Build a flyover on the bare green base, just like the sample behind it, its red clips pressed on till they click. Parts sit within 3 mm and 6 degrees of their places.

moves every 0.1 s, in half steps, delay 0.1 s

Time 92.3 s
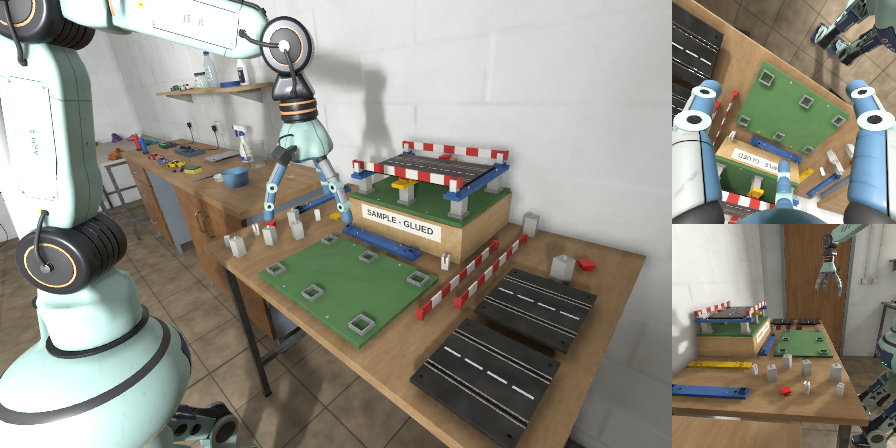C526 R485552386501600500431501573142t500418647i571541647m429541647e400467386

hold
R500506500
R498522499e500520500
R498538499e499540502
R497548497e499550502
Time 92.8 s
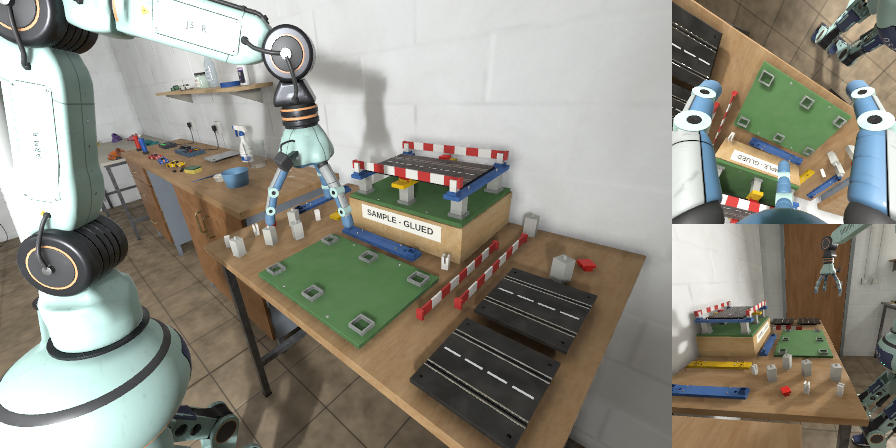C526 R485556386501600500431501573142t500418647i571541647m429541647e400469386

R499546497e502546501
R504542501e502542501
R503536503e499540502
R499524502e496538500
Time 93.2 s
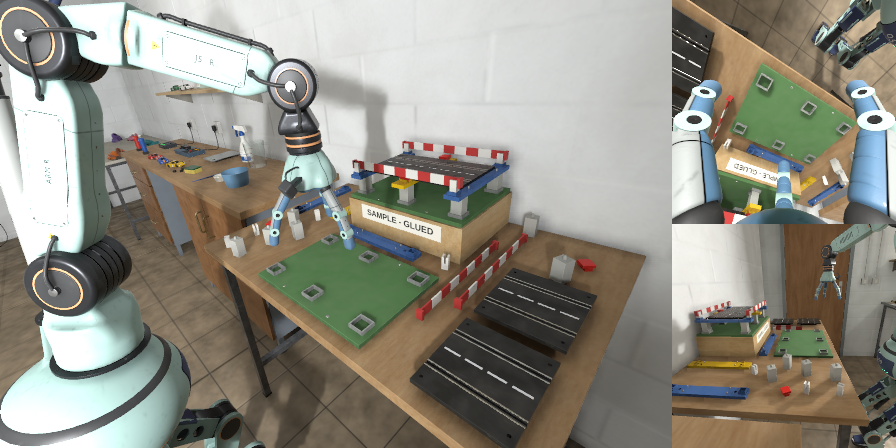C526 R485566386501600500431501573142t500418647i571541647m429541647e400479386

R500510500
hold
R502500501
hold
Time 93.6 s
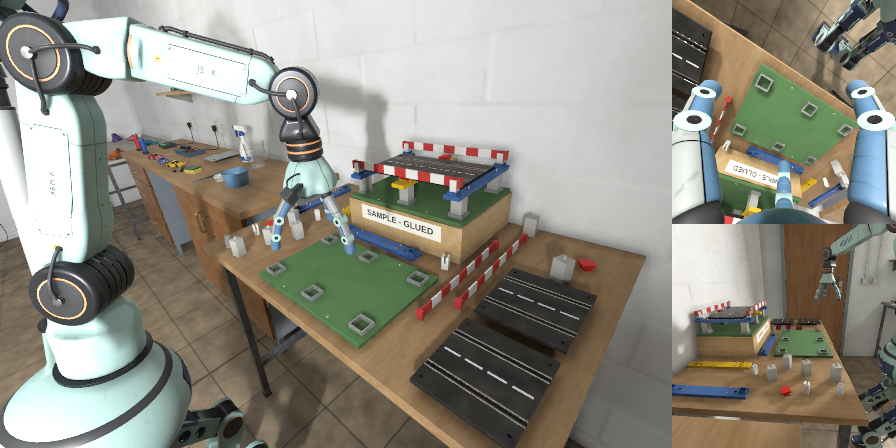C526 R485568386501600500431501573142t500418647i571541647m429541647e400484386

hold
R496504511t500508500i493496500m507496500
R492508527500502500500t500512500i490494500m510494500
R488514549500504500500t500511500i490495500m510495500
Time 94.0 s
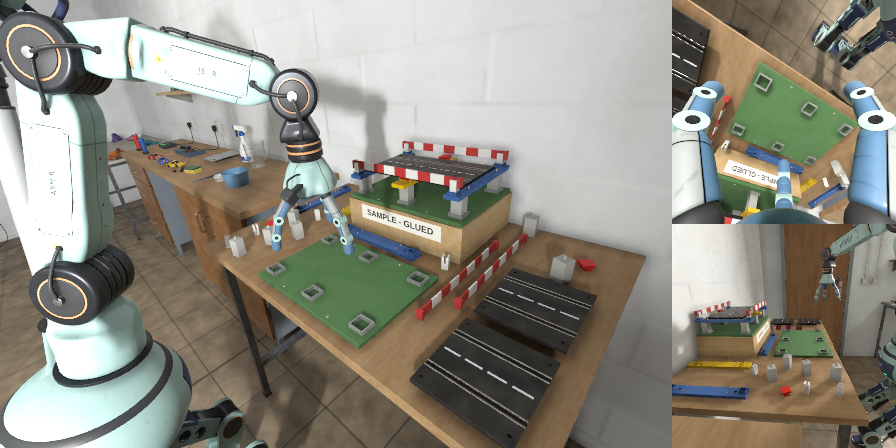C526 R484569388501600500432501573132t500426647i564537647m436537647e399484387

R483520570500504500500t500508499i491495499m509495499
R476528589500506500500t500506500i491495500m509495500
R473532603500508500500t500505500i491494500m509494500
R472534609502508501500t500506500i490494500m510494500
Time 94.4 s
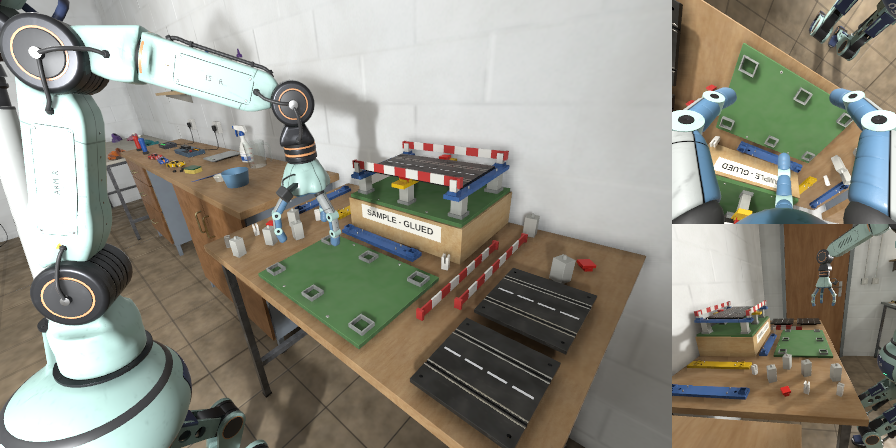C526 R480574404501600499434501576111t500435647i554531647m446531647e398484388

R472534609502506501500t500507500i490494500m510494500
R472534611502506501500t500508500i490494500m510494500
R471532609502508501500t500508500i490494500m510494500
R472534609502508501500t500508500i490494500m510494500
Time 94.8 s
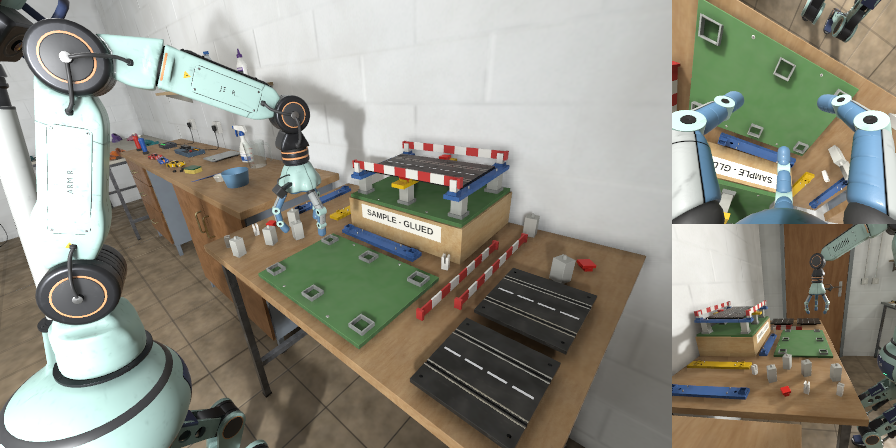C526 R474581428501600499438501579087t500443647i542524647m458524647e400485392

R472534611502508501500t500508500i489494500m511494500
R471534613502508501500t500508500i495497500m505498500
R472534611502508501500t500512500i495497500m505497500
R474534612502508501500t500512500i497498500m503498500
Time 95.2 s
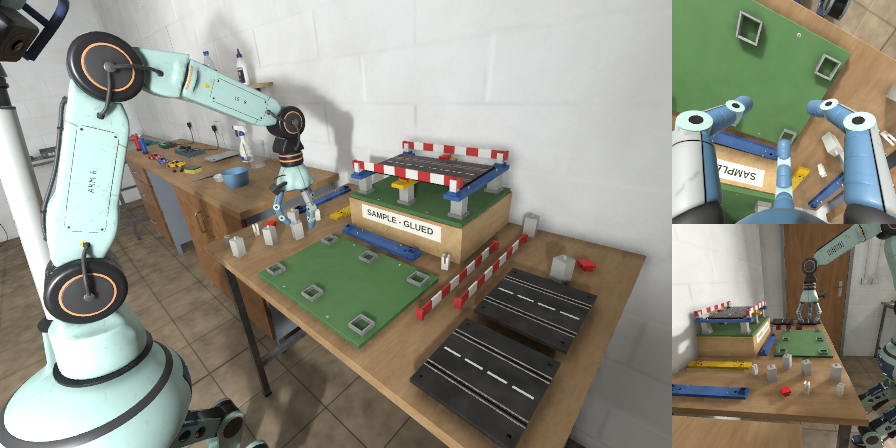C526 R466589455500600499444501583063t500456647i532518647m468519647e407490403

R474534612502508501500t500505500i498499500m502499500
R472534611502506501500t500506499i489494497m511494497
R472534609503506499500t500504500i499500500m501499500
R472534609503508499500t500508498i491495497m509495497
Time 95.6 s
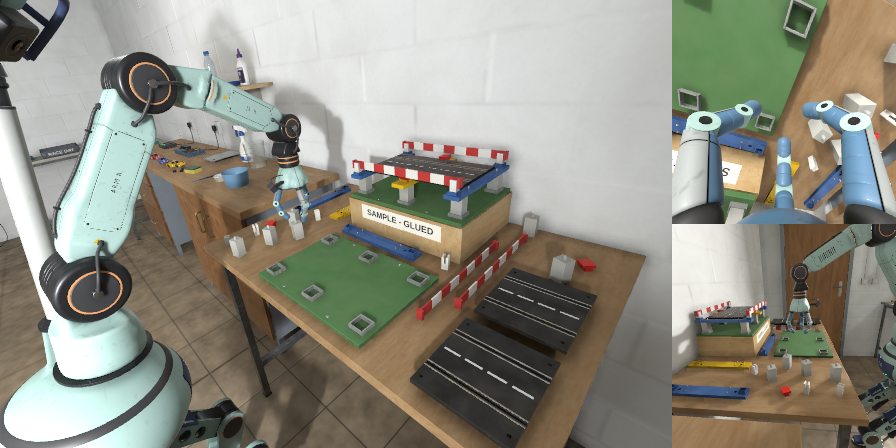C526 R461595476500600499448501585047t500464646i526515646m474515646e410496413

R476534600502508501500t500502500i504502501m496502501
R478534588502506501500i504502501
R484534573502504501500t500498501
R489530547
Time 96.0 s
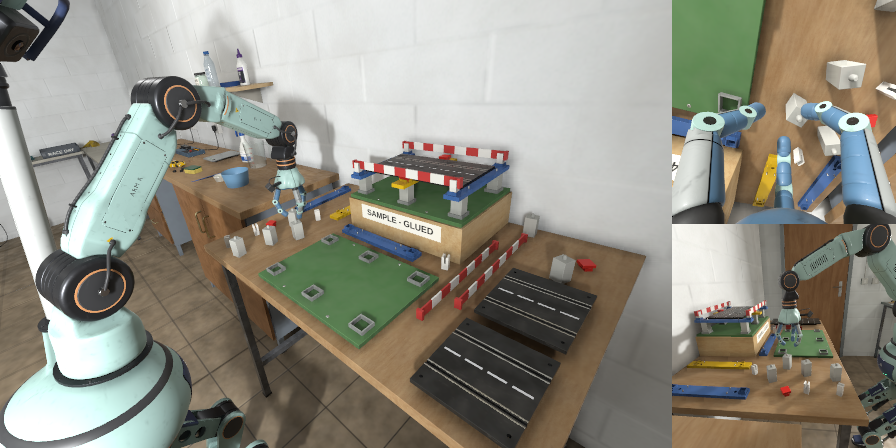C526 R455602497500600499452501588048t500467646i528516646m473516646e413506427

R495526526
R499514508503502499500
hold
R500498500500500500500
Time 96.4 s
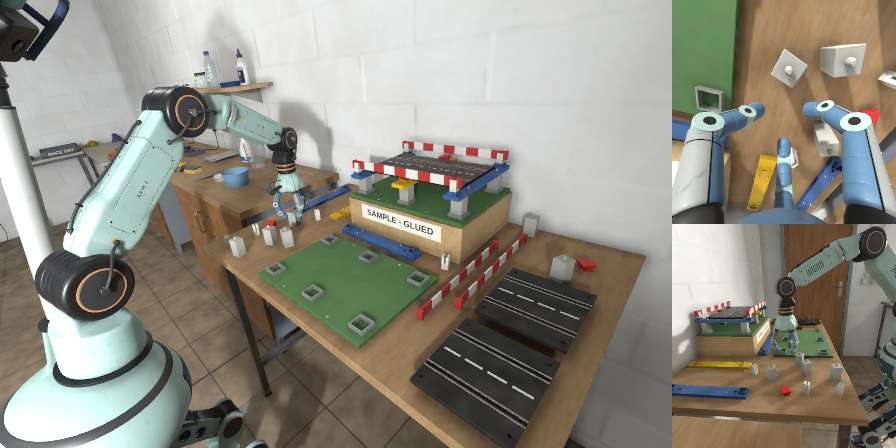C526 R454607502500600500453500588050t500467647i529516647m471516647e414511433

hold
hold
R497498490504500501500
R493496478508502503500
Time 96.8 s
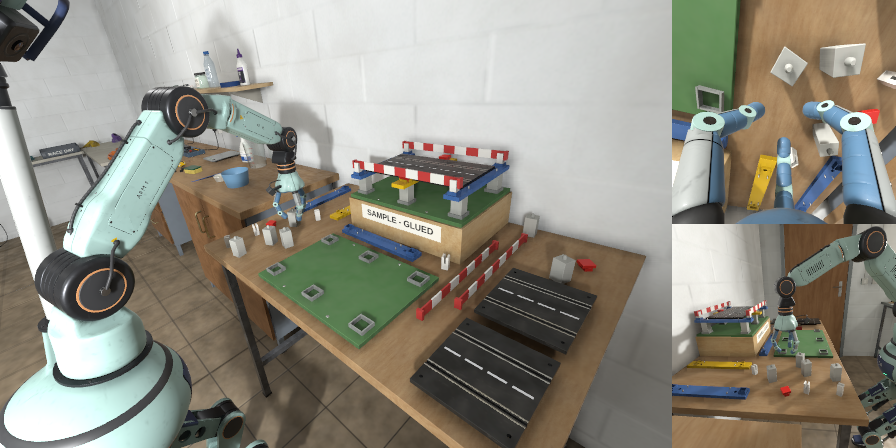C526 R454607502500600500453500588050t500467647i529516647m471516647e414511433

R486492463512502507500
R479488452516502508500
R476490444518504509500
R475496446520504510500
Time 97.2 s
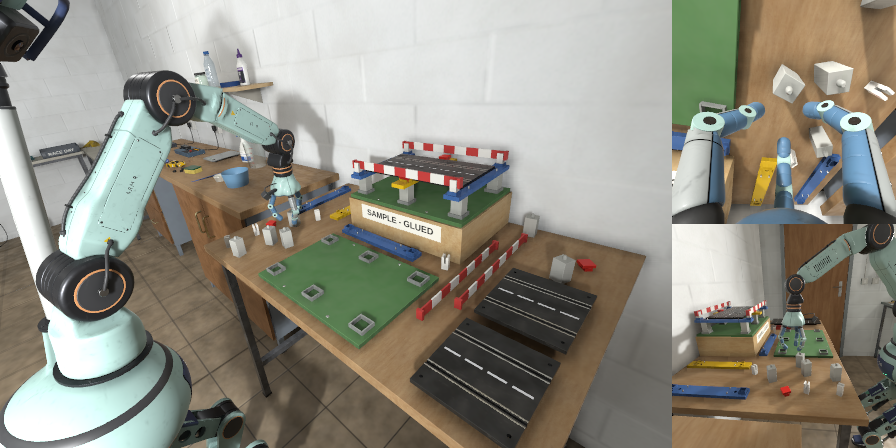C526 R450605492495599512455487589050t500467647i529516647m471516647e411500421

R482504463514502507500
R491510484507502505500
R496510494
R498504499
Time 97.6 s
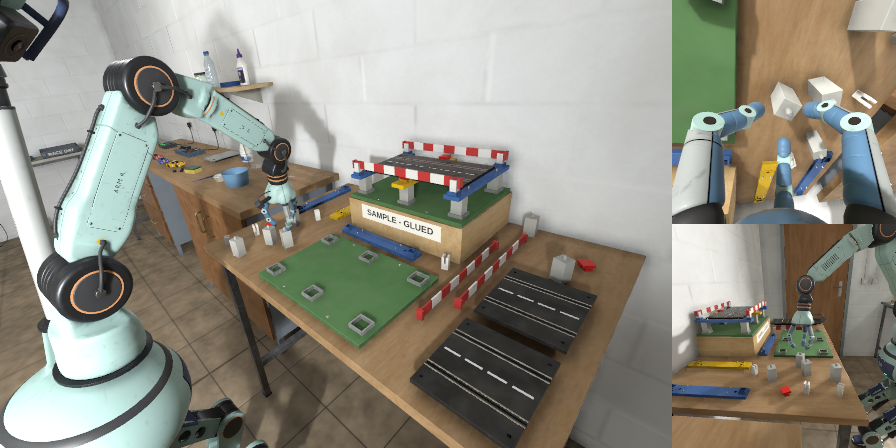C526 R447606487491598519458479588050t500467647i529516647m471516647e410497416

hold
hold
R501508503
R500516504
R497526508499502502500
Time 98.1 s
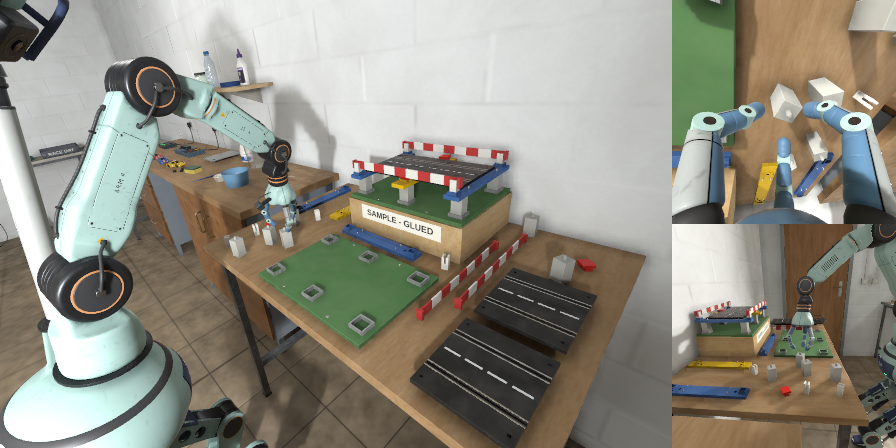C526 R447608488491598519458479588050t500467647i529516647m471516647e410498417

R497532509
R497536508
R498534506
R498526506
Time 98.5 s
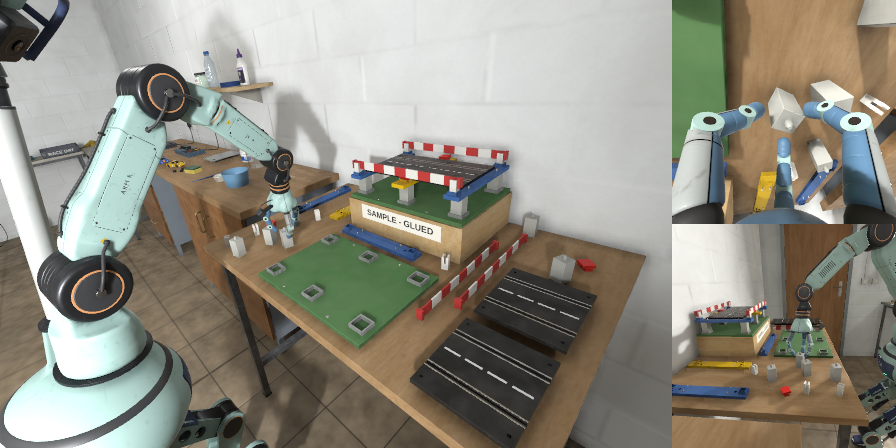C526 R446615489491598519458479588050t500467647i529516647m471516647e412501421

R499518504
R499510502
hold
hold
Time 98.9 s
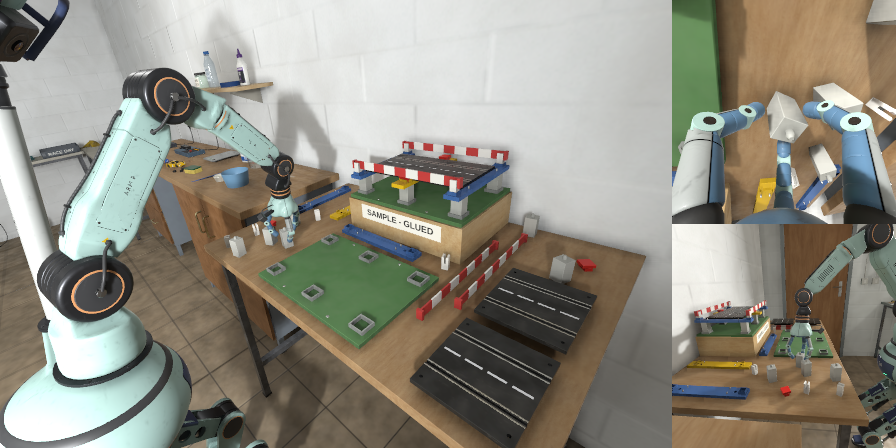C526 R446618490491598519458479588050t500467647i529516647m471516647e413502422

hold
Rt500512500i490494500m510494500
hold
Rt500503500i498499500m502499500
Rt500502499i494497498m506497498
Rt500505497i490495495m510495495
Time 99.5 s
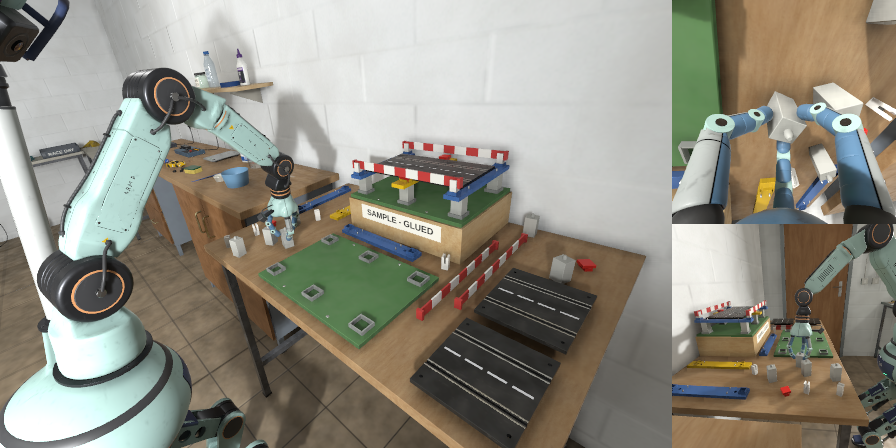C526 R446618490491598519458479588036t500475647i523513647m477513647e413502422

Rt500509496i487493494m513493494
hold
hold
R500494500t500505498
R500482500
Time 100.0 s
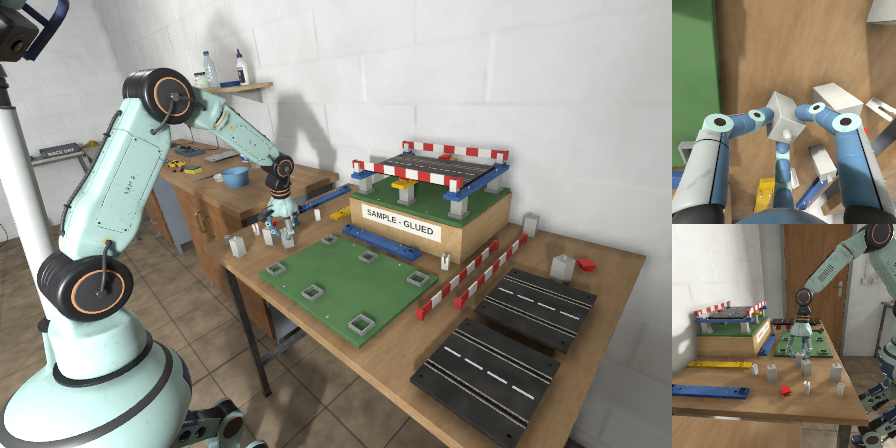C526 R446618490491598519458479588030t500478645i522510646m478510646e413502422

R507466498498498499500
R518450496498496499500i488496495m512496495
R545450493500490500500
R581468487500480500500
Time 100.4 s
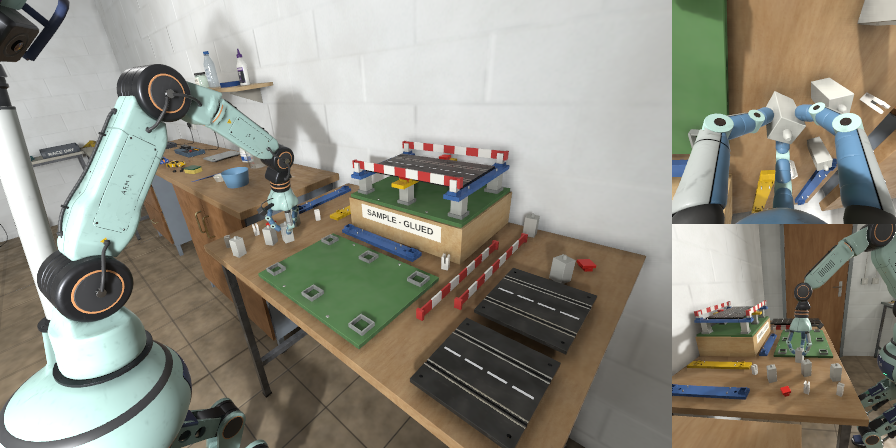C526 R449609489491598518456480588030t500478645i522511646m479510646e413500419

R604486485500476500500
R611496483500476500500
R600502484500476500500
R584506486500480500500
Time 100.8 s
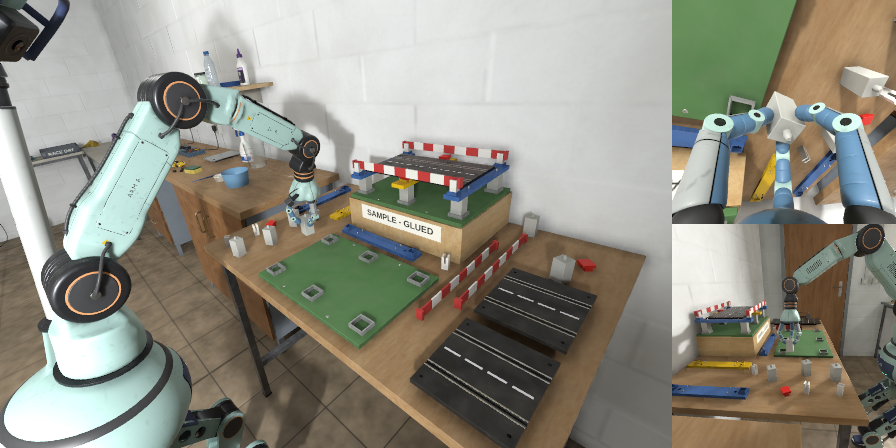C526 R471606486487598516442480579030t500478645i522511646m479510646e424508421

R564510489500486500500
R539514493501492498500
R518512498501496498500
hold
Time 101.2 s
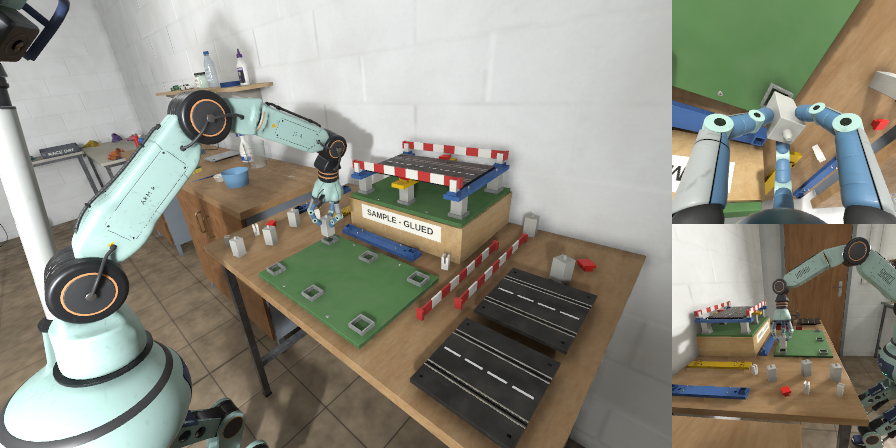C526 R482608484486598515435479573030t500478645i522511646m479510646e430514422

R500502500
R500500500
hold
R499502502
R497506503
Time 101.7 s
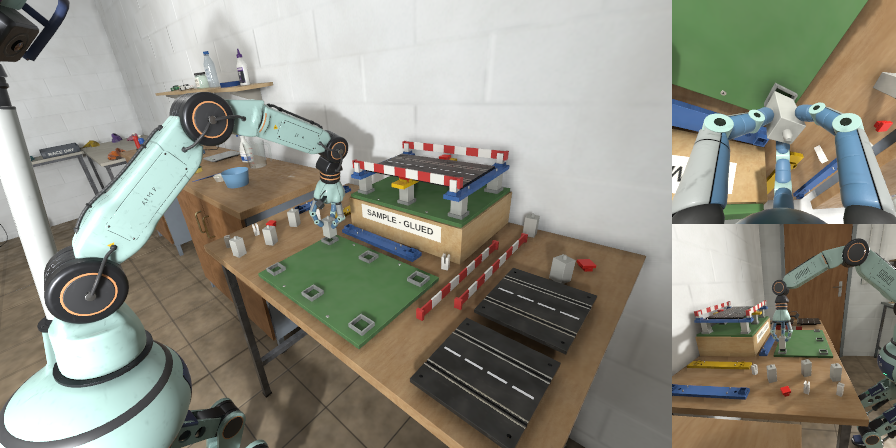C526 R483609484486598515434480573030t500478645i522511646m479510646e430515422

R496508505499500497500
R496510505497500497500
R494510504
R497510503499502497500
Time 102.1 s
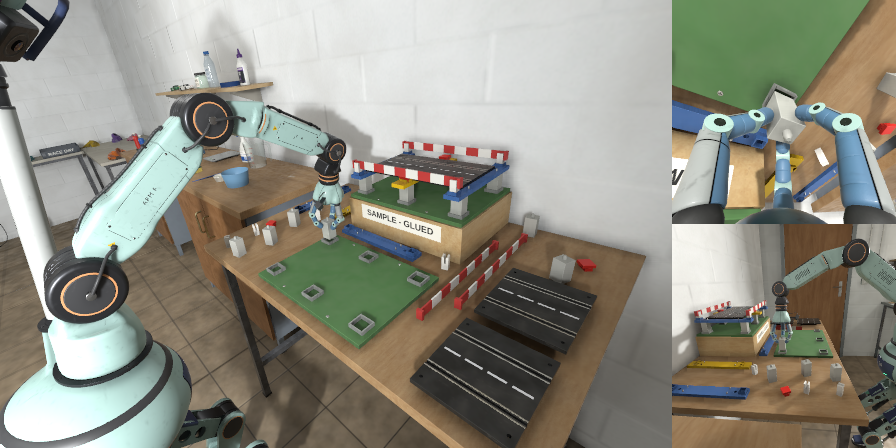C526 R482611485487598514434482573030t500478645i522511646m479510646e430515423

R499510502
R497508501
R500508500i487497495m513497495
R500508500
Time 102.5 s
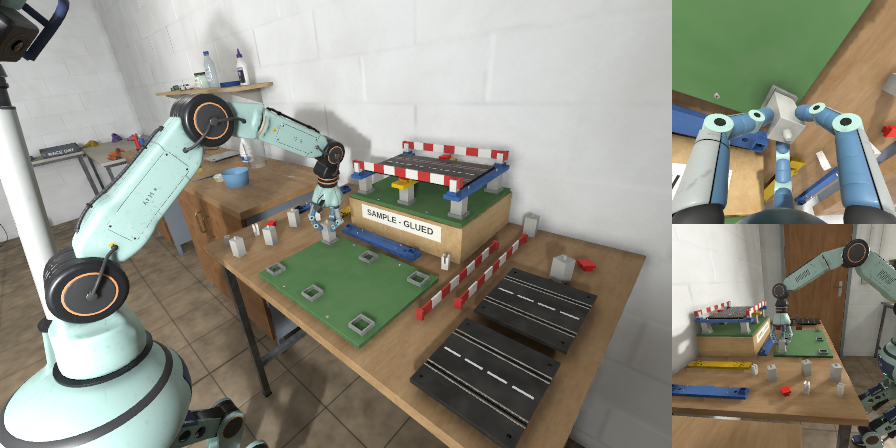C526 R482613485488598513434482573030t500478645i522511646m479511646e430515424

R500508500
R500508500
R500508500
R500506500
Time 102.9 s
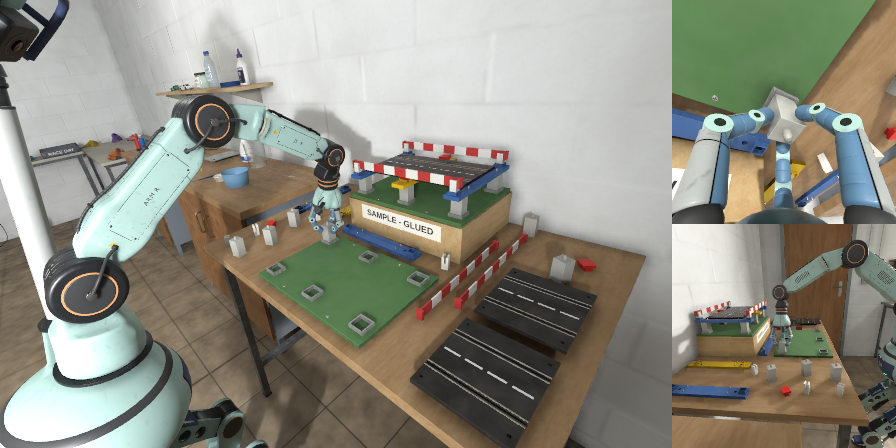C526 R482615485489598513434482573030t500478645i521511646m479511646e430516424

R500504500
hold
hold
R500500500
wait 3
R500502500t500503499i491498497m509498497
R500504500t500501500i498499500m502499500
Rt500498500i501501500m499501500
R500502500t500496500i503502500m497502500
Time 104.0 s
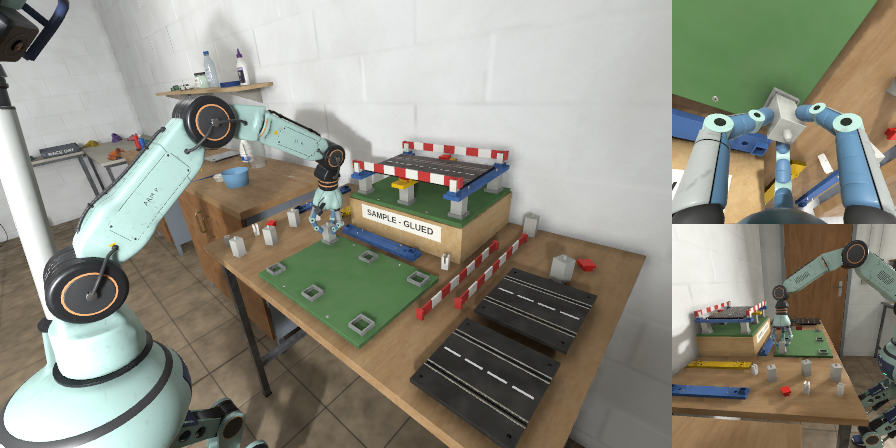C526 R482615485489598514434482573031t500478645i522511646m478511646e430516424

R500490500t500493500i505504500m495504500
R501474498t500492501i506505500m494505500
R504458495t500493501
R502450494500498500500
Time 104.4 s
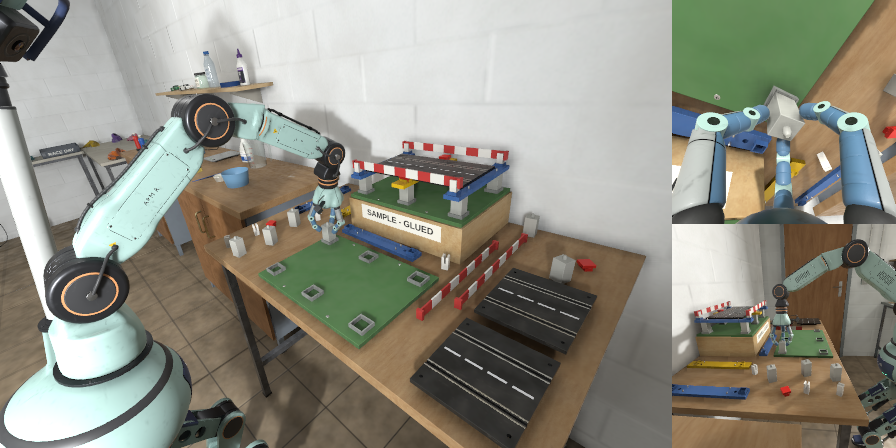C526 R482613485489598513434482573043t500471645i527515646m473514646e430515424

R481454499499494497500t500498501i501501501m499501501
R452462508497488497500t500499501
R425478519496482494500
R405492527495478492500
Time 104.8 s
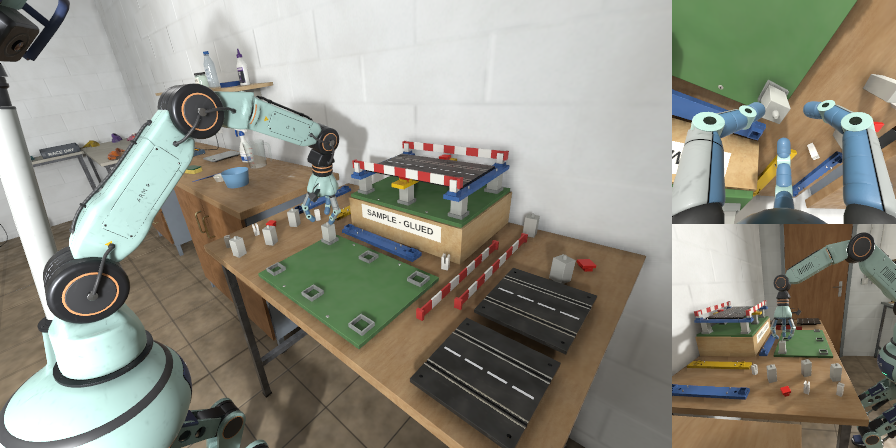C526 R476602485490599512429485569051t500467647i529517647m471517647e422507422

R393502531493476491500
R388506531493476491500
R388506531492474493500
R391508530492476493500
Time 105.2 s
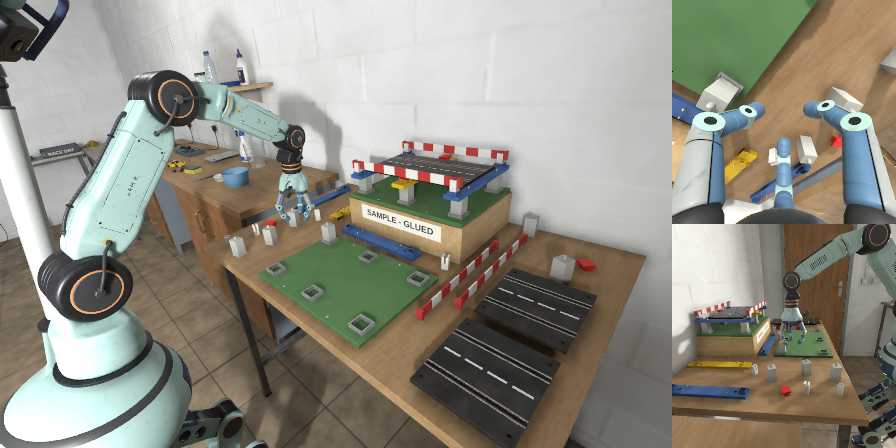C526 R455603491495600506419492558051t500467647i529517647m471517647e413503423

R402512528493478495500
R419514523495482496500
R448518515497488497500
R472520507498494499500
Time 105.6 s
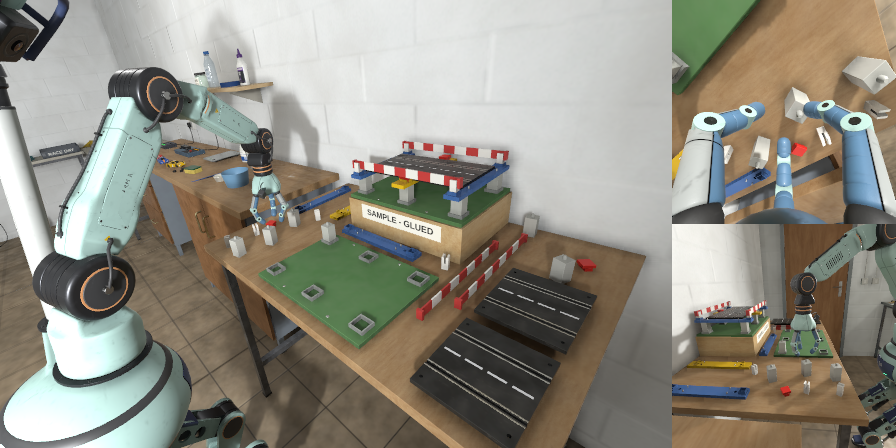C526 R434605497499600501410499544051t500467647i529517647m471517647e405501426

R490512503
R497504501
R500500500500498500500
R500500500
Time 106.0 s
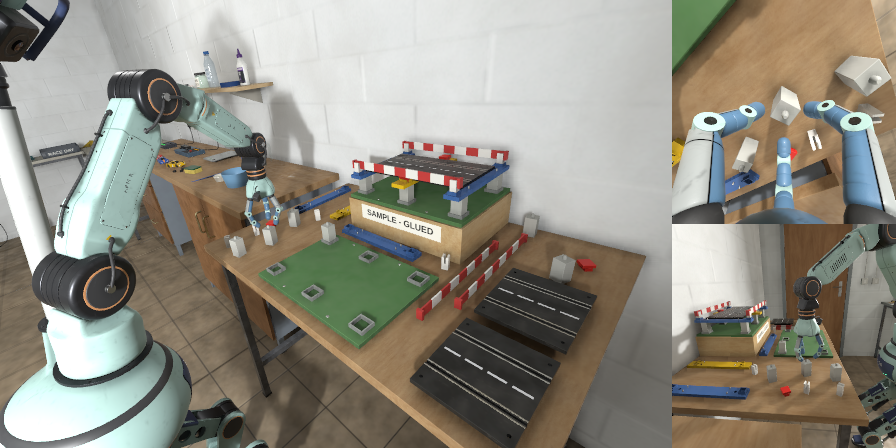C526 R431608498500600500409500541051t500467647i529517647m471517647e404501427

R500502500
R499512502
R499522504
R499532504
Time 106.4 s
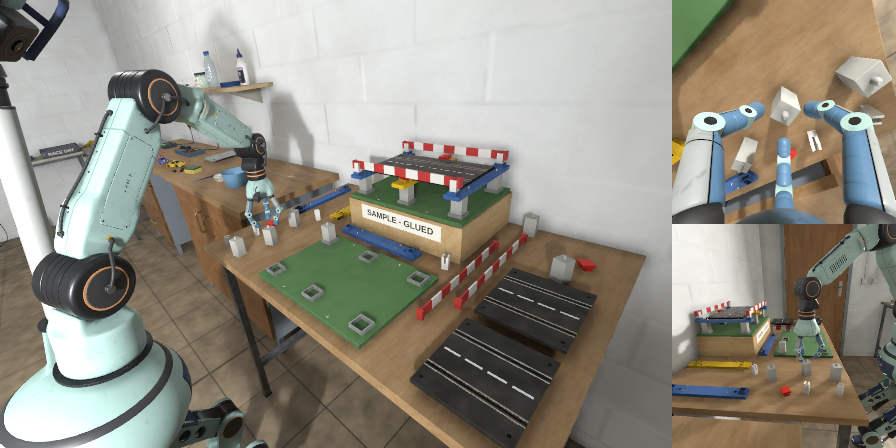C526 R431609498500600500409500541051t500467647i529517647m471517647e404502428

R499538502
R500536500
R501528498
R501514498
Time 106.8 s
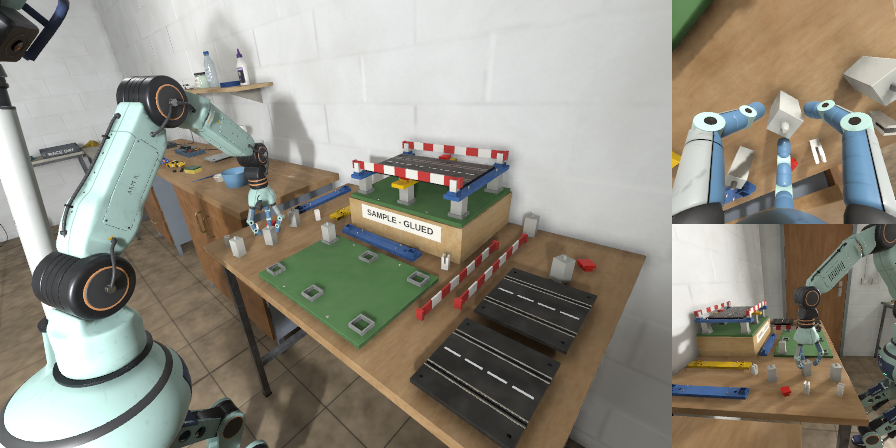C526 R430616499500600500409500541051t500467647i529517647m471517647e405505431

R500504500
hold
hold
Rt500512500i489494500m511494500
hold
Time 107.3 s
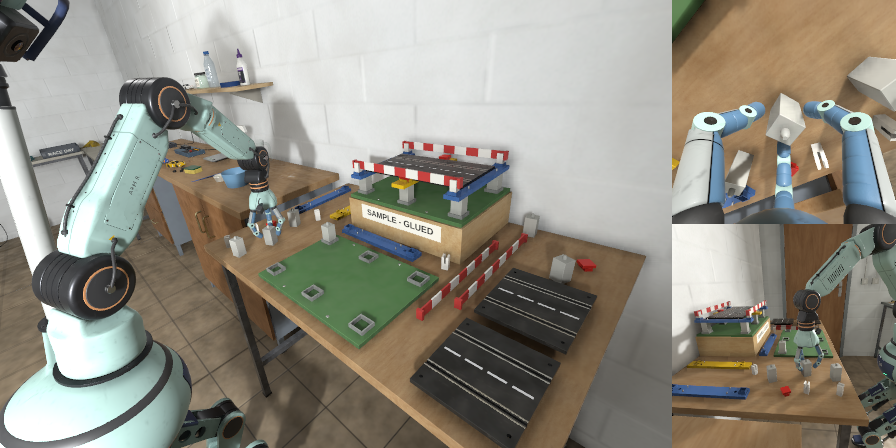C526 R430618498500600500409500541050t500467647i529517647m471517647e405505432

Rt500503499i497499499m503499499
Rt500503498i494497497m506497497
Rt500507497i489494495m511494495
Rt500510497i487493495m514493495
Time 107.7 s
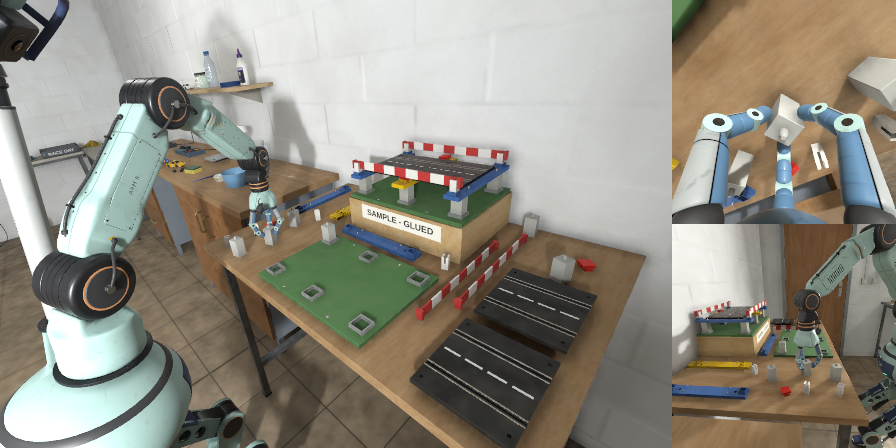C526 R430618498500600500409500541033t500477646i522512646m478512646e405505432

Rt500508497m513494495
hold
R501494498i487494495
R501482492500502500500
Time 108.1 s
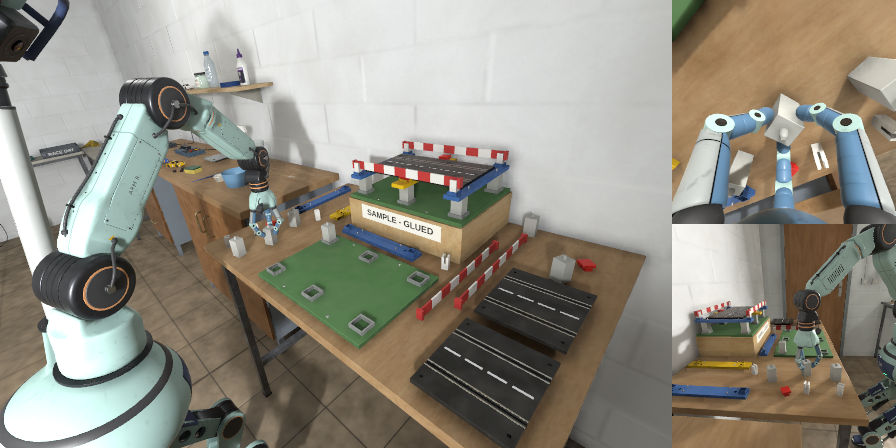C526 R430618498500600500409500541031t500478645i522512646m479512646e405505432

R507476470500508500500
R515474442500516500500
R521476414500522500500
R526478396500524500500
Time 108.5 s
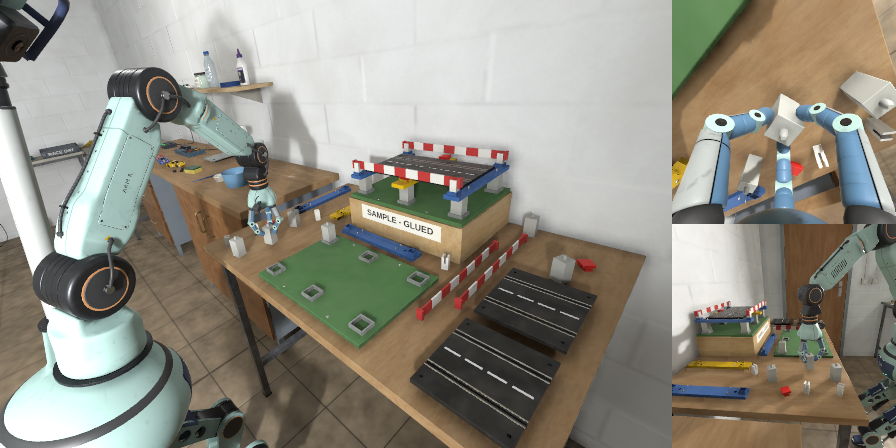C526 R433613489500600500412500548031t500478645i522512646m479512646e405501426

R527480386497526501500
R528482383497528501500
R526486388498528499500
R523490398498526499500
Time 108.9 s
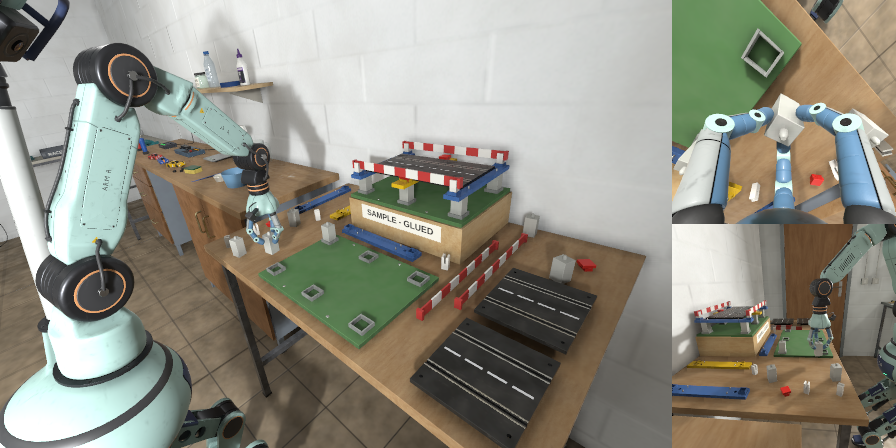C526 R440609462500600501425499567031t500478645i522512646m479512646e402490407

R518498423498520499500
R511506453497512501500
R506510477497506501500
R503506491498502499500
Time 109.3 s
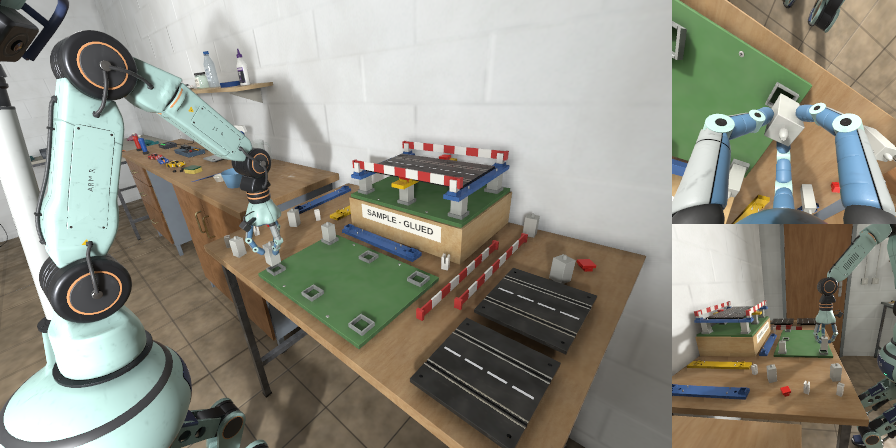C526 R442609450499600500433499574031t500478645i522512646m479512646e401487402

Ri487495495
hold
hold
R499502502
R499506502499500497500
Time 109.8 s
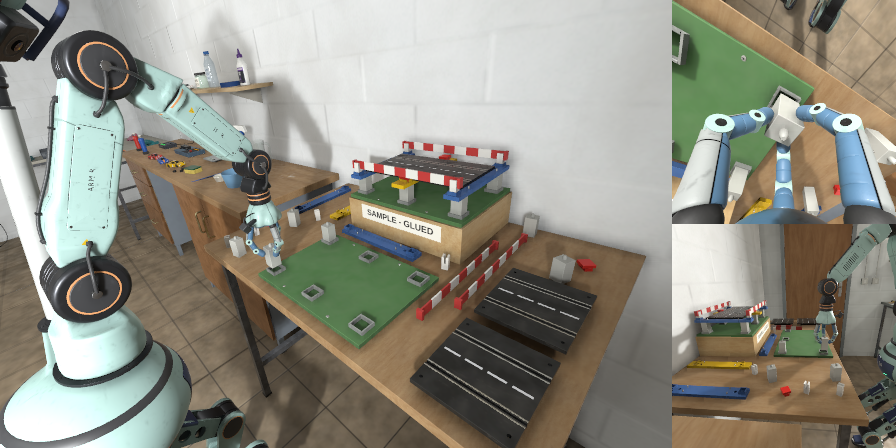C526 R442610450500600500433500574031t500478645i522512646m479512646e401487402

R501510503498498495500
R501512503498498495500
R500512500
R500510500t500506498i487495495m513495495
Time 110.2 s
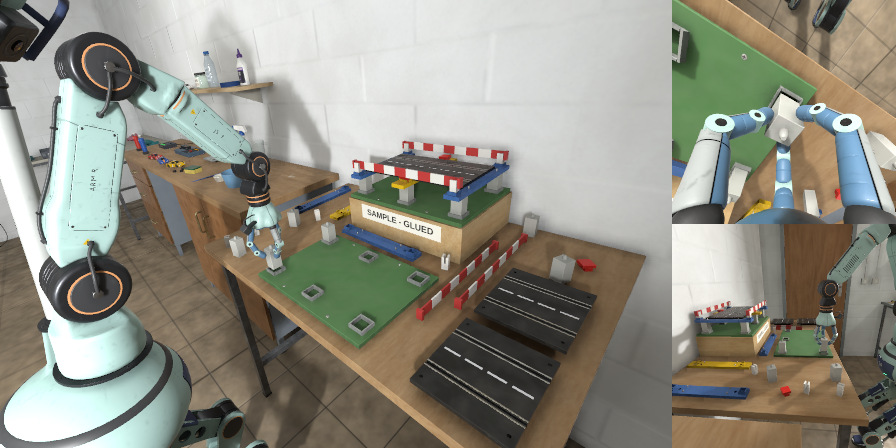C526 R443612450503600498432503574031t500478645i522512646m479512646e401488403

R500508500
R500508500
R500508500501500498500
R500508500
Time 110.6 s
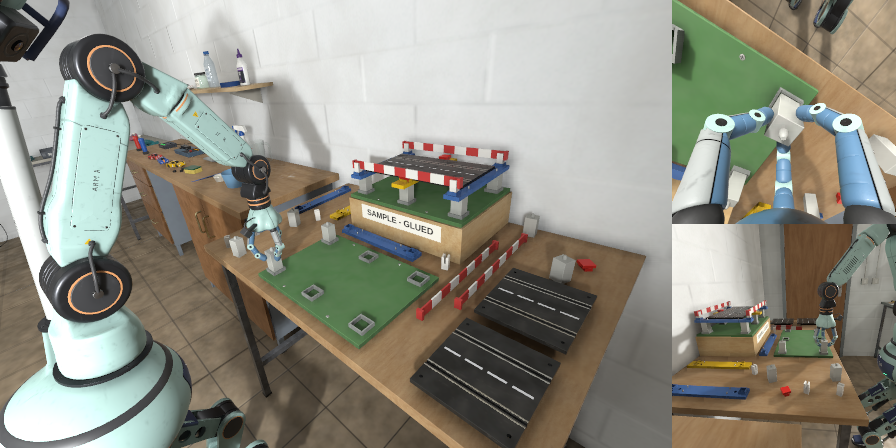C526 R443613450503600498432503574031t500478646i522512646m479512646e402489404

R500508500
R500508500
hold
hold
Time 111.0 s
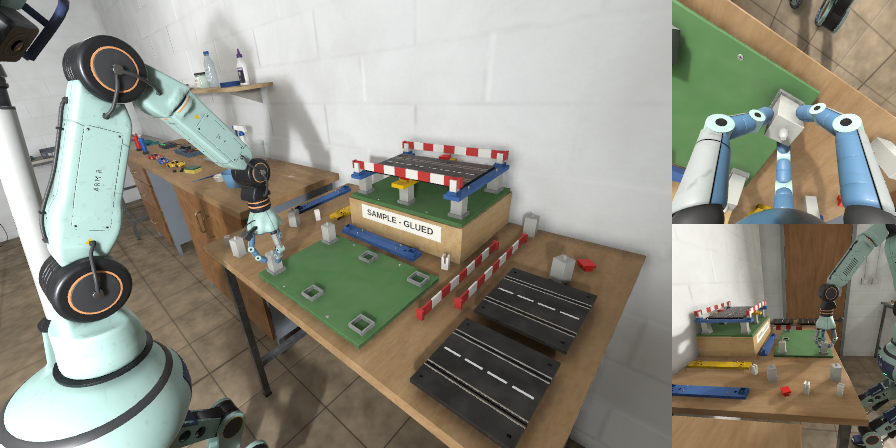C526 R443615450504600499432503574031t500478646i522512646m479512646e403489405

R500502500t500505498i490497496m510496496
Rt500502499i496499499m504499499
Rt500499500i501500500m499501500
R500500500t500497500i503501500m497502500
R500490500t500495500i504502500m496502500
R500476500t500490500i507505500m493504500
R497460501t500492501i505504500m495503500
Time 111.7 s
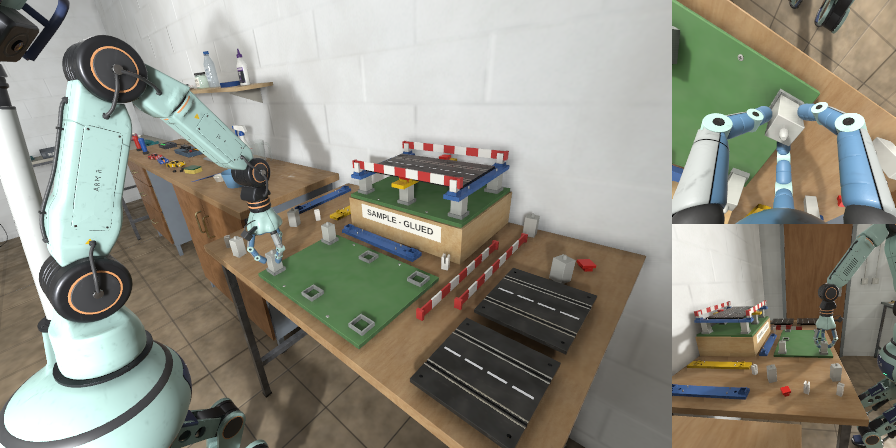C526 R443614450504600499432503574039t500474646i525513646m475514646e402488403

R495452502
R484456515499498502500
R467464531499496502500t500499500
R450476548499492502500
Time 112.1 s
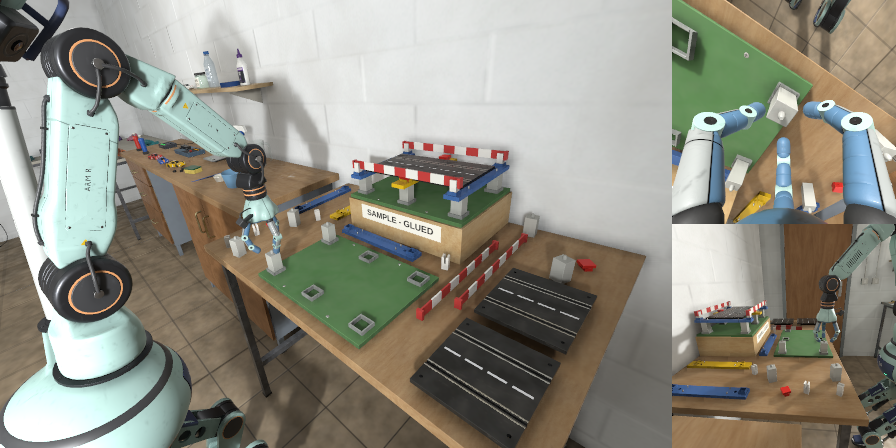C526 R440604453503600499432503573050t500467647i529517646m471516646e397486400

R438490558501490503500
R428500569501488503500
R422504573501488503500
R422506573500488504500
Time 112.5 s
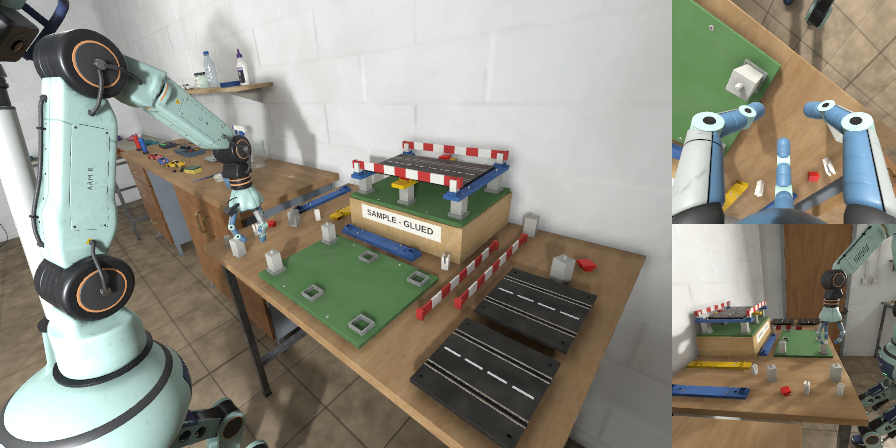C526 R426602466502600499426503567051t500467646i529517646m471516646e395487404

R425508570500488504500
R434512563503490503500
R445514552503492503500
R464518534501494503500
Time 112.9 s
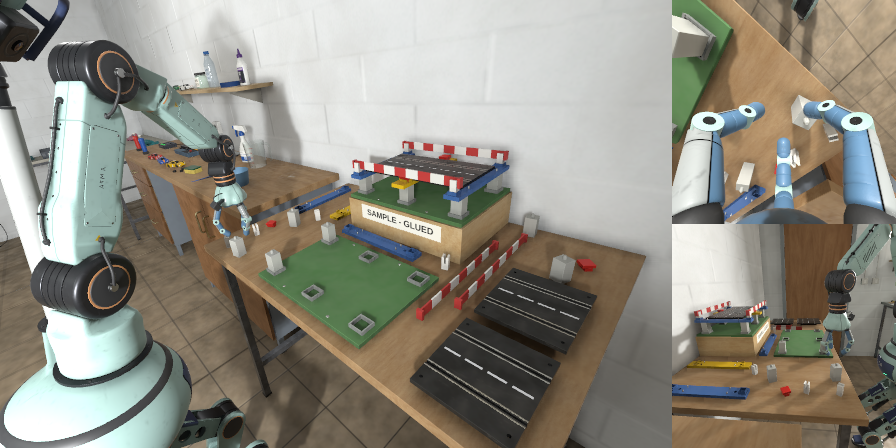C526 R412604479501600499421501562051t500467646i529517646m471516646e394489411

R482518519
R493512506
hold
R500500500
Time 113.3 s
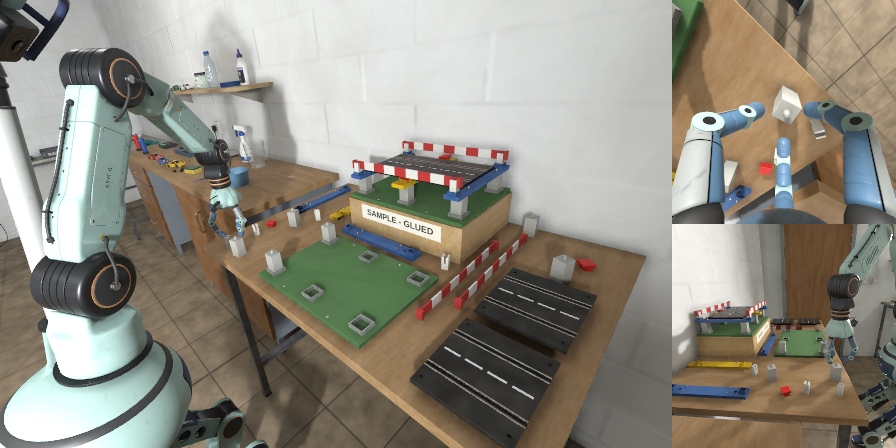C526 R406607484500600499420501560051t500467646i529517646m471516646e394491416

hold
R500502500
R499508502502498501500
R499514504502496501500
R497522503
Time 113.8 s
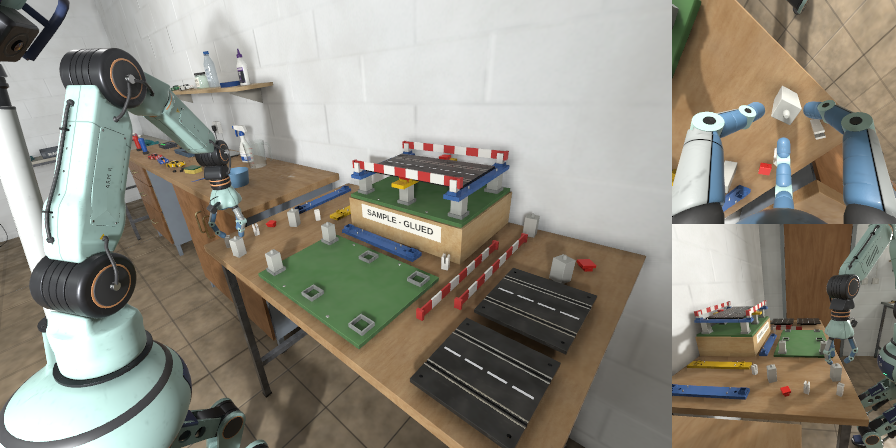C526 R406608484500600500419500559051t500467646i529517646m471516646e394492416

R497528501500498500500
R498532499
R500532500
R500526500
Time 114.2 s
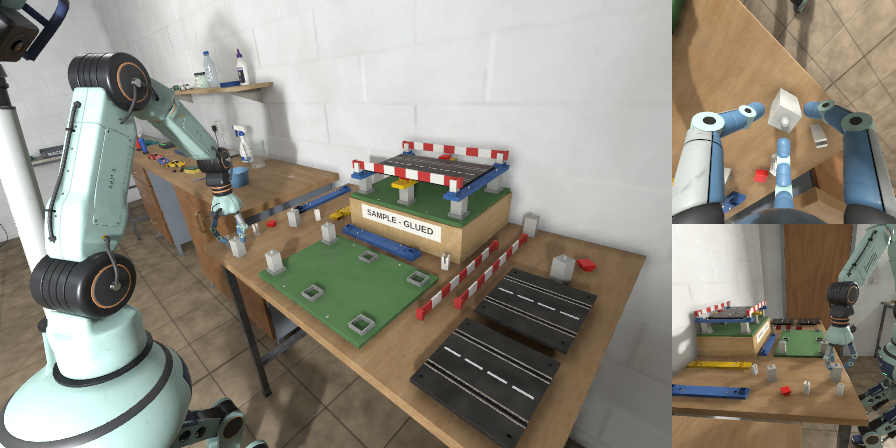C526 R406614484500600500418500558051t500467646i529517646m471516646e395494420

R500518500
R500508500
hold
hold
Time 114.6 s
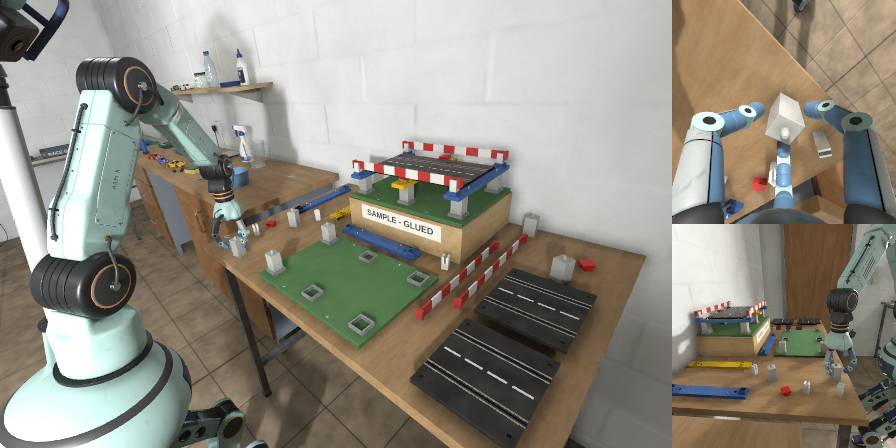C526 R406618484500600500418500558051t500467646i529517646m471516646e395495422

Rt500511500i490495500m510495500
hold
Rt500510500i490494500m510495500
Rt500502499i497498499m503498499
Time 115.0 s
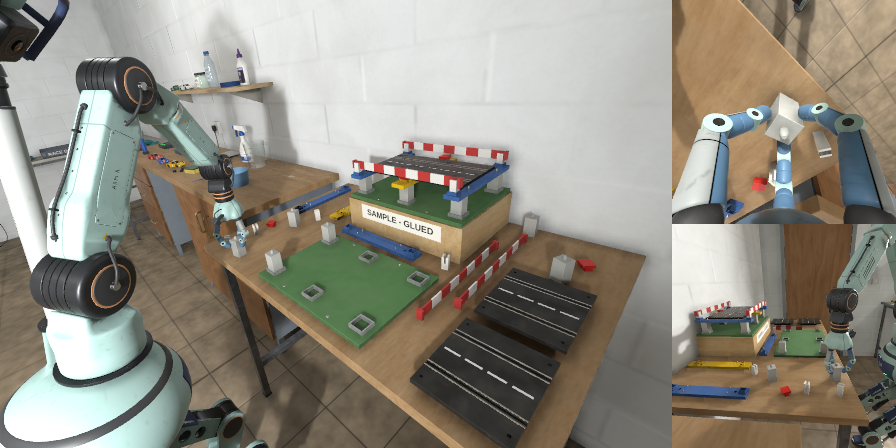C526 R406618484500600500418500558034t500476647i523513647m477513647e395495422

Rt500503497i493496496m507496496
Rt500507496i489494494m512494494
R500494500
R500480500i489496496
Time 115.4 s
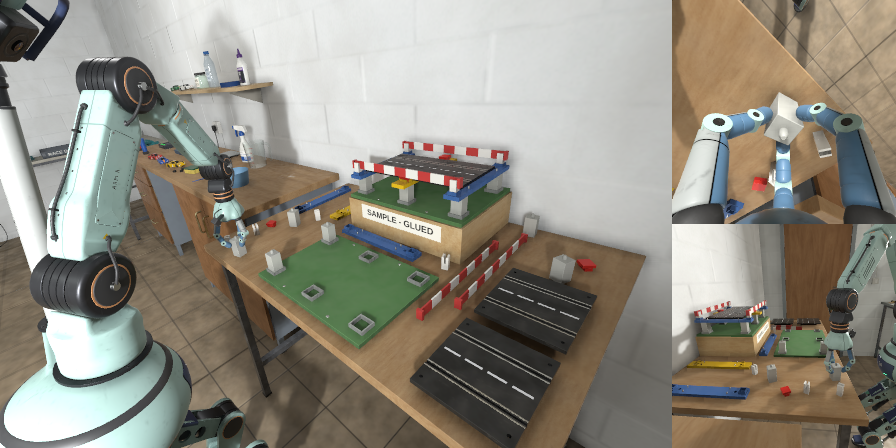C526 R406617484500600500418500558032t500477645i522511646m478511646e395495422

R505464491
R513452471500502500500
R525454443500504500500
R540468410500506500500
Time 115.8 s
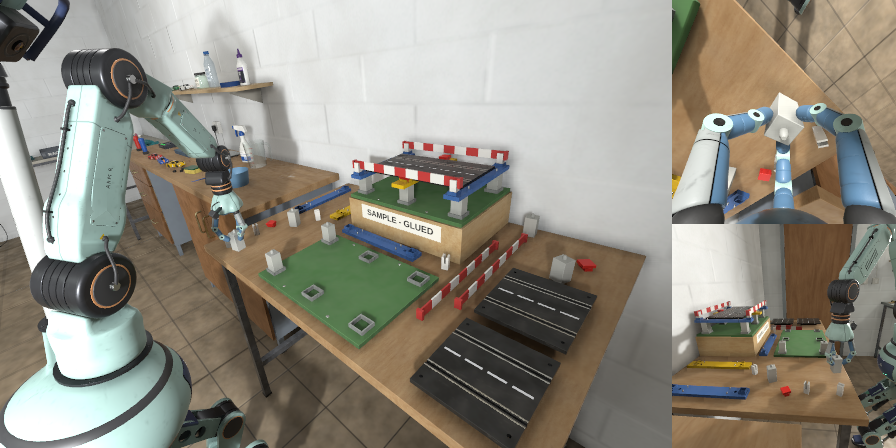C526 R408609480500600501419499559032t500477645i522512646m478511646e395492416

R548484392500508500500
R552494389498508499500
R557500391497508501500
R565502394497508501500
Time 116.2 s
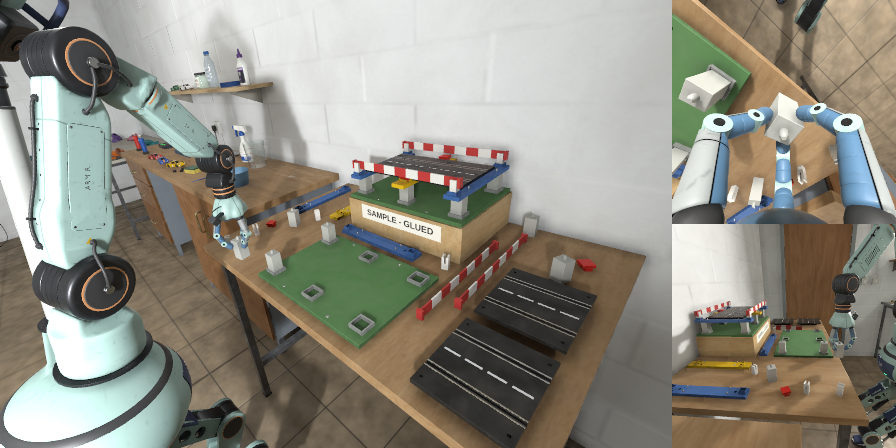C526 R418606458500600501422499563032t500477645i522512646m478511646e393485400

R574500404498508499500
R584500412498508499500
R595500422498508499500
R602502431498508499500
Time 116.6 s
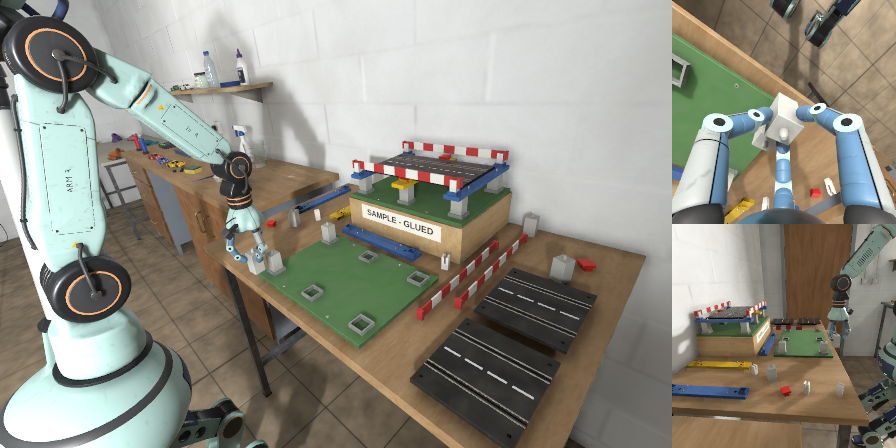C526 R435606437499600501426498568032t500477645i522512646m478511646e392483392

R608502440499508497500
R609502447497508497500
R605504453496508499500
R592506459498506499500
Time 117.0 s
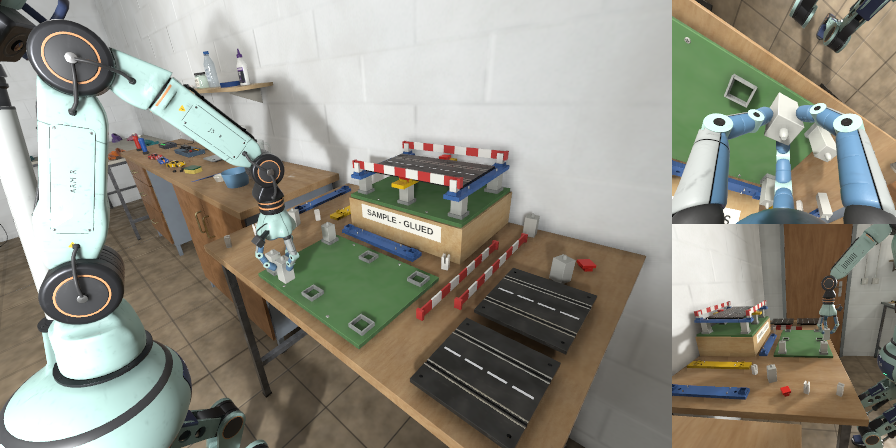C526 R458607424499600501430499572032t500477645i522512646m478511646e400485394

R571510469499504497500t500506498m512496495
R546516481
R522514491499502497500
hold
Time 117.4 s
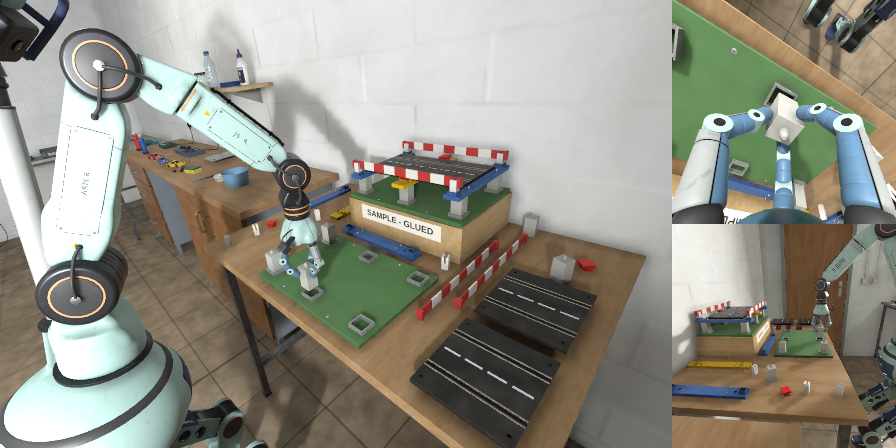C526 R471609418499600501432499574031t500478645i522512646m479512646e409489395

hold
R500500500
hold
R500504500
R501508498502500501500
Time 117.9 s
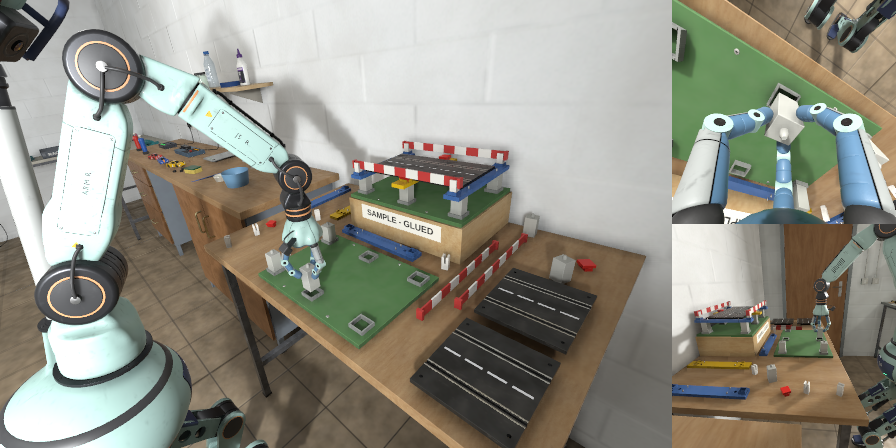C526 R472609418500600500433500574031t500478645i522512646m479512646e410489396

R501510496502498501500
R501510496502498501500
R500510500
R498510499
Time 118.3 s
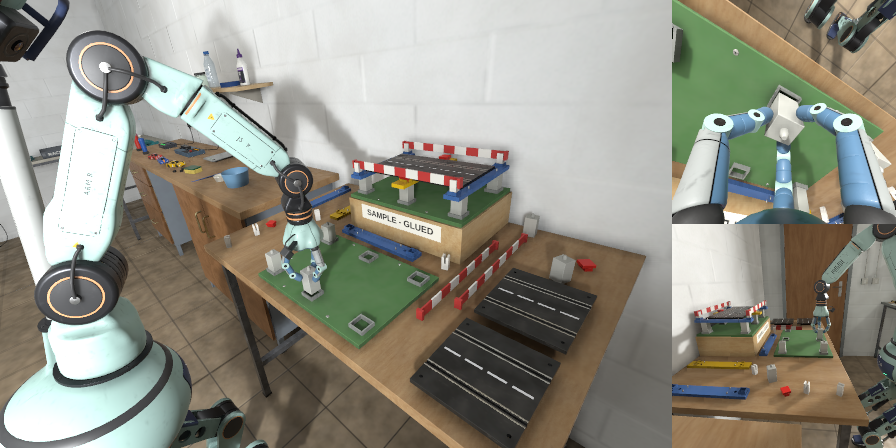C526 R472611418499600501432499573031t500478645i522512646m479512646e412490396

R498508499
R500508500
R500508500
R500510500
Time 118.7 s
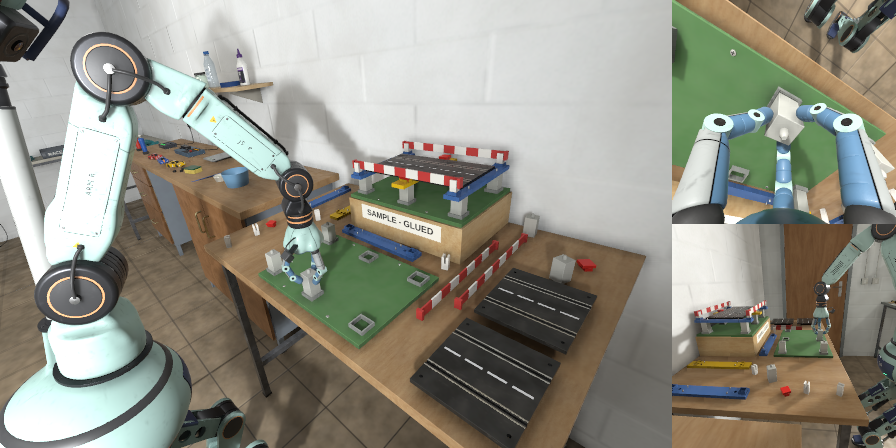C526 R472613418499600502432498573031t500478645i522512646m479512646e413490396

R500508500
R500508500
Ri488496495
hold
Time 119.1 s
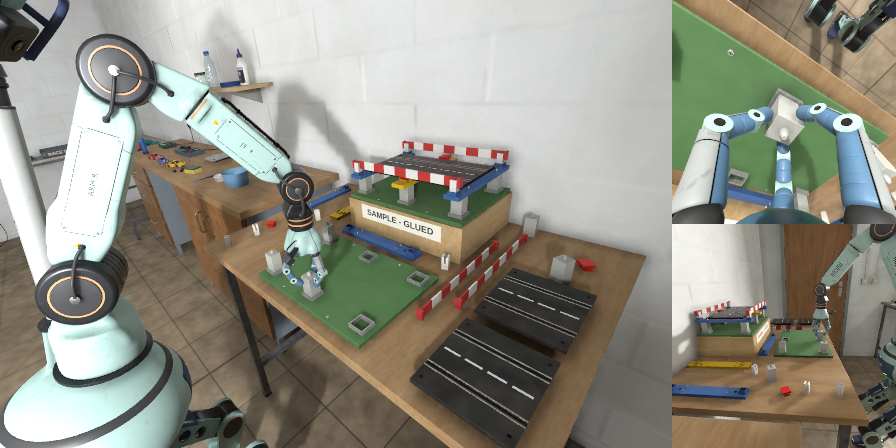C526 R472615418499600502432498573031t500478645i522512646m479512646e414491397

hold
Rt500504499i491497497m509497497
Rt500501500i497499499m503499499
Rt500499500i501500500m499500500
R500498500t500497500i503501500m497501500
R500486500t500495500i504502500m496502500
R500470500t500491500i506504500m494504500
R500448500t500493501
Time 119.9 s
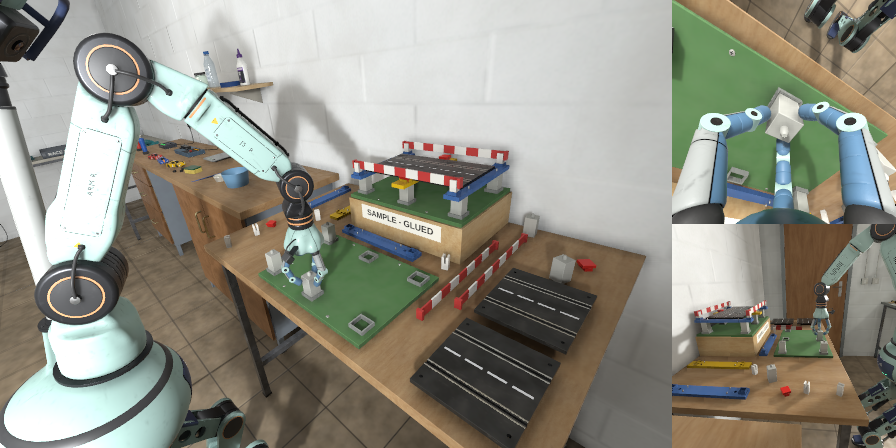C526 R472613418499600502432498573040t500473646i525514646m475513646e413491396

R500434500t500495501i503502501
R500442500
R501460498
R502478501
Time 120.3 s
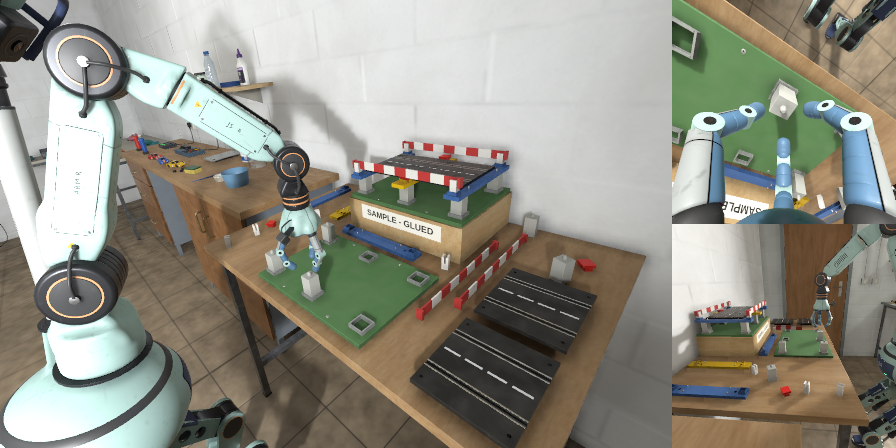C526 R471601418500600502432498574051t500467646i529516647m471516646e406487394

R500494500
hold
hold
hold
B502498500
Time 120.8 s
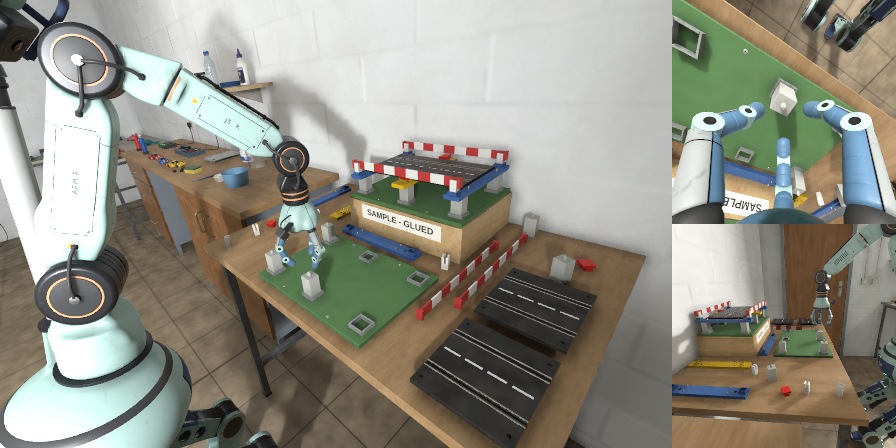C526 R472599418499600502432498573051t500467646i529516647m471516646e405486393

B505494500
B509489499
B512485499
B516481499
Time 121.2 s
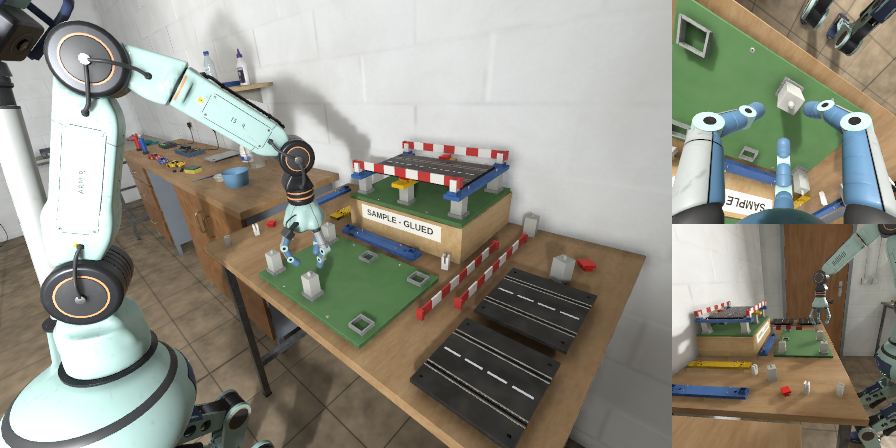C526 R476599417499600502432498574051t500467646i529516647m471516646e408486393

B519477499
B522474499
B524471499
B527468498
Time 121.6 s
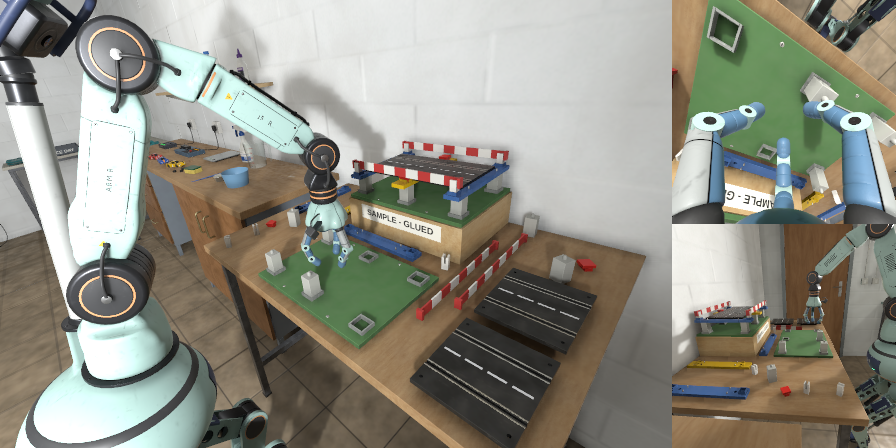C526 R489599415499600502432498574051t500467646i529516647m471516646e420486391

B528466498
B530464498
B531463498
B531463498
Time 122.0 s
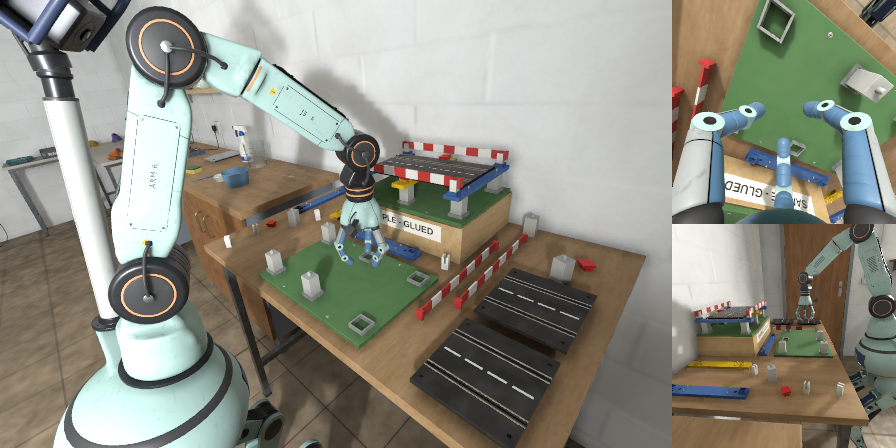C526 R512599412499600502433498574051t500467646i529516647m471516646e444486388

B532462498
B531463498
B531463498
B529465498
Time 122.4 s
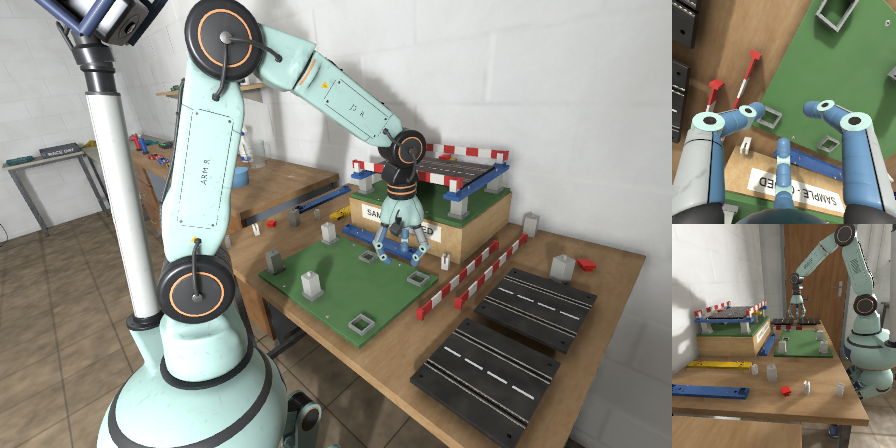C526 R531599409499600502433498575051t500467646i529516647m471516646e461486386

B528466498
B526468499
B524471499
B521475499
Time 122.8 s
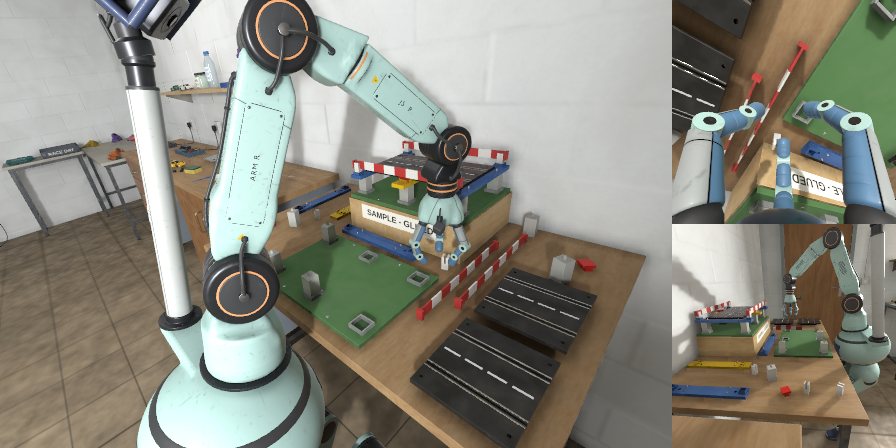C526 R550599406499600502434498575051t500467646i529516647m471516646e480486383

B518479498
B515482499
B512485499
B509490500
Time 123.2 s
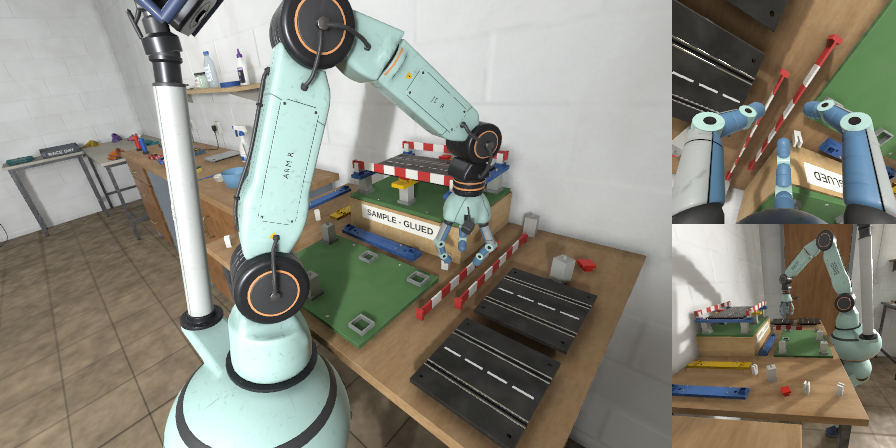C526 R561599404499600502434498575051t500467646i529516647m471516646e493486381

B505494500
hold
hold
hold
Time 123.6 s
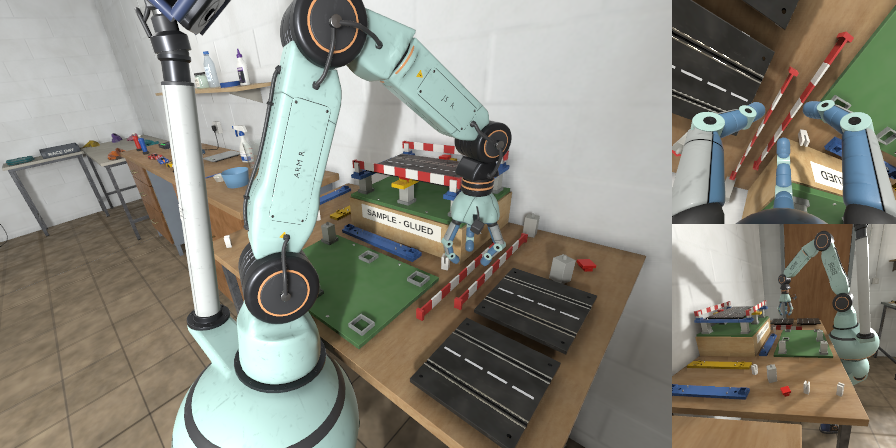C526 R564599404499600502434498575051t500467646i529516647m471516646e496486381

hold
hold
hold
R512500502500502500500
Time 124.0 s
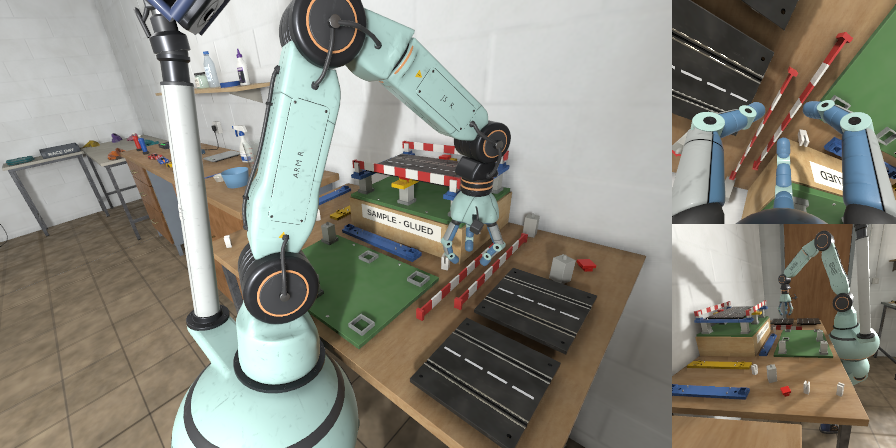C526 R564599404499600502434498575051t500467646i529516647m471516646e496486381

R528502504500506500500
R553504507500510500500
R575504511500514500500
R596506512498518499500
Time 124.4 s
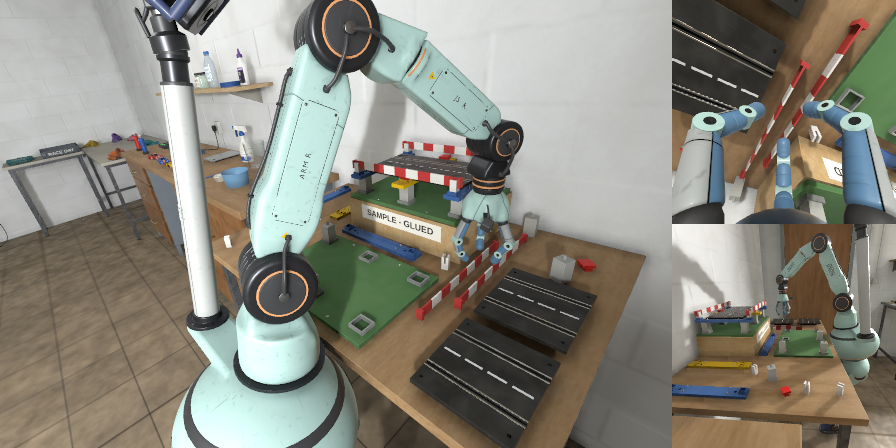C526 R572600405499600502438498579051t500467646i529516647m471516646e501489382

R611508516498522499500
R617508518498524499500
R618510516499524497500
R614510514501522498500
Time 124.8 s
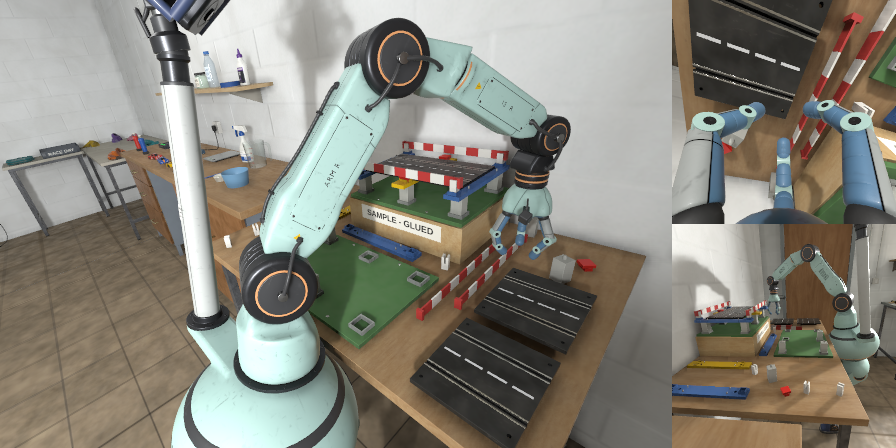C526 R596601408499600500452499588051t500467646i529516647m471516646e519499386

R610510515501522498500
R597514515499520497500
R579516512499516497500
R552518509501510498500
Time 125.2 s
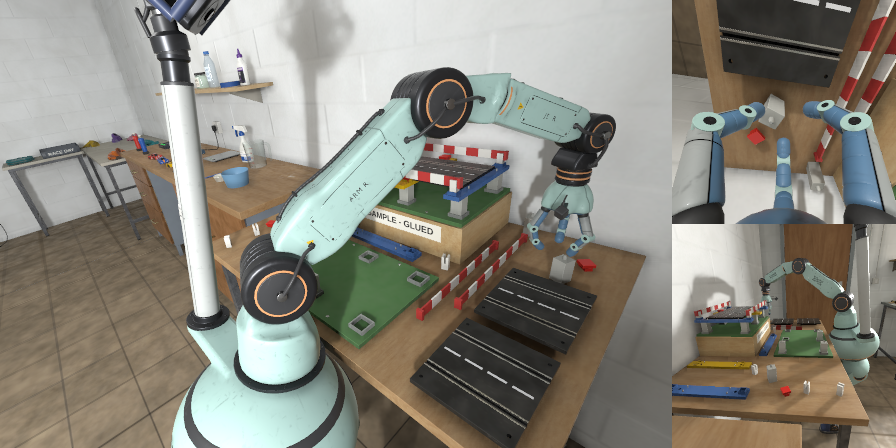C526 R618604411499600500466500594051t500467646i529516647m471516646e536516389

R530520505
R512512502501502498500
hold
hold
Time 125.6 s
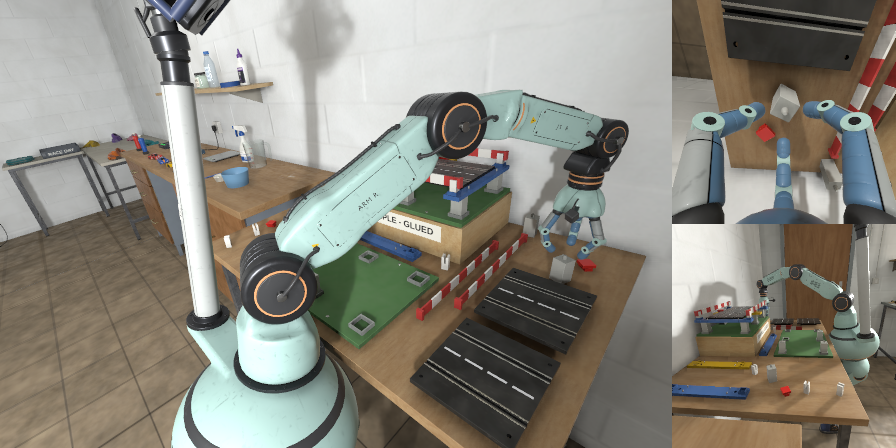C526 R624607412499600500469500595051t500467646i529516647m471516646e542525389

R501508498
R501516498501500498500
R499526497
R498532499
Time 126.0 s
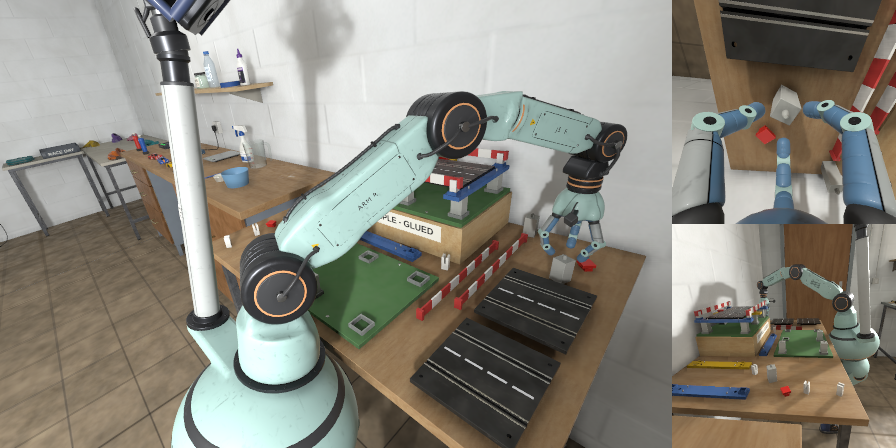C526 R624610412500600500469500595051t500467646i529516647m471516646e542525389

R500534500
R502532501
R500528500
R500520500
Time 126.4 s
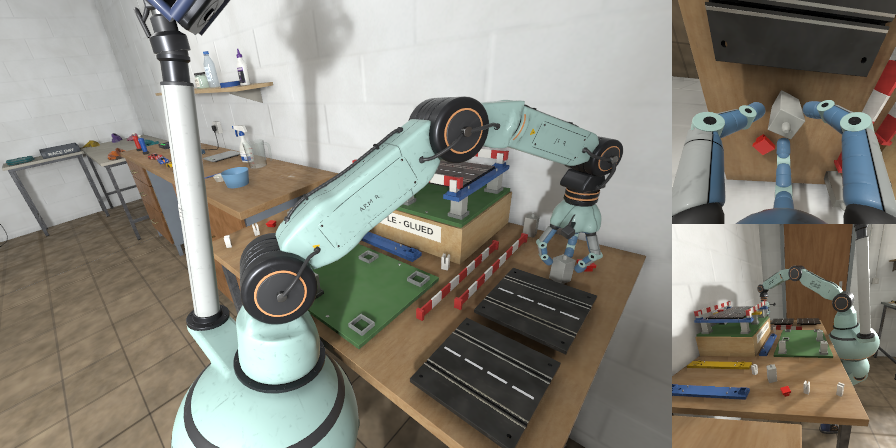C526 R624617412500600500469500595051t500467646i529516647m471516646e544528390

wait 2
R500500500
hold
Rt500506500i494497500m505498500
Rt500512500i489494500m510495500
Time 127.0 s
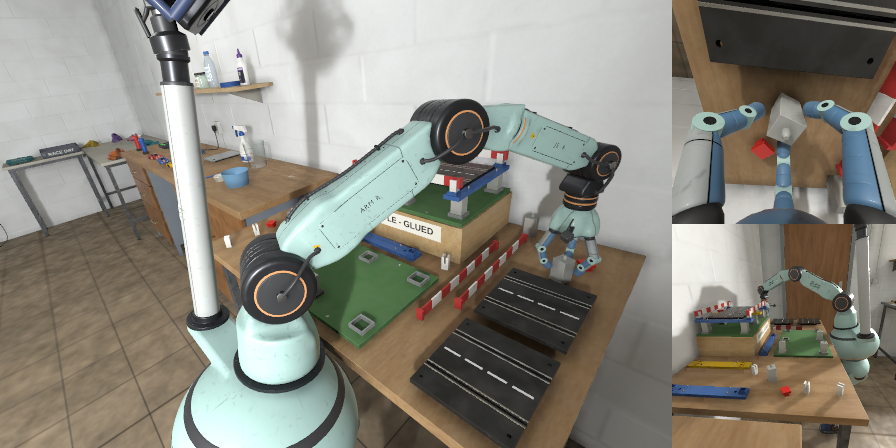C526 R624618412500600500469500595048t500468647i528516647m471516646e544528390

Rt500511500m510495500
Rt500505500i495497500m504498500
Rt500500499i497499498m502499499
Rt500504498i492496496m507497497
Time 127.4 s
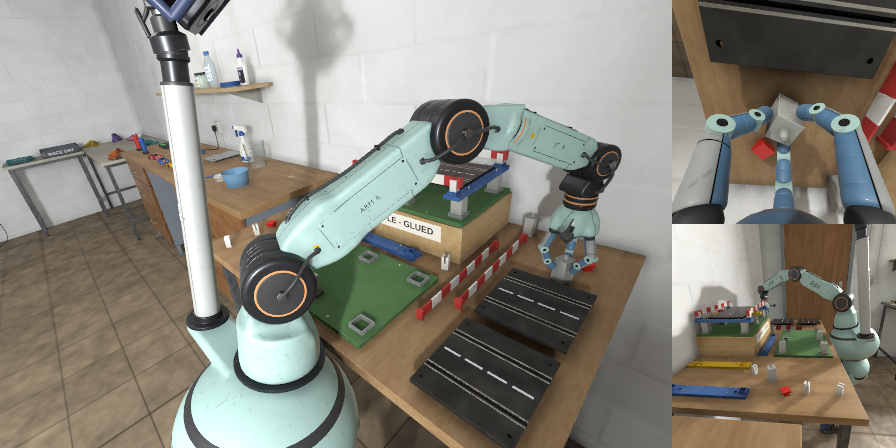C526 R624618412500600500469500595034t500477647i522512648m477513647e544528390

Rt500508496i487494494m512494495
Rt500509496i487494494m513494494
R500498500t500508497m512494495
R500488500
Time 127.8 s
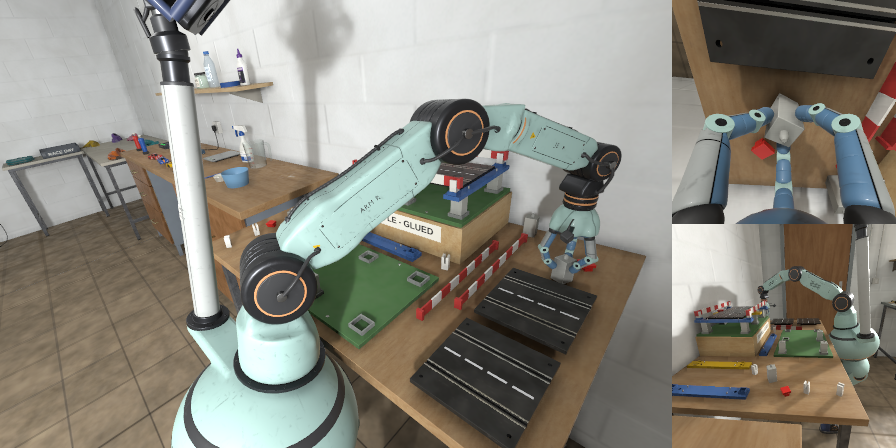C526 R624618412500600500469500595031t500479645i521511646m478512646e544528390

R498472499
R491450501
R478436502500498500500t500507497
R444440507500492500500
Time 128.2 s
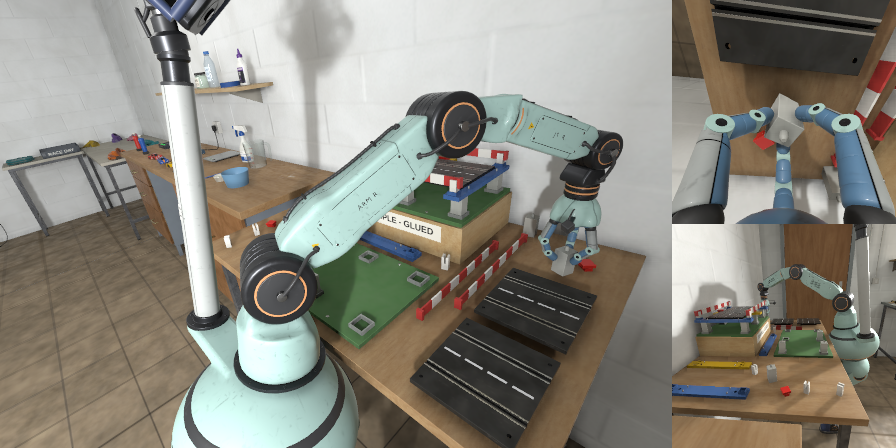C526 R622611412501600500469500595031t500478646i521511646m478512646e542525389

R409454511500486500500
R388472514498484499500
R382486514497482501500
R382496514499482502500
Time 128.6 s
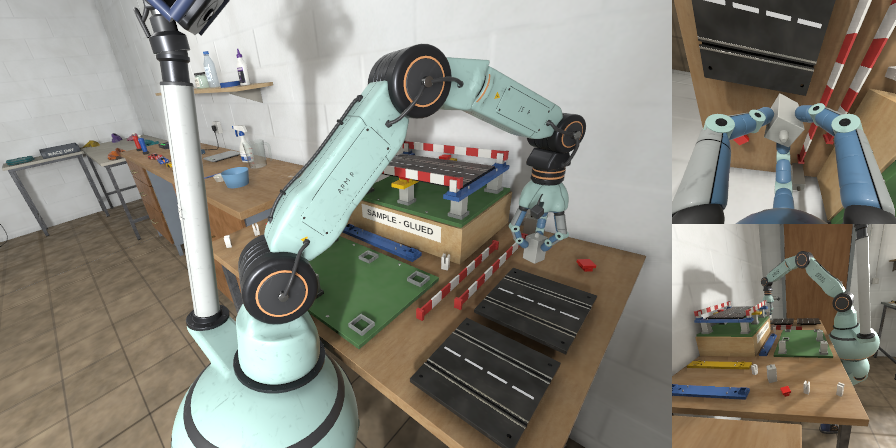C526 R603602414502600500460501592031t500478646i521511646m478512646e528508389

R384500513501482503500
R382500514499482502500
R382500514499484502500
R382500514499484502500m513495495
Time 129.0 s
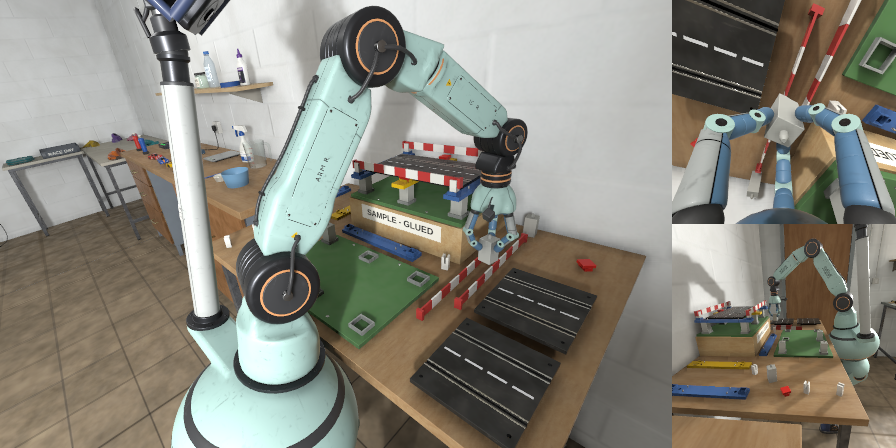C526 R577602417502600500448501585031t500478646i521511646m478512646e510495388

R384500515499482502500
R384502515499482502500
R389506512501484503500
R409520511501486503500
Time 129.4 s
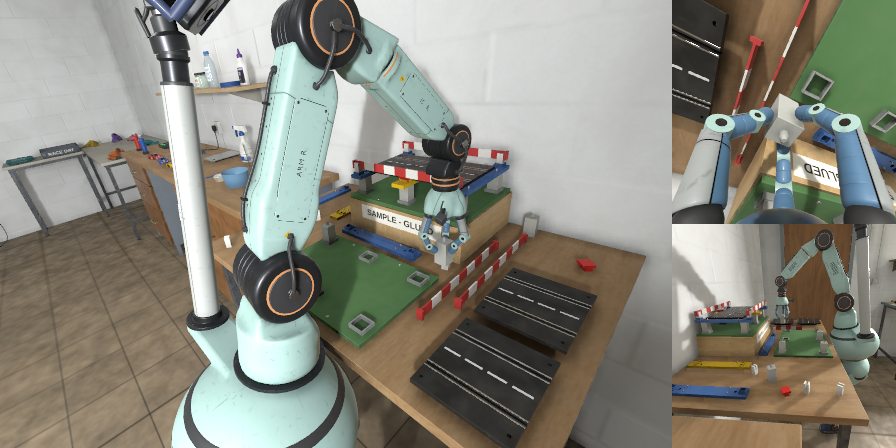C526 R552602420502600500437501578031t500479645i521511646m478512646e494487384

R438532507499490502500
R469534503
R491528501
R499516502
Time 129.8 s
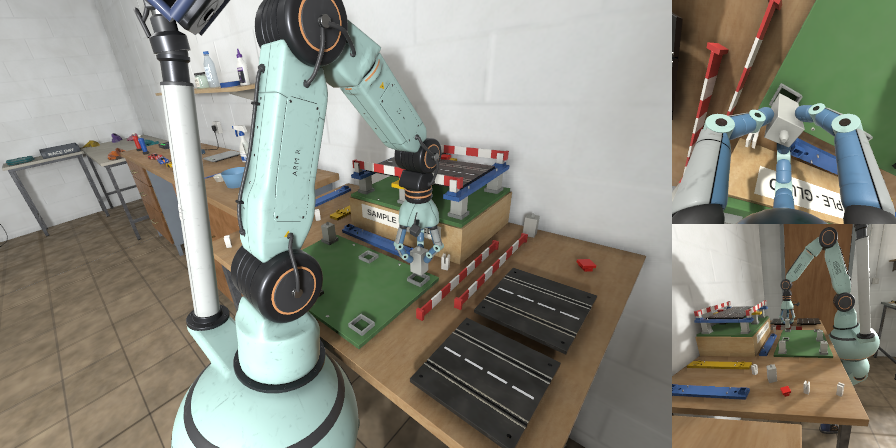C526 R540609421501600500433501574031t500479645i521511646m478512646e490485383

hold
hold
hold
R500502500502500501500
R500508500
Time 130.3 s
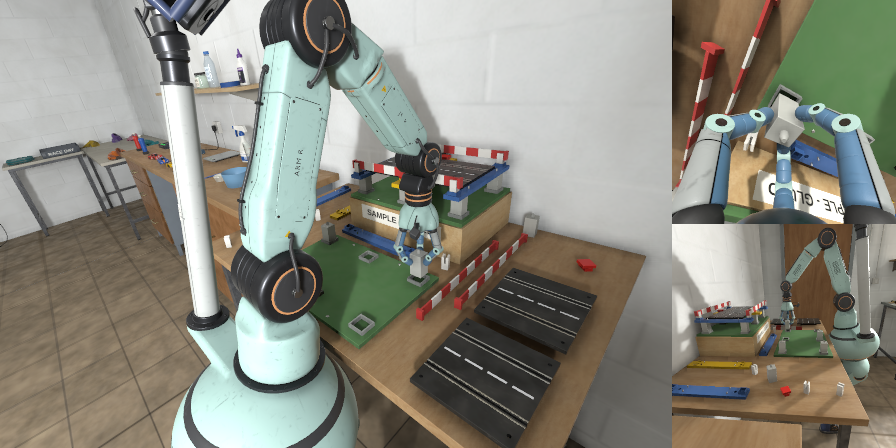C526 R540610422501600500433500574031t500479645i521511646m478512646e491485384

R499510497502500501500
R499510497504500501500i487496495
R498510499
R500510500
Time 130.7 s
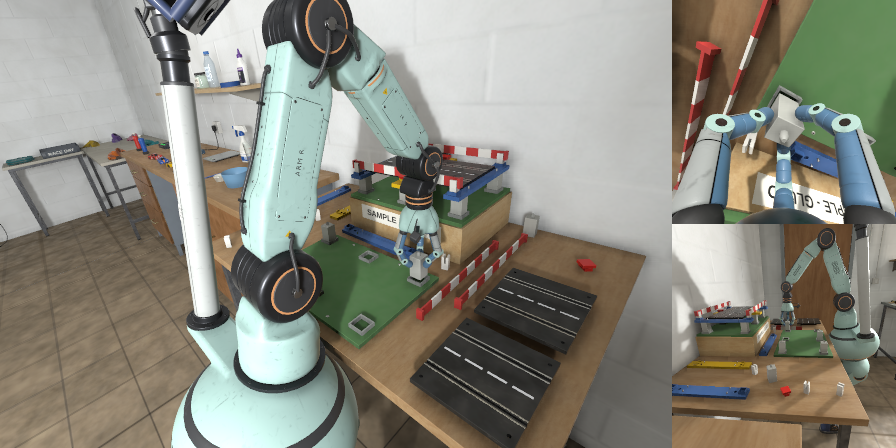C526 R540612421500600502433499574031t500479645i521511646m478512646e492486384

R500510500
R500508500
R500508500
R500508500
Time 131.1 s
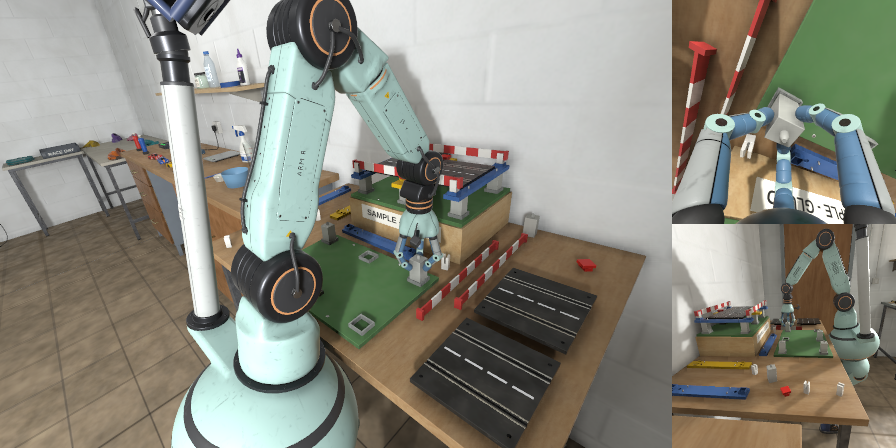C526 R540614421500600502433498574031t500479645i521512646m478512646e493486385

R500508500
R500508500
hold
hold
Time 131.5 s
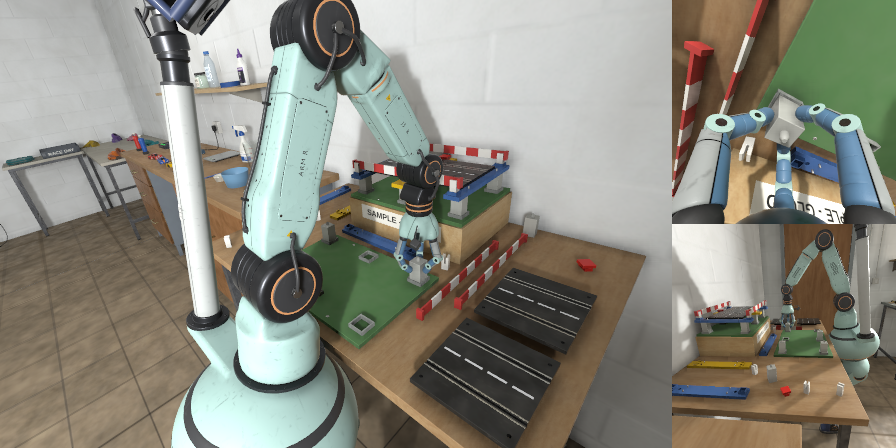C526 R540616421500600502433498574031t500479645i521512646m478512646e494487386

R500500500t500506498m514495494
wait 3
R500502500t500504499i491497497m510497497
Rt500501499i497499499m503499499
Rt500499500i501501500m499501500
R500500500t500497500i503502500m497502500
R500488500t500494500i504503500m496503500
R500472500t500490501i507505500m493505500
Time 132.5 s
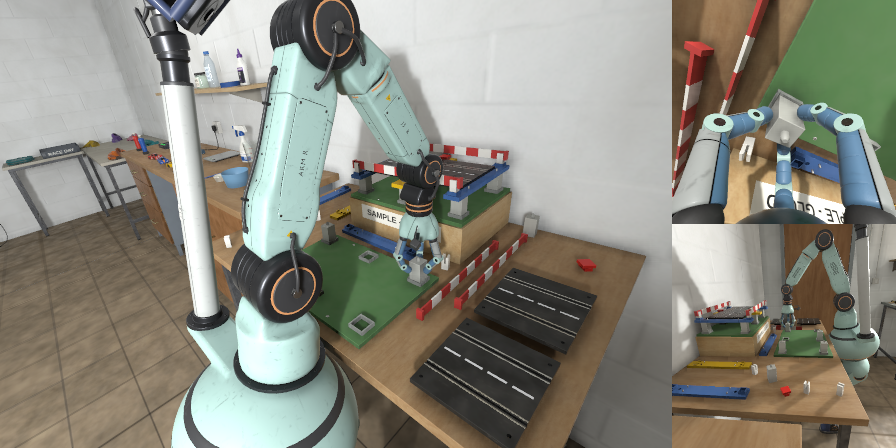C526 R540615421500600502433498574036t500476646i523513646m475514646e494487386

R500456500i505503500m496503500
R497446501500498500500m498501500
R486450516t500498500
R470458534497496501500
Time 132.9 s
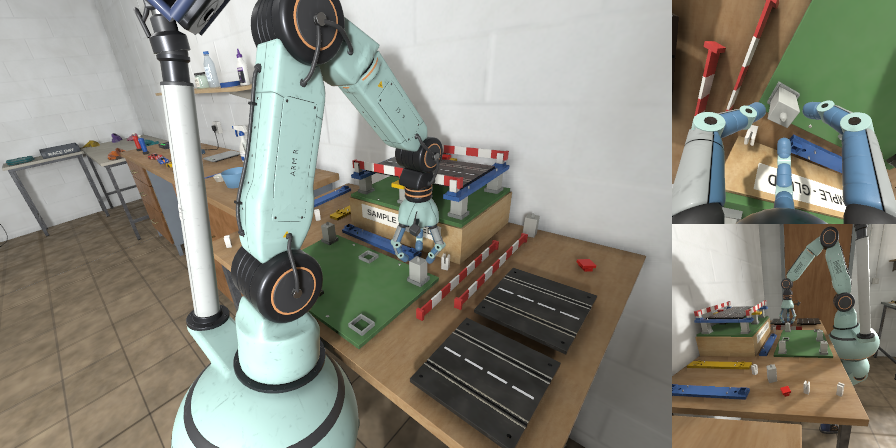C526 R538604423500600503432498574050t500467646i529517646m471517646e487484381

R451472557497492501500
R436488574500490500500
R427498588500488500500
R422502595499488502500
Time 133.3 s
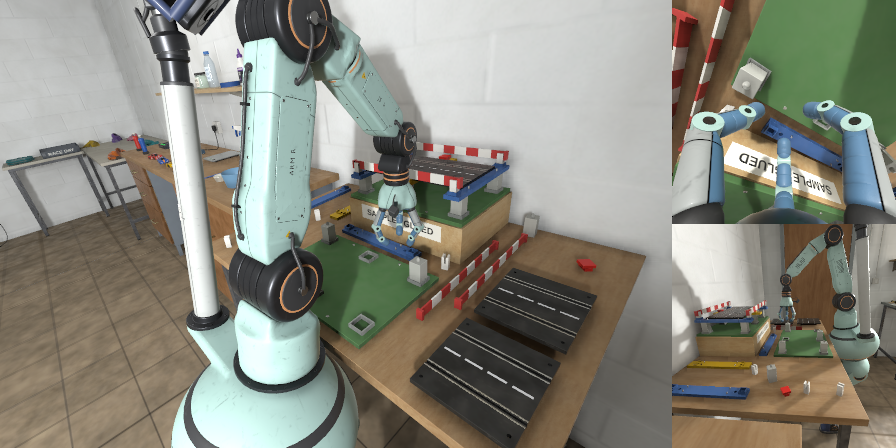C526 R527600435501600501428500570051t500467646i529517646m471517646e484483381

R420504596499488502500
R416506599502488501500
R416506599502488501500
R416506599501488503500
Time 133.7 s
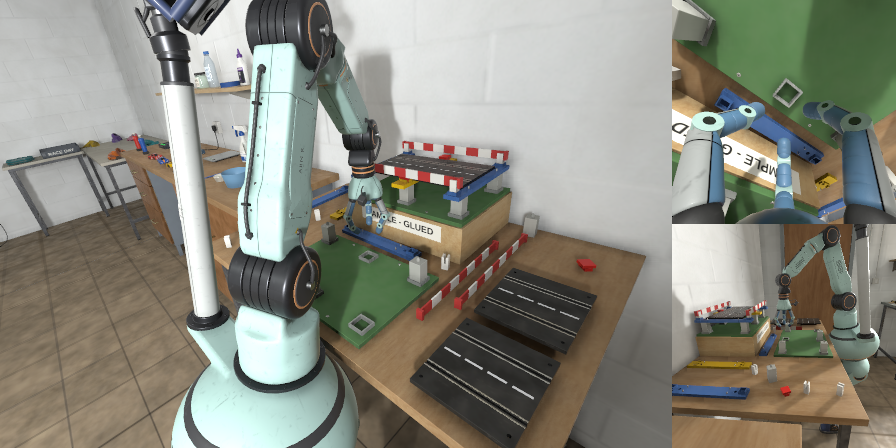C526 R510601456501600501422500563051t500467646i529517646m471517646e485485389

R416506599501488503500
R416506601501488503500
R416506599501488503500
R416506599502488501500
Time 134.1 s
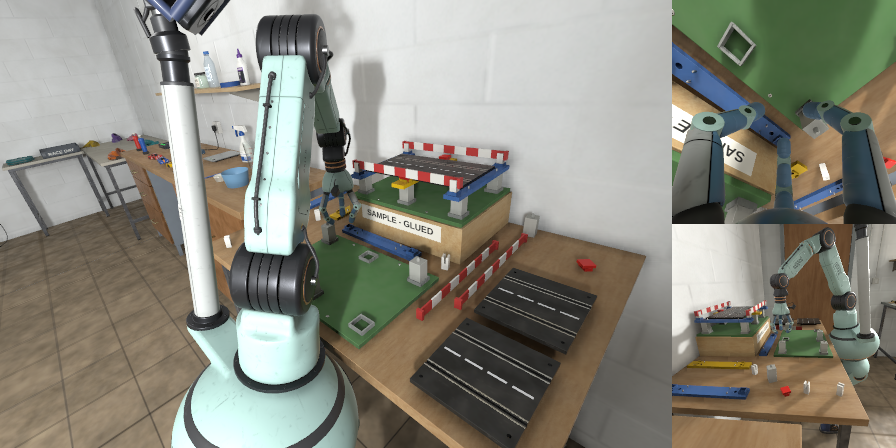C526 R491602478500600500417500556051t500467646i529517646m471517646e484491403

R416506599502488501500
R416506601501488503500
R418506600501488503500
R418506600502488501500
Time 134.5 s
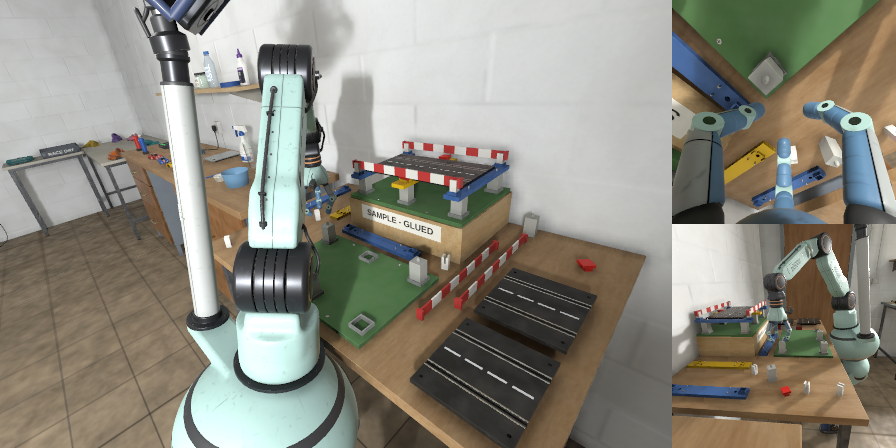C526 R473603499500600500412500548051t500467646i529517646m471517646e478499419

R417506597500488500500
R421508592500488500500
R430512585501490503500
R441516572501492503500
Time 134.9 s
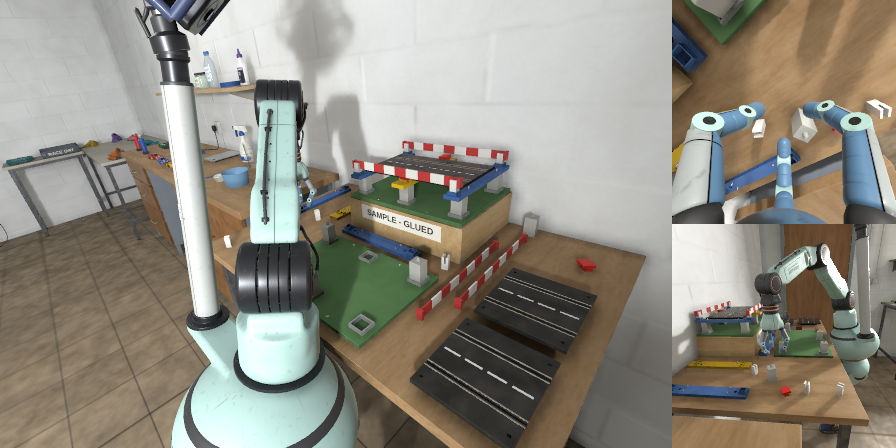C526 R455604519500600499408501540051t500467646i529517646m471517646e469514436

R460520549502494501500
R478520526502496501500
R490512509
hold
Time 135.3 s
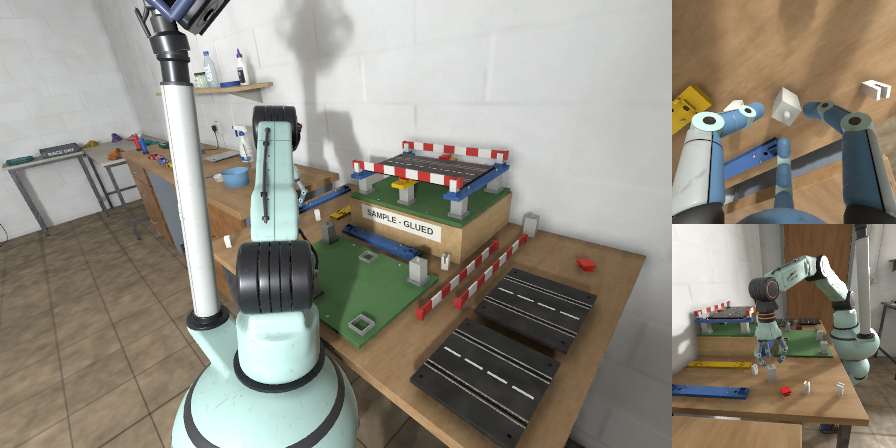C526 R448608528500600499407500537051t500467646i529517646m471517646e462527445

hold
R500510504503502499500
R497522508
R498532506503502499500
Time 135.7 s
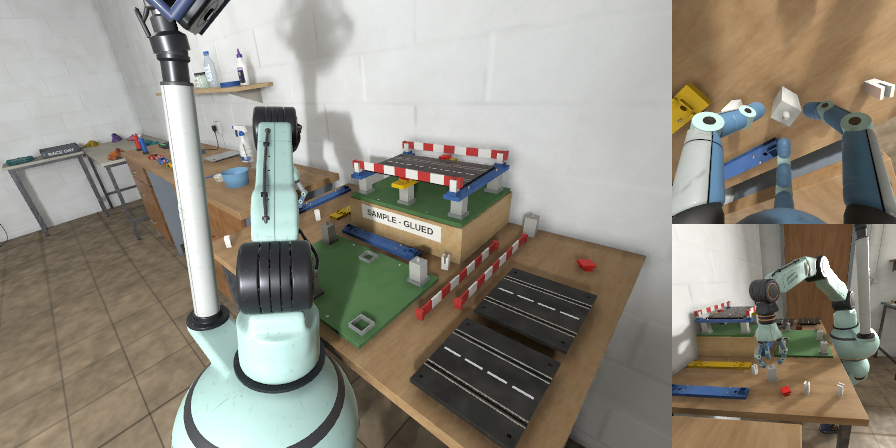C526 R448609529500600500407500537051t500467646i529517646m471517646e462528445

R499538502
R500536500
R500528500
R500514500
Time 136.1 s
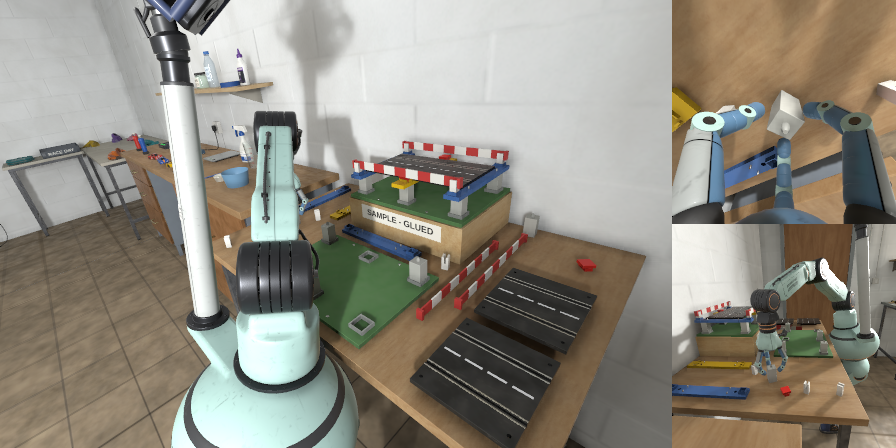C526 R447617530500600501407500538051t500467646i529517646m471517646e462530446

hold
hold
Rt500505500i495497500m504497500
Rt500511500i490494500m510494500
Rt500511500i490494500
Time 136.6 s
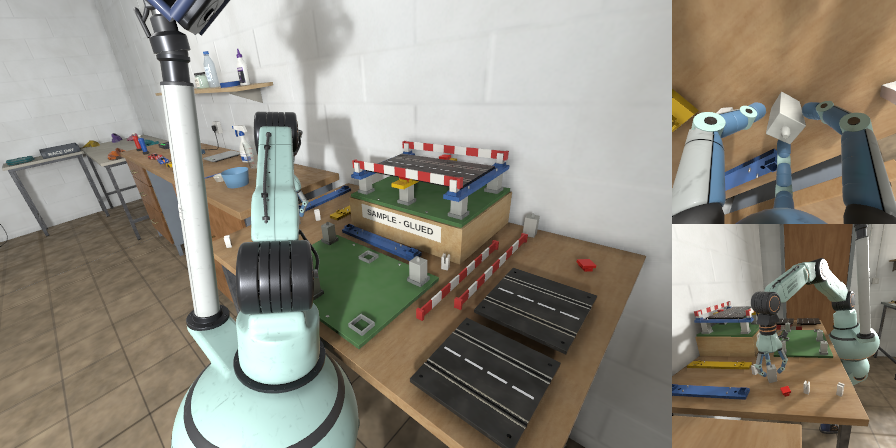C526 R447618529500600501407500538045t500470646i526515646m473515646e462531447

Rt500501500i498499500m502499500
Rt500502498i494497497m505498497
Rt500506497i490495495m510495495
R500498500t500508497i488494495m512494495
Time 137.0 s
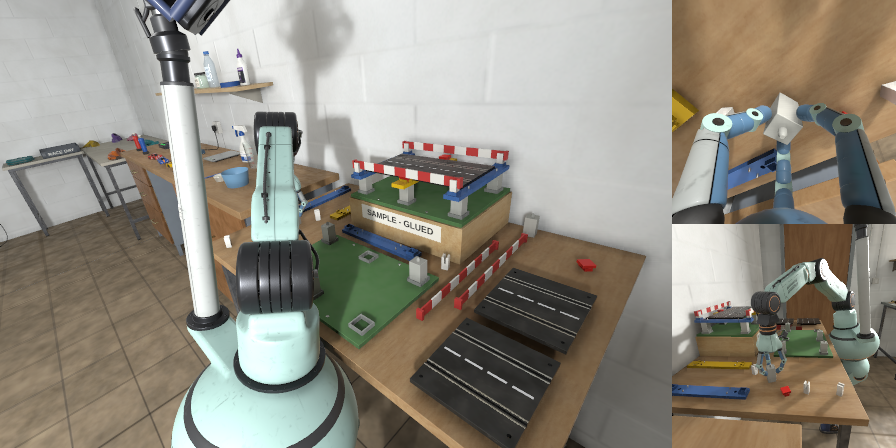C526 R447618529500600501407500538033t500476645i522511646m478512646e462531447

R500486500
R503470497
R522456487500504500500
R546450472500506500500
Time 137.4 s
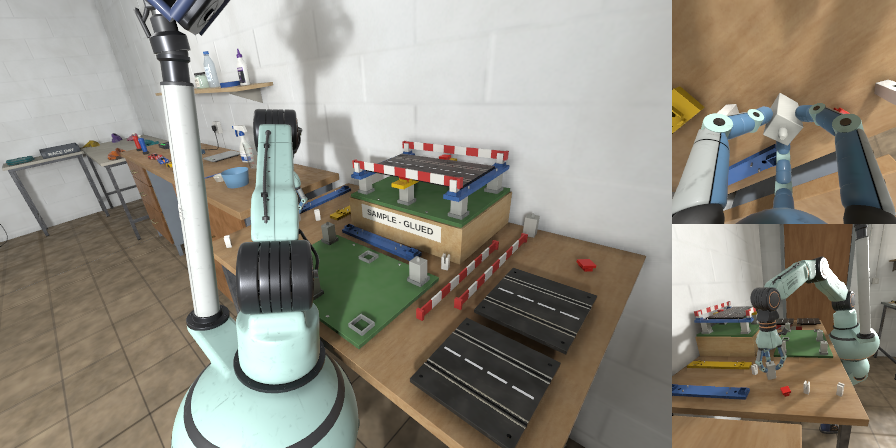C526 R449612528501600501408500539032t500477645i521511646m478512645e463527445

R576460456500510500500
R599478441497514501500
R608492433497516501500
R609496430500516500500
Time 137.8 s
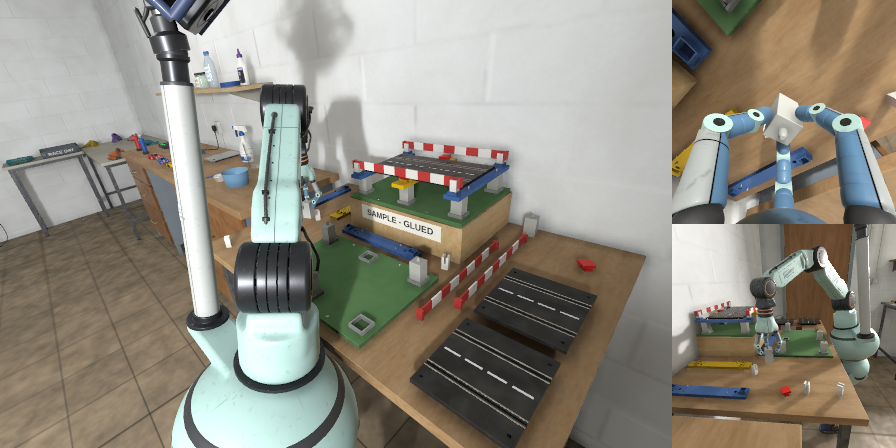C526 R469607517500600501412500547032t500477645i521511646m478512645e474513435

R603498423500516500500
R598500415498516499500
R588500407498516499500
R578498399498518499500
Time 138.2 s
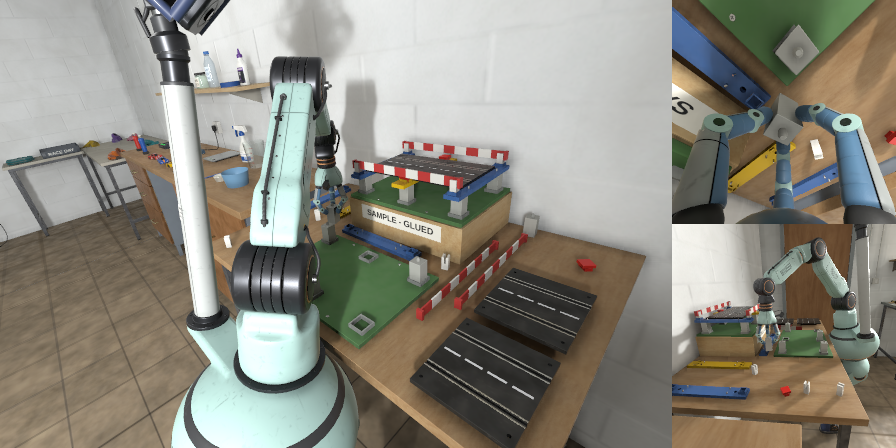C526 R488607501500600501417499556032t500477645i521511646m478512645e482505425

R567498388499518497500
R557500387499516497500
R549500384498516499500
R543500388497514501500
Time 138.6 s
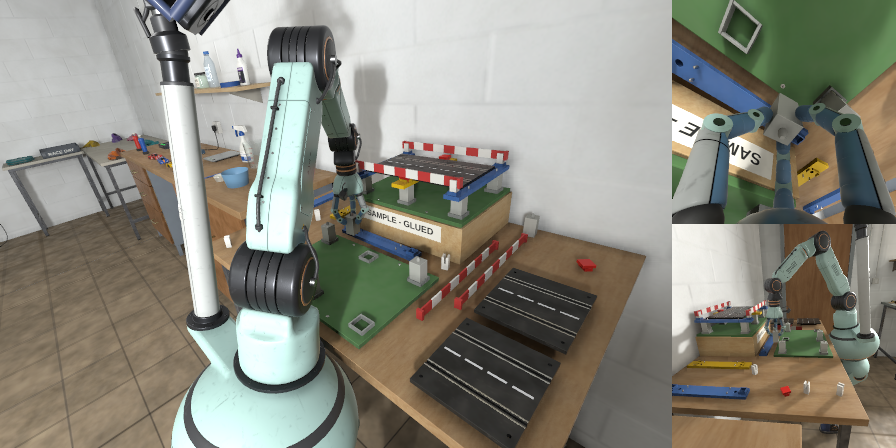C526 R502607477500600502425499567032t500477645i521511646m478512645e487494409

R537504399498514499500
R533508412498512499500
R520512439498508499500i488496495m511496496
R512514466
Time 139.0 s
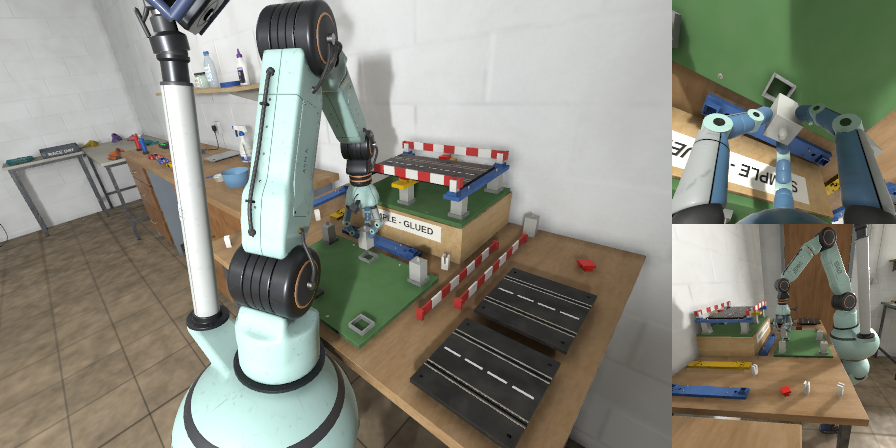C526 R510608455500600501432499574032t500477645i521511646m478512645e487487394

R505510487
hold
R500500500498502499500
hold
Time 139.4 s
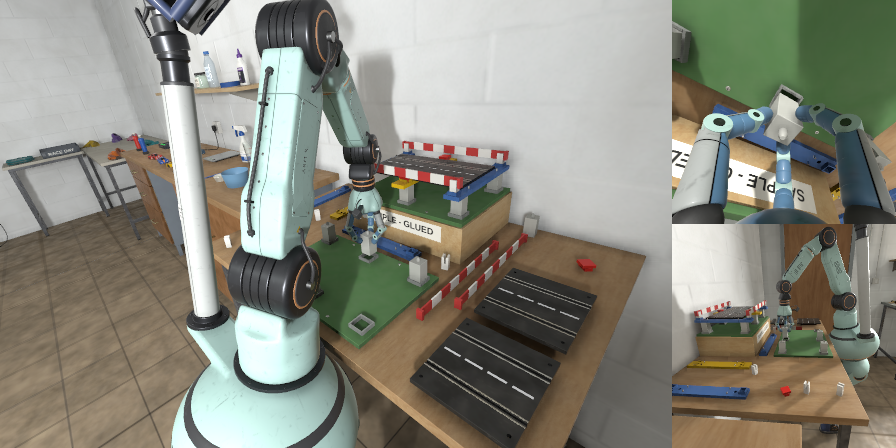C526 R511609453500600501433500574032t500477645i521511646m478512646e487487394

hold
hold
R497504501500498500500
R495508502499496497500
R495510502
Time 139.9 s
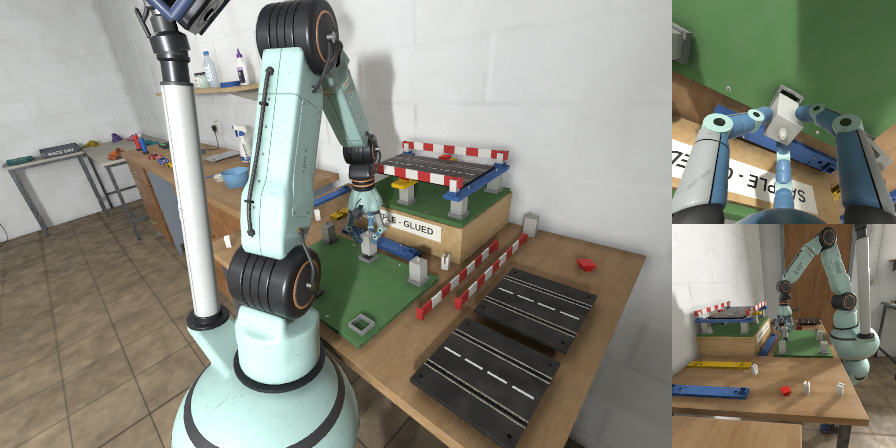C526 R511610453501600500433500574032t500477645i521511646m478512646e487488394

R495510502
R498510499
R500508500
R500508500
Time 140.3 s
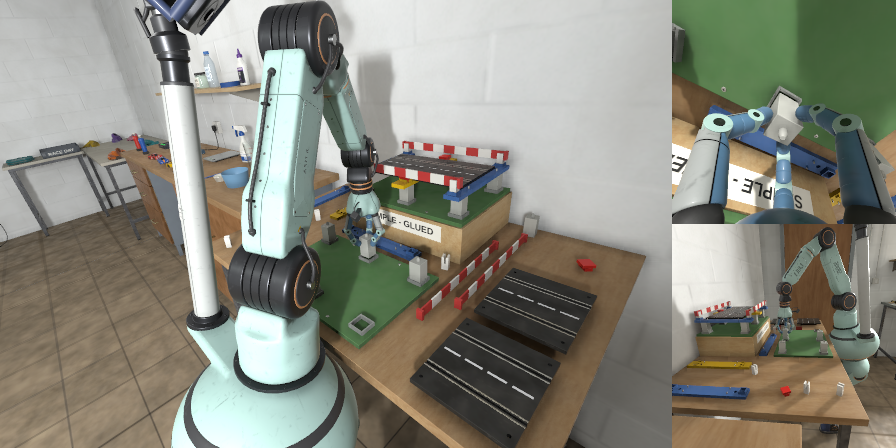C526 R510612454502600500432501573032t500477645i521511646m478512646e488488396

R500508500
R500508500
R500508500
R500508500
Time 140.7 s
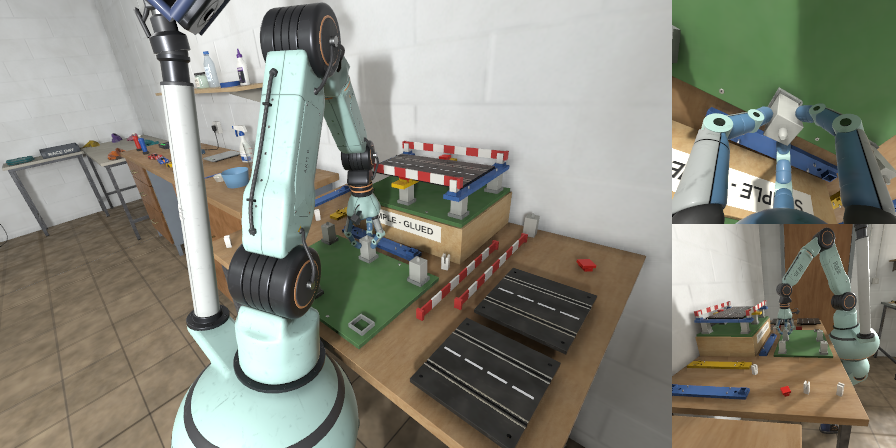C526 R510614454502600500432501573032t500477645i521511646m478512646e488489397

R500508500
hold
Rm512497496
hold
hold
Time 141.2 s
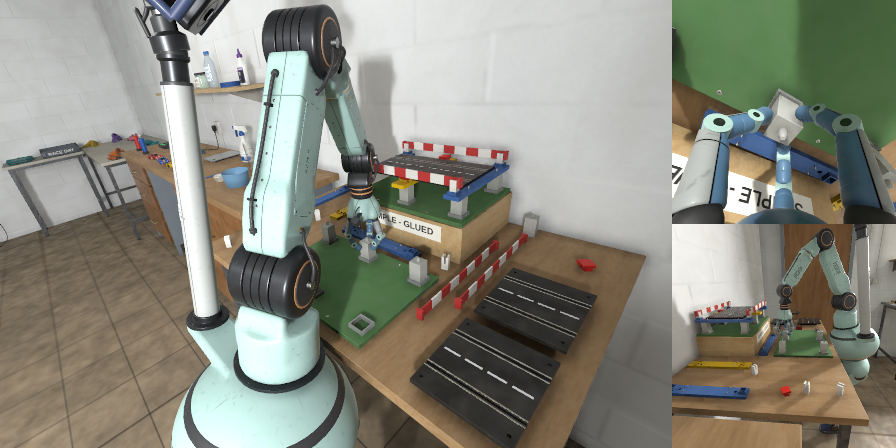C526 R510615454502600500432501573032t500477645i521511646m478512646e489489398

Rt500504499i493498498m507498498
Rt500501500i499500500m501499500
Rt500498500i501501500m499501500
R500498500t500496500i503502500m497502500
R500488500t500492500i506504500m494504500
R500472500t500492500i507504500m494504500
R500456500t500495501i504503501m497502501
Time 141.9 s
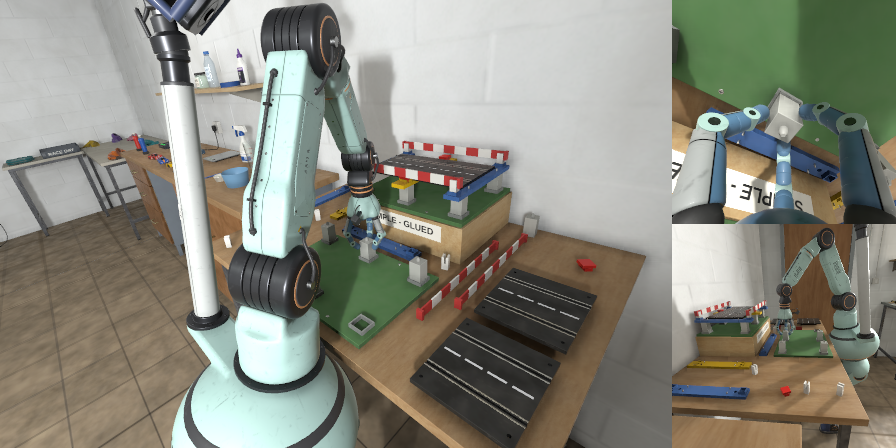C526 R510612454502600500432501573046t500469646i527515646m472515646e488488396

R501446498t500497501
R514448486501504498500
R529456472501510498500
R550470452503518499500m500501500
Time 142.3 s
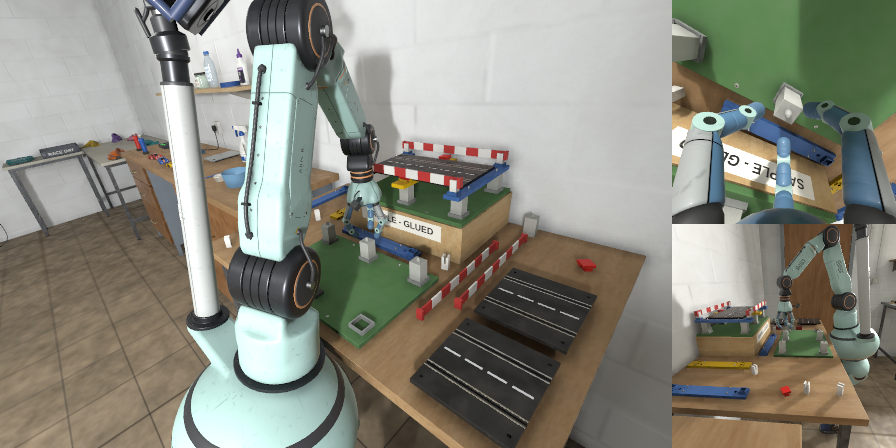C526 R512602452503600500434501575050t500467647i529517647m471516647e485486390

R569482436505524498500
R582492424506528496500
R588496417506530496500
R594498418506532496500
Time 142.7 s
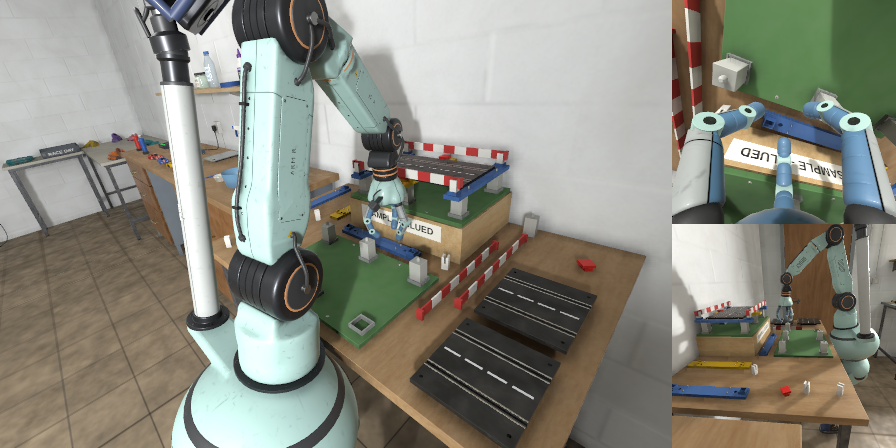C526 R528599437504600504448499586050t500467647i529517647m471517647e483483381

R599498422506534496500
R604498427506536496500
R609498436508538496500
R616500447508540496500
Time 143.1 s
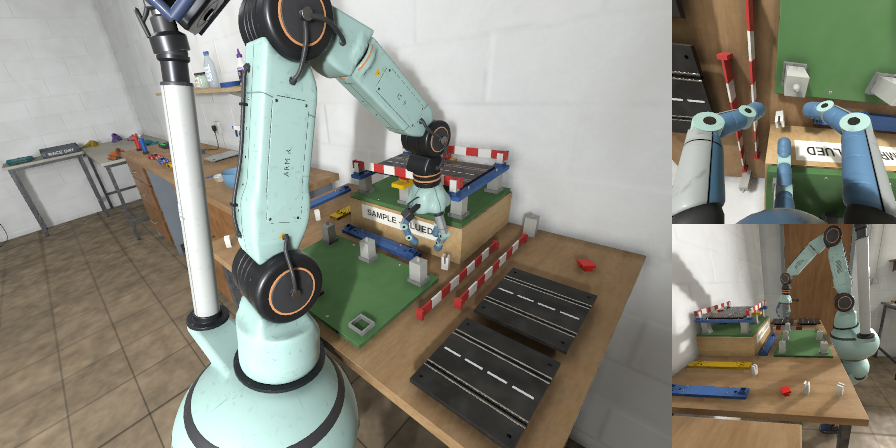C526 R553598419508599509476493597050t500467647i529517647m471517647e487484379

R619500461508542495500
R625498480510546495500
R625498502511546498500
R621500530513544499500
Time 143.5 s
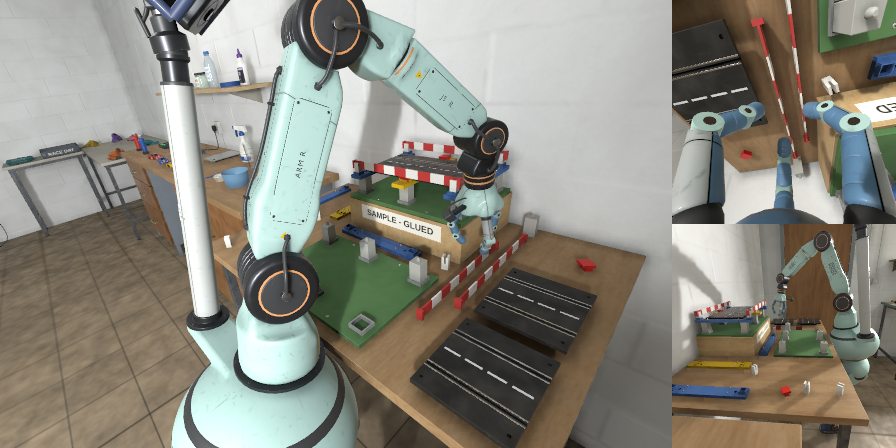C526 R576597414512598513504487599050t500467647i529517647m471517647e497487382

R615500553513542499500
R603500574511538498500
R593500590511534498500
R587500600513532499500
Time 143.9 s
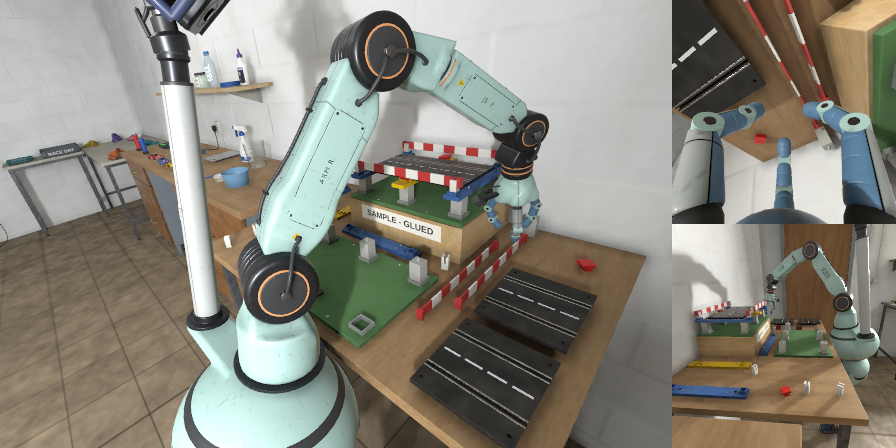C526 R599597426516597517532478592050t500467647i529517647m471517647e514496387

R581500603513532500500
R578502599513530500500
R576504594511528500500
R569508585511526500500
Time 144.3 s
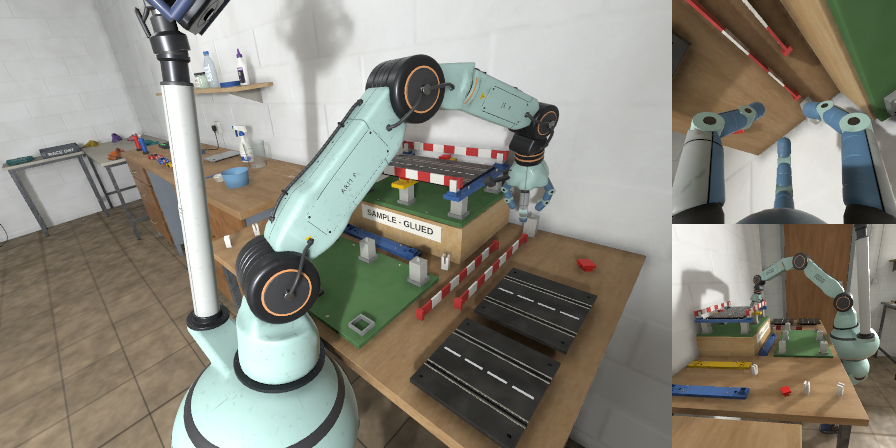C526 R619597450520596521555471579050t500467647i529517647m471517647e531515399

R560516575511522500500
R541530556507514498500
R527544536
R516544521503502499500
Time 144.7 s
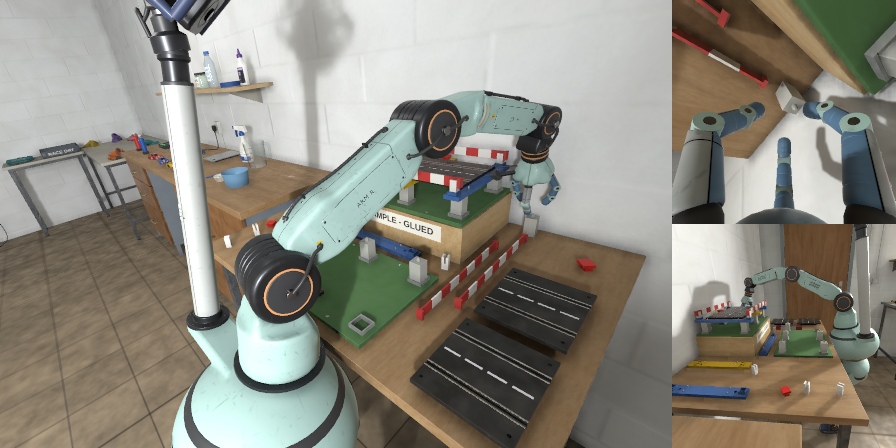C526 R628601461522595523563468571050t500467647i529517647m471517647e538529404

R510536512
R504518506
hold
R499500502
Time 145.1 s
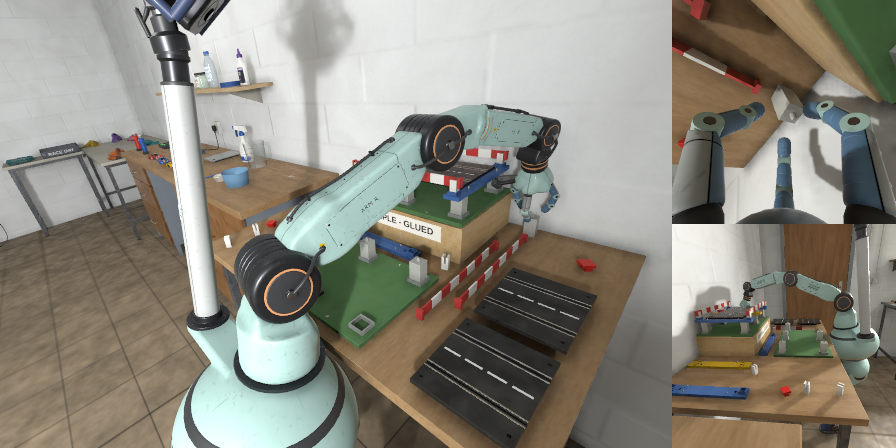C526 R630607463522595524564468570050t500467647i529517647m471517647e540536406

hold
hold
R502508501
R504516501
R508526503502502501500
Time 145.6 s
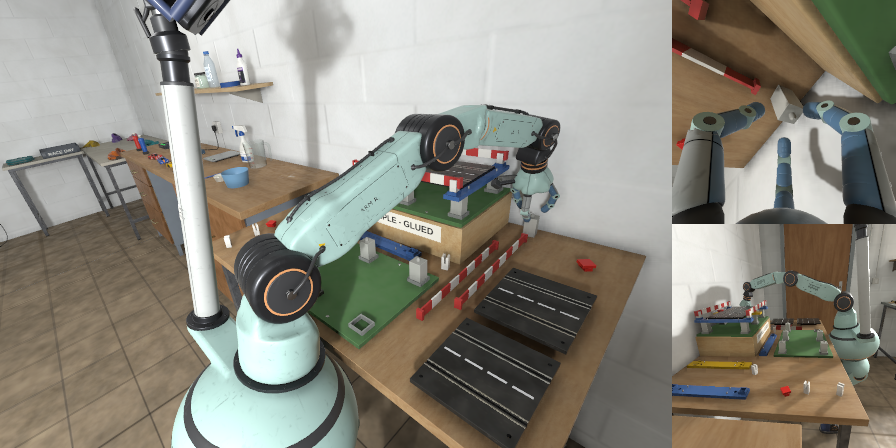C526 R630608463522595524563467570050t500467647i529517647m471517647e541536406

R509534505
R508538507
R507532509
R506528507
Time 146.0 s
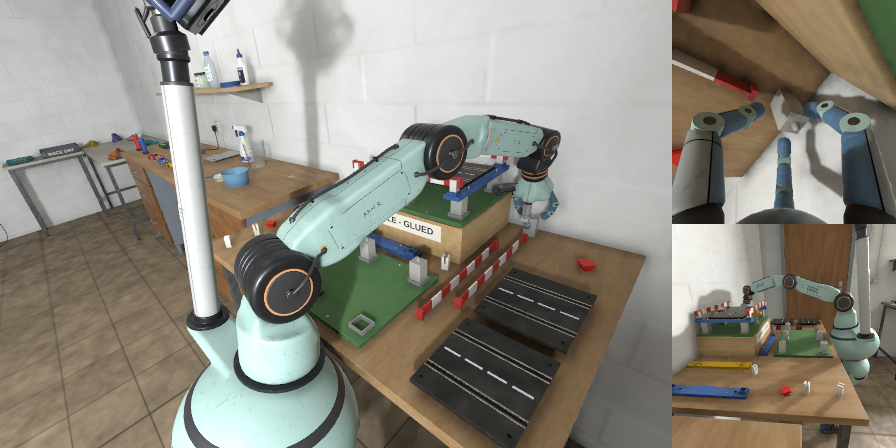C526 R631614464522594524564467569050t500467647i529517647m471517647e542541407

R505520504
R501510503
hold
R500500500
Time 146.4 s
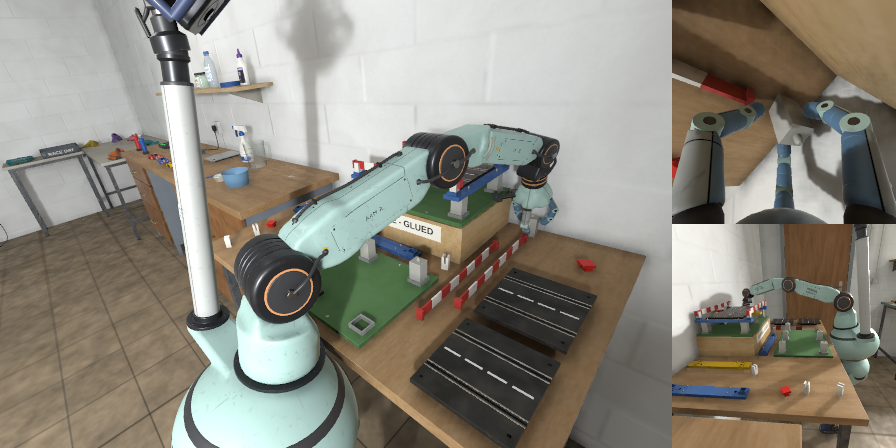C526 R632619466522594524564467569050t500467647i529517647m471517647e544545408

hold
Ri492495500m508495500
Ri495497502m505496502
Ri494497501m505496501
Ri494496501m506497501
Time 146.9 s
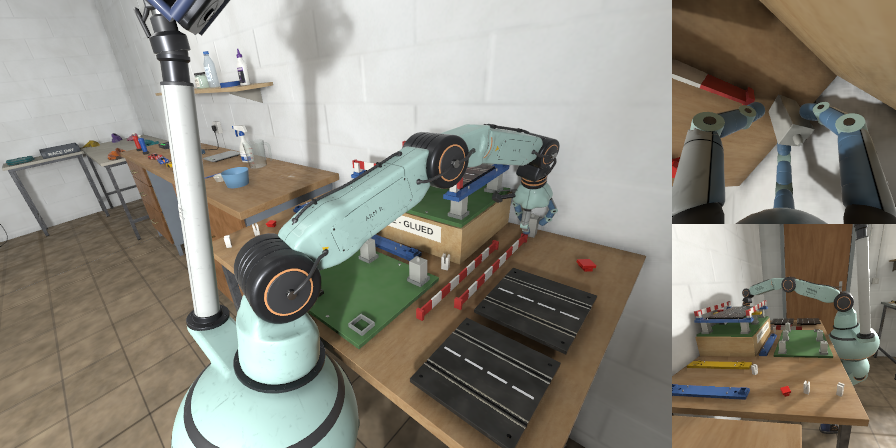C526 R632619465522594524564467569044t500467647i524514648m476514648e544545408

Ri492496500m507496500
Ri493496500m507497500
R500502500i491496499m508497500
Ri490496498m510497499
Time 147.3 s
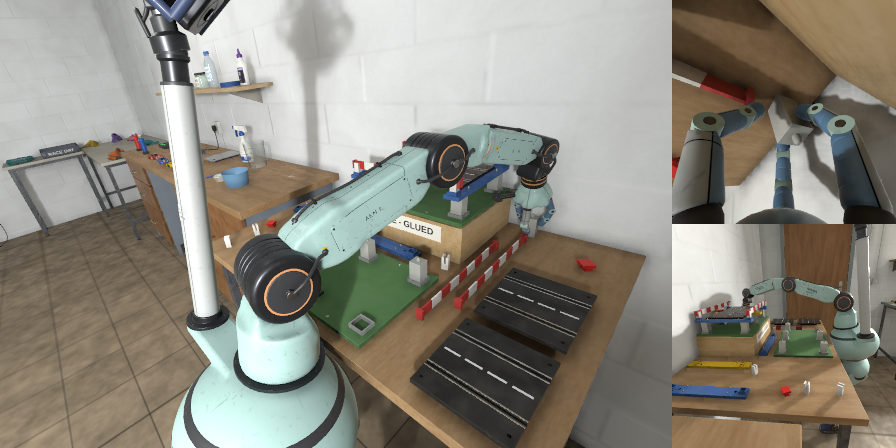C526 R632618465522594525564467569039t500467647i522512650m478512650e544545408

hold
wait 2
R500490500
R500474500
R499446497
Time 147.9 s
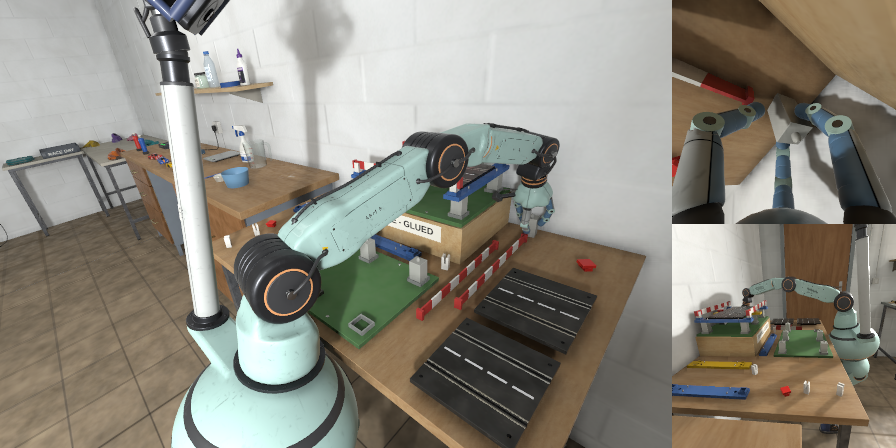C526 R632618465522594524564467569038t500467647i522510651m478511651e543545408

R495424490
R477424459
R459438427
R445458405500502500500
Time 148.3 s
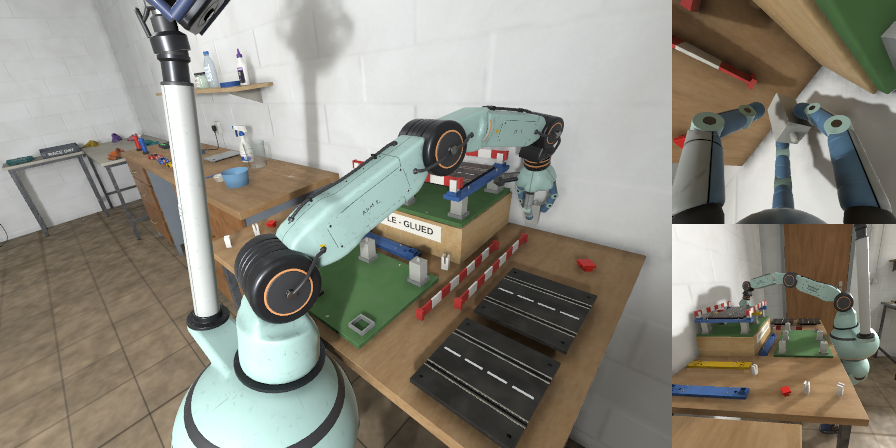C526 R629602460523594524564467569038t500467647i521509651m478510651e537527402

R440478397499504502500
R438492392
R438498392
R438500392499502502500
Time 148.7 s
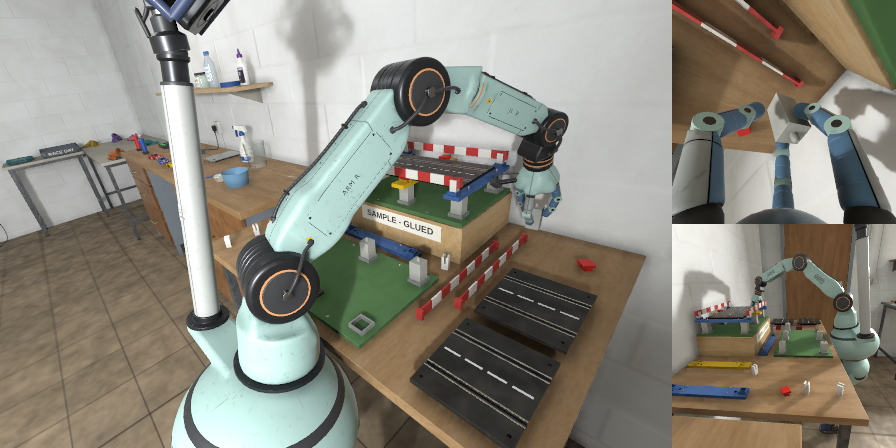C526 R618598440523594524565466568038t500467647i521509651m478510651e528510394

R438502392499504502500
R440502392
R440502392497502501500
R440502392
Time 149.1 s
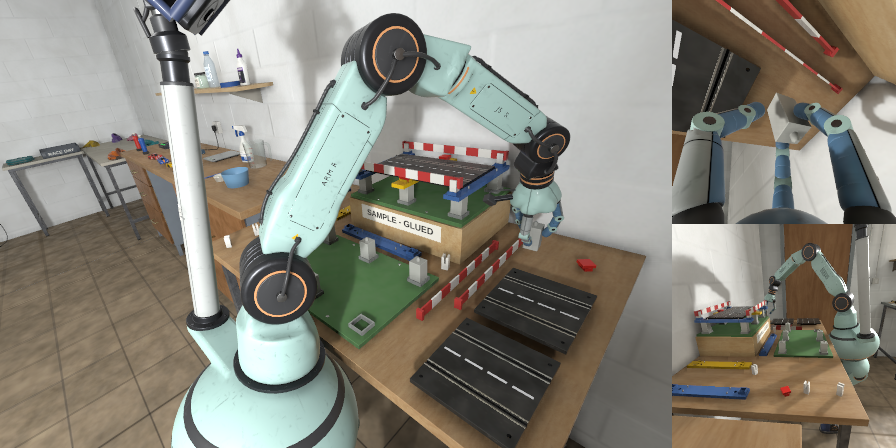C526 R605598416524594524566466567038t500467647i521509651m478510651e516497384

R438500392499502502500
R440500392499502504500
R441502393499504504500
R441502395
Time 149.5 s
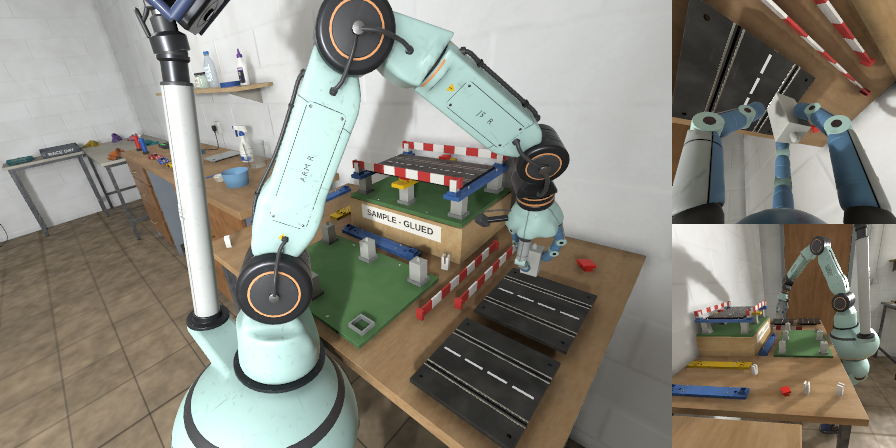C526 R590598389524594523568467566038t500467647i521509651m478510651e503488375

R440502392
R440502392497502501500
R443502394
R448502404499502502500
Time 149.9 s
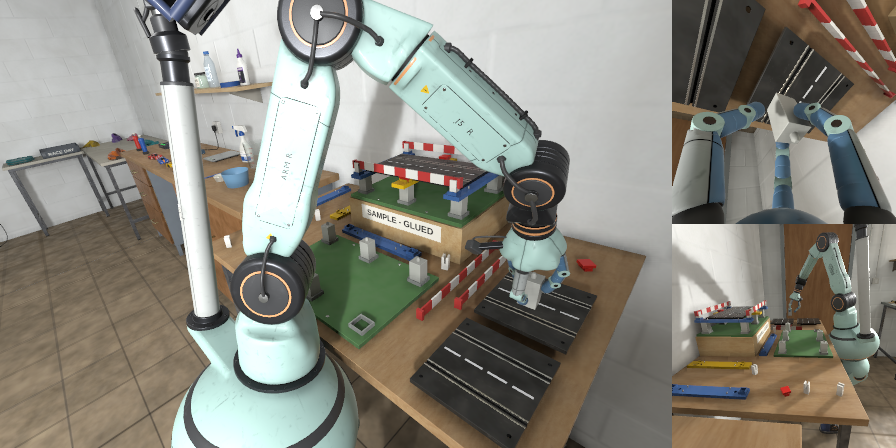C526 R578599369524594523569467565038t500467647i521509651m478510651e497485371

R456500418499502502500
R469500440
R480500463
R492500482
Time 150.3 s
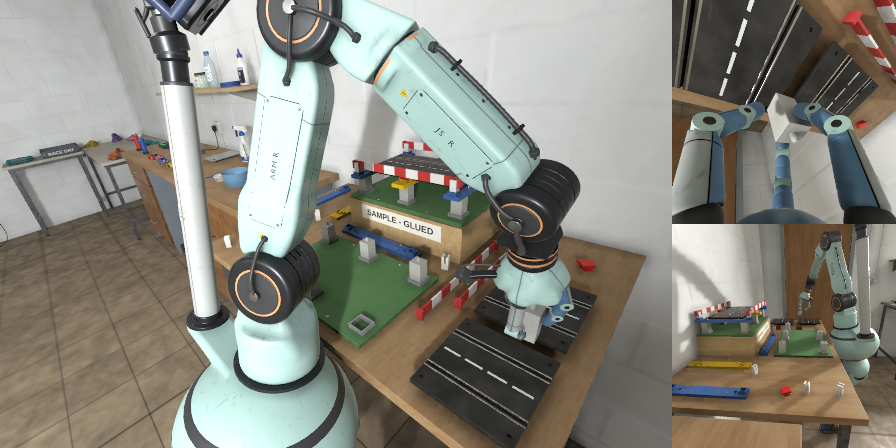C526 R568599351524594522570467564038t500467647i521509651m478510651e494484368

R498500493500502500500
hold
hold
hold
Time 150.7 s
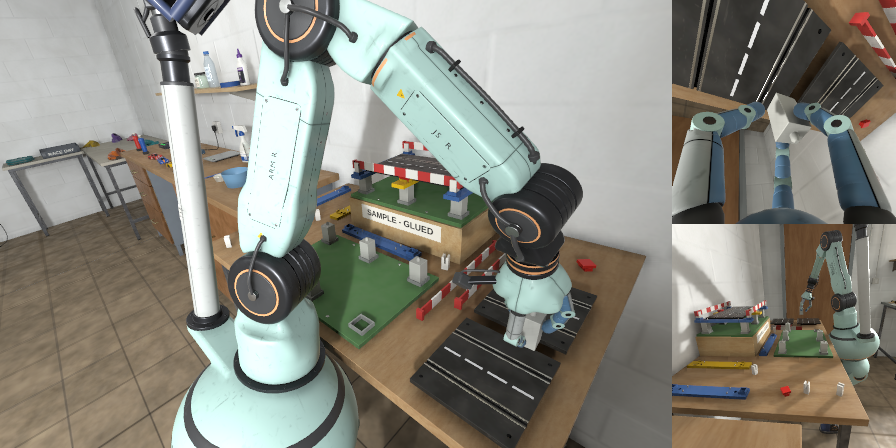C526 R567599349524595522570467563038t500467647i521509651m478510651e494484368

B500502500
B500505500
R499500502 B500510500
B500514500
B499519500
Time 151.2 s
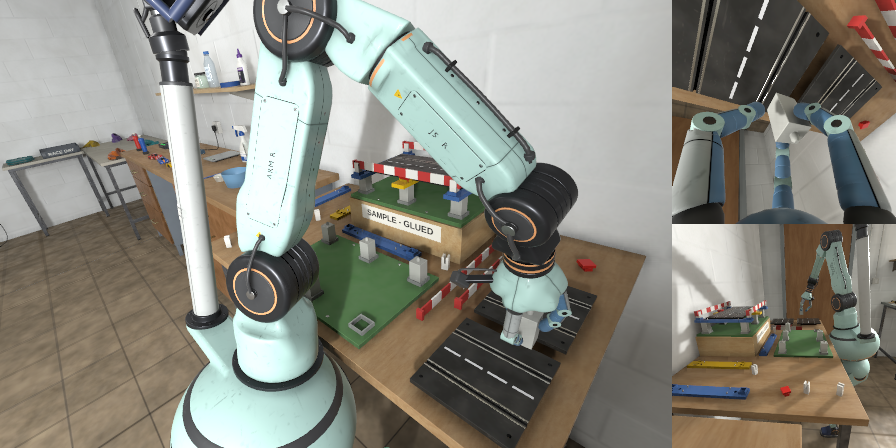C526 R566599350524595522570467563038t500467647i521509651m478510651e492484369

B499522500
B499526499
B500528499
B500531500
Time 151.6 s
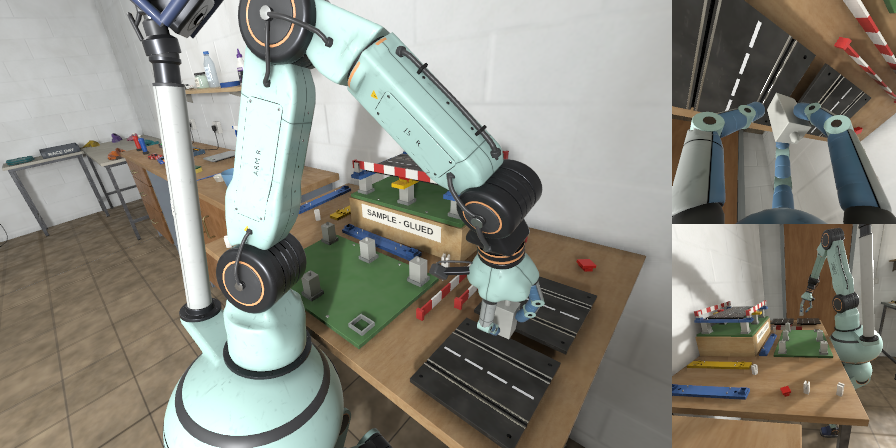C526 R558599358524595522570467563038t500467647i521509651m478510651e484484379

B499533500
B499535500
B499537499
B499538499
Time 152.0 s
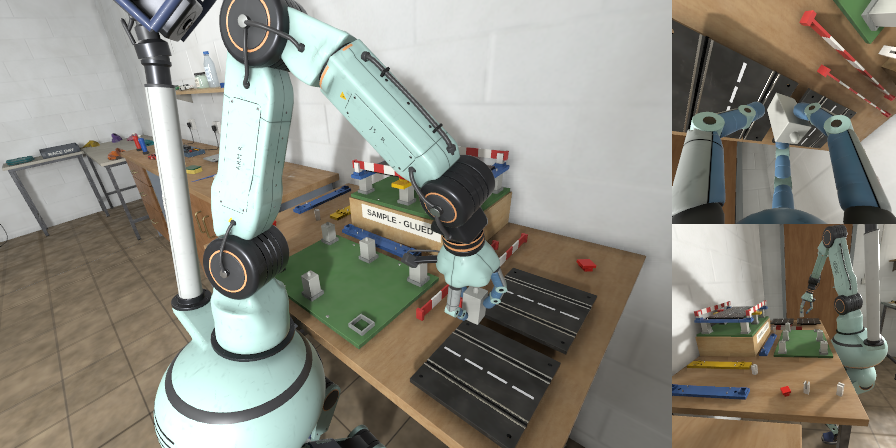C526 R548599369524595522570467563038t500467647i521509651m478510651e473484390

B499538499
B499538500
B499537500
B499536500
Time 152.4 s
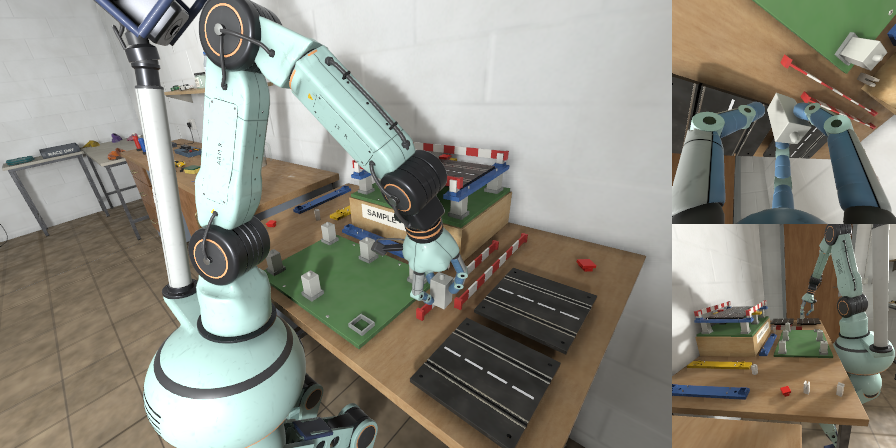C526 R537599381524595522570467563038t500467647i521509651m478510651e462484402

B499535499
B499533499
B499531500
B499527500
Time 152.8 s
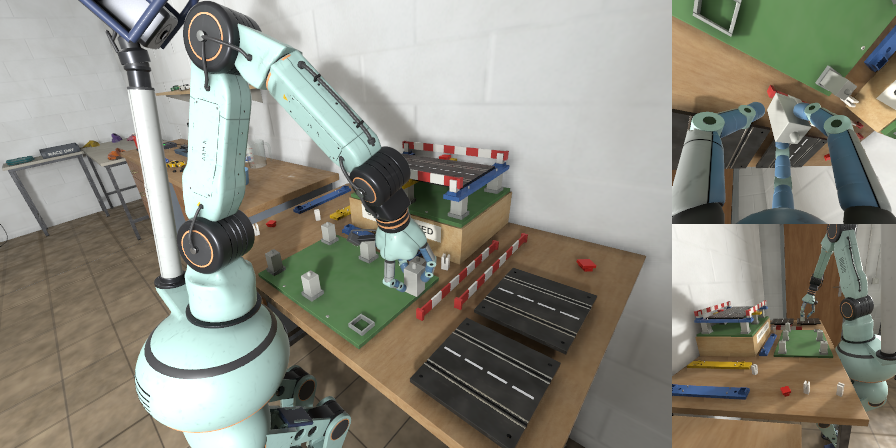C526 R526599391524595522571467563038t500467647i521509651m478510651e452484412

B500524500
B500521500
B500518500
B499513500
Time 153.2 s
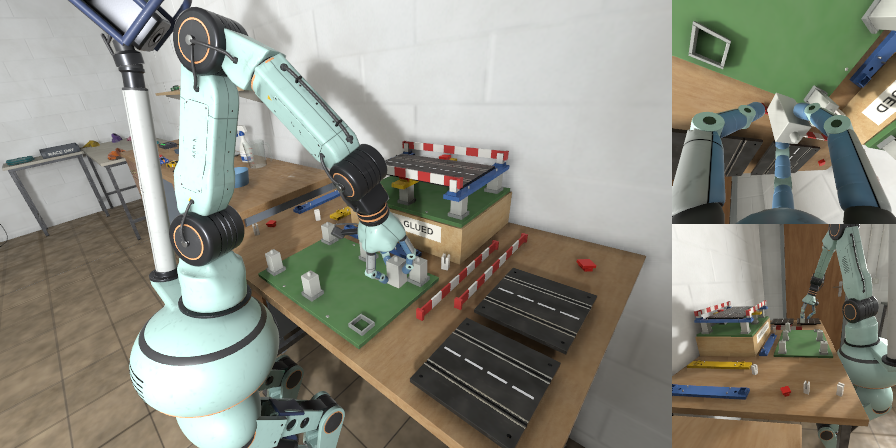C526 R520599398524595522571467563038t500467647i521509651m478510651e447484418

B499509500
hold
hold
hold
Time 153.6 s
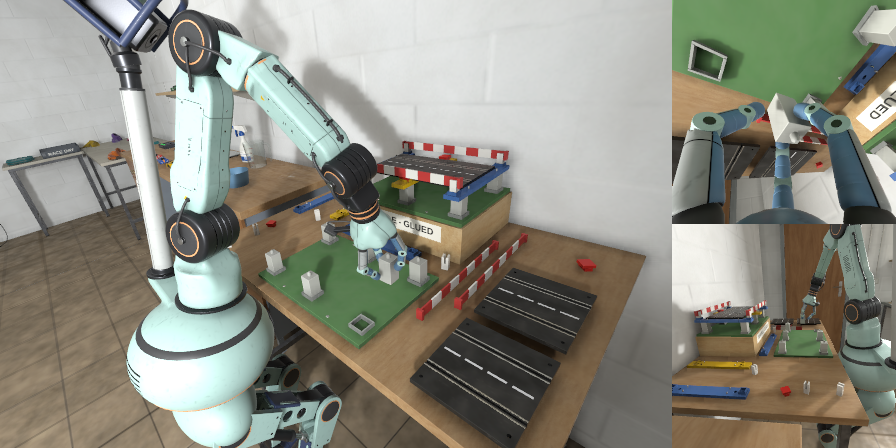C526 R517599401524595522570467563038t500467647i521509651m478510651e444484421

hold
hold
hold
R488504491
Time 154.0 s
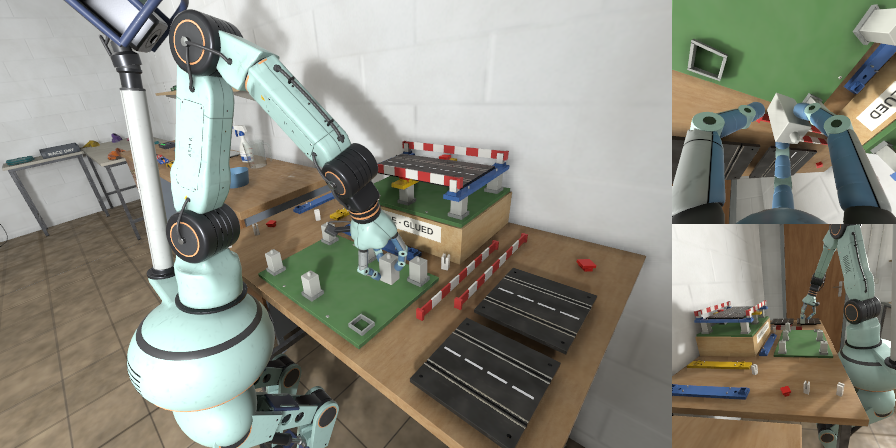C526 R517599401524595522571467563038t500467647i521509651m478510651e444484421

R475510480
R456518463
R440526450
R433530445
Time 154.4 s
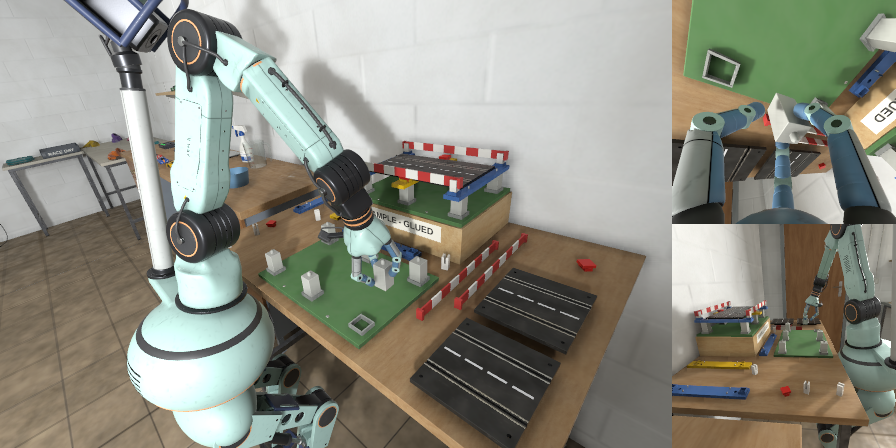C526 R512601397524594522570467563038t500467647i521509651m478510651e443484420

R438532449500500500500
R454530462
R474526478
R488516491
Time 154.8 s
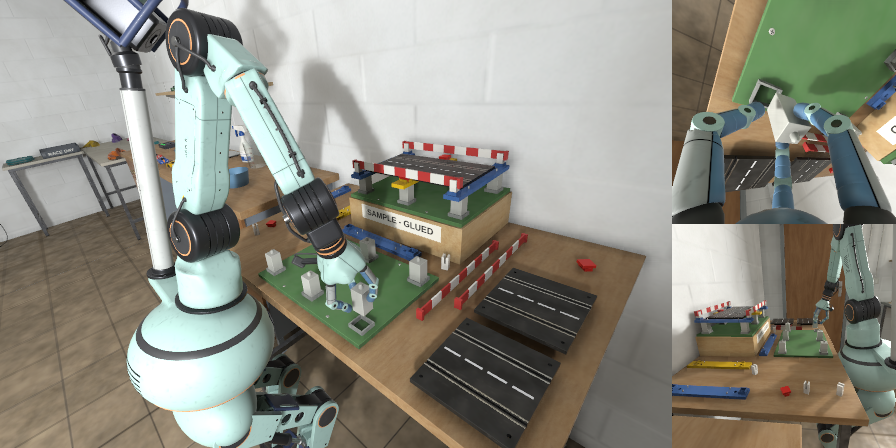C526 R499608386525594523570466563038t500467647i521509651m478510651e444484415

hold
hold
hold
hold
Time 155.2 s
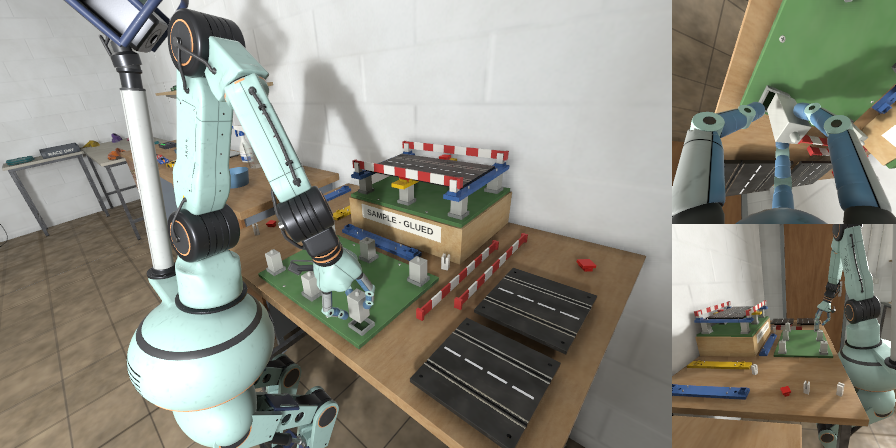C526 R498610385524594522571467563038t500467647i521509651m478510651e445484414

hold
R501500498
R501502498498502499500
R501504496
R501504496498502499500
R502504494498504499500
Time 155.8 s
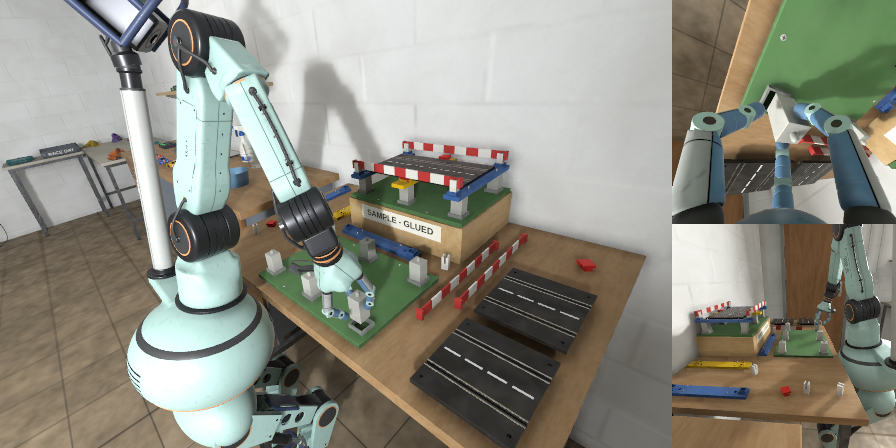C526 R498610384525595521571467563038t500467647i521509651m478510651e445484414

R500504496496504500500
R500504496
hold
R501502498
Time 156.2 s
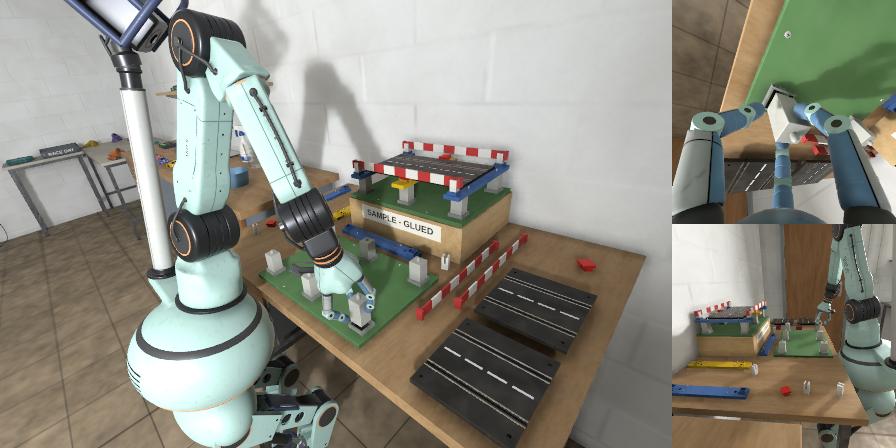C526 R498611383525595518572469562038t500467647i521509651m478510651e446485414

hold
hold
hold
R500500500500502500500
R499502502
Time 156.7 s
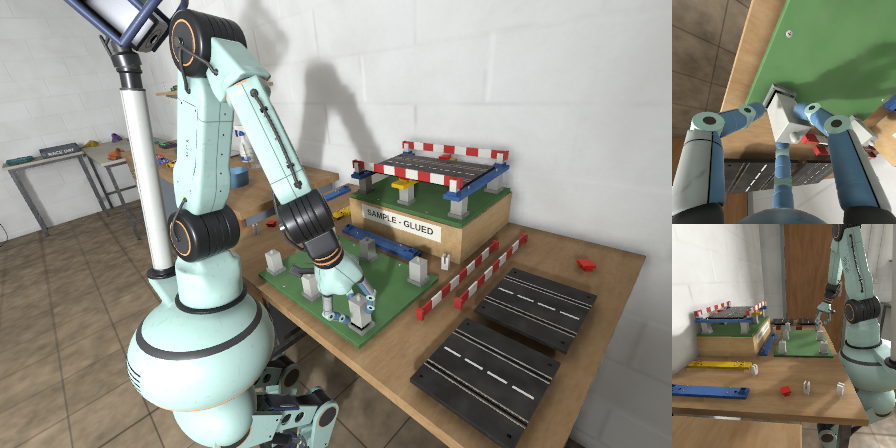C526 R498611383525595518572469562038t500467647i521509651m478510651e446485414

R499504502501502498500
R500508500
R498510499
R500510500
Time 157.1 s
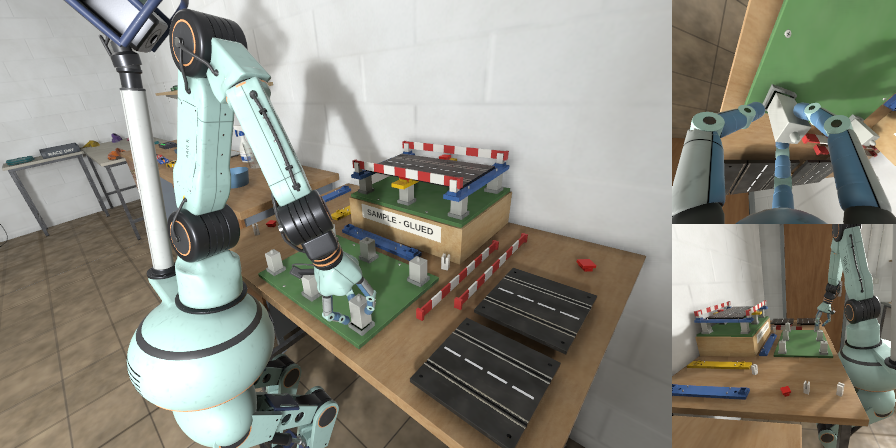C526 R498612383526595518573468561038t500467647i521509651m478510651e446485413

R500508500
R500508500
R500508500
R500508500
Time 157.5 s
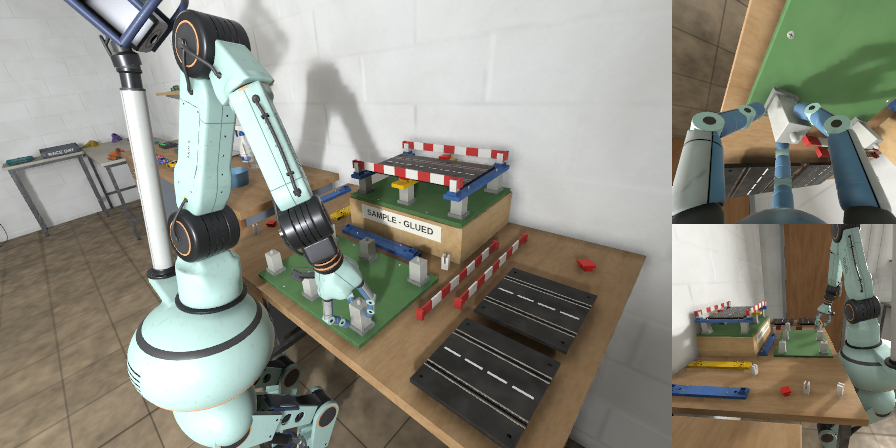C526 R498614383526595518573468561038t500467647i521509651m478510651e448485412

R500506500
hold
hold
Rt500507500i509505501m490506501
Ri514508503m486508503
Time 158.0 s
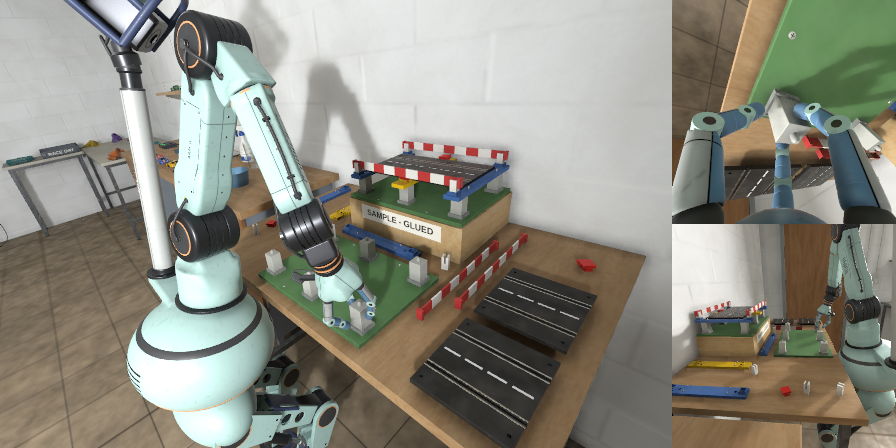C526 R498615383526595518573468561038t500467647i521509651m478511651e449486411

Ri514508503m486508502
Ri514509502m486509501
Ri513510500m486509500
Ri513510500m486509500
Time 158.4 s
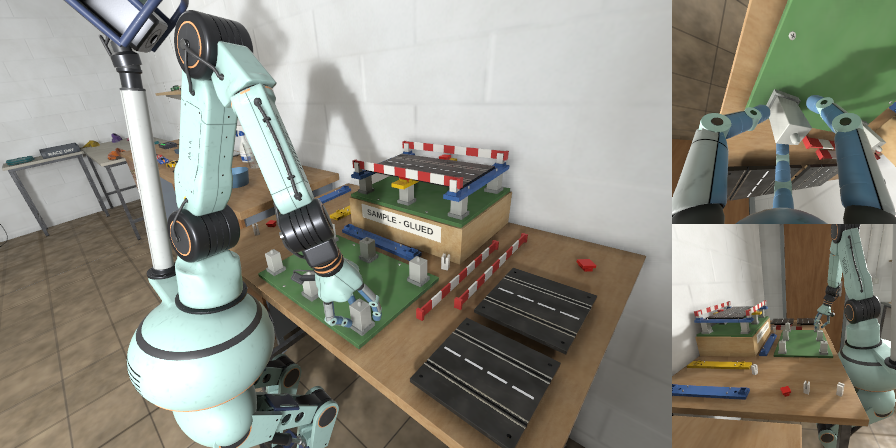C526 R498615383526595518573468561060t500473647i538519654m461521654e449486411

Ri514509499m486509499
Ri514509498m486509497
Ri514509497m487509497
Ri513508496m488508496
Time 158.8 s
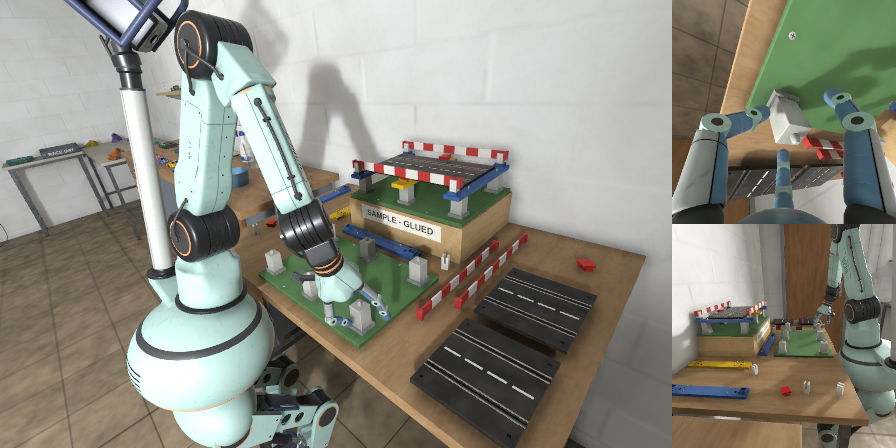C526 R498615383526595518573468561087t500473647i555531653m443532652e449486411

Ri512507496m489507496
Ri510506496m491505496
R498498499
R496486499
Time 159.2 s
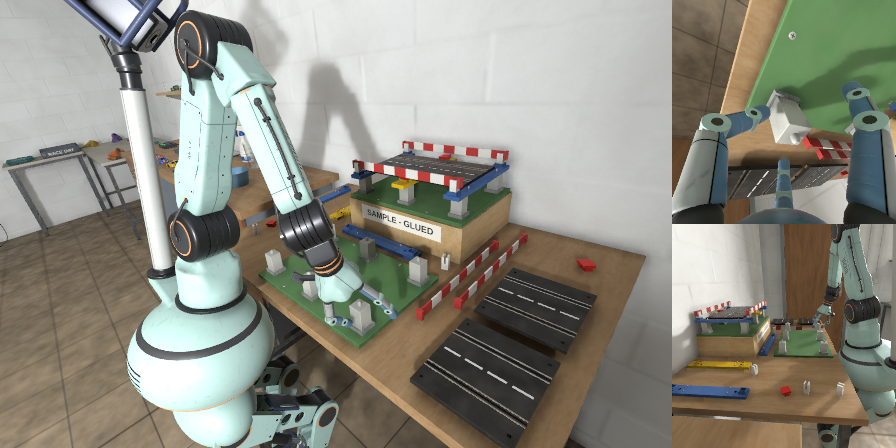C526 R498615383526595518573468561108t500474647i569540648m431540648e449486411

R493472495
R488458491
R486450493
R490448509499500502500
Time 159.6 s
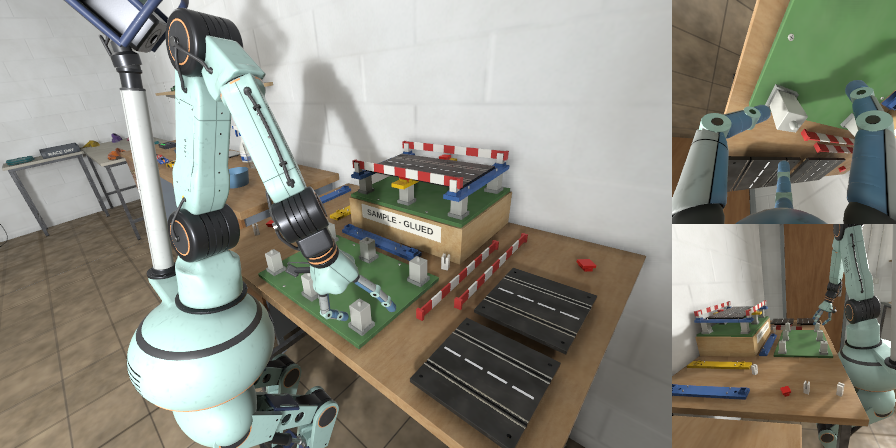C526 R496608382526595518573468560110t500474647i570541647m429541647e444484414

R498454533497498503500
R510468565495498507500
R519482592495498509500
R527492612495498509500
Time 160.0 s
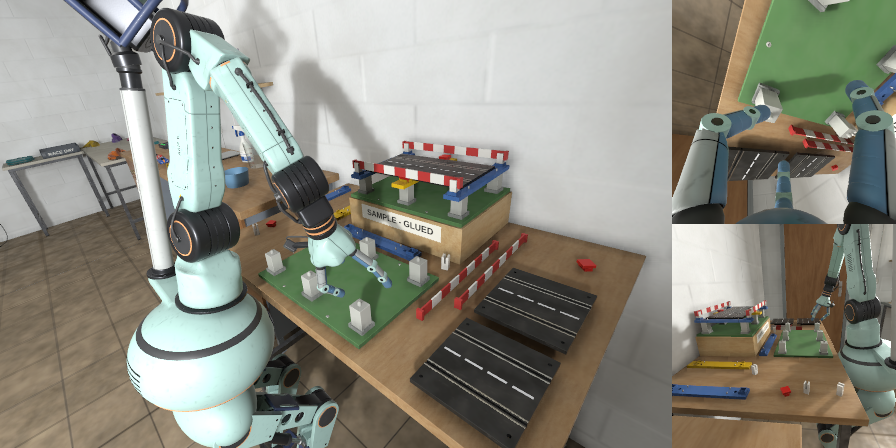C526 R497599395522596515574473562110t500474647i570541647m429541647e432481425

R530498620495498509500
R533500623495498509500
R535500626497498509500
R533500625497498509500
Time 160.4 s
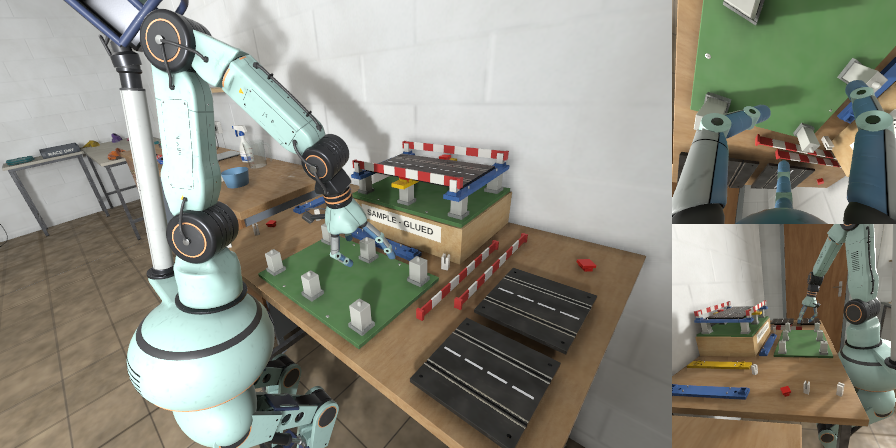C526 R503599418517598511574481564110t500474647i570541647m429541647e428481427

R534500628495498509500
R534500628495498509500
R534500628497498509500
R534502628497498509500
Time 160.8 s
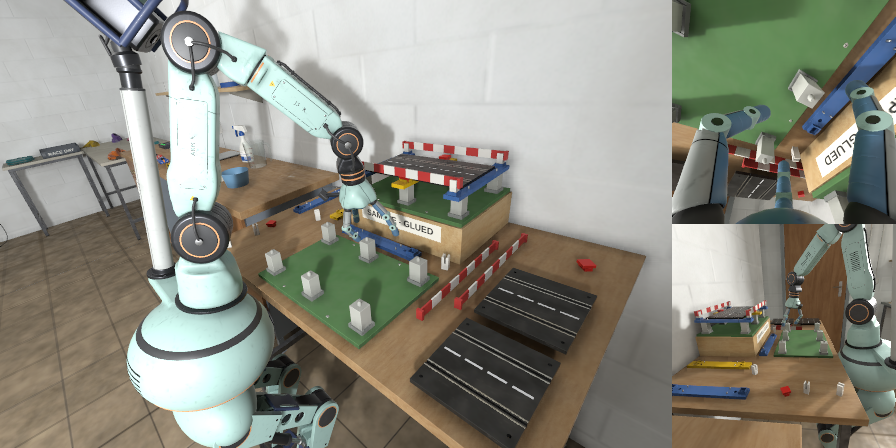C526 R510599445510599506575489566110t500474647i570541647m429541647e435482428

R533510623497496508500
R529528611497498508500
R525548593497498508500
R516568555
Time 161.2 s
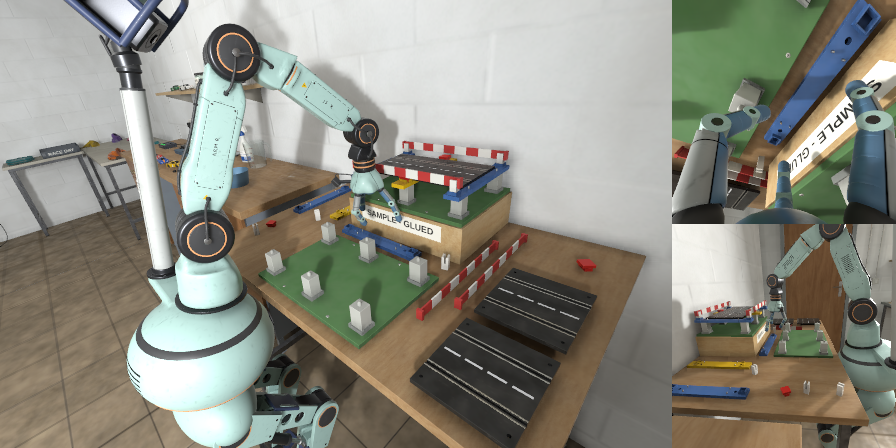C526 R517604472503600501574497567110t500474647i570541647m429541647e452490439

R504578518
R499566502
R501544498
R500522500
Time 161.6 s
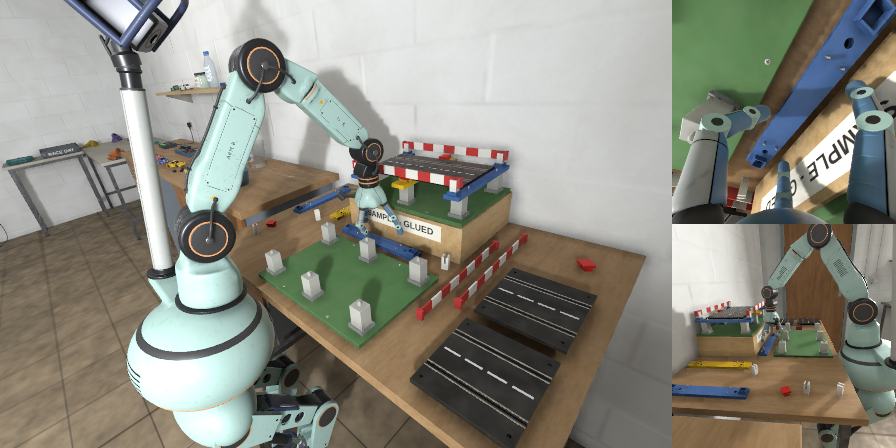C526 R517617475502600502574497567110t500474647i570541647m429541647e459495444

hold
hold
hold
R500502500t500501500
R501506503
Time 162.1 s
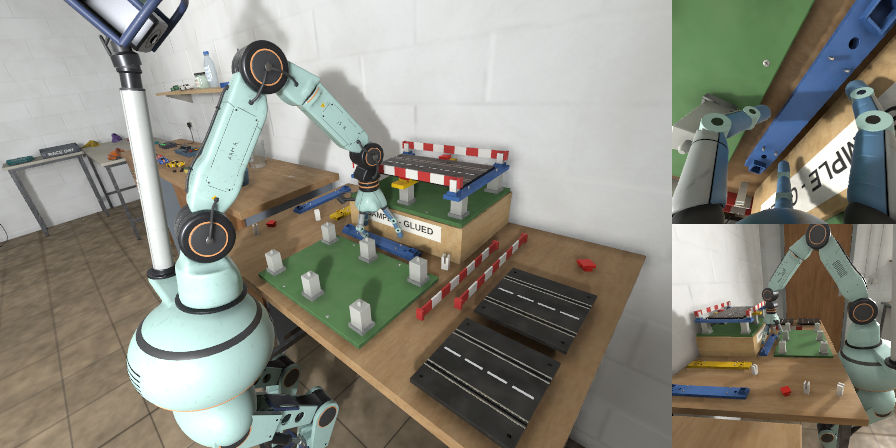C526 R517619475502600502574497567110t500474647i570541647m429541647e460496444

R502508505
R504510506
R503510503
R503510503502502501500
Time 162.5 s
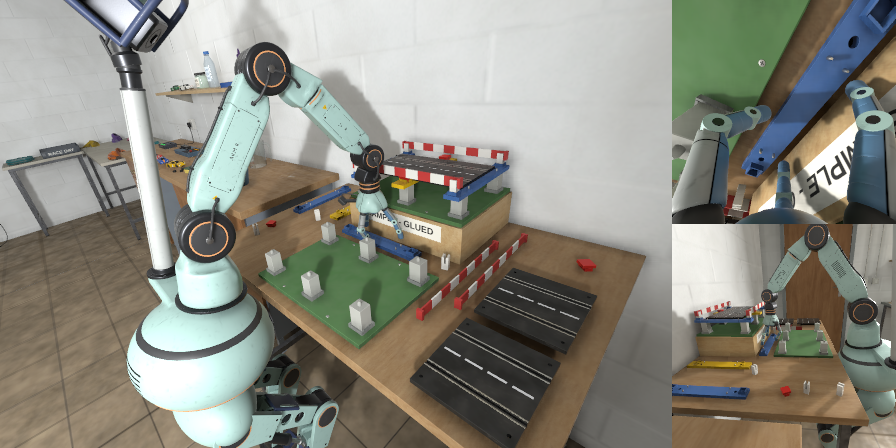C526 R518621476502600502574497567110t500475647i570541647m429541647e461497445

R503510503
R502512501
R502512501
R502512501
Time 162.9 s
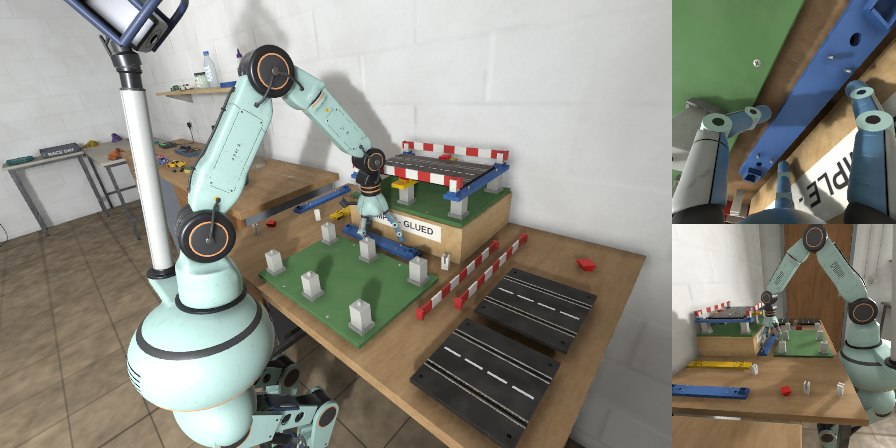C526 R518623476502600503574497567110t500475647i570541647m429541647e463498446

R502510501
R500508500
R498506499
hold
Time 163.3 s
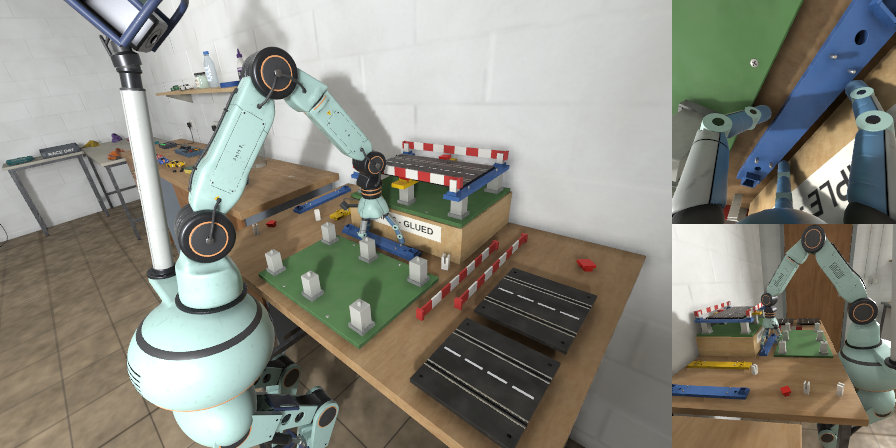C526 R519625476502600503574496567110t500475647i571541647m429541647e464499447

R497502497t500500499i501500499
R493500495
R493500495i501499499
R495500496
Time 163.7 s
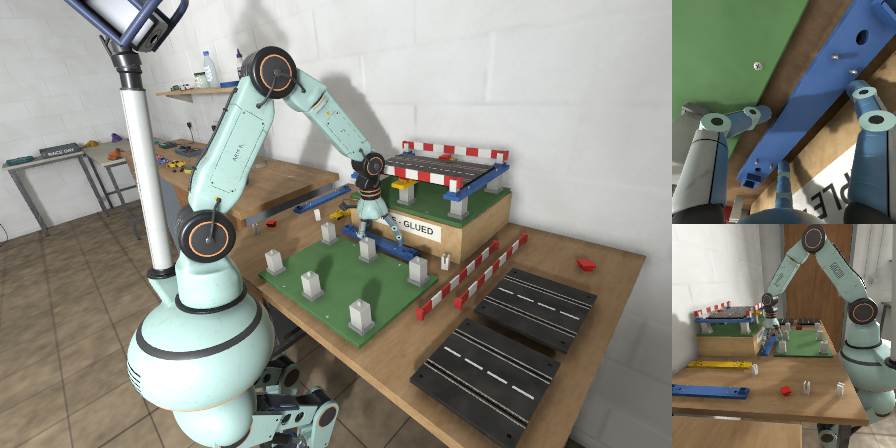C526 R518625476502600503574496567110t500475646i571541646m429541647e464498446

hold
R502500501i499500501
R503500503i499500501
R505500504
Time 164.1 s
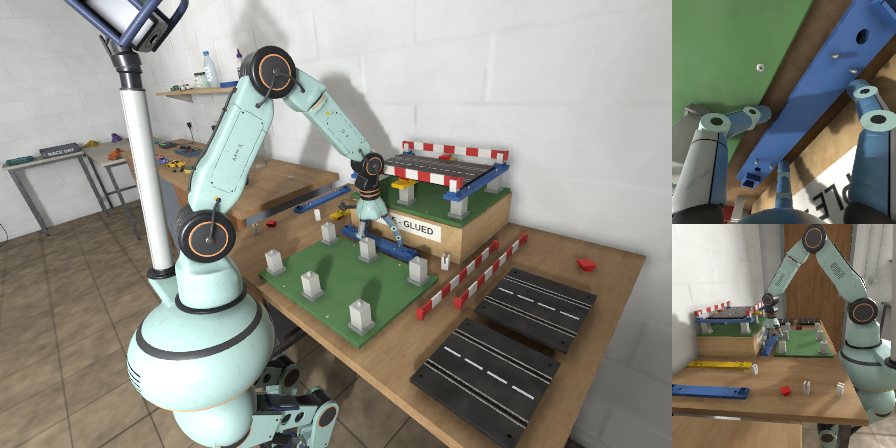C526 R518625475502600503574496567111t500475646i572541646m429541647e463498446

hold
R502500501
R502500501
hold
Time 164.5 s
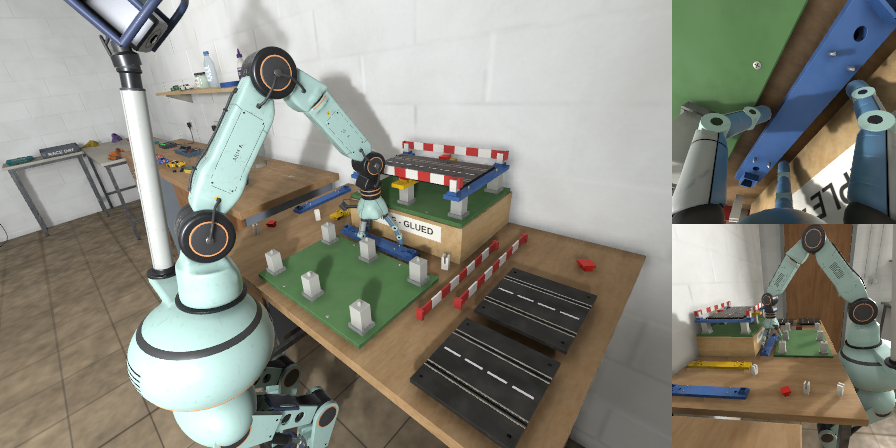C526 R518625476502600503574496567110t500475646i571541647m429541647e464499446

hold
hold
R500504500
R500508500
R500510500
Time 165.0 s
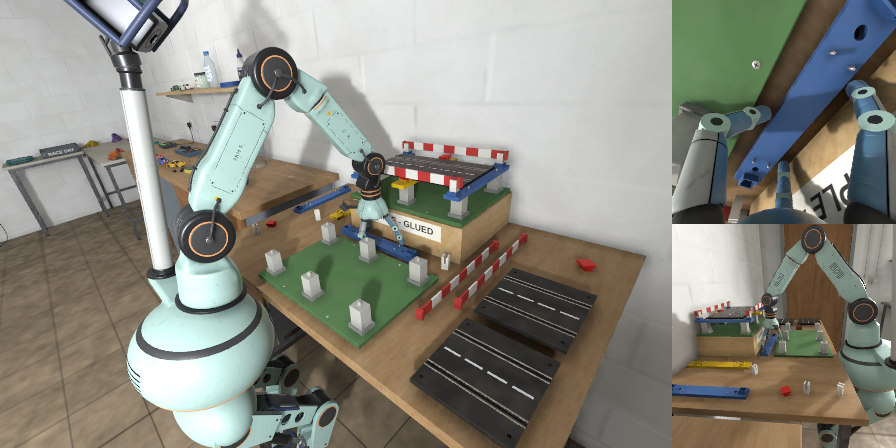C526 R518626476502600503574496567110t500475646i571541647m429541647e464499447

R500510500
hold
R500504500t500501500
Rt500503499
Rt500505498
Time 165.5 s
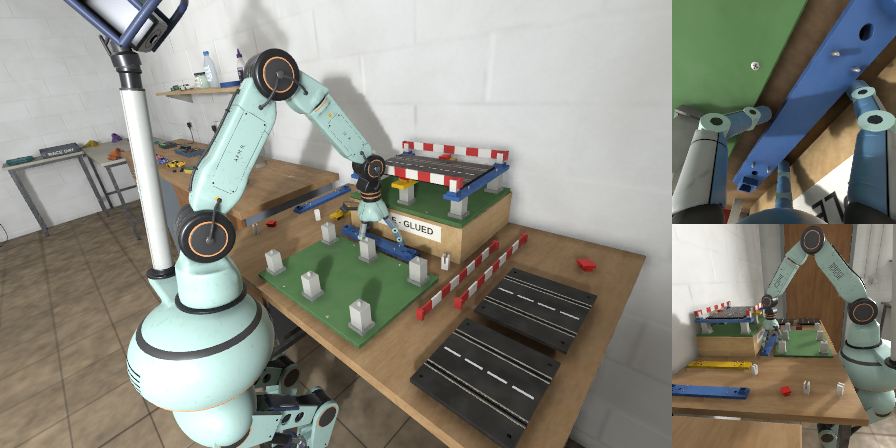C526 R518627476502600503574497567110t500475645i571541647m429541647e465500447

Rt500504499i500500499m499501499
Rt500501501i497498501m502499501
Rt500503503i496498501m502499500
Rt500503503i495497502m503499501
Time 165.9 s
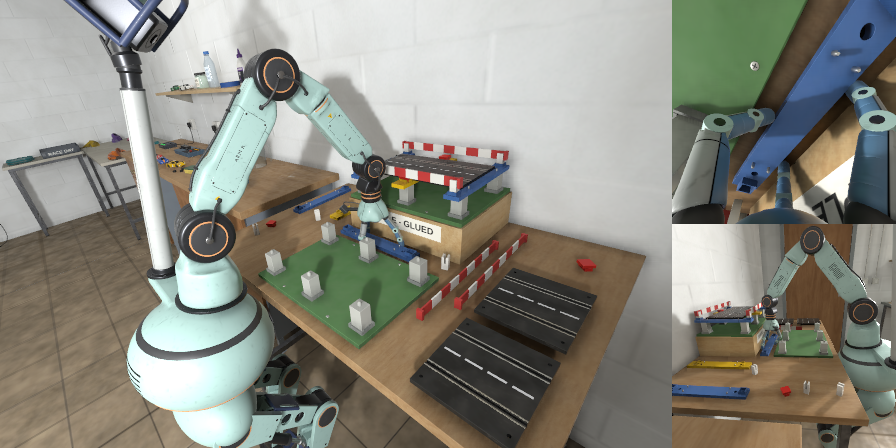C526 R518627476502600503574497567106t500480644i570540647m429541647e465500447

Rt500503503m503499501
Rt500503503i495496502m503498501
R501506503t500503502i496496501
Rt500505501
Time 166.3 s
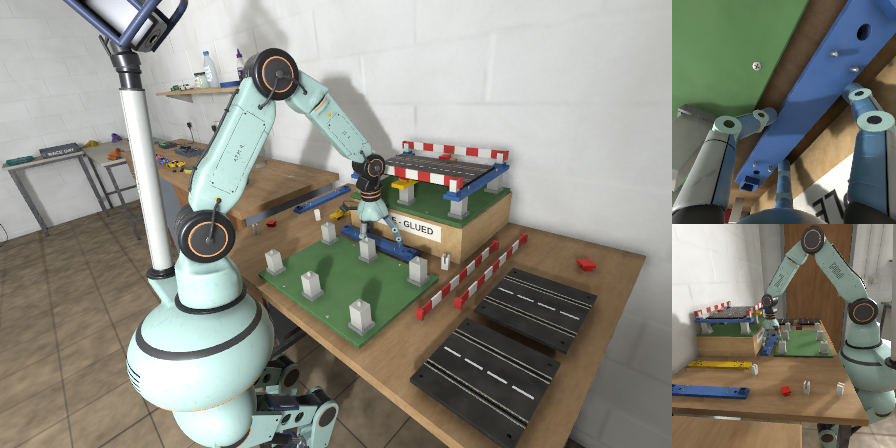C526 R518626476502600502574497567099t500482649i566539648m433539648e465499447

Ri498496501m501498500
Rt500504500m500498500
hold
hold
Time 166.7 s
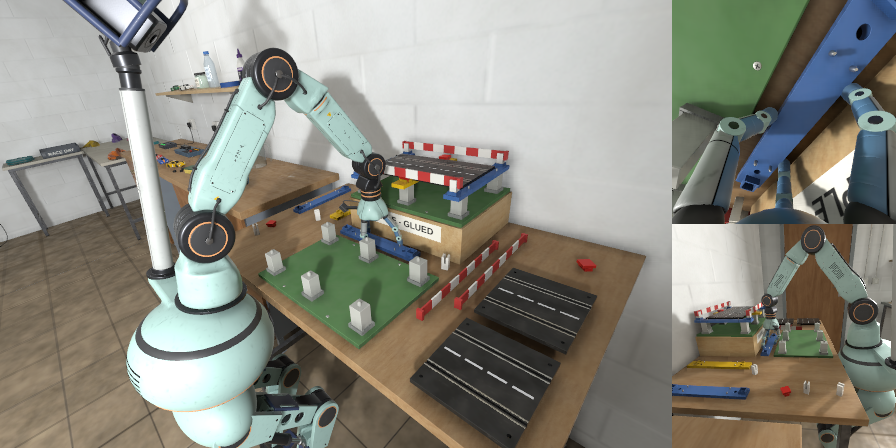C526 R518626476502600502574497567098t500483650i566539648m433540647e465499447

R501506503
R499502502
R500494500
R498486499501500498500
R496478499
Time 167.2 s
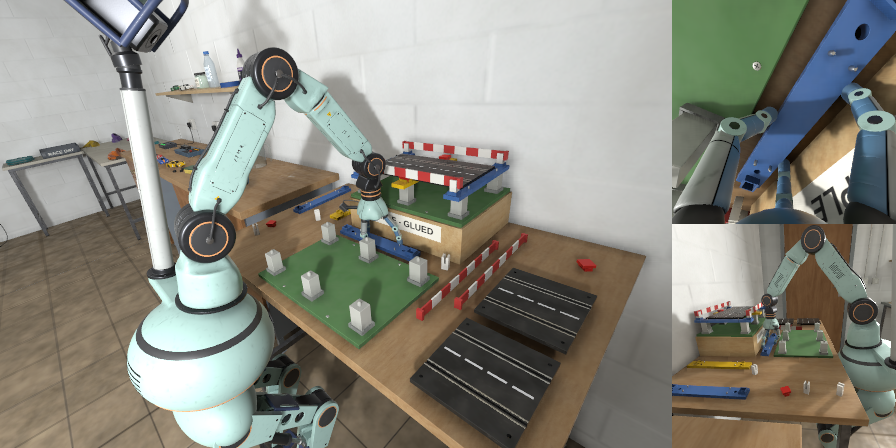C526 R518625476502600502574497567099t500482650i566539648m433539647e464499447

R496474499
R499482497i498497501
hold
hold
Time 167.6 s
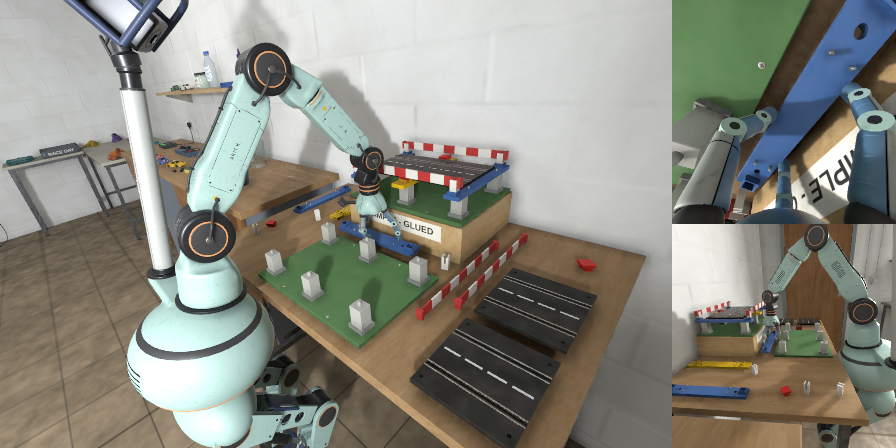C526 R517621475503600503574496567099t500482650i566538648m433539647e461497445

hold
Rt500517492
hold
Ri498496501
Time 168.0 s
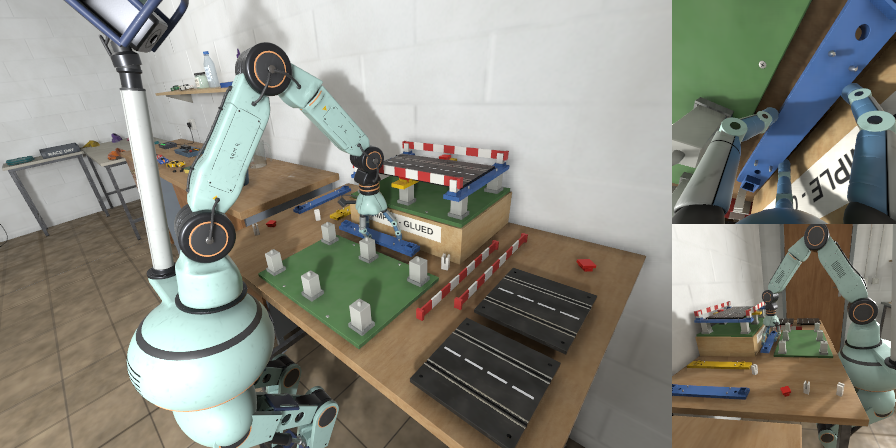C526 R518621475503600503574496567098t500485649i566540648m432541647e461497445

Rt500512495i498492502m501494502
Rt500510495m501493501
Ri497491502
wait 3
R500486500
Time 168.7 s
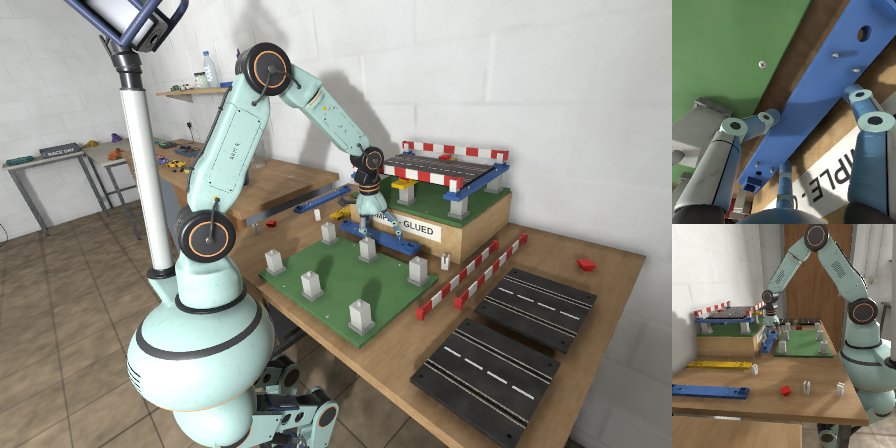C526 R518621475503600503574496567098t500486648i566541647m433542646e461497445

R500470500
R501448498
R502432490500506500500
R500428460499526502500
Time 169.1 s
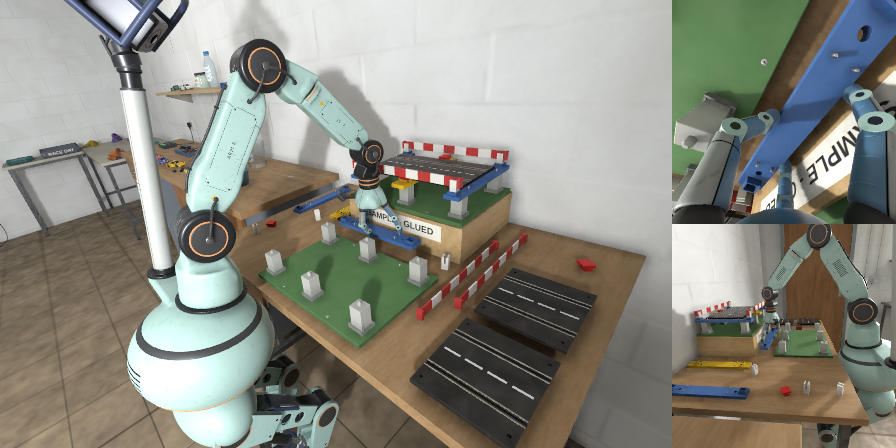C526 R518615475503600503574496567098t500486648i566541647m433542646e458494443

R499432427501548503500
R499452404500564504500
R500472391500572504500
R502486386500574504500
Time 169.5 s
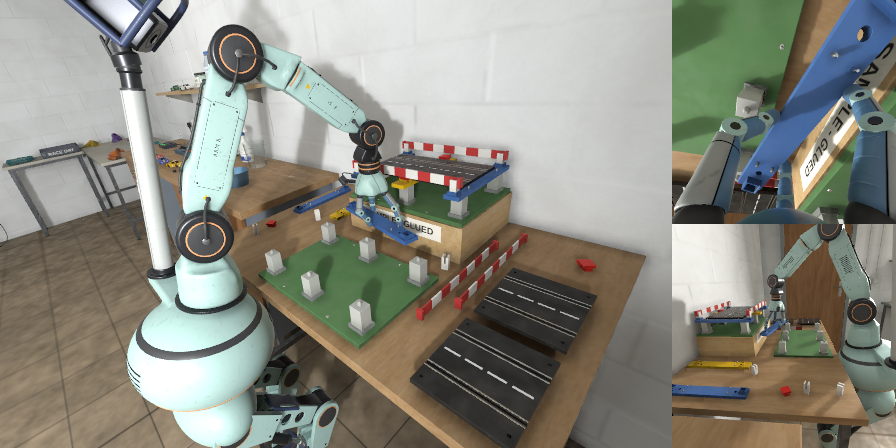C526 R518601461502600503591497540098t500486648i566541647m433542646e450488435

R501494387500574504500
R499500387498574506500
R500502385498574506500
R501502387498574506500
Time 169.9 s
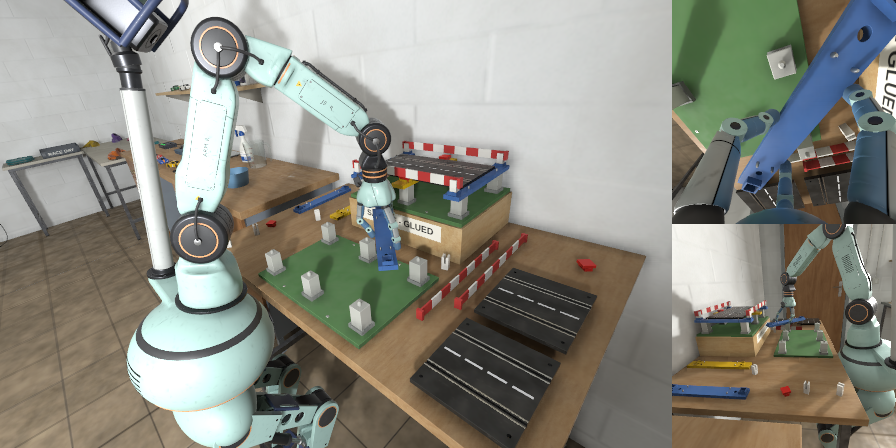C526 R518599437500600504599501486098t500486648i566541647m433542646e447486429

R503502394496570505500
R502506407496560505500
R501508423497550503500
R500512447497534501500
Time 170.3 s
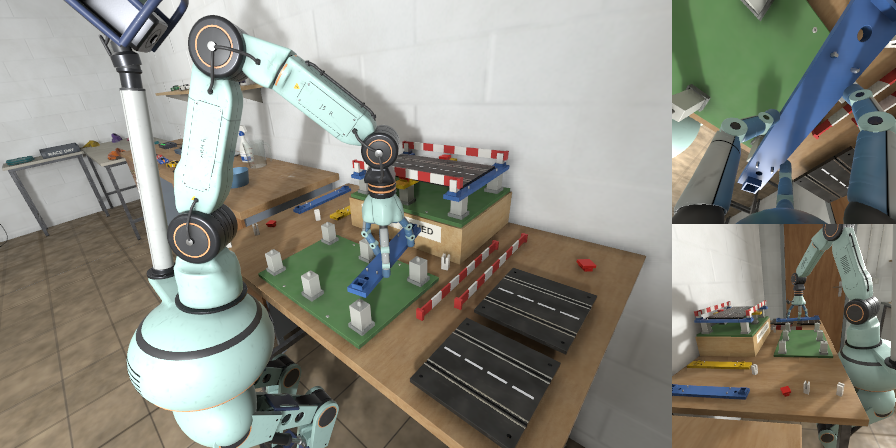C526 R518600413498600504579504439098t500486648i566541647m433542646e450486424

R501514468497520501500
R500510487
hold
hold
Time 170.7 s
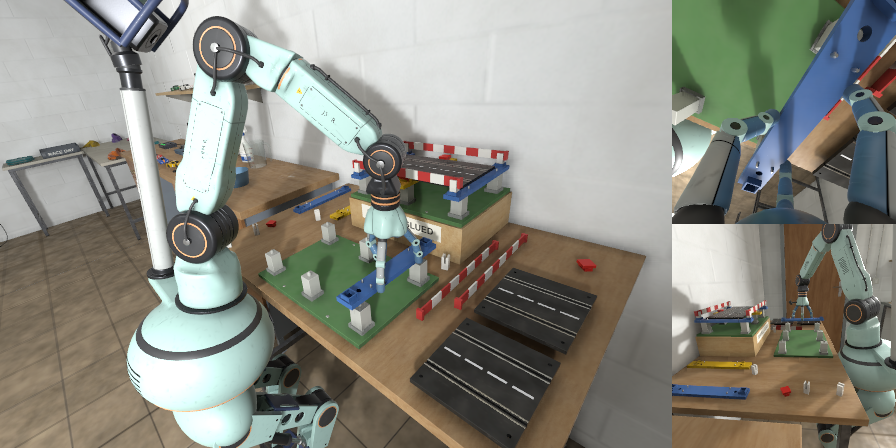C526 R518602405497600504567504426098t500486648i566541647m433542646e452487422

hold
R500500500
R500504500499502497500
R498508499
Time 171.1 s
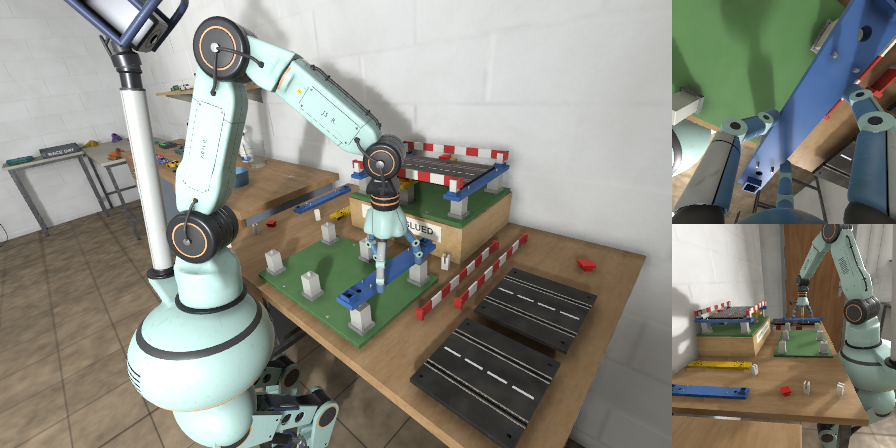C526 R518602405498600503567504426098t500486648i566541647m433542646e452487422

R496510499499502497500
R499512497500500496500
R500510500
R500508500
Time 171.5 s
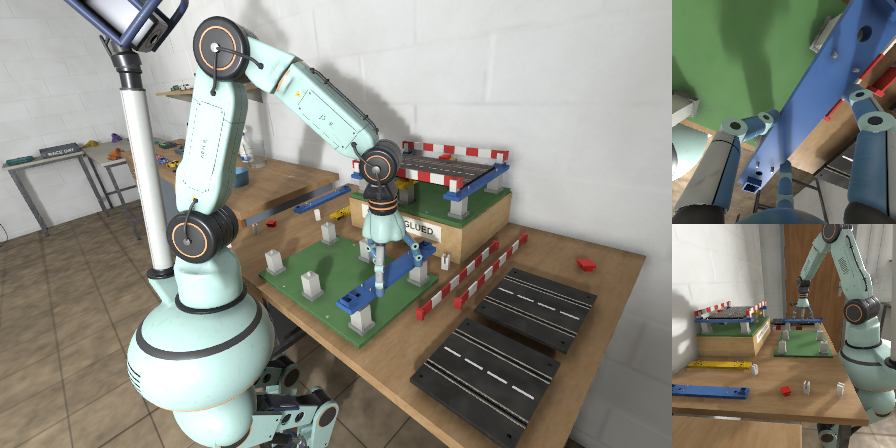C526 R518605405501600503566502425098t500486648i566541647m433542646e453487422

R500508500
R500510500
R500508500
R500508500
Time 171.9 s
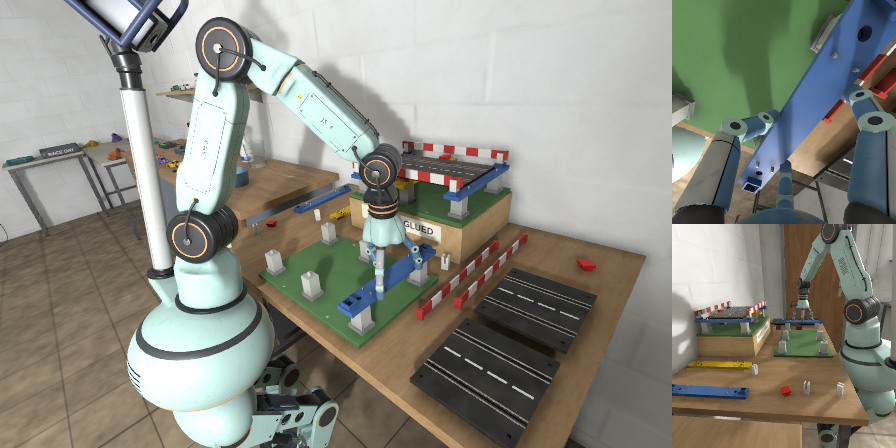C526 R518607405500600503566502425098t500486648i566541647m433542646e454488422

R500508500
R500506500
R500504500
hold
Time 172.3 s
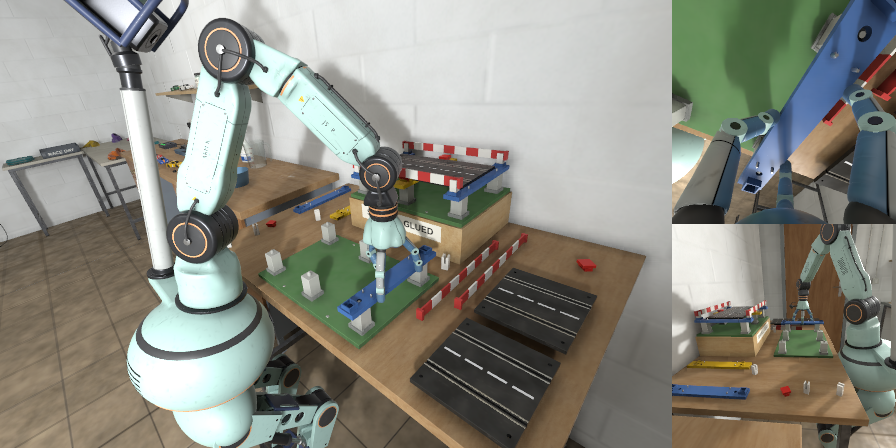C526 R518608405501600502566501425098t500486648i566541647m432542646e455488422

hold
Rt500495499i505503499m493504498
Ri507504497m491505495
Rt500495499i510505496m490505495
Rt500494499i509504496m493504496
Rt500494499i506502497m498500499
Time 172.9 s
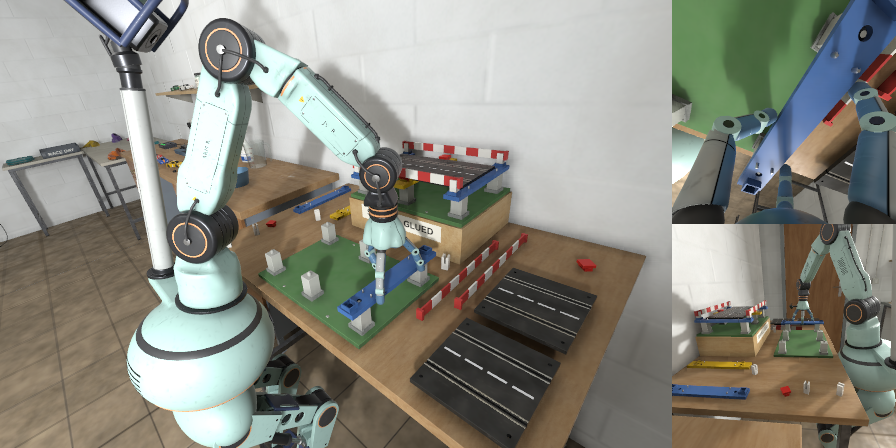C526 R518609405501600502566501425112t500482647i572544645m425546643e455488422

Rt500492500i502499499m501498501
Rt500491501m501497502
Rt500491500
Rt500492499
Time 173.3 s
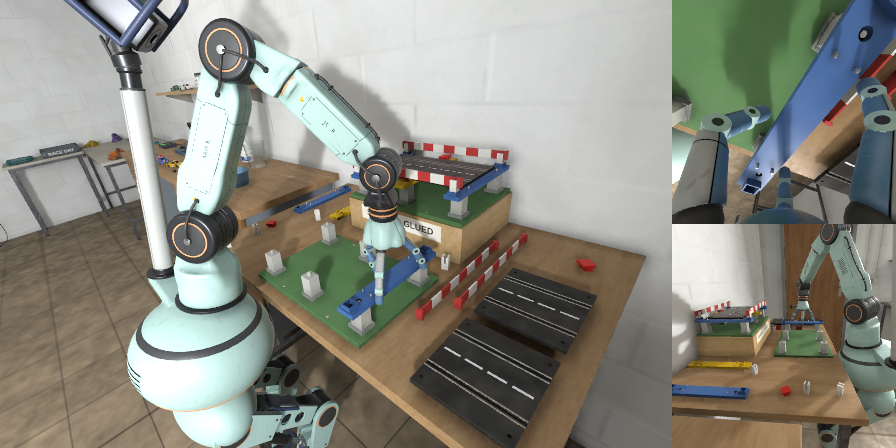C526 R518609405501600502566501425122t500472647i577545643m423546642e455488422

Rt500493499
Rt500492499
Rt500491499
Rt500479501i488493504m512493504
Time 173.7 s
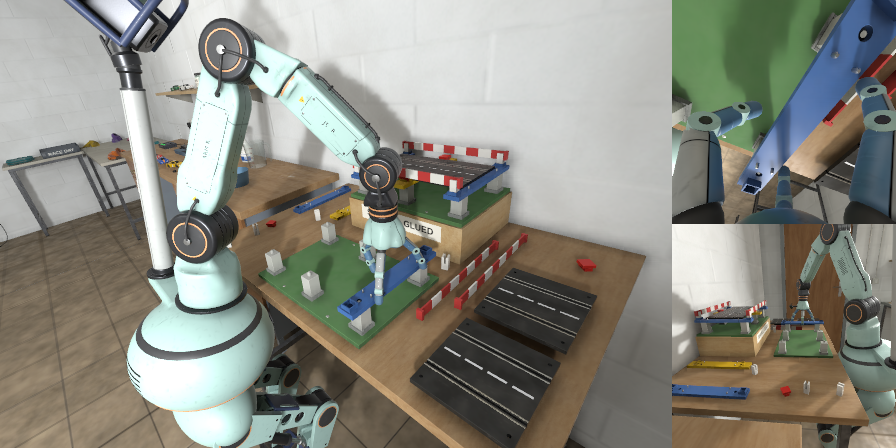C526 R518609405501600502566501425128t500462646i577545643m423545643e455488422

R501496496t500488501i483490503m517490503
R505490493t500493500i485491502
R507482492t500498500i489493500m511494500
R507476494t500497500i489494500m510494500
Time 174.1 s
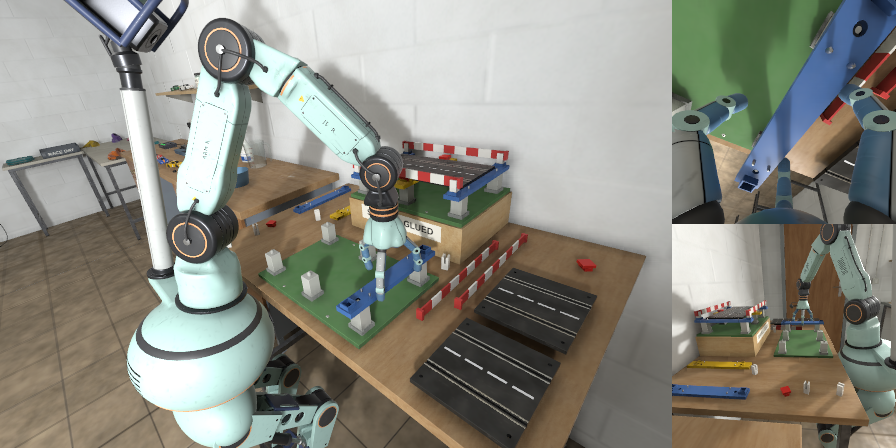C526 R518608404500600503566502425115t500447647i562536646m438536647e455488422

R503472497i489494500m511494500
R499470504t500487500i489494500m511493500
R483474528t500490500i496498500m505497500
R469480555t500502500i494496500m505497500
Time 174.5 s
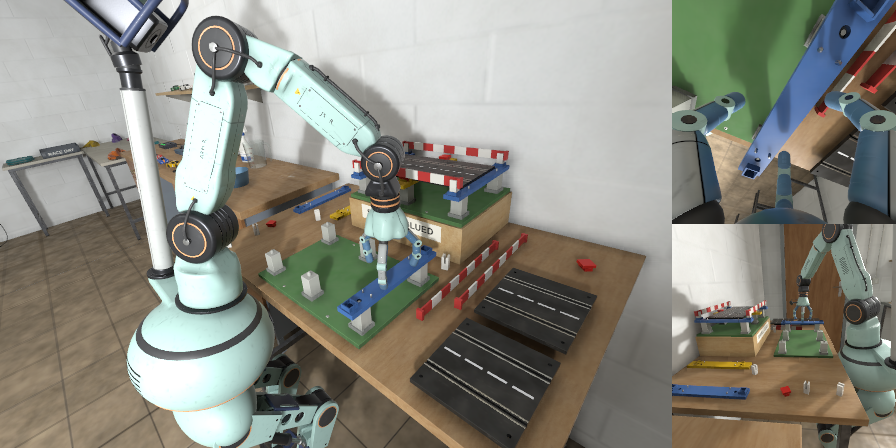C526 R519601405501600502566501425100t500437647i548528646m451528646e449486423

R454490579t500506499m504497500
R444496592t500507500i498499500m502499500
R439500601499500502500t500509500i490495500m510494500
R438502603t500505500i499500500m502499500
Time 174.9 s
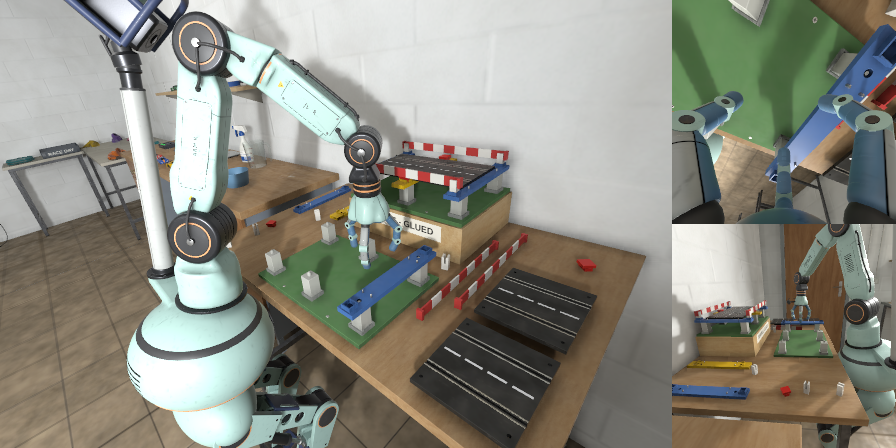C526 R510599420501600502566501425091t500442646i544525646m455526646e440483427

R437502607t500503500
R434500608t500499500i502501500m499501500
R434500608t500503500i502501500m498501500
R436502609502500501500
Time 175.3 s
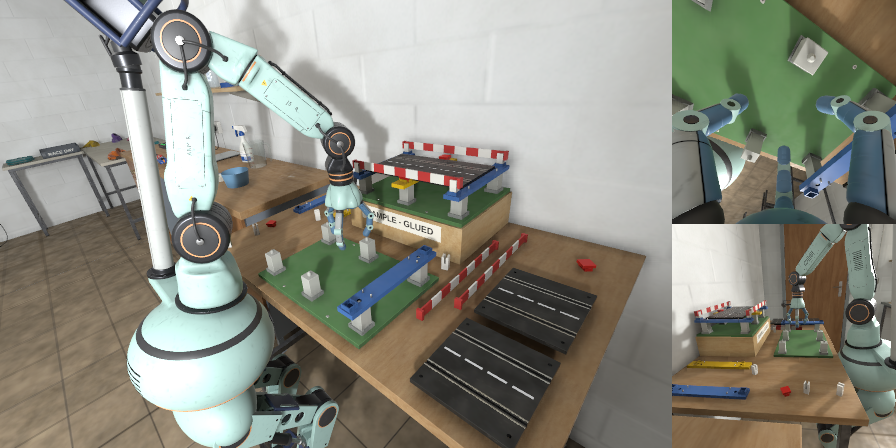C526 R496599443501600501566500425084t500447647i542525646m458524646e430481427

R438502609
R438502611501498503500
R441502613
R447502615
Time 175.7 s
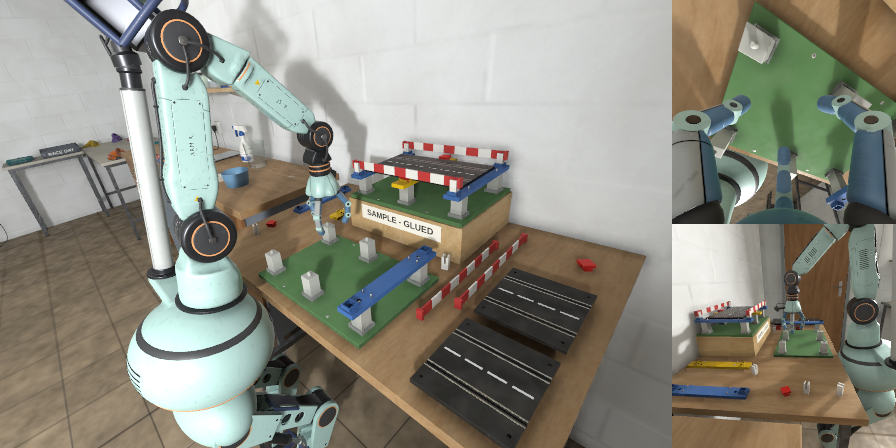C526 R482599466501600501567500425084t500450647i543525646m457525646e428481426

R453502617502500501500
R460502620
R471502624
R483502626501500503500
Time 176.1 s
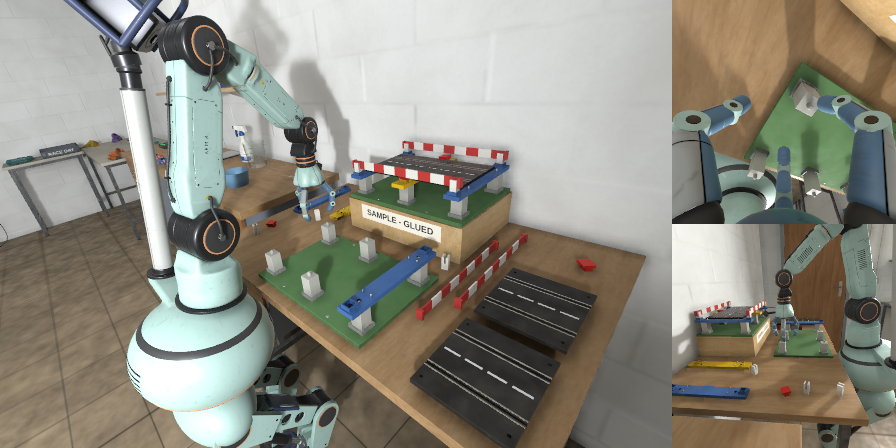C526 R471600492501600500567500426084t500450647i543525646m457525646e433483434

R502504627
R524504626
R549504616
R570502605
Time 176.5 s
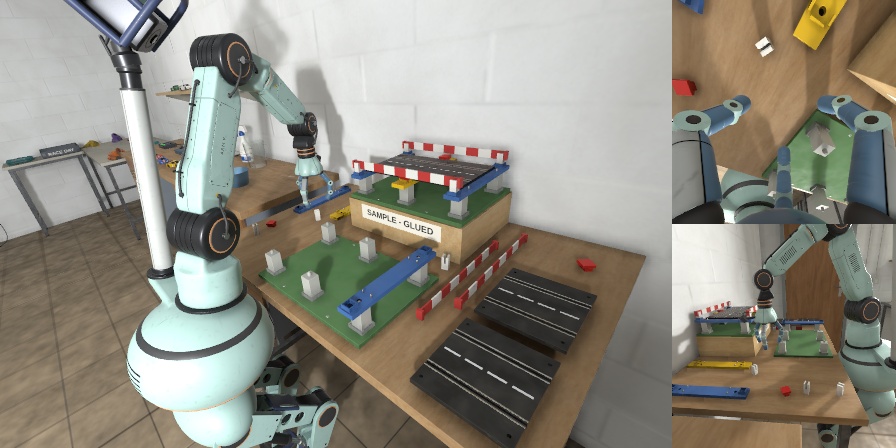C526 R471600518500600500567500426084t500450647i543525646m457525646e441490452

R589502588
R603504579
R609506574
R610512571501498498500
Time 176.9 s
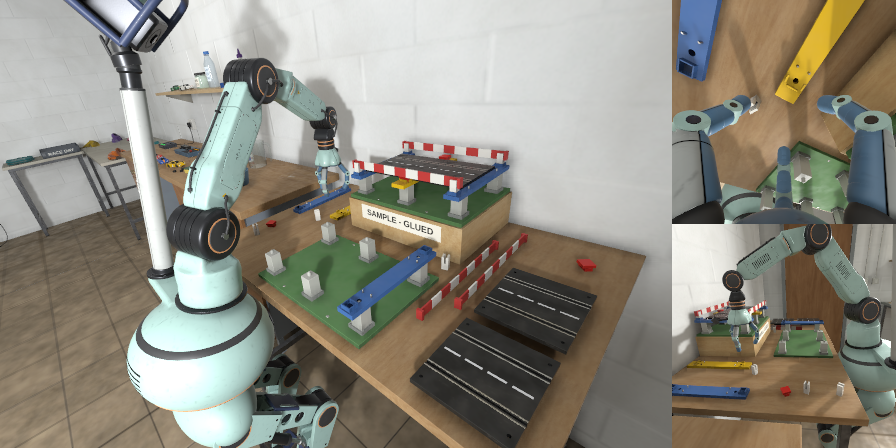C526 R489600538499600500567500426084t500450647i543525646m457525646e451503468

R607524567
R599538562
R565562539
R529578515
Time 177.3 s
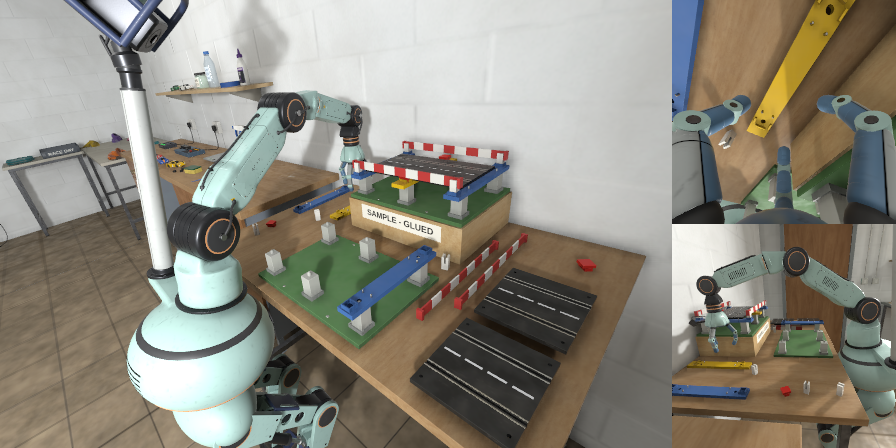C526 R511604553499600500568500426084t500450647i543525646m457525646e464526482

R509566503
R504544501500500500500
R502522501
hold
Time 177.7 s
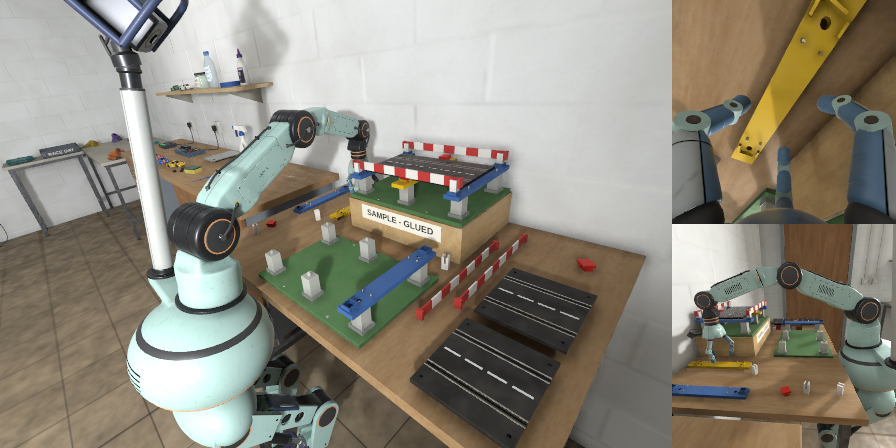C526 R514618555500600500568500426084t500450647i543525646m457525646e467536485

hold
hold
R497508501
R494516504501500498500
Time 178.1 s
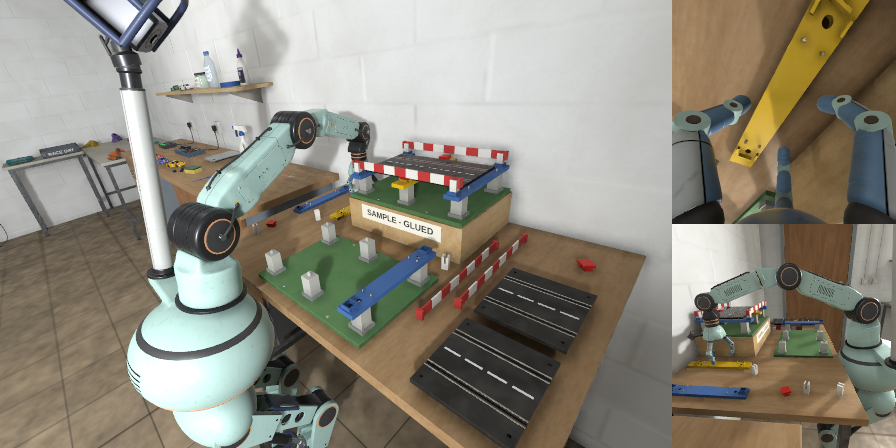C526 R514619555500600500568500426084t500450647i543525646m457525646e467536485

R494526504
R497532501
R500530500
R500522500
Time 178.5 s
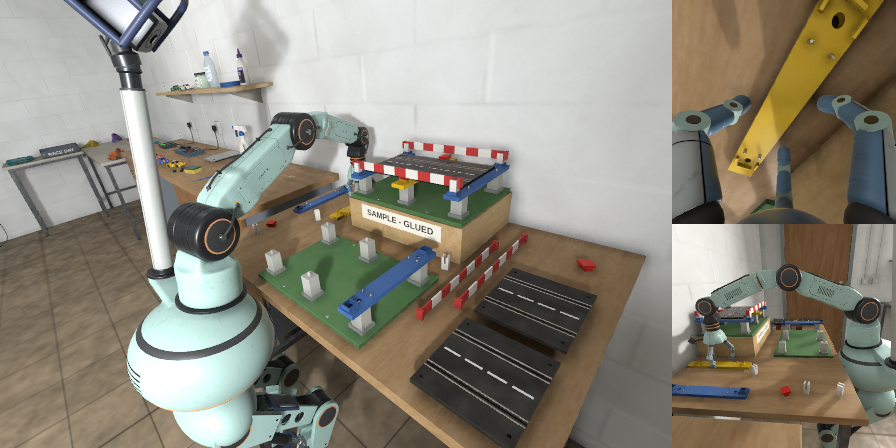C526 R513625556500600500568500426084t500450647i543525646m457525646e467538486

R500512500
hold
hold
Rt500512500i490494500m510494500
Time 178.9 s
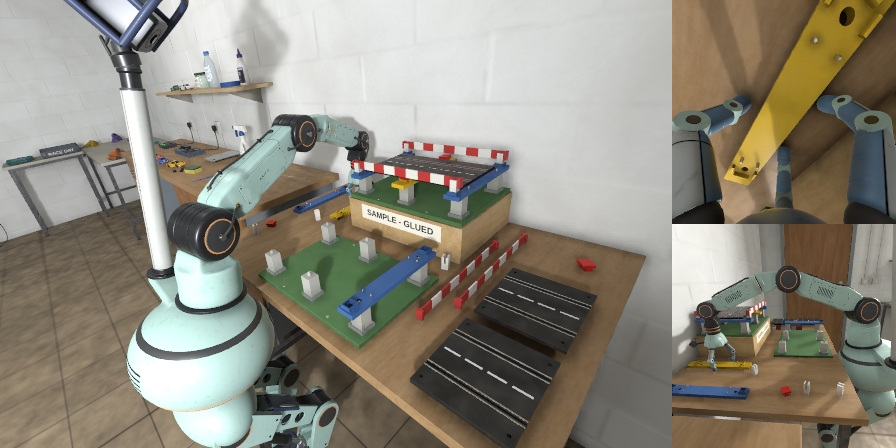C526 R513627556501600500568500426084t500450647i543525646m457525646e467538487

hold
Rt500512500i490494500m510494500
Rt500505500i490494500m509495500
Rt500501500i496498500m501500500
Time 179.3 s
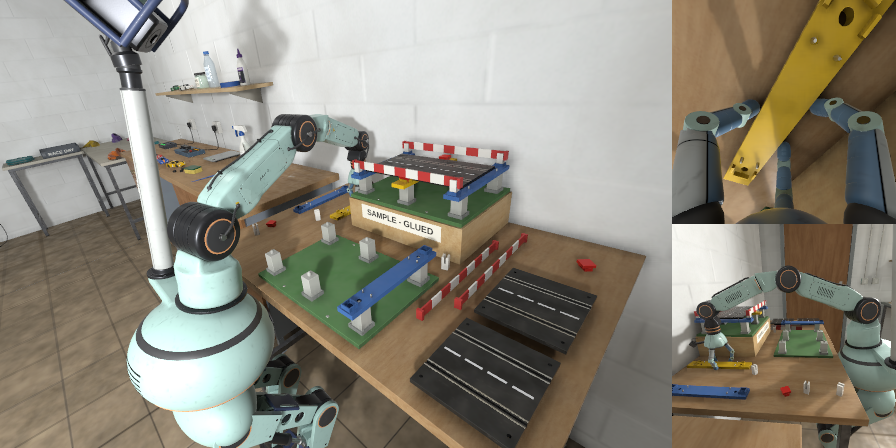C526 R513627556501600500568500426062t500462647i534520646m466520647e467538487

Ri496497500m499500500
R500502500t500502500i499499500m501499500
Rt500508498i492495498m509494498
Rt500514496i485490495m517490495
Rt500518494i480488492m520488492
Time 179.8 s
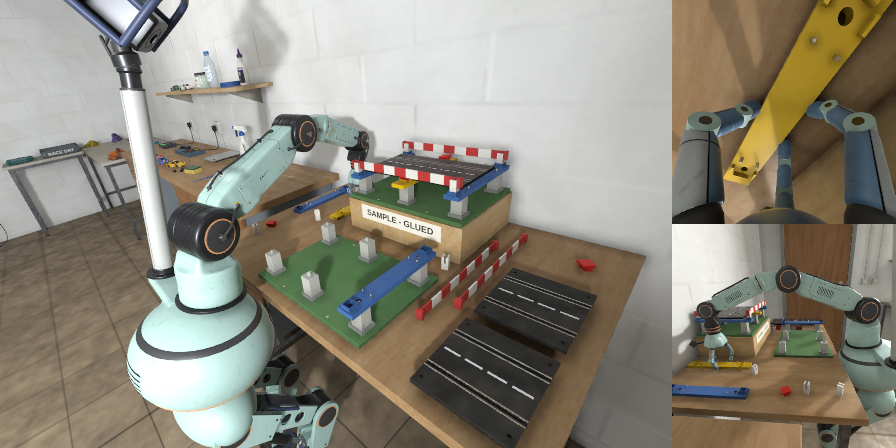C526 R513627556500600500568500426053t500463647i527518646m473518646e467538487

R500494500i485488494m514488494
R500480500t500518495i488489495m512488495
R500454500i493489496m508489496
R499428497
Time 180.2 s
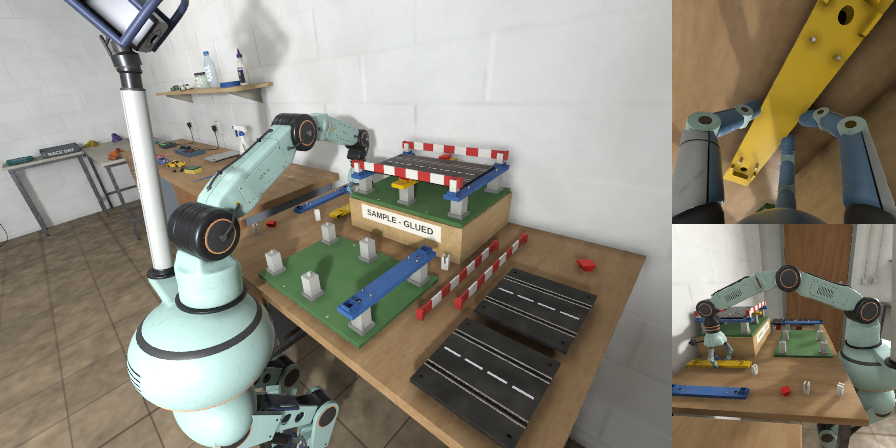C526 R513624556500600500568500426042t500463646i519517643m481517644e467537486

R481414487
R454412468
R430424448
R411448435
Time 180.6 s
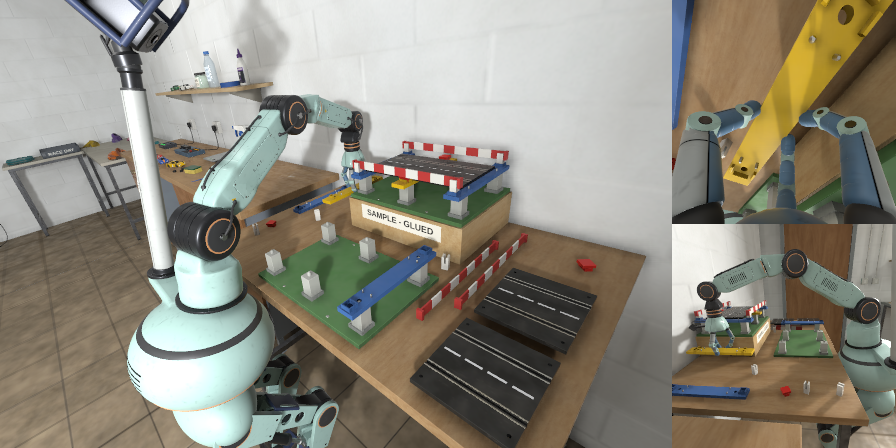C526 R507606551501600500568500426042t500463647i519517643m481517644e463525481

R400470429499500502500
R397484426
R398494424
R399498420
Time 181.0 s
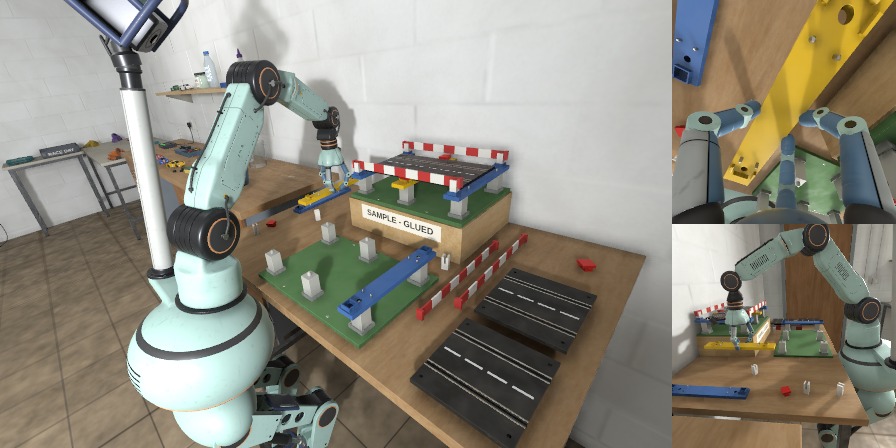C526 R486600536501600501568500426042t500463647i519517643m481517644e450503467

R406500414
R413502406
R422502399
R435500388499502502500
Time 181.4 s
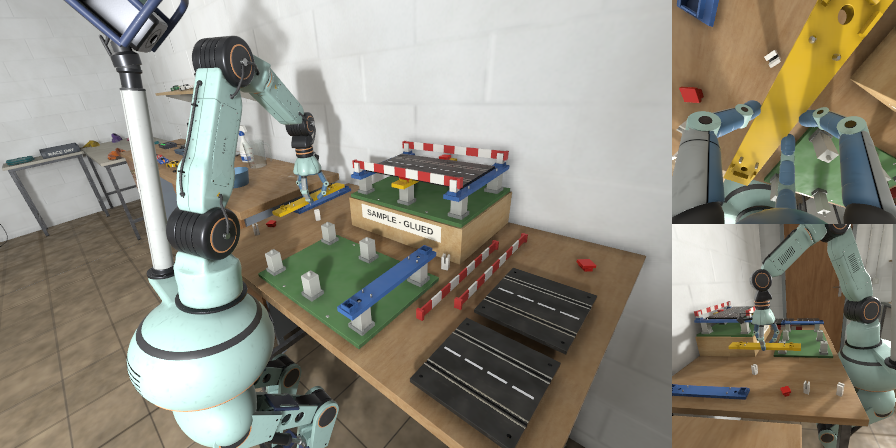C526 R467600517501600501568500426042t500463647i519517643m481517644e440490452

R455500381
R477500377
R501500377499500502500
R524502379
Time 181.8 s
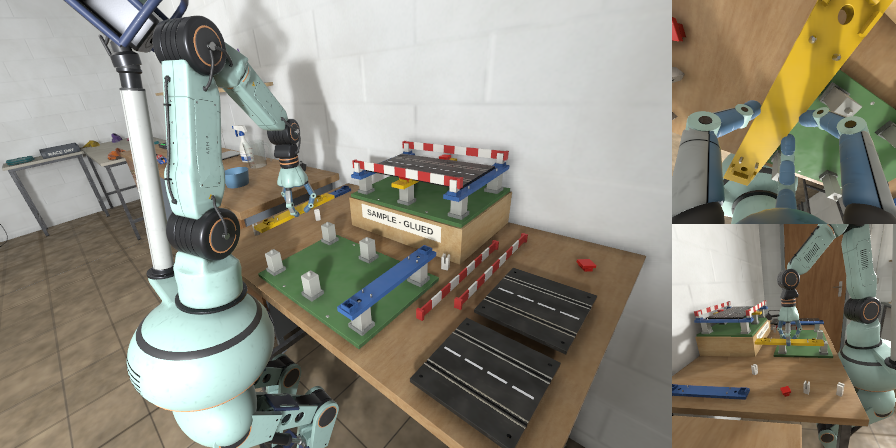C526 R459600491500600502567501426042t500463647i519517643m481517644e431482432

R541502383499500502500
R557500391
R567500395497500501500
R572502397
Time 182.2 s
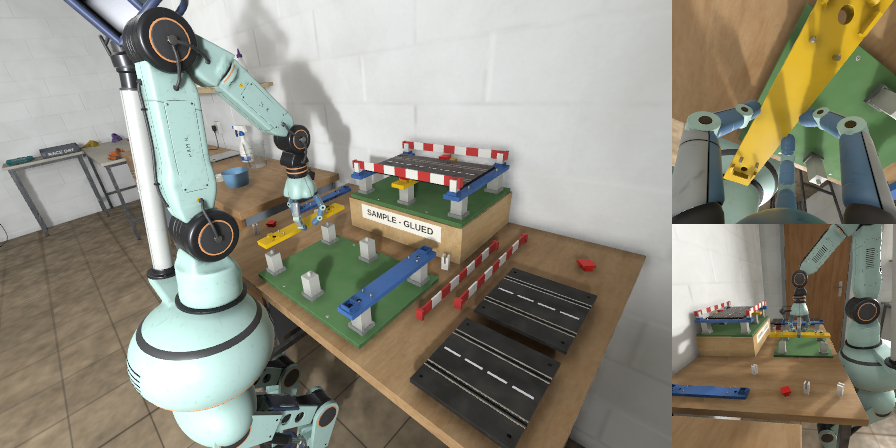C526 R469600467499600503567503426042t500463647i519517643m481517644e422480421

R574502397
R573502401498500499500
R568504408
R560506420
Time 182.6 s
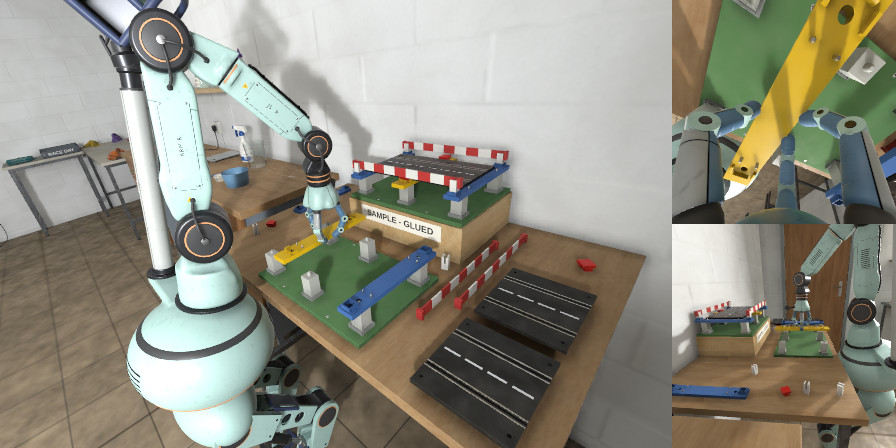C526 R485601445498600503567503426042t500463647i519517643m481517644e422480424

R544510438
R528514459
R517514478
hold
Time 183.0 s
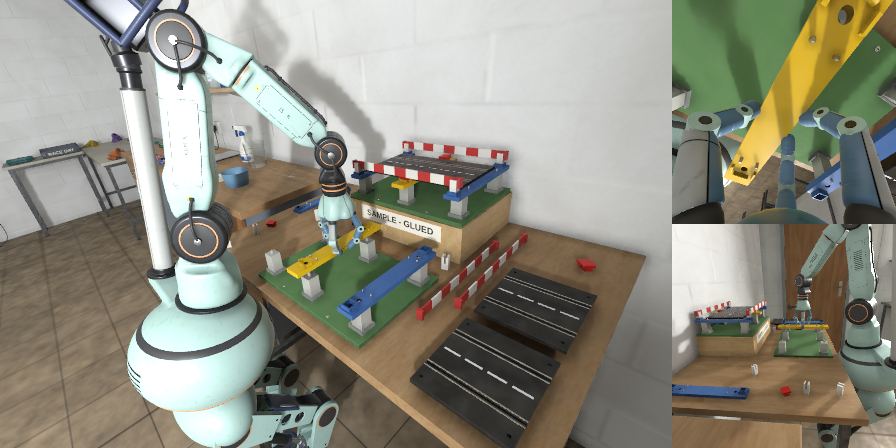C526 R493603433498600502567502426042t500463647i519517643m481517644e429481427

hold
hold
hold
R502504501500502500500
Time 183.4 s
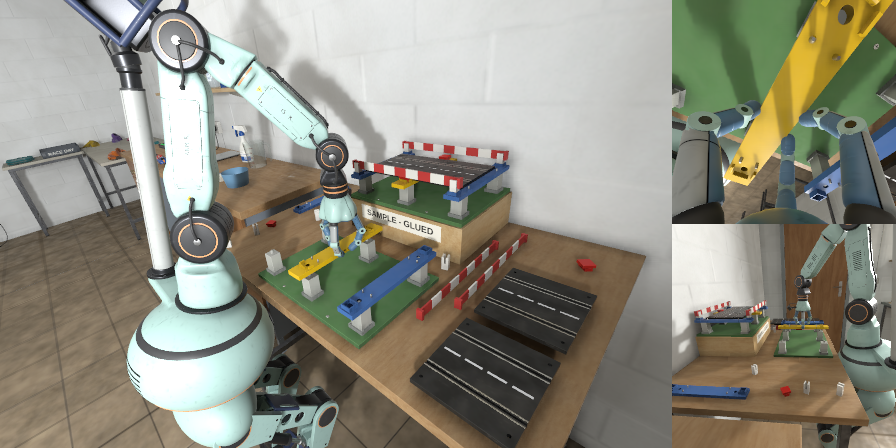C526 R493604433499600501567502426042t500463647i519517643m481517644e430482427

R501508503
R500510504
R499510502499500502500
R500508500
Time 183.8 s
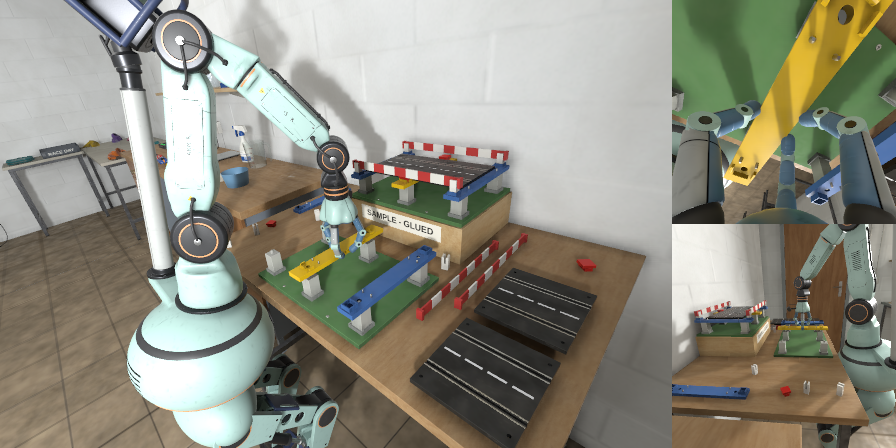C526 R493606433499600501567502425042t500463647i519517643m481517644e432482428

R500508500
R500508500
R500508500
R500508500
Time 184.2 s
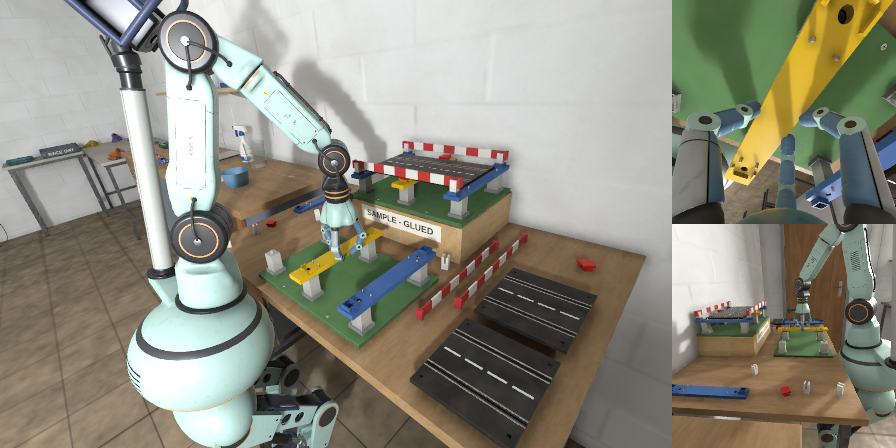C526 R493608433498600501567502425042t500463647i519517643m481517644e434482428

R500508500
R500508500
hold
hold
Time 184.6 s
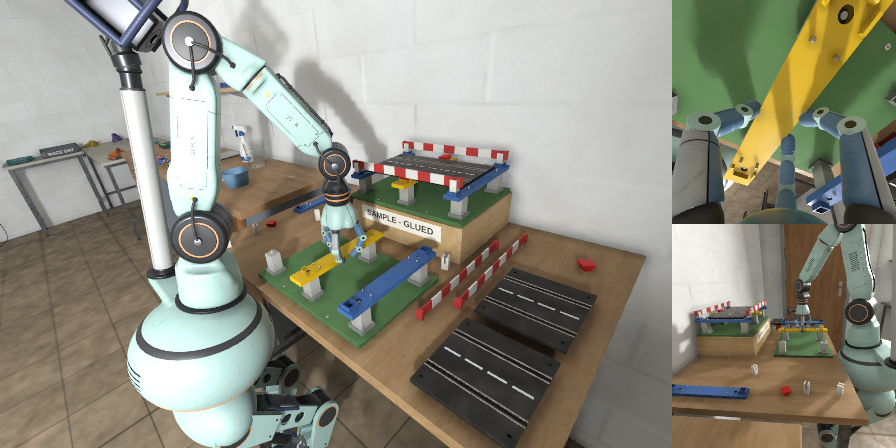C526 R493609433498600501567502425042t500463647i518517643m481517644e435483428

R500500500
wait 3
Rt500516496i493492497m508492496
R500502500t500507499i497496499m503496499
Rt500499500i501500500m499500500
Rt500497500i503501500m497501500
Rt500496500i504502500m495502500
R500500500t500486500i519508502m480508502
R500486500t500486499i522508502m478508502
R500472500t500494500i518505502m483505502
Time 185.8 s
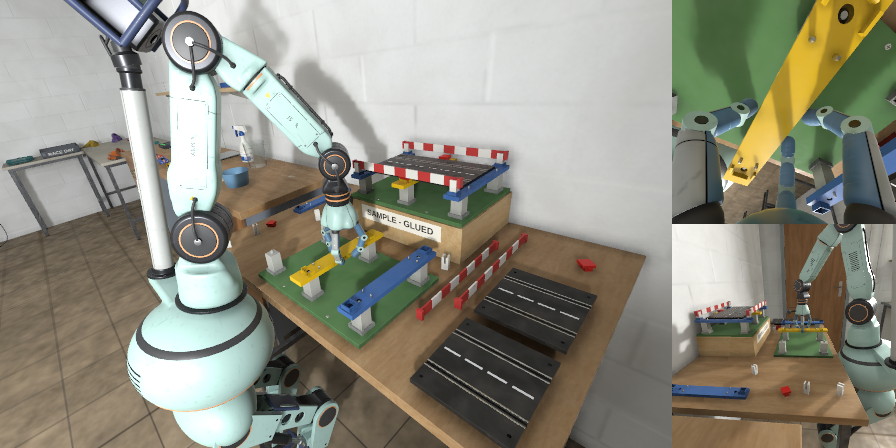C526 R493609433498600501567502425066t500452647i529522645m470522645e434482428

R500458500t500501500
R498452506
R490462533m498500500
R479480563
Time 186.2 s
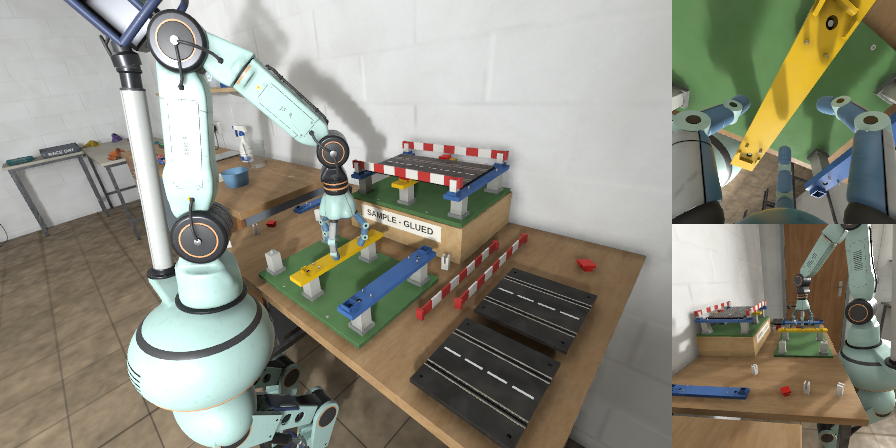C526 R493601434498600501567502425083t500449647i542525646m458525647e428481427

R470494587
R466504598
R462510608
R462514614
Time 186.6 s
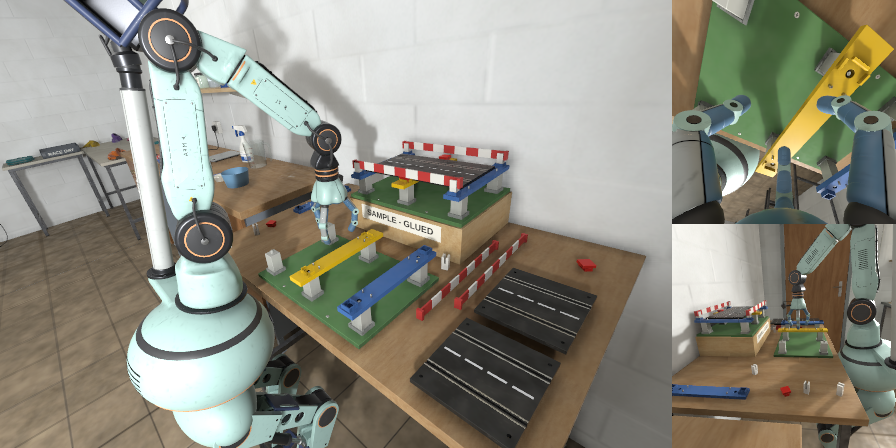C526 R487599451499600500567501425084t500450647i542525646m457525646e425481426

R463516617
R465516617502500501500
R469516619
R471516619503500499500
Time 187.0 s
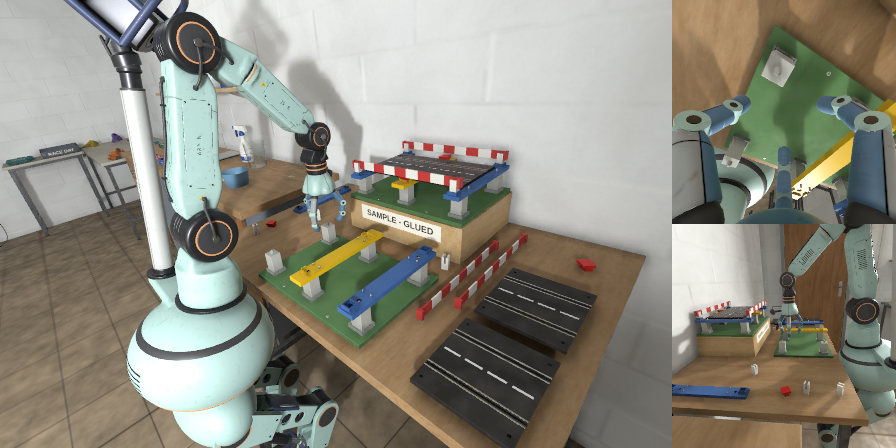C526 R478602479499600500567501425084t500450647i542525646m457525646e434483433

R475516621
R479516620
R485516622502500501500
R487516623
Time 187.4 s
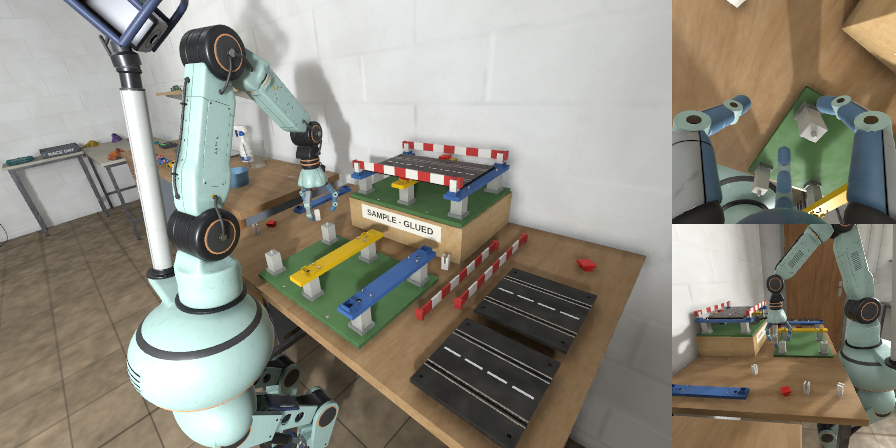C526 R473605505499600500567501425084t500450647i542525646m457525646e441489448

R491516622
R497518625
R505518625
R510516623
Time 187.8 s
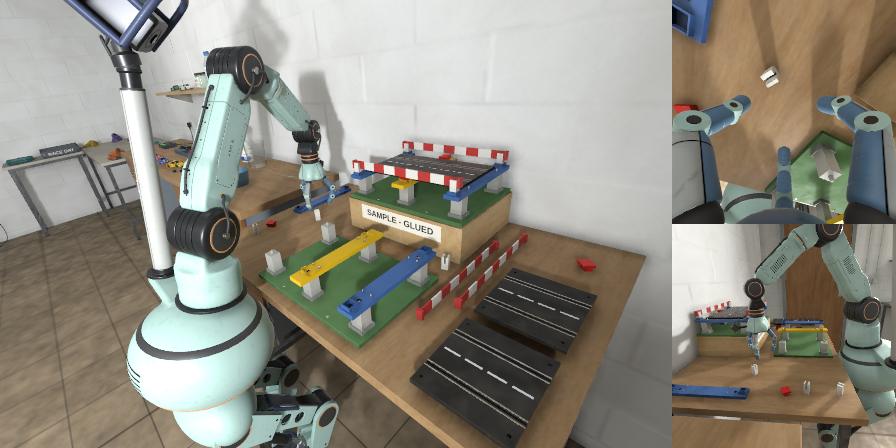C526 R471608528499600500567501425084t500450647i542525646m457525646e444496461

R512516624501500498500
R514518624
R515520621
R515520614
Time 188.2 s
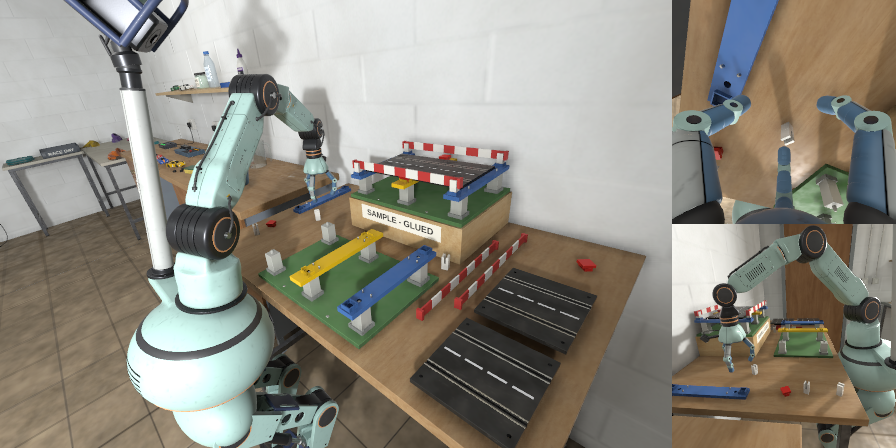C526 R473611555500600499567500425084t500450647i542525646m457525646e447512480

R516520602
R513524586
R507524556
R504524529
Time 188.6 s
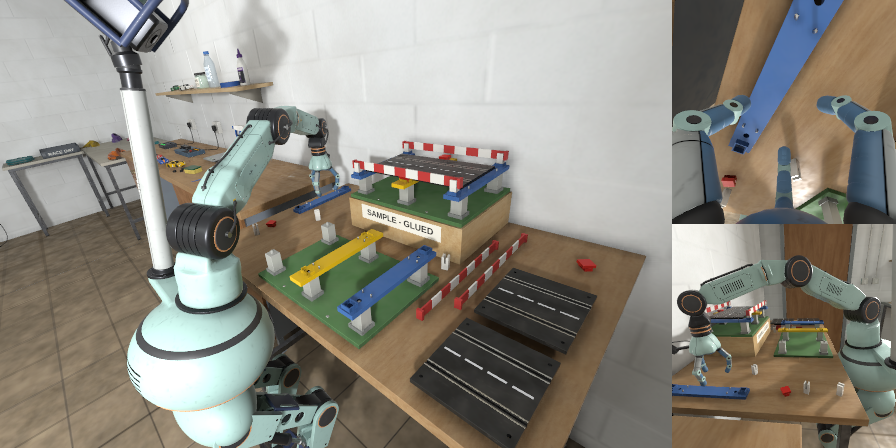C526 R476615576499600500567500425084t500450647i542525646m457525646e449536496

R504514512
hold
hold
R500502500
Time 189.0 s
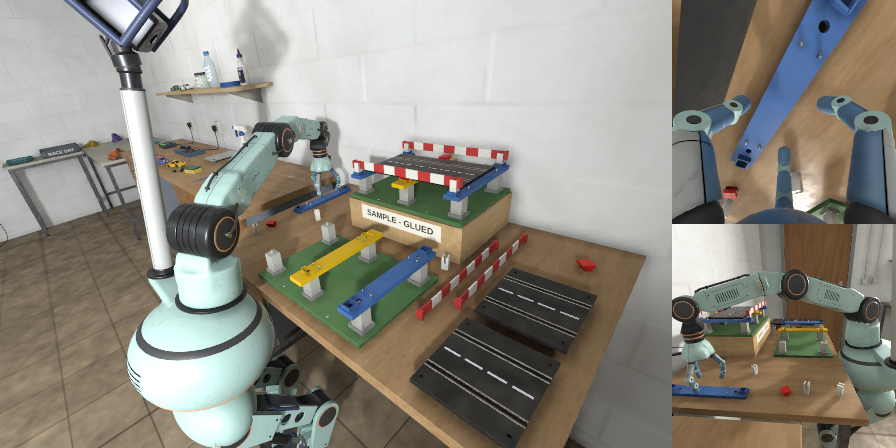C526 R476618580500600500567500425084t500450647i542525646m457525646e449543499

hold
R496508500500498500500
R491518501
R493530502
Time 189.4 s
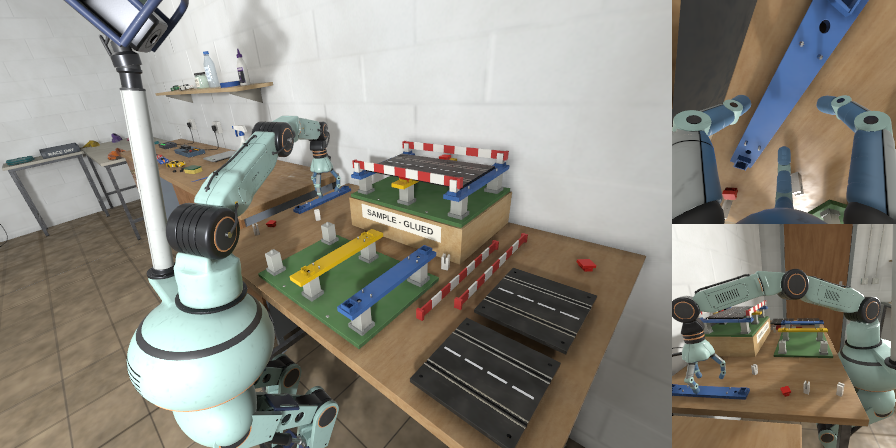C526 R476619580500600500567500426084t500450647i542525646m457525646e449543499

R497536501501500498500
R500534500
R499526497
R501514498
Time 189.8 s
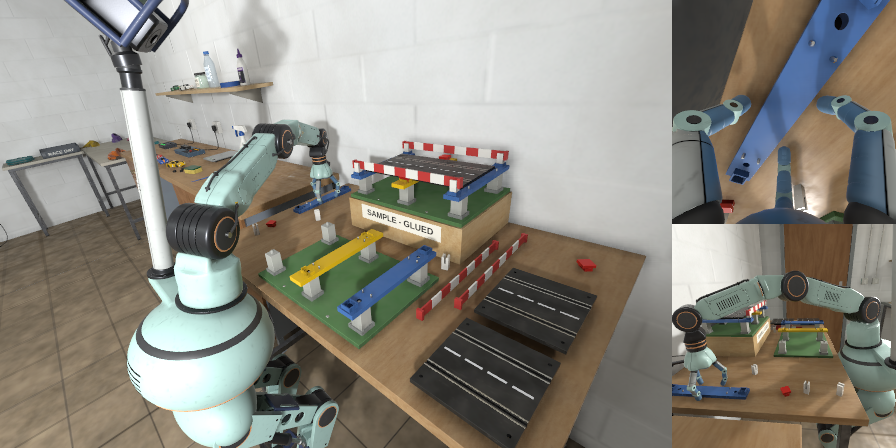C526 R475625581501600500567500426084t500450647i542525646m457525646e448545499

R500504500
Ri501500501
hold
Rt500506500i495497501m505497501
Rt500512500i490494500m510494500
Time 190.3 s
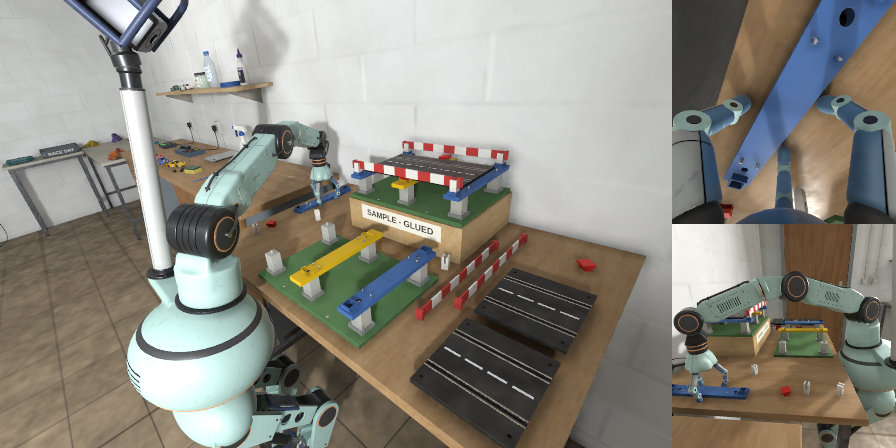C526 R475627580501600501567500426083t500450647i542525646m457525646e448545499

Rt500512500m510494500
Rt500512500i490494500m510494500
Rt500505500i491495500m509495500
Rt500500499i496497500m501500500
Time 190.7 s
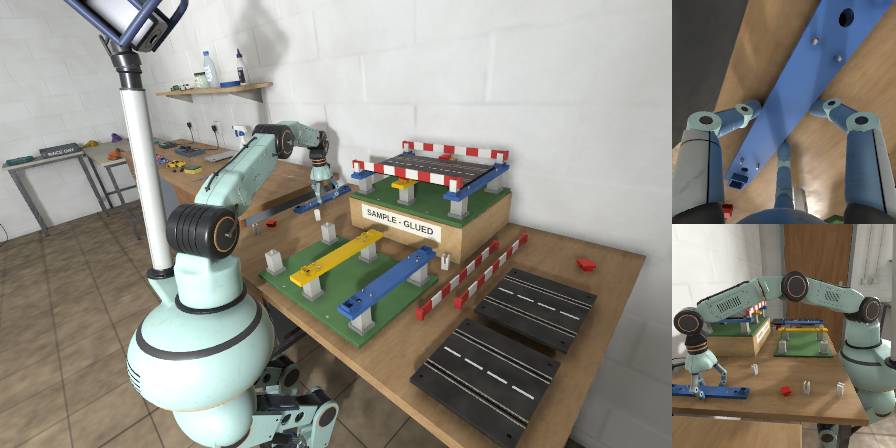C526 R475627580501600501567500426062t500463647i534520647m466520647e448545499

Ri495497500m499500500
Ri495496500
hold
Rt500504500i495496499m505497499
Rt500510498i488492496m513492497
Rt500516496i481488492m520489493
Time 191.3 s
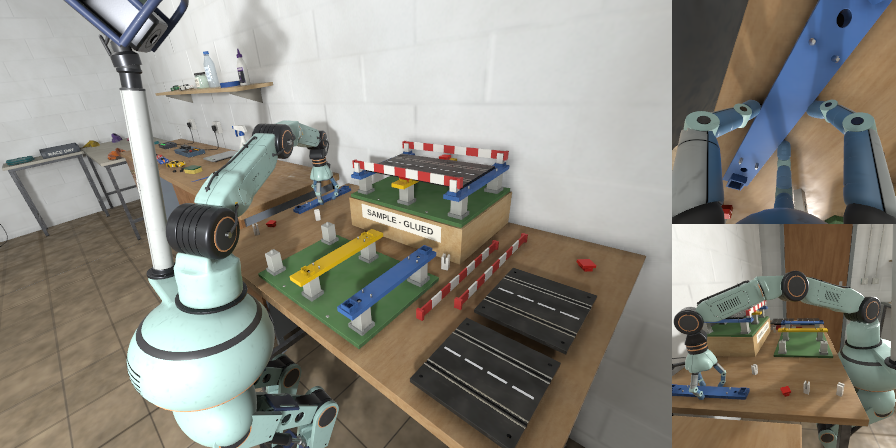C526 R475627581501600501567500426056t500462646i530518646m470518646e448545499

R500502500t500516495i482488493m517489494
R501490496t500519495i487487495m512488495
R506476489t500518495i494488497m505488497
R520460469i497487498m502488498
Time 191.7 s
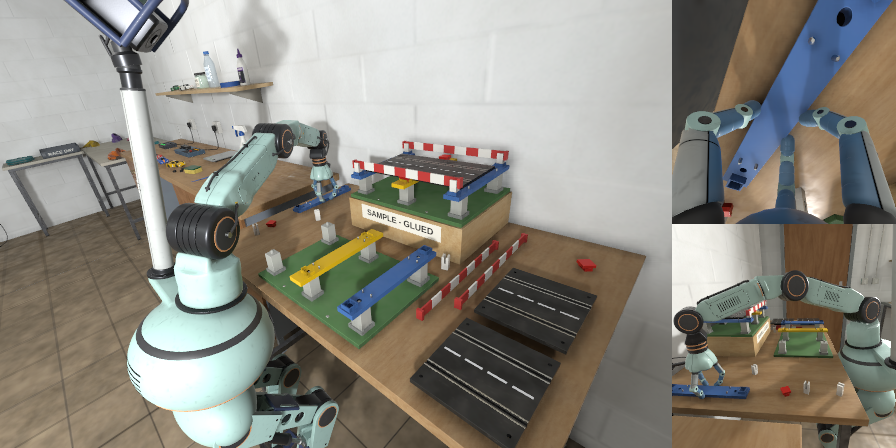C526 R475626580501600501567500426043t500462646i519517644m480517644e448544499

R537448447i498486497m502487498
R547440430
R553440421499500502500i499485497m502487498
R550444423m501487497
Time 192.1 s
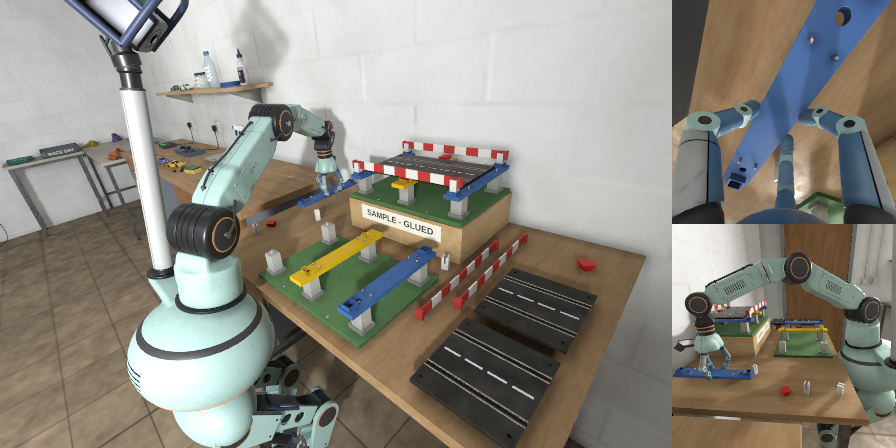C526 R485613566500600501567501426043t500461647i520516644m480516644e453525488

R544452433
R533464450t500520494i500486497m499486497
R520478469
R509488486i501486498m498486498
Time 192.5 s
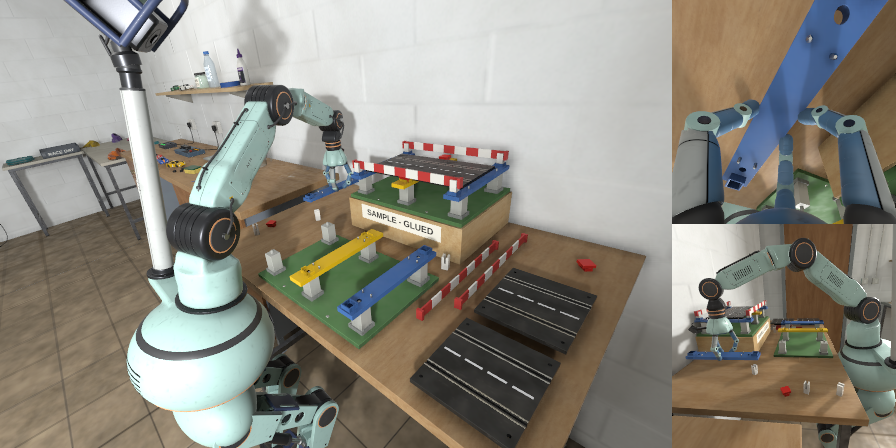C526 R492605555500600501567501426043t500461647i520515644m479515644e454517481

R504496495500500500500i490491495m509492495
hold
hold
hold
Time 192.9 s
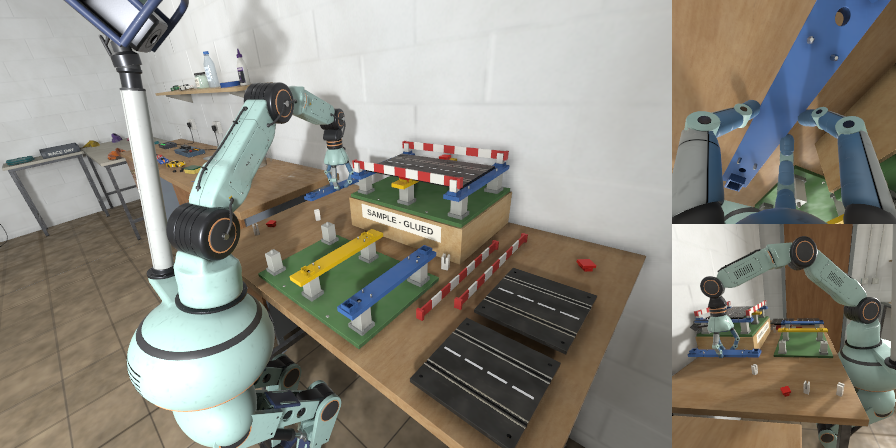C526 R493604554500600501567501426042t500462647i518516644m481516644e455516479

Rt500519495i492488495m507490496 B494499500
B484497500
B472494500
B461492500
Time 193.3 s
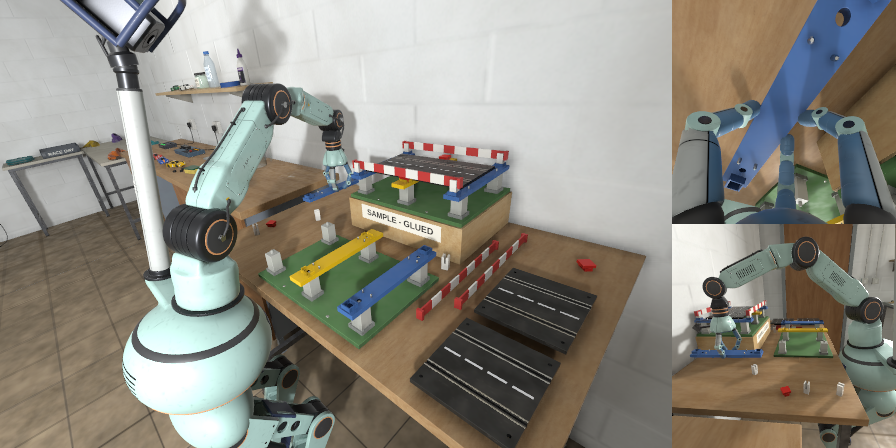C526 R489605549500600501567501426042t500462647i518516644m481516644e451516474

B452490500
B445489500
Ri493488495m506489496 B440489499
B437488499
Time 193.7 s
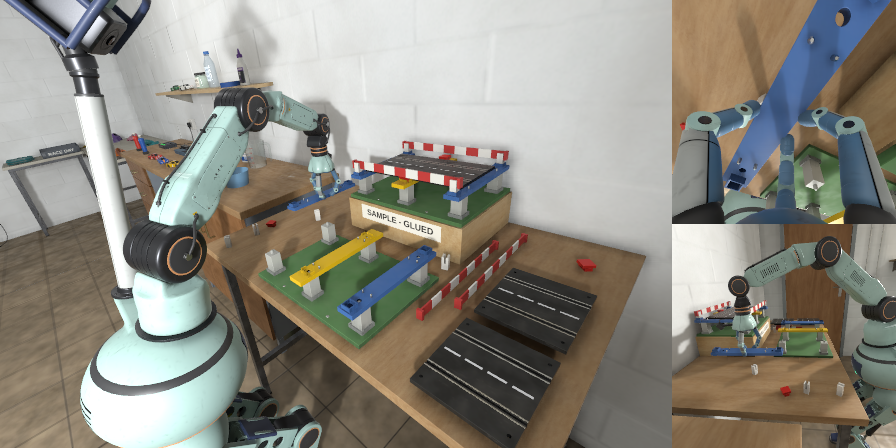C526 R477605533500600501567501426042t500462647i518516644m481516644e441516461

B436487500
B437487500
B441488500
Ri494487495 B446489500
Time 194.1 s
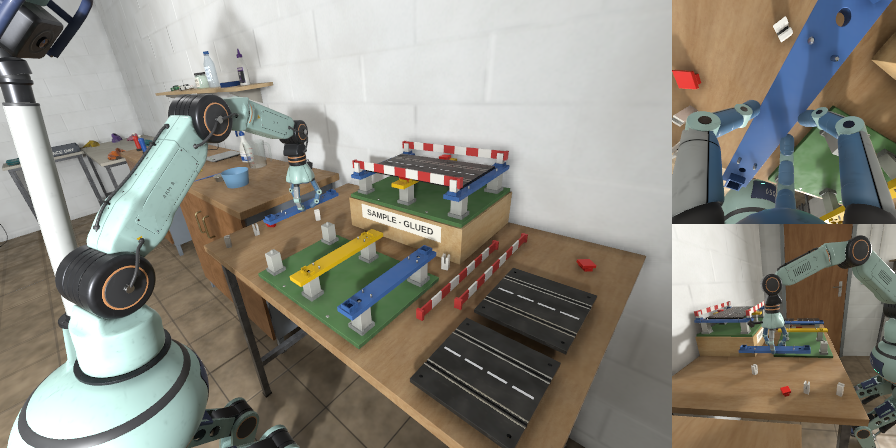C526 R460604510500600501567501426042t500462647i518516644m481516644e424516438

B453491500
B462493500
R501502503 B472495500
B484497500
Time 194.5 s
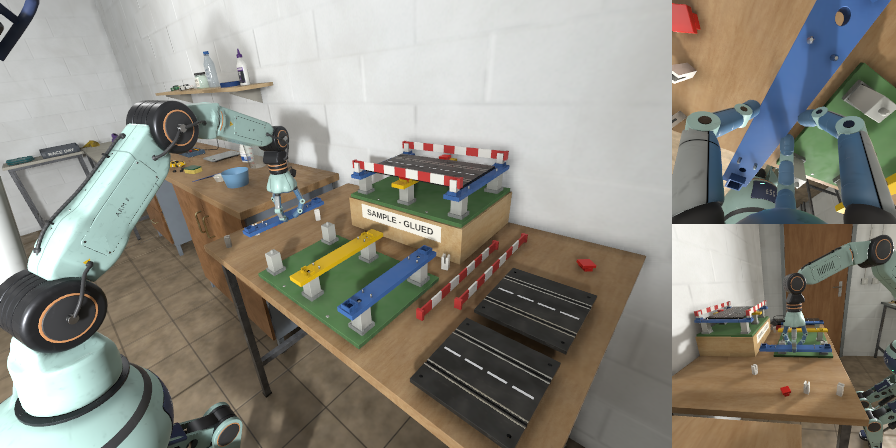C526 R448604494500600501567501426042t500461647i518516644m481516644e411516421

hold
hold
hold
Ri494486495m506488496
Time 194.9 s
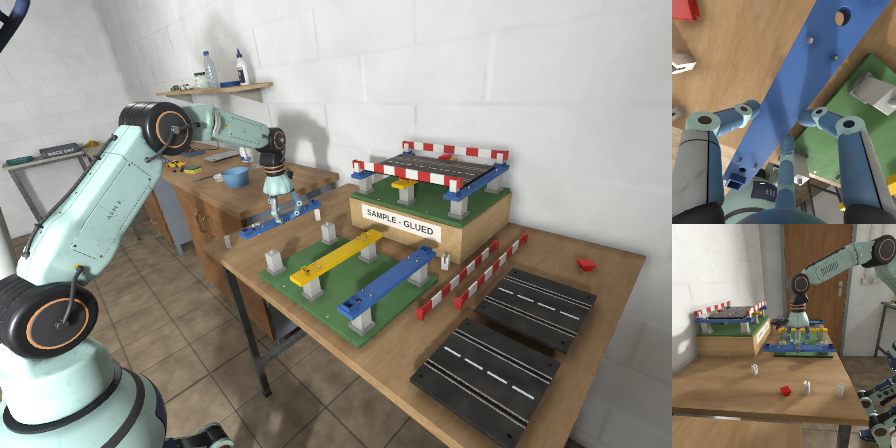C526 R447605493500600501567501426042t500461647i518516644m481516644e408516418

hold
hold
hold
R506498489i492491495m508491496
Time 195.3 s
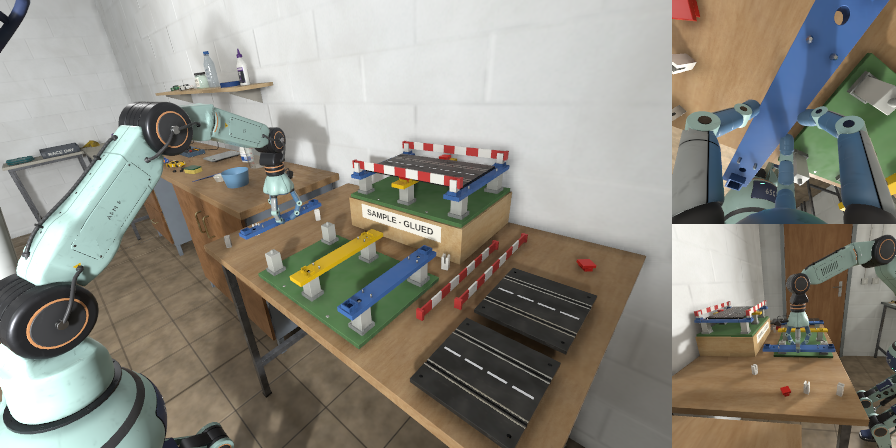C526 R447605492500600501567501426042t500461647i519515644m481515644e409516418

R515496478
R525492460
R536490443
R546488427
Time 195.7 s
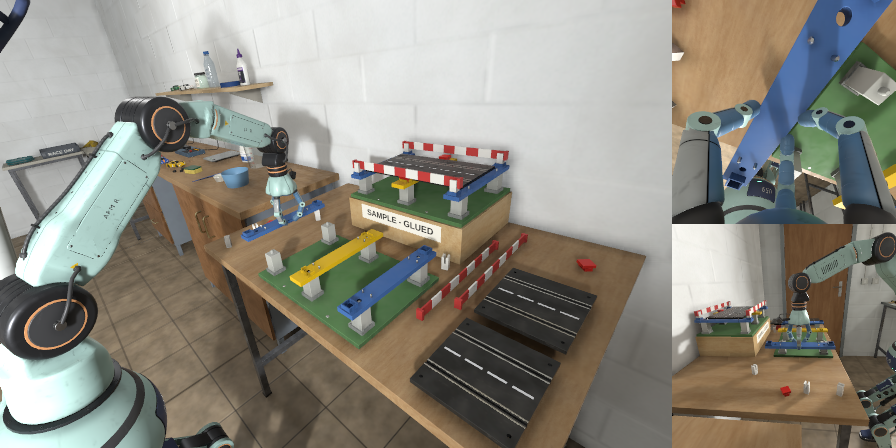C526 R451604486500600501567501426042t500462647i518516644m481516644e409513415

R551488419
R547492426t500518495i494489496m507491496
R540496438499500502500
R529504457
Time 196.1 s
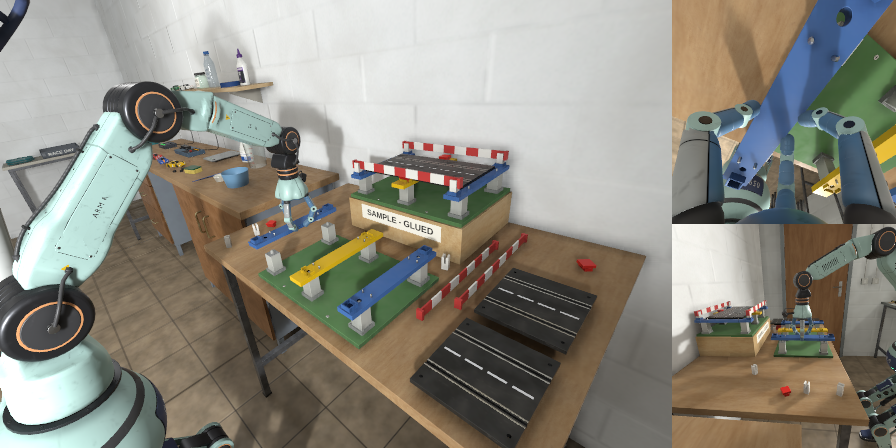C526 R461602470500600501567501426042t500462647i518516644m481516644e412507406

R516510474500500500500
R506508489
hold
hold
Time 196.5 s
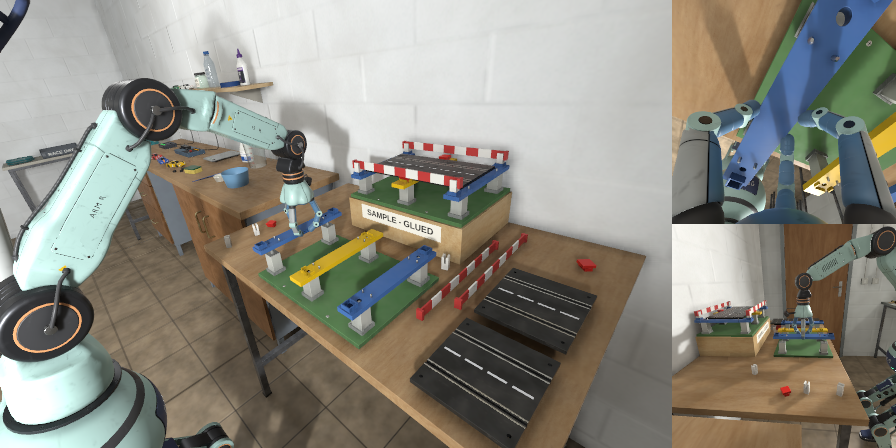C526 R464603465499600501567501426042t500462647i518516644m481516644e413506403

Ri495489497m506491497
hold
R499504502502500501500
R499508504503500503500t500517495
R501510503503500503500
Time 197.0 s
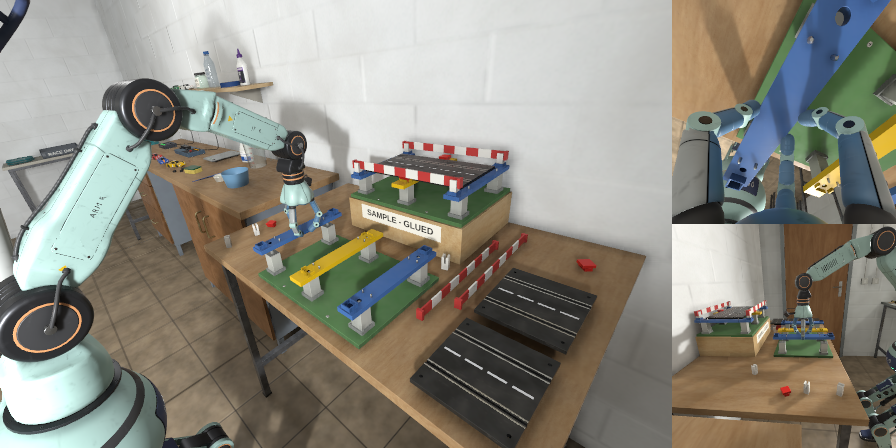C526 R464604465499600502567503426042t500462647i518516644m481516644e414506403

R501510503503500503500m505491496
R499510502i494491496m505492497
R499510502502500501500
R497508501
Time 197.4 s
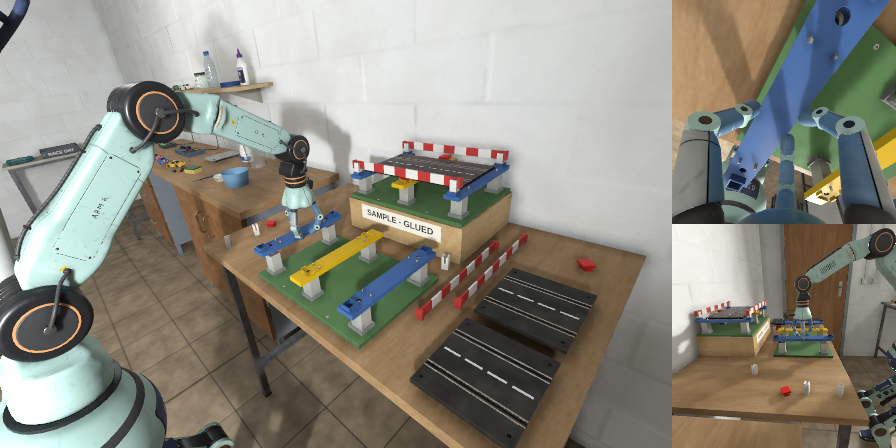C526 R464606466497600504567505426042t500462647i518516644m481516644e415507403

R500508500
R500508500
R500508500t500518495i494490496m506491496
R500508500
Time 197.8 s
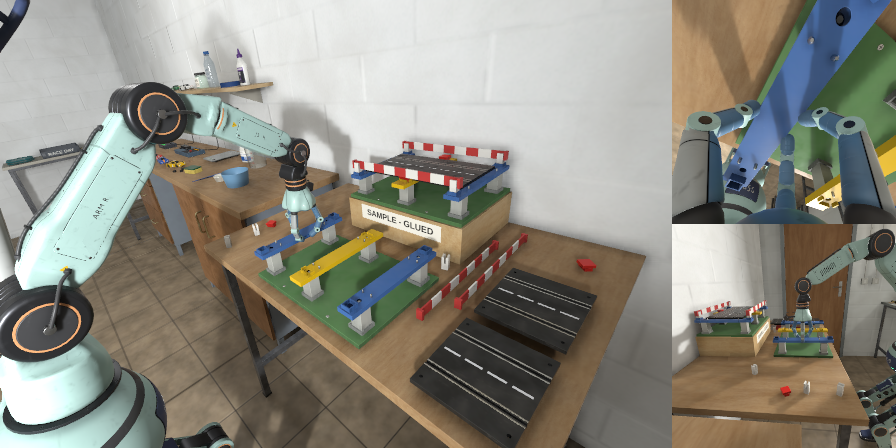C526 R464608466497600504567505426042t500462647i518516644m481516644e415507404

R500508500
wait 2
R500502500i493490496m507491496
Rt500519494
Rt500516496i493492497m507492497
Rt500507499i497496499m503497499
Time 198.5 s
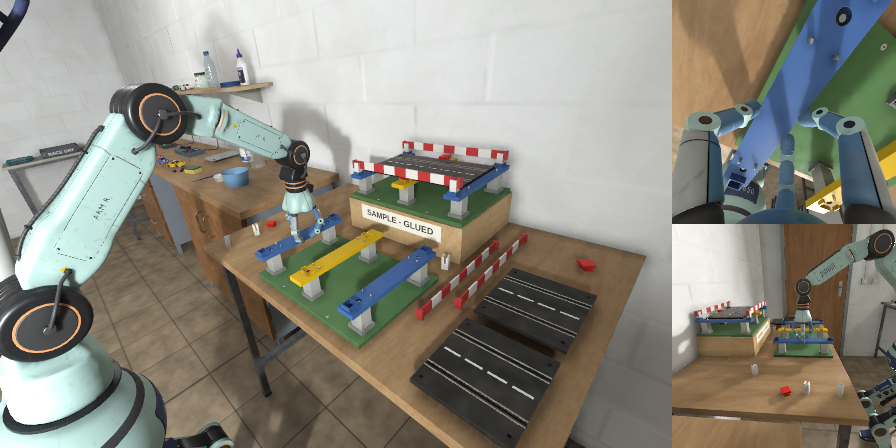C526 R464609466497600504567505426043t500461647i518517644m481517644e415508404

Rt500499500i501500500m499500500
Rt500497500i503501500m497501500
Rt500496500i505502500m495502500
Rt500487499i520508502m480508502
Rt500487499i523508502m478508502
R500488500t500494500i518506502m483506502
R501474498t500501500i509502501m492502501
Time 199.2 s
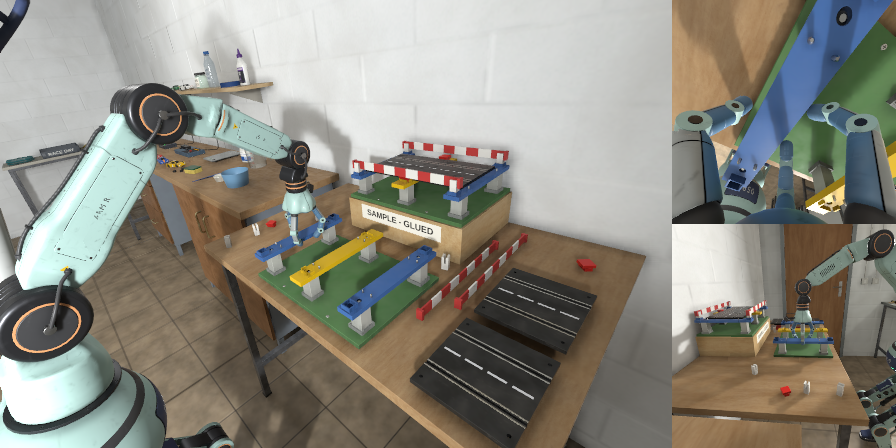C526 R464609466497600504567505426073t500449646i534523646m465523645e415508404

R501452496
R505430491501502498500
R518430462507514494500m499500500
R535444423513526488500
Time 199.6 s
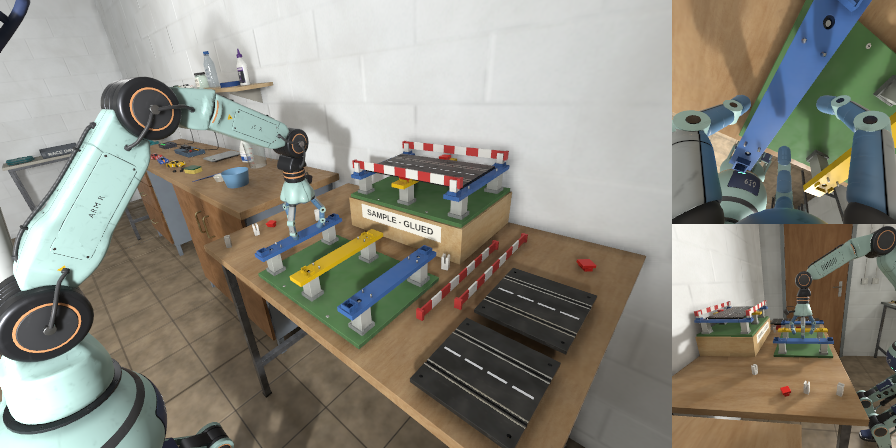C526 R465599465498600505567505426083t500450646i543525646m458525646e413504401

R544464397516534485500
R547480390516536485500
R548494392518536485500
R549498390522536487500
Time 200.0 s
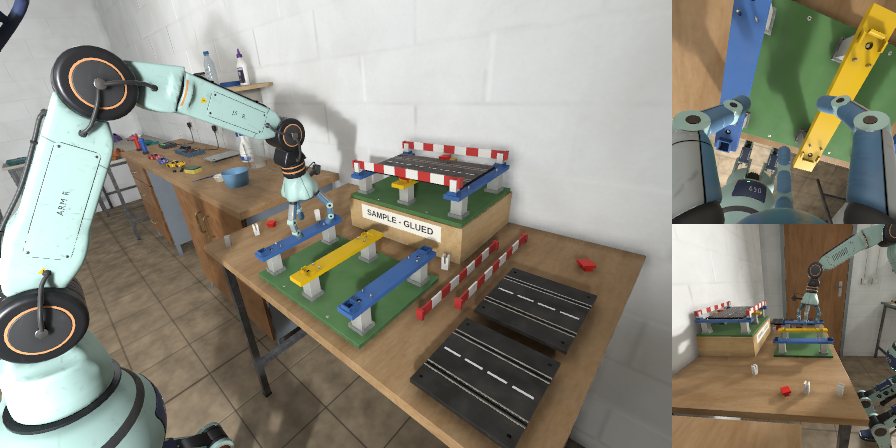C526 R474591446510598516549509413083t500450646i543525647m457525646e406493386

R550498388524536487500
R551500386524536487500
R549500390524534487500
R551500391526534488500
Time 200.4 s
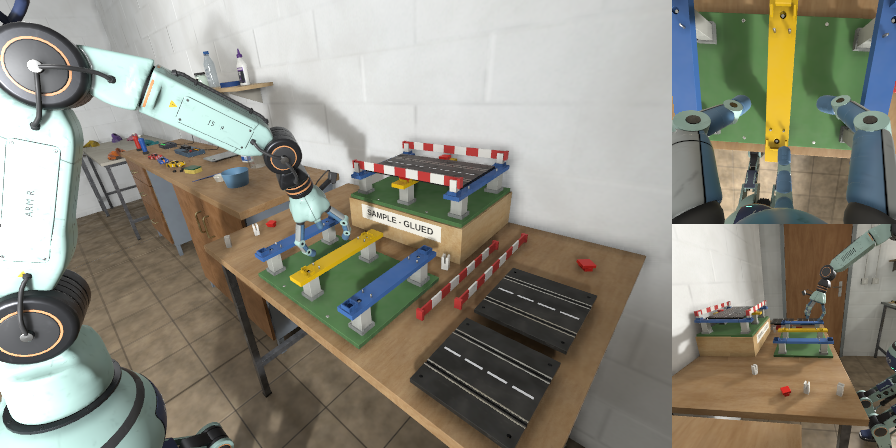C526 R485590422525593528525522406083t500450646i543525647m457525646e401487374

R549500390529534491500
R552500389531532492500
R551500391531530492500
R551500391533532493500
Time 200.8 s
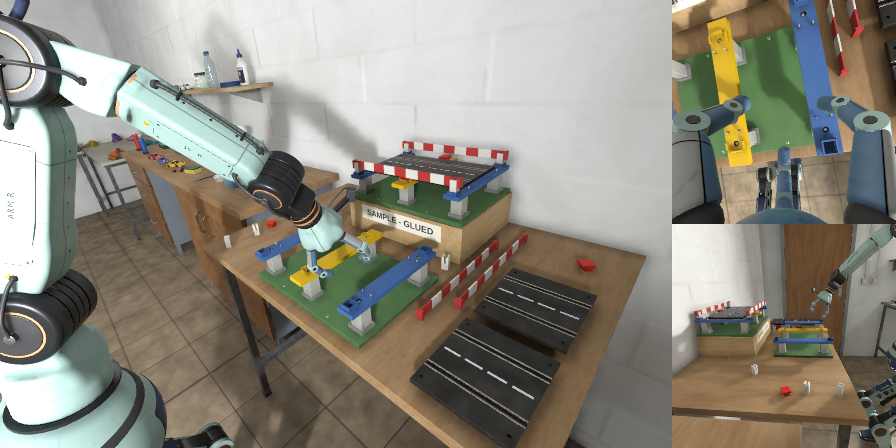C526 R497590398539583540504541409083t500450646i543525647m457525646e402486368

R553498392534530495500
R553498392534528495500
R553500392536526496500
R551500391537526497500
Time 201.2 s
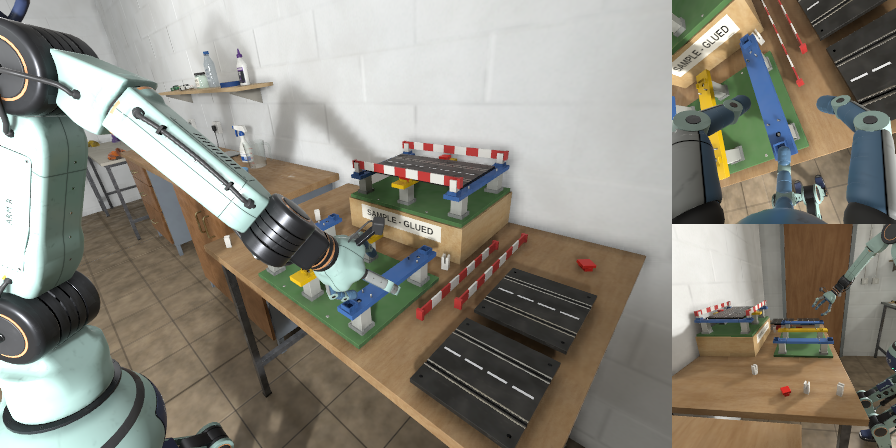C526 R509589373551570549487563424083t500450646i543525647m457525646e411490360

R552502387537524497500
R552506389539522499500
R551512391540522500500
R550522395539520499500
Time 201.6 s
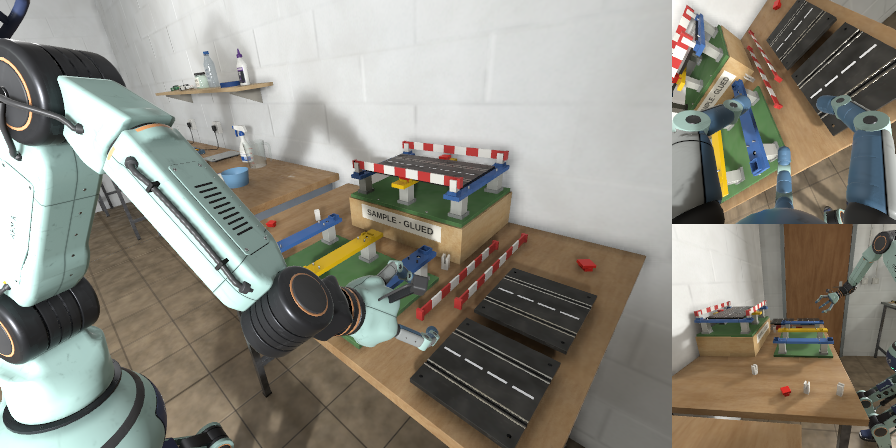C526 R522590346562553558474584452083t500450646i543525647m457525646e428501342

R540550415532514499500
R529580440522510499500
R514594469511506498500
R503588491
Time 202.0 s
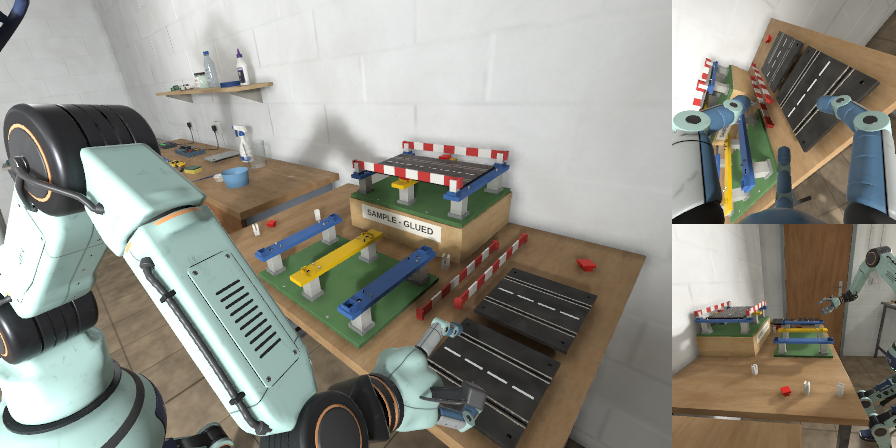C526 R529602330568540562471592473083t500450646i543525647m457525646e440517328

R500568500
R499544502
R499522502
hold
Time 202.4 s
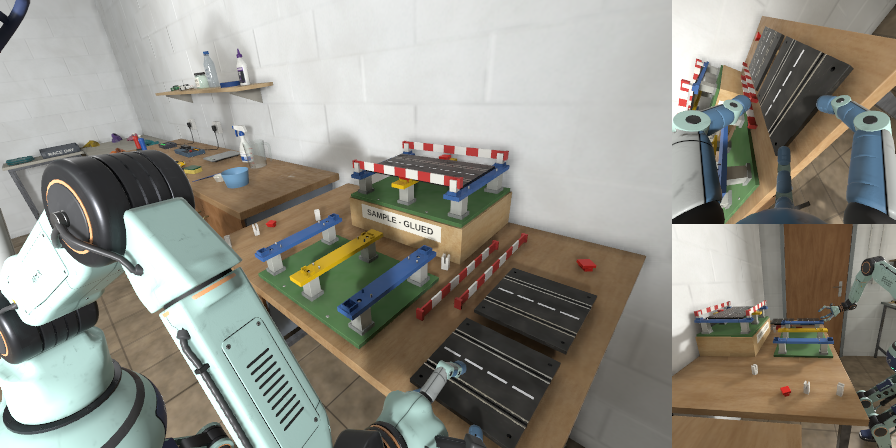C526 R530614330568539562471592474083t500450646i543525647m457525646e443523326

hold
R500508500t500504500i497498500m503498500
R501516498t500512500i490494500m510494500
R501526496501502503500t500512500i490494500m510494500
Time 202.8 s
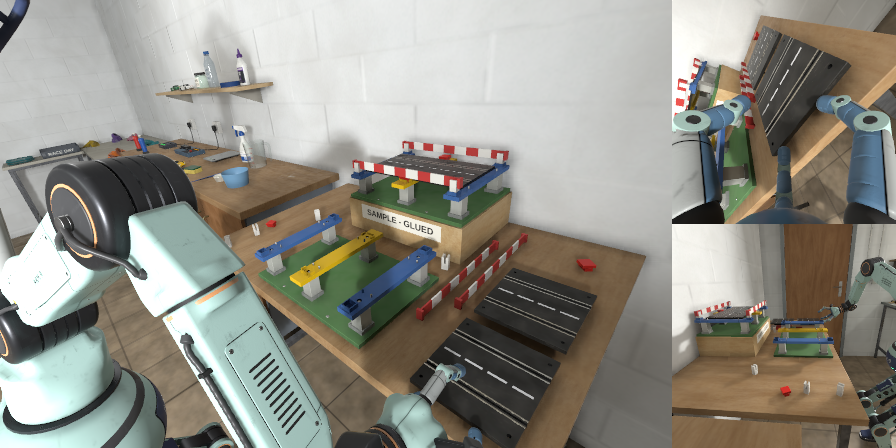C526 R529617330568539562471592473080t500452647i541524647m458524646e444525325

R501532496t500512500i490494500m510494500
R504532501500500500500t500501500i499499500m501499500
R510528508t500508498i490494497m510494497
R518518515t500505500i496497500m504498500
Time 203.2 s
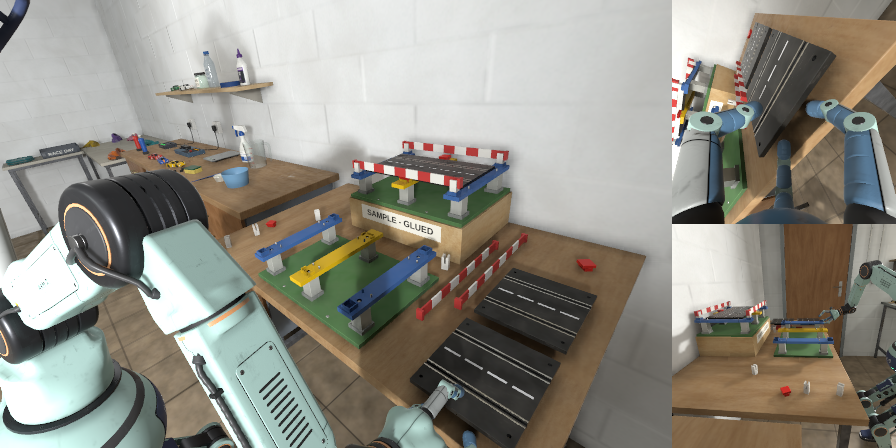C526 R530622329568539561470592474057t500464647i532518647m468519646e446528324

R523506519
R525502520t500503500i495498500m504498500
R521500518t500514495i482491493m518491493
R513494511t500500501i500501501m500501501
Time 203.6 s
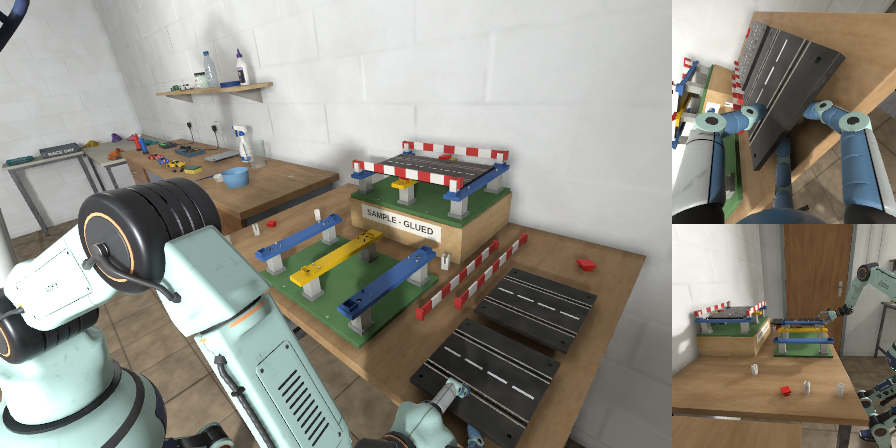C526 R535624333568540561470592474042t500471646i525513646m474514645e449531327

R503486503503500497500
R498482499504500495500t500492502i509505503
R499484497507500494500t500497500
R501486498507500492500
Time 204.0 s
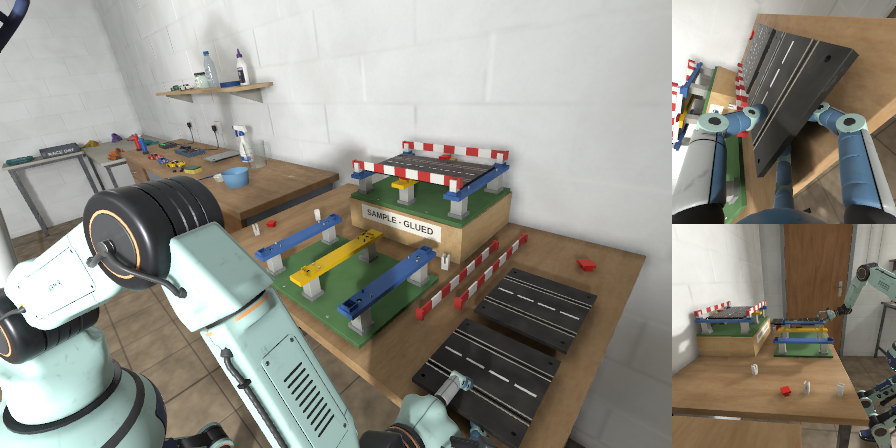C526 R536622334569537562472593475043t500470647i525515647m474515647e449530327

R501488498507500492500
R498490499505500493500
R498492499504500495500
hold
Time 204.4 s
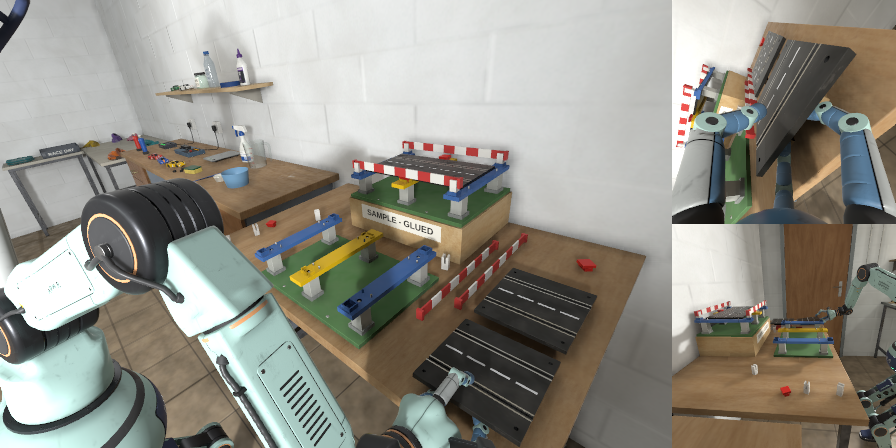C526 R536619334571531564477595480046t500469646i527515646m473516647e449531326

R500498500
hold
hold
Rt500509500
Rt500512501
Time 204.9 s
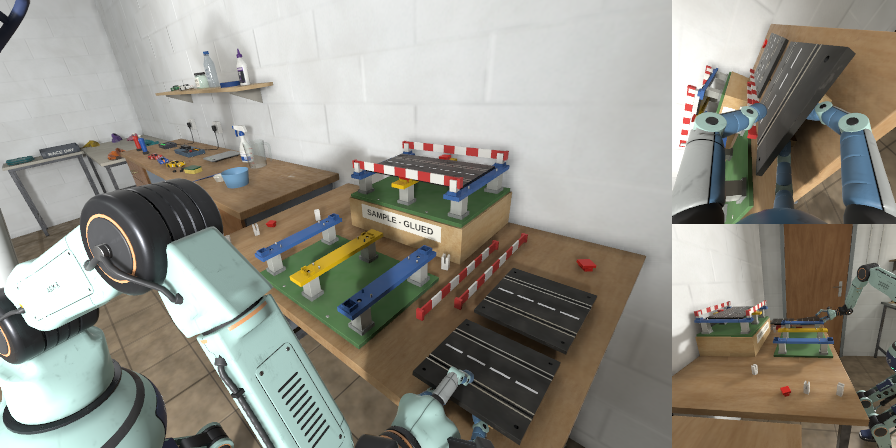C526 R536619334571529564478596481046t500469646i527516646m473516647e449531326

Rt500521493
Rt500523490
Rt500522489
Rt500518491
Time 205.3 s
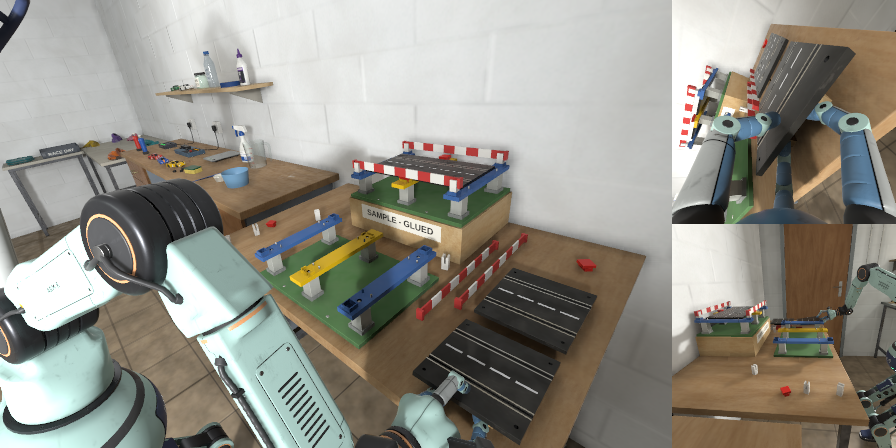C526 R536619334571529564478596481031t500491641i527516646m473516647e449531326

Rt500516491
Rt500516490
Rt500516489
Rm500494500
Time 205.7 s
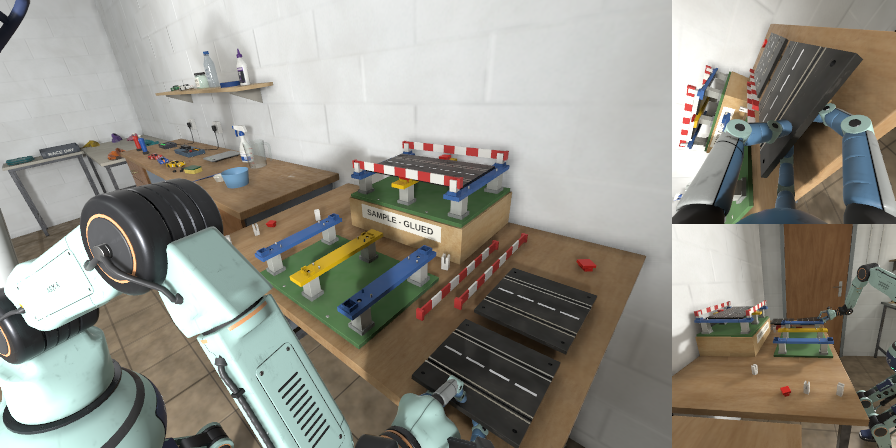C526 R536619334571530564478596481032t500503638i527522647m473522647e449531326

Ri500492500m501492499
Rt500513489
R500498500
R500488500
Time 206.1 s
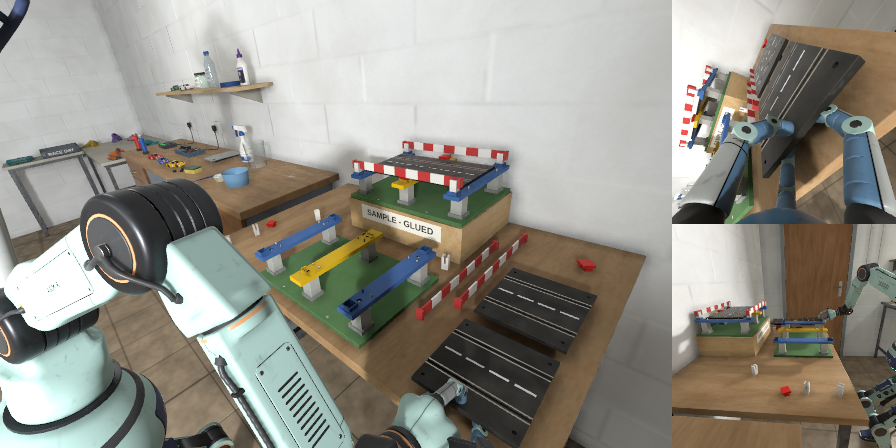C526 R536619334571530564478596481034t500504638i527523647m473523647e449531326

R500472500
R500446500
R499424504
R492406521
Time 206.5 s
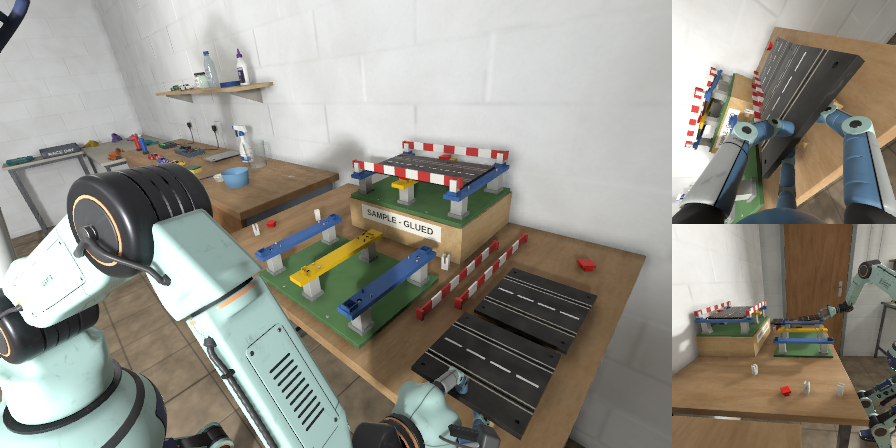C526 R536608334571530564478595481035t500505638i527524647m473523647e445523328

R485402541501500498500
R476420572503500497500
R468446597504500495500
R465468611504500495500
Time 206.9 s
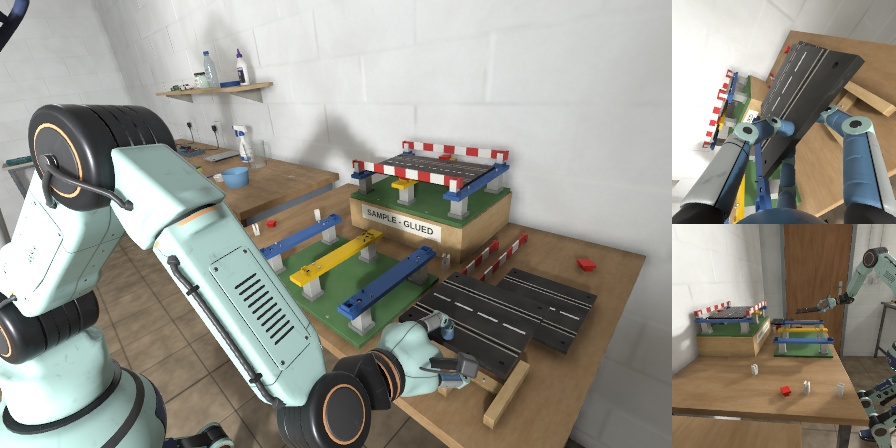C526 R532592346572528564479596482035t500505638i527524647m473523647e438512336

R463484612504500495500
R462494614
R462498614503498497500
R461500616504498495500
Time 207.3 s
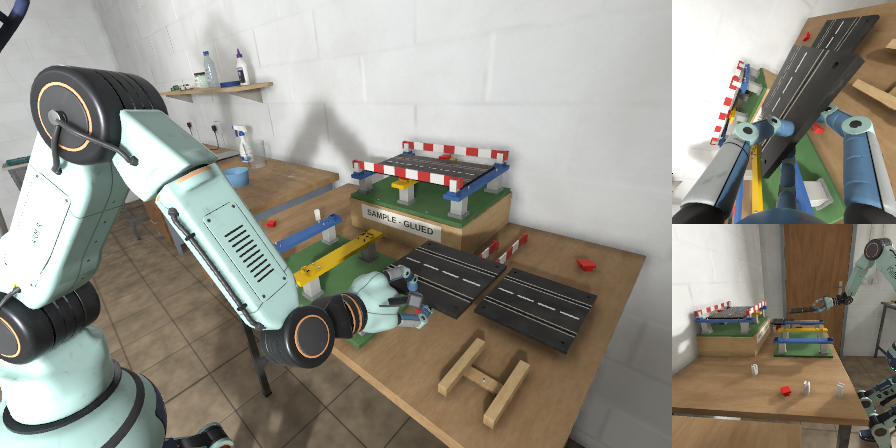C526 R524588371573525564482597484035t500505638i527524647m473523647e432503350

R462502614504500495500
R462500614504500495500
R463500612504498495500
R465500600504498495500
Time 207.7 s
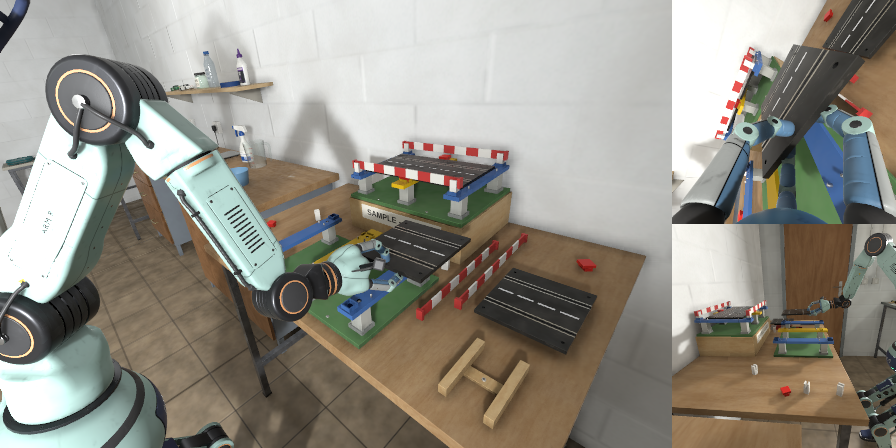C526 R514588399574520565485598487035t500505638i527524647m473524647e427500365

R472500581503500497500
R480500559
R487500536
R494500517503498499500
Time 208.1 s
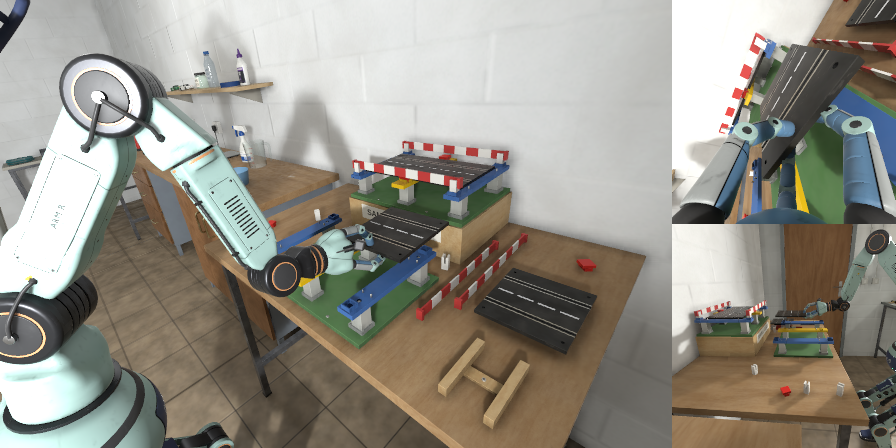C526 R510588412574518565487598488036t500506638i527524647m473524647e424499372

hold
hold
hold
hold
B499503500
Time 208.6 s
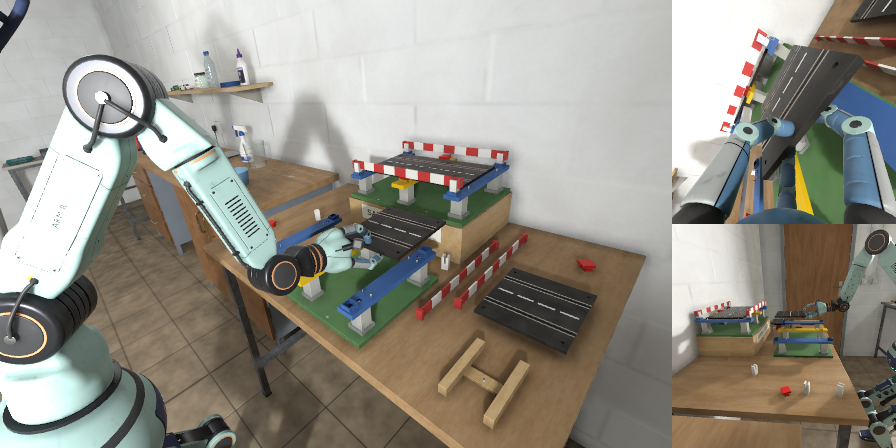C526 R509589413574517565487599489035t500505638i527524647m473524647e425499372

B497508500
B495514500
B493519501
B491523501
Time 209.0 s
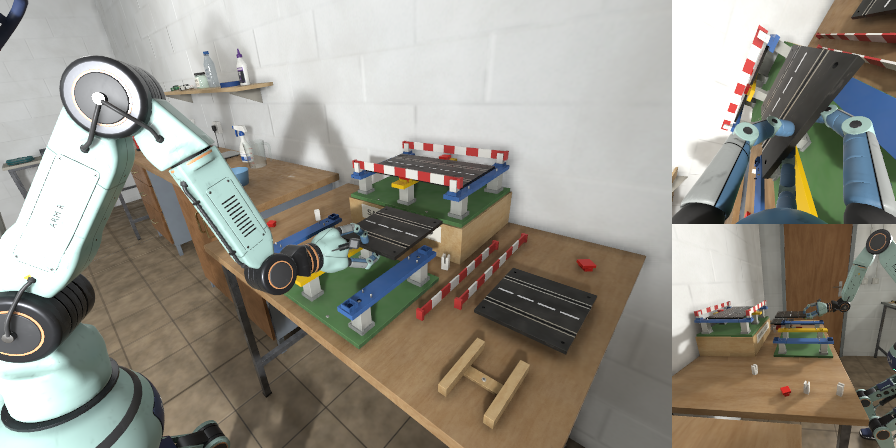C526 R507589414574517565487598489035t500505638i527524647m473524647e422500374

B489527501
B488531500
B487534500
B487535501
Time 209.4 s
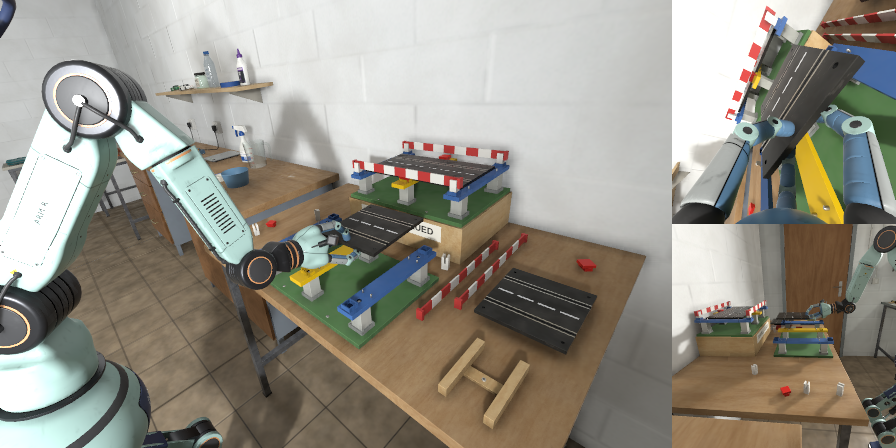C526 R496589420573517566487599489035t500505638i527524647m473524647e411500379

R500500500500502500500 B487536501
B486536501
B486535501
B487533501
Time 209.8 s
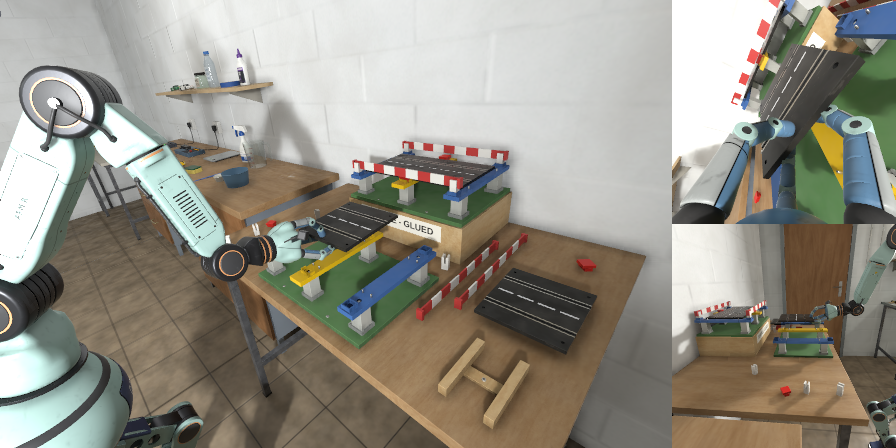C526 R481589428574517565487598489035t500505638i527524647m473524647e396499387

B489530501
B490527501
B491523500
B493519500
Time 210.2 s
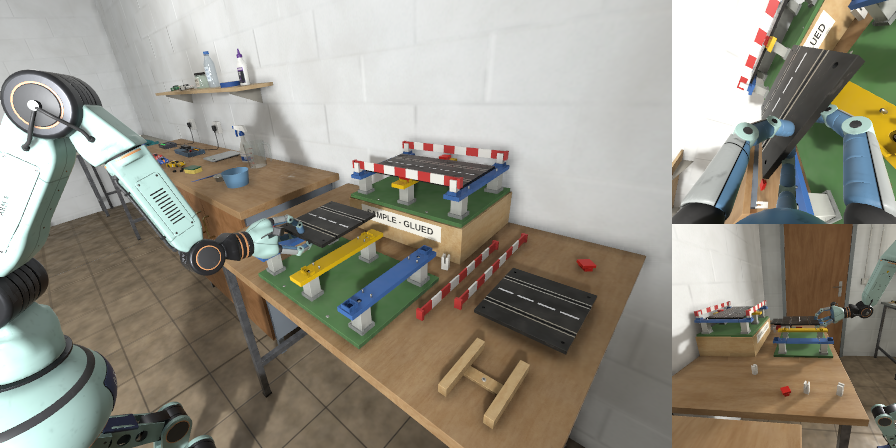C526 R467589436574517565487598489035t500505638i527524647m473524647e383499394

B495514500
B497508500
R503500499
hold
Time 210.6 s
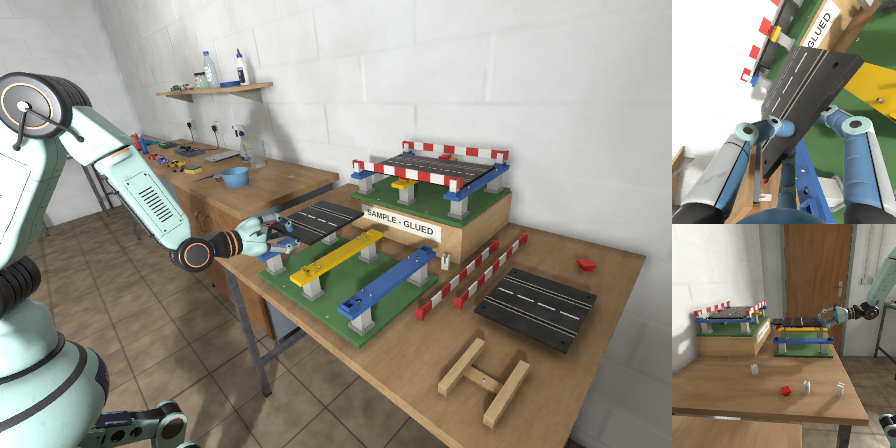C526 R461588439574517565487598489035t500505638i527524647m473524647e377499397

hold
hold
hold
hold
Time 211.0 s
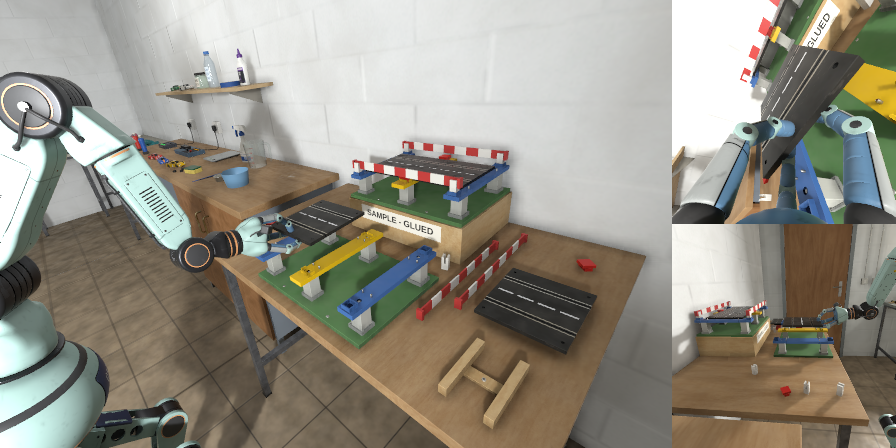C526 R462589438574517565487598489036t500505638i527524647m473524647e377499397

R500510500
R500520500
R500534500
R499542502
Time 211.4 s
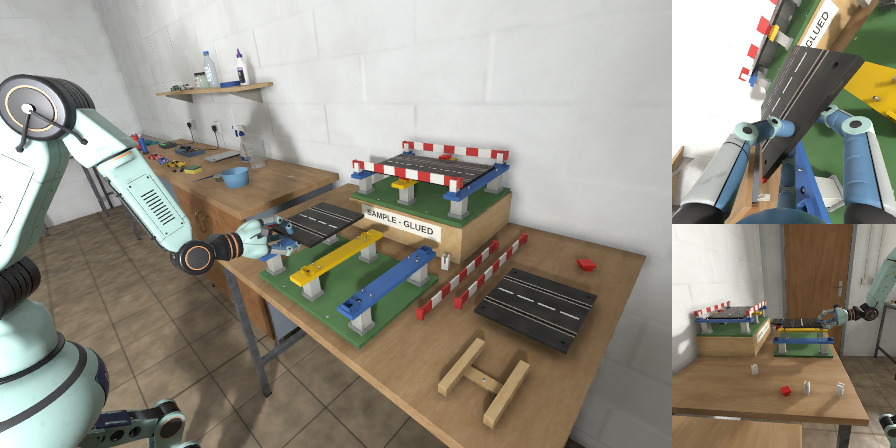C526 R462591438574517565487598489035t500505638i527524647m473524647e379501397

R499538502
R500526500
R500514500
hold
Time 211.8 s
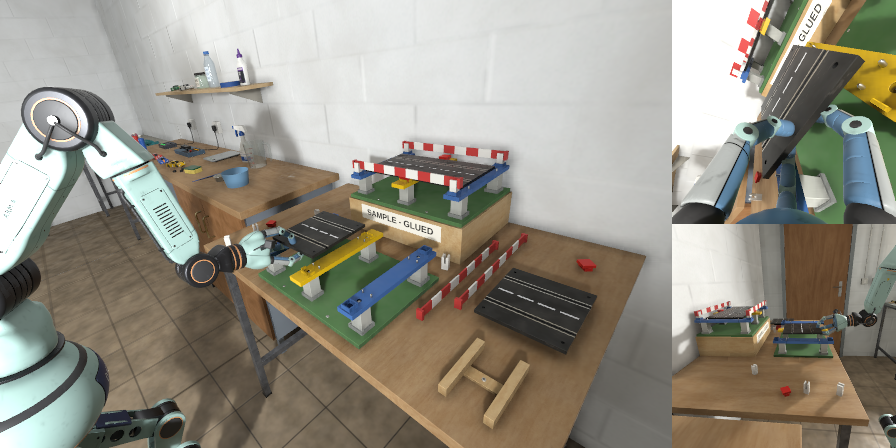C526 R461598439574517565487598489035t500505638i527524647m473524647e384506398

hold
hold
hold
R498498499497500501500
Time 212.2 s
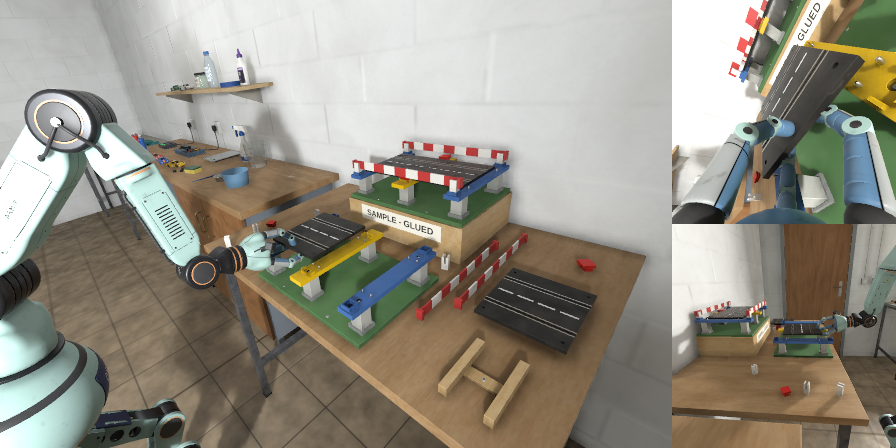C526 R461599439574517565487598489036t500505638i527524647m473524647e385506399

R498498499497500503500
R498498499497502503500
R498498499497502503500
R497498501497502503500
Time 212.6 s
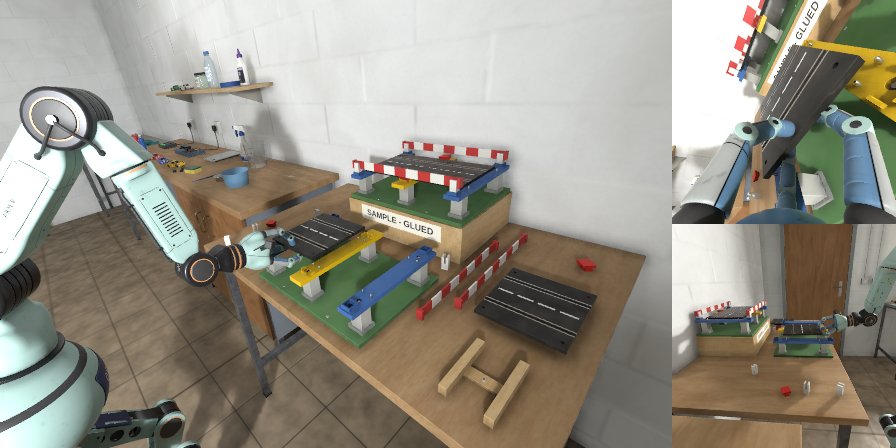C526 R461599438574520565485598487036t500506638i527524647m473524647e383505399

R497496501497502503500
R497496501497502503500
R498498499497502503500
R498500499497502503500
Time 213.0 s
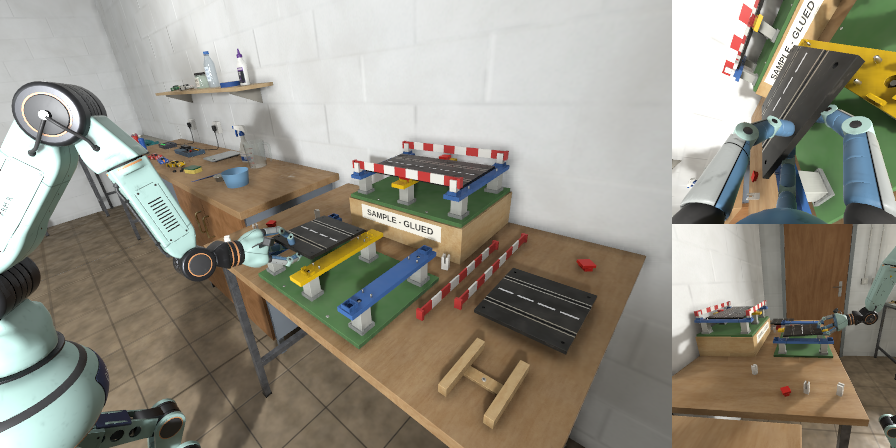C526 R461598439574524563482597484035t500505638i527524647m473524647e381503399

R500498500497502503500
R500498500
hold
hold
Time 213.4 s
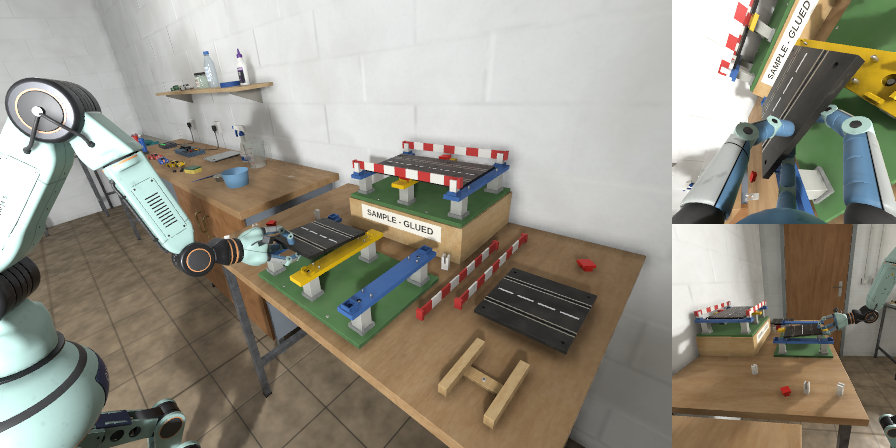C526 R461598439574527561480596482035t500505638i527524647m473524647e379502399

hold
R498502499
R498504499501502498500
R500506500
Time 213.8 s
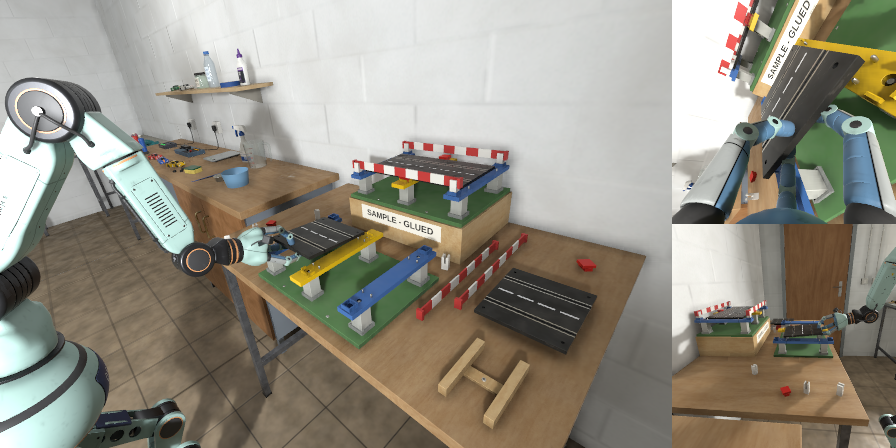C526 R460598439574527561480596482036t500505638i527524647m473524647e379502399

R499508502
R499508502
R500508500
R500506500
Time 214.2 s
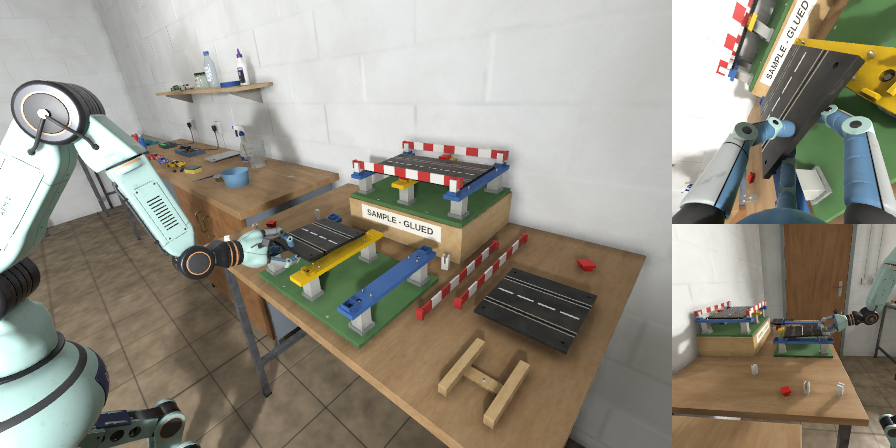C526 R460600439575526561481597483036t500506638i527524647m473524647e380503400

R500504500
R500502500
hold
hold
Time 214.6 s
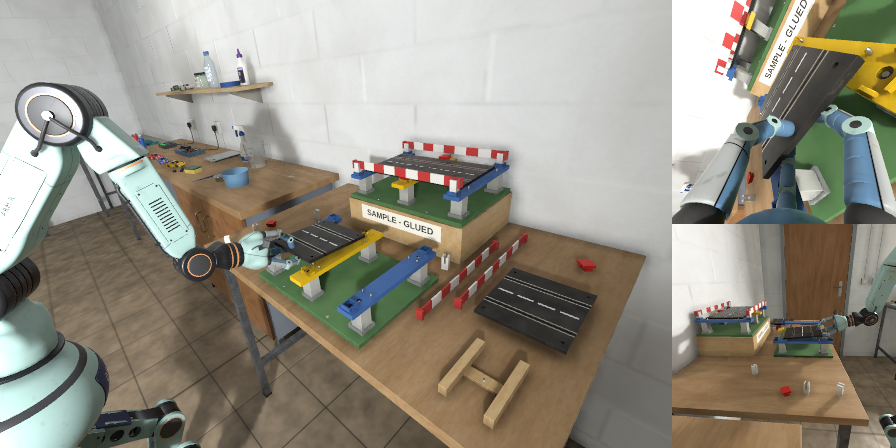C526 R460601439575526561481597483035t500505638i527524647m473524647e381504400

Rt500490507
Rt500479511
hold
Rt500485504
Rt500500499
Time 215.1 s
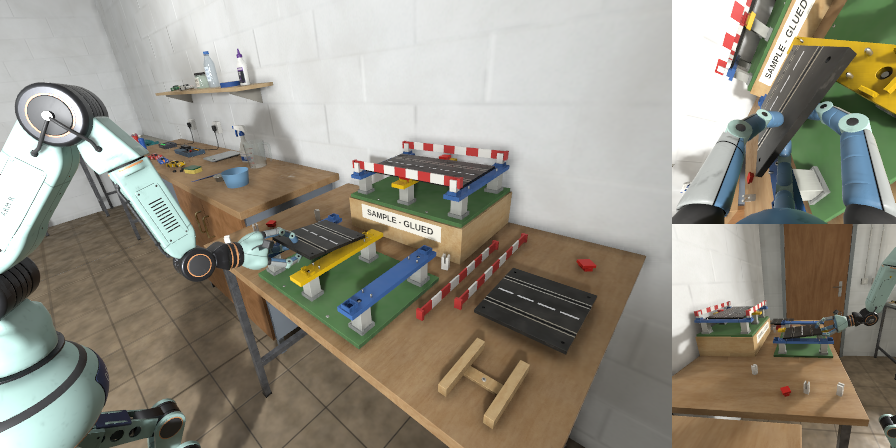C526 R460601439575526561481597483035t500486648i527515647m473515646e381504400

Rt500504500
Rt500507500
Rt500503501
Rt500501501
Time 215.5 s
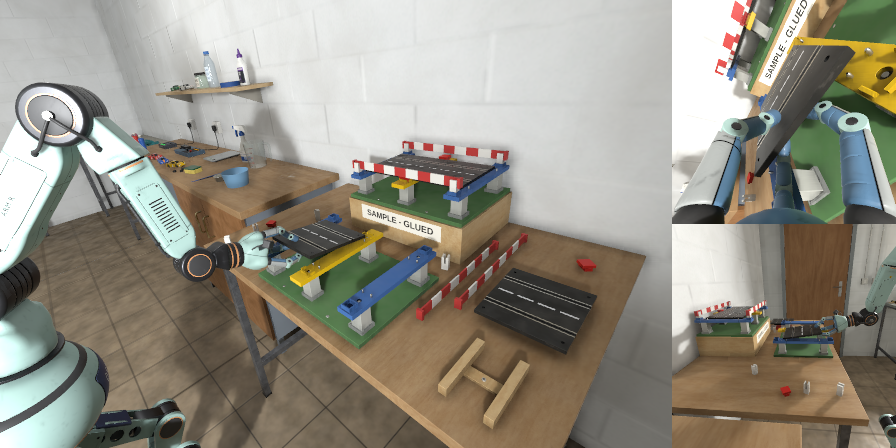C526 R460601439575526561481597483032t500489648i527515647m473515646e381504400

hold
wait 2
R500500500500498500500
R503500499
R503500499502498501500
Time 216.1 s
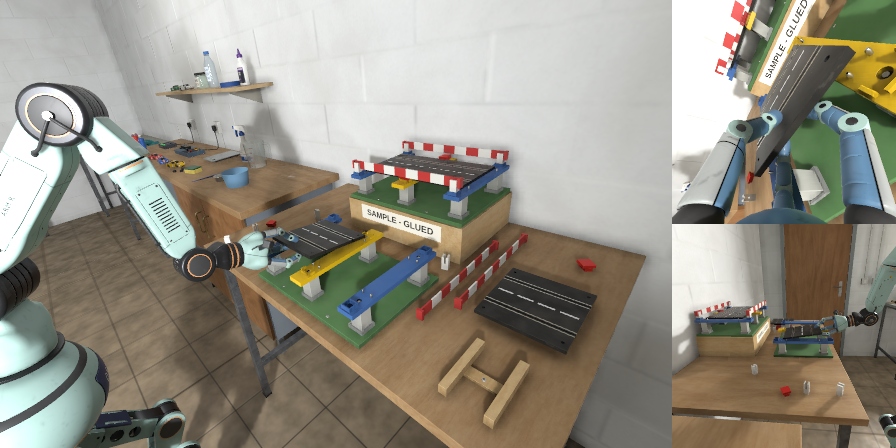C526 R460601439575526561481597483032t500489649i527515647m473515646e381504400

R503500499
R504500500500496500500
R504500500500496500500
hold
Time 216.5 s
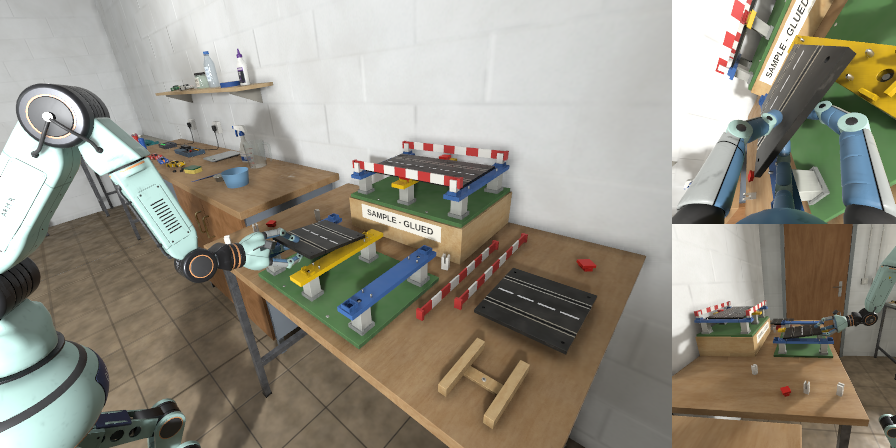C526 R461601439573526563481597483032t500489649i527515647m473515646e382504399

R503498499502498501500
hold
R502500501500498500500
hold
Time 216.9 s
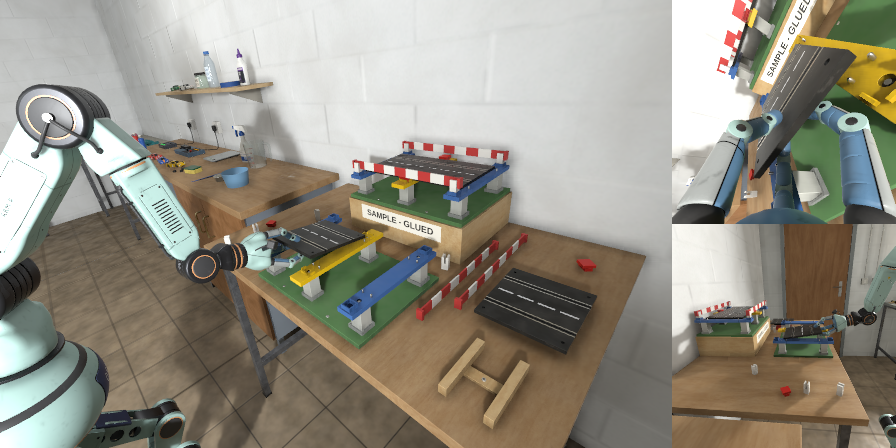C526 R462601438572525564481597483032t500489649i527515647m473515646e383504398

hold
hold
Rt500520487
Rt500525484
Rt500526481
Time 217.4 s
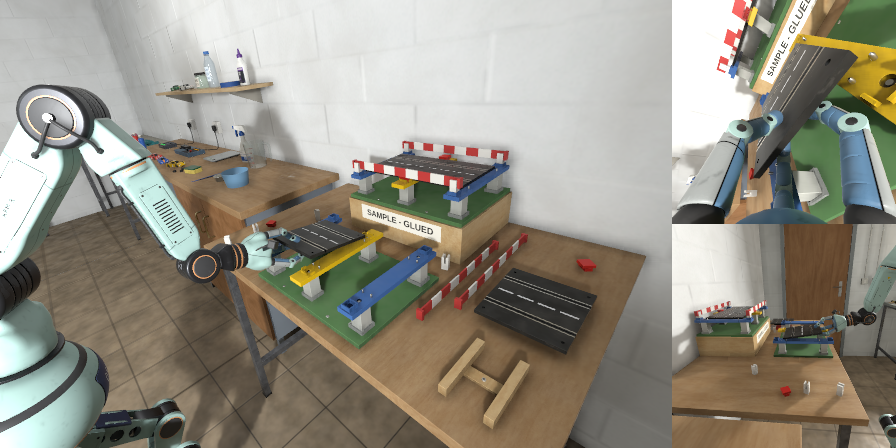C526 R462601439572526565481597483029t500493647i527515647m474515646e383504398

Rt500524479
Rt500523479
Rt500522478
Rt500521477
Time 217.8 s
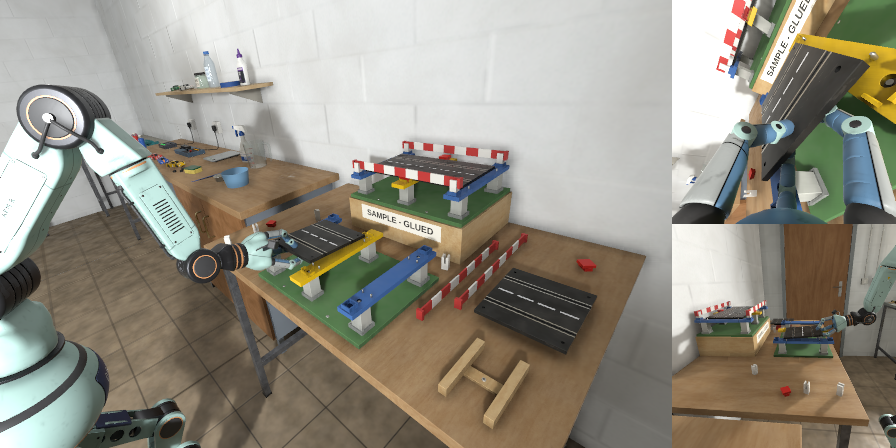C526 R462601439572526565481597483036t500506640i527524647m473524647e383504398

R501500498t500520481
hold
hold
hold
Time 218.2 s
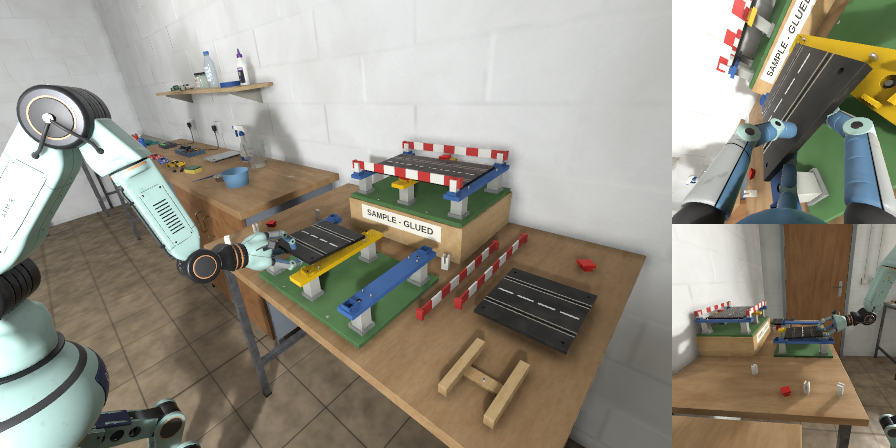C526 R462601438572526565481597483040t500509637i527527647m473527647e383505398

R500498500
R500494500
R498494499503500497500
R498502499507500492500
R498510499508500490500
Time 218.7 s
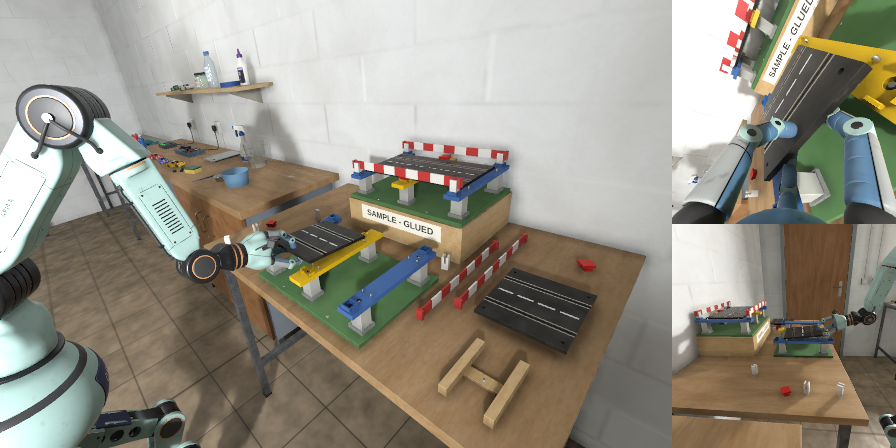C526 R462600438573522565483598486040t500509638i527527647m473527647e384506398

R497512501
R497512501
R500510500501500498500
R500508500
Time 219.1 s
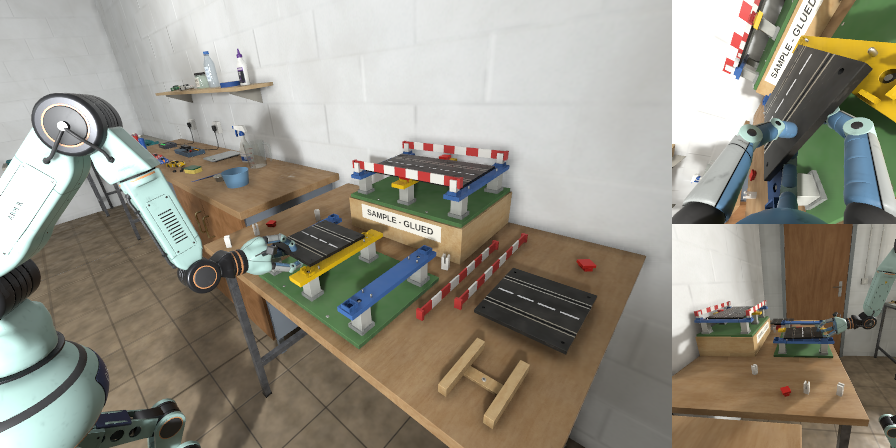C526 R461603439573519566486598487041t500509638i527527647m473527647e387509399

R500510500
R500510500
hold
hold
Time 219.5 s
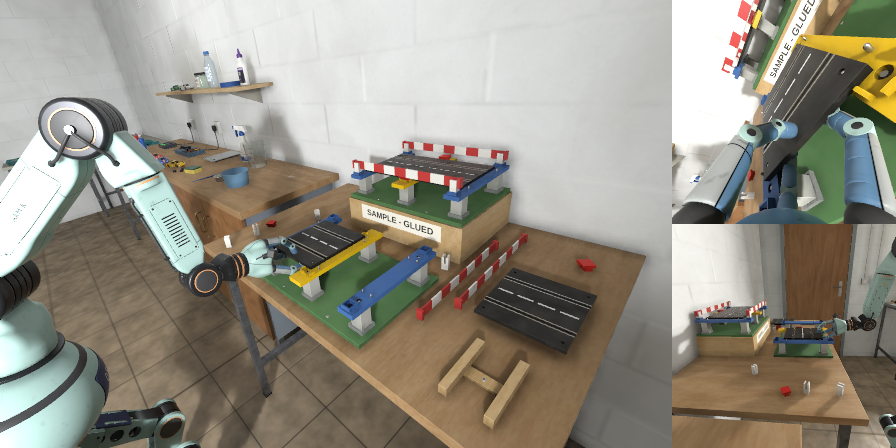C526 R461604439573518566487598488041t500509637i527527647m473527647e388510399

R500500500
hold
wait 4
R500504500t500502498i498495500m502495500
R500510500t500500499i500499500m500499500
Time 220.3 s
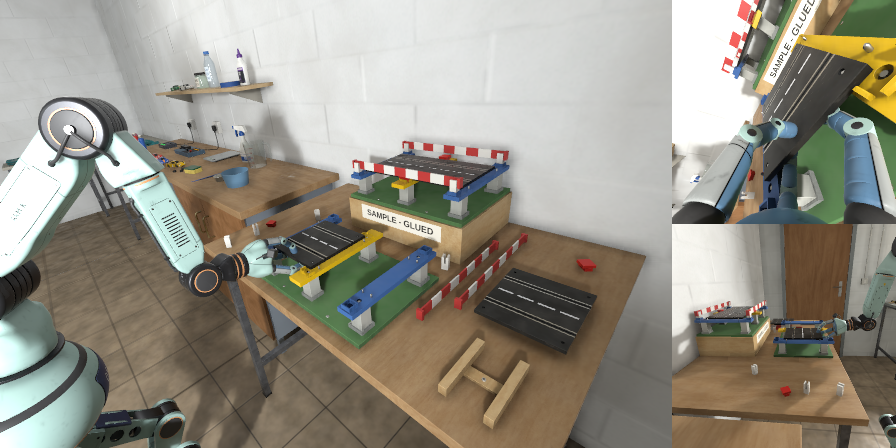C526 R461604439573518566487598488041t500509638i527527647m473527647e388510399

R500514500t500498500i502501500m498501500
R502514501t500498499i504503500m496503500
R502516501t500489501i509503500m491503500
R502516501t500468504i510499500m489500500
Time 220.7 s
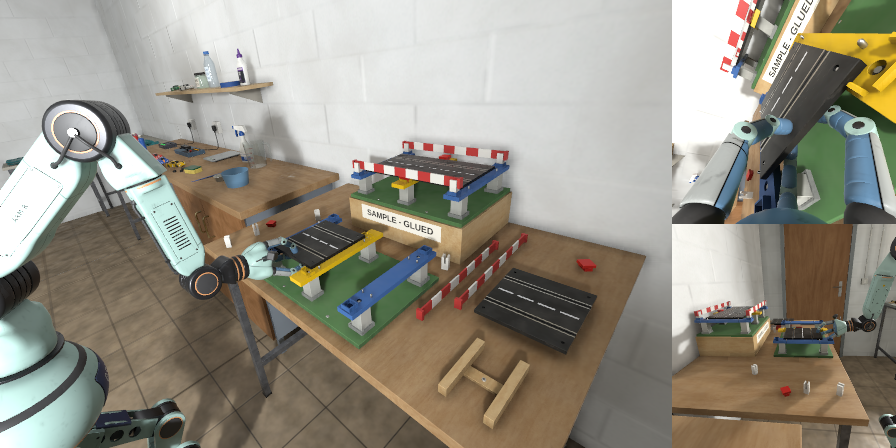C526 R461606438573518566487598488039t500501640i529528647m471528647e389511399

Rt500464504i506495499m493495500
R500504500t500473503i500493499m500493499
R493502495t500493501i495493499m505493499
R485502488t500502502i493493500m506494500
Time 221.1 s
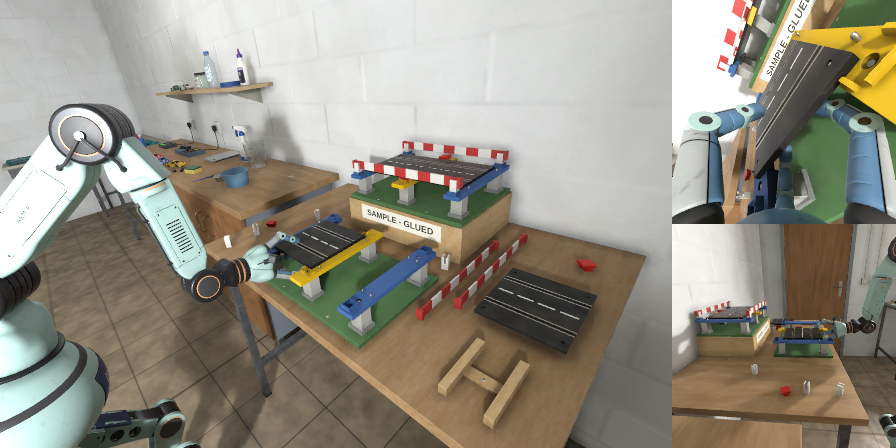C526 R461608438573518566486598488062t500465645i535522647m465522646e391513399

R478500479i492494500m505495500
R471500474m506496500
R468500471m505497500
R471498474
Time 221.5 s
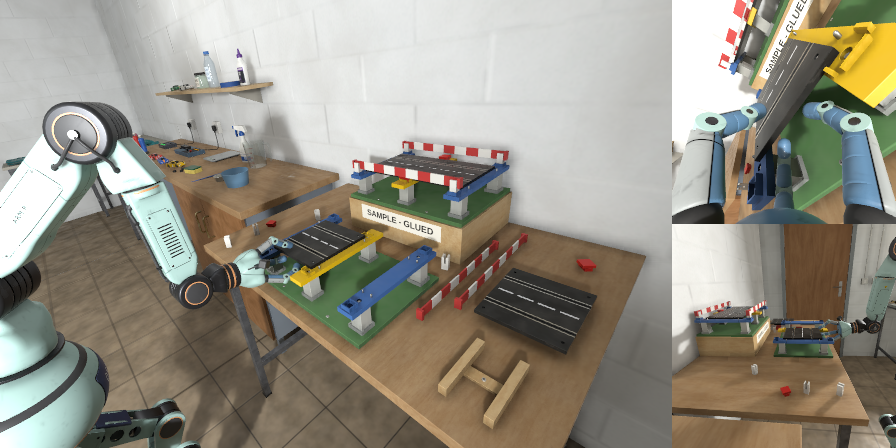C526 R456608433573519566486598487049t500469647i528517647m471517646e390512397

R482488485
R494474493
R501460498
R507452498499500502500
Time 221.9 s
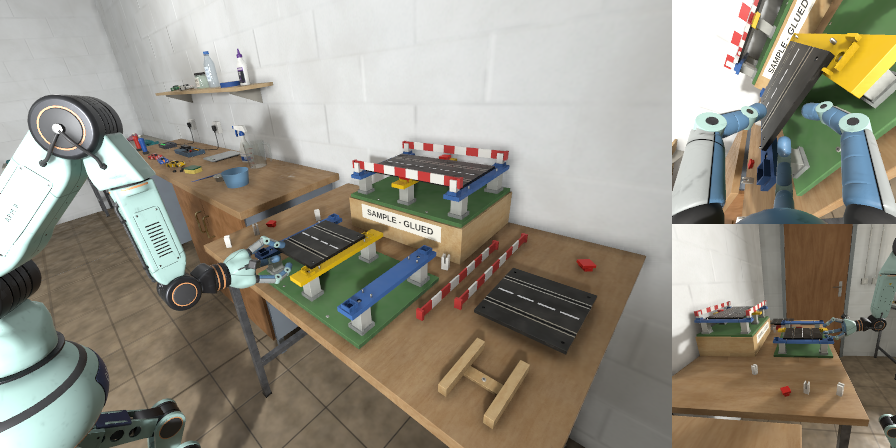C526 R453603430573518566486598488046t500469647i527516647m473516646e386507395

R531454490495500507500
R558464481492500510500
R581470472488500515500
R589474467486500516500
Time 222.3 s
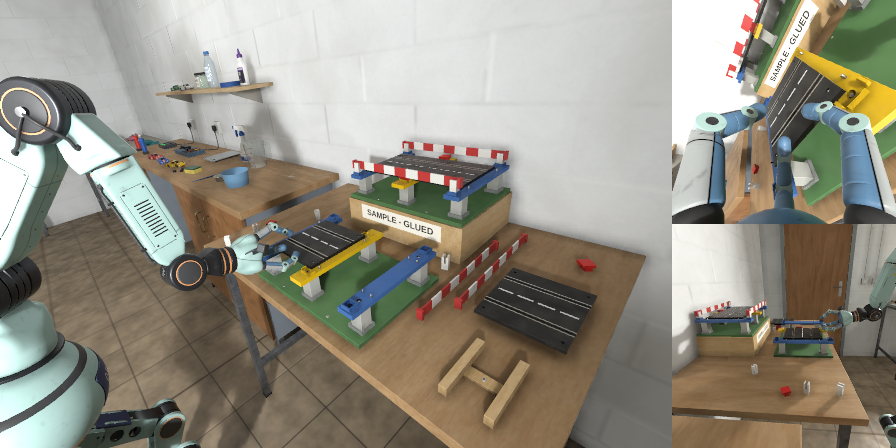C526 R461595428572525565481597484046t500469647i527516647m473516646e380501393

R585478467486500514500
R577482471487500512500
R557486478490500511500
R535492487493502506500
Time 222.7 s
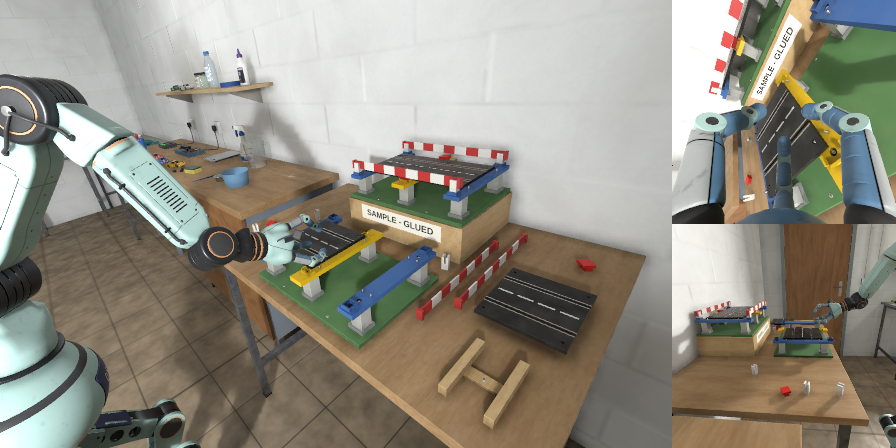C526 R479591421568539562471592474046t500469647i527516647m473516646e380500389

R515496495497502503500
hold
hold
R500500500
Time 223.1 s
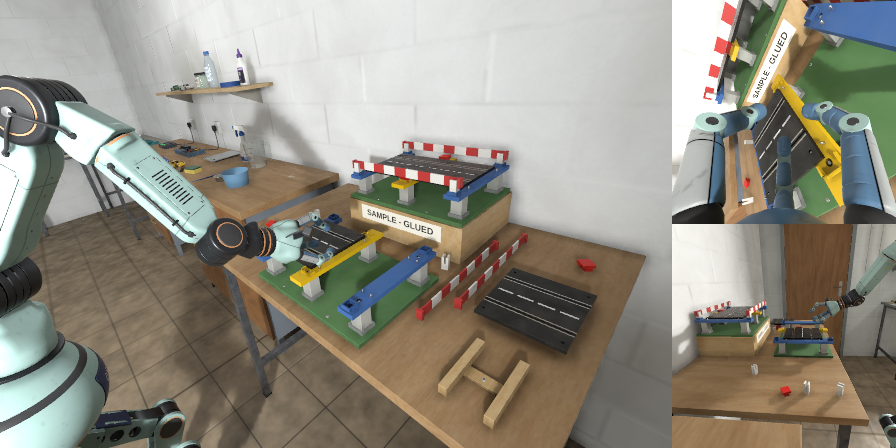C526 R482591420568542561469591472046t500469647i527516647m473516646e381501388

hold
B501498500
B502494500
B503489500
B504485500
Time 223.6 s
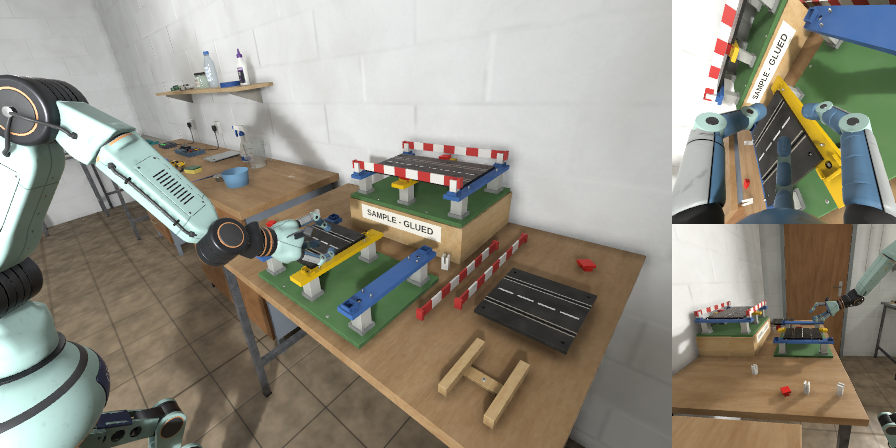C526 R483590419568542561469591472046t500469647i527516647m473516646e382501388

B505481500
B506477499
B507474499
B507471499
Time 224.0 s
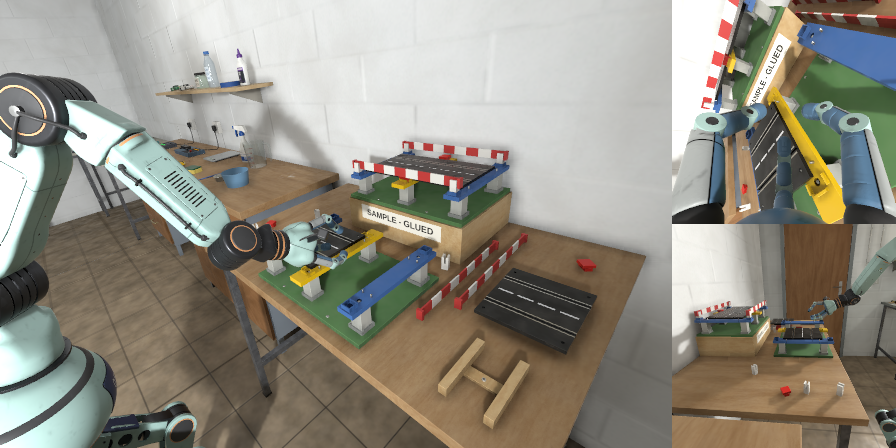C526 R491590414568541561469591472046t500469647i527516647m473516646e389501383

B508468500
B509466500
B510464500
B510463499
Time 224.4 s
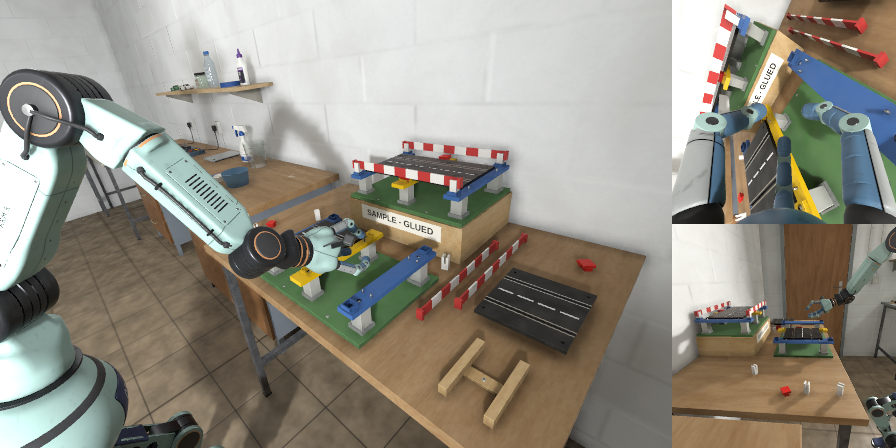C526 R505591404568542561469591472046t500469647i527516647m473516646e404501373

B510462499
B510462499
B510463499
B509464500
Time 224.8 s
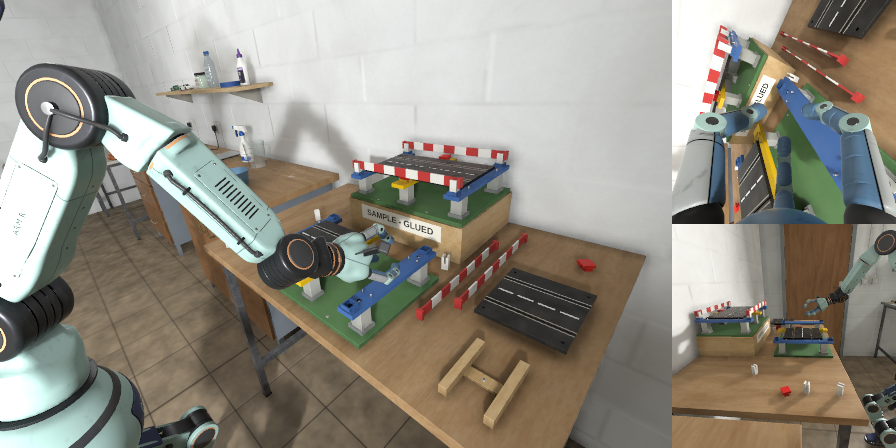C526 R518591396568542560469591472046t500469647i527516647m473516646e415501366

B509465500
B509466499
B508469499
B507471500
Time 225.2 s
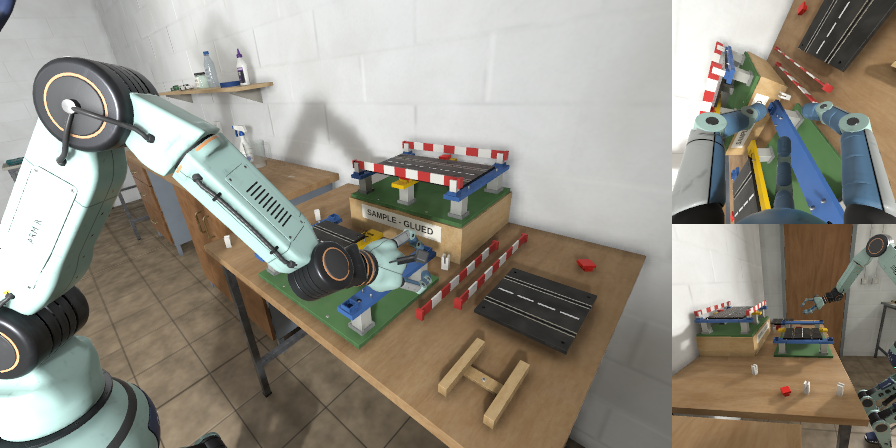C526 R531591387568542560469591473046t500469647i527516647m473516646e428501357

B507474500
B506478499
B505482499
B504486500
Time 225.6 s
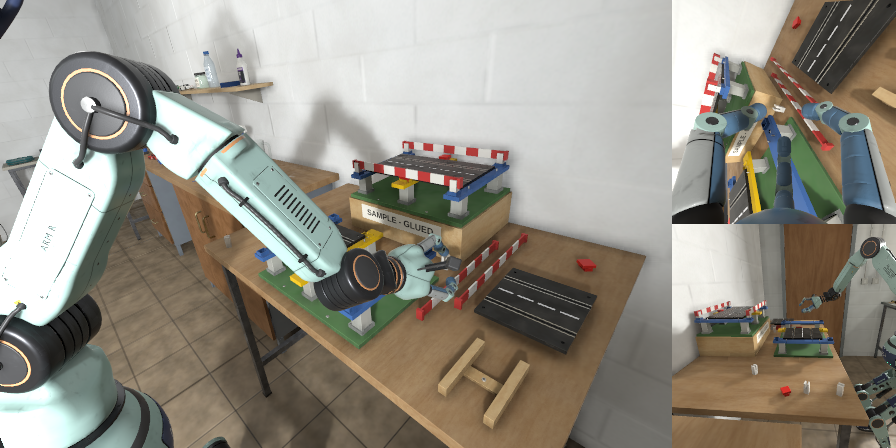C526 R541591380568542560469591473046t500469647i527516647m473516646e439501350

B503491500
B501495500
hold
hold
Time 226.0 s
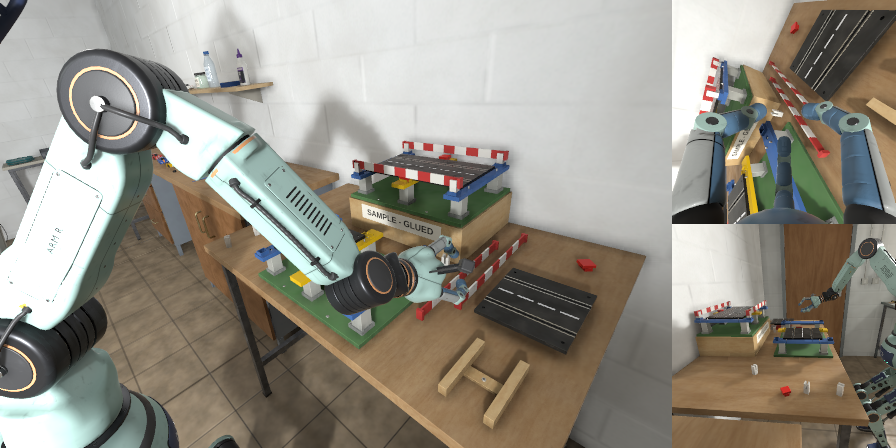C526 R543591378568542560469591473046t500469647i527516647m473516646e442501348

hold
hold
hold
hold
R510506497499500502500
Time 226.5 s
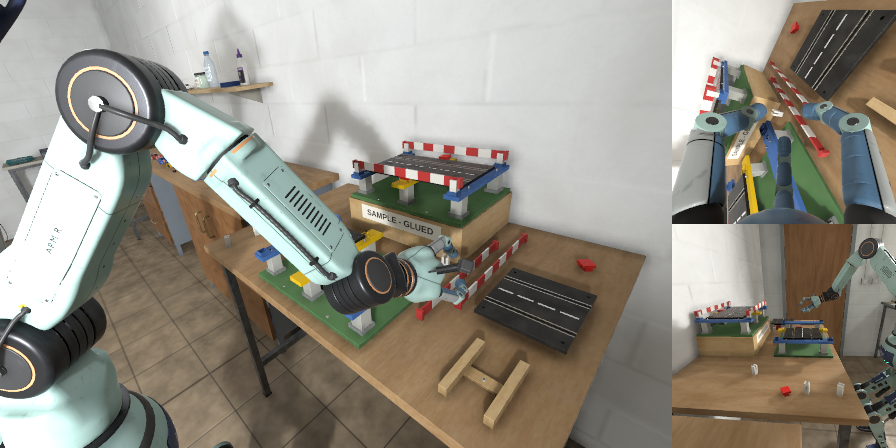C526 R543591378568541560469591473046t500469647i527516647m473516646e441501348

R520512492497500503500
R536522488493500506500
R551530483493500508500
R567540476490500511500
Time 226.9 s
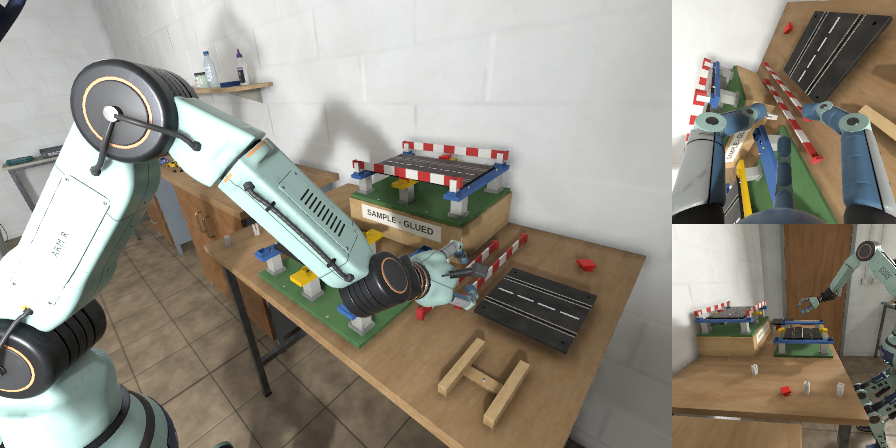C526 R551595376566547559465588469046t500469647i527516647m473516646e447505347

R576548473489500513500
R576552473489500513500
R568552476490500511500
R556550480490500509500
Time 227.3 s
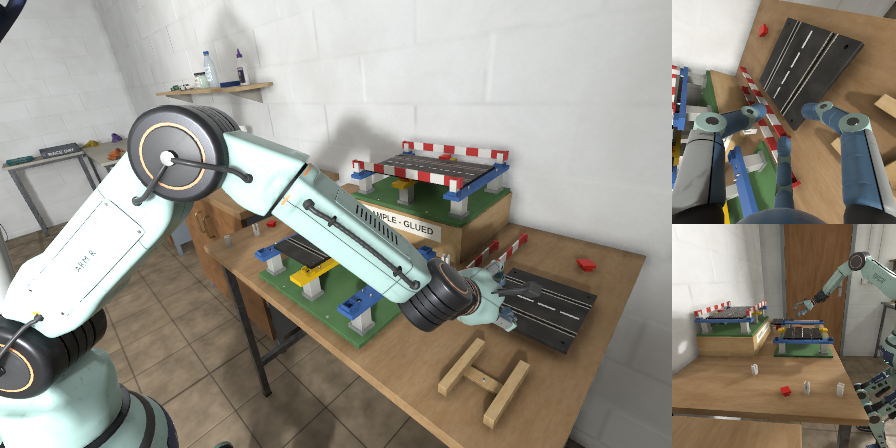C526 R567606370561557555457582462046t500469647i527516647m473516646e459518344

R544548484493500508500
R527538491
R512528496
R503514499
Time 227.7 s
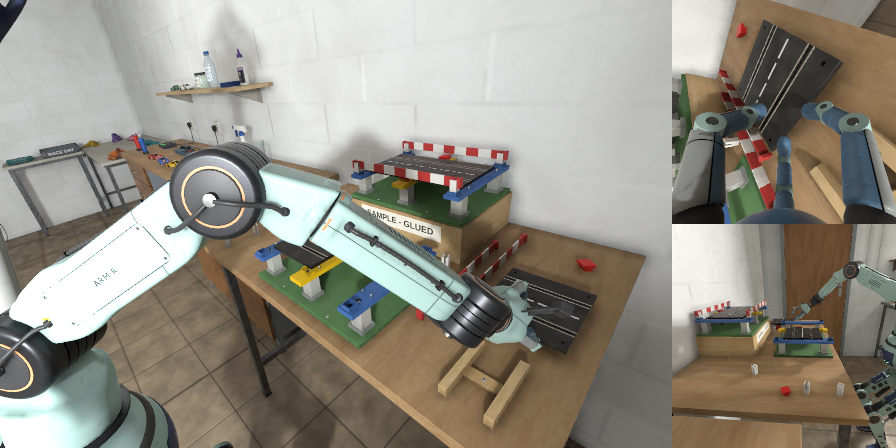C526 R573615368558561553454579459046t500469647i527516647m473516646e465527342

hold
hold
R499506502
R499516502497500501500
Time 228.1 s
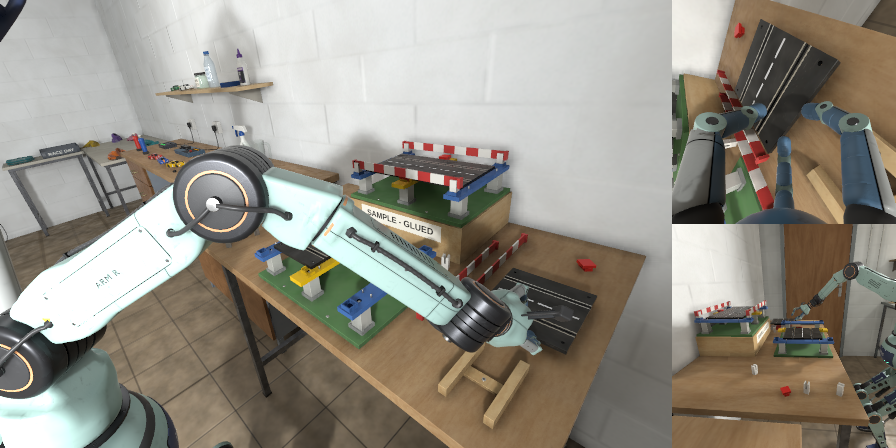C526 R573616368559561553454579459046t500469647i527516647m473516646e465528342

R502528501
R502534501500500500500
R504532501503502499500
R505524504504502495500
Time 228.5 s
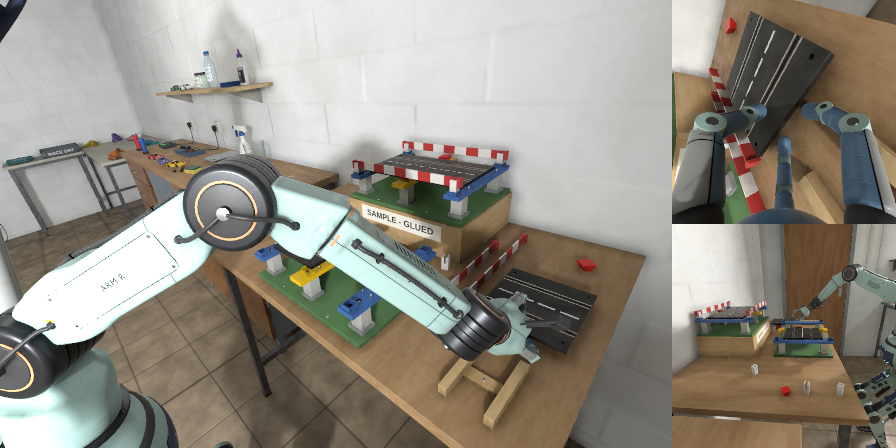C526 R574622368559561553454579459046t500469647i527516647m473516646e467532343

R504514506505500493500
R506506507507500492500
R507502505507500492500
R507502505508500490500
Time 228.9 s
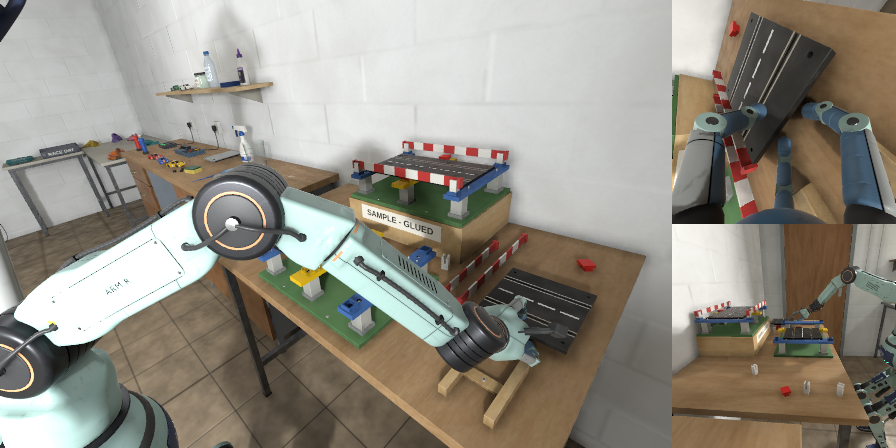C526 R575624369562556555458583463046t500469647i527516647m473516646e468535343

R507500505508500490500
R507500505507500492500
R506500507507500492500
R506502507508500490500
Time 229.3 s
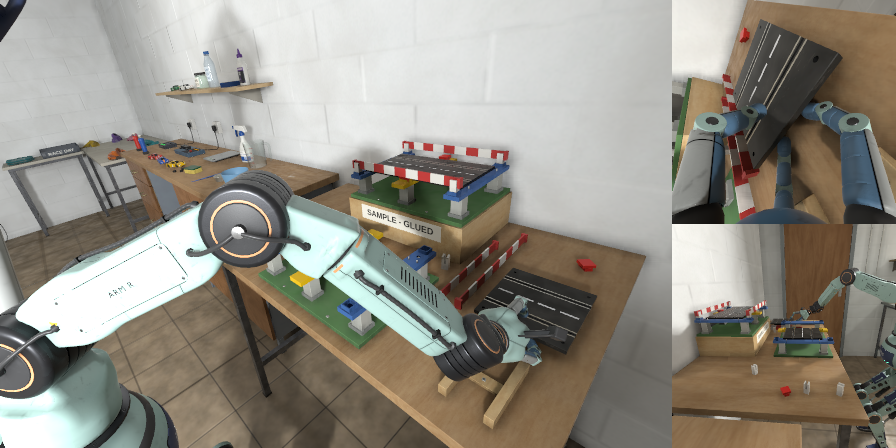C526 R576624371565550558463587467046t500469647i527516647m473516646e469536342

R509502505507500492500
R511500506507500494500
R508500507507500494500
R508500507507500494500
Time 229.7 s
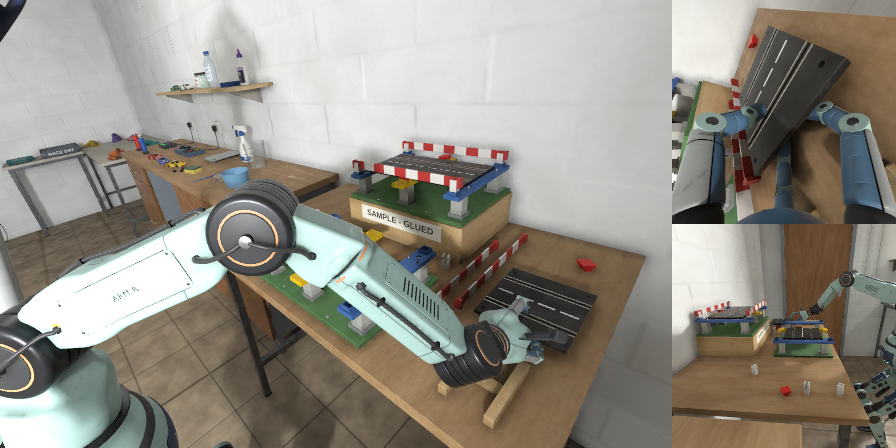C526 R578624372568542560469591472046t500469647i527516647m473516646e471540342

R505492504505500493500
R501486503504500495500
R500484500504500495500
R501486498505500493500
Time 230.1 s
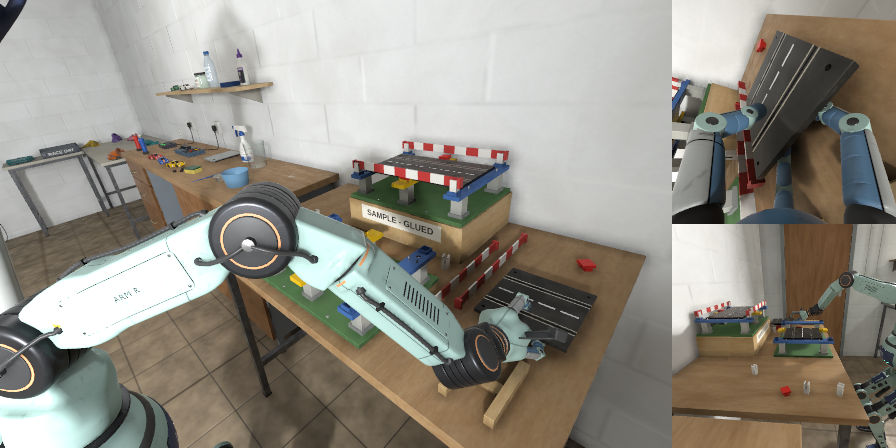C526 R579622373569538562472592474046t500469647i527516647m473516646e471540342

R499486497507500492500
R498486499507500494500
R498488499507500494500
R500492500504500495500
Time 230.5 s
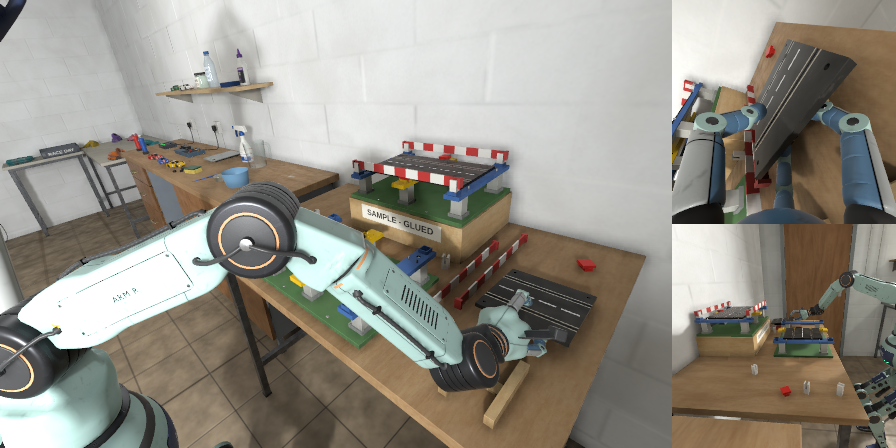C526 R579619373571532563476595479046t500469647i527516647m473516647e471540342

R500496500
hold
hold
hold
Rt500509503
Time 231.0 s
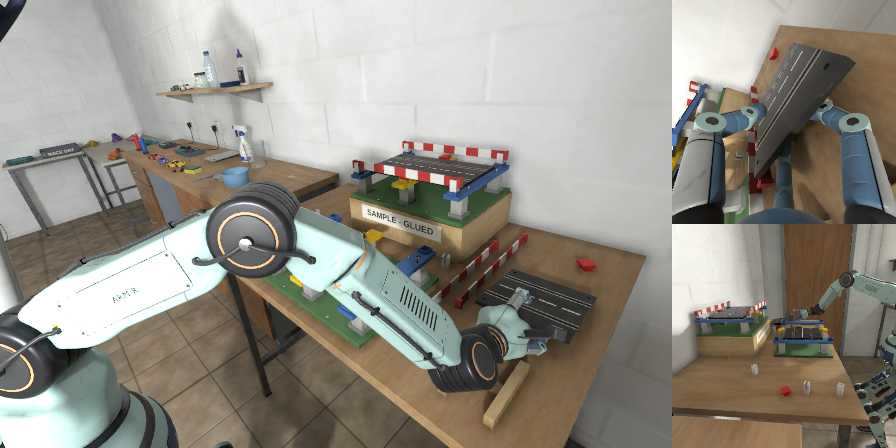C526 R579618373571530563478595480046t500469647i527516647m473516647e471540341

Rt500518497
Rt500523491
Rt500525487
Rt500520489
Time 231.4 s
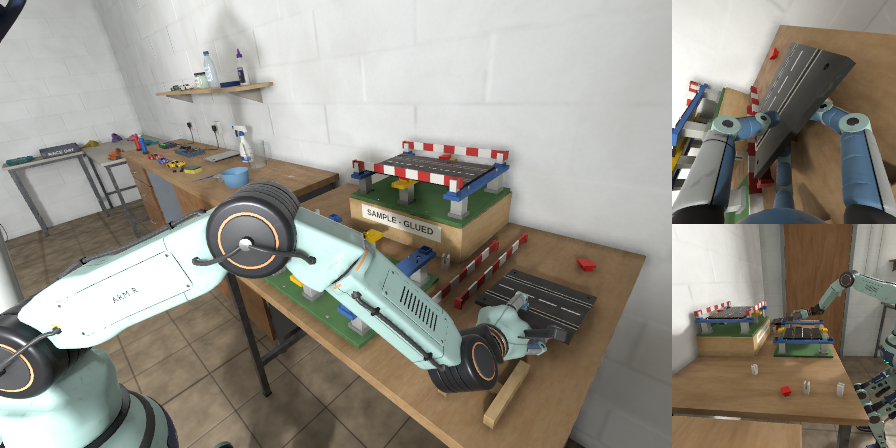C526 R579618373571530563478595480032t500490642i527516647m473516647e471540341

Rt500516491i500499500
R500500500t500515492
Rt500514493
Rt500514493m500495500
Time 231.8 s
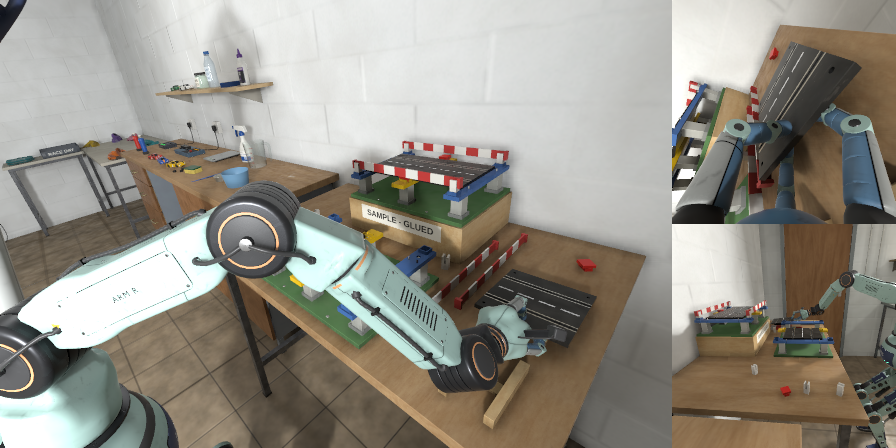C526 R579618373571530563478595480031t500502637i527521647m473521647e471540341

Rt500516489
Rt500520477
Rt500519484
R500498500
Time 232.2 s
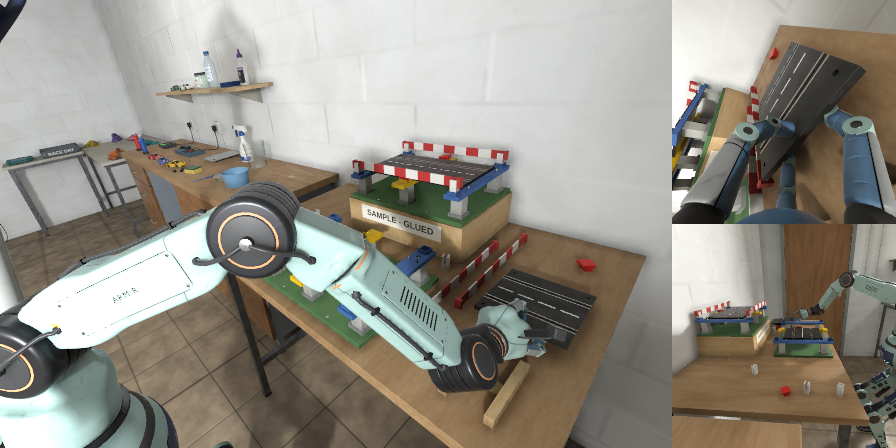C526 R579618373571530563478595480038t500507636i527526647m473526647e471540341

R500488500
R496476500
R478464501500500500500
R457456501503500499500i499488499
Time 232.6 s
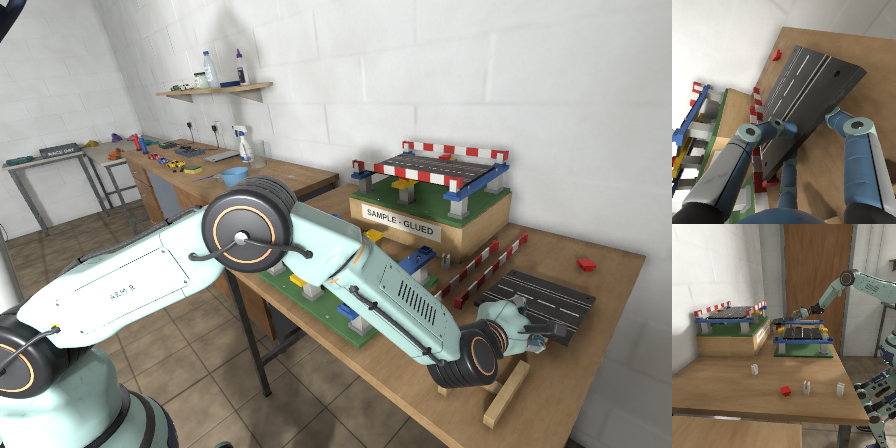C526 R578615373571530563478595480040t500508637i527527647m473527647e470538342

R433454503503500497500m501488499
R416456503504500495500
R404458505504500495500
R395460506504500495500
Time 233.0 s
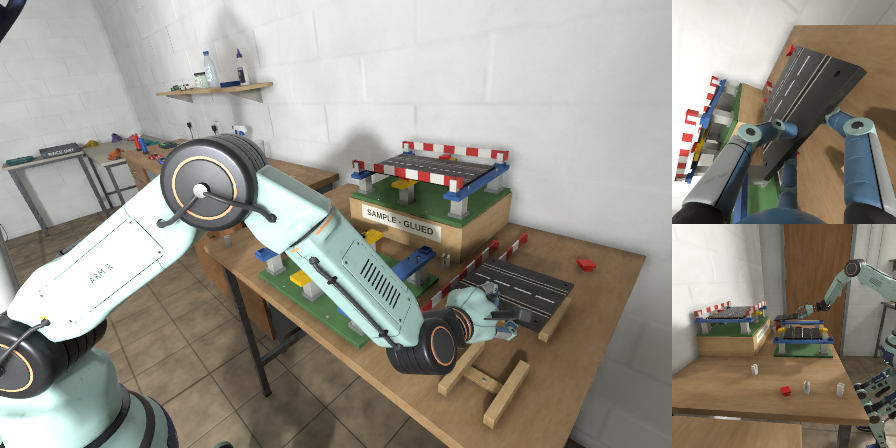C526 R562605373572527564480596482041t500509637i527527647m473527647e462524343

R391460507506498496500
R387460505506498496500
R390460504506498496500
R392462505505500493500
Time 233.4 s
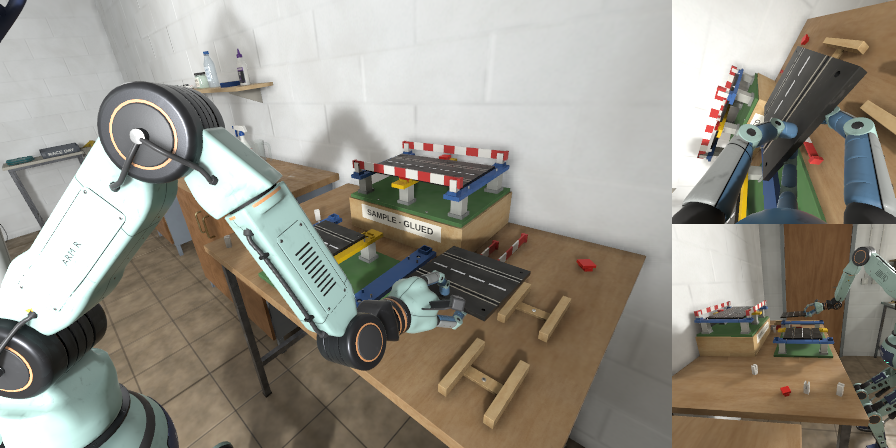C526 R535595375573522564484598486041t500509637i527527647m473527647e448506345

R404466505504500495500
R419472504503498497500
R445480503503498497500
R465486502503498497500
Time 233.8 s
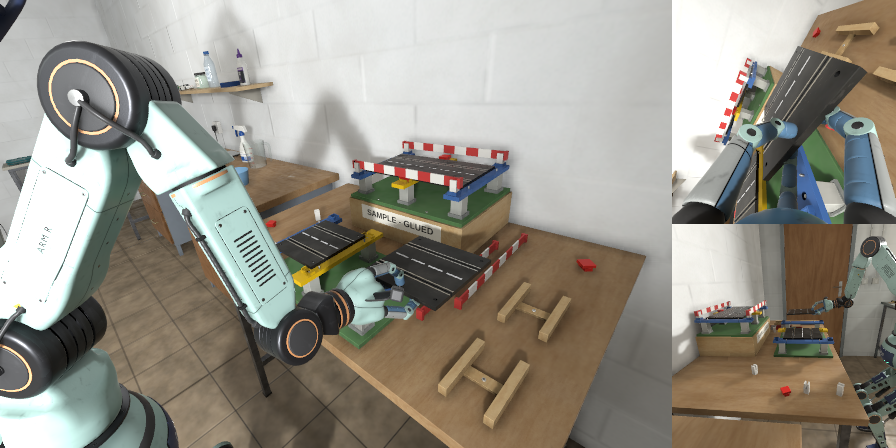C526 R519589375574519565486598488041t500509637i527527647m473527647e439499346

R485494501
R496498500
hold
hold
B500502500
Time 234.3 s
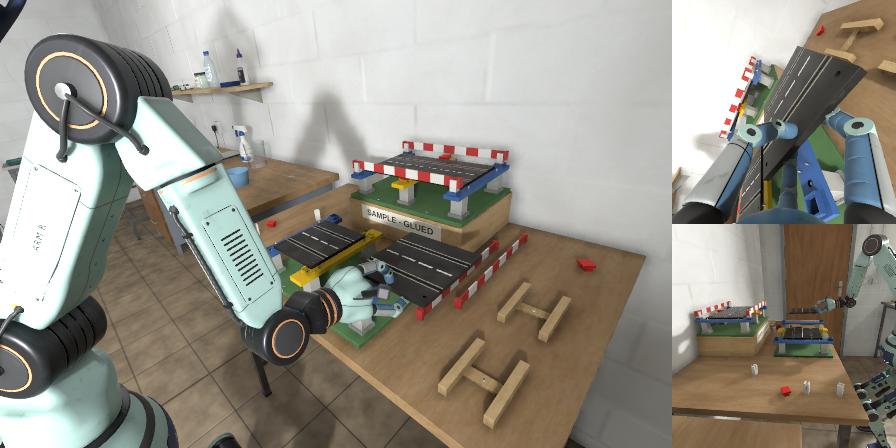C526 R516588376574517565487599489041t500509637i527527647m473527647e437497346

B500506500
B500512500
B500519500
B500525501
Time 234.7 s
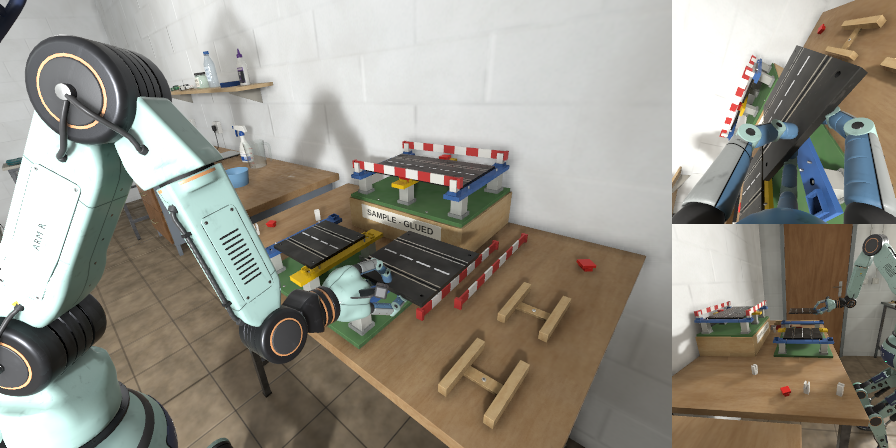C526 R515588377574517565487599489042t500509637i527527647m473527647e436497348

B500529501
B500532501
B500534500
B501534501
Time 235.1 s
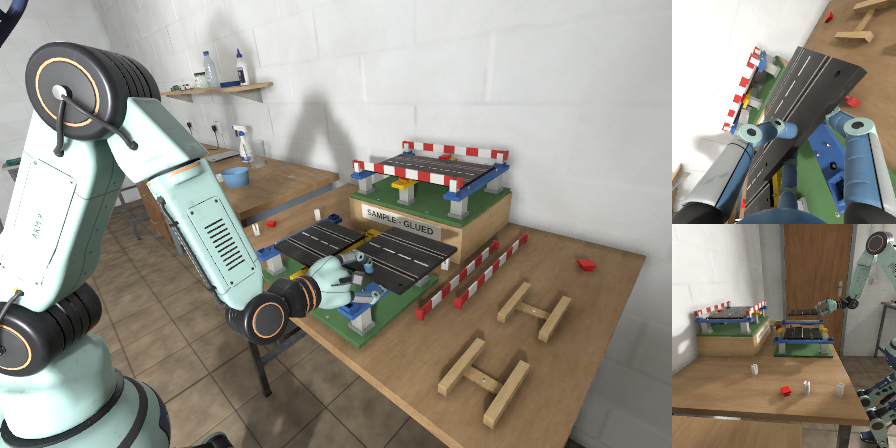C526 R506588387573517566487599489041t500509637i527527647m473527647e427497357

B501534501
B500533501
B500530500
B500525500
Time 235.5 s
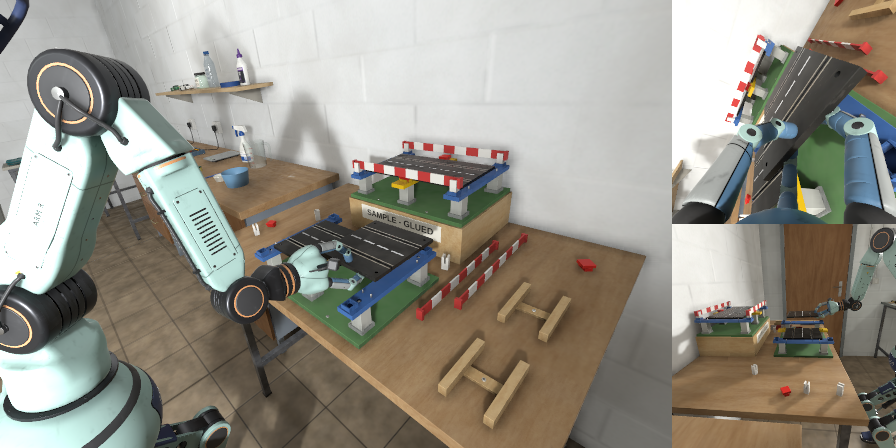C526 R497588399573517566487598488041t500509637i527527647m473527647e418497369

B500520500
B500514501
B500507501
hold
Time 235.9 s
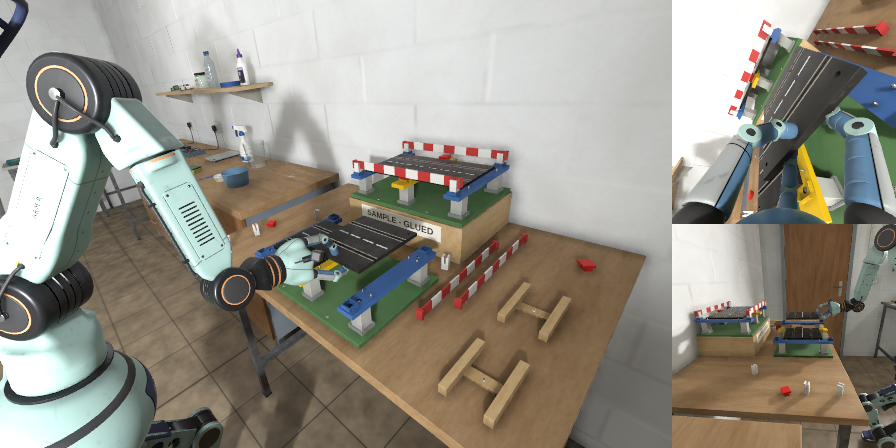C526 R490588406573517566487599488042t500510637i527527647m473527647e412497376

hold
hold
hold
hold
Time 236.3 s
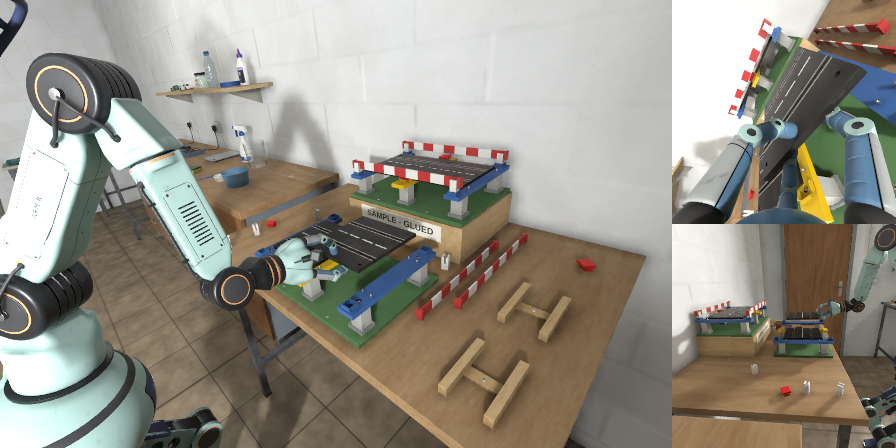C526 R490588406573517566487599489041t500509637i527527647m473527647e411497376

hold
R500510500
R500520500
R500534500
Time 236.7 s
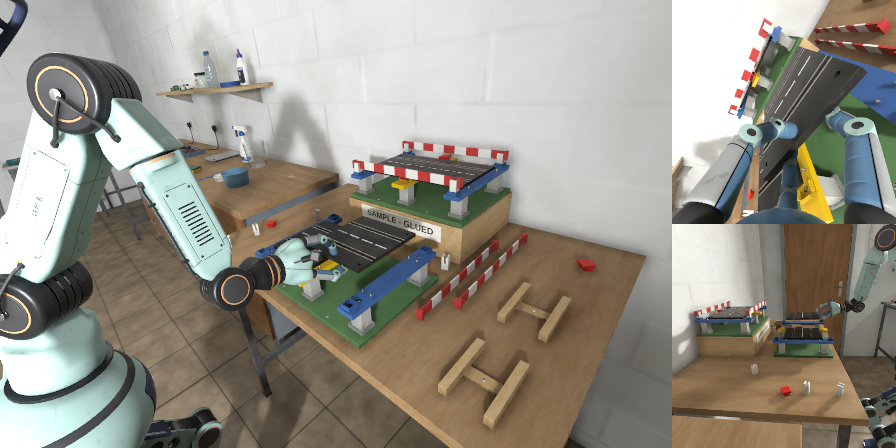C526 R490589406573517566487599488041t500509637i527527647m473527647e412498376

R500542500
R500538500
R500526500
R500514500
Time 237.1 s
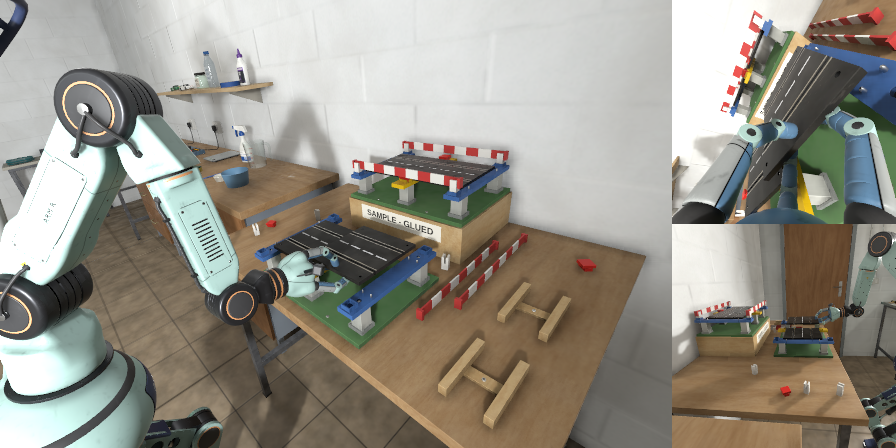C526 R490597406573517566487599489042t500509637i527527647m473527647e419503375

hold
hold
hold
R500502500
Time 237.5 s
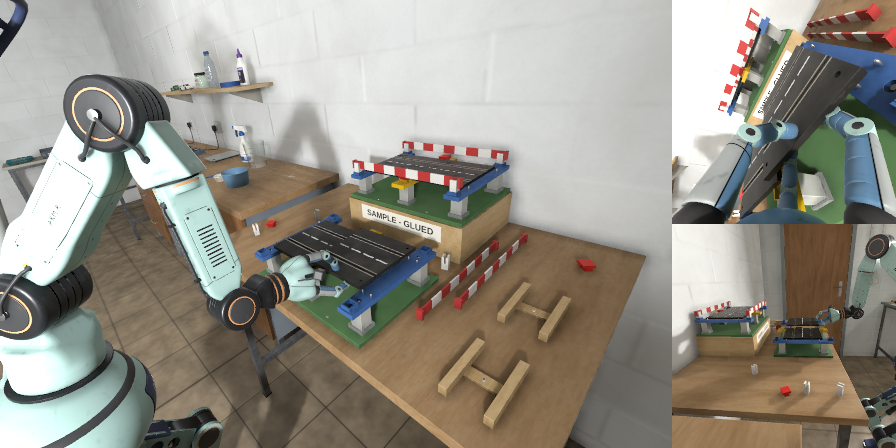C526 R490599406573517566487599488042t500509637i527527647m473527647e420505375

R501506498
R503510499
R503510499
R503510499
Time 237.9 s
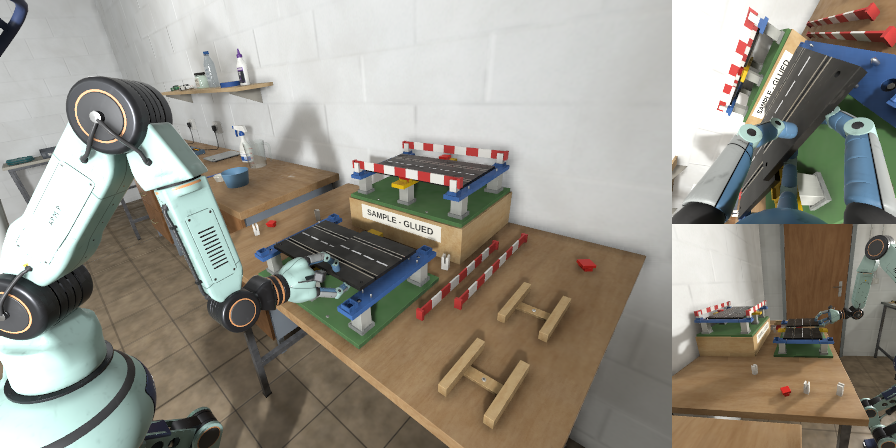C526 R490600406573517566487599488041t500509637i527527647m473527647e421506375

R501510498
R500510500
R500512500
R500512500
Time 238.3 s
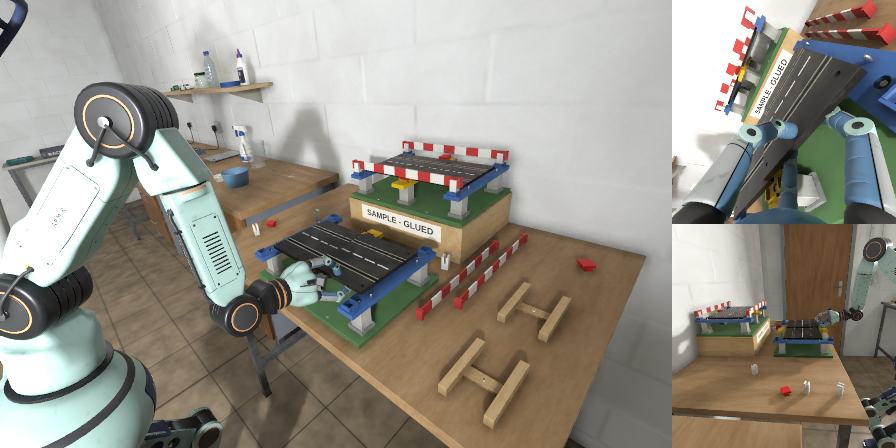C526 R491602406573517566487599488041t500509637i527527647m473527647e424508375

R500510500
R500506500
hold
hold
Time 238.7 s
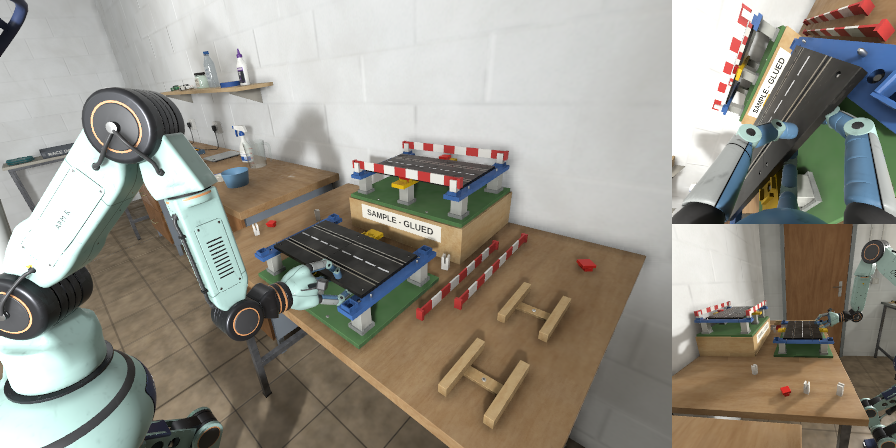C526 R491604406573517566487599489042t500509637i527527647m473527647e425509375

R500506500t500510491i498492499m501492499
R500510500t500503498i500497500m500497500
R499514502t500500499i501501500m499501500
R499518502t500498499i503502500m497503500
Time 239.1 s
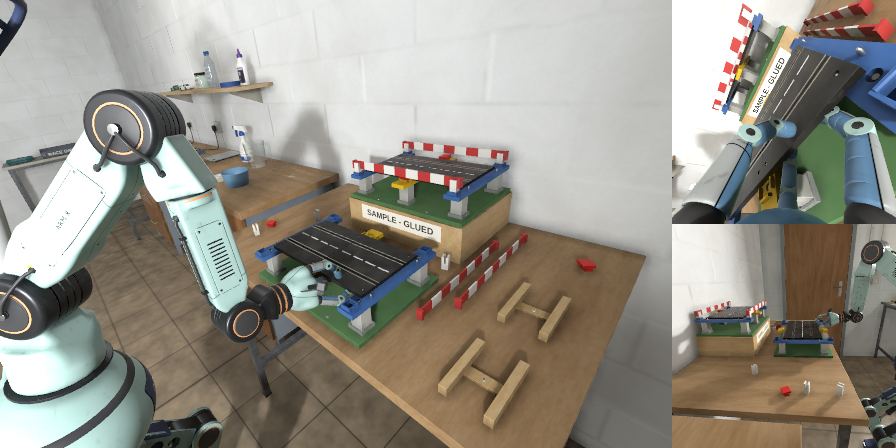C526 R490605405573517566488599489039t500507638i527527647m473527647e426510375

R501518503t500494501i505503500m495503500
R503516503t500473503i511501500m489501500
R503514503t500464505i508497500m492496500
R502508501t500469504i503493500m497493500
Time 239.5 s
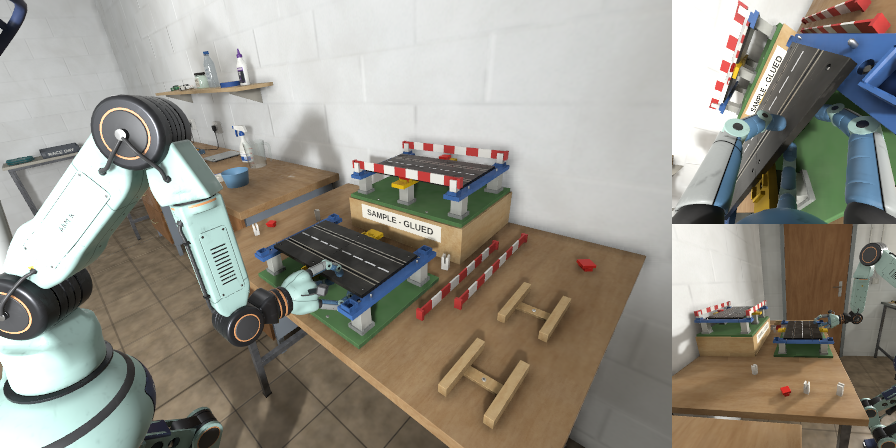C526 R490608406573517566487599489052t500487642i535528647m466528647e427512375

R492502493t500488503i497492499m503492499
R485500488t500501500i493493499m507493499
R477500481t500503501i492494500m508494500
R470500472i493495500m507495500
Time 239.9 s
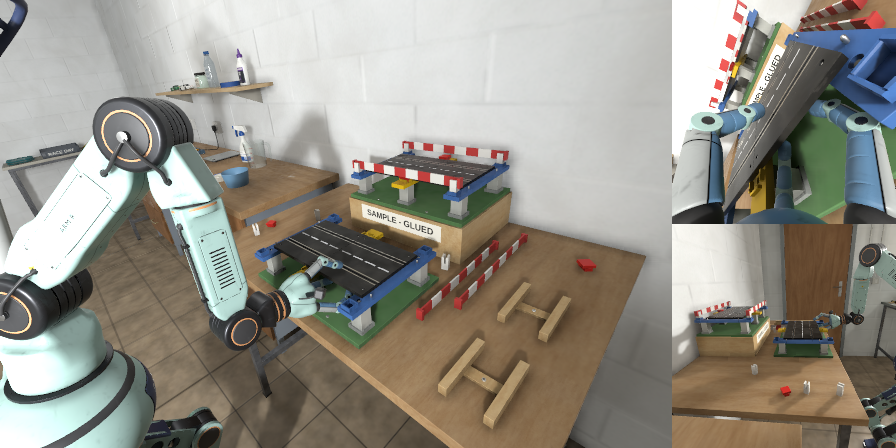C526 R488608403573517566487599489053t500469646i531519646m469519647e428512373

R467500469m504497500
R469498474
R482488485
R495472496
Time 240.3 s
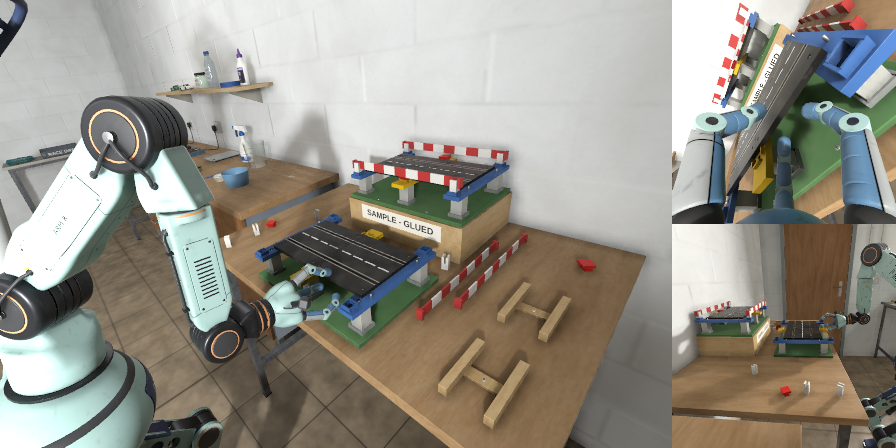C526 R482608398573517566487599489047t500469647i527516647m473516647e428512370

R500454500
R500438500498500499500
R504430500488498493500
R511434500474494488500
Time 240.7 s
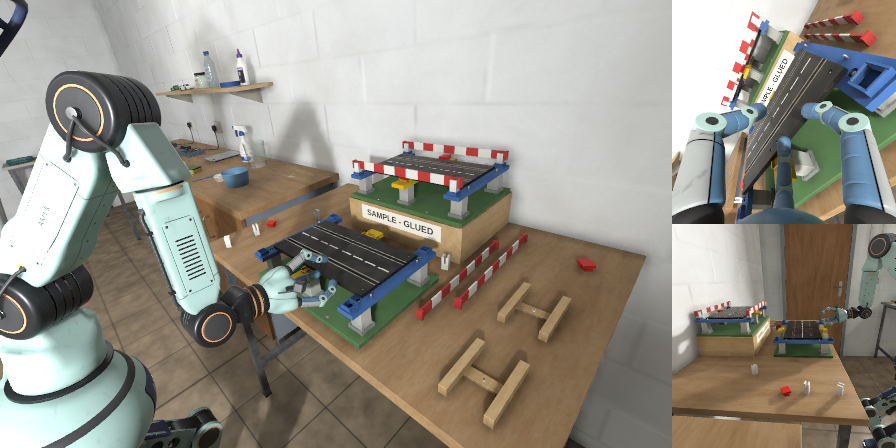C526 R482597398573518566488598487046t500469647i527516647m473516647e419503370

R519454501456488481500
R525480503441484474500
R529494502436478472500
R529500502434474471500
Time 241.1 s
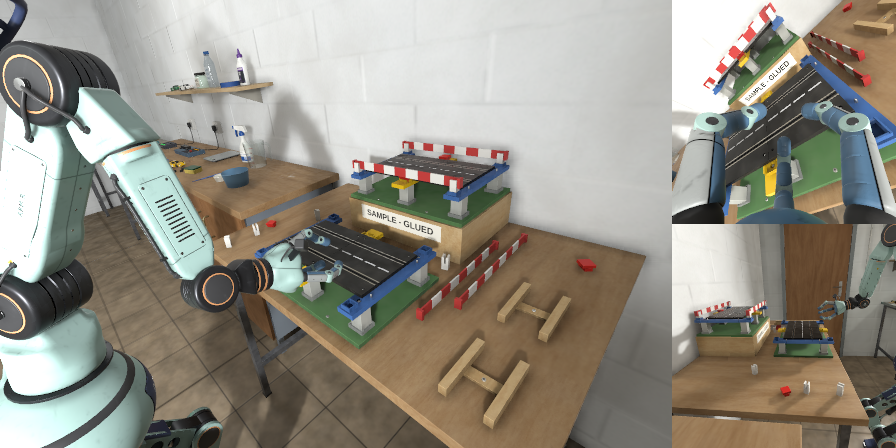C526 R486589398571529565507588453046t500469647i527516647m473516647e406494373

R528502500436472472500
R527504502438470473500
R527504502438468473500
R527504502439466475500
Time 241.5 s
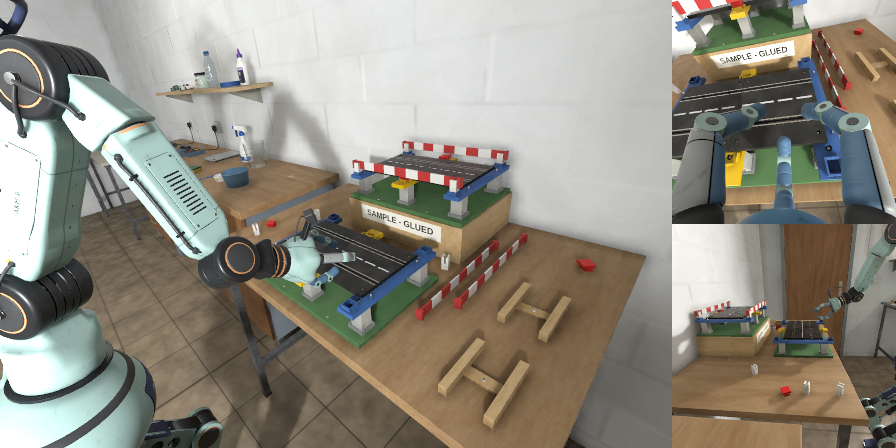C526 R492590398565545562537552423046t500469647i527516647m473516647e402492374

R527504502441462476500
R530504500443458477500
R530504500444456477500
R529504502446454480500
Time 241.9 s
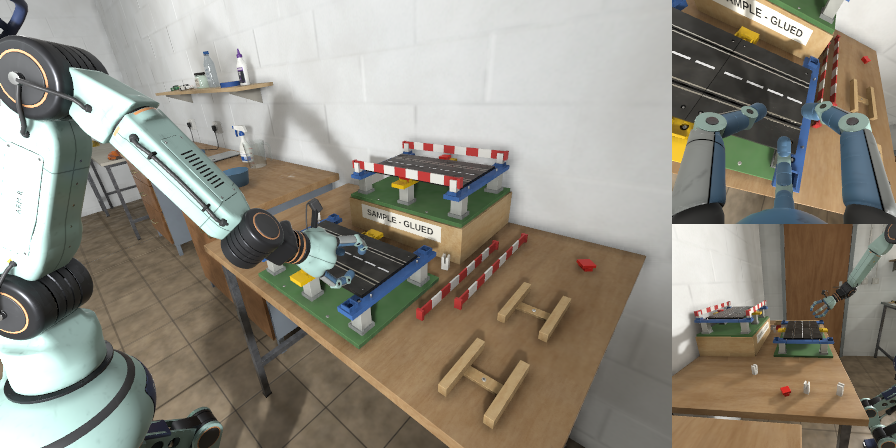C526 R498591398557560556566508425046t500469647i527516647m473516647e402492376

R527504502447452481500
R527502502449448481500
R527504502451446482500
R529506502453444483500
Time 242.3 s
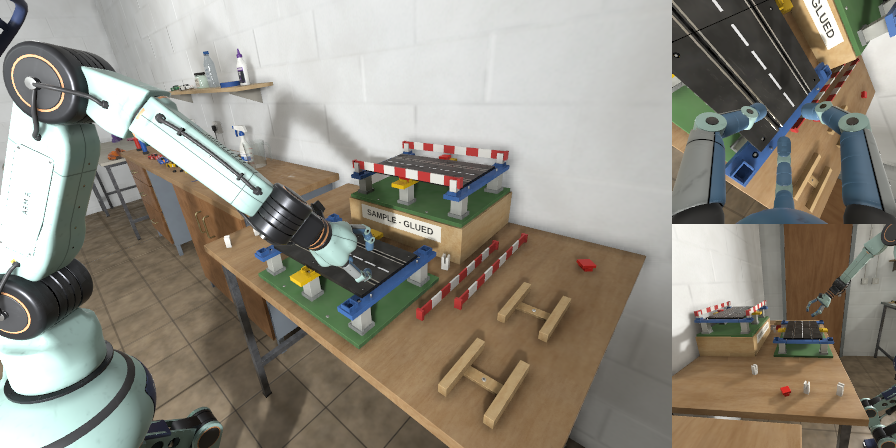C526 R504592398547573549587472459046t500469647i527516647m473516647e405493376

R529504502455442483500
R530504500456440486500
R527504502459440489500
R529506502461436490500
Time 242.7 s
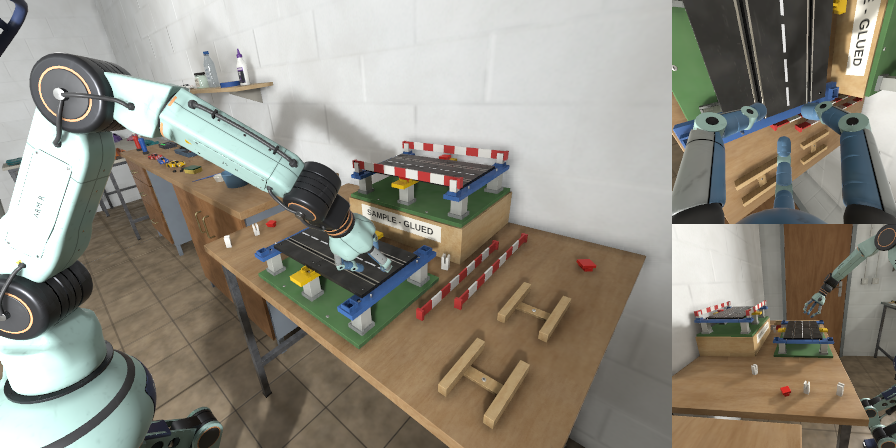C526 R510593398536584541589456512046t500469647i527516647m473516647e411497377

R530506500465434491500
R529504502467436492500
R525504501472444494500
R521504501478452496500
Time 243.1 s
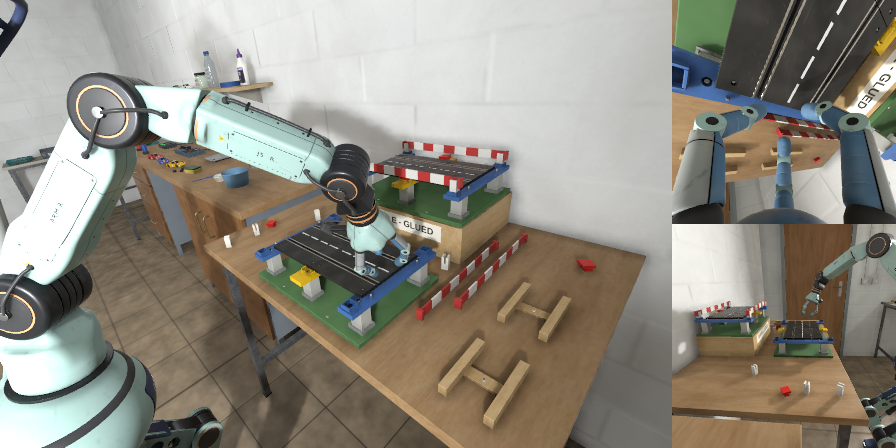C526 R516595399524592532568461562046t500469647i527516647m473516647e419504379

R515502501485464499500
R508502501492476499500
hold
R502500501498498499500
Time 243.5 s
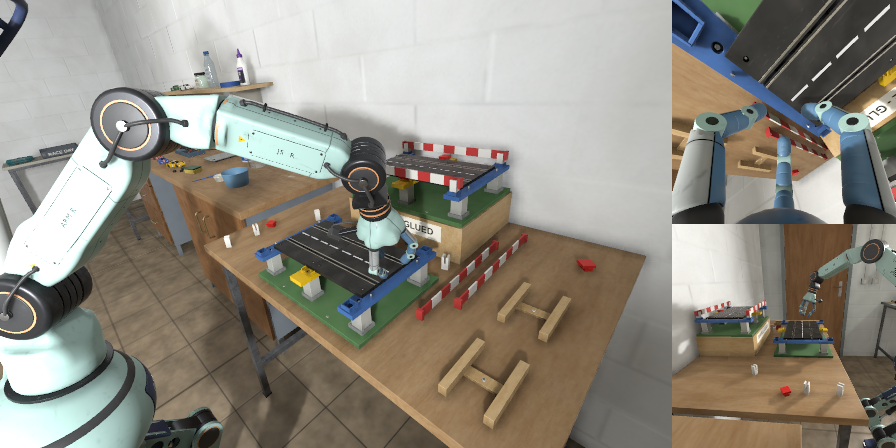C526 R519595398517594528550467580046t500469647i527516647m473516647e425509379

hold
R500500500500500500500
hold
B501500500
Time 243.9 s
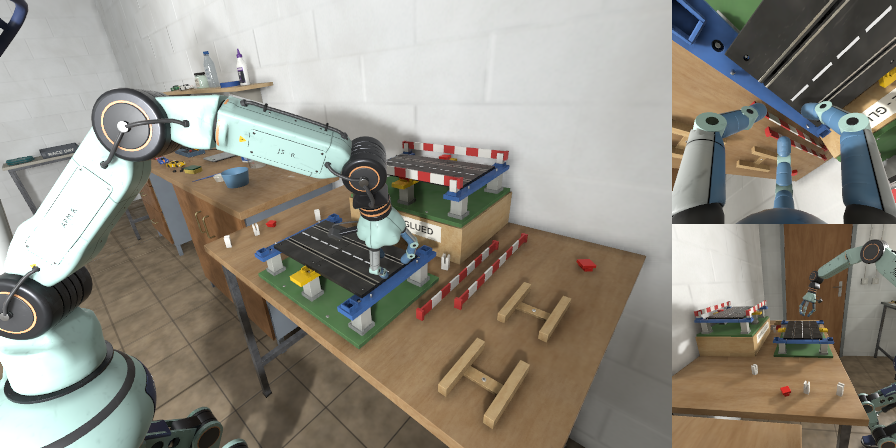C526 R519595398517595528550467580046t500469647i527516647m473516647e425510379

B509499500
B524497500
B539496500
B548495500
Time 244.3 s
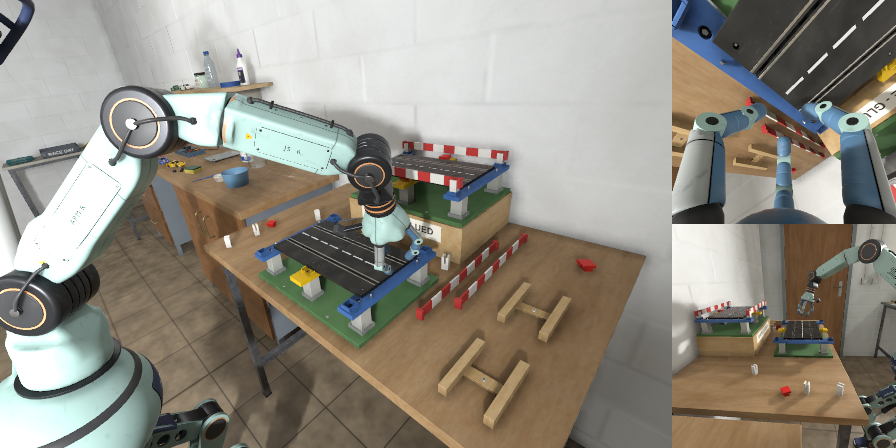C526 R523595402518594528550467580046t500469647i527516647m473516647e428509382

B551495500
B545496500
B533497500
B516498500
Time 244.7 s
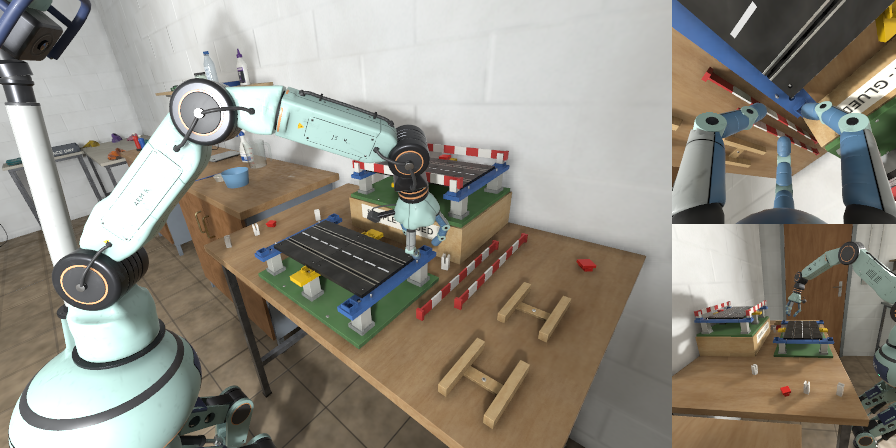C526 R541596415517595527550468580046t500469647i527516647m473516647e445509394

hold
hold
hold
hold
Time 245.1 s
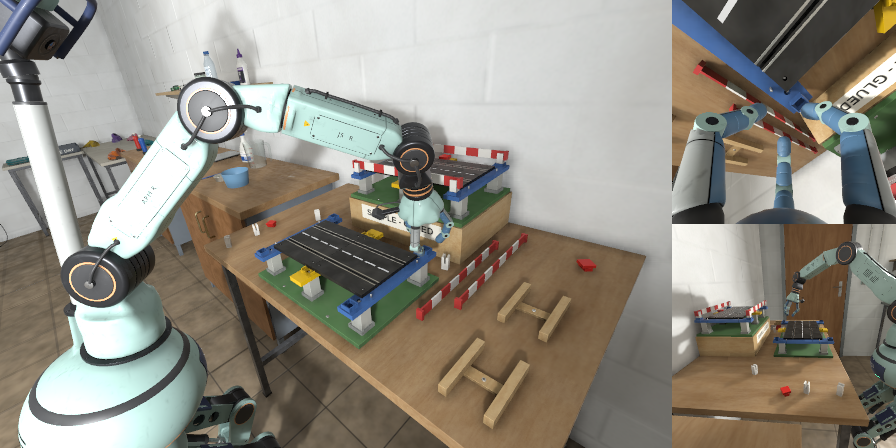C526 R542595415517594528550467580046t500469647i527516647m473516647e449510397

hold
hold
R508504507
R521512518
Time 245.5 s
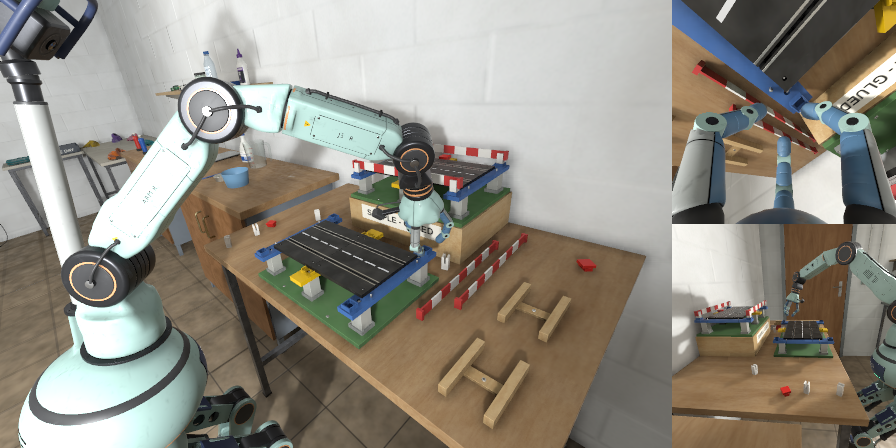C526 R542595416517595528550467580046t500469647i527516647m473516647e448509397

R538522531
R549530540
R554538545
R550542544
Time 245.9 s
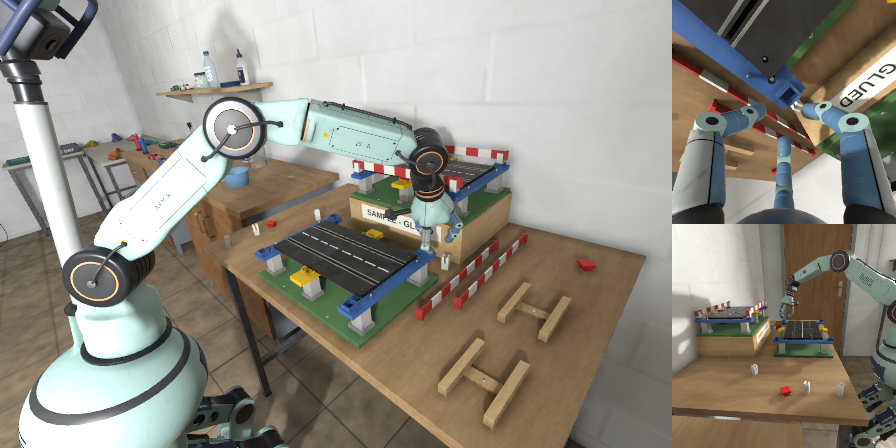C526 R551601423517595527550468580046t500469647i527516647m473516647e455518399

R536546535
R520548522
R510542514
R505532510
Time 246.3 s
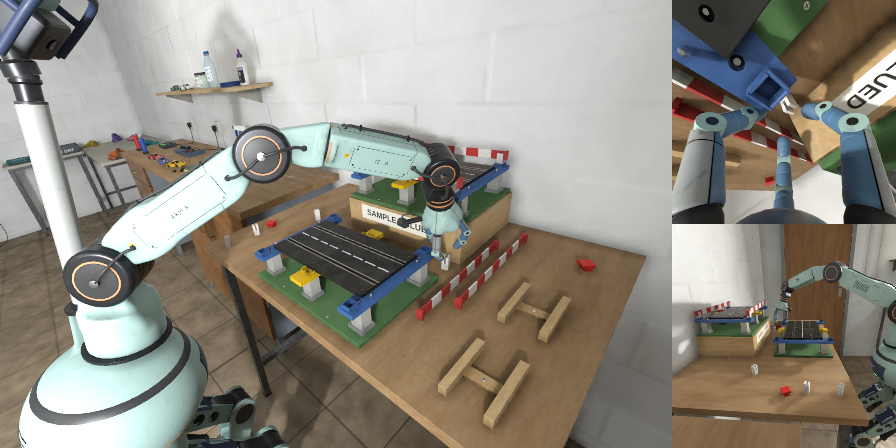C526 R558612430517595527550468580046t500469647i527516647m473516647e463532402

R504516506
hold
hold
hold
hold
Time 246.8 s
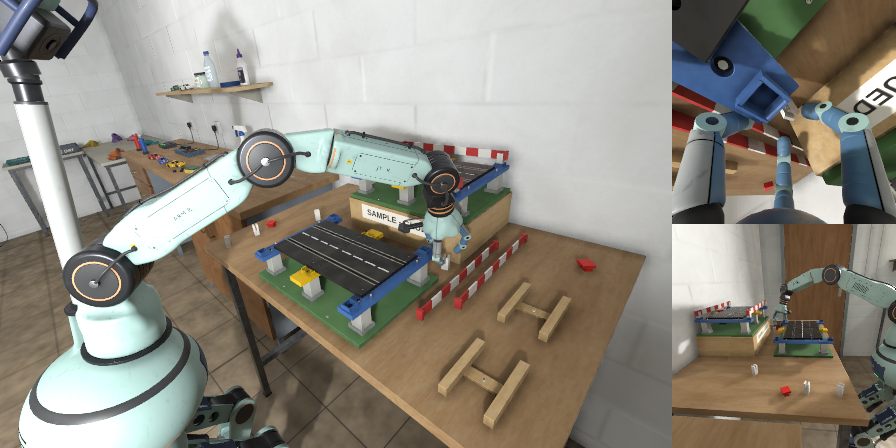C526 R558614431517595528550467580046t500469647i527516647m473516647e464533402

R500510500t500505500i496498500m504497500
R501520503t500505499i493496498m507496498
R504530508500502500500t500503500i497498500m503498500
R505534510t500507498i492495497m509495497
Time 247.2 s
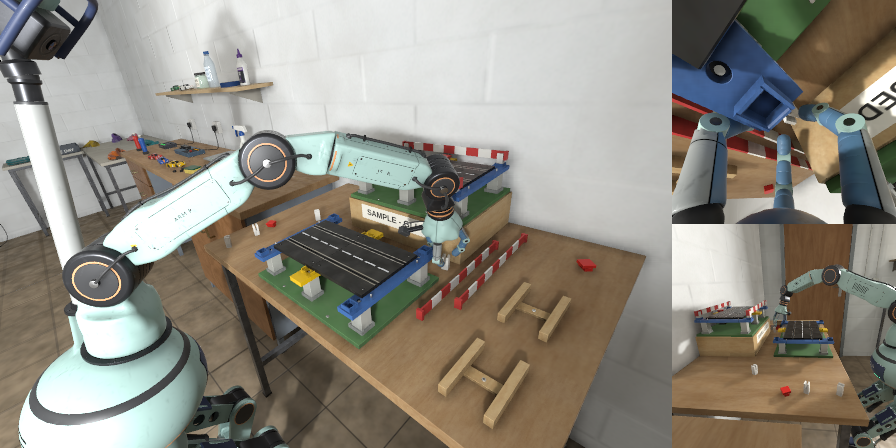C526 R558616431517595528550467580037t500473646i523513646m477513646e464534403

R505530508t500499501i501501501m499501501
R504524506t500499501i502501501m498501501
R503512503500500500500
hold
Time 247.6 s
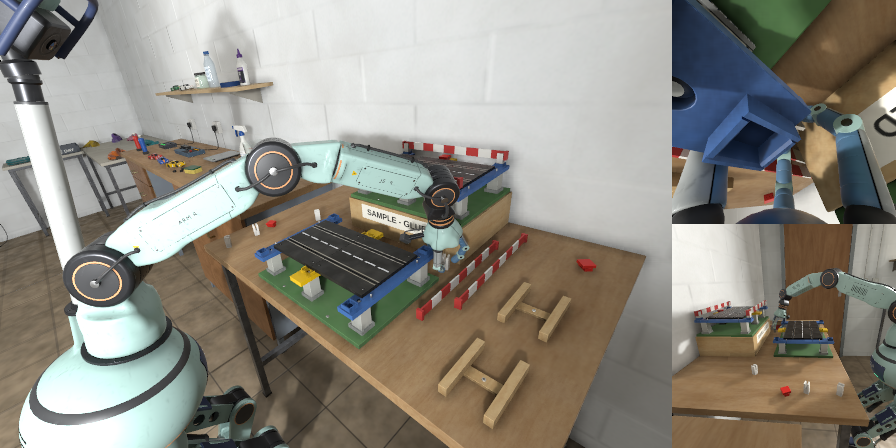C526 R559622433517595528551467580035t500474647i522513646m478513646e466538403

hold
Ri494497501m506497501
hold
Ri494497501m506497501
Ri493496500m507496500
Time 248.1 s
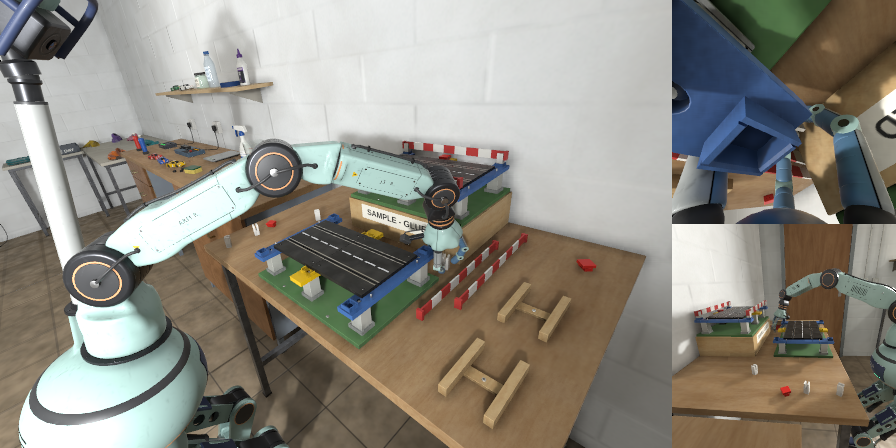C526 R560623433517595527551467580030t500474647i518511647m482511648e466538404

Ri492495499m508495499
Ri492495498m509495498
Ri490495497m510495497
Rm510496496
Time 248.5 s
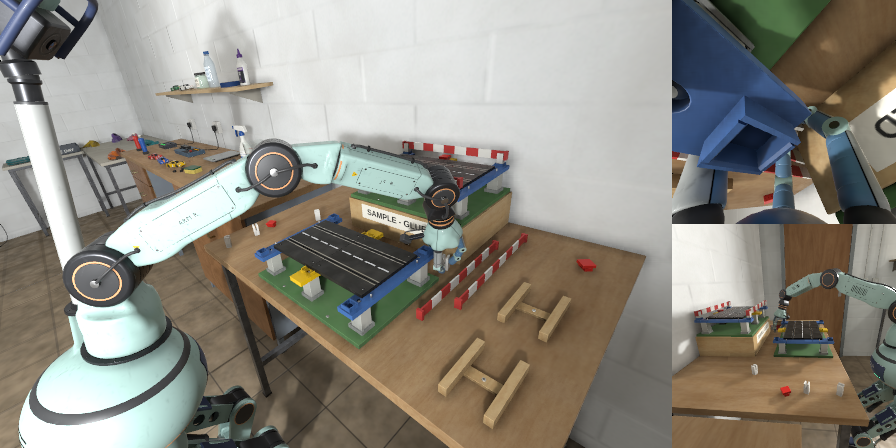C526 R560622433517595528551467580024t500474647i515507648m485507648e466538404

hold
Ri490499497m509498497
hold
hold
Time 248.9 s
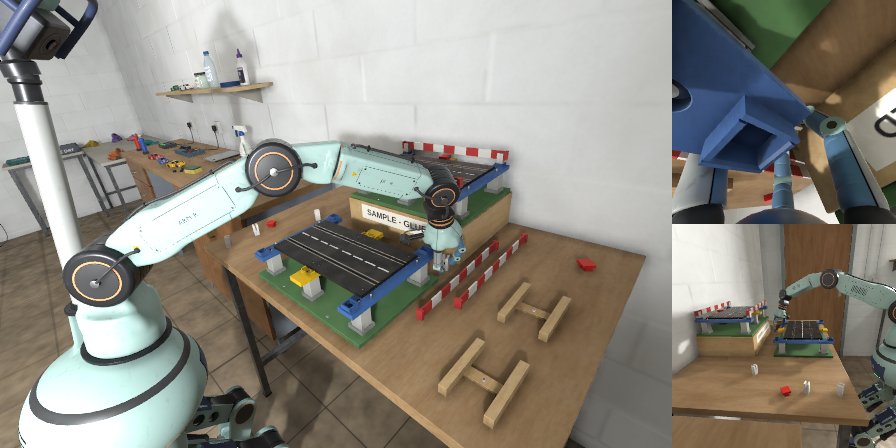C526 R559622433517595528551467580022t500474647i515506649m485506648e466538404

R500490500
R499474502
R500448500
R500426500
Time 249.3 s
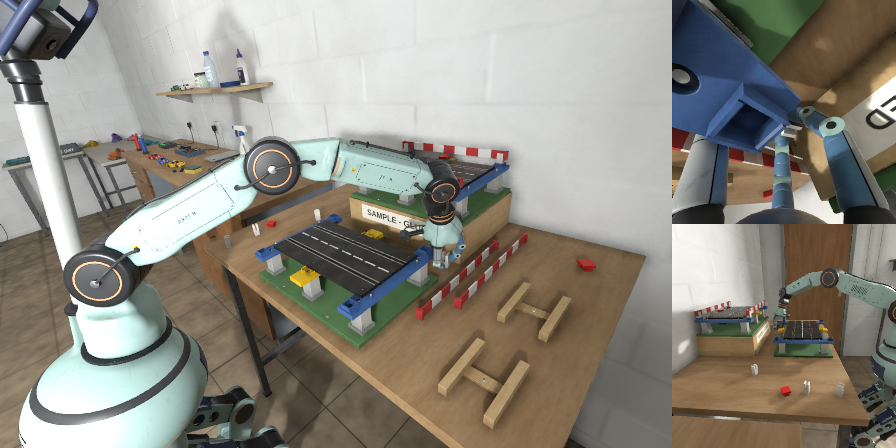C526 R559619433517595527551468580023t500474647i514506649m485506649e465537404

R497404497500498500500
R488392491497492501500
R468400471496480500500
R445420452495466502500
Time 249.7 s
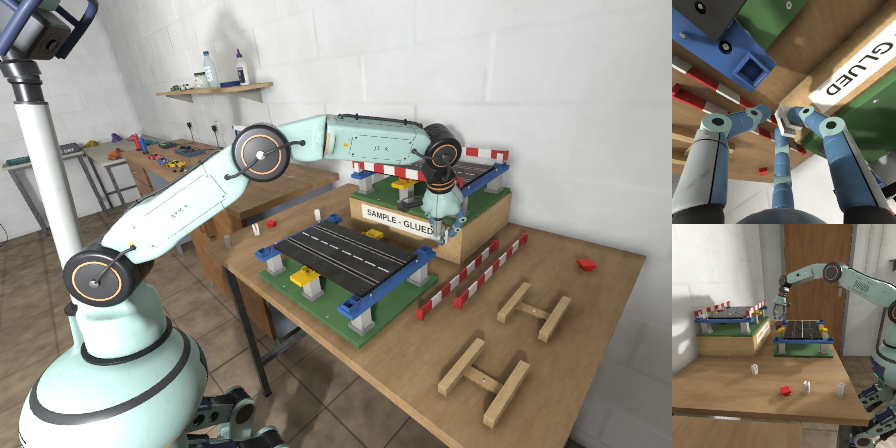C526 R557597431516595527547468582023t500474647i514506649m485506649e462530403

R426446436495456502500
R414468428495448502500
R409488424494446504500
R410500426496446505500
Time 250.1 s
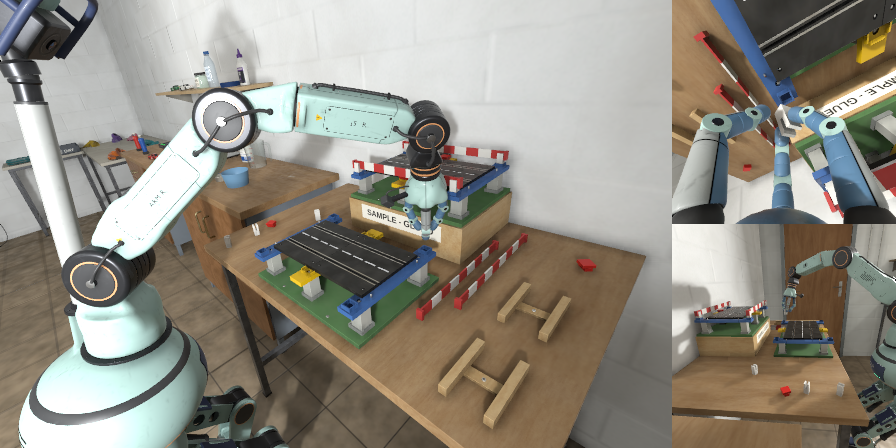C526 R538587415505596527513473595023t500474647i514506649m485505649e450511396

R409506424499444504500
R407508423499444504500
R407508423500444504500
R411508424502446505500
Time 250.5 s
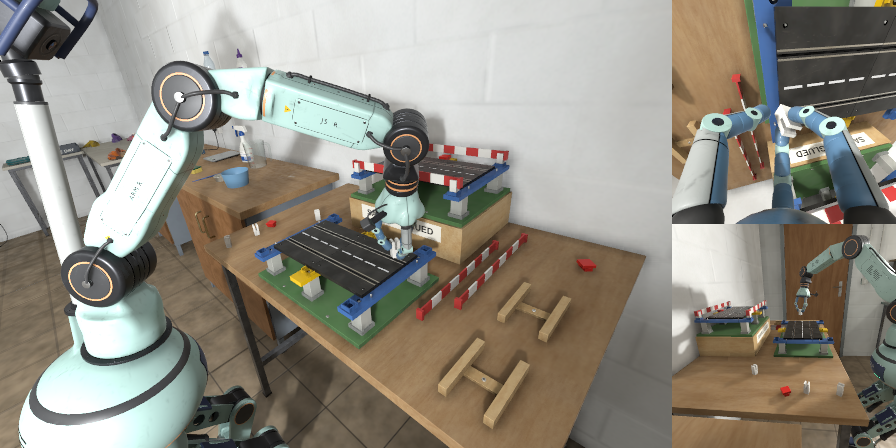C526 R521588401494596526479474594022t500474647i514506649m485505649e443503392

R416510426504448506500
R419512432505450504500
R429516439505456504500
R440518450505464504500
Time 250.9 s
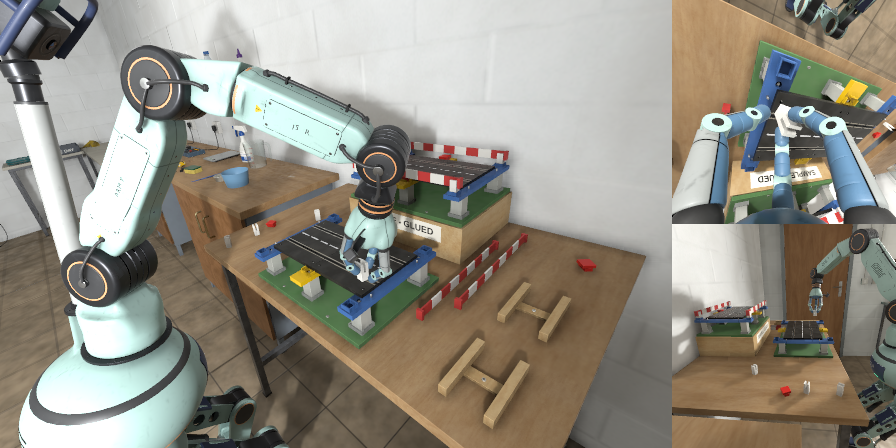C526 R503590385483595525446470579022t500474647i514506649m485505649e436498388

R466524470503478503500
R487526489
R496516499
hold
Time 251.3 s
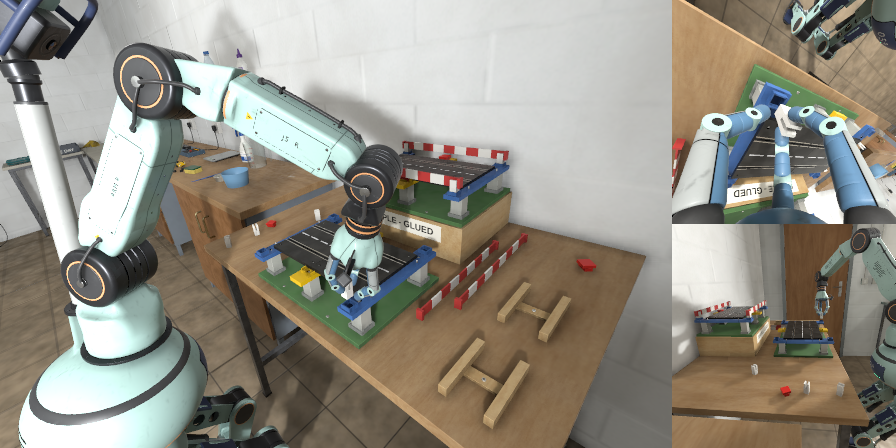C526 R496595380478594524437467570022t500474647i514506649m485505649e435497386

R500500500
hold
R500502500
R503506499500498500500
R503508497498498499500
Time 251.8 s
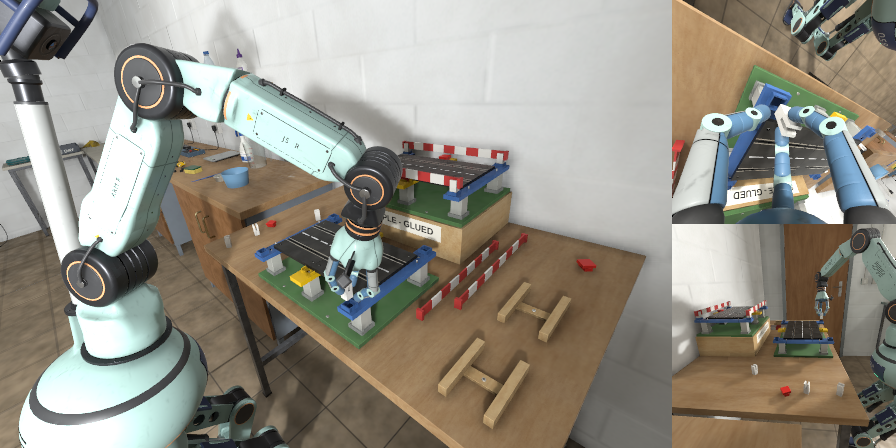C526 R496595380478595524437467570022t500474647i514506649m485505649e435497386

R504510495498498499500
R503510497
R503510497
R501510498
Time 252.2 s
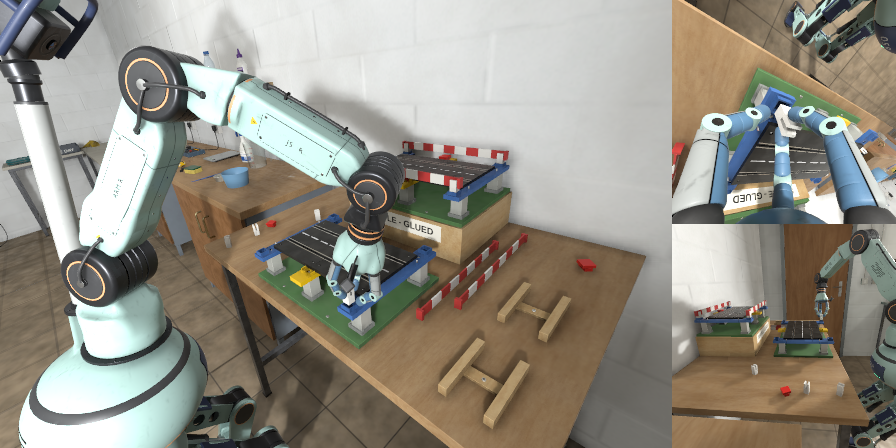C526 R497598379478595523436468570022t500474647i514506649m485505649e437498385

R500508500
R500508500
R500510500
R500510500
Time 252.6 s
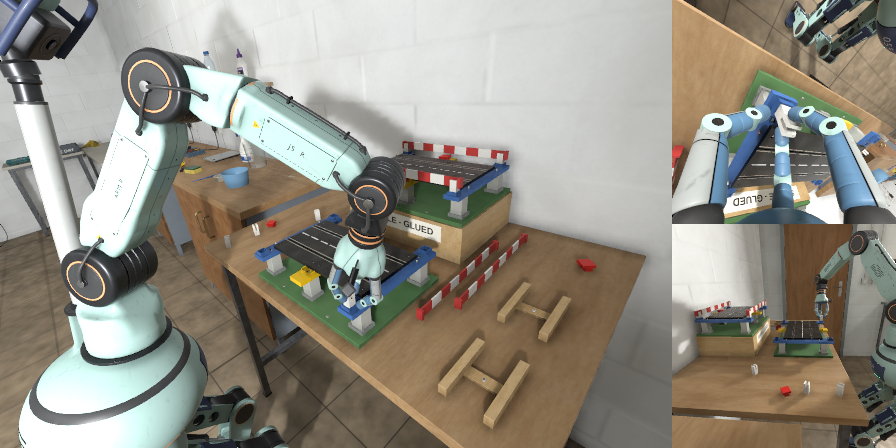C526 R497600379478595523436468570022t500474647i514506649m485505649e437499385

R500508500
R500508500
R500506500
hold
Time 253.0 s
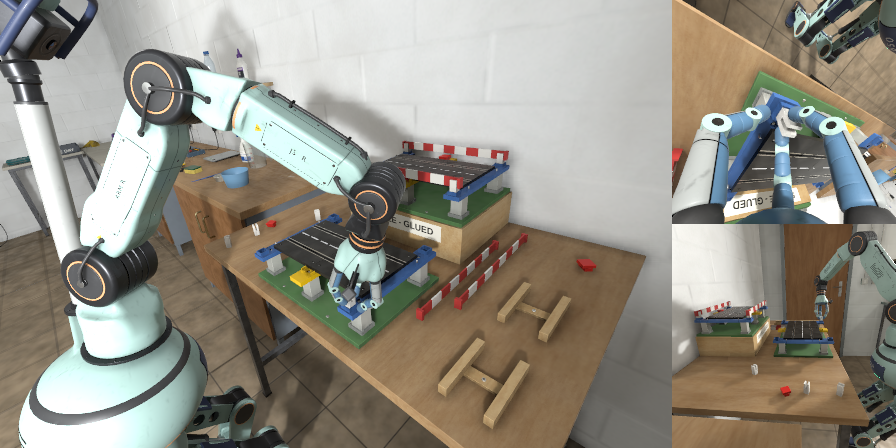C526 R497601379478595523436468570022t500474647i514506649m485506649e438499385

hold
Ri493499498m507499498
Ri498500499m502500499
Rt500499500i501501500m499501500
R500500500t500496500i503502500m497502500
R503488497t500494500i505503500m495503500
R507472494t500496500i511508498m489508498
R510458491t500501500i507506498m493506498
R508452490t500505500m497504499
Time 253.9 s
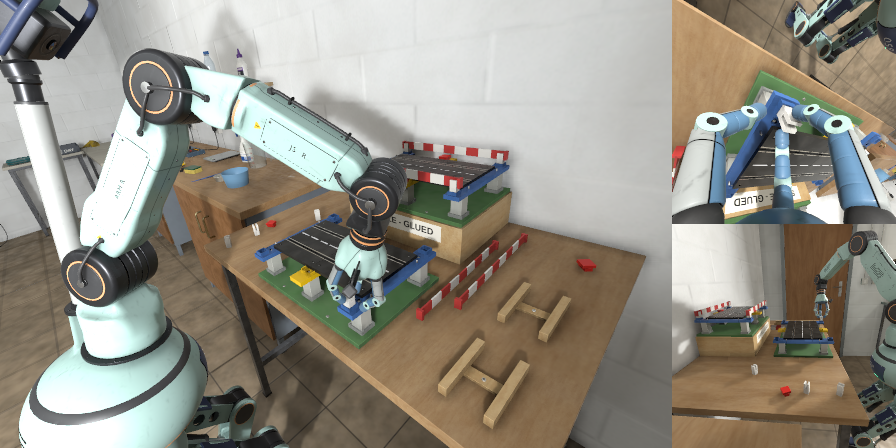C526 R498597378478595523436468570038t500468647i522511648m477511648e437498385

R490456505498502499500i500501499m500501499
R466466524496504499500m501500500
R437484545494506498500
R418502559494510500500
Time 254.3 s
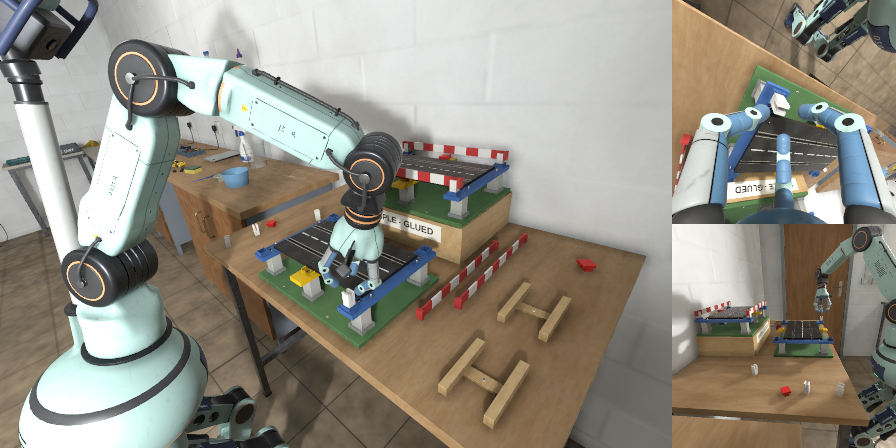C526 R495589379479595522437470571038t500473647i524513647m476513647e431495387

R408512570492510499500
R402516575492510497500
R401516577494512498500
R403516577494512498500
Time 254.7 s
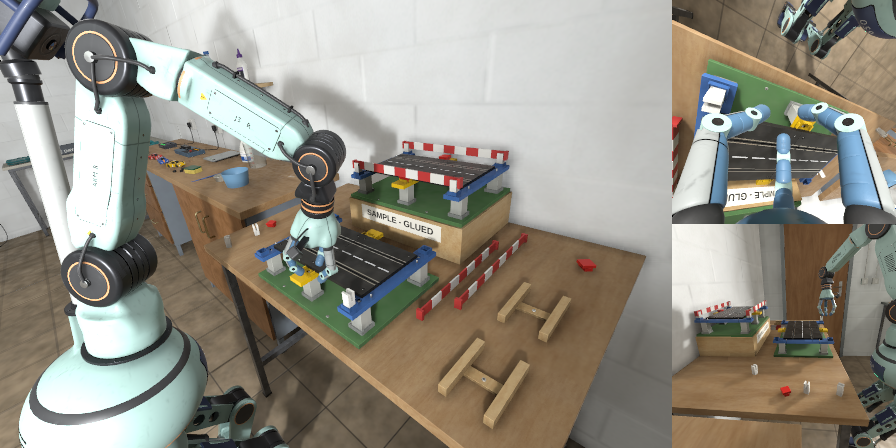C526 R476591394482597518442475577037t500473647i523513646m476513647e413486395

R406518580494510498500
R406518582494510500500
R407516583494512500500
R411516584494512498500
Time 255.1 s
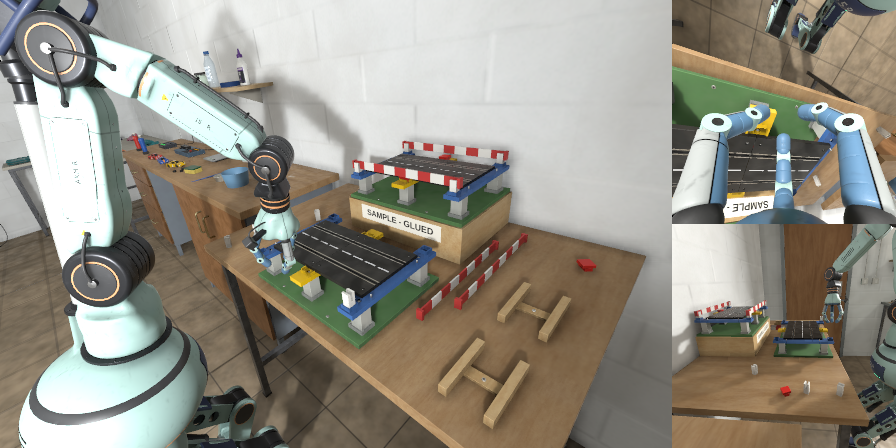C526 R455595411486598514448480583037t500473647i523513646m476513647e395481397

R414518588495512496500
R415518590494512498500
R419518594494512498500
R422518597494512498500
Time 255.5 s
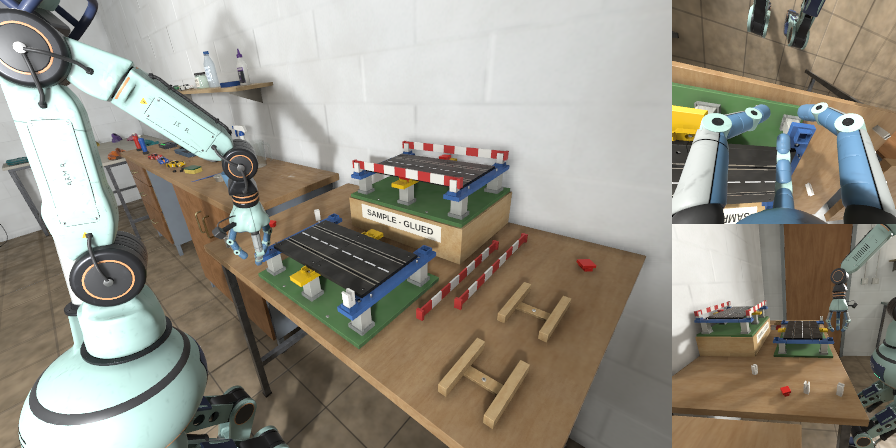C526 R434600433490599509456487589037t500473647i523513646m477513647e385480391

R424518602497512497500
R430516604497512497500
R433516607496512499500
R438518609496510499500
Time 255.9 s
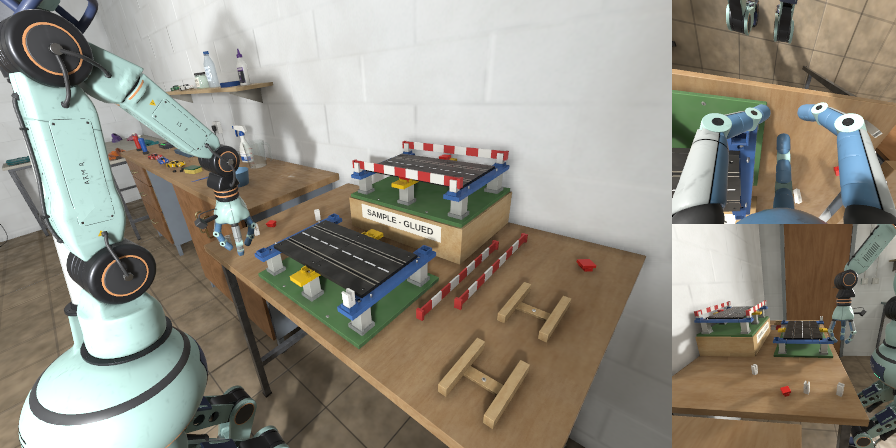C526 R419603452494600506463492593037t500473647i523513646m477513647e391481393

R439518612497510497500
R439518612497512497500
R441518613497512497500
R446520606497510497500
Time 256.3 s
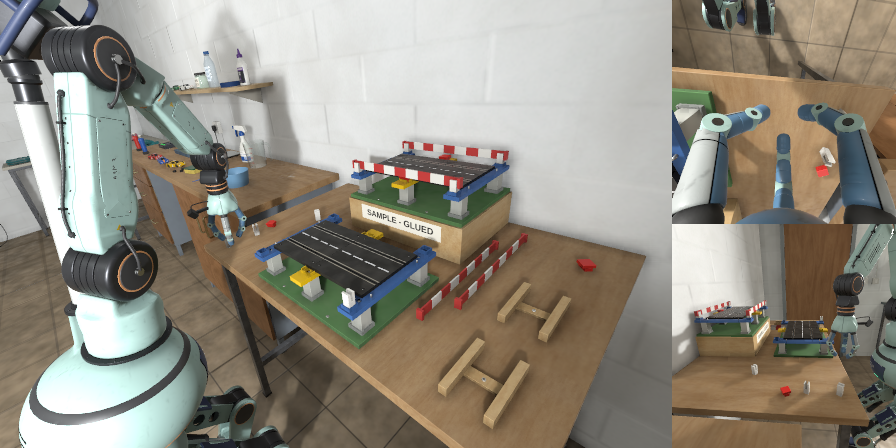C526 R404607478498600502472497596037t500473647i523513646m477513647e397486416

R450522595497510497500
R458524580499508497500
R473526556501506498500
R486524531500504500500
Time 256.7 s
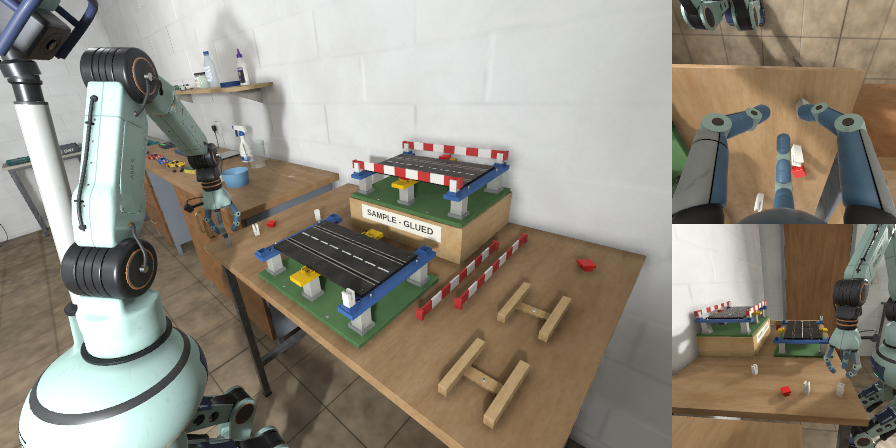C526 R394611495500600500478500598037t500473647i523513646m477513647e395492429

hold
R499504504
hold
hold
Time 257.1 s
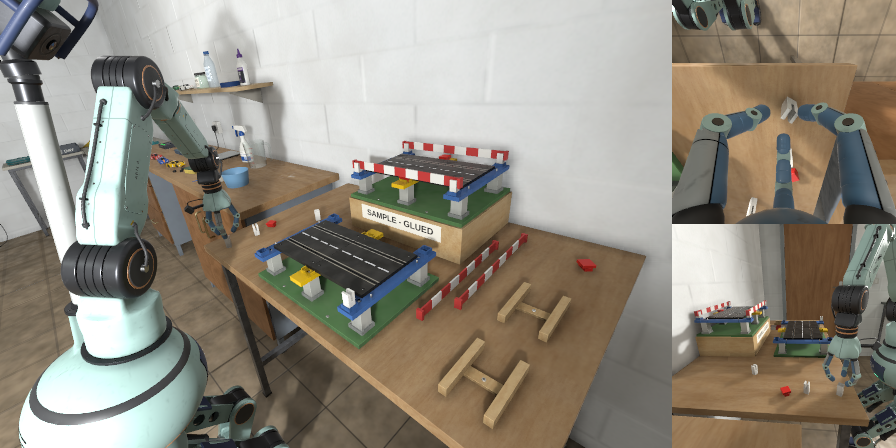C526 R392615499500600499480501598037t500473647i523513646m477513647e395494434

R498504506
R494510511502502501500
R495522509
R497530503
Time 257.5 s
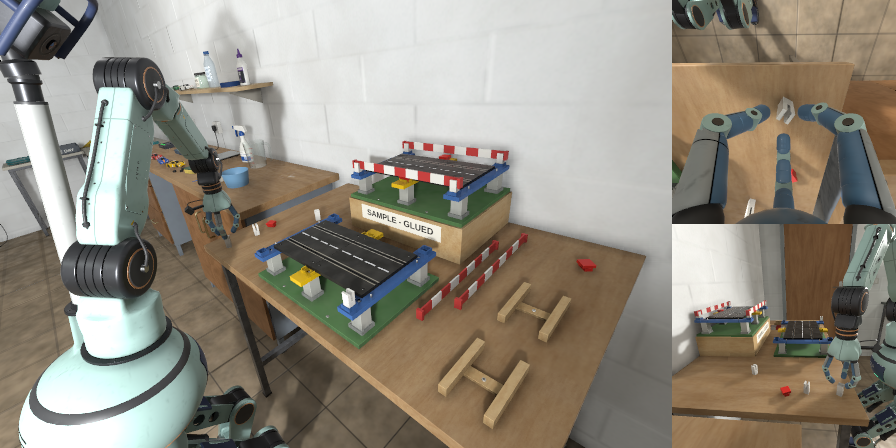C526 R391616500500600500480500598037t500473647i523513646m477513647e394495435

R500530500
R500524500
R500514500
hold
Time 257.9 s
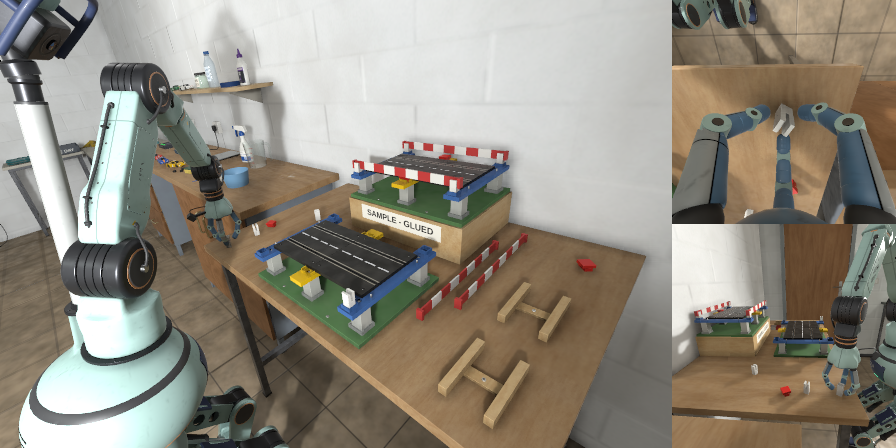C526 R391622500500600500481500598037t500473647i523513646m477513647e395497439

hold
hold
Rt500513499i490494500m511494499
hold
Rt500505500i493496500m505498500
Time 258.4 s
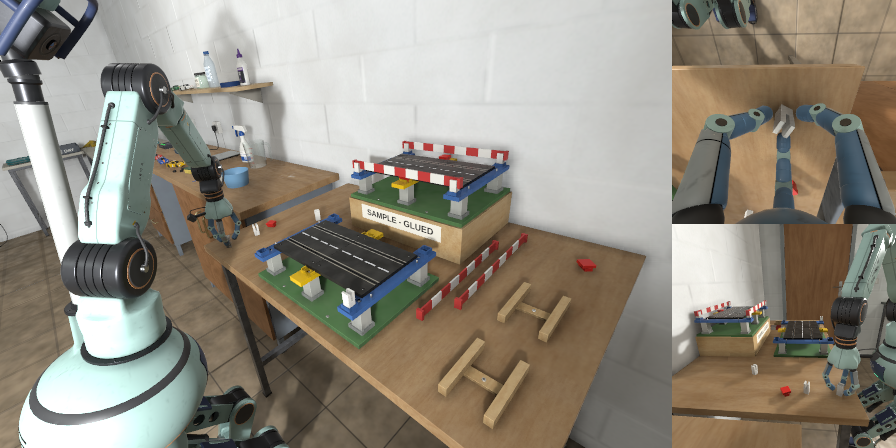C526 R391622500500600500480500598021t500483646i517510647m484509647e395497439

Rt500503499i495498498m505497498
Rt500506497i492496495m509495495
Rt500509495i488494493m513493493
R501494498t500508496
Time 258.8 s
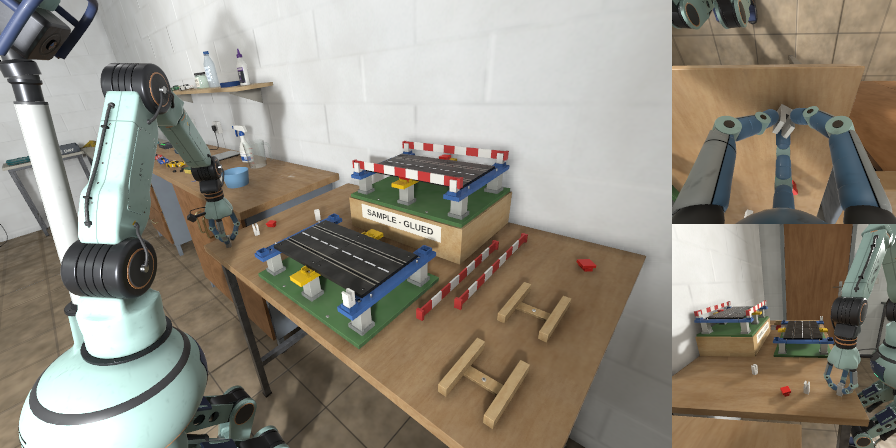C526 R391622500500600500480500598016t500485645i515508646m485507646e395497439

R503484497500502500500m512495494
R512474485500508500500t500506497
R528468465500518500500
R543464448500528500500
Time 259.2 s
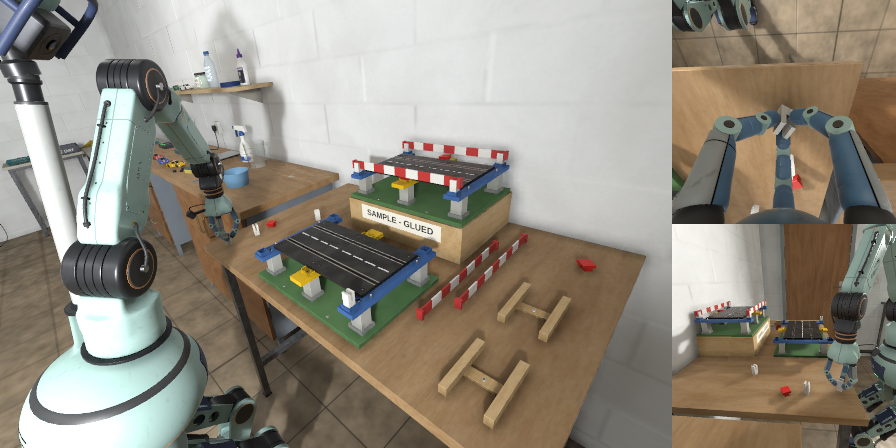C526 R393618498500600500485499599015t500486645i515508646m485507646e395496436

R554462435500534500500
R561462427498538499500
R563460421498542499500
R567458418498544499500
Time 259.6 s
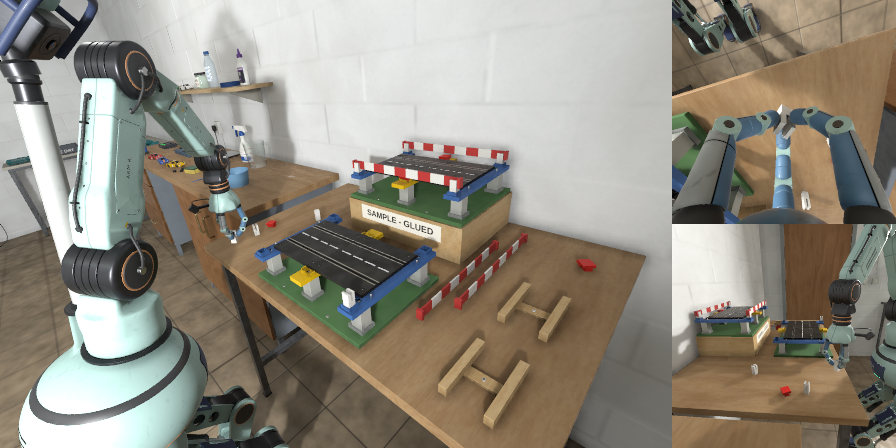C526 R406610484500600501511499599015t500486645i515508646m485507646e398489422

R567460416498544499500
R569460417498546499500
R569460417498544499500
R567462418498542499500
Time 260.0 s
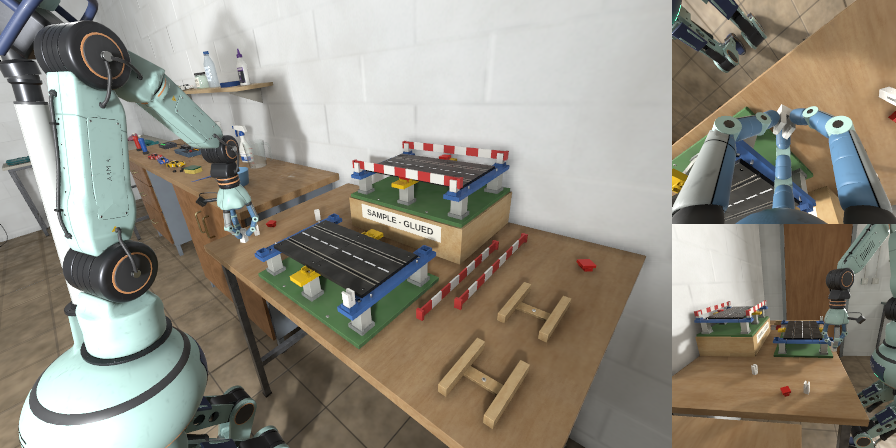C526 R421601466499600501544499590015t500486645i515508646m485507646e396483404

R563464421499542497500
R558470430496538499500
R553478437496534499500
R540494455498526499500
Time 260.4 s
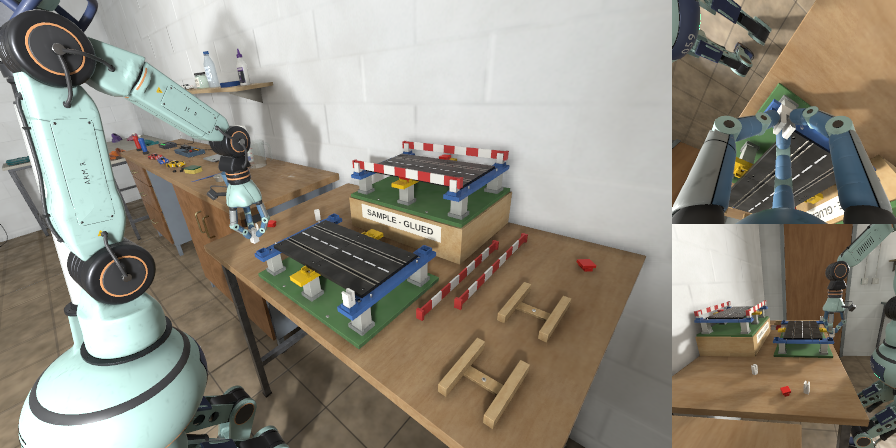C526 R434594449500600501568499573015t500486645i515508646m485507646e390481393

R519512477
R507518494498504499500
Rm513496494
hold
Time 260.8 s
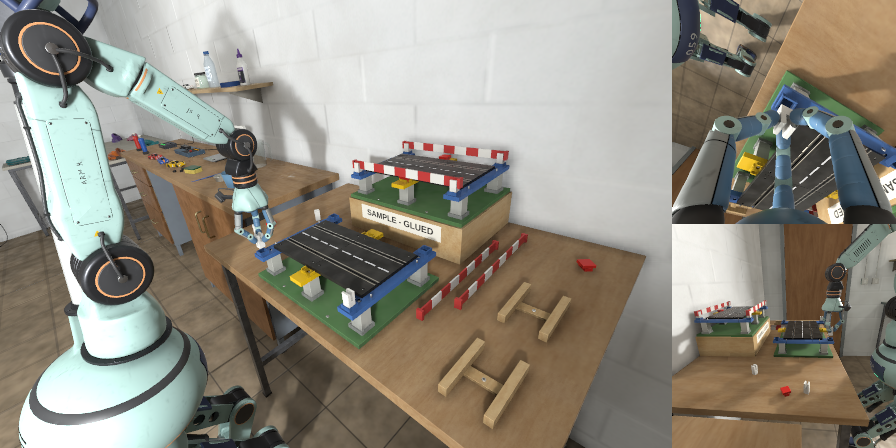C526 R438596445500600501574500567015t500486645i515508646m485507646e390480393

hold
R500502500499500497500
R499506502
R499510504
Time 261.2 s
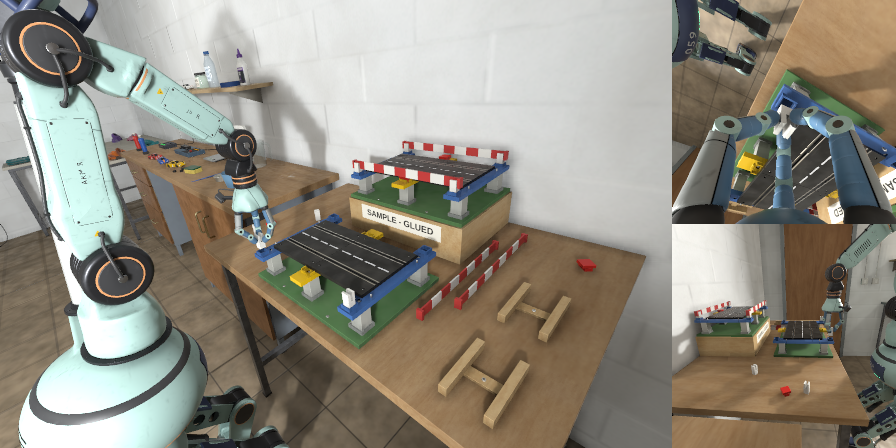C526 R438596445501600500574499567015t500486645i515508646m486508646e390481394

R498510506501498498500
R499510504
R499510502t500506498i489496495
R500510500
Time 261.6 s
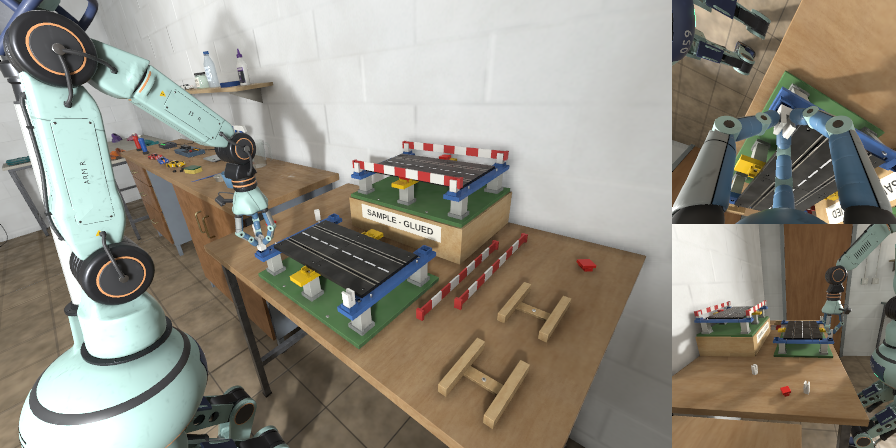C526 R438598445502600500574498567015t500486645i515508646m486508646e391481394

R500508500
R500508500
R500510500
R500510500
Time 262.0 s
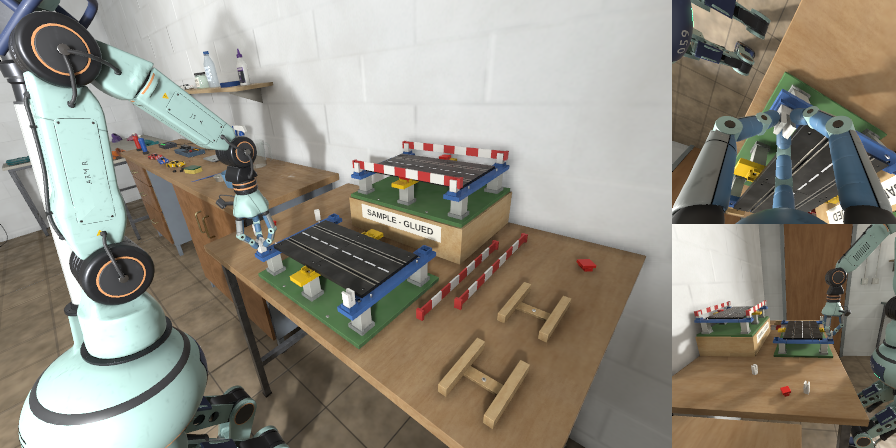C526 R438600445502600500574498567015t500486645i515508646m486508646e392481396

R500508500
R500506500
R500504500
hold
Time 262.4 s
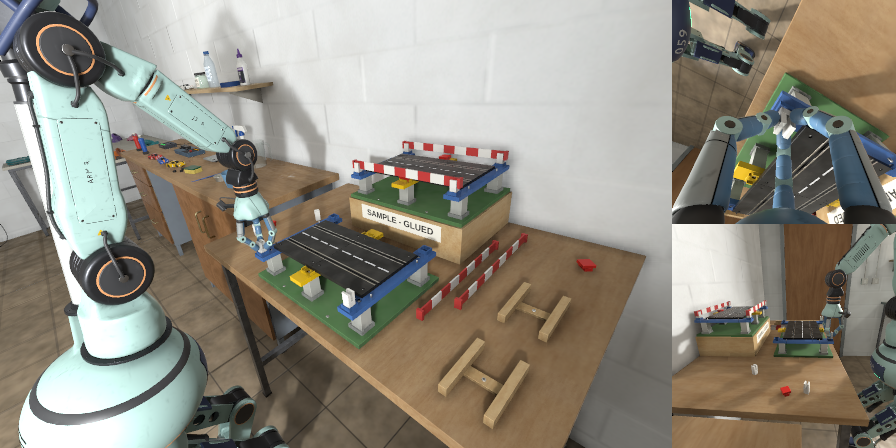C526 R437602445502600500574498567015t500486645i515508646m486508646e393481396

Ri488497495m513495494
hold
Rt500503498i493498497m508497496
Rt500501500i499499500m501499500
Rt500498500i502500500m499501500
Rt500496500i503502500m497502500
R500496500t500491500i507504500m493504500
R500484500t500490501i508505500m492505500
R500470500t500493501i504503501m495503501
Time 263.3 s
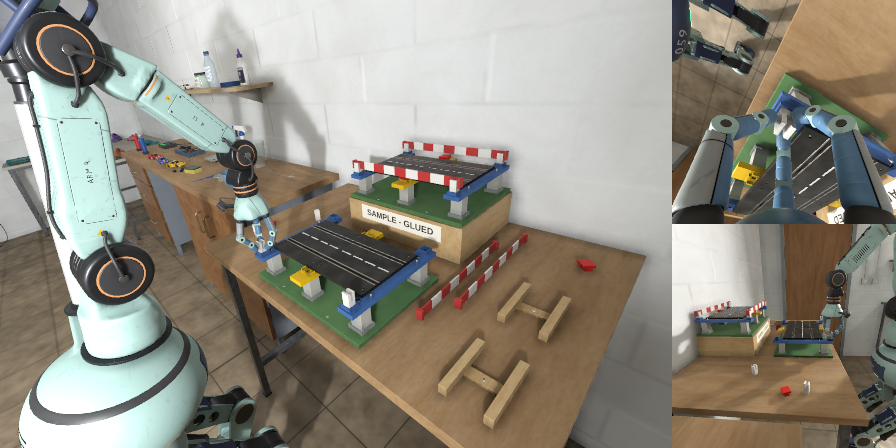C526 R437601445502600500574498567024t500481646i519510646m482510646e393481396

R498458499
R495458513498502499500
R487472540498506499500
R479494567500508500500
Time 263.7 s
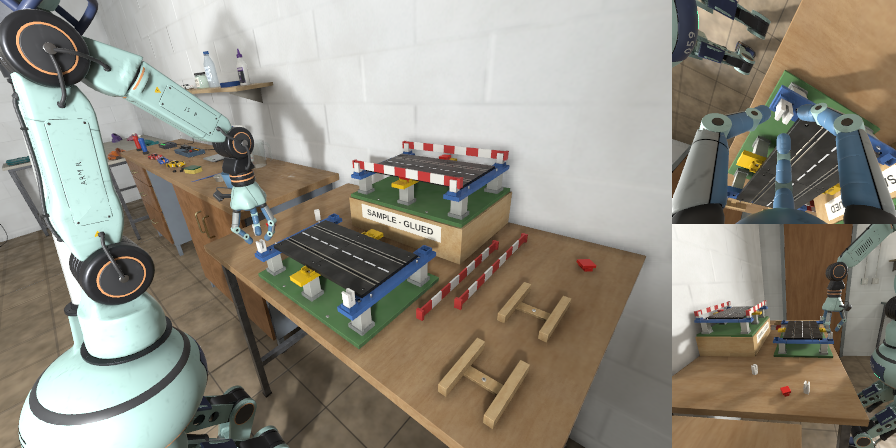C526 R437593447502600500575498566036t500474646i523513647m477513647e390480393

R475512585500510500500
R471522596500510500500
R468528603501512503500
R467530607501514503500
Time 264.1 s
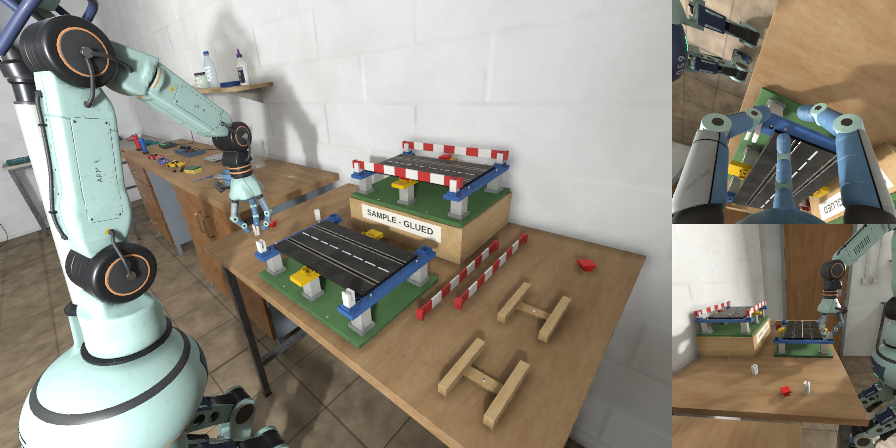C526 R432594463503600499579499562036t500474646i523513647m477513647e396482401

R466532609502514501500
R466532609502512501500
R464532608502512501500
R465532606502512501500
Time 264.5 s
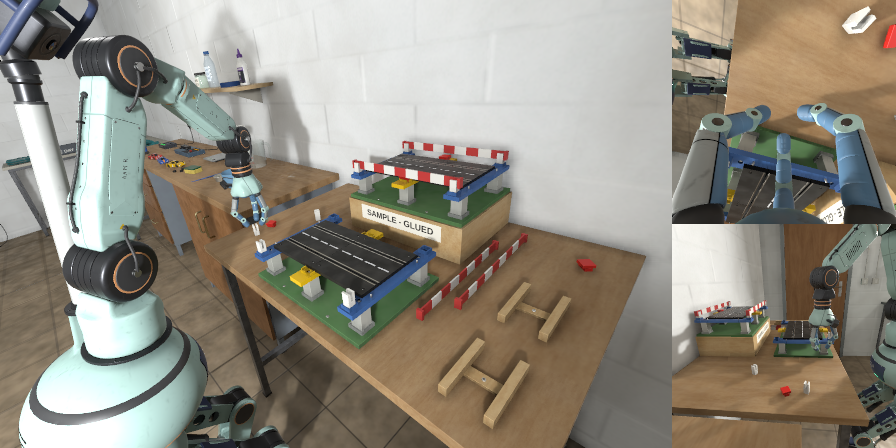C526 R423602490501600498585500553036t500474646i523513647m477513647e402491424

R469532602504512501500
R472532594504512501500
R475532580502510501500
R481532563502508501500
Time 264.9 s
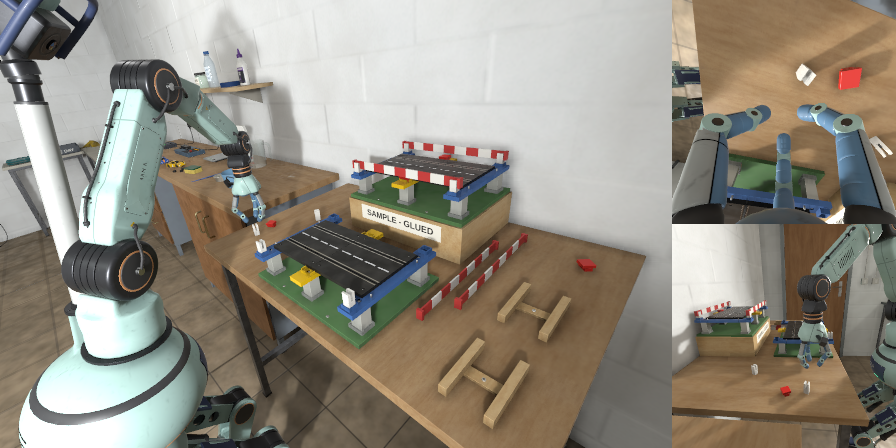C526 R417608509501600499589500546036t500474646i523513647m477513647e402498437

R490528539
R495522519
hold
hold
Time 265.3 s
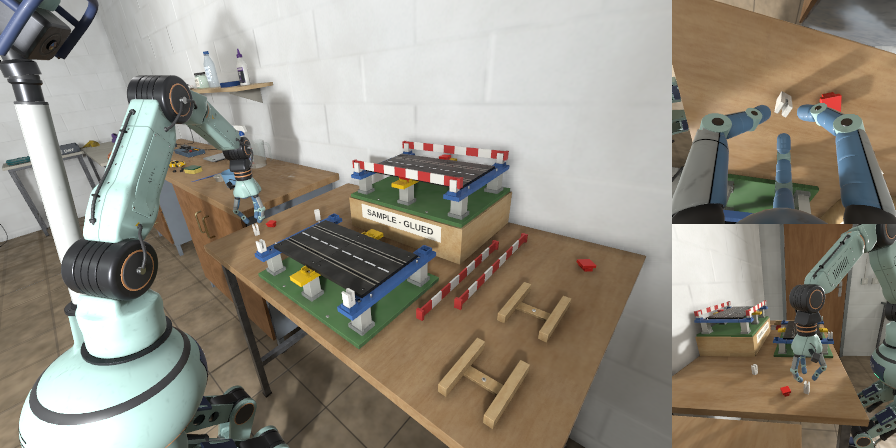C526 R414614518500600499591500542036t500474646i523513647m477513647e402505446

hold
R496508499
R494516500502502501500
R494524500
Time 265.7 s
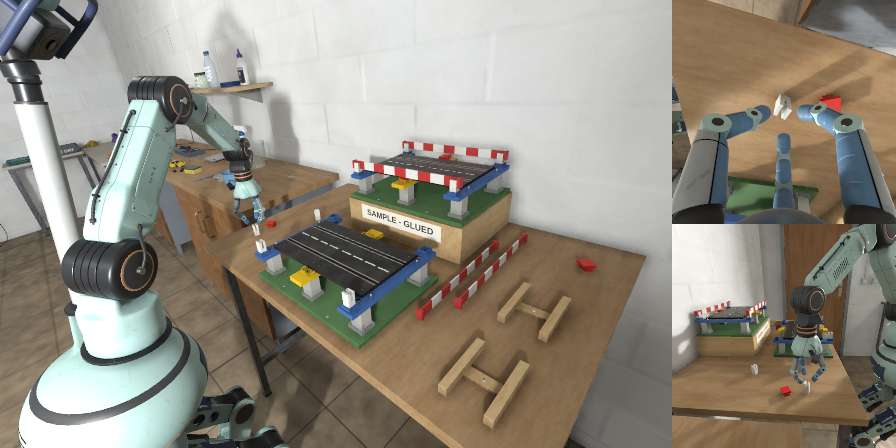C526 R413614518500600500591500542036t500474646i523513647m477513647e402505446

R497530501
R500528500
R500522500
hold
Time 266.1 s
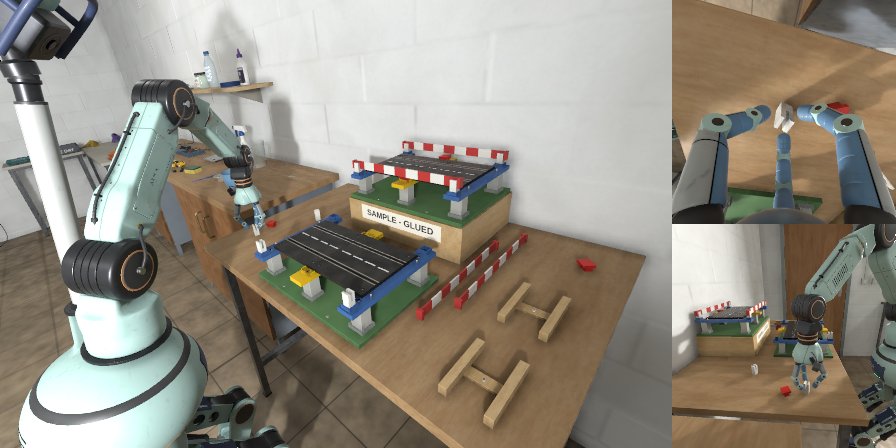C526 R412620518500600500591500542036t500474646i523513647m477513647e402507448

hold
R500500500
hold
R500500500t500506500i494497500m506497500
Rt500512500i489494500m511494500
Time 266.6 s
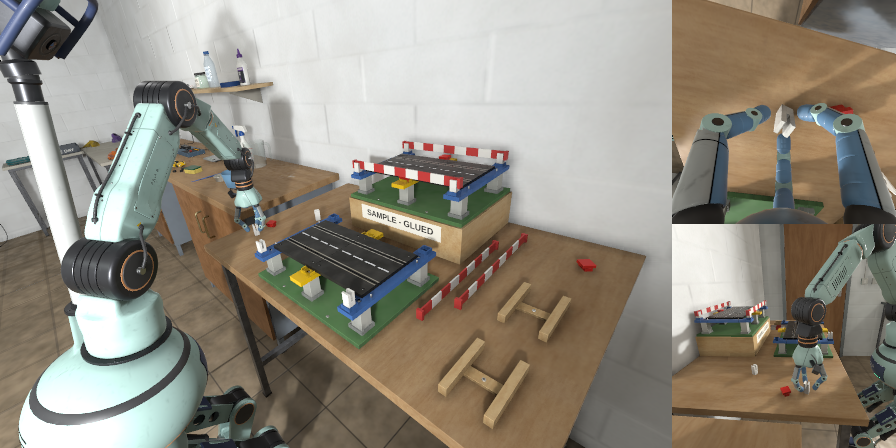C526 R412622518500600500591500542036t500474646i523513647m477513647e402507449

Rt500502500i497498499m503498499
Rt500505498i492495496m508496496
Rt500501500i497499499m503499499
Rt500506499i493496498m507496498
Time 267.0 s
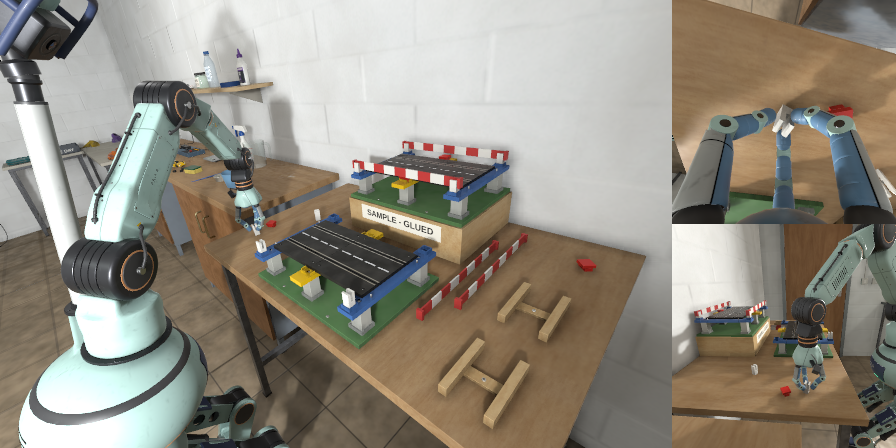C526 R412622518500600500591500542019t500482646i515508646m484508646e402507448

Rt500508497i489495495m511494495
Rt500509496i487493493m514493493
R500498500
R504488500
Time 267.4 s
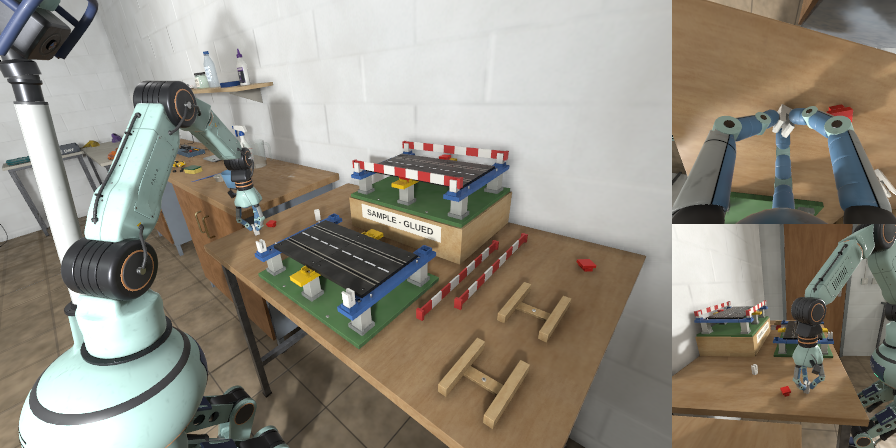C526 R412622518500600500591500542015t500485645i515507646m485507646e402507448

R512478496500498500500
R535470485500496500500i487495494m513495494
R560466477497494501500
R581462470499490502500
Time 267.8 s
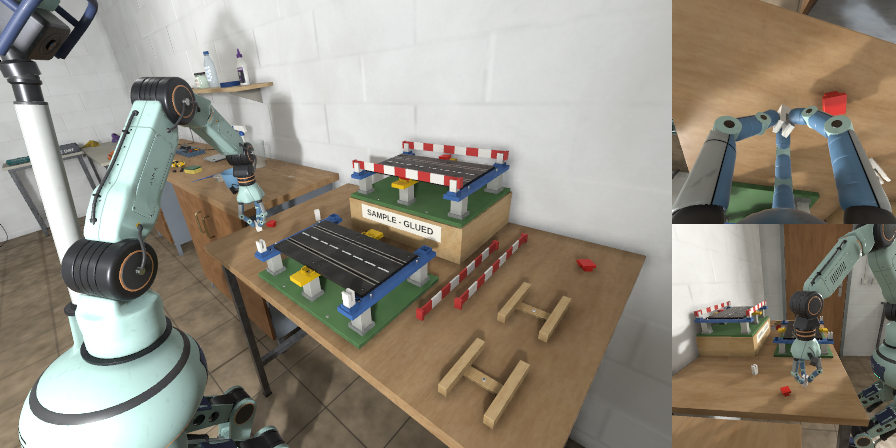C526 R418617516500600500590500543015t500485645i515507646m486507646e403505446

R594462464500488500500
R602462461500488500500
R606462460498488499500
R608460461500488500500
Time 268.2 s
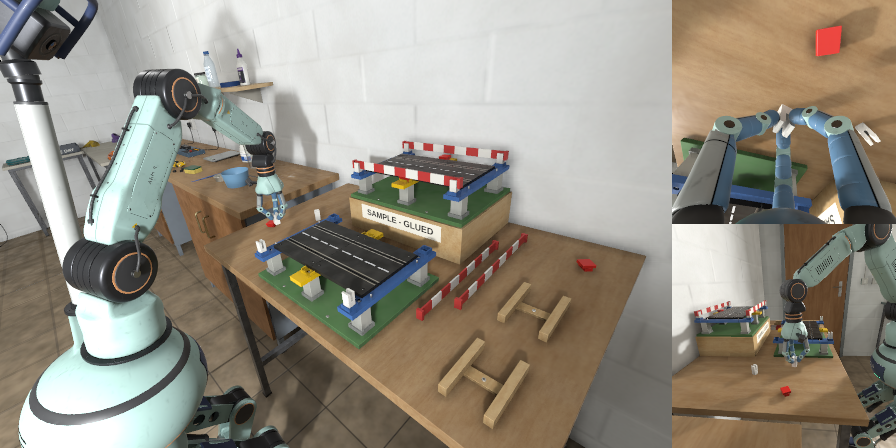C526 R438608509499600500586500551015t500485645i515507646m486507646e410502439

R609460459500488500500
R606462460498488499500
R608462461499488497500
R606464462501488498500
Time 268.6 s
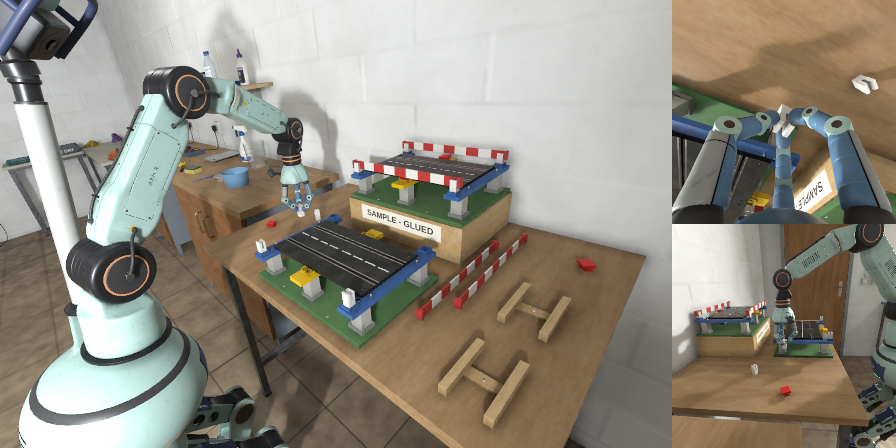C526 R462599500499600500581501559015t500485645i515507646m486507646e417502434

R599466464500490500500
R589474467498490499500
R576486473499492497500
R549504482501494498500
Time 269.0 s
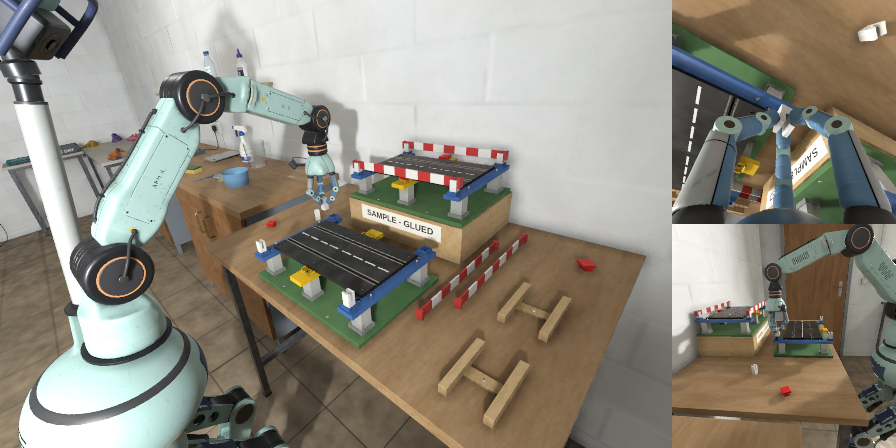C526 R483593492499600500576501565015t500485645i515507646m486507646e425505432

R520516492
R503514499
R500506500
hold
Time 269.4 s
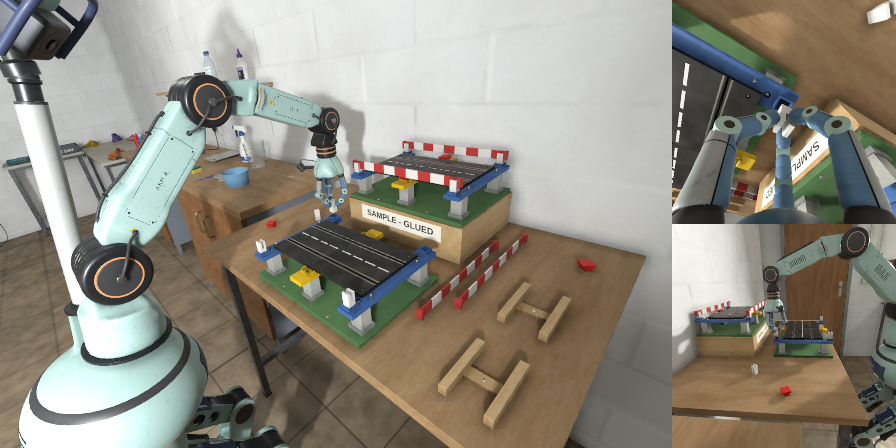C526 R488595490500600500575500567015t500485645i515507646m486507646e428507432

hold
Rt500506497i486496494m514495493
R498504499497502501500
R498508499
R500512500497502501500
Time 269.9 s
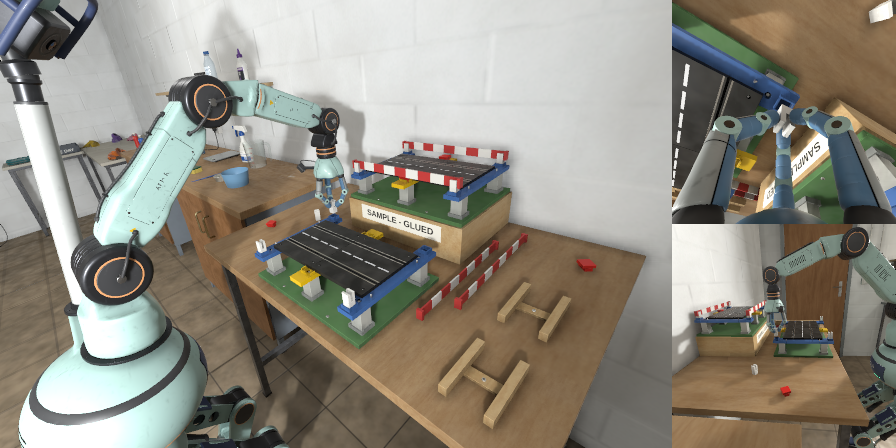C526 R487596490499600499575501566015t500486645i514508646m486508646e429507432

R500512500497502501500
R500512500
R500510500
R500508500
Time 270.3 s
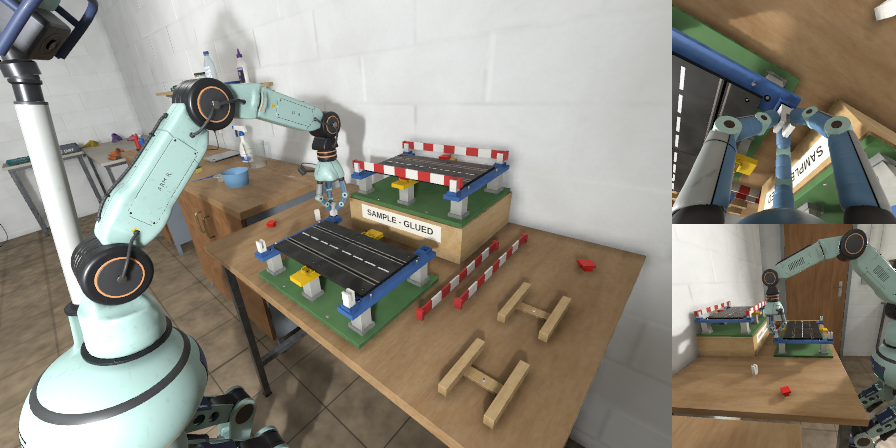C526 R487599490499600498576502565015t500486645i514508646m486508646e430509433

R500508500
R500510500
R500510500
R500508500
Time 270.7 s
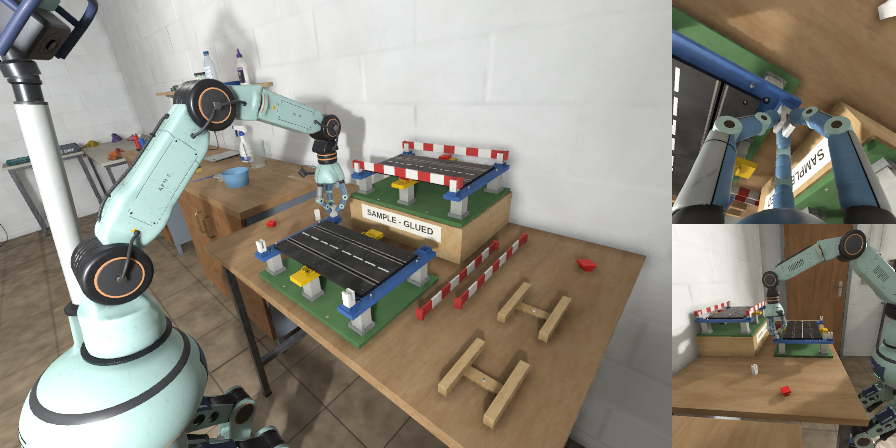C526 R487600490499600498576502565015t500486645i514508646m486508646e430509433

R500506500
R500504500
hold
hold
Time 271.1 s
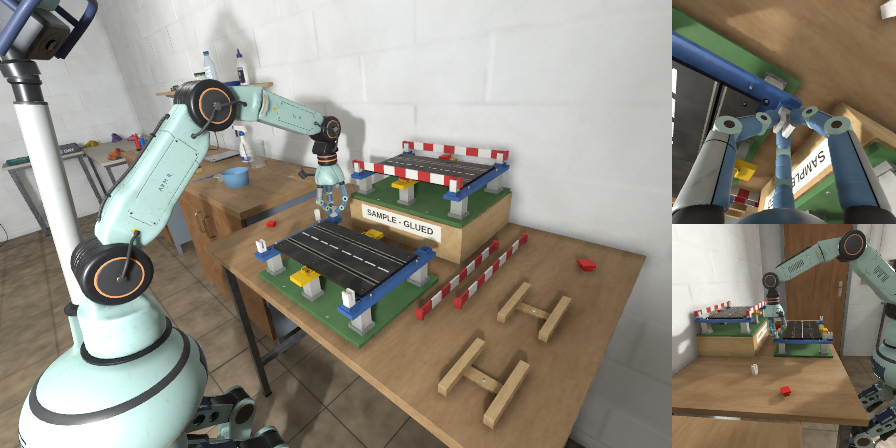C526 R487601490499600498576502565016t500485645i515508646m485508646e430509433

Rt500503499i493497497m507498497
Rt500500501i499500500m501500500
Rt500498500i502501500m498501500
R500500500t500496500i503502500m497502500
R500490500t500489500i509506500m491506500
R502474501t500485501i513509500m487508500
R502458501i510506500m490506500
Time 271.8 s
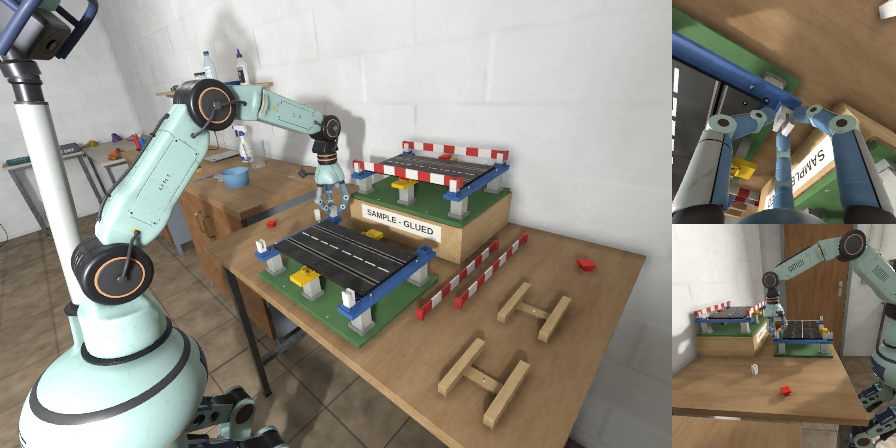C526 R487600490499600498576502565031t500477646i521511646m479511646e430509433

R497450503
R479462516497496501500m499501500
R459480530499490502500t500499500
R439504544500486500500
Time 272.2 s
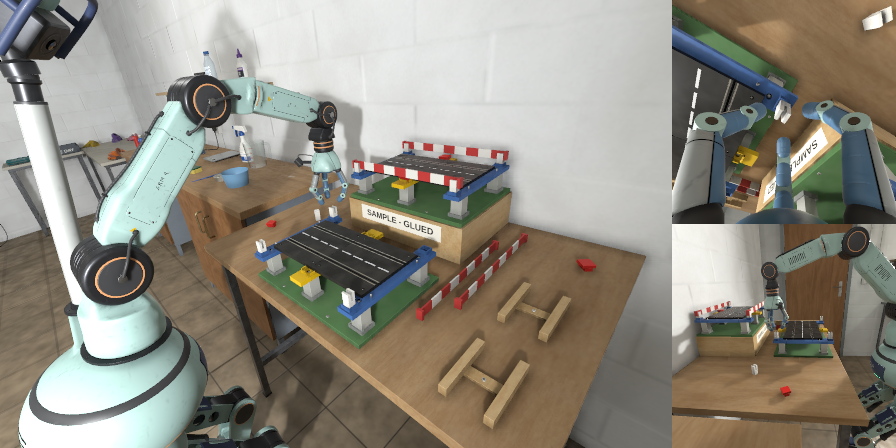C526 R484591492499600497574503567048t500468647i528516646m472516646e428507432

R424520551500482500500
R413534557502480501500
R408540560502480501500
R405542561502480501500
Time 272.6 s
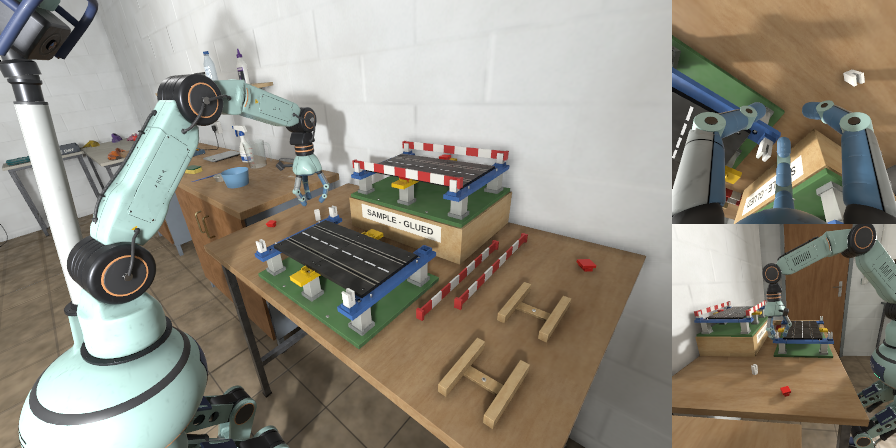C526 R467596504499600498564502576048t500468647i528516646m472516646e422506436

R404542563502478501500
R406542563502478501500
R407540562502480501500
R411540561502480501500
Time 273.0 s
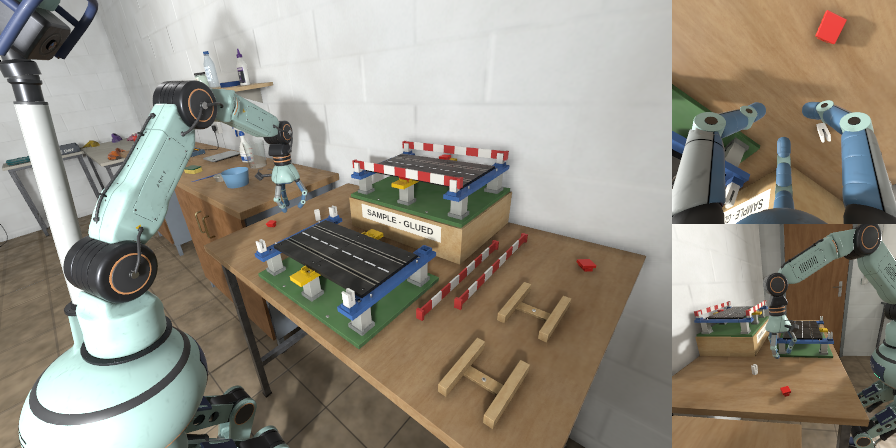C526 R447605518499600498551502586048t500468647i528516646m472516646e415508444

R415542558502480501500
R424540551502482501500
R439538539502486501500
R461532526502492501500
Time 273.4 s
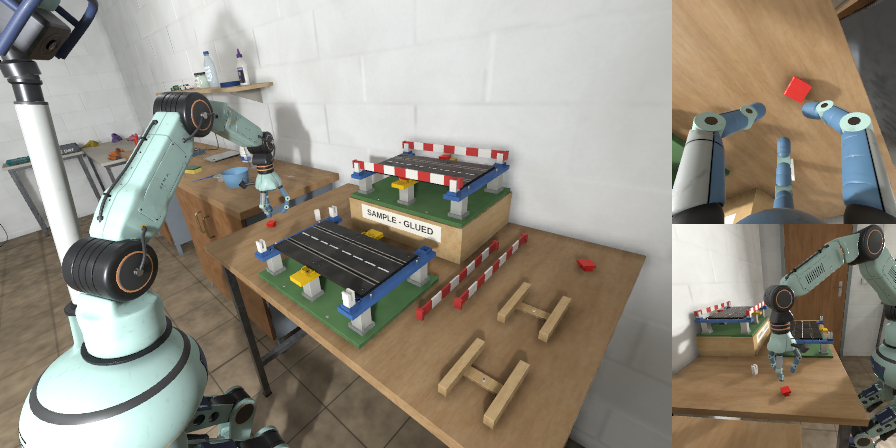C526 R429614529500600499539501592048t500468647i528516646m472516646e409514453

R480526514502496501500
R492514505
hold
R500500500
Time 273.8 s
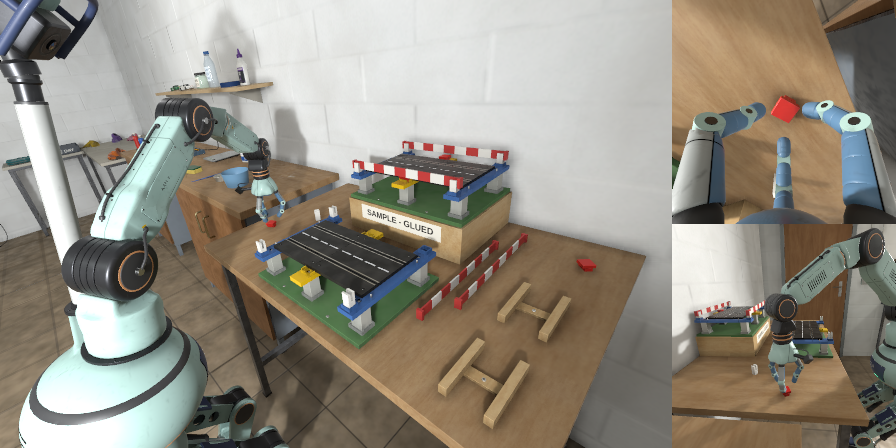C526 R425618532500600499536501593048t500468647i528516646m472516646e407517456

hold
hold
R500506500
R498514499501500498500
R498524499
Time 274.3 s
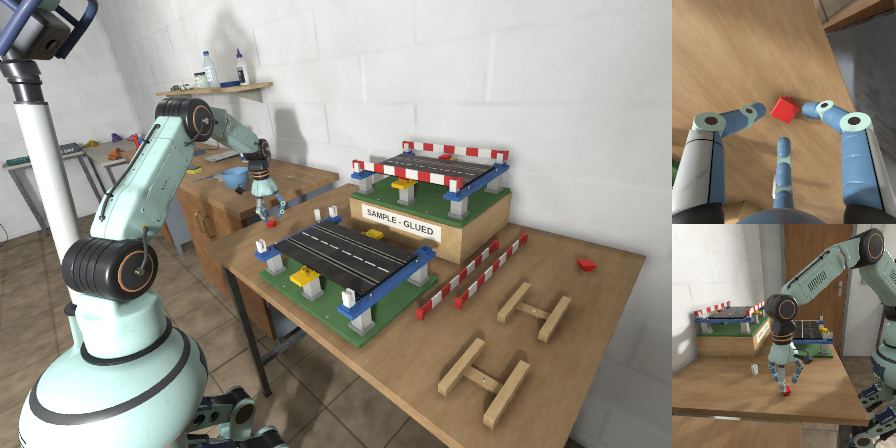C526 R425619532500600500536500593048t500468647i528516646m472516646e407518456

R498530499
R500526500500502500500
R500518500
hold
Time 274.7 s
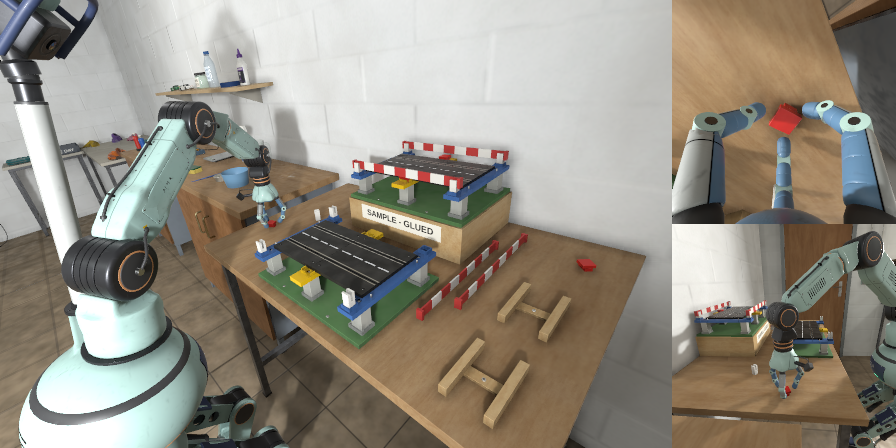C526 R424625532500600500537500593048t500468647i528516646m472516646e407520458

hold
R500500500
hold
Rt500506500i495498500m505498500
Rt500512500i490495500m510494500
Rt500511500i490494500m510494500
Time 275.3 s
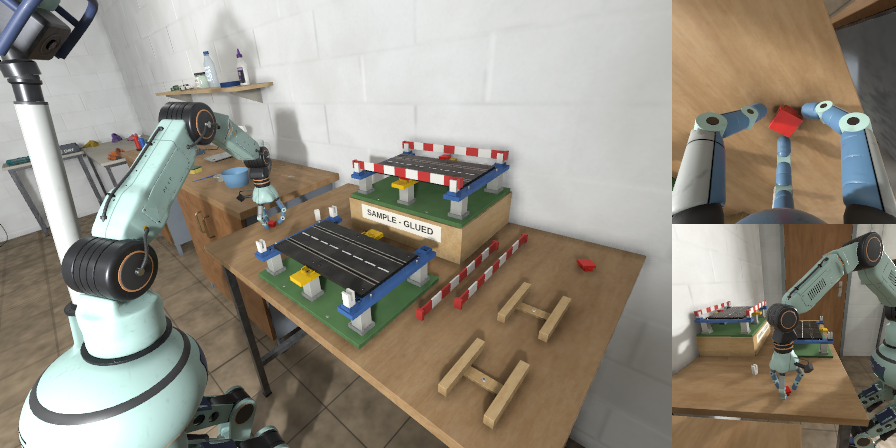C526 R424626532500600500537500593039t500474647i524514647m476514647e407520458

Rt500503499i497498499m503498499
Rt500503498i494497497m506497497
Rt500507496i489494494m511495494
R500498500t500508497i488494495m512494495
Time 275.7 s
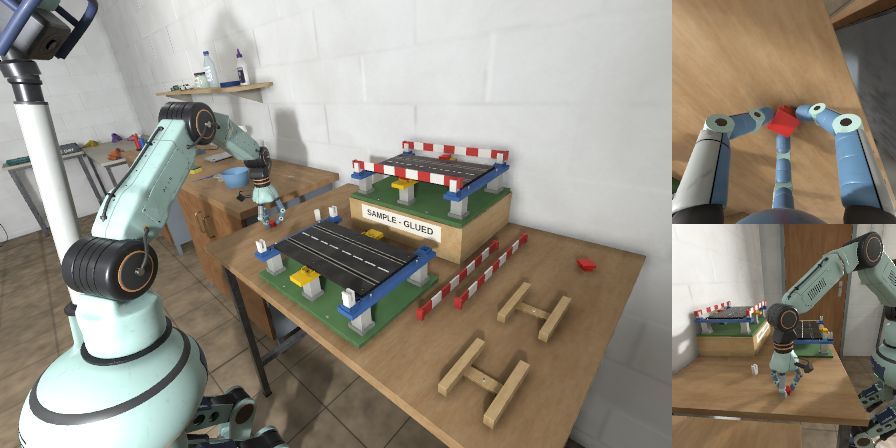C526 R424625532500600500537500593031t500478646i521512646m479511646e407520458

R500486500
R500470500
R501446498
R502424494
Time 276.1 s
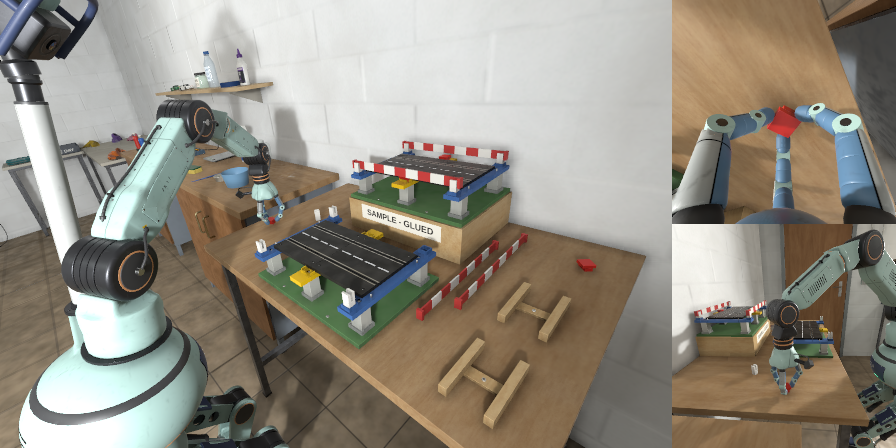C526 R424619532500600500537500593029t500479645i521511646m480511646e407517456

R510410474500502500500
R521408450500506500500
R531424422500510500500
R539448401497512501500
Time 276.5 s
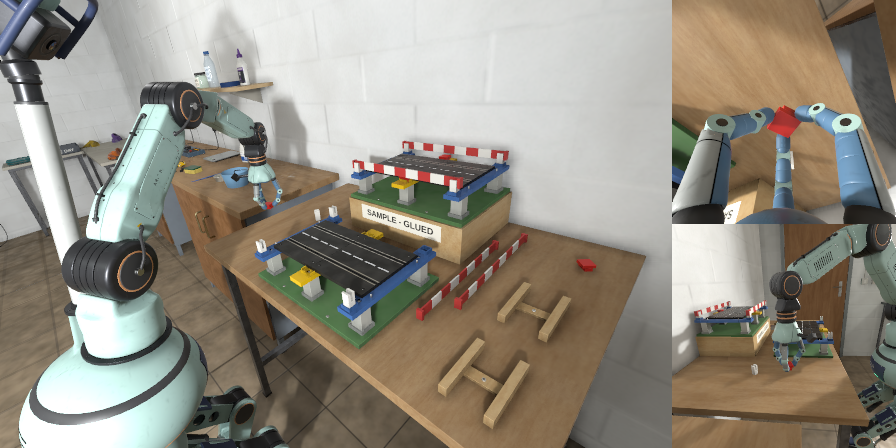C526 R427602525501600501540499592029t500479645i521511646m480511646e406508448

R545470391497512501500
R546484387498512499500
R547494385498514499500
R547498385498514499500
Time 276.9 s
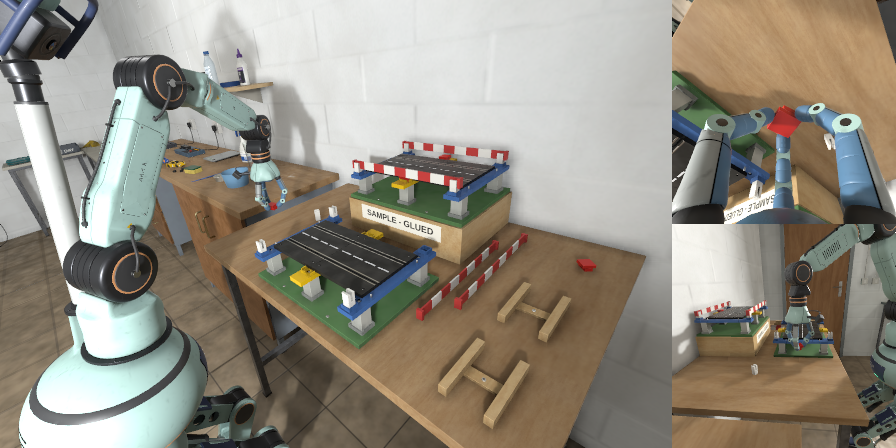C526 R437596501501600501548499588029t500479645i521511646m480511646e407495431

R546500387497514501500i488496495
R546500387497514501500
R544502386498512499500
R545502384498512499500
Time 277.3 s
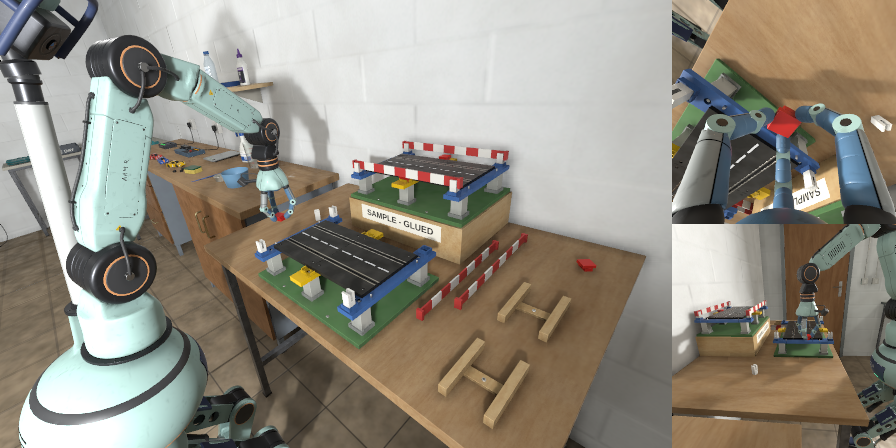C526 R447596476500600500557500582029t500479645i521512646m479511646e406488416

R547502385498514499500
R546502387498514499500
R546500387498514499500
R546500387498514499500
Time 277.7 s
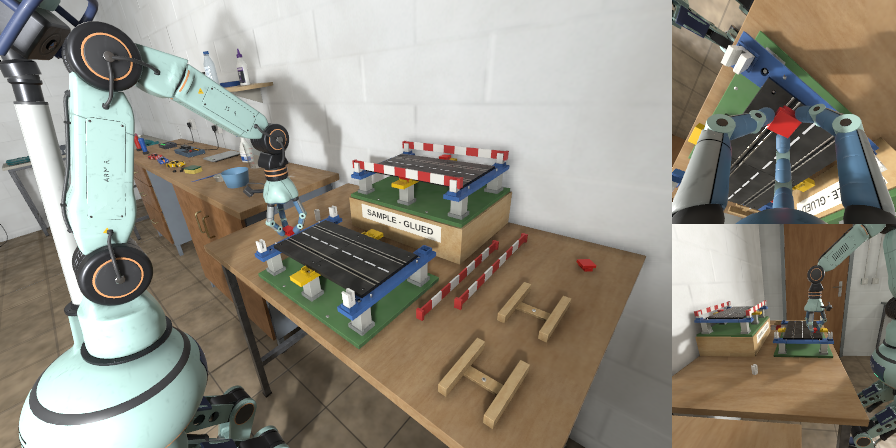C526 R457596451500600501564500576029t500479645i521512646m479511646e403484405

R545502391498512499500
R543504394498512499500m512496495
R539506406498512499500
R534510419498510499500
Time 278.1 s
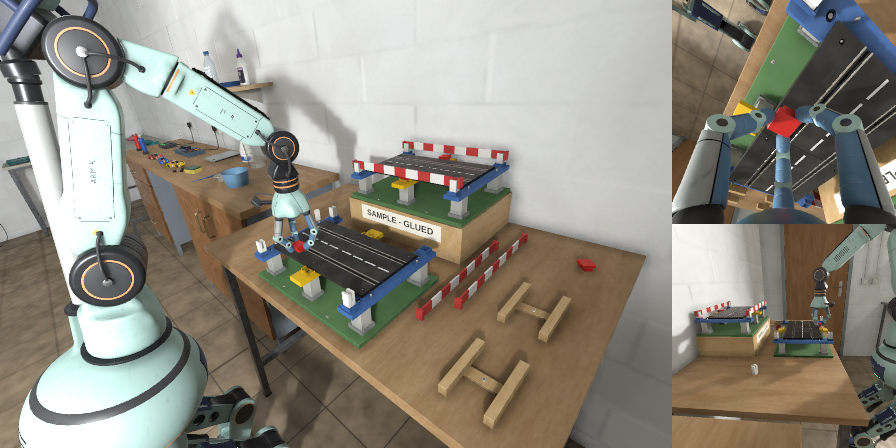C526 R467597428500600501571499570029t500479645i521512646m479511646e401483401

R524514447498506499500
R513514471
R505510487498502499500
R502504494
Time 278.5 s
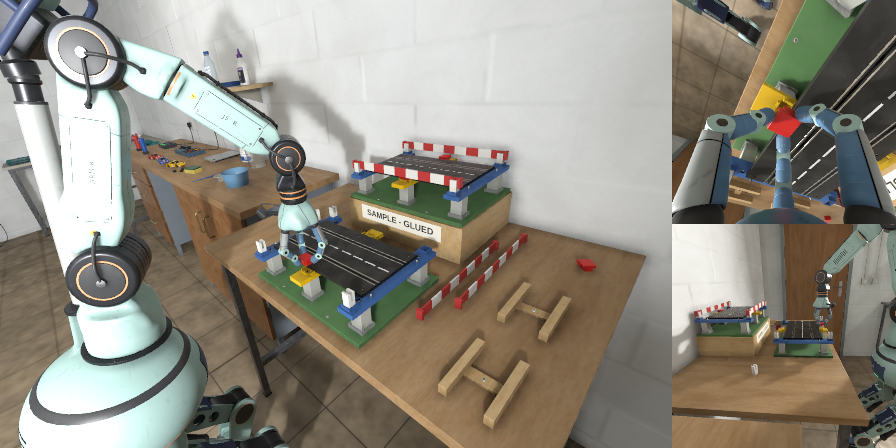C526 R471599418500600501574499567029t500479645i521512646m480511646e403484400

hold
R502500501498500499500
hold
hold
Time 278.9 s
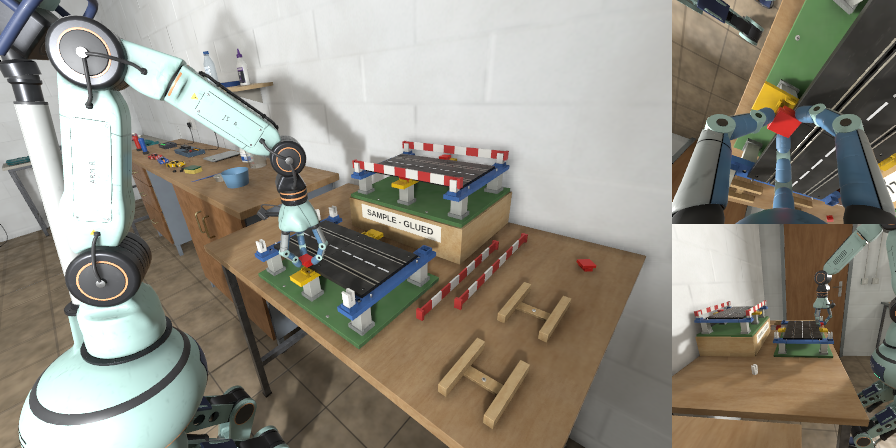C526 R471599417500600500574500567029t500479645i521512646m480511646e404484400

hold
R500504500499500502500
R501510498501498503500
R501512498
R501510498
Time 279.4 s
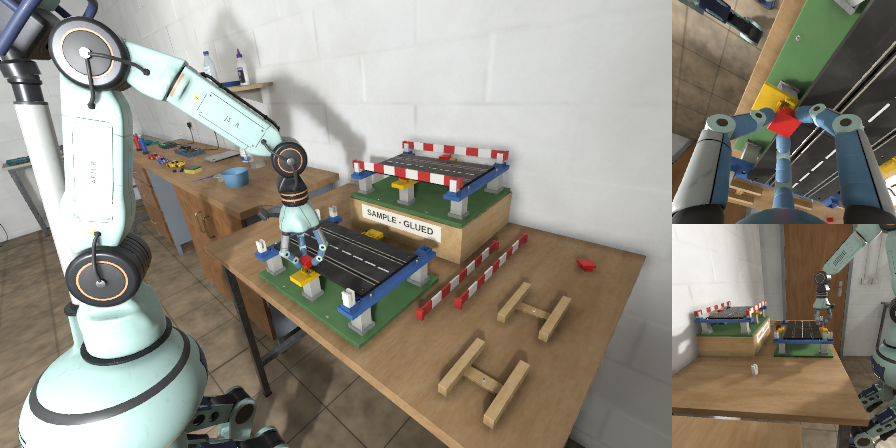C526 R471600417499600500574500567029t500479645i521512646m480511646e405484400

R500510500
R500510500
R500510500
R500510500
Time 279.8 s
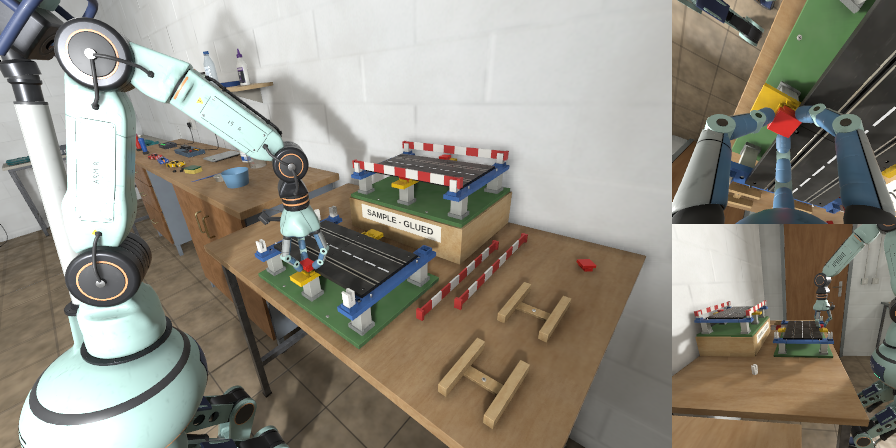C526 R471603417499600500574500567029t500479645i521512646m480511646e406485401

R500508500
Rm512497496
hold
hold
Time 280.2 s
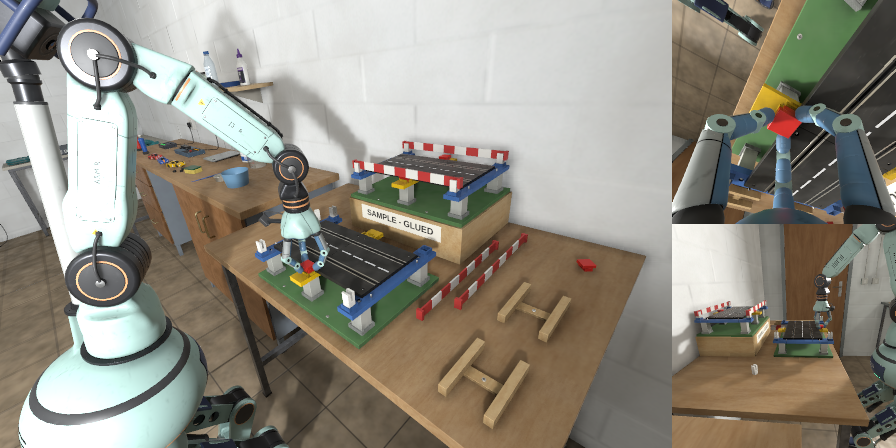C526 R471604417500600500574500567029t500479645i521512646m480511645e407485401

R500500500
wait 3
R500500500
hold
hold
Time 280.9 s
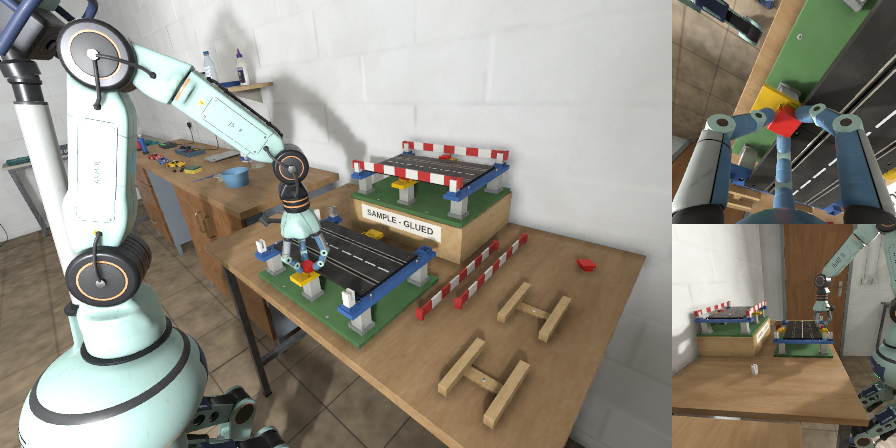C526 R471604417499600500574500567029t500480645i521512646m480511646e407485401

hold
R500502500t500504498i490497496m510497496
R498504499t500502500i496499499m504499499
Rt500499500i501500500m499500500
Rt500497500i502501500m497501500
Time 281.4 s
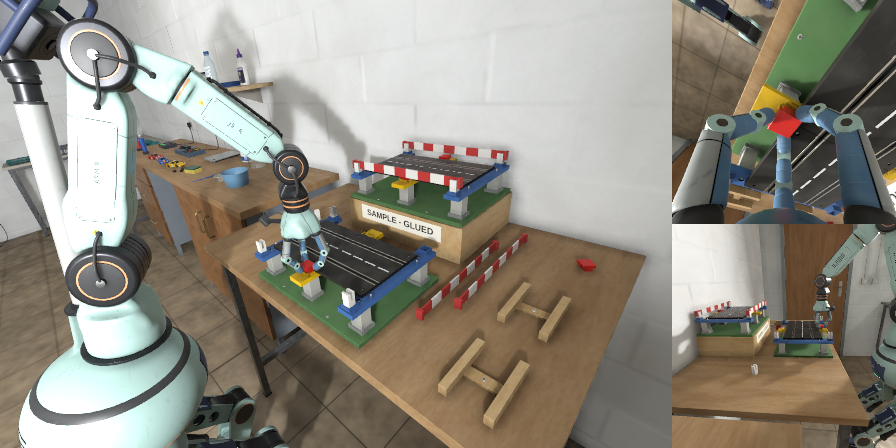C526 R471604417500600500574500567030t500479646i521512646m480512646e407485401

R500492500t500495500i504502500m496502500
R500480500t500490501i507505501m492505501
R498474499m494504501
R498476499i503502501m497502501
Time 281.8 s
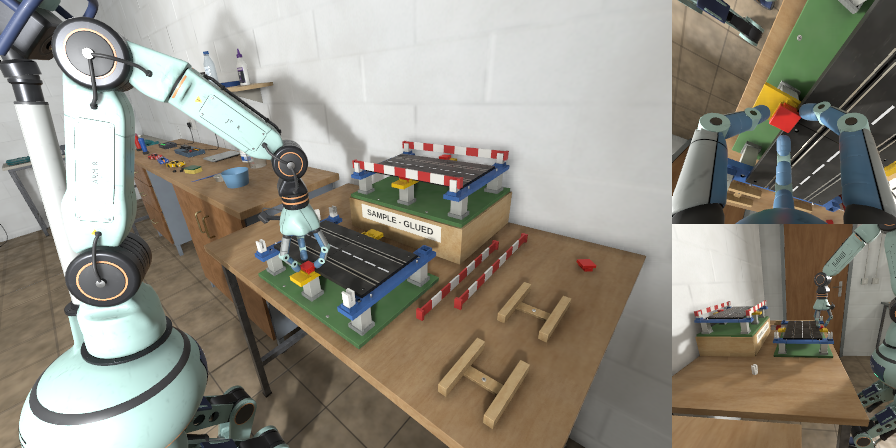C526 R471600417499600500574500567046t500470646i528516646m473516646e405484400

R500484500
hold
hold
hold
Rt500505500i495497500m505497500
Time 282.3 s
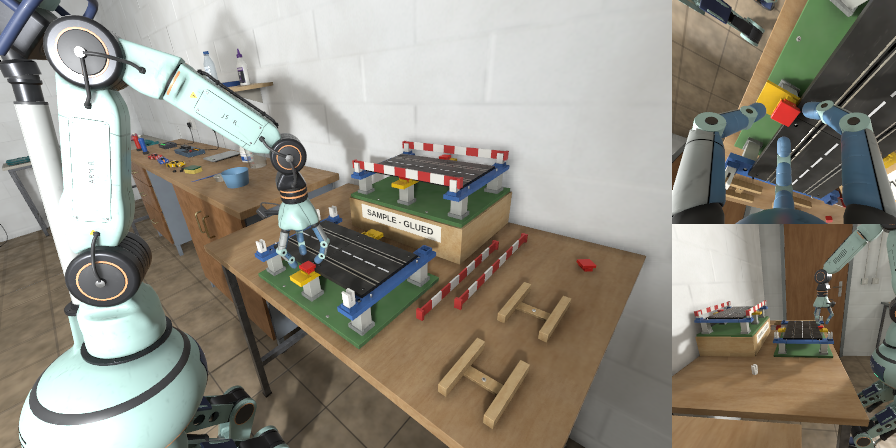C526 R471598417499600500574500567048t500468647i528516647m472516647e403484400

hold
Rt500505500i495497500m505497500
Rt500505500i495497500m505497500
Rt500505500i495497500m505497500
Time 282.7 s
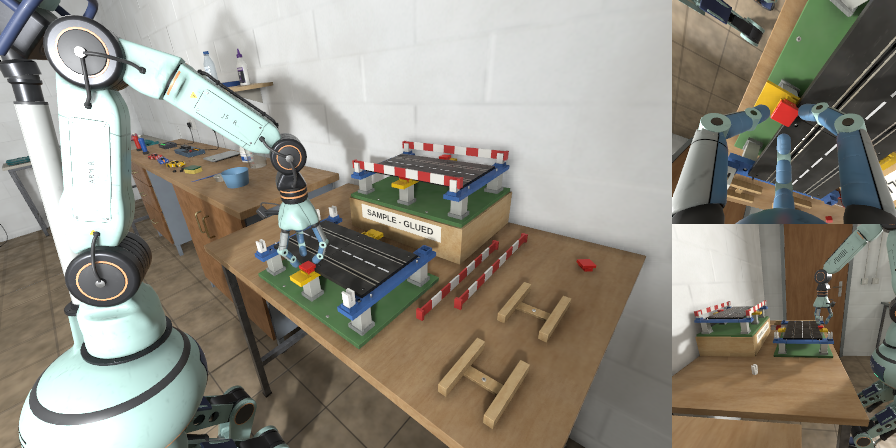C526 R471598417499600500574500567037t500474647i523513647m477513647e403484400

Rt500505500i495497500m505497500
Rt500505500i495497500m505497500
Rt500505500i495497500m505497500
Rt500505500i495497500m505497500
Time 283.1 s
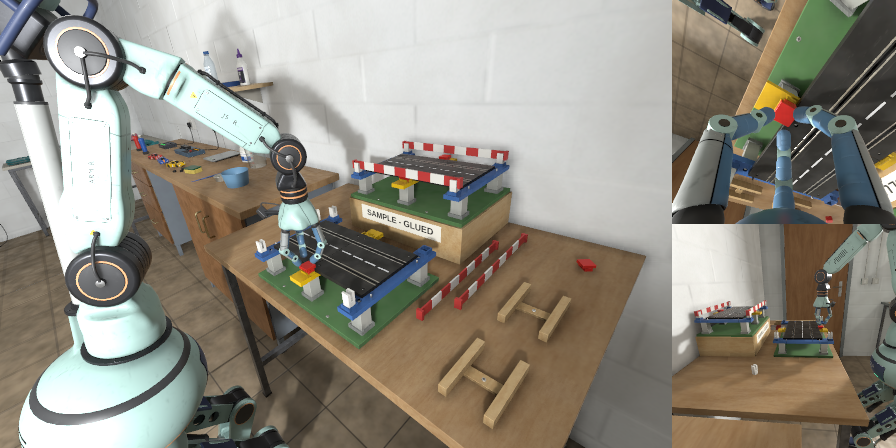C526 R471598417499600500574500567023t500480647i517510647m483510647e403484400

Rt500505500i495497500m505497500
Rt500505500i494497500m505497500
Rt500505500i494497500m505497500
Rt500505500i494497499m505497499
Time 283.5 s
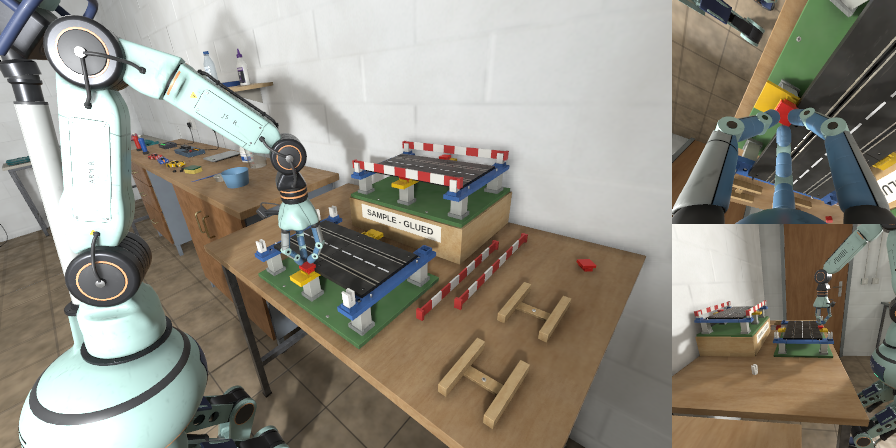C526 R471598417499600500574500567008t500487647i510506647m489506647e403484400

Rt500505500i494497499m505497499
Rt500505500i495497500m505497500
Rt500505500i496498500m504498500
R500502500t500504498i494497497m505497497
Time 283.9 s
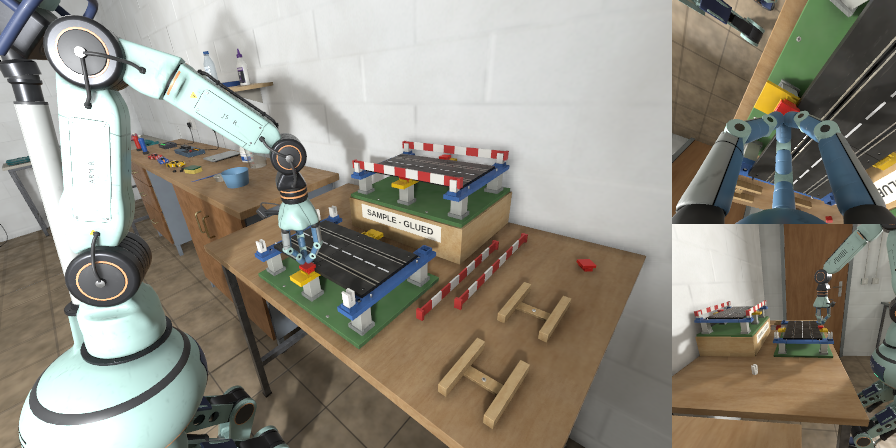C526 R471598417499600500574500567000t500492648i507504648m493504648e403484400

R499506502t500506497i493496496m507496496
R501510503
R502510501
R500510500
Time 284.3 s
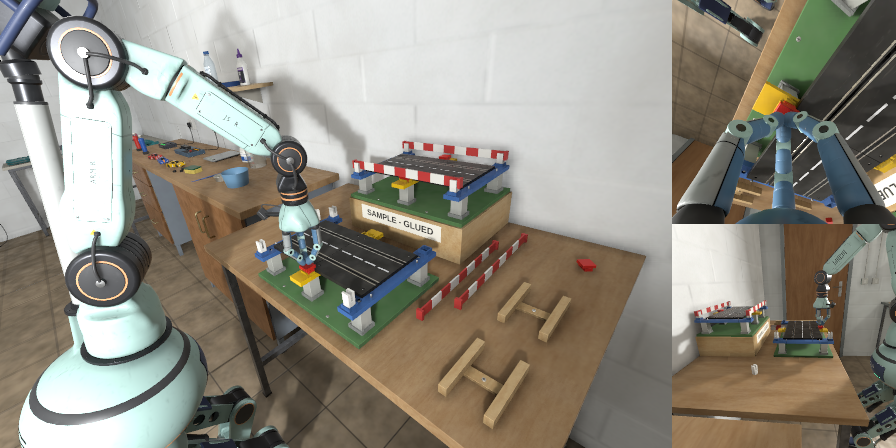C526 R471600417499600500574500568000t500493647i506504648m493503647e404484400

R500508500
R500506500
R500508500
R500510500m506497497
R500512500
R501514498t500515492i482489488m518490488
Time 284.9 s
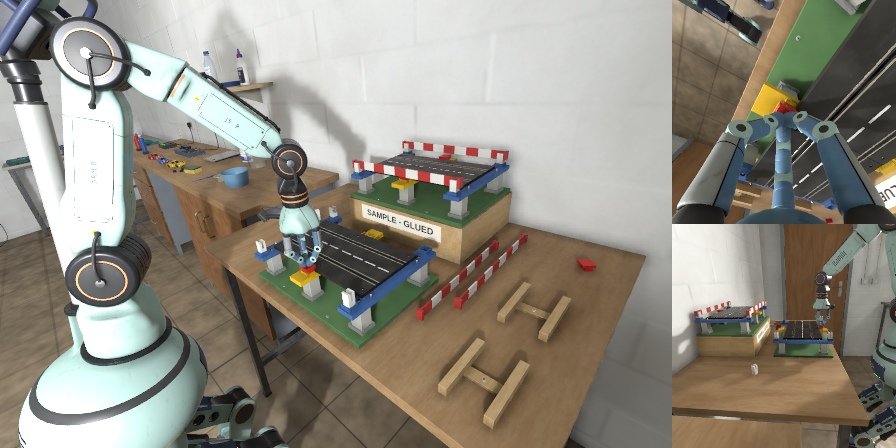C526 R471601417500600500574500568000t500492647i506503647m493503647e405484400

R501516498t500524485i471483476m529484476
R500516500t500527481i467481470m533482471
hold
hold
R501502498t500525483i469482472m531483473
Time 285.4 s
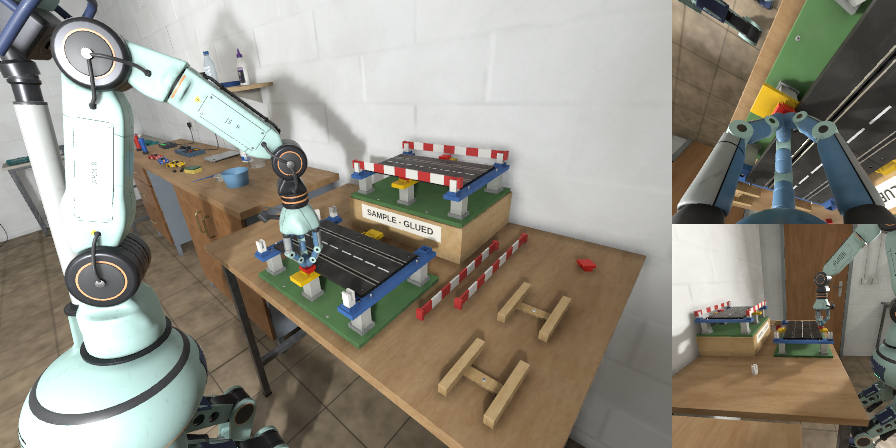C526 R471601418500600501574500568000t500494646i505503647m495502646e405484401

R499488502t500514489i480489483m520489483
R501476526498504499500t500494498i502501496m498502496
R500472558498508499500t500486499i517510500m484510500
R499482585500510500500t500483501i517510501m483511501
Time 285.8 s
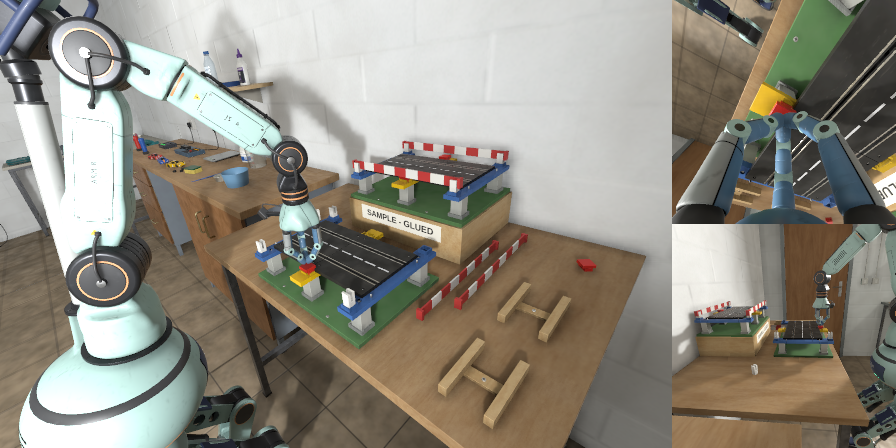C526 R471599420500600500575500567000t500492645i506503645m494503645e404484400

R500494603500512500500t500485502
R502500616500514500500
R500502626500516500500
R499502630502516501500
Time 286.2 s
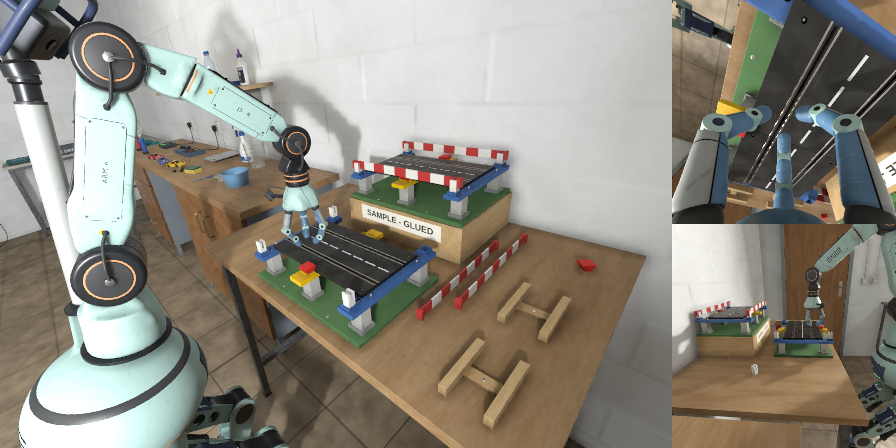C526 R471596441500600499580501560035t500474646i522512646m478513646e408486405

R500504626502516501500
R500504626502516501500
R501504630503516499500
R501504630503516499500
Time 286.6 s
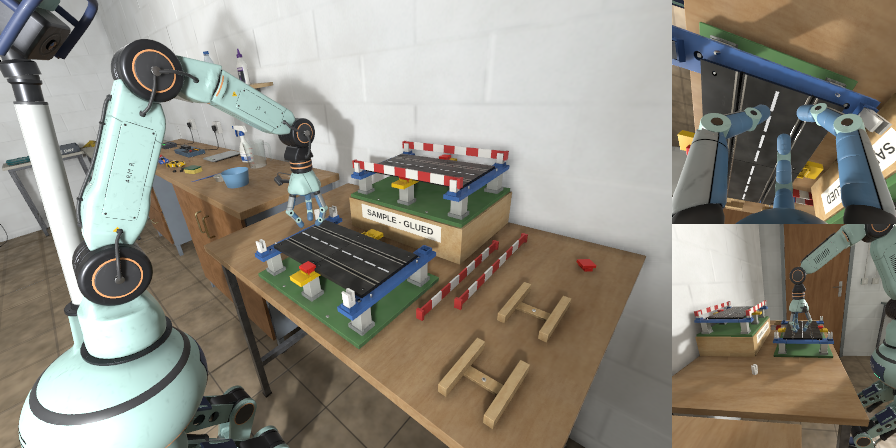C526 R471597472499600499588501548037t500473647i522513646m477513646e417494421

R500504628502516501500
R500504628502516501500
R501504630501516498500
R501506630501516498500
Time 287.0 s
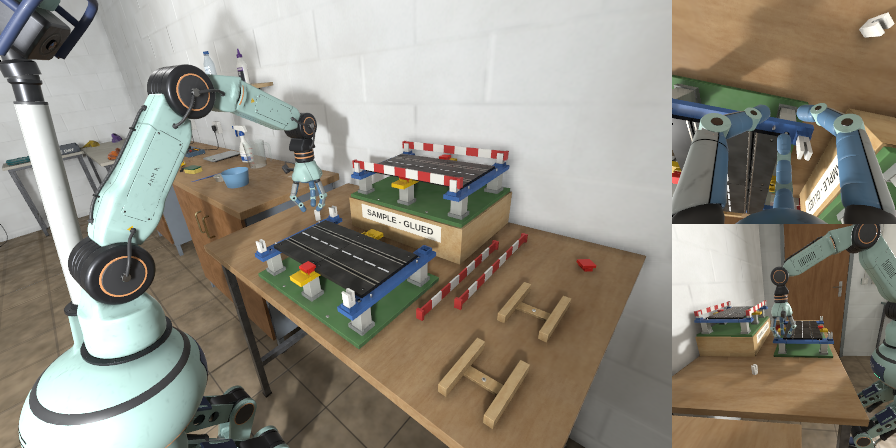C526 R470597496499600499592501539037t500473647i522513646m477513646e421503433

R502510629503516499500
R501520620503514499500
R502528610503512499500
R501550579502510501500
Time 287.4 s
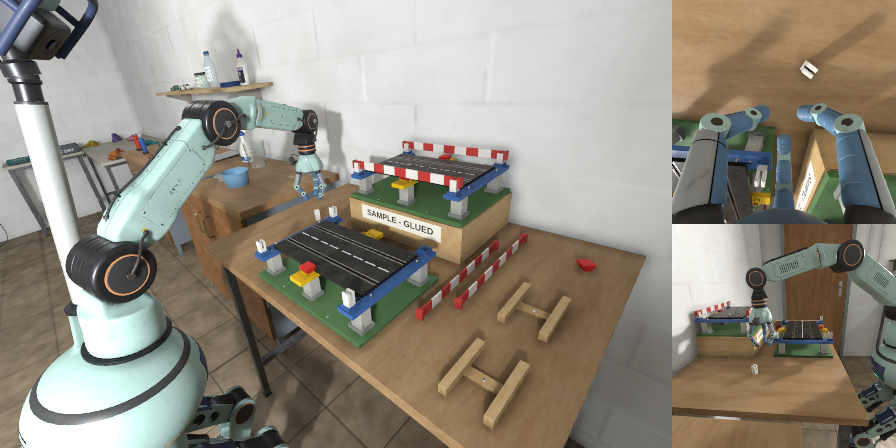C526 R470600524500600498596501527037t500473647i522513646m477513646e425523451

R501574539
R501570513503502499500
R501550503
R502526501
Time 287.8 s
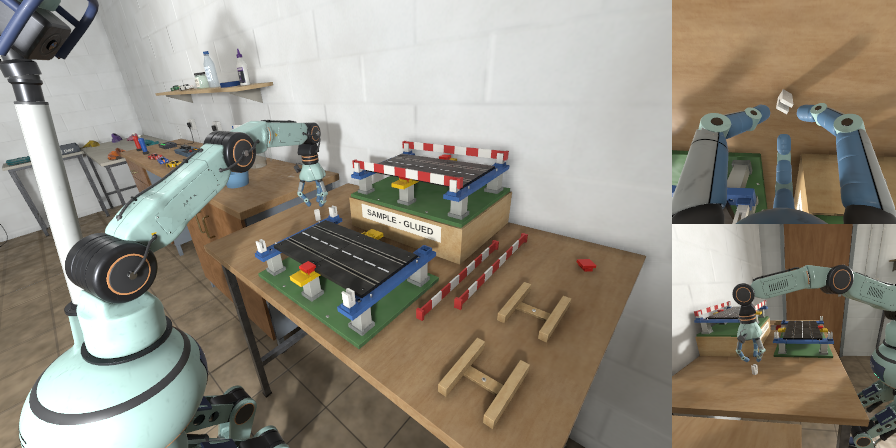C526 R470614535500600499597501523037t500473647i522513646m477513646e427541461

hold
hold
hold
R495496502
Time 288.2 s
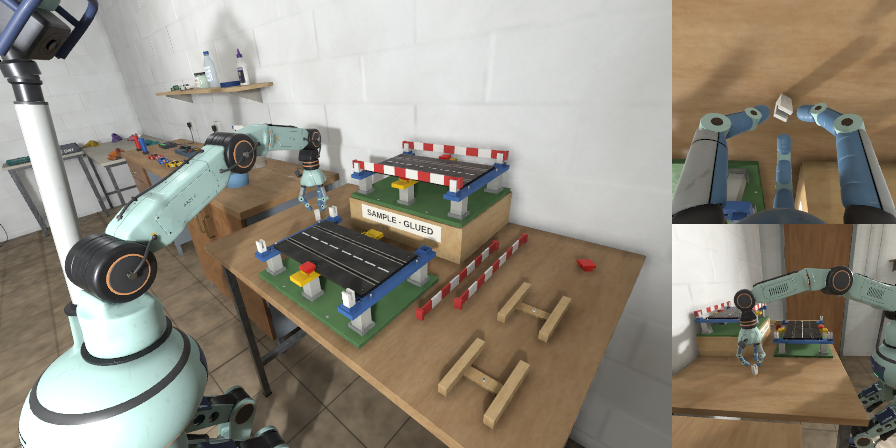C526 R470616535500600499597500523037t500473647i522513646m477513646e427541461

R490494505
R492510504
R497528501
R500534500
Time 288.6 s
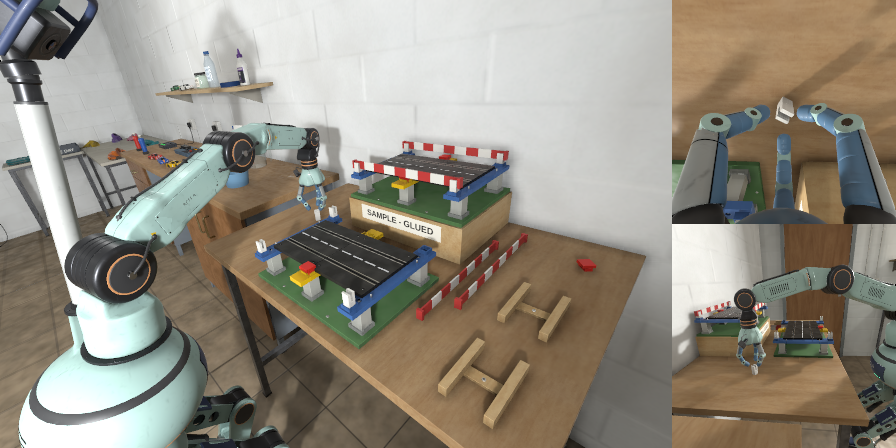C526 R469616535500600500597500523037t500473647i522513646m477513646e427541461

R500526500
R500514500
hold
hold
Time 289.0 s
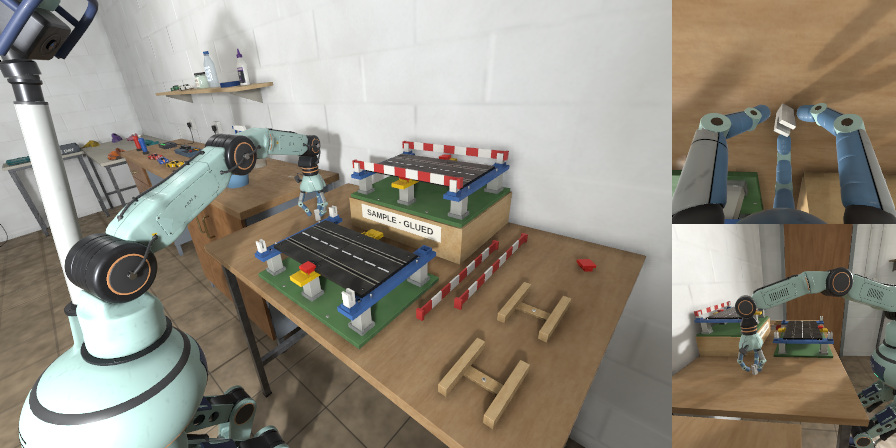C526 R469622536500600500597500523037t500473647i522513646m477513646e427542461

hold
Rt500512500i490494500m510494500
hold
Rt500508500i493496500m507496500
Rt500504499i495497498m505497498
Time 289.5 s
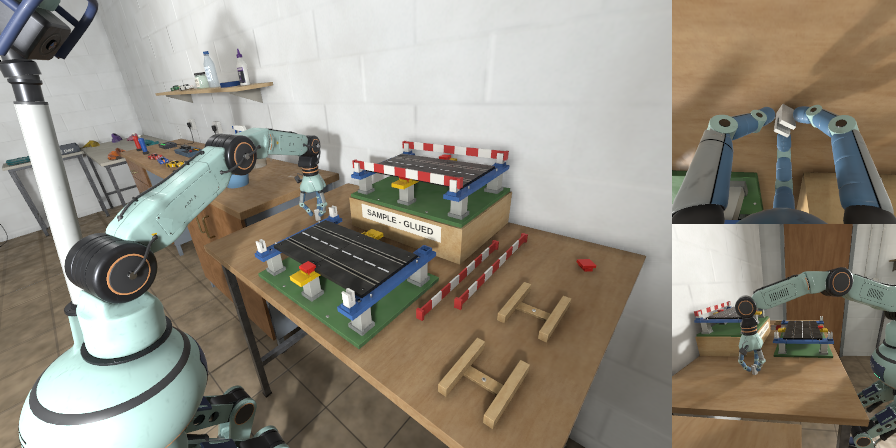C526 R469622535500600500597500523021t500482647i516509647m483510647e427542461

Rt500505497i491496495m508496495
Rt500508495i487494493m512494493
R501494498500502500500t500507496
R500482494500504500500
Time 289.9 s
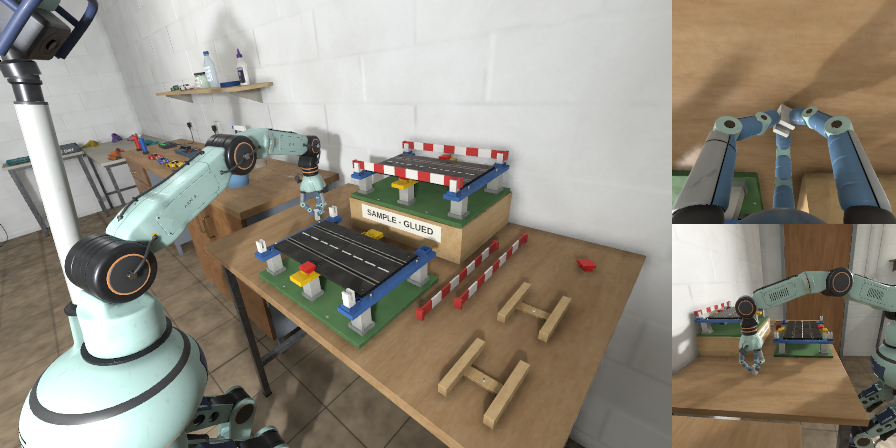C526 R469622535500600500597500523015t500486645i514507646m485508646e427542461

R498468476500510500500m511495495
R496460447500522500500
R493454421500534500500
R492450405500540500500
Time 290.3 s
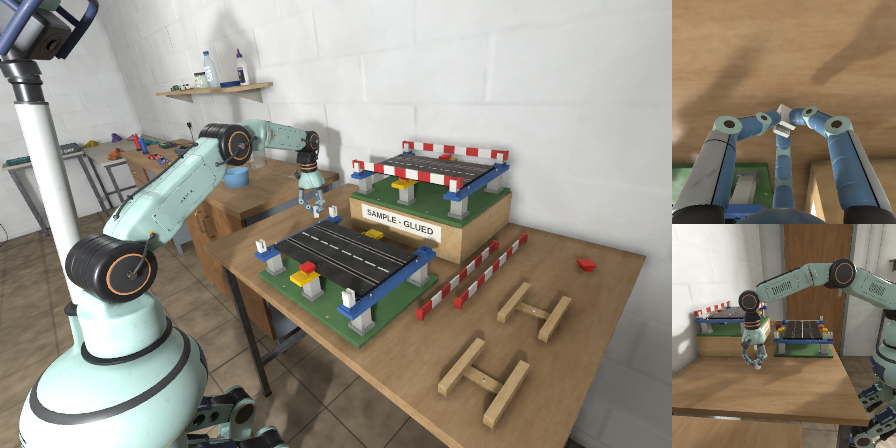C526 R469616530500600500599500514015t500486645i514507646m485508646e426532457

R493446393500546500500
R490446388500548500500
R491446386497550501500
R492446384497550501500
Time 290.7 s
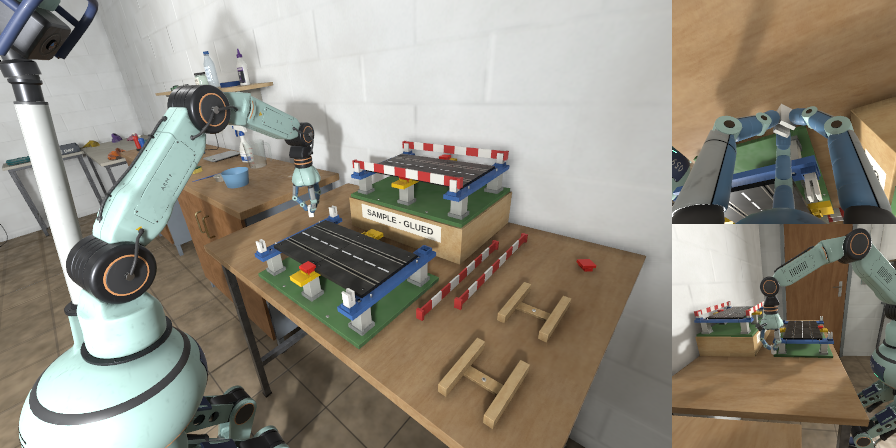C526 R467605508500600501598500481015t500486645i514507646m485508646e422509440

R492446384497550501500
R492446384497550501500
R491450392497546501500
R492456405497542501500
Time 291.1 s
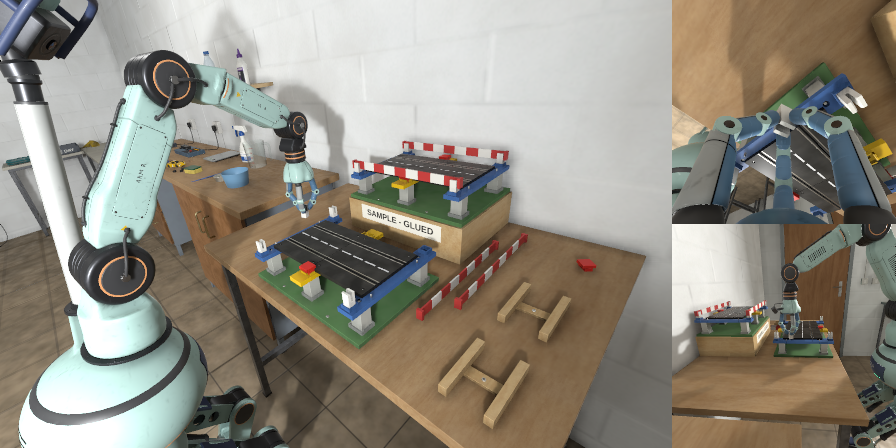C526 R465593483500600501584501446015t500486645i514507646m485508646e414494421

R495466428497532501500
R499476451497522501500
R500486472497512501500
hold
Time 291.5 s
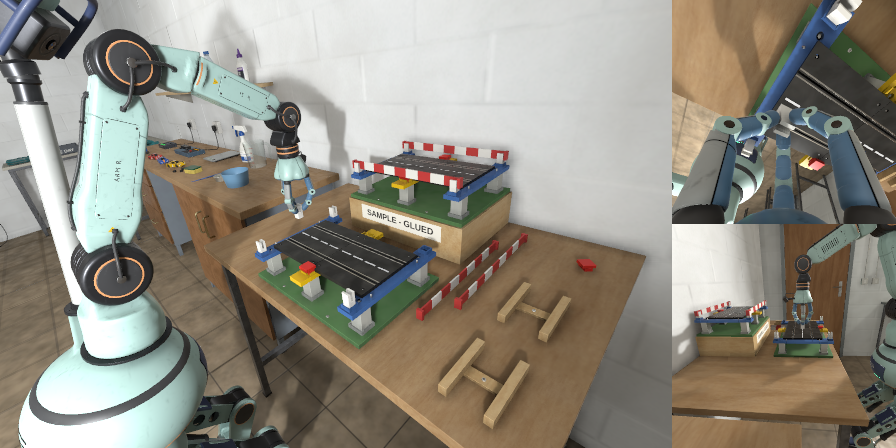C526 R464586466500600501569501427015t500486645i514507646m485508646e407487410

hold
hold
hold
R500500500
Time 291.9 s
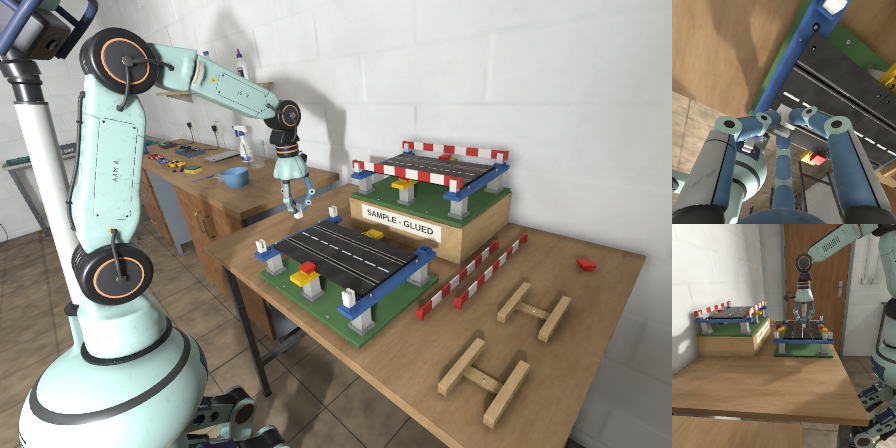C526 R464585465499600500567500426015t500486645i514507646m485508646e407487410

B501498500
Rt500505498m512496495 B502495500
B504491500
B505487500
B507483500
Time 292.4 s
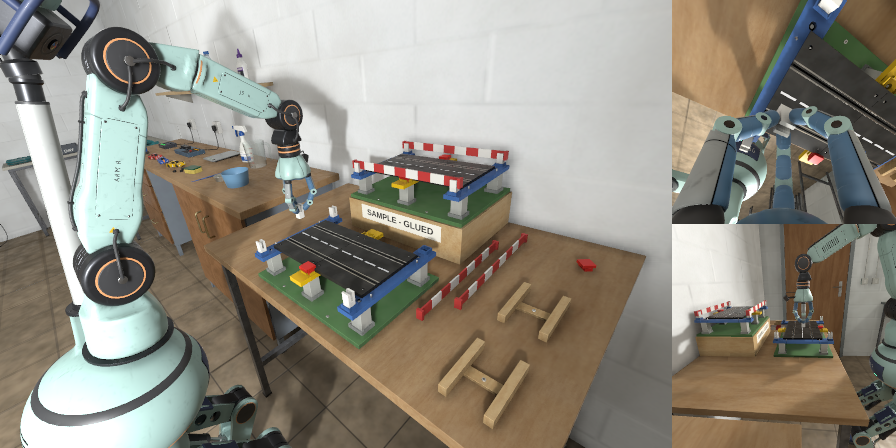C526 R465585464500600500567500426015t500486645i514507646m485508646e409487409

B508479500
B509477500
B511474500
B512471500
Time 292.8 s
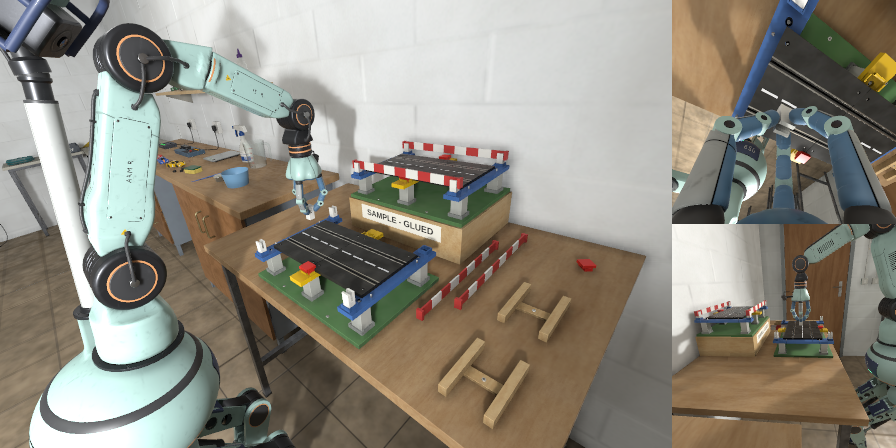C526 R475585459499600500567500426015t500486645i514507646m485508646e420487403

B513469500
B513467500
B514464500
B515463500
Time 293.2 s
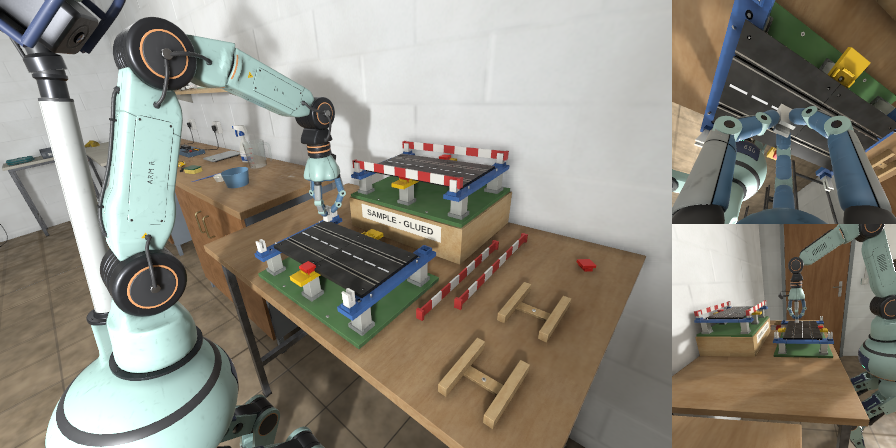C526 R487585453499600500567500426015t500486645i514507646m485508646e430487398

B516462500
B516462500
B515462500
B515462500
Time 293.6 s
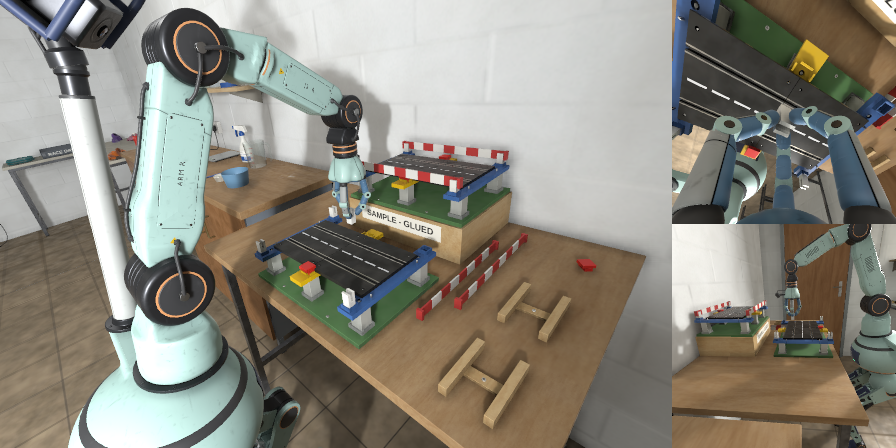C526 R503585446499600500567500426015t500486645i514507646m485508646e446487391

B515462500
B515463500
Ri487496493 B515464500
B514466500
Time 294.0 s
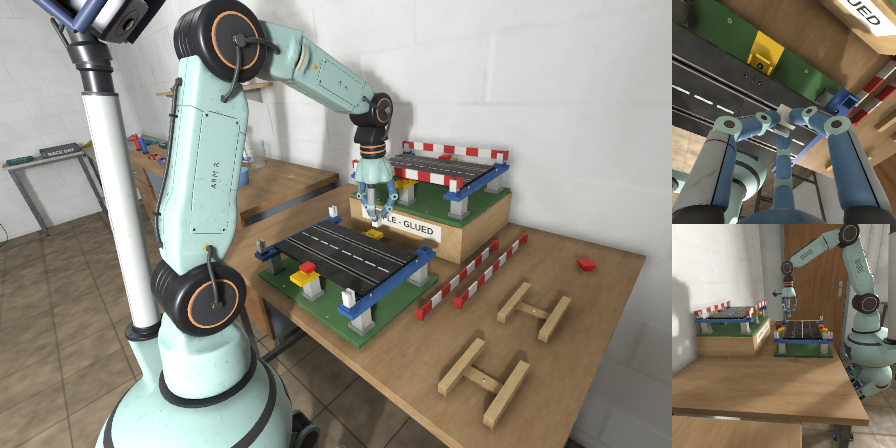C526 R519585438499600500567500426015t500486645i514507646m485508646e462487383

B513468500
B512470500
B511473500
B510476500
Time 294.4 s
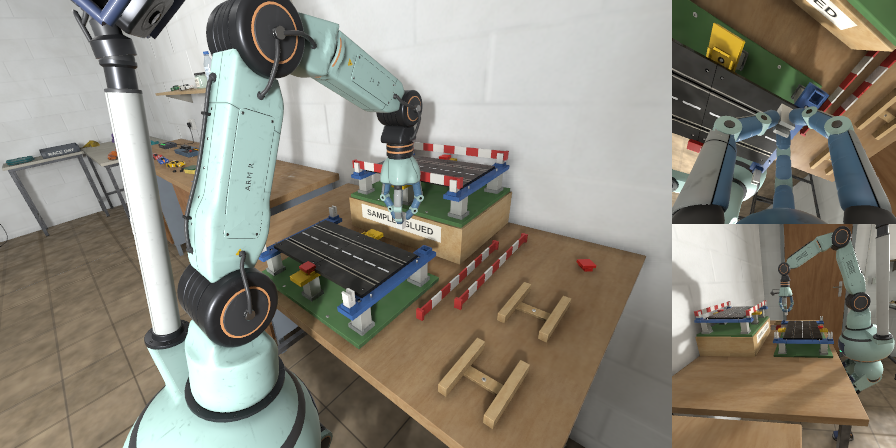C526 R533585431499600500567500426015t500486645i514507646m485508646e476487376

B509479500
B507482500
B506486500
B504489500
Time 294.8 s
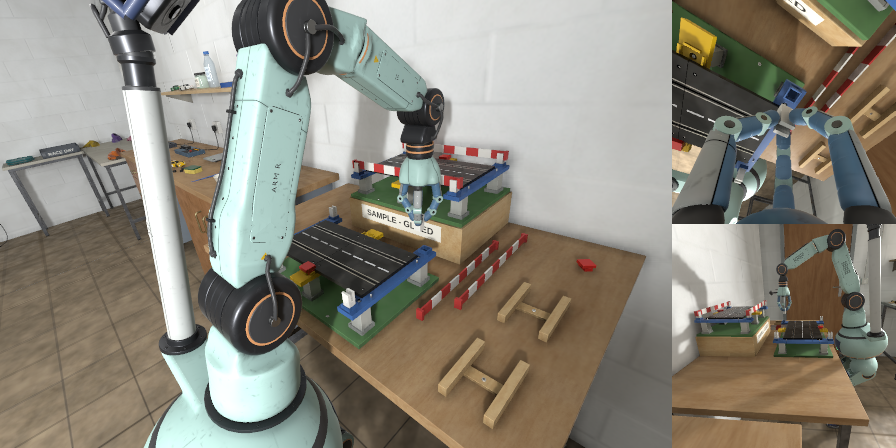C526 R542585427499600500567500426015t500486645i514507646m485508646e485487372

B503493500
hold
hold
hold
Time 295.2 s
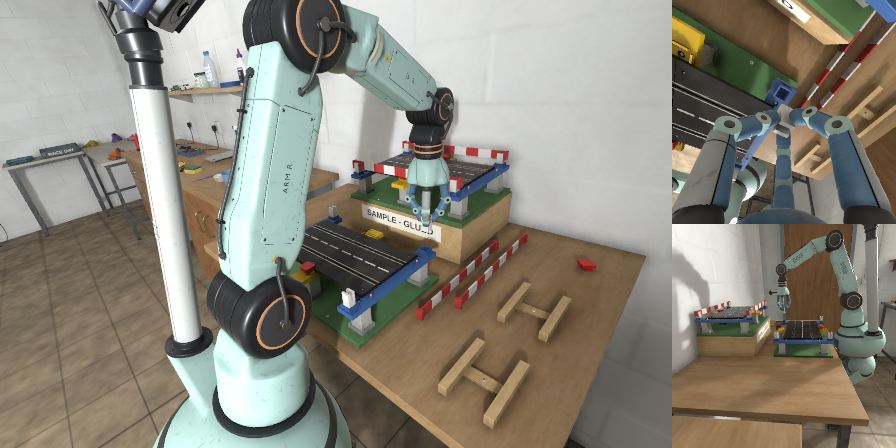C526 R545585425499600500567501426015t500486645i514507646m485508646e488487370

hold
hold
hold
hold
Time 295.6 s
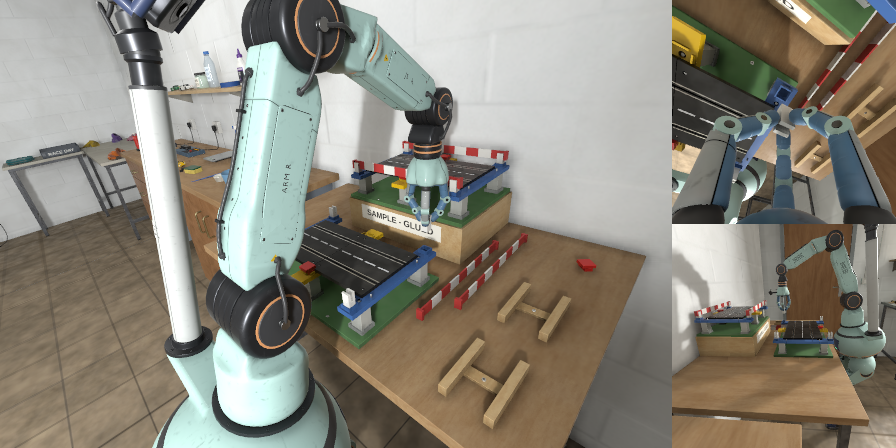C526 R545585425499600500567500426015t500486645i514507646m485508646e488487370

R500510500
R500520500
R499534502
R499542502
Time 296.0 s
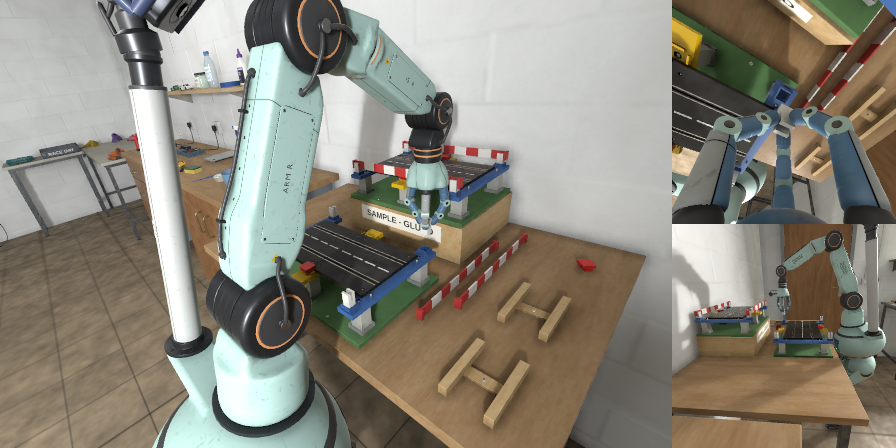C526 R545588425499600500567500426015t500486645i514507646m485508646e489487371

R499536502
R500524500
R500512500
Ri488496495m513496494
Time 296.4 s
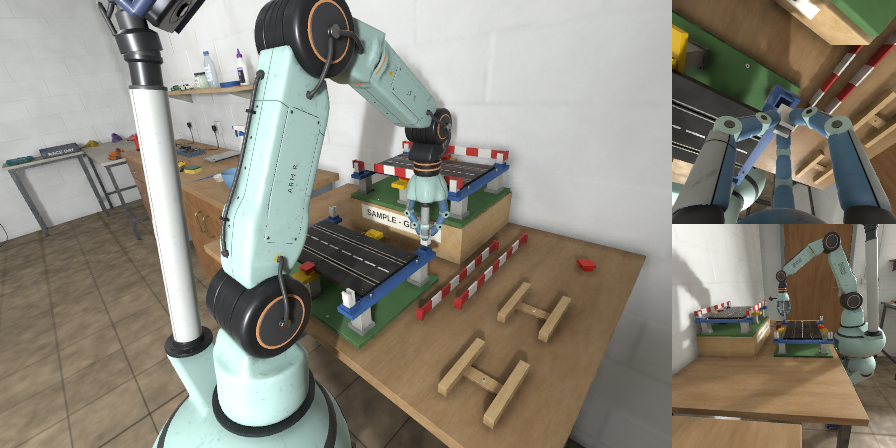C526 R545595426499600500567500426015t500486645i514507646m485508646e491488373

hold
R500500500
hold
R499504502498502499500
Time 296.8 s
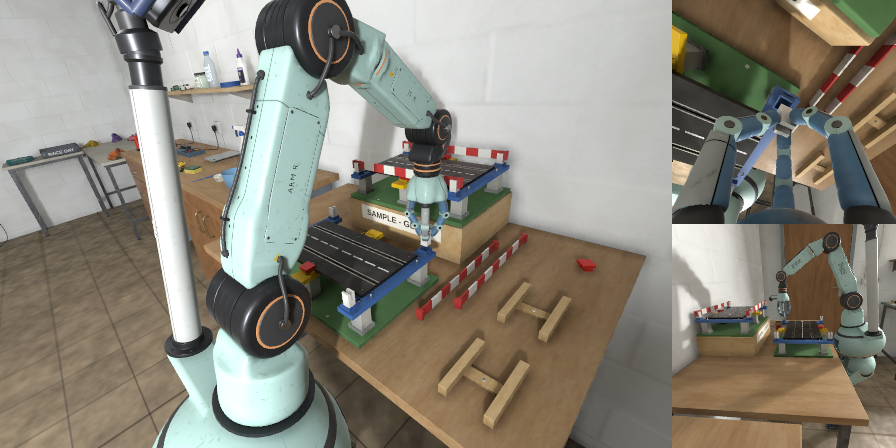C526 R545595426499600500567500426015t500486645i514507646m485508646e491489373

R499508504
R499512504
R499512502498500499500
R499510502
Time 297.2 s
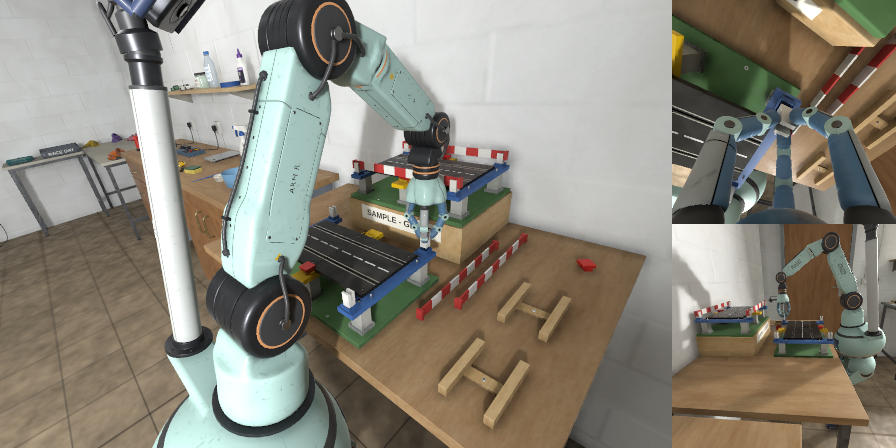C526 R545597426500600499567499426015t500486645i514507646m485508646e492489374

R502510501
R500510500i487496494
R500508500
R500508500
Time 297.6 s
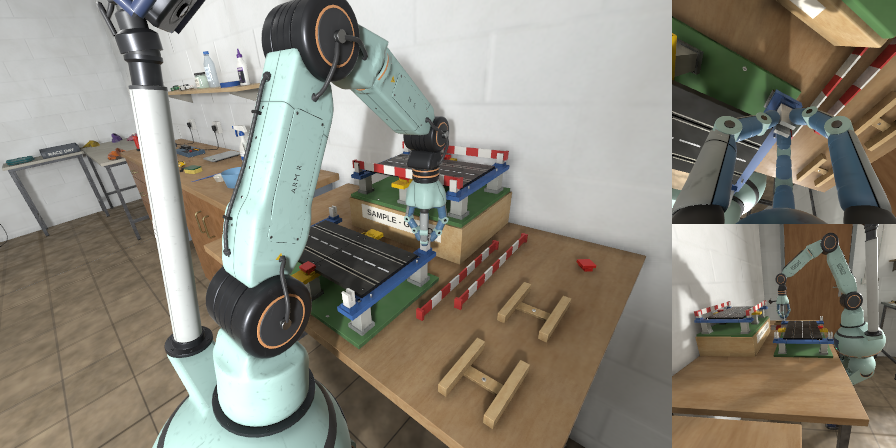C526 R545599426500600498567499425015t500486645i514508646m485508646e493490375

R501508498
R500508500
R500508500
R500506500
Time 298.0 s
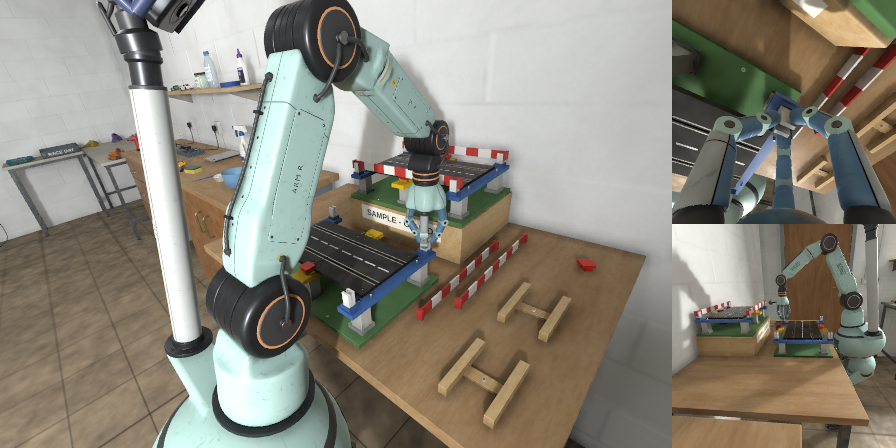C526 R545601426500600498567499425015t500486645i514508646m485508646e493490376

hold
hold
R500500500
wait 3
R500502500t500503499i491497496m509497496
R500504500t500501500i497499499m503499499
Rt500499500i501501500m499501500
R500500500t500497500i503502500m497502500
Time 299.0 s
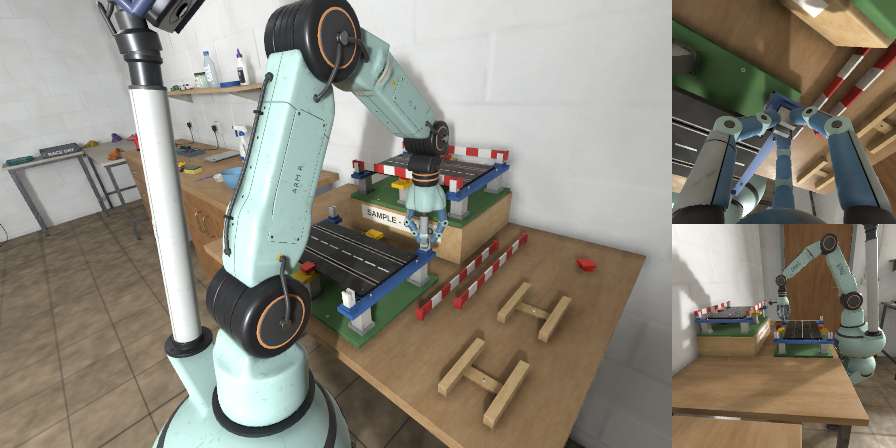C526 R545601426500600499567499426016t500485646i515507646m485508646e493490376

R500490500t500494500i504503500m496503500
R500474500t500484501i513508500m487508500
R500458500m489507501
R502450501500498500500i508505500m492504500
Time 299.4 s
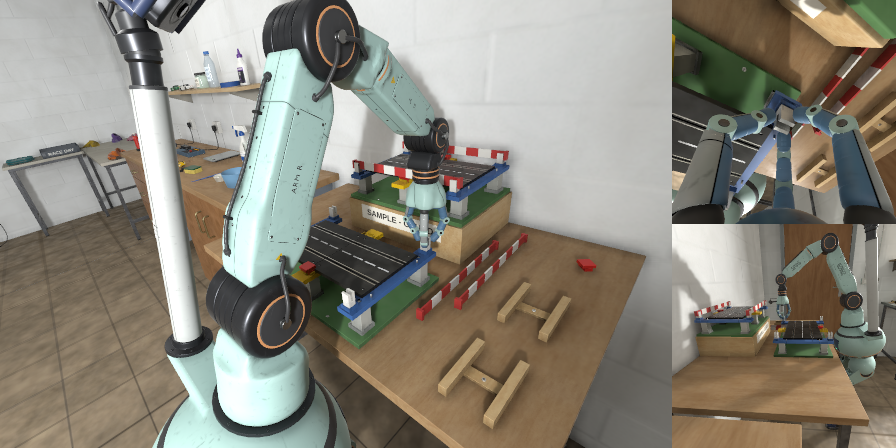C526 R545597426500600498567499426037t500474646i523513646m477513646e492489374

R515456495500484500500
R528470489499466497500t500499500
R543490482498450495500t500499500
R551506478498440495500
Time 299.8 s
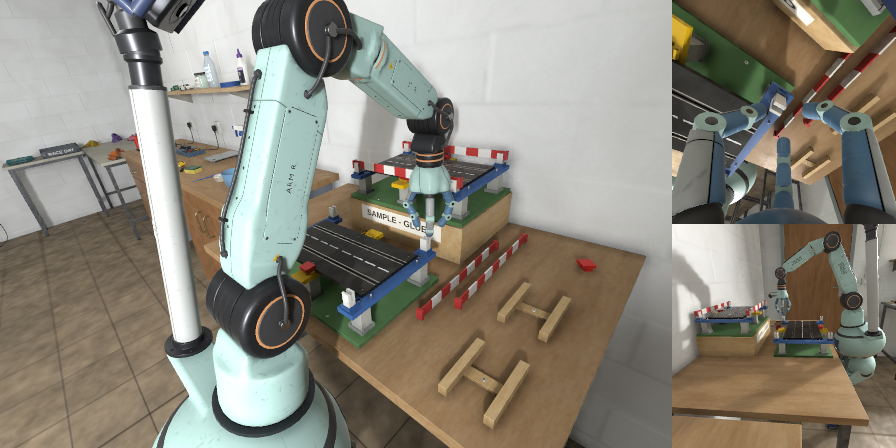C526 R549589425502600498579497439048t500468646i528516646m472516646e491488372

R558514475498430495500
R564516472496424492500
R563518474495424492500
R562518476492422493500
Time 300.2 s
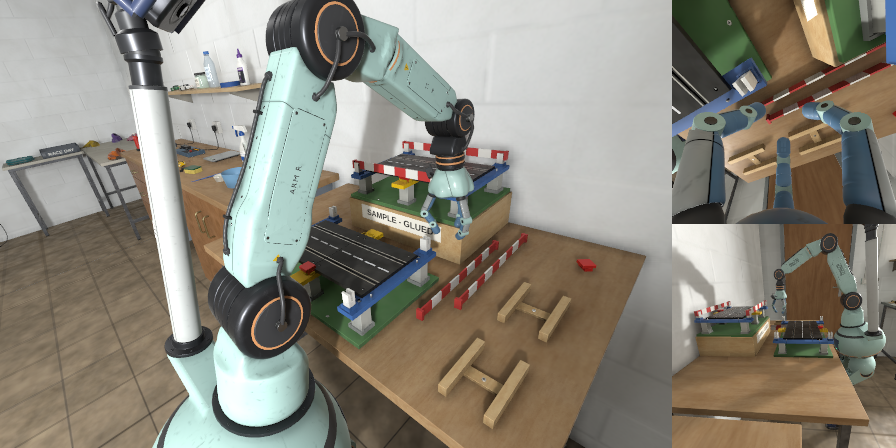C526 R561592420507600498598493480049t500468646i528516646m472516646e495490373

R566520477490422492500
R565520479490422492500
R565518481488422491500
R566518484488422493500
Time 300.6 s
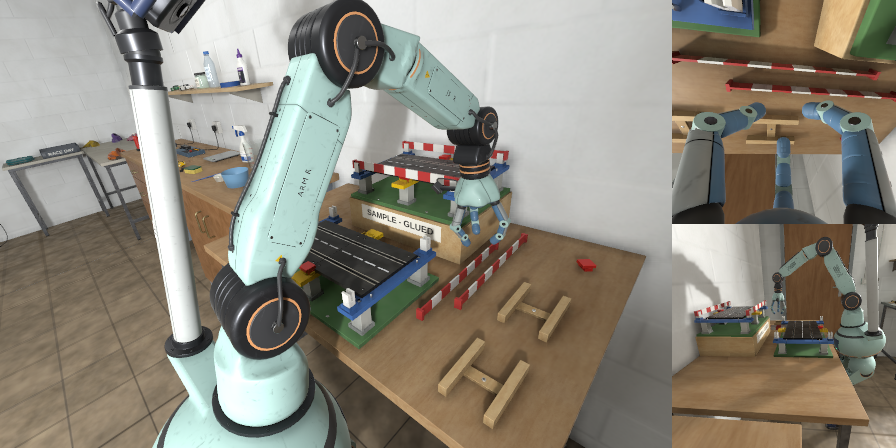C526 R575596415513599497592489537049t500468646i528516646m472516646e501493375

R564520488486424493500
R566520488486424493500
R565518492483424494500
R566518495481424493500
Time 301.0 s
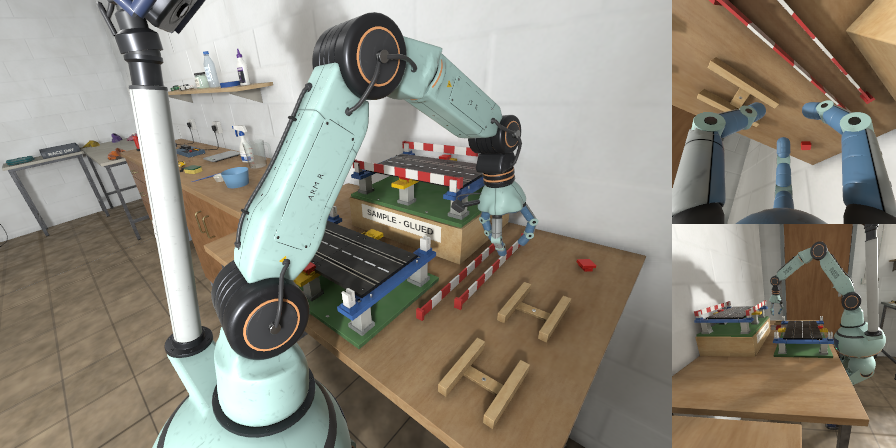C526 R591600411521598497550492586049t500468647i528516646m471516646e511500377

R564520500481424493500
R563520502481426493500
R566520505479424492500
R567520510477424494500
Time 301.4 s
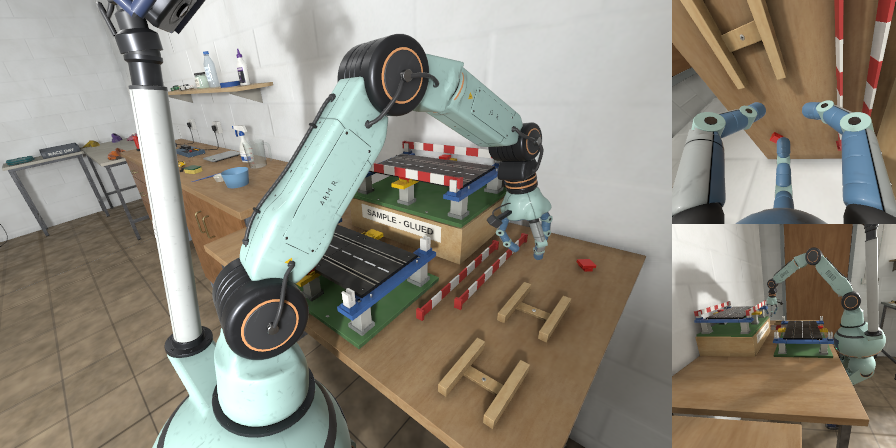C526 R605605411527596496495506600049t500468646i528516646m471516646e519507379

R567518514475426493500
R568518519475428493500
R567520521475426493500
R567520521472428494500
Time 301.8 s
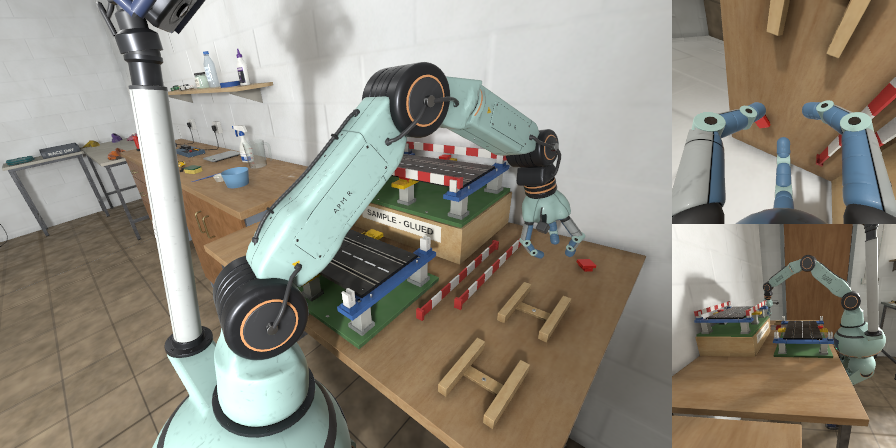C526 R620609415534594495445524580049t500468646i528516646m471516646e528517383

R565520520472430494500
R563520519472432494500
R560522516474440495500
R553524513478450496500
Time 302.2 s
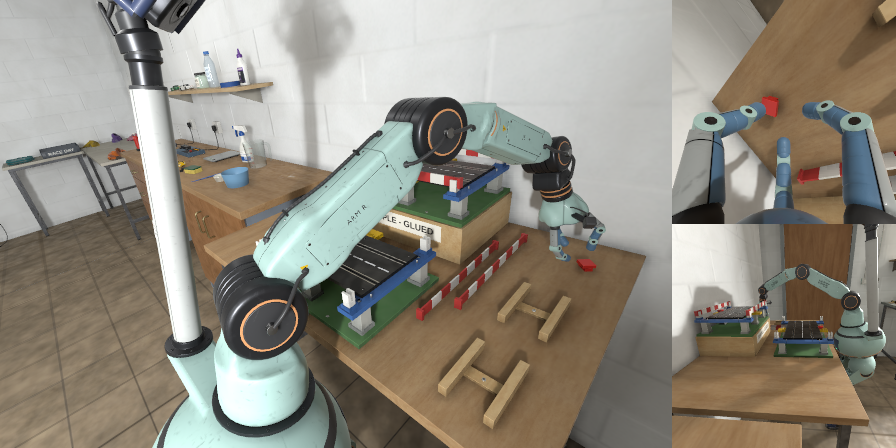C526 R633612418539592494417538541049t500468646i528516646m471516646e534527385

R539522510486466497500
R526520505492480497500
R512512502497492497500
hold
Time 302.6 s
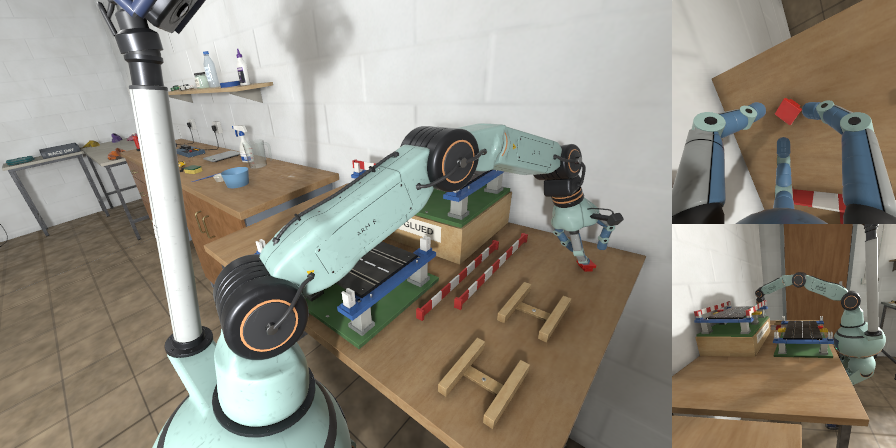C526 R642617421542591494410542512049t500468647i528516646m471516646e539539387

hold
hold
R506506500
R511512500
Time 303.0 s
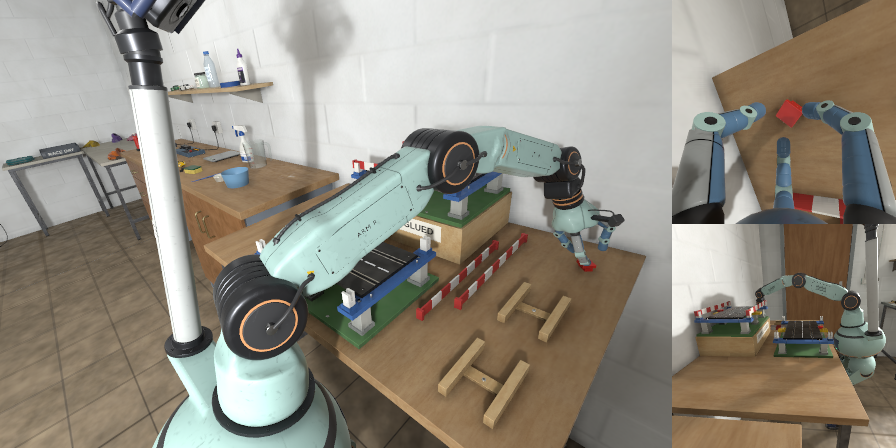C526 R642618421543590495411543511049t500468646i528516646m471516646e539539387

R515520499
R515526499
R511526498
R509520499
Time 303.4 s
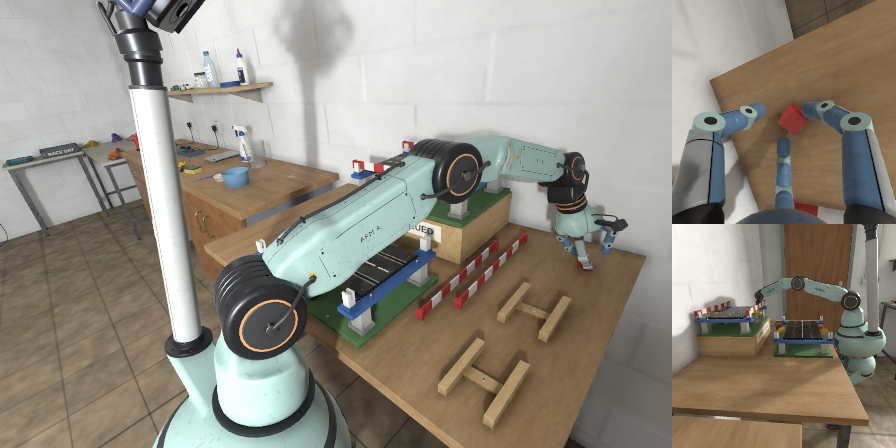C526 R645622421543590494411543511049t500468646i528516646m471516646e542546387

hold
hold
hold
hold
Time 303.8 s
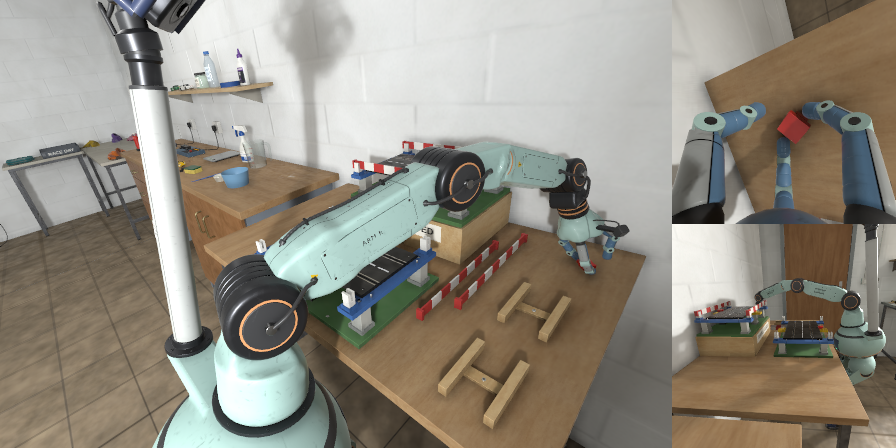C526 R646624420543590495411544511049t500468646i528516646m471516646e543548387

Ri494497502m506497502
hold
hold
Ri494496501m506497501
Ri493496500m507496500
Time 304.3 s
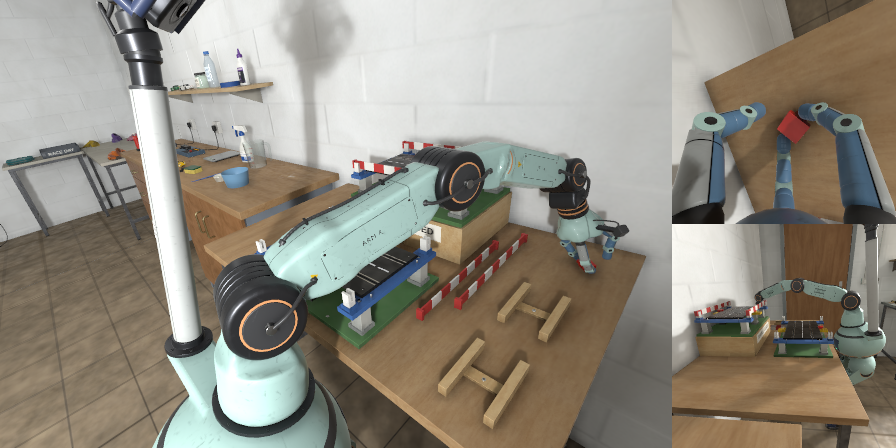C526 R646624420543590495411544511041t500468647i523513648m477513648e543548387

Ri492496499m508496499
Ri491496498m509496499
Ri490497498m510497498
Rm510498498
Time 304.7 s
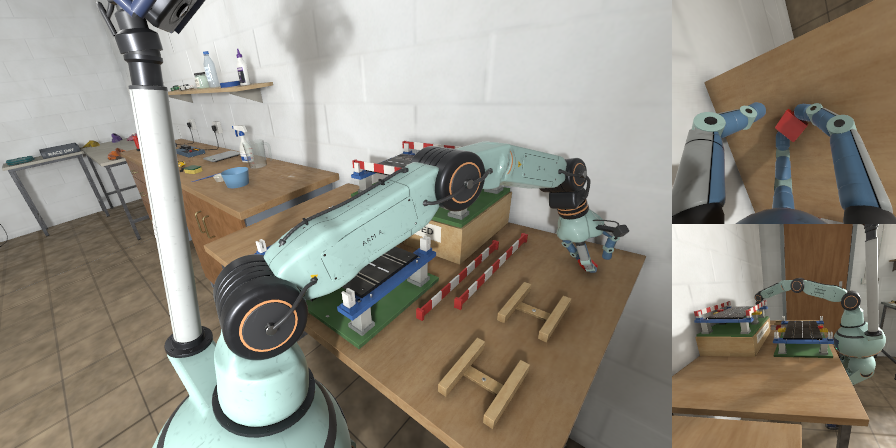C526 R646624420543590495411544511036t500468646i521510649m479510649e543547387

hold
hold
R500488500m510499497
R500472500
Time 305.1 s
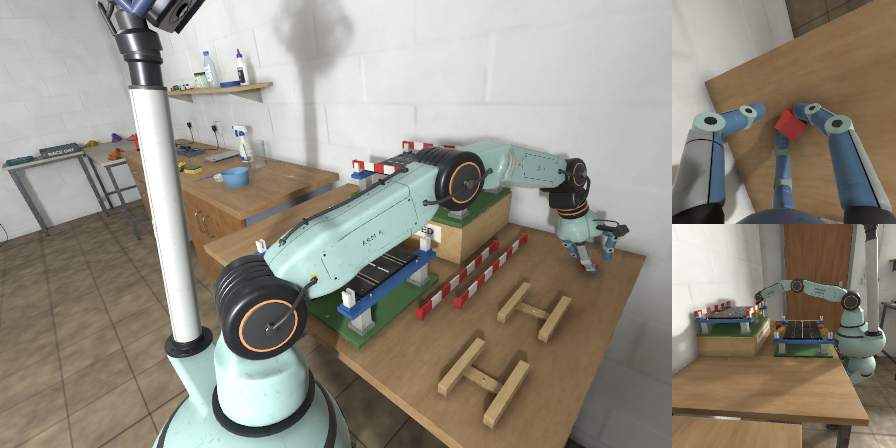C526 R646624420543590495411543511036t500468646i521509650m479509650e542547387

R500446500
R497422501
R483404500500496500500
R464396499500494500500
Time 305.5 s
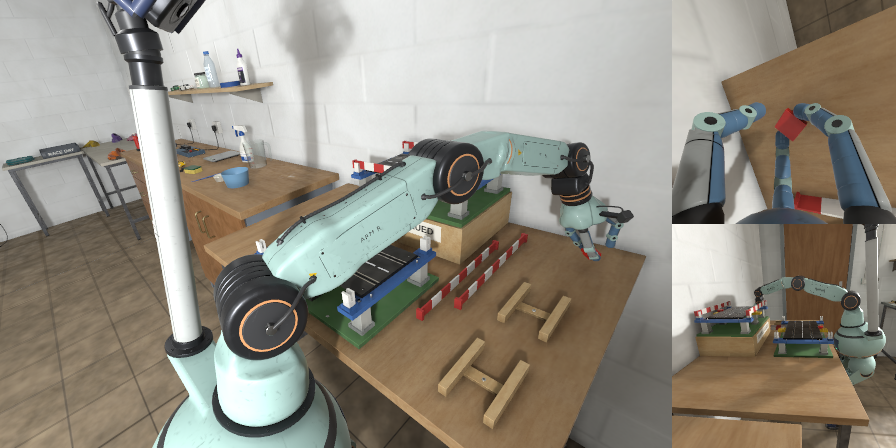C526 R645611421543590495411544511036t500468646i521509650m479509650e540539386

R432408498499490502500
R406430499499484504500
R389454500499482504500
R383472499500480504500
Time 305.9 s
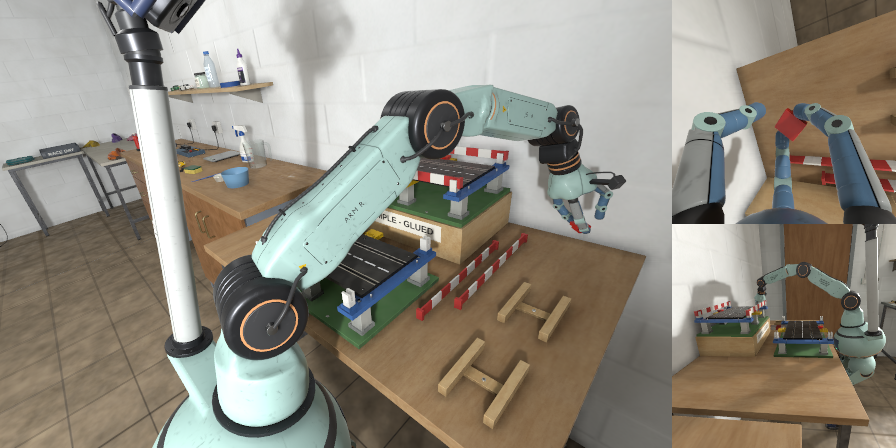C526 R633594421543590498410543504036t500468646i521509650m479509650e529519383

R381486499500478504500
R379496500499480504500
R376500505499480504500
R379502509499478504500
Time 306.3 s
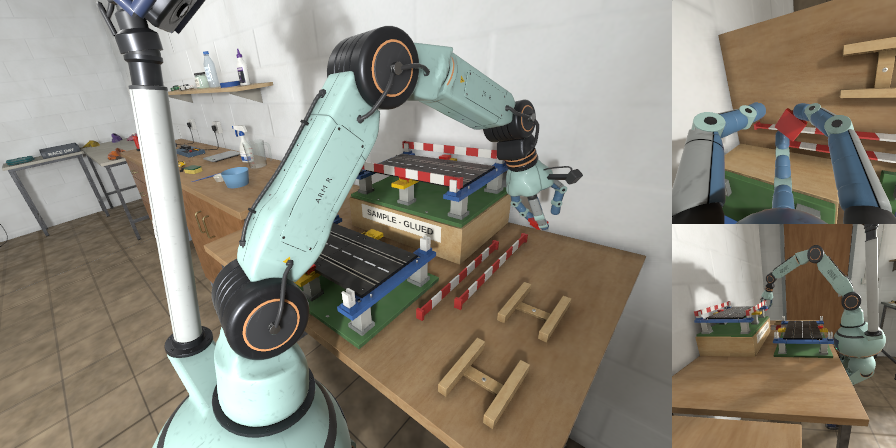C526 R603590421542591505410542488036t500468646i521509650m479509650e506496376

R379502515500478504500
R380502520500478504500
R381502527499478504500
R383502534499478502500
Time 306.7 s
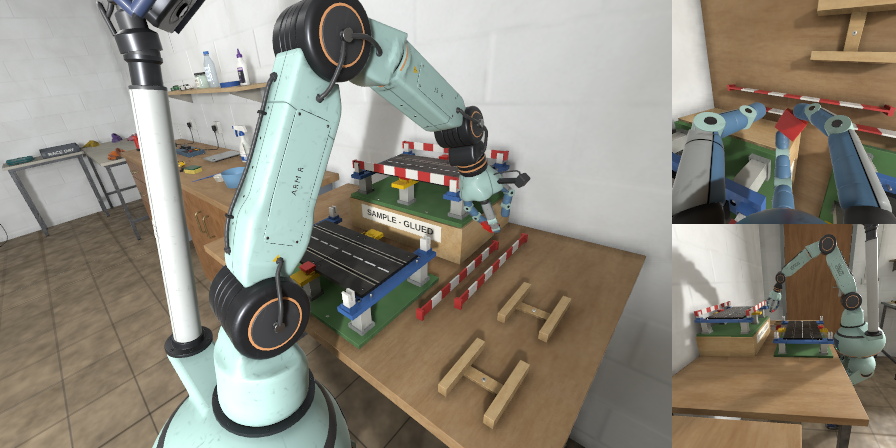C526 R580590424540591511412541476036t500468646i521509650m479509650e494489372

R385502539499478502500
R389502542501478503500
R390502551502478501500
R390502555500478500500
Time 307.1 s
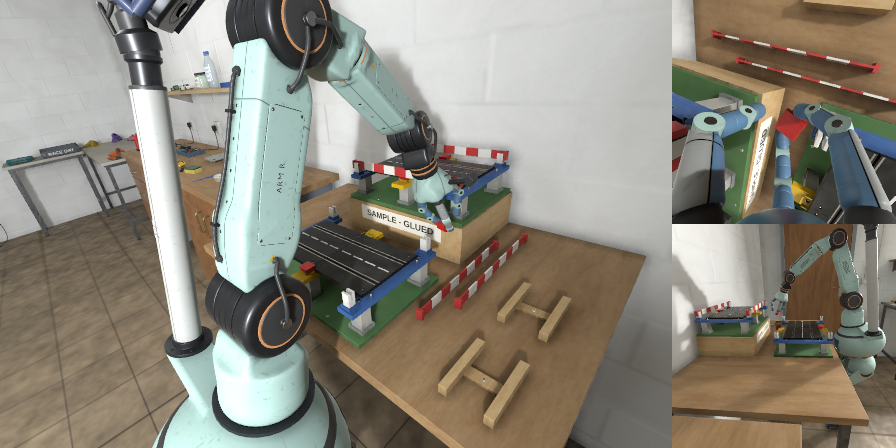C526 R555590432538591517417541462036t500468646i521509650m479509650e483484367

R394502557500478500500
R393504559502478501500
R394504561502480501500
R399508559503480499500
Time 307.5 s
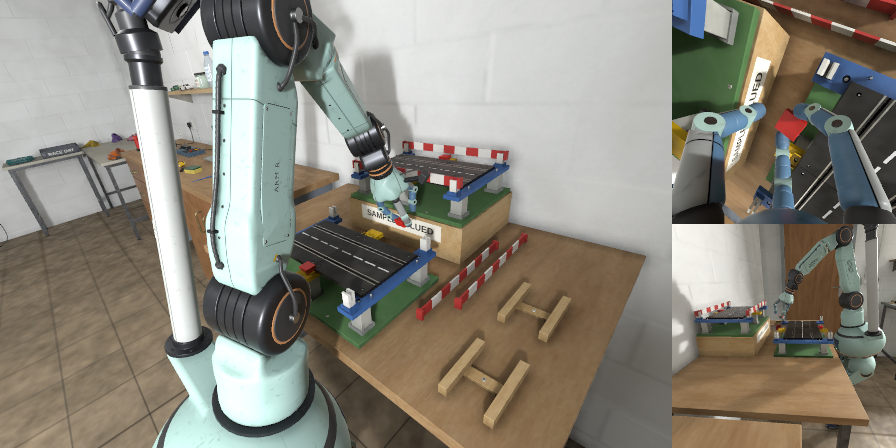C526 R531590444536590524425543449036t500468646i521509650m479509650e478483365

R416520548503482499500
R438532535502488501500
R467536520
R491532507500496500500
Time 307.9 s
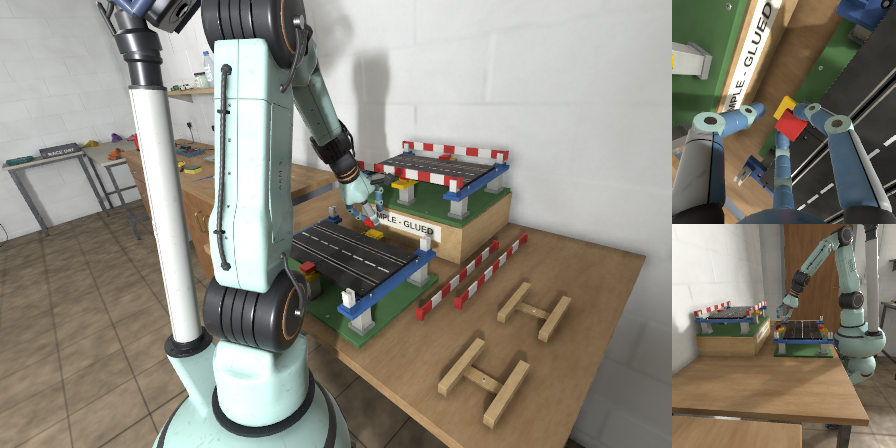C526 R513594454534590528432544441036t500468646i521509650m479509650e478484369

R499518502500498500500
R500506500
hold
hold
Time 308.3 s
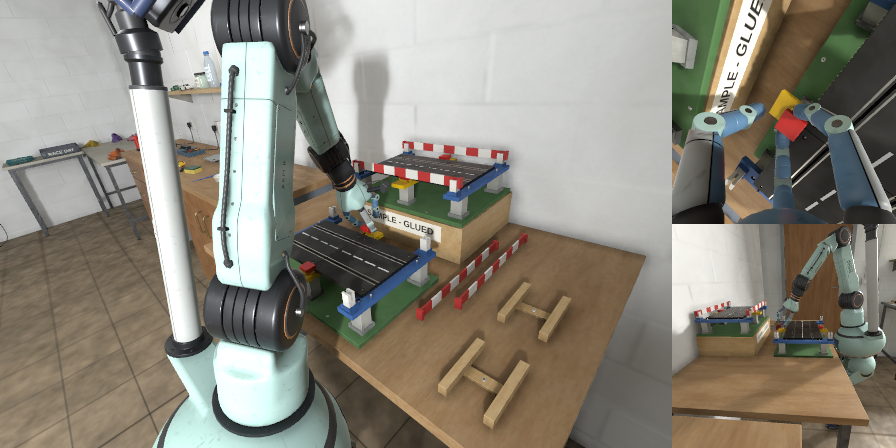C526 R512599454533590529433544440036t500468646i521509650m479509650e478485372

hold
R501504503501500503500
R500508504502500505500
R499510504
R499510502
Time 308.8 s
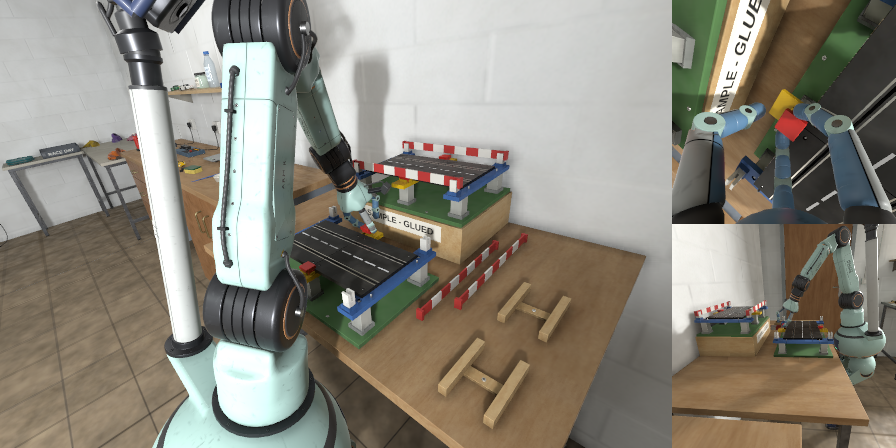C526 R512599455531590530432543440036t500468646i521509650m479509650e479485373

R500510500
R500510500
R500510500
R500510500
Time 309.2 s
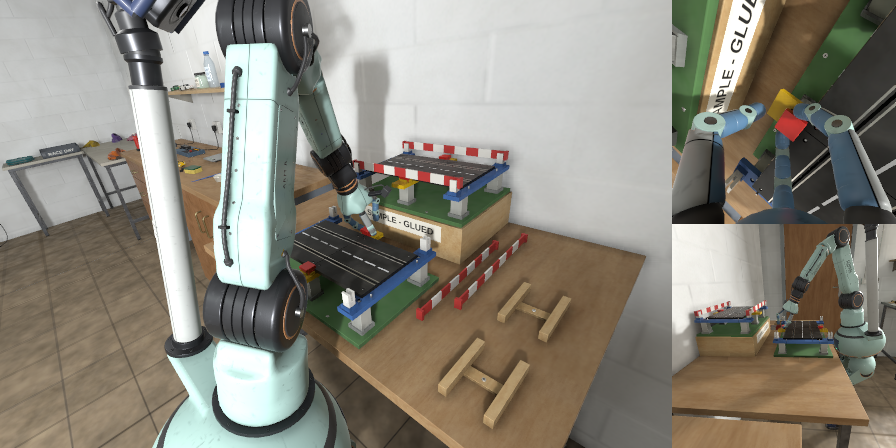C526 R512602455531590530432543440036t500468646i521509650m479509650e479486374

hold
R502498501
hold
hold
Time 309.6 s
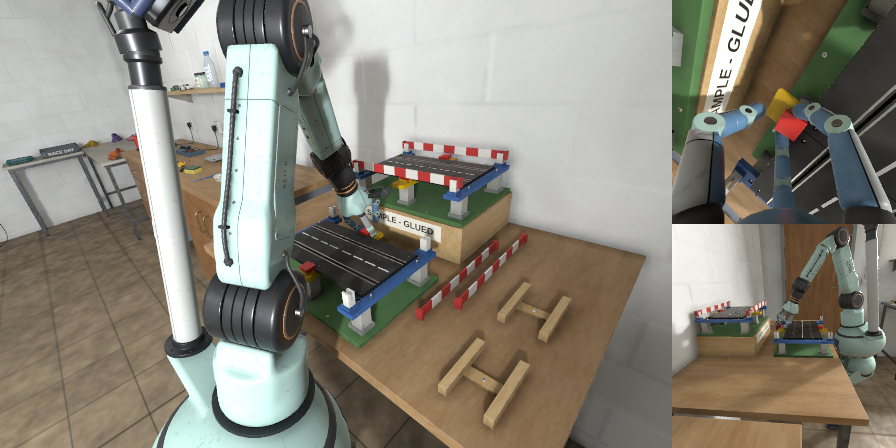C526 R512602455531590530432543441035t500468646i521508650m479509650e479486374

R500502500
hold
hold
R502500501500502500500
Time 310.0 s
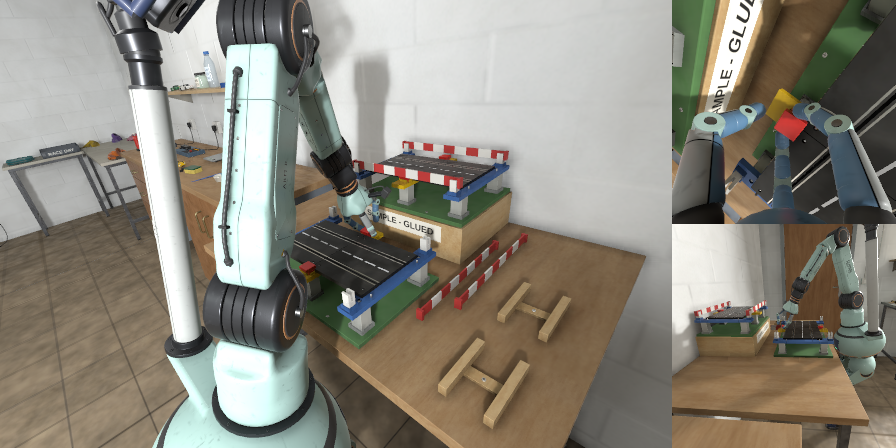C526 R512602455531590530432543441035t500468646i521509650m479509650e479486374

R500500500498504506500
R498500499497504508500
R500504500498502506500
R500506500
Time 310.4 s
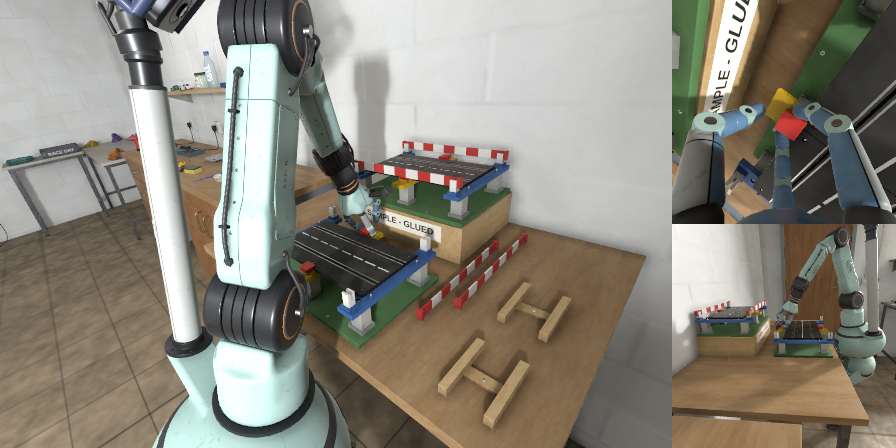C526 R512602455529591528430540442035t500468646i521508650m479509650e480486374

R500508500
R500508500
R500500500
hold
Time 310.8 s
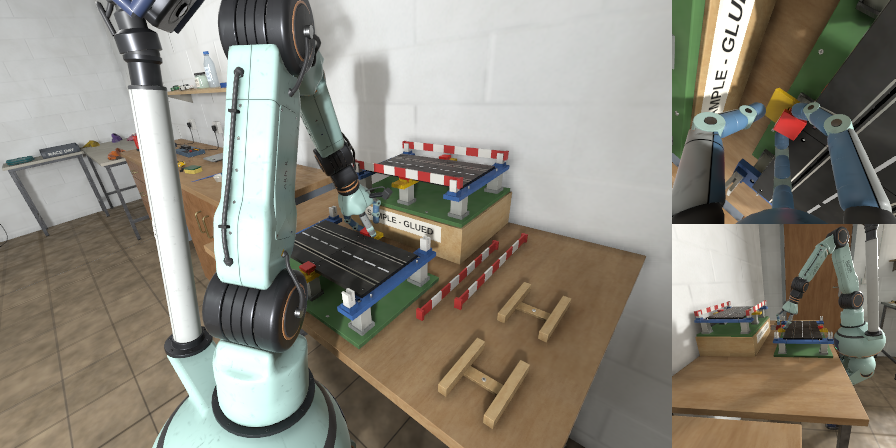C526 R512602455528592528429539442035t500468646i521507649m479508650e480486375

hold
hold
hold
hold
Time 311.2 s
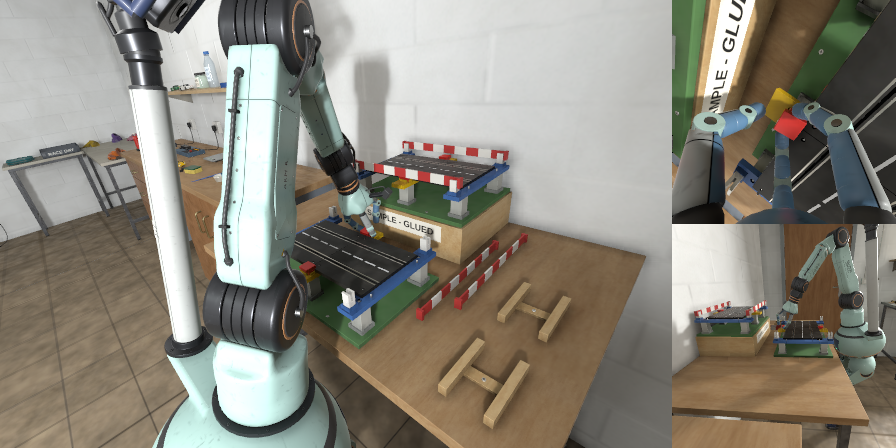C526 R512602455528592528429539442035t500468646i521508650m479509650e480486375

Ri494500498m506500498
Ri498500500m502500500
Rt500498500i501501500m499501500
R500498500t500496500i503502500m497502500
R496490499t500493500i507505499m494504499
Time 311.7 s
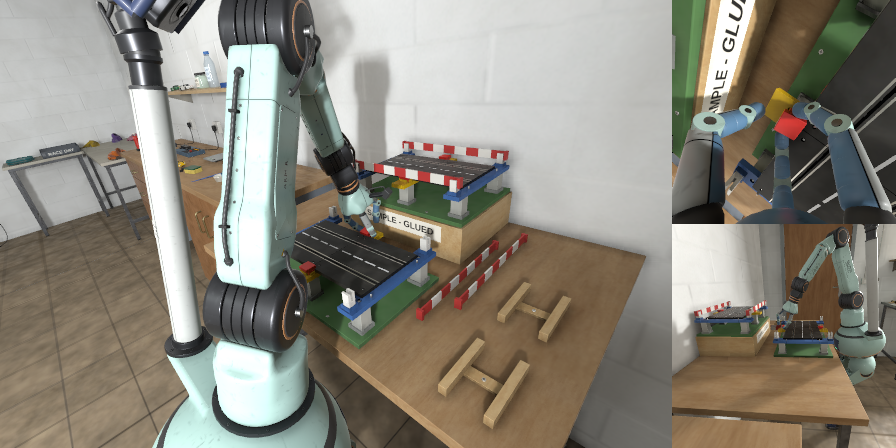C526 R512602455528592528429539441038t500467647i522508650m478509650e480486375

R495480496497500501500t500495500i512510497m489509497
R496474494487502512500t500501500i507507497m493506497
R499478497476502525500t500505500i502504498m497504498
R500490506469500531500t500506500m501501499
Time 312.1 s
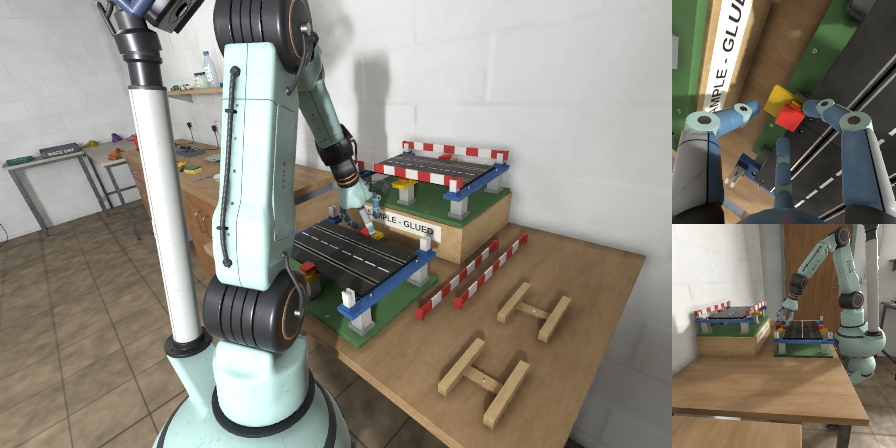C526 R511598454523595521426531440055t500463647i531516647m470516647e479485373

R503500510469498533500i498500500m502500500
R504502508475500527500
R502502505485500518500
R501502503493500508500
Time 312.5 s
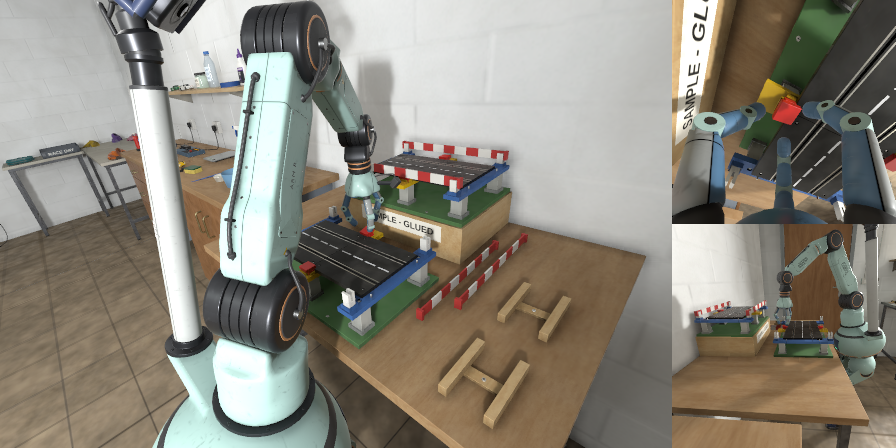C526 R511598455502600502423503436050t500468647i529516647m471517647e484490382

hold
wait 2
Rt500505500i495498500m505497500
hold
Rt500505500i495498500m505497500
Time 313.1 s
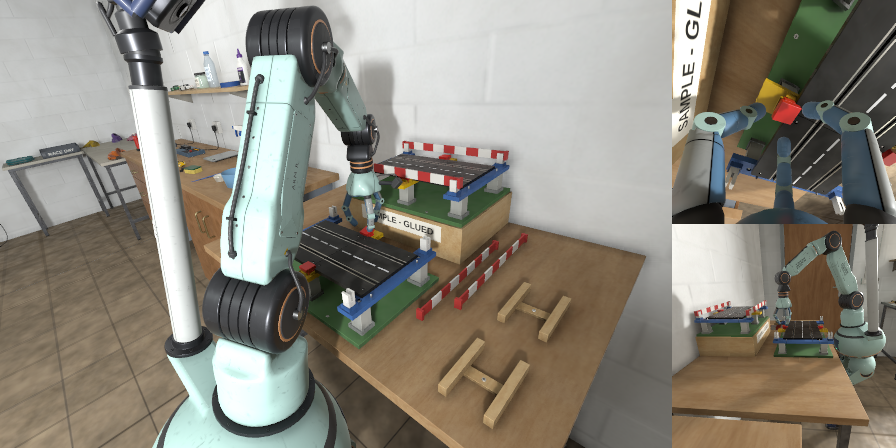C526 R511598455500600500423500436044t500470647i526515647m474515647e485491384

Rt500505500i496497500m505497500
Rt500505500i496497500m505497500
Rt500505500i496497500m505497500
Rt500505500i495497500m505497500
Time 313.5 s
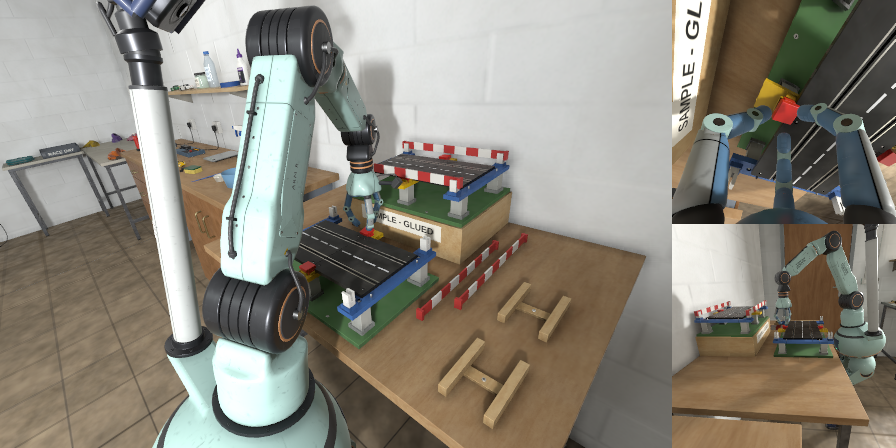C526 R511598455500600500423500436031t500477647i521512647m480512647e485491384

Rt500505500i495498500m505497500
Rt500505500i495497500m505497500
Rt500505500i495497500m505497500
Rt500505500i495497500m506497499
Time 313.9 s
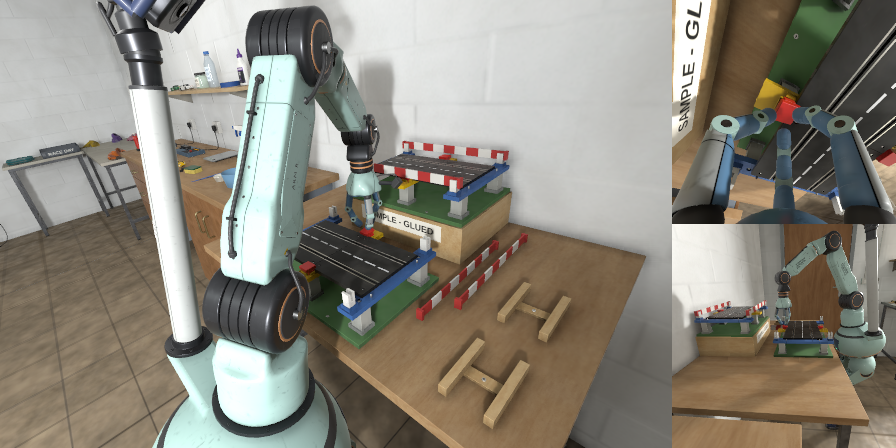C526 R511598455500600500423500436019t500483647i516509647m485508647e485491384

Rt500505500i495497500m506497499
Rt500505500i495497500m505497500
Rt500505500i495497500m504497500
Rt500505500i495497500m504497500
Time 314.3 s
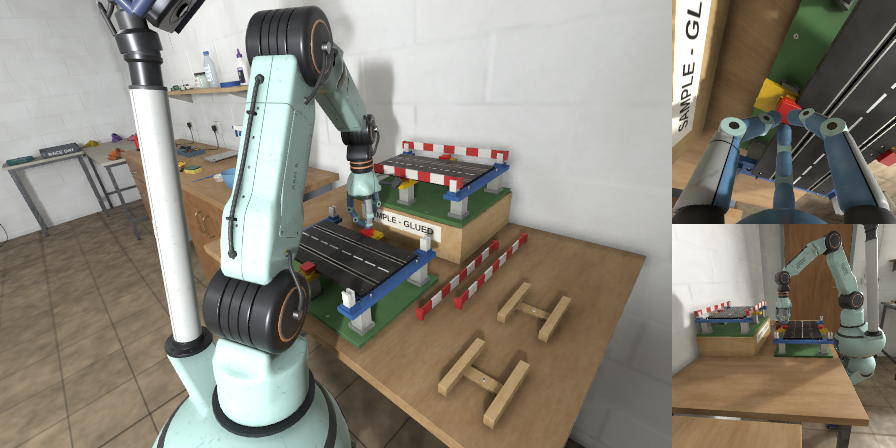C526 R511598455500600500423500436007t500488647i511506647m491505647e485491384

Rt500505500i495497500m505497500
R501502498t500501500i497499499m502499499
R501506498t500505497i493496496m507496496
R503508499500498500500t500506497i493496496m507496496
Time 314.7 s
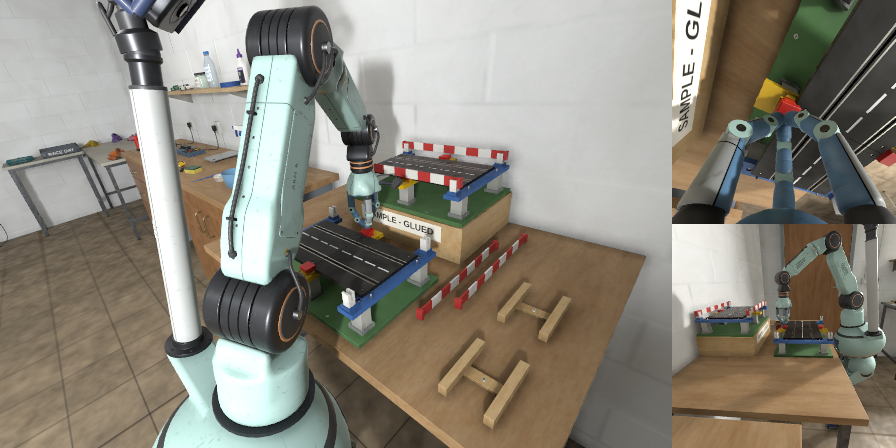C526 R511598455500600500423500436000t500492648i507504648m493504648e485491384

R503510499
R500510500t500505498
R500508500
R500504500
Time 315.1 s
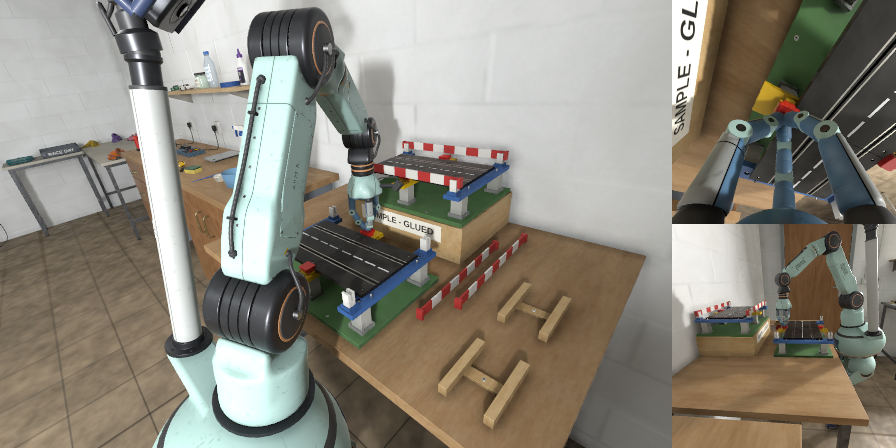C526 R511600454500600500424500435000t500493647i507504647m494504647e485491385

R500504500
hold
R500500500
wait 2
Rt500504498m506497497
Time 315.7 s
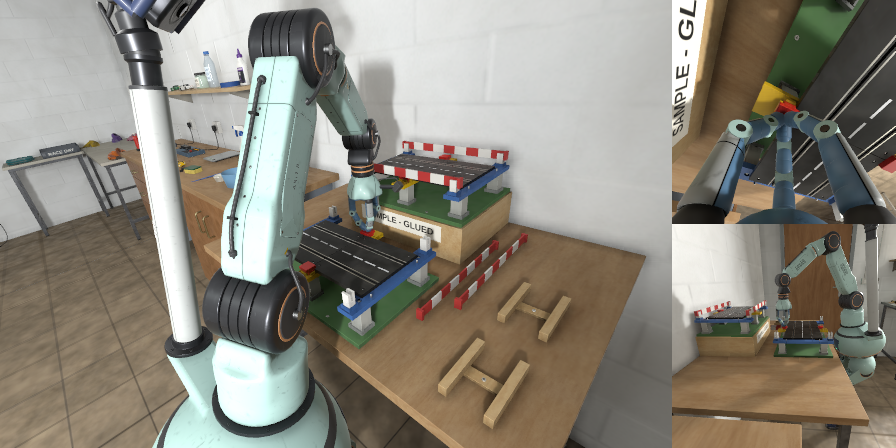C526 R511601454500600500424500435000t500493647i507504647m494504647e486491385

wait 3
R498502499
hold
R499502497
R497504497
Ri494497497m506498497
Rt500508495i489494493m511495493
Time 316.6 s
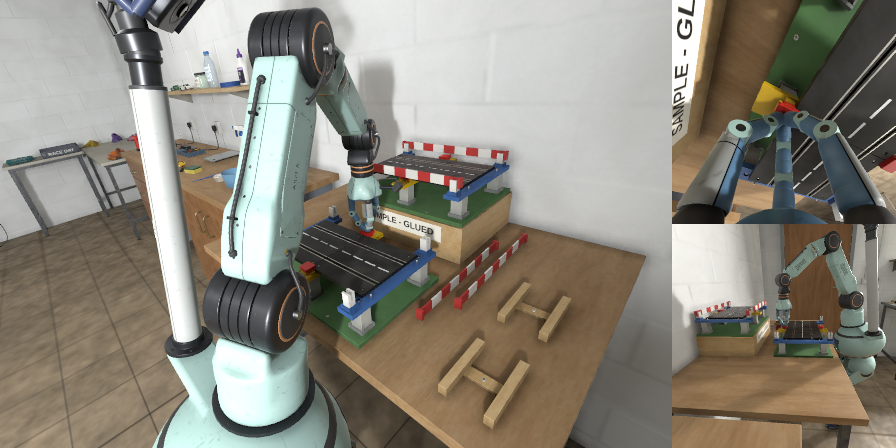C526 R511601454500600500424500436000t500492647i507503647m494503647e485491385

Rt500518489i477487483m522488483
Rt500526482i468482471m532482471
Rt500526482i468482471m532482471
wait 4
Rt500523485i472484475m529484475
R500504500501502503500t500517489i479487483m522488483
R500508500t500524483i470483473m530483473
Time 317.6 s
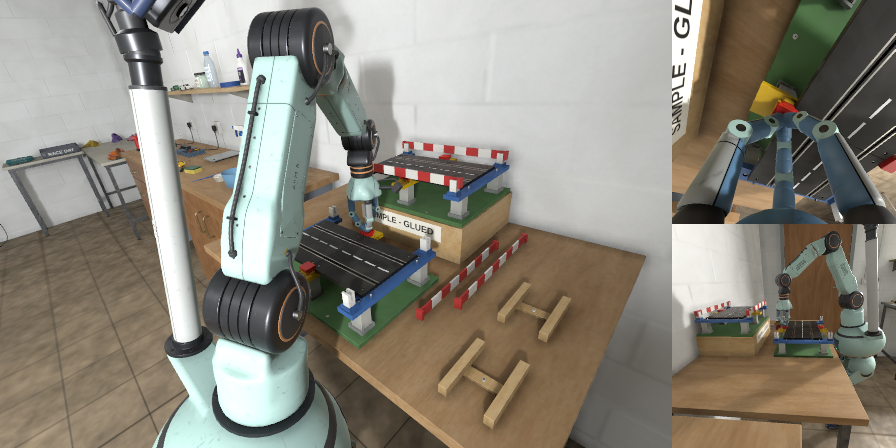C526 R511601454500600500424500435000t500494646i505503646m495503646e485491385

R498510499500500500500t500525482i469482471m531483471
R498512499
R500514500m531483472
R500516500i469483472m531482472
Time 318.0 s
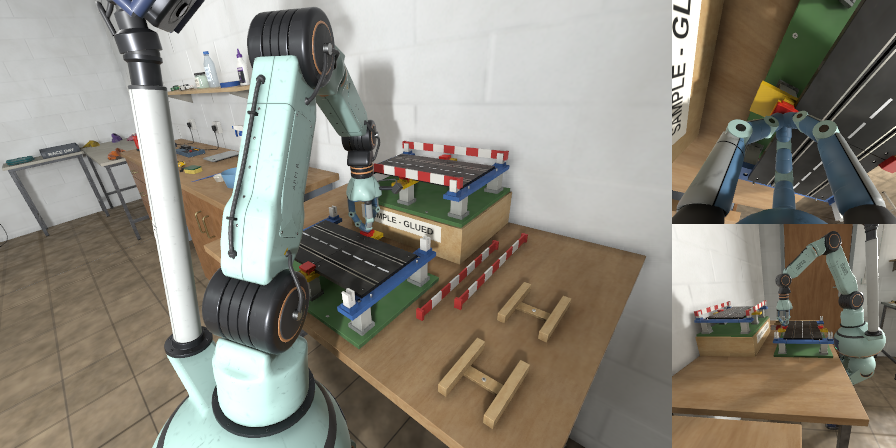C526 R511601454500600500423500436000t500494646i505502646m495503646e485491385

R500518500t500525483
R498518499
R498520499
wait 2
R500508500t500522485i472485476m528484476
R503494499497502501500t500507493i488494489m512493489
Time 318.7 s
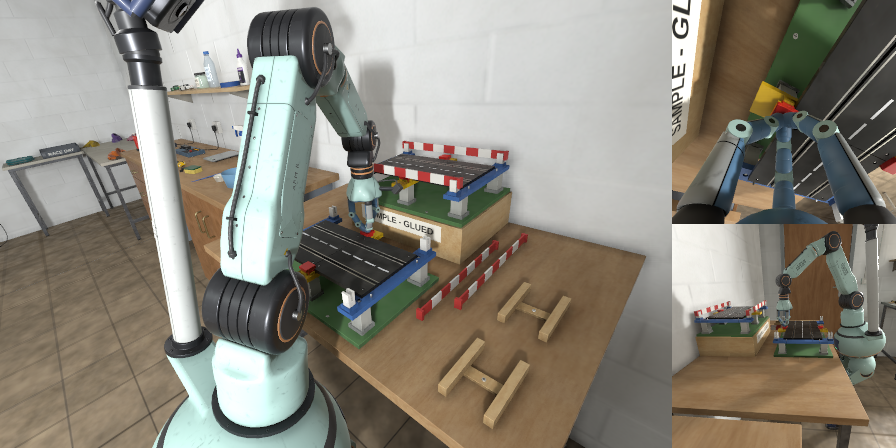C526 R511601454500600501423501436000t500494646i505502646m495503646e486491385

R516480491500514500500t500489500i508505499m492505499
R534470478500530500500t500484501i515509501m484509501
R556472465500546500500t500485502i514509502
R573480459500556500500m490506502
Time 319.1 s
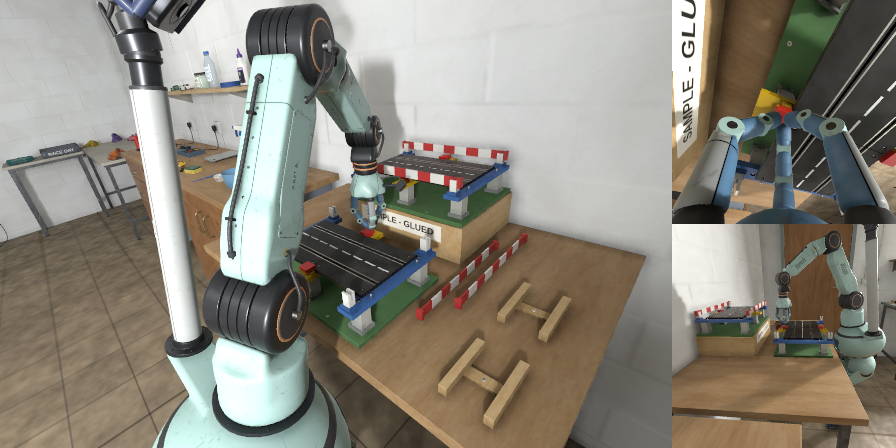C526 R514598452500600500417500445010t500485645i511506645m489506645e486490382

R582486451498566499500
R588490447498570499500
R593490445498574499500
R591492444498574499500
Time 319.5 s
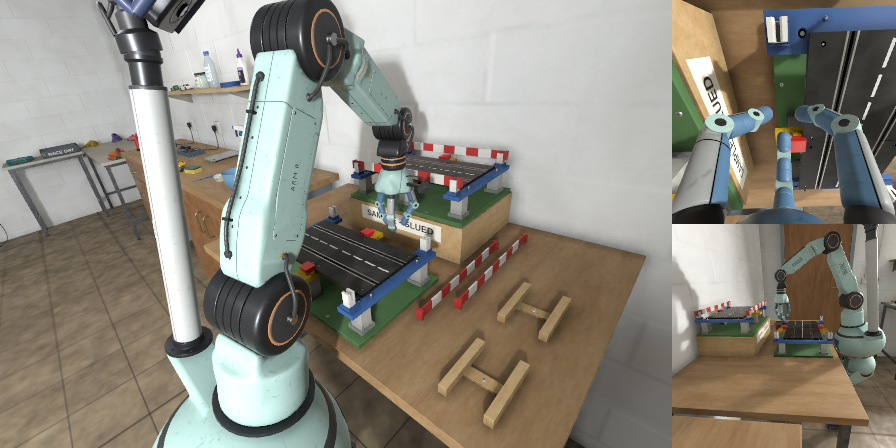C526 R532594441499600500401499489031t500476647i521512647m480512647e489489378

R591494444498574499500
R592498447497574497500
R592508447497574497500
R585526448498568499500
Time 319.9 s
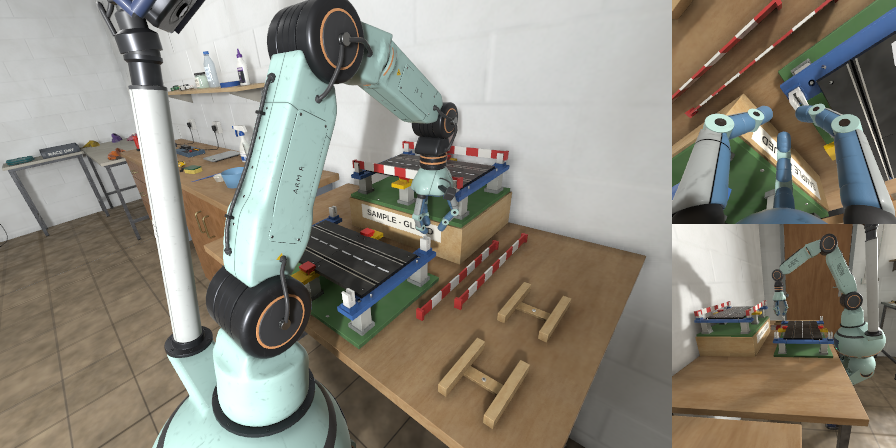C526 R554593428499600500414499551031t500476647i521512647m479512647e497492376

R559560462498548499500
R530588481499524497500
R508592495499508497500
R501580498
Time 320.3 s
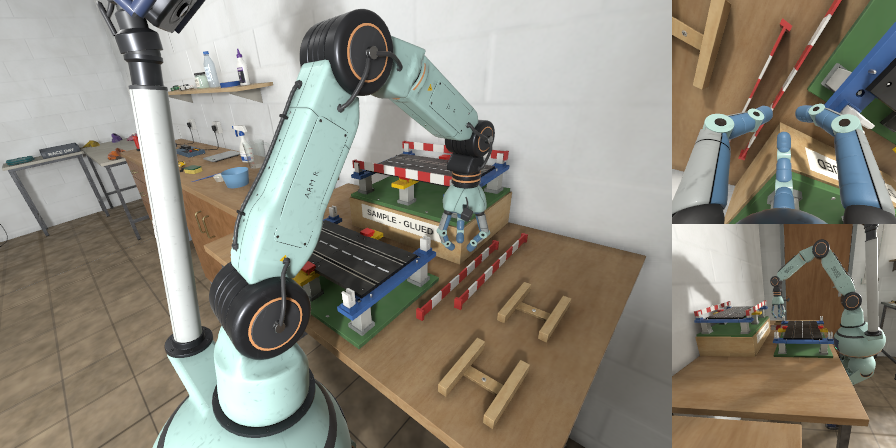C526 R566607421499600499433500574031t500476647i521512647m479512647e507498380

R500558500
R500536500
R498518499
hold
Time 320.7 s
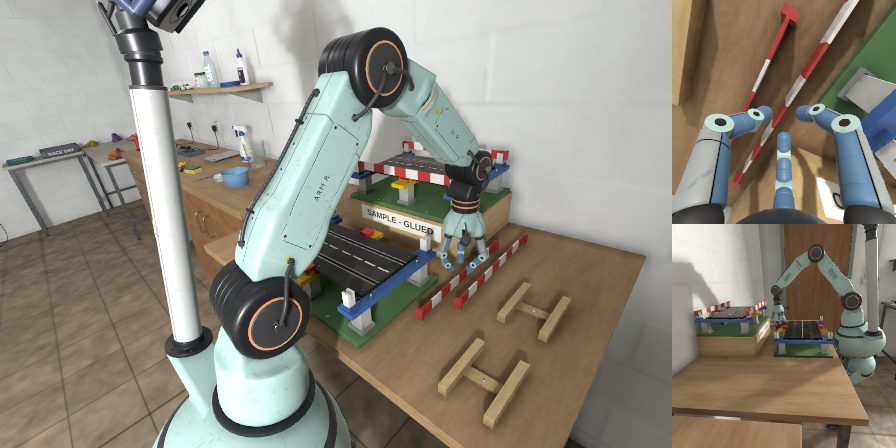C526 R566618421499600499433500574031t500476647i521512647m479512647e510501382

R500500500
hold
hold
R499494497
R500492494503500499500
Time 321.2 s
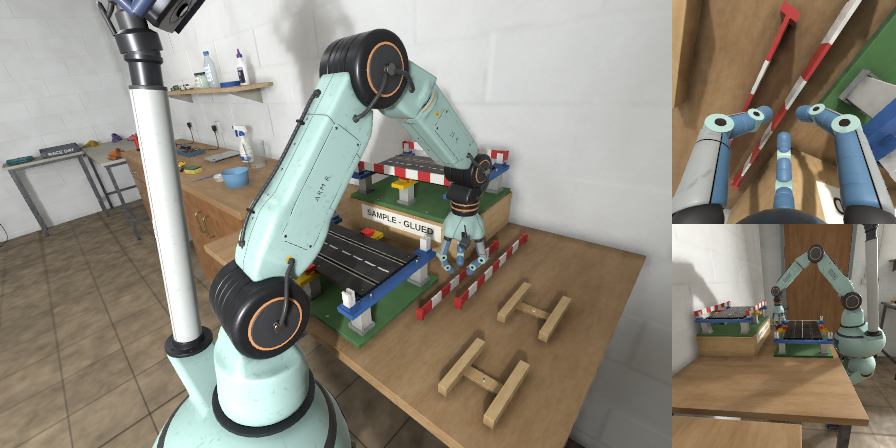C526 R565619421500600499433500574031t500476647i521512647m479512647e510501382

R500508494
R499526497
R499532502
R499526502
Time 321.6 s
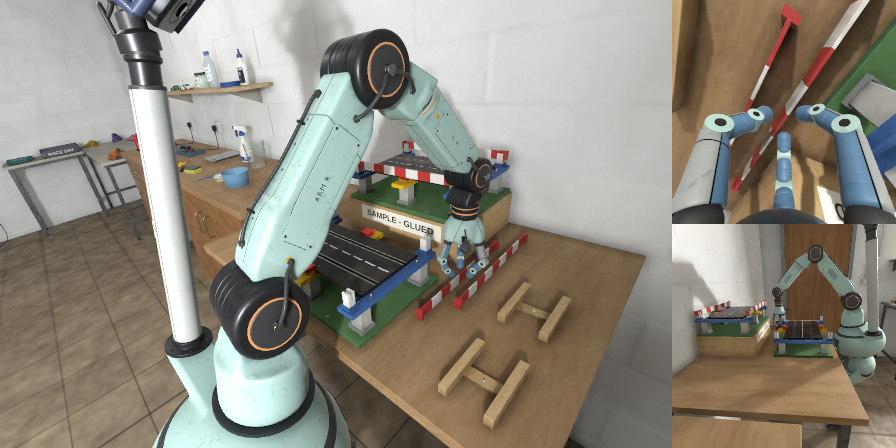C526 R566622420500600500433500574031t500476647i521512647m479512647e511502383

R498514499
hold
R500500500
hold
Rt500506501i496498500m504498500
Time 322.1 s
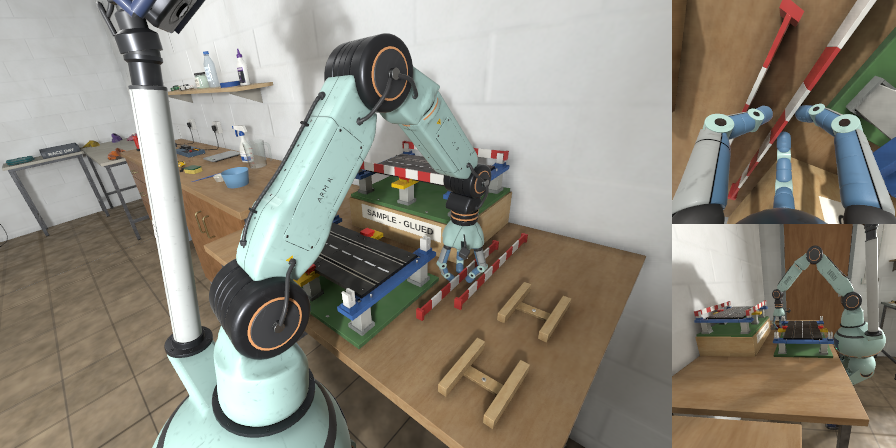C526 R565624420500600500433500574031t500476647i521512647m479512647e512503383

Rt500508500
Rt500509499
Rt500511497
Rt500511497
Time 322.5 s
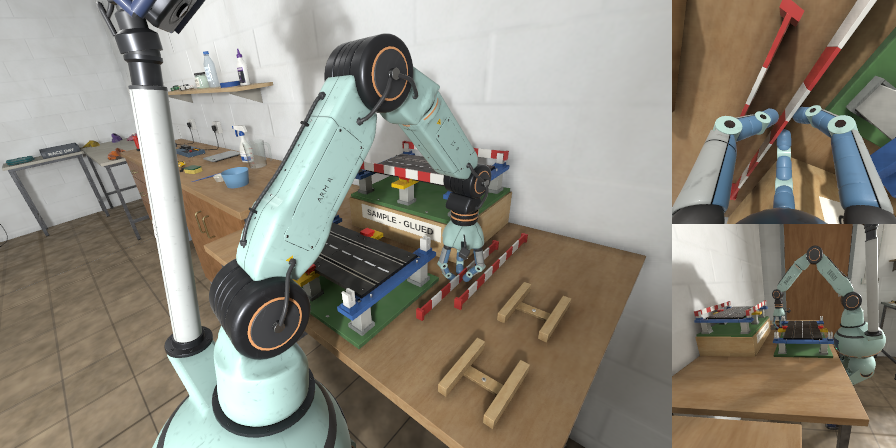C526 R565624420500600500433500574020t500485646i517510647m483510647e512503383

Rt500510497
Rt500510496
Rt500510496i499499500m500499499
Rt500510496i499497500m500497499
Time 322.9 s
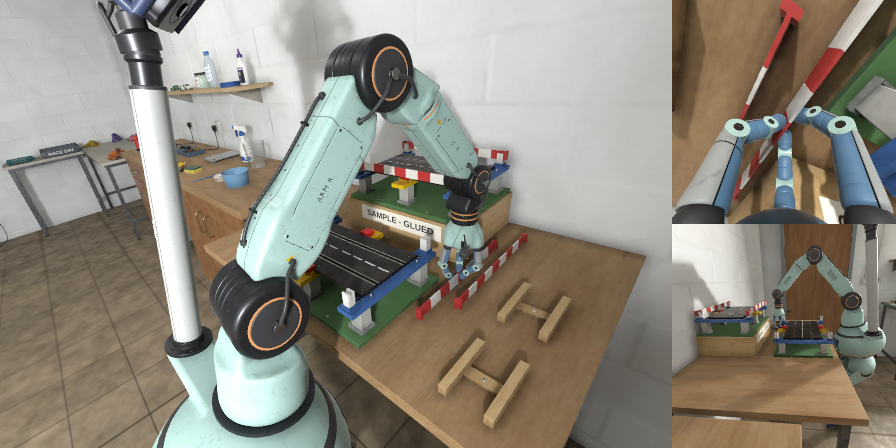C526 R565624420500600500433500574014t500495644i517512647m483511647e512503383

Rt500510496i499494499m501495498
Rt500511495i499491498m501492498
Rt500512493i498490498m502490498
Rt500514491i497490497m503489498
R500500500
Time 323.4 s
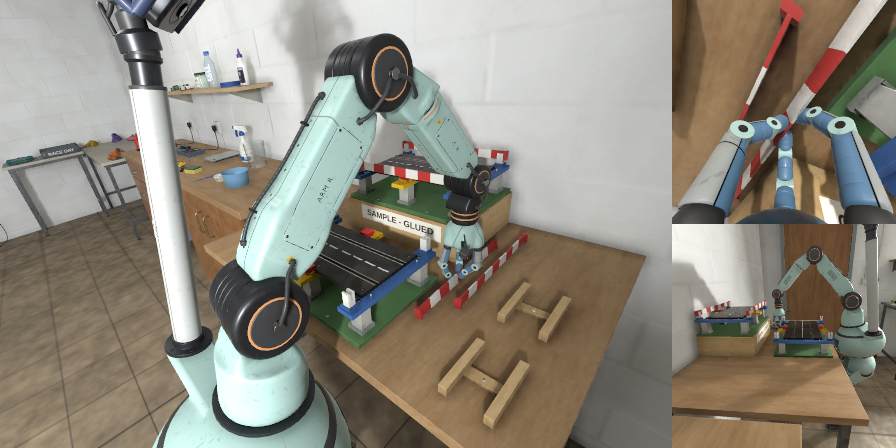C526 R565624420500600500433500574013t500498644i517512647m483512647e512503383

R502488501
R502472501
R500446500
R498424499
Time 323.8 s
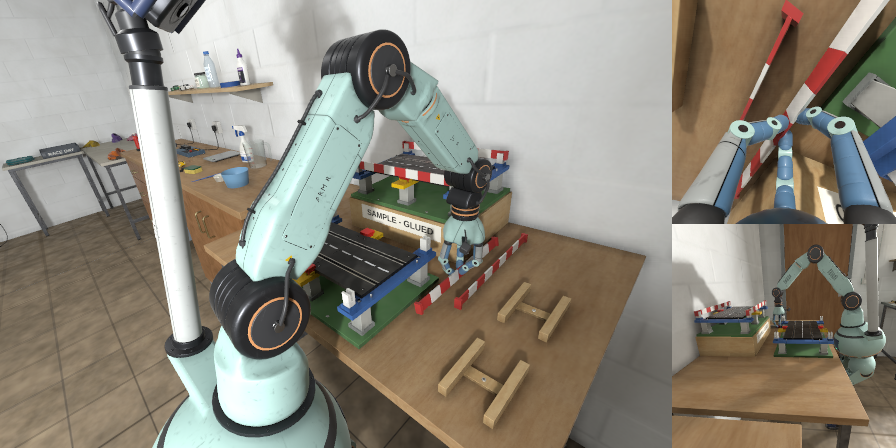C526 R565620420500600500433500574013t500498644i517512647m483512648e511502382

R498402499
R497388501500504500500
R483384505500512500500
R466390506501522498500
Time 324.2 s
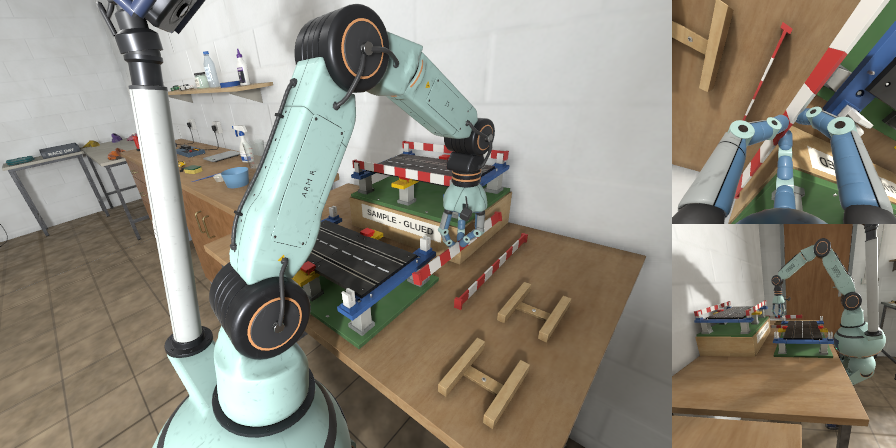C526 R565598420501600501435500576013t500498644i517512647m483512648e502494377

R435412510503538497500
R409440515506554496500
R394470522508568495500
R389494529510574495500
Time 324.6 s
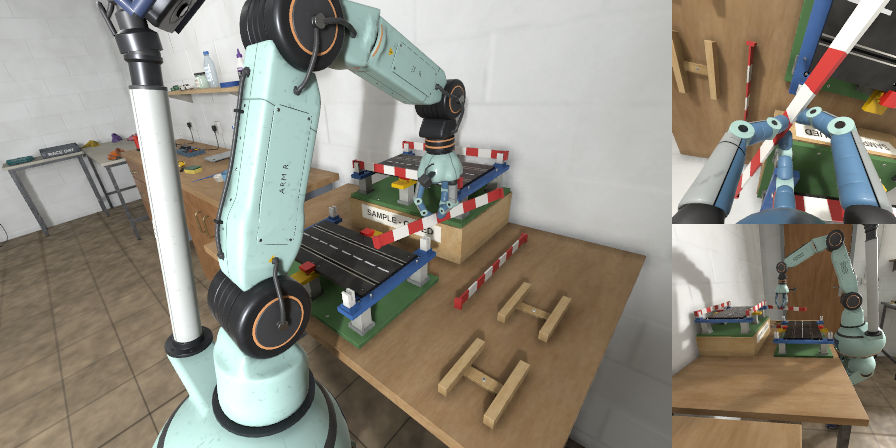C526 R549581423505600504462499593013t500498644i517512647m483512648e488486368

R397504543511576498500
R408508558513574499500
R420510577515576499500
R430508591517576500500
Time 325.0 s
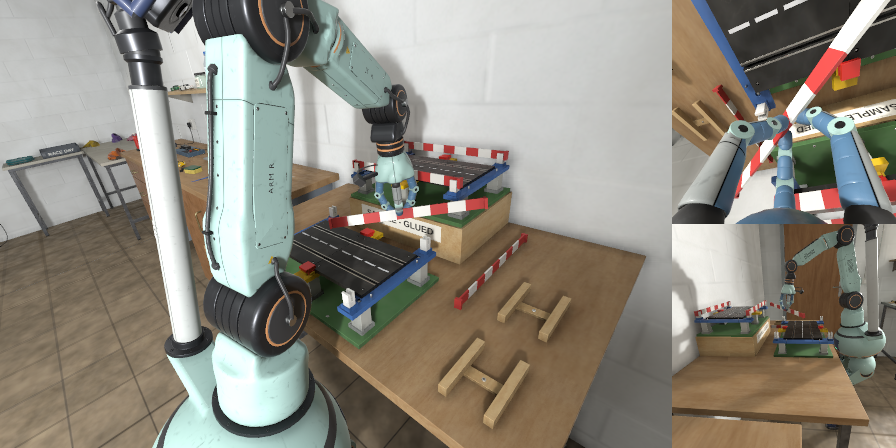C526 R528581433511599509518489598013t500498644i517512647m483512648e478482362

R445508597519570501500
R454512596519564501500
R463520582516552502500
R473528562512540502500
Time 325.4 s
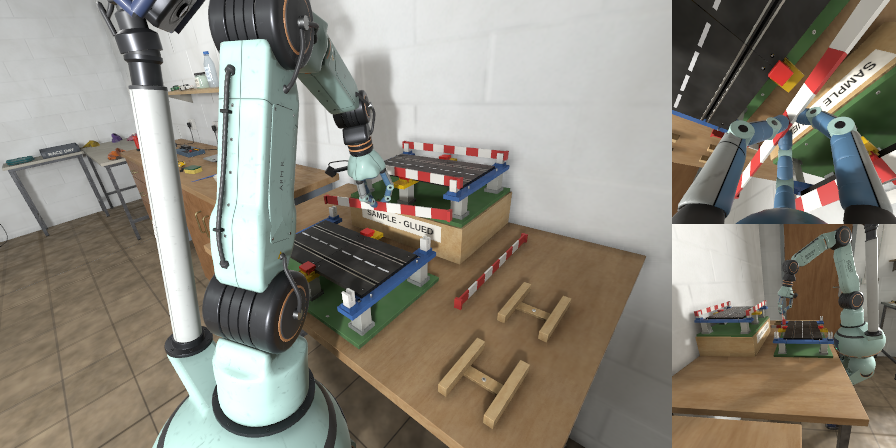C526 R515584455517597514566478572013t500498644i517512647m483512648e480485372

R486532533508522501500
R493530512
R500520500
hold
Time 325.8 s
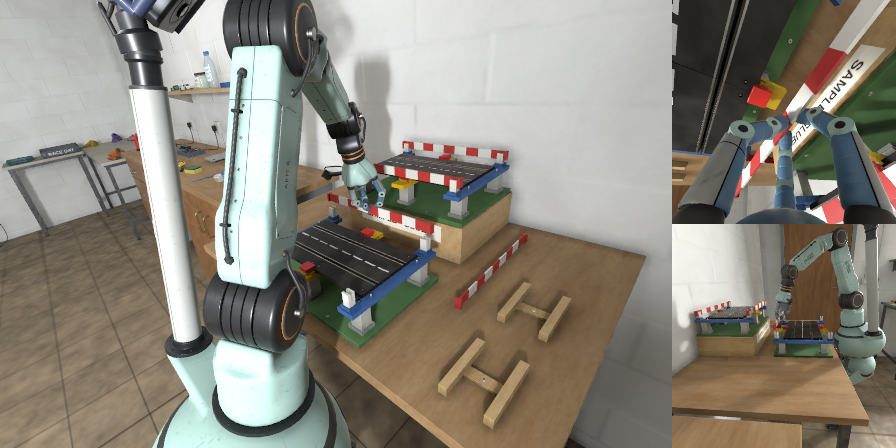C526 R513589460518597516573476564013t500498644i516512647m483512648e481487376

R500500500
hold
R500500500
R498504499
R496508500
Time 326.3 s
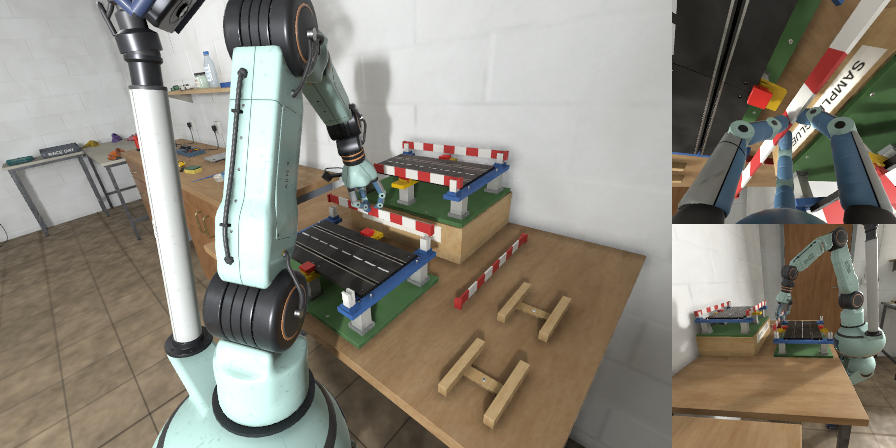C526 R513590460518597516572476565013t500498644i516512647m483512648e481487376

R496510500499498502500
R496512500
R498512499
R500510500
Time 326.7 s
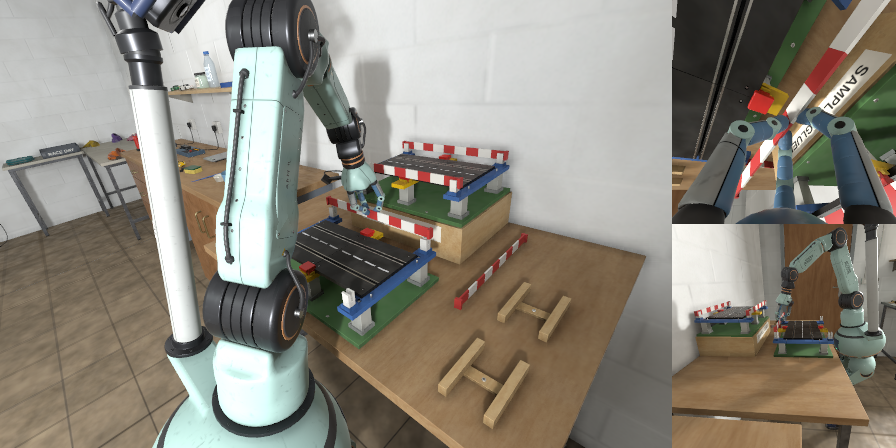C526 R512592460517597516572476565013t500498644i516512647m483512648e481487377

R500508500
R500508500
R500510500
R500510500
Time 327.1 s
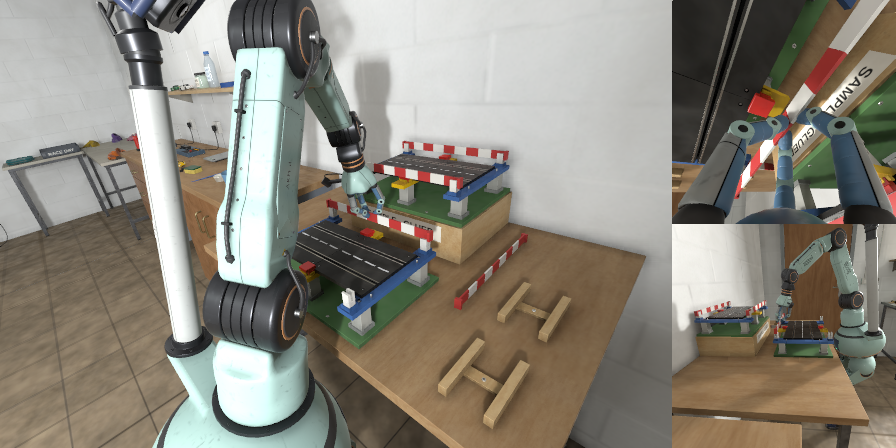C526 R512594460517597516572476565013t500498644i516512647m483512648e481487378

R500510500
R500510500
R500508500
R500508500
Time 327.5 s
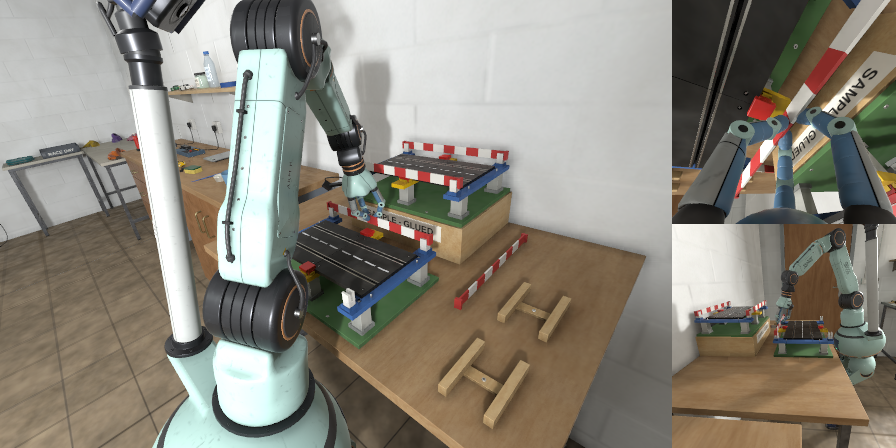C526 R512596460517597516572476565013t500498644i516512647m483512648e482488379

R500510500
R500508500
R500504500
hold
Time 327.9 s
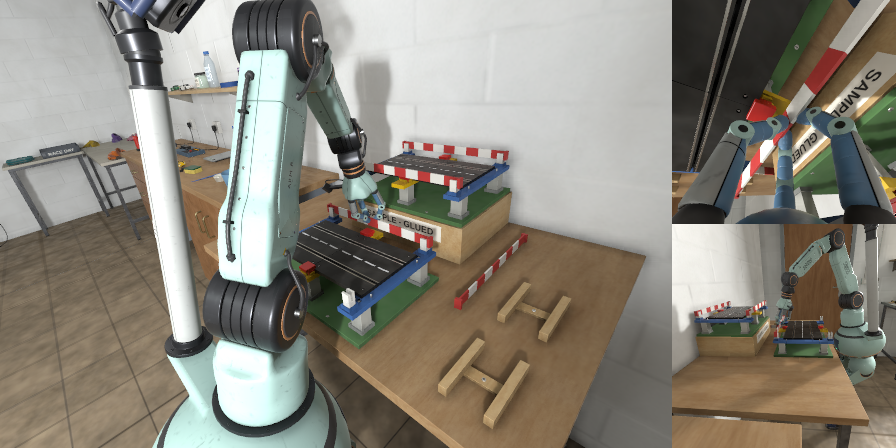C526 R512598460517597516572476565013t500498644i517512647m483512648e482488380

hold
Rt500504497i497494498m500498499
Rt500501499i499497499m500499500
Rt500499500i501501500m499500500
R502502501t500498500i503502500m497501500
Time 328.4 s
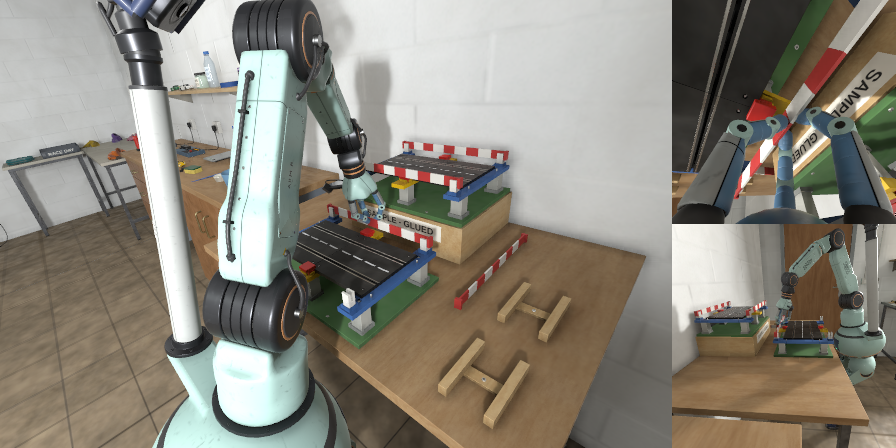C526 R512598460517597516572476565014t500496644i516512647m483513648e482488380

R503502503t500496500i505502500m495502500
R503498503t500482501i510504499m490504499
R500486500t500480501i507501499m493502499
R495474496t500487501i501499499m499499499
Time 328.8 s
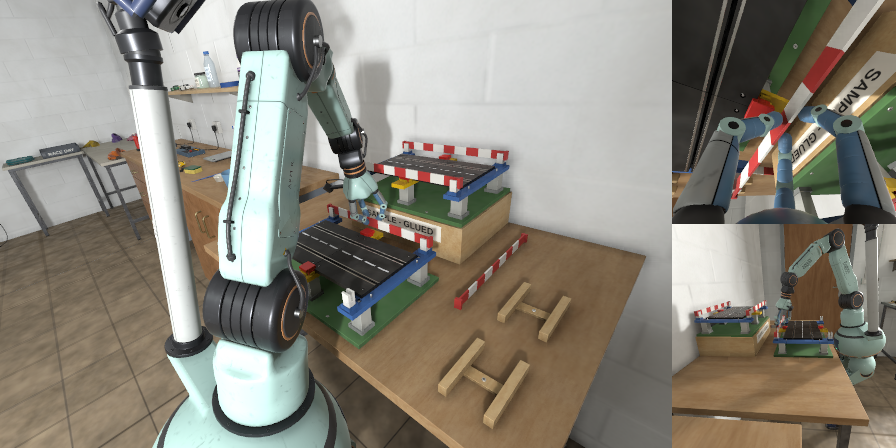C526 R513598460517597516572476565031t500485645i523516647m476515647e482489381

R492460493t500496501i496497500m504497500
R493450489500498500500i496497500
R512456479496486499500m503498500
R537468464492474499500
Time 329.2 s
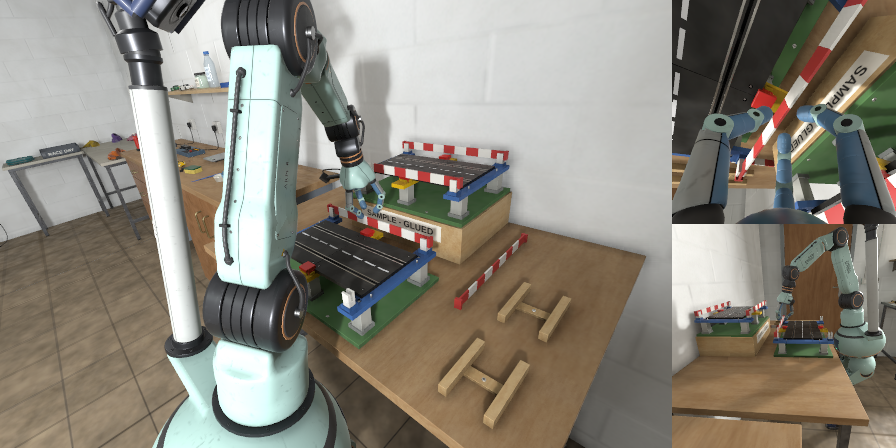C526 R512589458517597516571476567033t500476646i521513646m478513647e480486376

R560484452489462500500
R577496441487450500500
R588504435485444499500
R596508431485440499500
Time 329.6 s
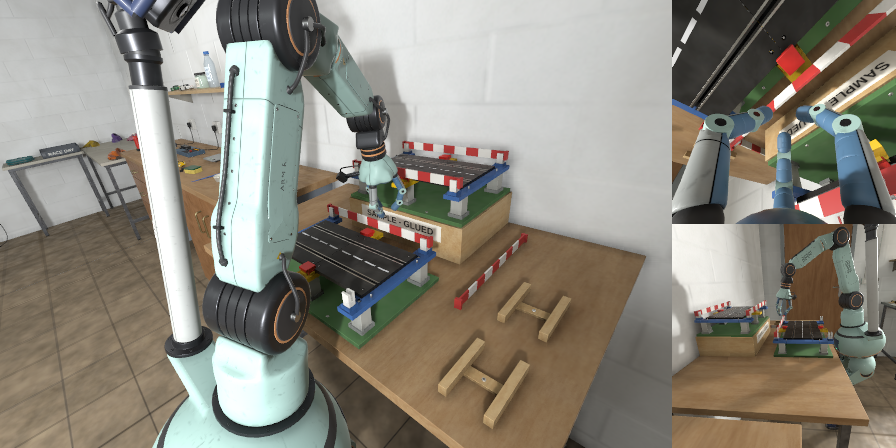C526 R526586447513598513546482587032t500477646i521512646m479512647e481485370

R602510433485436501500
R605510436487436501500
R607512441489436500500
R610510445489434500500
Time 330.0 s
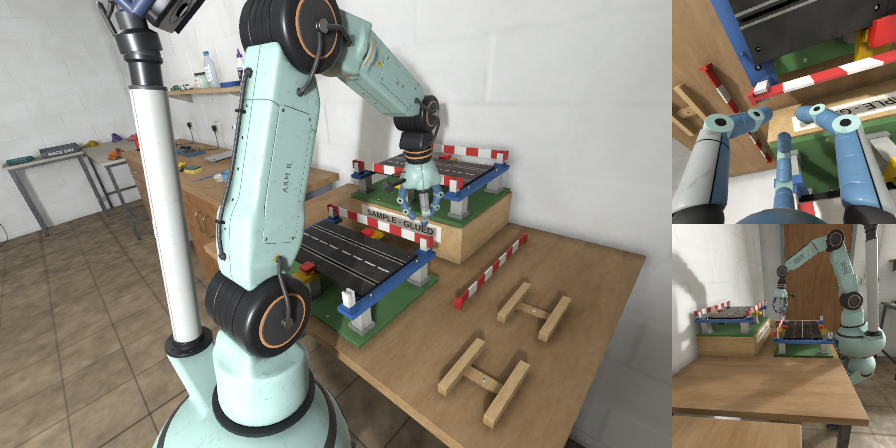C526 R548588433508599509501491600032t500477646i521512646m479512647e487487371

R613510454489436502500
R618512469489436502500
R619516495490440503500
R617524518493446502500
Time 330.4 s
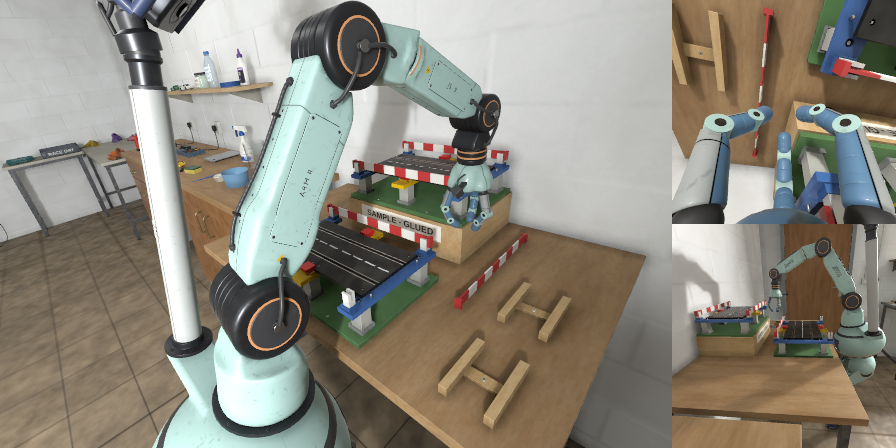C526 R576591424502600503451498587032t500477646i521512646m479512647e506497378

R594556524495460502500
R563586521497474501500
R532594512498486499500
R511588506
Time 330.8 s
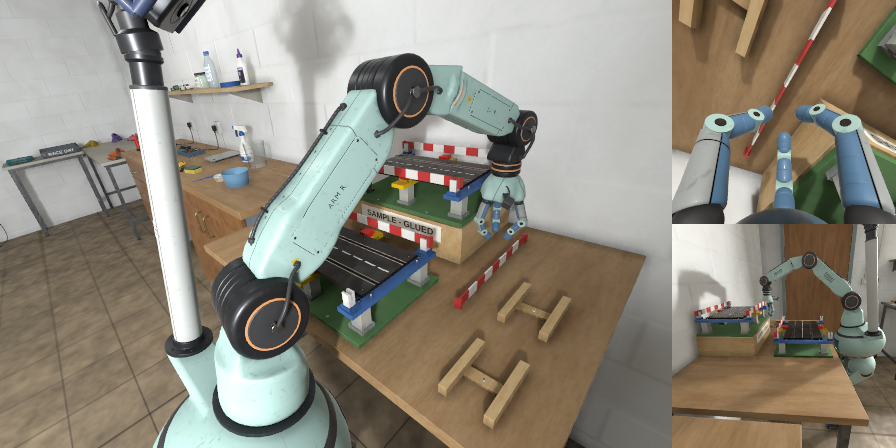C526 R591606428499600500433499574032t500477646i521512646m479512647e522512385

R499566502
R497542501
R497520501
hold
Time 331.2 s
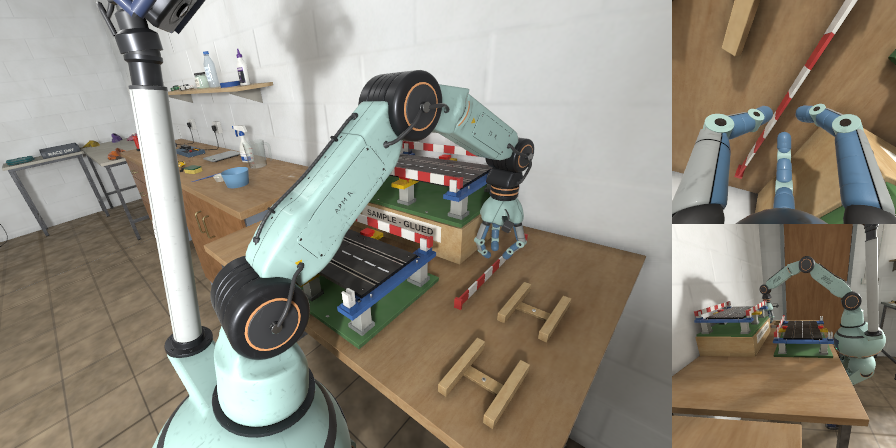C526 R591616428500600500433500574032t500477646i521512646m479512647e524516387

R500500500
hold
hold
R503508499
R503518499501502498500
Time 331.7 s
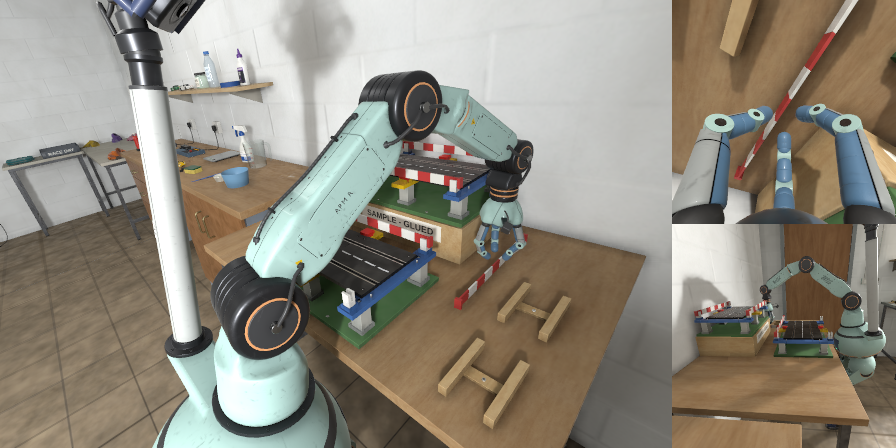C526 R591617428500600500433500574032t500477646i521512646m479512647e524516387

R503530499
R501534498
R501532498
R500524500
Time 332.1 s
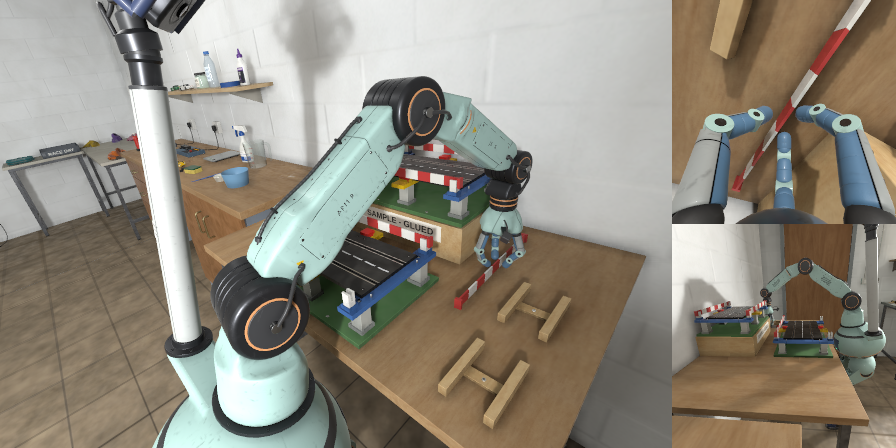C526 R591624428501600500433500575032t500477646i521512646m479512647e526518388

R500512500
hold
hold
Rt500505501i496497500m504497500
Rt500507500
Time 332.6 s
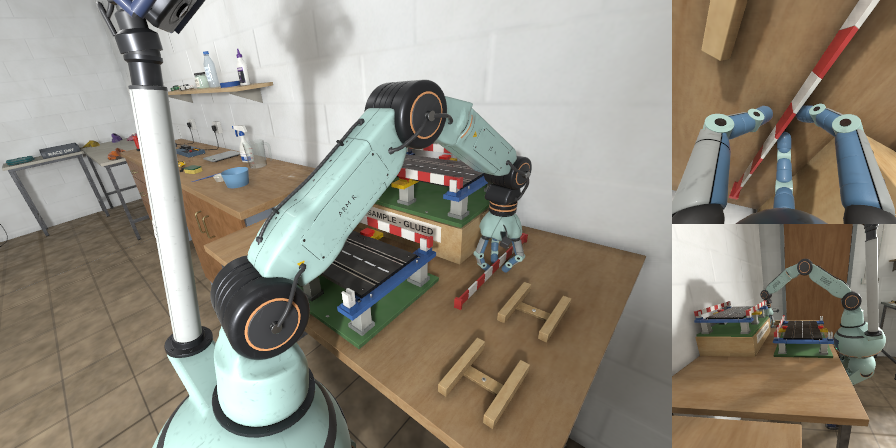C526 R591625428501600500433500575032t500477646i521512646m479512647e526519388

Rt500508499
Rt500510498
Rt500510497
Rt500510497
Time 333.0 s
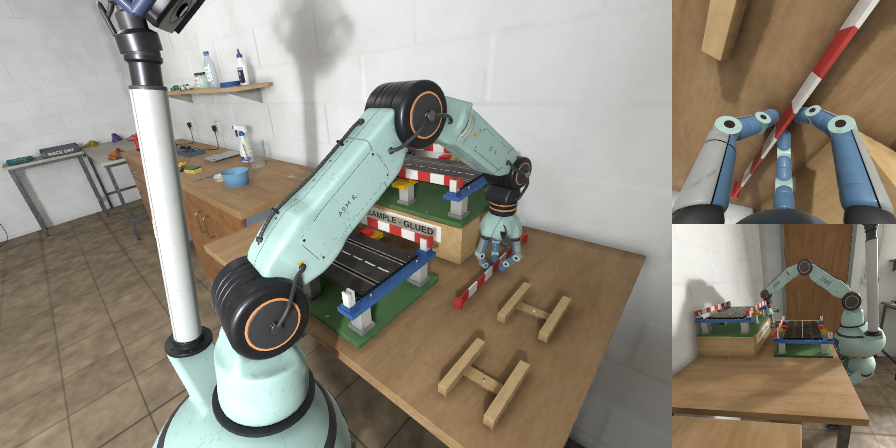C526 R591625428501600500433500575019t500486646i517510646m483510647e526519388

Rt500510496
Rt500509497
Rt500508498i499499501
Rt500508498i499497500m501497499
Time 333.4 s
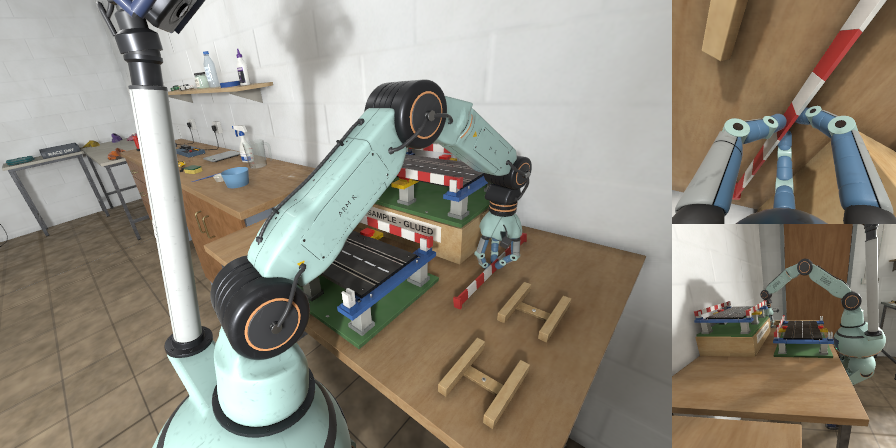C526 R591625428501600500433500575014t500495644i517511647m483511647e526519388

Rt500509497i498495500m501495499
Rt500511494i498493499m501492498
R500500500t500514491i498491498m502490497
R500488500
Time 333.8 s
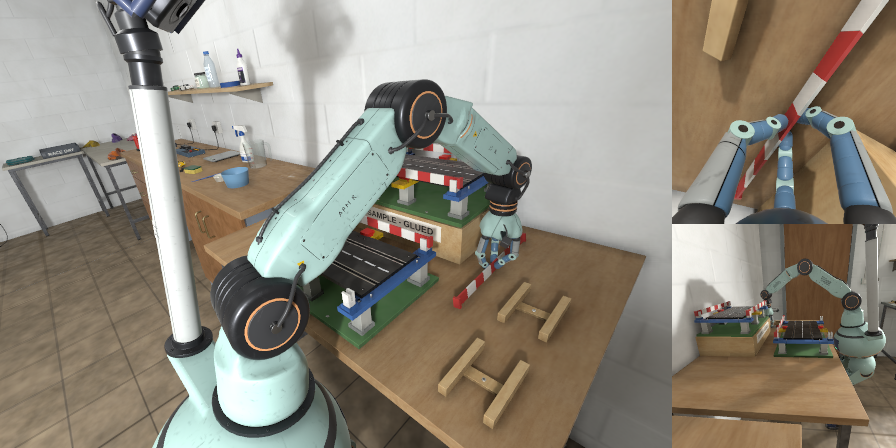C526 R591625428501600500433500575013t500497645i517512648m483512647e526519388

R500470500
R500442500
R500418500i500496498m500496499
R500396500i502495498m501494499
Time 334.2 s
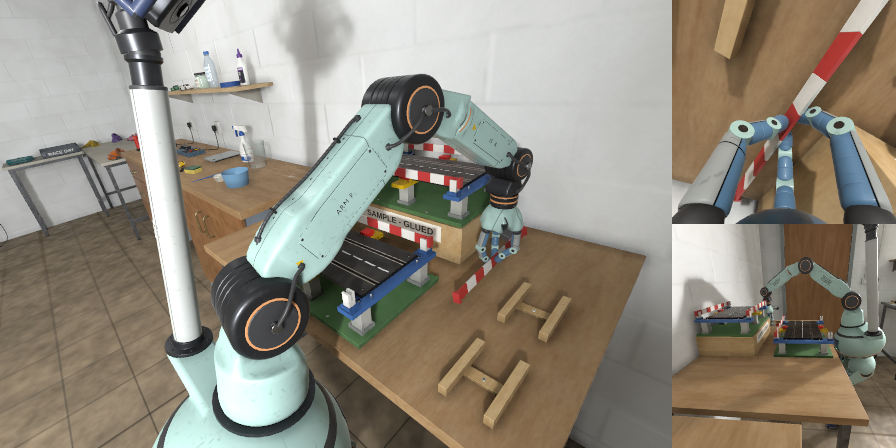C526 R591618428501600500433500575013t500497644i517512648m483512647e524516387

R499380502i503493498m501491498
R493376502499496502500i500491498m503490498
R486376503499494502500i498490497m504489497
R472380507499490504500i496489497
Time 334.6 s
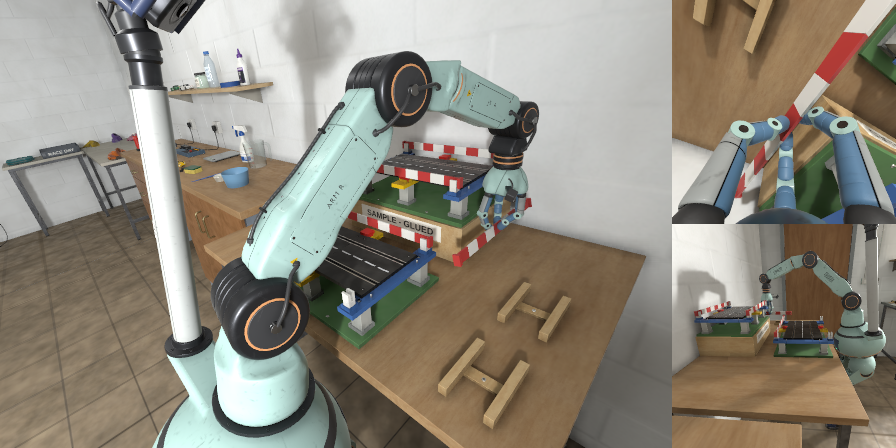C526 R590593428501600500433500574013t500499644i517513647m483513647e518508383

R459384508499486504500
R438394511497478503500
R420408515496470505500
R401434519497464508500
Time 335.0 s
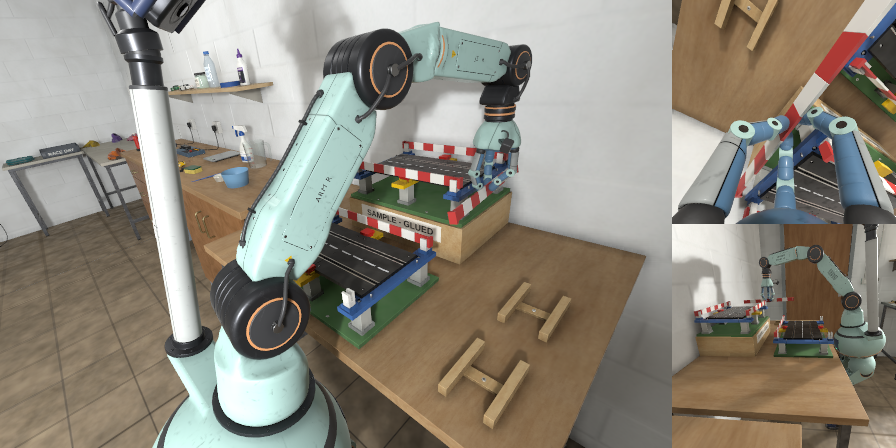C526 R581568429500600499425500566013t500499644i517513647m484513647e510500381

R388458520497460508500
R380478520497458508500
R377492516497456508500
R374500513498454510500
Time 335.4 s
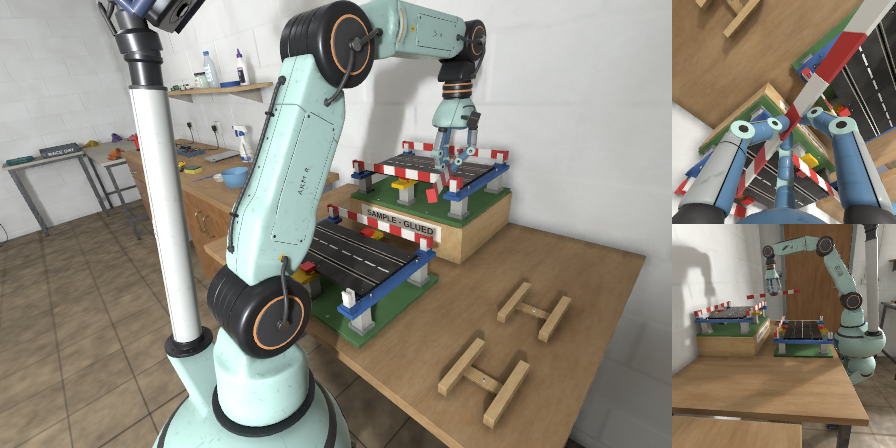C526 R558558433496600496409498542013t500499644i517513647m484513647e496492377

R372502506498454512500
R375500497498454510500
R374500490500454511500
R375500481500454513500
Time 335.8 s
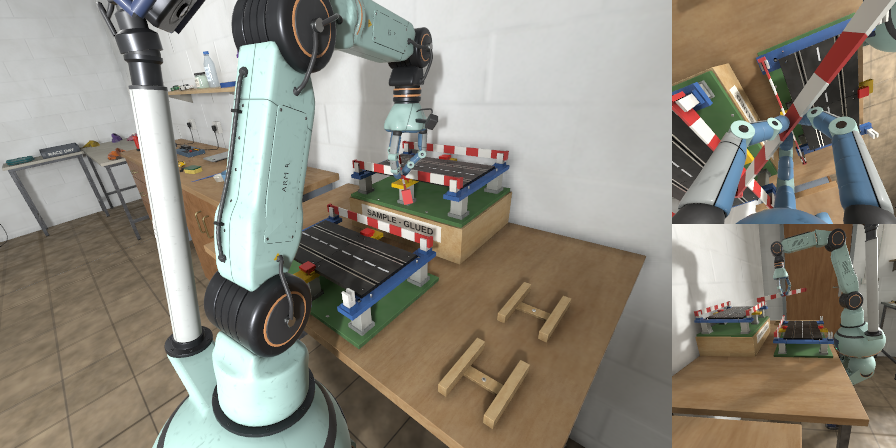C526 R531557434492599493401493509013t500499644i517513647m484513647e484485370

R377502474500454513500
R378502468501454513500
R380502462501456513500
R382506456501456513500
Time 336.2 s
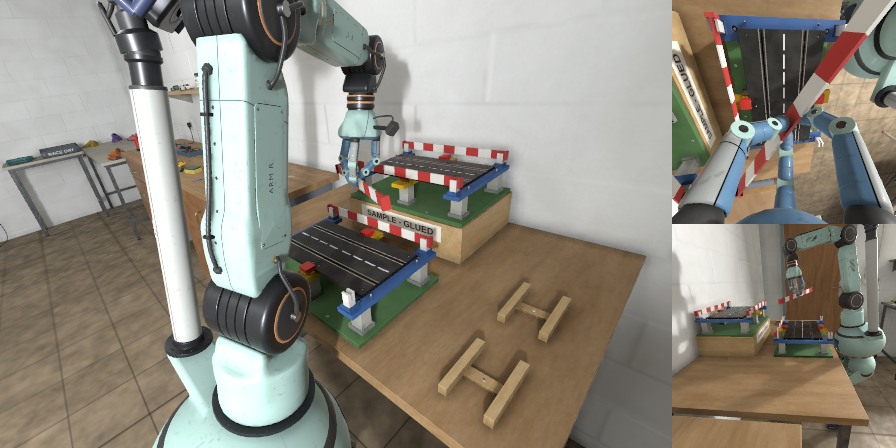C526 R504557429488599489404486476013t500499644i517513647m484513647e475481358

R384512455501458513500
R386528456501458513500
R396548459501462513500
R426578470503472510500
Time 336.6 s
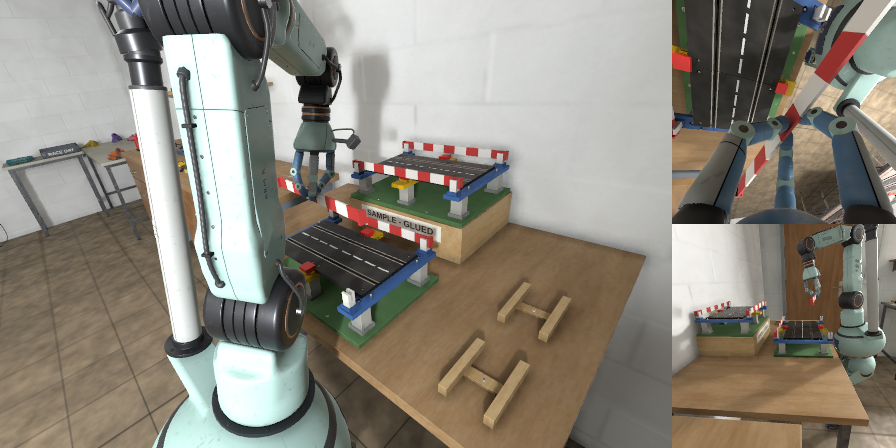C526 R476562418484598486420478444013t500499644i517513647m484513647e472480343

R455602483502484507500
R479606492500494504500
R494594498501498503500
R500568500
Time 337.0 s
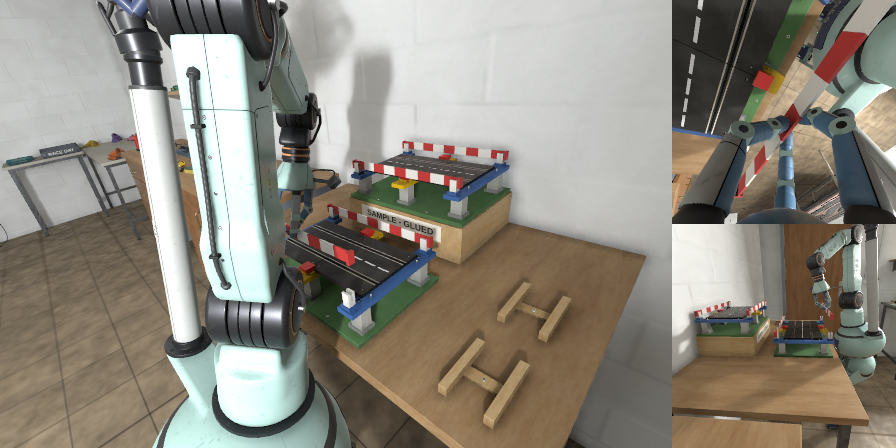C526 R467580415482597484428476435013t500499644i517513647m484513647e473480347

R500542500
R500518500
hold
R500500500
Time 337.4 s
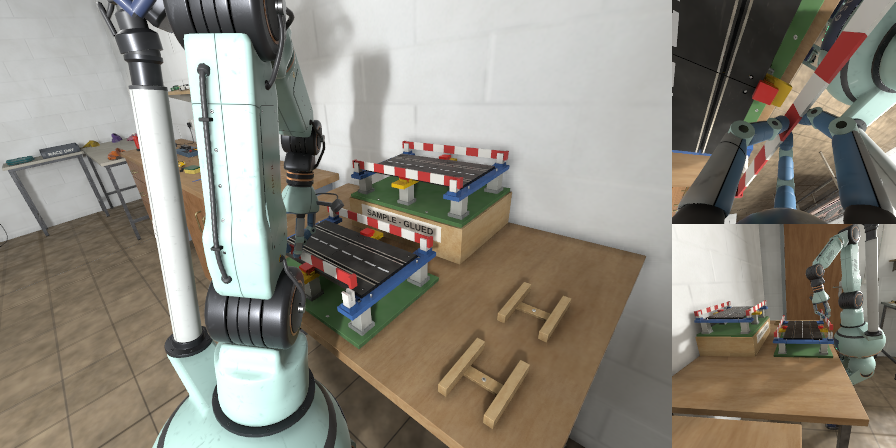C526 R467590415481597484428476435013t500499644i517513647m484513647e474481353

hold
hold
R500504500
R498510499
R498512499
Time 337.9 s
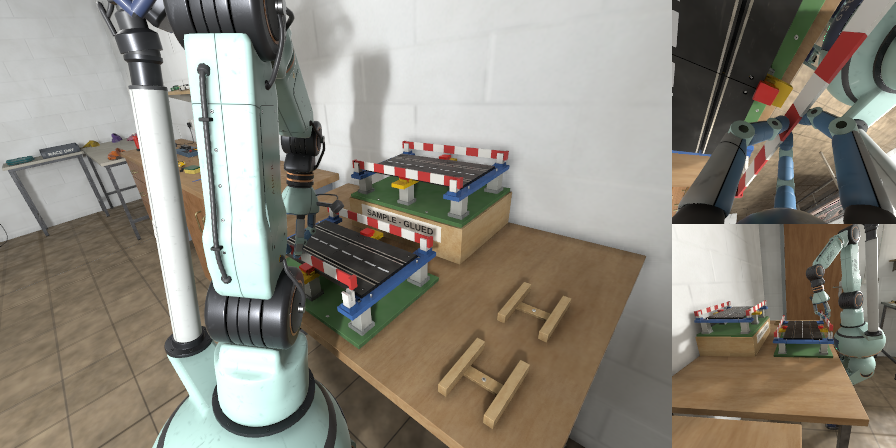C526 R467591415481597485428476435013t500499644i517513647m484513647e474481353

R498510499
R500510500501502503500
R500512500
R500510500500500500500
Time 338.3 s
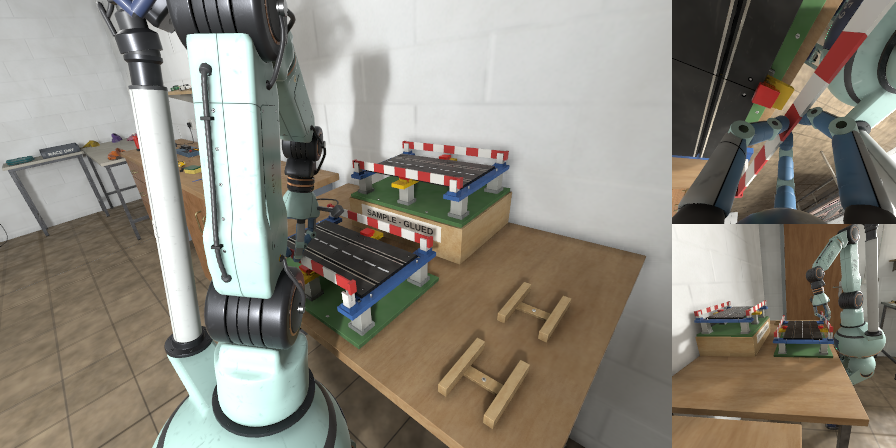C526 R467594415480597485428475436013t500499644i517513647m484513647e474481355

R500510500
R500510500
R500510500
R500508500
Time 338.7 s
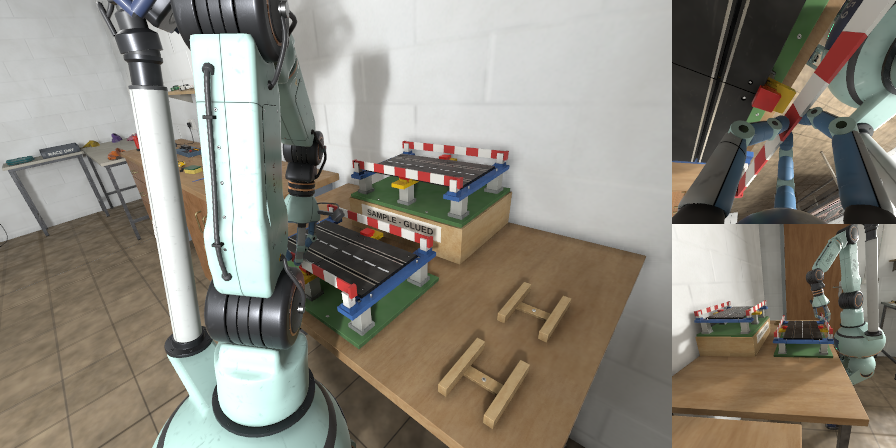C526 R467596415480597485428475435013t500499644i517513647m484513647e474481356

R500508500
R500510500
R500510500
R500508500
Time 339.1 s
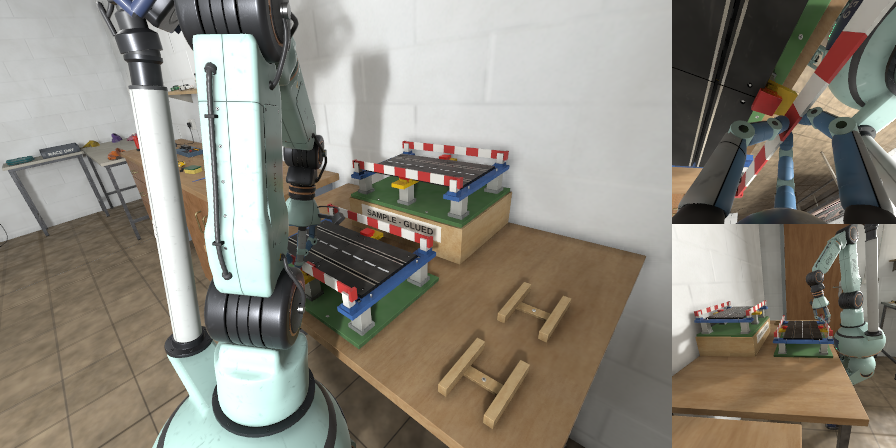C526 R467598415480597485428475435013t500499644i517513647m484513647e475481358

R500508500
R500508500
R500506500
hold
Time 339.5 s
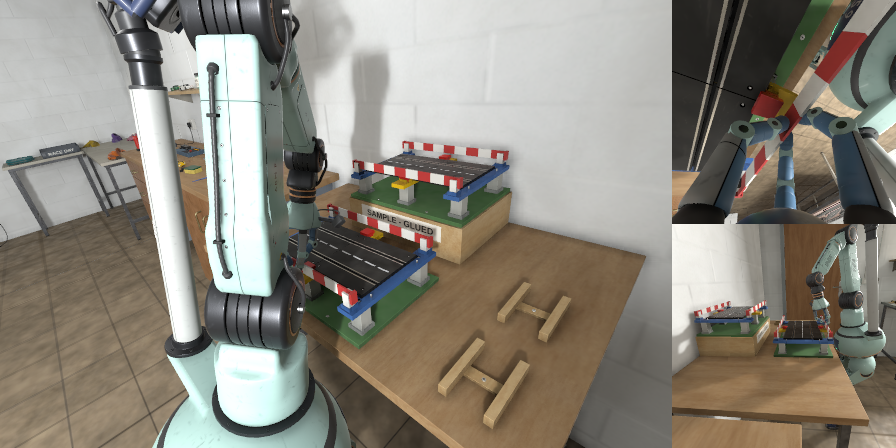C526 R467600415480597485428475435013t500499644i517513647m484513647e475481359

hold
Rt500506497i500498500m502495499
Rt500501500i499500500m501500500
Rt500498500i502501500m498501500
Rt500496500i504501500m496501500
Rt500482500i510503499m490503499
Rt500468501i519507499m481507499
Rt500475502i513505500m487505499
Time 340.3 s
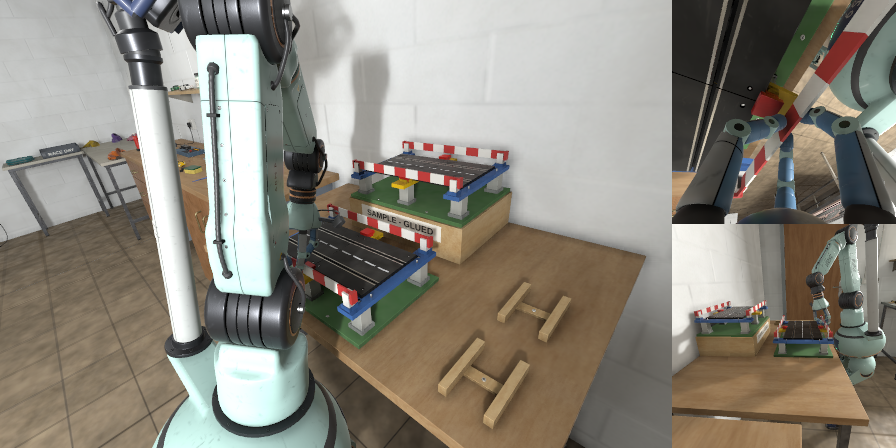C526 R467600415480597485428475435030t500486644i523516647m477516647e475481359

Rt500487502i504501500m495501500
Rt500495502i497497500m503497500
Rt500495502i496497500
hold
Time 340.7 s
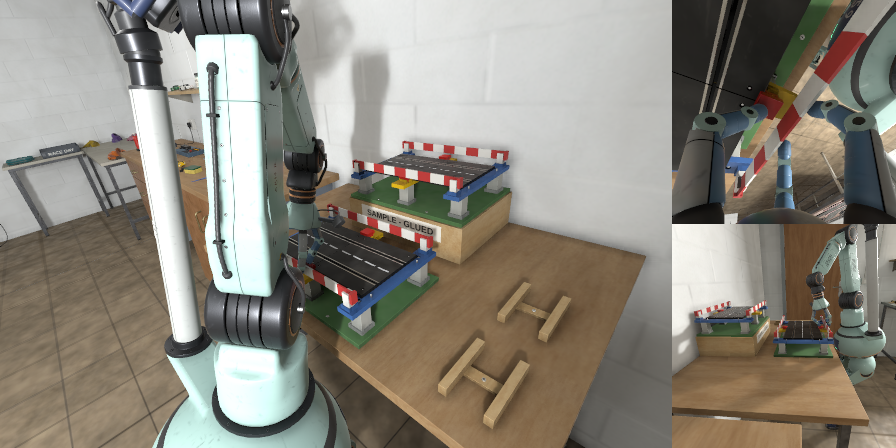C526 R467600415480597485428476435052t500470645i531519647m469518647e475481359

Rt500494502
Rt500493502
R500502500
R498502499t500492502
R499502497t500492502
R499496497t500492502
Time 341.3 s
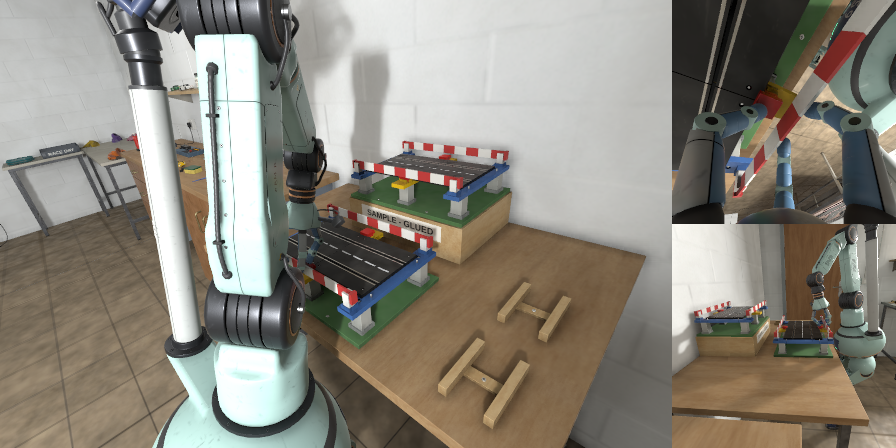C526 R466599415481597485428476435049t500469646i529517647m471517647e475481358

R500486500t500492502
R498470499
R494450493t500502499
R488432487t500505499
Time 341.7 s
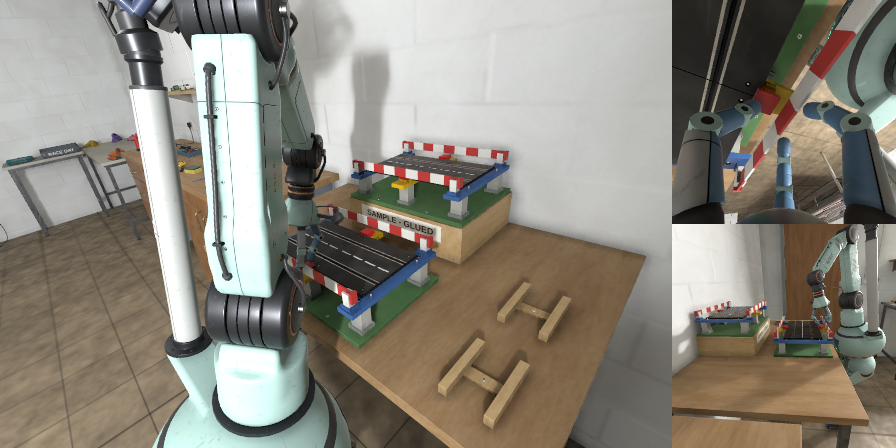C526 R466595414480597485428476435054t500461648i529517647m471517647e474481353

R481424482t500505499
R477422481
R477428481
R481442482
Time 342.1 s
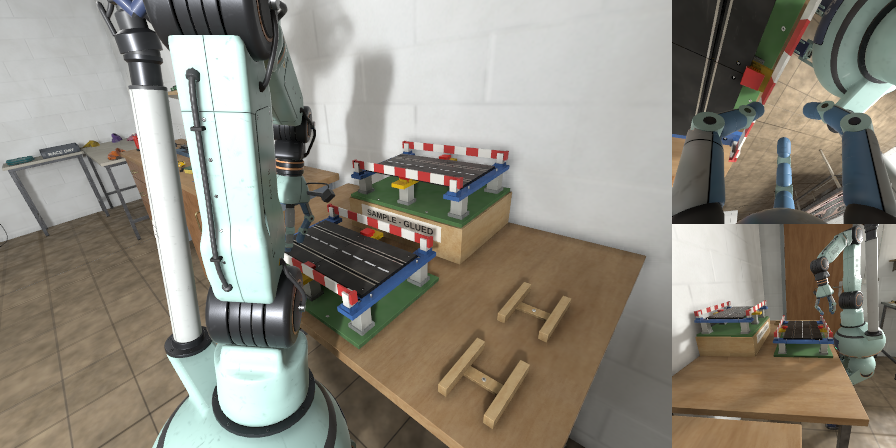C526 R462578410481597486428476435050t500466647i529517647m471516647e474481339

R487460489
R493478495
R496492499
hold
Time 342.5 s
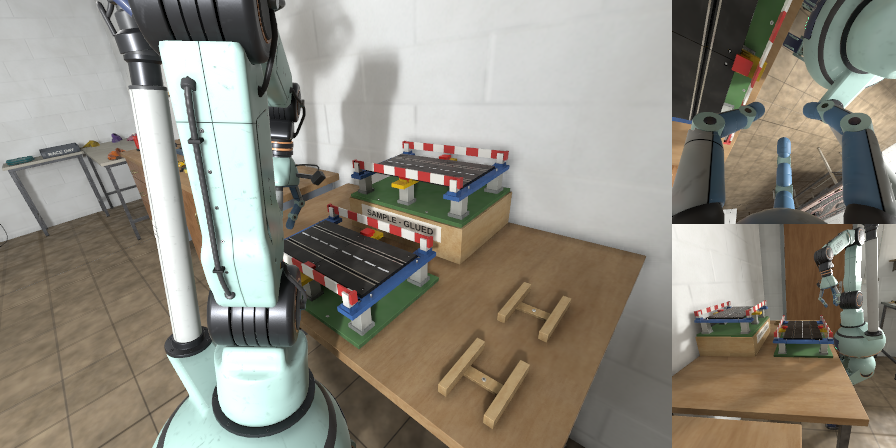C526 R459571408481597486428476435050t500466647i529517647m471516647e474481335

hold
hold
hold
hold
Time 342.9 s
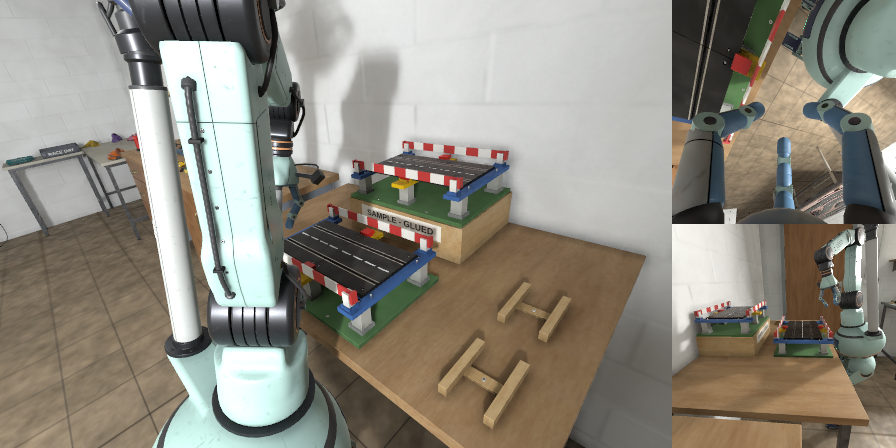C526 R459571408480597485428475435050t500466647i529517647m471516647e474481335

hold
hold
hold
hold
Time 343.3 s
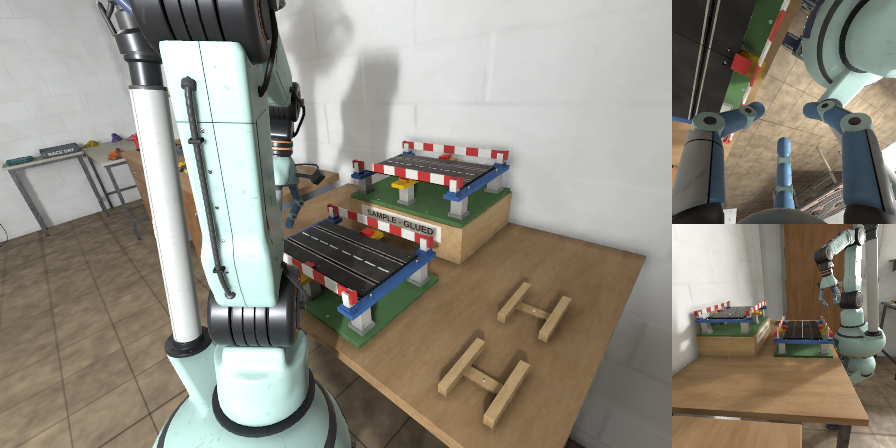C526 R459571408480597485428475435050t500466647i529517647m471516647e474481335

done
